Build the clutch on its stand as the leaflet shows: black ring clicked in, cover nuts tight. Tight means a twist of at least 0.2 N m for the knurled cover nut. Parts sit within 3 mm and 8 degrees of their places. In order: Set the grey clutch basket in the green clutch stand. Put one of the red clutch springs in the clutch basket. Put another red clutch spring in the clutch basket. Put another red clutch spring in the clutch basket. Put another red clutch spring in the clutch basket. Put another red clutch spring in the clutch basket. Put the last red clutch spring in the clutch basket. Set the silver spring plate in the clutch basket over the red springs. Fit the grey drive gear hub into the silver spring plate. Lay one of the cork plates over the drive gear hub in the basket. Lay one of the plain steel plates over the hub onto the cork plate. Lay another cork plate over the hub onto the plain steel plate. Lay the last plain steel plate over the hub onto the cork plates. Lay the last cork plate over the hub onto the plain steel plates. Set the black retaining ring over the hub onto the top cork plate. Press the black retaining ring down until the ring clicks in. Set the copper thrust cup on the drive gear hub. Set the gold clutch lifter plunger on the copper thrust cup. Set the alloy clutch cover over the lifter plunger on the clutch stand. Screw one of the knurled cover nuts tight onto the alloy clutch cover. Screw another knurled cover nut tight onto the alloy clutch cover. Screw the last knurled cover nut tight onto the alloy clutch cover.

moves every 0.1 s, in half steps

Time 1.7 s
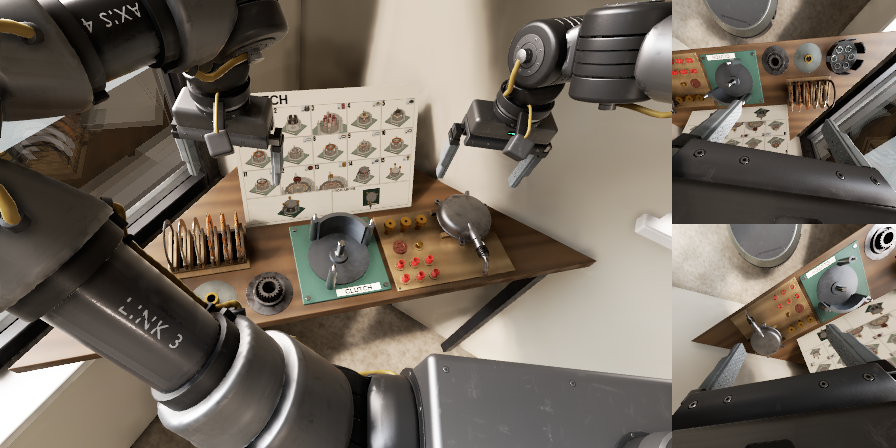C554 R568606353500600500400500508110e615522301 L474605345500600500400500508110e448531287

hold
R500496500 L500496500
R500488500e500488500 L500488500e500488500
R500476500e500476500 L500476500e500476500
R501464498e500462500 L501464498e500462500
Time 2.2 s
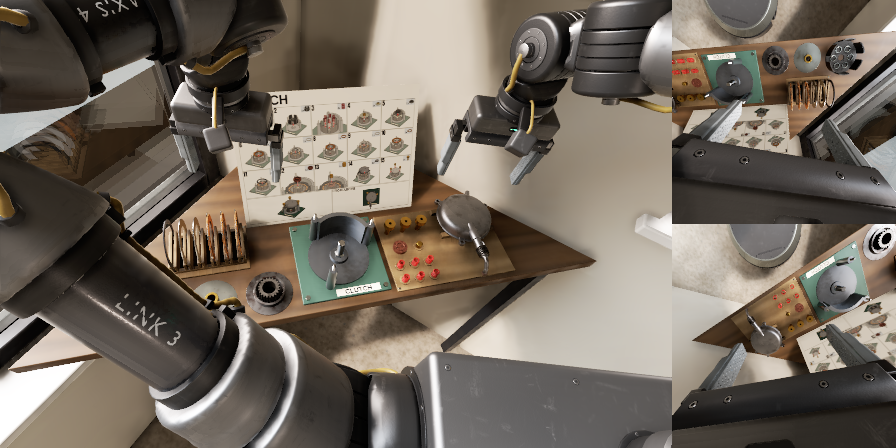C554 R568605353500600500400500508110e615520300 L473603345500600500400500508110e448529287

R501454498e501456498 L501454498e501456498
R501444498e501452496 L501442498e504450498
R500444500e500454497 L500444500e504450498
R500450500e500454497 L502450501e503452500
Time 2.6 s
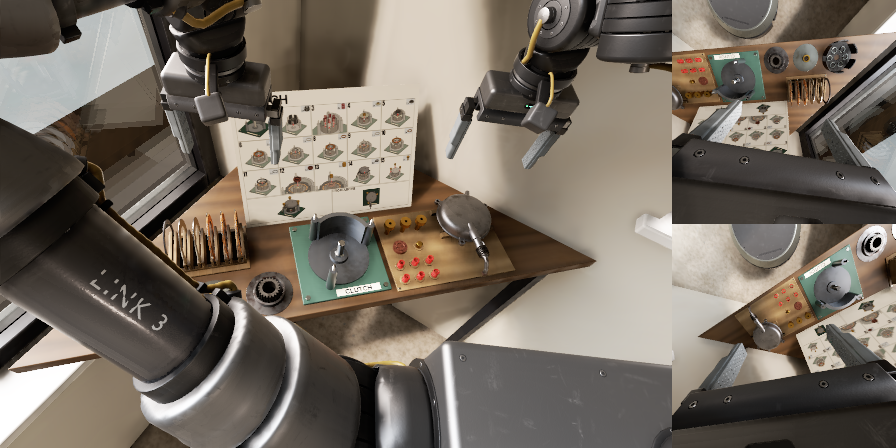C554 R568593353500600500400500508110e615511300 L474592345500600500400500508110e448519287

R500456500e500456500 L500456500e502454501
R502460501e500458500 L500460500e499458502
R500456500e500456500 L500458500e500458500
R500458500e500458500 L501458498e499458502
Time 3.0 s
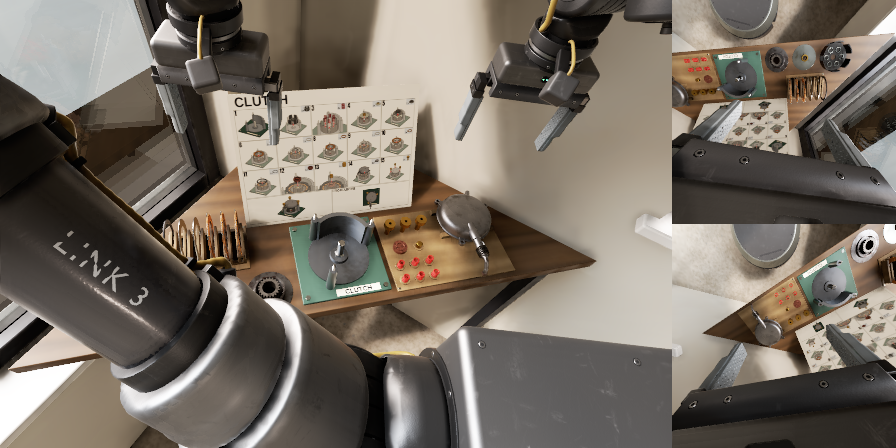C554 R568585353500600500400500508110e615502300 L473583345500600500400500508110e448510287

R501456498e500456500 L501456498e500456500
R501456498e500456500 L501456498e500456500
R500454500e500454500 L500454500e500454500
R500456500e500456503 L500456500e499456502
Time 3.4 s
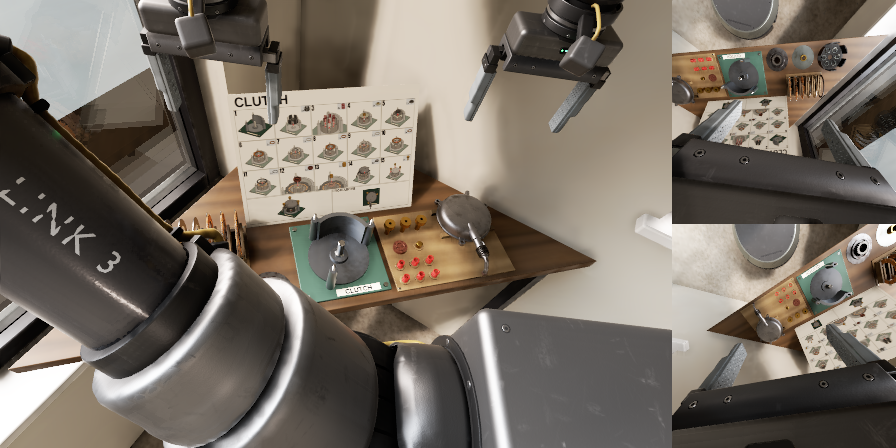C554 R568576353500600500400500508110e615493300 L474574345500600500400500508110e448502287

R500456500e502454501 L500454500e500454500
R500456500e500454500 L500456500e500456500
R502454501e500454500 L500454500e500454500
R501454498e500454500 L500456500e499456502
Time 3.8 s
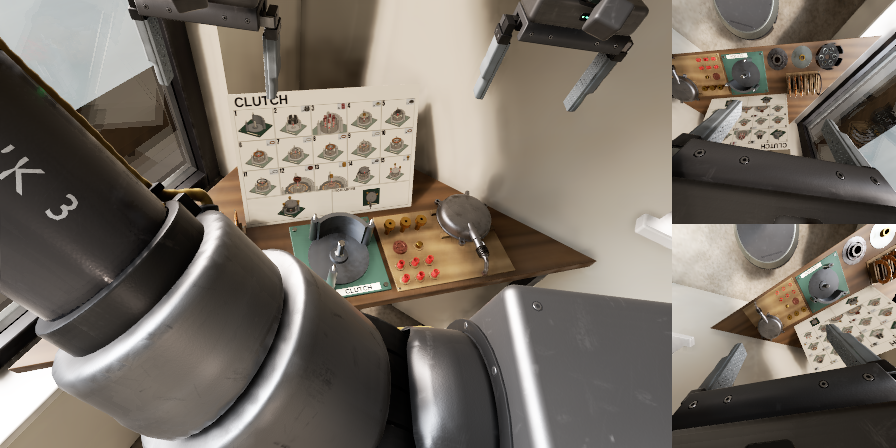C554 R568567353500600500400500508110e615484300 L473565345500600500400500508110e448492287

R501458498e502454501 L501458498e499456502
R501468498e501458506 L501466498e495462504
R502478501e501468506 L500476500e495472504
R500490500
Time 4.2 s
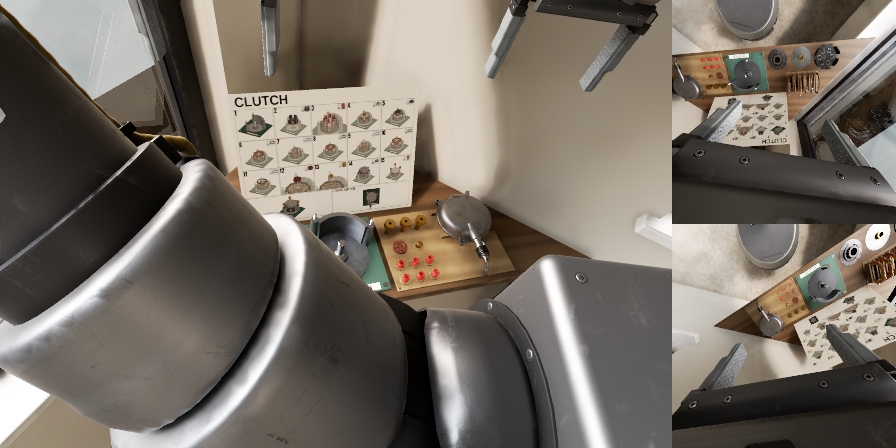C554 R568560353500600500400500508110e616476301 L474559345500600500400500508110e448485287

L502498501
R500498500
hold
hold
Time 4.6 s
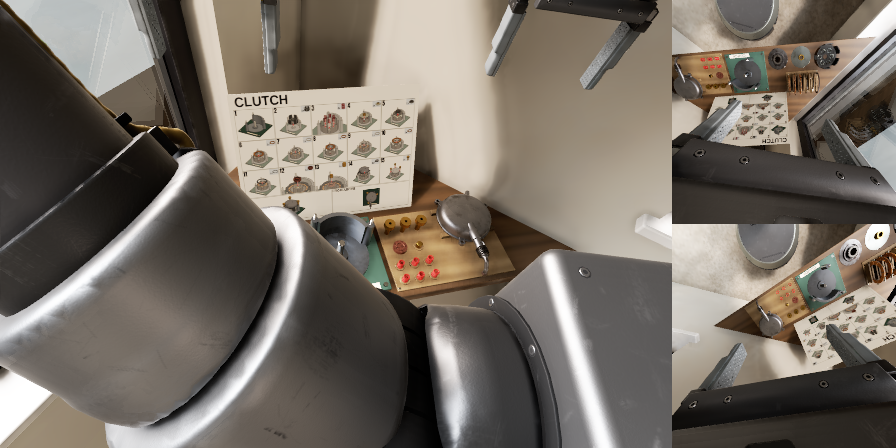C554 R568560353500600500400500508110e615475301 L474558345500600500400500508110e447484287

hold
B497500501
B489500504
B477500510
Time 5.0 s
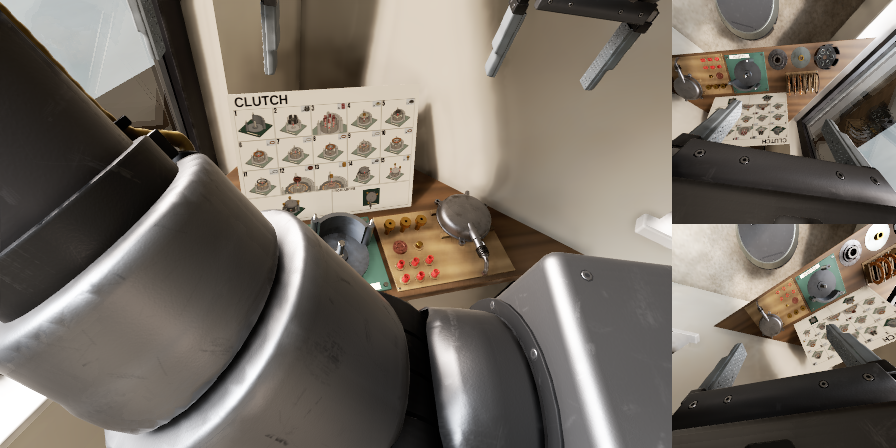C554 R568560352500600499400500507110e615475299 L473558344500600500400500507110e447484285

B464499515
B453499520
B445499522
R498494486 L498494486 B439499524
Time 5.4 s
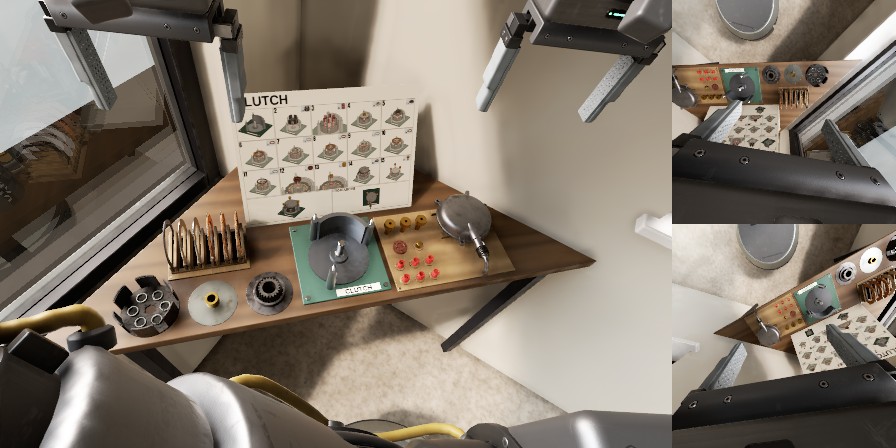C554 R561560333500600500400500502110e611475283 L467558320500600500400500502110e444484261

R501500498 B434498527
B433498527
L502500501 B435498526
B438499524
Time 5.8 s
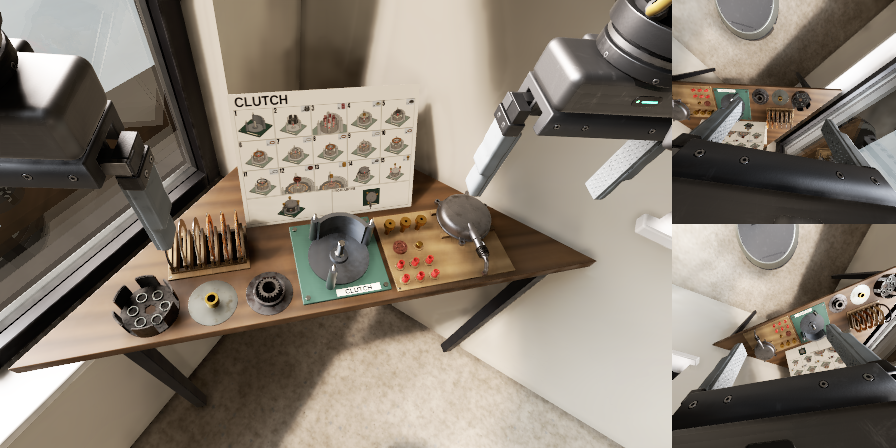C554 R552560304500600500400500494110e606475259 L459558283500600500400500494110e441484222

B445499522
B452499519
B462499516
B474500509
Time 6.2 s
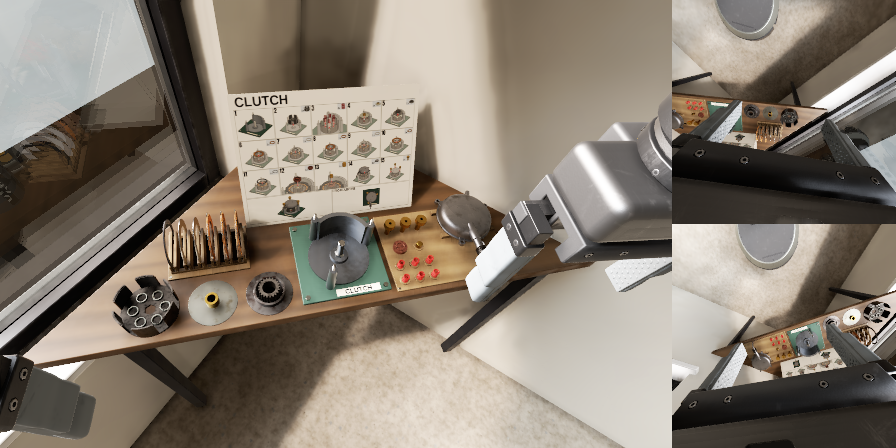C554 R547559281500600500401500488110e604475240 L456558255500600500401500488110e442484194

B488500504
B501500503
B514500507
B526500512
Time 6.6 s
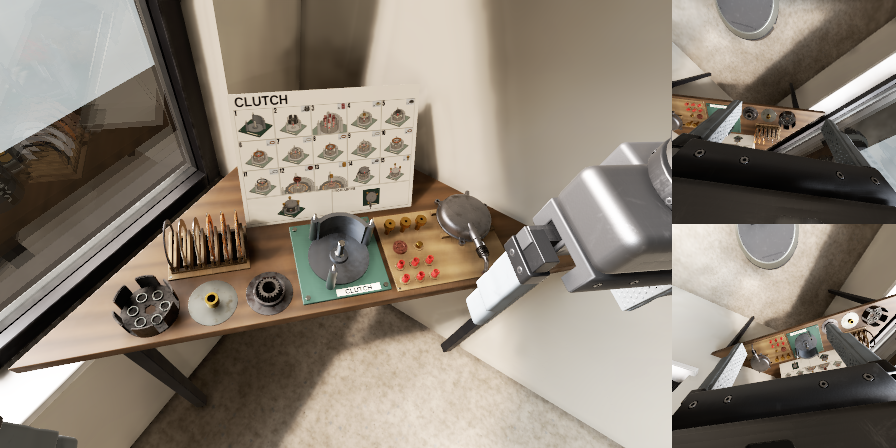C554 R547559280500600500401500487110e603475239 L455558253500600500401500487110e441484192

B538501518
B548501523
B557501526
B562502528
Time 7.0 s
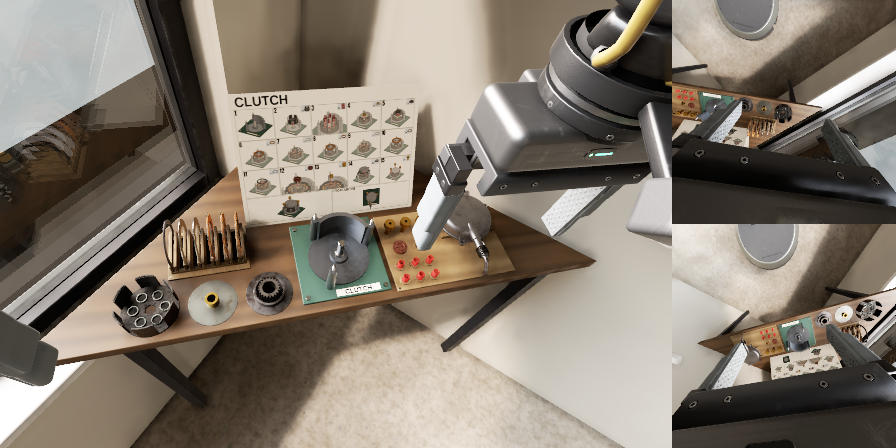C554 R539559295500600500402500482110e596475260 L449558263500600500402500482110e437484203

B567502531
B567502530
B565502527
B561502527
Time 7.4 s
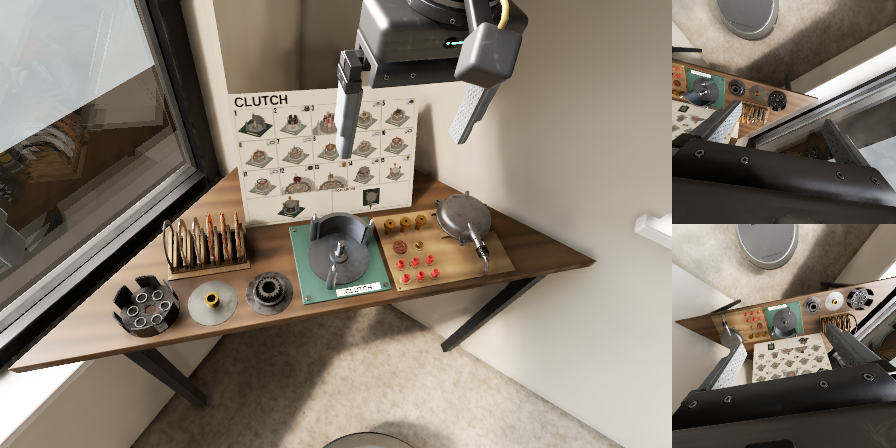C554 R521560323500600500404500473110e583475289 L435558282500600500404500473110e430484218

B556501524
B547501520
B537501517
B525501512
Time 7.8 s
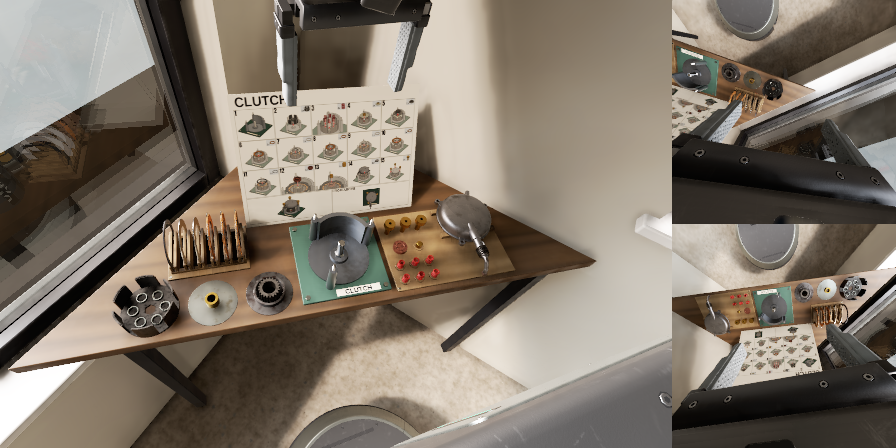C554 R507560340500600500406500466110e572475310 L424558294500600500406500466110e424484229

B513500505
hold
hold
hold
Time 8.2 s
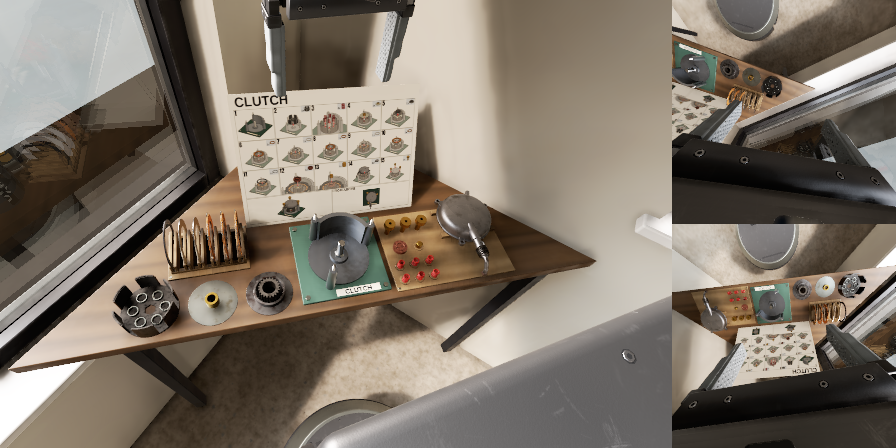C554 R506560341500600500406500466110e570475313 L423558295500600500406500466110e423484231

L502500501
R498502506
hold
hold
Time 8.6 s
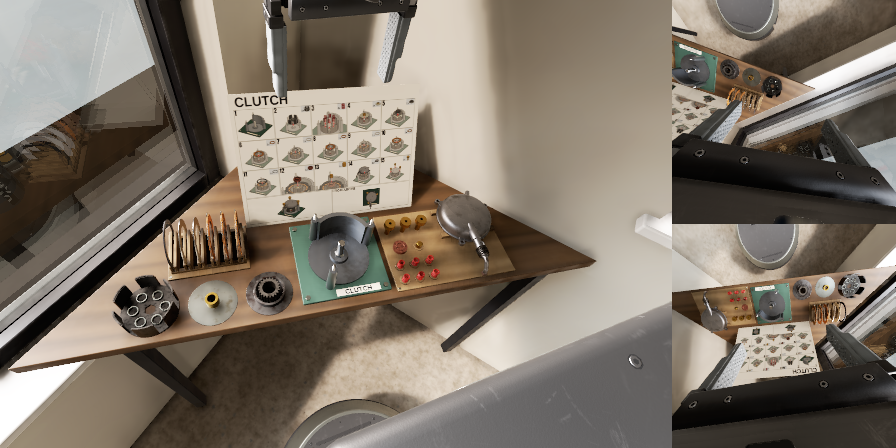C554 R506560341500600500406500466110e571475313 L423558295500600500406500466110e423484231

hold
hold
hold
hold
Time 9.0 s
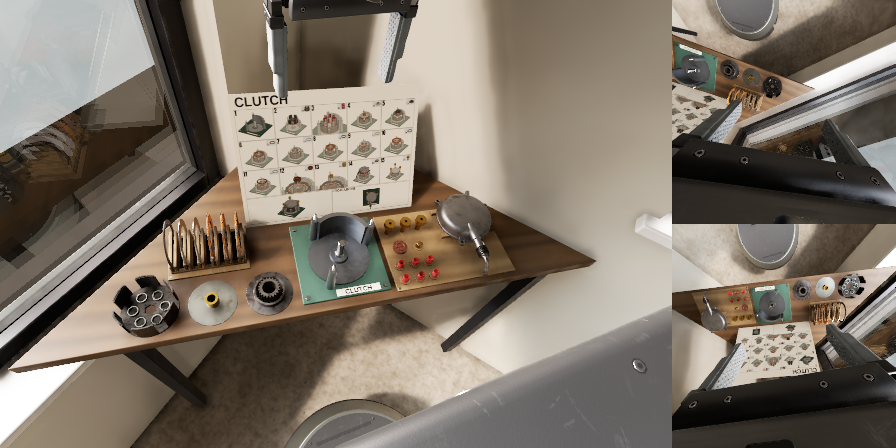C554 R506559341500600500406500466110e571475313 L423558294500600500406500466110e423484231

hold
L492502497
L486504489503498500500
L477506480506496499500
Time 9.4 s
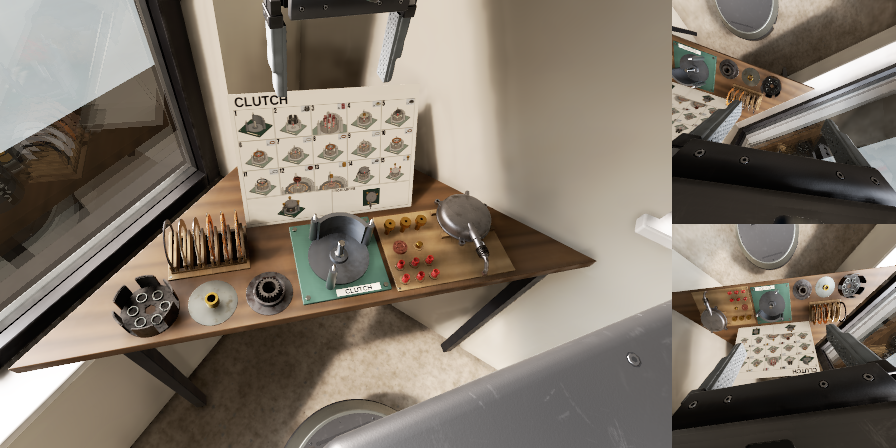C554 R506560341500600500406500466110e571475313 L422558294500600500406500465110e423485230

L468510473507496498500e486516462
L459516469508496496500e484520455
L452522464508496496500e480530447
L450532460509494494500e475542441
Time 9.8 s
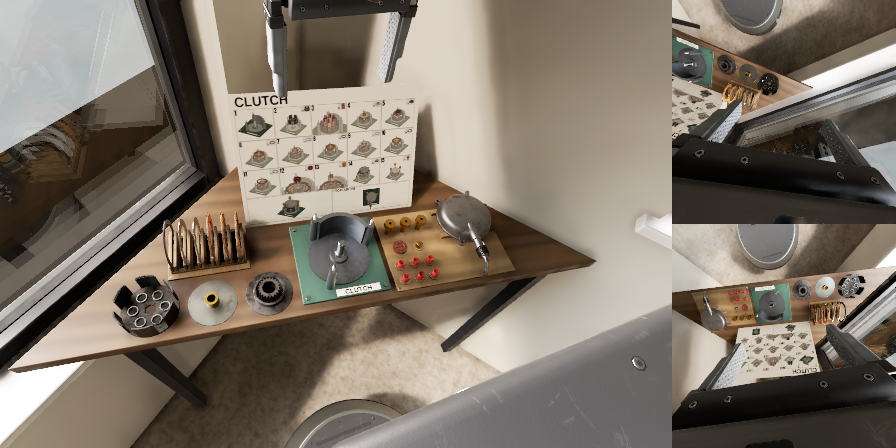C554 R506560341500600500406500466110e571475313 L414561288503600506407505463110e419490221

L450542454510496493500e473550437
L452552451512498491500e470560434
L456564452512500491500e467570437
L464578458510500490500e465580441
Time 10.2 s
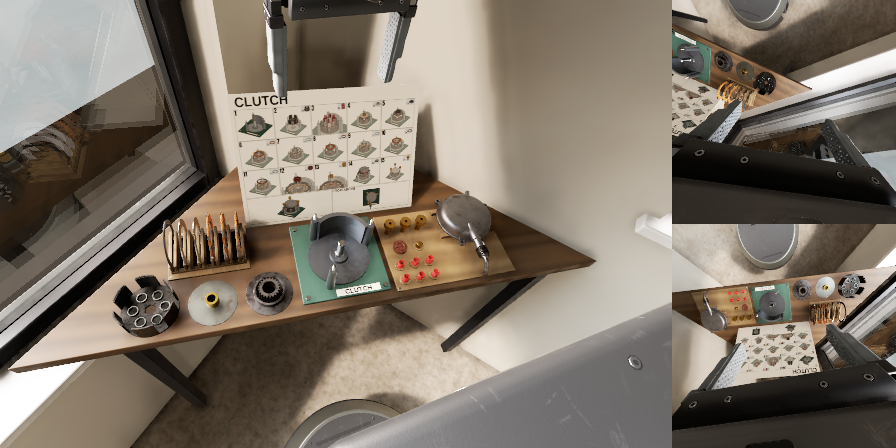C554 R506560341500600500406500466110e571475313 L404572279509599514409513462110e413502208

L474590465511504488500e464590448
L487604475512510487500
L501614486511514486500
L516620499511518486500e465614486
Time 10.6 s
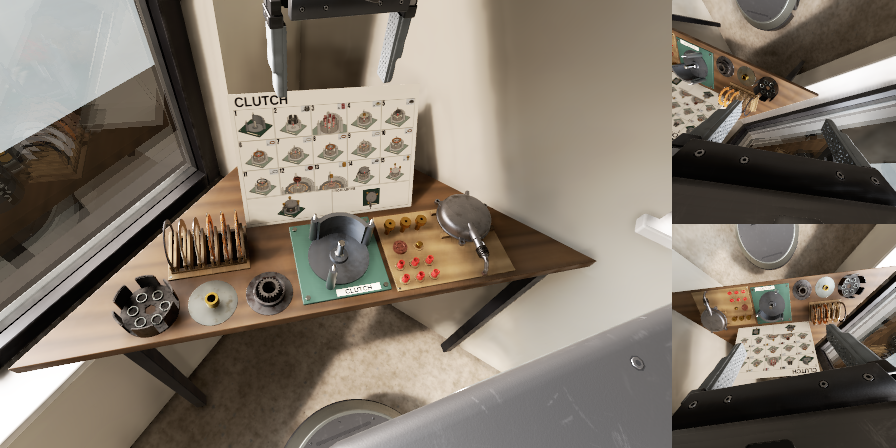C554 R506560341500600500406500466110e571475313 L401592273519596521408525469110e405522199

L531620516510524487500e465618503
L547618531511530488500e467622520
L561614542510536490500e469614537
L576610555510542493500
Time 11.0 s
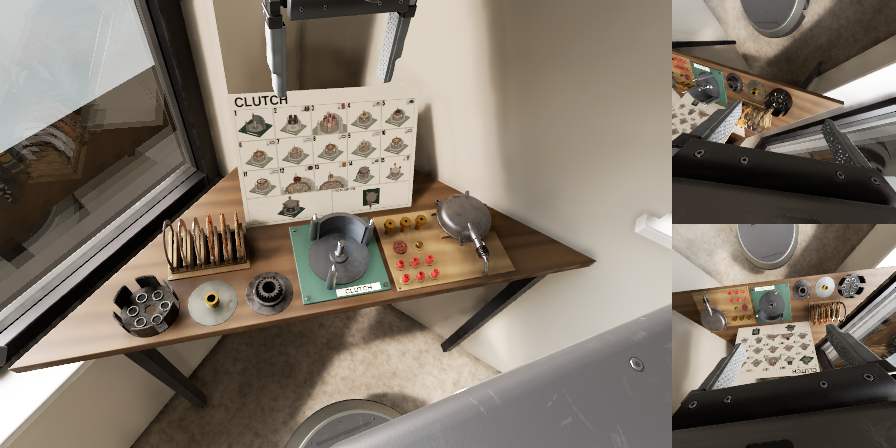C554 R506560341500600500406500466110e571475313 L409616278532592524407535490110e399546202

L584600561509546494500e477598573
L590588566508548499500e481584588
L591574569510552503500e485568602
L589562568510556507500e491550611
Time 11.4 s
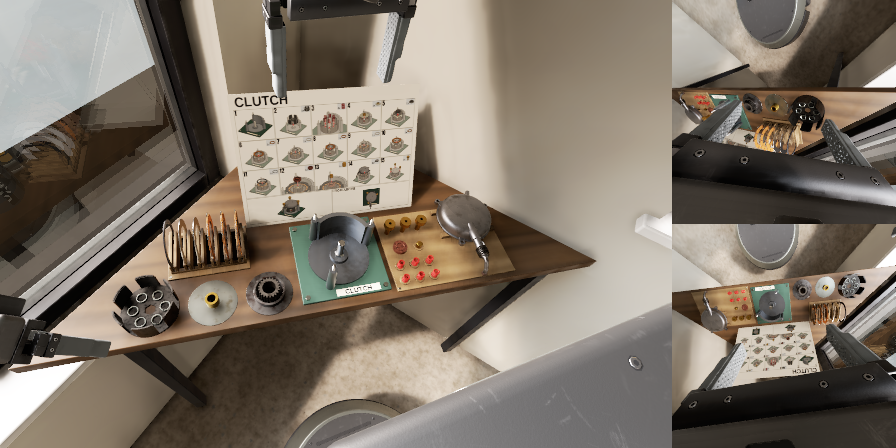C554 R506560341500600500406500466110e571475313 L426634291540590517410536523110e395563219

L584552561510558510500e497536613
L578542557510558513500e502518617
L567534551509556517500e507506613
L554526544507554520500e512494610
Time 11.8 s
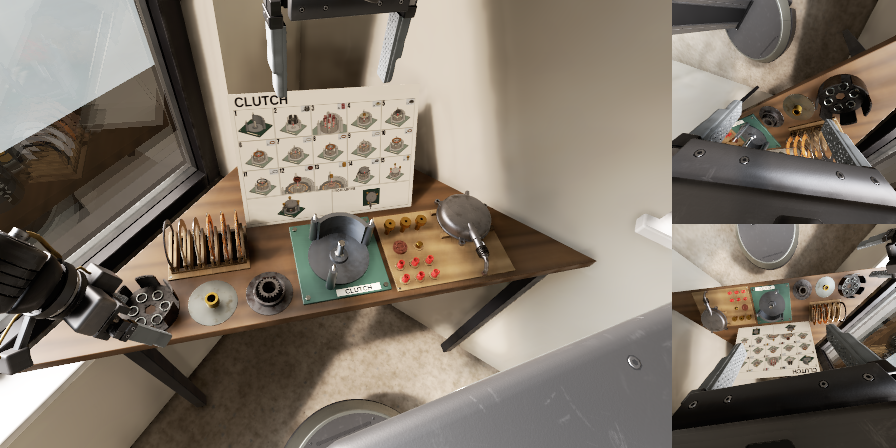C554 R506560341500600500406500466110e571475313 L442643303537592508424526560110e395568242

L541520539507552523500e516482605
L527514533507550523500e519470597
L515510529506546525500e520466586
L506504525505542524500e522462577
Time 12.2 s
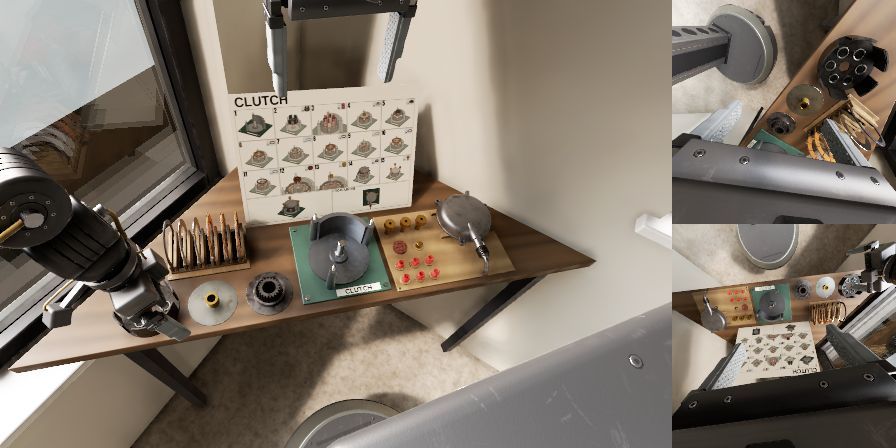C554 R506560341500600500406500466110e571475313 L448647310523597501447512584110e399563262

L500500523505538524500e522464567
L494498521503534522500e522462557
L489496517503530520500e520464550
L489494514501524518500e521466541
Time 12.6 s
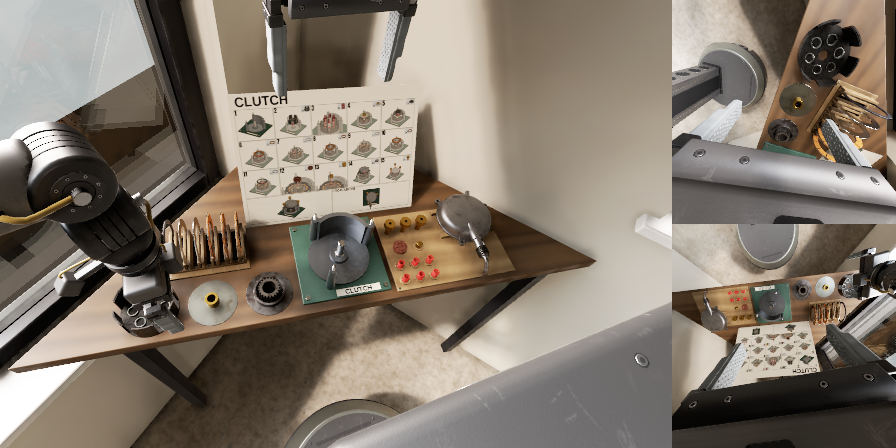C554 R506559341500600500406500466110e570475313 L447647314508600500468503595110e403555274

L490496510502518514500e514476528
L491494508502512511500e511480521
L495498504e506486512
L498498503500504503500e502492507
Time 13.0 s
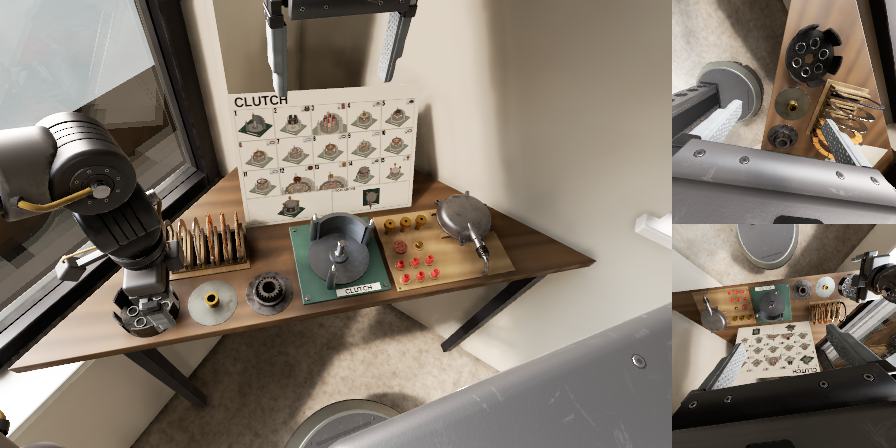C554 R506560341500600500406500466110e570475313 L445646316500600500477500597110e405551279

Re501502498 Le502498501
hold
hold
hold
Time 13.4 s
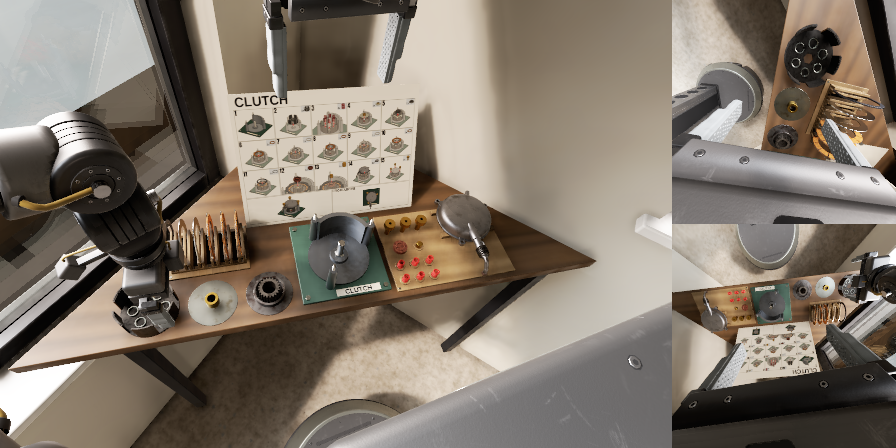C554 R506560341500600500406500466110e571475313 L445646316500600500478500597110e406551279

hold
R510514503500516500460 L484524491500498500460
R523532510500536500460 L463550482500498500460
R535554517500560500460 L439586468500500500460
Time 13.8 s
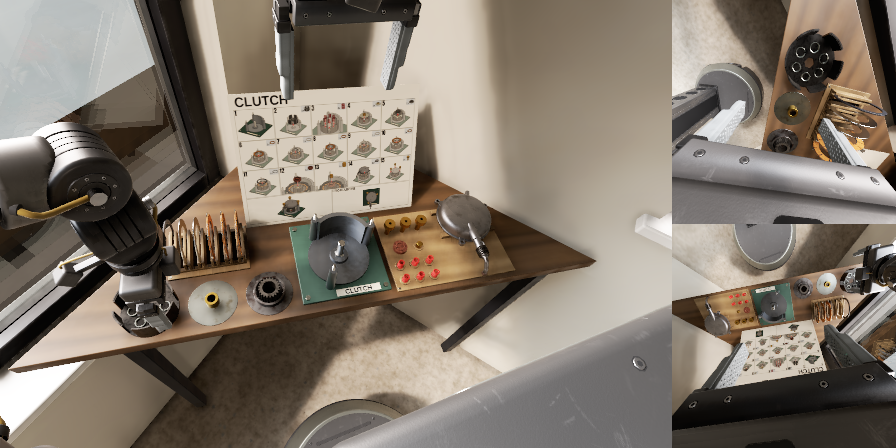C554 R508562342500600500403500476097e572476315 L442650315500600500477500597094e404554276

R543566520500574500463e530526573 L427602467500500500460
R550574523500582500500 L431598465499500502460
R553576526500584500500 L447572474500500500460
R553576526500584500500 L474536488502500501474
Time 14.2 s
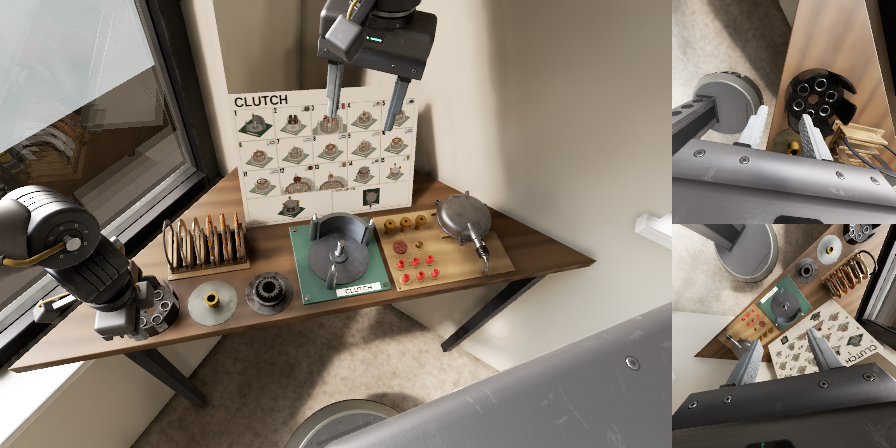C554 R517577346500600500405500530060e578482330 L429669309500600499477501597037e401564268

R553574523500586500500 L492512494
R553574520500586500500
R551574522500586500500
R550576523500584500500e527544553
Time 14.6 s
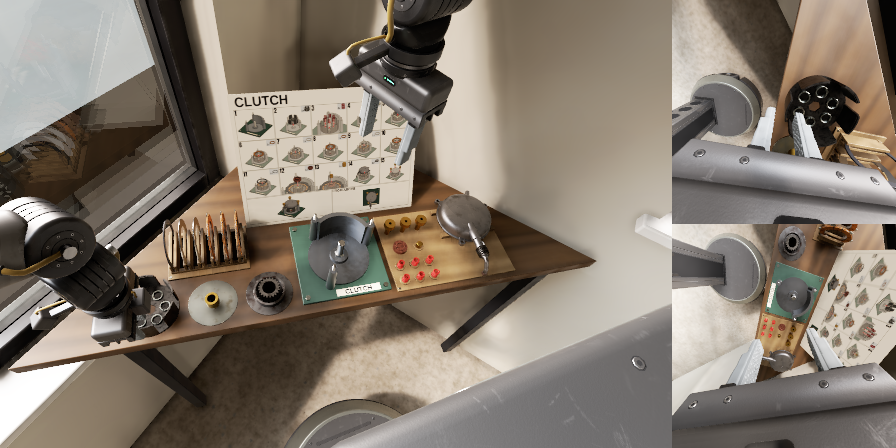C554 R528592351500600500438500578060e584490343 L428670308500600500477500597025e401565267

R550576523500586500500e527546551
R552576524500586500500e528550549
R553574523500586500500e531558551
R551574522500584500500e539574557
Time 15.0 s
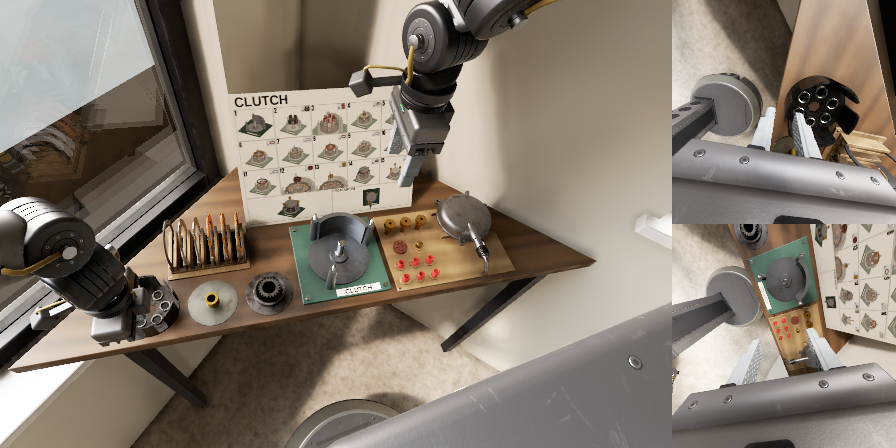C554 R538607356500600500492500600060e590500353 L428670308500600500477500597025e401565267

R552576524500586500500e540578556
R552576524500586500500 L500500500
R552576524501586498500
R550574520501584498500e544582541
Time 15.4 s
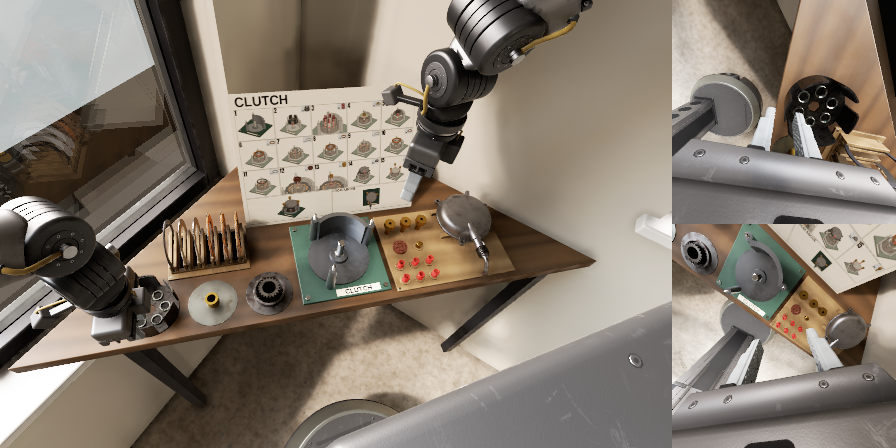C554 R547620360500600499543501590060e598515363 L428670308500600500477500597025e401565267

R549574522500584500500
R550574523500584500500
R552574524500582500500
R542560517502568501500
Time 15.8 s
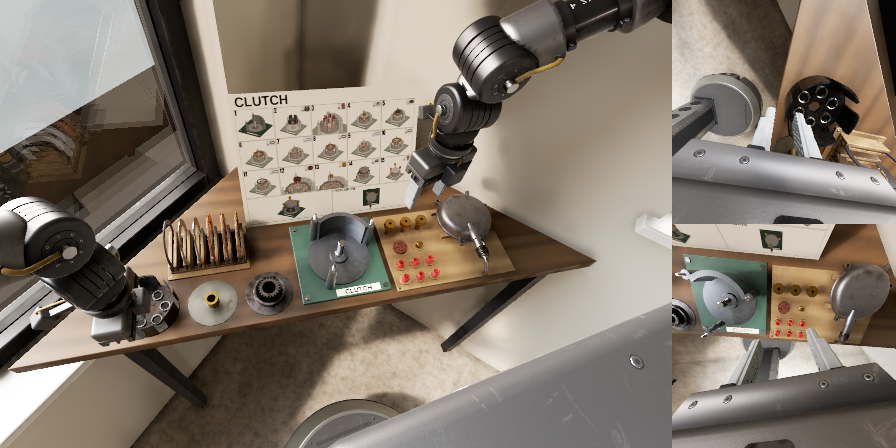C554 R557635364500600499586500551060e607531369 L428670308500600500477500597025e401565267

R530544513503552500500e536556512
R515522507501528498500e524542508
R506508502e512520504
R500500500500500500500
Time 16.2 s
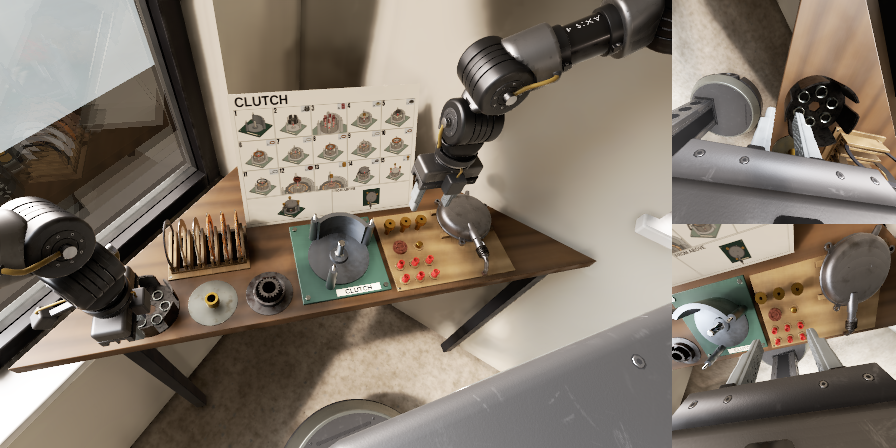C554 R562643367500600500597500523060e612539371 L428670308500600500477500597025e401565267

hold
hold
hold
R499510492500514500466 L499508502
R498524483500532500500 L498516503498502499500
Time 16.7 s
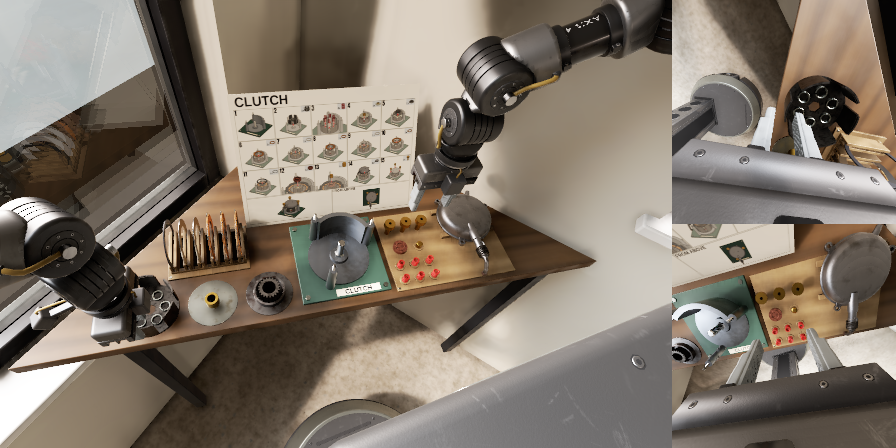C554 R562644366500600500598500520056e612540371 L428671308500600500477500597025e401565267

R495540474500552500500 L496526502
R494550468500566500500e486544505 L497532500
R495554464500574500500e480550503 L500534500
R495554461500576500500e483552502 L500530500
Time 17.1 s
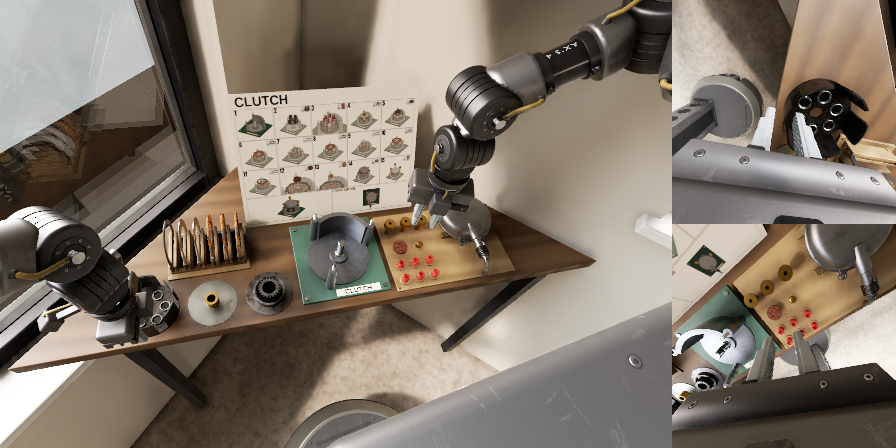C554 R561653360500600500598500478026e610548372 L427677308500600499478501597025e402569268

R492554461500576500500e486556502 L500522500
R493556462500578500500e483556499 L500516500502500501475
R493556462500578500500
R493554462502576501500 L501500498
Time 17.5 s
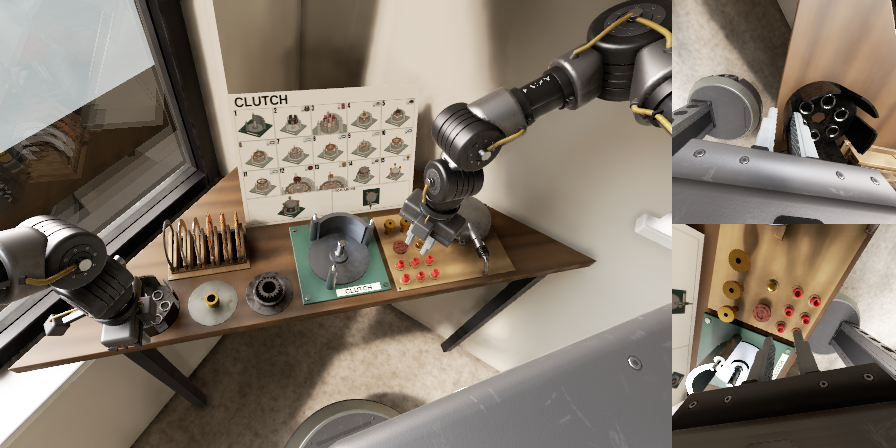C554 R559664353500600500573500432026e606560372 L427680308500600500478500598013e402571269

R495556461502576501500 L502476501e496478499
R495554464500572500500 L506448502
R496544469500560500500 L523408513
R499532479500544500500 L543382516
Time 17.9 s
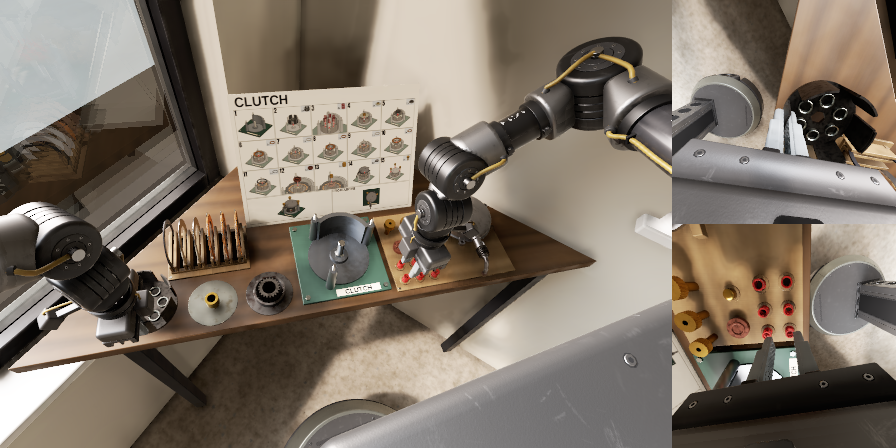C554 R558675346500600500533500405026e603572370 L429672309500600499478501597004e402566269

R501516488502522501500 L572386527
L595406537e527452563
R501502498 L616438546e547470591
L627456551501500498500e561482602
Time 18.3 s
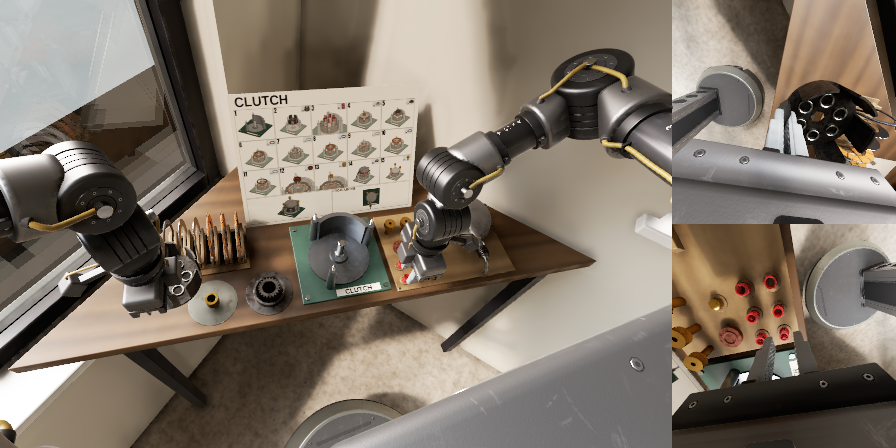C554 R558677344500600501523501403026e603574369 L446653315499600499477501597004e406556280

L634470552e574492607
L635478550e586492605
L636488549e598500605
L636492549e606498596
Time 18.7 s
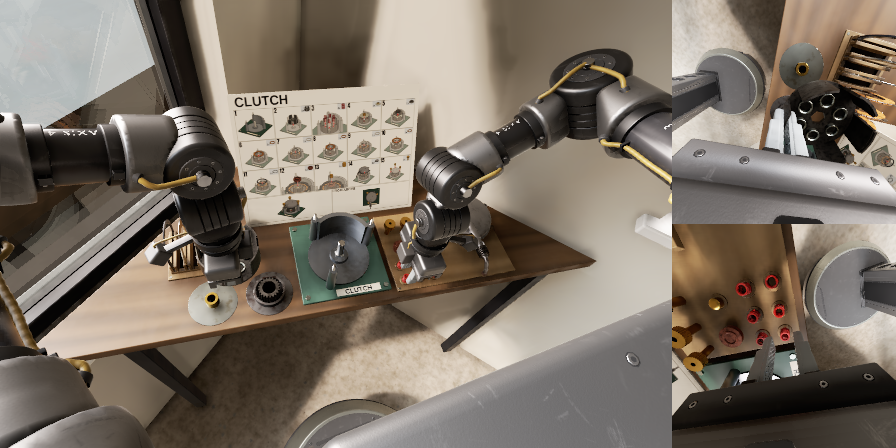C554 R558677344500600500523500403026e603574369 L472650325500600498477502597004e424555302

L636496549e617486591
L634498552e624482582
L634502549
L632502551
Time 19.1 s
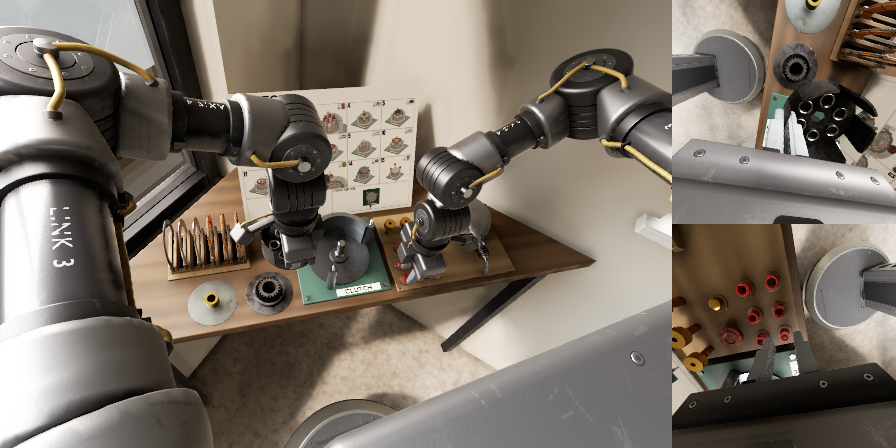C554 R558677344500600500523500403026e603574369 L500650335500600498477502597004e448554319

L624512544
L613524540
R500498500 L578534529
L541538516
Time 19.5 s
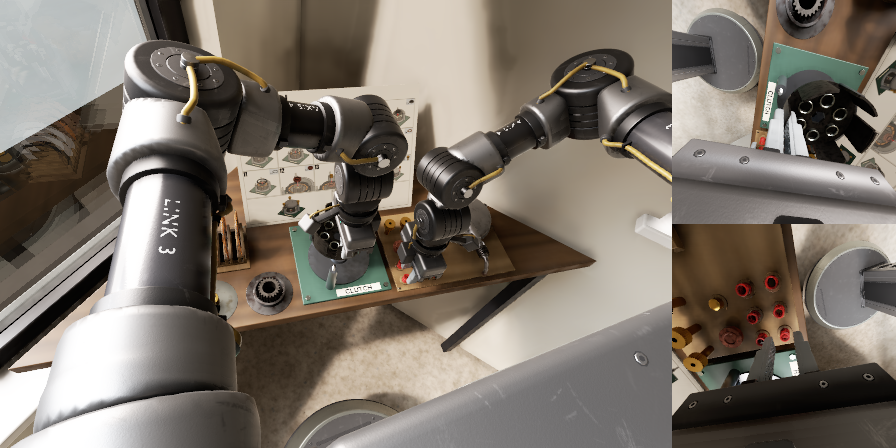C554 R558677344500600500523500403026e603574369 L522655343500600498478502597004e470560325

L512530507504498501500
L500516500
L496504499
hold
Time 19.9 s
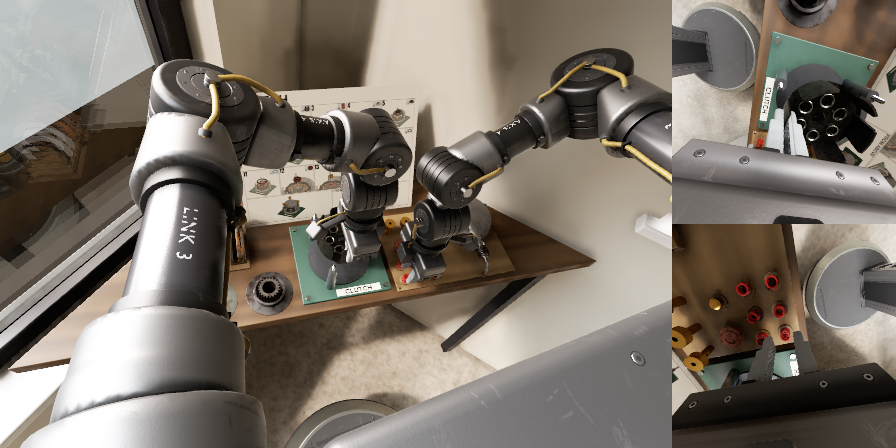C554 R558677344500600500523500403026e603574369 L524660344500600499477501597004e473564325

hold
hold
hold
L499498502504502501500
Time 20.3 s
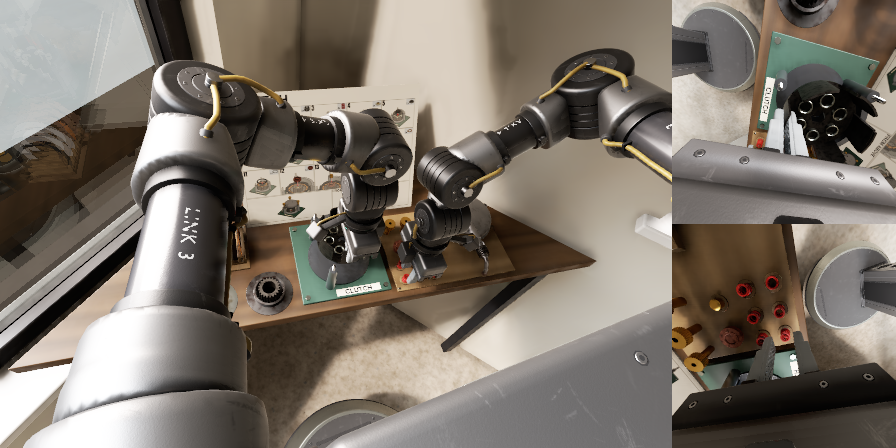C554 R558677344500600500523500403026e603574369 L524660344500600499477501597004e473564325

L499504502
L499518502e504506501
L500530500
L500538500504500501500
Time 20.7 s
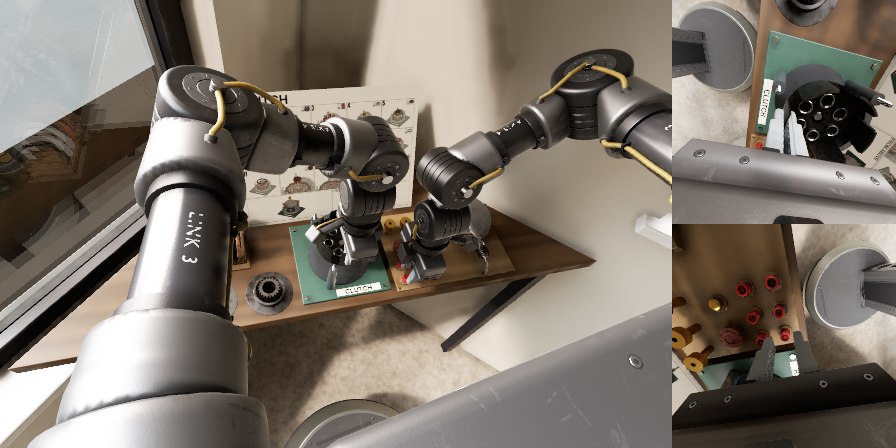C554 R558677344500600500523500403026e603574369 L523664344500600500478500597004e474566325

R500502500 L500540500
R500512497 L500538500
R501524496 L500530500
R500526497 L500522500
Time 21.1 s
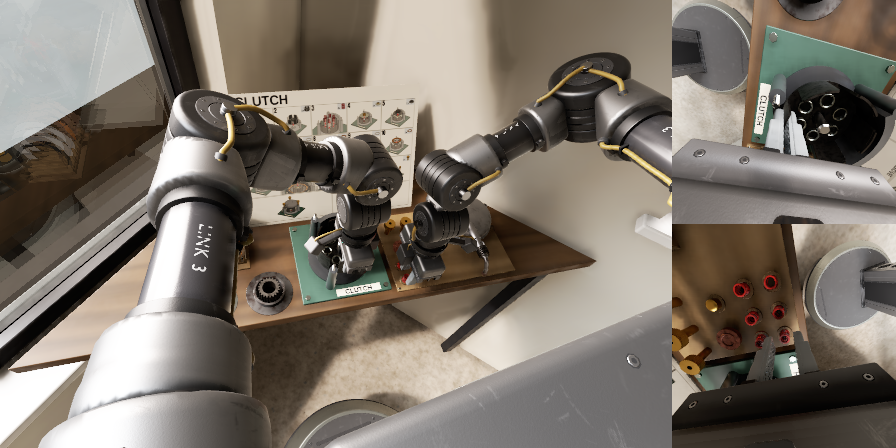C554 R558679344500600500523500403026e603576369 L523673344500600500478500597004e475572325

R501522498500502500482 L500518500500500500510
L500510500500500500509
R501504498
hold
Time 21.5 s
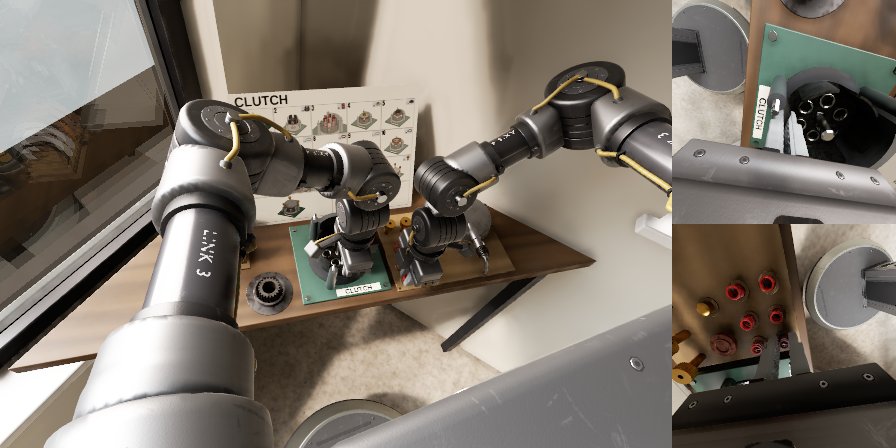C554 R558682344500600500523500403013e603579368 L523675344500600500478500597004e476574324

hold
hold
R500500500500500500495 L500496500
R500500500500500500504 L498476499
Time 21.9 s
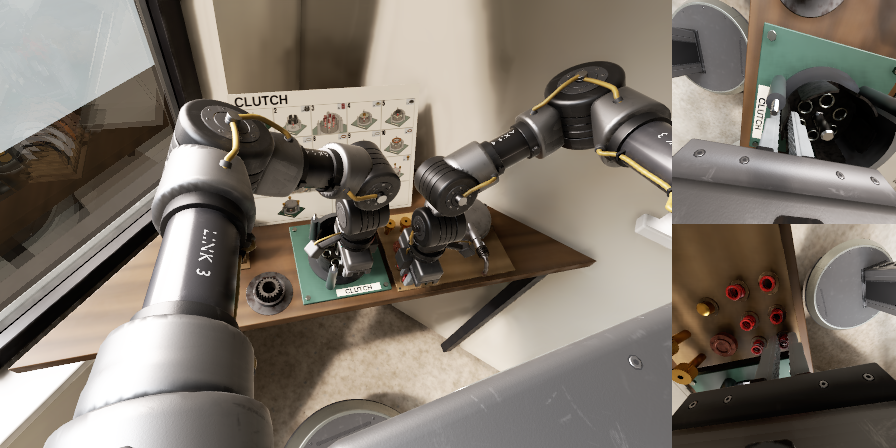C554 R558682344500600500522500403013e603579368 L523675344500600500478500597013e475574324

R499496502 L498450499500500500532
R497476500500498500500e494476505 L490418497e475436506
R489454502500492500500 L478400493
R462436504500472500500 L444420485
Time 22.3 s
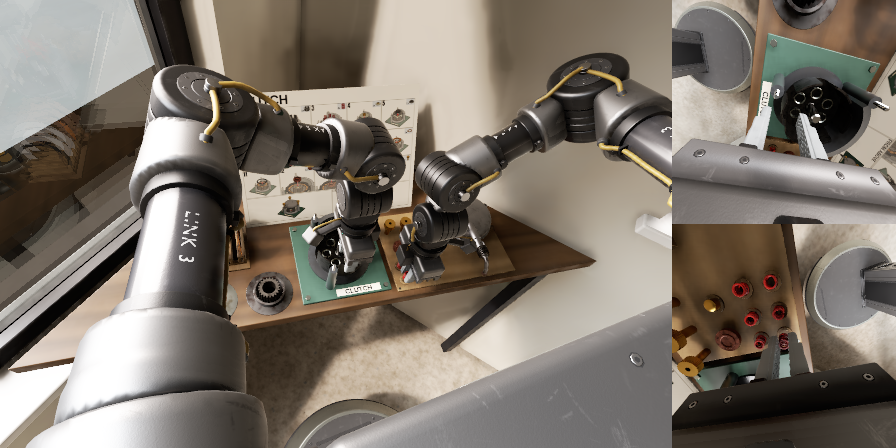C554 R557678344500600500524500403013e602575369 L521661344500600501478499597043e471563325

R431432508498450499500 L413462476
R405438513498430499500 L388508472
R389450516500420500500 L375534470
R385468516500416500500e400456479 L371548467e398520452
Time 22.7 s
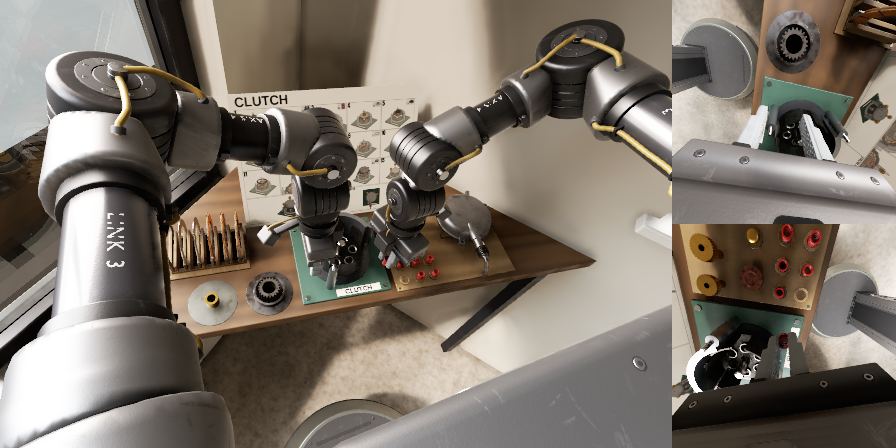C554 R541666347500600499563500422013e588564369 L501659339500600501478499597045e451561320

R391484515502418501500 L374548467e400516446
R403510515502424501500 L377546467e406520441
R419534511502438501500 L377548467e407520434
R450548507500460500500 L376548468500498500500e417518434
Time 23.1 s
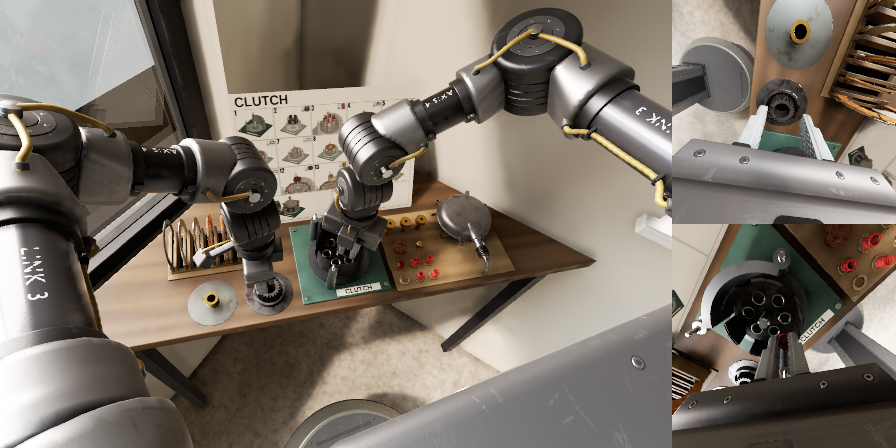C554 R521667349500600500593500463013e569562362 L477668333500600500478500597045e432565308

R478546503500482500500 L377548470
R496534502 L401538475
R502520501 L433528482
R504508501 L469514491
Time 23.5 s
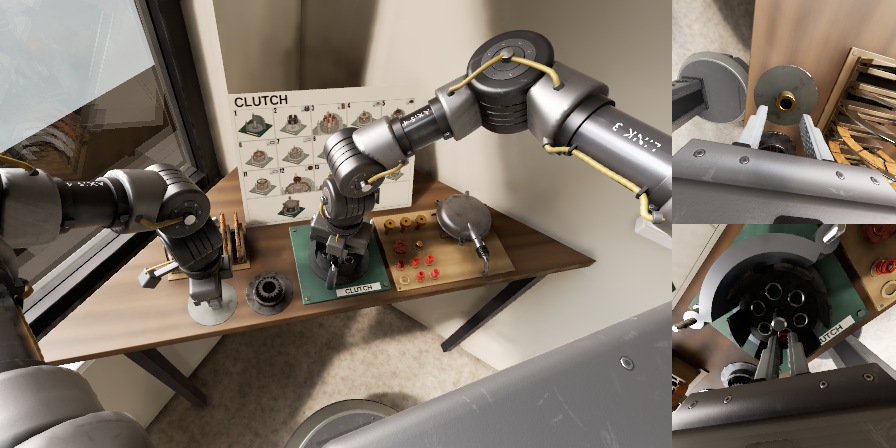C554 R518674350500600500596500471013e566567360 L456677327501600500477500597045e420568297

L490506497
hold
L500500500
hold
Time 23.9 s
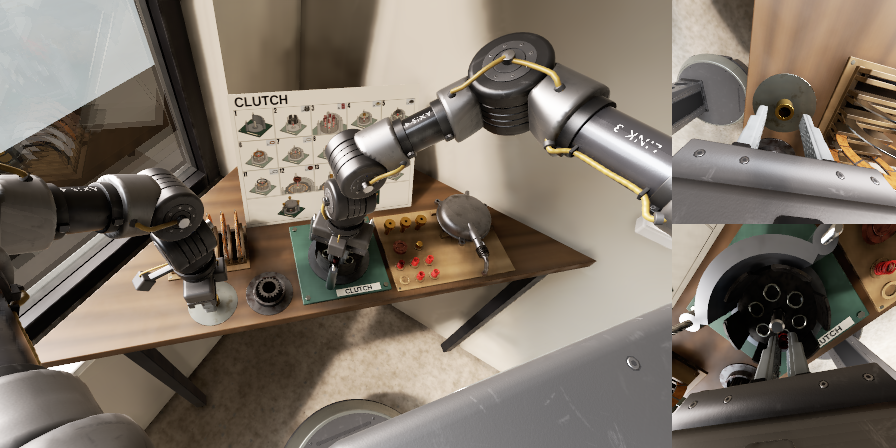C554 R518674350500600500596500471013e566567360 L455678327500600500477500597045e419569296

R500504500
R500512500
R501516498
R500514500
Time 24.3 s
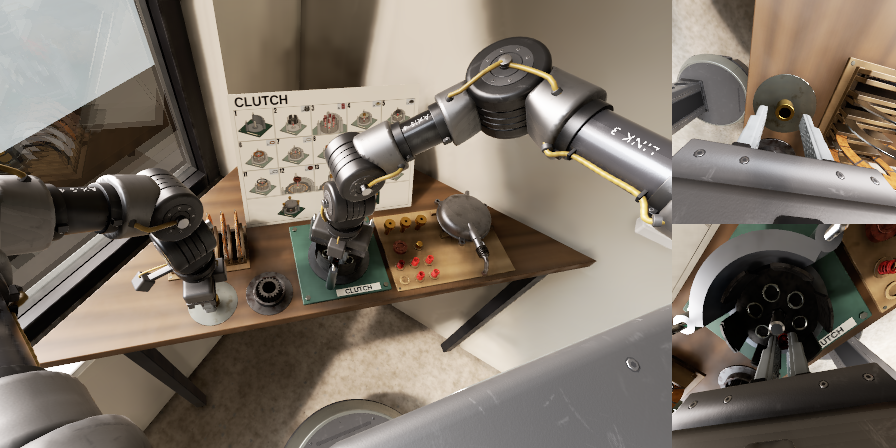C554 R518676350500600500596500471013e566569359 L455677327500600500477500597045e419569296

R500510500500500500510
R500504500500500500505
hold
hold
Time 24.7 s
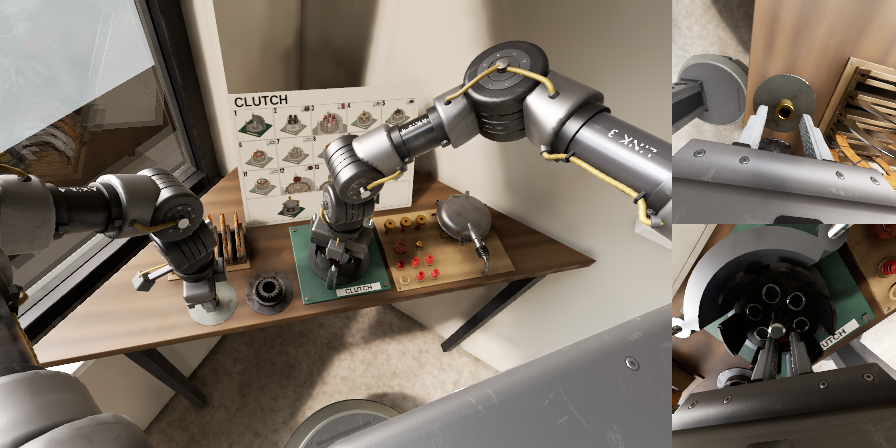C554 R518677350500600500596500471018e565570359 L455677327500600500477500597045e419569296

R500486500
R500462500
R510436500500500500508
R529420502500504500500
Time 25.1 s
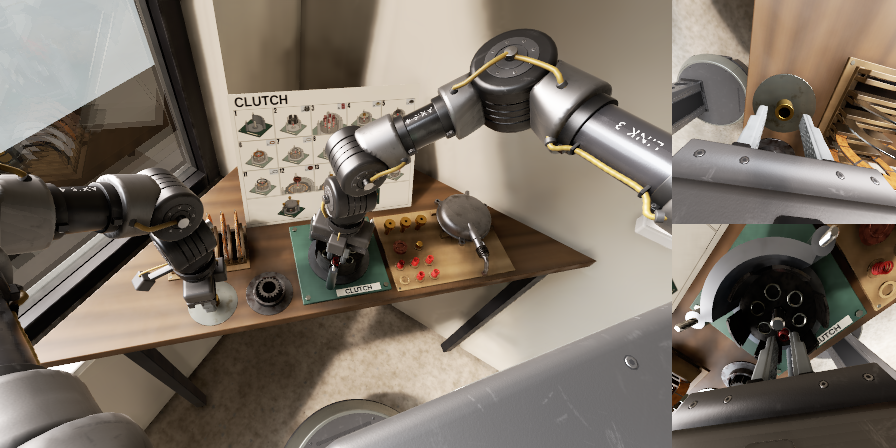C554 R518671350500600500596500471018e567565360 L455678327500600500477500597045e419569296

R564438506500508500500e563444533
R606478510500514500500e591470539
R634524512500518500500
R640556511500518500500
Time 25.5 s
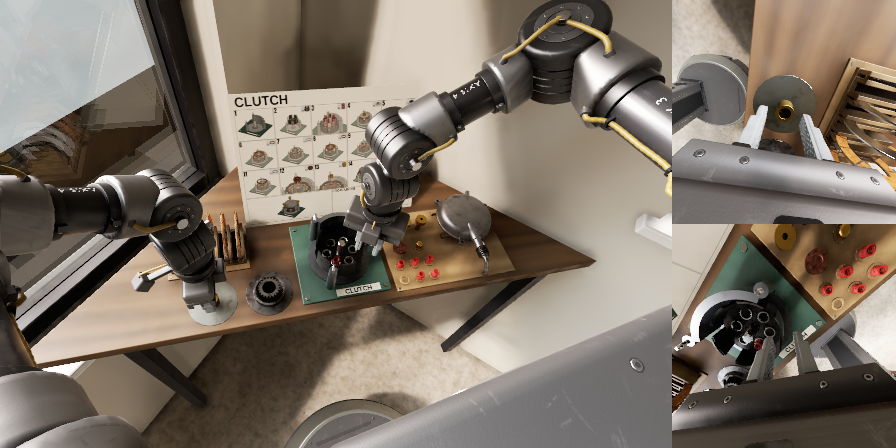C554 R536665351500600500593500463026e583559368 L455678327500600500477500597045e419569296

R618564510500514500500
R588560507498512499500
R550540503
R522520501e527522501
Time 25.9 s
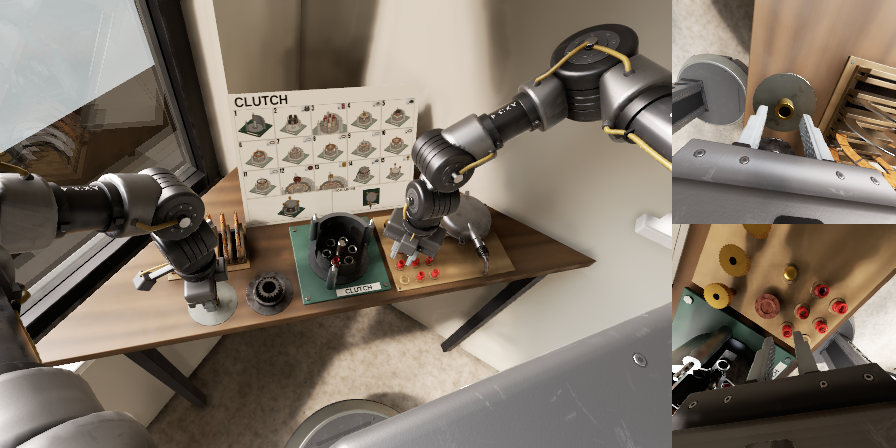C554 R555676353500600500589500455026e599567370 L455677327500600500477500597045e419568296

hold
hold
hold
R498512499
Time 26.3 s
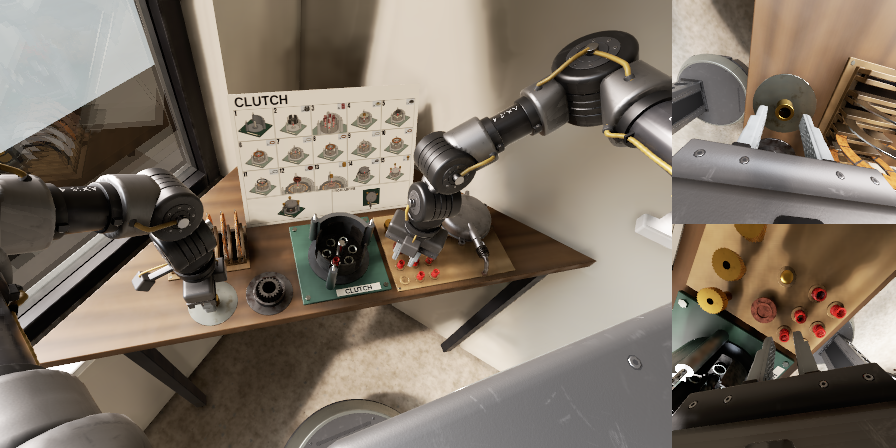C554 R556677353500600500589500455026e601569370 L455677327500600500477500597045e419569296

R500524497
R500528497
R498520499500500500482
R500512500
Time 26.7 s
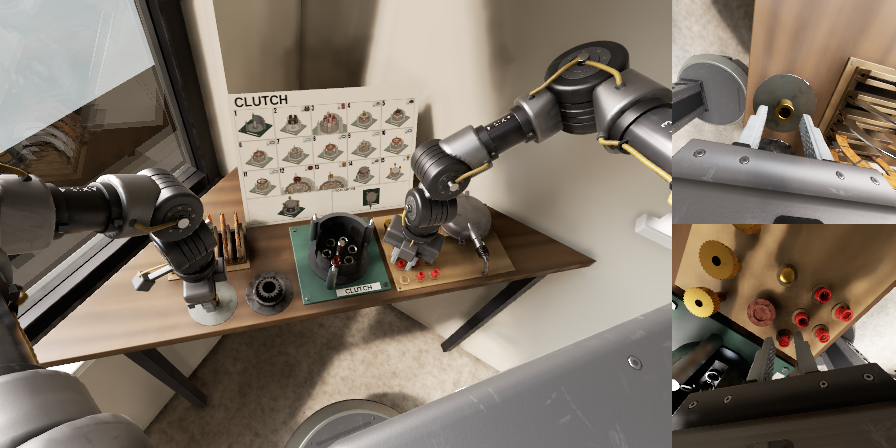C554 R556681353500600500589500455026e600572369 L455677327500600500477500597045e419569296

hold
hold
hold
hold
R500496500
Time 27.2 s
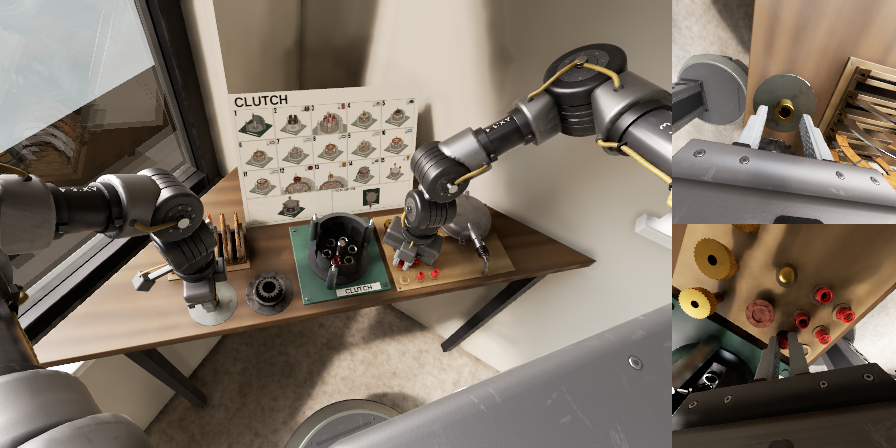C554 R556682353500600500589500455013e600573369 L455677327500600500477500597045e419569296

R500478500
R494456501
R474436508500498500500
R449426517500492500500e465440503
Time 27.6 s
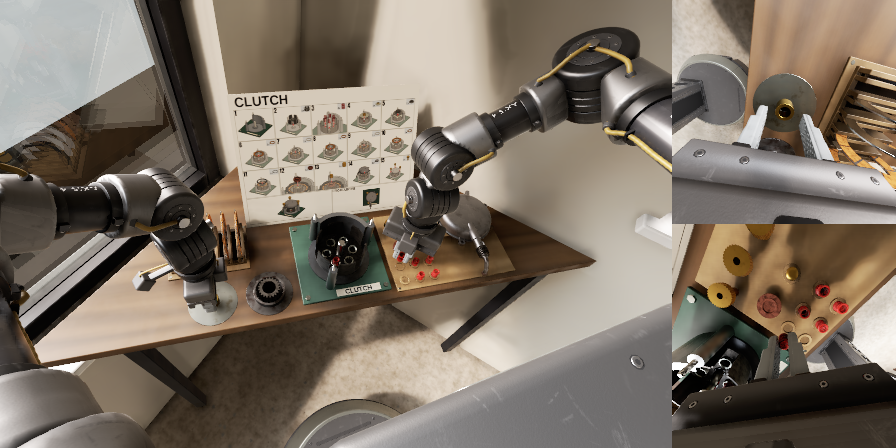C554 R553673354500600500590500456013e600568370 L455677327500600500477500597045e419569296

R422428526500488500500e440442497
R402438533500486500500e420450489
R393460534500484500500
R395480536500484500500
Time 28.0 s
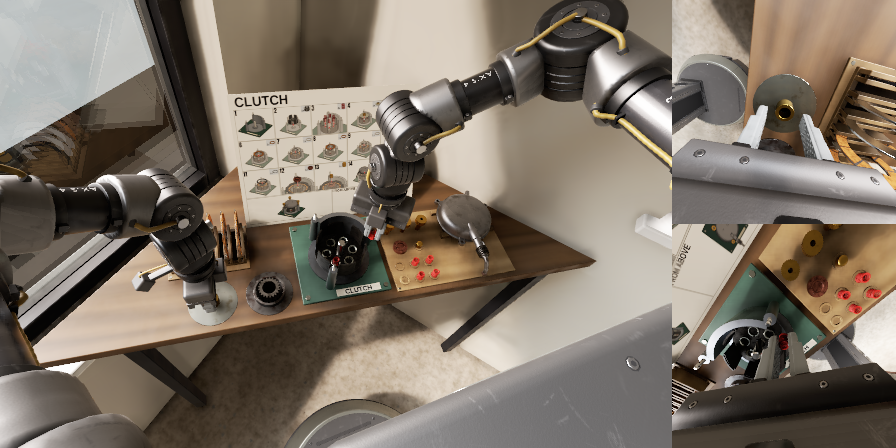C554 R534662360500600500594500466013e586558368 L455678327500600500477500597045e419569296

R414518530500488500500
R436552522502490501500
R466562512
R488550506502498501500
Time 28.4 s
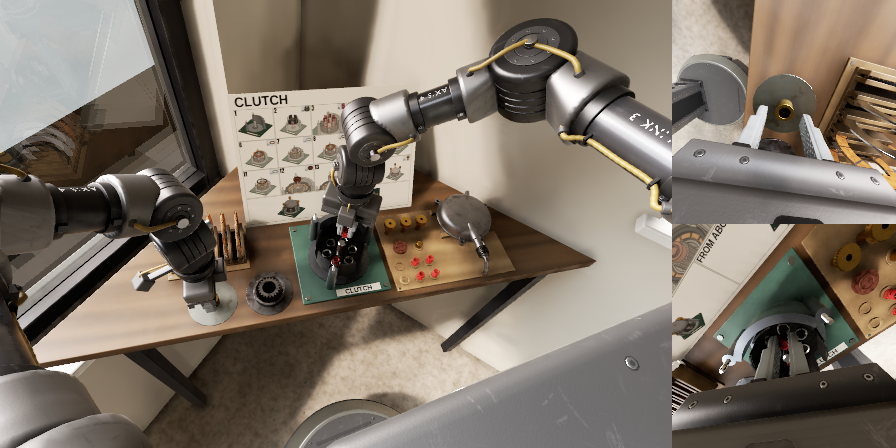C554 R522669364500600500596500471013e572564363 L455678327500600500477500597045e419569296

R499532502
R503520500
hold
hold
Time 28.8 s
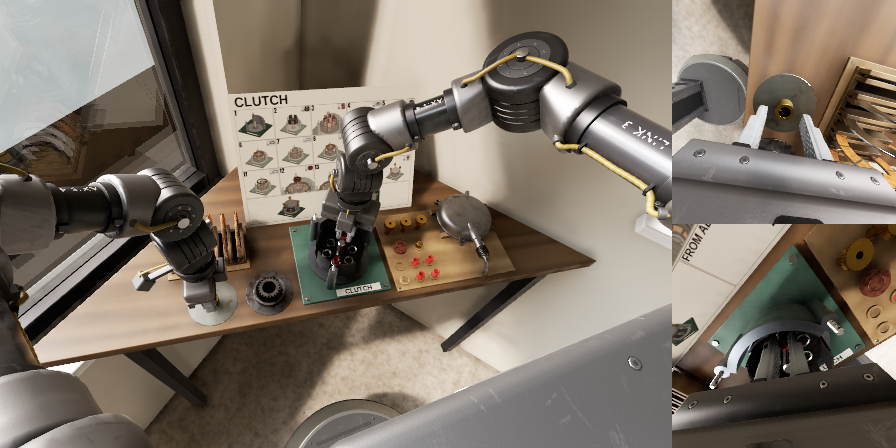C554 R522674364500600500596500471013e572568362 L455677327500600500477500597045e419569296

R500500500
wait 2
R500508500
R500514500
R500516500
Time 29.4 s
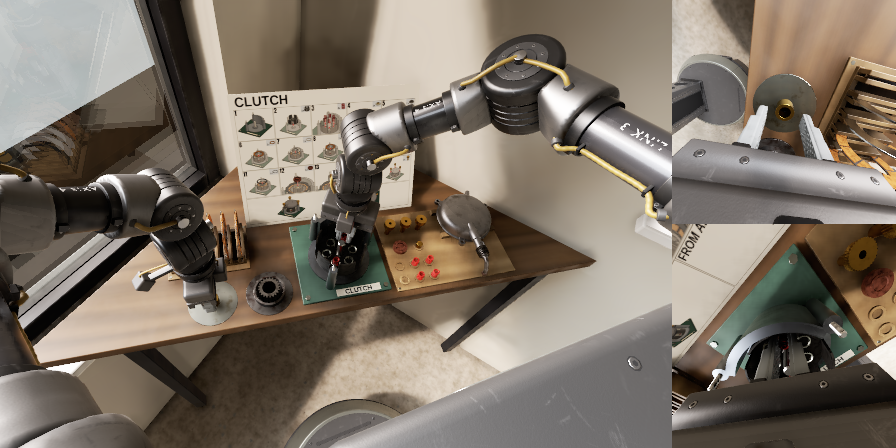C554 R522676364500600500596500471013e571569362 L455677327500600500477500597045e419569296

R500512500500500500510
R500506500500500500505
R500502500
hold
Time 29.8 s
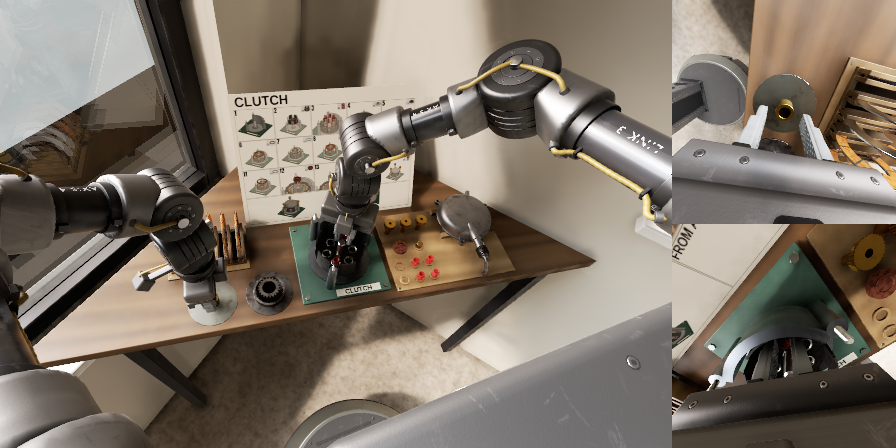C554 R522677364500600500596500471018e571570362 L455677327500600500477500597045e419569296

R500496500
R501476498
R504452498500502500508
R518428493500512500500e528442519
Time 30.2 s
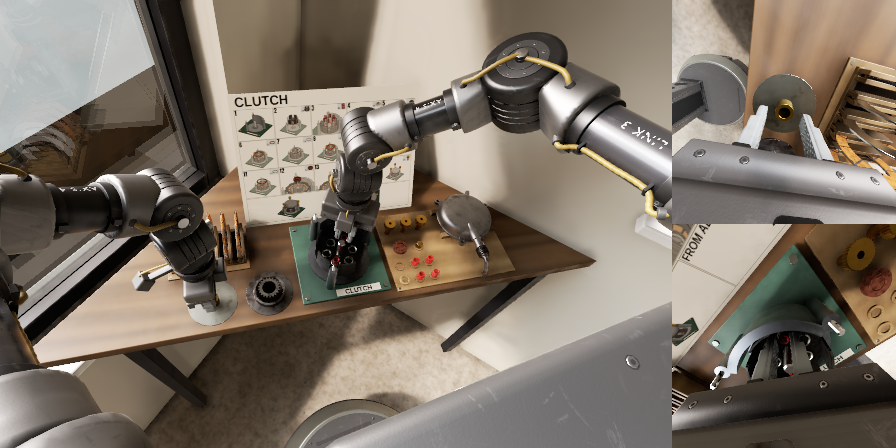C554 R522673364500600500596500471018e572567363 L455678327500600500477500597045e419569296

R537420485500524500500e549438525
R569442472500546500500e573464530
R599480460500566500500e595496530
R616518453498576499500e602526525
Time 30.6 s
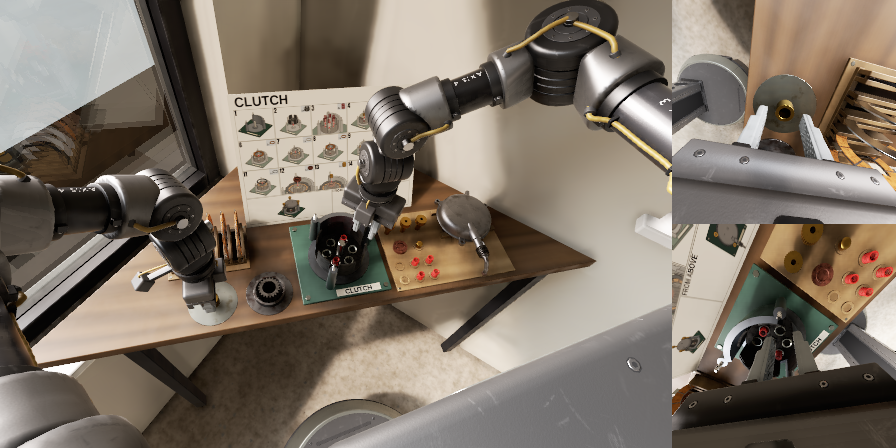C554 R531662360500600501587500450026e585559368 L454678327500600500477500597045e419568296

R620542451498580499500e602544518
R618556454498578499500e600558508
R612560455500576500500e597558501
R590552461500562500500
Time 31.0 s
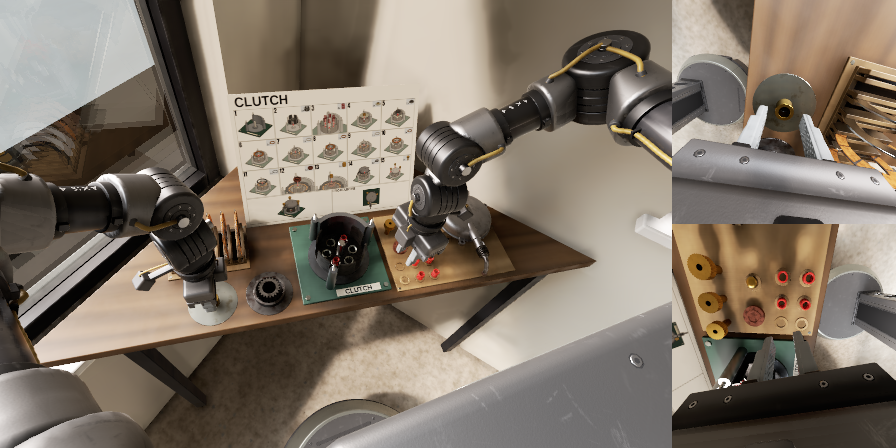C554 R558671350500600500543500410026e606570370 L455677327500600500477500597045e419568296

R565540471500544500500
R534520485498524499500
R512508494
hold
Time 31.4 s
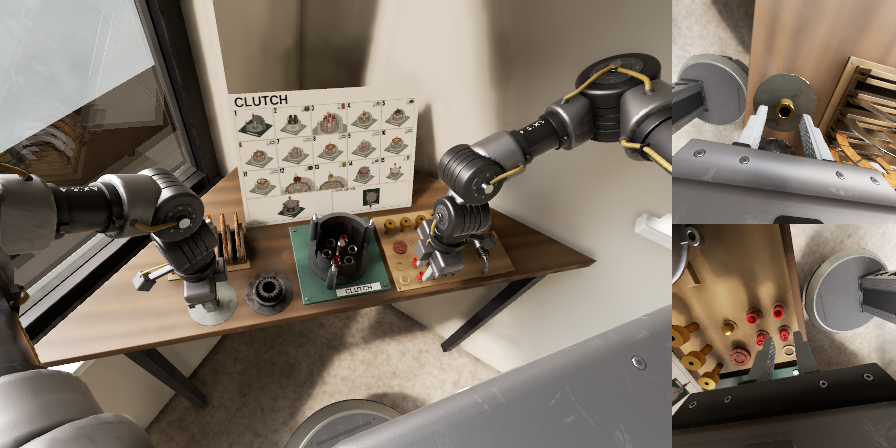C554 R567677346500600500523500403026e613575369 L455677327500600500477500597045e419569296

R497500500500500500500
hold
R500506500
R501520498
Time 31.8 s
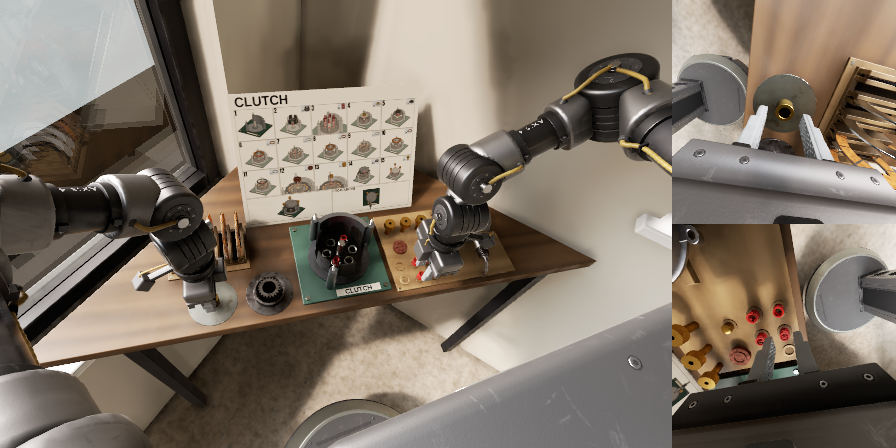C554 R566677346500600500523500403026e613575369 L455677327500600500477500597045e419569296

R501526498
R498524499
R500516500500500500482
hold
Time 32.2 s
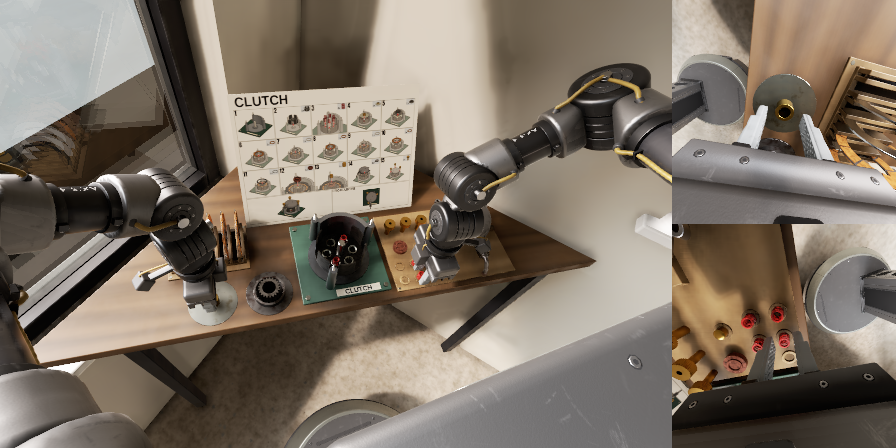C554 R566682346500600500523500403026e613579368 L455678327500600500477500597045e419569296

R500502500
hold
hold
hold
R498488499
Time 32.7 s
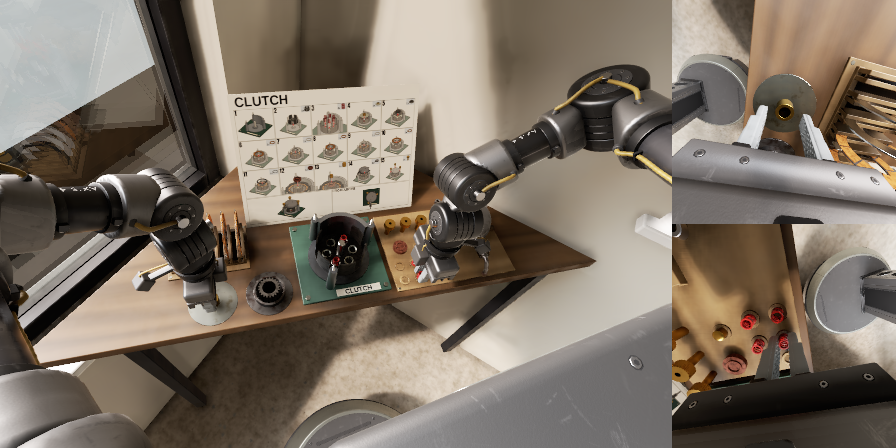C554 R566682346500600500523500403013e613579368 L455677327500600500477500597045e419569296

R497468500502500501504
R478448503
R447438510
R415440513e420452507 L500500500
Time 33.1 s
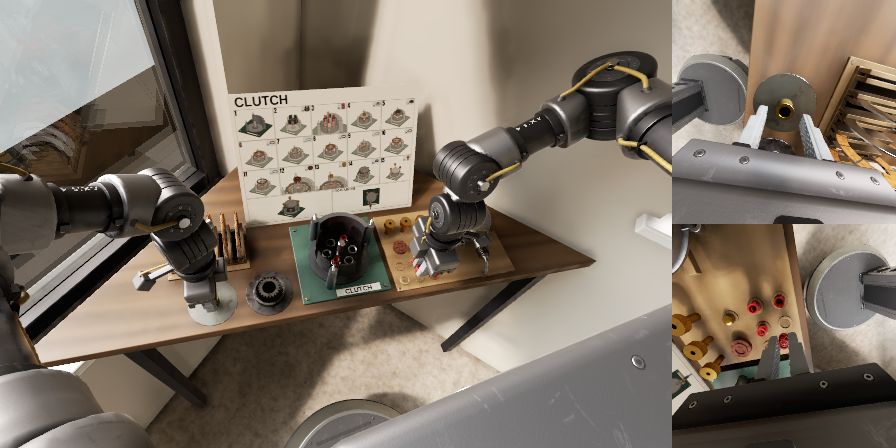C554 R562674347499600500523501403013e610573370 L455677327500600500477500597045e419569296

R390448519e402456500
R379458521e392468490
R373464521e391478482
R373472521e391484475
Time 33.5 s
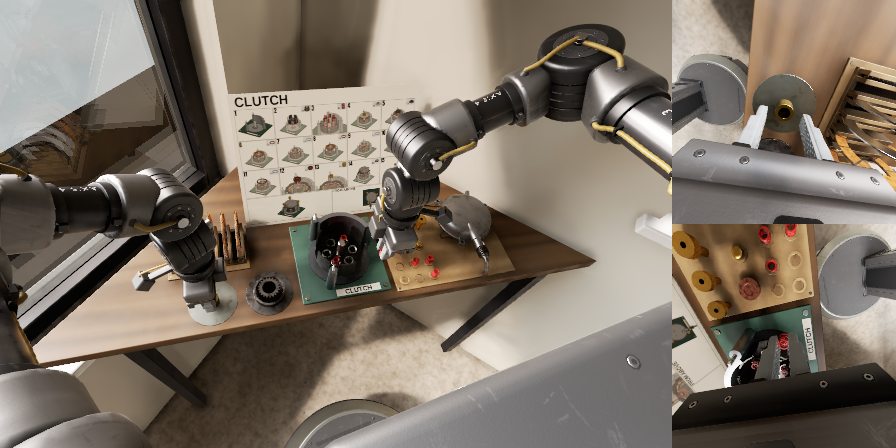C554 R539664351500600500523500403013e589566369 L455678327500600500477500597045e419569296

R374482520e391488468
R388506518
R409534514
R443554509
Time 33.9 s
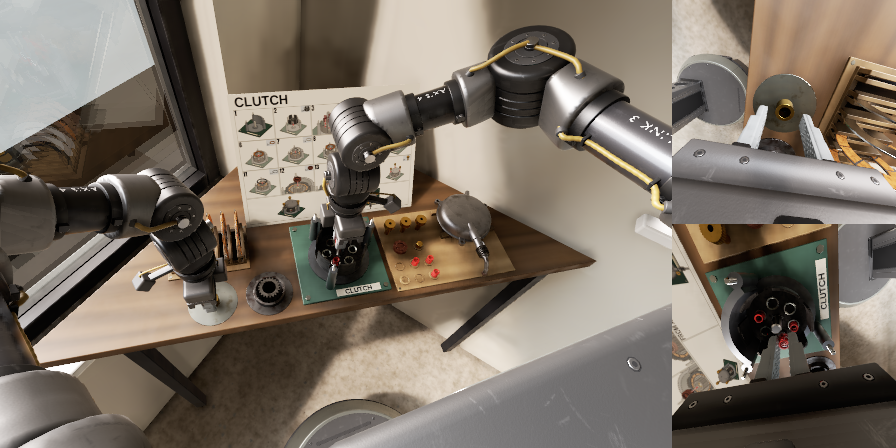C554 R516665354500600500523500403013e569567361 L455678327500600500477500597045e419569296

R475554506
R498542503
R504528501
R503514500
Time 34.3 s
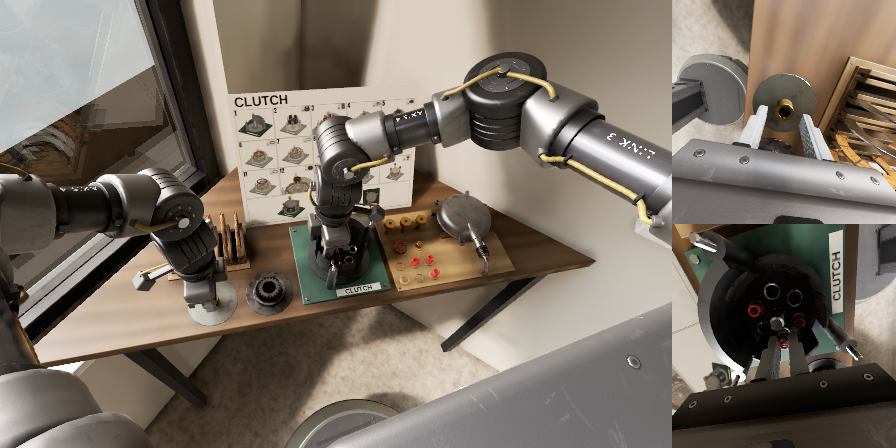C554 R513674355500600500523500403013e565573358 L455677327500600500477500597045e419569296

hold
hold
hold
hold
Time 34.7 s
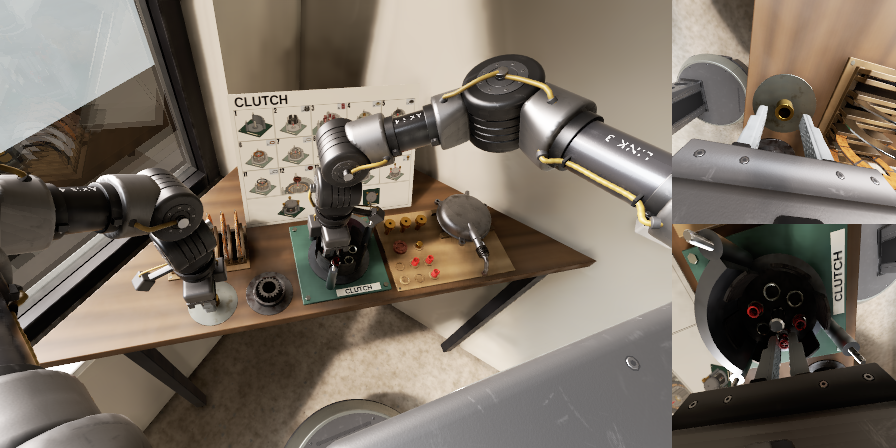C554 R513674355500600500523500403013e565574358 L455678327500600500477500597045e419569296

R503500500
hold
R500504500
R500512500
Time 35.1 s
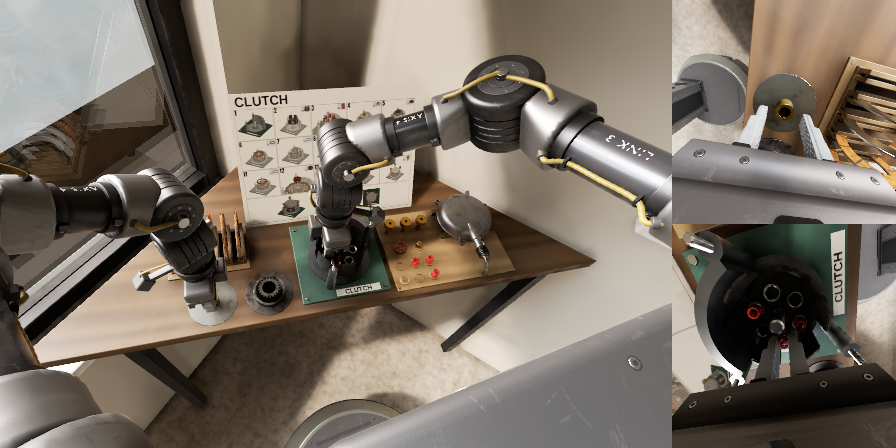C554 R513675355500600500523500403013e566574358 L455677327500600500477500597045e419569296

R500516500
R502514501
R500508500500500500510
R500504500500500500505
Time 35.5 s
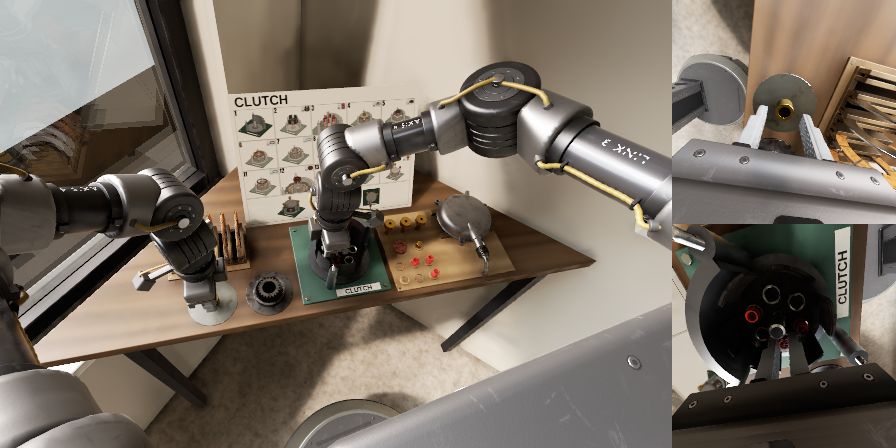C554 R513677355500600500523500403013e565576357 L455677327500600500477500597045e419569296

hold
hold
R500486500
R500464500
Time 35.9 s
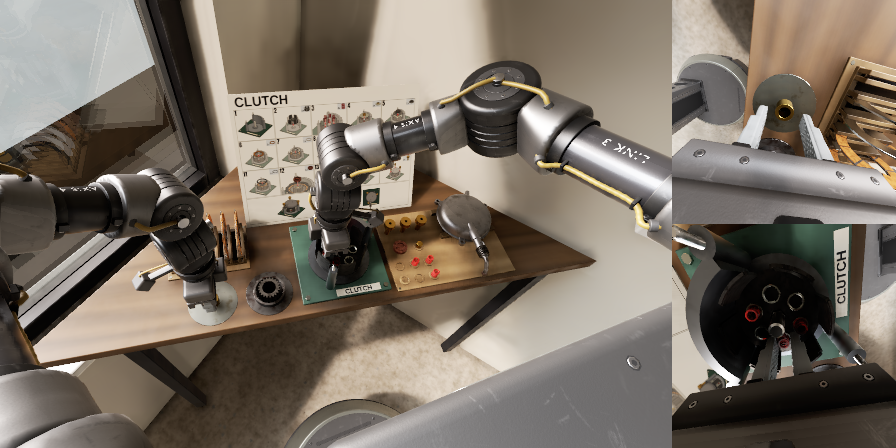C554 R513676355500600500523500403018e565575357 L455678327500600500477500597045e419569296

R512440501500500500508
R533426500e535444529
R566438500e564452538
R604472499e593474543
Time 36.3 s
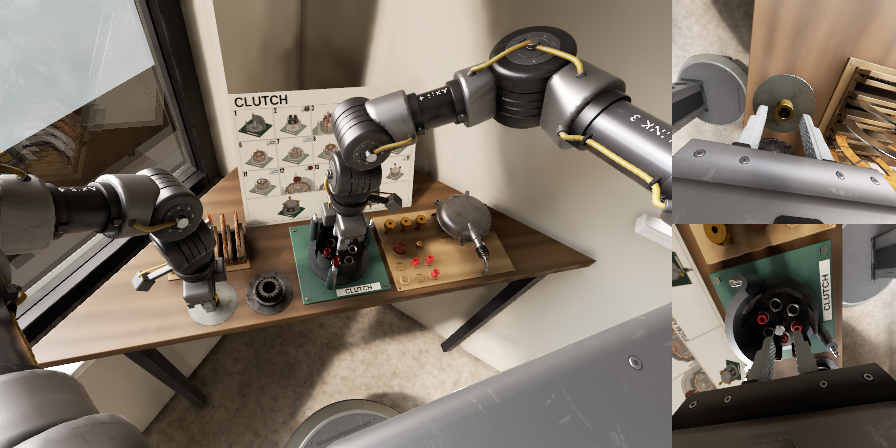C554 R521663355500600501523501403026e572566363 L454678327500600500477500597045e419568296

R631510499e613500540
R638530500
R637542499
R632550498
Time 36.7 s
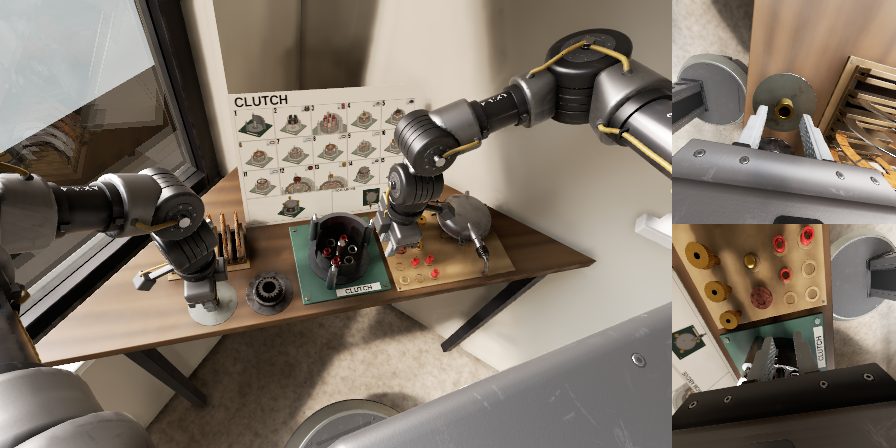C554 R545668355500600500523501403026e596568370 L455677327500600500477500597045e419569296

R618550497
R590540498
R554526498e544510498
R523512500
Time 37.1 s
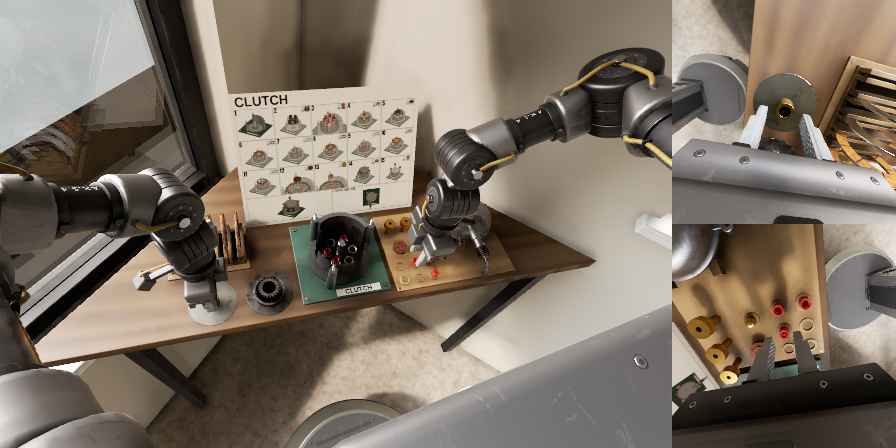C554 R565677355500600500523500403026e613573370 L455677327500600500477500597045e419569296

hold
hold
hold
R500512500
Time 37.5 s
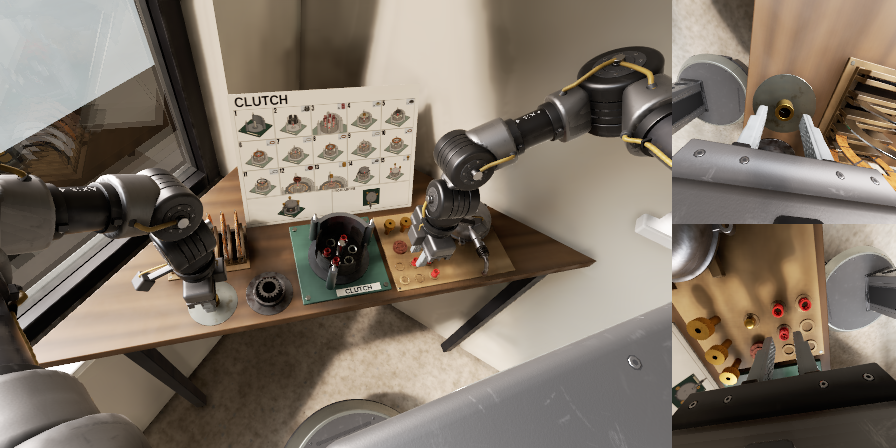C554 R564677355500600500523500403026e613573370 L455678327500600500477500597045e419569296

R500526500
R501530498
R500520500500500500482
R500510500
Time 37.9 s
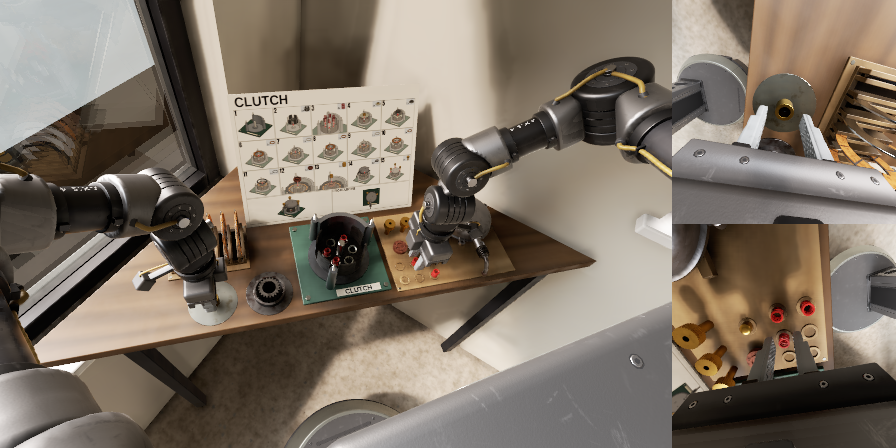C554 R564682355500600500523500403018e613576369 L455678327500600500477500597045e419569296

hold
hold
R500498500
R497480500
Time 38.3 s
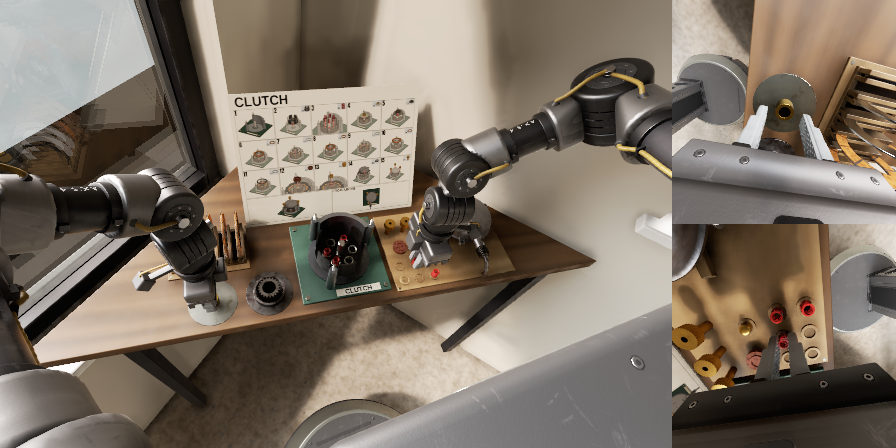C554 R565682355500600500523500403013e612577369 L455677327500600500477500597045e419569296

R492458501500500500504
R465442503
R432434506
R404438510e410458502
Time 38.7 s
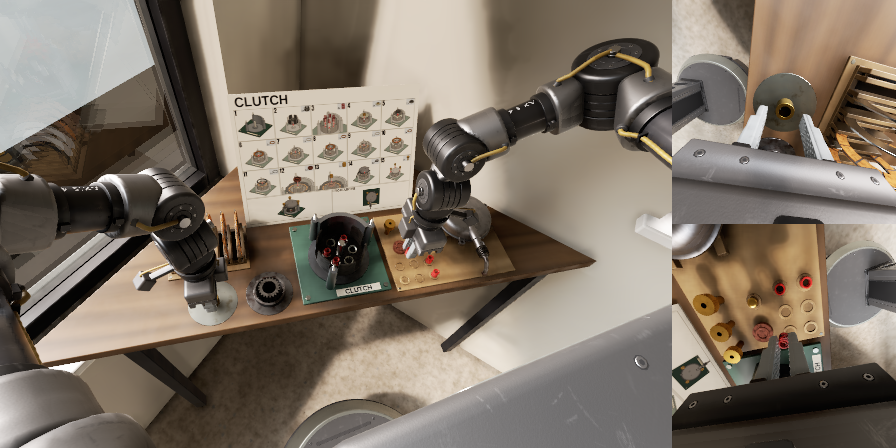C554 R556670356500600500523500403013e608570370 L455677327500600500477500597045e419569296

R388444512e400458496
R385454513
R388468512
R413508509
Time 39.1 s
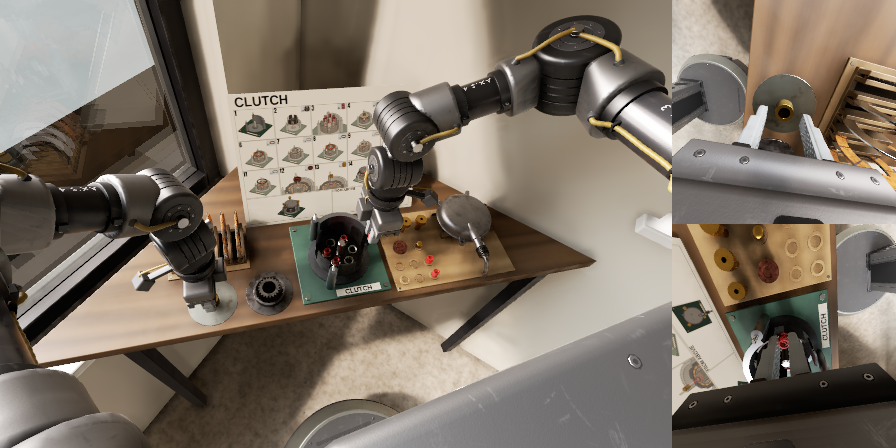C554 R533662358500600500523500403013e588564369 L455678327500600500477500597045e419568296

R440546507
R470560503
R490552503
R502534501
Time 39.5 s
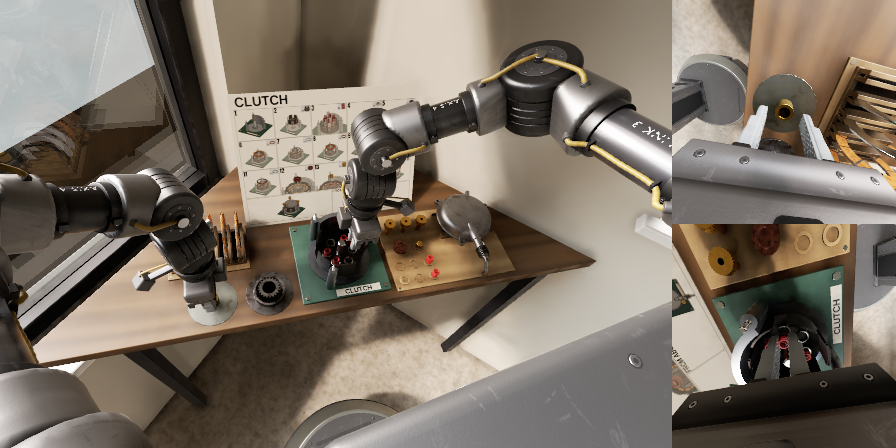C554 R527672359500600500523500403013e579571365 L455678327500600500477500597045e419568296

R503520500
hold
hold
hold
R500508500
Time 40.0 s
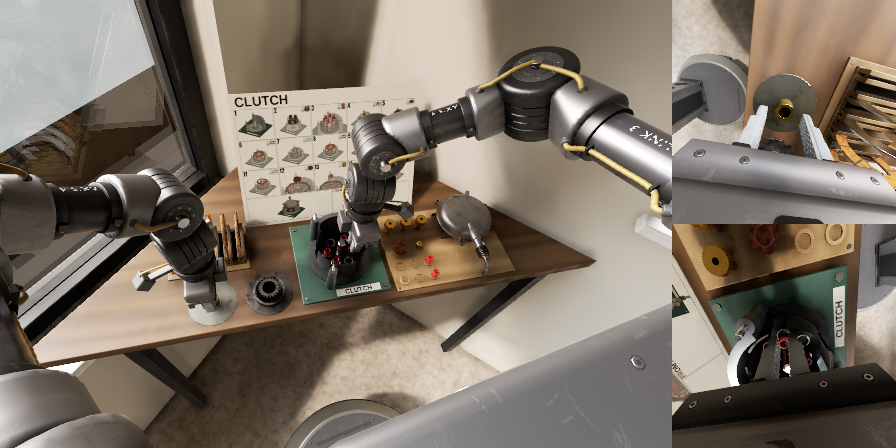C554 R527674359500600500523500403013e579573364 L455678327500600500477500597045e419568296

R500514500
R500516500
R500512500500500500510
R500508500500500500505
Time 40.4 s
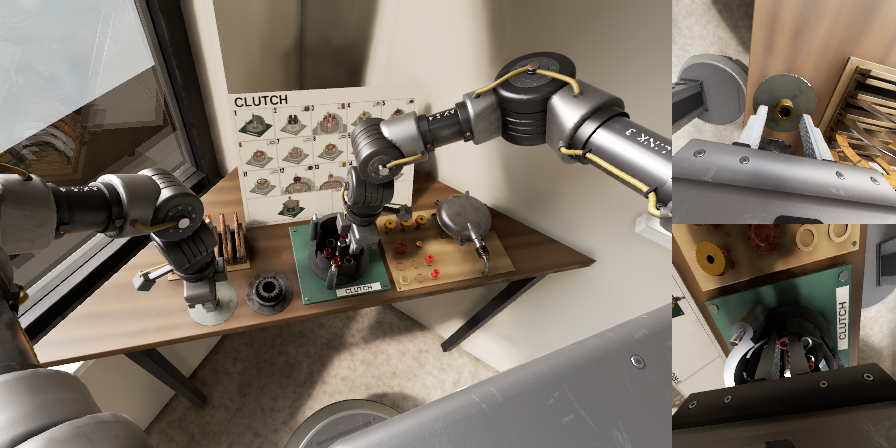C554 R527677359500600500523500403013e579575364 L455677327500600500477500597045e419568296

hold
hold
R500496500
R500472500e498476506
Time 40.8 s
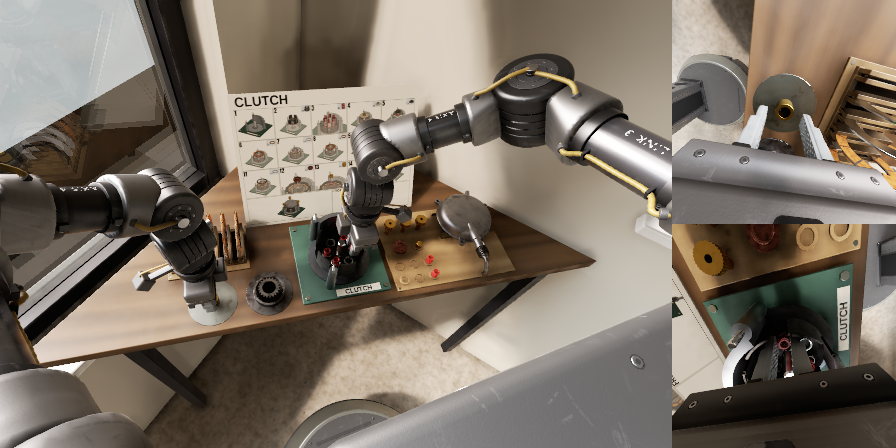C554 R527677359500600500523500403018e579575364 L455678327500600500477500597045e419569296

R501444498e506456512
R510414497500504500500e517438518
R523402493500514500508
R558436486500536500500
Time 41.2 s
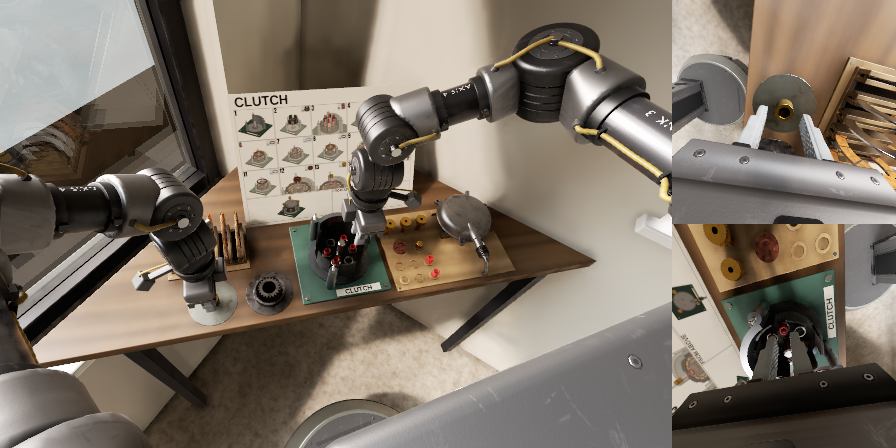C554 R529662358500600500519500402018e582564367 L455677327500600500477500597045e419568296

R597488478498560499500
R628534474498576499500
R639556473500584500500e624552509
R640566471500586500500e628554500
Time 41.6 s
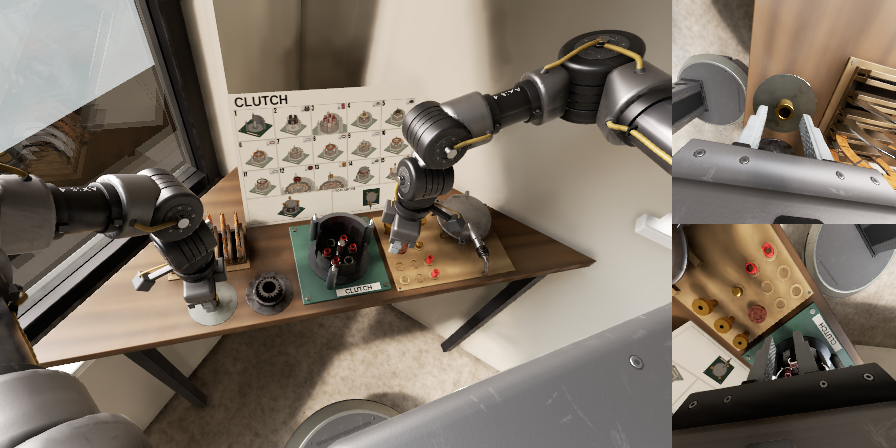C554 R551665354500600500472500404026e603569370 L455678327500600500477500597045e419569296

R633562471499584502500e624550489
R608552474500570500500
R577538481500548500500
R540520490498526499500
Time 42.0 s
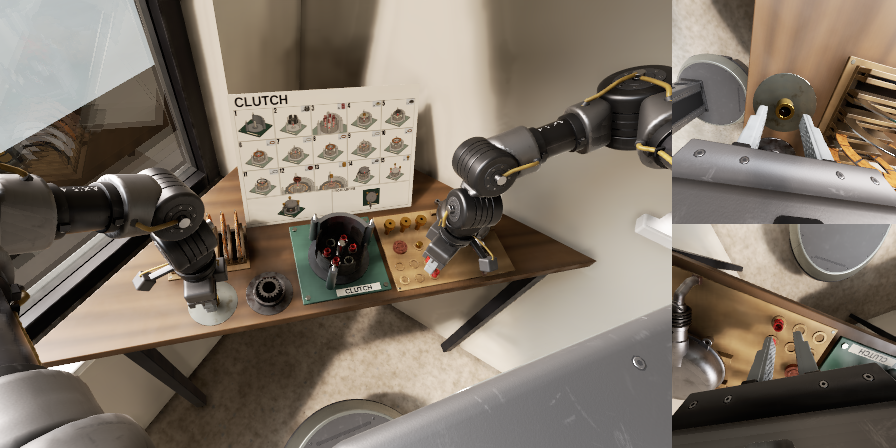C554 R573676349500600501430500428026e624578368 L455677327500600500477500597045e419569296

R515508497
hold
hold
hold
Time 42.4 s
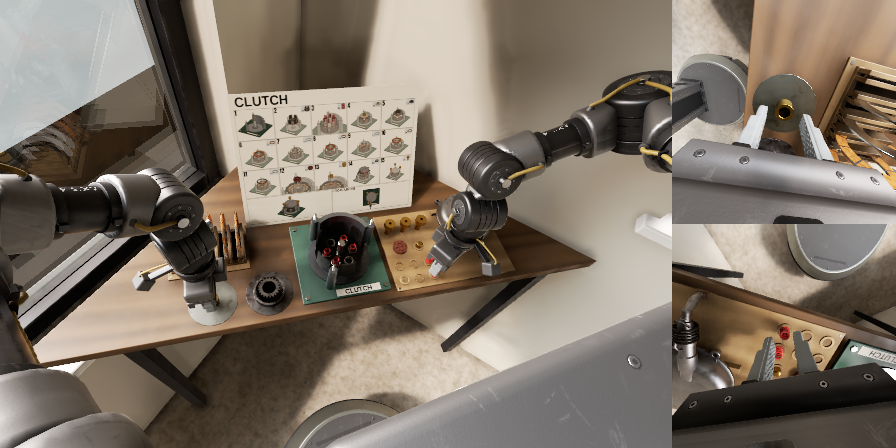C554 R575677349500600500427500432026e626579367 L455678327500600500477500597045e419569296

R501512498
R500526497
R500530497
R498522499502500501482
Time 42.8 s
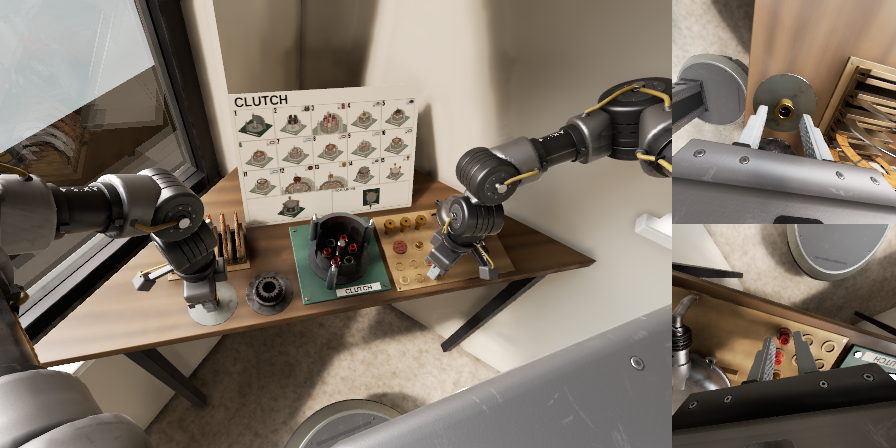C554 R575681348500600500427500431026e625581366 L455677327500600500477500597045e419569296

hold
R501504498
hold
R500496500
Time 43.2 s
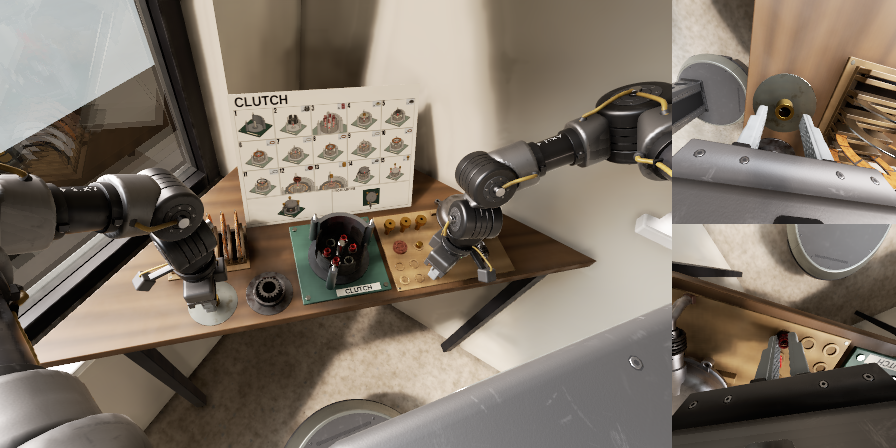C554 R575682348500600500427500431013e626582366 L455677327500600500477500597045e419569296

R497478500
R488456503
R457442510500500500504
R421440518
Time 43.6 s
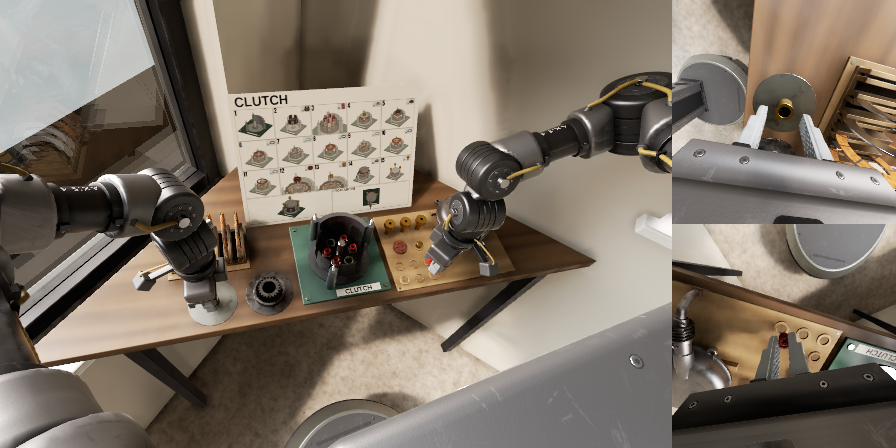C554 R572675349499600500427500431013e624578368 L455677327500600500477500597045e419569296

R388448525e392460516
R370458529
R362462533
R362466533
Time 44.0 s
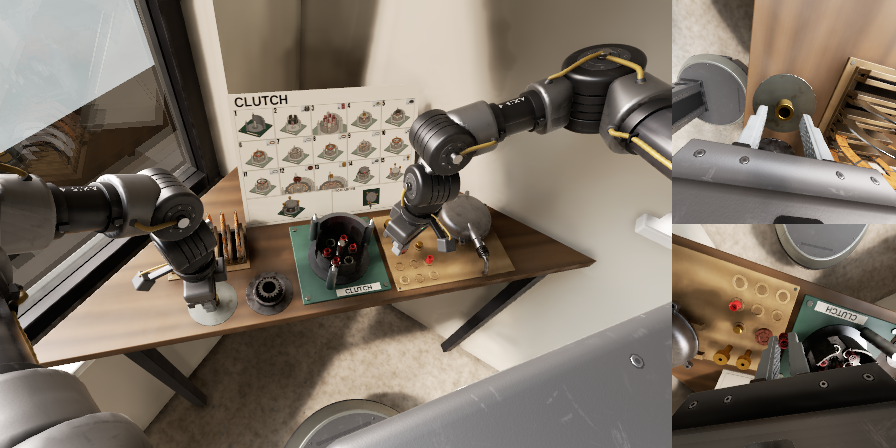C554 R551667354500600500427500431013e601572370 L455678327500600500477500597045e419569296

R365474533
R366486531e376484471
R384516527
R406542521
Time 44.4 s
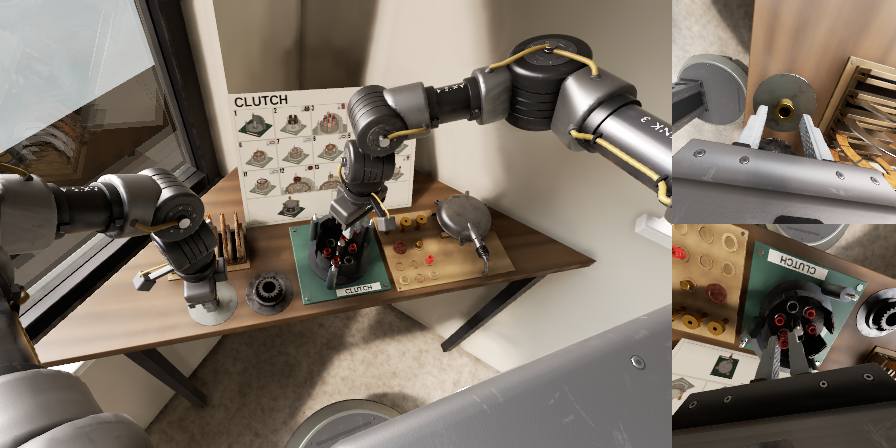C554 R522663361500600500427500431013e577569364 L455677327500600500477500597045e419569296

R448556513
R481552505
R502538504
R504522501
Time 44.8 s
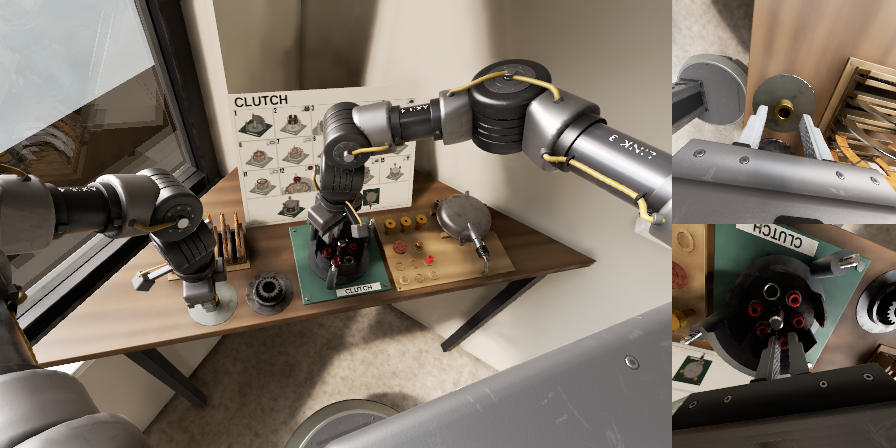C554 R515673362500600500427500431013e569576359 L455678327500600500477500597045e419569296

R503510500500500500500
hold
hold
hold
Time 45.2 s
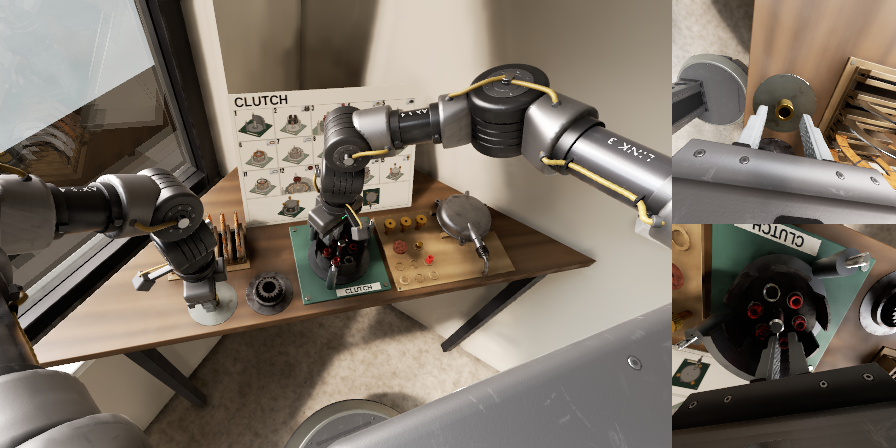C554 R515674362500600500427500431013e569577359 L455678327500600500477500597045e419569296

hold
hold
R502502501
R499504502
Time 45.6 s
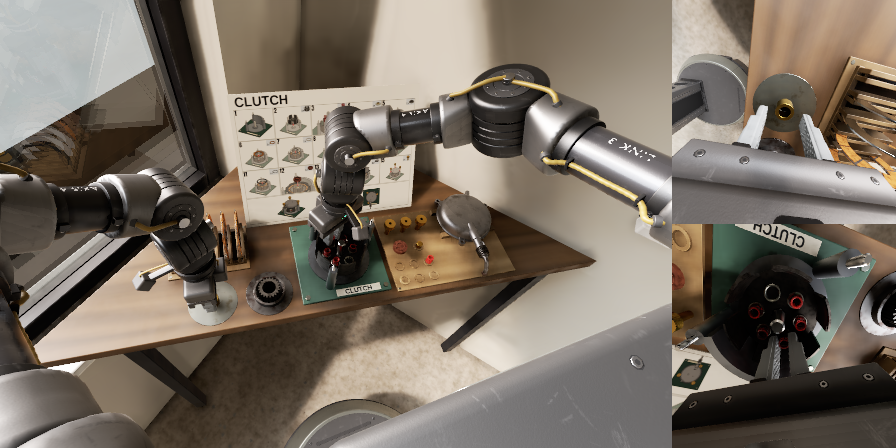C554 R515674362500600500427500431013e569577359 L455677327500600500477500597045e419569296

R499510502
R500512500
R502512501
R500508500500500500510
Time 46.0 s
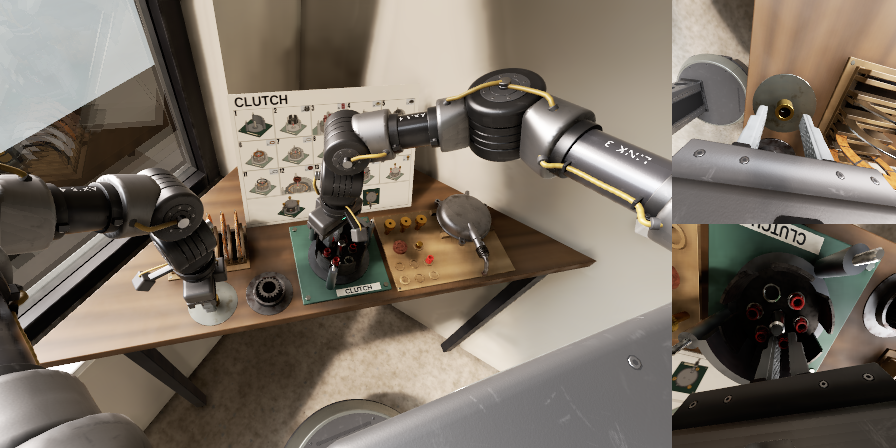C554 R515676363500600500427500431013e568578358 L455678327500600500477500597045e419569296

R500504500500500500505
hold
R500500500
R500496500
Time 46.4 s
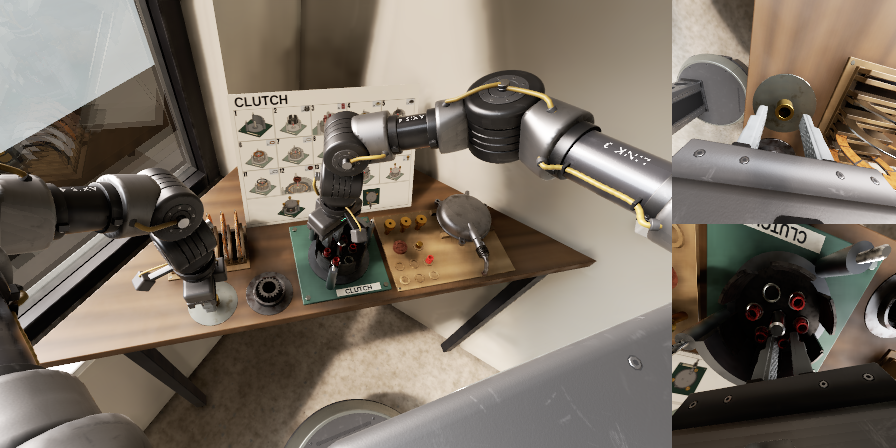C554 R515677363500600500427500431018e568579358 L455678327500600500477500597045e419569296

R500478500
R503454500500500500508
R521428499
R546416495e557440538
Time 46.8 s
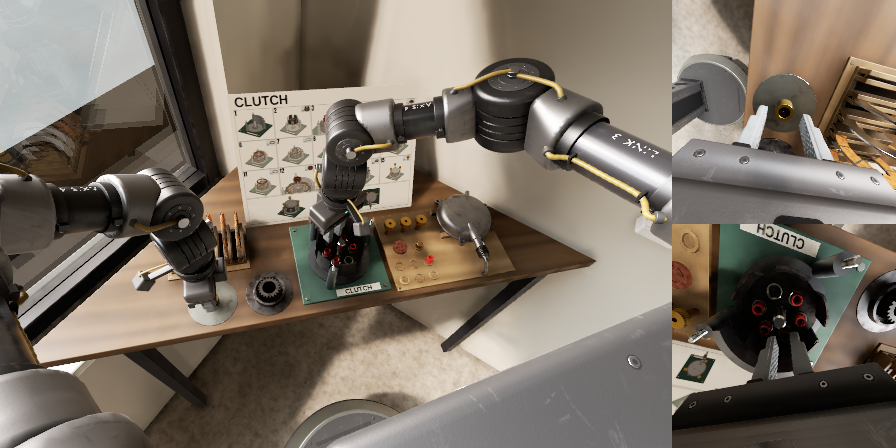C554 R516669362500600500427500431020e571574361 L455678327500600500477500597045e419569296

R580420493
R606440490e598446542
R621482489e605466534
R624518489e605490524
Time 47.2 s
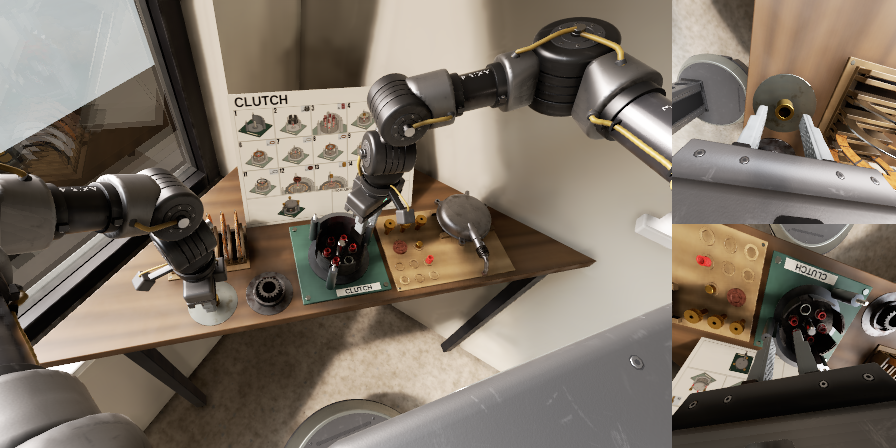C554 R535657361500600501427500431026e589563369 L455677327500600500477500597045e419569296

R624548486
R621558486
R618564487
R614564489
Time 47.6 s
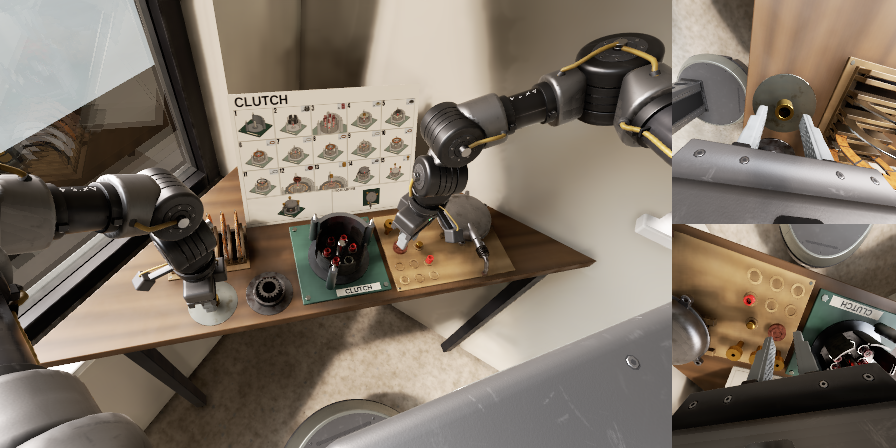C554 R559668359500600500427500431026e611570371 L455678327500600500477500597045e419569296

R596554490
R566538492
R534520495
hold
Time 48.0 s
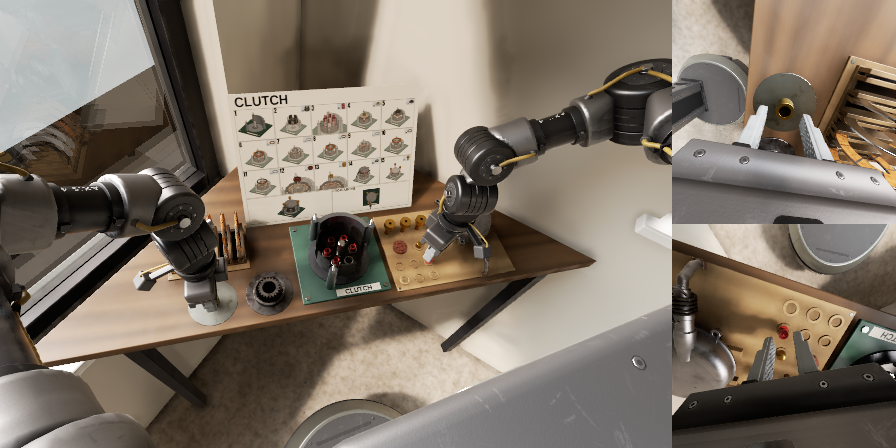C554 R573677357500600500427500431026e624575368 L455677327500600500477500597045e419569296

hold
hold
hold
R502514501
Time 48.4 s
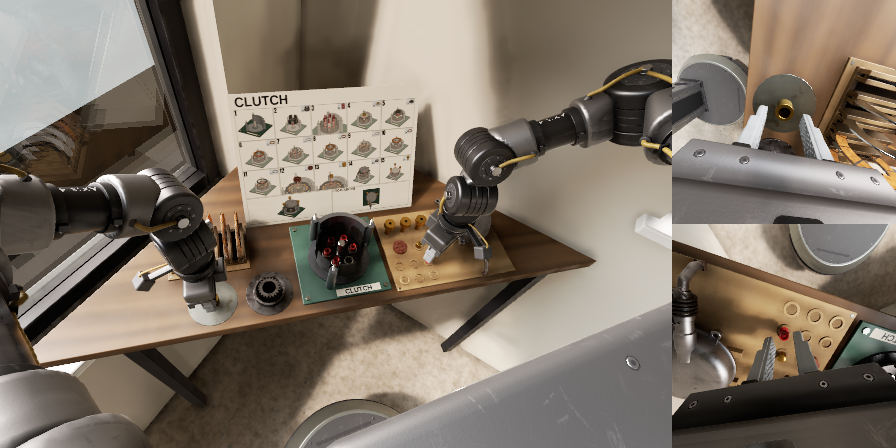C554 R573677357500600500427500431026e624575368 L455678327500600500477500597045e419569296

R500526500
R500528500
R498520499500500500482
R500512500
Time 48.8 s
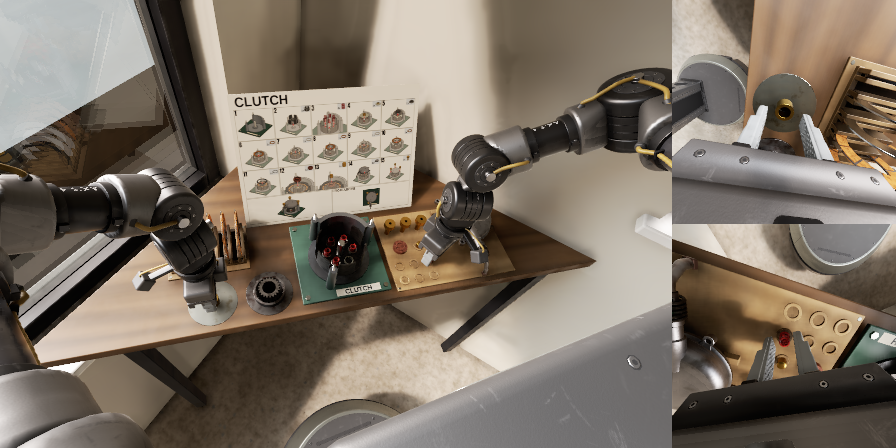C554 R573681357500600500427500431026e624579368 L455678327500600500477500597045e419569296

hold
hold
R500496500
R498476499
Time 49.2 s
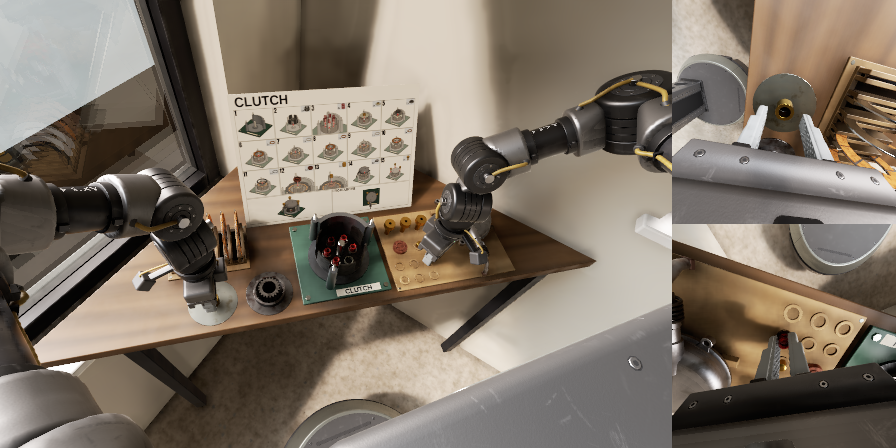C554 R573682357500600500427500431013e623579368 L455677327500600500477500597045e419569296

R488452499
R456436494500500500504
R419434491
R384442487
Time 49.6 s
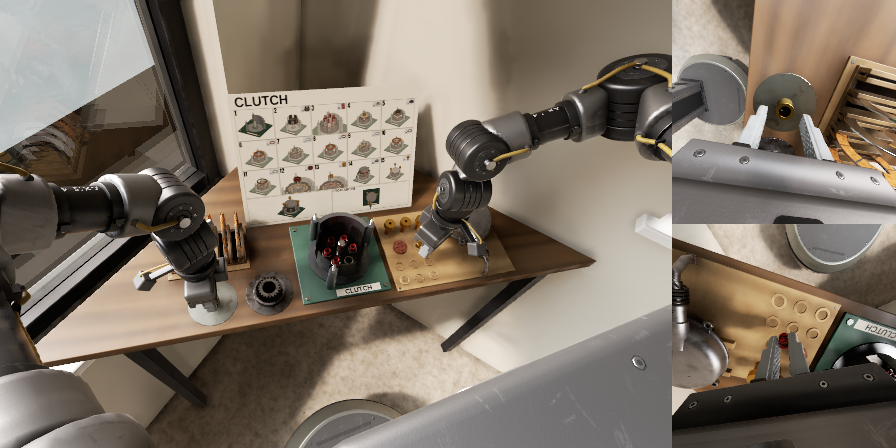C554 R566671356500600500427500431013e617573370 L455677327500600500477500597045e419569296

R361452485e368474502
R355462483e360478492
R358470485e368480482
R381504485
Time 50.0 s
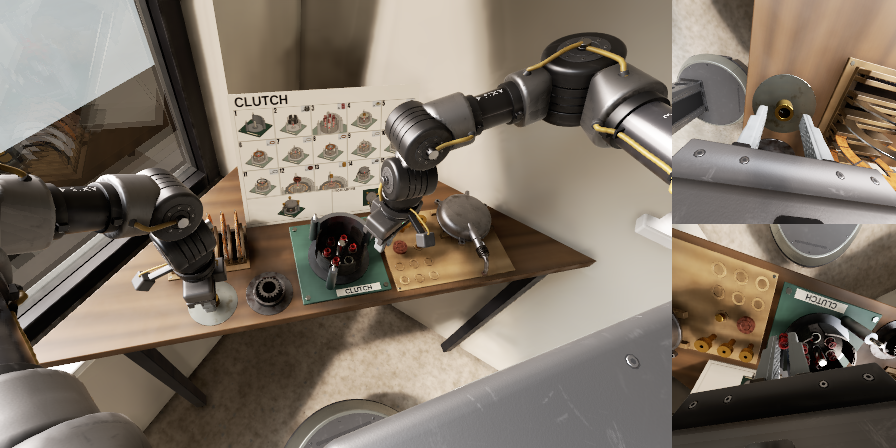C554 R541663353501600500427500431013e591569369 L455678327500600500477500597045e419569296

R410536489
R450558492
R480554500
R499538502
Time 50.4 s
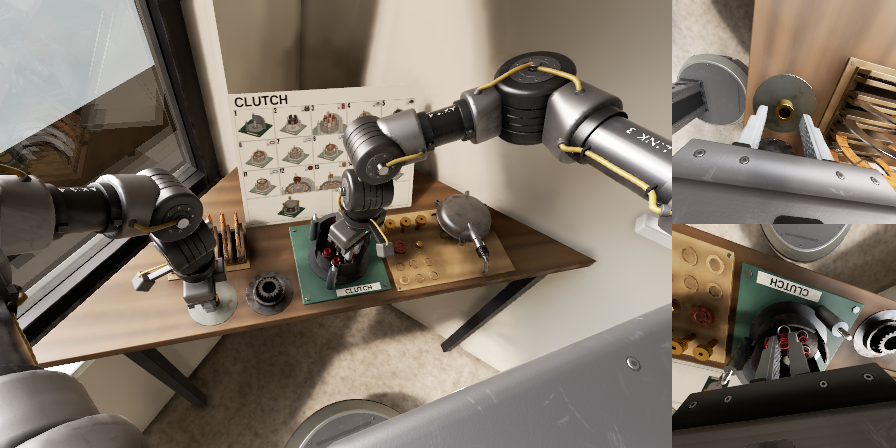C554 R525671352501600500427500431013e578575363 L455678327500600500477500597045e419569296

R503522500
hold
R501502498
R500500500
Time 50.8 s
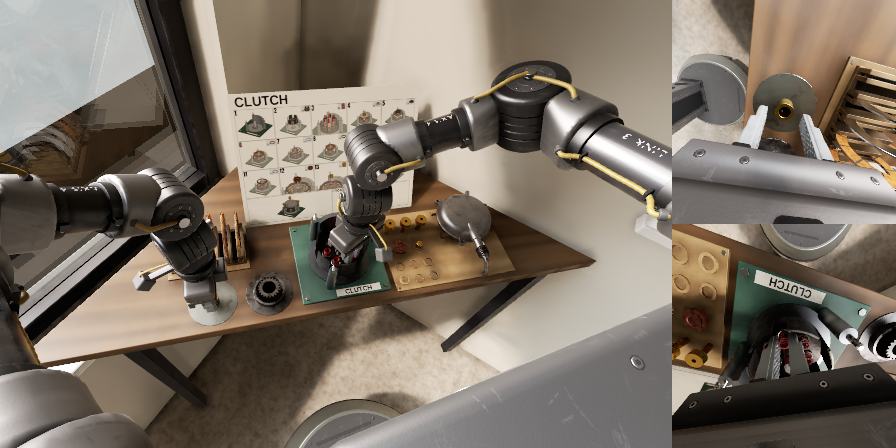C554 R525674352500600500427500431013e578577363 L455677327500600500477500597045e419569296

hold
hold
R500508500 L500514500
R500514500 L500528500
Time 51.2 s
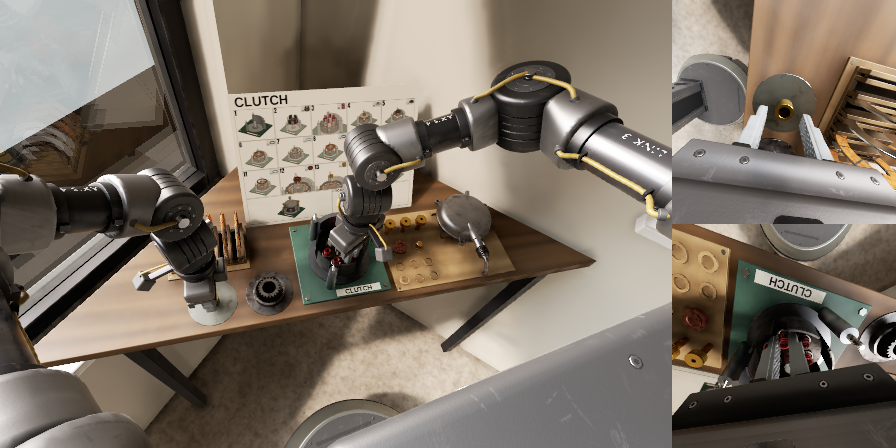C554 R525675352500600500427500431013e578577363 L455678327500600500477500597045e419569296

R500516500 L500532500
R499512502500500500510 L499524502500500500469
R500506500500500500505 L499512502
hold
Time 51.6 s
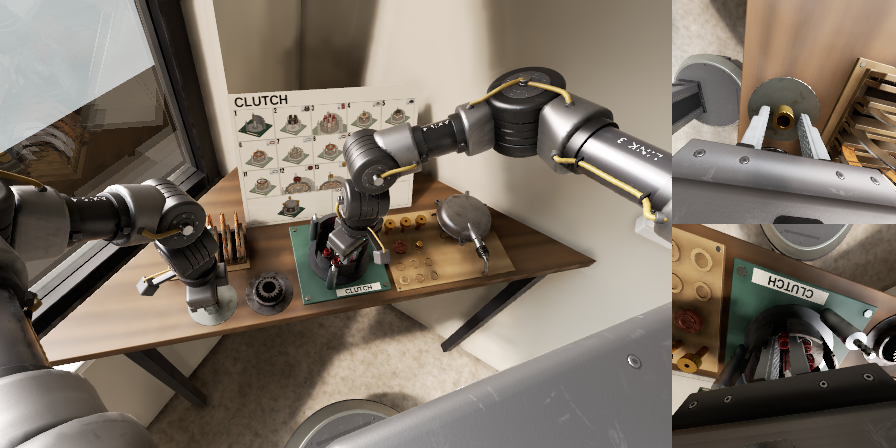C554 R525677352500600500427500431021e577579362 L454683327500600500477500597032e421573296

hold
R500500500
hold
R500496500 L500496500
R500476500 L503474500
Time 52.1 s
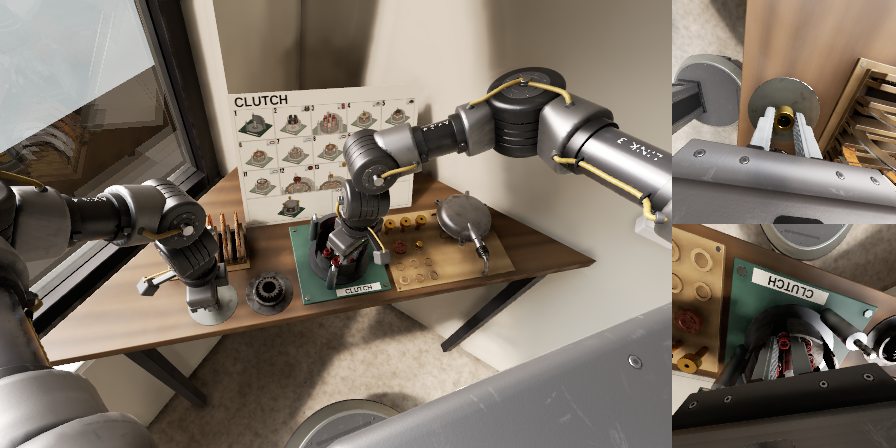C554 R525677352500600500427500431018e578579362 L454683327500600500477500597026e421573296

R500450500e506462512 L506444502
R500416500e507440518 L523404510e499430512
R504394501502498501540e513426520 L542384517
R514388505500488503540e521408521 L575394534
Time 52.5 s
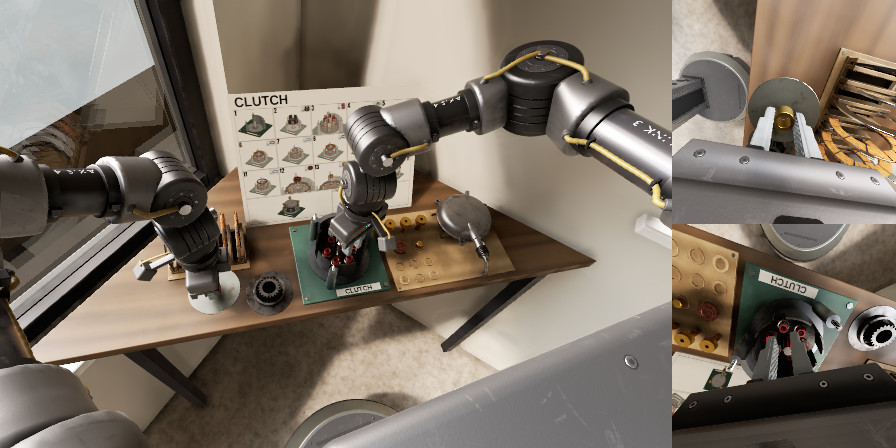C554 R525662352500600500428500431018e579569365 L458667329500600501477499597026e420561298

R528398509502474504540e534400521 L605420547
R545426517502454507540e556420522 L628452557
R565454524503436510540e586448523 L640470564
R572474527502426511540e606472523 L642482565
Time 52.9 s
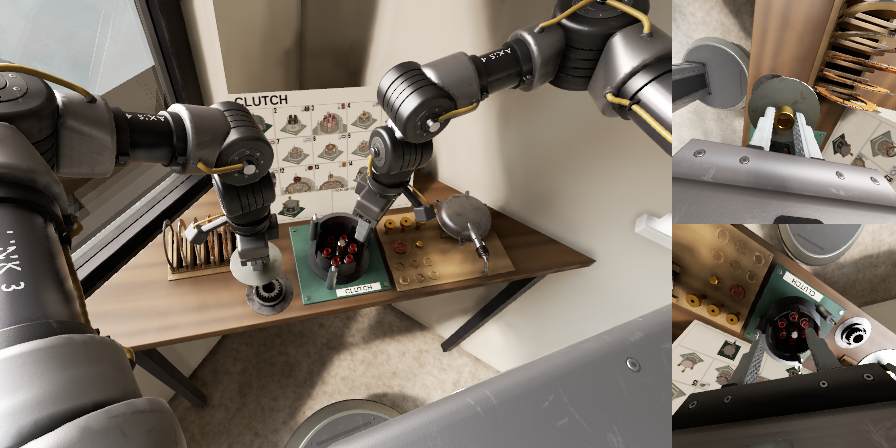C554 R533647355495600501450499413065e590553370 L481656339500600500477500597026e437555312

R575478527503424512540e615484517 L642484565
R575478527503422512530e614490509 L643484563
R572480525503424512500 L635486560
R558484519503438510500 L611488549
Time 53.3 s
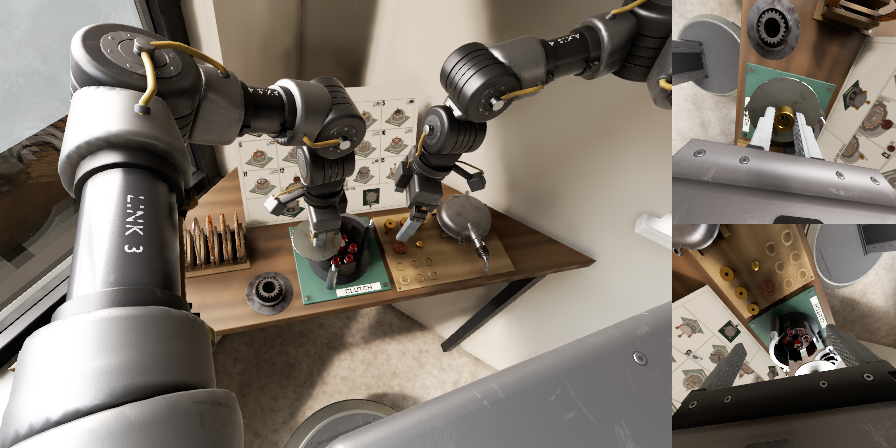C554 R548642361486599498502498400110e613550372 L509653352500600500477500597026e464556324

R543488513502454507500 L581494536
R520492507502474504500 L543500520
L512506507
hold
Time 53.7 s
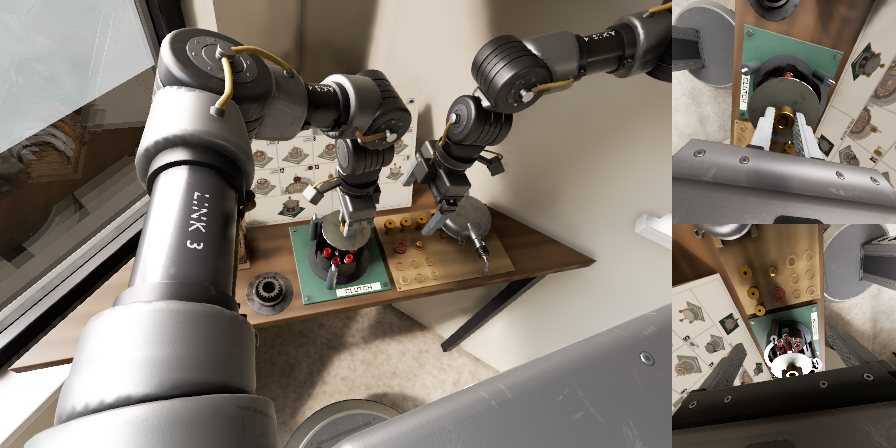C554 R554641362483598496523500403110e622549371 L521653357500600500477500597026e476557326

R498500499
R501500498500500500500
hold
hold
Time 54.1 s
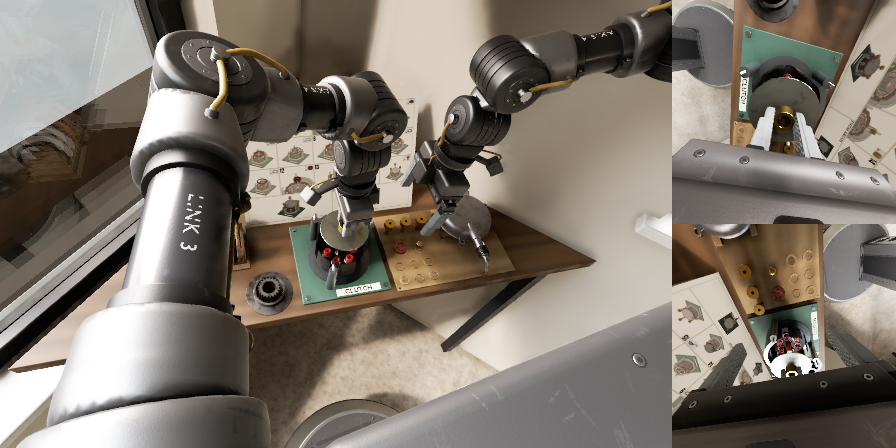C554 R554641362483598496523500403110e622549371 L520654357500600500477500597026e475557326

hold
L498520499
L498542499
L500560497
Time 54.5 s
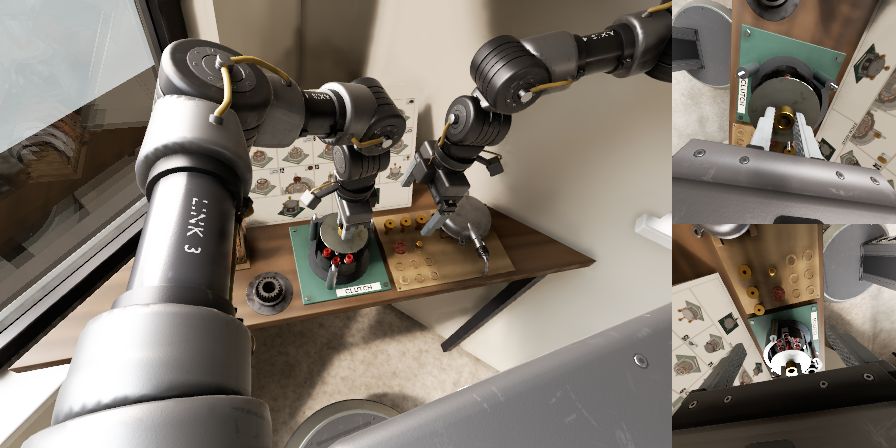C554 R554641362483598496523500403110e622549371 L520658357500600500477500597026e476560326

L500560500
L501554498
L501546498
L500534500
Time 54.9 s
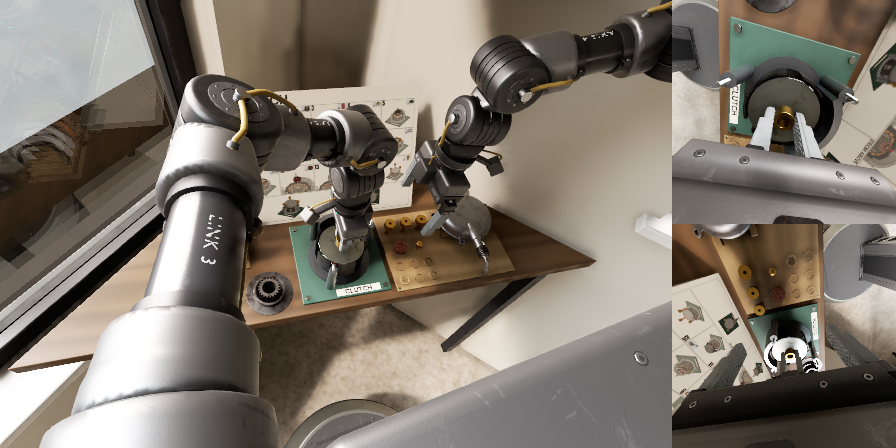C554 R554641362483598496523500403110e622549371 L520669357500600500477500597026e478568326

L500526500500500500510
L500514500500500500509
hold
hold
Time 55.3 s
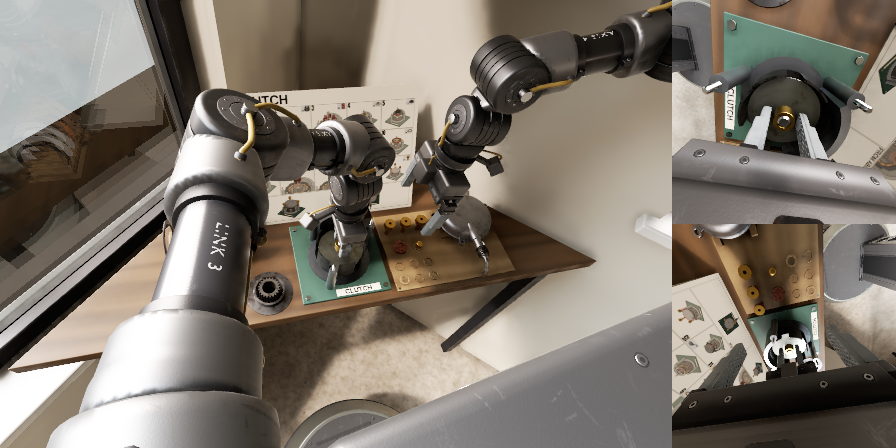C554 R554641362483598496523500403110e622549371 L520672357500600500477500597035e479571325

L498494499
L500476500
L498454499500500500529
L489430492e471444505
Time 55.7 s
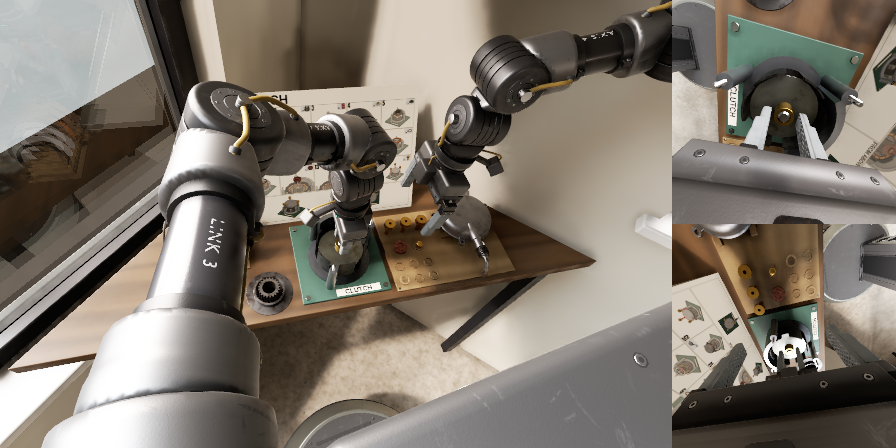C554 R554641362483598496523500403110e622549371 L520668357500600500477500597035e478568326

L470420480
L441446462
L414486445
L400528436
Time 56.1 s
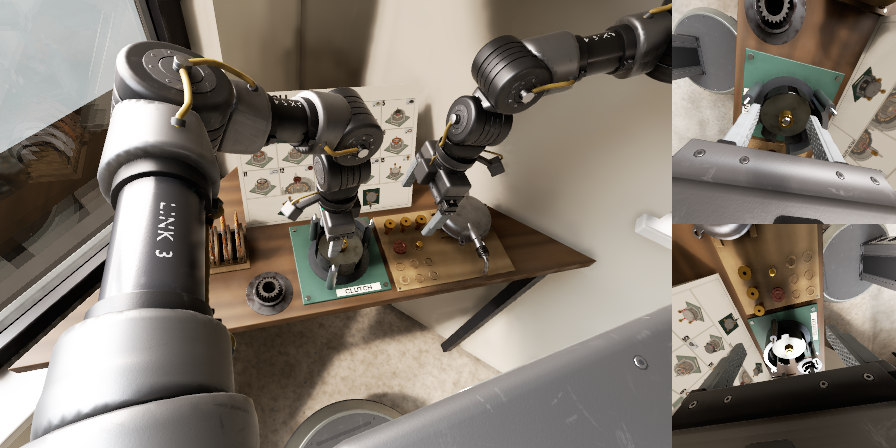C554 R554641362483598496523500403110e622549371 L510658351500600501477499597064e463560324

L398554435
L402568438e410534459
L408570440
L426556451
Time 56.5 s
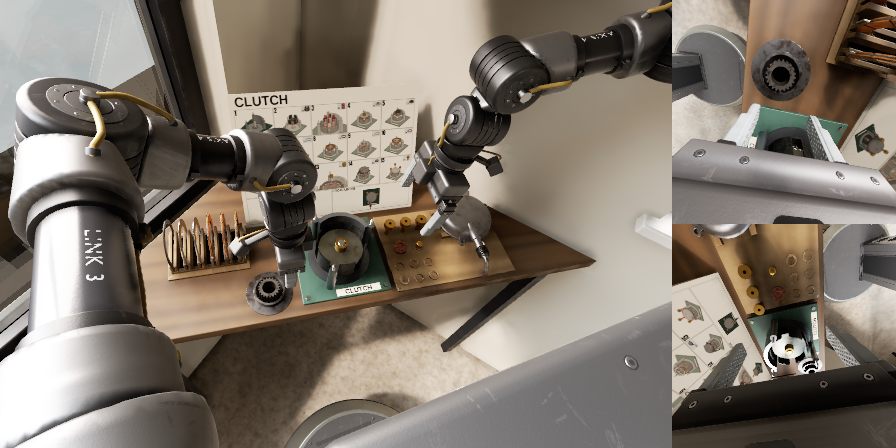C554 R554641362483598496523500403110e622550371 L490670338500600500477500597064e445566316

L447544464
L471524483
hold
hold
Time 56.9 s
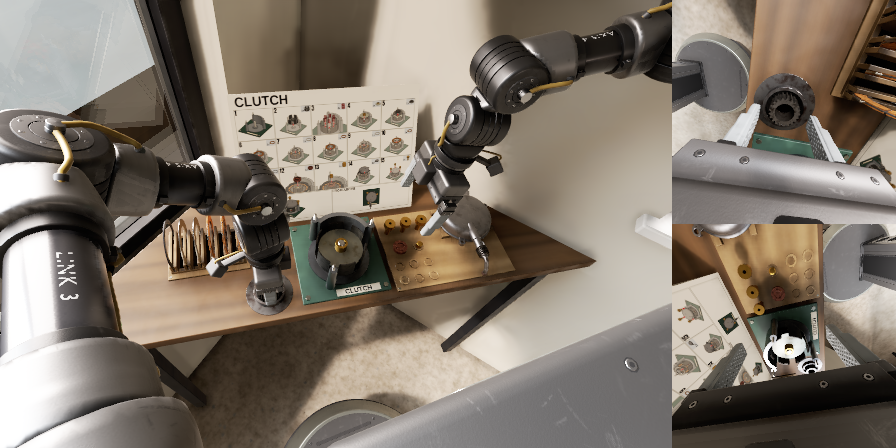C554 R553641362483598496523500403110e622549371 L483676334500600500477500597064e439570312

hold
hold
hold
L498514499
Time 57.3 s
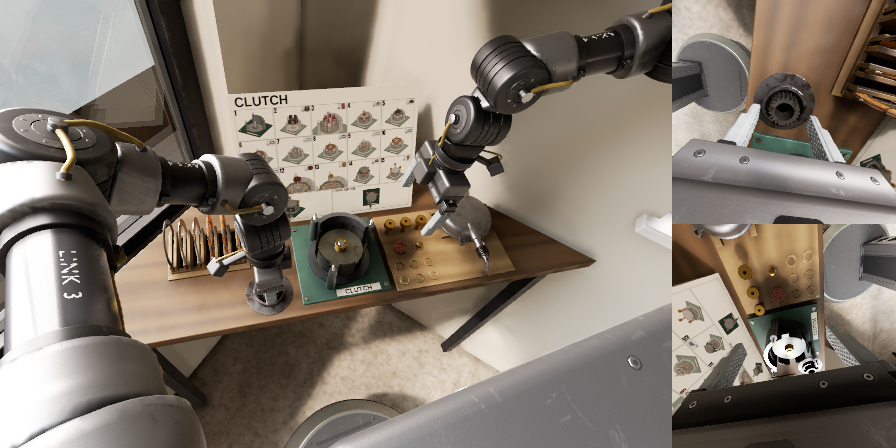C554 R554641362483598496523500403110e622549371 L483676334500600500477500597064e439570312

L500526500
L500530500
L502524501500500500467
L500514500
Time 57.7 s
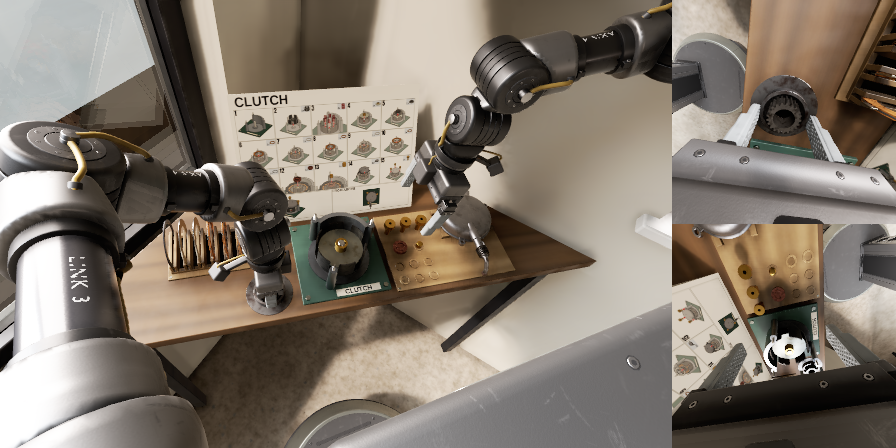C554 R554641362483598496523500403110e622549371 L483681334500600500477500597064e440574312

hold
hold
hold
hold
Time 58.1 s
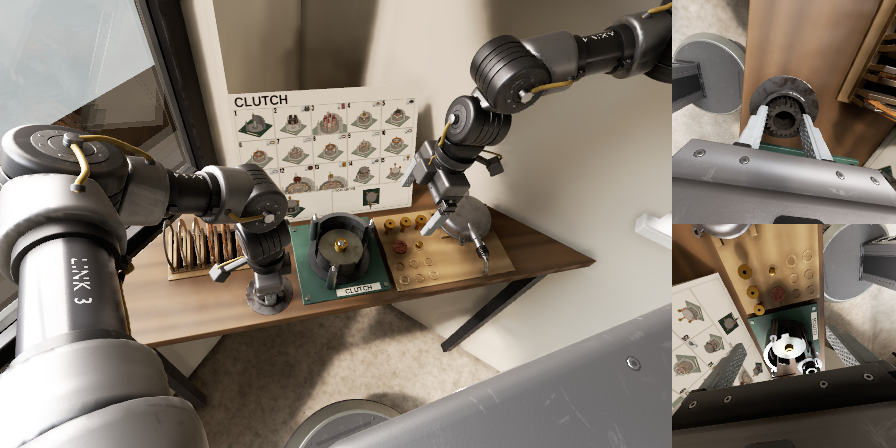C554 R554641362483598496523500403110e622549371 L483681334500600500477500597044e440575312

L500494500
L502476501
L509450504
L529420517e517444521
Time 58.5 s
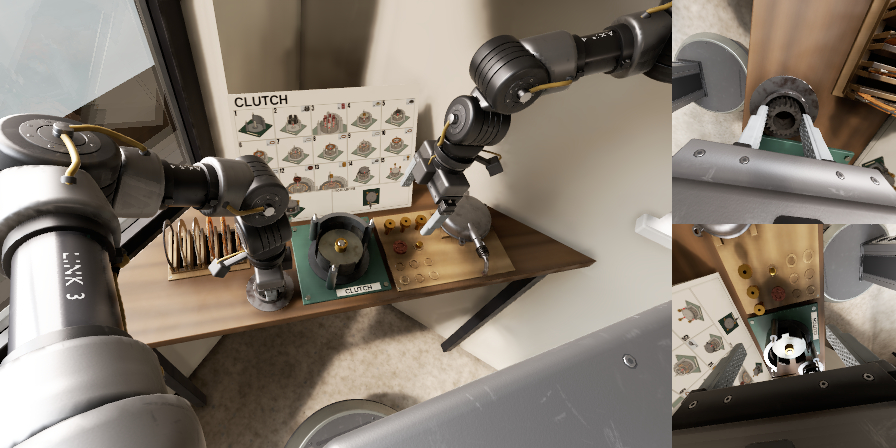C554 R553641362483598496523500403110e622549371 L484675334500600500477500597044e439572312

L551402532e534430531
L573394546e554426538
L586404553e571440542
L596426558e588454542
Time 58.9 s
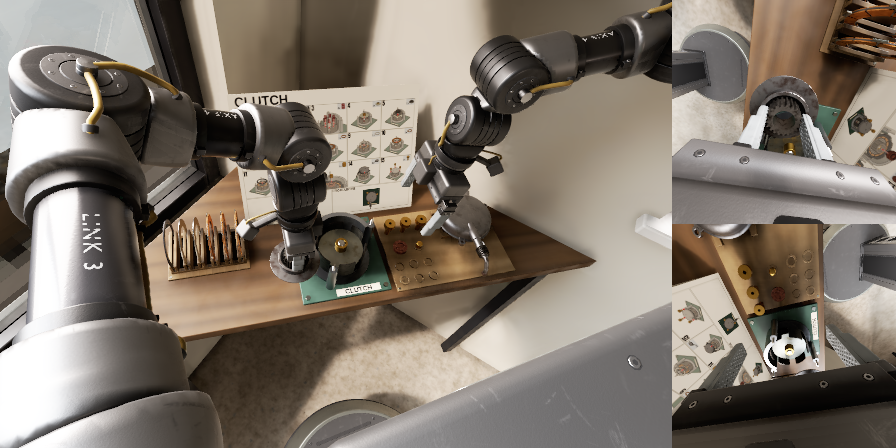C554 R554641362483598496523500403110e622549371 L499656344500600500477500597044e449559319

L604452564e604474542
L603490563e612500535
L594522559e609526525
L565540540e582536515
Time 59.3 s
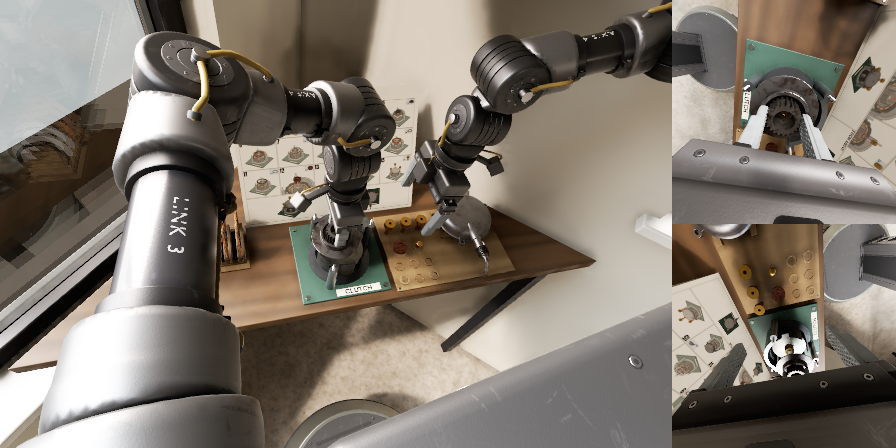C554 R554641362483598496523500403110e622549371 L518656356500600499477501597044e471558326

L533544520e546534505
R498500499 L508534506
L497518500
L498506499
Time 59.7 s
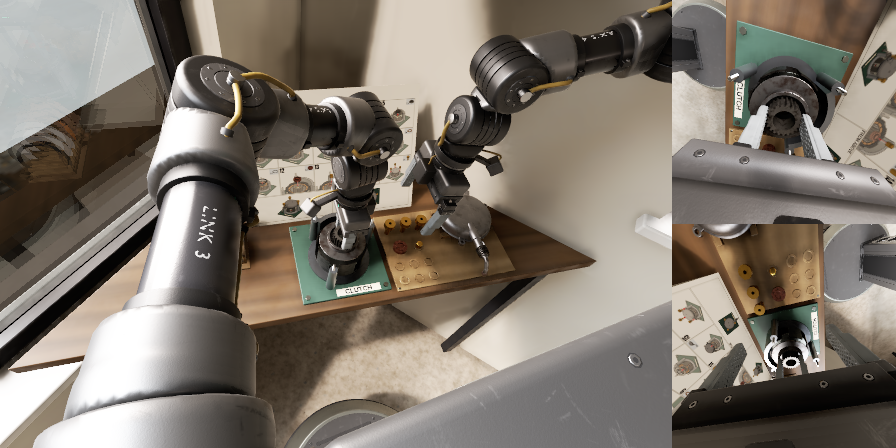C554 R553641362483598496523500403110e622549371 L520662357500600500477500597044e477563326

hold
hold
hold
hold
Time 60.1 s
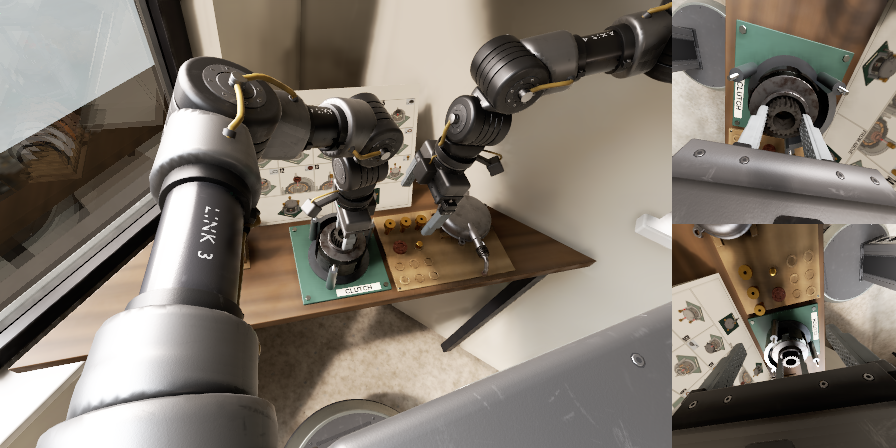C554 R554641362483598496523500403110e622549371 L521662357500600500477500597044e477563326

L498510499
L498522499
L498530499
L500524500
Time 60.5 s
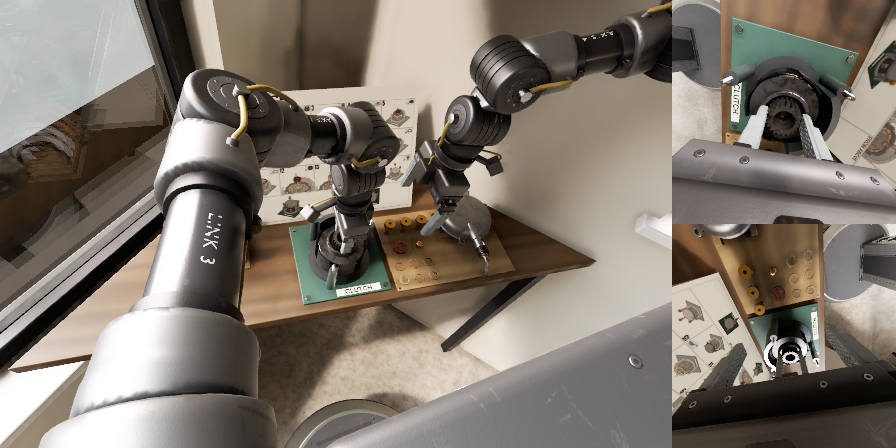C554 R554641362483598496523500403110e622549371 L520667357500600500477500597044e478566326

L498520499
L498514499500500500510
L500508497
L501502498
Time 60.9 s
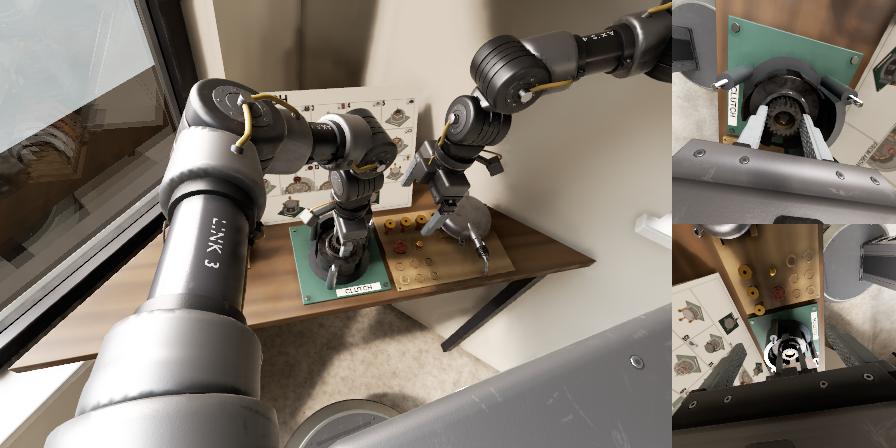C554 R554641362483598496523500403110e622549371 L520670357500600500477500597052e479569326

hold
L499498502
L497478500500502500500
L493458500500506500466
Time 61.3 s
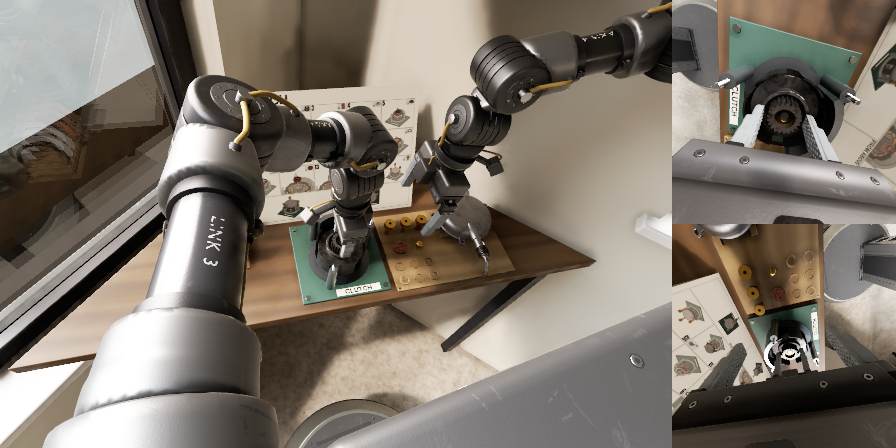C554 R554641362483598496523500403110e622549371 L520667357500600500478500598054e478568326

L474442501500520500500
L450442502500540500500
L428460505500556500500e446444494
R493500500501498498460 L414478505500568500500
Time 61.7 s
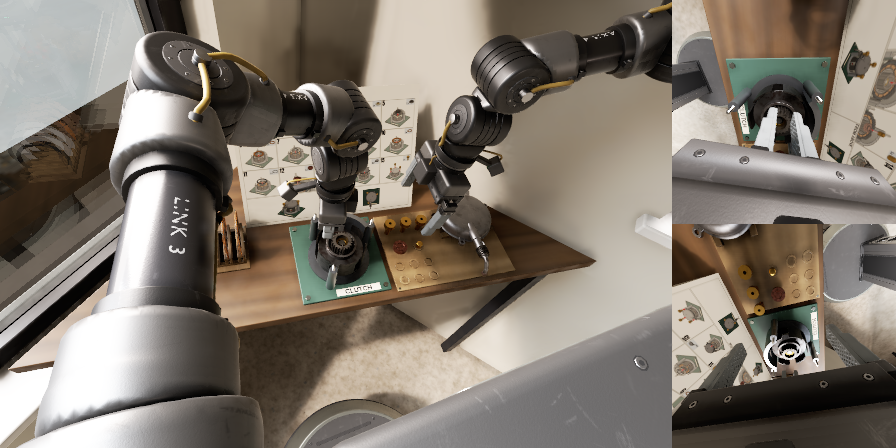C554 R554641362483598496523500403110e622549371 L510658358500600500507500600020e470558325

R471500498502486494460 L409490504500572500500
R439500494504470491460 L409494504500572500500
R398500492508448486460e354480497 L407494507500574500500
R373500489510436480460e318476482 L408494505500572500500
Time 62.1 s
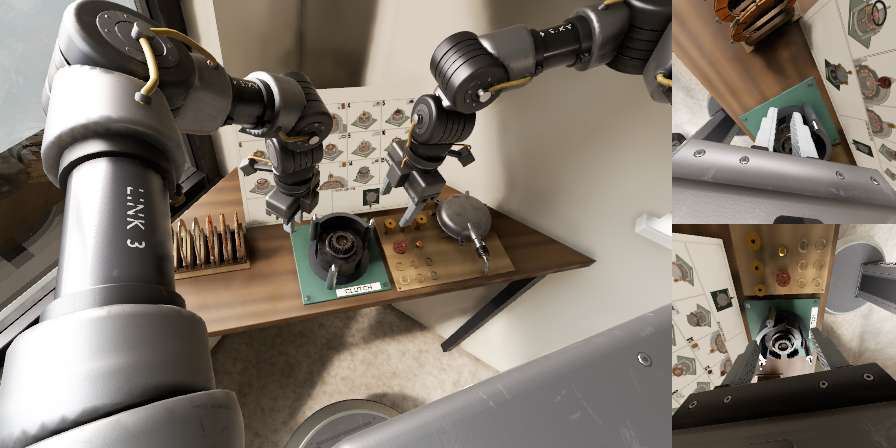C554 R540641361491600497547501412068e606548372 L492656359500600500555500584020e458551323

R380498489509442482460e330478469 L406492504500572500500e449478481
R407498490508456486460 L406492504500574500500e447494477
R455498496505476494460 L411494505500574500500e444504475
R488498499501490498468 L418496505499570502500e445508476
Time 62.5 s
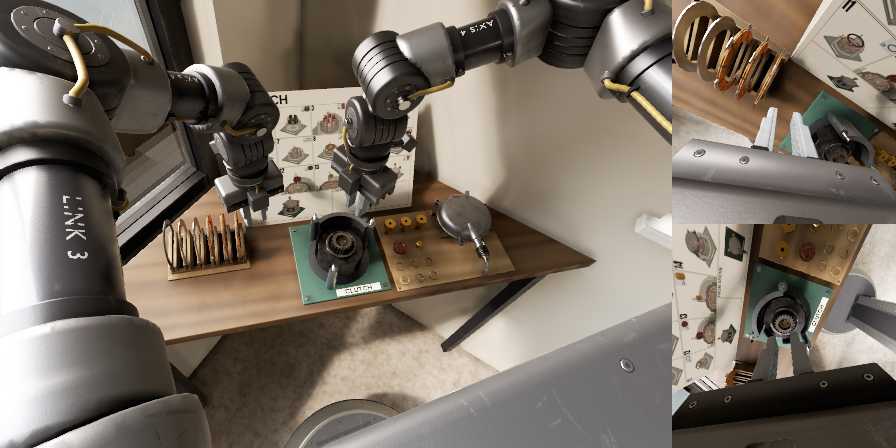C554 R523641360500600500569499427011e579544366 L473655360501600500588499547020e448549318

L434498505499558502500e463504482
L451502505500542500500e472504487
R500502500 L472502504502524501500e483504492
hold
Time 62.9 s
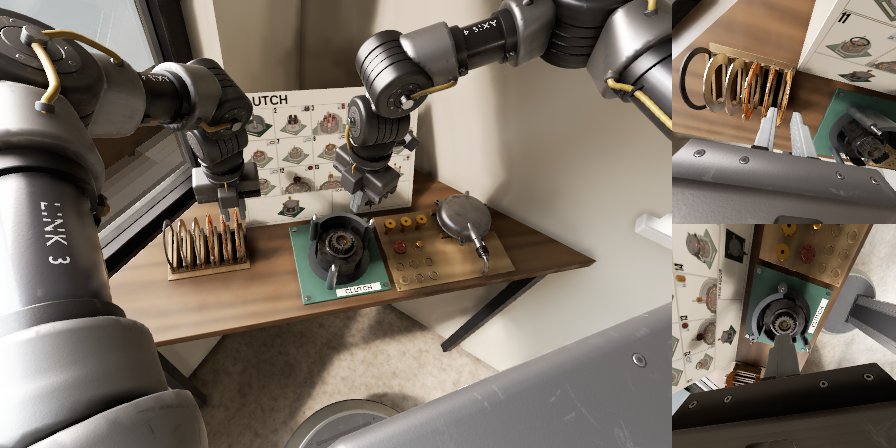C554 R524641360500600499569500427000e579544366 L464655361500600500597500523020e442550315

L498498499
hold
hold
hold
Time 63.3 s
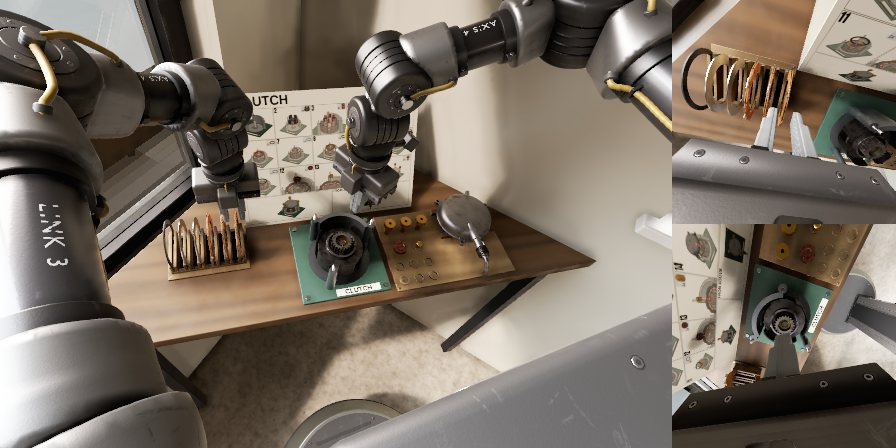C554 R524641360500600499569500427000e579544366 L464655361500600500597500523020e442550315

L500514500
L500526500
L501530498
L503522500498500499480
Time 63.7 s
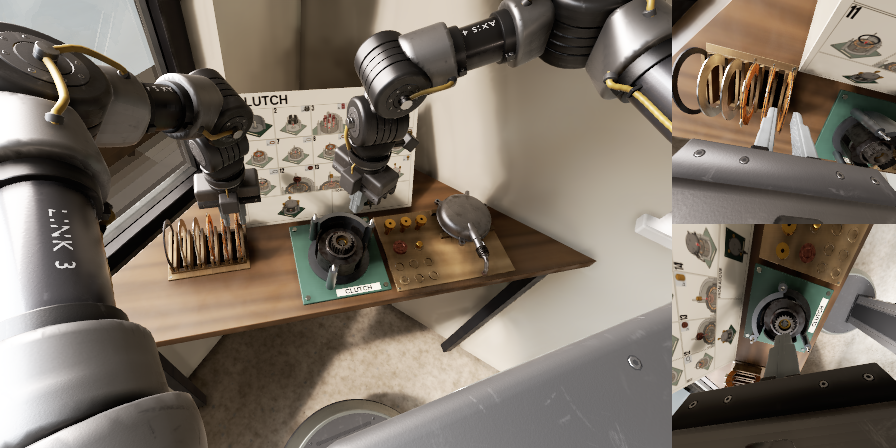C554 R524641360500600499569500427000e579544366 L464659361500600500597500523020e442553315

hold
L502502501500500500500
L501500498
hold
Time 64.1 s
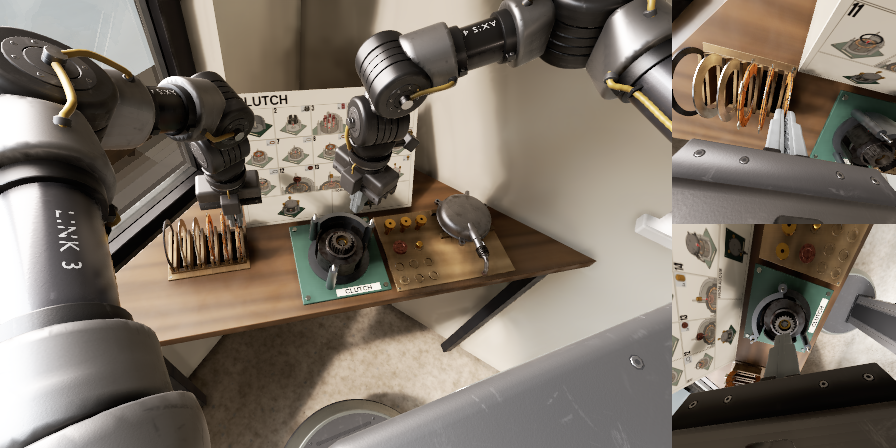C554 R524641360500600499569500427000e579544366 L465660361500600500597500523003e443554316

hold
L500496500
L500474500
L500446500
L503410500501500498500
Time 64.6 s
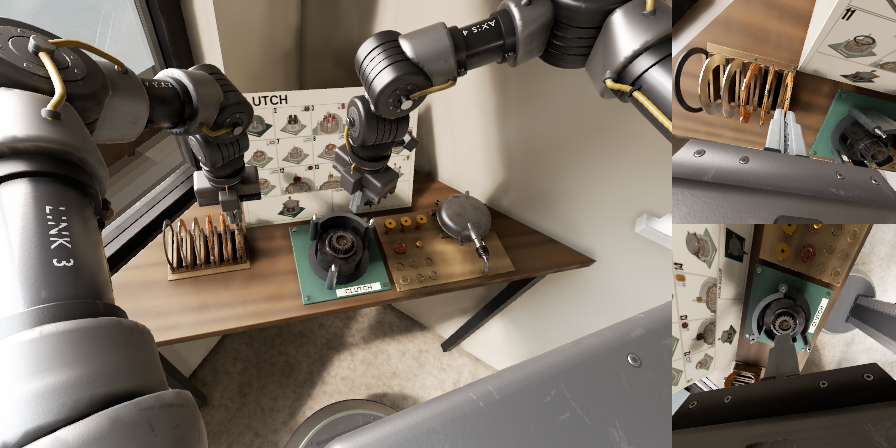C554 R524641360500600499569500427000e579544366 L464656361500600500597500523002e442551315

L512392497503498492500
L540412490514490475500
L571448483523482457500
L593478480530476440500e400540424
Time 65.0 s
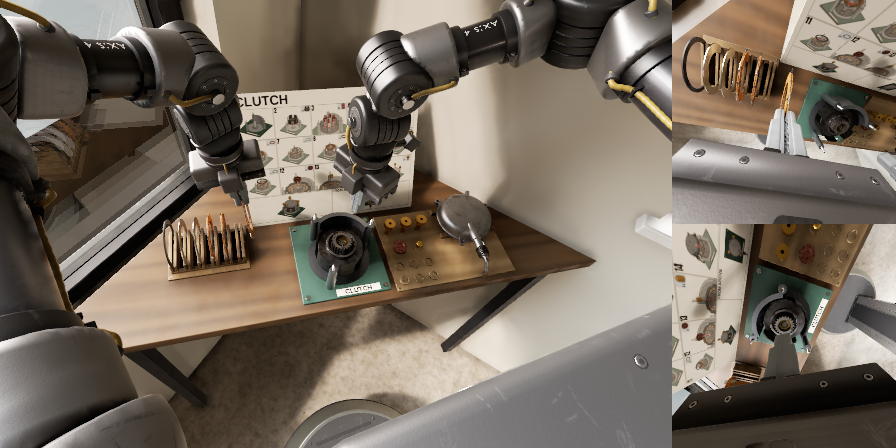C554 R525641360500600499569500427000e579544366 L472639359514599509595484528002e431542307

L601492479535474431500e403572416
L607506478537472428500
L610514478537472428500
L610536478537472428500
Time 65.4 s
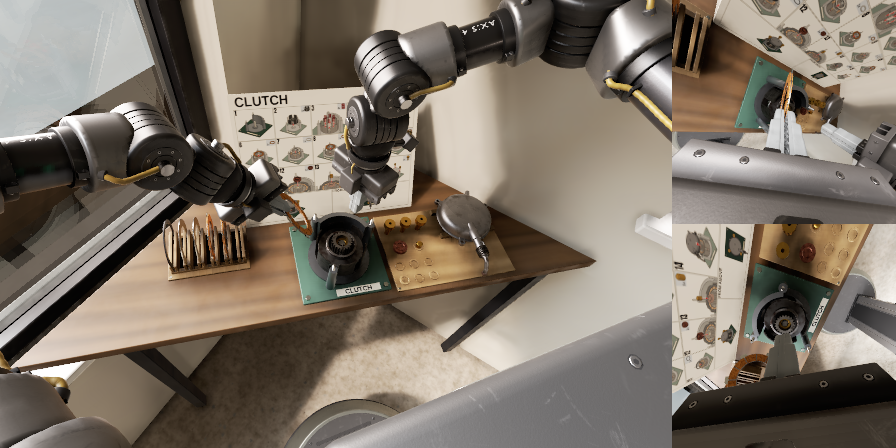C554 R524641360500600499569500427000e579544366 L493639355552577537570437533002e414561291

L601550479536472429500
L589568479534472435500
L570574481530476445500
L544568486521484466500e543622457
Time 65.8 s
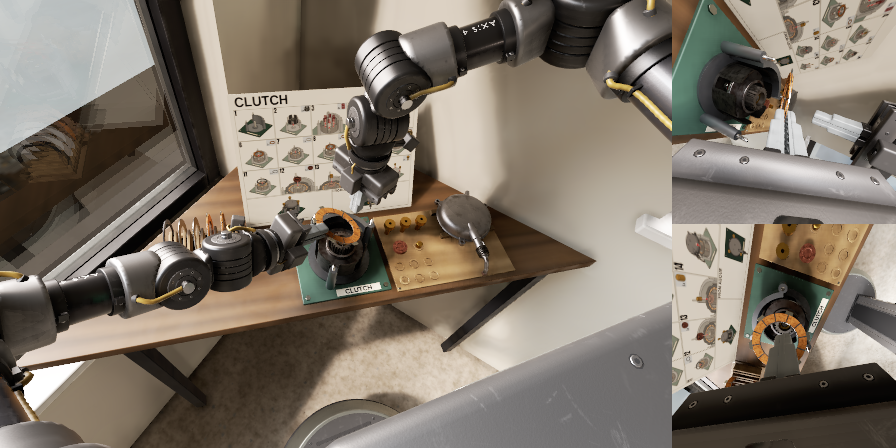C554 R524641360500600499569500427000e579544366 L511651352569539560530408525002e416596277

L518552493509490484500e530566480
L506530499504496495500e516528495
hold
hold
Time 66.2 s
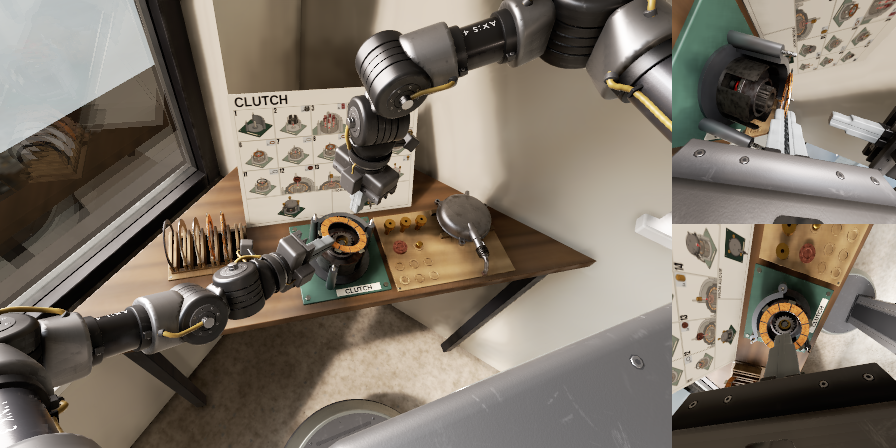C554 R524641360500600499569500427000e579544366 L513657351569531565522405521002e420605274

hold
hold
L501504498500498500500
L502510497
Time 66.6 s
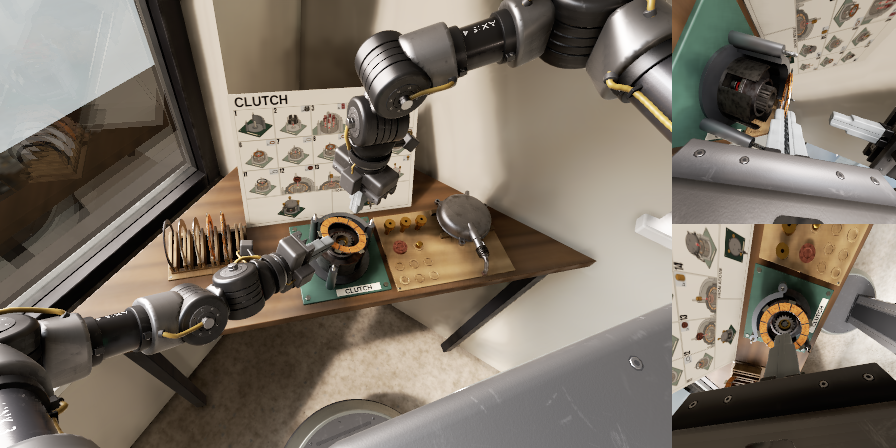C554 R524641360500600499569500427000e579544366 L513658351569531565523405521002e420605274

L501518498500498500500
L501524498
L501524498
L500524500
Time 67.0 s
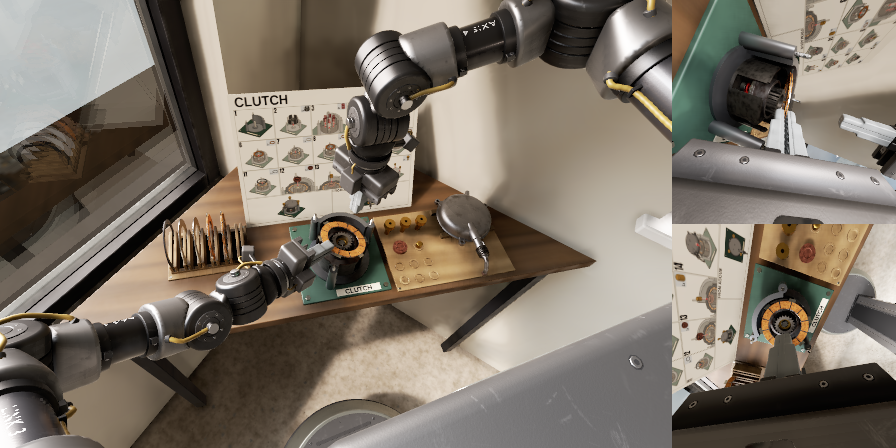C554 R524641360500600499569500427000e579544366 L513662350569531566522405522002e422608273

L500518500
L500514500
L498508499
L497502498500500500510
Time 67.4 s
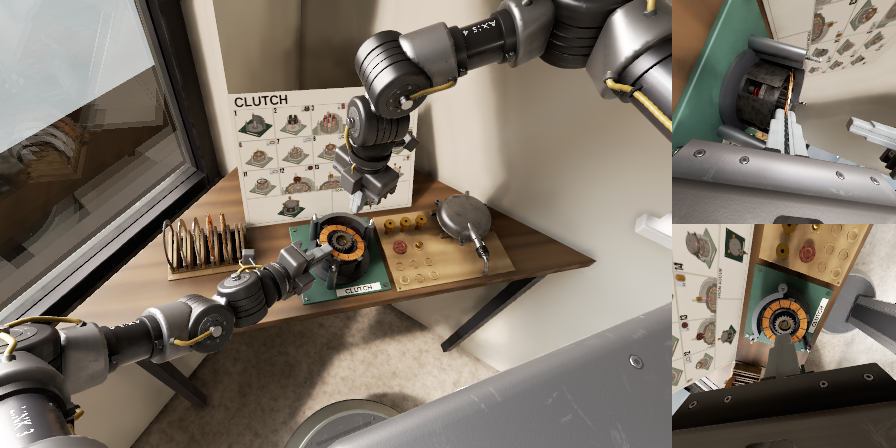C554 R524641360500600499569500427000e579544366 L513665350569531566522405522002e423609273

L500500497500500500507
hold
hold
L498498499
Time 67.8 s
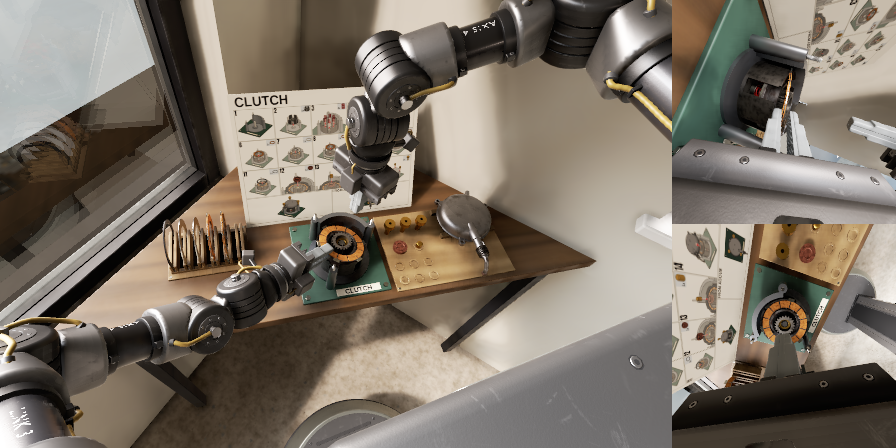C554 R524641360500600499569500427000e579544366 L513665350568531566522405522009e423609273

L490496493
L485492486
L485492483
L484492488500500503511
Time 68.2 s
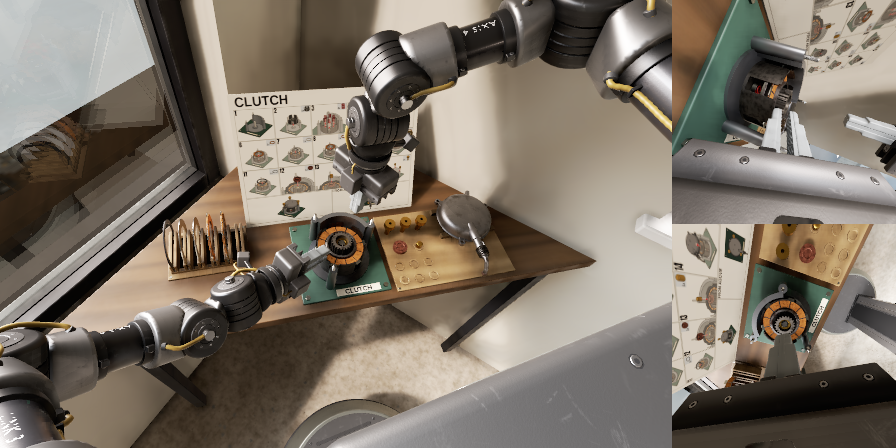C554 R524641360500600499569500427000e579544366 L511664348568531566522405522009e421608271

L472488494498500513500
L453482499495502526500
L418478503492506550500e448404516
L385480503491508568500e443378522
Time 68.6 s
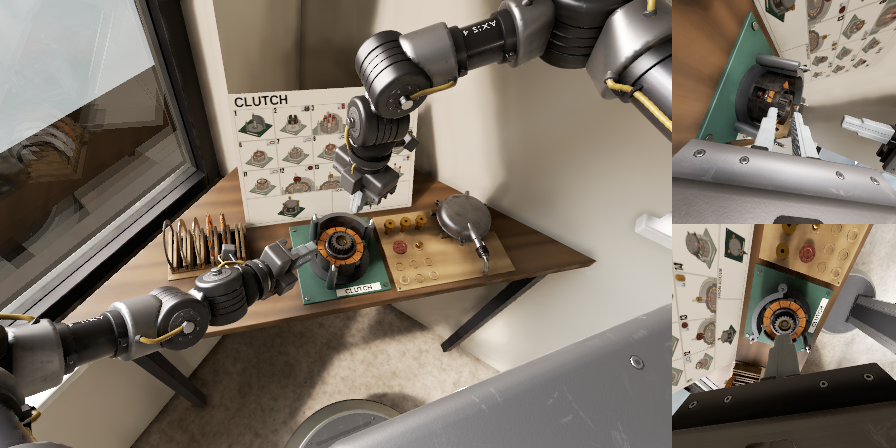C554 R524641360500600499569500427000e579544366 L502661347563545564539411524020e414598271

L362480503489508580500
L357484499487508583500
L356480501487508583500
L354480504486508585500e497392543
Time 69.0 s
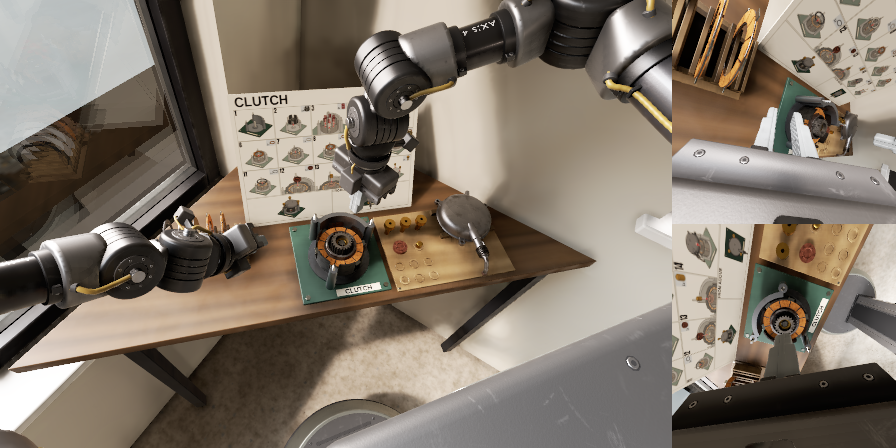C554 R524641360500600499569500427000e579544366 L478658347537573558576441526020e406575275

L356486504485508582500
L366494504487508576500
L400508502490506556500
L440518502493502535500
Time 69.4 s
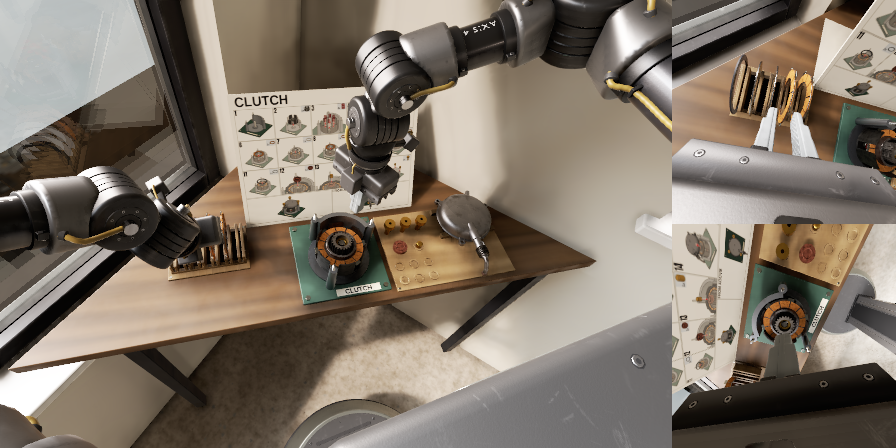C554 R524641360500600499569500427000e579544366 L449656348495587550597493523020e408562282

L474518501
L496508499498500506500
hold
hold
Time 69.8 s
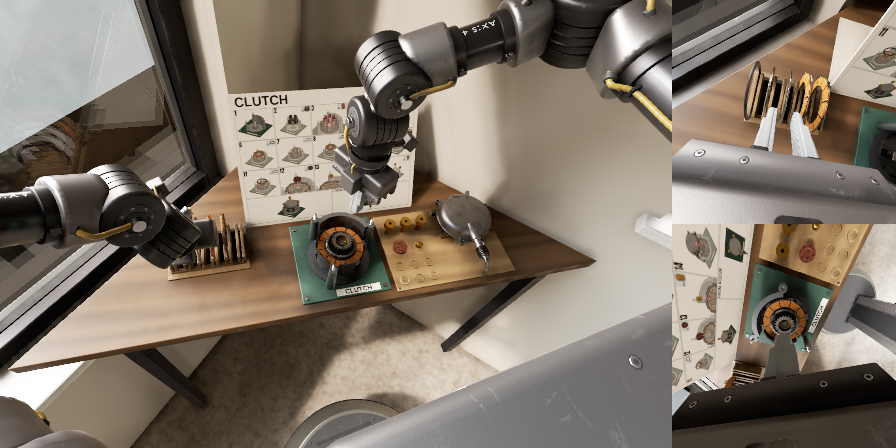C554 R524641360500600499569500427000e579544366 L446658348488587548597500523020e410562285

L500500500
L499506504
L497518510
L498524513
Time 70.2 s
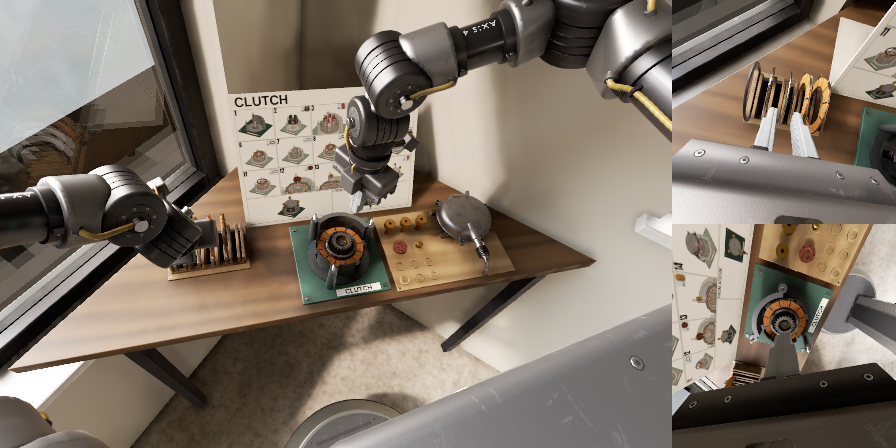C554 R524641360500600499569500427000e579544366 L445660349488587548597500523020e410563285

L499522512
L501514508501500498480
hold
hold
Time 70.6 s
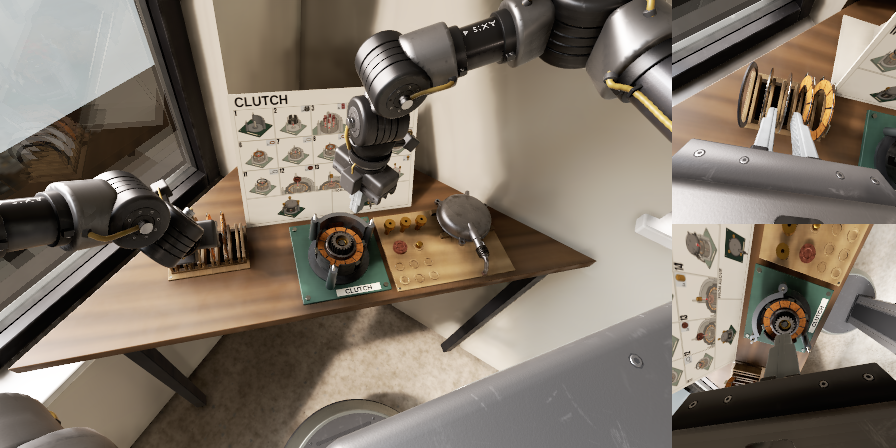C554 R524641360500600499569500427000e579544366 L445663351489587548597500523020e411566286

hold
hold
hold
L500486500
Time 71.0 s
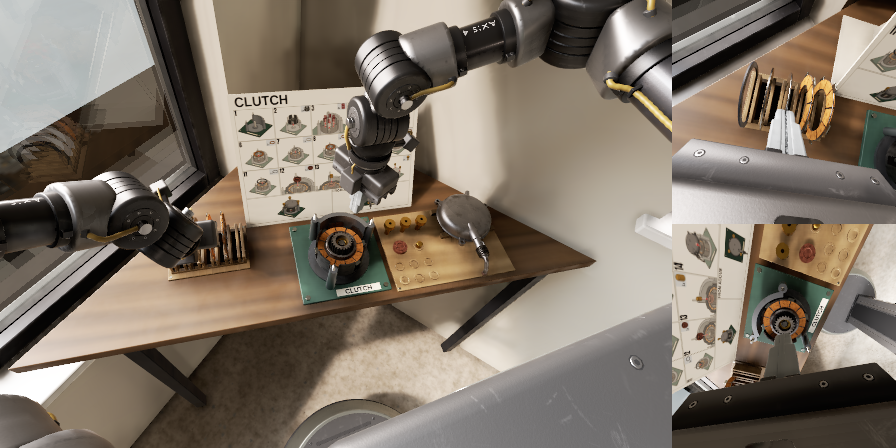C554 R524641360500600499569500427000e579544366 L445663351489587549597500523001e411566286

L500464500e500470503
L502430501
L506400499
L511378498501500496500
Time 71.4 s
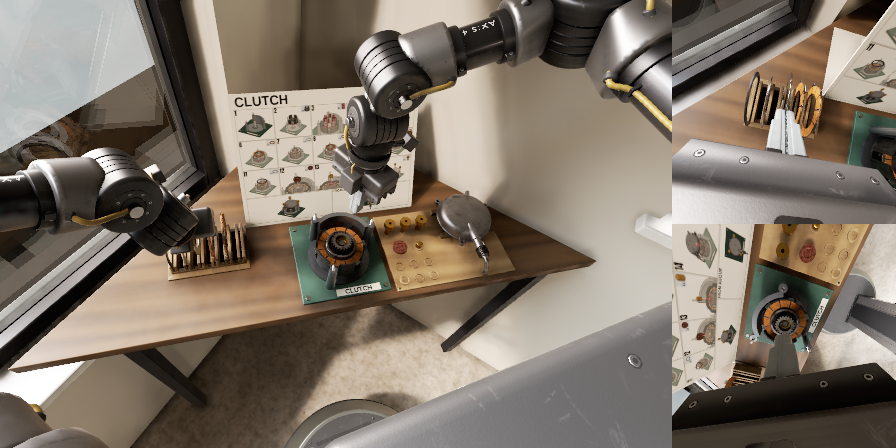C554 R524641360500600499569500427000e579544366 L445651351489587549597499523001e410557285

L517368501502500491500e491416483
L540396497504498478500e490440480
L576442500506496459500e487480475
L607496498506496442500
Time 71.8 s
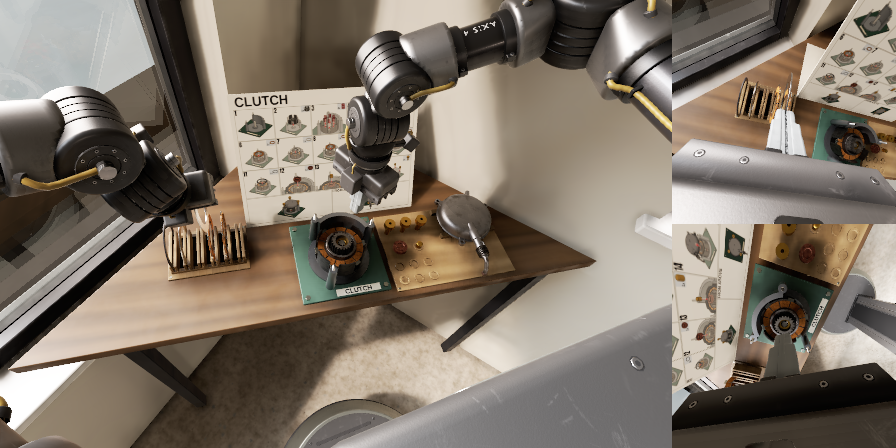C554 R524641360500600499569500427000e579544366 L454631351501586551596484524001e407545281

L626530500509496432500
L636548500511494426500
L636552500513494424500
L634552499514494422500e509636474
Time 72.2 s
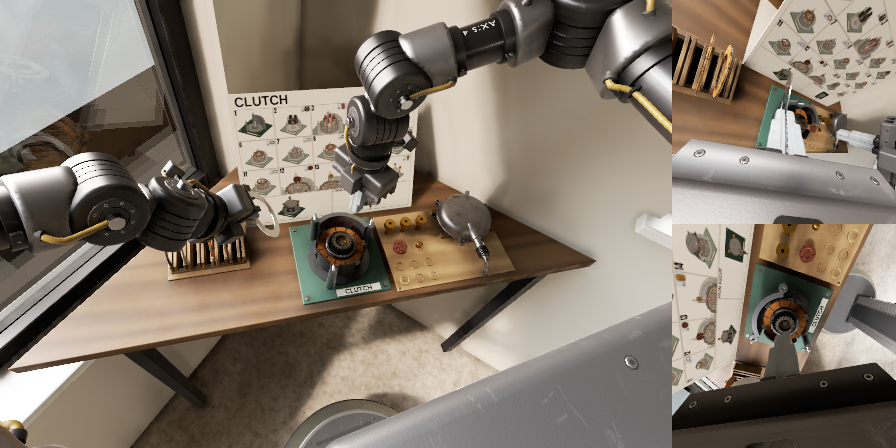C554 R524641360500600499569500427000e579544366 L480639351539573557576440525001e405565277

L631552499513492424500
L628558497513494427500
L617566498512494431500
L595566497511494443500
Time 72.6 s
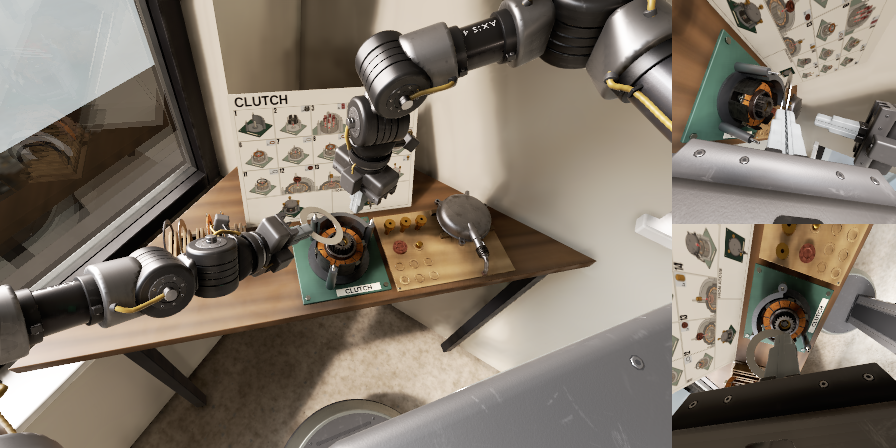C554 R524641360500600499569500427000e579544366 L505650351565542563537410521001e413594274

L561554499508496463500
L530534497505498481500
L511516498
hold
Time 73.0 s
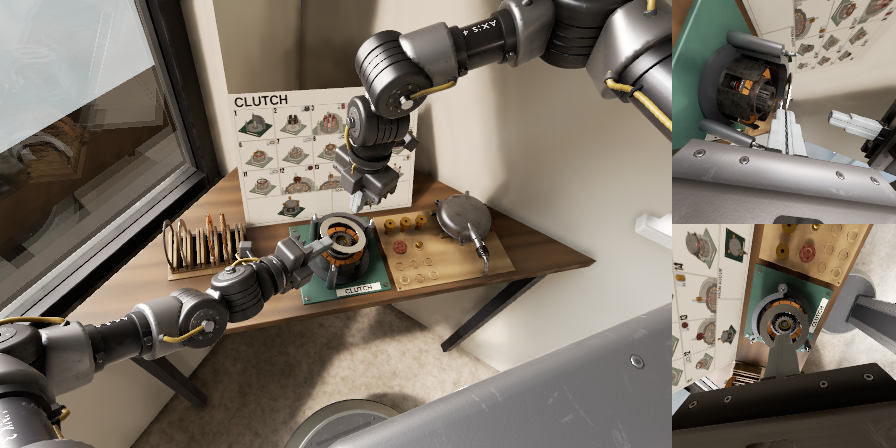C554 R524641360500600499569500427000e579544366 L513658351570528566521404519001e420607272

hold
hold
L501504498501498498500
L501510498501496498500
L501518498
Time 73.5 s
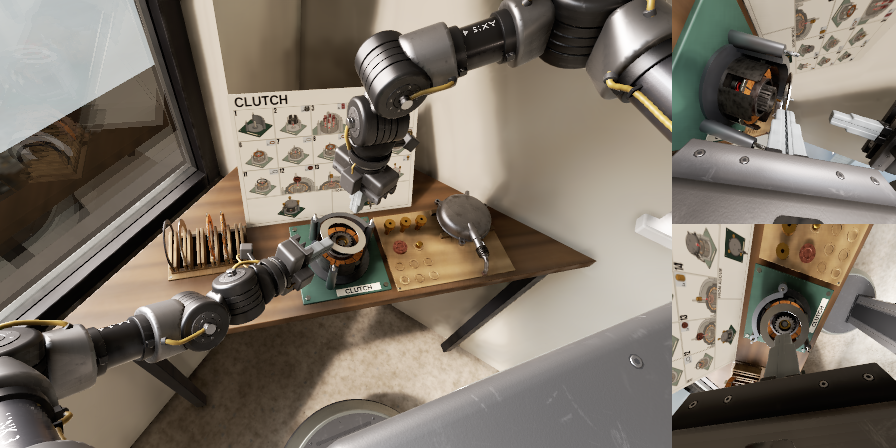C554 R524641360500600499569500427000e579544366 L513659350570527567520404519001e421608271

L501524498e508508503
L500526500
L500524500
L498520499
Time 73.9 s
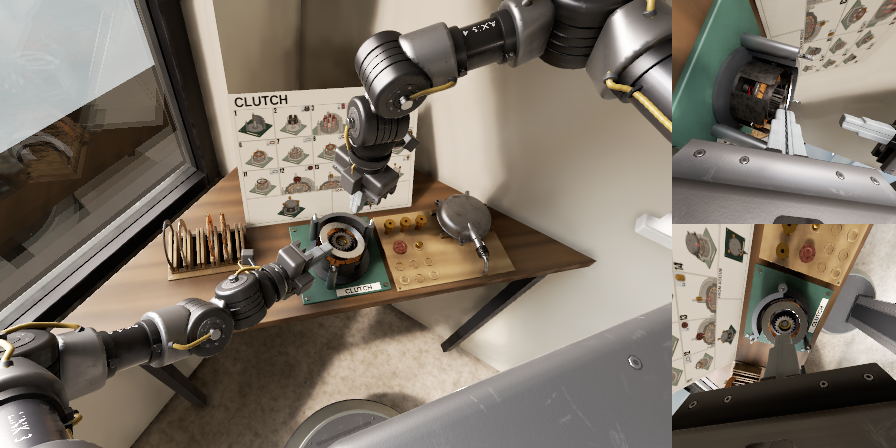C554 R524641360500600499569500427000e579544366 L513664350569527567519404519001e423610272

L500512497
L498506499
L498502499500500500510
L498502499500500500509
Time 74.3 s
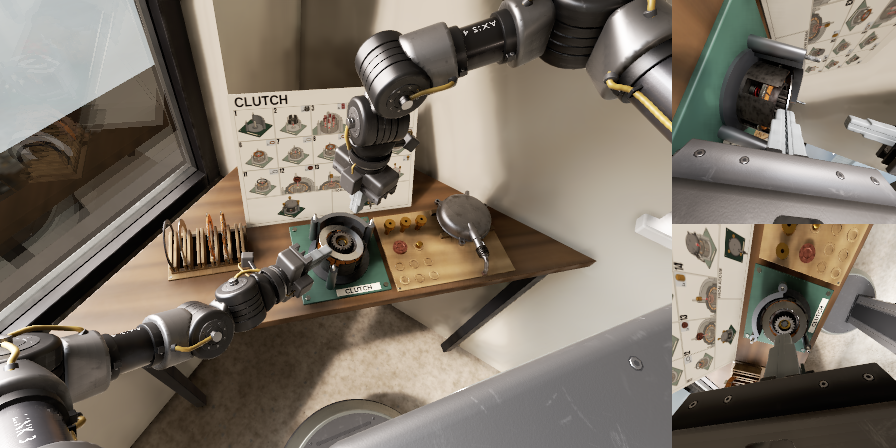C554 R524641360500600499569500427000e579544366 L513665350569527567519404519001e424611271

hold
hold
hold
hold
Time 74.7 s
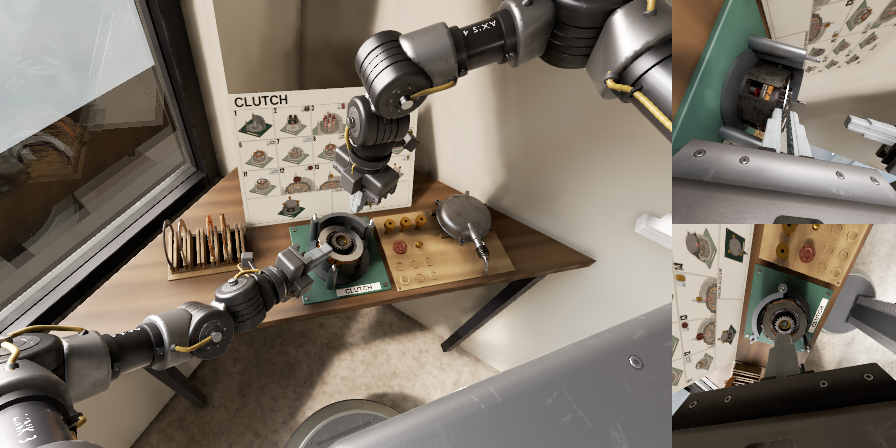C554 R524641360500600499569500427000e579544366 L513665350569527567519404519009e424611271

L500500497
L493498492
L487494485
L483494482
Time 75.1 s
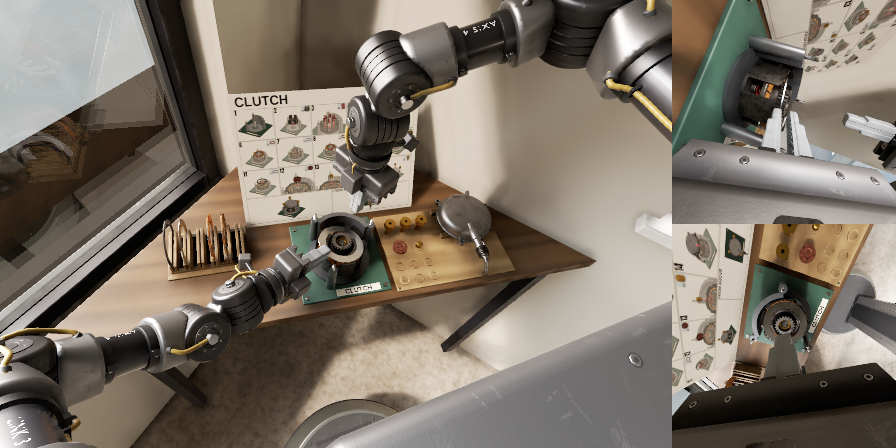C554 R524641360500600499569500427000e579544366 L511665348569527567519404519010e422611270

L482494487499500502510
L480486497494504511500
L466478509487508523500
L443476519477518540500
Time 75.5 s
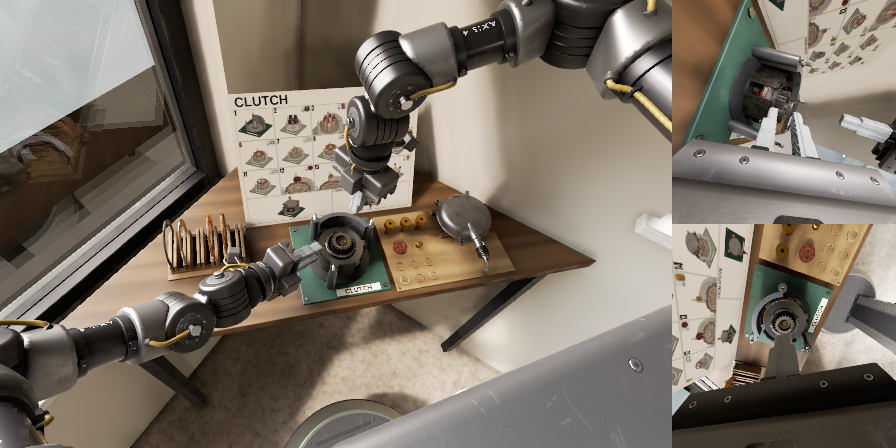C554 R524641360500600499569500427000e579544366 L506662348568538563530407523019e418604270

L417480523468524556500
L399482526465528566500e475344582
L391482525462528569500e503348592
L389480524461528571500e529352600
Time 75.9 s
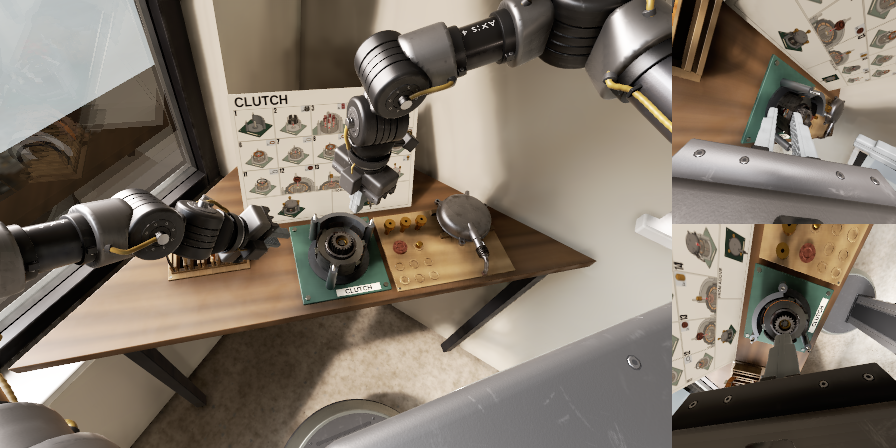C554 R524641360500600499569500427000e579544366 L486658353552577538570436533019e412577284

L388480525460528573500
L385480526460528573500
L389484524461526568500
L407492520469522557500
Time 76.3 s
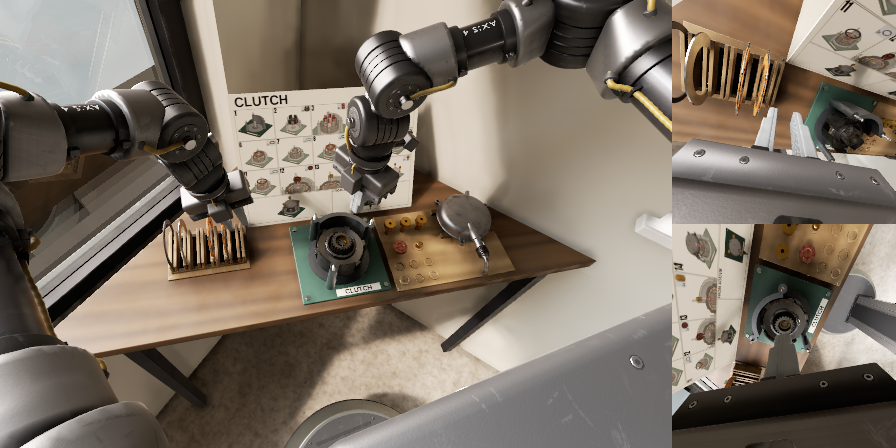C554 R524641360500600499569500427000e579544366 L464655358515599508595484528019e426555304

L433500515476516542500
L464502508486508525500
L488500503494504511500
hold
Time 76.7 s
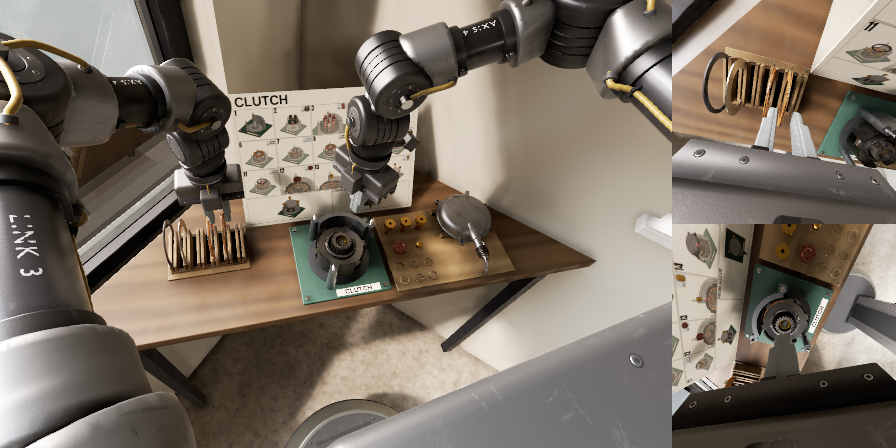C554 R524641360500600499569500427000e579544366 L457655359500600500597500523019e436551312

hold
hold
L503514500
L503526500
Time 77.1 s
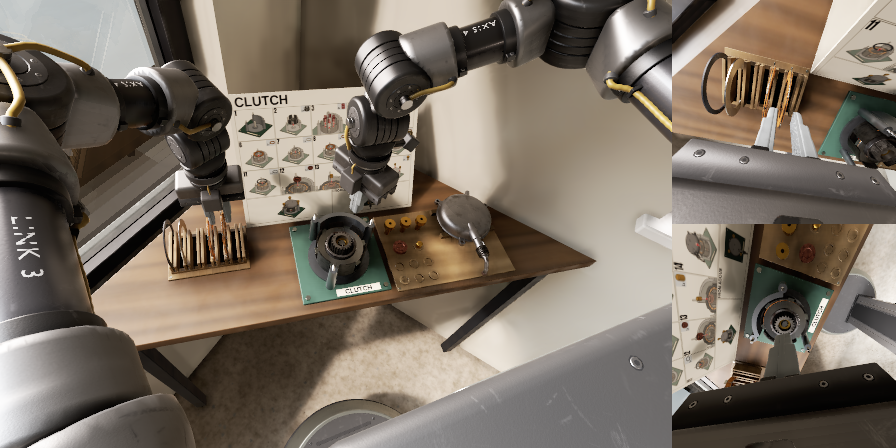C554 R524641360500600499569500427000e579544366 L458657359500600500597500523019e437552312

L501530498
L500522500500500500480
L500512500
hold
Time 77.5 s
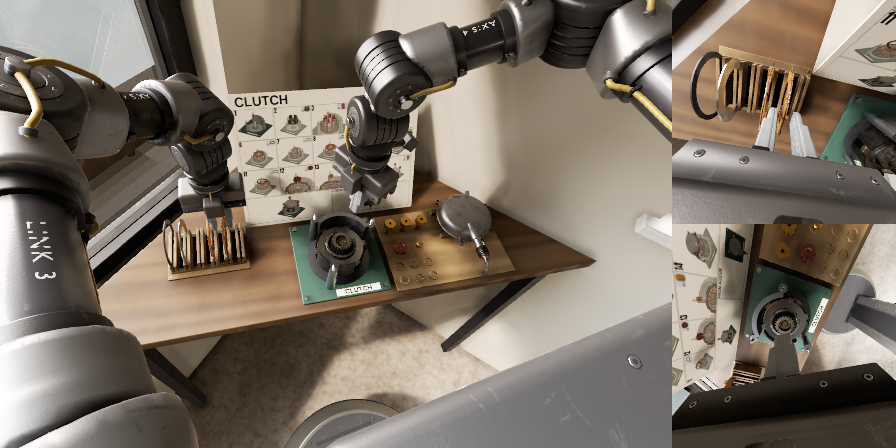C554 R524641360500600499569500427000e579544366 L458661359500600500597500523011e438555313

hold
hold
hold
L500494500
L500472500
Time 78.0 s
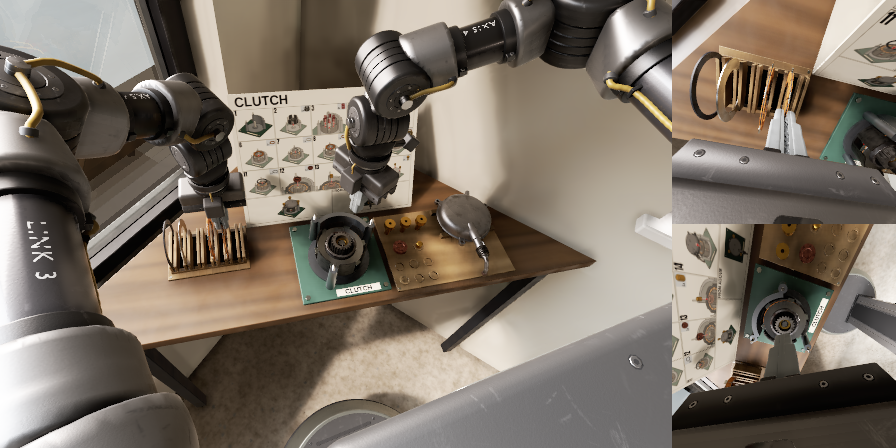C554 R524641360500600499569500427000e579544366 L458660359500600500597500523002e438555313

L500446500
L503412500501498498500
L512394497503498492500e480422480
L540412493511492478500e453444459
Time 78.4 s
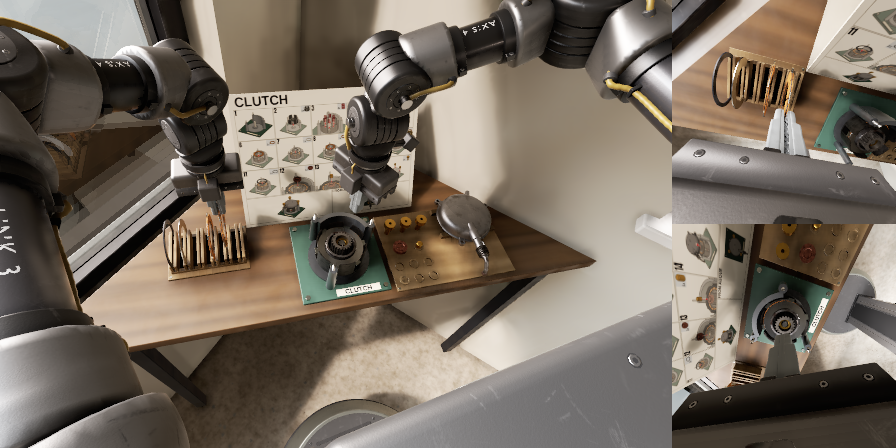C554 R524641360500600499569500427000e579544366 L458645359502600501597498524002e434544310

L572446487520486460500
L598482484529478442500
L609496485535476434500
L615506482536474429500
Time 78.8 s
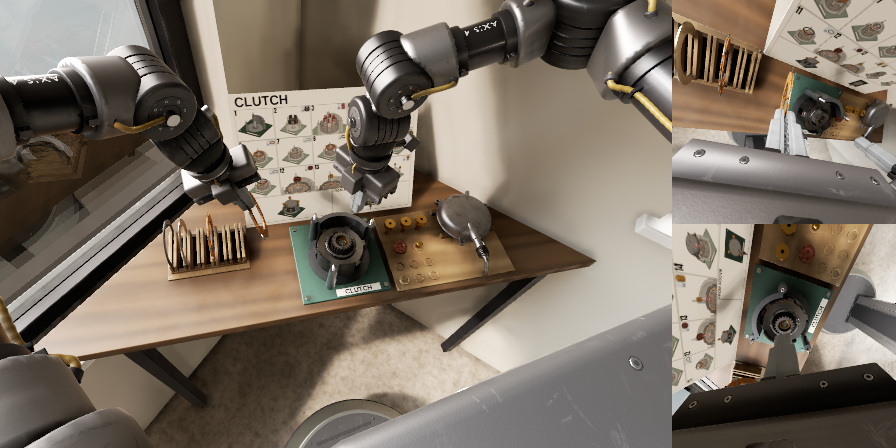C554 R524641360500600499569500427000e579544366 L476639357533592521587462532002e419549297

L617510481537474428500
L617528481539472426500e460650417
L613548483539472429500e491676423
L605566482536472432500e525692428
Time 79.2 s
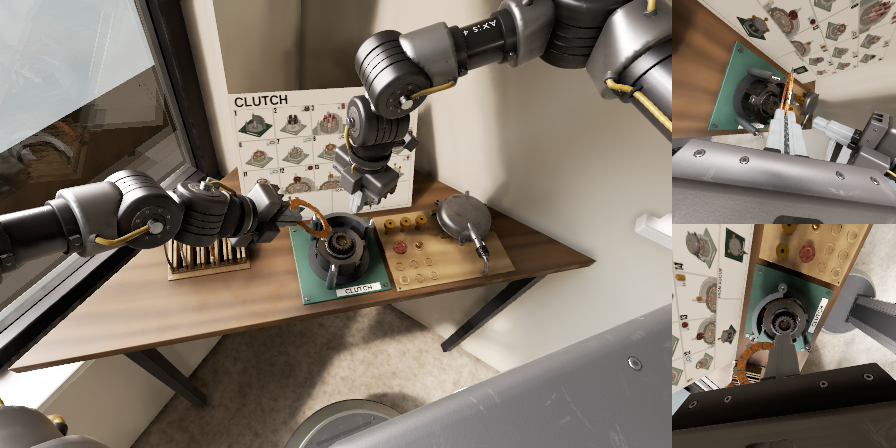C554 R524641360500600499569500427000e579544366 L499643353564559549552420529002e411577282

L592576482533474437500
L561566486526480457500
L533554490515488477500
L514532495507494490500
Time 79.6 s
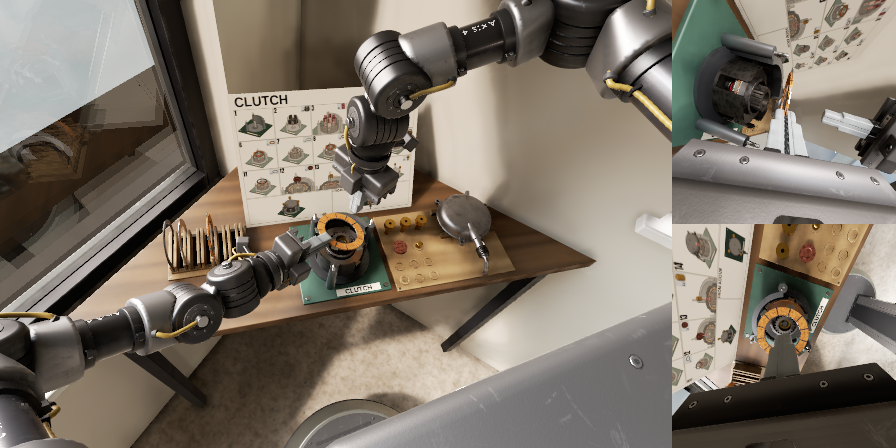C554 R524641360500600499569500427000e579544366 L512656351570527566520404518002e420606272

L506514499
hold
hold
hold
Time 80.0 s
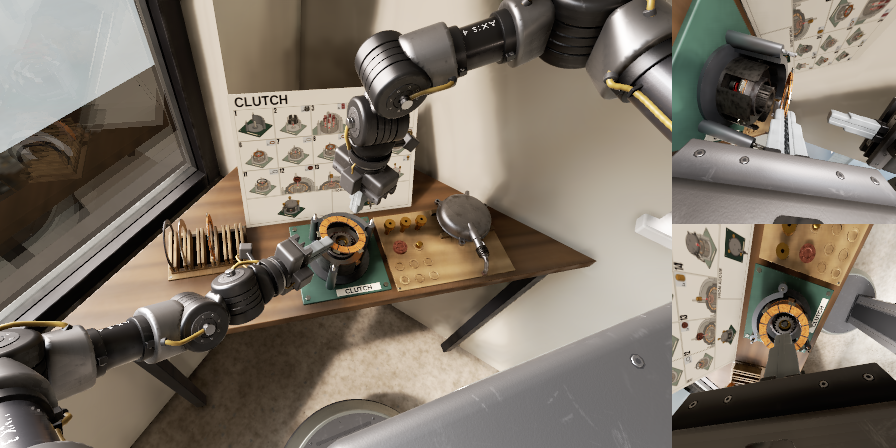C554 R524641360500600499569500427000e579544366 L513658350570526567519403518002e421608271

L502504497
L504508498500498500500
L504518498
L501524498501498498500
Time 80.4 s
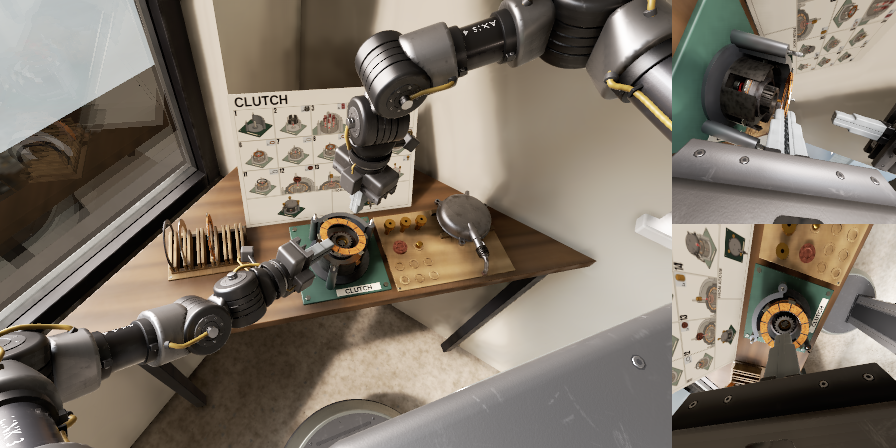C554 R524641360500600499569500427000e579544366 L513660350569526567519403518002e422609271

L501526498
L500524500
L500518500
L498514499
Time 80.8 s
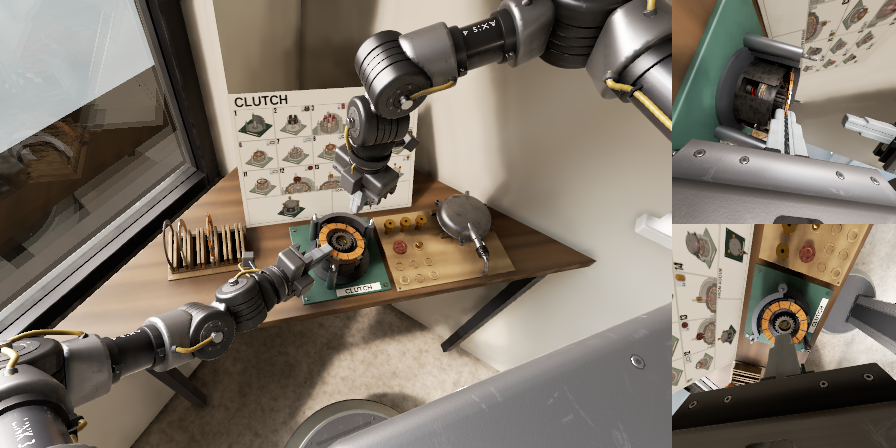C554 R524641360500600499569500427000e579544366 L513665350569525567518403517002e424612270

L500508497
L498502499500500500510
L498500499500500500507
hold
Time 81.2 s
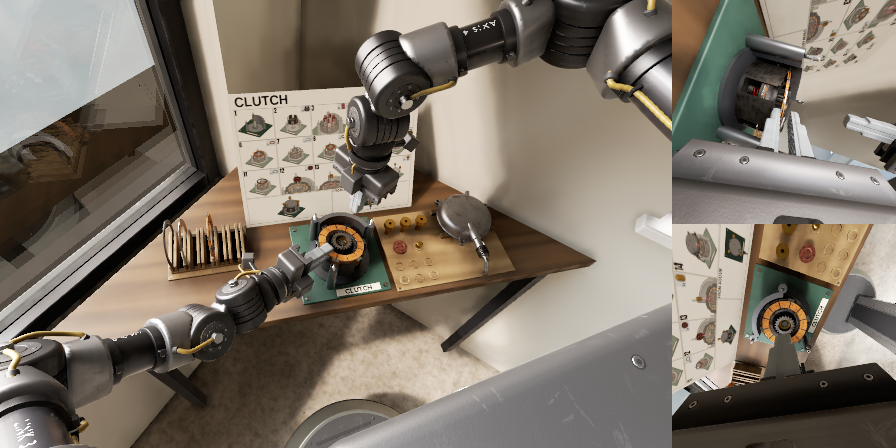C554 R524641360500600499569500427000e579544366 L513665350569525567518403517012e424612270

hold
L498500499
L493498492
L487494485
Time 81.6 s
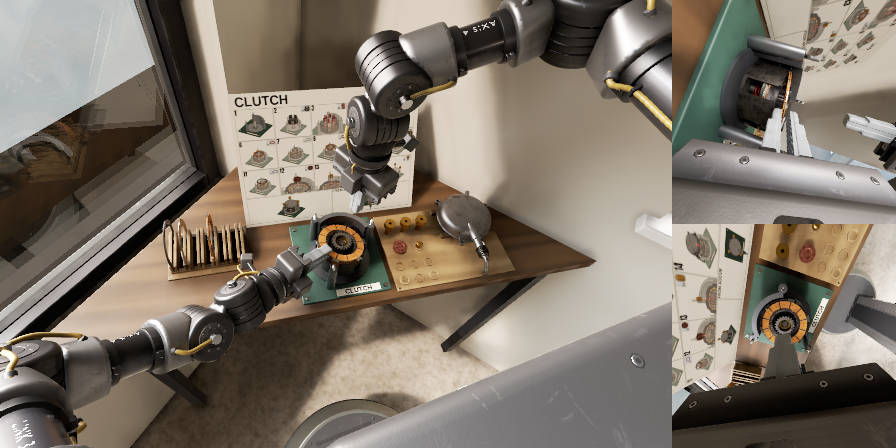C554 R524641360500600499569500427000e579544366 L512665349569525568518403517009e424612269

L485494483
L482494487499500502511
L473488492497502510500
L454480498496502525500e457442507
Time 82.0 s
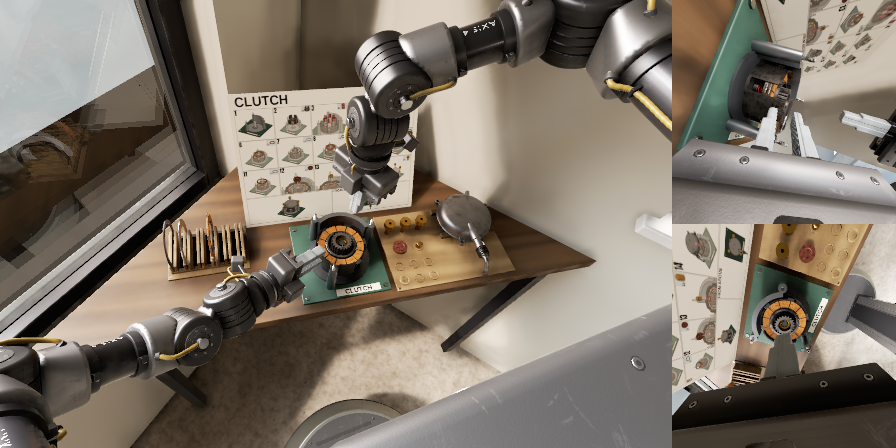C554 R524641360500600499569500427000e579544366 L508663347568529567523404519020e420610267

L416476501492504547500
L382480500489506567500
L359482501486506578500
L353484499487508580500
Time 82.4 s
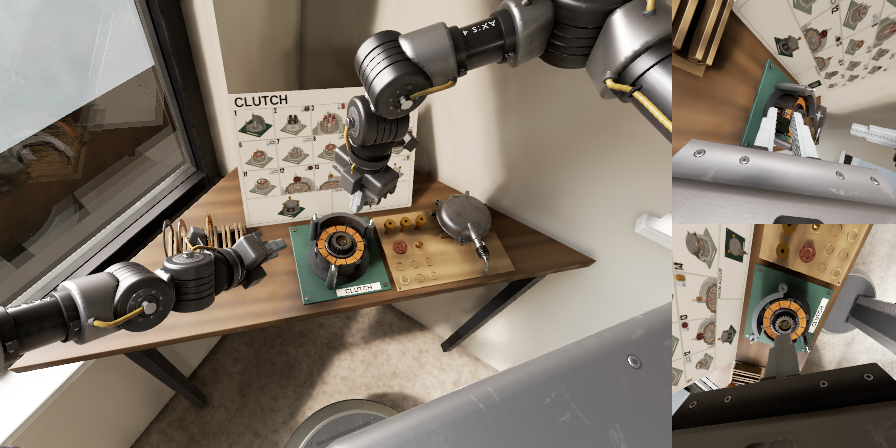C554 R524641360500600499569500427000e579544366 L484659347550561562562425523020e408589269

L350484499485508582500e470386520
L350486499485508582500e484396528
L349494501484506581500e496414535
L354502500486506578500e508436539
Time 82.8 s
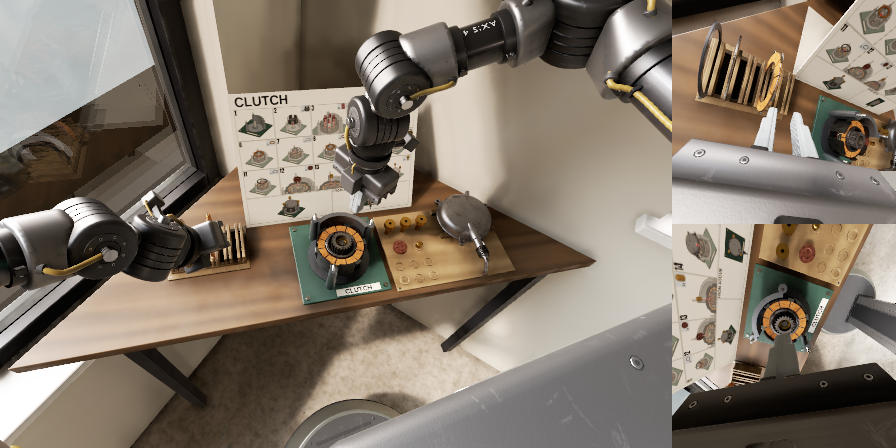C554 R524641360500600499569500427000e579544366 L454657347512584553593471524020e404569272

L379506501489504564500e514458538
L409508501491504548500e513478530
L453506499494502528500
L483504499
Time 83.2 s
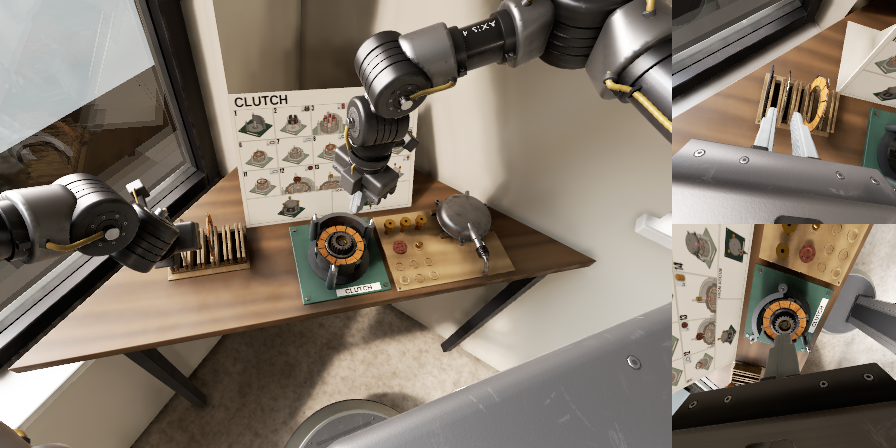C554 R524641360500600499569500427000e579544366 L439658347489587549597500522020e405563277

hold
hold
L500500500
L500502500
L498512506
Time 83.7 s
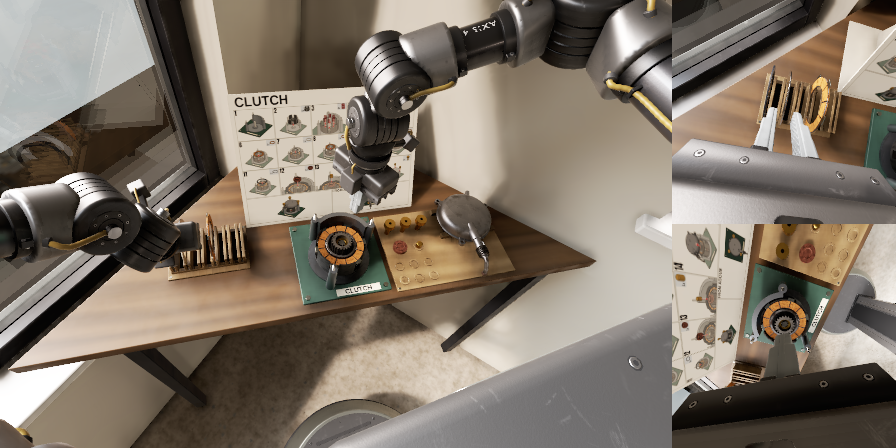C554 R524641360500600499569500427000e579544366 L439658347489587549597500523020e406563278

L499522512
L498524513
L499518512500500500480
hold
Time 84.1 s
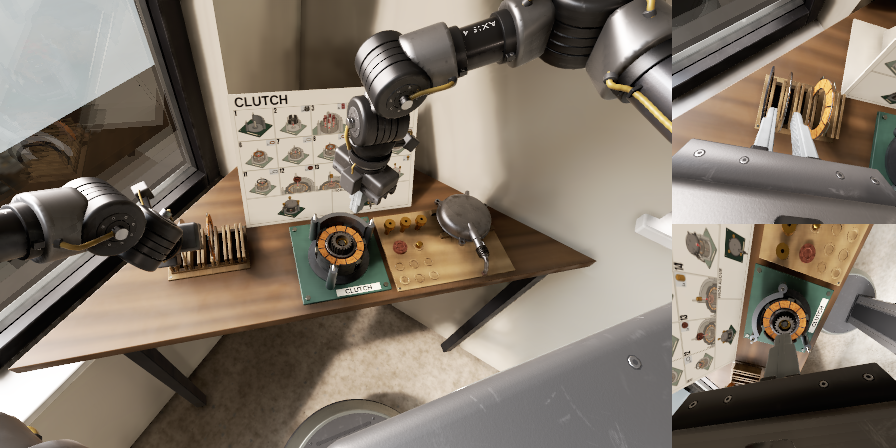C554 R524641360500600499569500427000e579544366 L438663349489587549597500523020e407566280

hold
hold
hold
hold
L500496500
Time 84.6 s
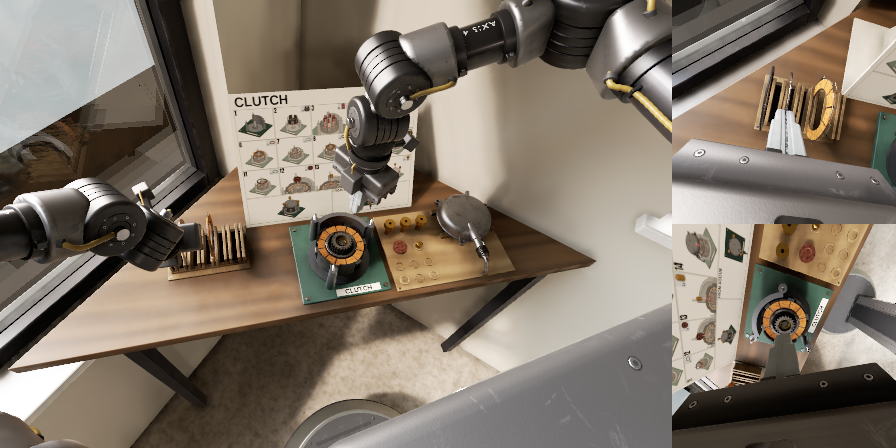C554 R524641360500600499569500427000e579544366 L438663349489587548597500523001e407566280

L500476500
L502450501
L504416501501500498500
L510392500501498496500
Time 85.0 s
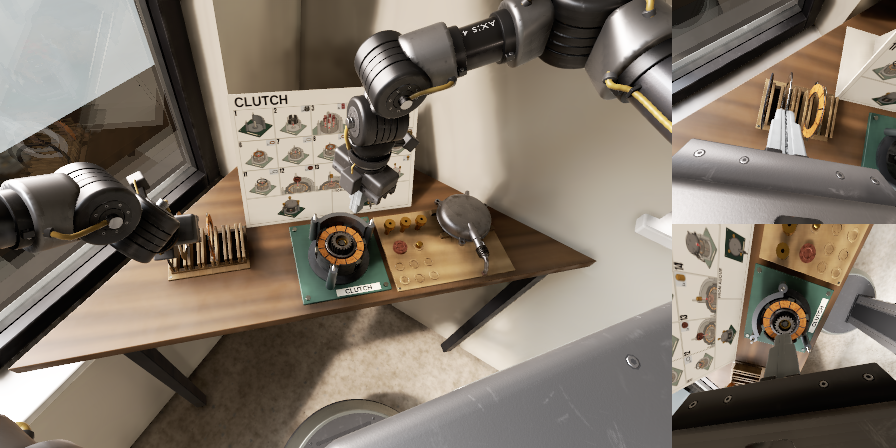C554 R524641360500600499569500427000e579544366 L438654349489587549597500523001e406561279

L527378501502498487500e490424487
L549384502504498475500e490434480
L580422501506498459500e488470476
L607466501510498444500e485514473
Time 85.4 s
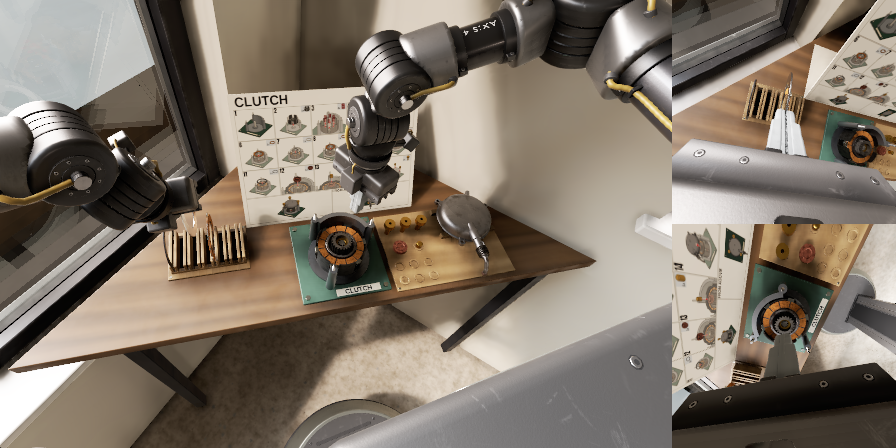C554 R524641360500600499569500427000e579544366 L448633350502586551596484524001e404549275

L626514500511496436500
L636538503512496428500
L639550503513496427500
L642550502514496425500
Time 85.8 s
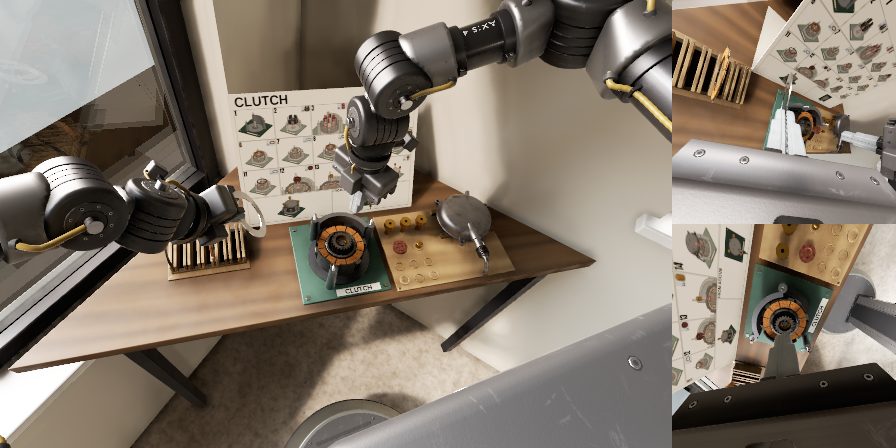C554 R524641360500600499569500427000e579544366 L473638350538573557578441523001e403565271

L638550500514494425500e527632491
L633554501513494427500e544640496
L624560502514496432500e561646496
L614564502513496437500e575646494
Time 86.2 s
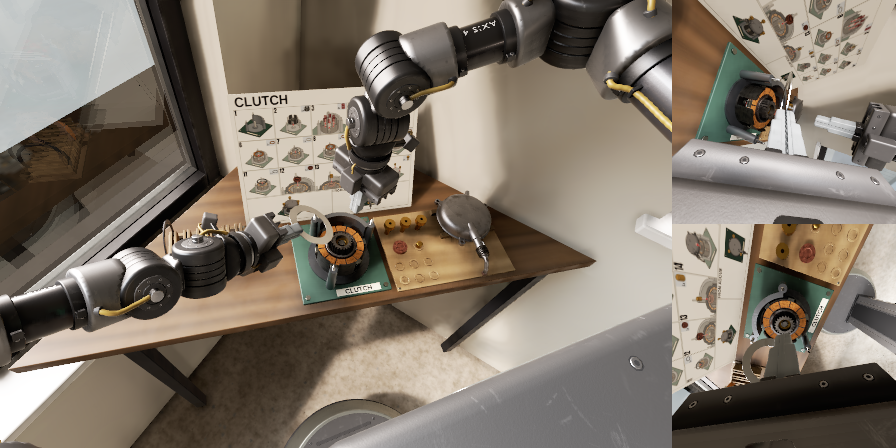C554 R524641360500600499569500427000e579544366 L500649351564542564540410519001e410592271

L587556498509496452500
L555542497506496469500
L527524498504498485500
hold
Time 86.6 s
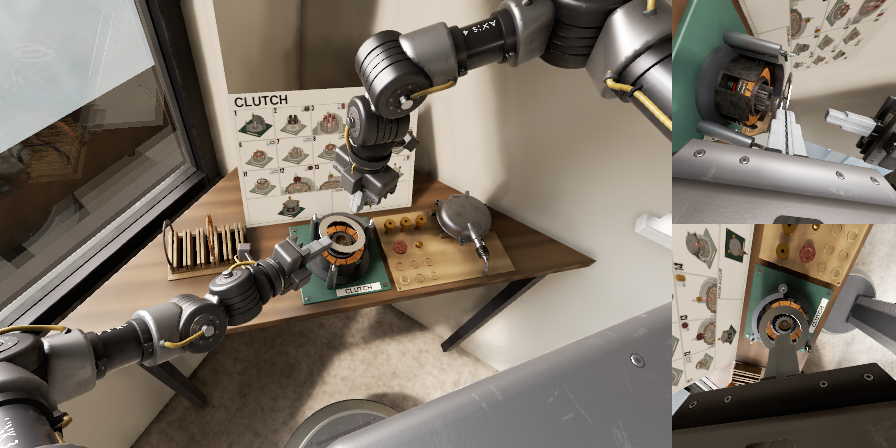C554 R524641360500600499569500427000e579544366 L513658350571523567516403516001e421609270

hold
hold
R504528505 L501504498500498500500
R508556509 L502510497500496500500
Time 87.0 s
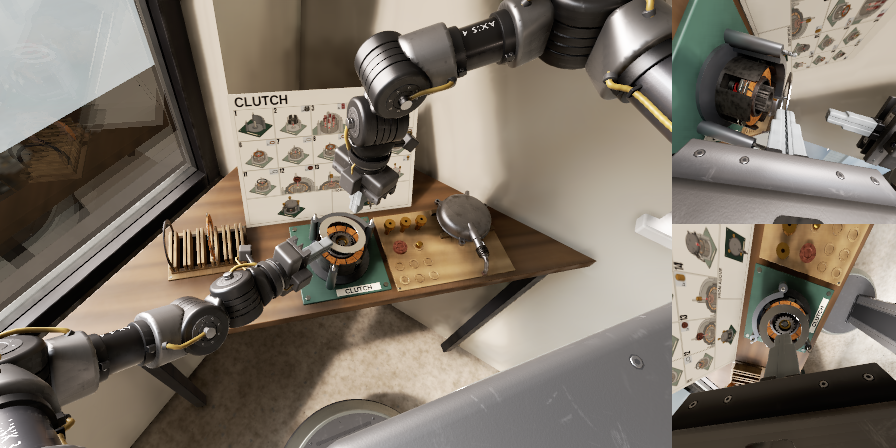C554 R524641360500600499569500427000e579545366 L513658350571522567516403515001e422610270

R512580514 L501518498
R511584516 L500522500
R512584514 L500526500
R510574510 L501524498
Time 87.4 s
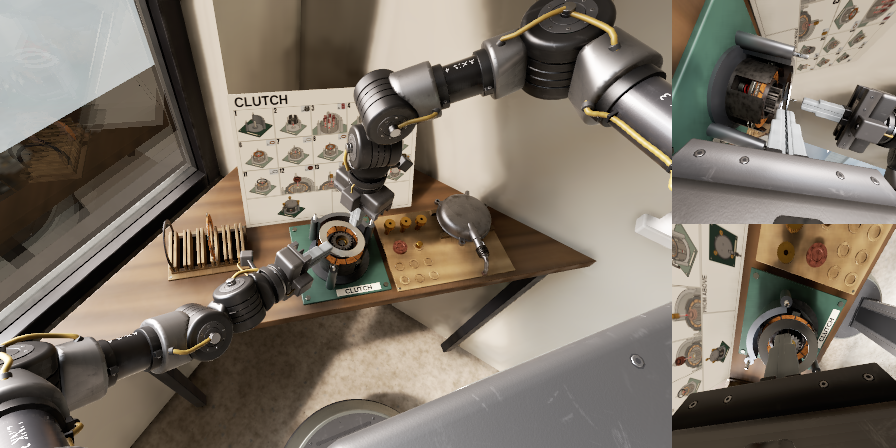C554 R526659363500600499569499427000e579557366 L513662350570522568516403516001e423612269

R508558506 L500520500
R500540503 L500512500
R499528502 L500506500
R501522498 L500502500501500498510
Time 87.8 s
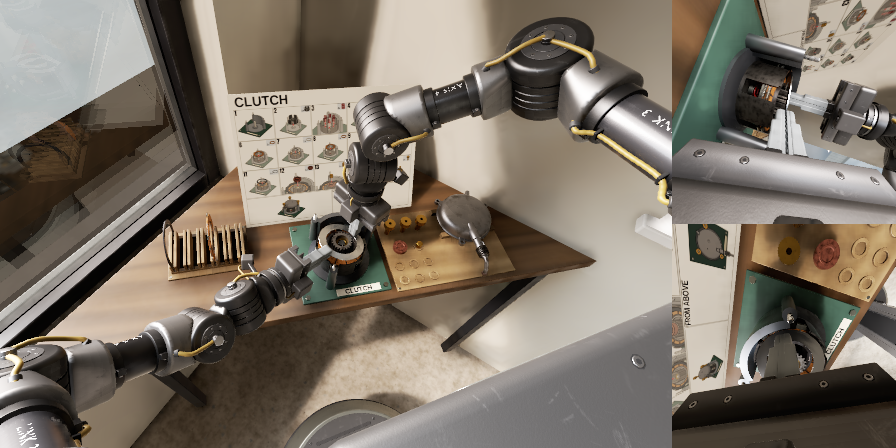C554 R527668364500600499569499427000e578565365 L513665350570522568516403516001e425614269

R500512500 L500500500501500498509
L501500498500500500500
hold
L500502497
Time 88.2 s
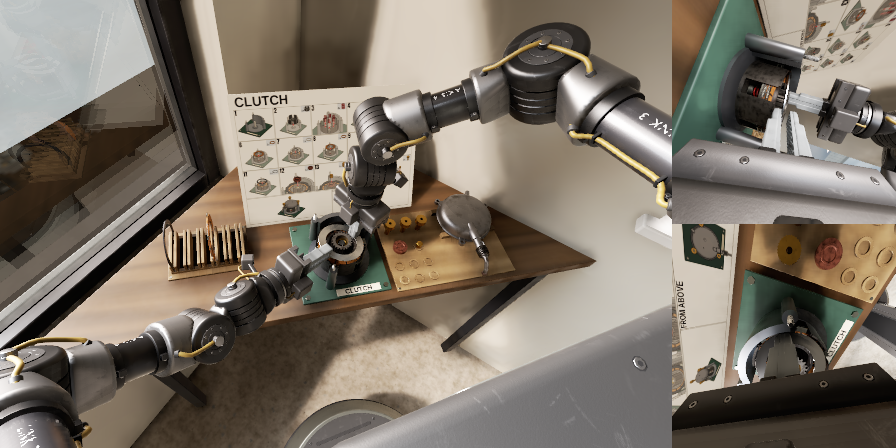C554 R527670364500600500569500427000e578566365 L513665350570522568516402515009e425614269

L493498492
L485496486
L482496484
R500496500 L482496487499500502510
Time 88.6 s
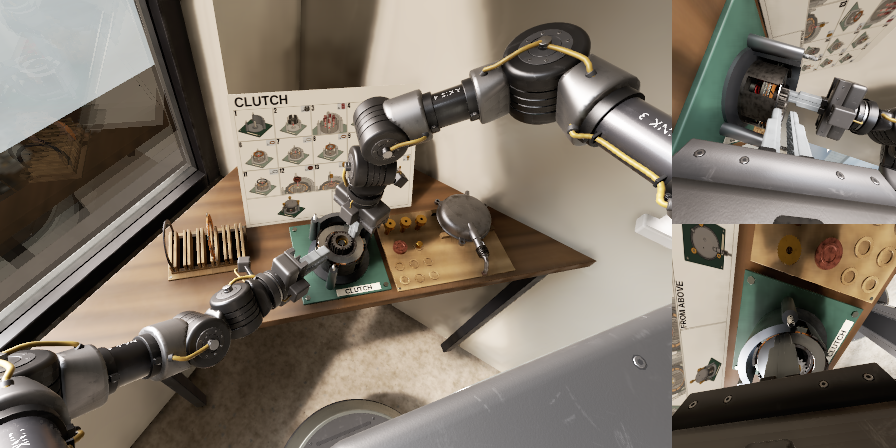C554 R527670364500600499569500427000e578566365 L511665348570522568516402516010e423613267

R500474497e502478504 L481488495497504508500
R498444496e505454506 L471478505491508518500
R492402491e502424507 L446476514482514534500
R488376483 L424480517474518548500
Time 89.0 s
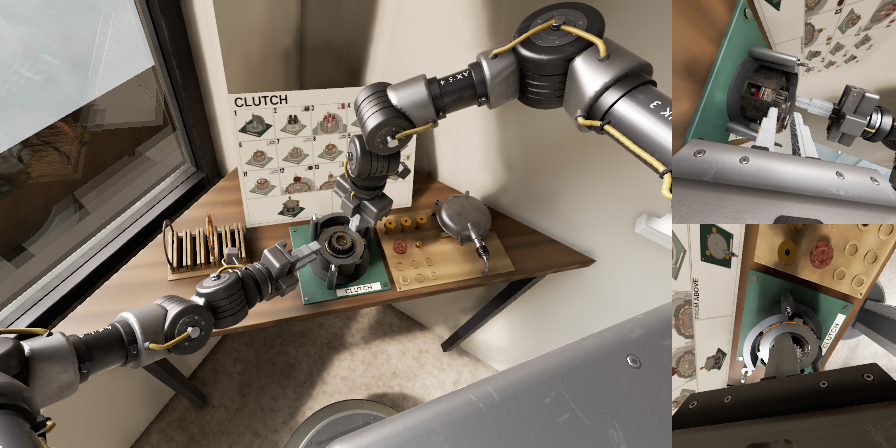C554 R527660363500600500569500427000e579558366 L505662348570534563528406521020e416604269

R485382481 L405484519469522557500e457362563
R489414484501500498500 L401488515467522560500e477364570
R494452491 L397488520466524562500e496368575
L397488520466524562500e518378582
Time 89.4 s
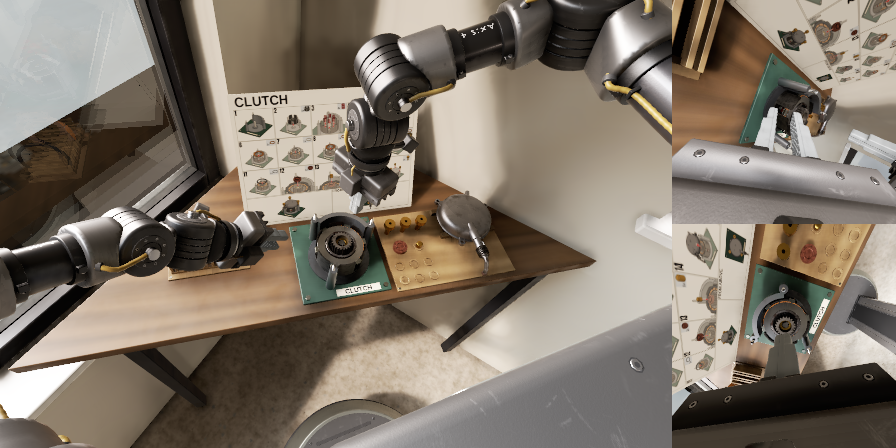C554 R524641360500600501569500427000e579544366 L486659352557571542564430531020e411578281

L394484520464524563500
L393482519466522562500
L391484518466522562500
L395488516467522560500
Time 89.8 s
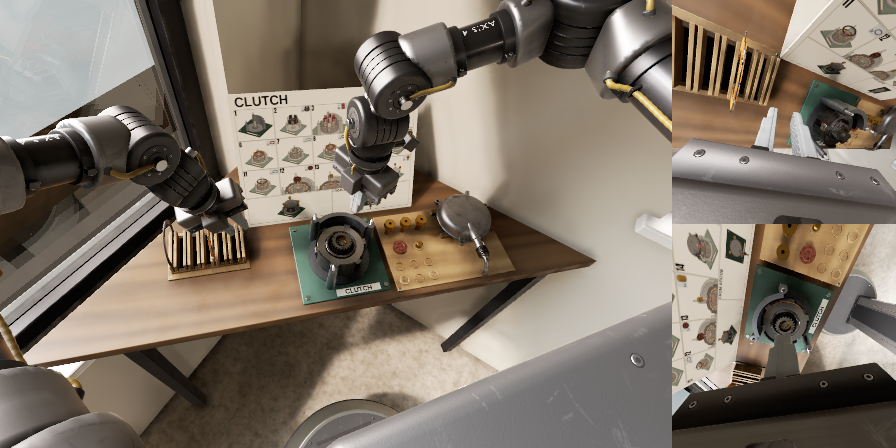C554 R524641360500600500569500427000e578544366 L464656355526595516590470530020e419558297

L412494513471518551500
L439500511479514537500
L468504506489508522500
L488500503
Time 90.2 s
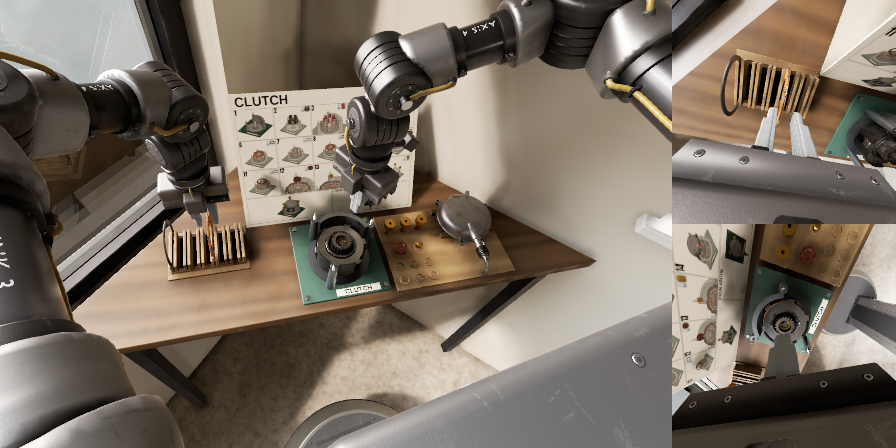C554 R524641360500600500569500427000e578544366 L451655358501600500597499523020e432552309

L496500499
hold
hold
L503514500
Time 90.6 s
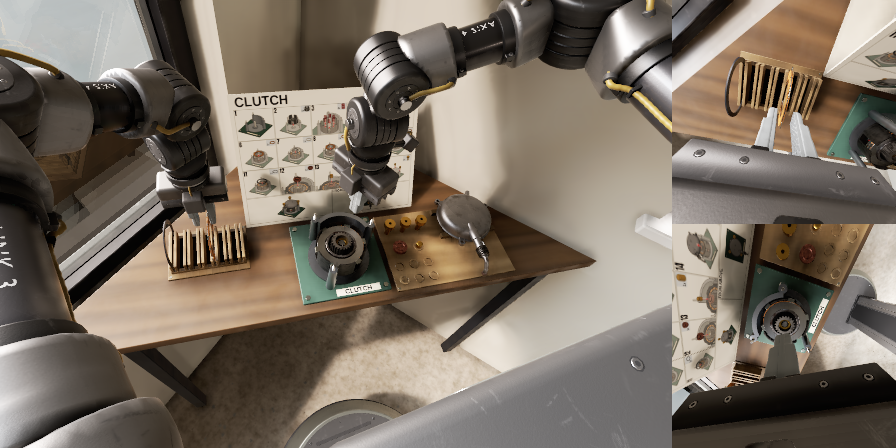C554 R524641360500600500569500427000e578544366 L450655357500600500597500523020e432552309

L503526500
L503528500
L502520501500500500480
L500512500
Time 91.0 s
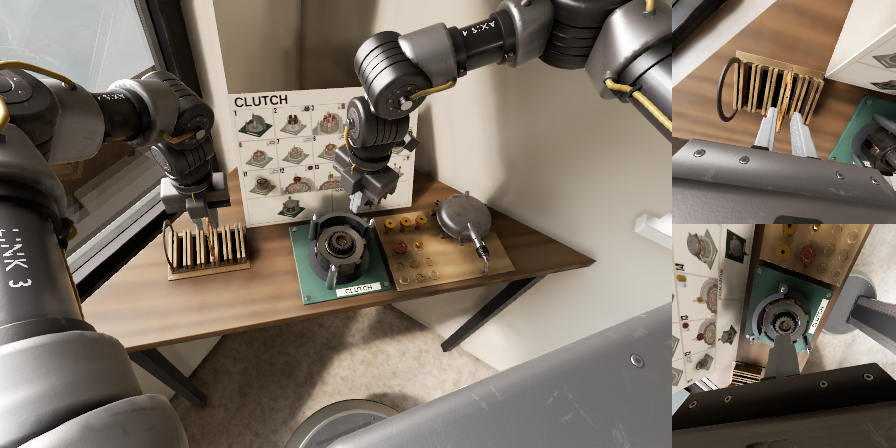C554 R524641360500600500569500427000e578544366 L451660358500600500597500523020e433555310

hold
hold
hold
hold
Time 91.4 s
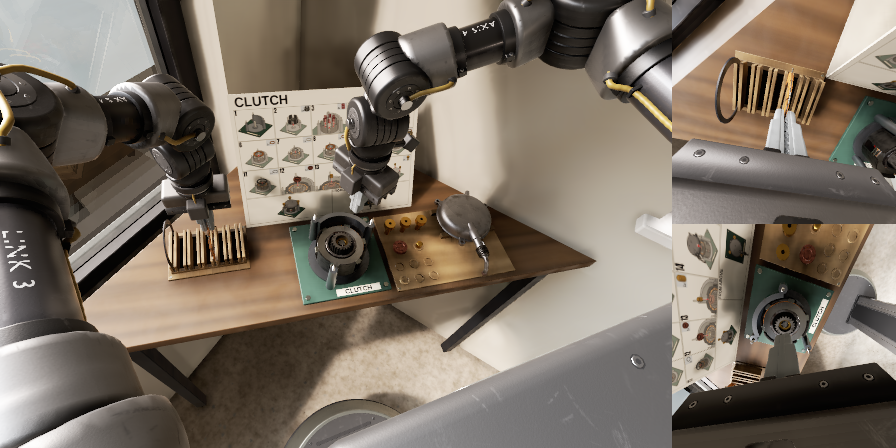C554 R524641360500600500569500427000e578544366 L451661358500600500597500523003e433556310

L500494500
L500474500
L500446500
L504412498501498498500e487432488
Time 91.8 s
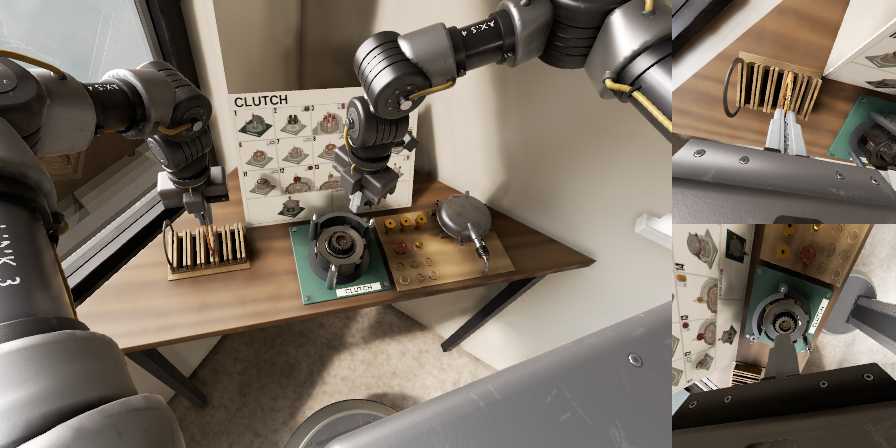C554 R524641360500600500569500427000e578544366 L451654358500600500597500523002e432553309

L512396497503498492500
L543416493511492476500
L577454491521486459500
L605488487530480445500
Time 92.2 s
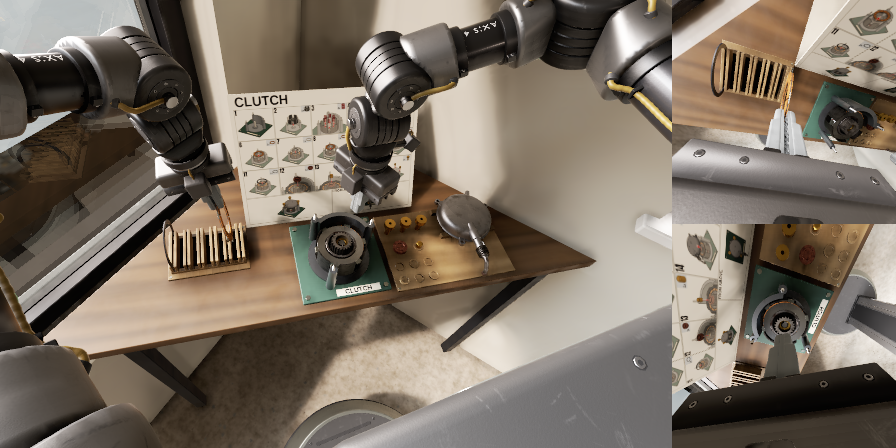C554 R525641360500600500569500427000e579545366 L461639357518598511594479528002e424544302

L618502487535476434500
L625506484536476429500
L627506486537476428500
L627518486537474428500e468636423
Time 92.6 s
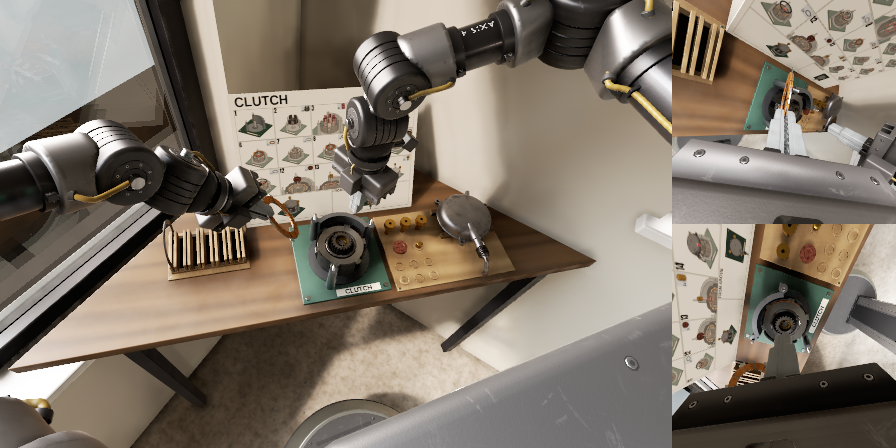C554 R524641360500600500569500427000e579544366 L486641354555574539568433531002e410562285

L621536486537474428500
L617558486536474429500
L607574486535474434500
L578570487529480449500
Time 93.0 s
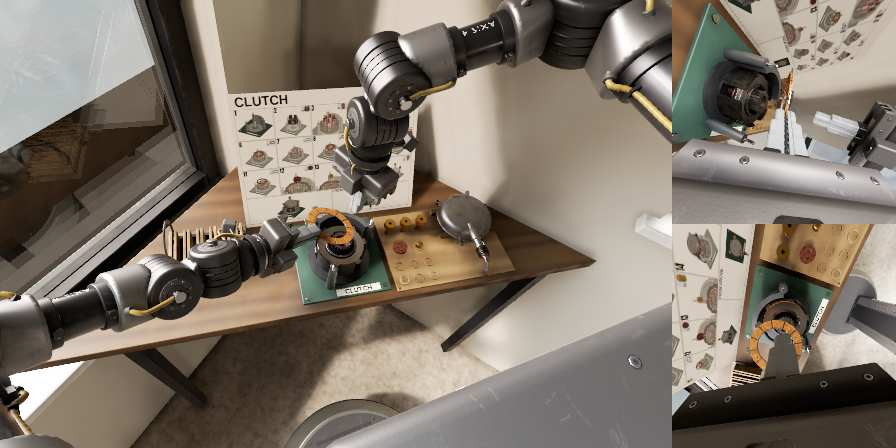C554 R524641360500600500569500427000e579544366 L508652351572532562526405520002e414596273

L552556487520486467500
L525530494512492484500
hold
L501504498
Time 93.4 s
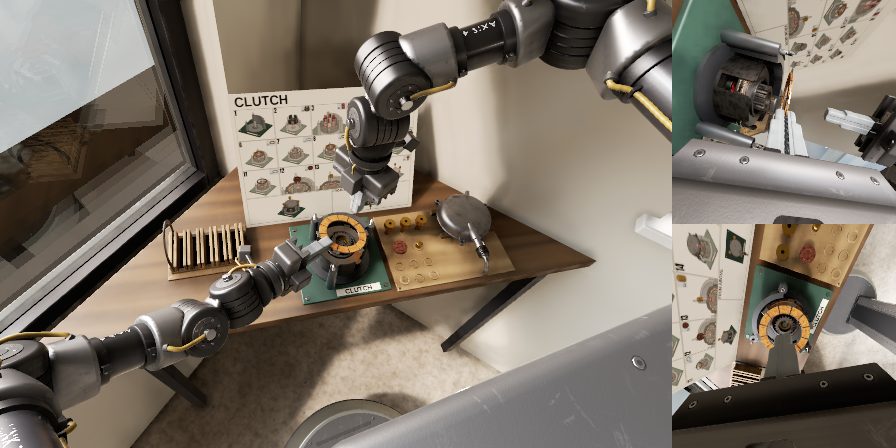C554 R524641360500600500569500427000e578544366 L513657350571520567515402513002e422611269

hold
hold
hold
hold
L503498500
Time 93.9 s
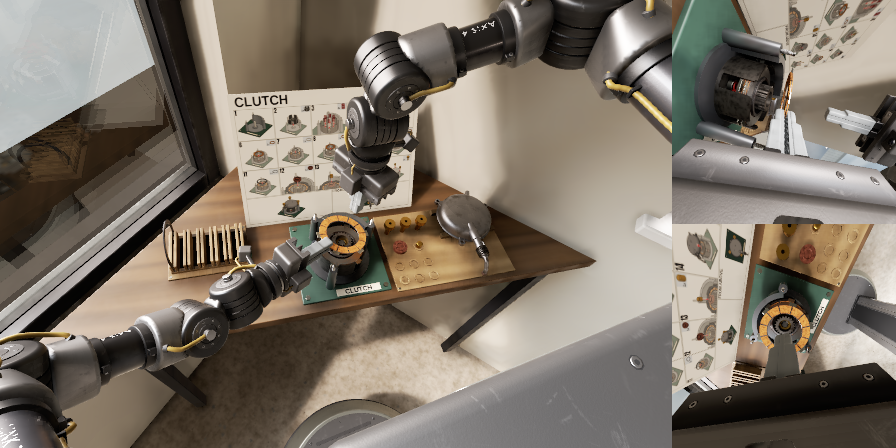C554 R524641360500600500569500427000e578544366 L513658350571520567515402513002e422611269

hold
hold
hold
R504526505 L500514500
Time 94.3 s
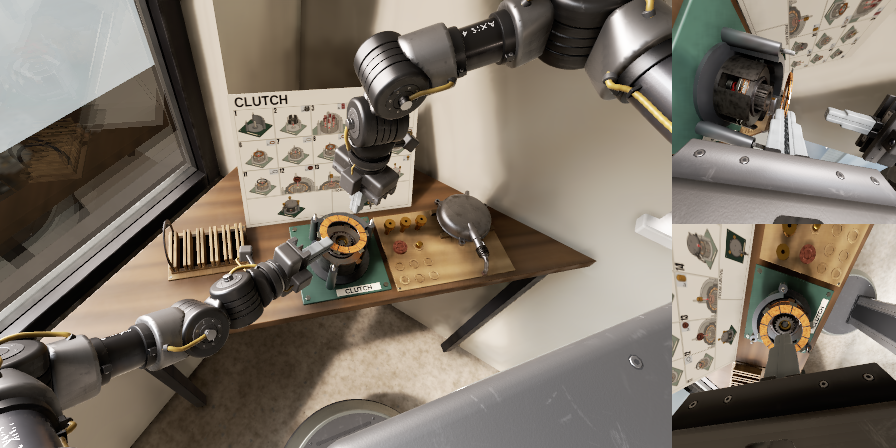C554 R524641360500600500569500427000e578544366 L513657350571520567515402513002e422611269

R508554509 L502526501498498499500
R510578513 L503532500
R511582516 L503528500
R512580514 L500522500
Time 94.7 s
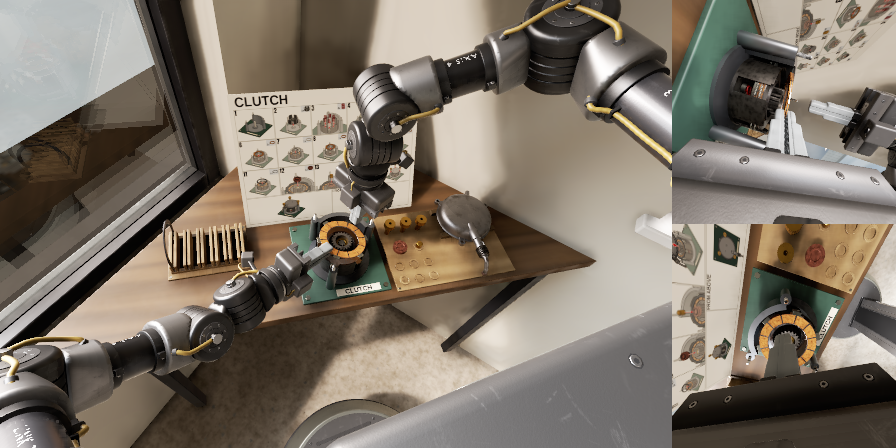C554 R526656363501600500569500427000e578554366 L513663350571520568514402514002e424614268

R510572510 L498516499
R506556505
R503540502 L501502498
R500528500e495516496
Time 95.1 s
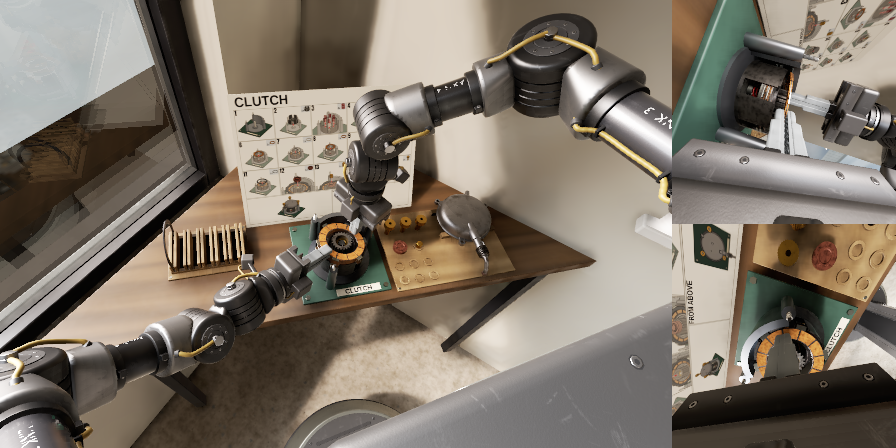C554 R527667364500600500569500427000e578563366 L513665350571520568514402514002e425615268

R500522500e495510496 L500500500500500500510
R500512500 L500500500500500500507
hold
hold
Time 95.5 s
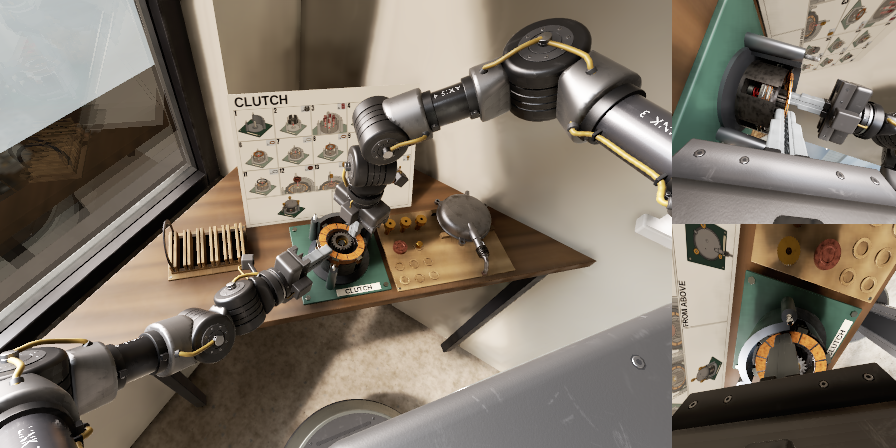C554 R527669364500600500569500427000e577564365 L513665350571521567514402515002e425615268

hold
hold
L498498499
L493498492
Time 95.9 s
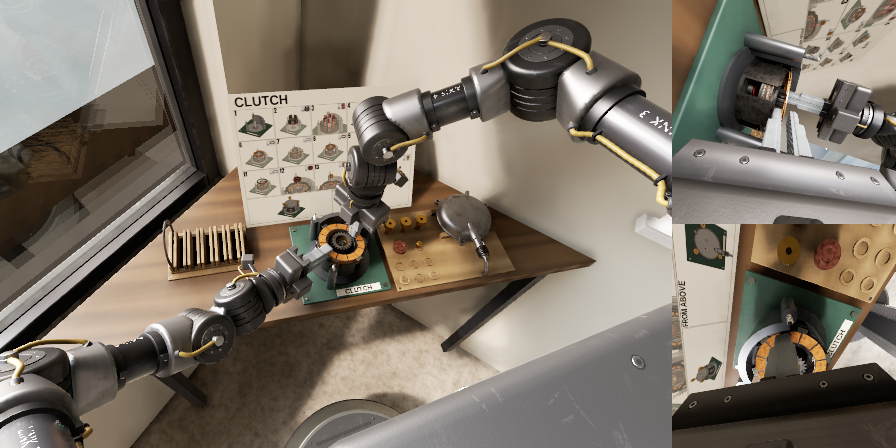C554 R527669364500600500569500427000e577564365 L513665350571520568514402515009e425615268

L485496486
L484496485
R498496499 L482494487500500503511e484488495
R498474499 L473488492499500512500e473470499
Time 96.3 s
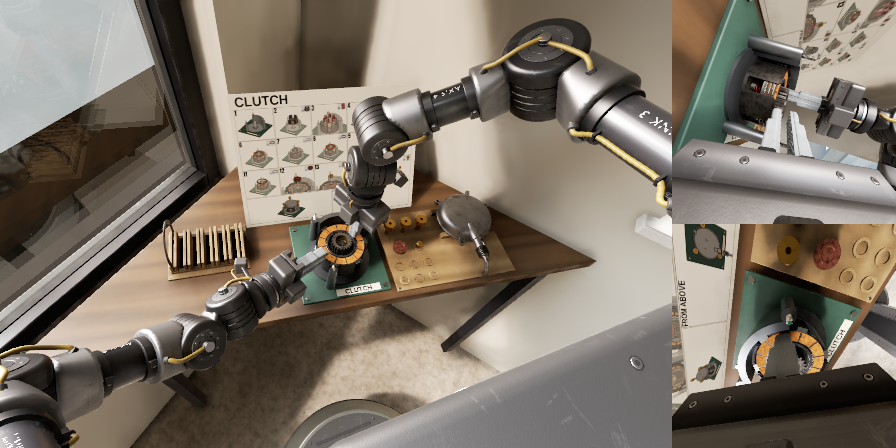C554 R527668364500600500569500427000e577565365 L510664347571521568516402515017e423613266

R498444496 L450480497496500525500e454444500
R493404490 L408482498492504547500
R486382482 L374490494488506566500
R485384481 L347492497485506579500
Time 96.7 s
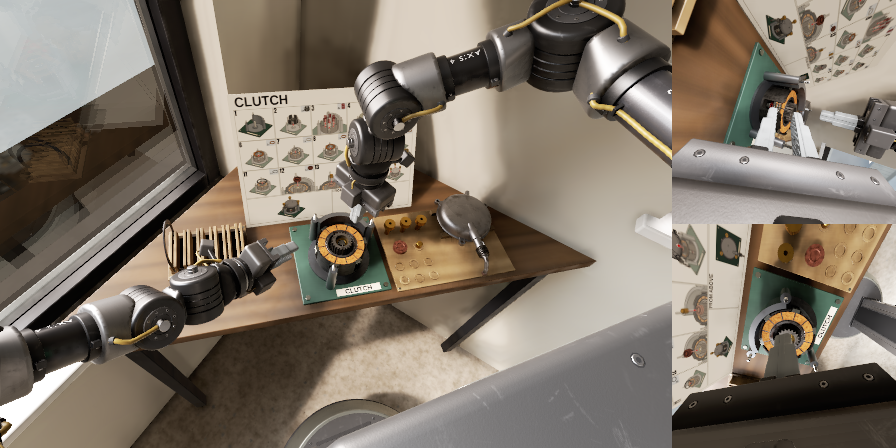C554 R525649362500600500569500427000e579553366 L490661347560548564548414519020e411597266

R488412483e500436497 L339494493484506583500e446376504
R494452491e500462497 L335494495484506583500e463386512
Re498484499 L337492496484504583500e475398516
L337490496484504583500
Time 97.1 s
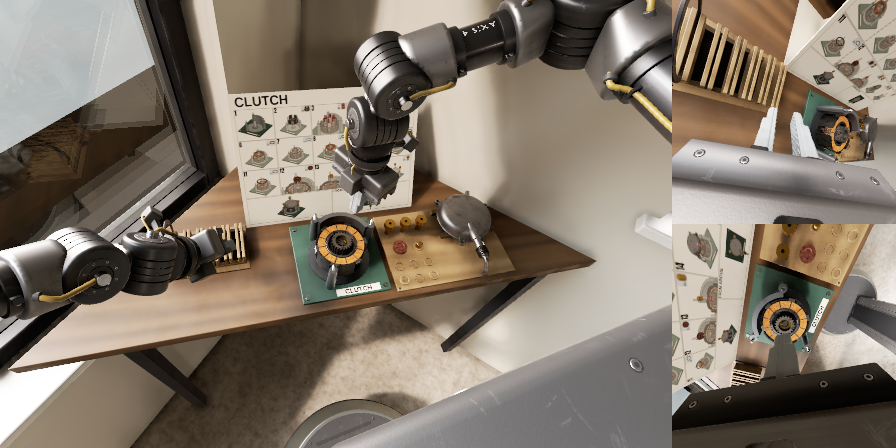C554 R524641360500600500569500427000e579545366 L458660345525579556587456524020e402575267

L340488496483504582500
L365490495486504568500
L397492497488504552500
L444498498494502528500
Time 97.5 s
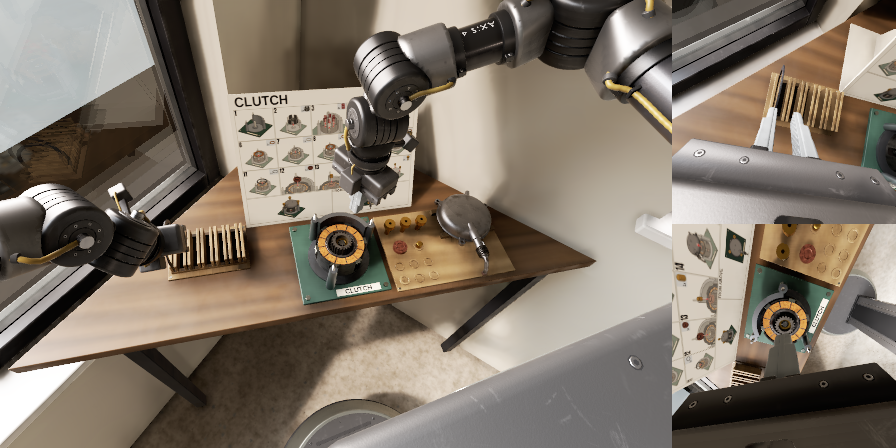C554 R524641360500600500569500427000e578545366 L435658345494587550597494523020e402565270

L477498500498500513500
hold
hold
hold
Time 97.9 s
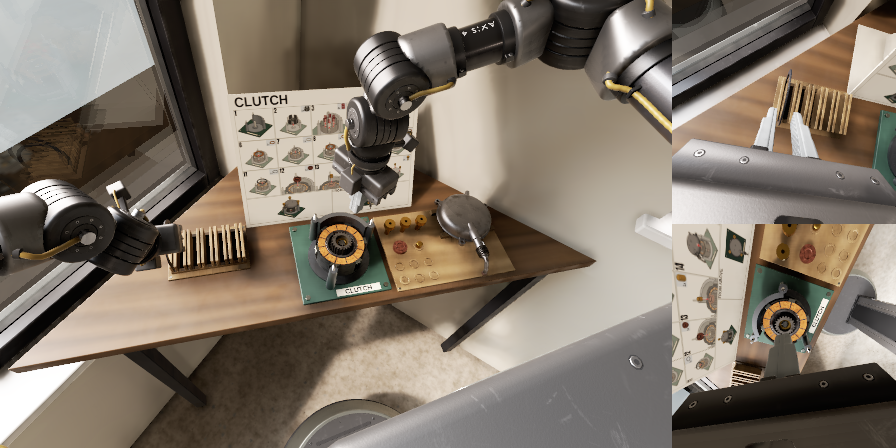C554 R524641360500600500569500427000e578545366 L432658345489587549597500523020e402564271

L500512507
L498522513
L498526513
L499518512500500500480
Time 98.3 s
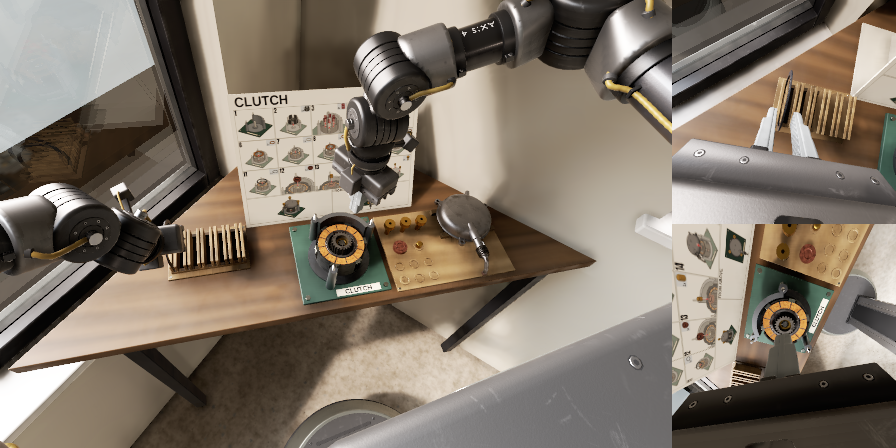C554 R524641360500600500569500427000e578545366 L432662347489587549597500523020e403566273

L501510506
hold
hold
hold
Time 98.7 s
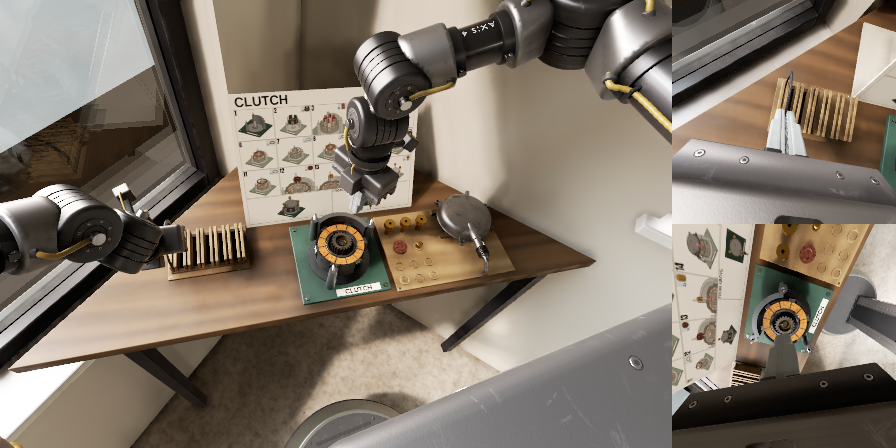C554 R524641360500600500569500427000e578545366 L432662347489587549597500523001e404567274

L500500500
L500496500
L500474500e500480503
L502444501e494462498
L504412501501500498500e489442492
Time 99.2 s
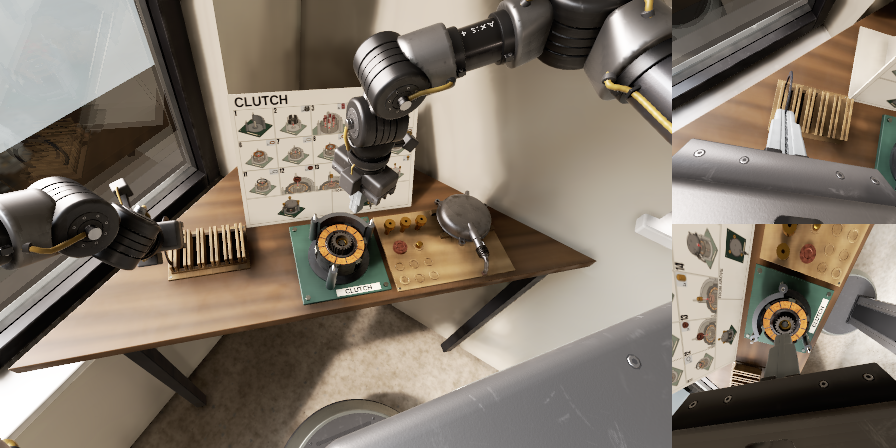C554 R524641360500600500569500427000e578545366 L432658347489587549597500523001e403564273

L514394501500500493500
L552416502504498475500
L596452503508498453500
L636492503511498436500
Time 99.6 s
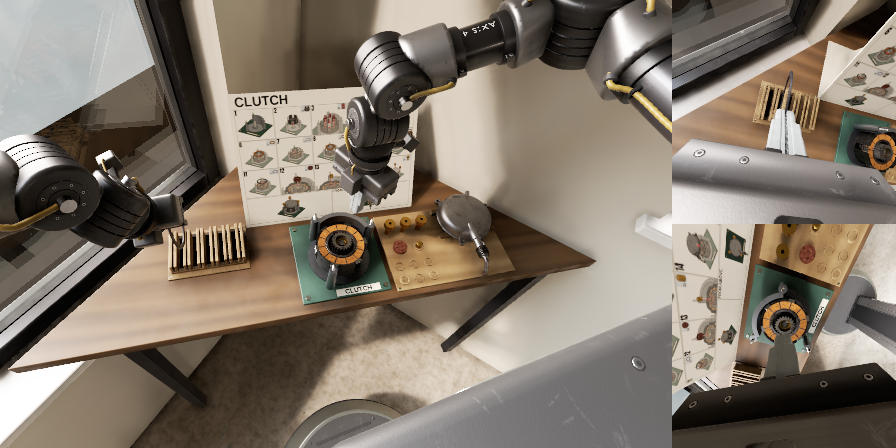C554 R524641360500600500569500427000e578545366 L441642348502586551596484524001e401556270

L656510506515496424500e497562480
L664518506516496419500
L664514506517496418500
L665516505517498418500
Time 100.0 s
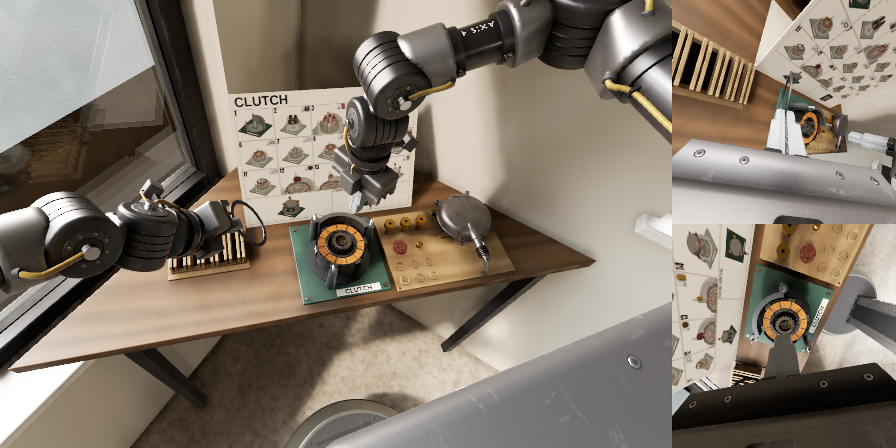C554 R524641360500600500569500427000e578545366 L473644349542568559573436522001e402571267

L658522504516496419500
L652540502515496421500e562646507
L636554503515496428500
L609556502514496442500
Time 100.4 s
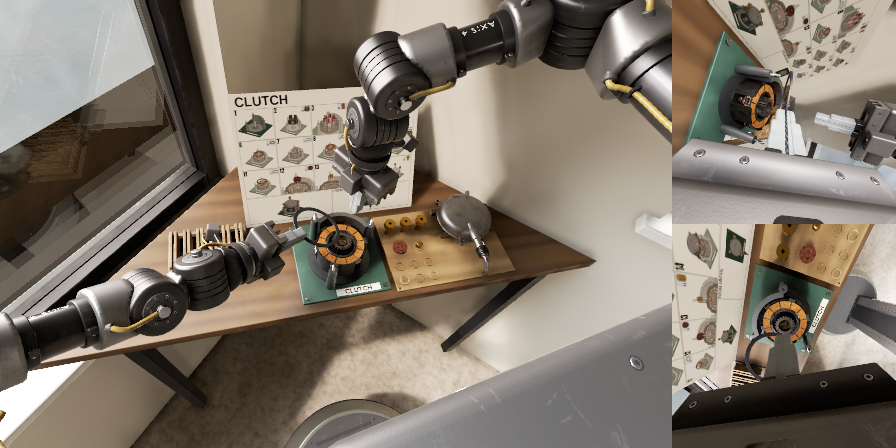C554 R524641360500600500569500427000e578544366 L502651350568533566531406516001e413598268

L578546499509496459500
L541526499507498478500
hold
hold
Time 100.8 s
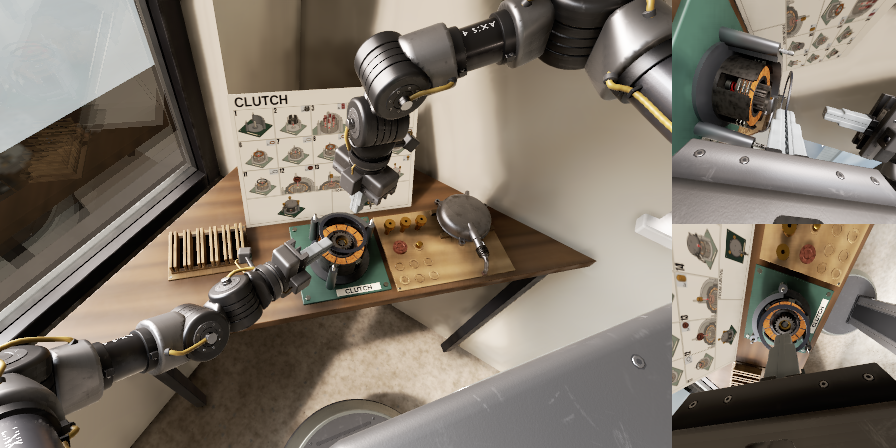C554 R524641360500600500569500427000e578544366 L513657350572516568512401511001e422612268

hold
hold
hold
R505526504 L504504498500498500500
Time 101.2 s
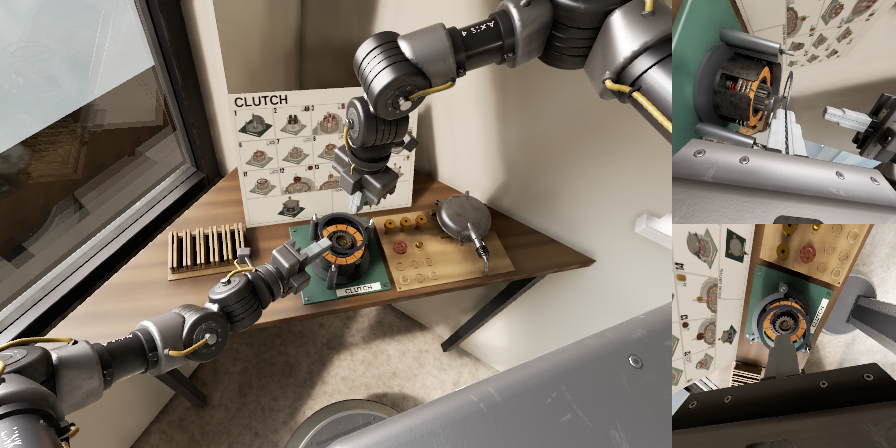C554 R524641360500600500569500427000e578545366 L512657350572516568512401511001e422612268

R508554509 L505508496
R512576514 L504518498498498499500
R512582517 L503524500
R513580515 L501528498
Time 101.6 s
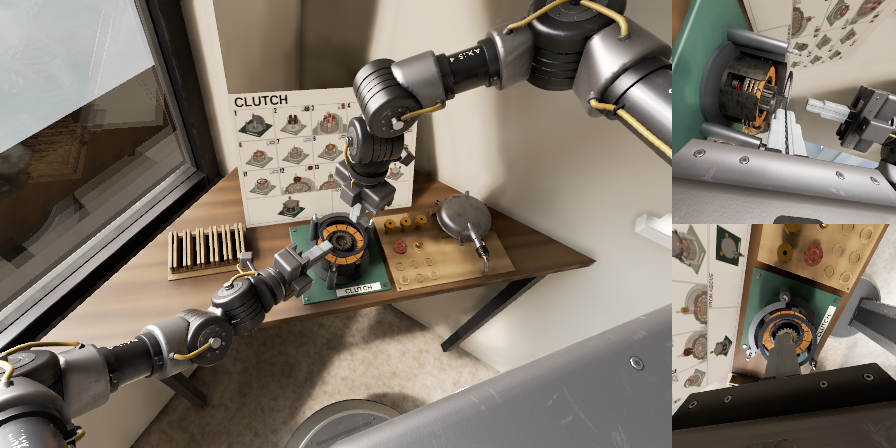C554 R526654362501600500569500427000e579554366 L513660349571516569511401512001e424614267

R512572511 L500524500
R505556506 L498518499
R502542501 L501512498
R500528500e495514496 L502508501
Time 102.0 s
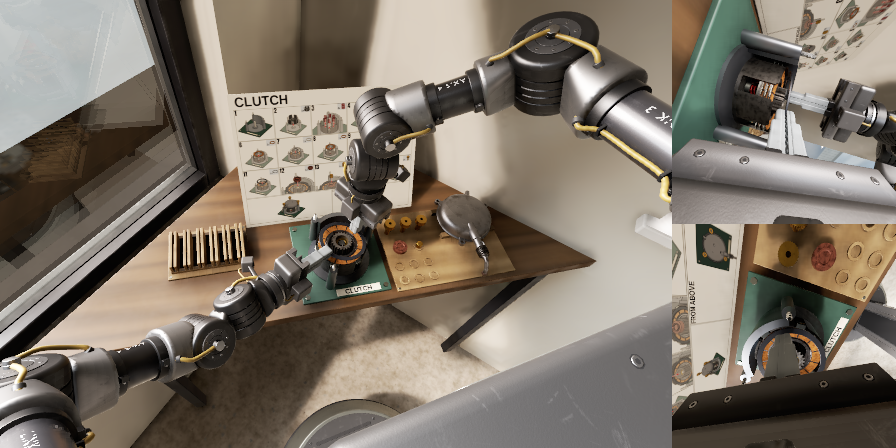C554 R527666364500600500569500427000e578563366 L513664349571516568511401512001e426616267

R500520500 L503502502502500501510
R500510500 L503500502500500500508
hold
L502498501500500500500
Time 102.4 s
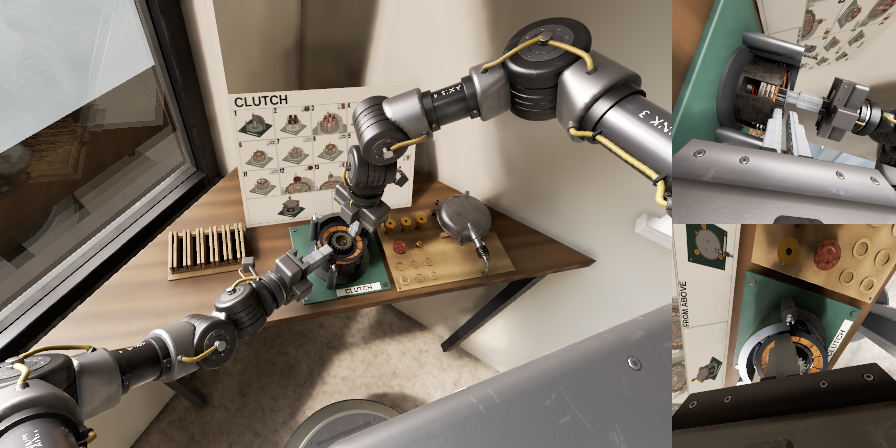C554 R527669364500600500569500427000e578564365 L513665350571516568511401512008e426617267

hold
L493498492
L485496486
L482496484
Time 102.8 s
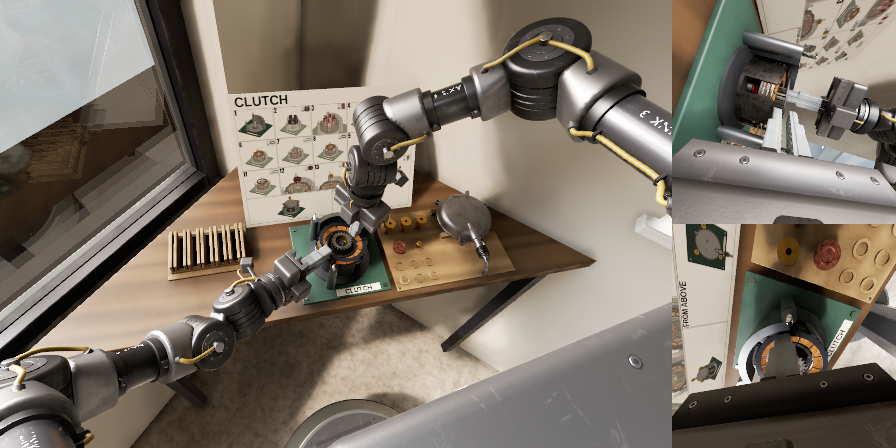C554 R527669364500600500569500427000e578564365 L512665349571517569512401512008e425616266

L487496488502500501500
R498488499 L490488493507504508500
R495474496499500502540 L491476498516512515500
R482464484499500502540 L486468502530524530500e472452527
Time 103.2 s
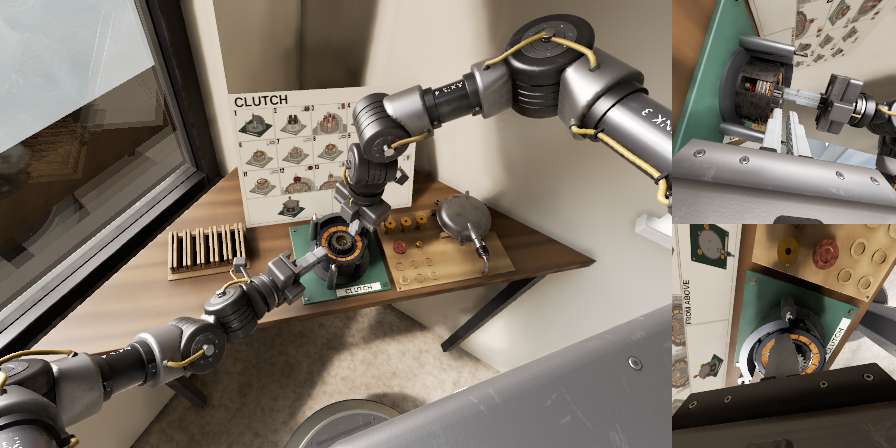C554 R527666364500600500569500427000e578563366 L510662347572517567517402506008e422613265

R470464470500500500540 L481468498543534543500e468438536
R465470466501500498540 L477470500552538550500e470430540
R469480471500500500540 L474474498554540554500
R483490482500500500536 L473474499554542554500
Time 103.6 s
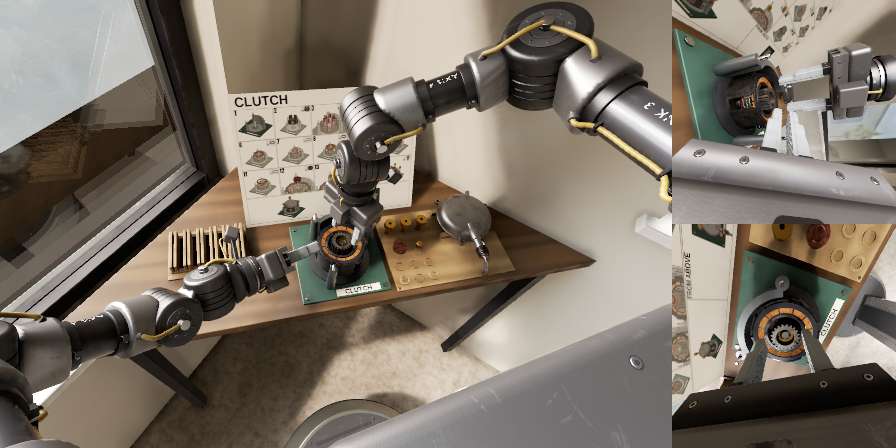C554 R521660358500600500569500427055e573559364 L505656347581522554544416468008e416600272

L474474501554542554500
R502500501 L476476502553542553500
L474476501554542554500
L472476501554542554500
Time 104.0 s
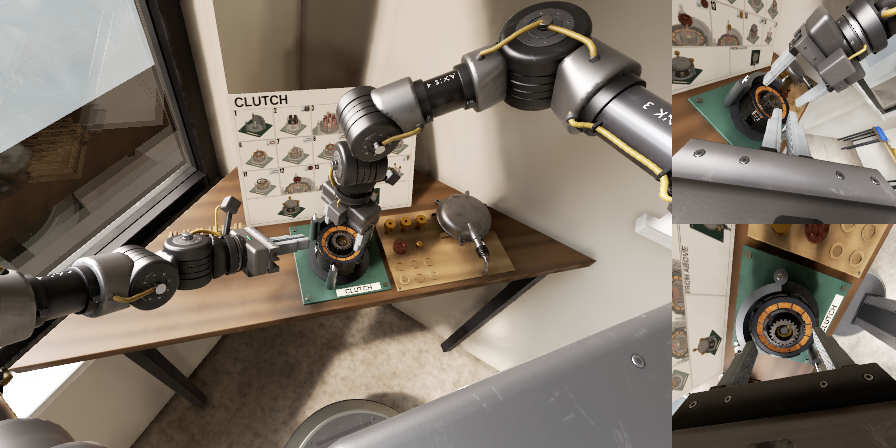C554 R520660357500600500569500427077e572559364 L500651347584535541553455428008e412585279

L472478501553540553500
L476480502543532543500e497430528
L483486502531524531500e496452515
L492492501517514518500e500480507
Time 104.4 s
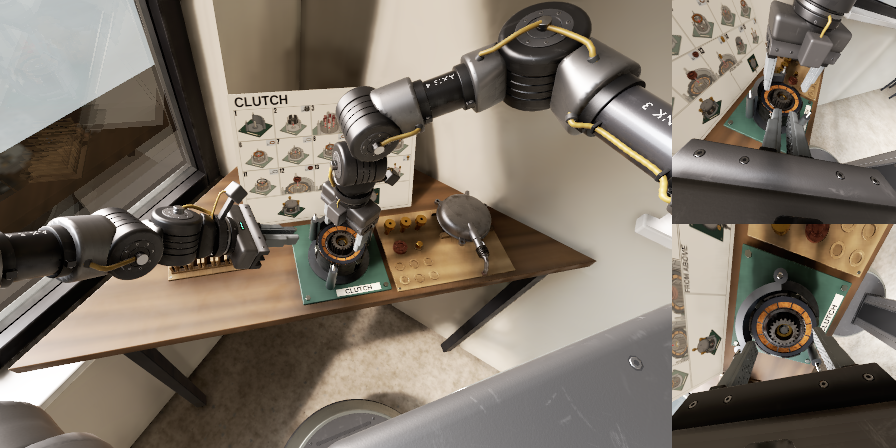C554 R520660357500600500569500427077e572559364 L495647347580548535542495409008e410571284

L497498500507506508500
hold
hold
hold
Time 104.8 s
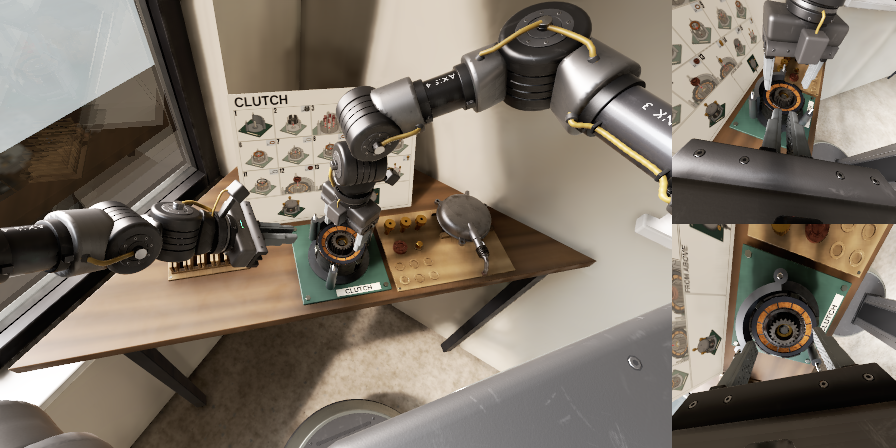C554 R520660357500600500569500427077e572559364 L495647347580550534540500408008e410571284

R500518500
R500536500
R501542498
R500532500
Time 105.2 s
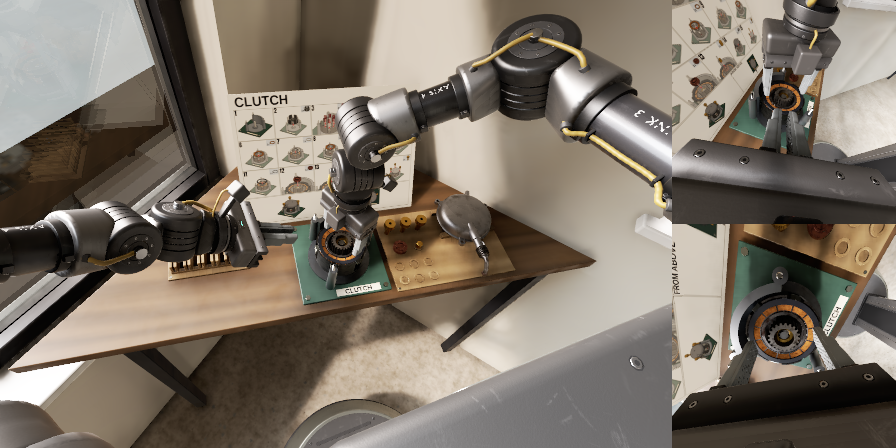C554 R520665357500600500568500427077e572563363 L495647347580550534540500408008e410571284

R500524500
R500520500
R500522500
R501530498
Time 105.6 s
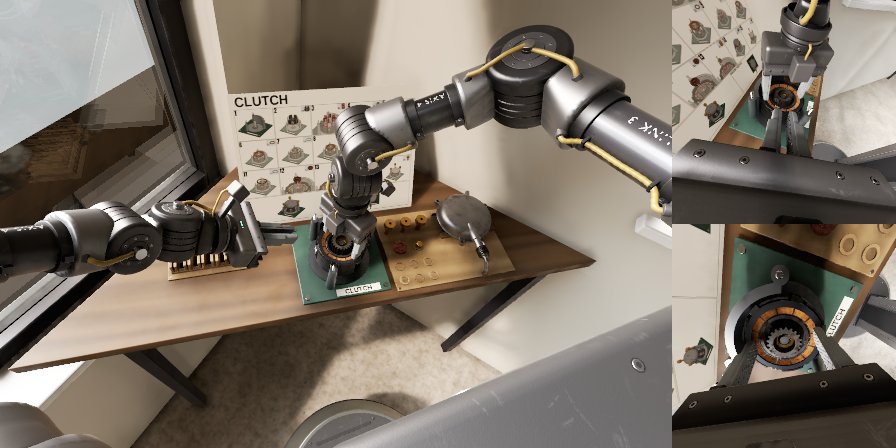C554 R520668357500600500569500427077e571566362 L495647347580550534540500408008e410571284

R501538498
R501544498
R501544498
R501544498
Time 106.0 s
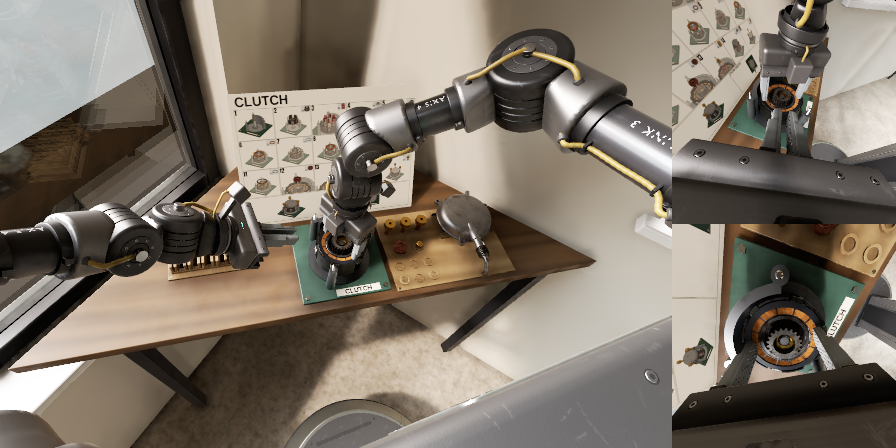C554 R520669357500600501568501427077e571567362 L495647346579550534540500408008e410571284

hold
hold
hold
R501512498
R503482500e508476506
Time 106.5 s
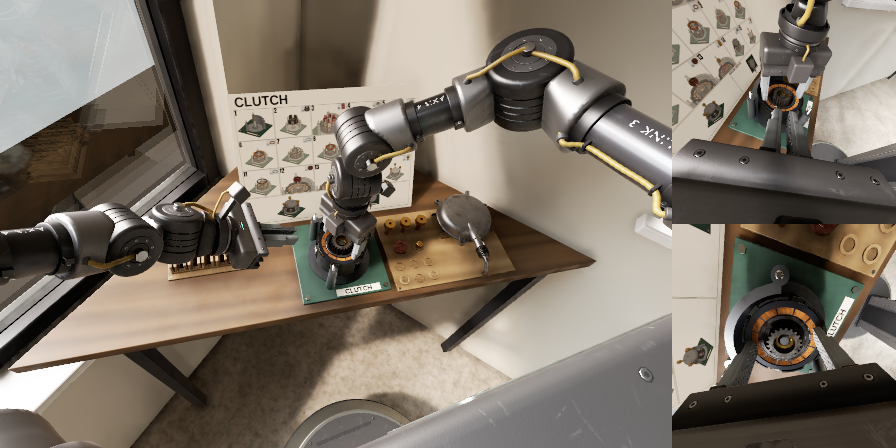C554 R520669357500600501569500427077e571566362 L495647347580550534540500408008e410571284

R510464500497496500500
R523450503500492500470 L500496500
R556450505500478500500
R588450514500464500500
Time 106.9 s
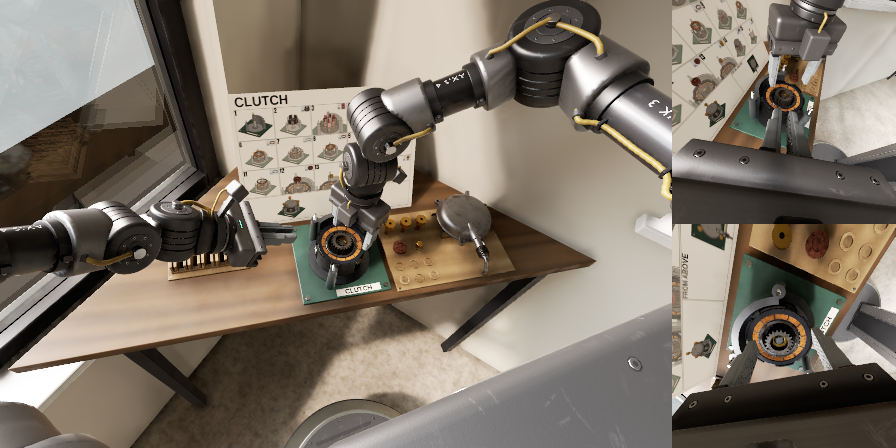C554 R527660358500600500576500435065e576559365 L494647347580550534540500408008e410571284

R609456522499456502500
R613468526499454502500
R603500523500458500500e589476518
R583536516500464497500
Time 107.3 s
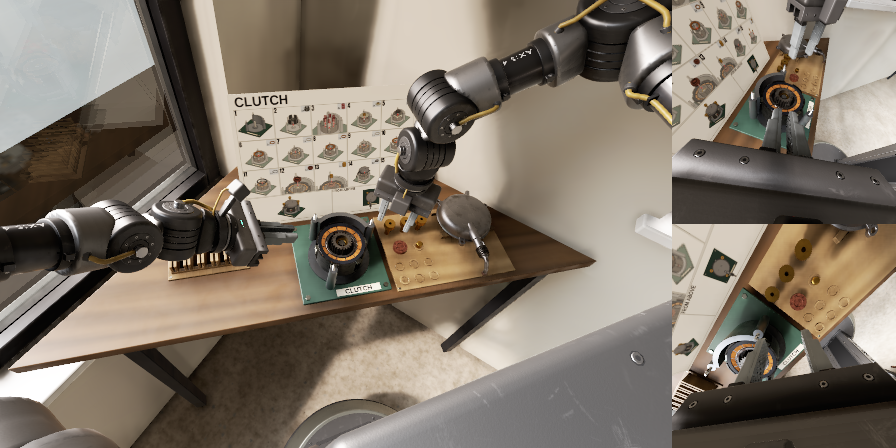C554 R548656363499600500592501460047e596551371 L495647348580550534540499408008e410571284

R558578509500474497500
R535602507500484500500e530588500
R524600505500492500500e521590496
R518574503500494500500e512566494
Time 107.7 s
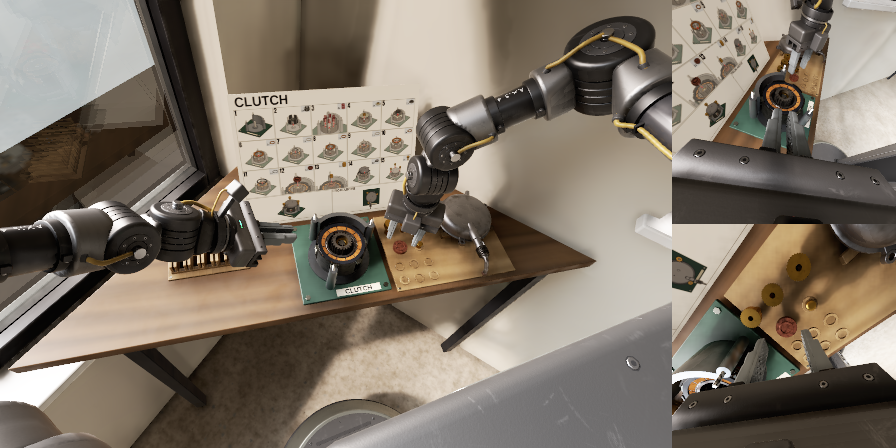C554 R555674364500600500595500470047e603564371 L494647347580550534540499408008e410571284

R510540503
hold
hold
hold
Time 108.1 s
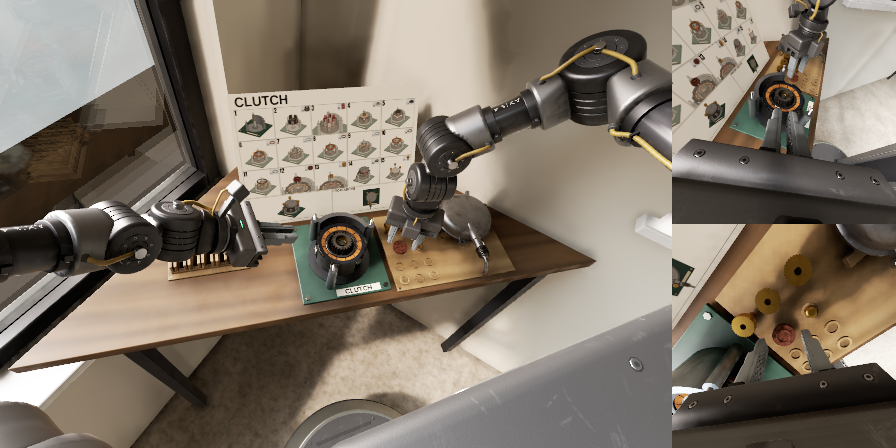C554 R556677364500600500596500471047e603568370 L495647347580550534540500408008e410571284

hold
R500514500
R500524500
R500526497
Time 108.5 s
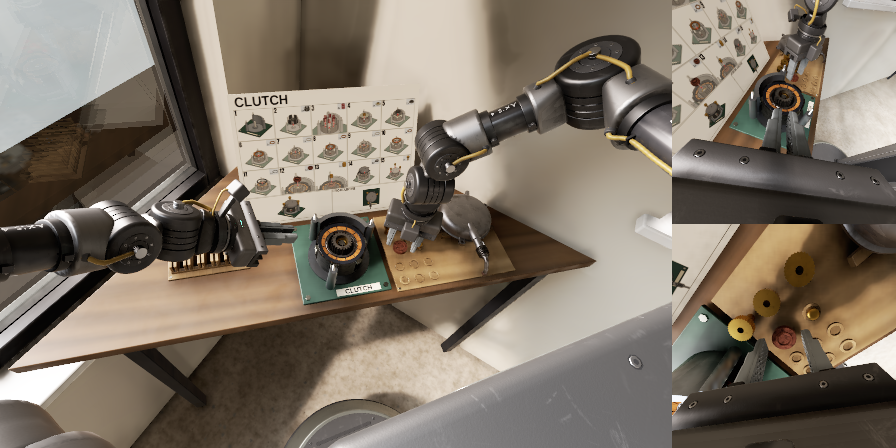C554 R556681364500600500596500471047e603570370 L495647347580550534540500408008e410571284

R500520500500500500479
R500512500
hold
hold
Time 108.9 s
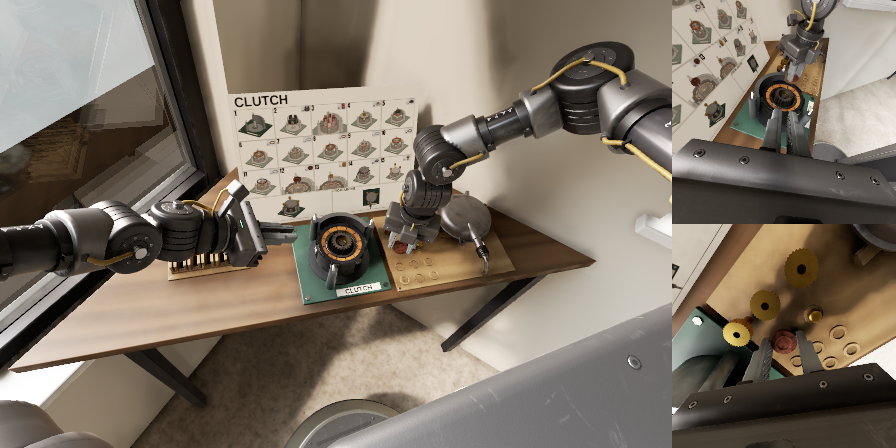C554 R556683364500600500596500471033e602572370 L495647347580550534540500408008e410571284

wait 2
R498496499
R497476498500500500504
R491448498
R471416495
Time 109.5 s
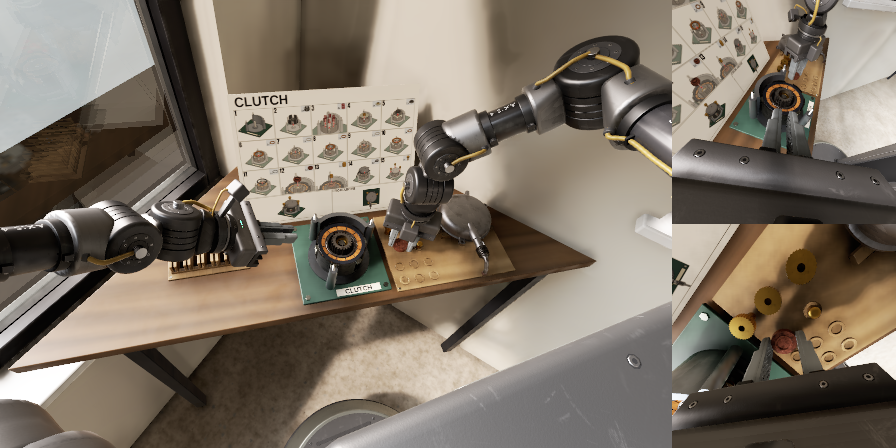C554 R556678364500600500596500471033e603569370 L495647347580550534540499408008e410571284

R447396490e466426505
R421394482500500500500e438428498
R405412480e419440491
R390458476
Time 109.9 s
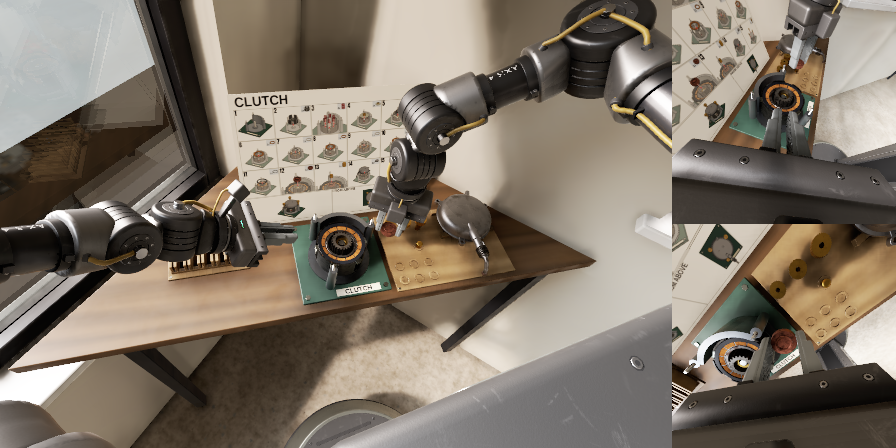C554 R542659361500600500596500471033e593556370 L495647347580550534540500408008e410571284

R380498476
R396528478
R422530486
R462522494
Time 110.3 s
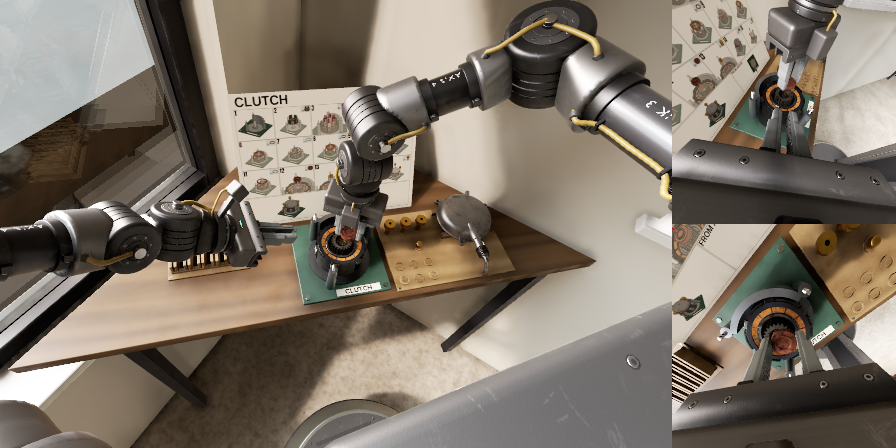C554 R521661357501600500596499471033e573560364 L494647347580550534540499408008e410571284

R490514497
R503508500
hold
R500500500
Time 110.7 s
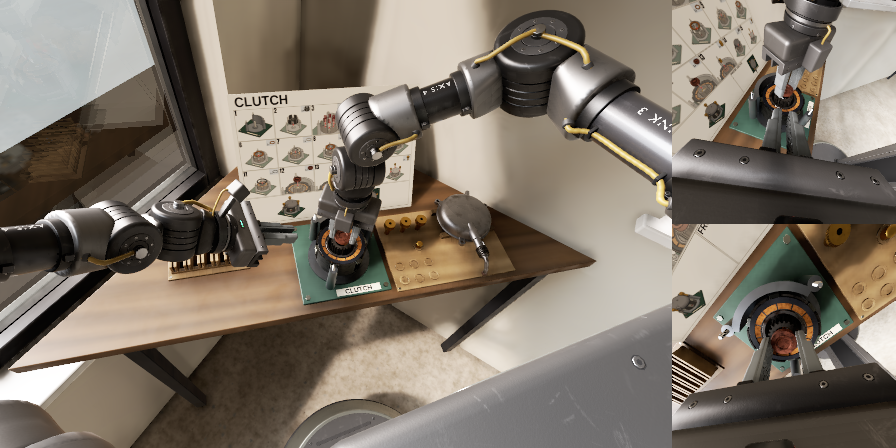C554 R520663357500600500596500471033e572561363 L495647347580550534540500408008e410571284

hold
hold
hold
R503504500
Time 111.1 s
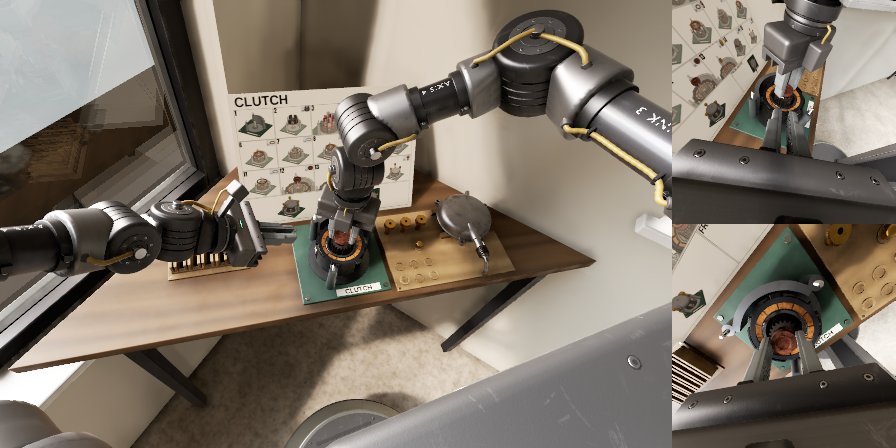C554 R520663357500600500596500471033e572561363 L495647347580550534540500408008e410571284

R502508501
R500512500
R500510500
R501510498
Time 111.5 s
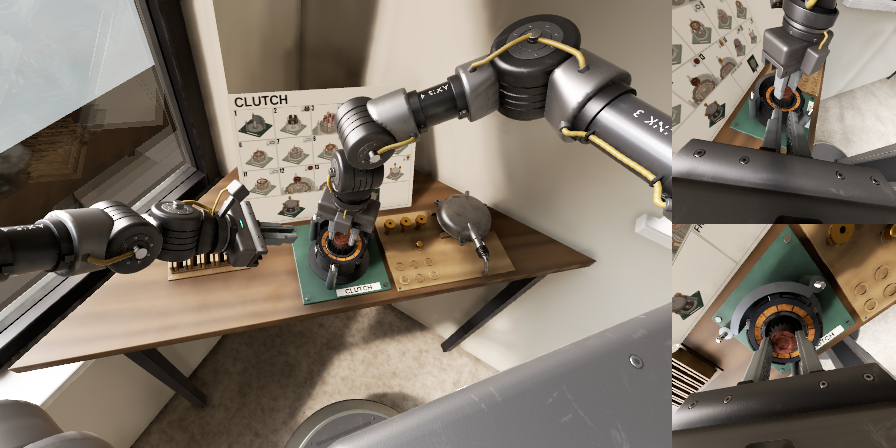C554 R520665357500600500596500471033e571563363 L495647347580550534540500408008e410571284

R501506498500500500510
hold
R500500500
hold
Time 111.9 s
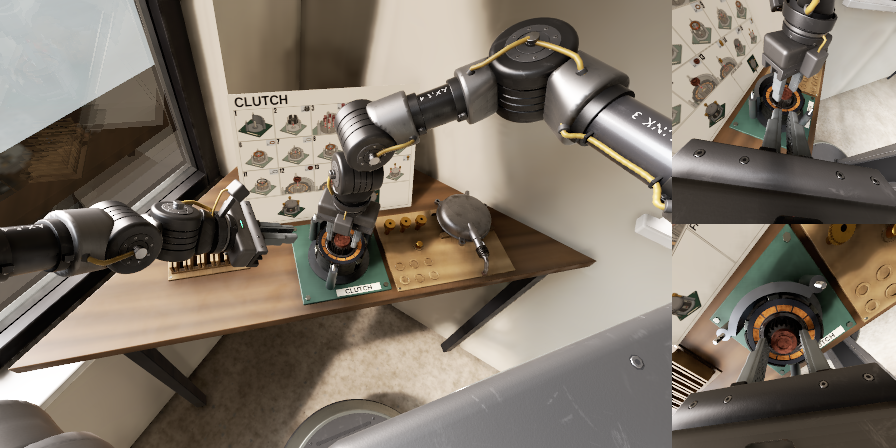C554 R520666357500600500596500471043e571564363 L495647347580550534540500408008e410571284

R500496500
R500476500
R509456502500500500483
R537448508e541454519
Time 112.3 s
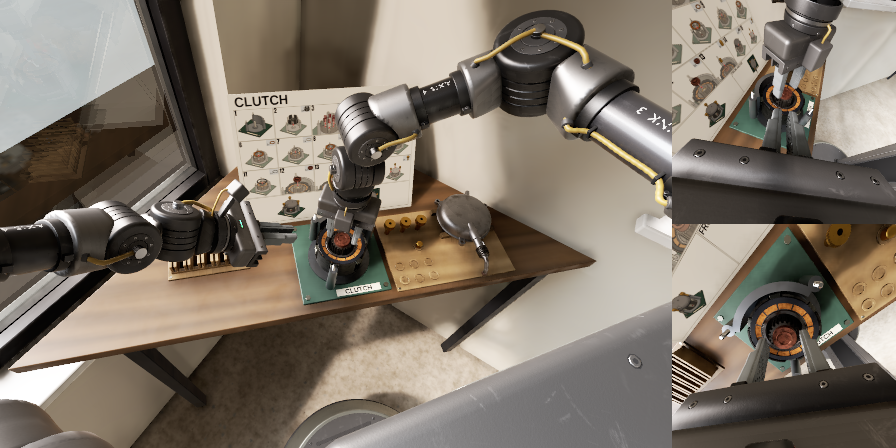C554 R520662357500600500596500471043e572561364 L495647347580550534540499408008e410571284

R570454513e568454529 Le500498500
R604474522e595468534
R623500526e611488532
R627530529
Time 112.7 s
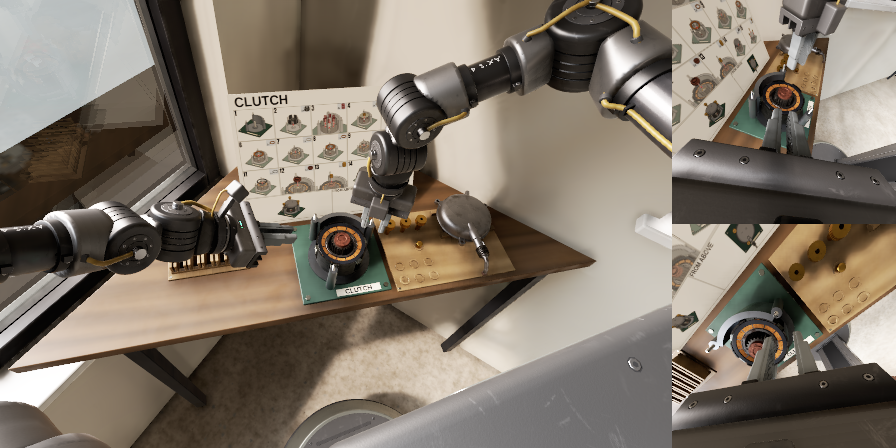C554 R538656361500600500596500471026e590554370 L495647347580550534540500408008e410571284

R617558524
R605578520
R598588520
R579576518
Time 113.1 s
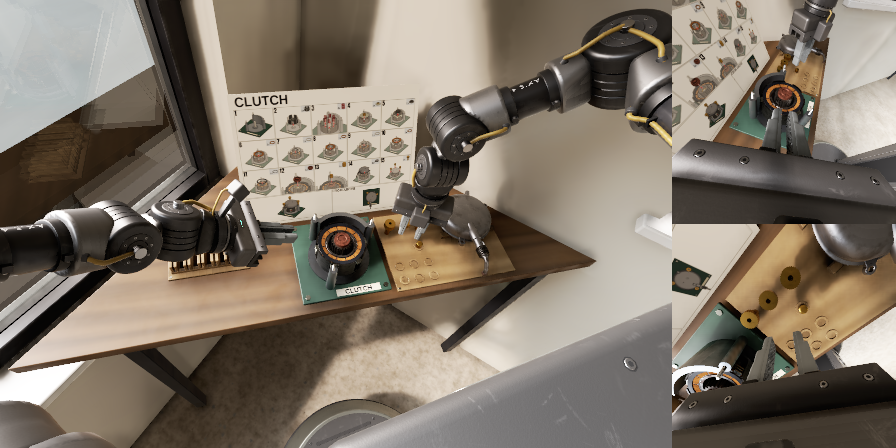C554 R560670365500600500596500471026e609563371 L495647347580550534540500408008e410571284

R559558512e556546492
R530528507e533534493
R512512501e515514497
Re503502500
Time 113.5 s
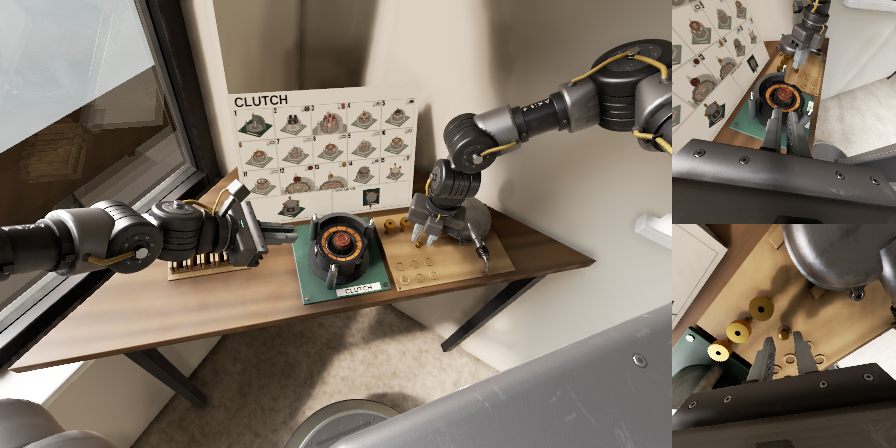C554 R569678367500600500596500471026e616570370 L495647347580550534540500408008e410571284

hold
hold
R501512498
R501522498
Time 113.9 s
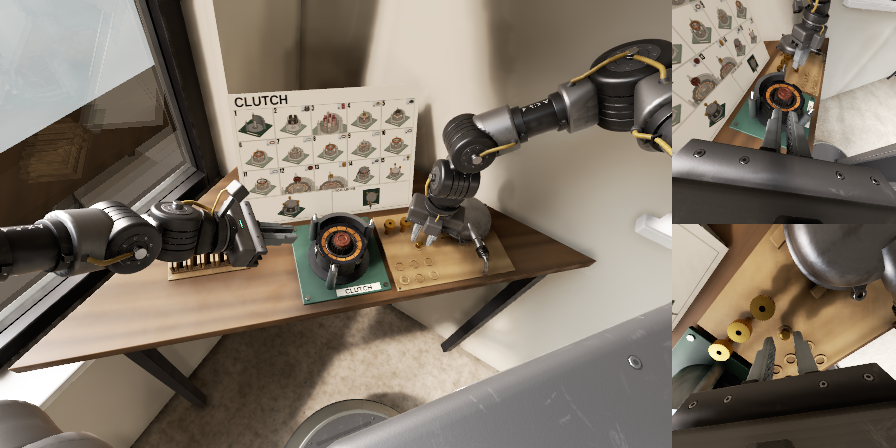C554 R568678367500600500596500471026e616570370 L495647347580550534540499408008e410571284

R501526498
R500518500500500500482
R500510500
hold
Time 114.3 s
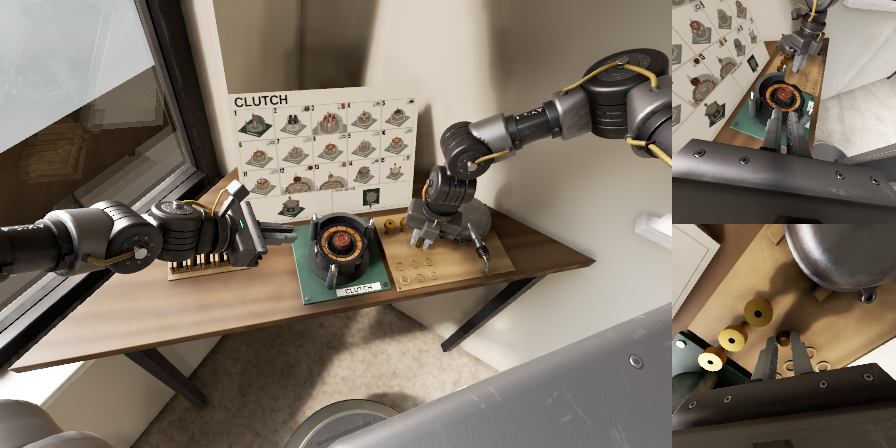C554 R568682367500600500596500471014e616573370 L495647347580550534540500408008e410570284

hold
R501498498
R498480499
R491456498
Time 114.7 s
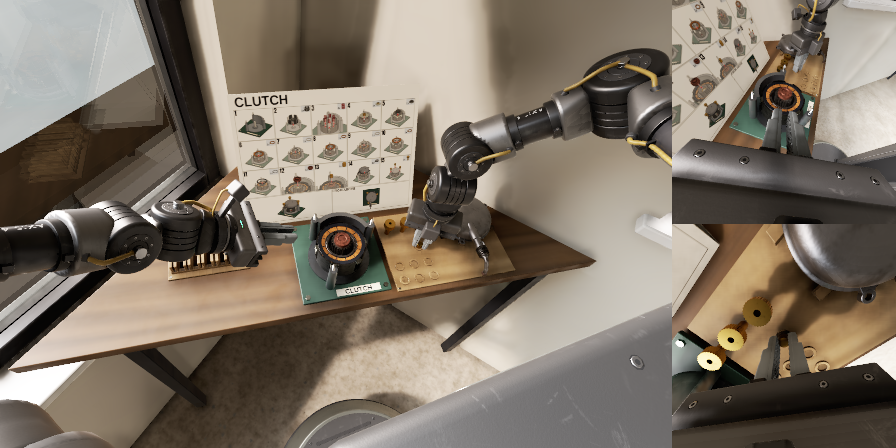C554 R569682367500600500596500471013e616573370 L495647347580550534540500408008e410571284

R465434493
R435426486
R409424481e422450506
R396430478
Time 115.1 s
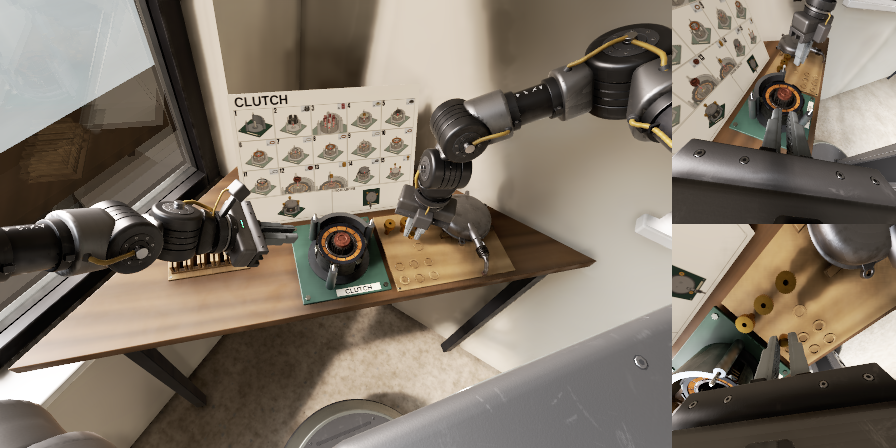C554 R558668365500600500596500471013e608564371 L495647347580550534540500408008e410571284

R388438475
R385450476
R383474476
R383498476
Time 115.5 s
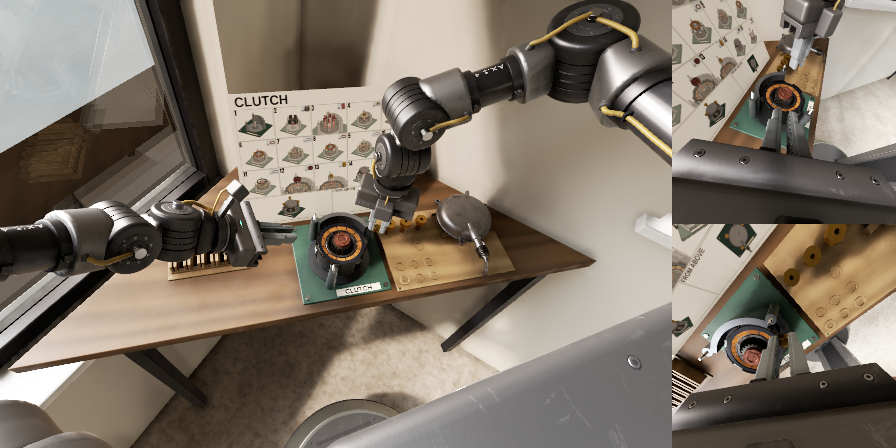C554 R535658360500600500596500471013e587559369 L495647347580550534540500408008e410571284

R404512477
R434514485e438510476
R468514493
R490512500
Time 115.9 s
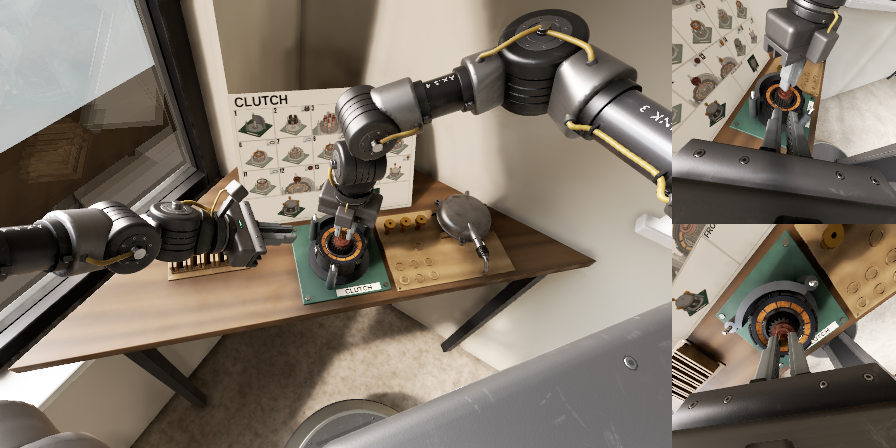C554 R520660357500600500596499471013e573562364 L494647347580550534540499408008e410570284

hold
hold
hold
hold
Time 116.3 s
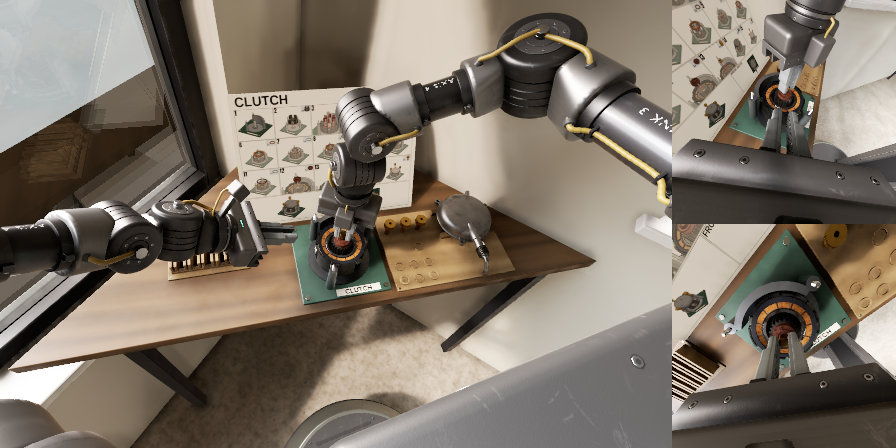C554 R520661357500600500596500471013e573562364 L495647347580550534540500408008e410571284

R501502498
hold
R503506500
R502506501500500500510
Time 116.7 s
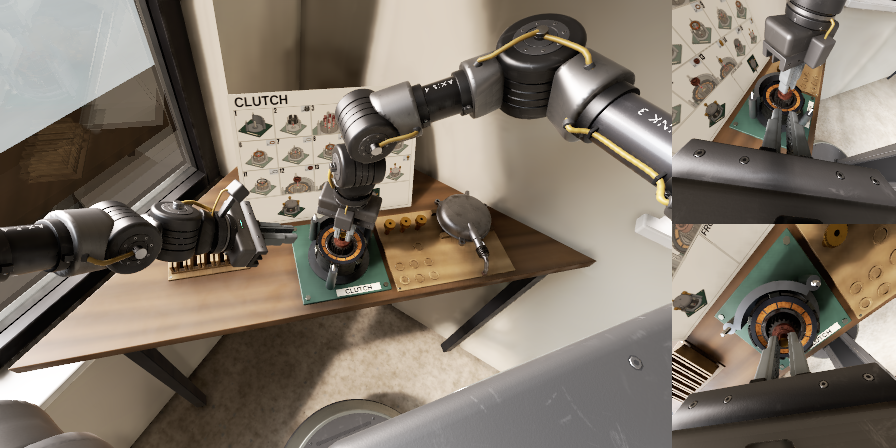C554 R520662357500600500596500471013e573563364 L495647347580550534540500408008e410571284

R500506500500500500509
hold
hold
R500496500
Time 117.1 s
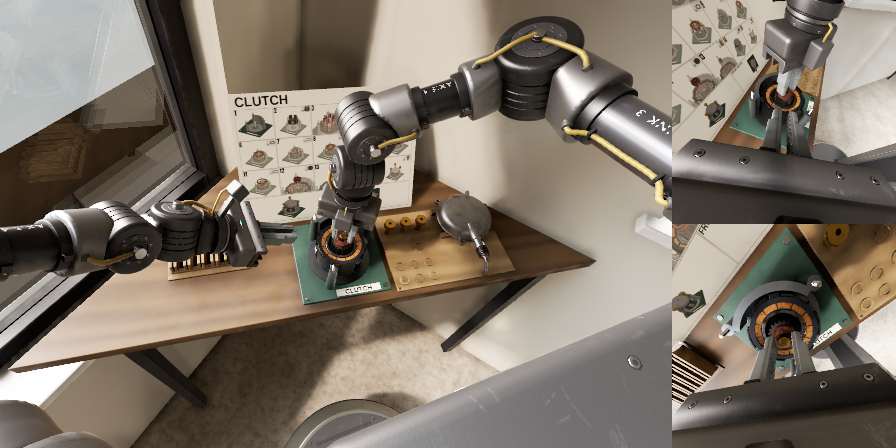C554 R520662357500600500596500471022e573563363 L495647347580550534540500408008e410571284

R502476501
R507458500500498500512
R534454505500494500500
R567466508500488500500
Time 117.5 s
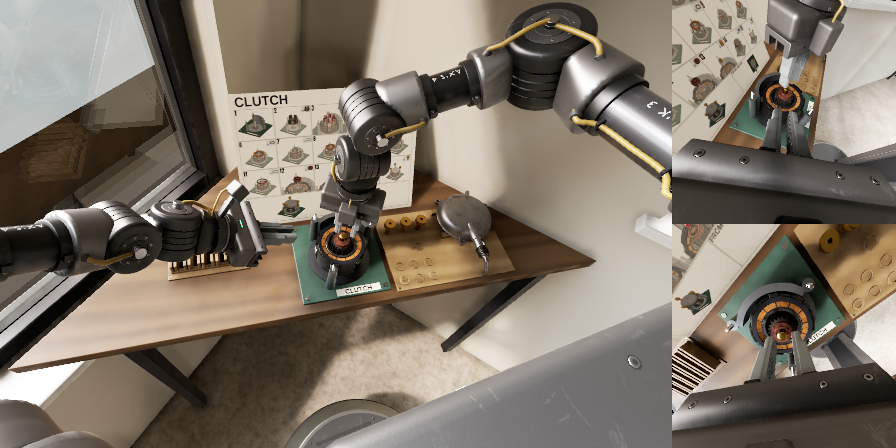C554 R521657357500600500596500472022e576559365 L495647347580550534540500408008e410571284

R602490515500482500500
R624512519500478500500e605492530
R634528519500476500500e613500523
R632528518500474500500
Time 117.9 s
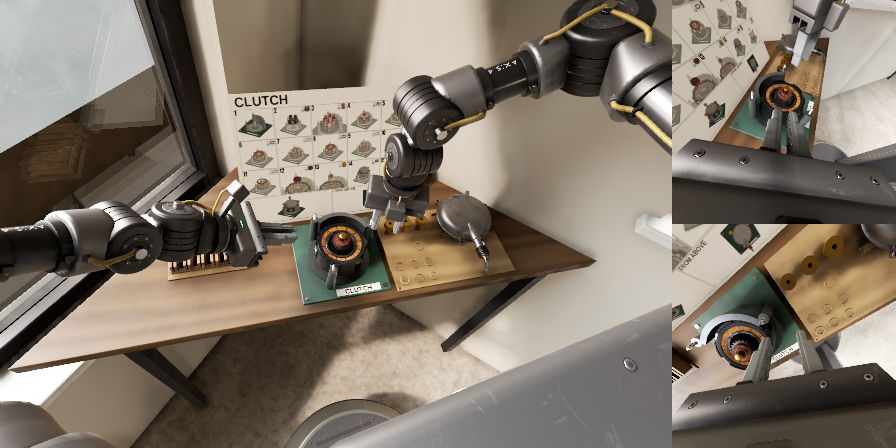C554 R545657361500600500599500487034e596556371 L495647347580550534540499408008e410571284

R631526517500474500500
R632530515498476499500
R632528518498476499500
R634528519500476500500e621506484
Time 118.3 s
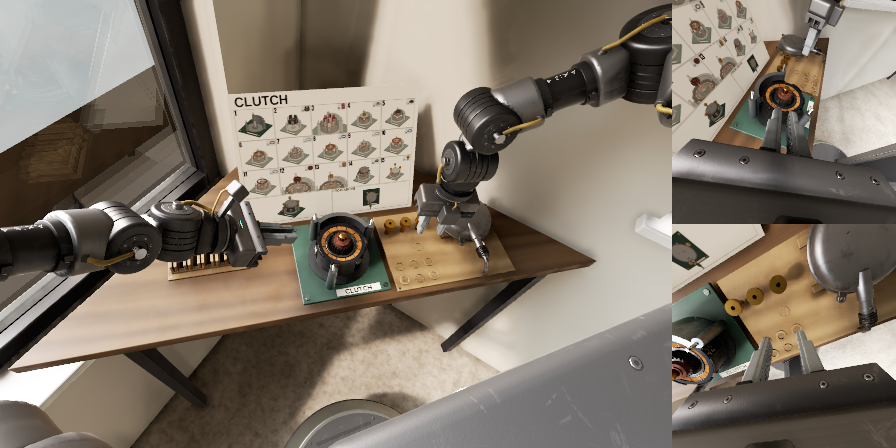C554 R568662364500600500600500502034e621558371 L495647347580550534540499408008e410571284

R634528519500474500500e625510474
R629528518500476500500e627516466
R605522514500480500500e602520465
R576516510500486500500e569512472
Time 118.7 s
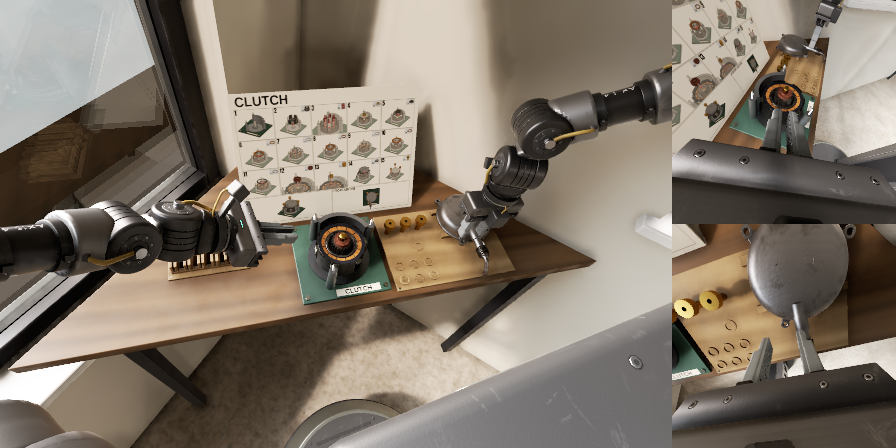C554 R596668368500600500598500520034e645561365 L495647347580550534540500408008e410571284

R539508505500492500500e534502485
hold
R499500502
R500500500501500498500
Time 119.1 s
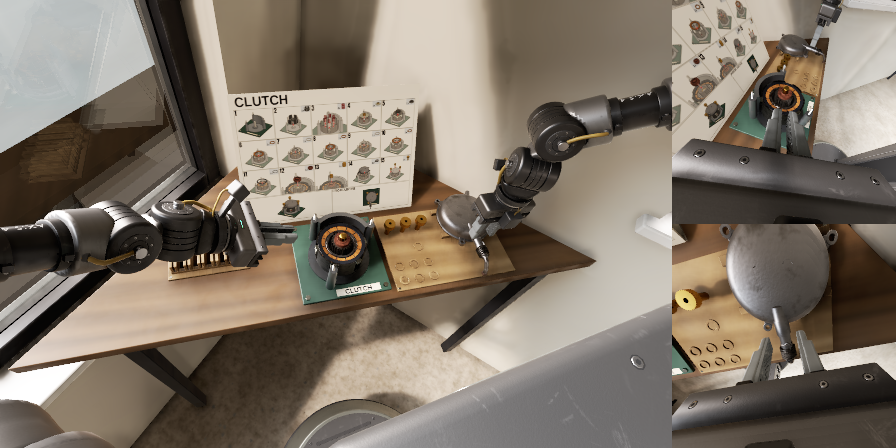C554 R601669368499600500597501524034e650561363 L495647347580550534540500408008e410570284

hold
hold
R500518500500502500500
R498534499
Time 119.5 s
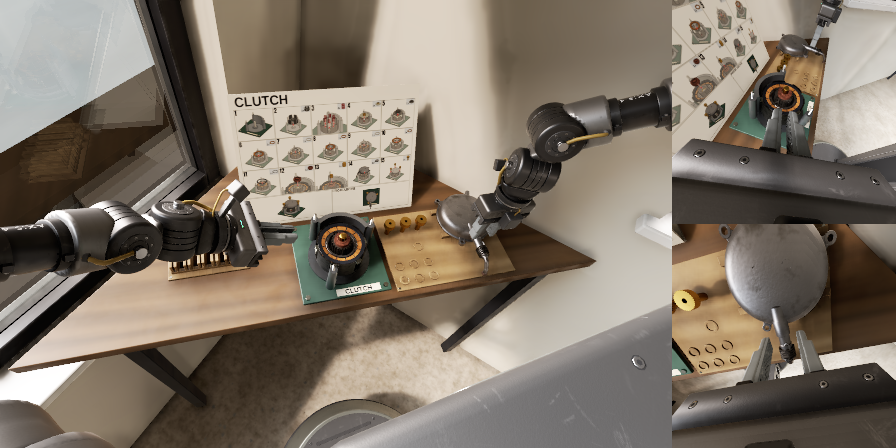C554 R601670368500600500597500523034e649562363 L495647347580550534540500408008e410570284

R498538499500504500500
R498526499500502500466
R500514500500502500500
hold
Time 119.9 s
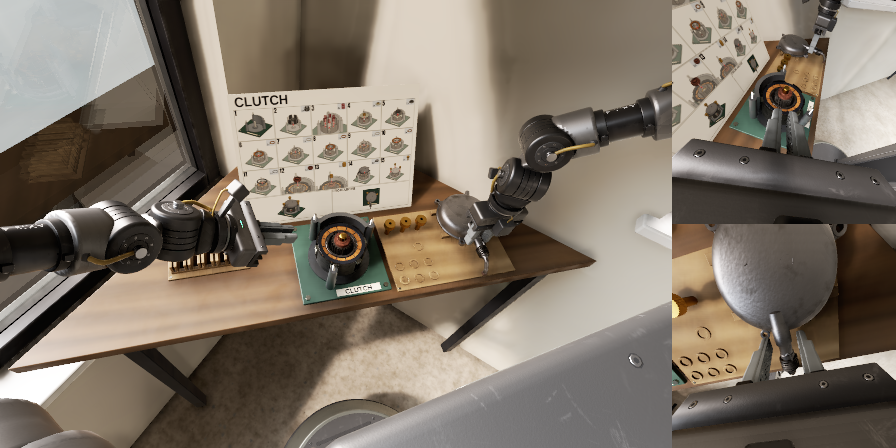C554 R601676368500600500598500522033e648566363 L495647347580550534540499408008e410570284

hold
hold
hold
R498498499
R498482499
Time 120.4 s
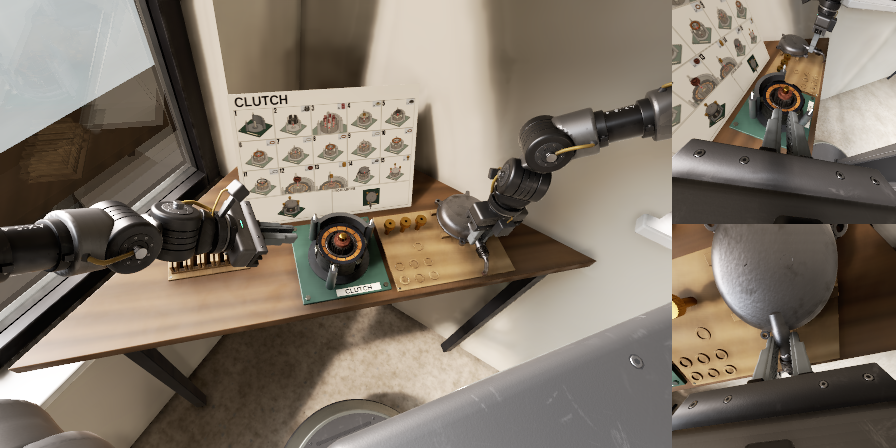C554 R601676368500600500598500521017e648566363 L495647347580550534540500408008e410571284

R492464497
R468446489
R441440478
R414442467e434470528
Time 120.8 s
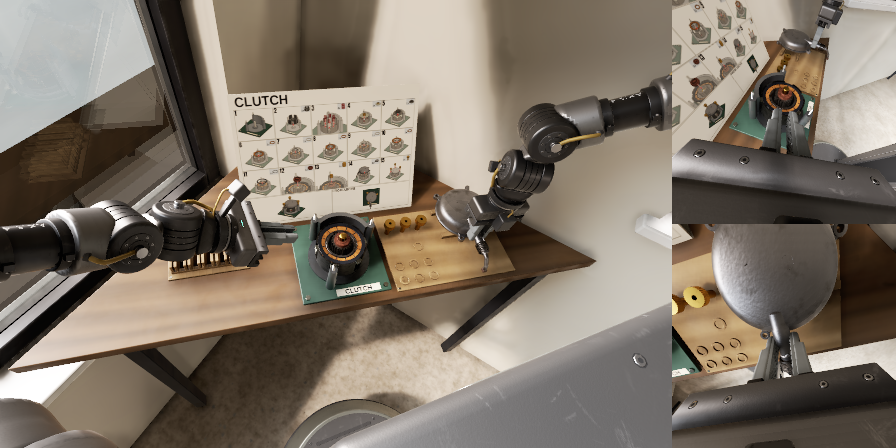C554 R598669367500600500598500521017e645562365 L495647347580550534540500408008e410571284

R398450462e409476531
R392454460500498500500e398480528
R393456459e390480522
R395456460e389476516
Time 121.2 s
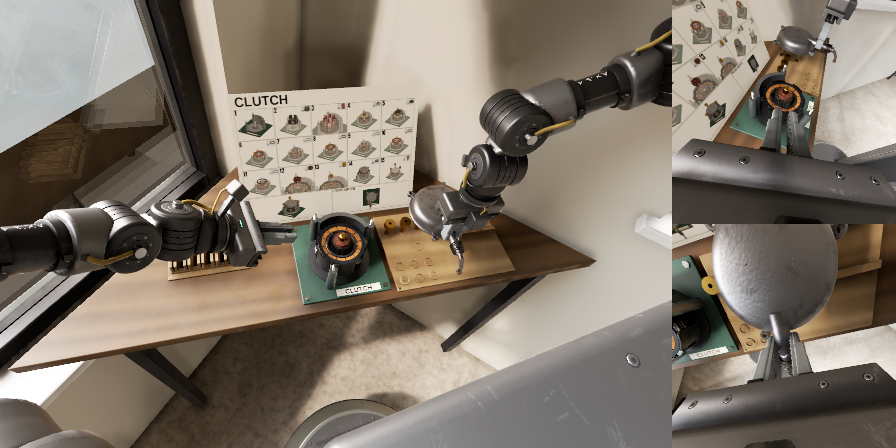C554 R575658358500600500598500522017e626557371 L494647348580550534540499408008e410570284

R394460457e384478510
R392466458e384480504
R392478458
R389488458
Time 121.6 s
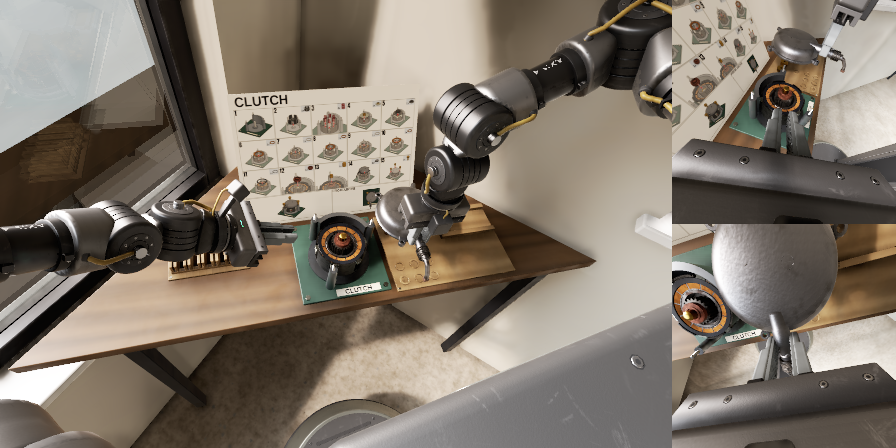C554 R557652351500600500598500522017e603554372 L495647347580550534540500408008e410570284

R387494457502498501500
R387498457
R392498458
R409496464
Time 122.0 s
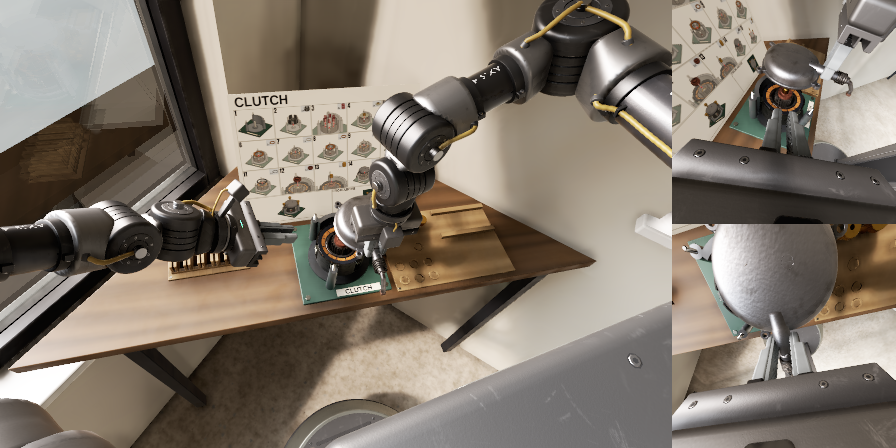C554 R531651341500600500597500523017e580556367 L495647347580550534540499408008e410571284

R433498472e432500474
R467502487e464498485
R488506496
R502506501
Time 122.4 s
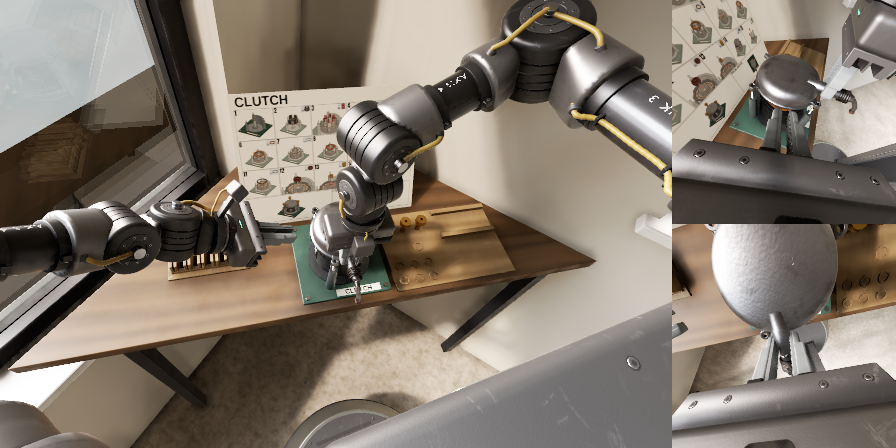C554 R522652338500600500597500523017e571556363 L494647347580550534540500408008e410570284

hold
hold
hold
R498500499
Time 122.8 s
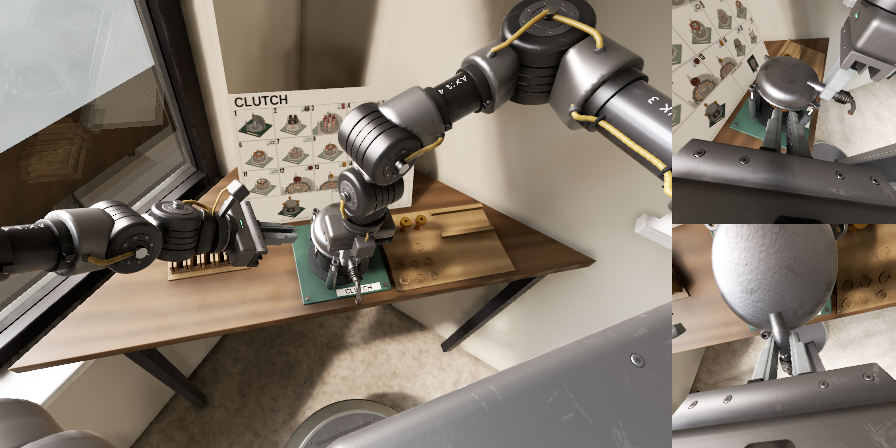C554 R522653338500600500597500523017e571556363 L495647347580550534540499408008e410570284

R500504500
R502508501
R502510501
R500510500
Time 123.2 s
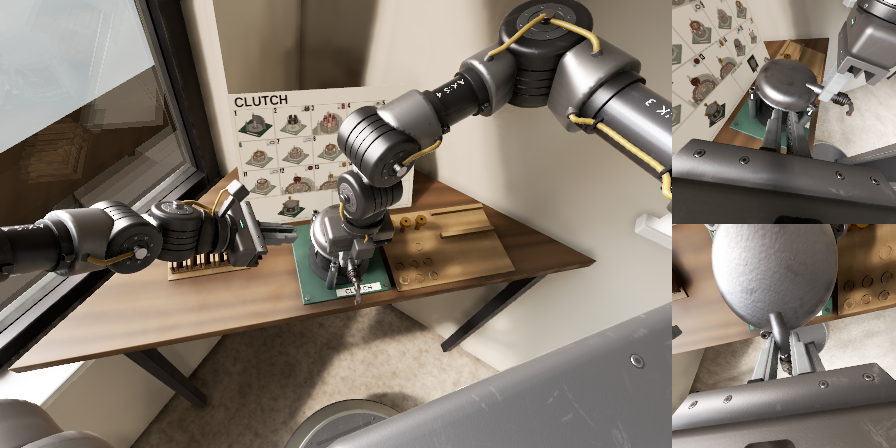C554 R522654338500600500597500523017e571558363 L495647347580550534540499408008e410570284

R498510499
R500512500
R501516498
R501516498
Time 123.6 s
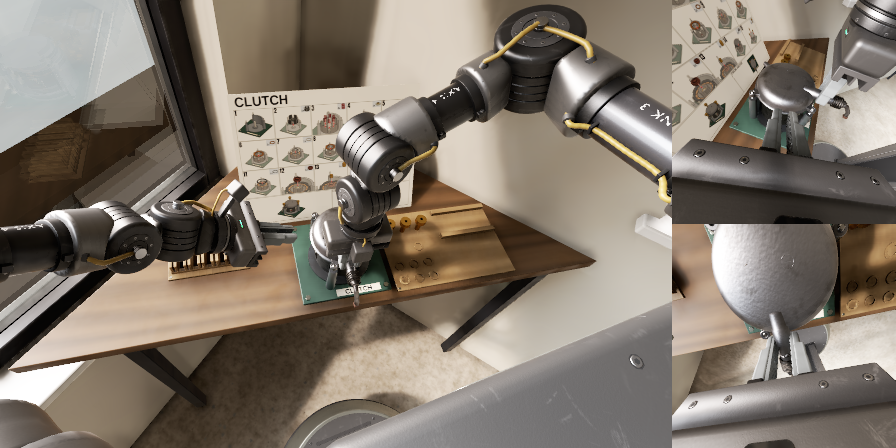C554 R522657338500600500597500523017e570560363 L495647347580550534540500408008e410570284

R500512500
hold
R500500500
hold
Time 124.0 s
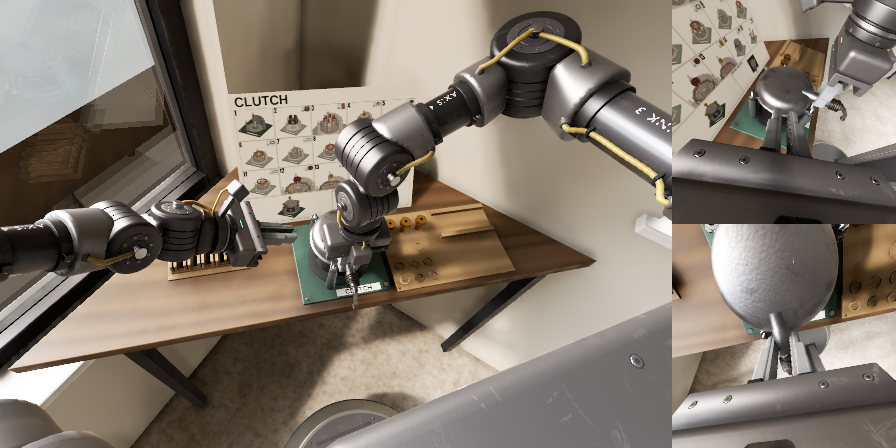C554 R522659338500600500597500523017e570561362 L495647347580550534540500408008e410570284

hold
R500500500500500500510
hold
hold
hold
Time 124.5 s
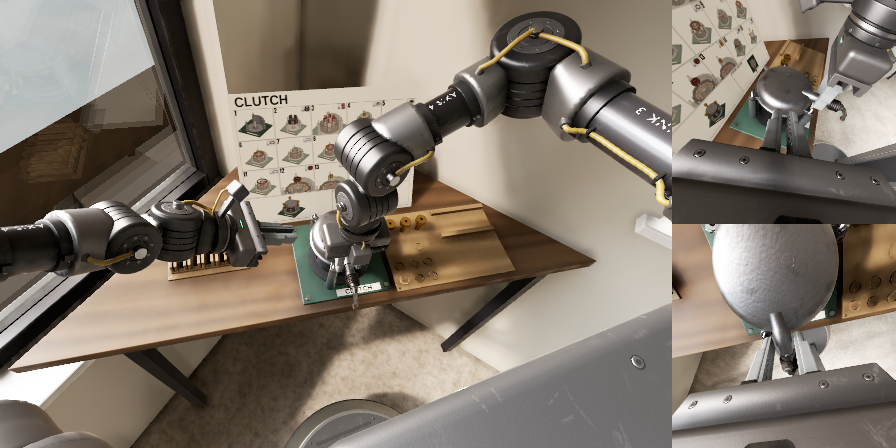C554 R522659338500600500597500523027e570562362 L495647347580550534540500408008e410570284

R503488500
R503466500
R503442502500496500500
R506422509500490500500
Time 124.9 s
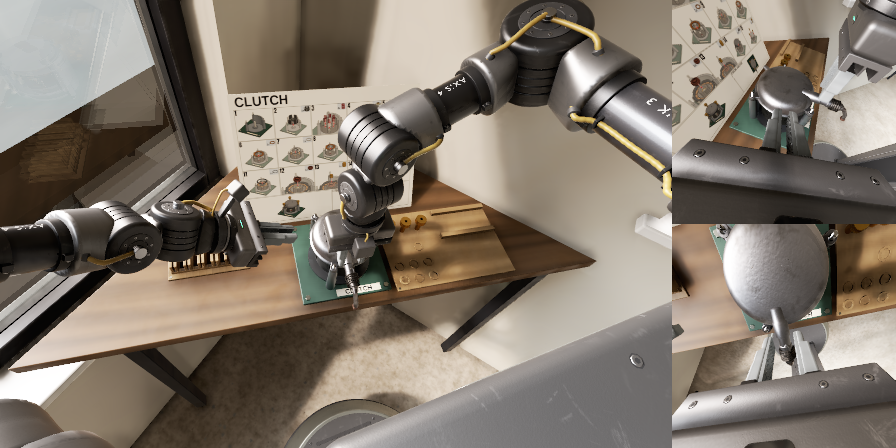C554 R522653338500600500597500524027e571557363 L495647347580550534540499408008e410570284

R519434527500470500511
R540470553500442500500
R557514576500420500500e561480522
R565534590500408500500e570494523
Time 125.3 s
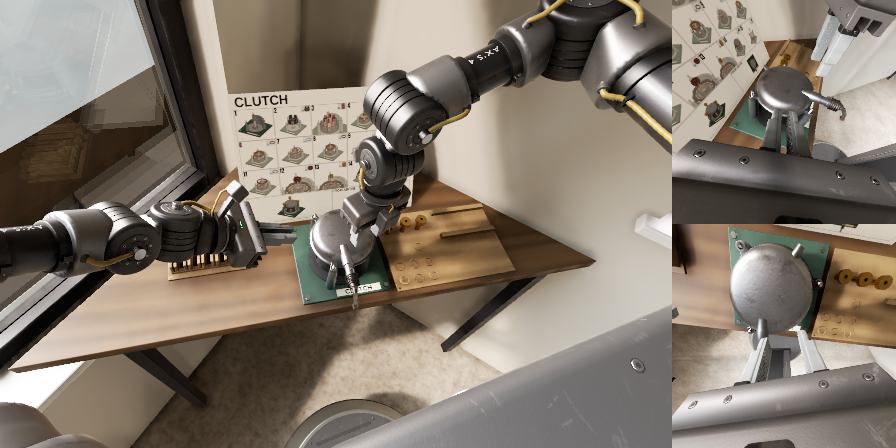C554 R531647350500600500579500562038e580549367 L495647347580550534540500408008e410570284

R567542591500406500500e564502518
R565548590500406500500
R560560583500410500500
R556580575500416500500
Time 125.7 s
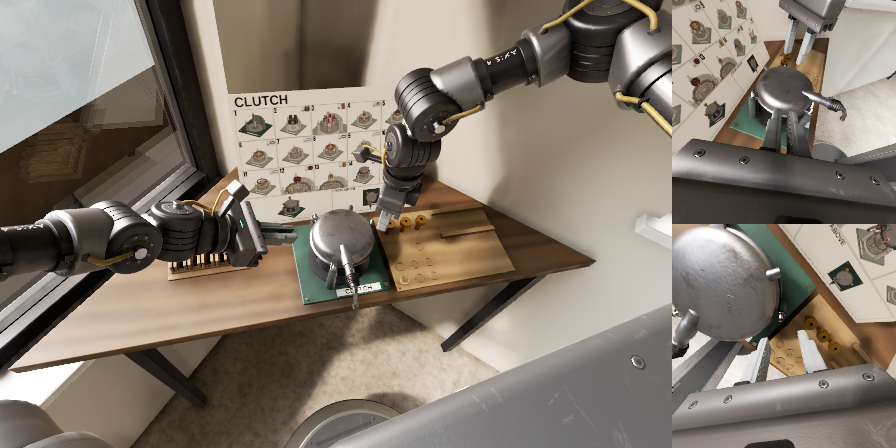C554 R543658367500600499527501596038e592551370 L495647347580550534540500408008e410570284

R546582562502430501500e531558506
R536572548502448501500e530566503
R523548530502468501500e524554501
R510522513501484498500e511528498
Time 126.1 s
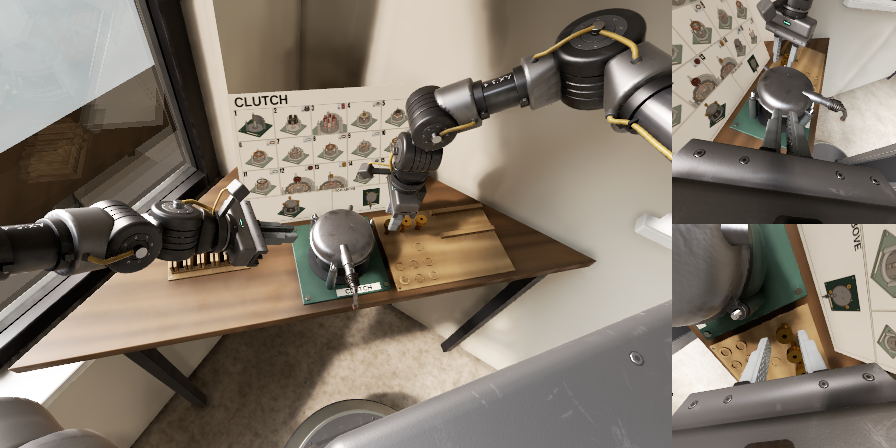C554 R550671376500600500495500600038e597562371 L495647348580550534540500408008e410570284

hold
hold
hold
hold
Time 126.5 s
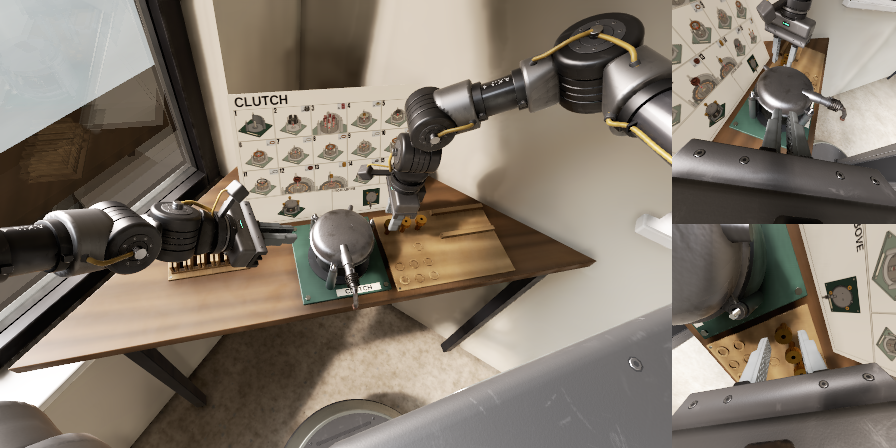C554 R550671376500600500494500600038e597563370 L495647347580550534540500408008e410571284

hold
R501512498
R500524497
R500528497
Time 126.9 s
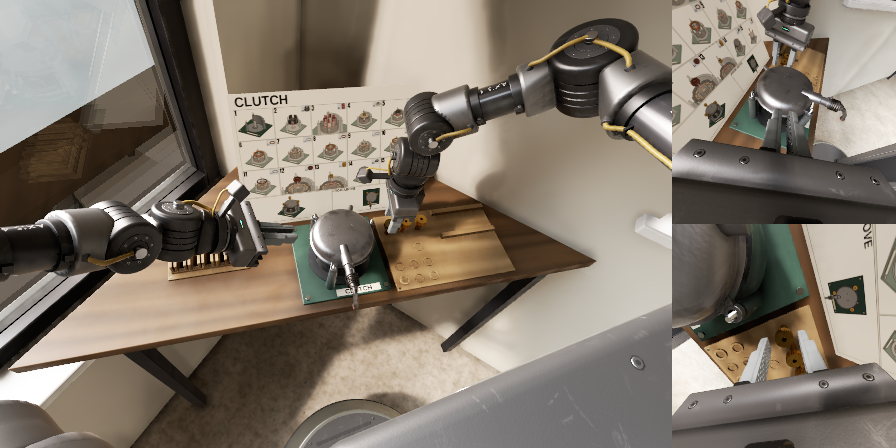C554 R550674375500600500494500600038e597565370 L495647347580550534540500408008e410571284

R500520500500500500462
R500512500
hold
hold
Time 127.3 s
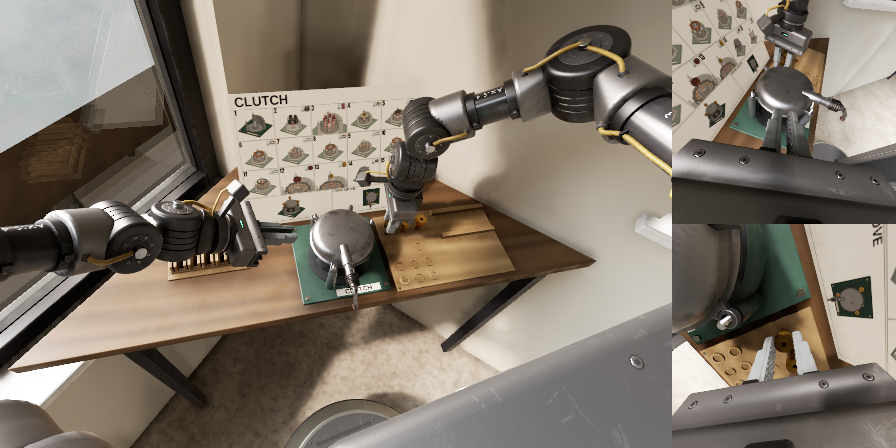C554 R549676375500600500494500600025e596567370 L495647347580550534540500408008e410570284

R500496500
R500478500
R497454500500498500500
R485422496499486502500
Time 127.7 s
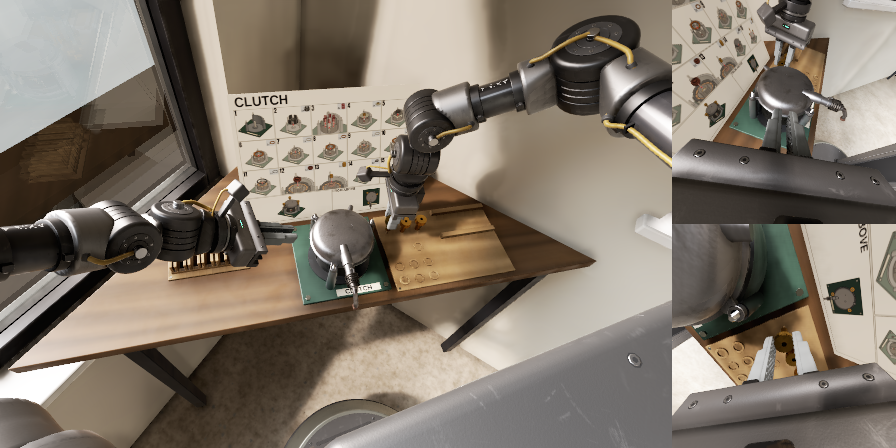C554 R549670376500600500493500600024e597564370 L495647347580550534540499408008e410571284

R469400494500470500500
R446392492500450500500
R428402488500432500500
R411426485500416500500
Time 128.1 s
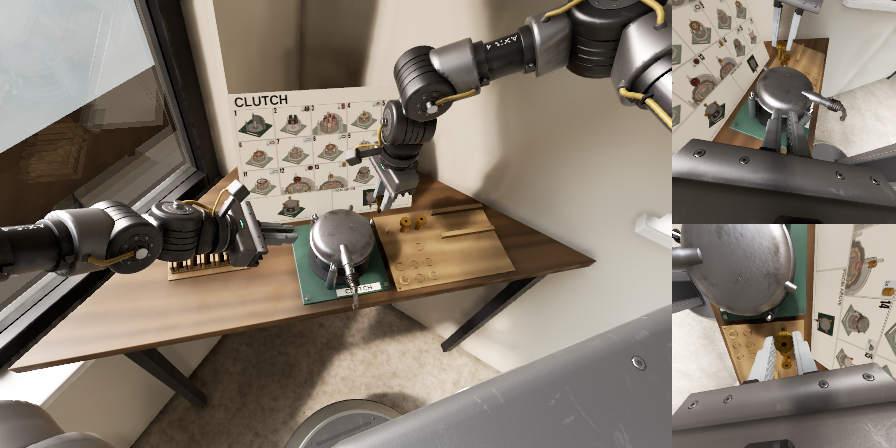C554 R538650374500600500456500590024e591549370 L495647347580550534540500408008e410571284

R401450485500406500500
R394476484500400500500e390466459
R394490484500398500500e386478451
R397500484500402500500e394490447
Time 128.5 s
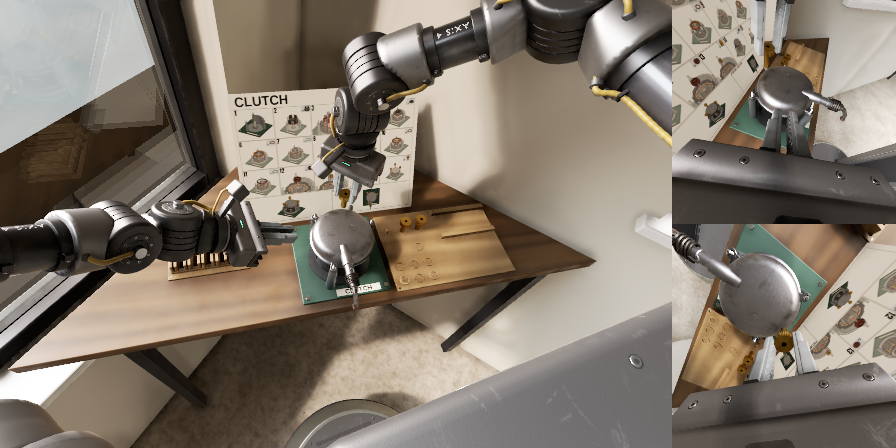C554 R517646370500600500409500541024e571541362 L495647347580550534540500408008e410571284

R407504484502410501500e406504449
R434514490502436501500
R465522496502466501500
R490524500500488500500
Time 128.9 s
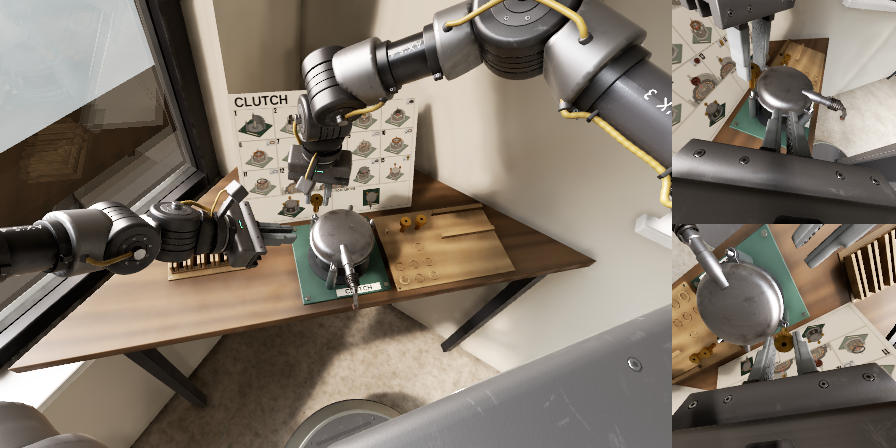C554 R505648369500600500400500505024e556543354 L494647347580550534540500408008e410570284

R500516500
R503508500
hold
hold
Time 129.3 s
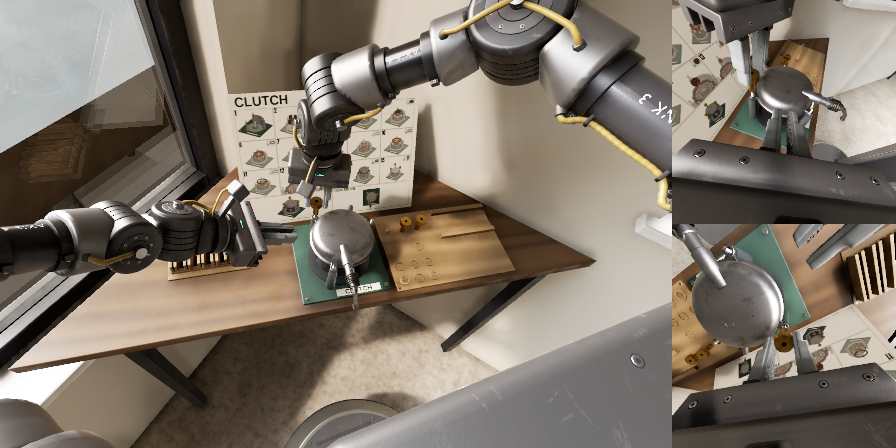C554 R505651369500600500400500503024e556545354 L495647347580550534540500408008e410570284

R500498500
hold
hold
R500502500
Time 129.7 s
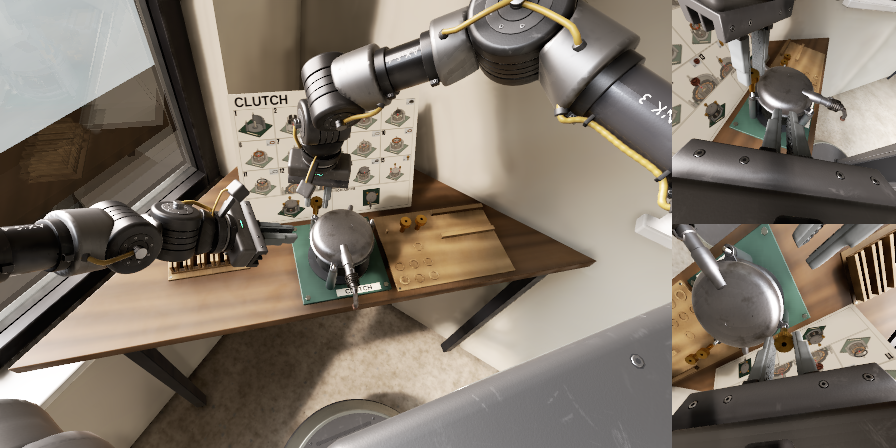C554 R505650369500600500400500504024e556545354 L495647347580550534540500408008e410570284

R500506500
R500510500
R500512500
R501512498
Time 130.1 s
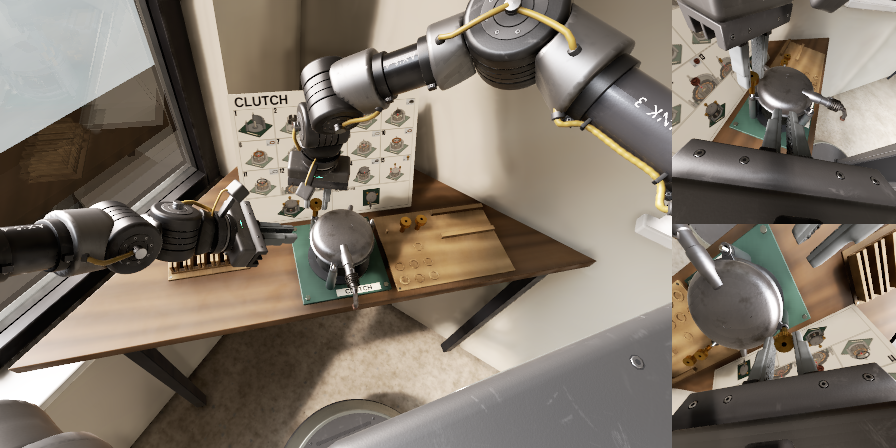C554 R505652369500600500400500504024e555547354 L495647347580550534540500408008e410570284

R501510498500506500500
R500506500500548500500
R500502500500596500500
R500504500499622502500
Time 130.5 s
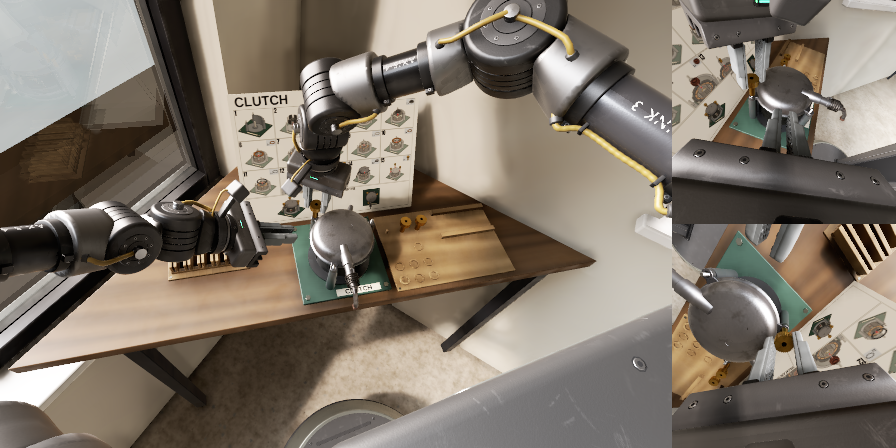C554 R505653369500600500410500544024e556550354 L495647347580550534540500408008e410570284

R500504500499628502500
R500504500500630500500
R500504500500630500500
R500504500502632501500
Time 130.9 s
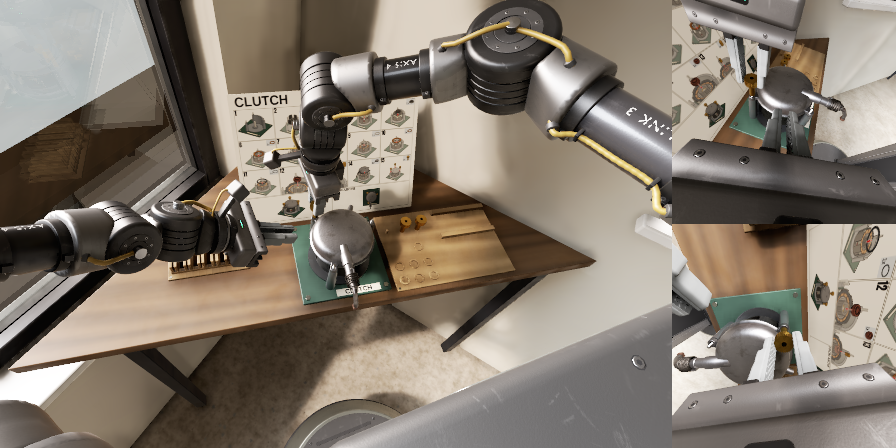C554 R505653369500600500477500597024e558556356 L495647347580550534540500408008e410570284

R500504500502632501500
R501504498499628502500e509522504
R501504498499626502500
R501504498500624500500e500510500
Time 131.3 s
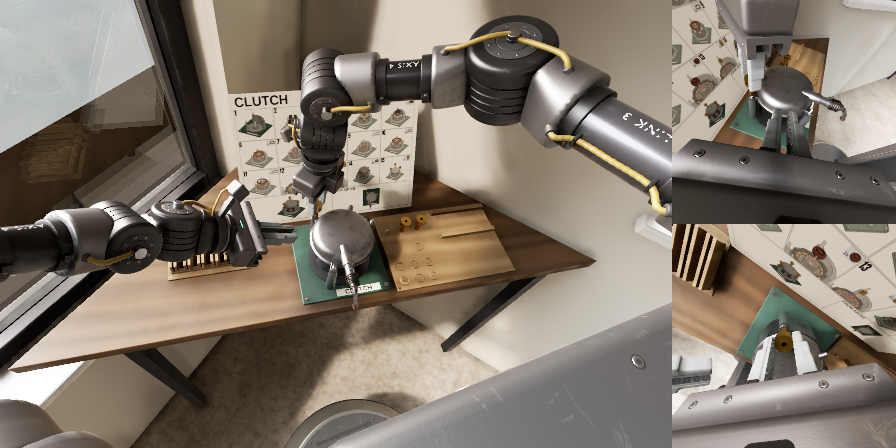C554 R505653369500600500551500586024e560561357 L495647347580550534540500408008e410570284

R501504498500628500500e500506500
R501504498500628500500e498496499
R501504498500624500500e498500499
R500504497499626502500e499504502
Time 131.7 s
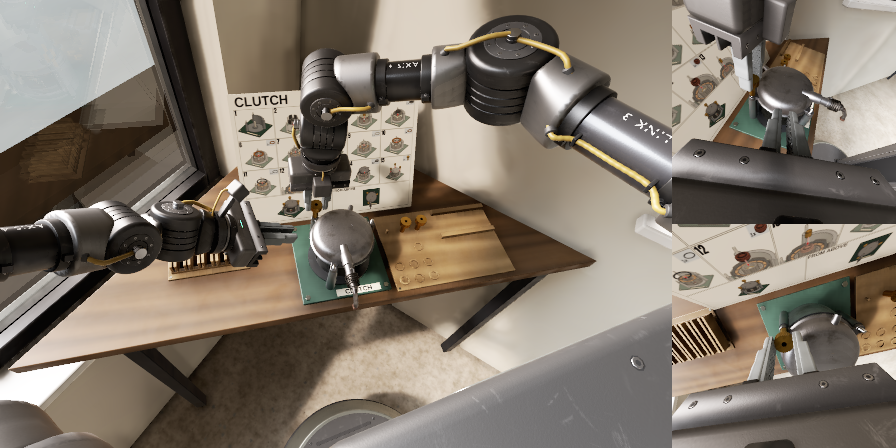C554 R505653369500600501600500507024e560561357 L495647347580550534540500408008e410570284

R500504497499626502500e499504502
R500504497499626502500e499504502
R500504497499626502500e499502502
R498504499499626502500e500502500
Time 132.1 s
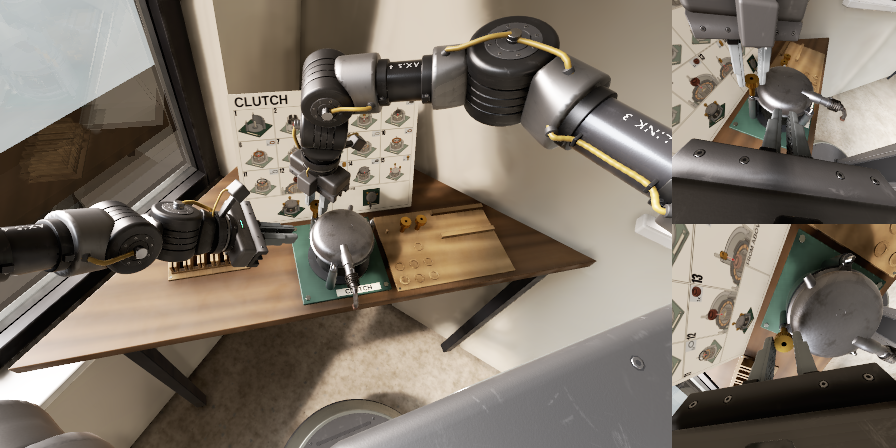C554 R505653369500600501570501429024e560561357 L495647347580550534540500408008e410571284

R498504499499626502500e497500500
R500504500500626500500e498506499
R500504500499626502500e500508503
R500504500499626502500e502504501
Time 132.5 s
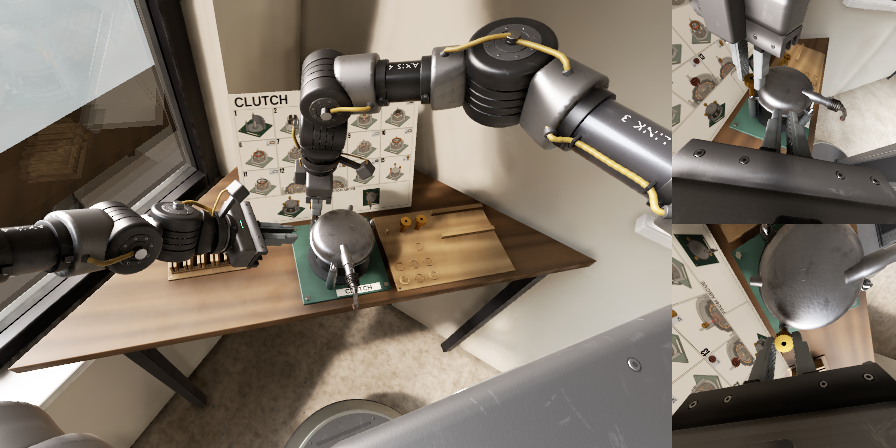C554 R505653369500600500492500400023e560562357 L495647347580550534540500408008e410571284

R500504500499624502500e499500502
R500504500499626502500e502506501
R500504500499626502500e500510503
R500504500499626502500
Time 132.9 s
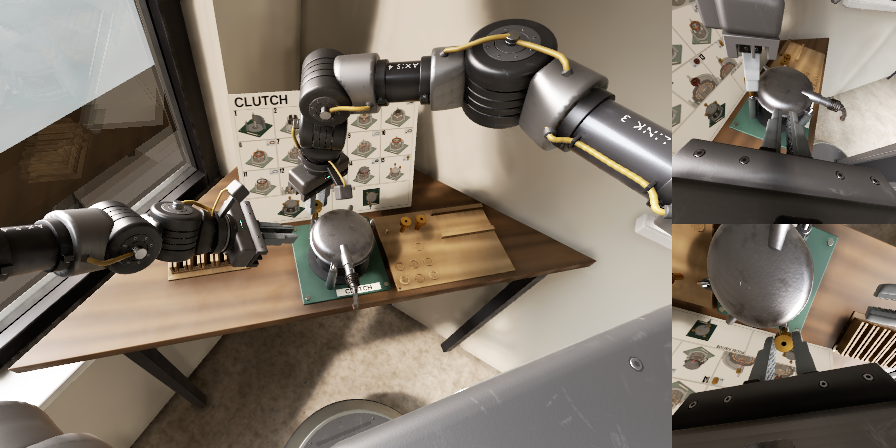C554 R505653369500600500420500441023e560562357 L495647347580550534540500408008e410570284

R500504500499620502500e506520502
R500504500499578502500
R498504499500534500500
hold
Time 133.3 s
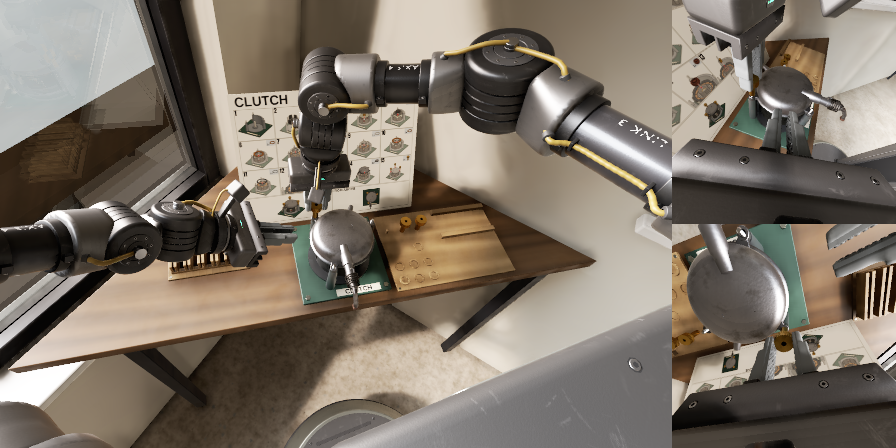C554 R505653369500600500402500482023e560564357 L495647347580550534540500408008e410571284

hold
R498504499500450500510
R500504500499400502508
R500502500500370500500
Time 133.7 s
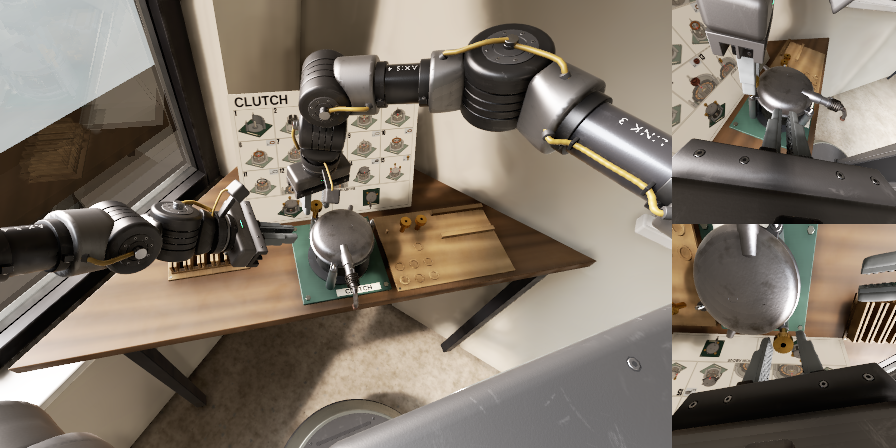C554 R505654369500600500418500443033e560563357 L495647347580550534540500408008e410571284

R500498500500370500500e495462496
R500498497500370500500
R501498498500370500500
R500500500500370500500
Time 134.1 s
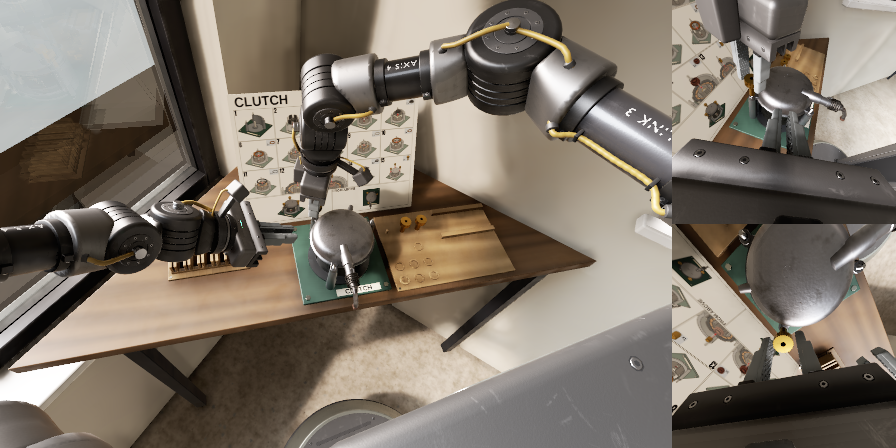C554 R505654369500600500494500400031e559556356 L495647347580550534540500408008e410571284

R500500500500370500500
R502498501500370500500e496484499
R503498500500370500500e502496501
R502500501500370500500e500504503
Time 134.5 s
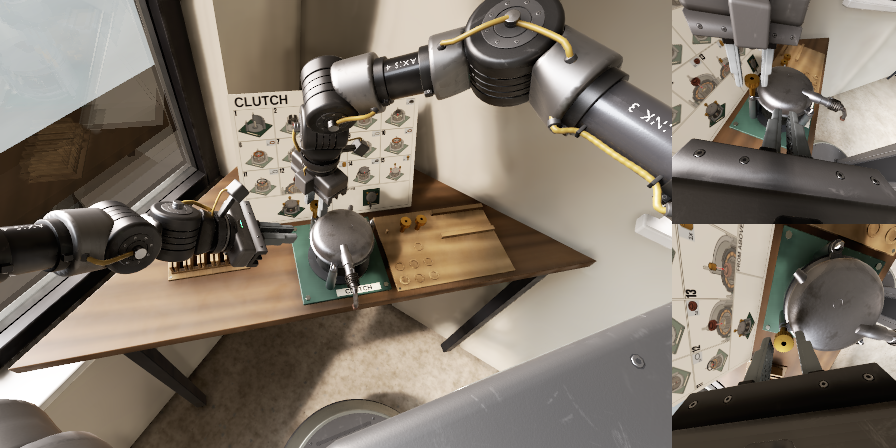C554 R505654369500600500574500433031e558553356 L495647347580550534540500408008e410570284

R500500500500370500500e499504502
R500500500500370500500e498498499
R500498500500370500500e499498502
R500500500500370500500e497500500
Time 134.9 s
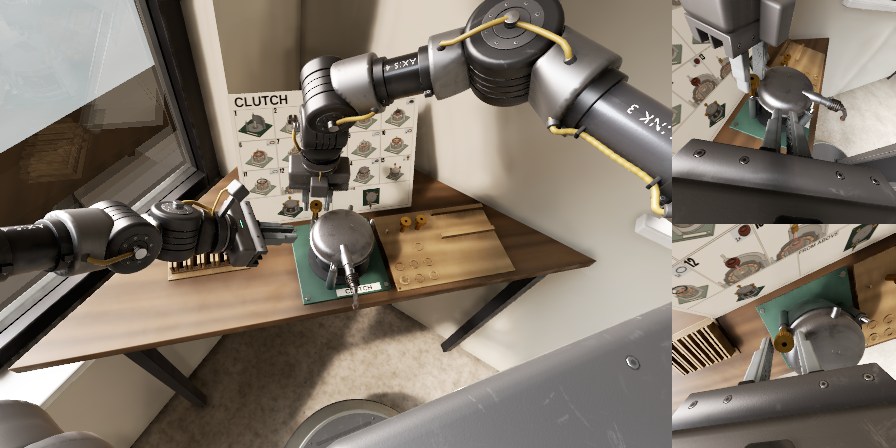C554 R505654369500600500599500516031e557553356 L495647347580550534540500408008e410571284

R500500500500370500500e499502502
R500500500502370501500e502500501
R501500498502370501500e504500505
R500498500500370500500e500500500
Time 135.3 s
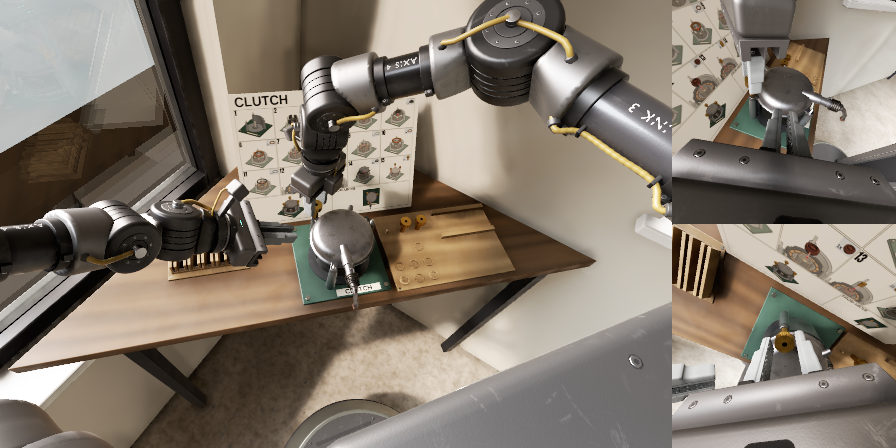C554 R505654369500600500549500587031e558553356 L495647347580550534540500408008e410570284

R501502498500370500500e500500500
R500498500500370500500e500498500
R502498501500368500500e502500501
R502500501500368500500e500500500
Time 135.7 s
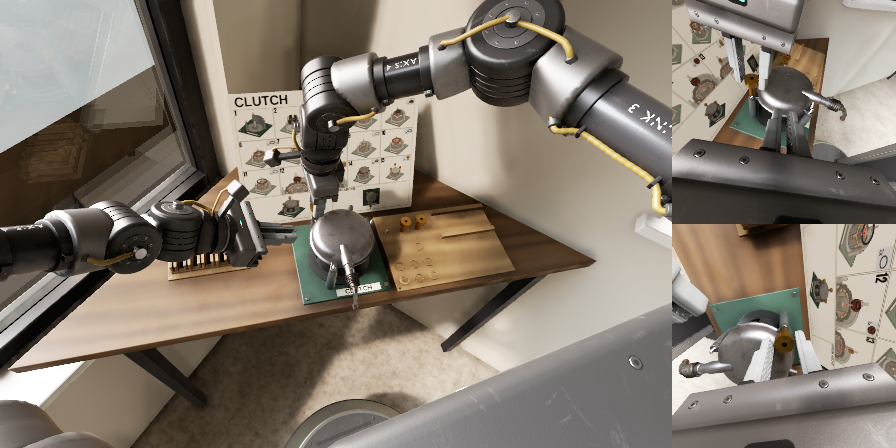C554 R505654369500600500473500596031e558553356 L495647347580550534540500408008e410570284

R500500500500386500469e499502502
R500500500500468500500
R501500498500562500500
R500500500500618500500
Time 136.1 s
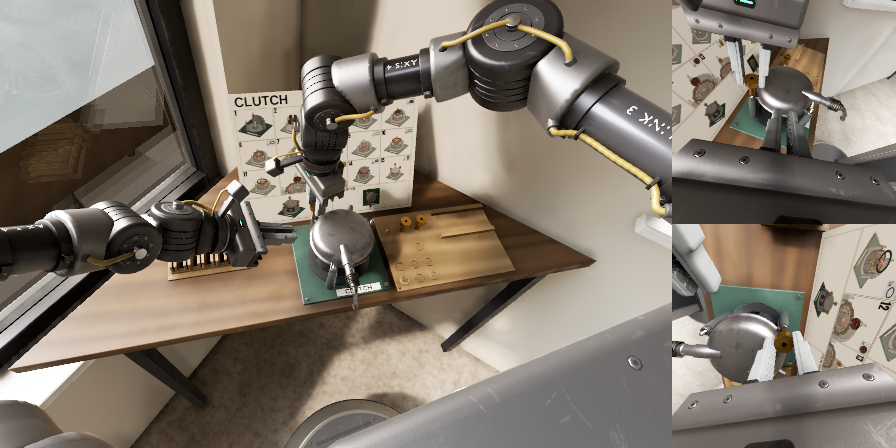C554 R505654369500600500458500591025e558555356 L495647347580550534540500408008e410571284

R500500500500630500500
R500500500500630500500
R501500498500630500500e506526502
R501500498500628500500e504510501
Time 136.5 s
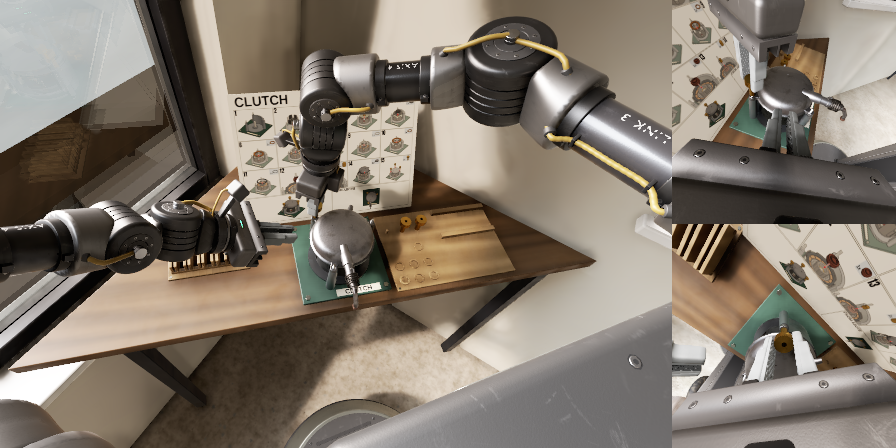C554 R505654369500600500545500589025e560561357 L495647347580550534540499408008e410571284

R501500498500630500500e500500500
R501500498500630500500e500502500
R501500498500632500500e500502500
R501500498500630500500e500500500
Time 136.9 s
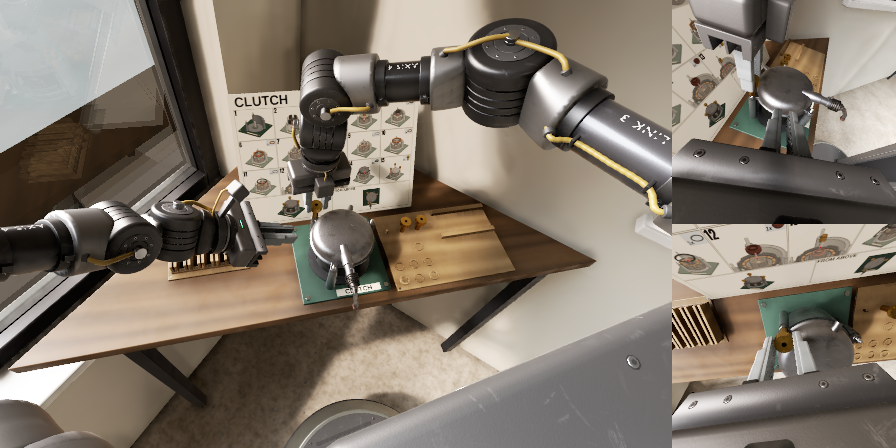C554 R505654369500600500598500520025e560562357 L495647347580550534540499408008e410571284

R501500498500632500500e500498500
R500500497500630500500e501498498
R500500497500632500500e500504500
R498500499500630500500e498504499
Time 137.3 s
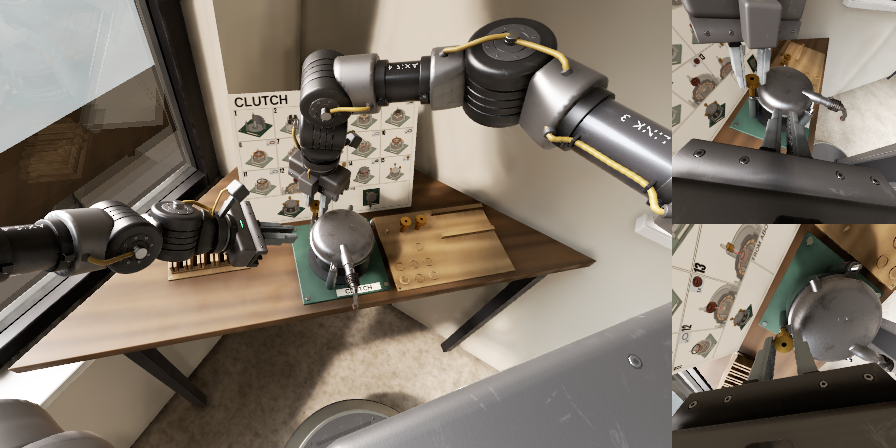C554 R505654369500600500577500436025e560562357 L495647347580550534540499408008e410571284

R498500499500632500500e498500499
R498500499502632501500e500494500
R498500499502628501500e502498501
R498500499500628500500e500504500
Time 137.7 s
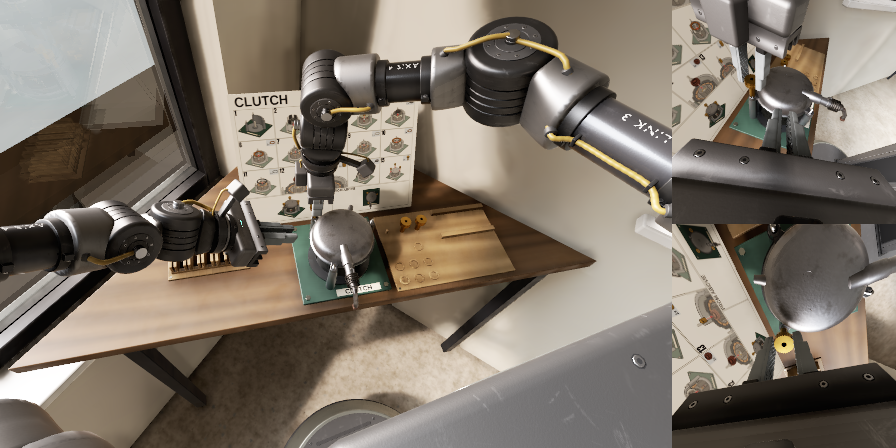C554 R505654369500600500499500400025e560561357 L495647347580550534540500408008e410570284

R500500500500632500500e503502500
R500500500500632500500e500498500
R500500500500630500500e503502500
R500500500500630500500
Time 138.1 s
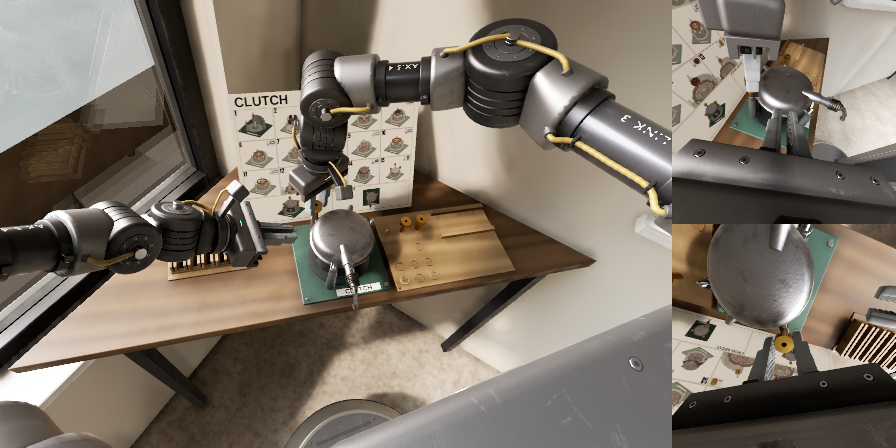C554 R505654369500600500420500440025e560562357 L495647347580550534540500408008e410571284

R500500500500622500500
R500500500500580500500
hold
R500500500500506500500
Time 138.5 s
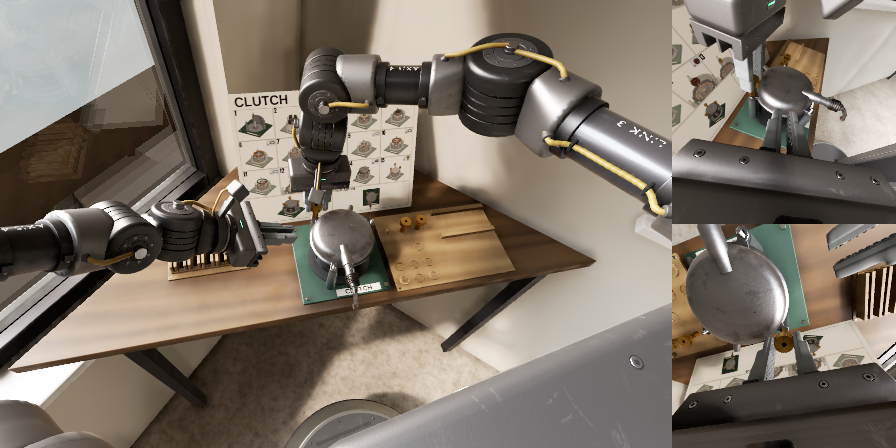C554 R505654369500600500402500482025e561566357 L495647347580550534540500408008e410570284

hold
hold
R500500500500450500510
R500500500500400500506e496472499
R500500500500372500500
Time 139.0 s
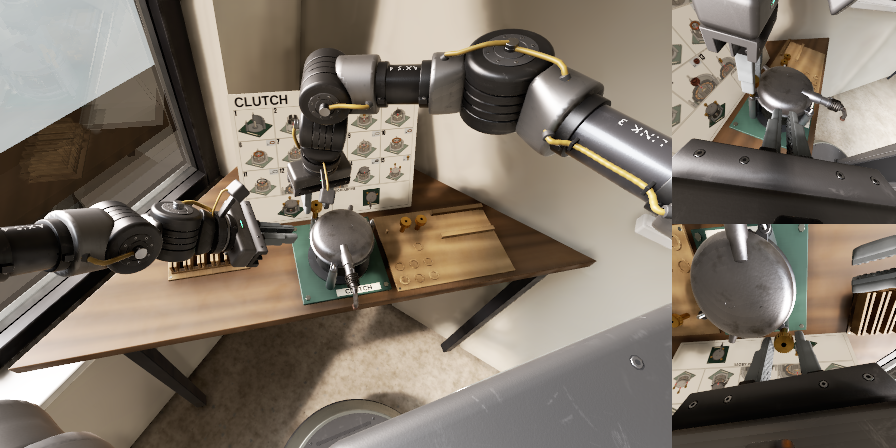C554 R505654369500600500412500452031e560564357 L495647347580550534540500408008e410570284

R500498500500372500500
R500498500500372500500
R500498500500370500500e492466494
R500500500500370500500
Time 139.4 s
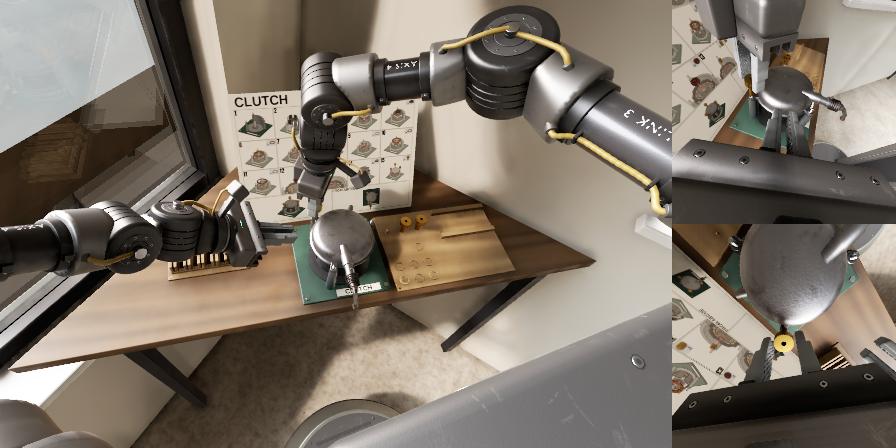C554 R505654369500600500482500402031e559557356 L495647347580550534540500408008e410570284

R500500500500368500500
R501498498500370500500e496484499
R503498500500370500500e500496503
R502500501500370500500e499500502
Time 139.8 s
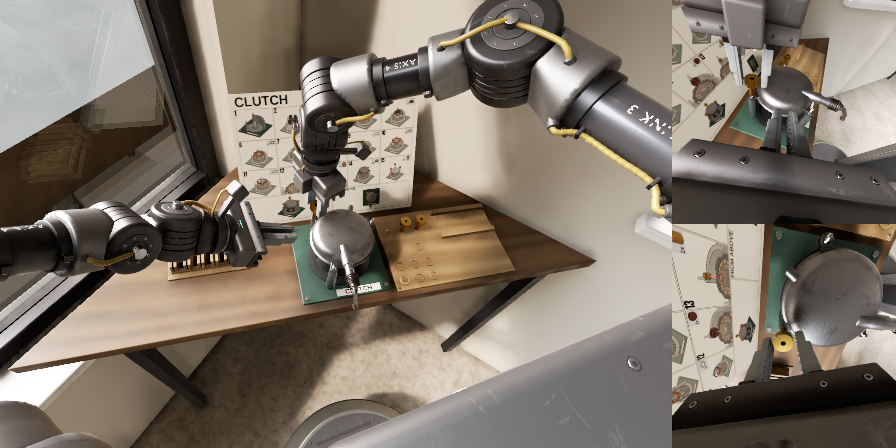C554 R505654369500600500566500425031e558554356 L495647347580550534540500408008e410571284

R500500500500370500500e498500499
R500500500500370500500e497498500
R500500500500372500500e500502500
R500498500500370500500e500500500
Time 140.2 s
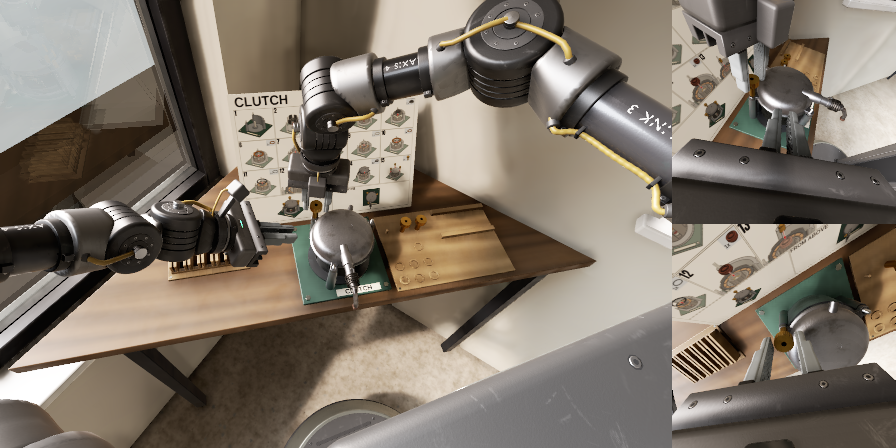C554 R505654369500600500600500505031e557553356 L495647347580550534540500408008e410570284

R500500500500370500500e500502503
R500500500500370500500e500500503
R500500500500370500500e499498502
R500498500500370500500e500498500
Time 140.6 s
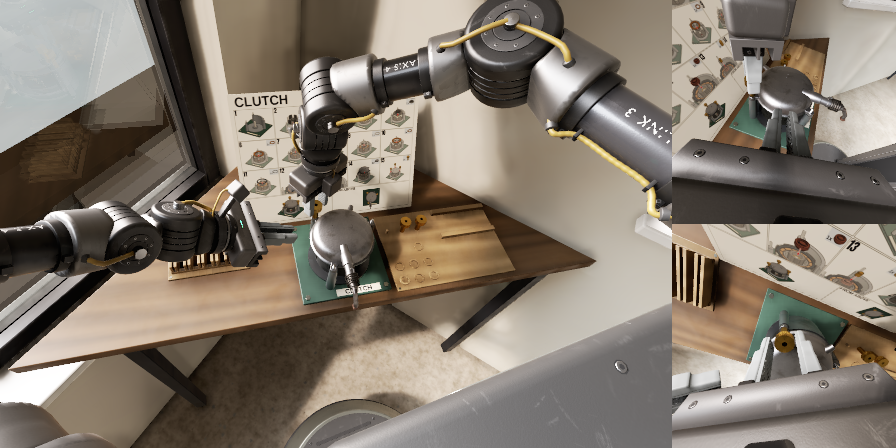C554 R505654369500600500567500574031e557553356 L495647347580550534540500408008e410571283

R501500498500368500500e499498502
R501502498500368500500e500504503
R502498501500370500500e502498501
R502500501500370500500e502500504
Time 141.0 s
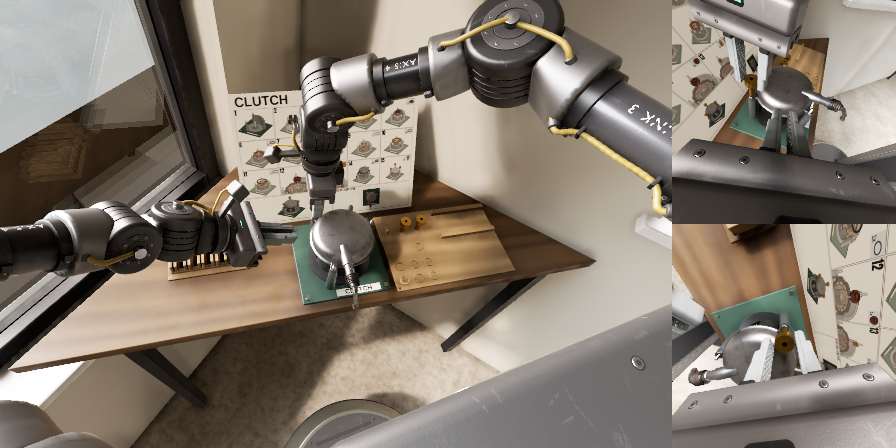C554 R505654369500600500473500596031e557553356 L495647347580550534540499408008e410571284

R500498500500384500469e502498501
R500500500500470500500
R500500500500562500500
R500500500499618502500
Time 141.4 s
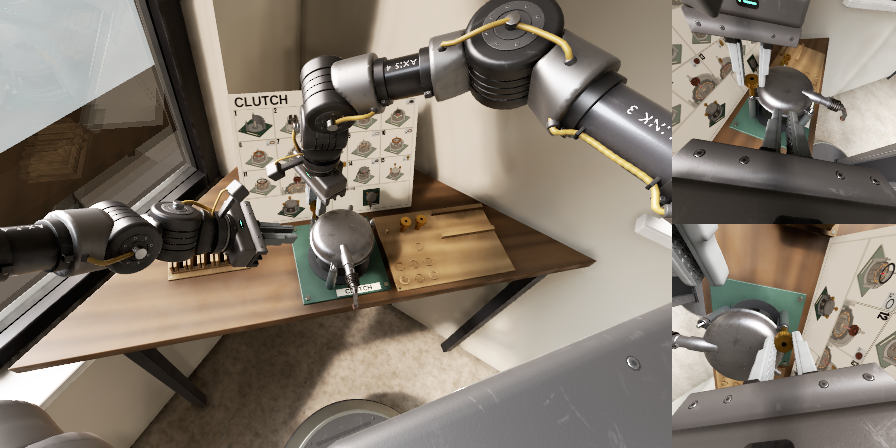C554 R505654369500600501448500586023e558555356 L495647347580550534540500408008e410571284

R500500500499630502500
R500500500499632502500
R501500498500632500500e507522500
R501500498500632500500e503510500
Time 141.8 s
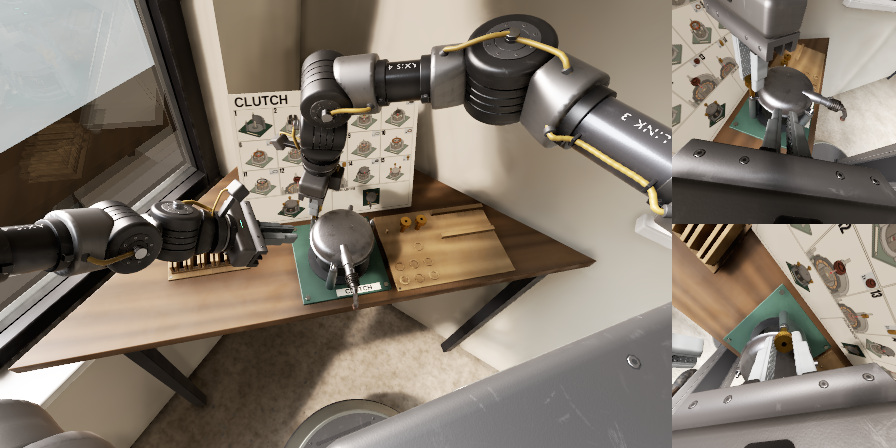C554 R505654369500600500535500594023e560561357 L495647347580550534540499408008e410570284

R501500498500630500500e500506500
R501500498500630500500e500504500
R501500498500630500500e500502500
R501500498500630500500e500500500
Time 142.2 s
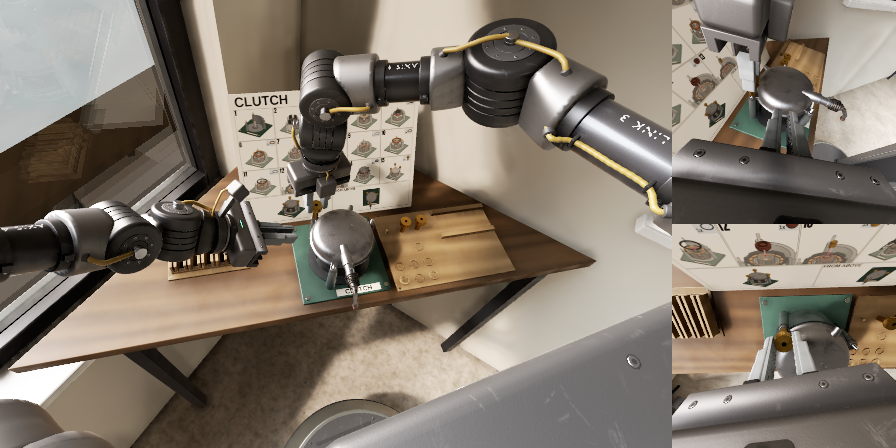C554 R505654369500600500595500531023e560562357 L495647347580550534540499408008e410571284

R501500498500630500500e500498500
R501500498500632500500e500500500
R500500497502632501500e502500501
R498500499502632501500e500498500
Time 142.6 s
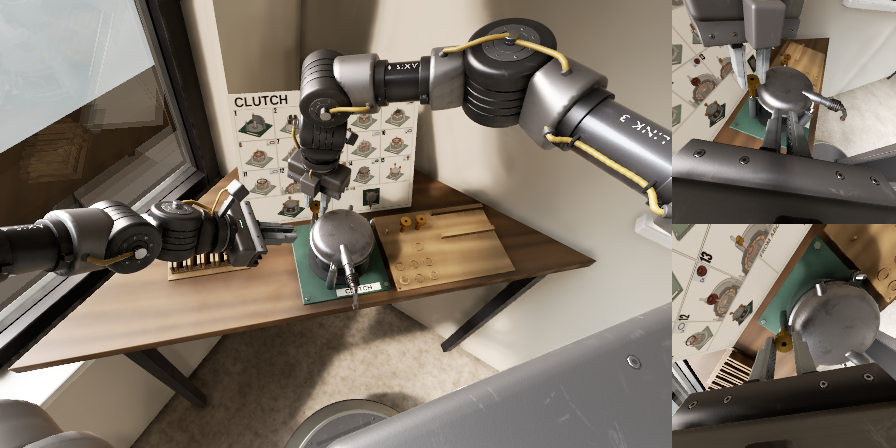C554 R505654369500600500584500445023e560562357 L495647347580550534540500408008e410570284

R498500499500632500500e500498497
R498500499500630500500e501500498
R498500499502630501500e502504501
R498500499502628501500e504502501
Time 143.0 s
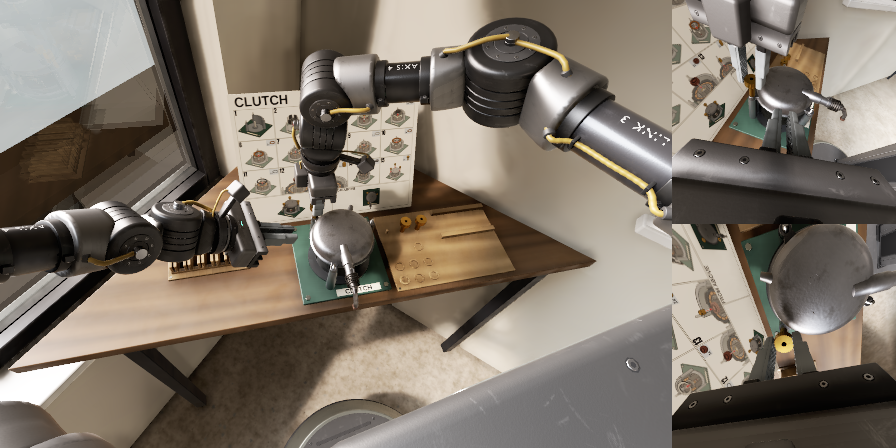C554 R505654369500600500509500400023e560562357 L495647347580550534540499408008e410571284

R500500500502630501500e502496501
R500500500502632501500e502498501
R500500500500630500500e503502500
R500500500500632500500
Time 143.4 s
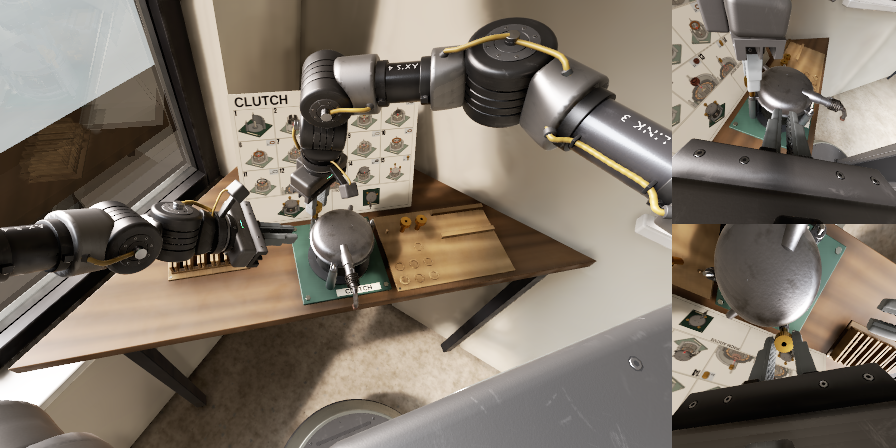C554 R505654369500600500428500431023e560562357 L495647347580550534540500408008e410571284

R500500500500622500500
R500500500500580500500
hold
hold
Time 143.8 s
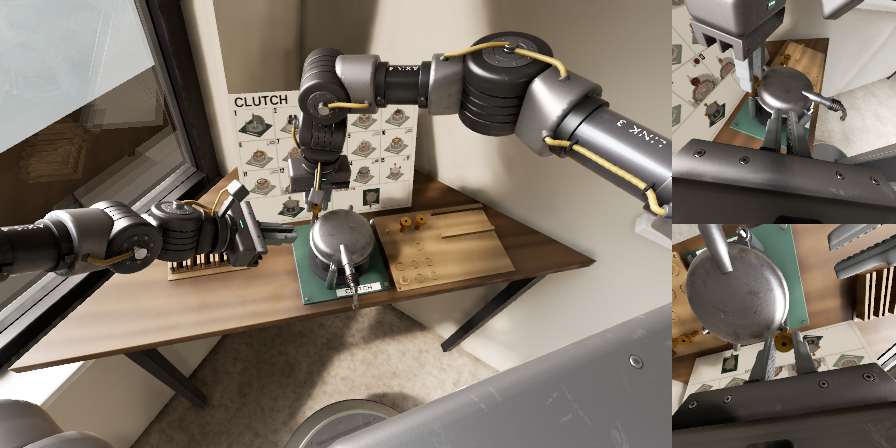C554 R505654369500600500402500482023e561565357 L495647347580550534540500408008e410570284

R500500500500500500500
hold
R500500500500474500510
R500500500500426500508
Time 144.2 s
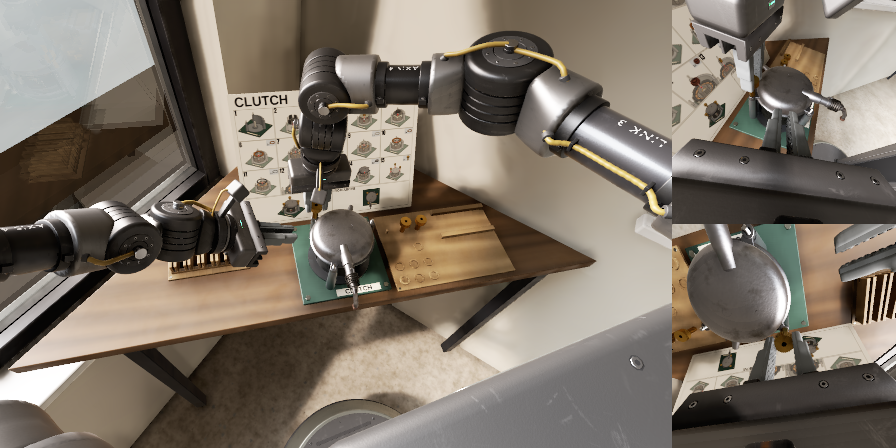C554 R505654369500600500404500471024e561565357 L495647347580550534540500408008e410570284

R500500500500388500500e496468499
R500498500500370500500
R500498500500370500500
R500500500500370500500
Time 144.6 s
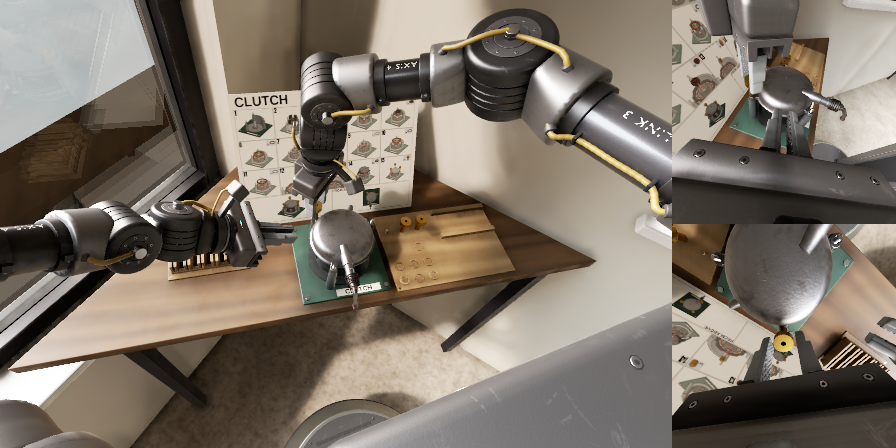C554 R505654369500600500461500408031e559559357 L495647347580550534540500408008e410570284

R501500498500370500500
R500498500500370500500e486464495
R500498500500372500500e491474496
R500498500500370500500e496490499
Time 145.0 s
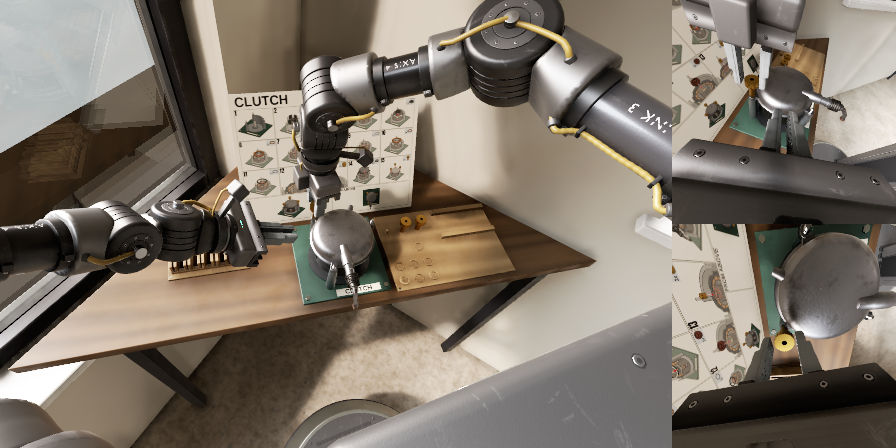C554 R505654369500600500548500412031e557553356 L495647347580550534540500408008e410570284

R501500498500370500500e500500503
R502500501500370500500e500500500
R502500501500370500500e499500502
R500500500500370500500e498500499
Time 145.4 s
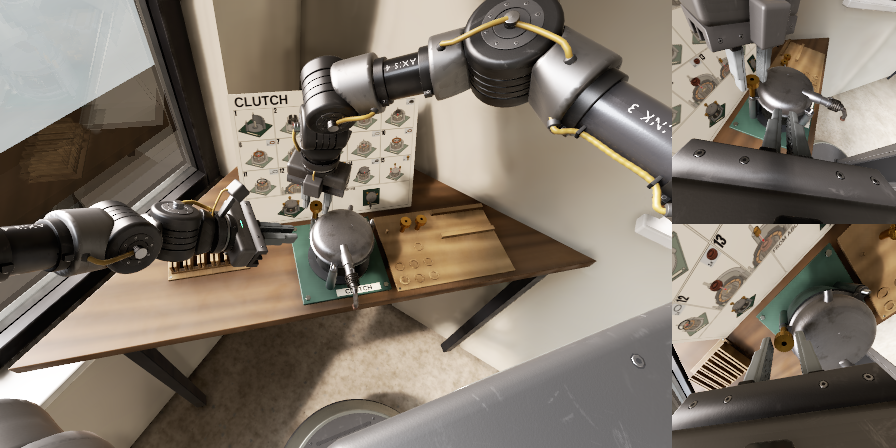C554 R505654369500600500598500483031e557553356 L495647347580550534540500408008e410570284

R500500500500370500500e497498500
R500498500502370501500e503498502
R501498498502368501500e503496502
R501500498500368500500e500500500
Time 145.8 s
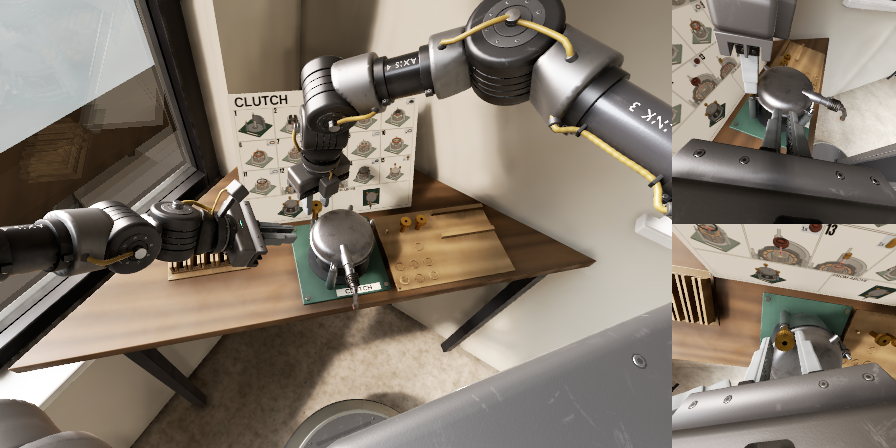C554 R505654369500600500575500566031e558553356 L495647347580550534540499408008e410570284

R502500501500370500500e500500500
R500502500500370500500e500504503
R499496502500370500500e499498502
R500500500500370500500e500502500
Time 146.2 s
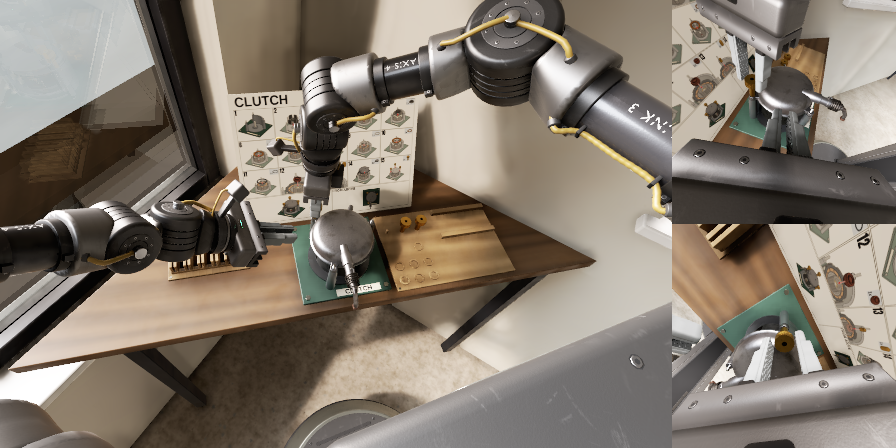C554 R505654369500600500495500600031e558553356 L495647347580550534540499408008e410570284

R500498500500368500500e500504503
R501500498500370500500e499498502
R501500498500422500469e500502503
R500500500500518500500
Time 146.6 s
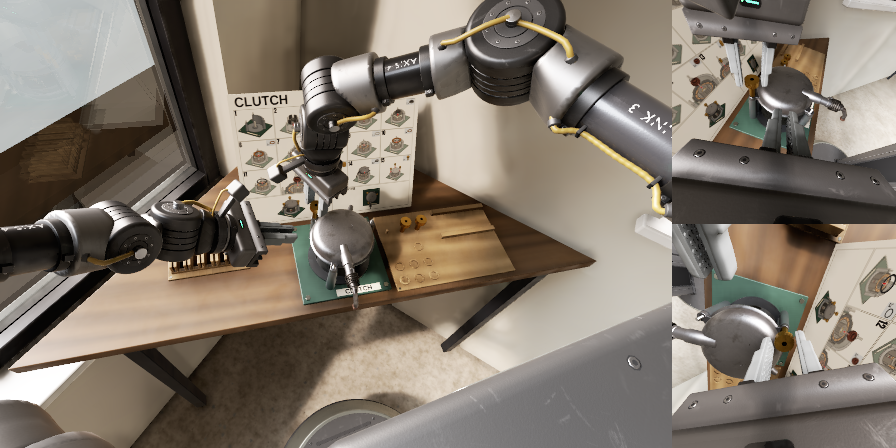C554 R505654369500600500434500575031e558553356 L495647347580550534540500408008e410571284

R500502500500596500500
R500500500500626500500
R503500500500632500500
R503500500500632500500
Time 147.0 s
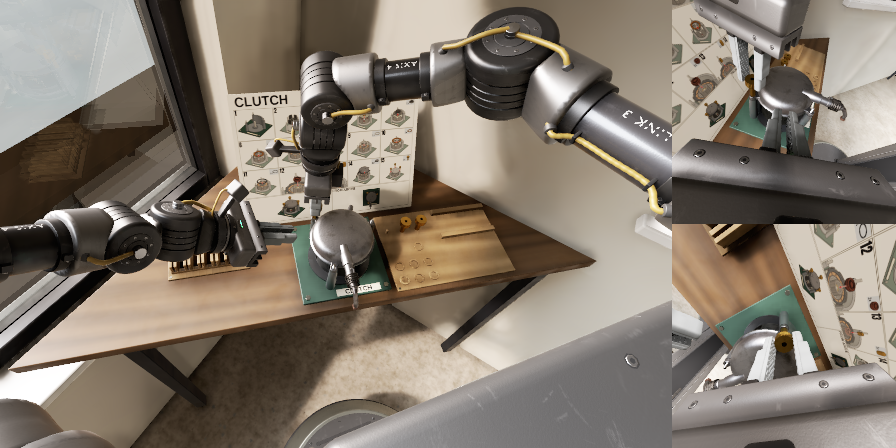C554 R505654369500600500513500599025e559559357 L494647347580550534540499408008e410571284

R503500500500632500500e507520500
R501500498500630500500e501506498
R501500498500632500500e498500499
R502500497500630500500e503498500
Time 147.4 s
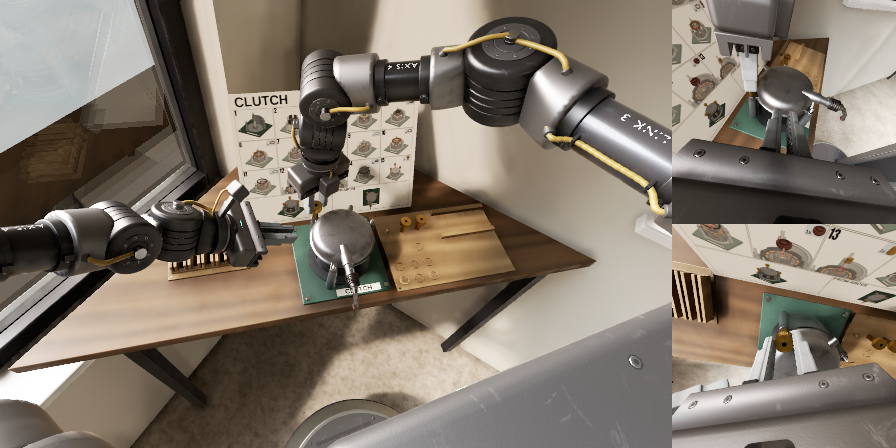C554 R505654369500600500586500551025e560561357 L495647347580550534540499408008e410571284

R502500497500628500500e502502501
R501500496500630500500e500502500
R500500497499630502500e499502502
R500500497499630502500e499502502
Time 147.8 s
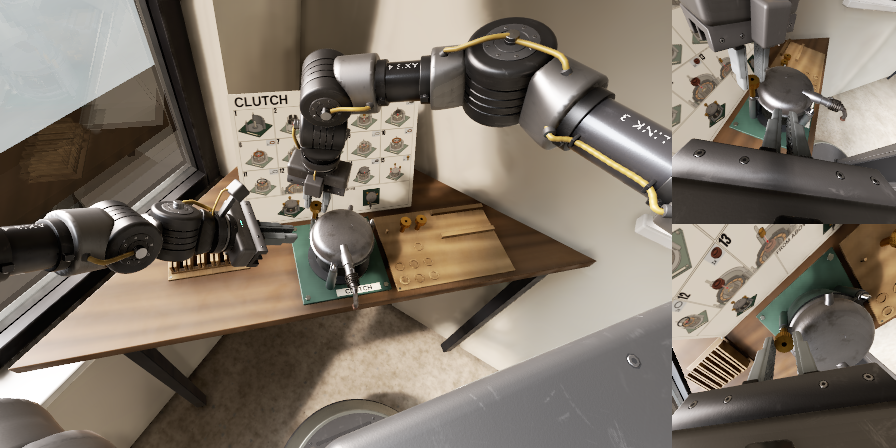C554 R505654369500600500594500465025e560562357 L495647347580550534540500408008e410571284

R500500497500630500500e498502499
R500500497500632500500e500502500
R500500497500630500500e500500500
R498500499500630503500e502496504
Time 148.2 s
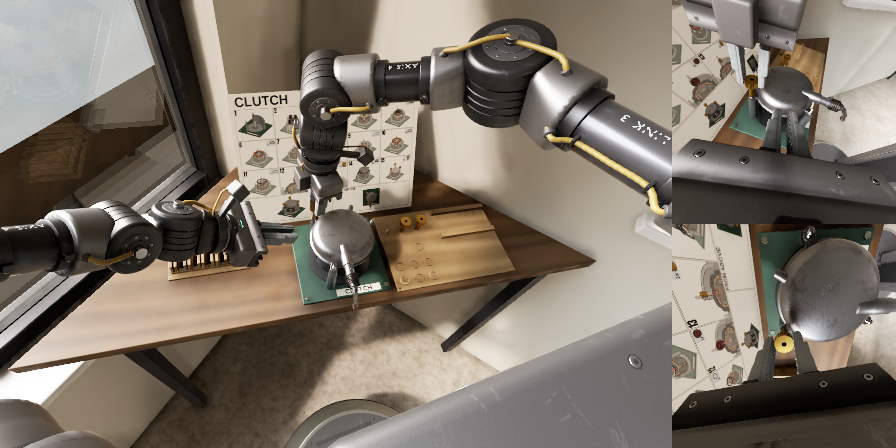C554 R505654369500600500530500405025e560562357 L495647347580550534540499408008e410571284

R498500499502630501500e502502501
R498500499502630501500e499504502
R498500499500630500500e501498498
R497500500502630501500
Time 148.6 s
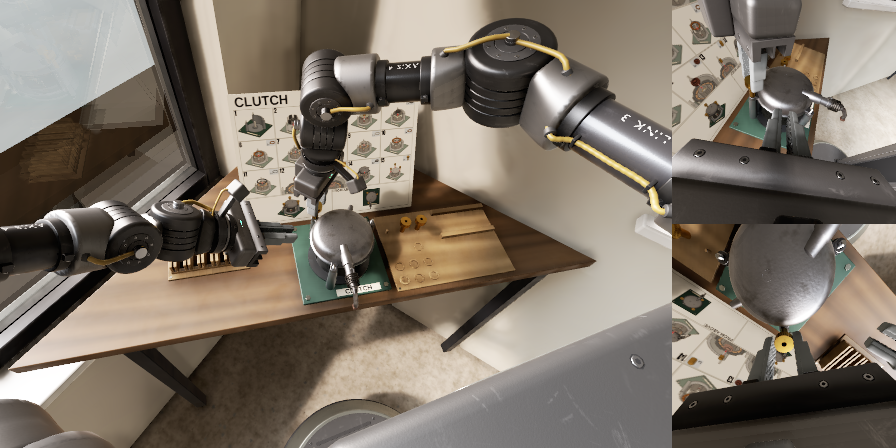C554 R505654369500600500454500411025e560562357 L495647347580550534540500408008e410570284

R497500500502630501500
R497500500502630501500e507526500
R499500502500604500500
R499500502500556500500
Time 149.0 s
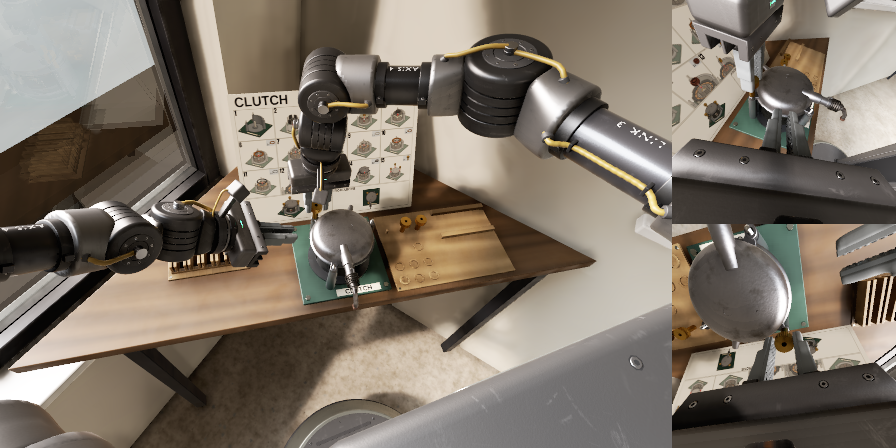C554 R505654368500600500402500479025e561566357 L495647347580550534540500408008e410571284

hold
R499500502502502501500
hold
hold
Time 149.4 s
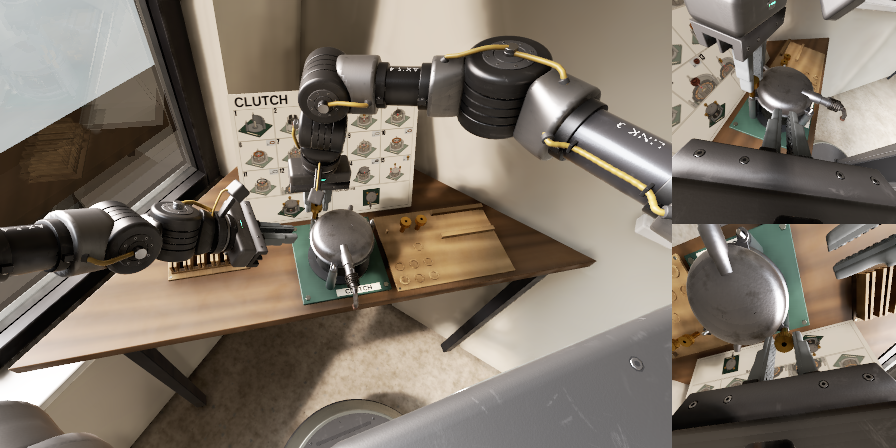C554 R505654368500600500402500482025e561566357 L495647347580550534540500408008e410570284

R499500502500450500510
R499500502500400500506e496468499
R499500502500372500500e494454498
R499500502500368500500
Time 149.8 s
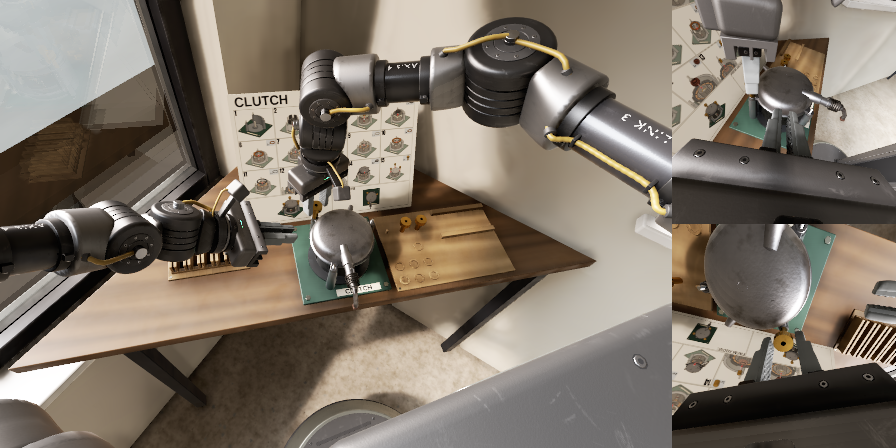C554 R505654369500600500432500426031e560561357 L495647347580550534540500408008e410570284

R500500500500370500500
R500498500500370500500
R503498500500368500500
R501498498500370500500
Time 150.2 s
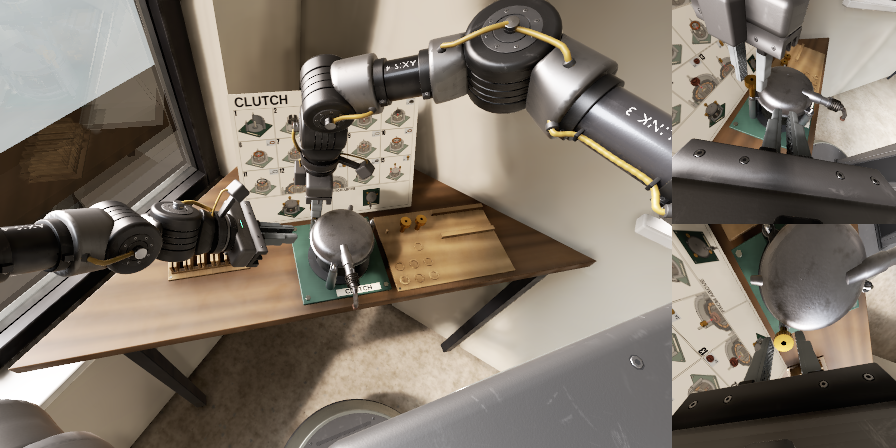C554 R505654369500600500516500401031e558556356 L495647347580550534540500408008e410570284

R500500500500370500500e495484496
R500500500500370500500e497494500
R500500500500372500500e499498502
R502498501500372500500e498494499
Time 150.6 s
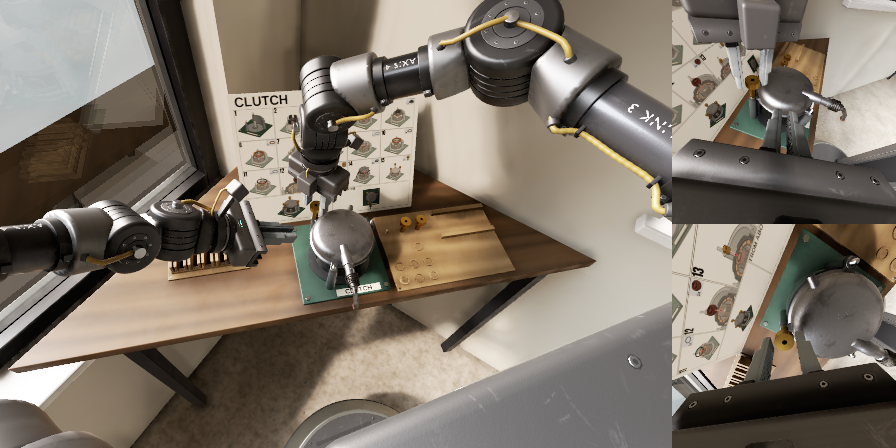C554 R505654369500600500587500451031e558553356 L495647347580550534540500408008e410570284

R503502500500370500500e500500500
R500498500500370500500e499500502
R500498500500370500500e500502503
R500500500500368500500e499500502
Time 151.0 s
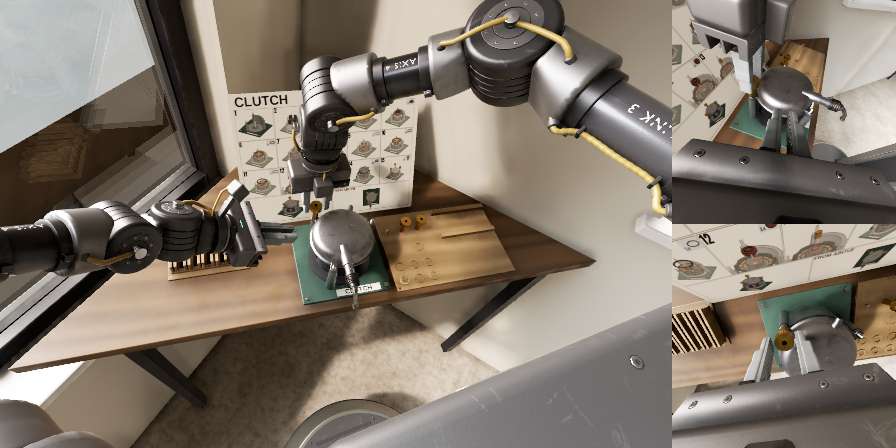C554 R505654369500600500593500537031e557553356 L495647347580550534540500408008e410570284

R500500500500370500500e500502500
R500498500500370500500e499500502
R500498500500370500500e499500502
R502500501500370500500e499498502
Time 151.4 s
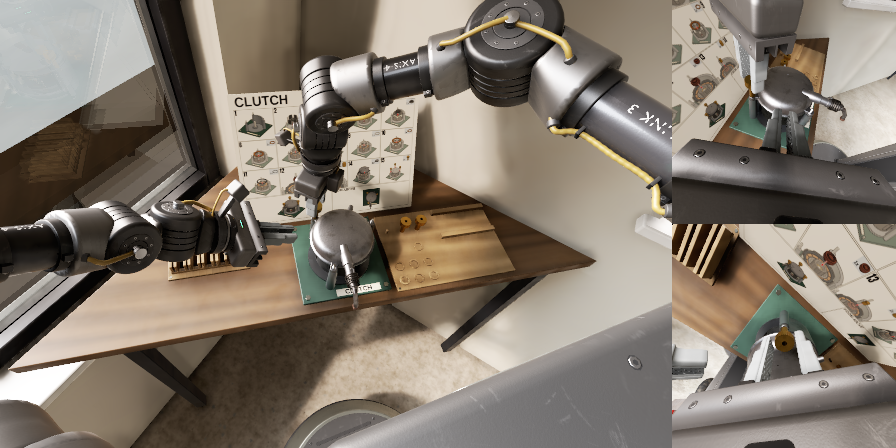C554 R505654369500600500529500596031e557553355 L495647347580550534540500408008e410570284

R500500500500372500500e499498502
R501500498500370500500e500500503
R501500498500370500500e500498503
R500500500500370500500e499500502
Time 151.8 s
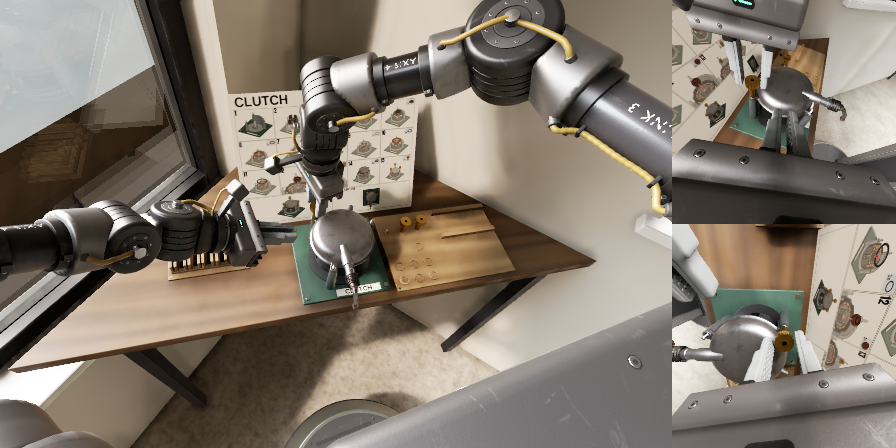C554 R505654369500600500443500582031e557553356 L495647347580550534540500408008e410570284

R500500500500370500500
R500498500500388500469
R500500500500468500500
R501500498500562500500
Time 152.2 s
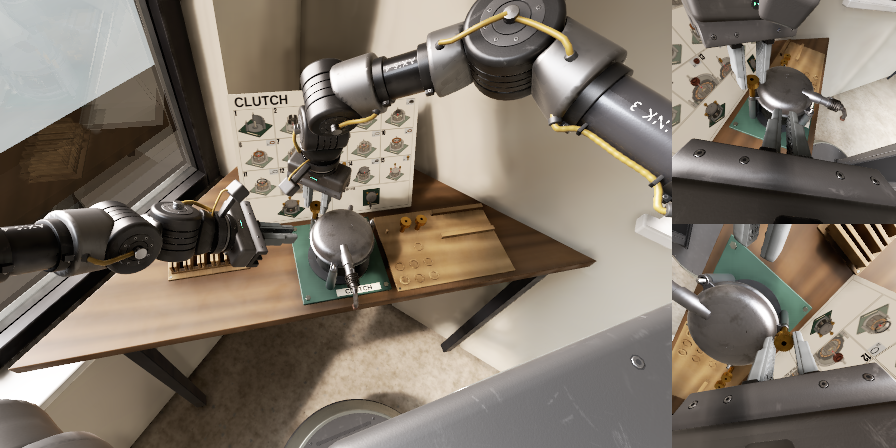C554 R505654369500600501412500547025e556551355 L495647347580550534540500408008e410570284

R500500500499618502500
R500500500499632502500
R500500500499632502500
R500500500500630500500
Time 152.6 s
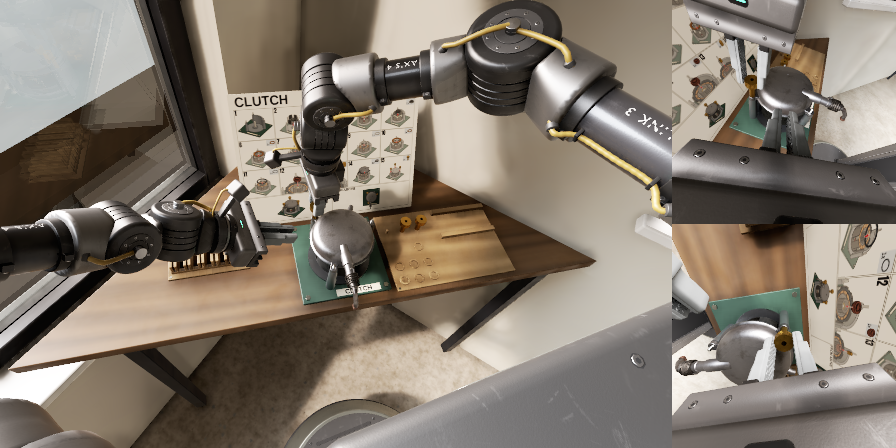C554 R505654369500600500480500598025e559557356 L495647347580550534540500408008e410570284

R500500500500630500500
R500500500500632500500e506526502
R500500500500630500500e503510500
R500500500502630501500e502500501
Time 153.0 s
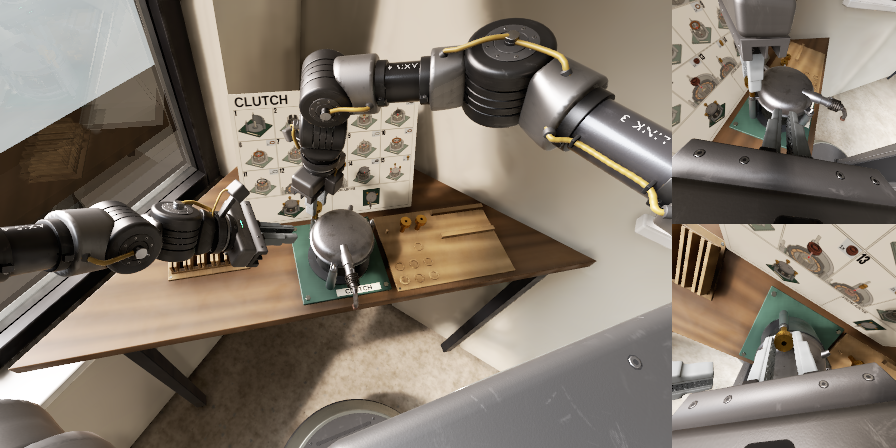C554 R505654369500600500565500576025e560562357 L495647347580550534540500408008e410571284

R500500500502630501500e502498501
R500500500500632500500e500500500
R500500500500630500500e501498498
R500500500500630500500e501498498
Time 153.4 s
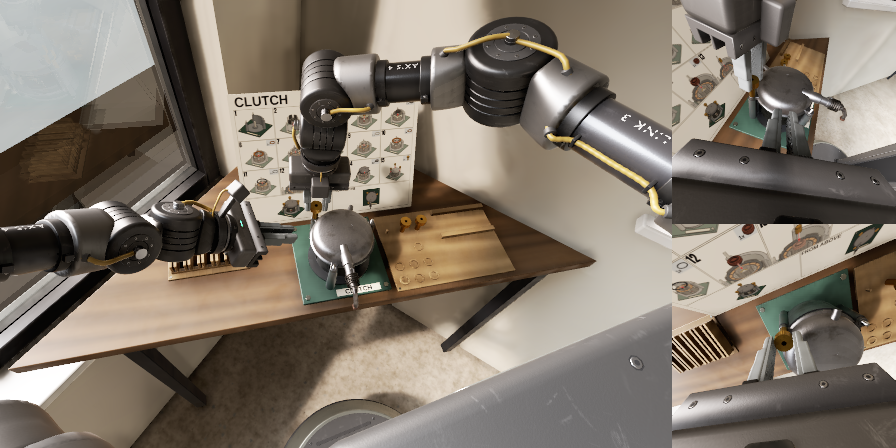C554 R505654369500600500600500497025e560561357 L495647347580550534540500408008e410571284

R500500500500630500500e501498498
R500500500500630500500e500506500
R500500500500632500500e500504500
R500500500500632500500e501498498
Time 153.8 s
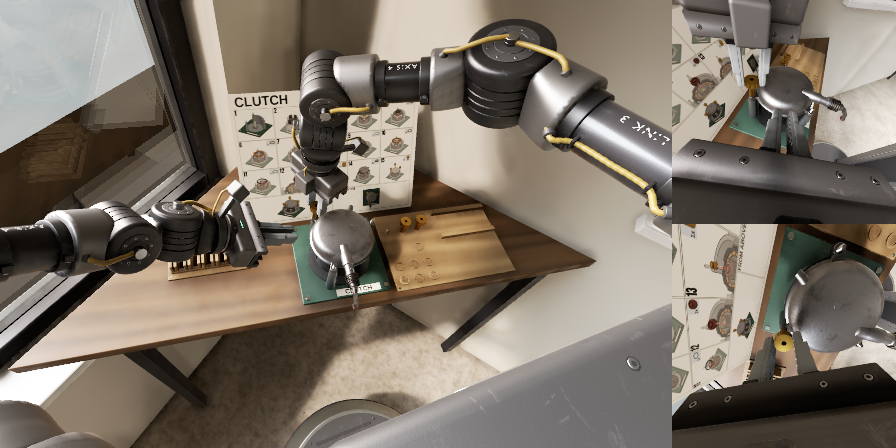C554 R505654369500600500560500420025e560562357 L495647347580550534540500408008e410571284

R500500500500630500500e501496498
R500500500500630500500e500502500
R500500500502628501500e503502502
R500500500502620501500e503500502
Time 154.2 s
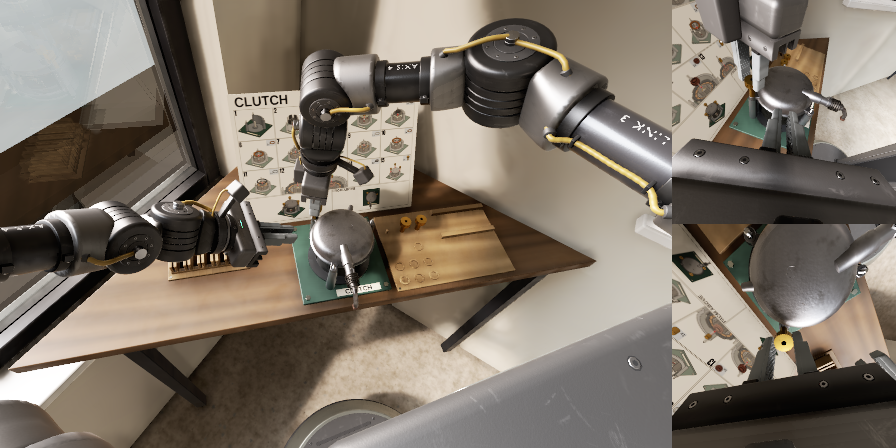C554 R505654369500600500475500403024e560562357 L495647347580550534540500408008e410571284

R501500498500582500500
R501500498500536500500e498494499
hold
hold
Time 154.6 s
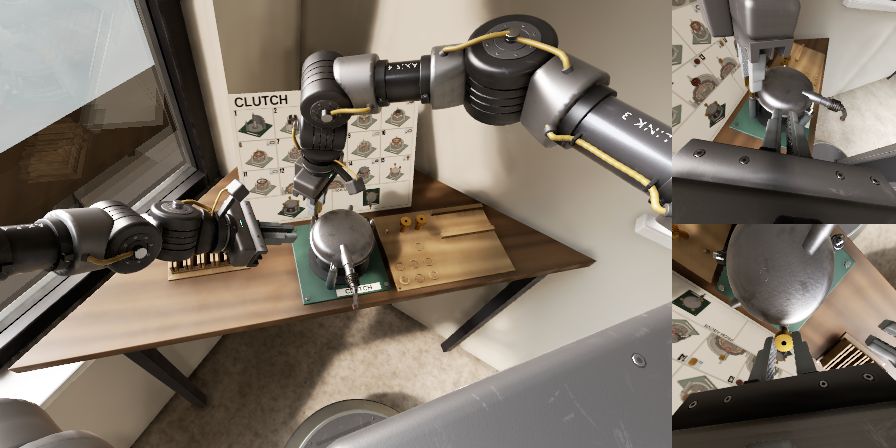C554 R505654369500600500453500412023e560561357 L495647347580550534540500408008e410570284

hold
R501500498500502500511
hold
hold
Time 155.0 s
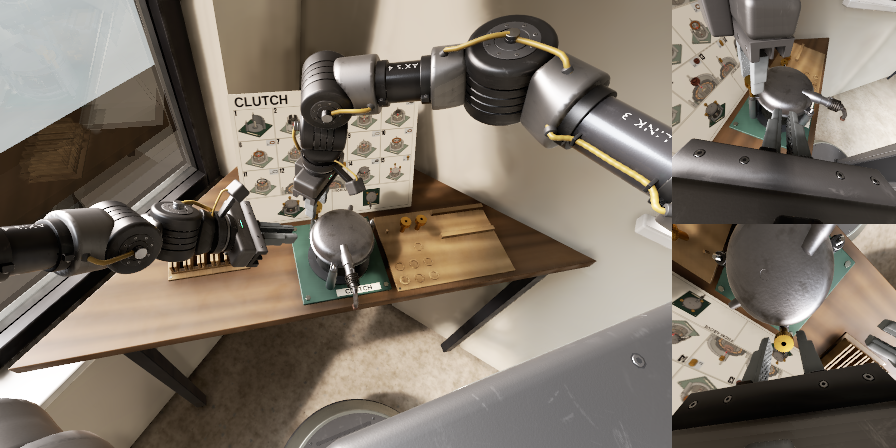C554 R505654369500600500452500412034e560561357 L495647347580550534540500408008e410570284

hold
R500488500
R500466500500498500500
R510454503500482500504e514456511
R528458506500454500500
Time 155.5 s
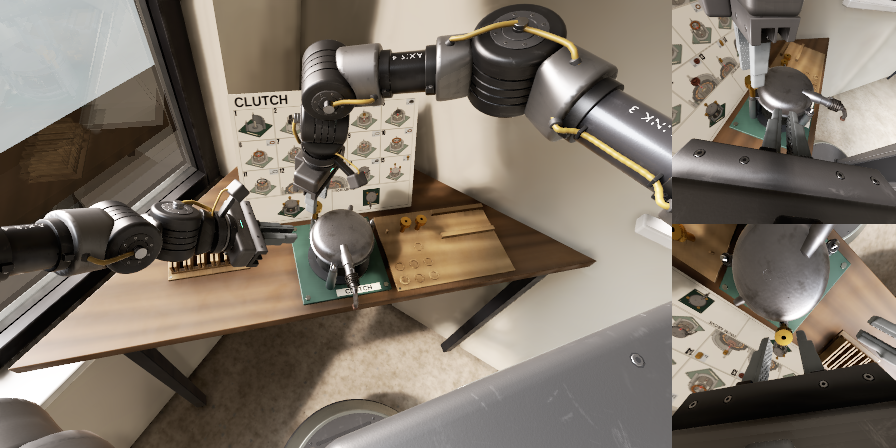C554 R505650369500600500453500412034e561557358 L495647347580550534540499408008e410570284

R547478508500424500500
R560500510500404500500
R566518510498394499500
R567526511498388499500e549478522
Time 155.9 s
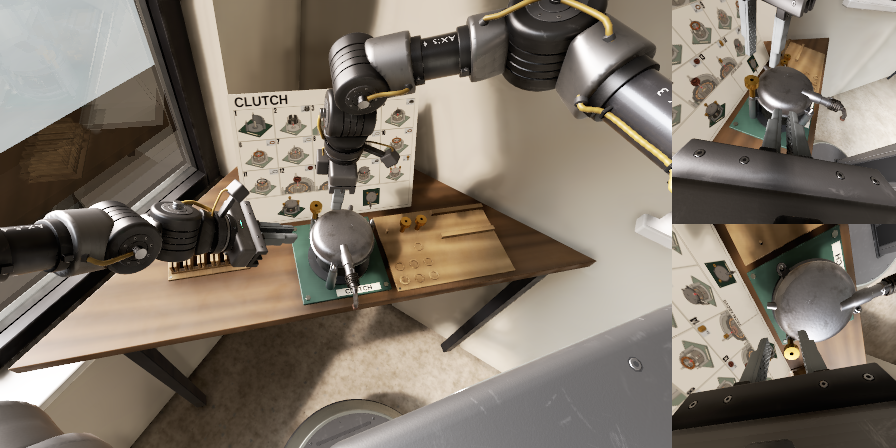C554 R516648371500600500515500401038e571550363 L495647347580550534540500408008e410570284

R567526511500388500500e547476518
R566524510500388500500e543476516
R566524510500388500500e543486516
R567524511500388500500e549500518
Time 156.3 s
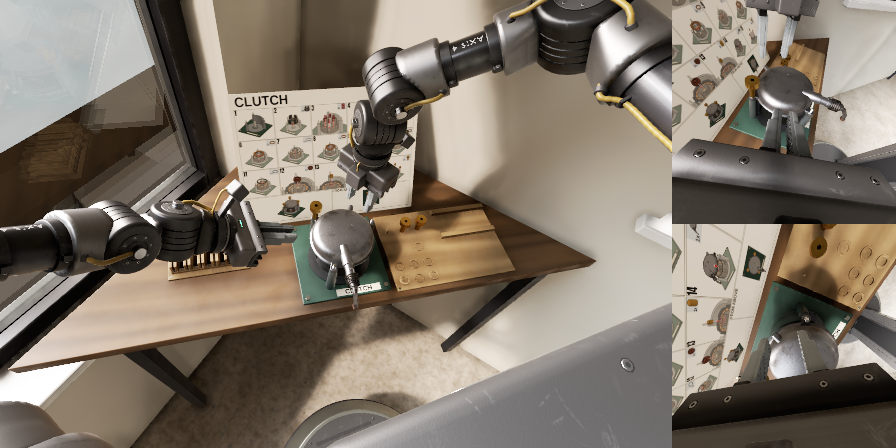C554 R529653373500600500580500440038e579546366 L494647347580550534540500408008e410571284

R567528511500390500500e558520519
R568530509501388498500e559526518
R567534511501386498500e558526516
R566538512500386500500e558528514
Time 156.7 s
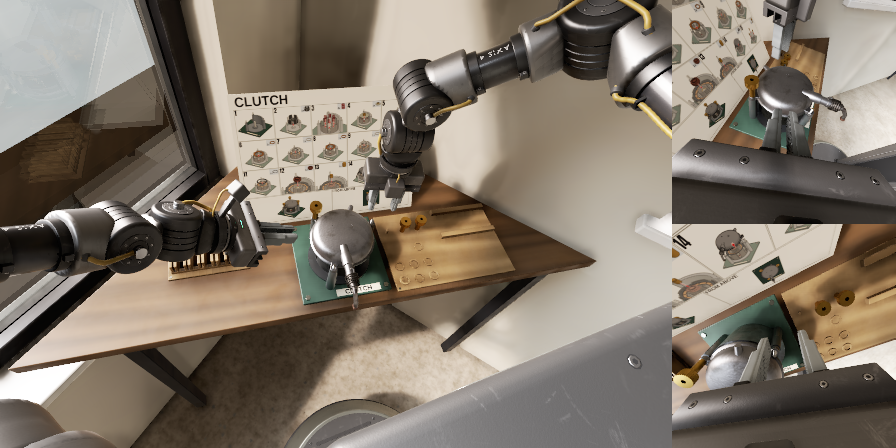C554 R543659375500600500599500513038e591550370 L495647347580550534540500408008e410570284

R566544510500388500500e559540512
R566550510500388500500e564556508
R558544509500400500500e562554504
R548538509500420500500e544536501
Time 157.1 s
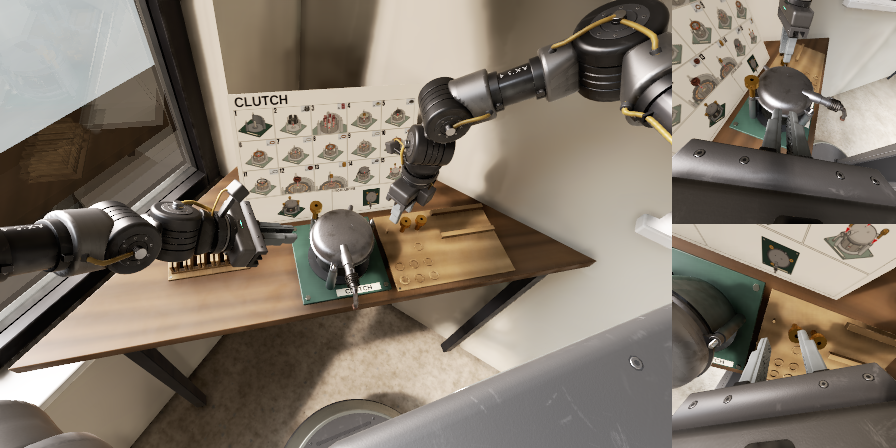C554 R556668377500600500564500577038e603560371 L495647347580550534540500408008e410570284

R531524506500450500500e526520499
R514512501500476500500e513510500
R501502498e507508500
Re500500500
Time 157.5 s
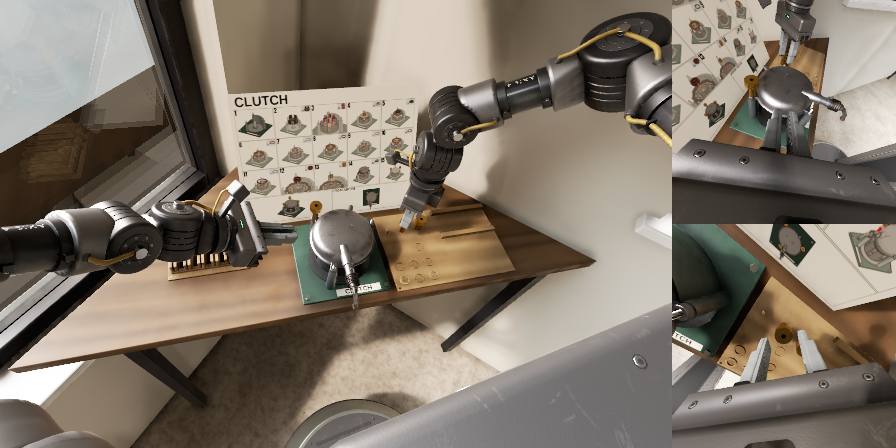C554 R560671378500600500545500590038e607563371 L495647347580550534540500408008e410571284

hold
hold
R501516498
R500526500
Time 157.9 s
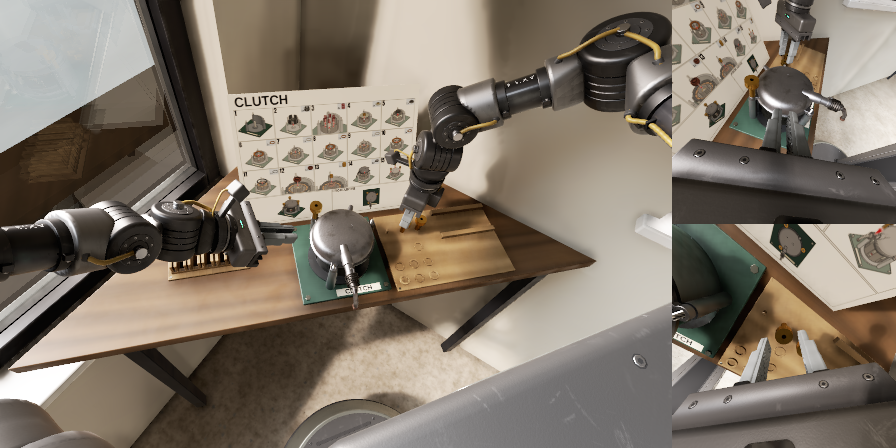C554 R559671378500600500545500589038e607563371 L495647347580550534540500408008e410570284

R500528500
R499520502501500498462
hold
R501504498
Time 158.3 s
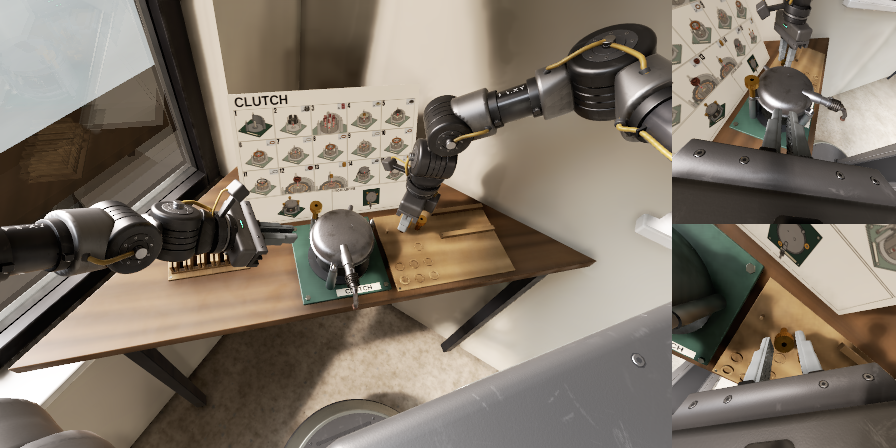C554 R559676378500600500545500589026e605566371 L495647347580550534540499408008e410570284

hold
R501496498
R501476498
R496452495499492502500
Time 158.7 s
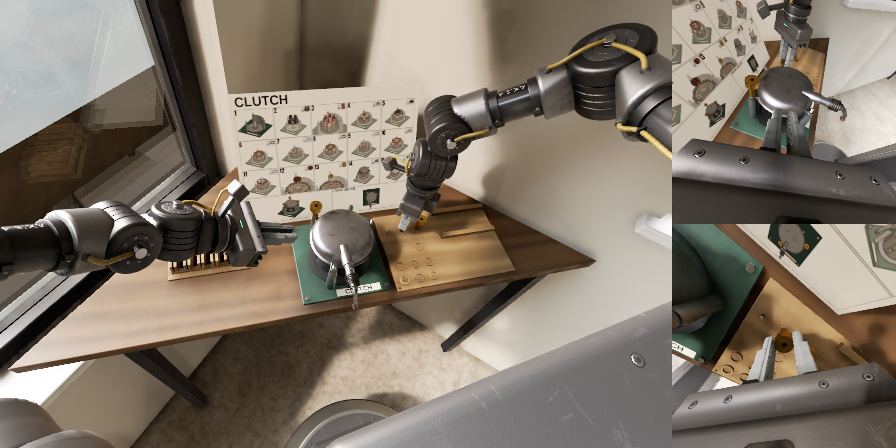C554 R559675378500600500545500589025e606565371 L495647347580550534540499408008e410570284

R482428481499468502500
R461416465500440500500
R442416451501414498500
R432424441500398500500
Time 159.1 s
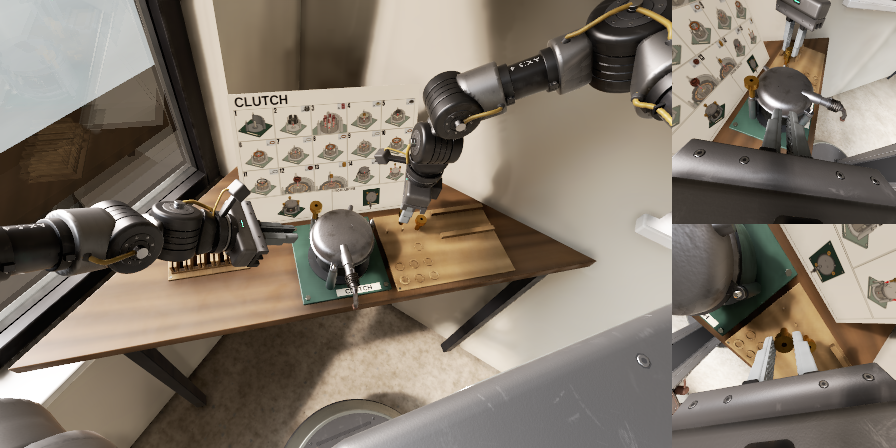C554 R553660372500600500510500599025e602553371 L495647347580550534540500408008e410570284

R428428435500388500500
R430434437500386500500e425430480
R432448438498388499500
R430460437498386499500
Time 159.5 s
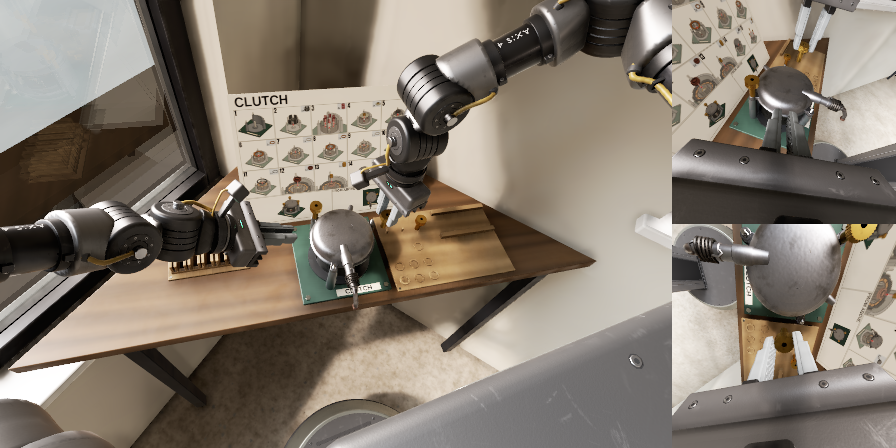C554 R539647359500600500437500578025e587540368 L495647347580550534540499408008e410570284

R428472435500388500500
R428478435500388500500
R430480437500388500500
R432484441500392500500
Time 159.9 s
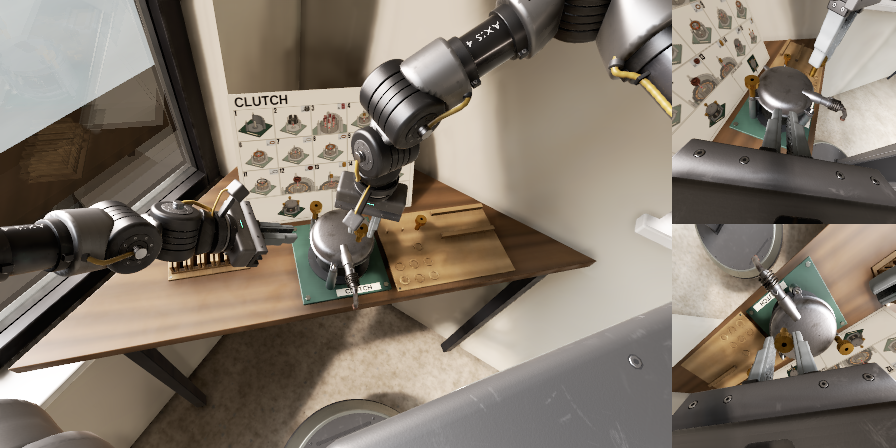C554 R525642346500600500401500511025e571534361 L495647347580550534540499408008e410570284

R443504449500410500500e430488459
R459526461500434500500
R477542480500462500500
R494544495
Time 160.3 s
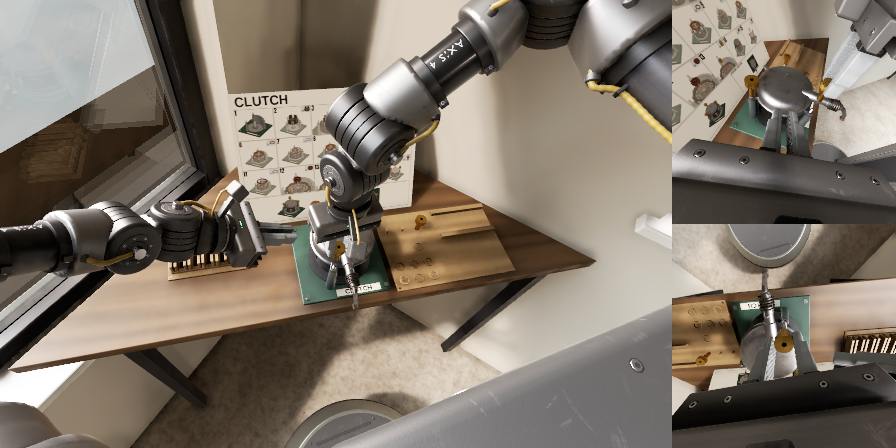C554 R515646338500600500407500462025e559535354 L494647347580550534540500408008e410570284

R502534501
R502520501
R500508500
hold
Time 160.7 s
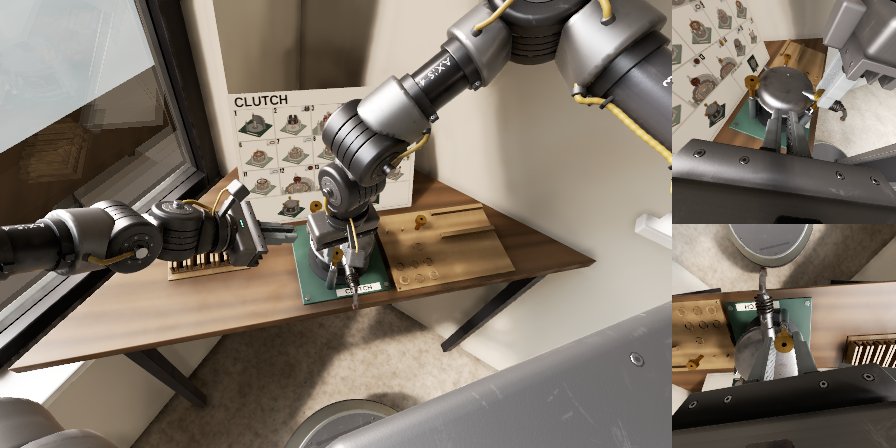C554 R516651339500600500408500462025e558539355 L495647347580550534540500408008e410570284

hold
hold
hold
hold
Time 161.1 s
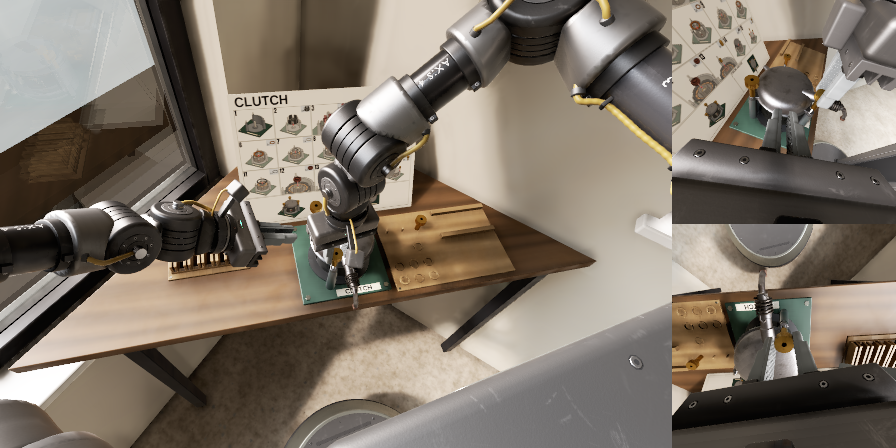C554 R515651338500600500408500462025e558539355 L495647347580550534540500408008e410570284

R503502500
R501504498
R501510498
R500512500
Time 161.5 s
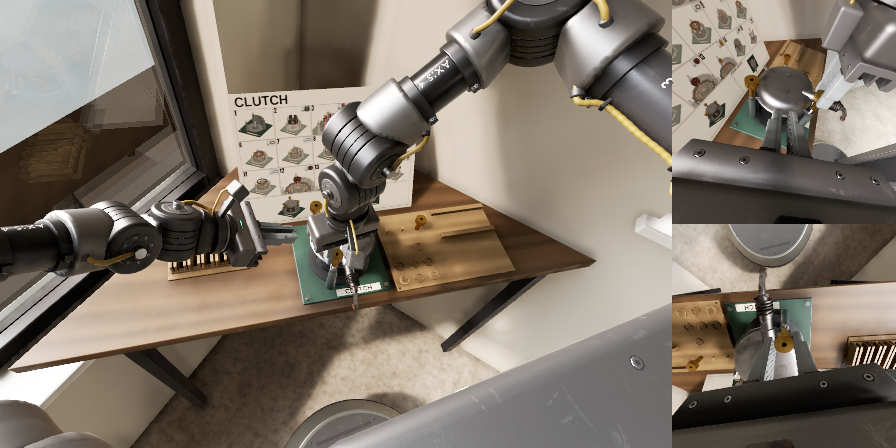C554 R516651338500600500408500462025e558540355 L495647347580550534540500408008e410570284

R500512500
R501508498500508500500
R501506498500548500500
R500502500500594500500
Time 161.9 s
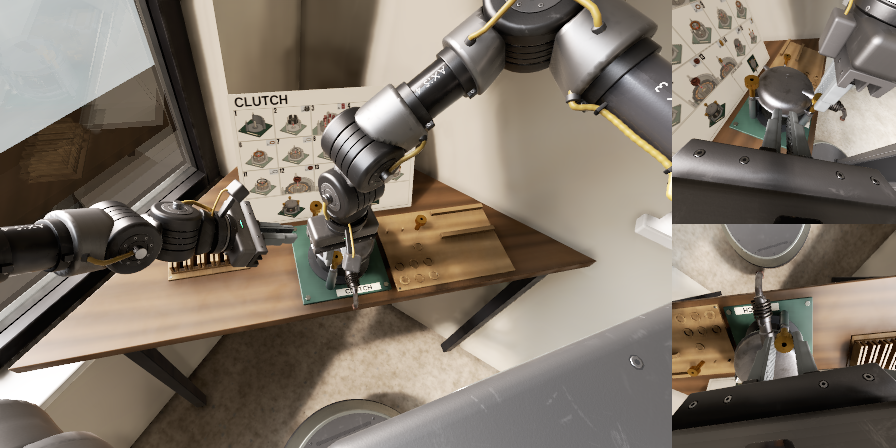C554 R516653338500600500404500473025e558542355 L495647347580550534540500408008e410570284

R502504501499622502500
R502504501499630502500
R502504501500632500500
R502504501500630500500
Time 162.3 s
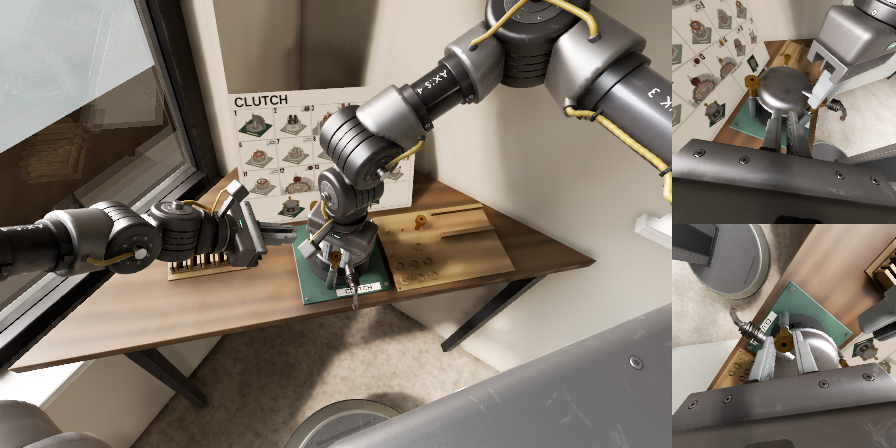C554 R515653338500600500416500555025e562548358 L495647347580550534540500408008e410570284

R502504501500630500500e513530510
R502504501500632500500
R503504500500628500500
R503504500500626500500
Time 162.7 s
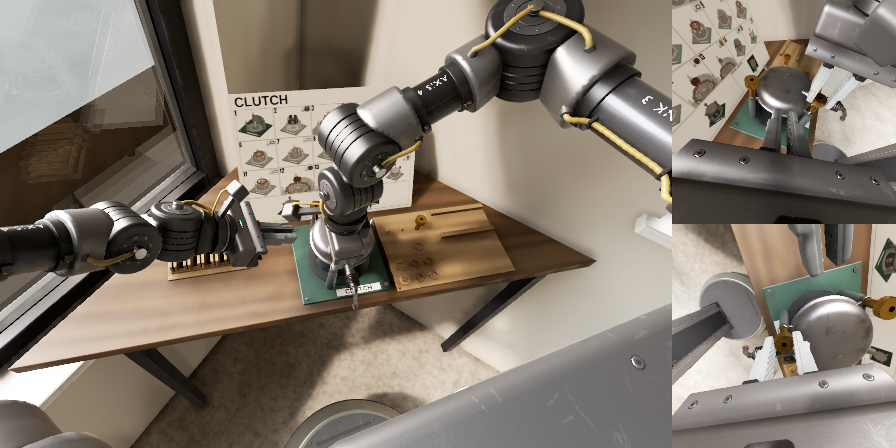C554 R515653338500600500490500599025e564554360 L495647347580550534540500408008e410570284

R503504500500620500500
R503504500500622500500
R503504500500620500500e506512502
R503504500500622500500e500504500
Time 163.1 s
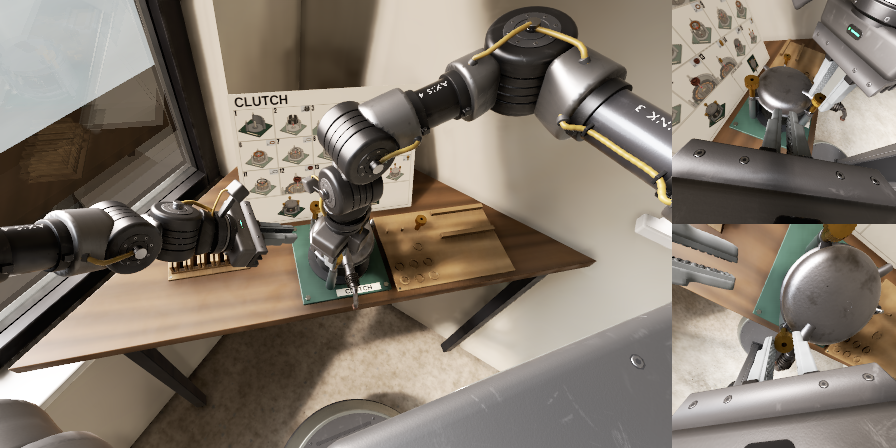C554 R515653339500600500566500575025e566559361 L495647347580550534540500408008e410570284

R503504500500622500500e500504500
R503504500500624500500e500502500
R503504500500622500500
R503504500500620500500e496500499
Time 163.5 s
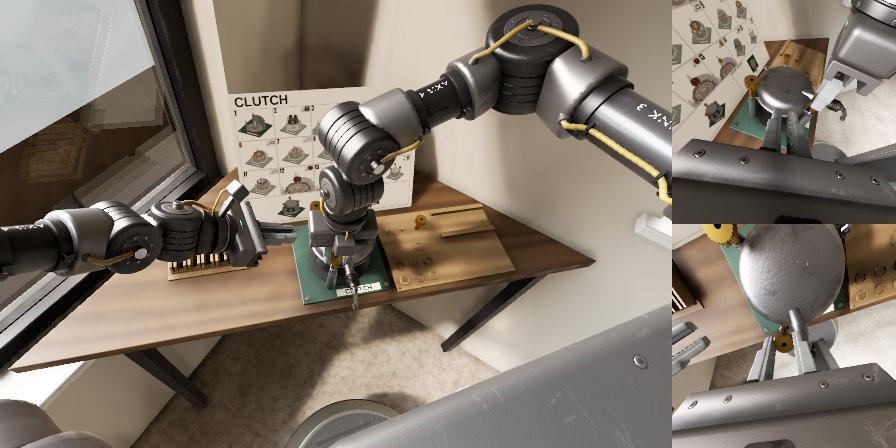C554 R516653339500600500600500501025e566559361 L495647347580550534540500408008e410570284

R503504500500620500500
R503504500500622500500e496496499
R503504500500624500500e500500500
R501504498500622500500e498496499
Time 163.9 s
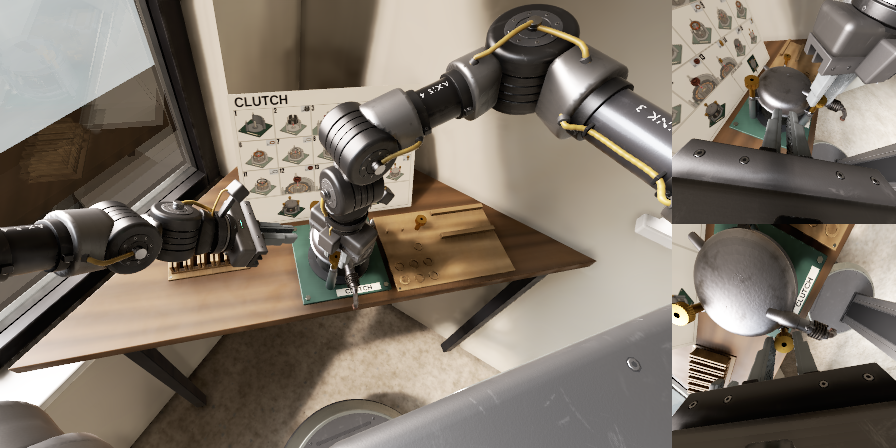C554 R516654339500600500568500427025e566559361 L495647347580550534540500408008e410570284

R501504498500620500500e498500499
R501504498500620500500e498504499
R501504498500622500500e500504500
R501504498500622500500
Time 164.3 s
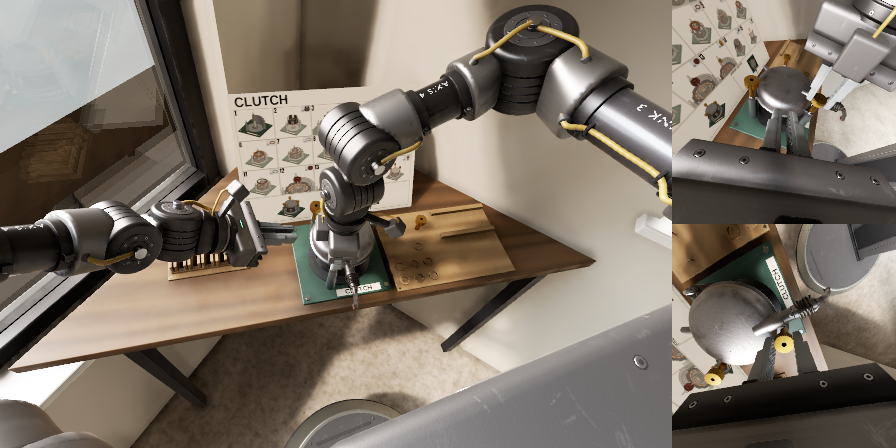C554 R516654338500600500493500400025e566559361 L495647347580550534540500408008e410570284

R501504498500622500500e504520501
R501504498500614500500
R503504500500576500500
hold
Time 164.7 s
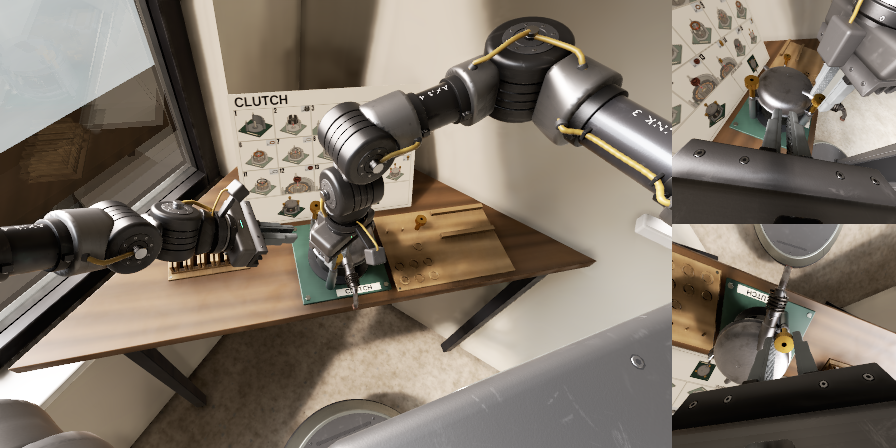C554 R516654338500600500429500430025e567563361 L495647347580550534540500408008e410570284

R503504500500508500500
hold
hold
R502504501500450500510
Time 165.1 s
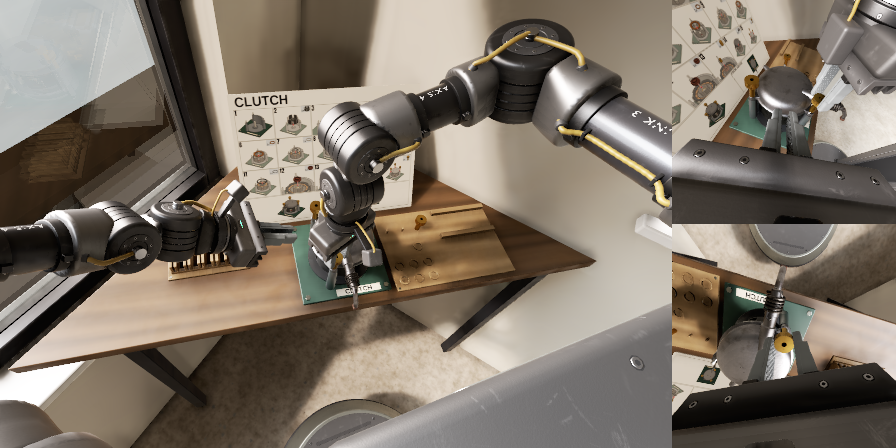C554 R516654338500600500426500432025e567563361 L495647347580550534540500408008e410570284

R502504501500400500506e491476498
R502504501500372500500
R500498500500370500500
R500498497500370500500e486468495
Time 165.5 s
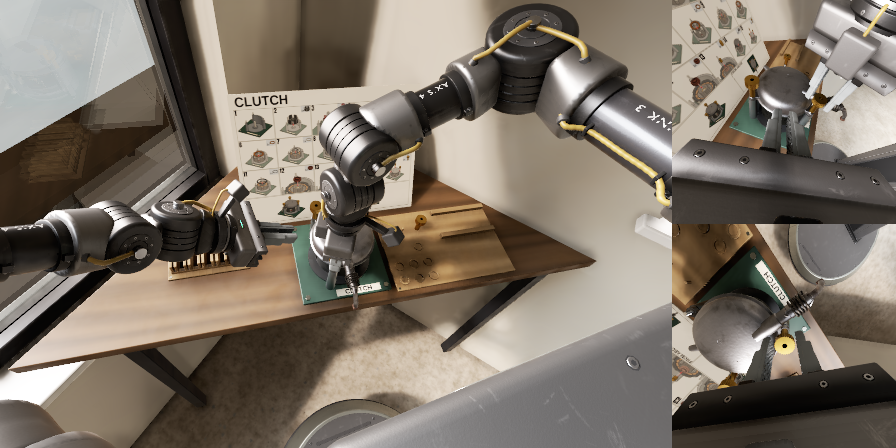C554 R516654338500600500494500400031e566558361 L495647347580550534540500408008e410571284

R500498497500370500500
R500500500500368500500
R502500501500370500500e488466493
R502500501500372500500
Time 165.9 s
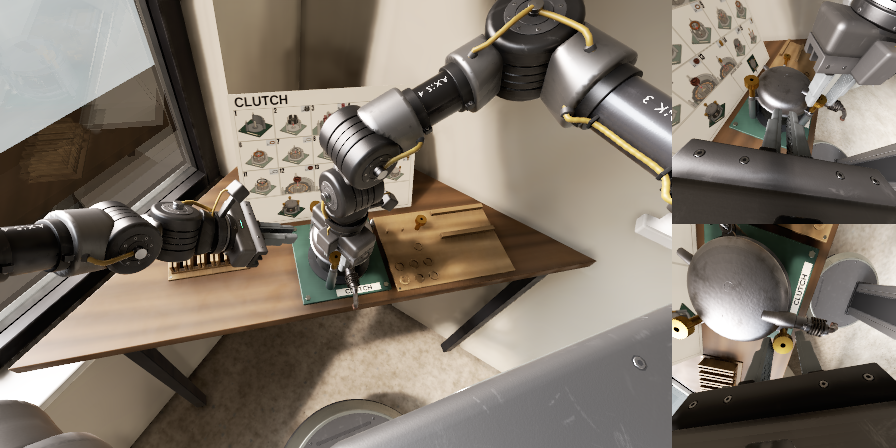C554 R516654338500600500574500433031e563552359 L495647347580550534540500408008e410570284

R500498500500368500500
R498498499500370500500e482468487
R500498500500370500500
R500500500500370500500e494486495
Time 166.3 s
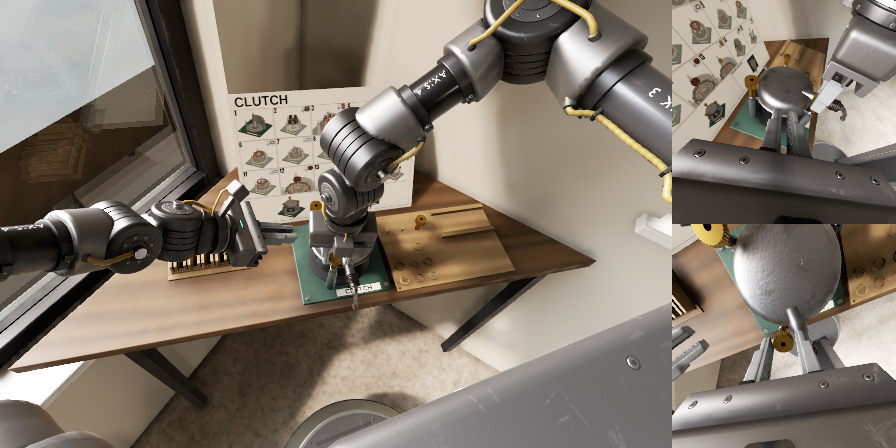C554 R516654338500600500599500517031e560545357 L495647347580550534540500408008e410571284

R500500500500370500500e503500502
R500500500500368500500e502500501
R502500501500370500500e503502502
R500498500500372500500e502496501
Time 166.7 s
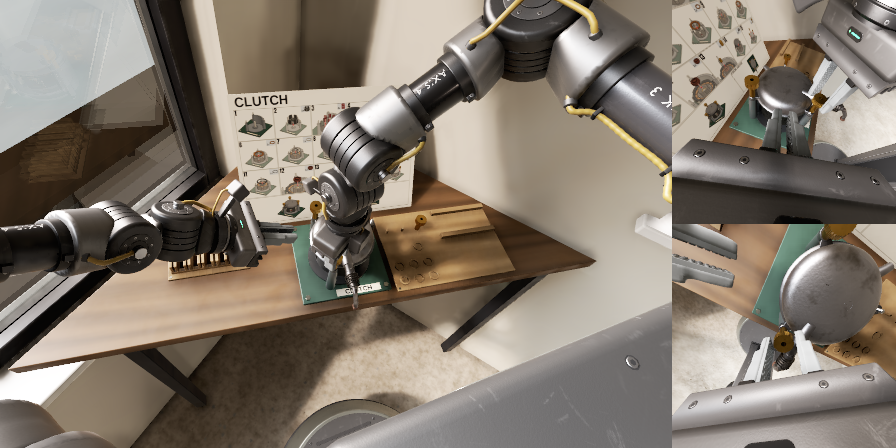C554 R516654338500600500548500588031e560545357 L495647347580550534540500408008e410570284

R500500500500372500500e503502502
R500500500500368500500
R500500500500370500500e502500501
R500498500500370500500e503500502
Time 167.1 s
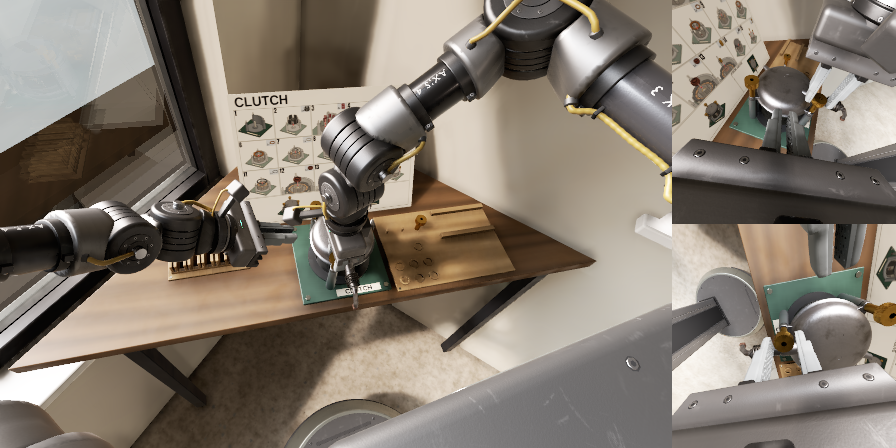C554 R516654338500600500461500592031e560544356 L495647347580550534540500408008e410571284

R501500498500372500500e503502502
R502500501500370500500e502502501
R500500500500386500469e502504501
R500500500500468500500
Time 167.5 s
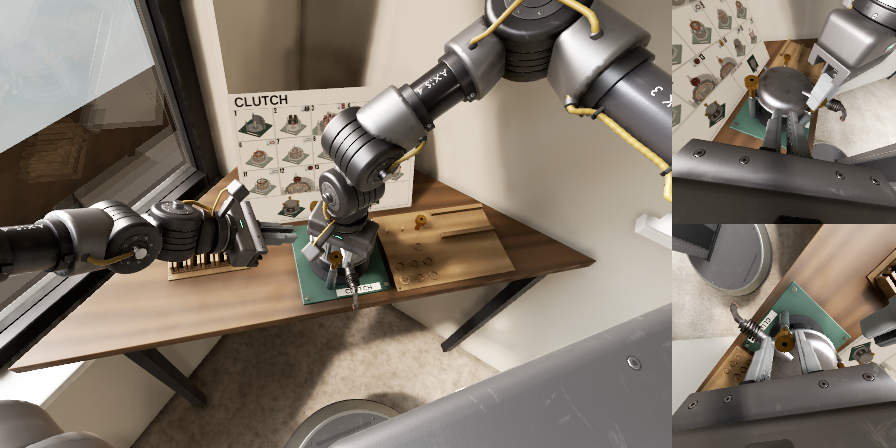C554 R516654338500600500405500531028e560545357 L495647347580550534540500408008e410571284

R500500500500562500500
R503500500500618500500
R503500500500630500500
R503500500500630500500
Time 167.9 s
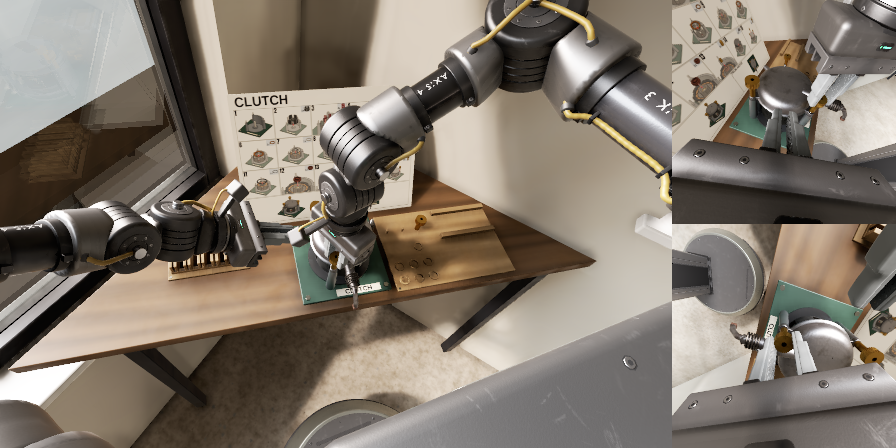C554 R516654338500600500439500579023e563550359 L495647347580550534540499408008e410571284

R503500500500630500500
R503500500500630500500
R503500500500628500500
R503500500500632500500
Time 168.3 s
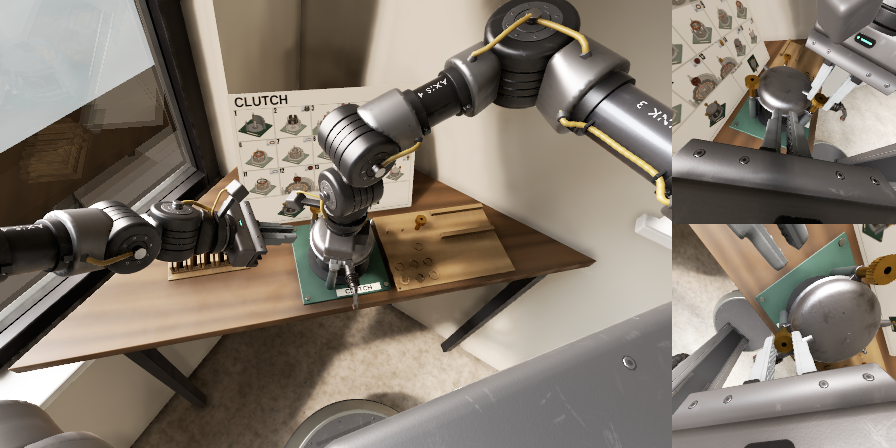C554 R516654338500600500523500597023e565557360 L494647347580550534540499408008e410571284

R503500500500632500500e506520502
R503500500500632500500e500502500
R503500500500630500500e500496500
R503500500502630501500e500496500
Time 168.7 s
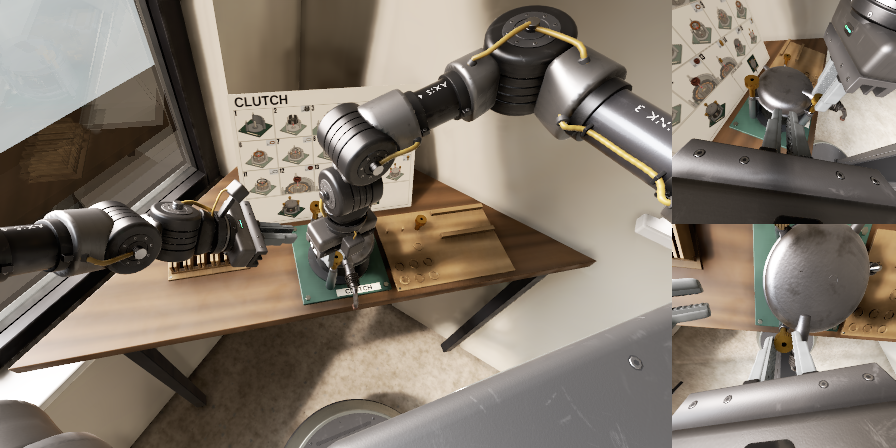C554 R516654338500600500591500542023e566559361 L495647347580550534540500408008e410570284

R501500498502630501500e500502500
R503500500500630500500e500494500
R503500500500630500500
R501500498500630500500e500500500
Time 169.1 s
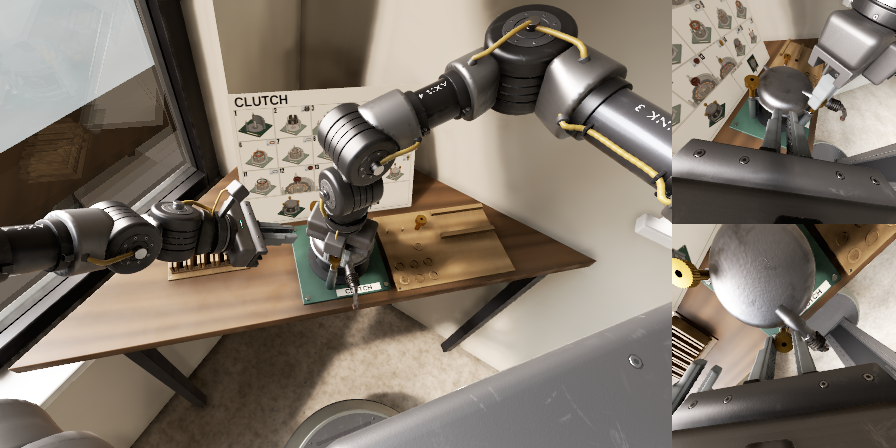C554 R516654338500600500589500455023e566559361 L495647347580550534540499408008e410570284

R503500500500630500500e500502500
R501500498500630500500e494490498
R501500498500632500500
R501500498502632501500e500498500
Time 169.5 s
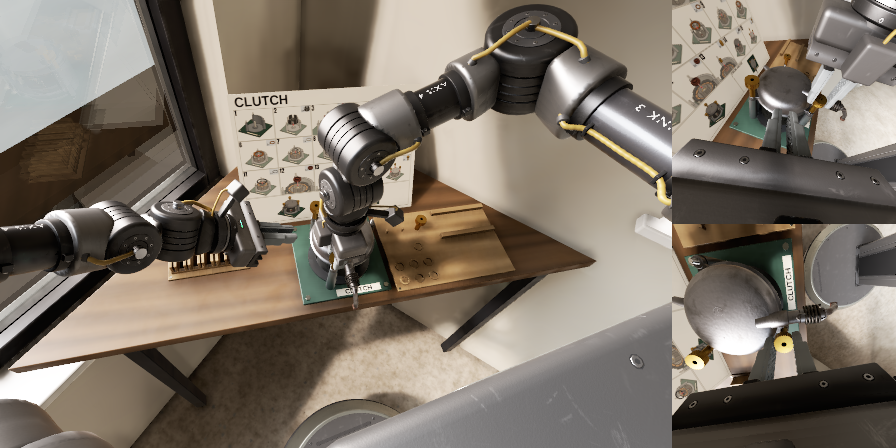C554 R516654338500600500521500402023e566559361 L495647347580550534540499408008e410570284

R503500500502632501500e502502501
R503500500500630500500
R503500500500622500500
R503500500500580500500
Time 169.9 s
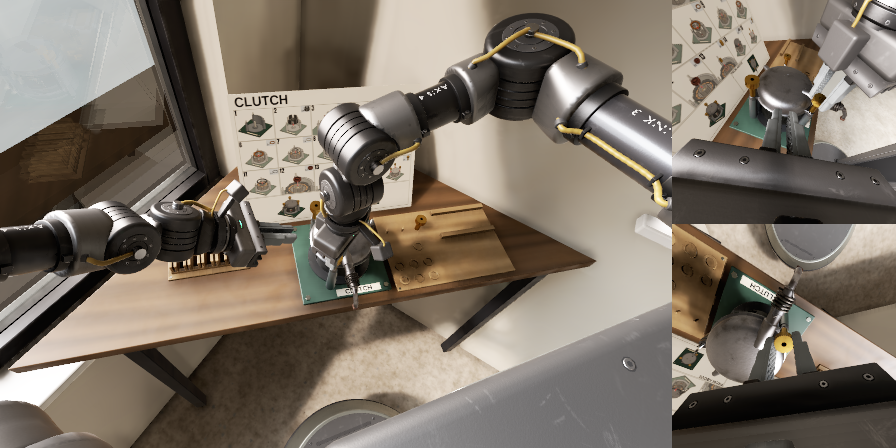C554 R516654338500600500437500422023e567562361 L494647347580550534540500408008e410571284

R503500500500534500500
hold
hold
R503500500500450500510e496480499
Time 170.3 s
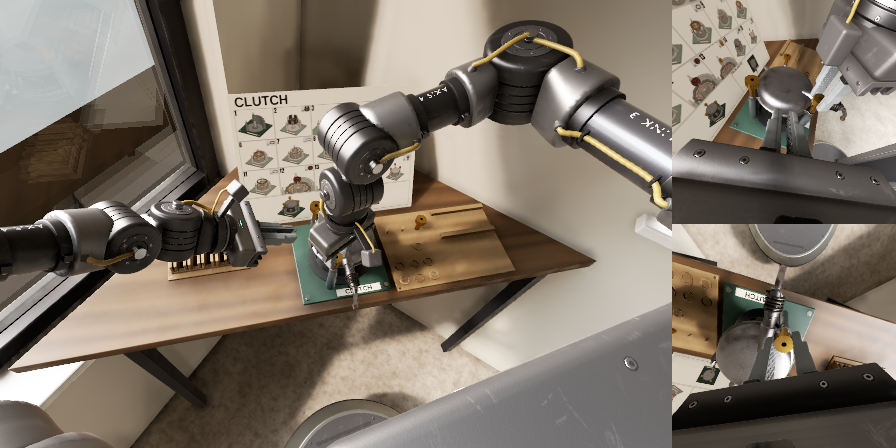C554 R516654338500600500426500433023e567563361 L494647347580550534540500408008e410571284

R503500500500400500508
R503500500500370500500
R498500499500368500500
R497498500500368500500e488466493
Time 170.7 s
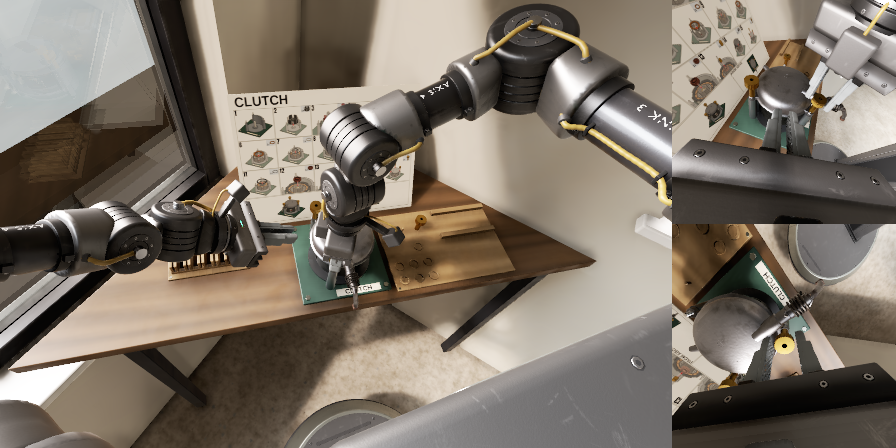C554 R516654338500600500494500400031e566558361 L495647347580550534540500408008e410570284

R498500499500370500500
R500498500500370500500
R500498500500372500500e486466492
R502498501502370501500
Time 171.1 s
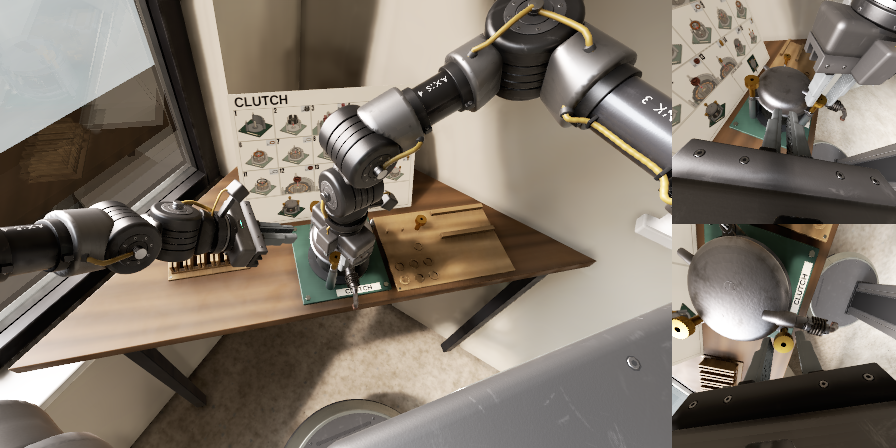C554 R516654338500600500574500432031e563552359 L495647347580550534540500408008e410570284

R502500501502368501500
R500500500500370500500e482466487
R500500500501372498500e486474489
R500498500500368500500e490484493
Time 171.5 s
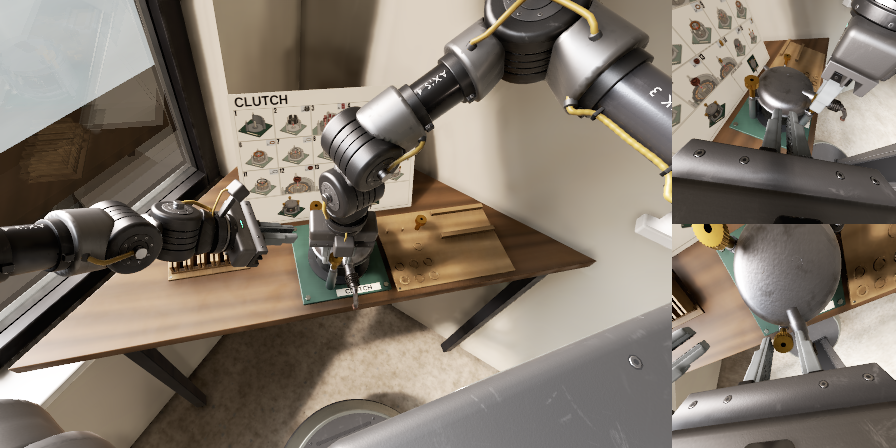C554 R516654339500600500599500517031e560545357 L495647347580550534540500408008e410570284

R501500498500370500500e502502501
R500498500500370500500
R501500498500370500500e502504501
R500498500500370500500
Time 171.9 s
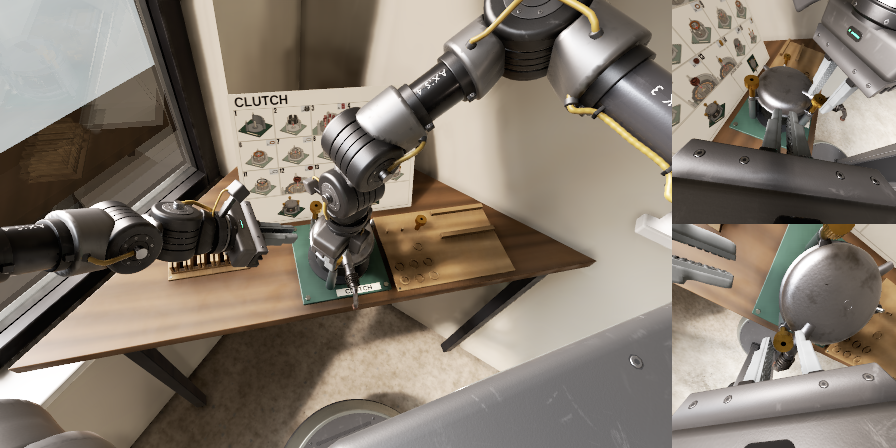C554 R516654338500600500549500587031e560545357 L495647347580550534540499408008e410570284

R500500500500370500500e503506502
R500500500500370500500e502504501
R500500500500368500500e503504502
R502500501500370500500e502502501
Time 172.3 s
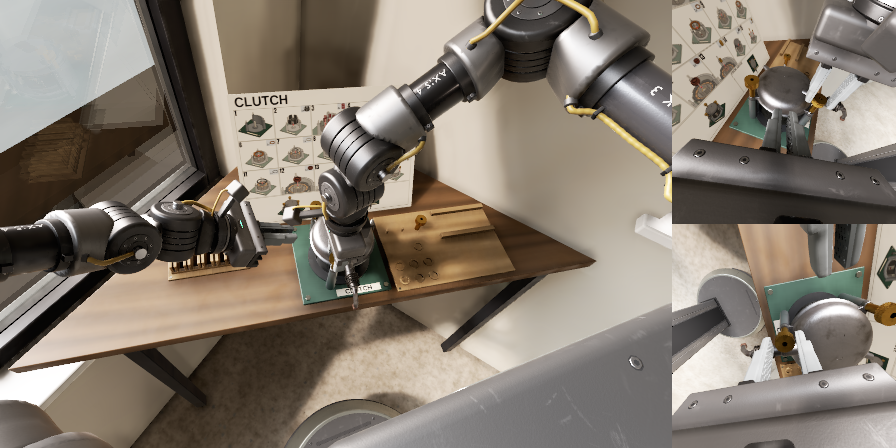C554 R516654338500600500462500592031e560545357 L495647347580550534540500408008e410570284

R502500501500370500500e500498500
R500500500500370500500e500500500
R500498500500386500469e500498500
R500500500500468500500
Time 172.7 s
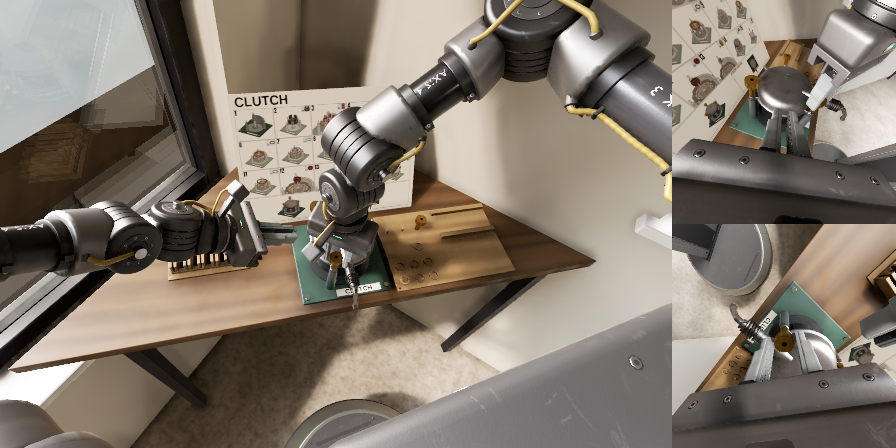C554 R516654338500600500405500530031e560545357 L495647347580550534540500408008e410570284

R500500500500562500500
R503502500500618500500
R503502500500632500500
R503502500500632500500
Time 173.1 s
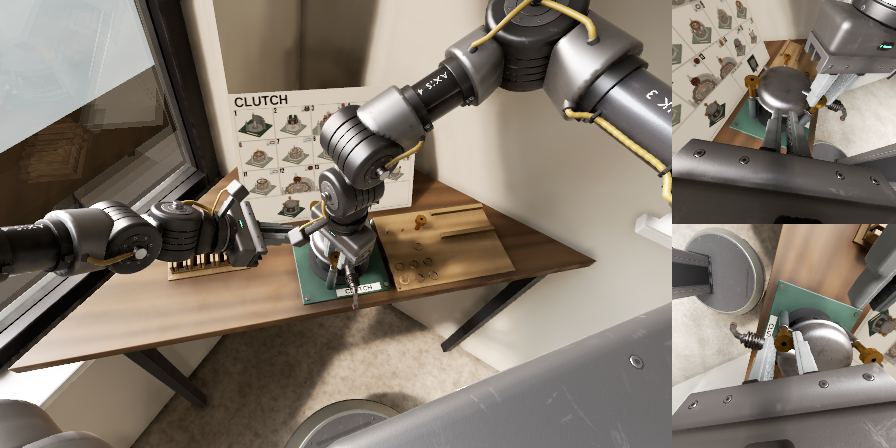C554 R516654338500600500438500578025e563550359 L495647347580550534540499408008e410570284

R503502500500632500500
R503502500500634500500
R503502500500632500500
R503502500500634500500e508526503
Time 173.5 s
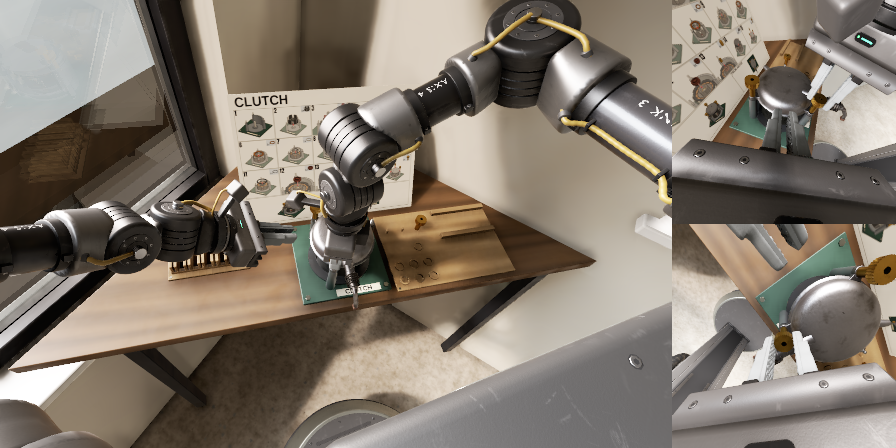C554 R516654338500600500523500597025e565557360 L495647347580550534540499408008e410570284

R503502500500632500500
R503502500500632500500e500508500
R503502500500632500500
R503502500500630500500e500494500
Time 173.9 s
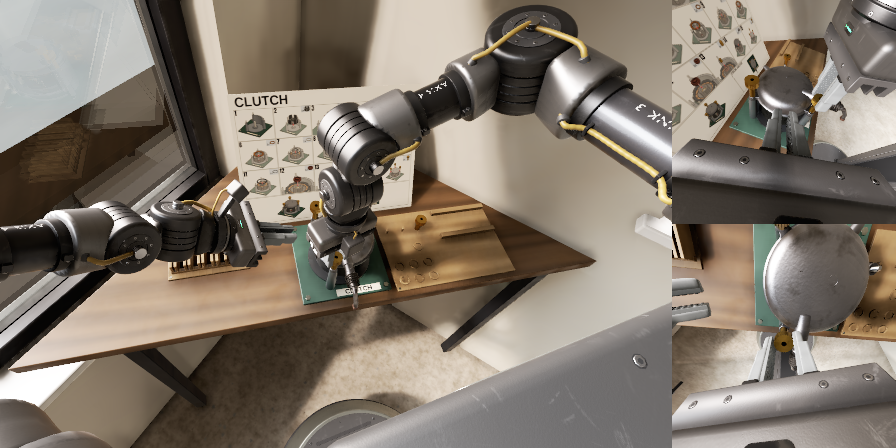C554 R516654338500600500591500542025e566560361 L495647347580550534540500408008e411570284

R503502500500630500500
R503502500500630500500e496494499
R503502500500630500500
R503502500500630500500e500490500
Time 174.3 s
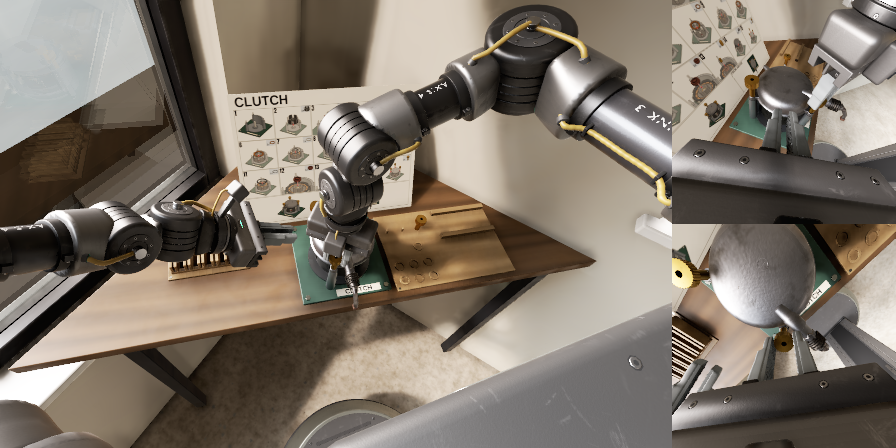C554 R516654338500600500589500455025e566559361 L495647347580550534540500408008e410571284

R503502500502630501500
R503502500502630501500e500498500
R503502500500630500500e500504500
R503502500500630500500e494494498
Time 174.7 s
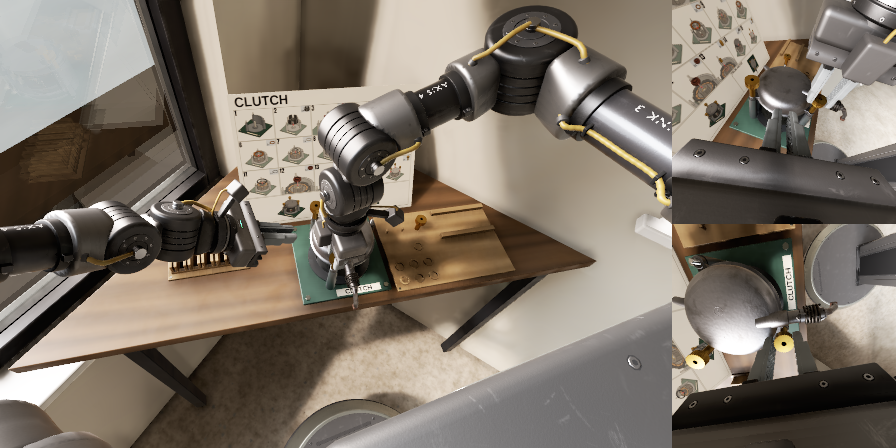C554 R516654338500600500521500402025e566559361 L495647347580550534540500408008e410570284

R503502500500630500500e500500500
R503502500500630500500
R503502500500624500500
R503502500500580500500
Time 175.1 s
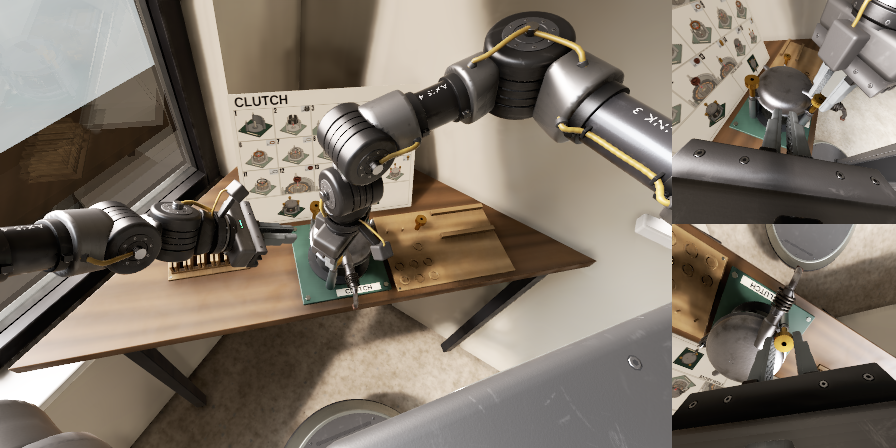C554 R516654338500600500438500422025e567562361 L494647347580550534540499408008e410570284

R503502500500534500500
hold
hold
R503502500500450500510e496484499
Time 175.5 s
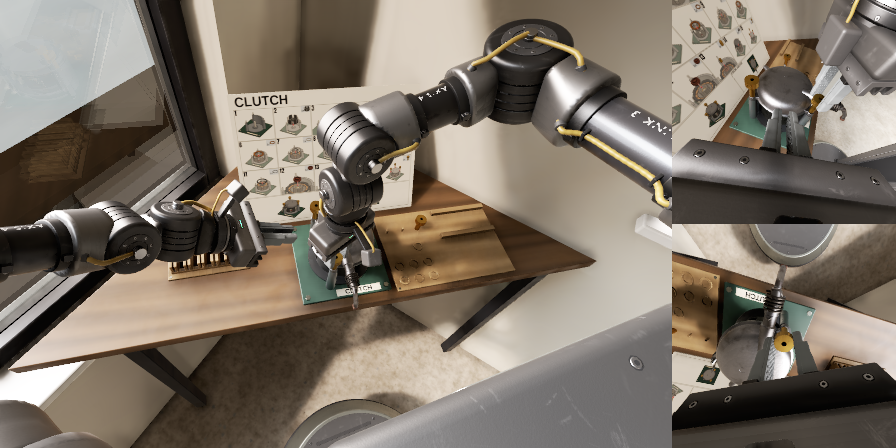C554 R516654338500600500426500432025e567563361 L495647347580550534540500408008e410570284

R503502500500400500506
R503502500500370500500
R500500500500368500500e488470496
R498498499500368500500
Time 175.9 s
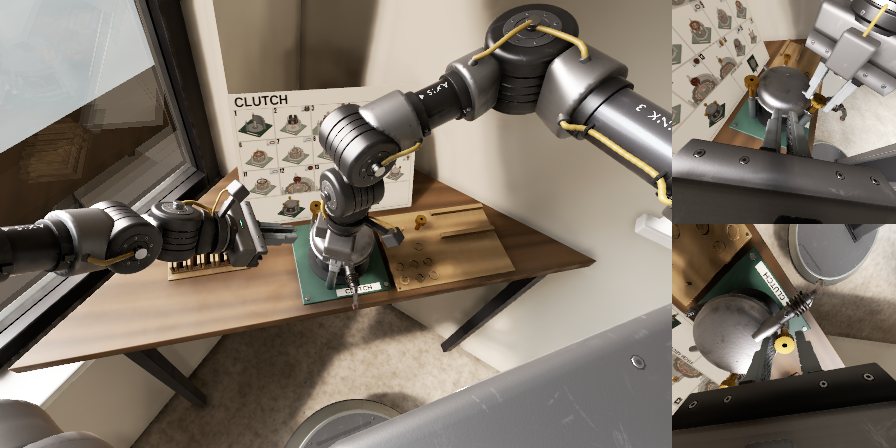C554 R516654339500600500493500400031e566558360 L495647347580550534540500408008e410570284

R498498499500368500500e485462493
R500498500500368500500
R500498500500370500500
R501500498500370500500e486466492
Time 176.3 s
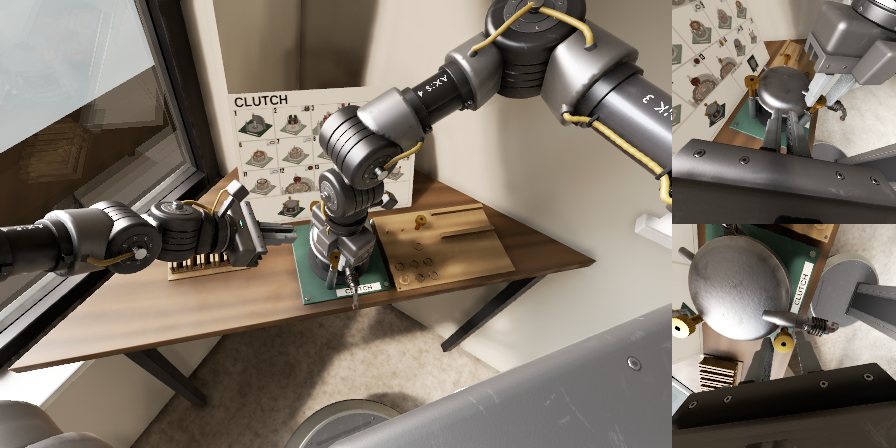C554 R516654338500600500567500425031e563551359 L495647347580550534540500408008e410570284

R500500500500370500500
R500498500500368500500
R500500500500370500500e493486492
R500498500500372500500
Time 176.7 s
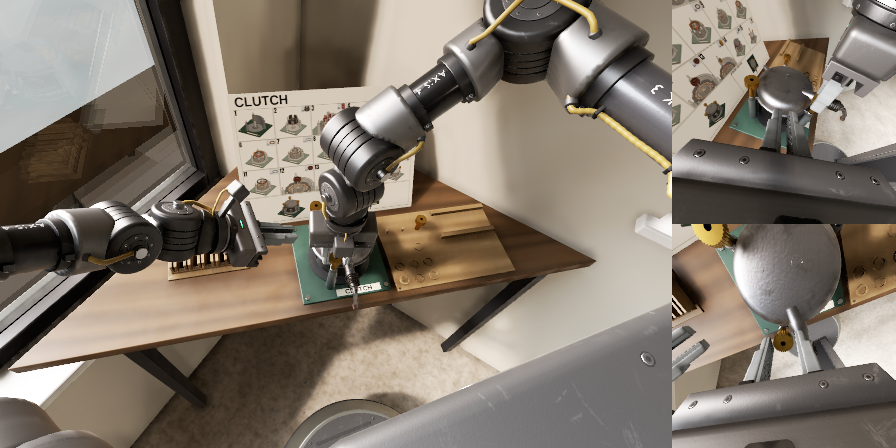C554 R516654338500600500599500516031e560546357 L495647347580550534540500408008e411570284

R500500500500370500500e502498501
R500496500500368500500e500494500
R501502498500370500500e503504502
R502502501500370500500e502504501
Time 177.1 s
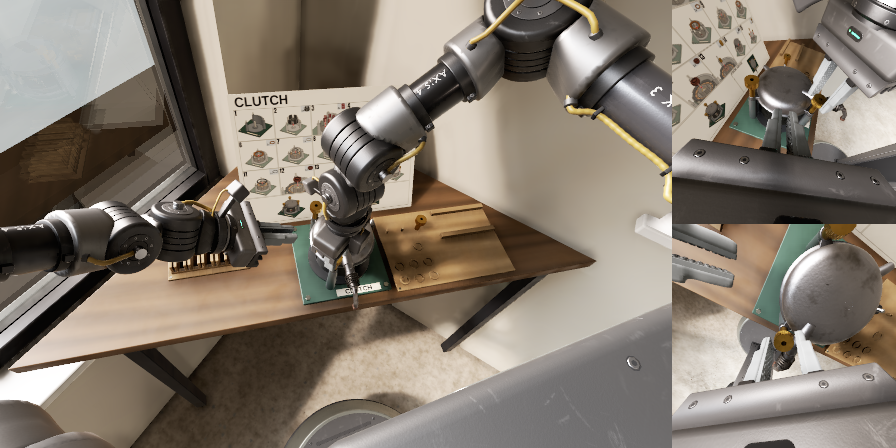C554 R516654338500600500548500588031e560545357 L495647347580550534540499408008e410571284

R499498502500372500500e502498501
R500500500500370500500e498498499
R501500498500368500500e498498499
R500498500500370500500e502500501
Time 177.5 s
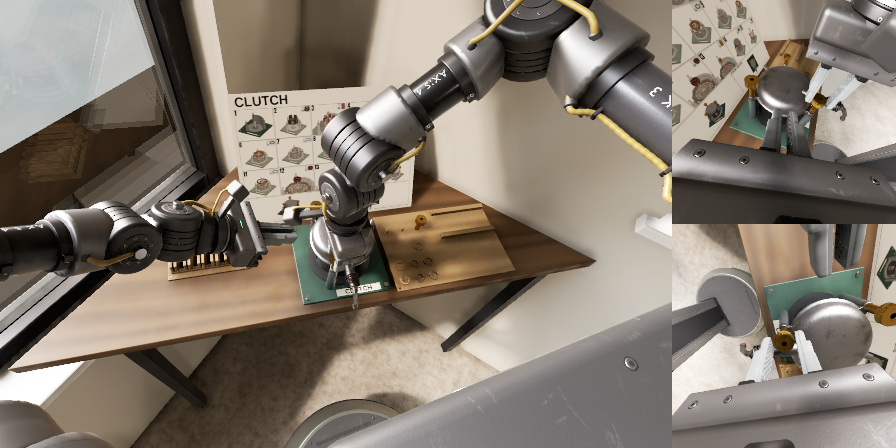C554 R516654338500600500461500592031e560545357 L495647347580550534540499408008e410571284

R500500500500372500500e500498500
R500500500500370500500e502506501
R500498500500386500469
R500500500500468500500
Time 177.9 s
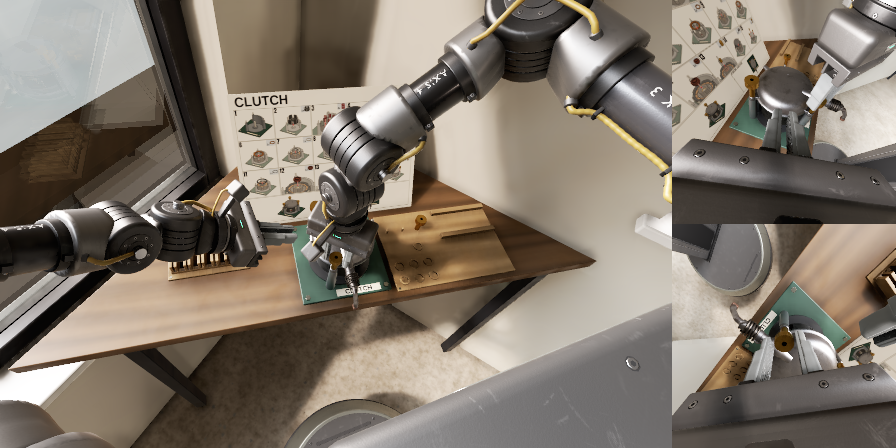C554 R516654338500600500405500531031e560545357 L495647347580550534540500408008e410571284

R502500501500562500500
R501500498500618500500
R501500498500632500500
R501500498500630500500
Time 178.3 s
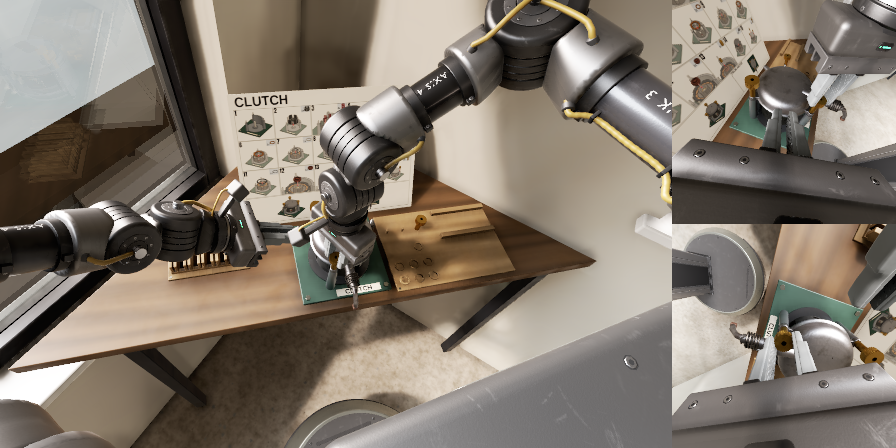C554 R516654339500600500439500579023e562549358 L495647347580550534540499408008e410571284

R501500498500630500500
R501500498500630500500
R501500498500630500500
R501500498500630500500
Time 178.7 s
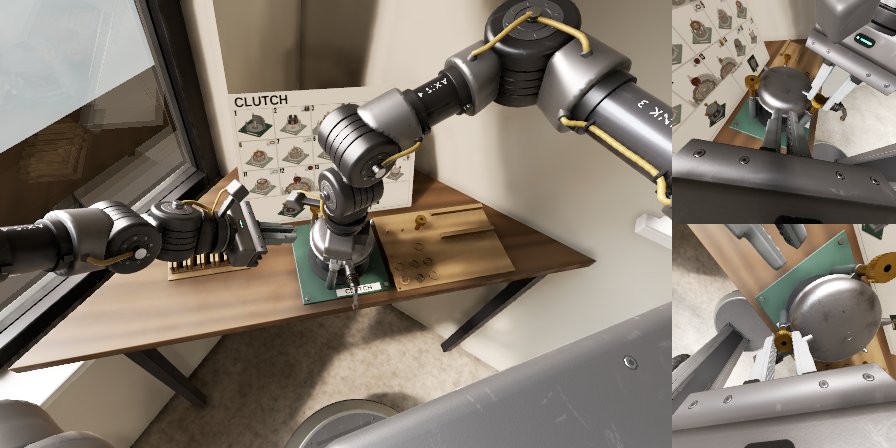C554 R516654338500600500524500597023e565556360 L495647347580550534540499408008e410571284

R500500500502630501500e512526504
R500500500502630501500e504504501
R502500501502628501500
R502500501500630500500e500492500
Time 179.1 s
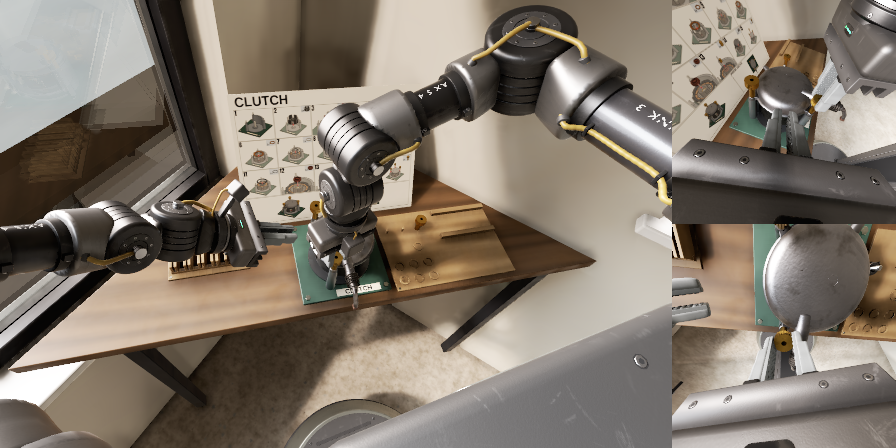C554 R516654338500600500591500542023e566560360 L495647347580550534540500408008e411570284

R502500501500632500500
R502500501500630500500e502498501
R502500501500628500500e502504501
R503500500502628501500e496492499
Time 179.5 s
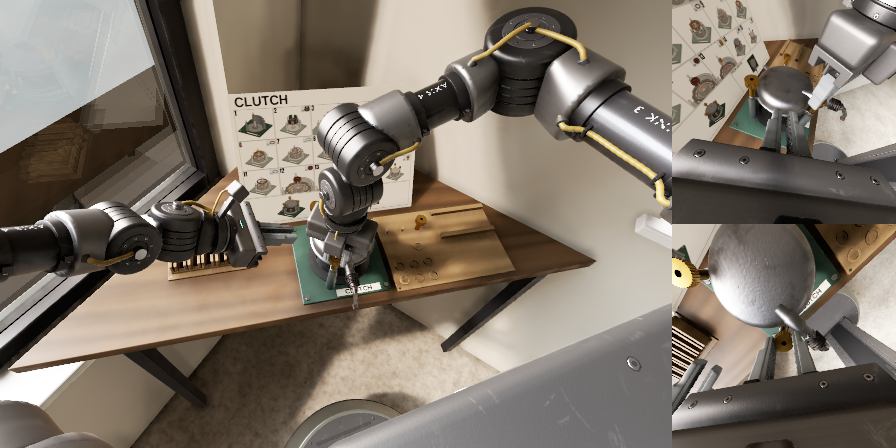C554 R515654338500600500589500455023e566560361 L495647347580550534540500408008e410571284

R503500500502630501500e500498500
R503500500500632500500e500496500
R503500500500632500500e500500500
R503500500500632500500e500500500
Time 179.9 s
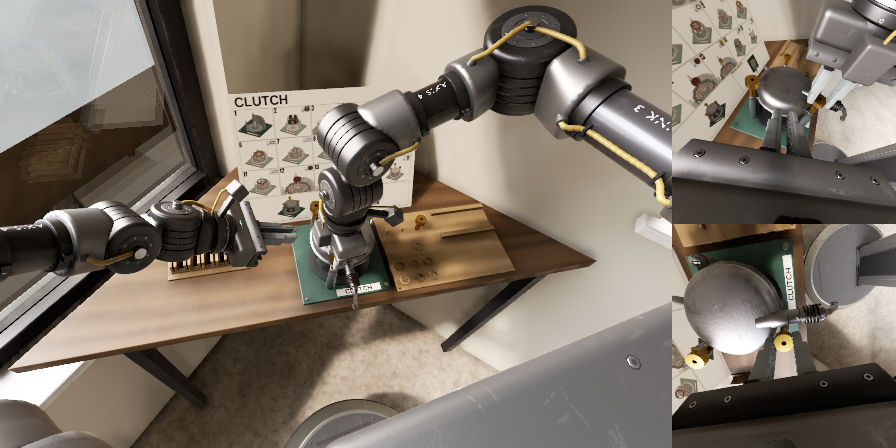C554 R515654338500600500521500402023e566559360 L495647347580550534540500408008e410570284

R503500500500632500500e500500500
R503500500500630500500
R503500500502622501500
R503500500502580501500e506514502
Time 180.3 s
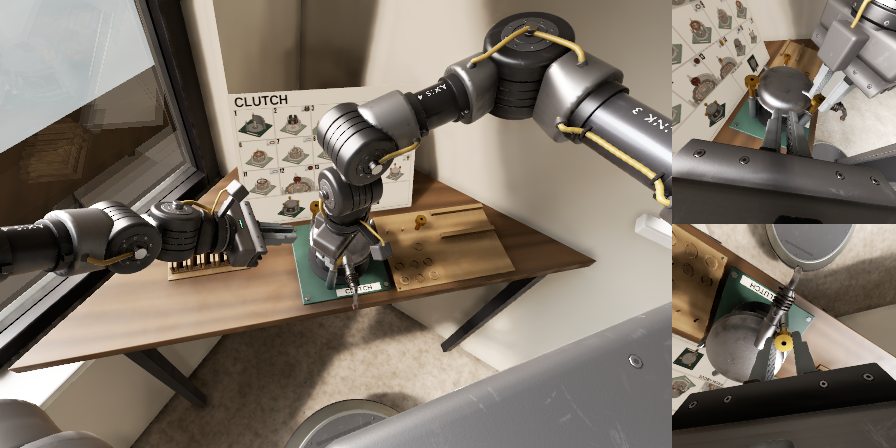C554 R515654339500600500437500422023e567562361 L494647347580550534540499408008e410570284

R503500500500534500500
hold
R503500500500500500500
hold
hold
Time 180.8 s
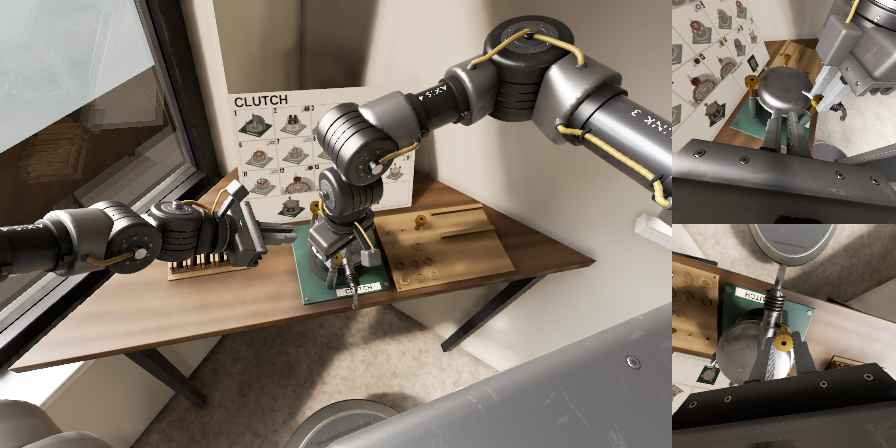C554 R515654339500600500426500433023e567562361 L495647347580550534540500408008e410570284

R503500500500450500510
R503500500500400500508
R503500500500372500500e490468497
R501498498500366500500
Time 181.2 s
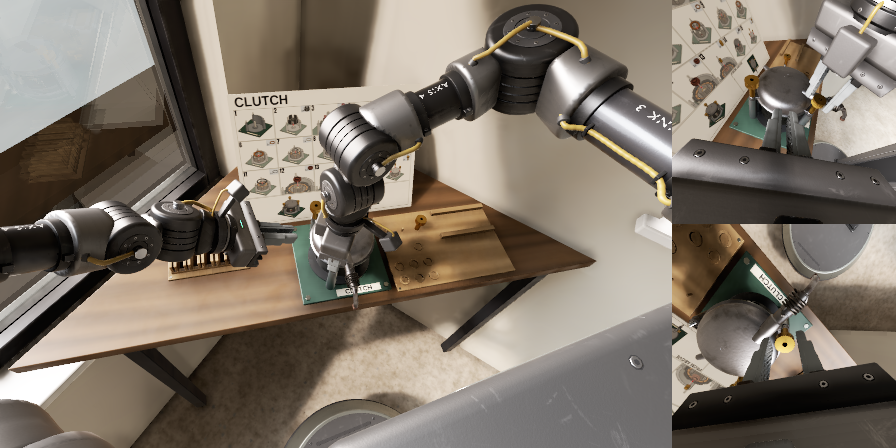C554 R516654339500600500471500404033e566559361 L495647347580550534540500408008e410570284

R498498499500368500500
R498500499500370500500
R500500500500370500500e486466492
R500500500500372500500
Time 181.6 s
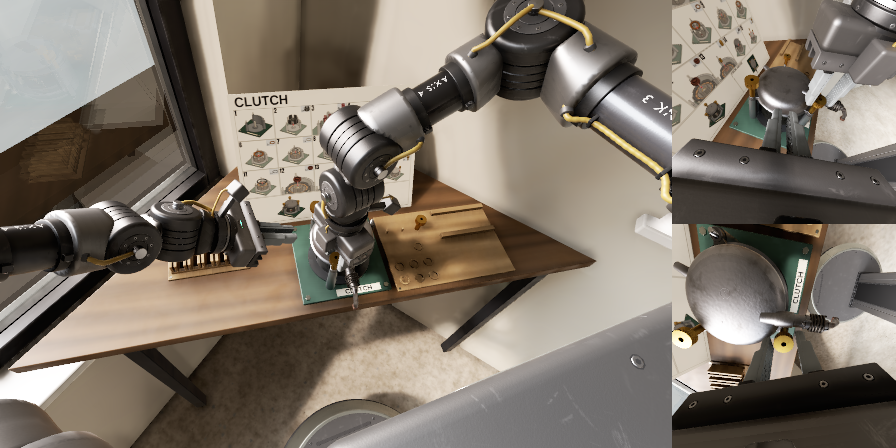C554 R516654339500600500566500425031e564553359 L495647347580550534540499408008e410570284

R500498500500372500500
R501500498500370500500e482468487
R500498500500370500500
R500498500500370500500e492482494
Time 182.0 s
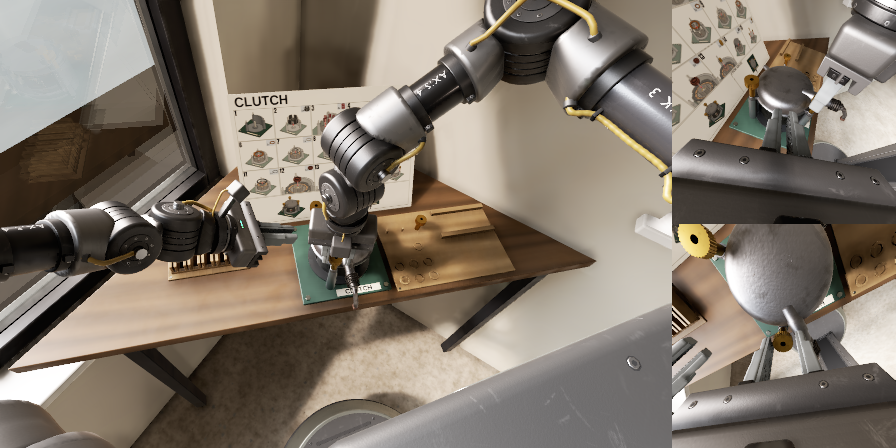C554 R516654338500600500600500504031e560546357 L495647347580550534540500408008e410571284

R500498500500370500500
R502500501500370500500e502502501
R502502501500368500500
R500500500500370500500e502504501
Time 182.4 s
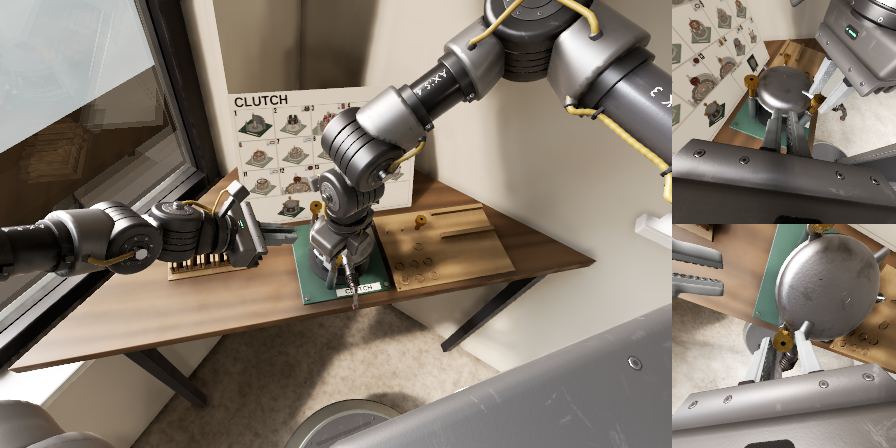C554 R516654339500600500558500581031e560545357 L495647347580550534540500408008e410571284

R500498500500370500500e502502501
R500500497500372500500e502502501
R500500500500372500500e502502501
R500498500500370500500e500498500
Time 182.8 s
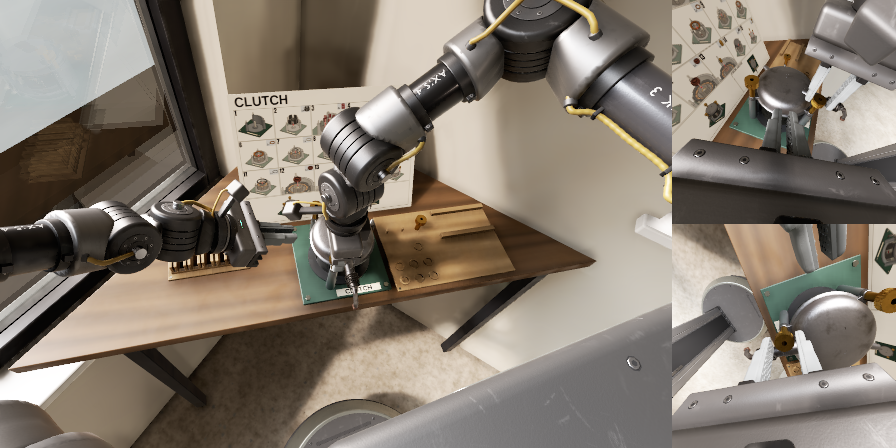C554 R516654338500600500474500597031e560545357 L495647347580550534540500408008e410570284

R500500500500368500500e503502502
R501500498500368500500
R500500500500372500500e502500501
R500498500500370500500
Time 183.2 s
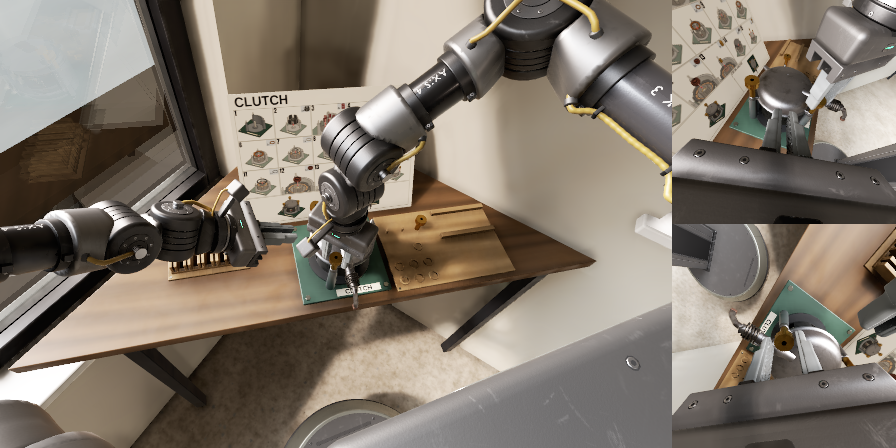C554 R516654338500600500408500540031e560544356 L495647347580550534540500408008e410570284

R501500498500370500500
R500498500500384500469
R500500500500468500500
R500500500500562500500
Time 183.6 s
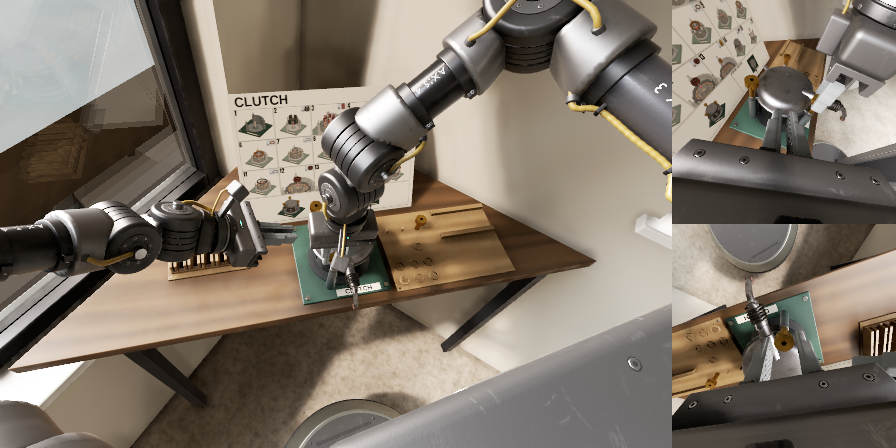C554 R516654338500600500401500486031e558541355 L495647347580550534540500408008e410570284

R503500500500618500500
R502500501500628500500
R502500501500630500500
R502500501500632500500
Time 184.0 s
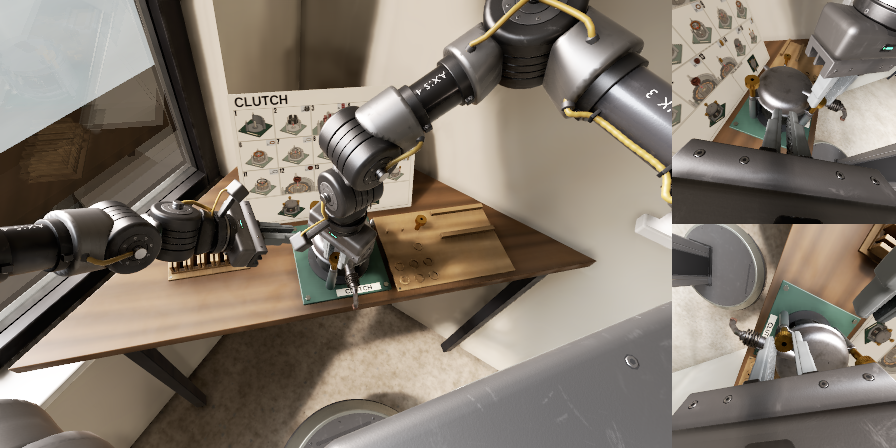C554 R515654338500600500431500572023e561548358 L495647347580550534540499408008e410570284

R503500500500632500500
R504500501500630500500
R504500501500632500500
R503500500502630501500
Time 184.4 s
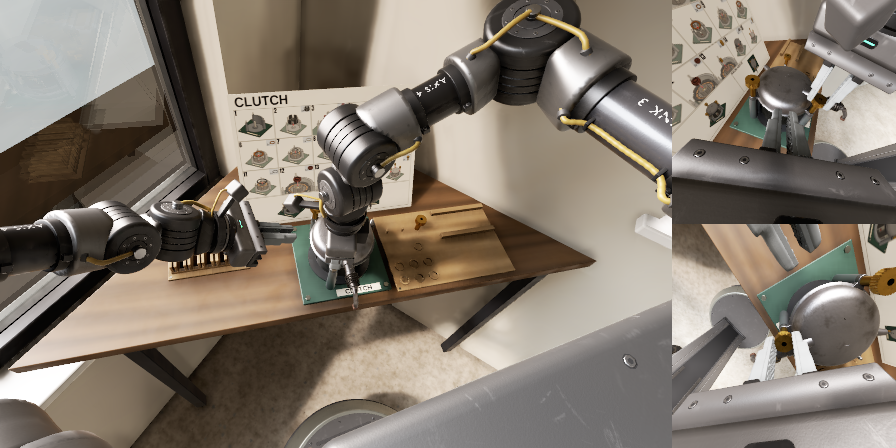C554 R515654338500600500514500599023e564555360 L494647347580550534540499408008e410570284

R503500500502630501500e509530504
R504500498500630500500
R504500498500630500500e506508502
R504500498500630500500e506502502
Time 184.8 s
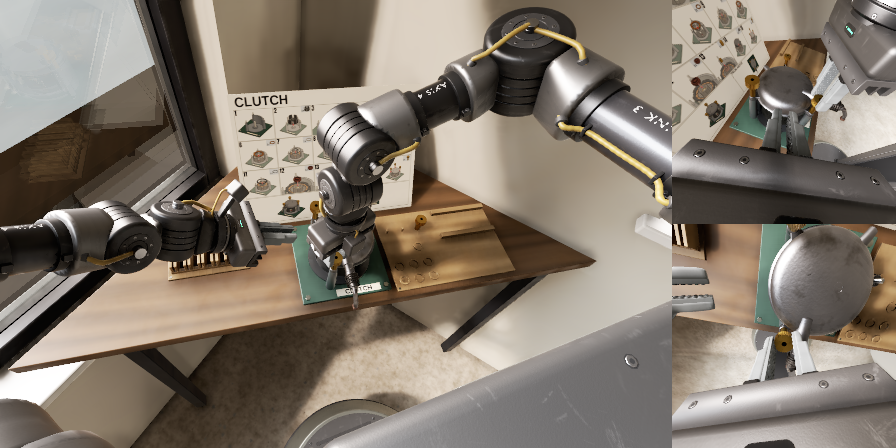C554 R515654339500600500586500551023e566560361 L494647347580550534540499408008e410570284

R504500498500632500500e500494500
R502500497500630500500e500504500
R502500497500628500500e498496499
R502500497502630501500e500502500
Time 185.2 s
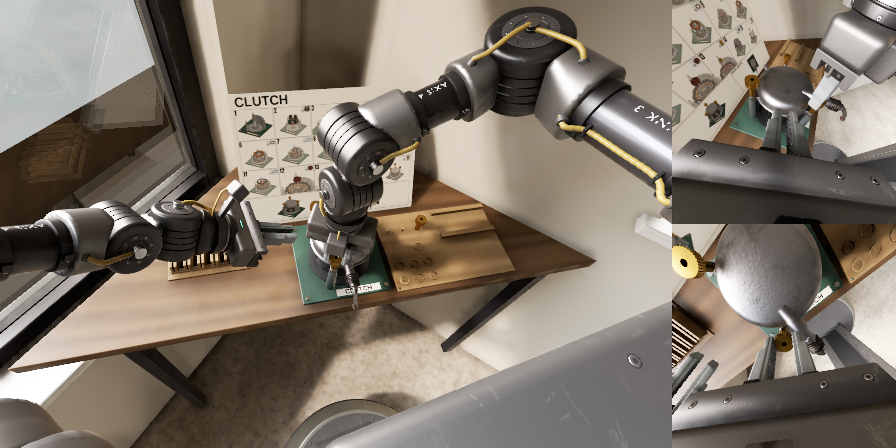C554 R516654339500600500593500464023e566560361 L495647347580550534540499408008e410570284

R501500498502630501500e500496500
R501500498500630500500e500498500
R501500498499632502500e502498501
R501500498499624502500e497498500
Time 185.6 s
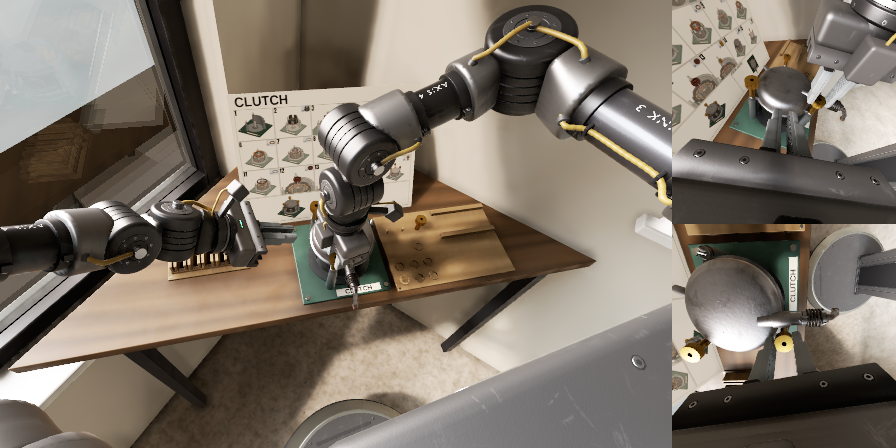C554 R516654339500600500532500405023e566559361 L495647347580550534540500408008e410570284

R501500498500582500500
R500500500500538500500
hold
hold
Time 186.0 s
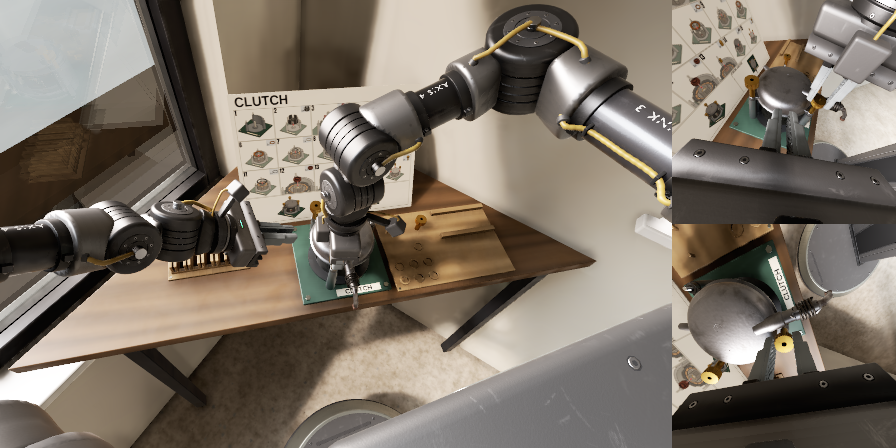C554 R516654338500600500508500400024e566559361 L495647347580550534540500408008e410570284

hold
R498500499500502500510
hold
hold
hold
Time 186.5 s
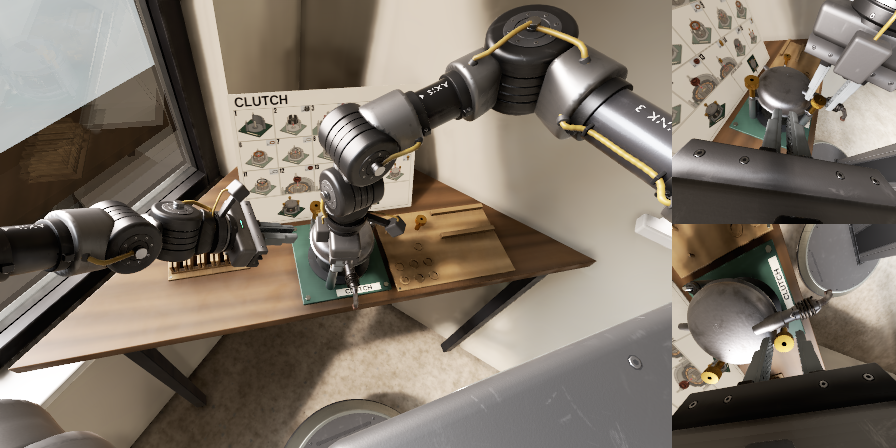C554 R516654338500600500507500400034e566559361 L495647347580550534540500408008e410570284

R500500500500502500500
hold
R503488500
R503464500500498500500
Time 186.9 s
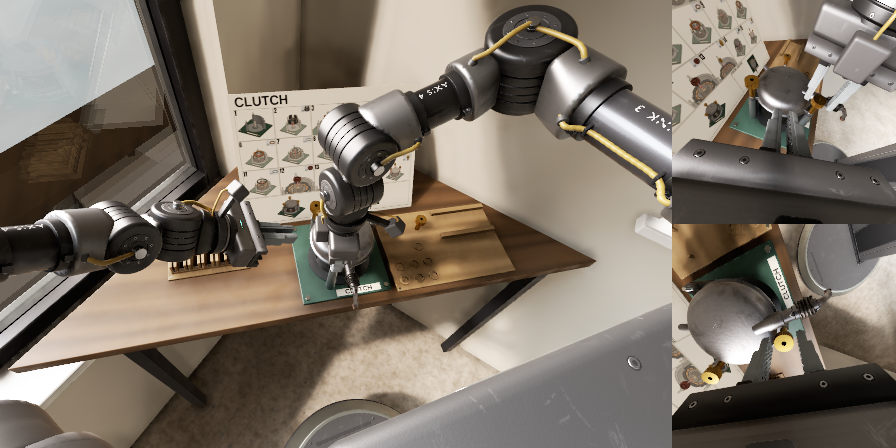C554 R516653338500600500506500400034e566559361 L495647347580550534540500408008e410570284

R516452512500482500504
R539458532500456500500
R568484552500426500500
R591514569500402500500e588478537
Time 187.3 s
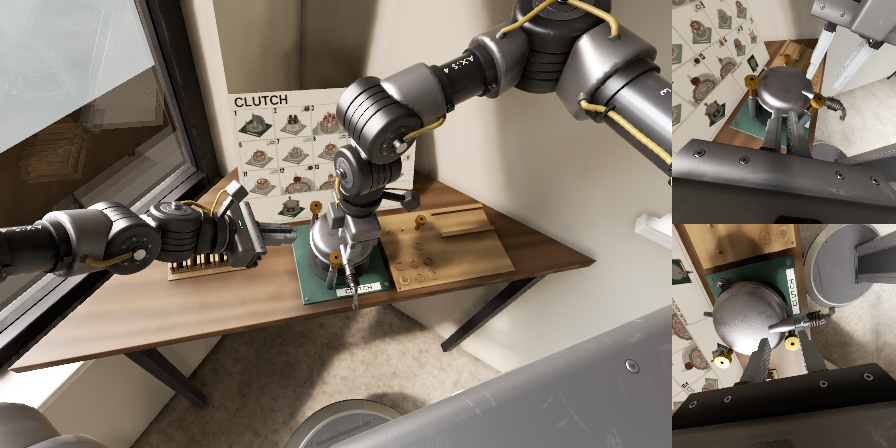C554 R520646342500600500526500403038e574552365 L494647347580550534540500408008e410570284

R602536580500388500500e594490531 Le500504497
R605546583500384500500e593498526
R605552580500382500500e594508521
R602554580500382500500e588506517
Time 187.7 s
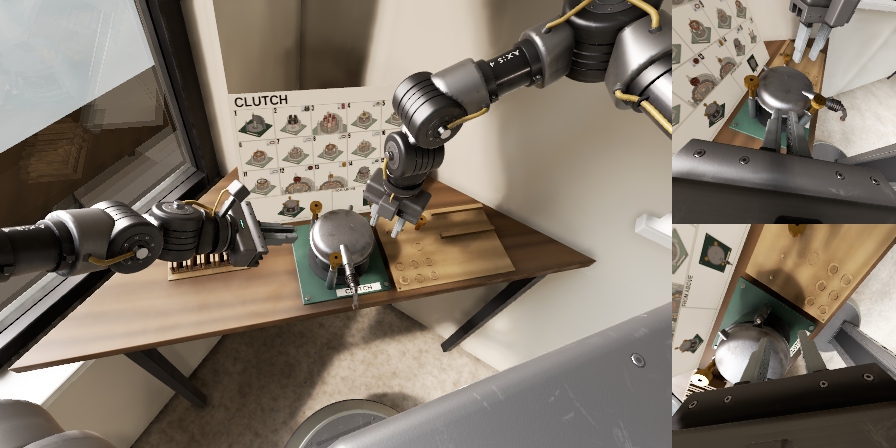C554 R543654360500600500590500457038e593551370 L495647347580550534540500408008e410571283

R603562579500382500500e577510511
R603566579500382500500
R594560571502394501500
R575546557503416500500e557534501
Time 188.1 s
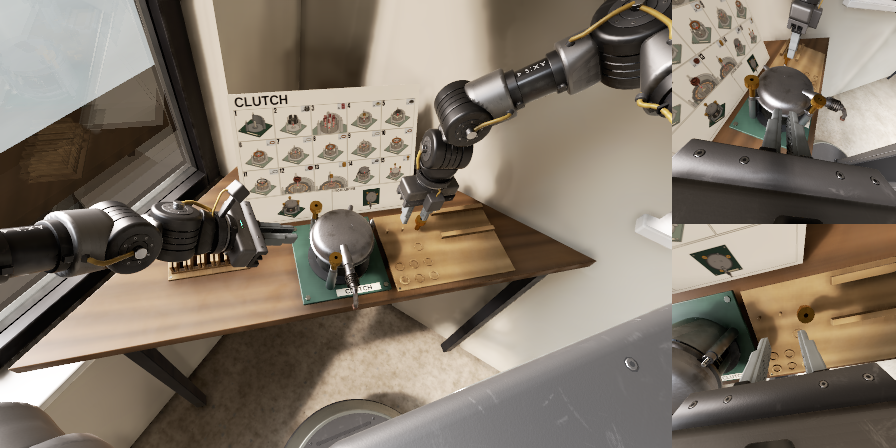C554 R563667375500600499594500533038e607554372 L495647347580550534540500408008e410571283

R545530534503446500500e543536500
R519514515
R505504504500492500500
hold
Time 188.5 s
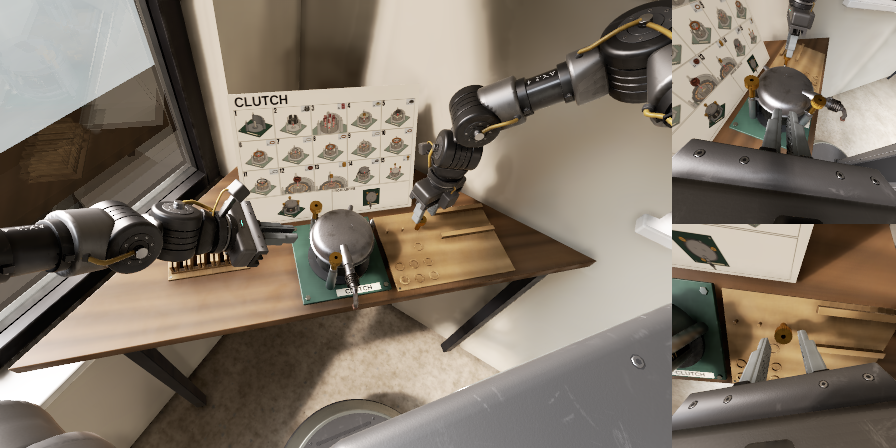C554 R569671380500600500584500555038e613558372 L495647347580550534540500408008e410571283

R498498499
hold
hold
R500514500e504516498
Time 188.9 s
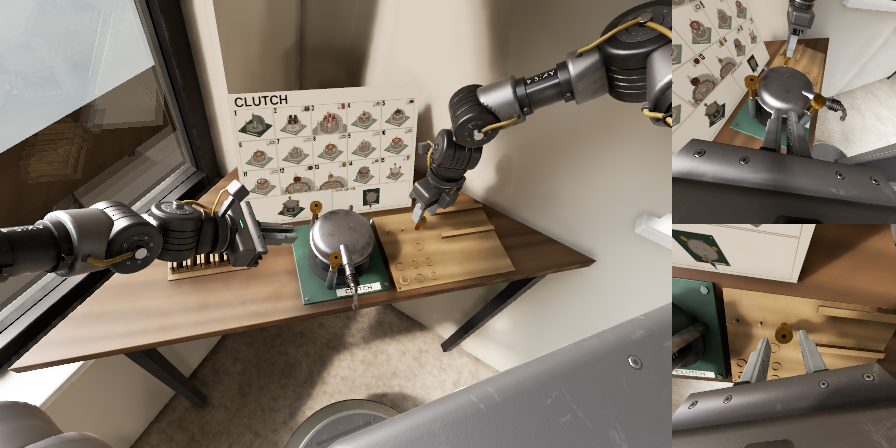C554 R569671380500600500584500555038e613558372 L495647347580550534540500408008e410571283

R500526500e504536498
R500528500e508540496
R502520501500500500462e507528498
R500510500e504516498
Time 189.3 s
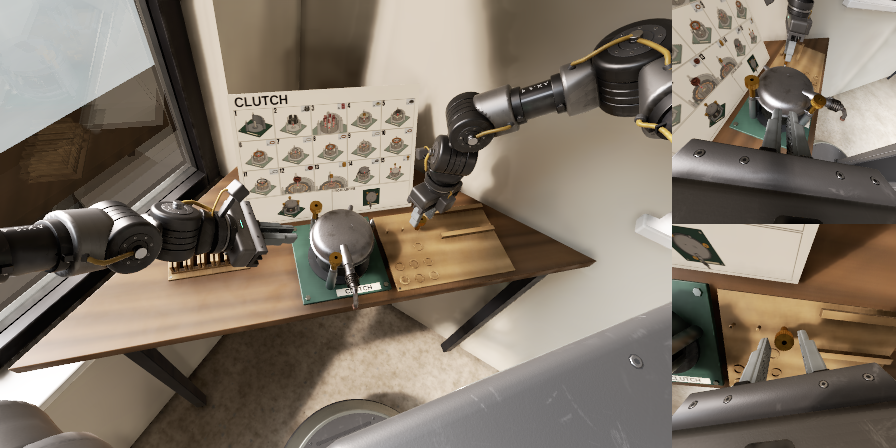C554 R569676380500600500584500555038e614564371 L495647347580550534540500408008e410571283

R501506498
hold
hold
hold
R500496500
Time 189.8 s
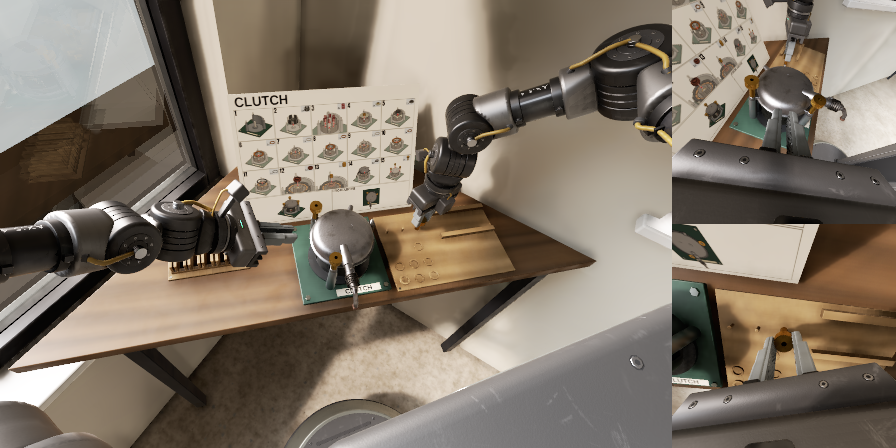C554 R569676380500600500584500555023e614565371 L495647347580550534540500408008e410571283

R500478500500498500500e513492500
R497456498500492500500e520484500
R485442493500466500500
R471442488500438500500
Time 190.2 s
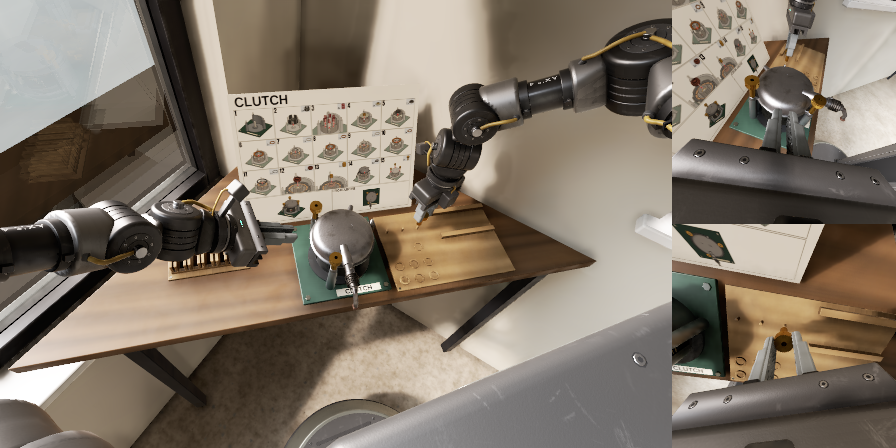C554 R568669380500600500578500562023e616562371 L495647347580550534540500408008e410571283

R459450484500412500500
R453460482500396500500
R452466484500390500500e458472503
R453466482500390500500e460472500
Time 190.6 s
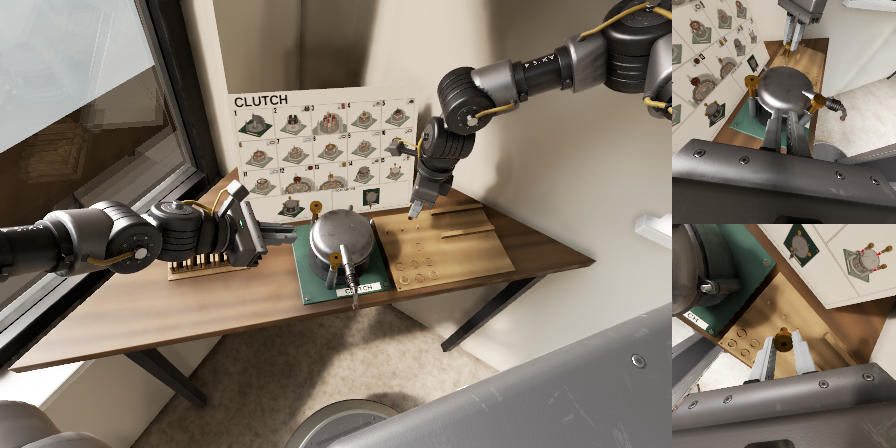C554 R560661377500600500522500597023e609554372 L495647347580550534540499408008e410571283

R455466480500390500500e457470497
R453466482500390500500e451460495
R452466481500388500500
R451466482500388500500
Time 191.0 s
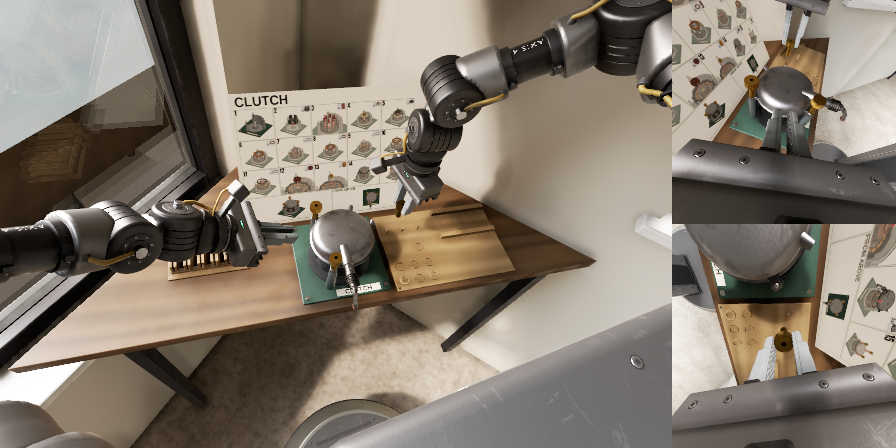C554 R550654373500600500449500586023e599547371 L495647347580550534540500408008e410571283

R452468481500388500500
R453470482500390500500
R453476482500392500500
R458484483500400500500
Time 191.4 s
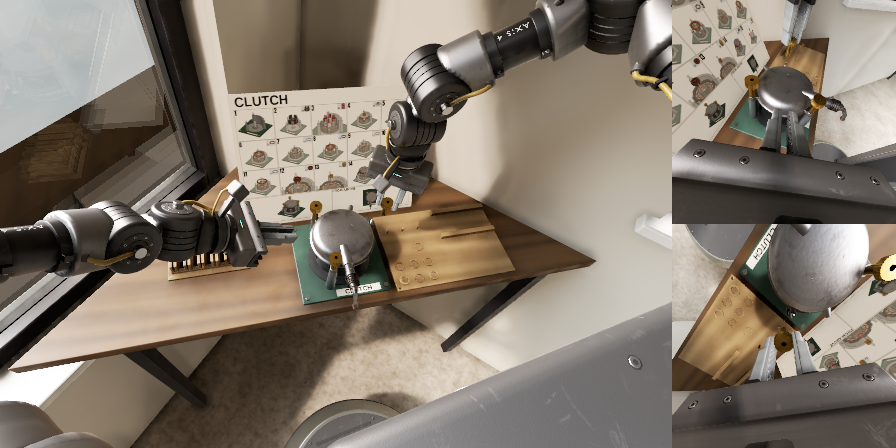C554 R541648369500600500404500527023e589539368 L495647347580550534540500408008e410571283

R467500487500426500500
R482512494500456500500
R494518498500482500500
R500514500
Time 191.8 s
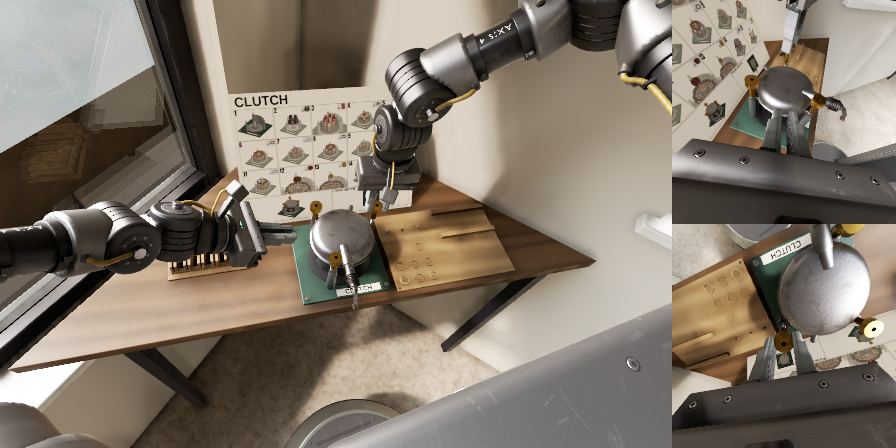C554 R536650367500600500401500490023e583539367 L494647347580550534540500408008e410571283

hold
R500502500500500500500
hold
hold
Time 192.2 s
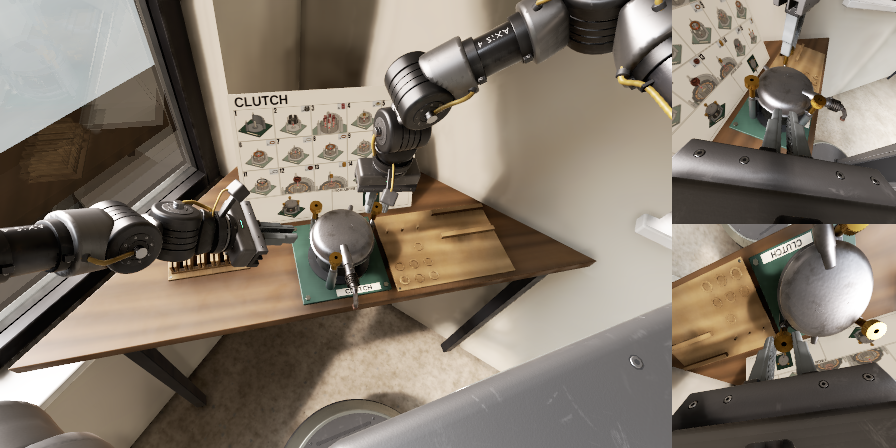C554 R536651368500600500401500489023e583540367 L495647347580550534540500408008e410571283

hold
R503502500
R503506500
R501510498
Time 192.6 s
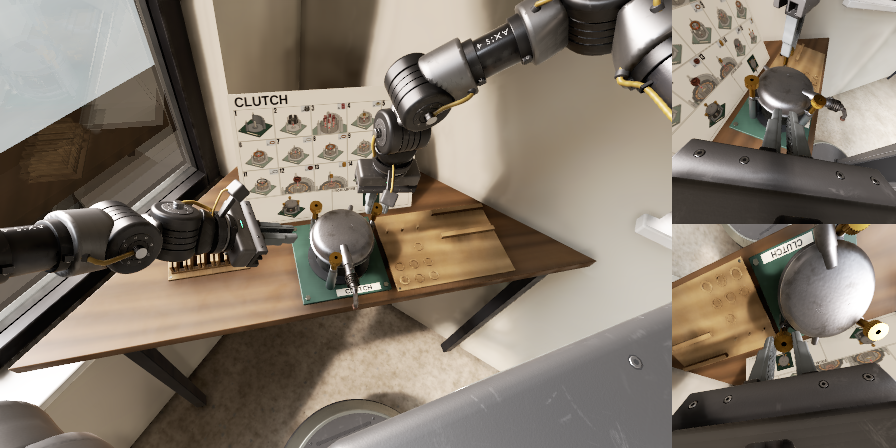C554 R536651368500600500401500490023e583540367 L495647347580550534540500408008e410571283

R498512499
R498512499
R500508500500508500500
R500504500500548500500
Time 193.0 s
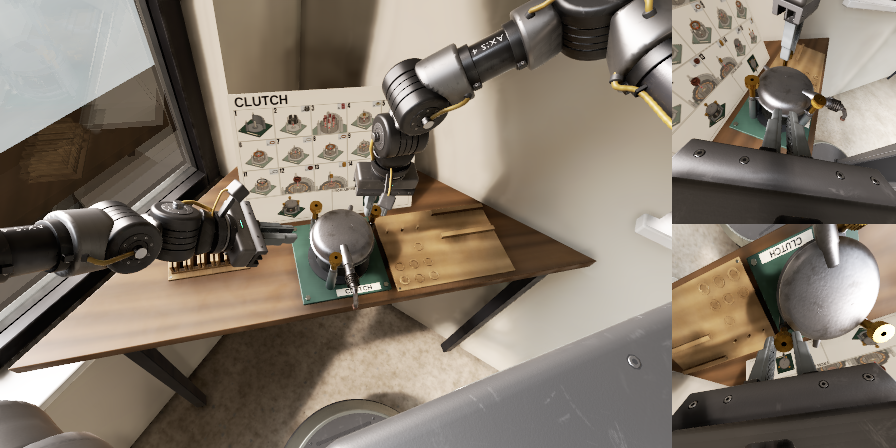C554 R536653368500600500400500494023e583542367 L495647347580550534540499408008e410571283

R501502498502594501500
R501502498502622501500e517526508
R501504498500630500500
R501504498500630500500
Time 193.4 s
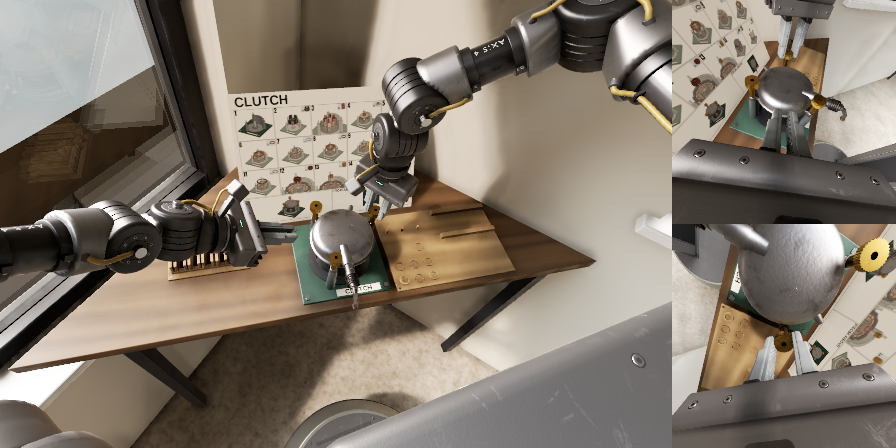C554 R536653368500600500428500569023e585546368 L495647347580550534540500408008e410571283

R501504498500630500500
R501504498499628502500
R501504498499628502500
R501504498500626500500e510526503
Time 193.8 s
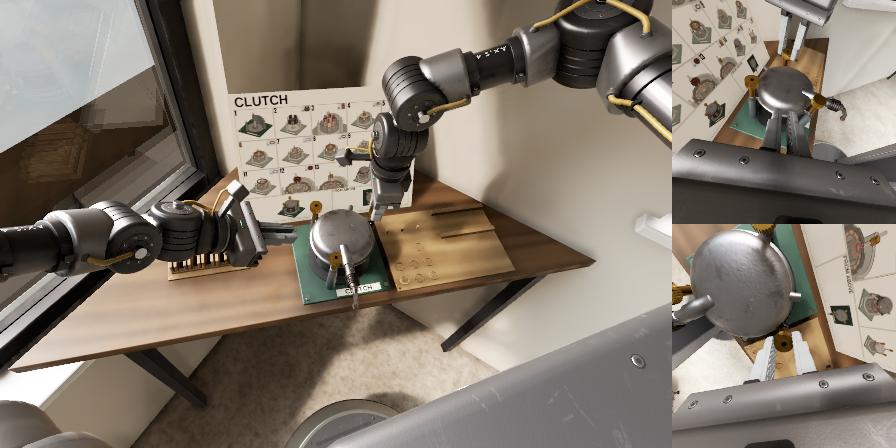C554 R536653367500600500507500600023e589553369 L495647347580550534540500408008e410571283

R501504498500628500500
R501502498500626500500
R501502498500624500500
R501502498500626500500
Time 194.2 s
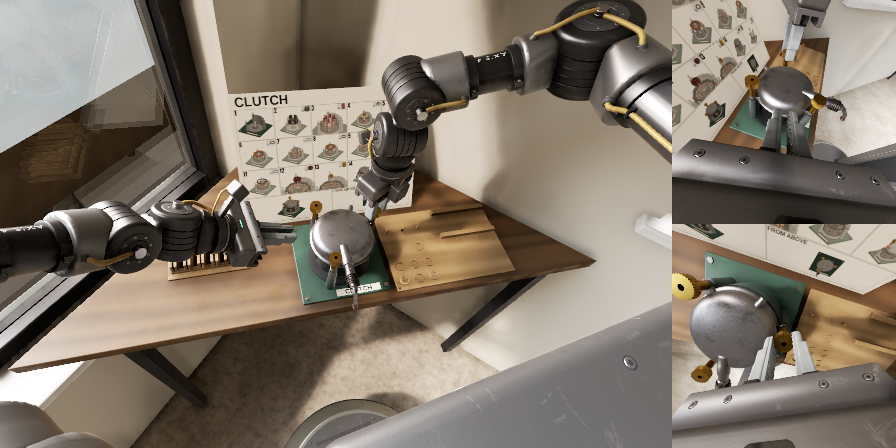C554 R536653367500600500580500560023e591558370 L495647347580550534540499408008e410571283

R501502498500626500500e503510500
R501504498500626500500
R501504498500624500500e500500500
R501504498500626500500e500502500
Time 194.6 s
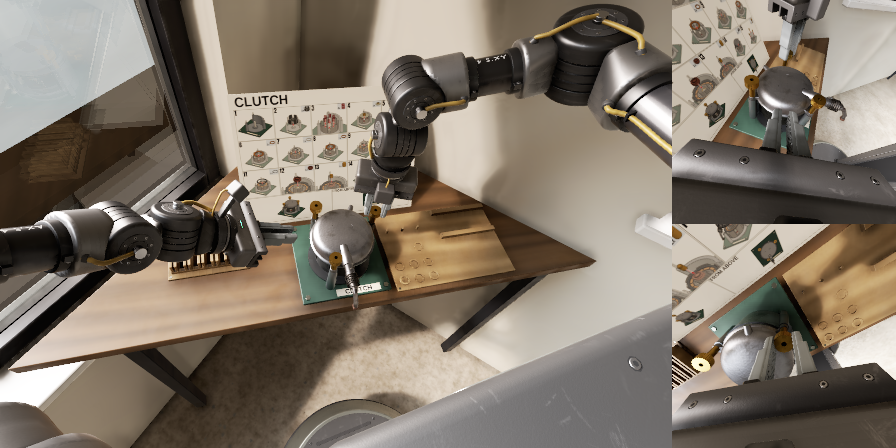C554 R536654367500600500597500478023e592560370 L495647347580550534540500408008e410571283

R501504498500626500500e503502500
R501504498500624500500e500502500
R501504498500626500500
R501504498500626500500e500502500
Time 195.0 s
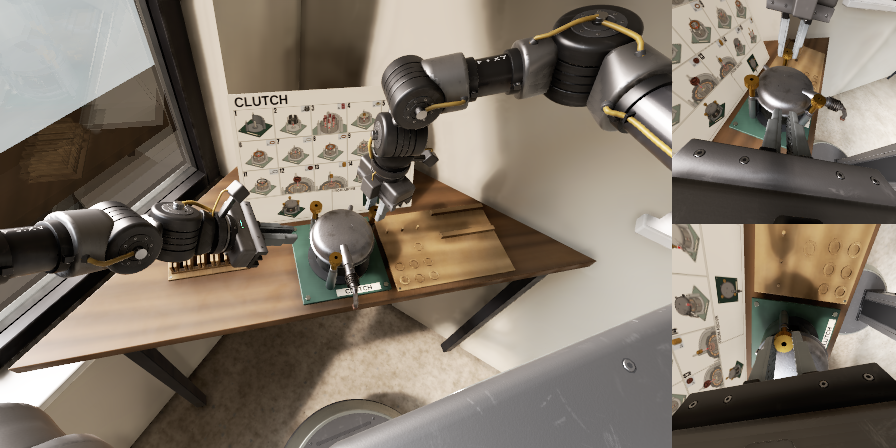C554 R536654367500600500547500412023e592560370 L495647347580550534540499408008e410571283

R501504498500624500500e498500499
R501504498500624500500e496492499
R501504498500624500500
R501504498500626500500e500500500
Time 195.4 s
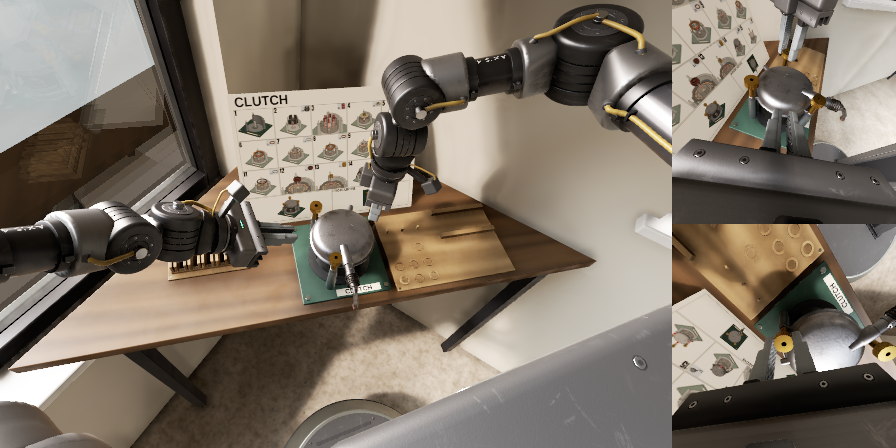C554 R536654367500600500474500403023e592560370 L495647347580550534540500408008e410571283

R501502498500626500500e497502500
R501504498500626500500
R501504498500616500500
R501502498500578500500
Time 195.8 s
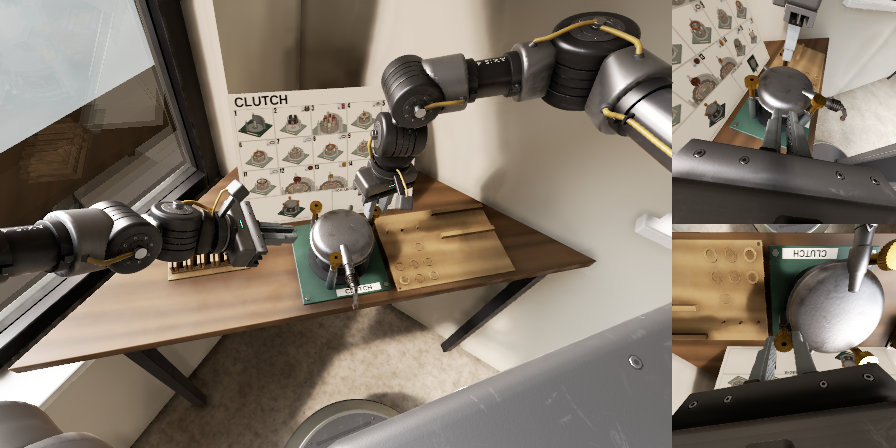C554 R536654368500600500407500462023e592562370 L495647347580550534540500408008e410571283

hold
R501502498500506500500
hold
hold
R501504498500450500510e497484500
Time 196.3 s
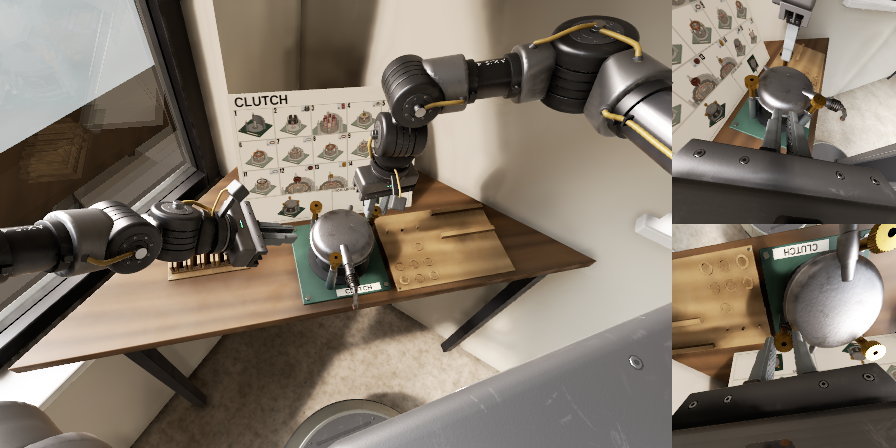C554 R536654368500600500405500469023e593563370 L495647347580550534540500408008e410571283

R501504498500400500508
R501502498500370500500
R500502500500368500500
R499498502500368500500e486468499
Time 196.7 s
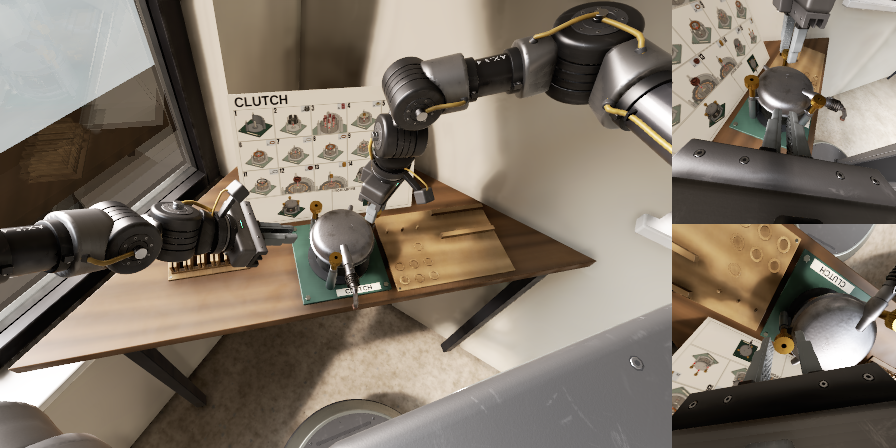C554 R536654367500600500453500412031e591559370 L495647347580550534540500408008e410571283

R500500500500370500500
R500498500502370501500
R501500498500370500500e485468496
R500498500500368500500
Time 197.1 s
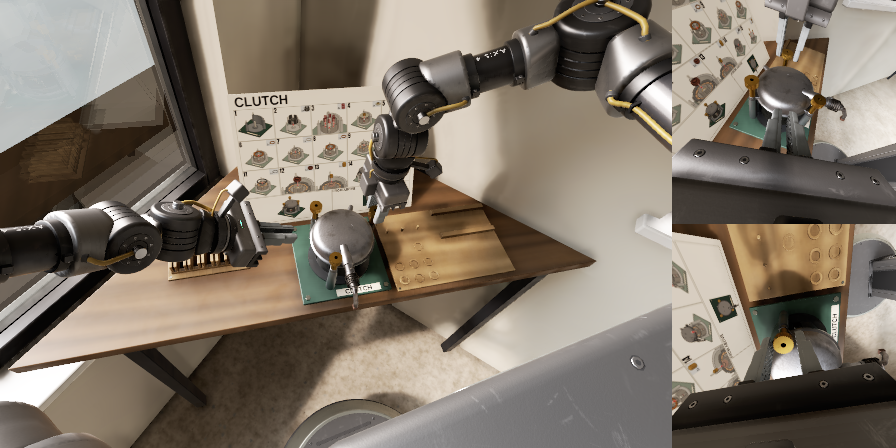C554 R536654367500600500540500408031e589553369 L495647347580550534540500408008e410571283

R500498500500370500500
R500498500500370500500
R500498500500370500500e480468493
R501500498500370500500e486480495
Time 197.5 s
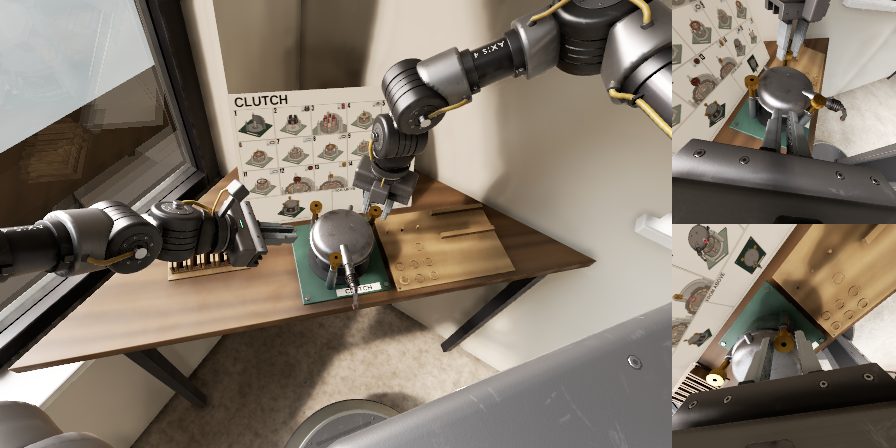C554 R536654367500600500597500475031e585547368 L495647347580550534540500408008e410571283

R500500500502372501500
R501500498500370500500e500502500
R500498500500368500500
R500500500500368500500e500502500
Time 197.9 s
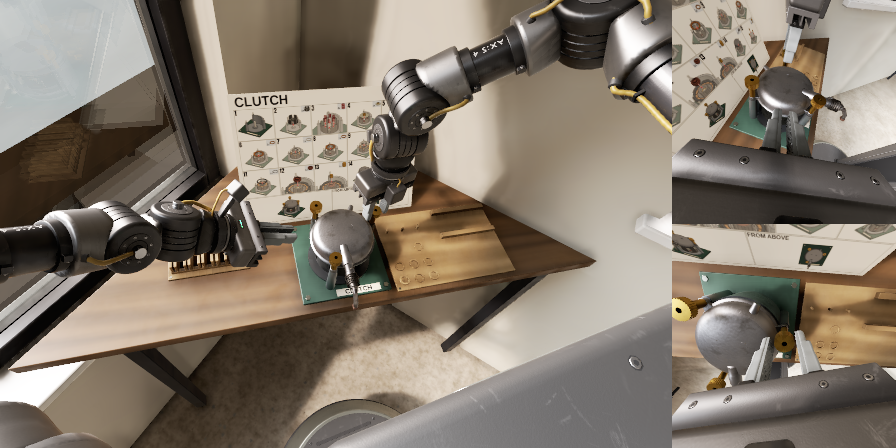C554 R536654367500600500580500560031e584545368 L495647347580550534540500408008e410571283

R500500500500372500500e502504501
R500500500500370500500e502502501
R502500501500368500500e506500502
R501500498500368500500e498498499
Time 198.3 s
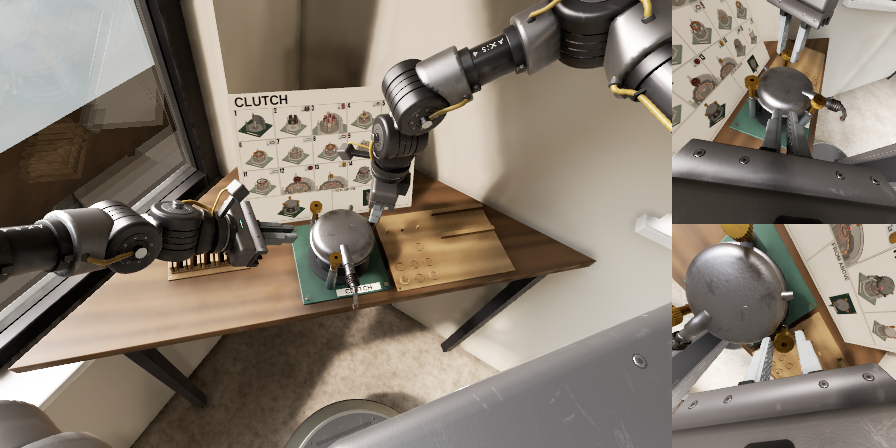C554 R536654367500600500503500600031e584545368 L495647347580550534540500408008e410571283

R501500498500370500500e500504500
R500498500500370500500e500500500
R500500500500386500469e506504502
R500500500500470500500
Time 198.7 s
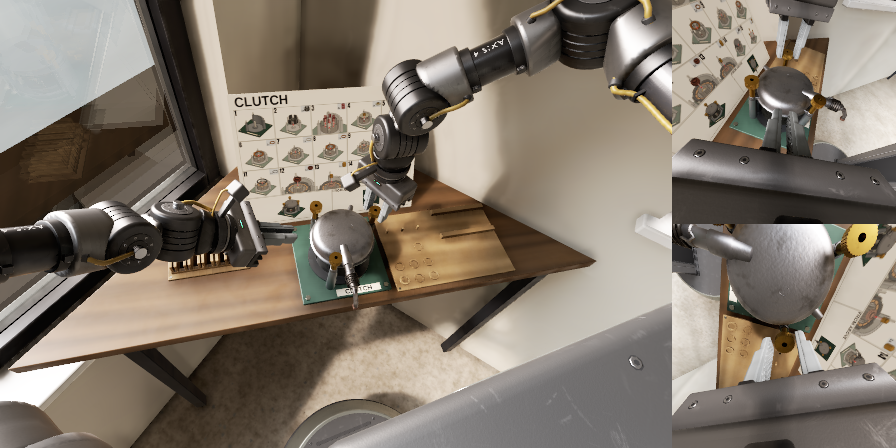C554 R536654367500600500426500567031e585546368 L495647347580550534540500408008e410571283

R500498500500562500500
R500500500500618500500
R503500500500630500500
R503500500500632500500
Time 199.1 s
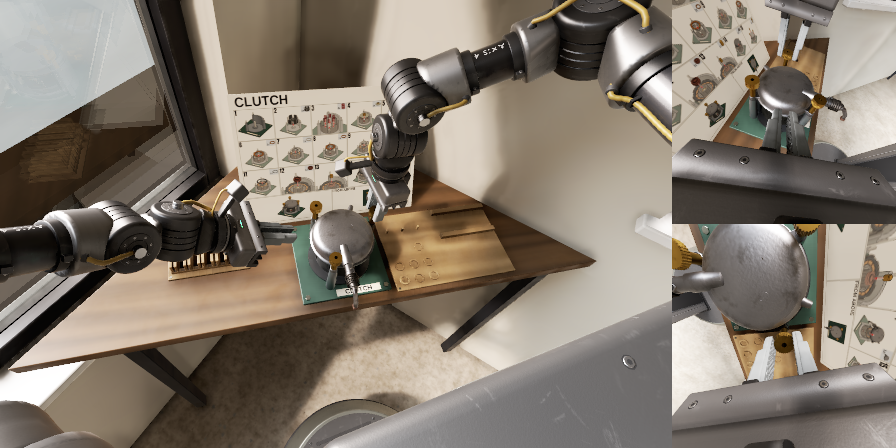C554 R536654367500600500477500597025e588551369 L495647347580550534540499408008e410571283

R503500500500630500500
R503500500500632500500
R501500498500632500500
R501500498500630500500e510522500
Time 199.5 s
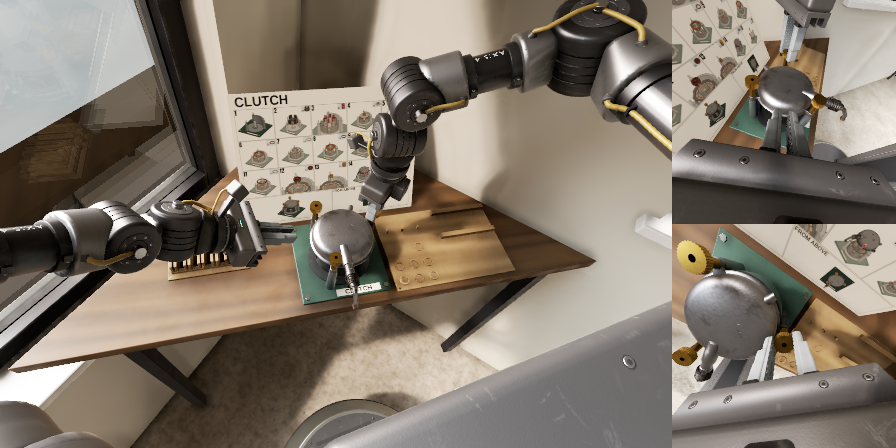C554 R536654368500600500562500578025e590557370 L494647347580550534540499408008e410571283

R502500497500628500500
R502500497500630500500e504510501
R502500497500630500500e504510501
R502500497500630500500e500504500
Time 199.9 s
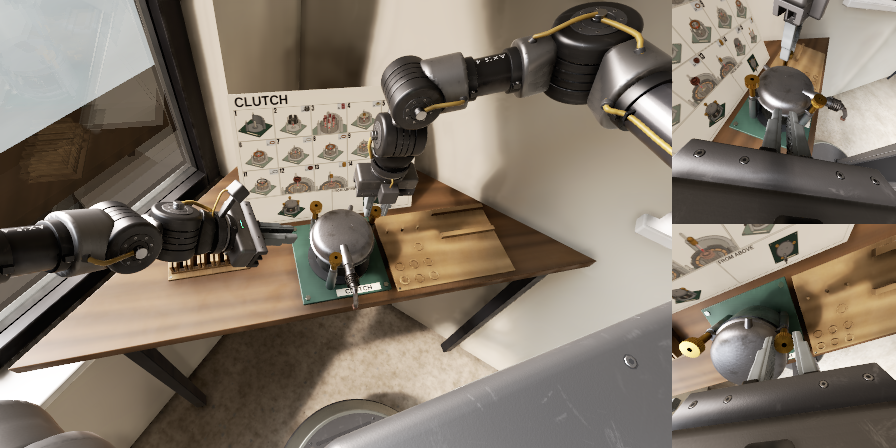C554 R536654368500600500600500500025e591560370 L495647347580550534540499408008e410571283

R501500498500630500500e500502500
R500500497500630500500e498498499
R500500497500630500500e503498500
R500500497500628500500e503496500
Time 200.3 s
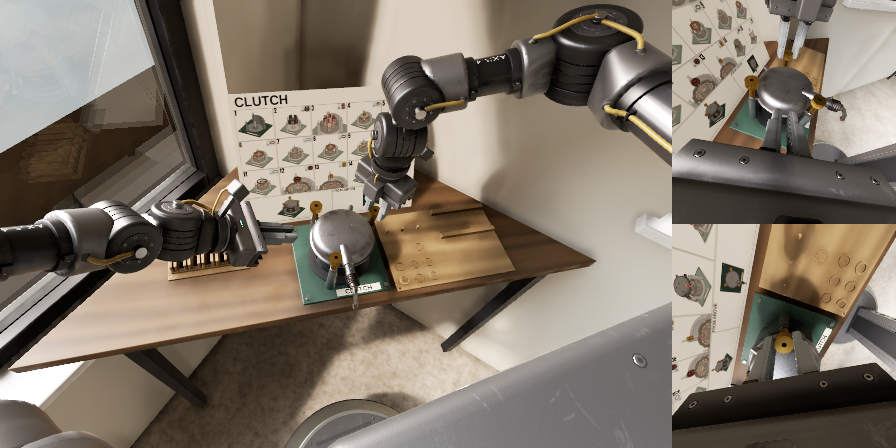C554 R536654368500600500562500422025e592560370 L495647347580550534540500408008e410571283

R500500497502630501500e497498500
R500500497500628500500
R498500499500630500500e503500500
R500500500502630501500
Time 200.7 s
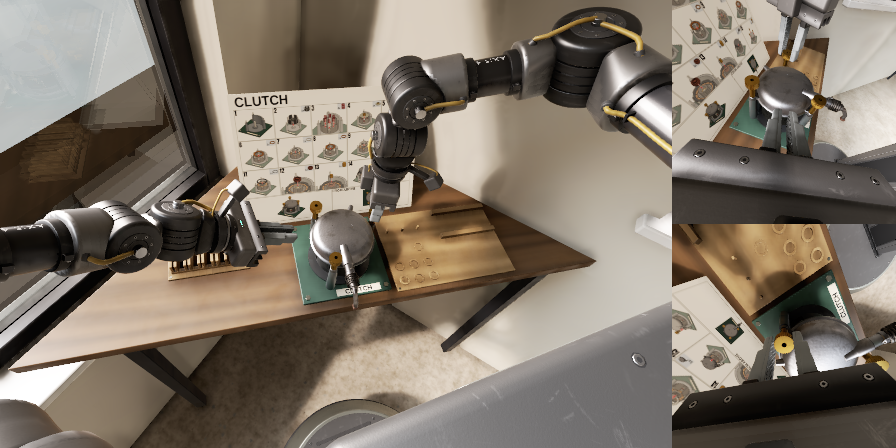C554 R536654367500600500479500402025e592561370 L495647347580550534540500408008e410571283

R500500500502632501500e497494500
R500500500500630500500
R500500500500622500500e506506499
R500500500500582500500
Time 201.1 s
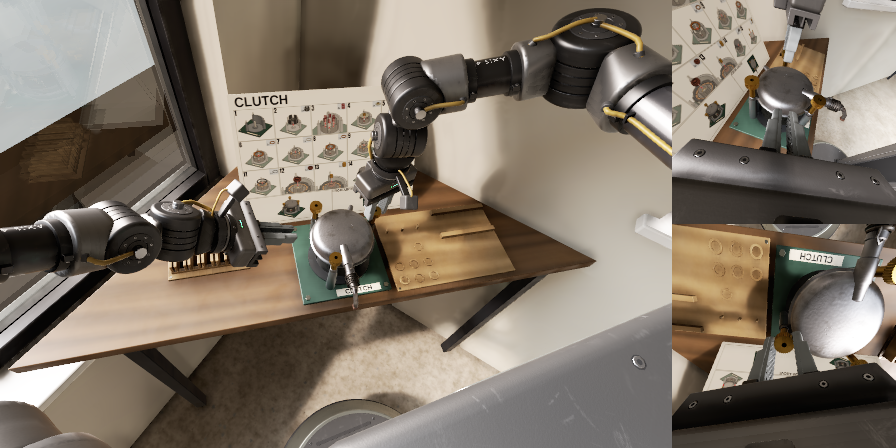C554 R536654367500600500411500455025e592562370 L495647347580550534540500408008e410571283

hold
hold
hold
R500500500500450500510
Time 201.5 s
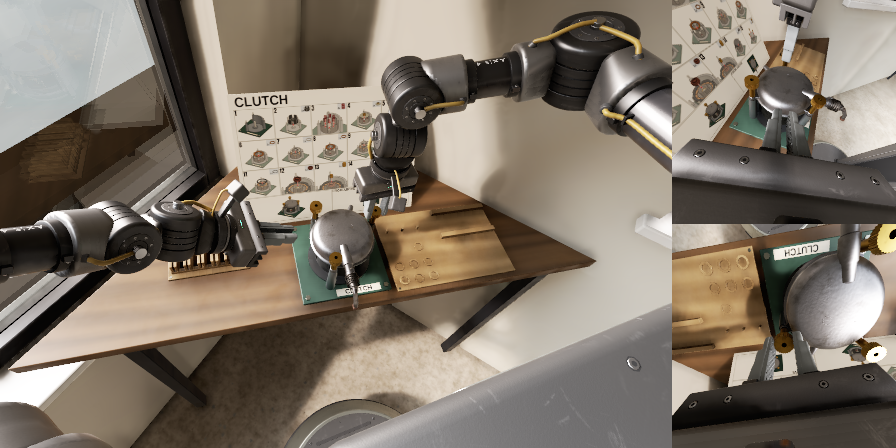C554 R536654367500600500405500469025e592562370 L495647347580550534540500408008e410571283

R500500500500400500506
R500500500500372500500e490472500
R500500500500370500500
R500498500500370500500e488466499 Le502500501
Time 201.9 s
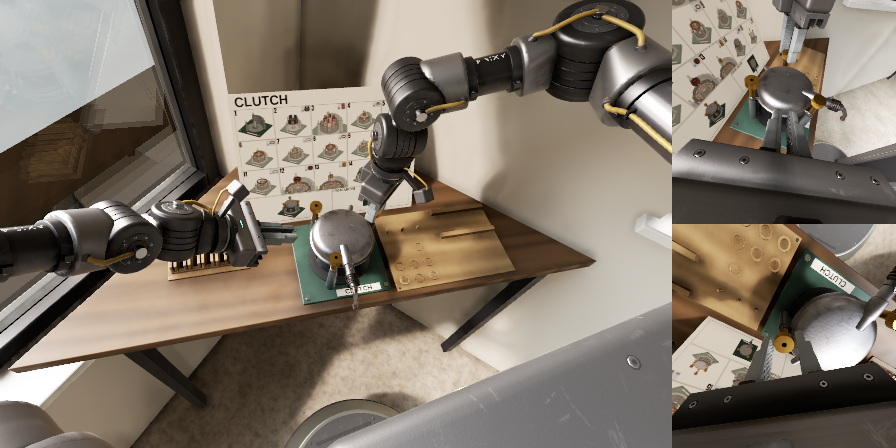C554 R536654367500600500454500411031e591558370 L495647347580550534540500408008e410571283

R500498500500372500500
R500498500500370500500
R500500500500370500500e488468499
R500500500500370500500
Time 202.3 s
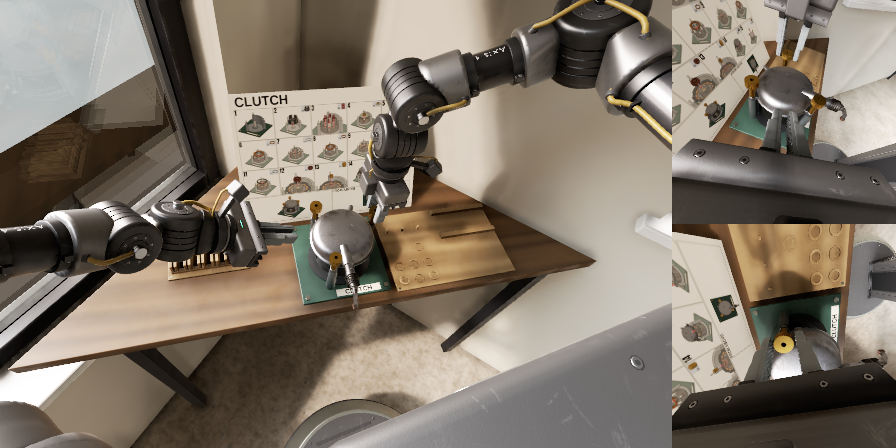C554 R536654367500600500540500408031e588552369 L495647347580550534540500408008e410571283

R500498500500370500500
R501500498500370500500e480470493
R500500500500372500500
R500500500500368500500e492484497
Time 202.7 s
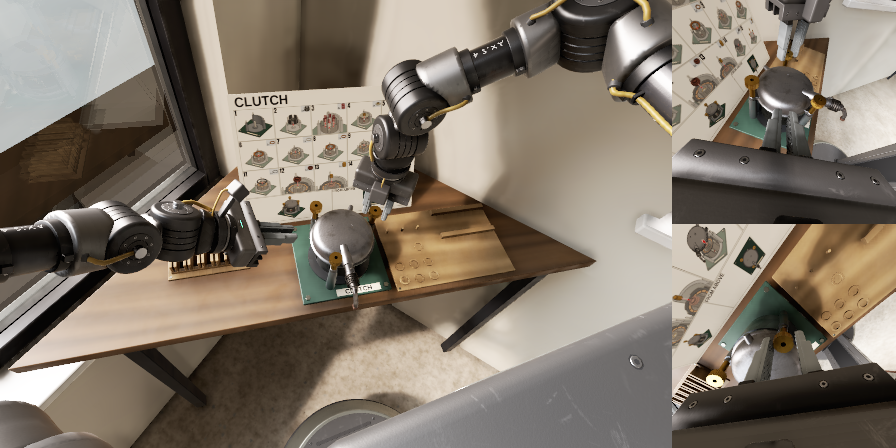C554 R536654367500600500593500463031e584546368 L495647347580550534540500408008e410571283

R500498500500370500500e500498500
R501500498500370500500e500500500
R500500500500370500500e502504501
R501500498500368500500
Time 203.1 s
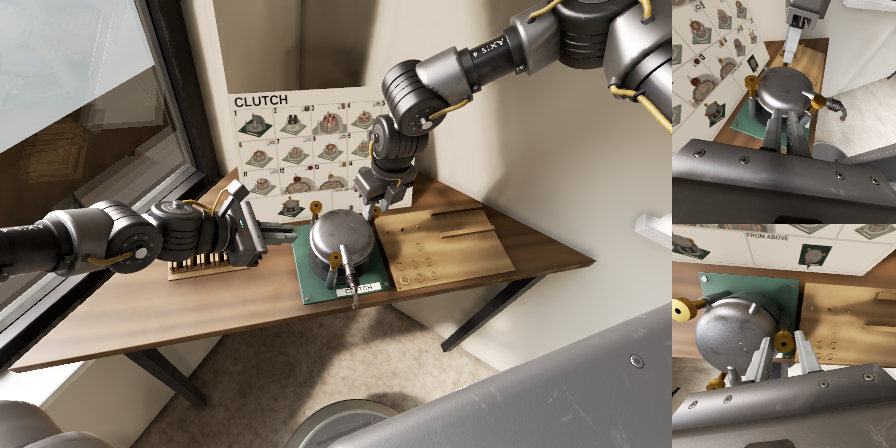C554 R536654367500600500580500560031e584546368 L495647347580550534540500408008e410571283

R500498500500370500500e506500502
R500498500500368500500
R500500500500370500500e500502500
R500500500500368500500e500500500
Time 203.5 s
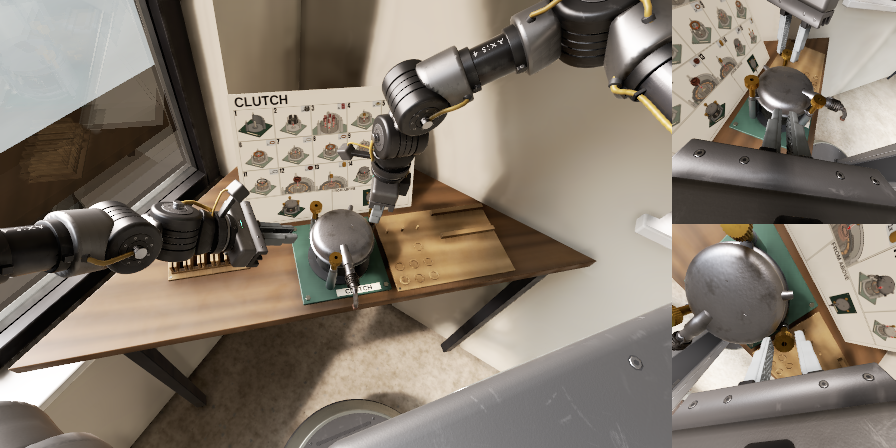C554 R536654367500600500503500600031e584545368 L495647347580550534540500408008e410571283

R500500500500370500500e500502500
R502500501500372500500e500502500
R500498500500386500469e500500500
R501500498500470500500
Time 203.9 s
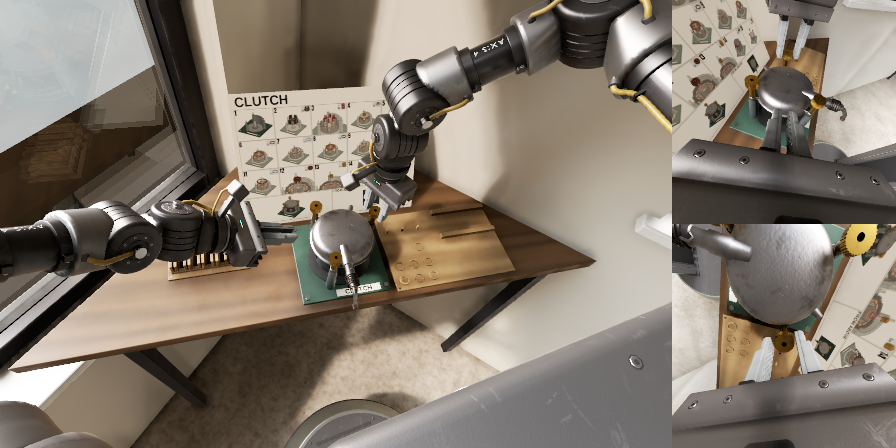C554 R536654367500600500432500573031e584545368 L495647347580550534540500408008e410571283

R501500498500562500500
R501500498500616500500
R501500498500630500500
R501500498500634500500
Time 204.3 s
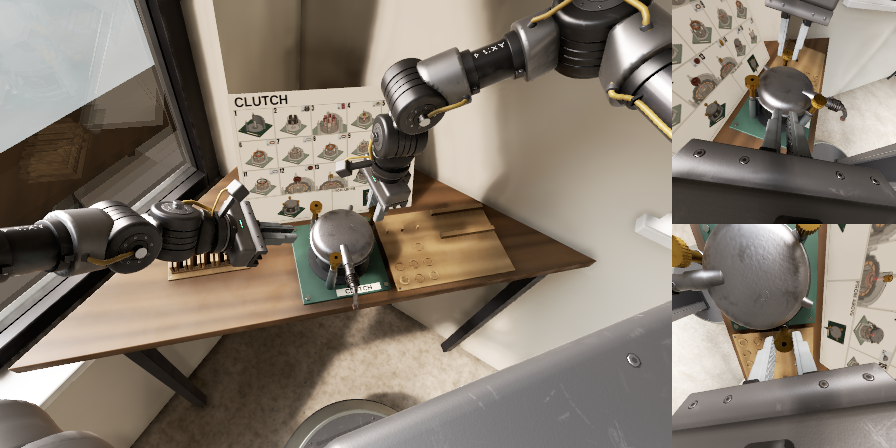C554 R536654367500600500465500594024e587550369 L495647347580550534540499408008e410571283

R501500498500632500500
R501500498499630502500
R501500498502630501500e510526503
R501500498500630500500
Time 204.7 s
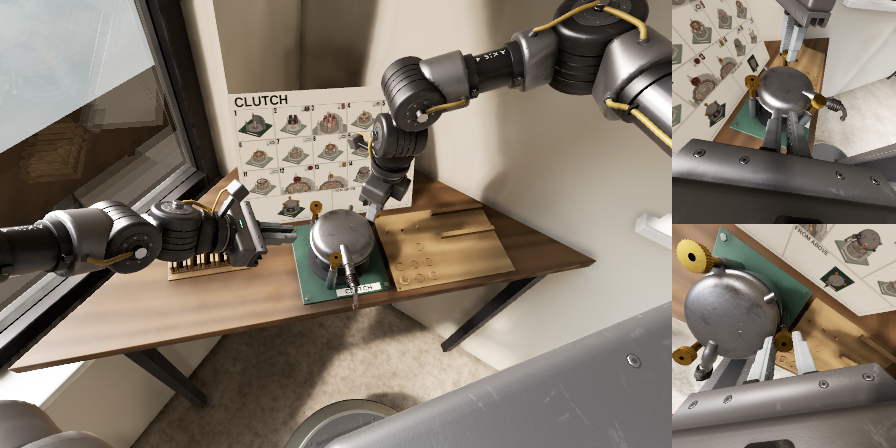C554 R536654368500600500562500579024e590556370 L495647347580550534540499408008e410571283

R501500498500630500500
R501500498500630500500e507524500
R501500498500632500500e503506500
R501500498500632500500e503502500
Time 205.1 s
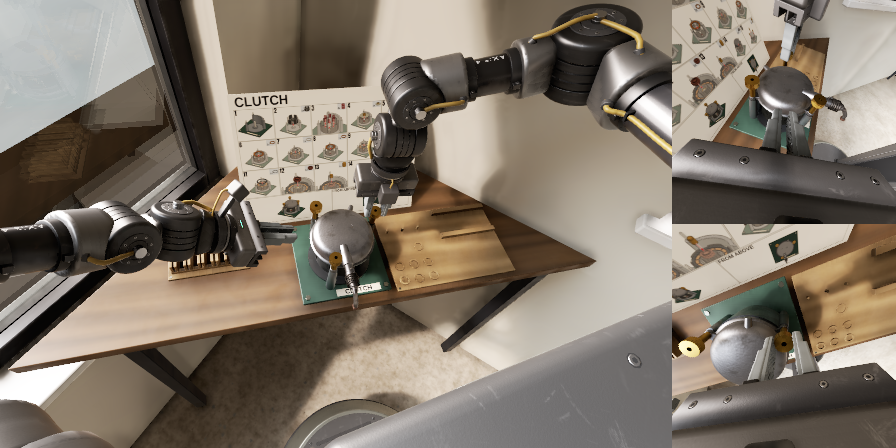C554 R536654368500600500600500500024e591560370 L495647347580550534540499408008e410571283

R501500498500628500500e500498500
R501500498500630500500
R501500498500630500500e500498500
R501500498502632501500e500500500
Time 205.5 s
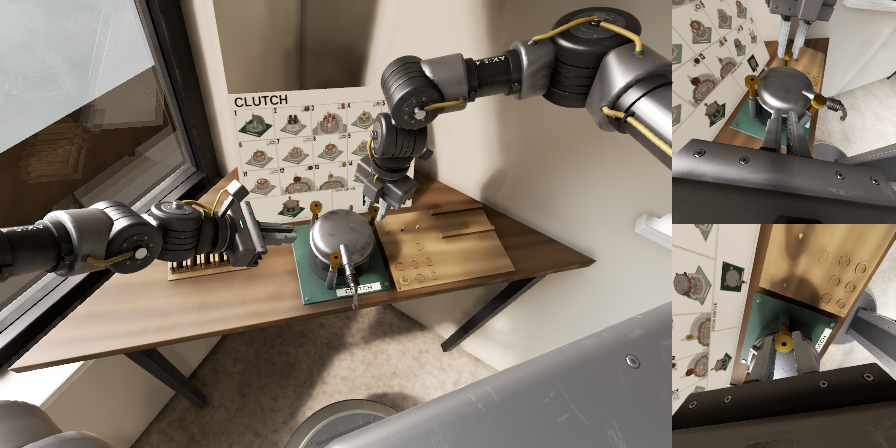C554 R536654367500600500563500422024e592561370 L495647347580550534540499408008e410571283

R501500498502632501500e497492500
R501500498500630500500e500502500
R501500498499630502500e502494501
R501500498499630502500
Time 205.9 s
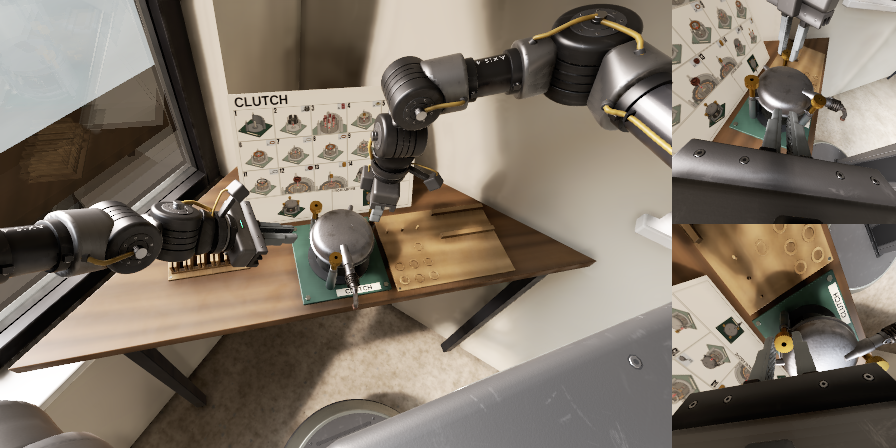C554 R536654367500600500479500402023e591560370 L495647347580550534540500408008e410571283

R500500500499632502500e507514500
R500500500499632502500
R500500500499622502500e500508500
R500500500499582502500e497494500
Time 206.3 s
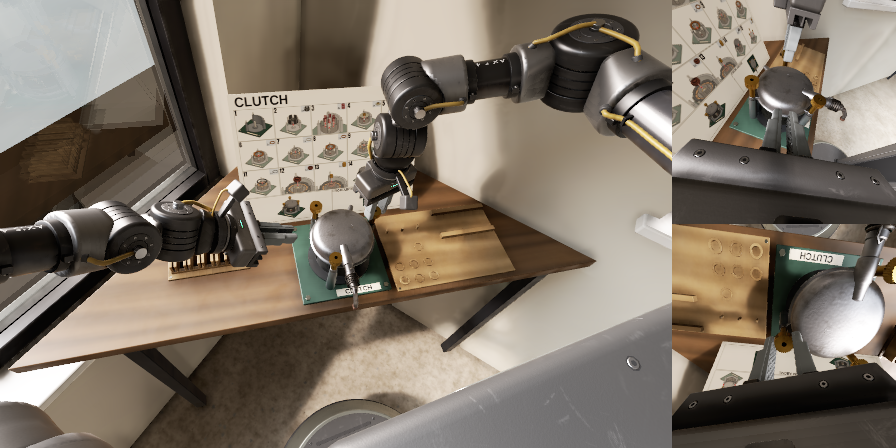C554 R536654367500600500411500455023e592563370 L495647347580550534540500408008e410571283

R500500500500534500500
hold
hold
hold
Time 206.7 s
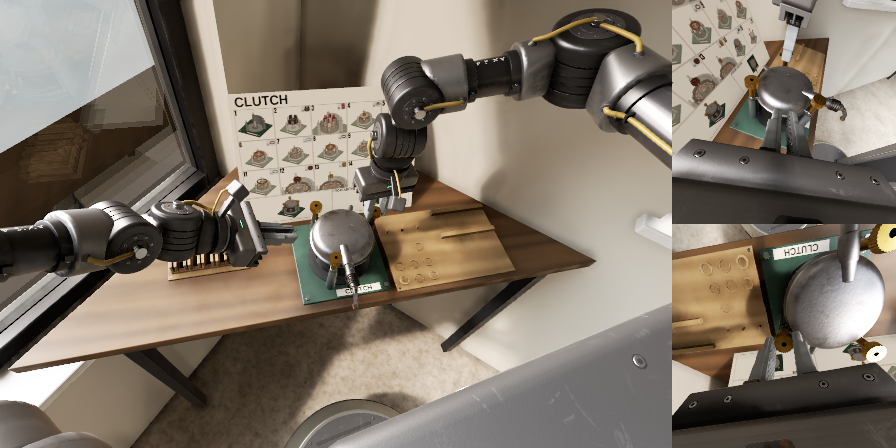C554 R536654367500600500405500469023e592561370 L495647347580550534540500408008e410571283

R500500500500450500510
R500500500500400500508
R500500500500372500500e496472499
R500500500500370500500
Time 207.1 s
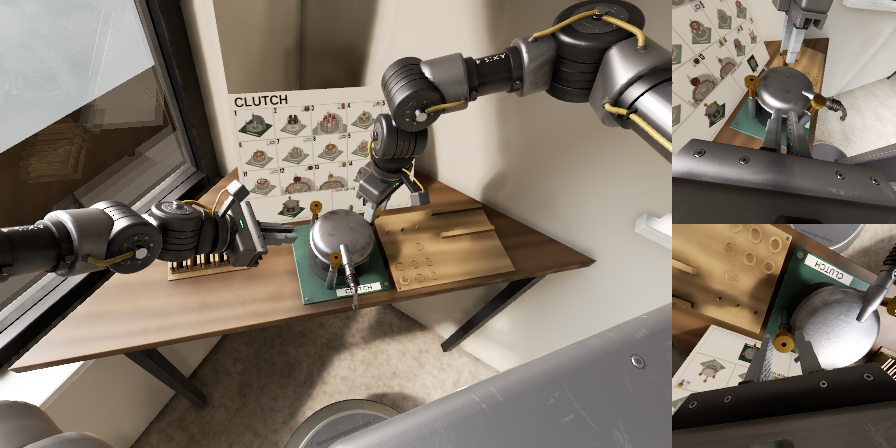C554 R536654368500600500443500418031e591559370 L495647347580550534540500408008e410571283

R500498500500368500500e487464498
R501498498500370500500
R501500498500370500500
R501500498500370500500
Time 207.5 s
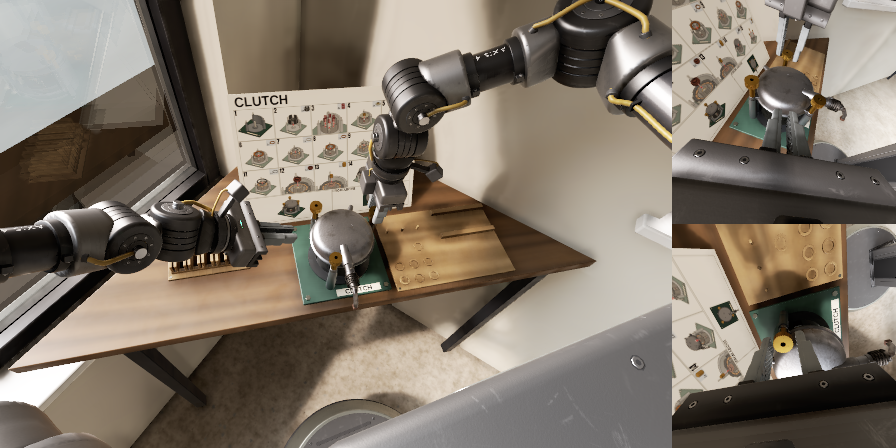C554 R536654367500600500530500404031e589553369 L495647347580550534540500408008e410571283

R500498500500370500500e484468495
R500498500500370500500
R500500500500370500500
R500500500500368500500
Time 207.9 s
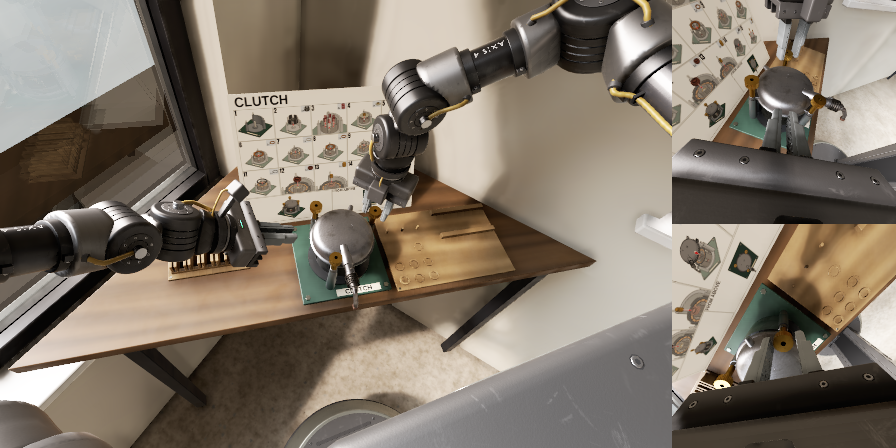C554 R536654367500600500593500464031e585547368 L495647347580550534540500408008e410571283

R500500500500368500500e492486497
R500500500500372500500e500500500
R500500500500372500500e502504501
R502498501500370500500e500498500
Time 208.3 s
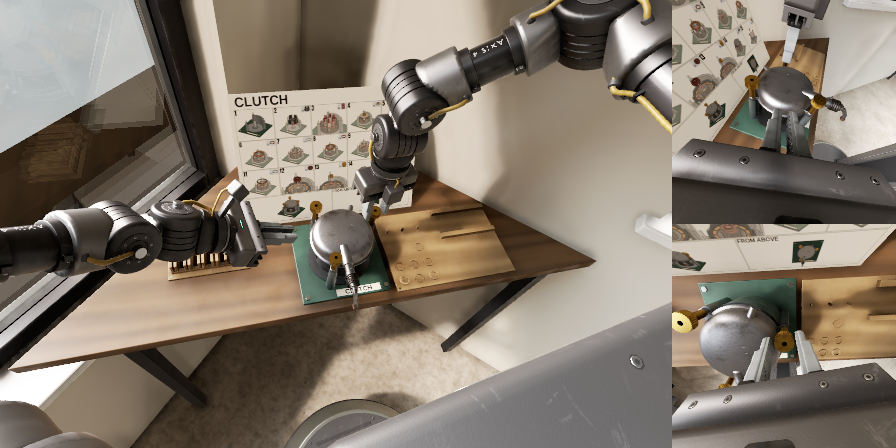C554 R536654367500600500587500550031e584546368 L495647347580550534540500408008e410571283

R501500498500368500500e506500502
R501500498500368500500
R500500500500372500500e500498500
R500498500500370500500e500496500
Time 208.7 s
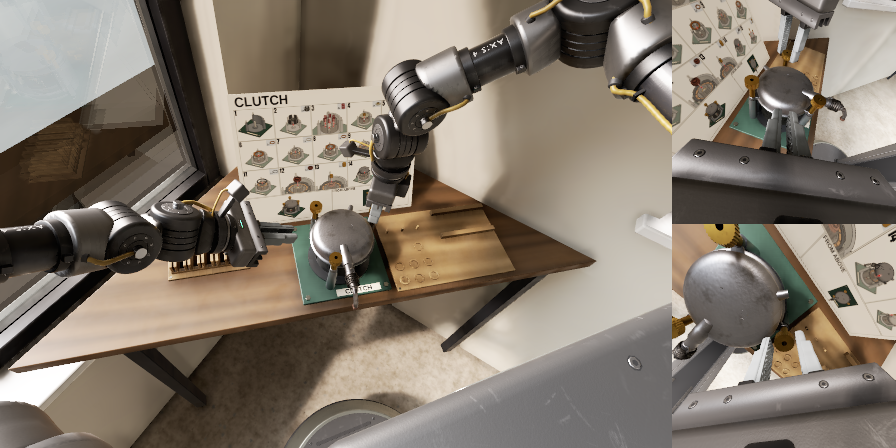C554 R536654367500600500515500599031e584545368 L495647347580550534540500408008e410571283

R500500500500370500500e502504501
R500500500500370500500e500500500
R500500500500370500500e500502500
R500500500500386500469e500500500
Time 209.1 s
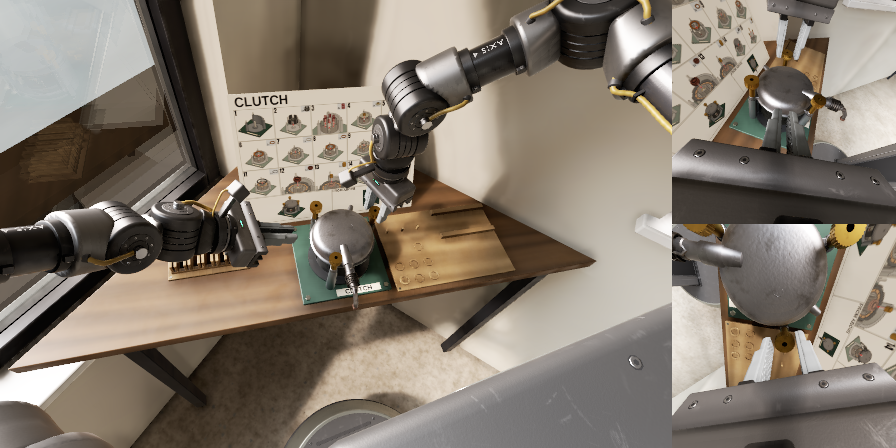C554 R536654367500600500432500574031e584545368 L495647347580550534540499408008e410571283

R500498500500468500500
R500500500500562500500
R501500498500618500500
R501500498500632500500
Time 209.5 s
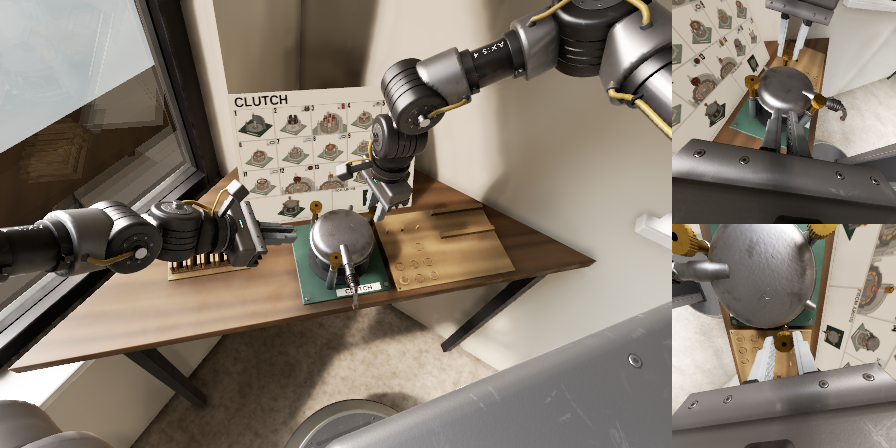C554 R536654367500600500466500594025e586548369 L495647347580550534540499408008e410571283

R501500498500630500500
R501500498500630500500
R501500498502630501500
R501500498502630501500
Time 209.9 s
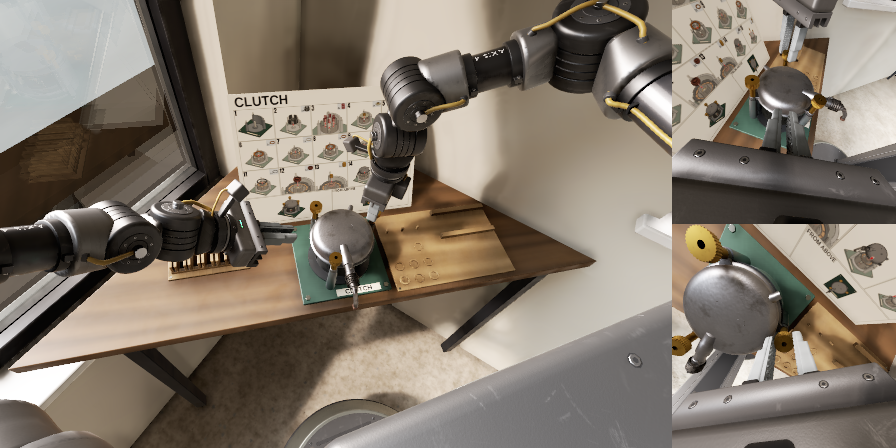C554 R536654368500600500542500591025e589555369 L495647347580550534540499408008e410571283

R501500498502632501500
R501500498500632500500
R501500498499632502500e509514502
R501500498499630502500e504500501
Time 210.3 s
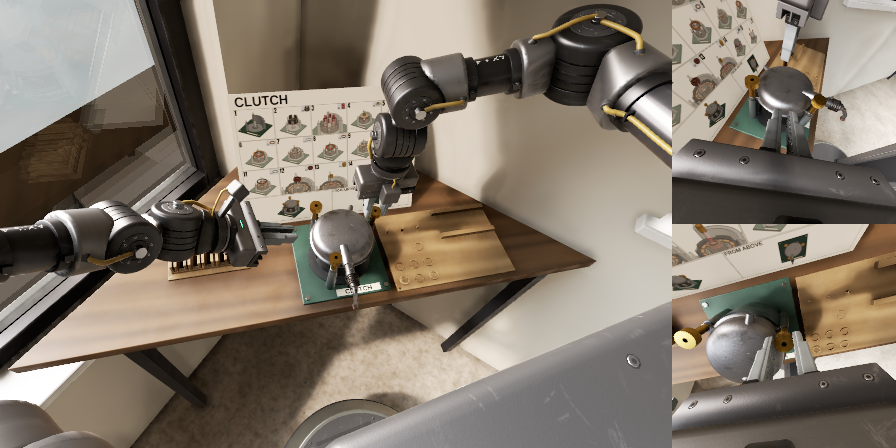C554 R536654368500600500599500512025e591560370 L495647347580550534540499408008e410571283

R501500498500630500500e503498500
R501500498500630500500e503500500
R501500498500630500500e503506500
R501500498500630500500e500500500
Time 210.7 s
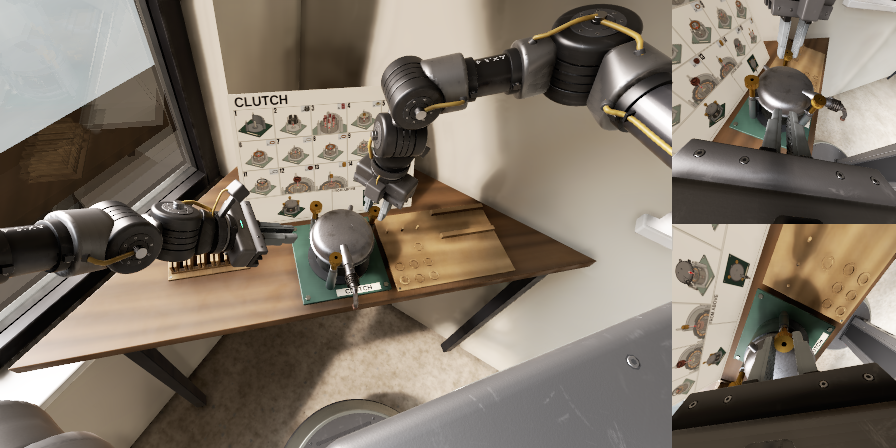C554 R536654368500600500572500430025e591560370 L495647347580550534540499408008e410571283

R501500498500632500500e500500500
R500500497502632501500e500496500
R501500498502630501500e500502500
R501500498500630500500e500496500
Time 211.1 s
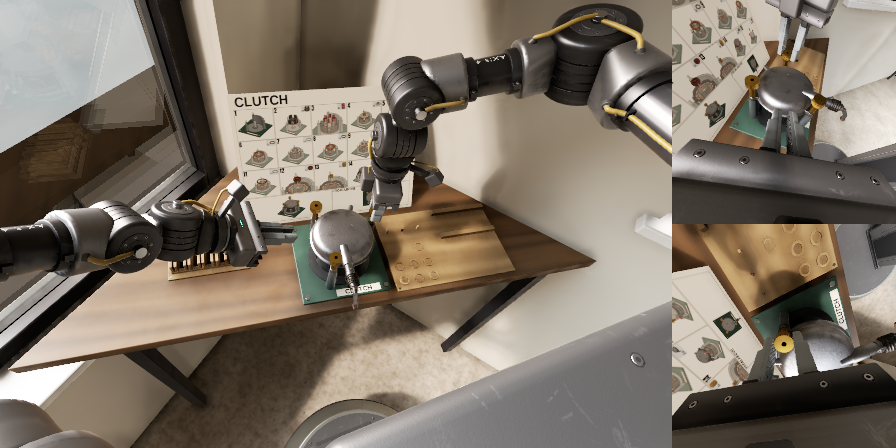C554 R536654367500600500489500401025e592560370 L495647347580550534540499408008e410571283

R500500500500630500500
R500500500500630500500e503516500
R500500500500632500500e503506500
R500500500502622501500
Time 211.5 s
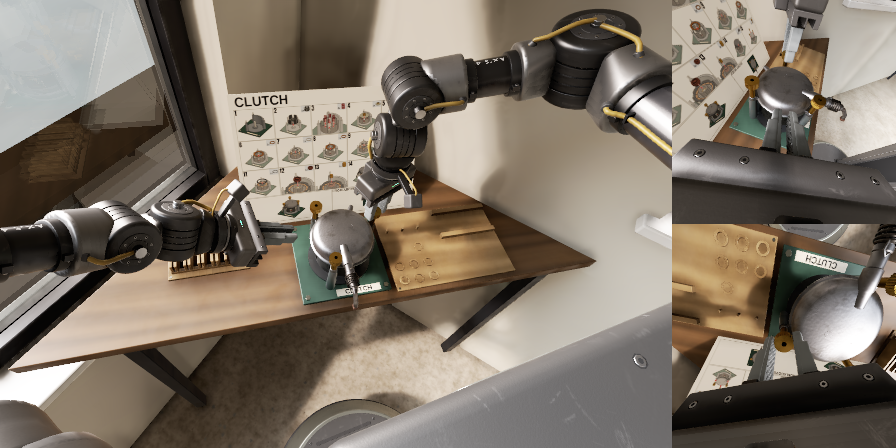C554 R536654367500600500416500446025e592562370 L495647347580550534540500408008e410571283

R500500500502580501500e504502501
hold
R500500500500506500500
hold
hold
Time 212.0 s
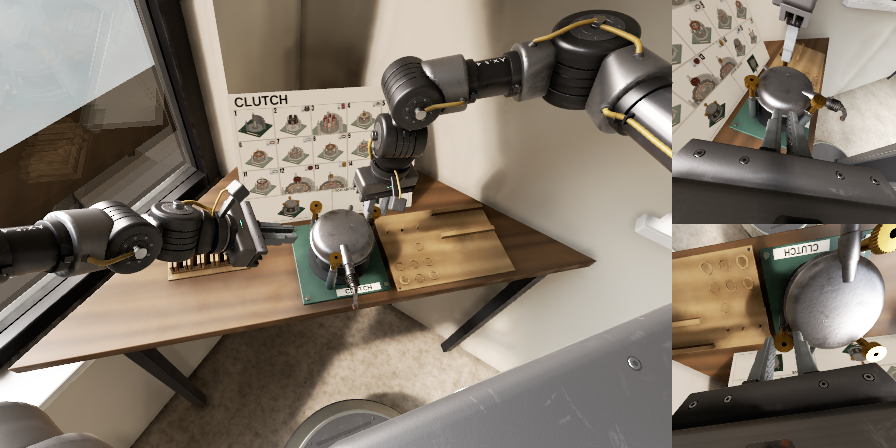C554 R536654367500600500405500469025e592562370 L495647347580550534540500408008e410571283

R500500500500450500510
R500500500500400500506
R500500500500372500500e490470500
R500500500500370500500
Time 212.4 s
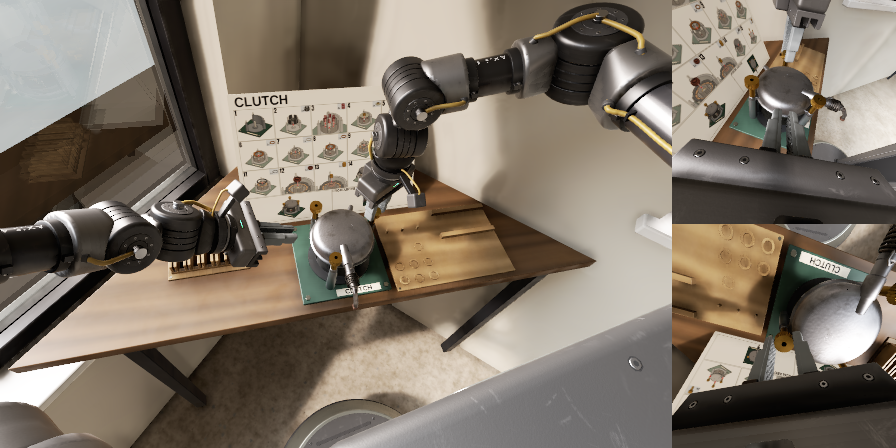C554 R536654367500600500435500424025e591559370 L495647347580550534540500408008e410571283

R500500500500372500500
R500500500500370500500
R500500500500368500500e485468496
R500498500500370500500
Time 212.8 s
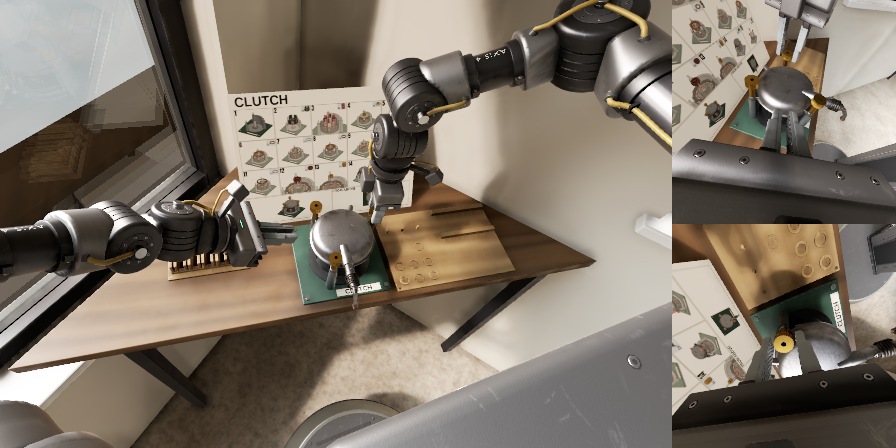C554 R536654367500600500518500402031e589553369 L495647347580550534540499408008e410571283

R501498498501370498500
R500498500500370500500e482470494
R500500500500370500500
R500500500500370500500
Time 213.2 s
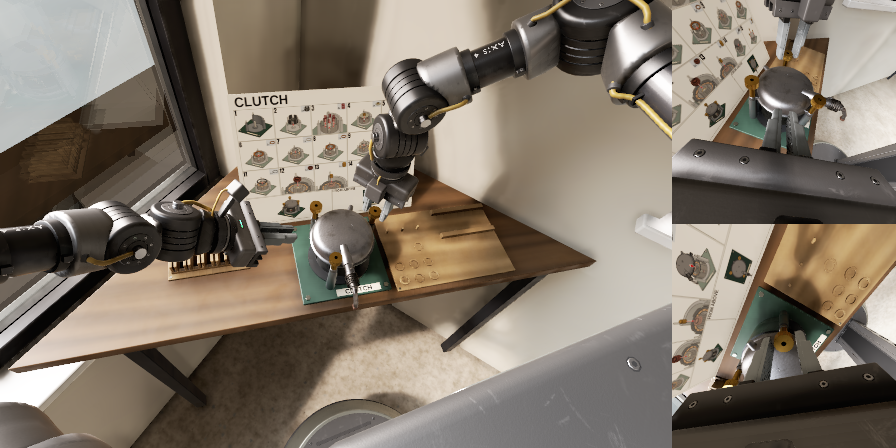C554 R536654367500600500582500443031e585547368 L495647347580550534540500408008e410571283

R501500498500370500500e492486497
R500498500500372500500e500496500
R500498500500370500500e500498500
R500500500500370500500e502504501
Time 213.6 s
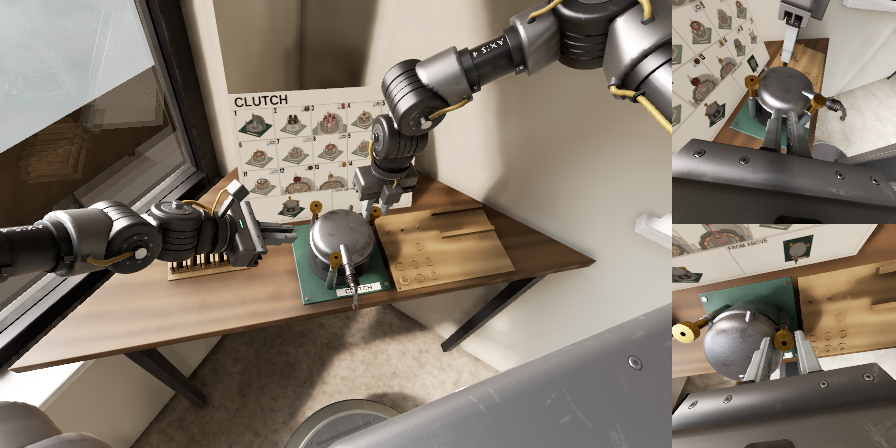C554 R536654367500600500592500539031e584545368 L495647347580550534540500408008e410571283

R500500500500370500500
R500500500500370500500e500500500
R500498500500368500500e506498502
R501500498500368500500e506502502
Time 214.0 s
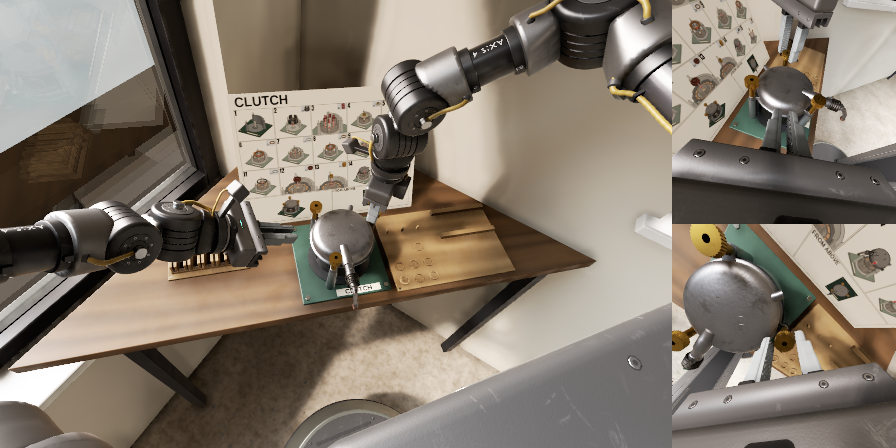C554 R536654367500600500527500596031e584545368 L495647347580550534540499408008e410571283

R502500501500370500500e506502502
R500500500500370500500
R500500500500370500500e500498500
R498498499500368500500
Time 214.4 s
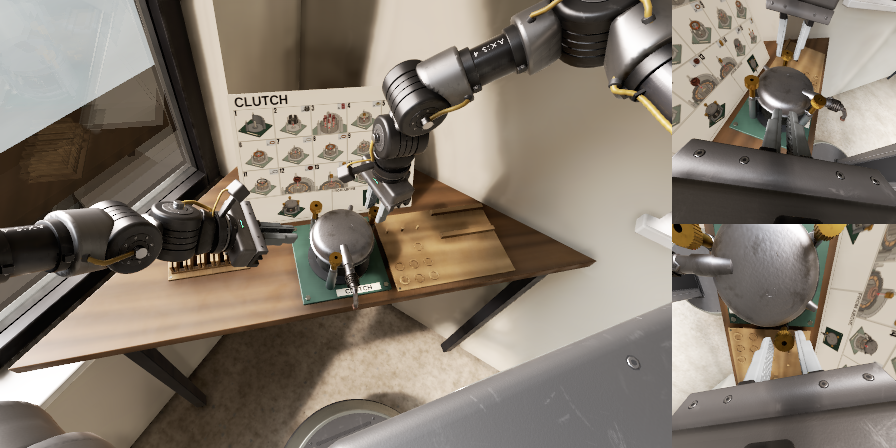C554 R536654367500600500442500581031e584545368 L495647347580550534540500408008e410571283

R500500500500368500500
R500498500500386500469
R501500498500470500500
R500500500500562500500
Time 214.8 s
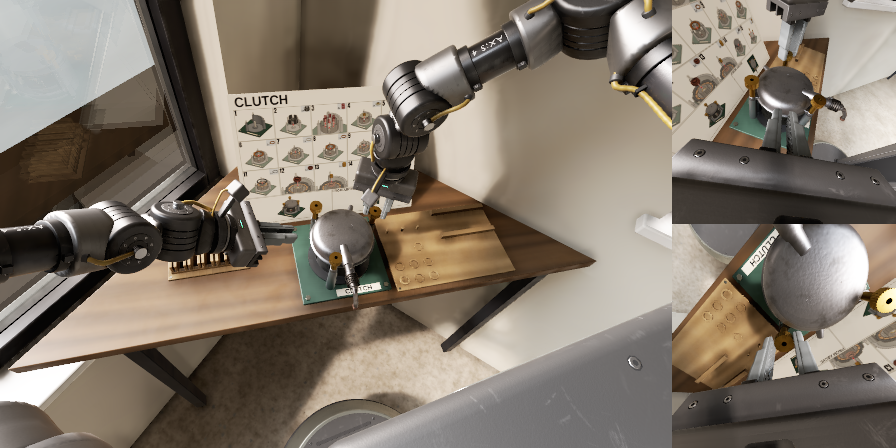C554 R536654367500600500404500528025e582542367 L495647347580550534540500408008e410571283

R500500500500616500500
R501500498500630500500
R501500498500632500500
R501500498499632502500
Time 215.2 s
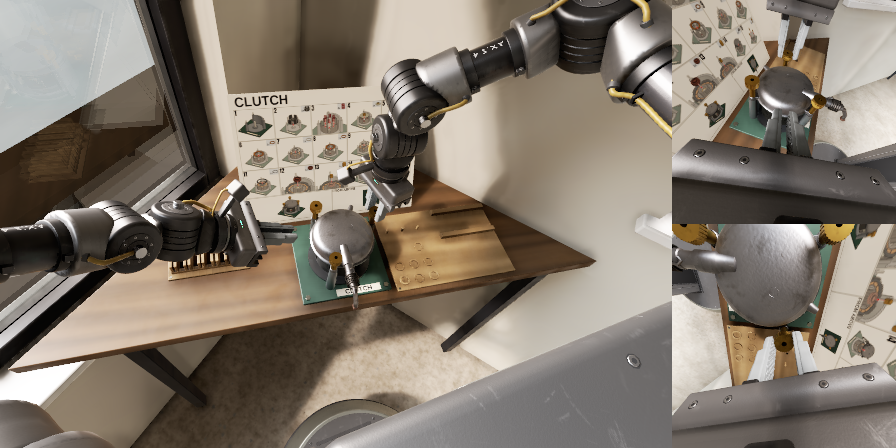C554 R536654367500600500447500585025e586548368 L495647347580550534540499408008e410571283

R501500498499630502500
R501500498500630500500
R501500498500630500500
R501500498500630500500
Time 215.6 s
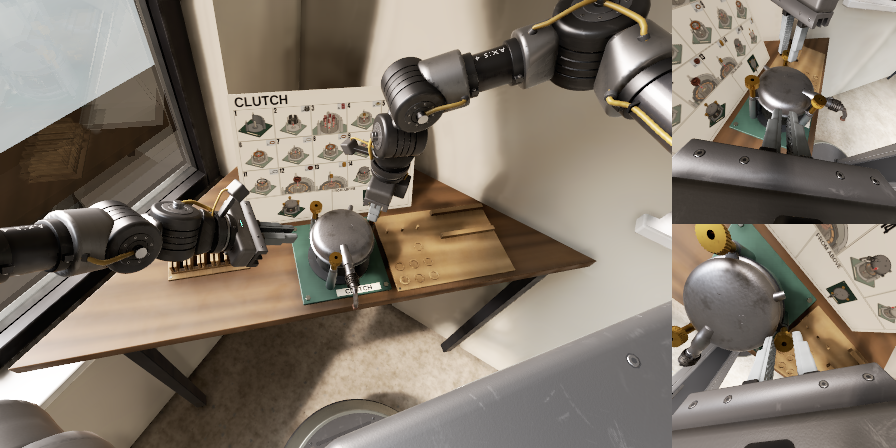C554 R536654368500600500543500590025e589555369 L495647347580550534540499408008e410571283

R501500498500630500500e512526501
R501500498500630500500
R501500498500630500500e507522500
R501500498500632500500e503504500
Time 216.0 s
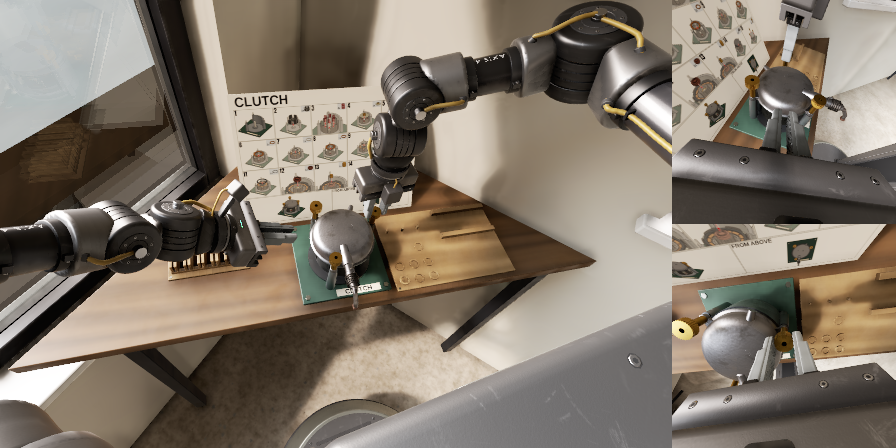C554 R536654368500600500598500522025e591560370 L495647347580550534540499408008e410571283

R501500498500630500500
R501500498500630500500e500496500
R501500498502630501500
R501500498502630501500e502498501
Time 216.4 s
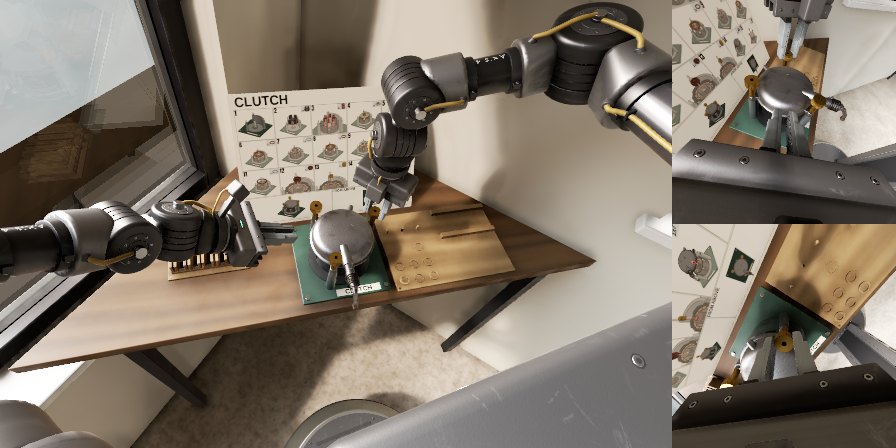C554 R536654368500600500578500437025e591560370 L495647347580550534540499408008e410571283

R500500497500630500500e503502500
R500500497500630500500e503498500
R501500498500630500500e503500500
R501500498500622500500e500500500
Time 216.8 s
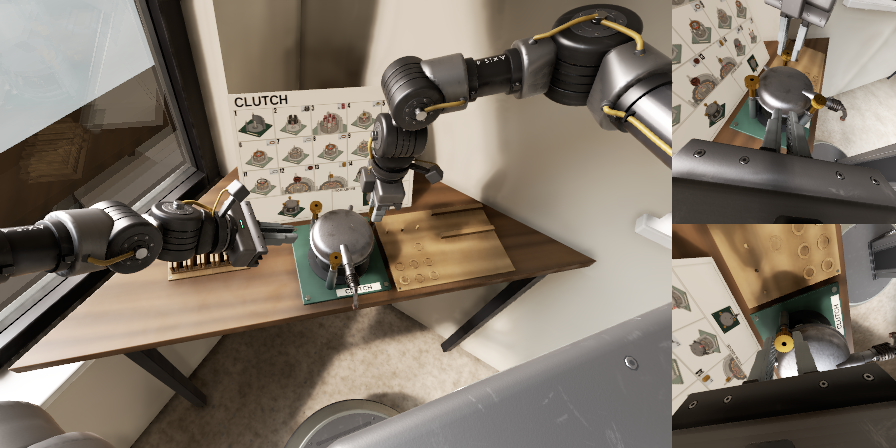C554 R536654367500600500500500400025e591560370 L495647347580550534540499408008e410571283

R500500500500580500500
R500500500502534501500
hold
hold
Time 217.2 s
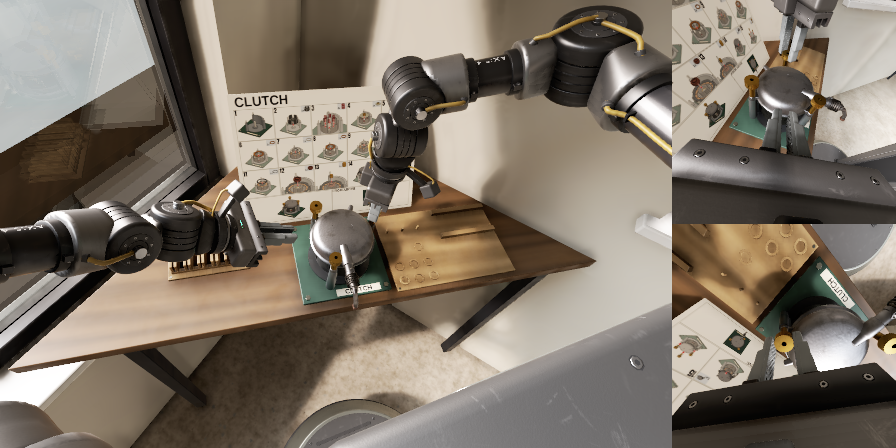C554 R536654367500600500464500407025e592561370 L495647347580550534540500408008e410571283

hold
R500500500500548500500e500496500
R500500500500588500500e497494500
R500500500500574500500
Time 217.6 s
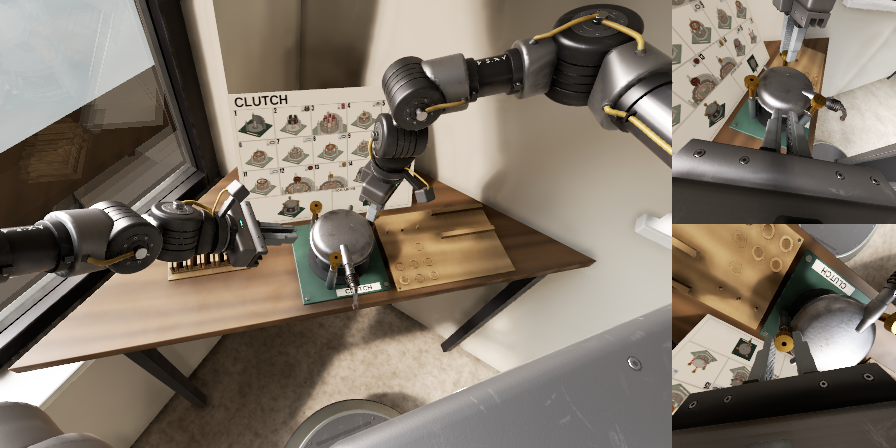C554 R536654367500600500446500416025e592560370 L495647347580550534540500408008e410571283

R500500500500532500500
hold
hold
R500500500500548500500
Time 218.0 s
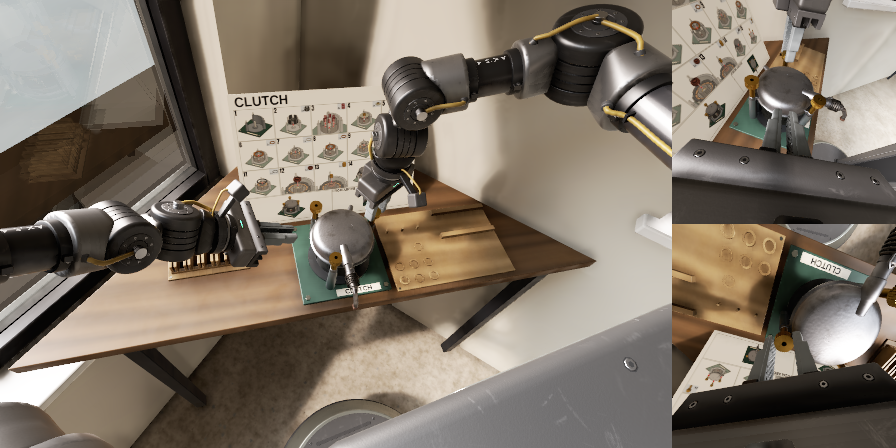C554 R536654367500600500428500431025e592560370 L495647347580550534540500408008e410571283

R500500500500588500500e508516499
R500500500500576500500
hold
R500500500500506500500
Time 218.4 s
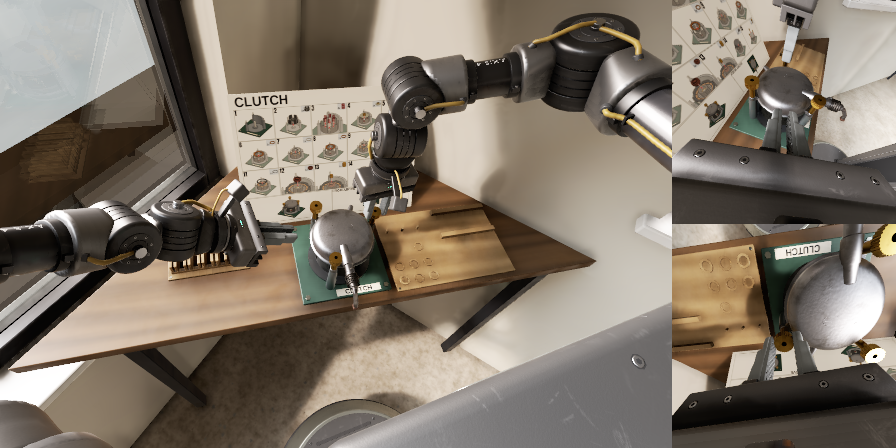C554 R536654367500600500406500467025e592563370 L495647347580550534540500408008e410571283

hold
hold
R500500500500500500510
R500500500500500500506
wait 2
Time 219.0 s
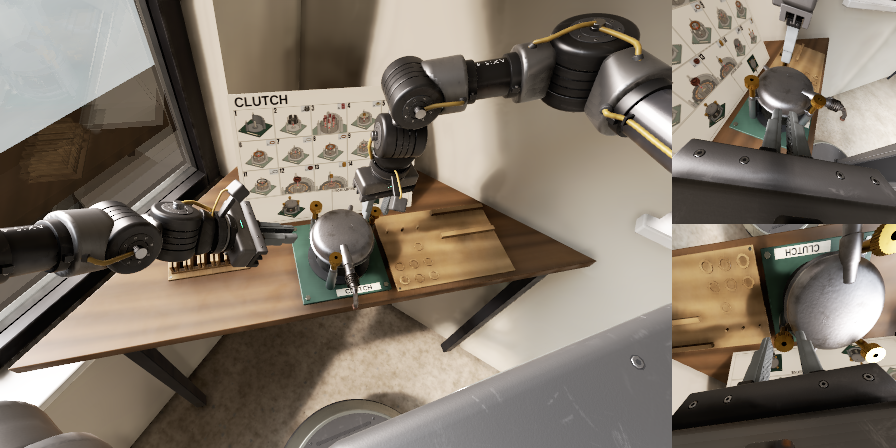C554 R536654367500600500406500467031e592563370 L495647347580550534540500408008e410571283

R501500498500476500500
R501500498500434500500
R500498500500402500500e497476500
R500498500500390500500
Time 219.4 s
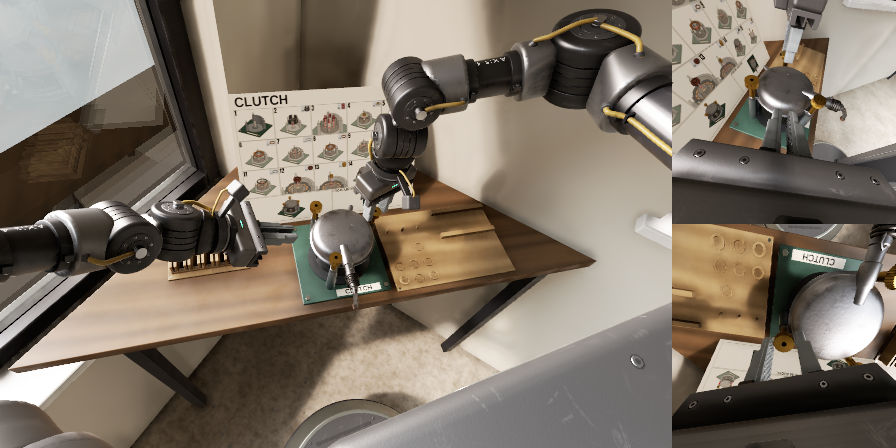C554 R536654367500600500424500435031e592561370 L495647347580550534540500408008e410571283

R500498500500386500500
R500500500500384500500e487474500
R501500498500386500500
R500498500500386500500
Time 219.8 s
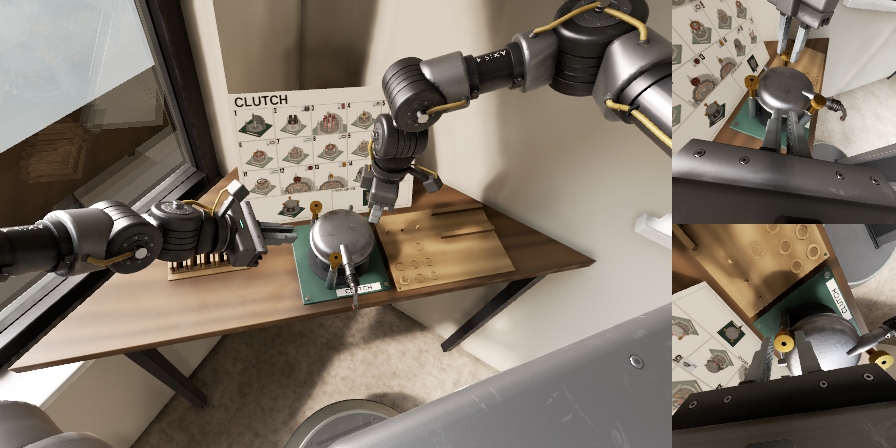C554 R536654367500600500483500402031e590555370 L495647347580550534540500408008e410571283

R501498498500410500469
R500498500500450500500
hold
hold
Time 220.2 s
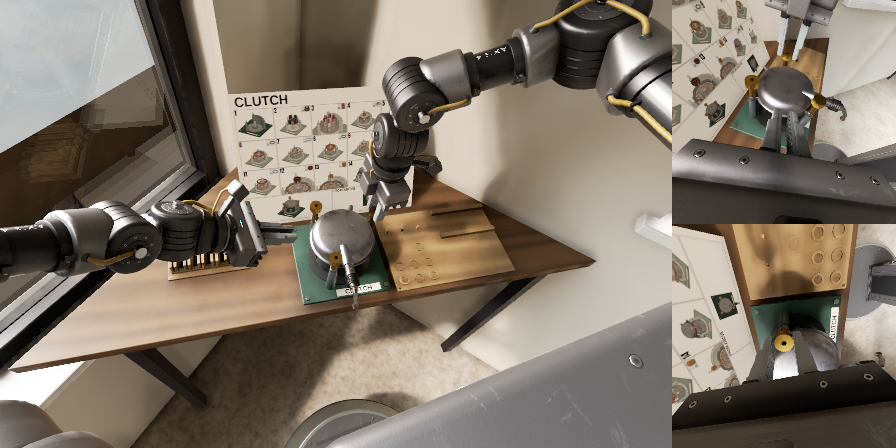C554 R536654368500600500533500406025e589553369 L495647347580550534540499408008e410571283

R501500498500522500500
R501500498500558500500e502508501 Le500502500
R501500498500588500500
R501500498500602500500
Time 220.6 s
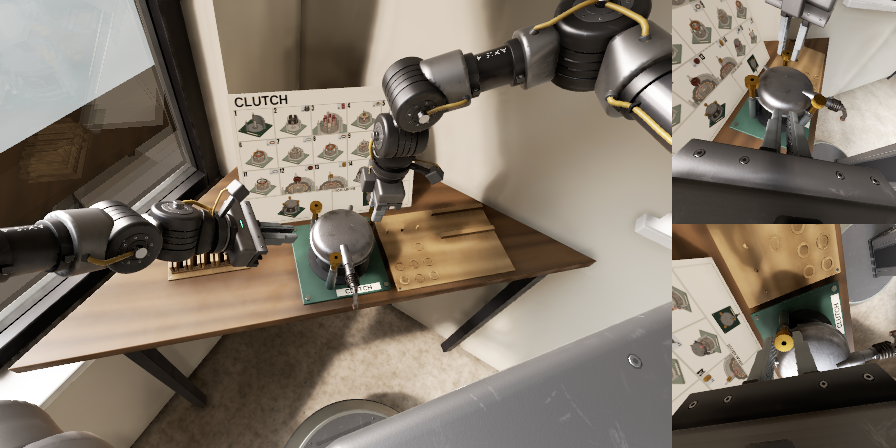C554 R536654367500600500501500400025e590555370 L495647347580550534540499408008e410571283

R501500498500582500500
R501500498500546500500
hold
hold
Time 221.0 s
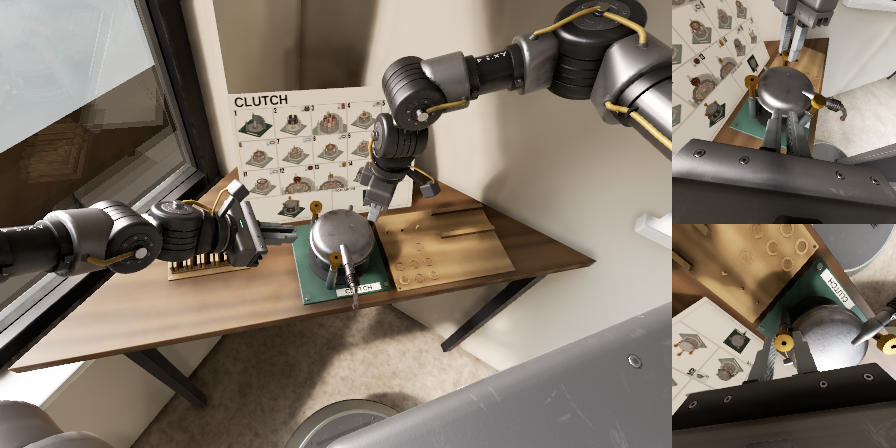C554 R536654367500600500465500406025e591558370 L495647347580550534540499408008e410571283

hold
R500500500500502500510
R500500500500502500509
hold
hold
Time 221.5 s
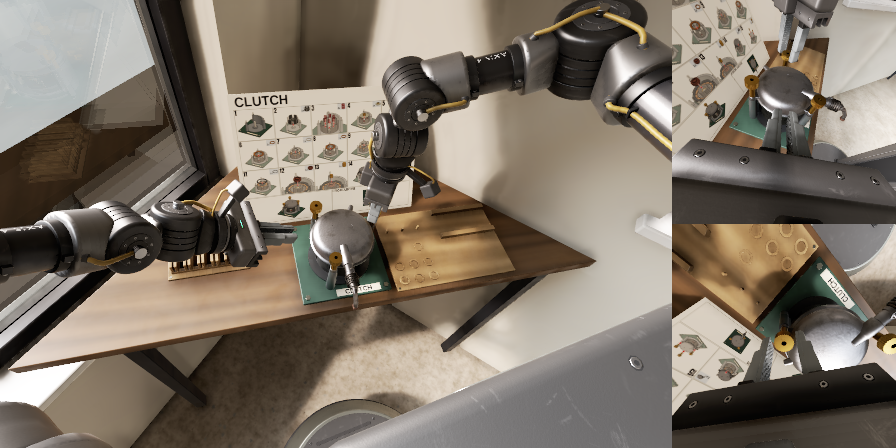C554 R536654367500600500465500406034e591558370 L495647347580550534540500408008e410571283

R500500500500500500500
hold
R501490498 L495496496500500500540
R501474498 L485490493500500500540
R509454502500500500536 L471482488500500500540
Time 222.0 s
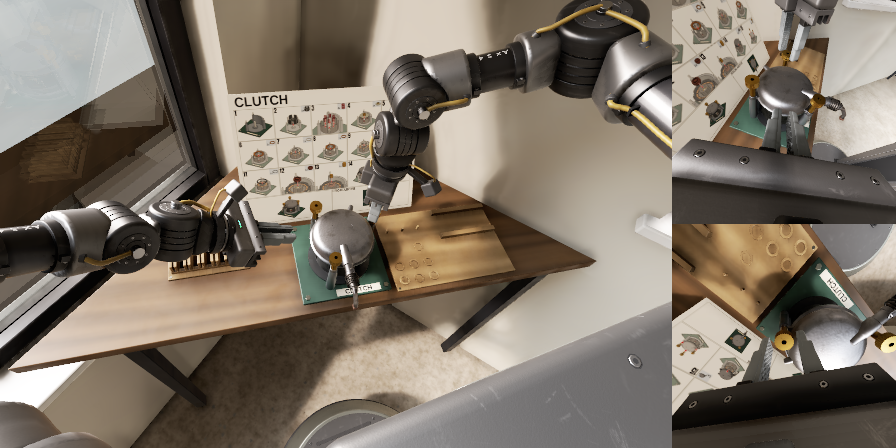C554 R536652367500600500465500407034e591556370 L494646347580550534540499408015e409570282

R524440505e530452507 L459472481500500500540
R547438511e548444506 L450468477500500500540
R569442515e566432505 L447466474e468480446
R573456516e569444502 L454472478e473490449
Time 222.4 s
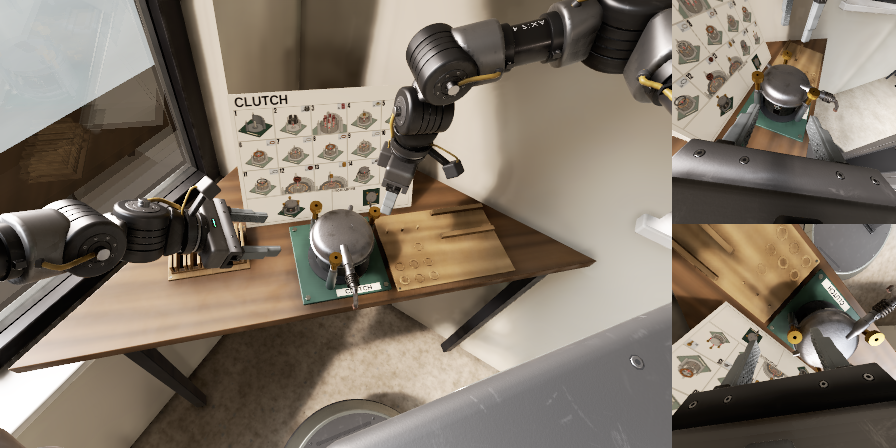C554 R545641369500600500465500406070e600546371 L484641343579550534540499408070e404566274

R560462513 L464474485
R538478509 L477486490
R518492506 L490494497
R505498504 L497498500
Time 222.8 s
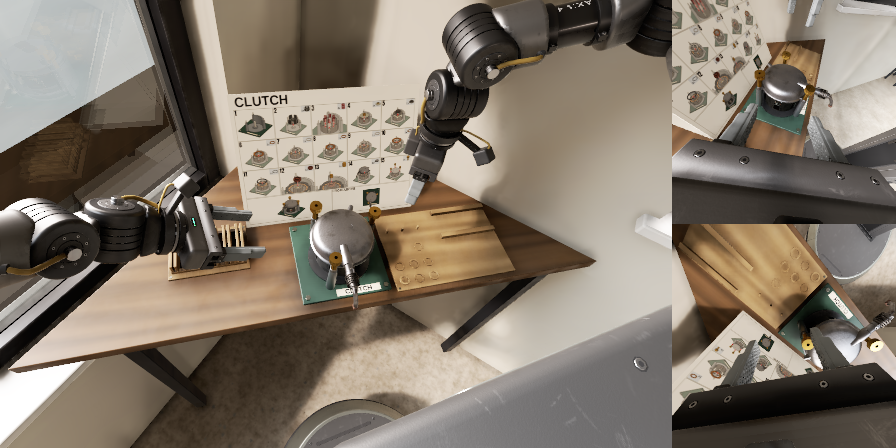C554 R553635371500600500465500406070e609540371 L479637340579550534540500408070e401564269

hold
hold
hold
hold
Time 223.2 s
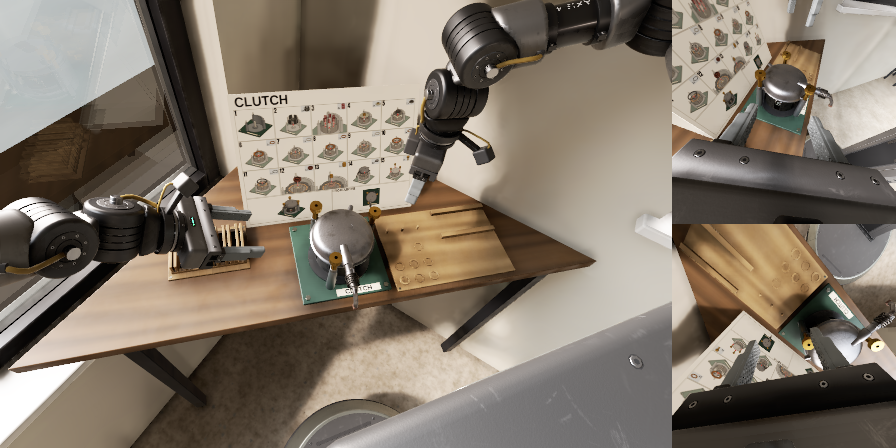C554 R553635371500600500465500406070e609540371 L479637341580550534540499408070e401563269

hold
hold
hold
hold
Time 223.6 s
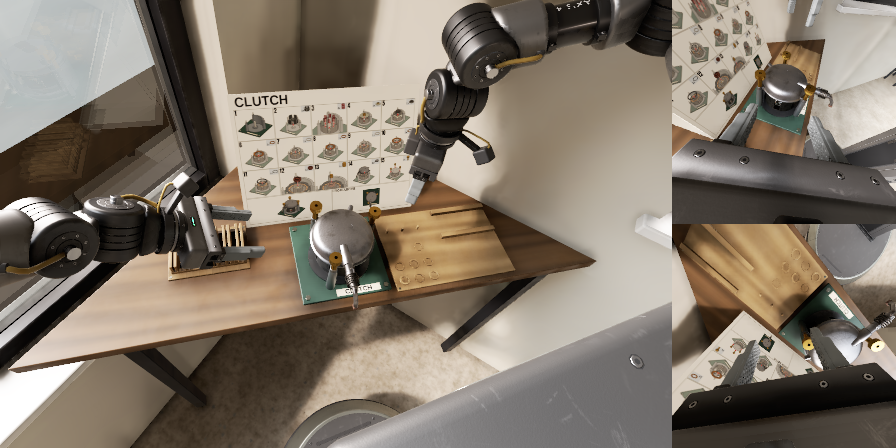C554 R553635371500600500465500406070e609540371 L479637341580550534540499408070e401564269

hold
hold
hold
hold
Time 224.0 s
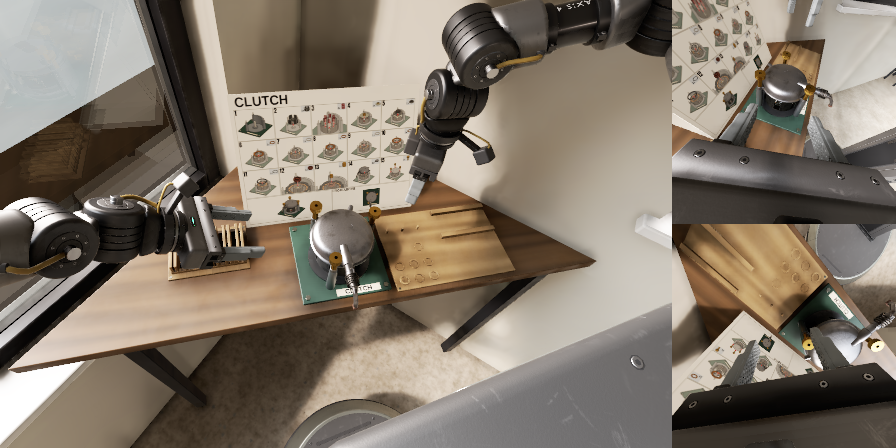C554 R553635371500600500465500406070e609540371 L479637340580550534540499408070e401564269

done
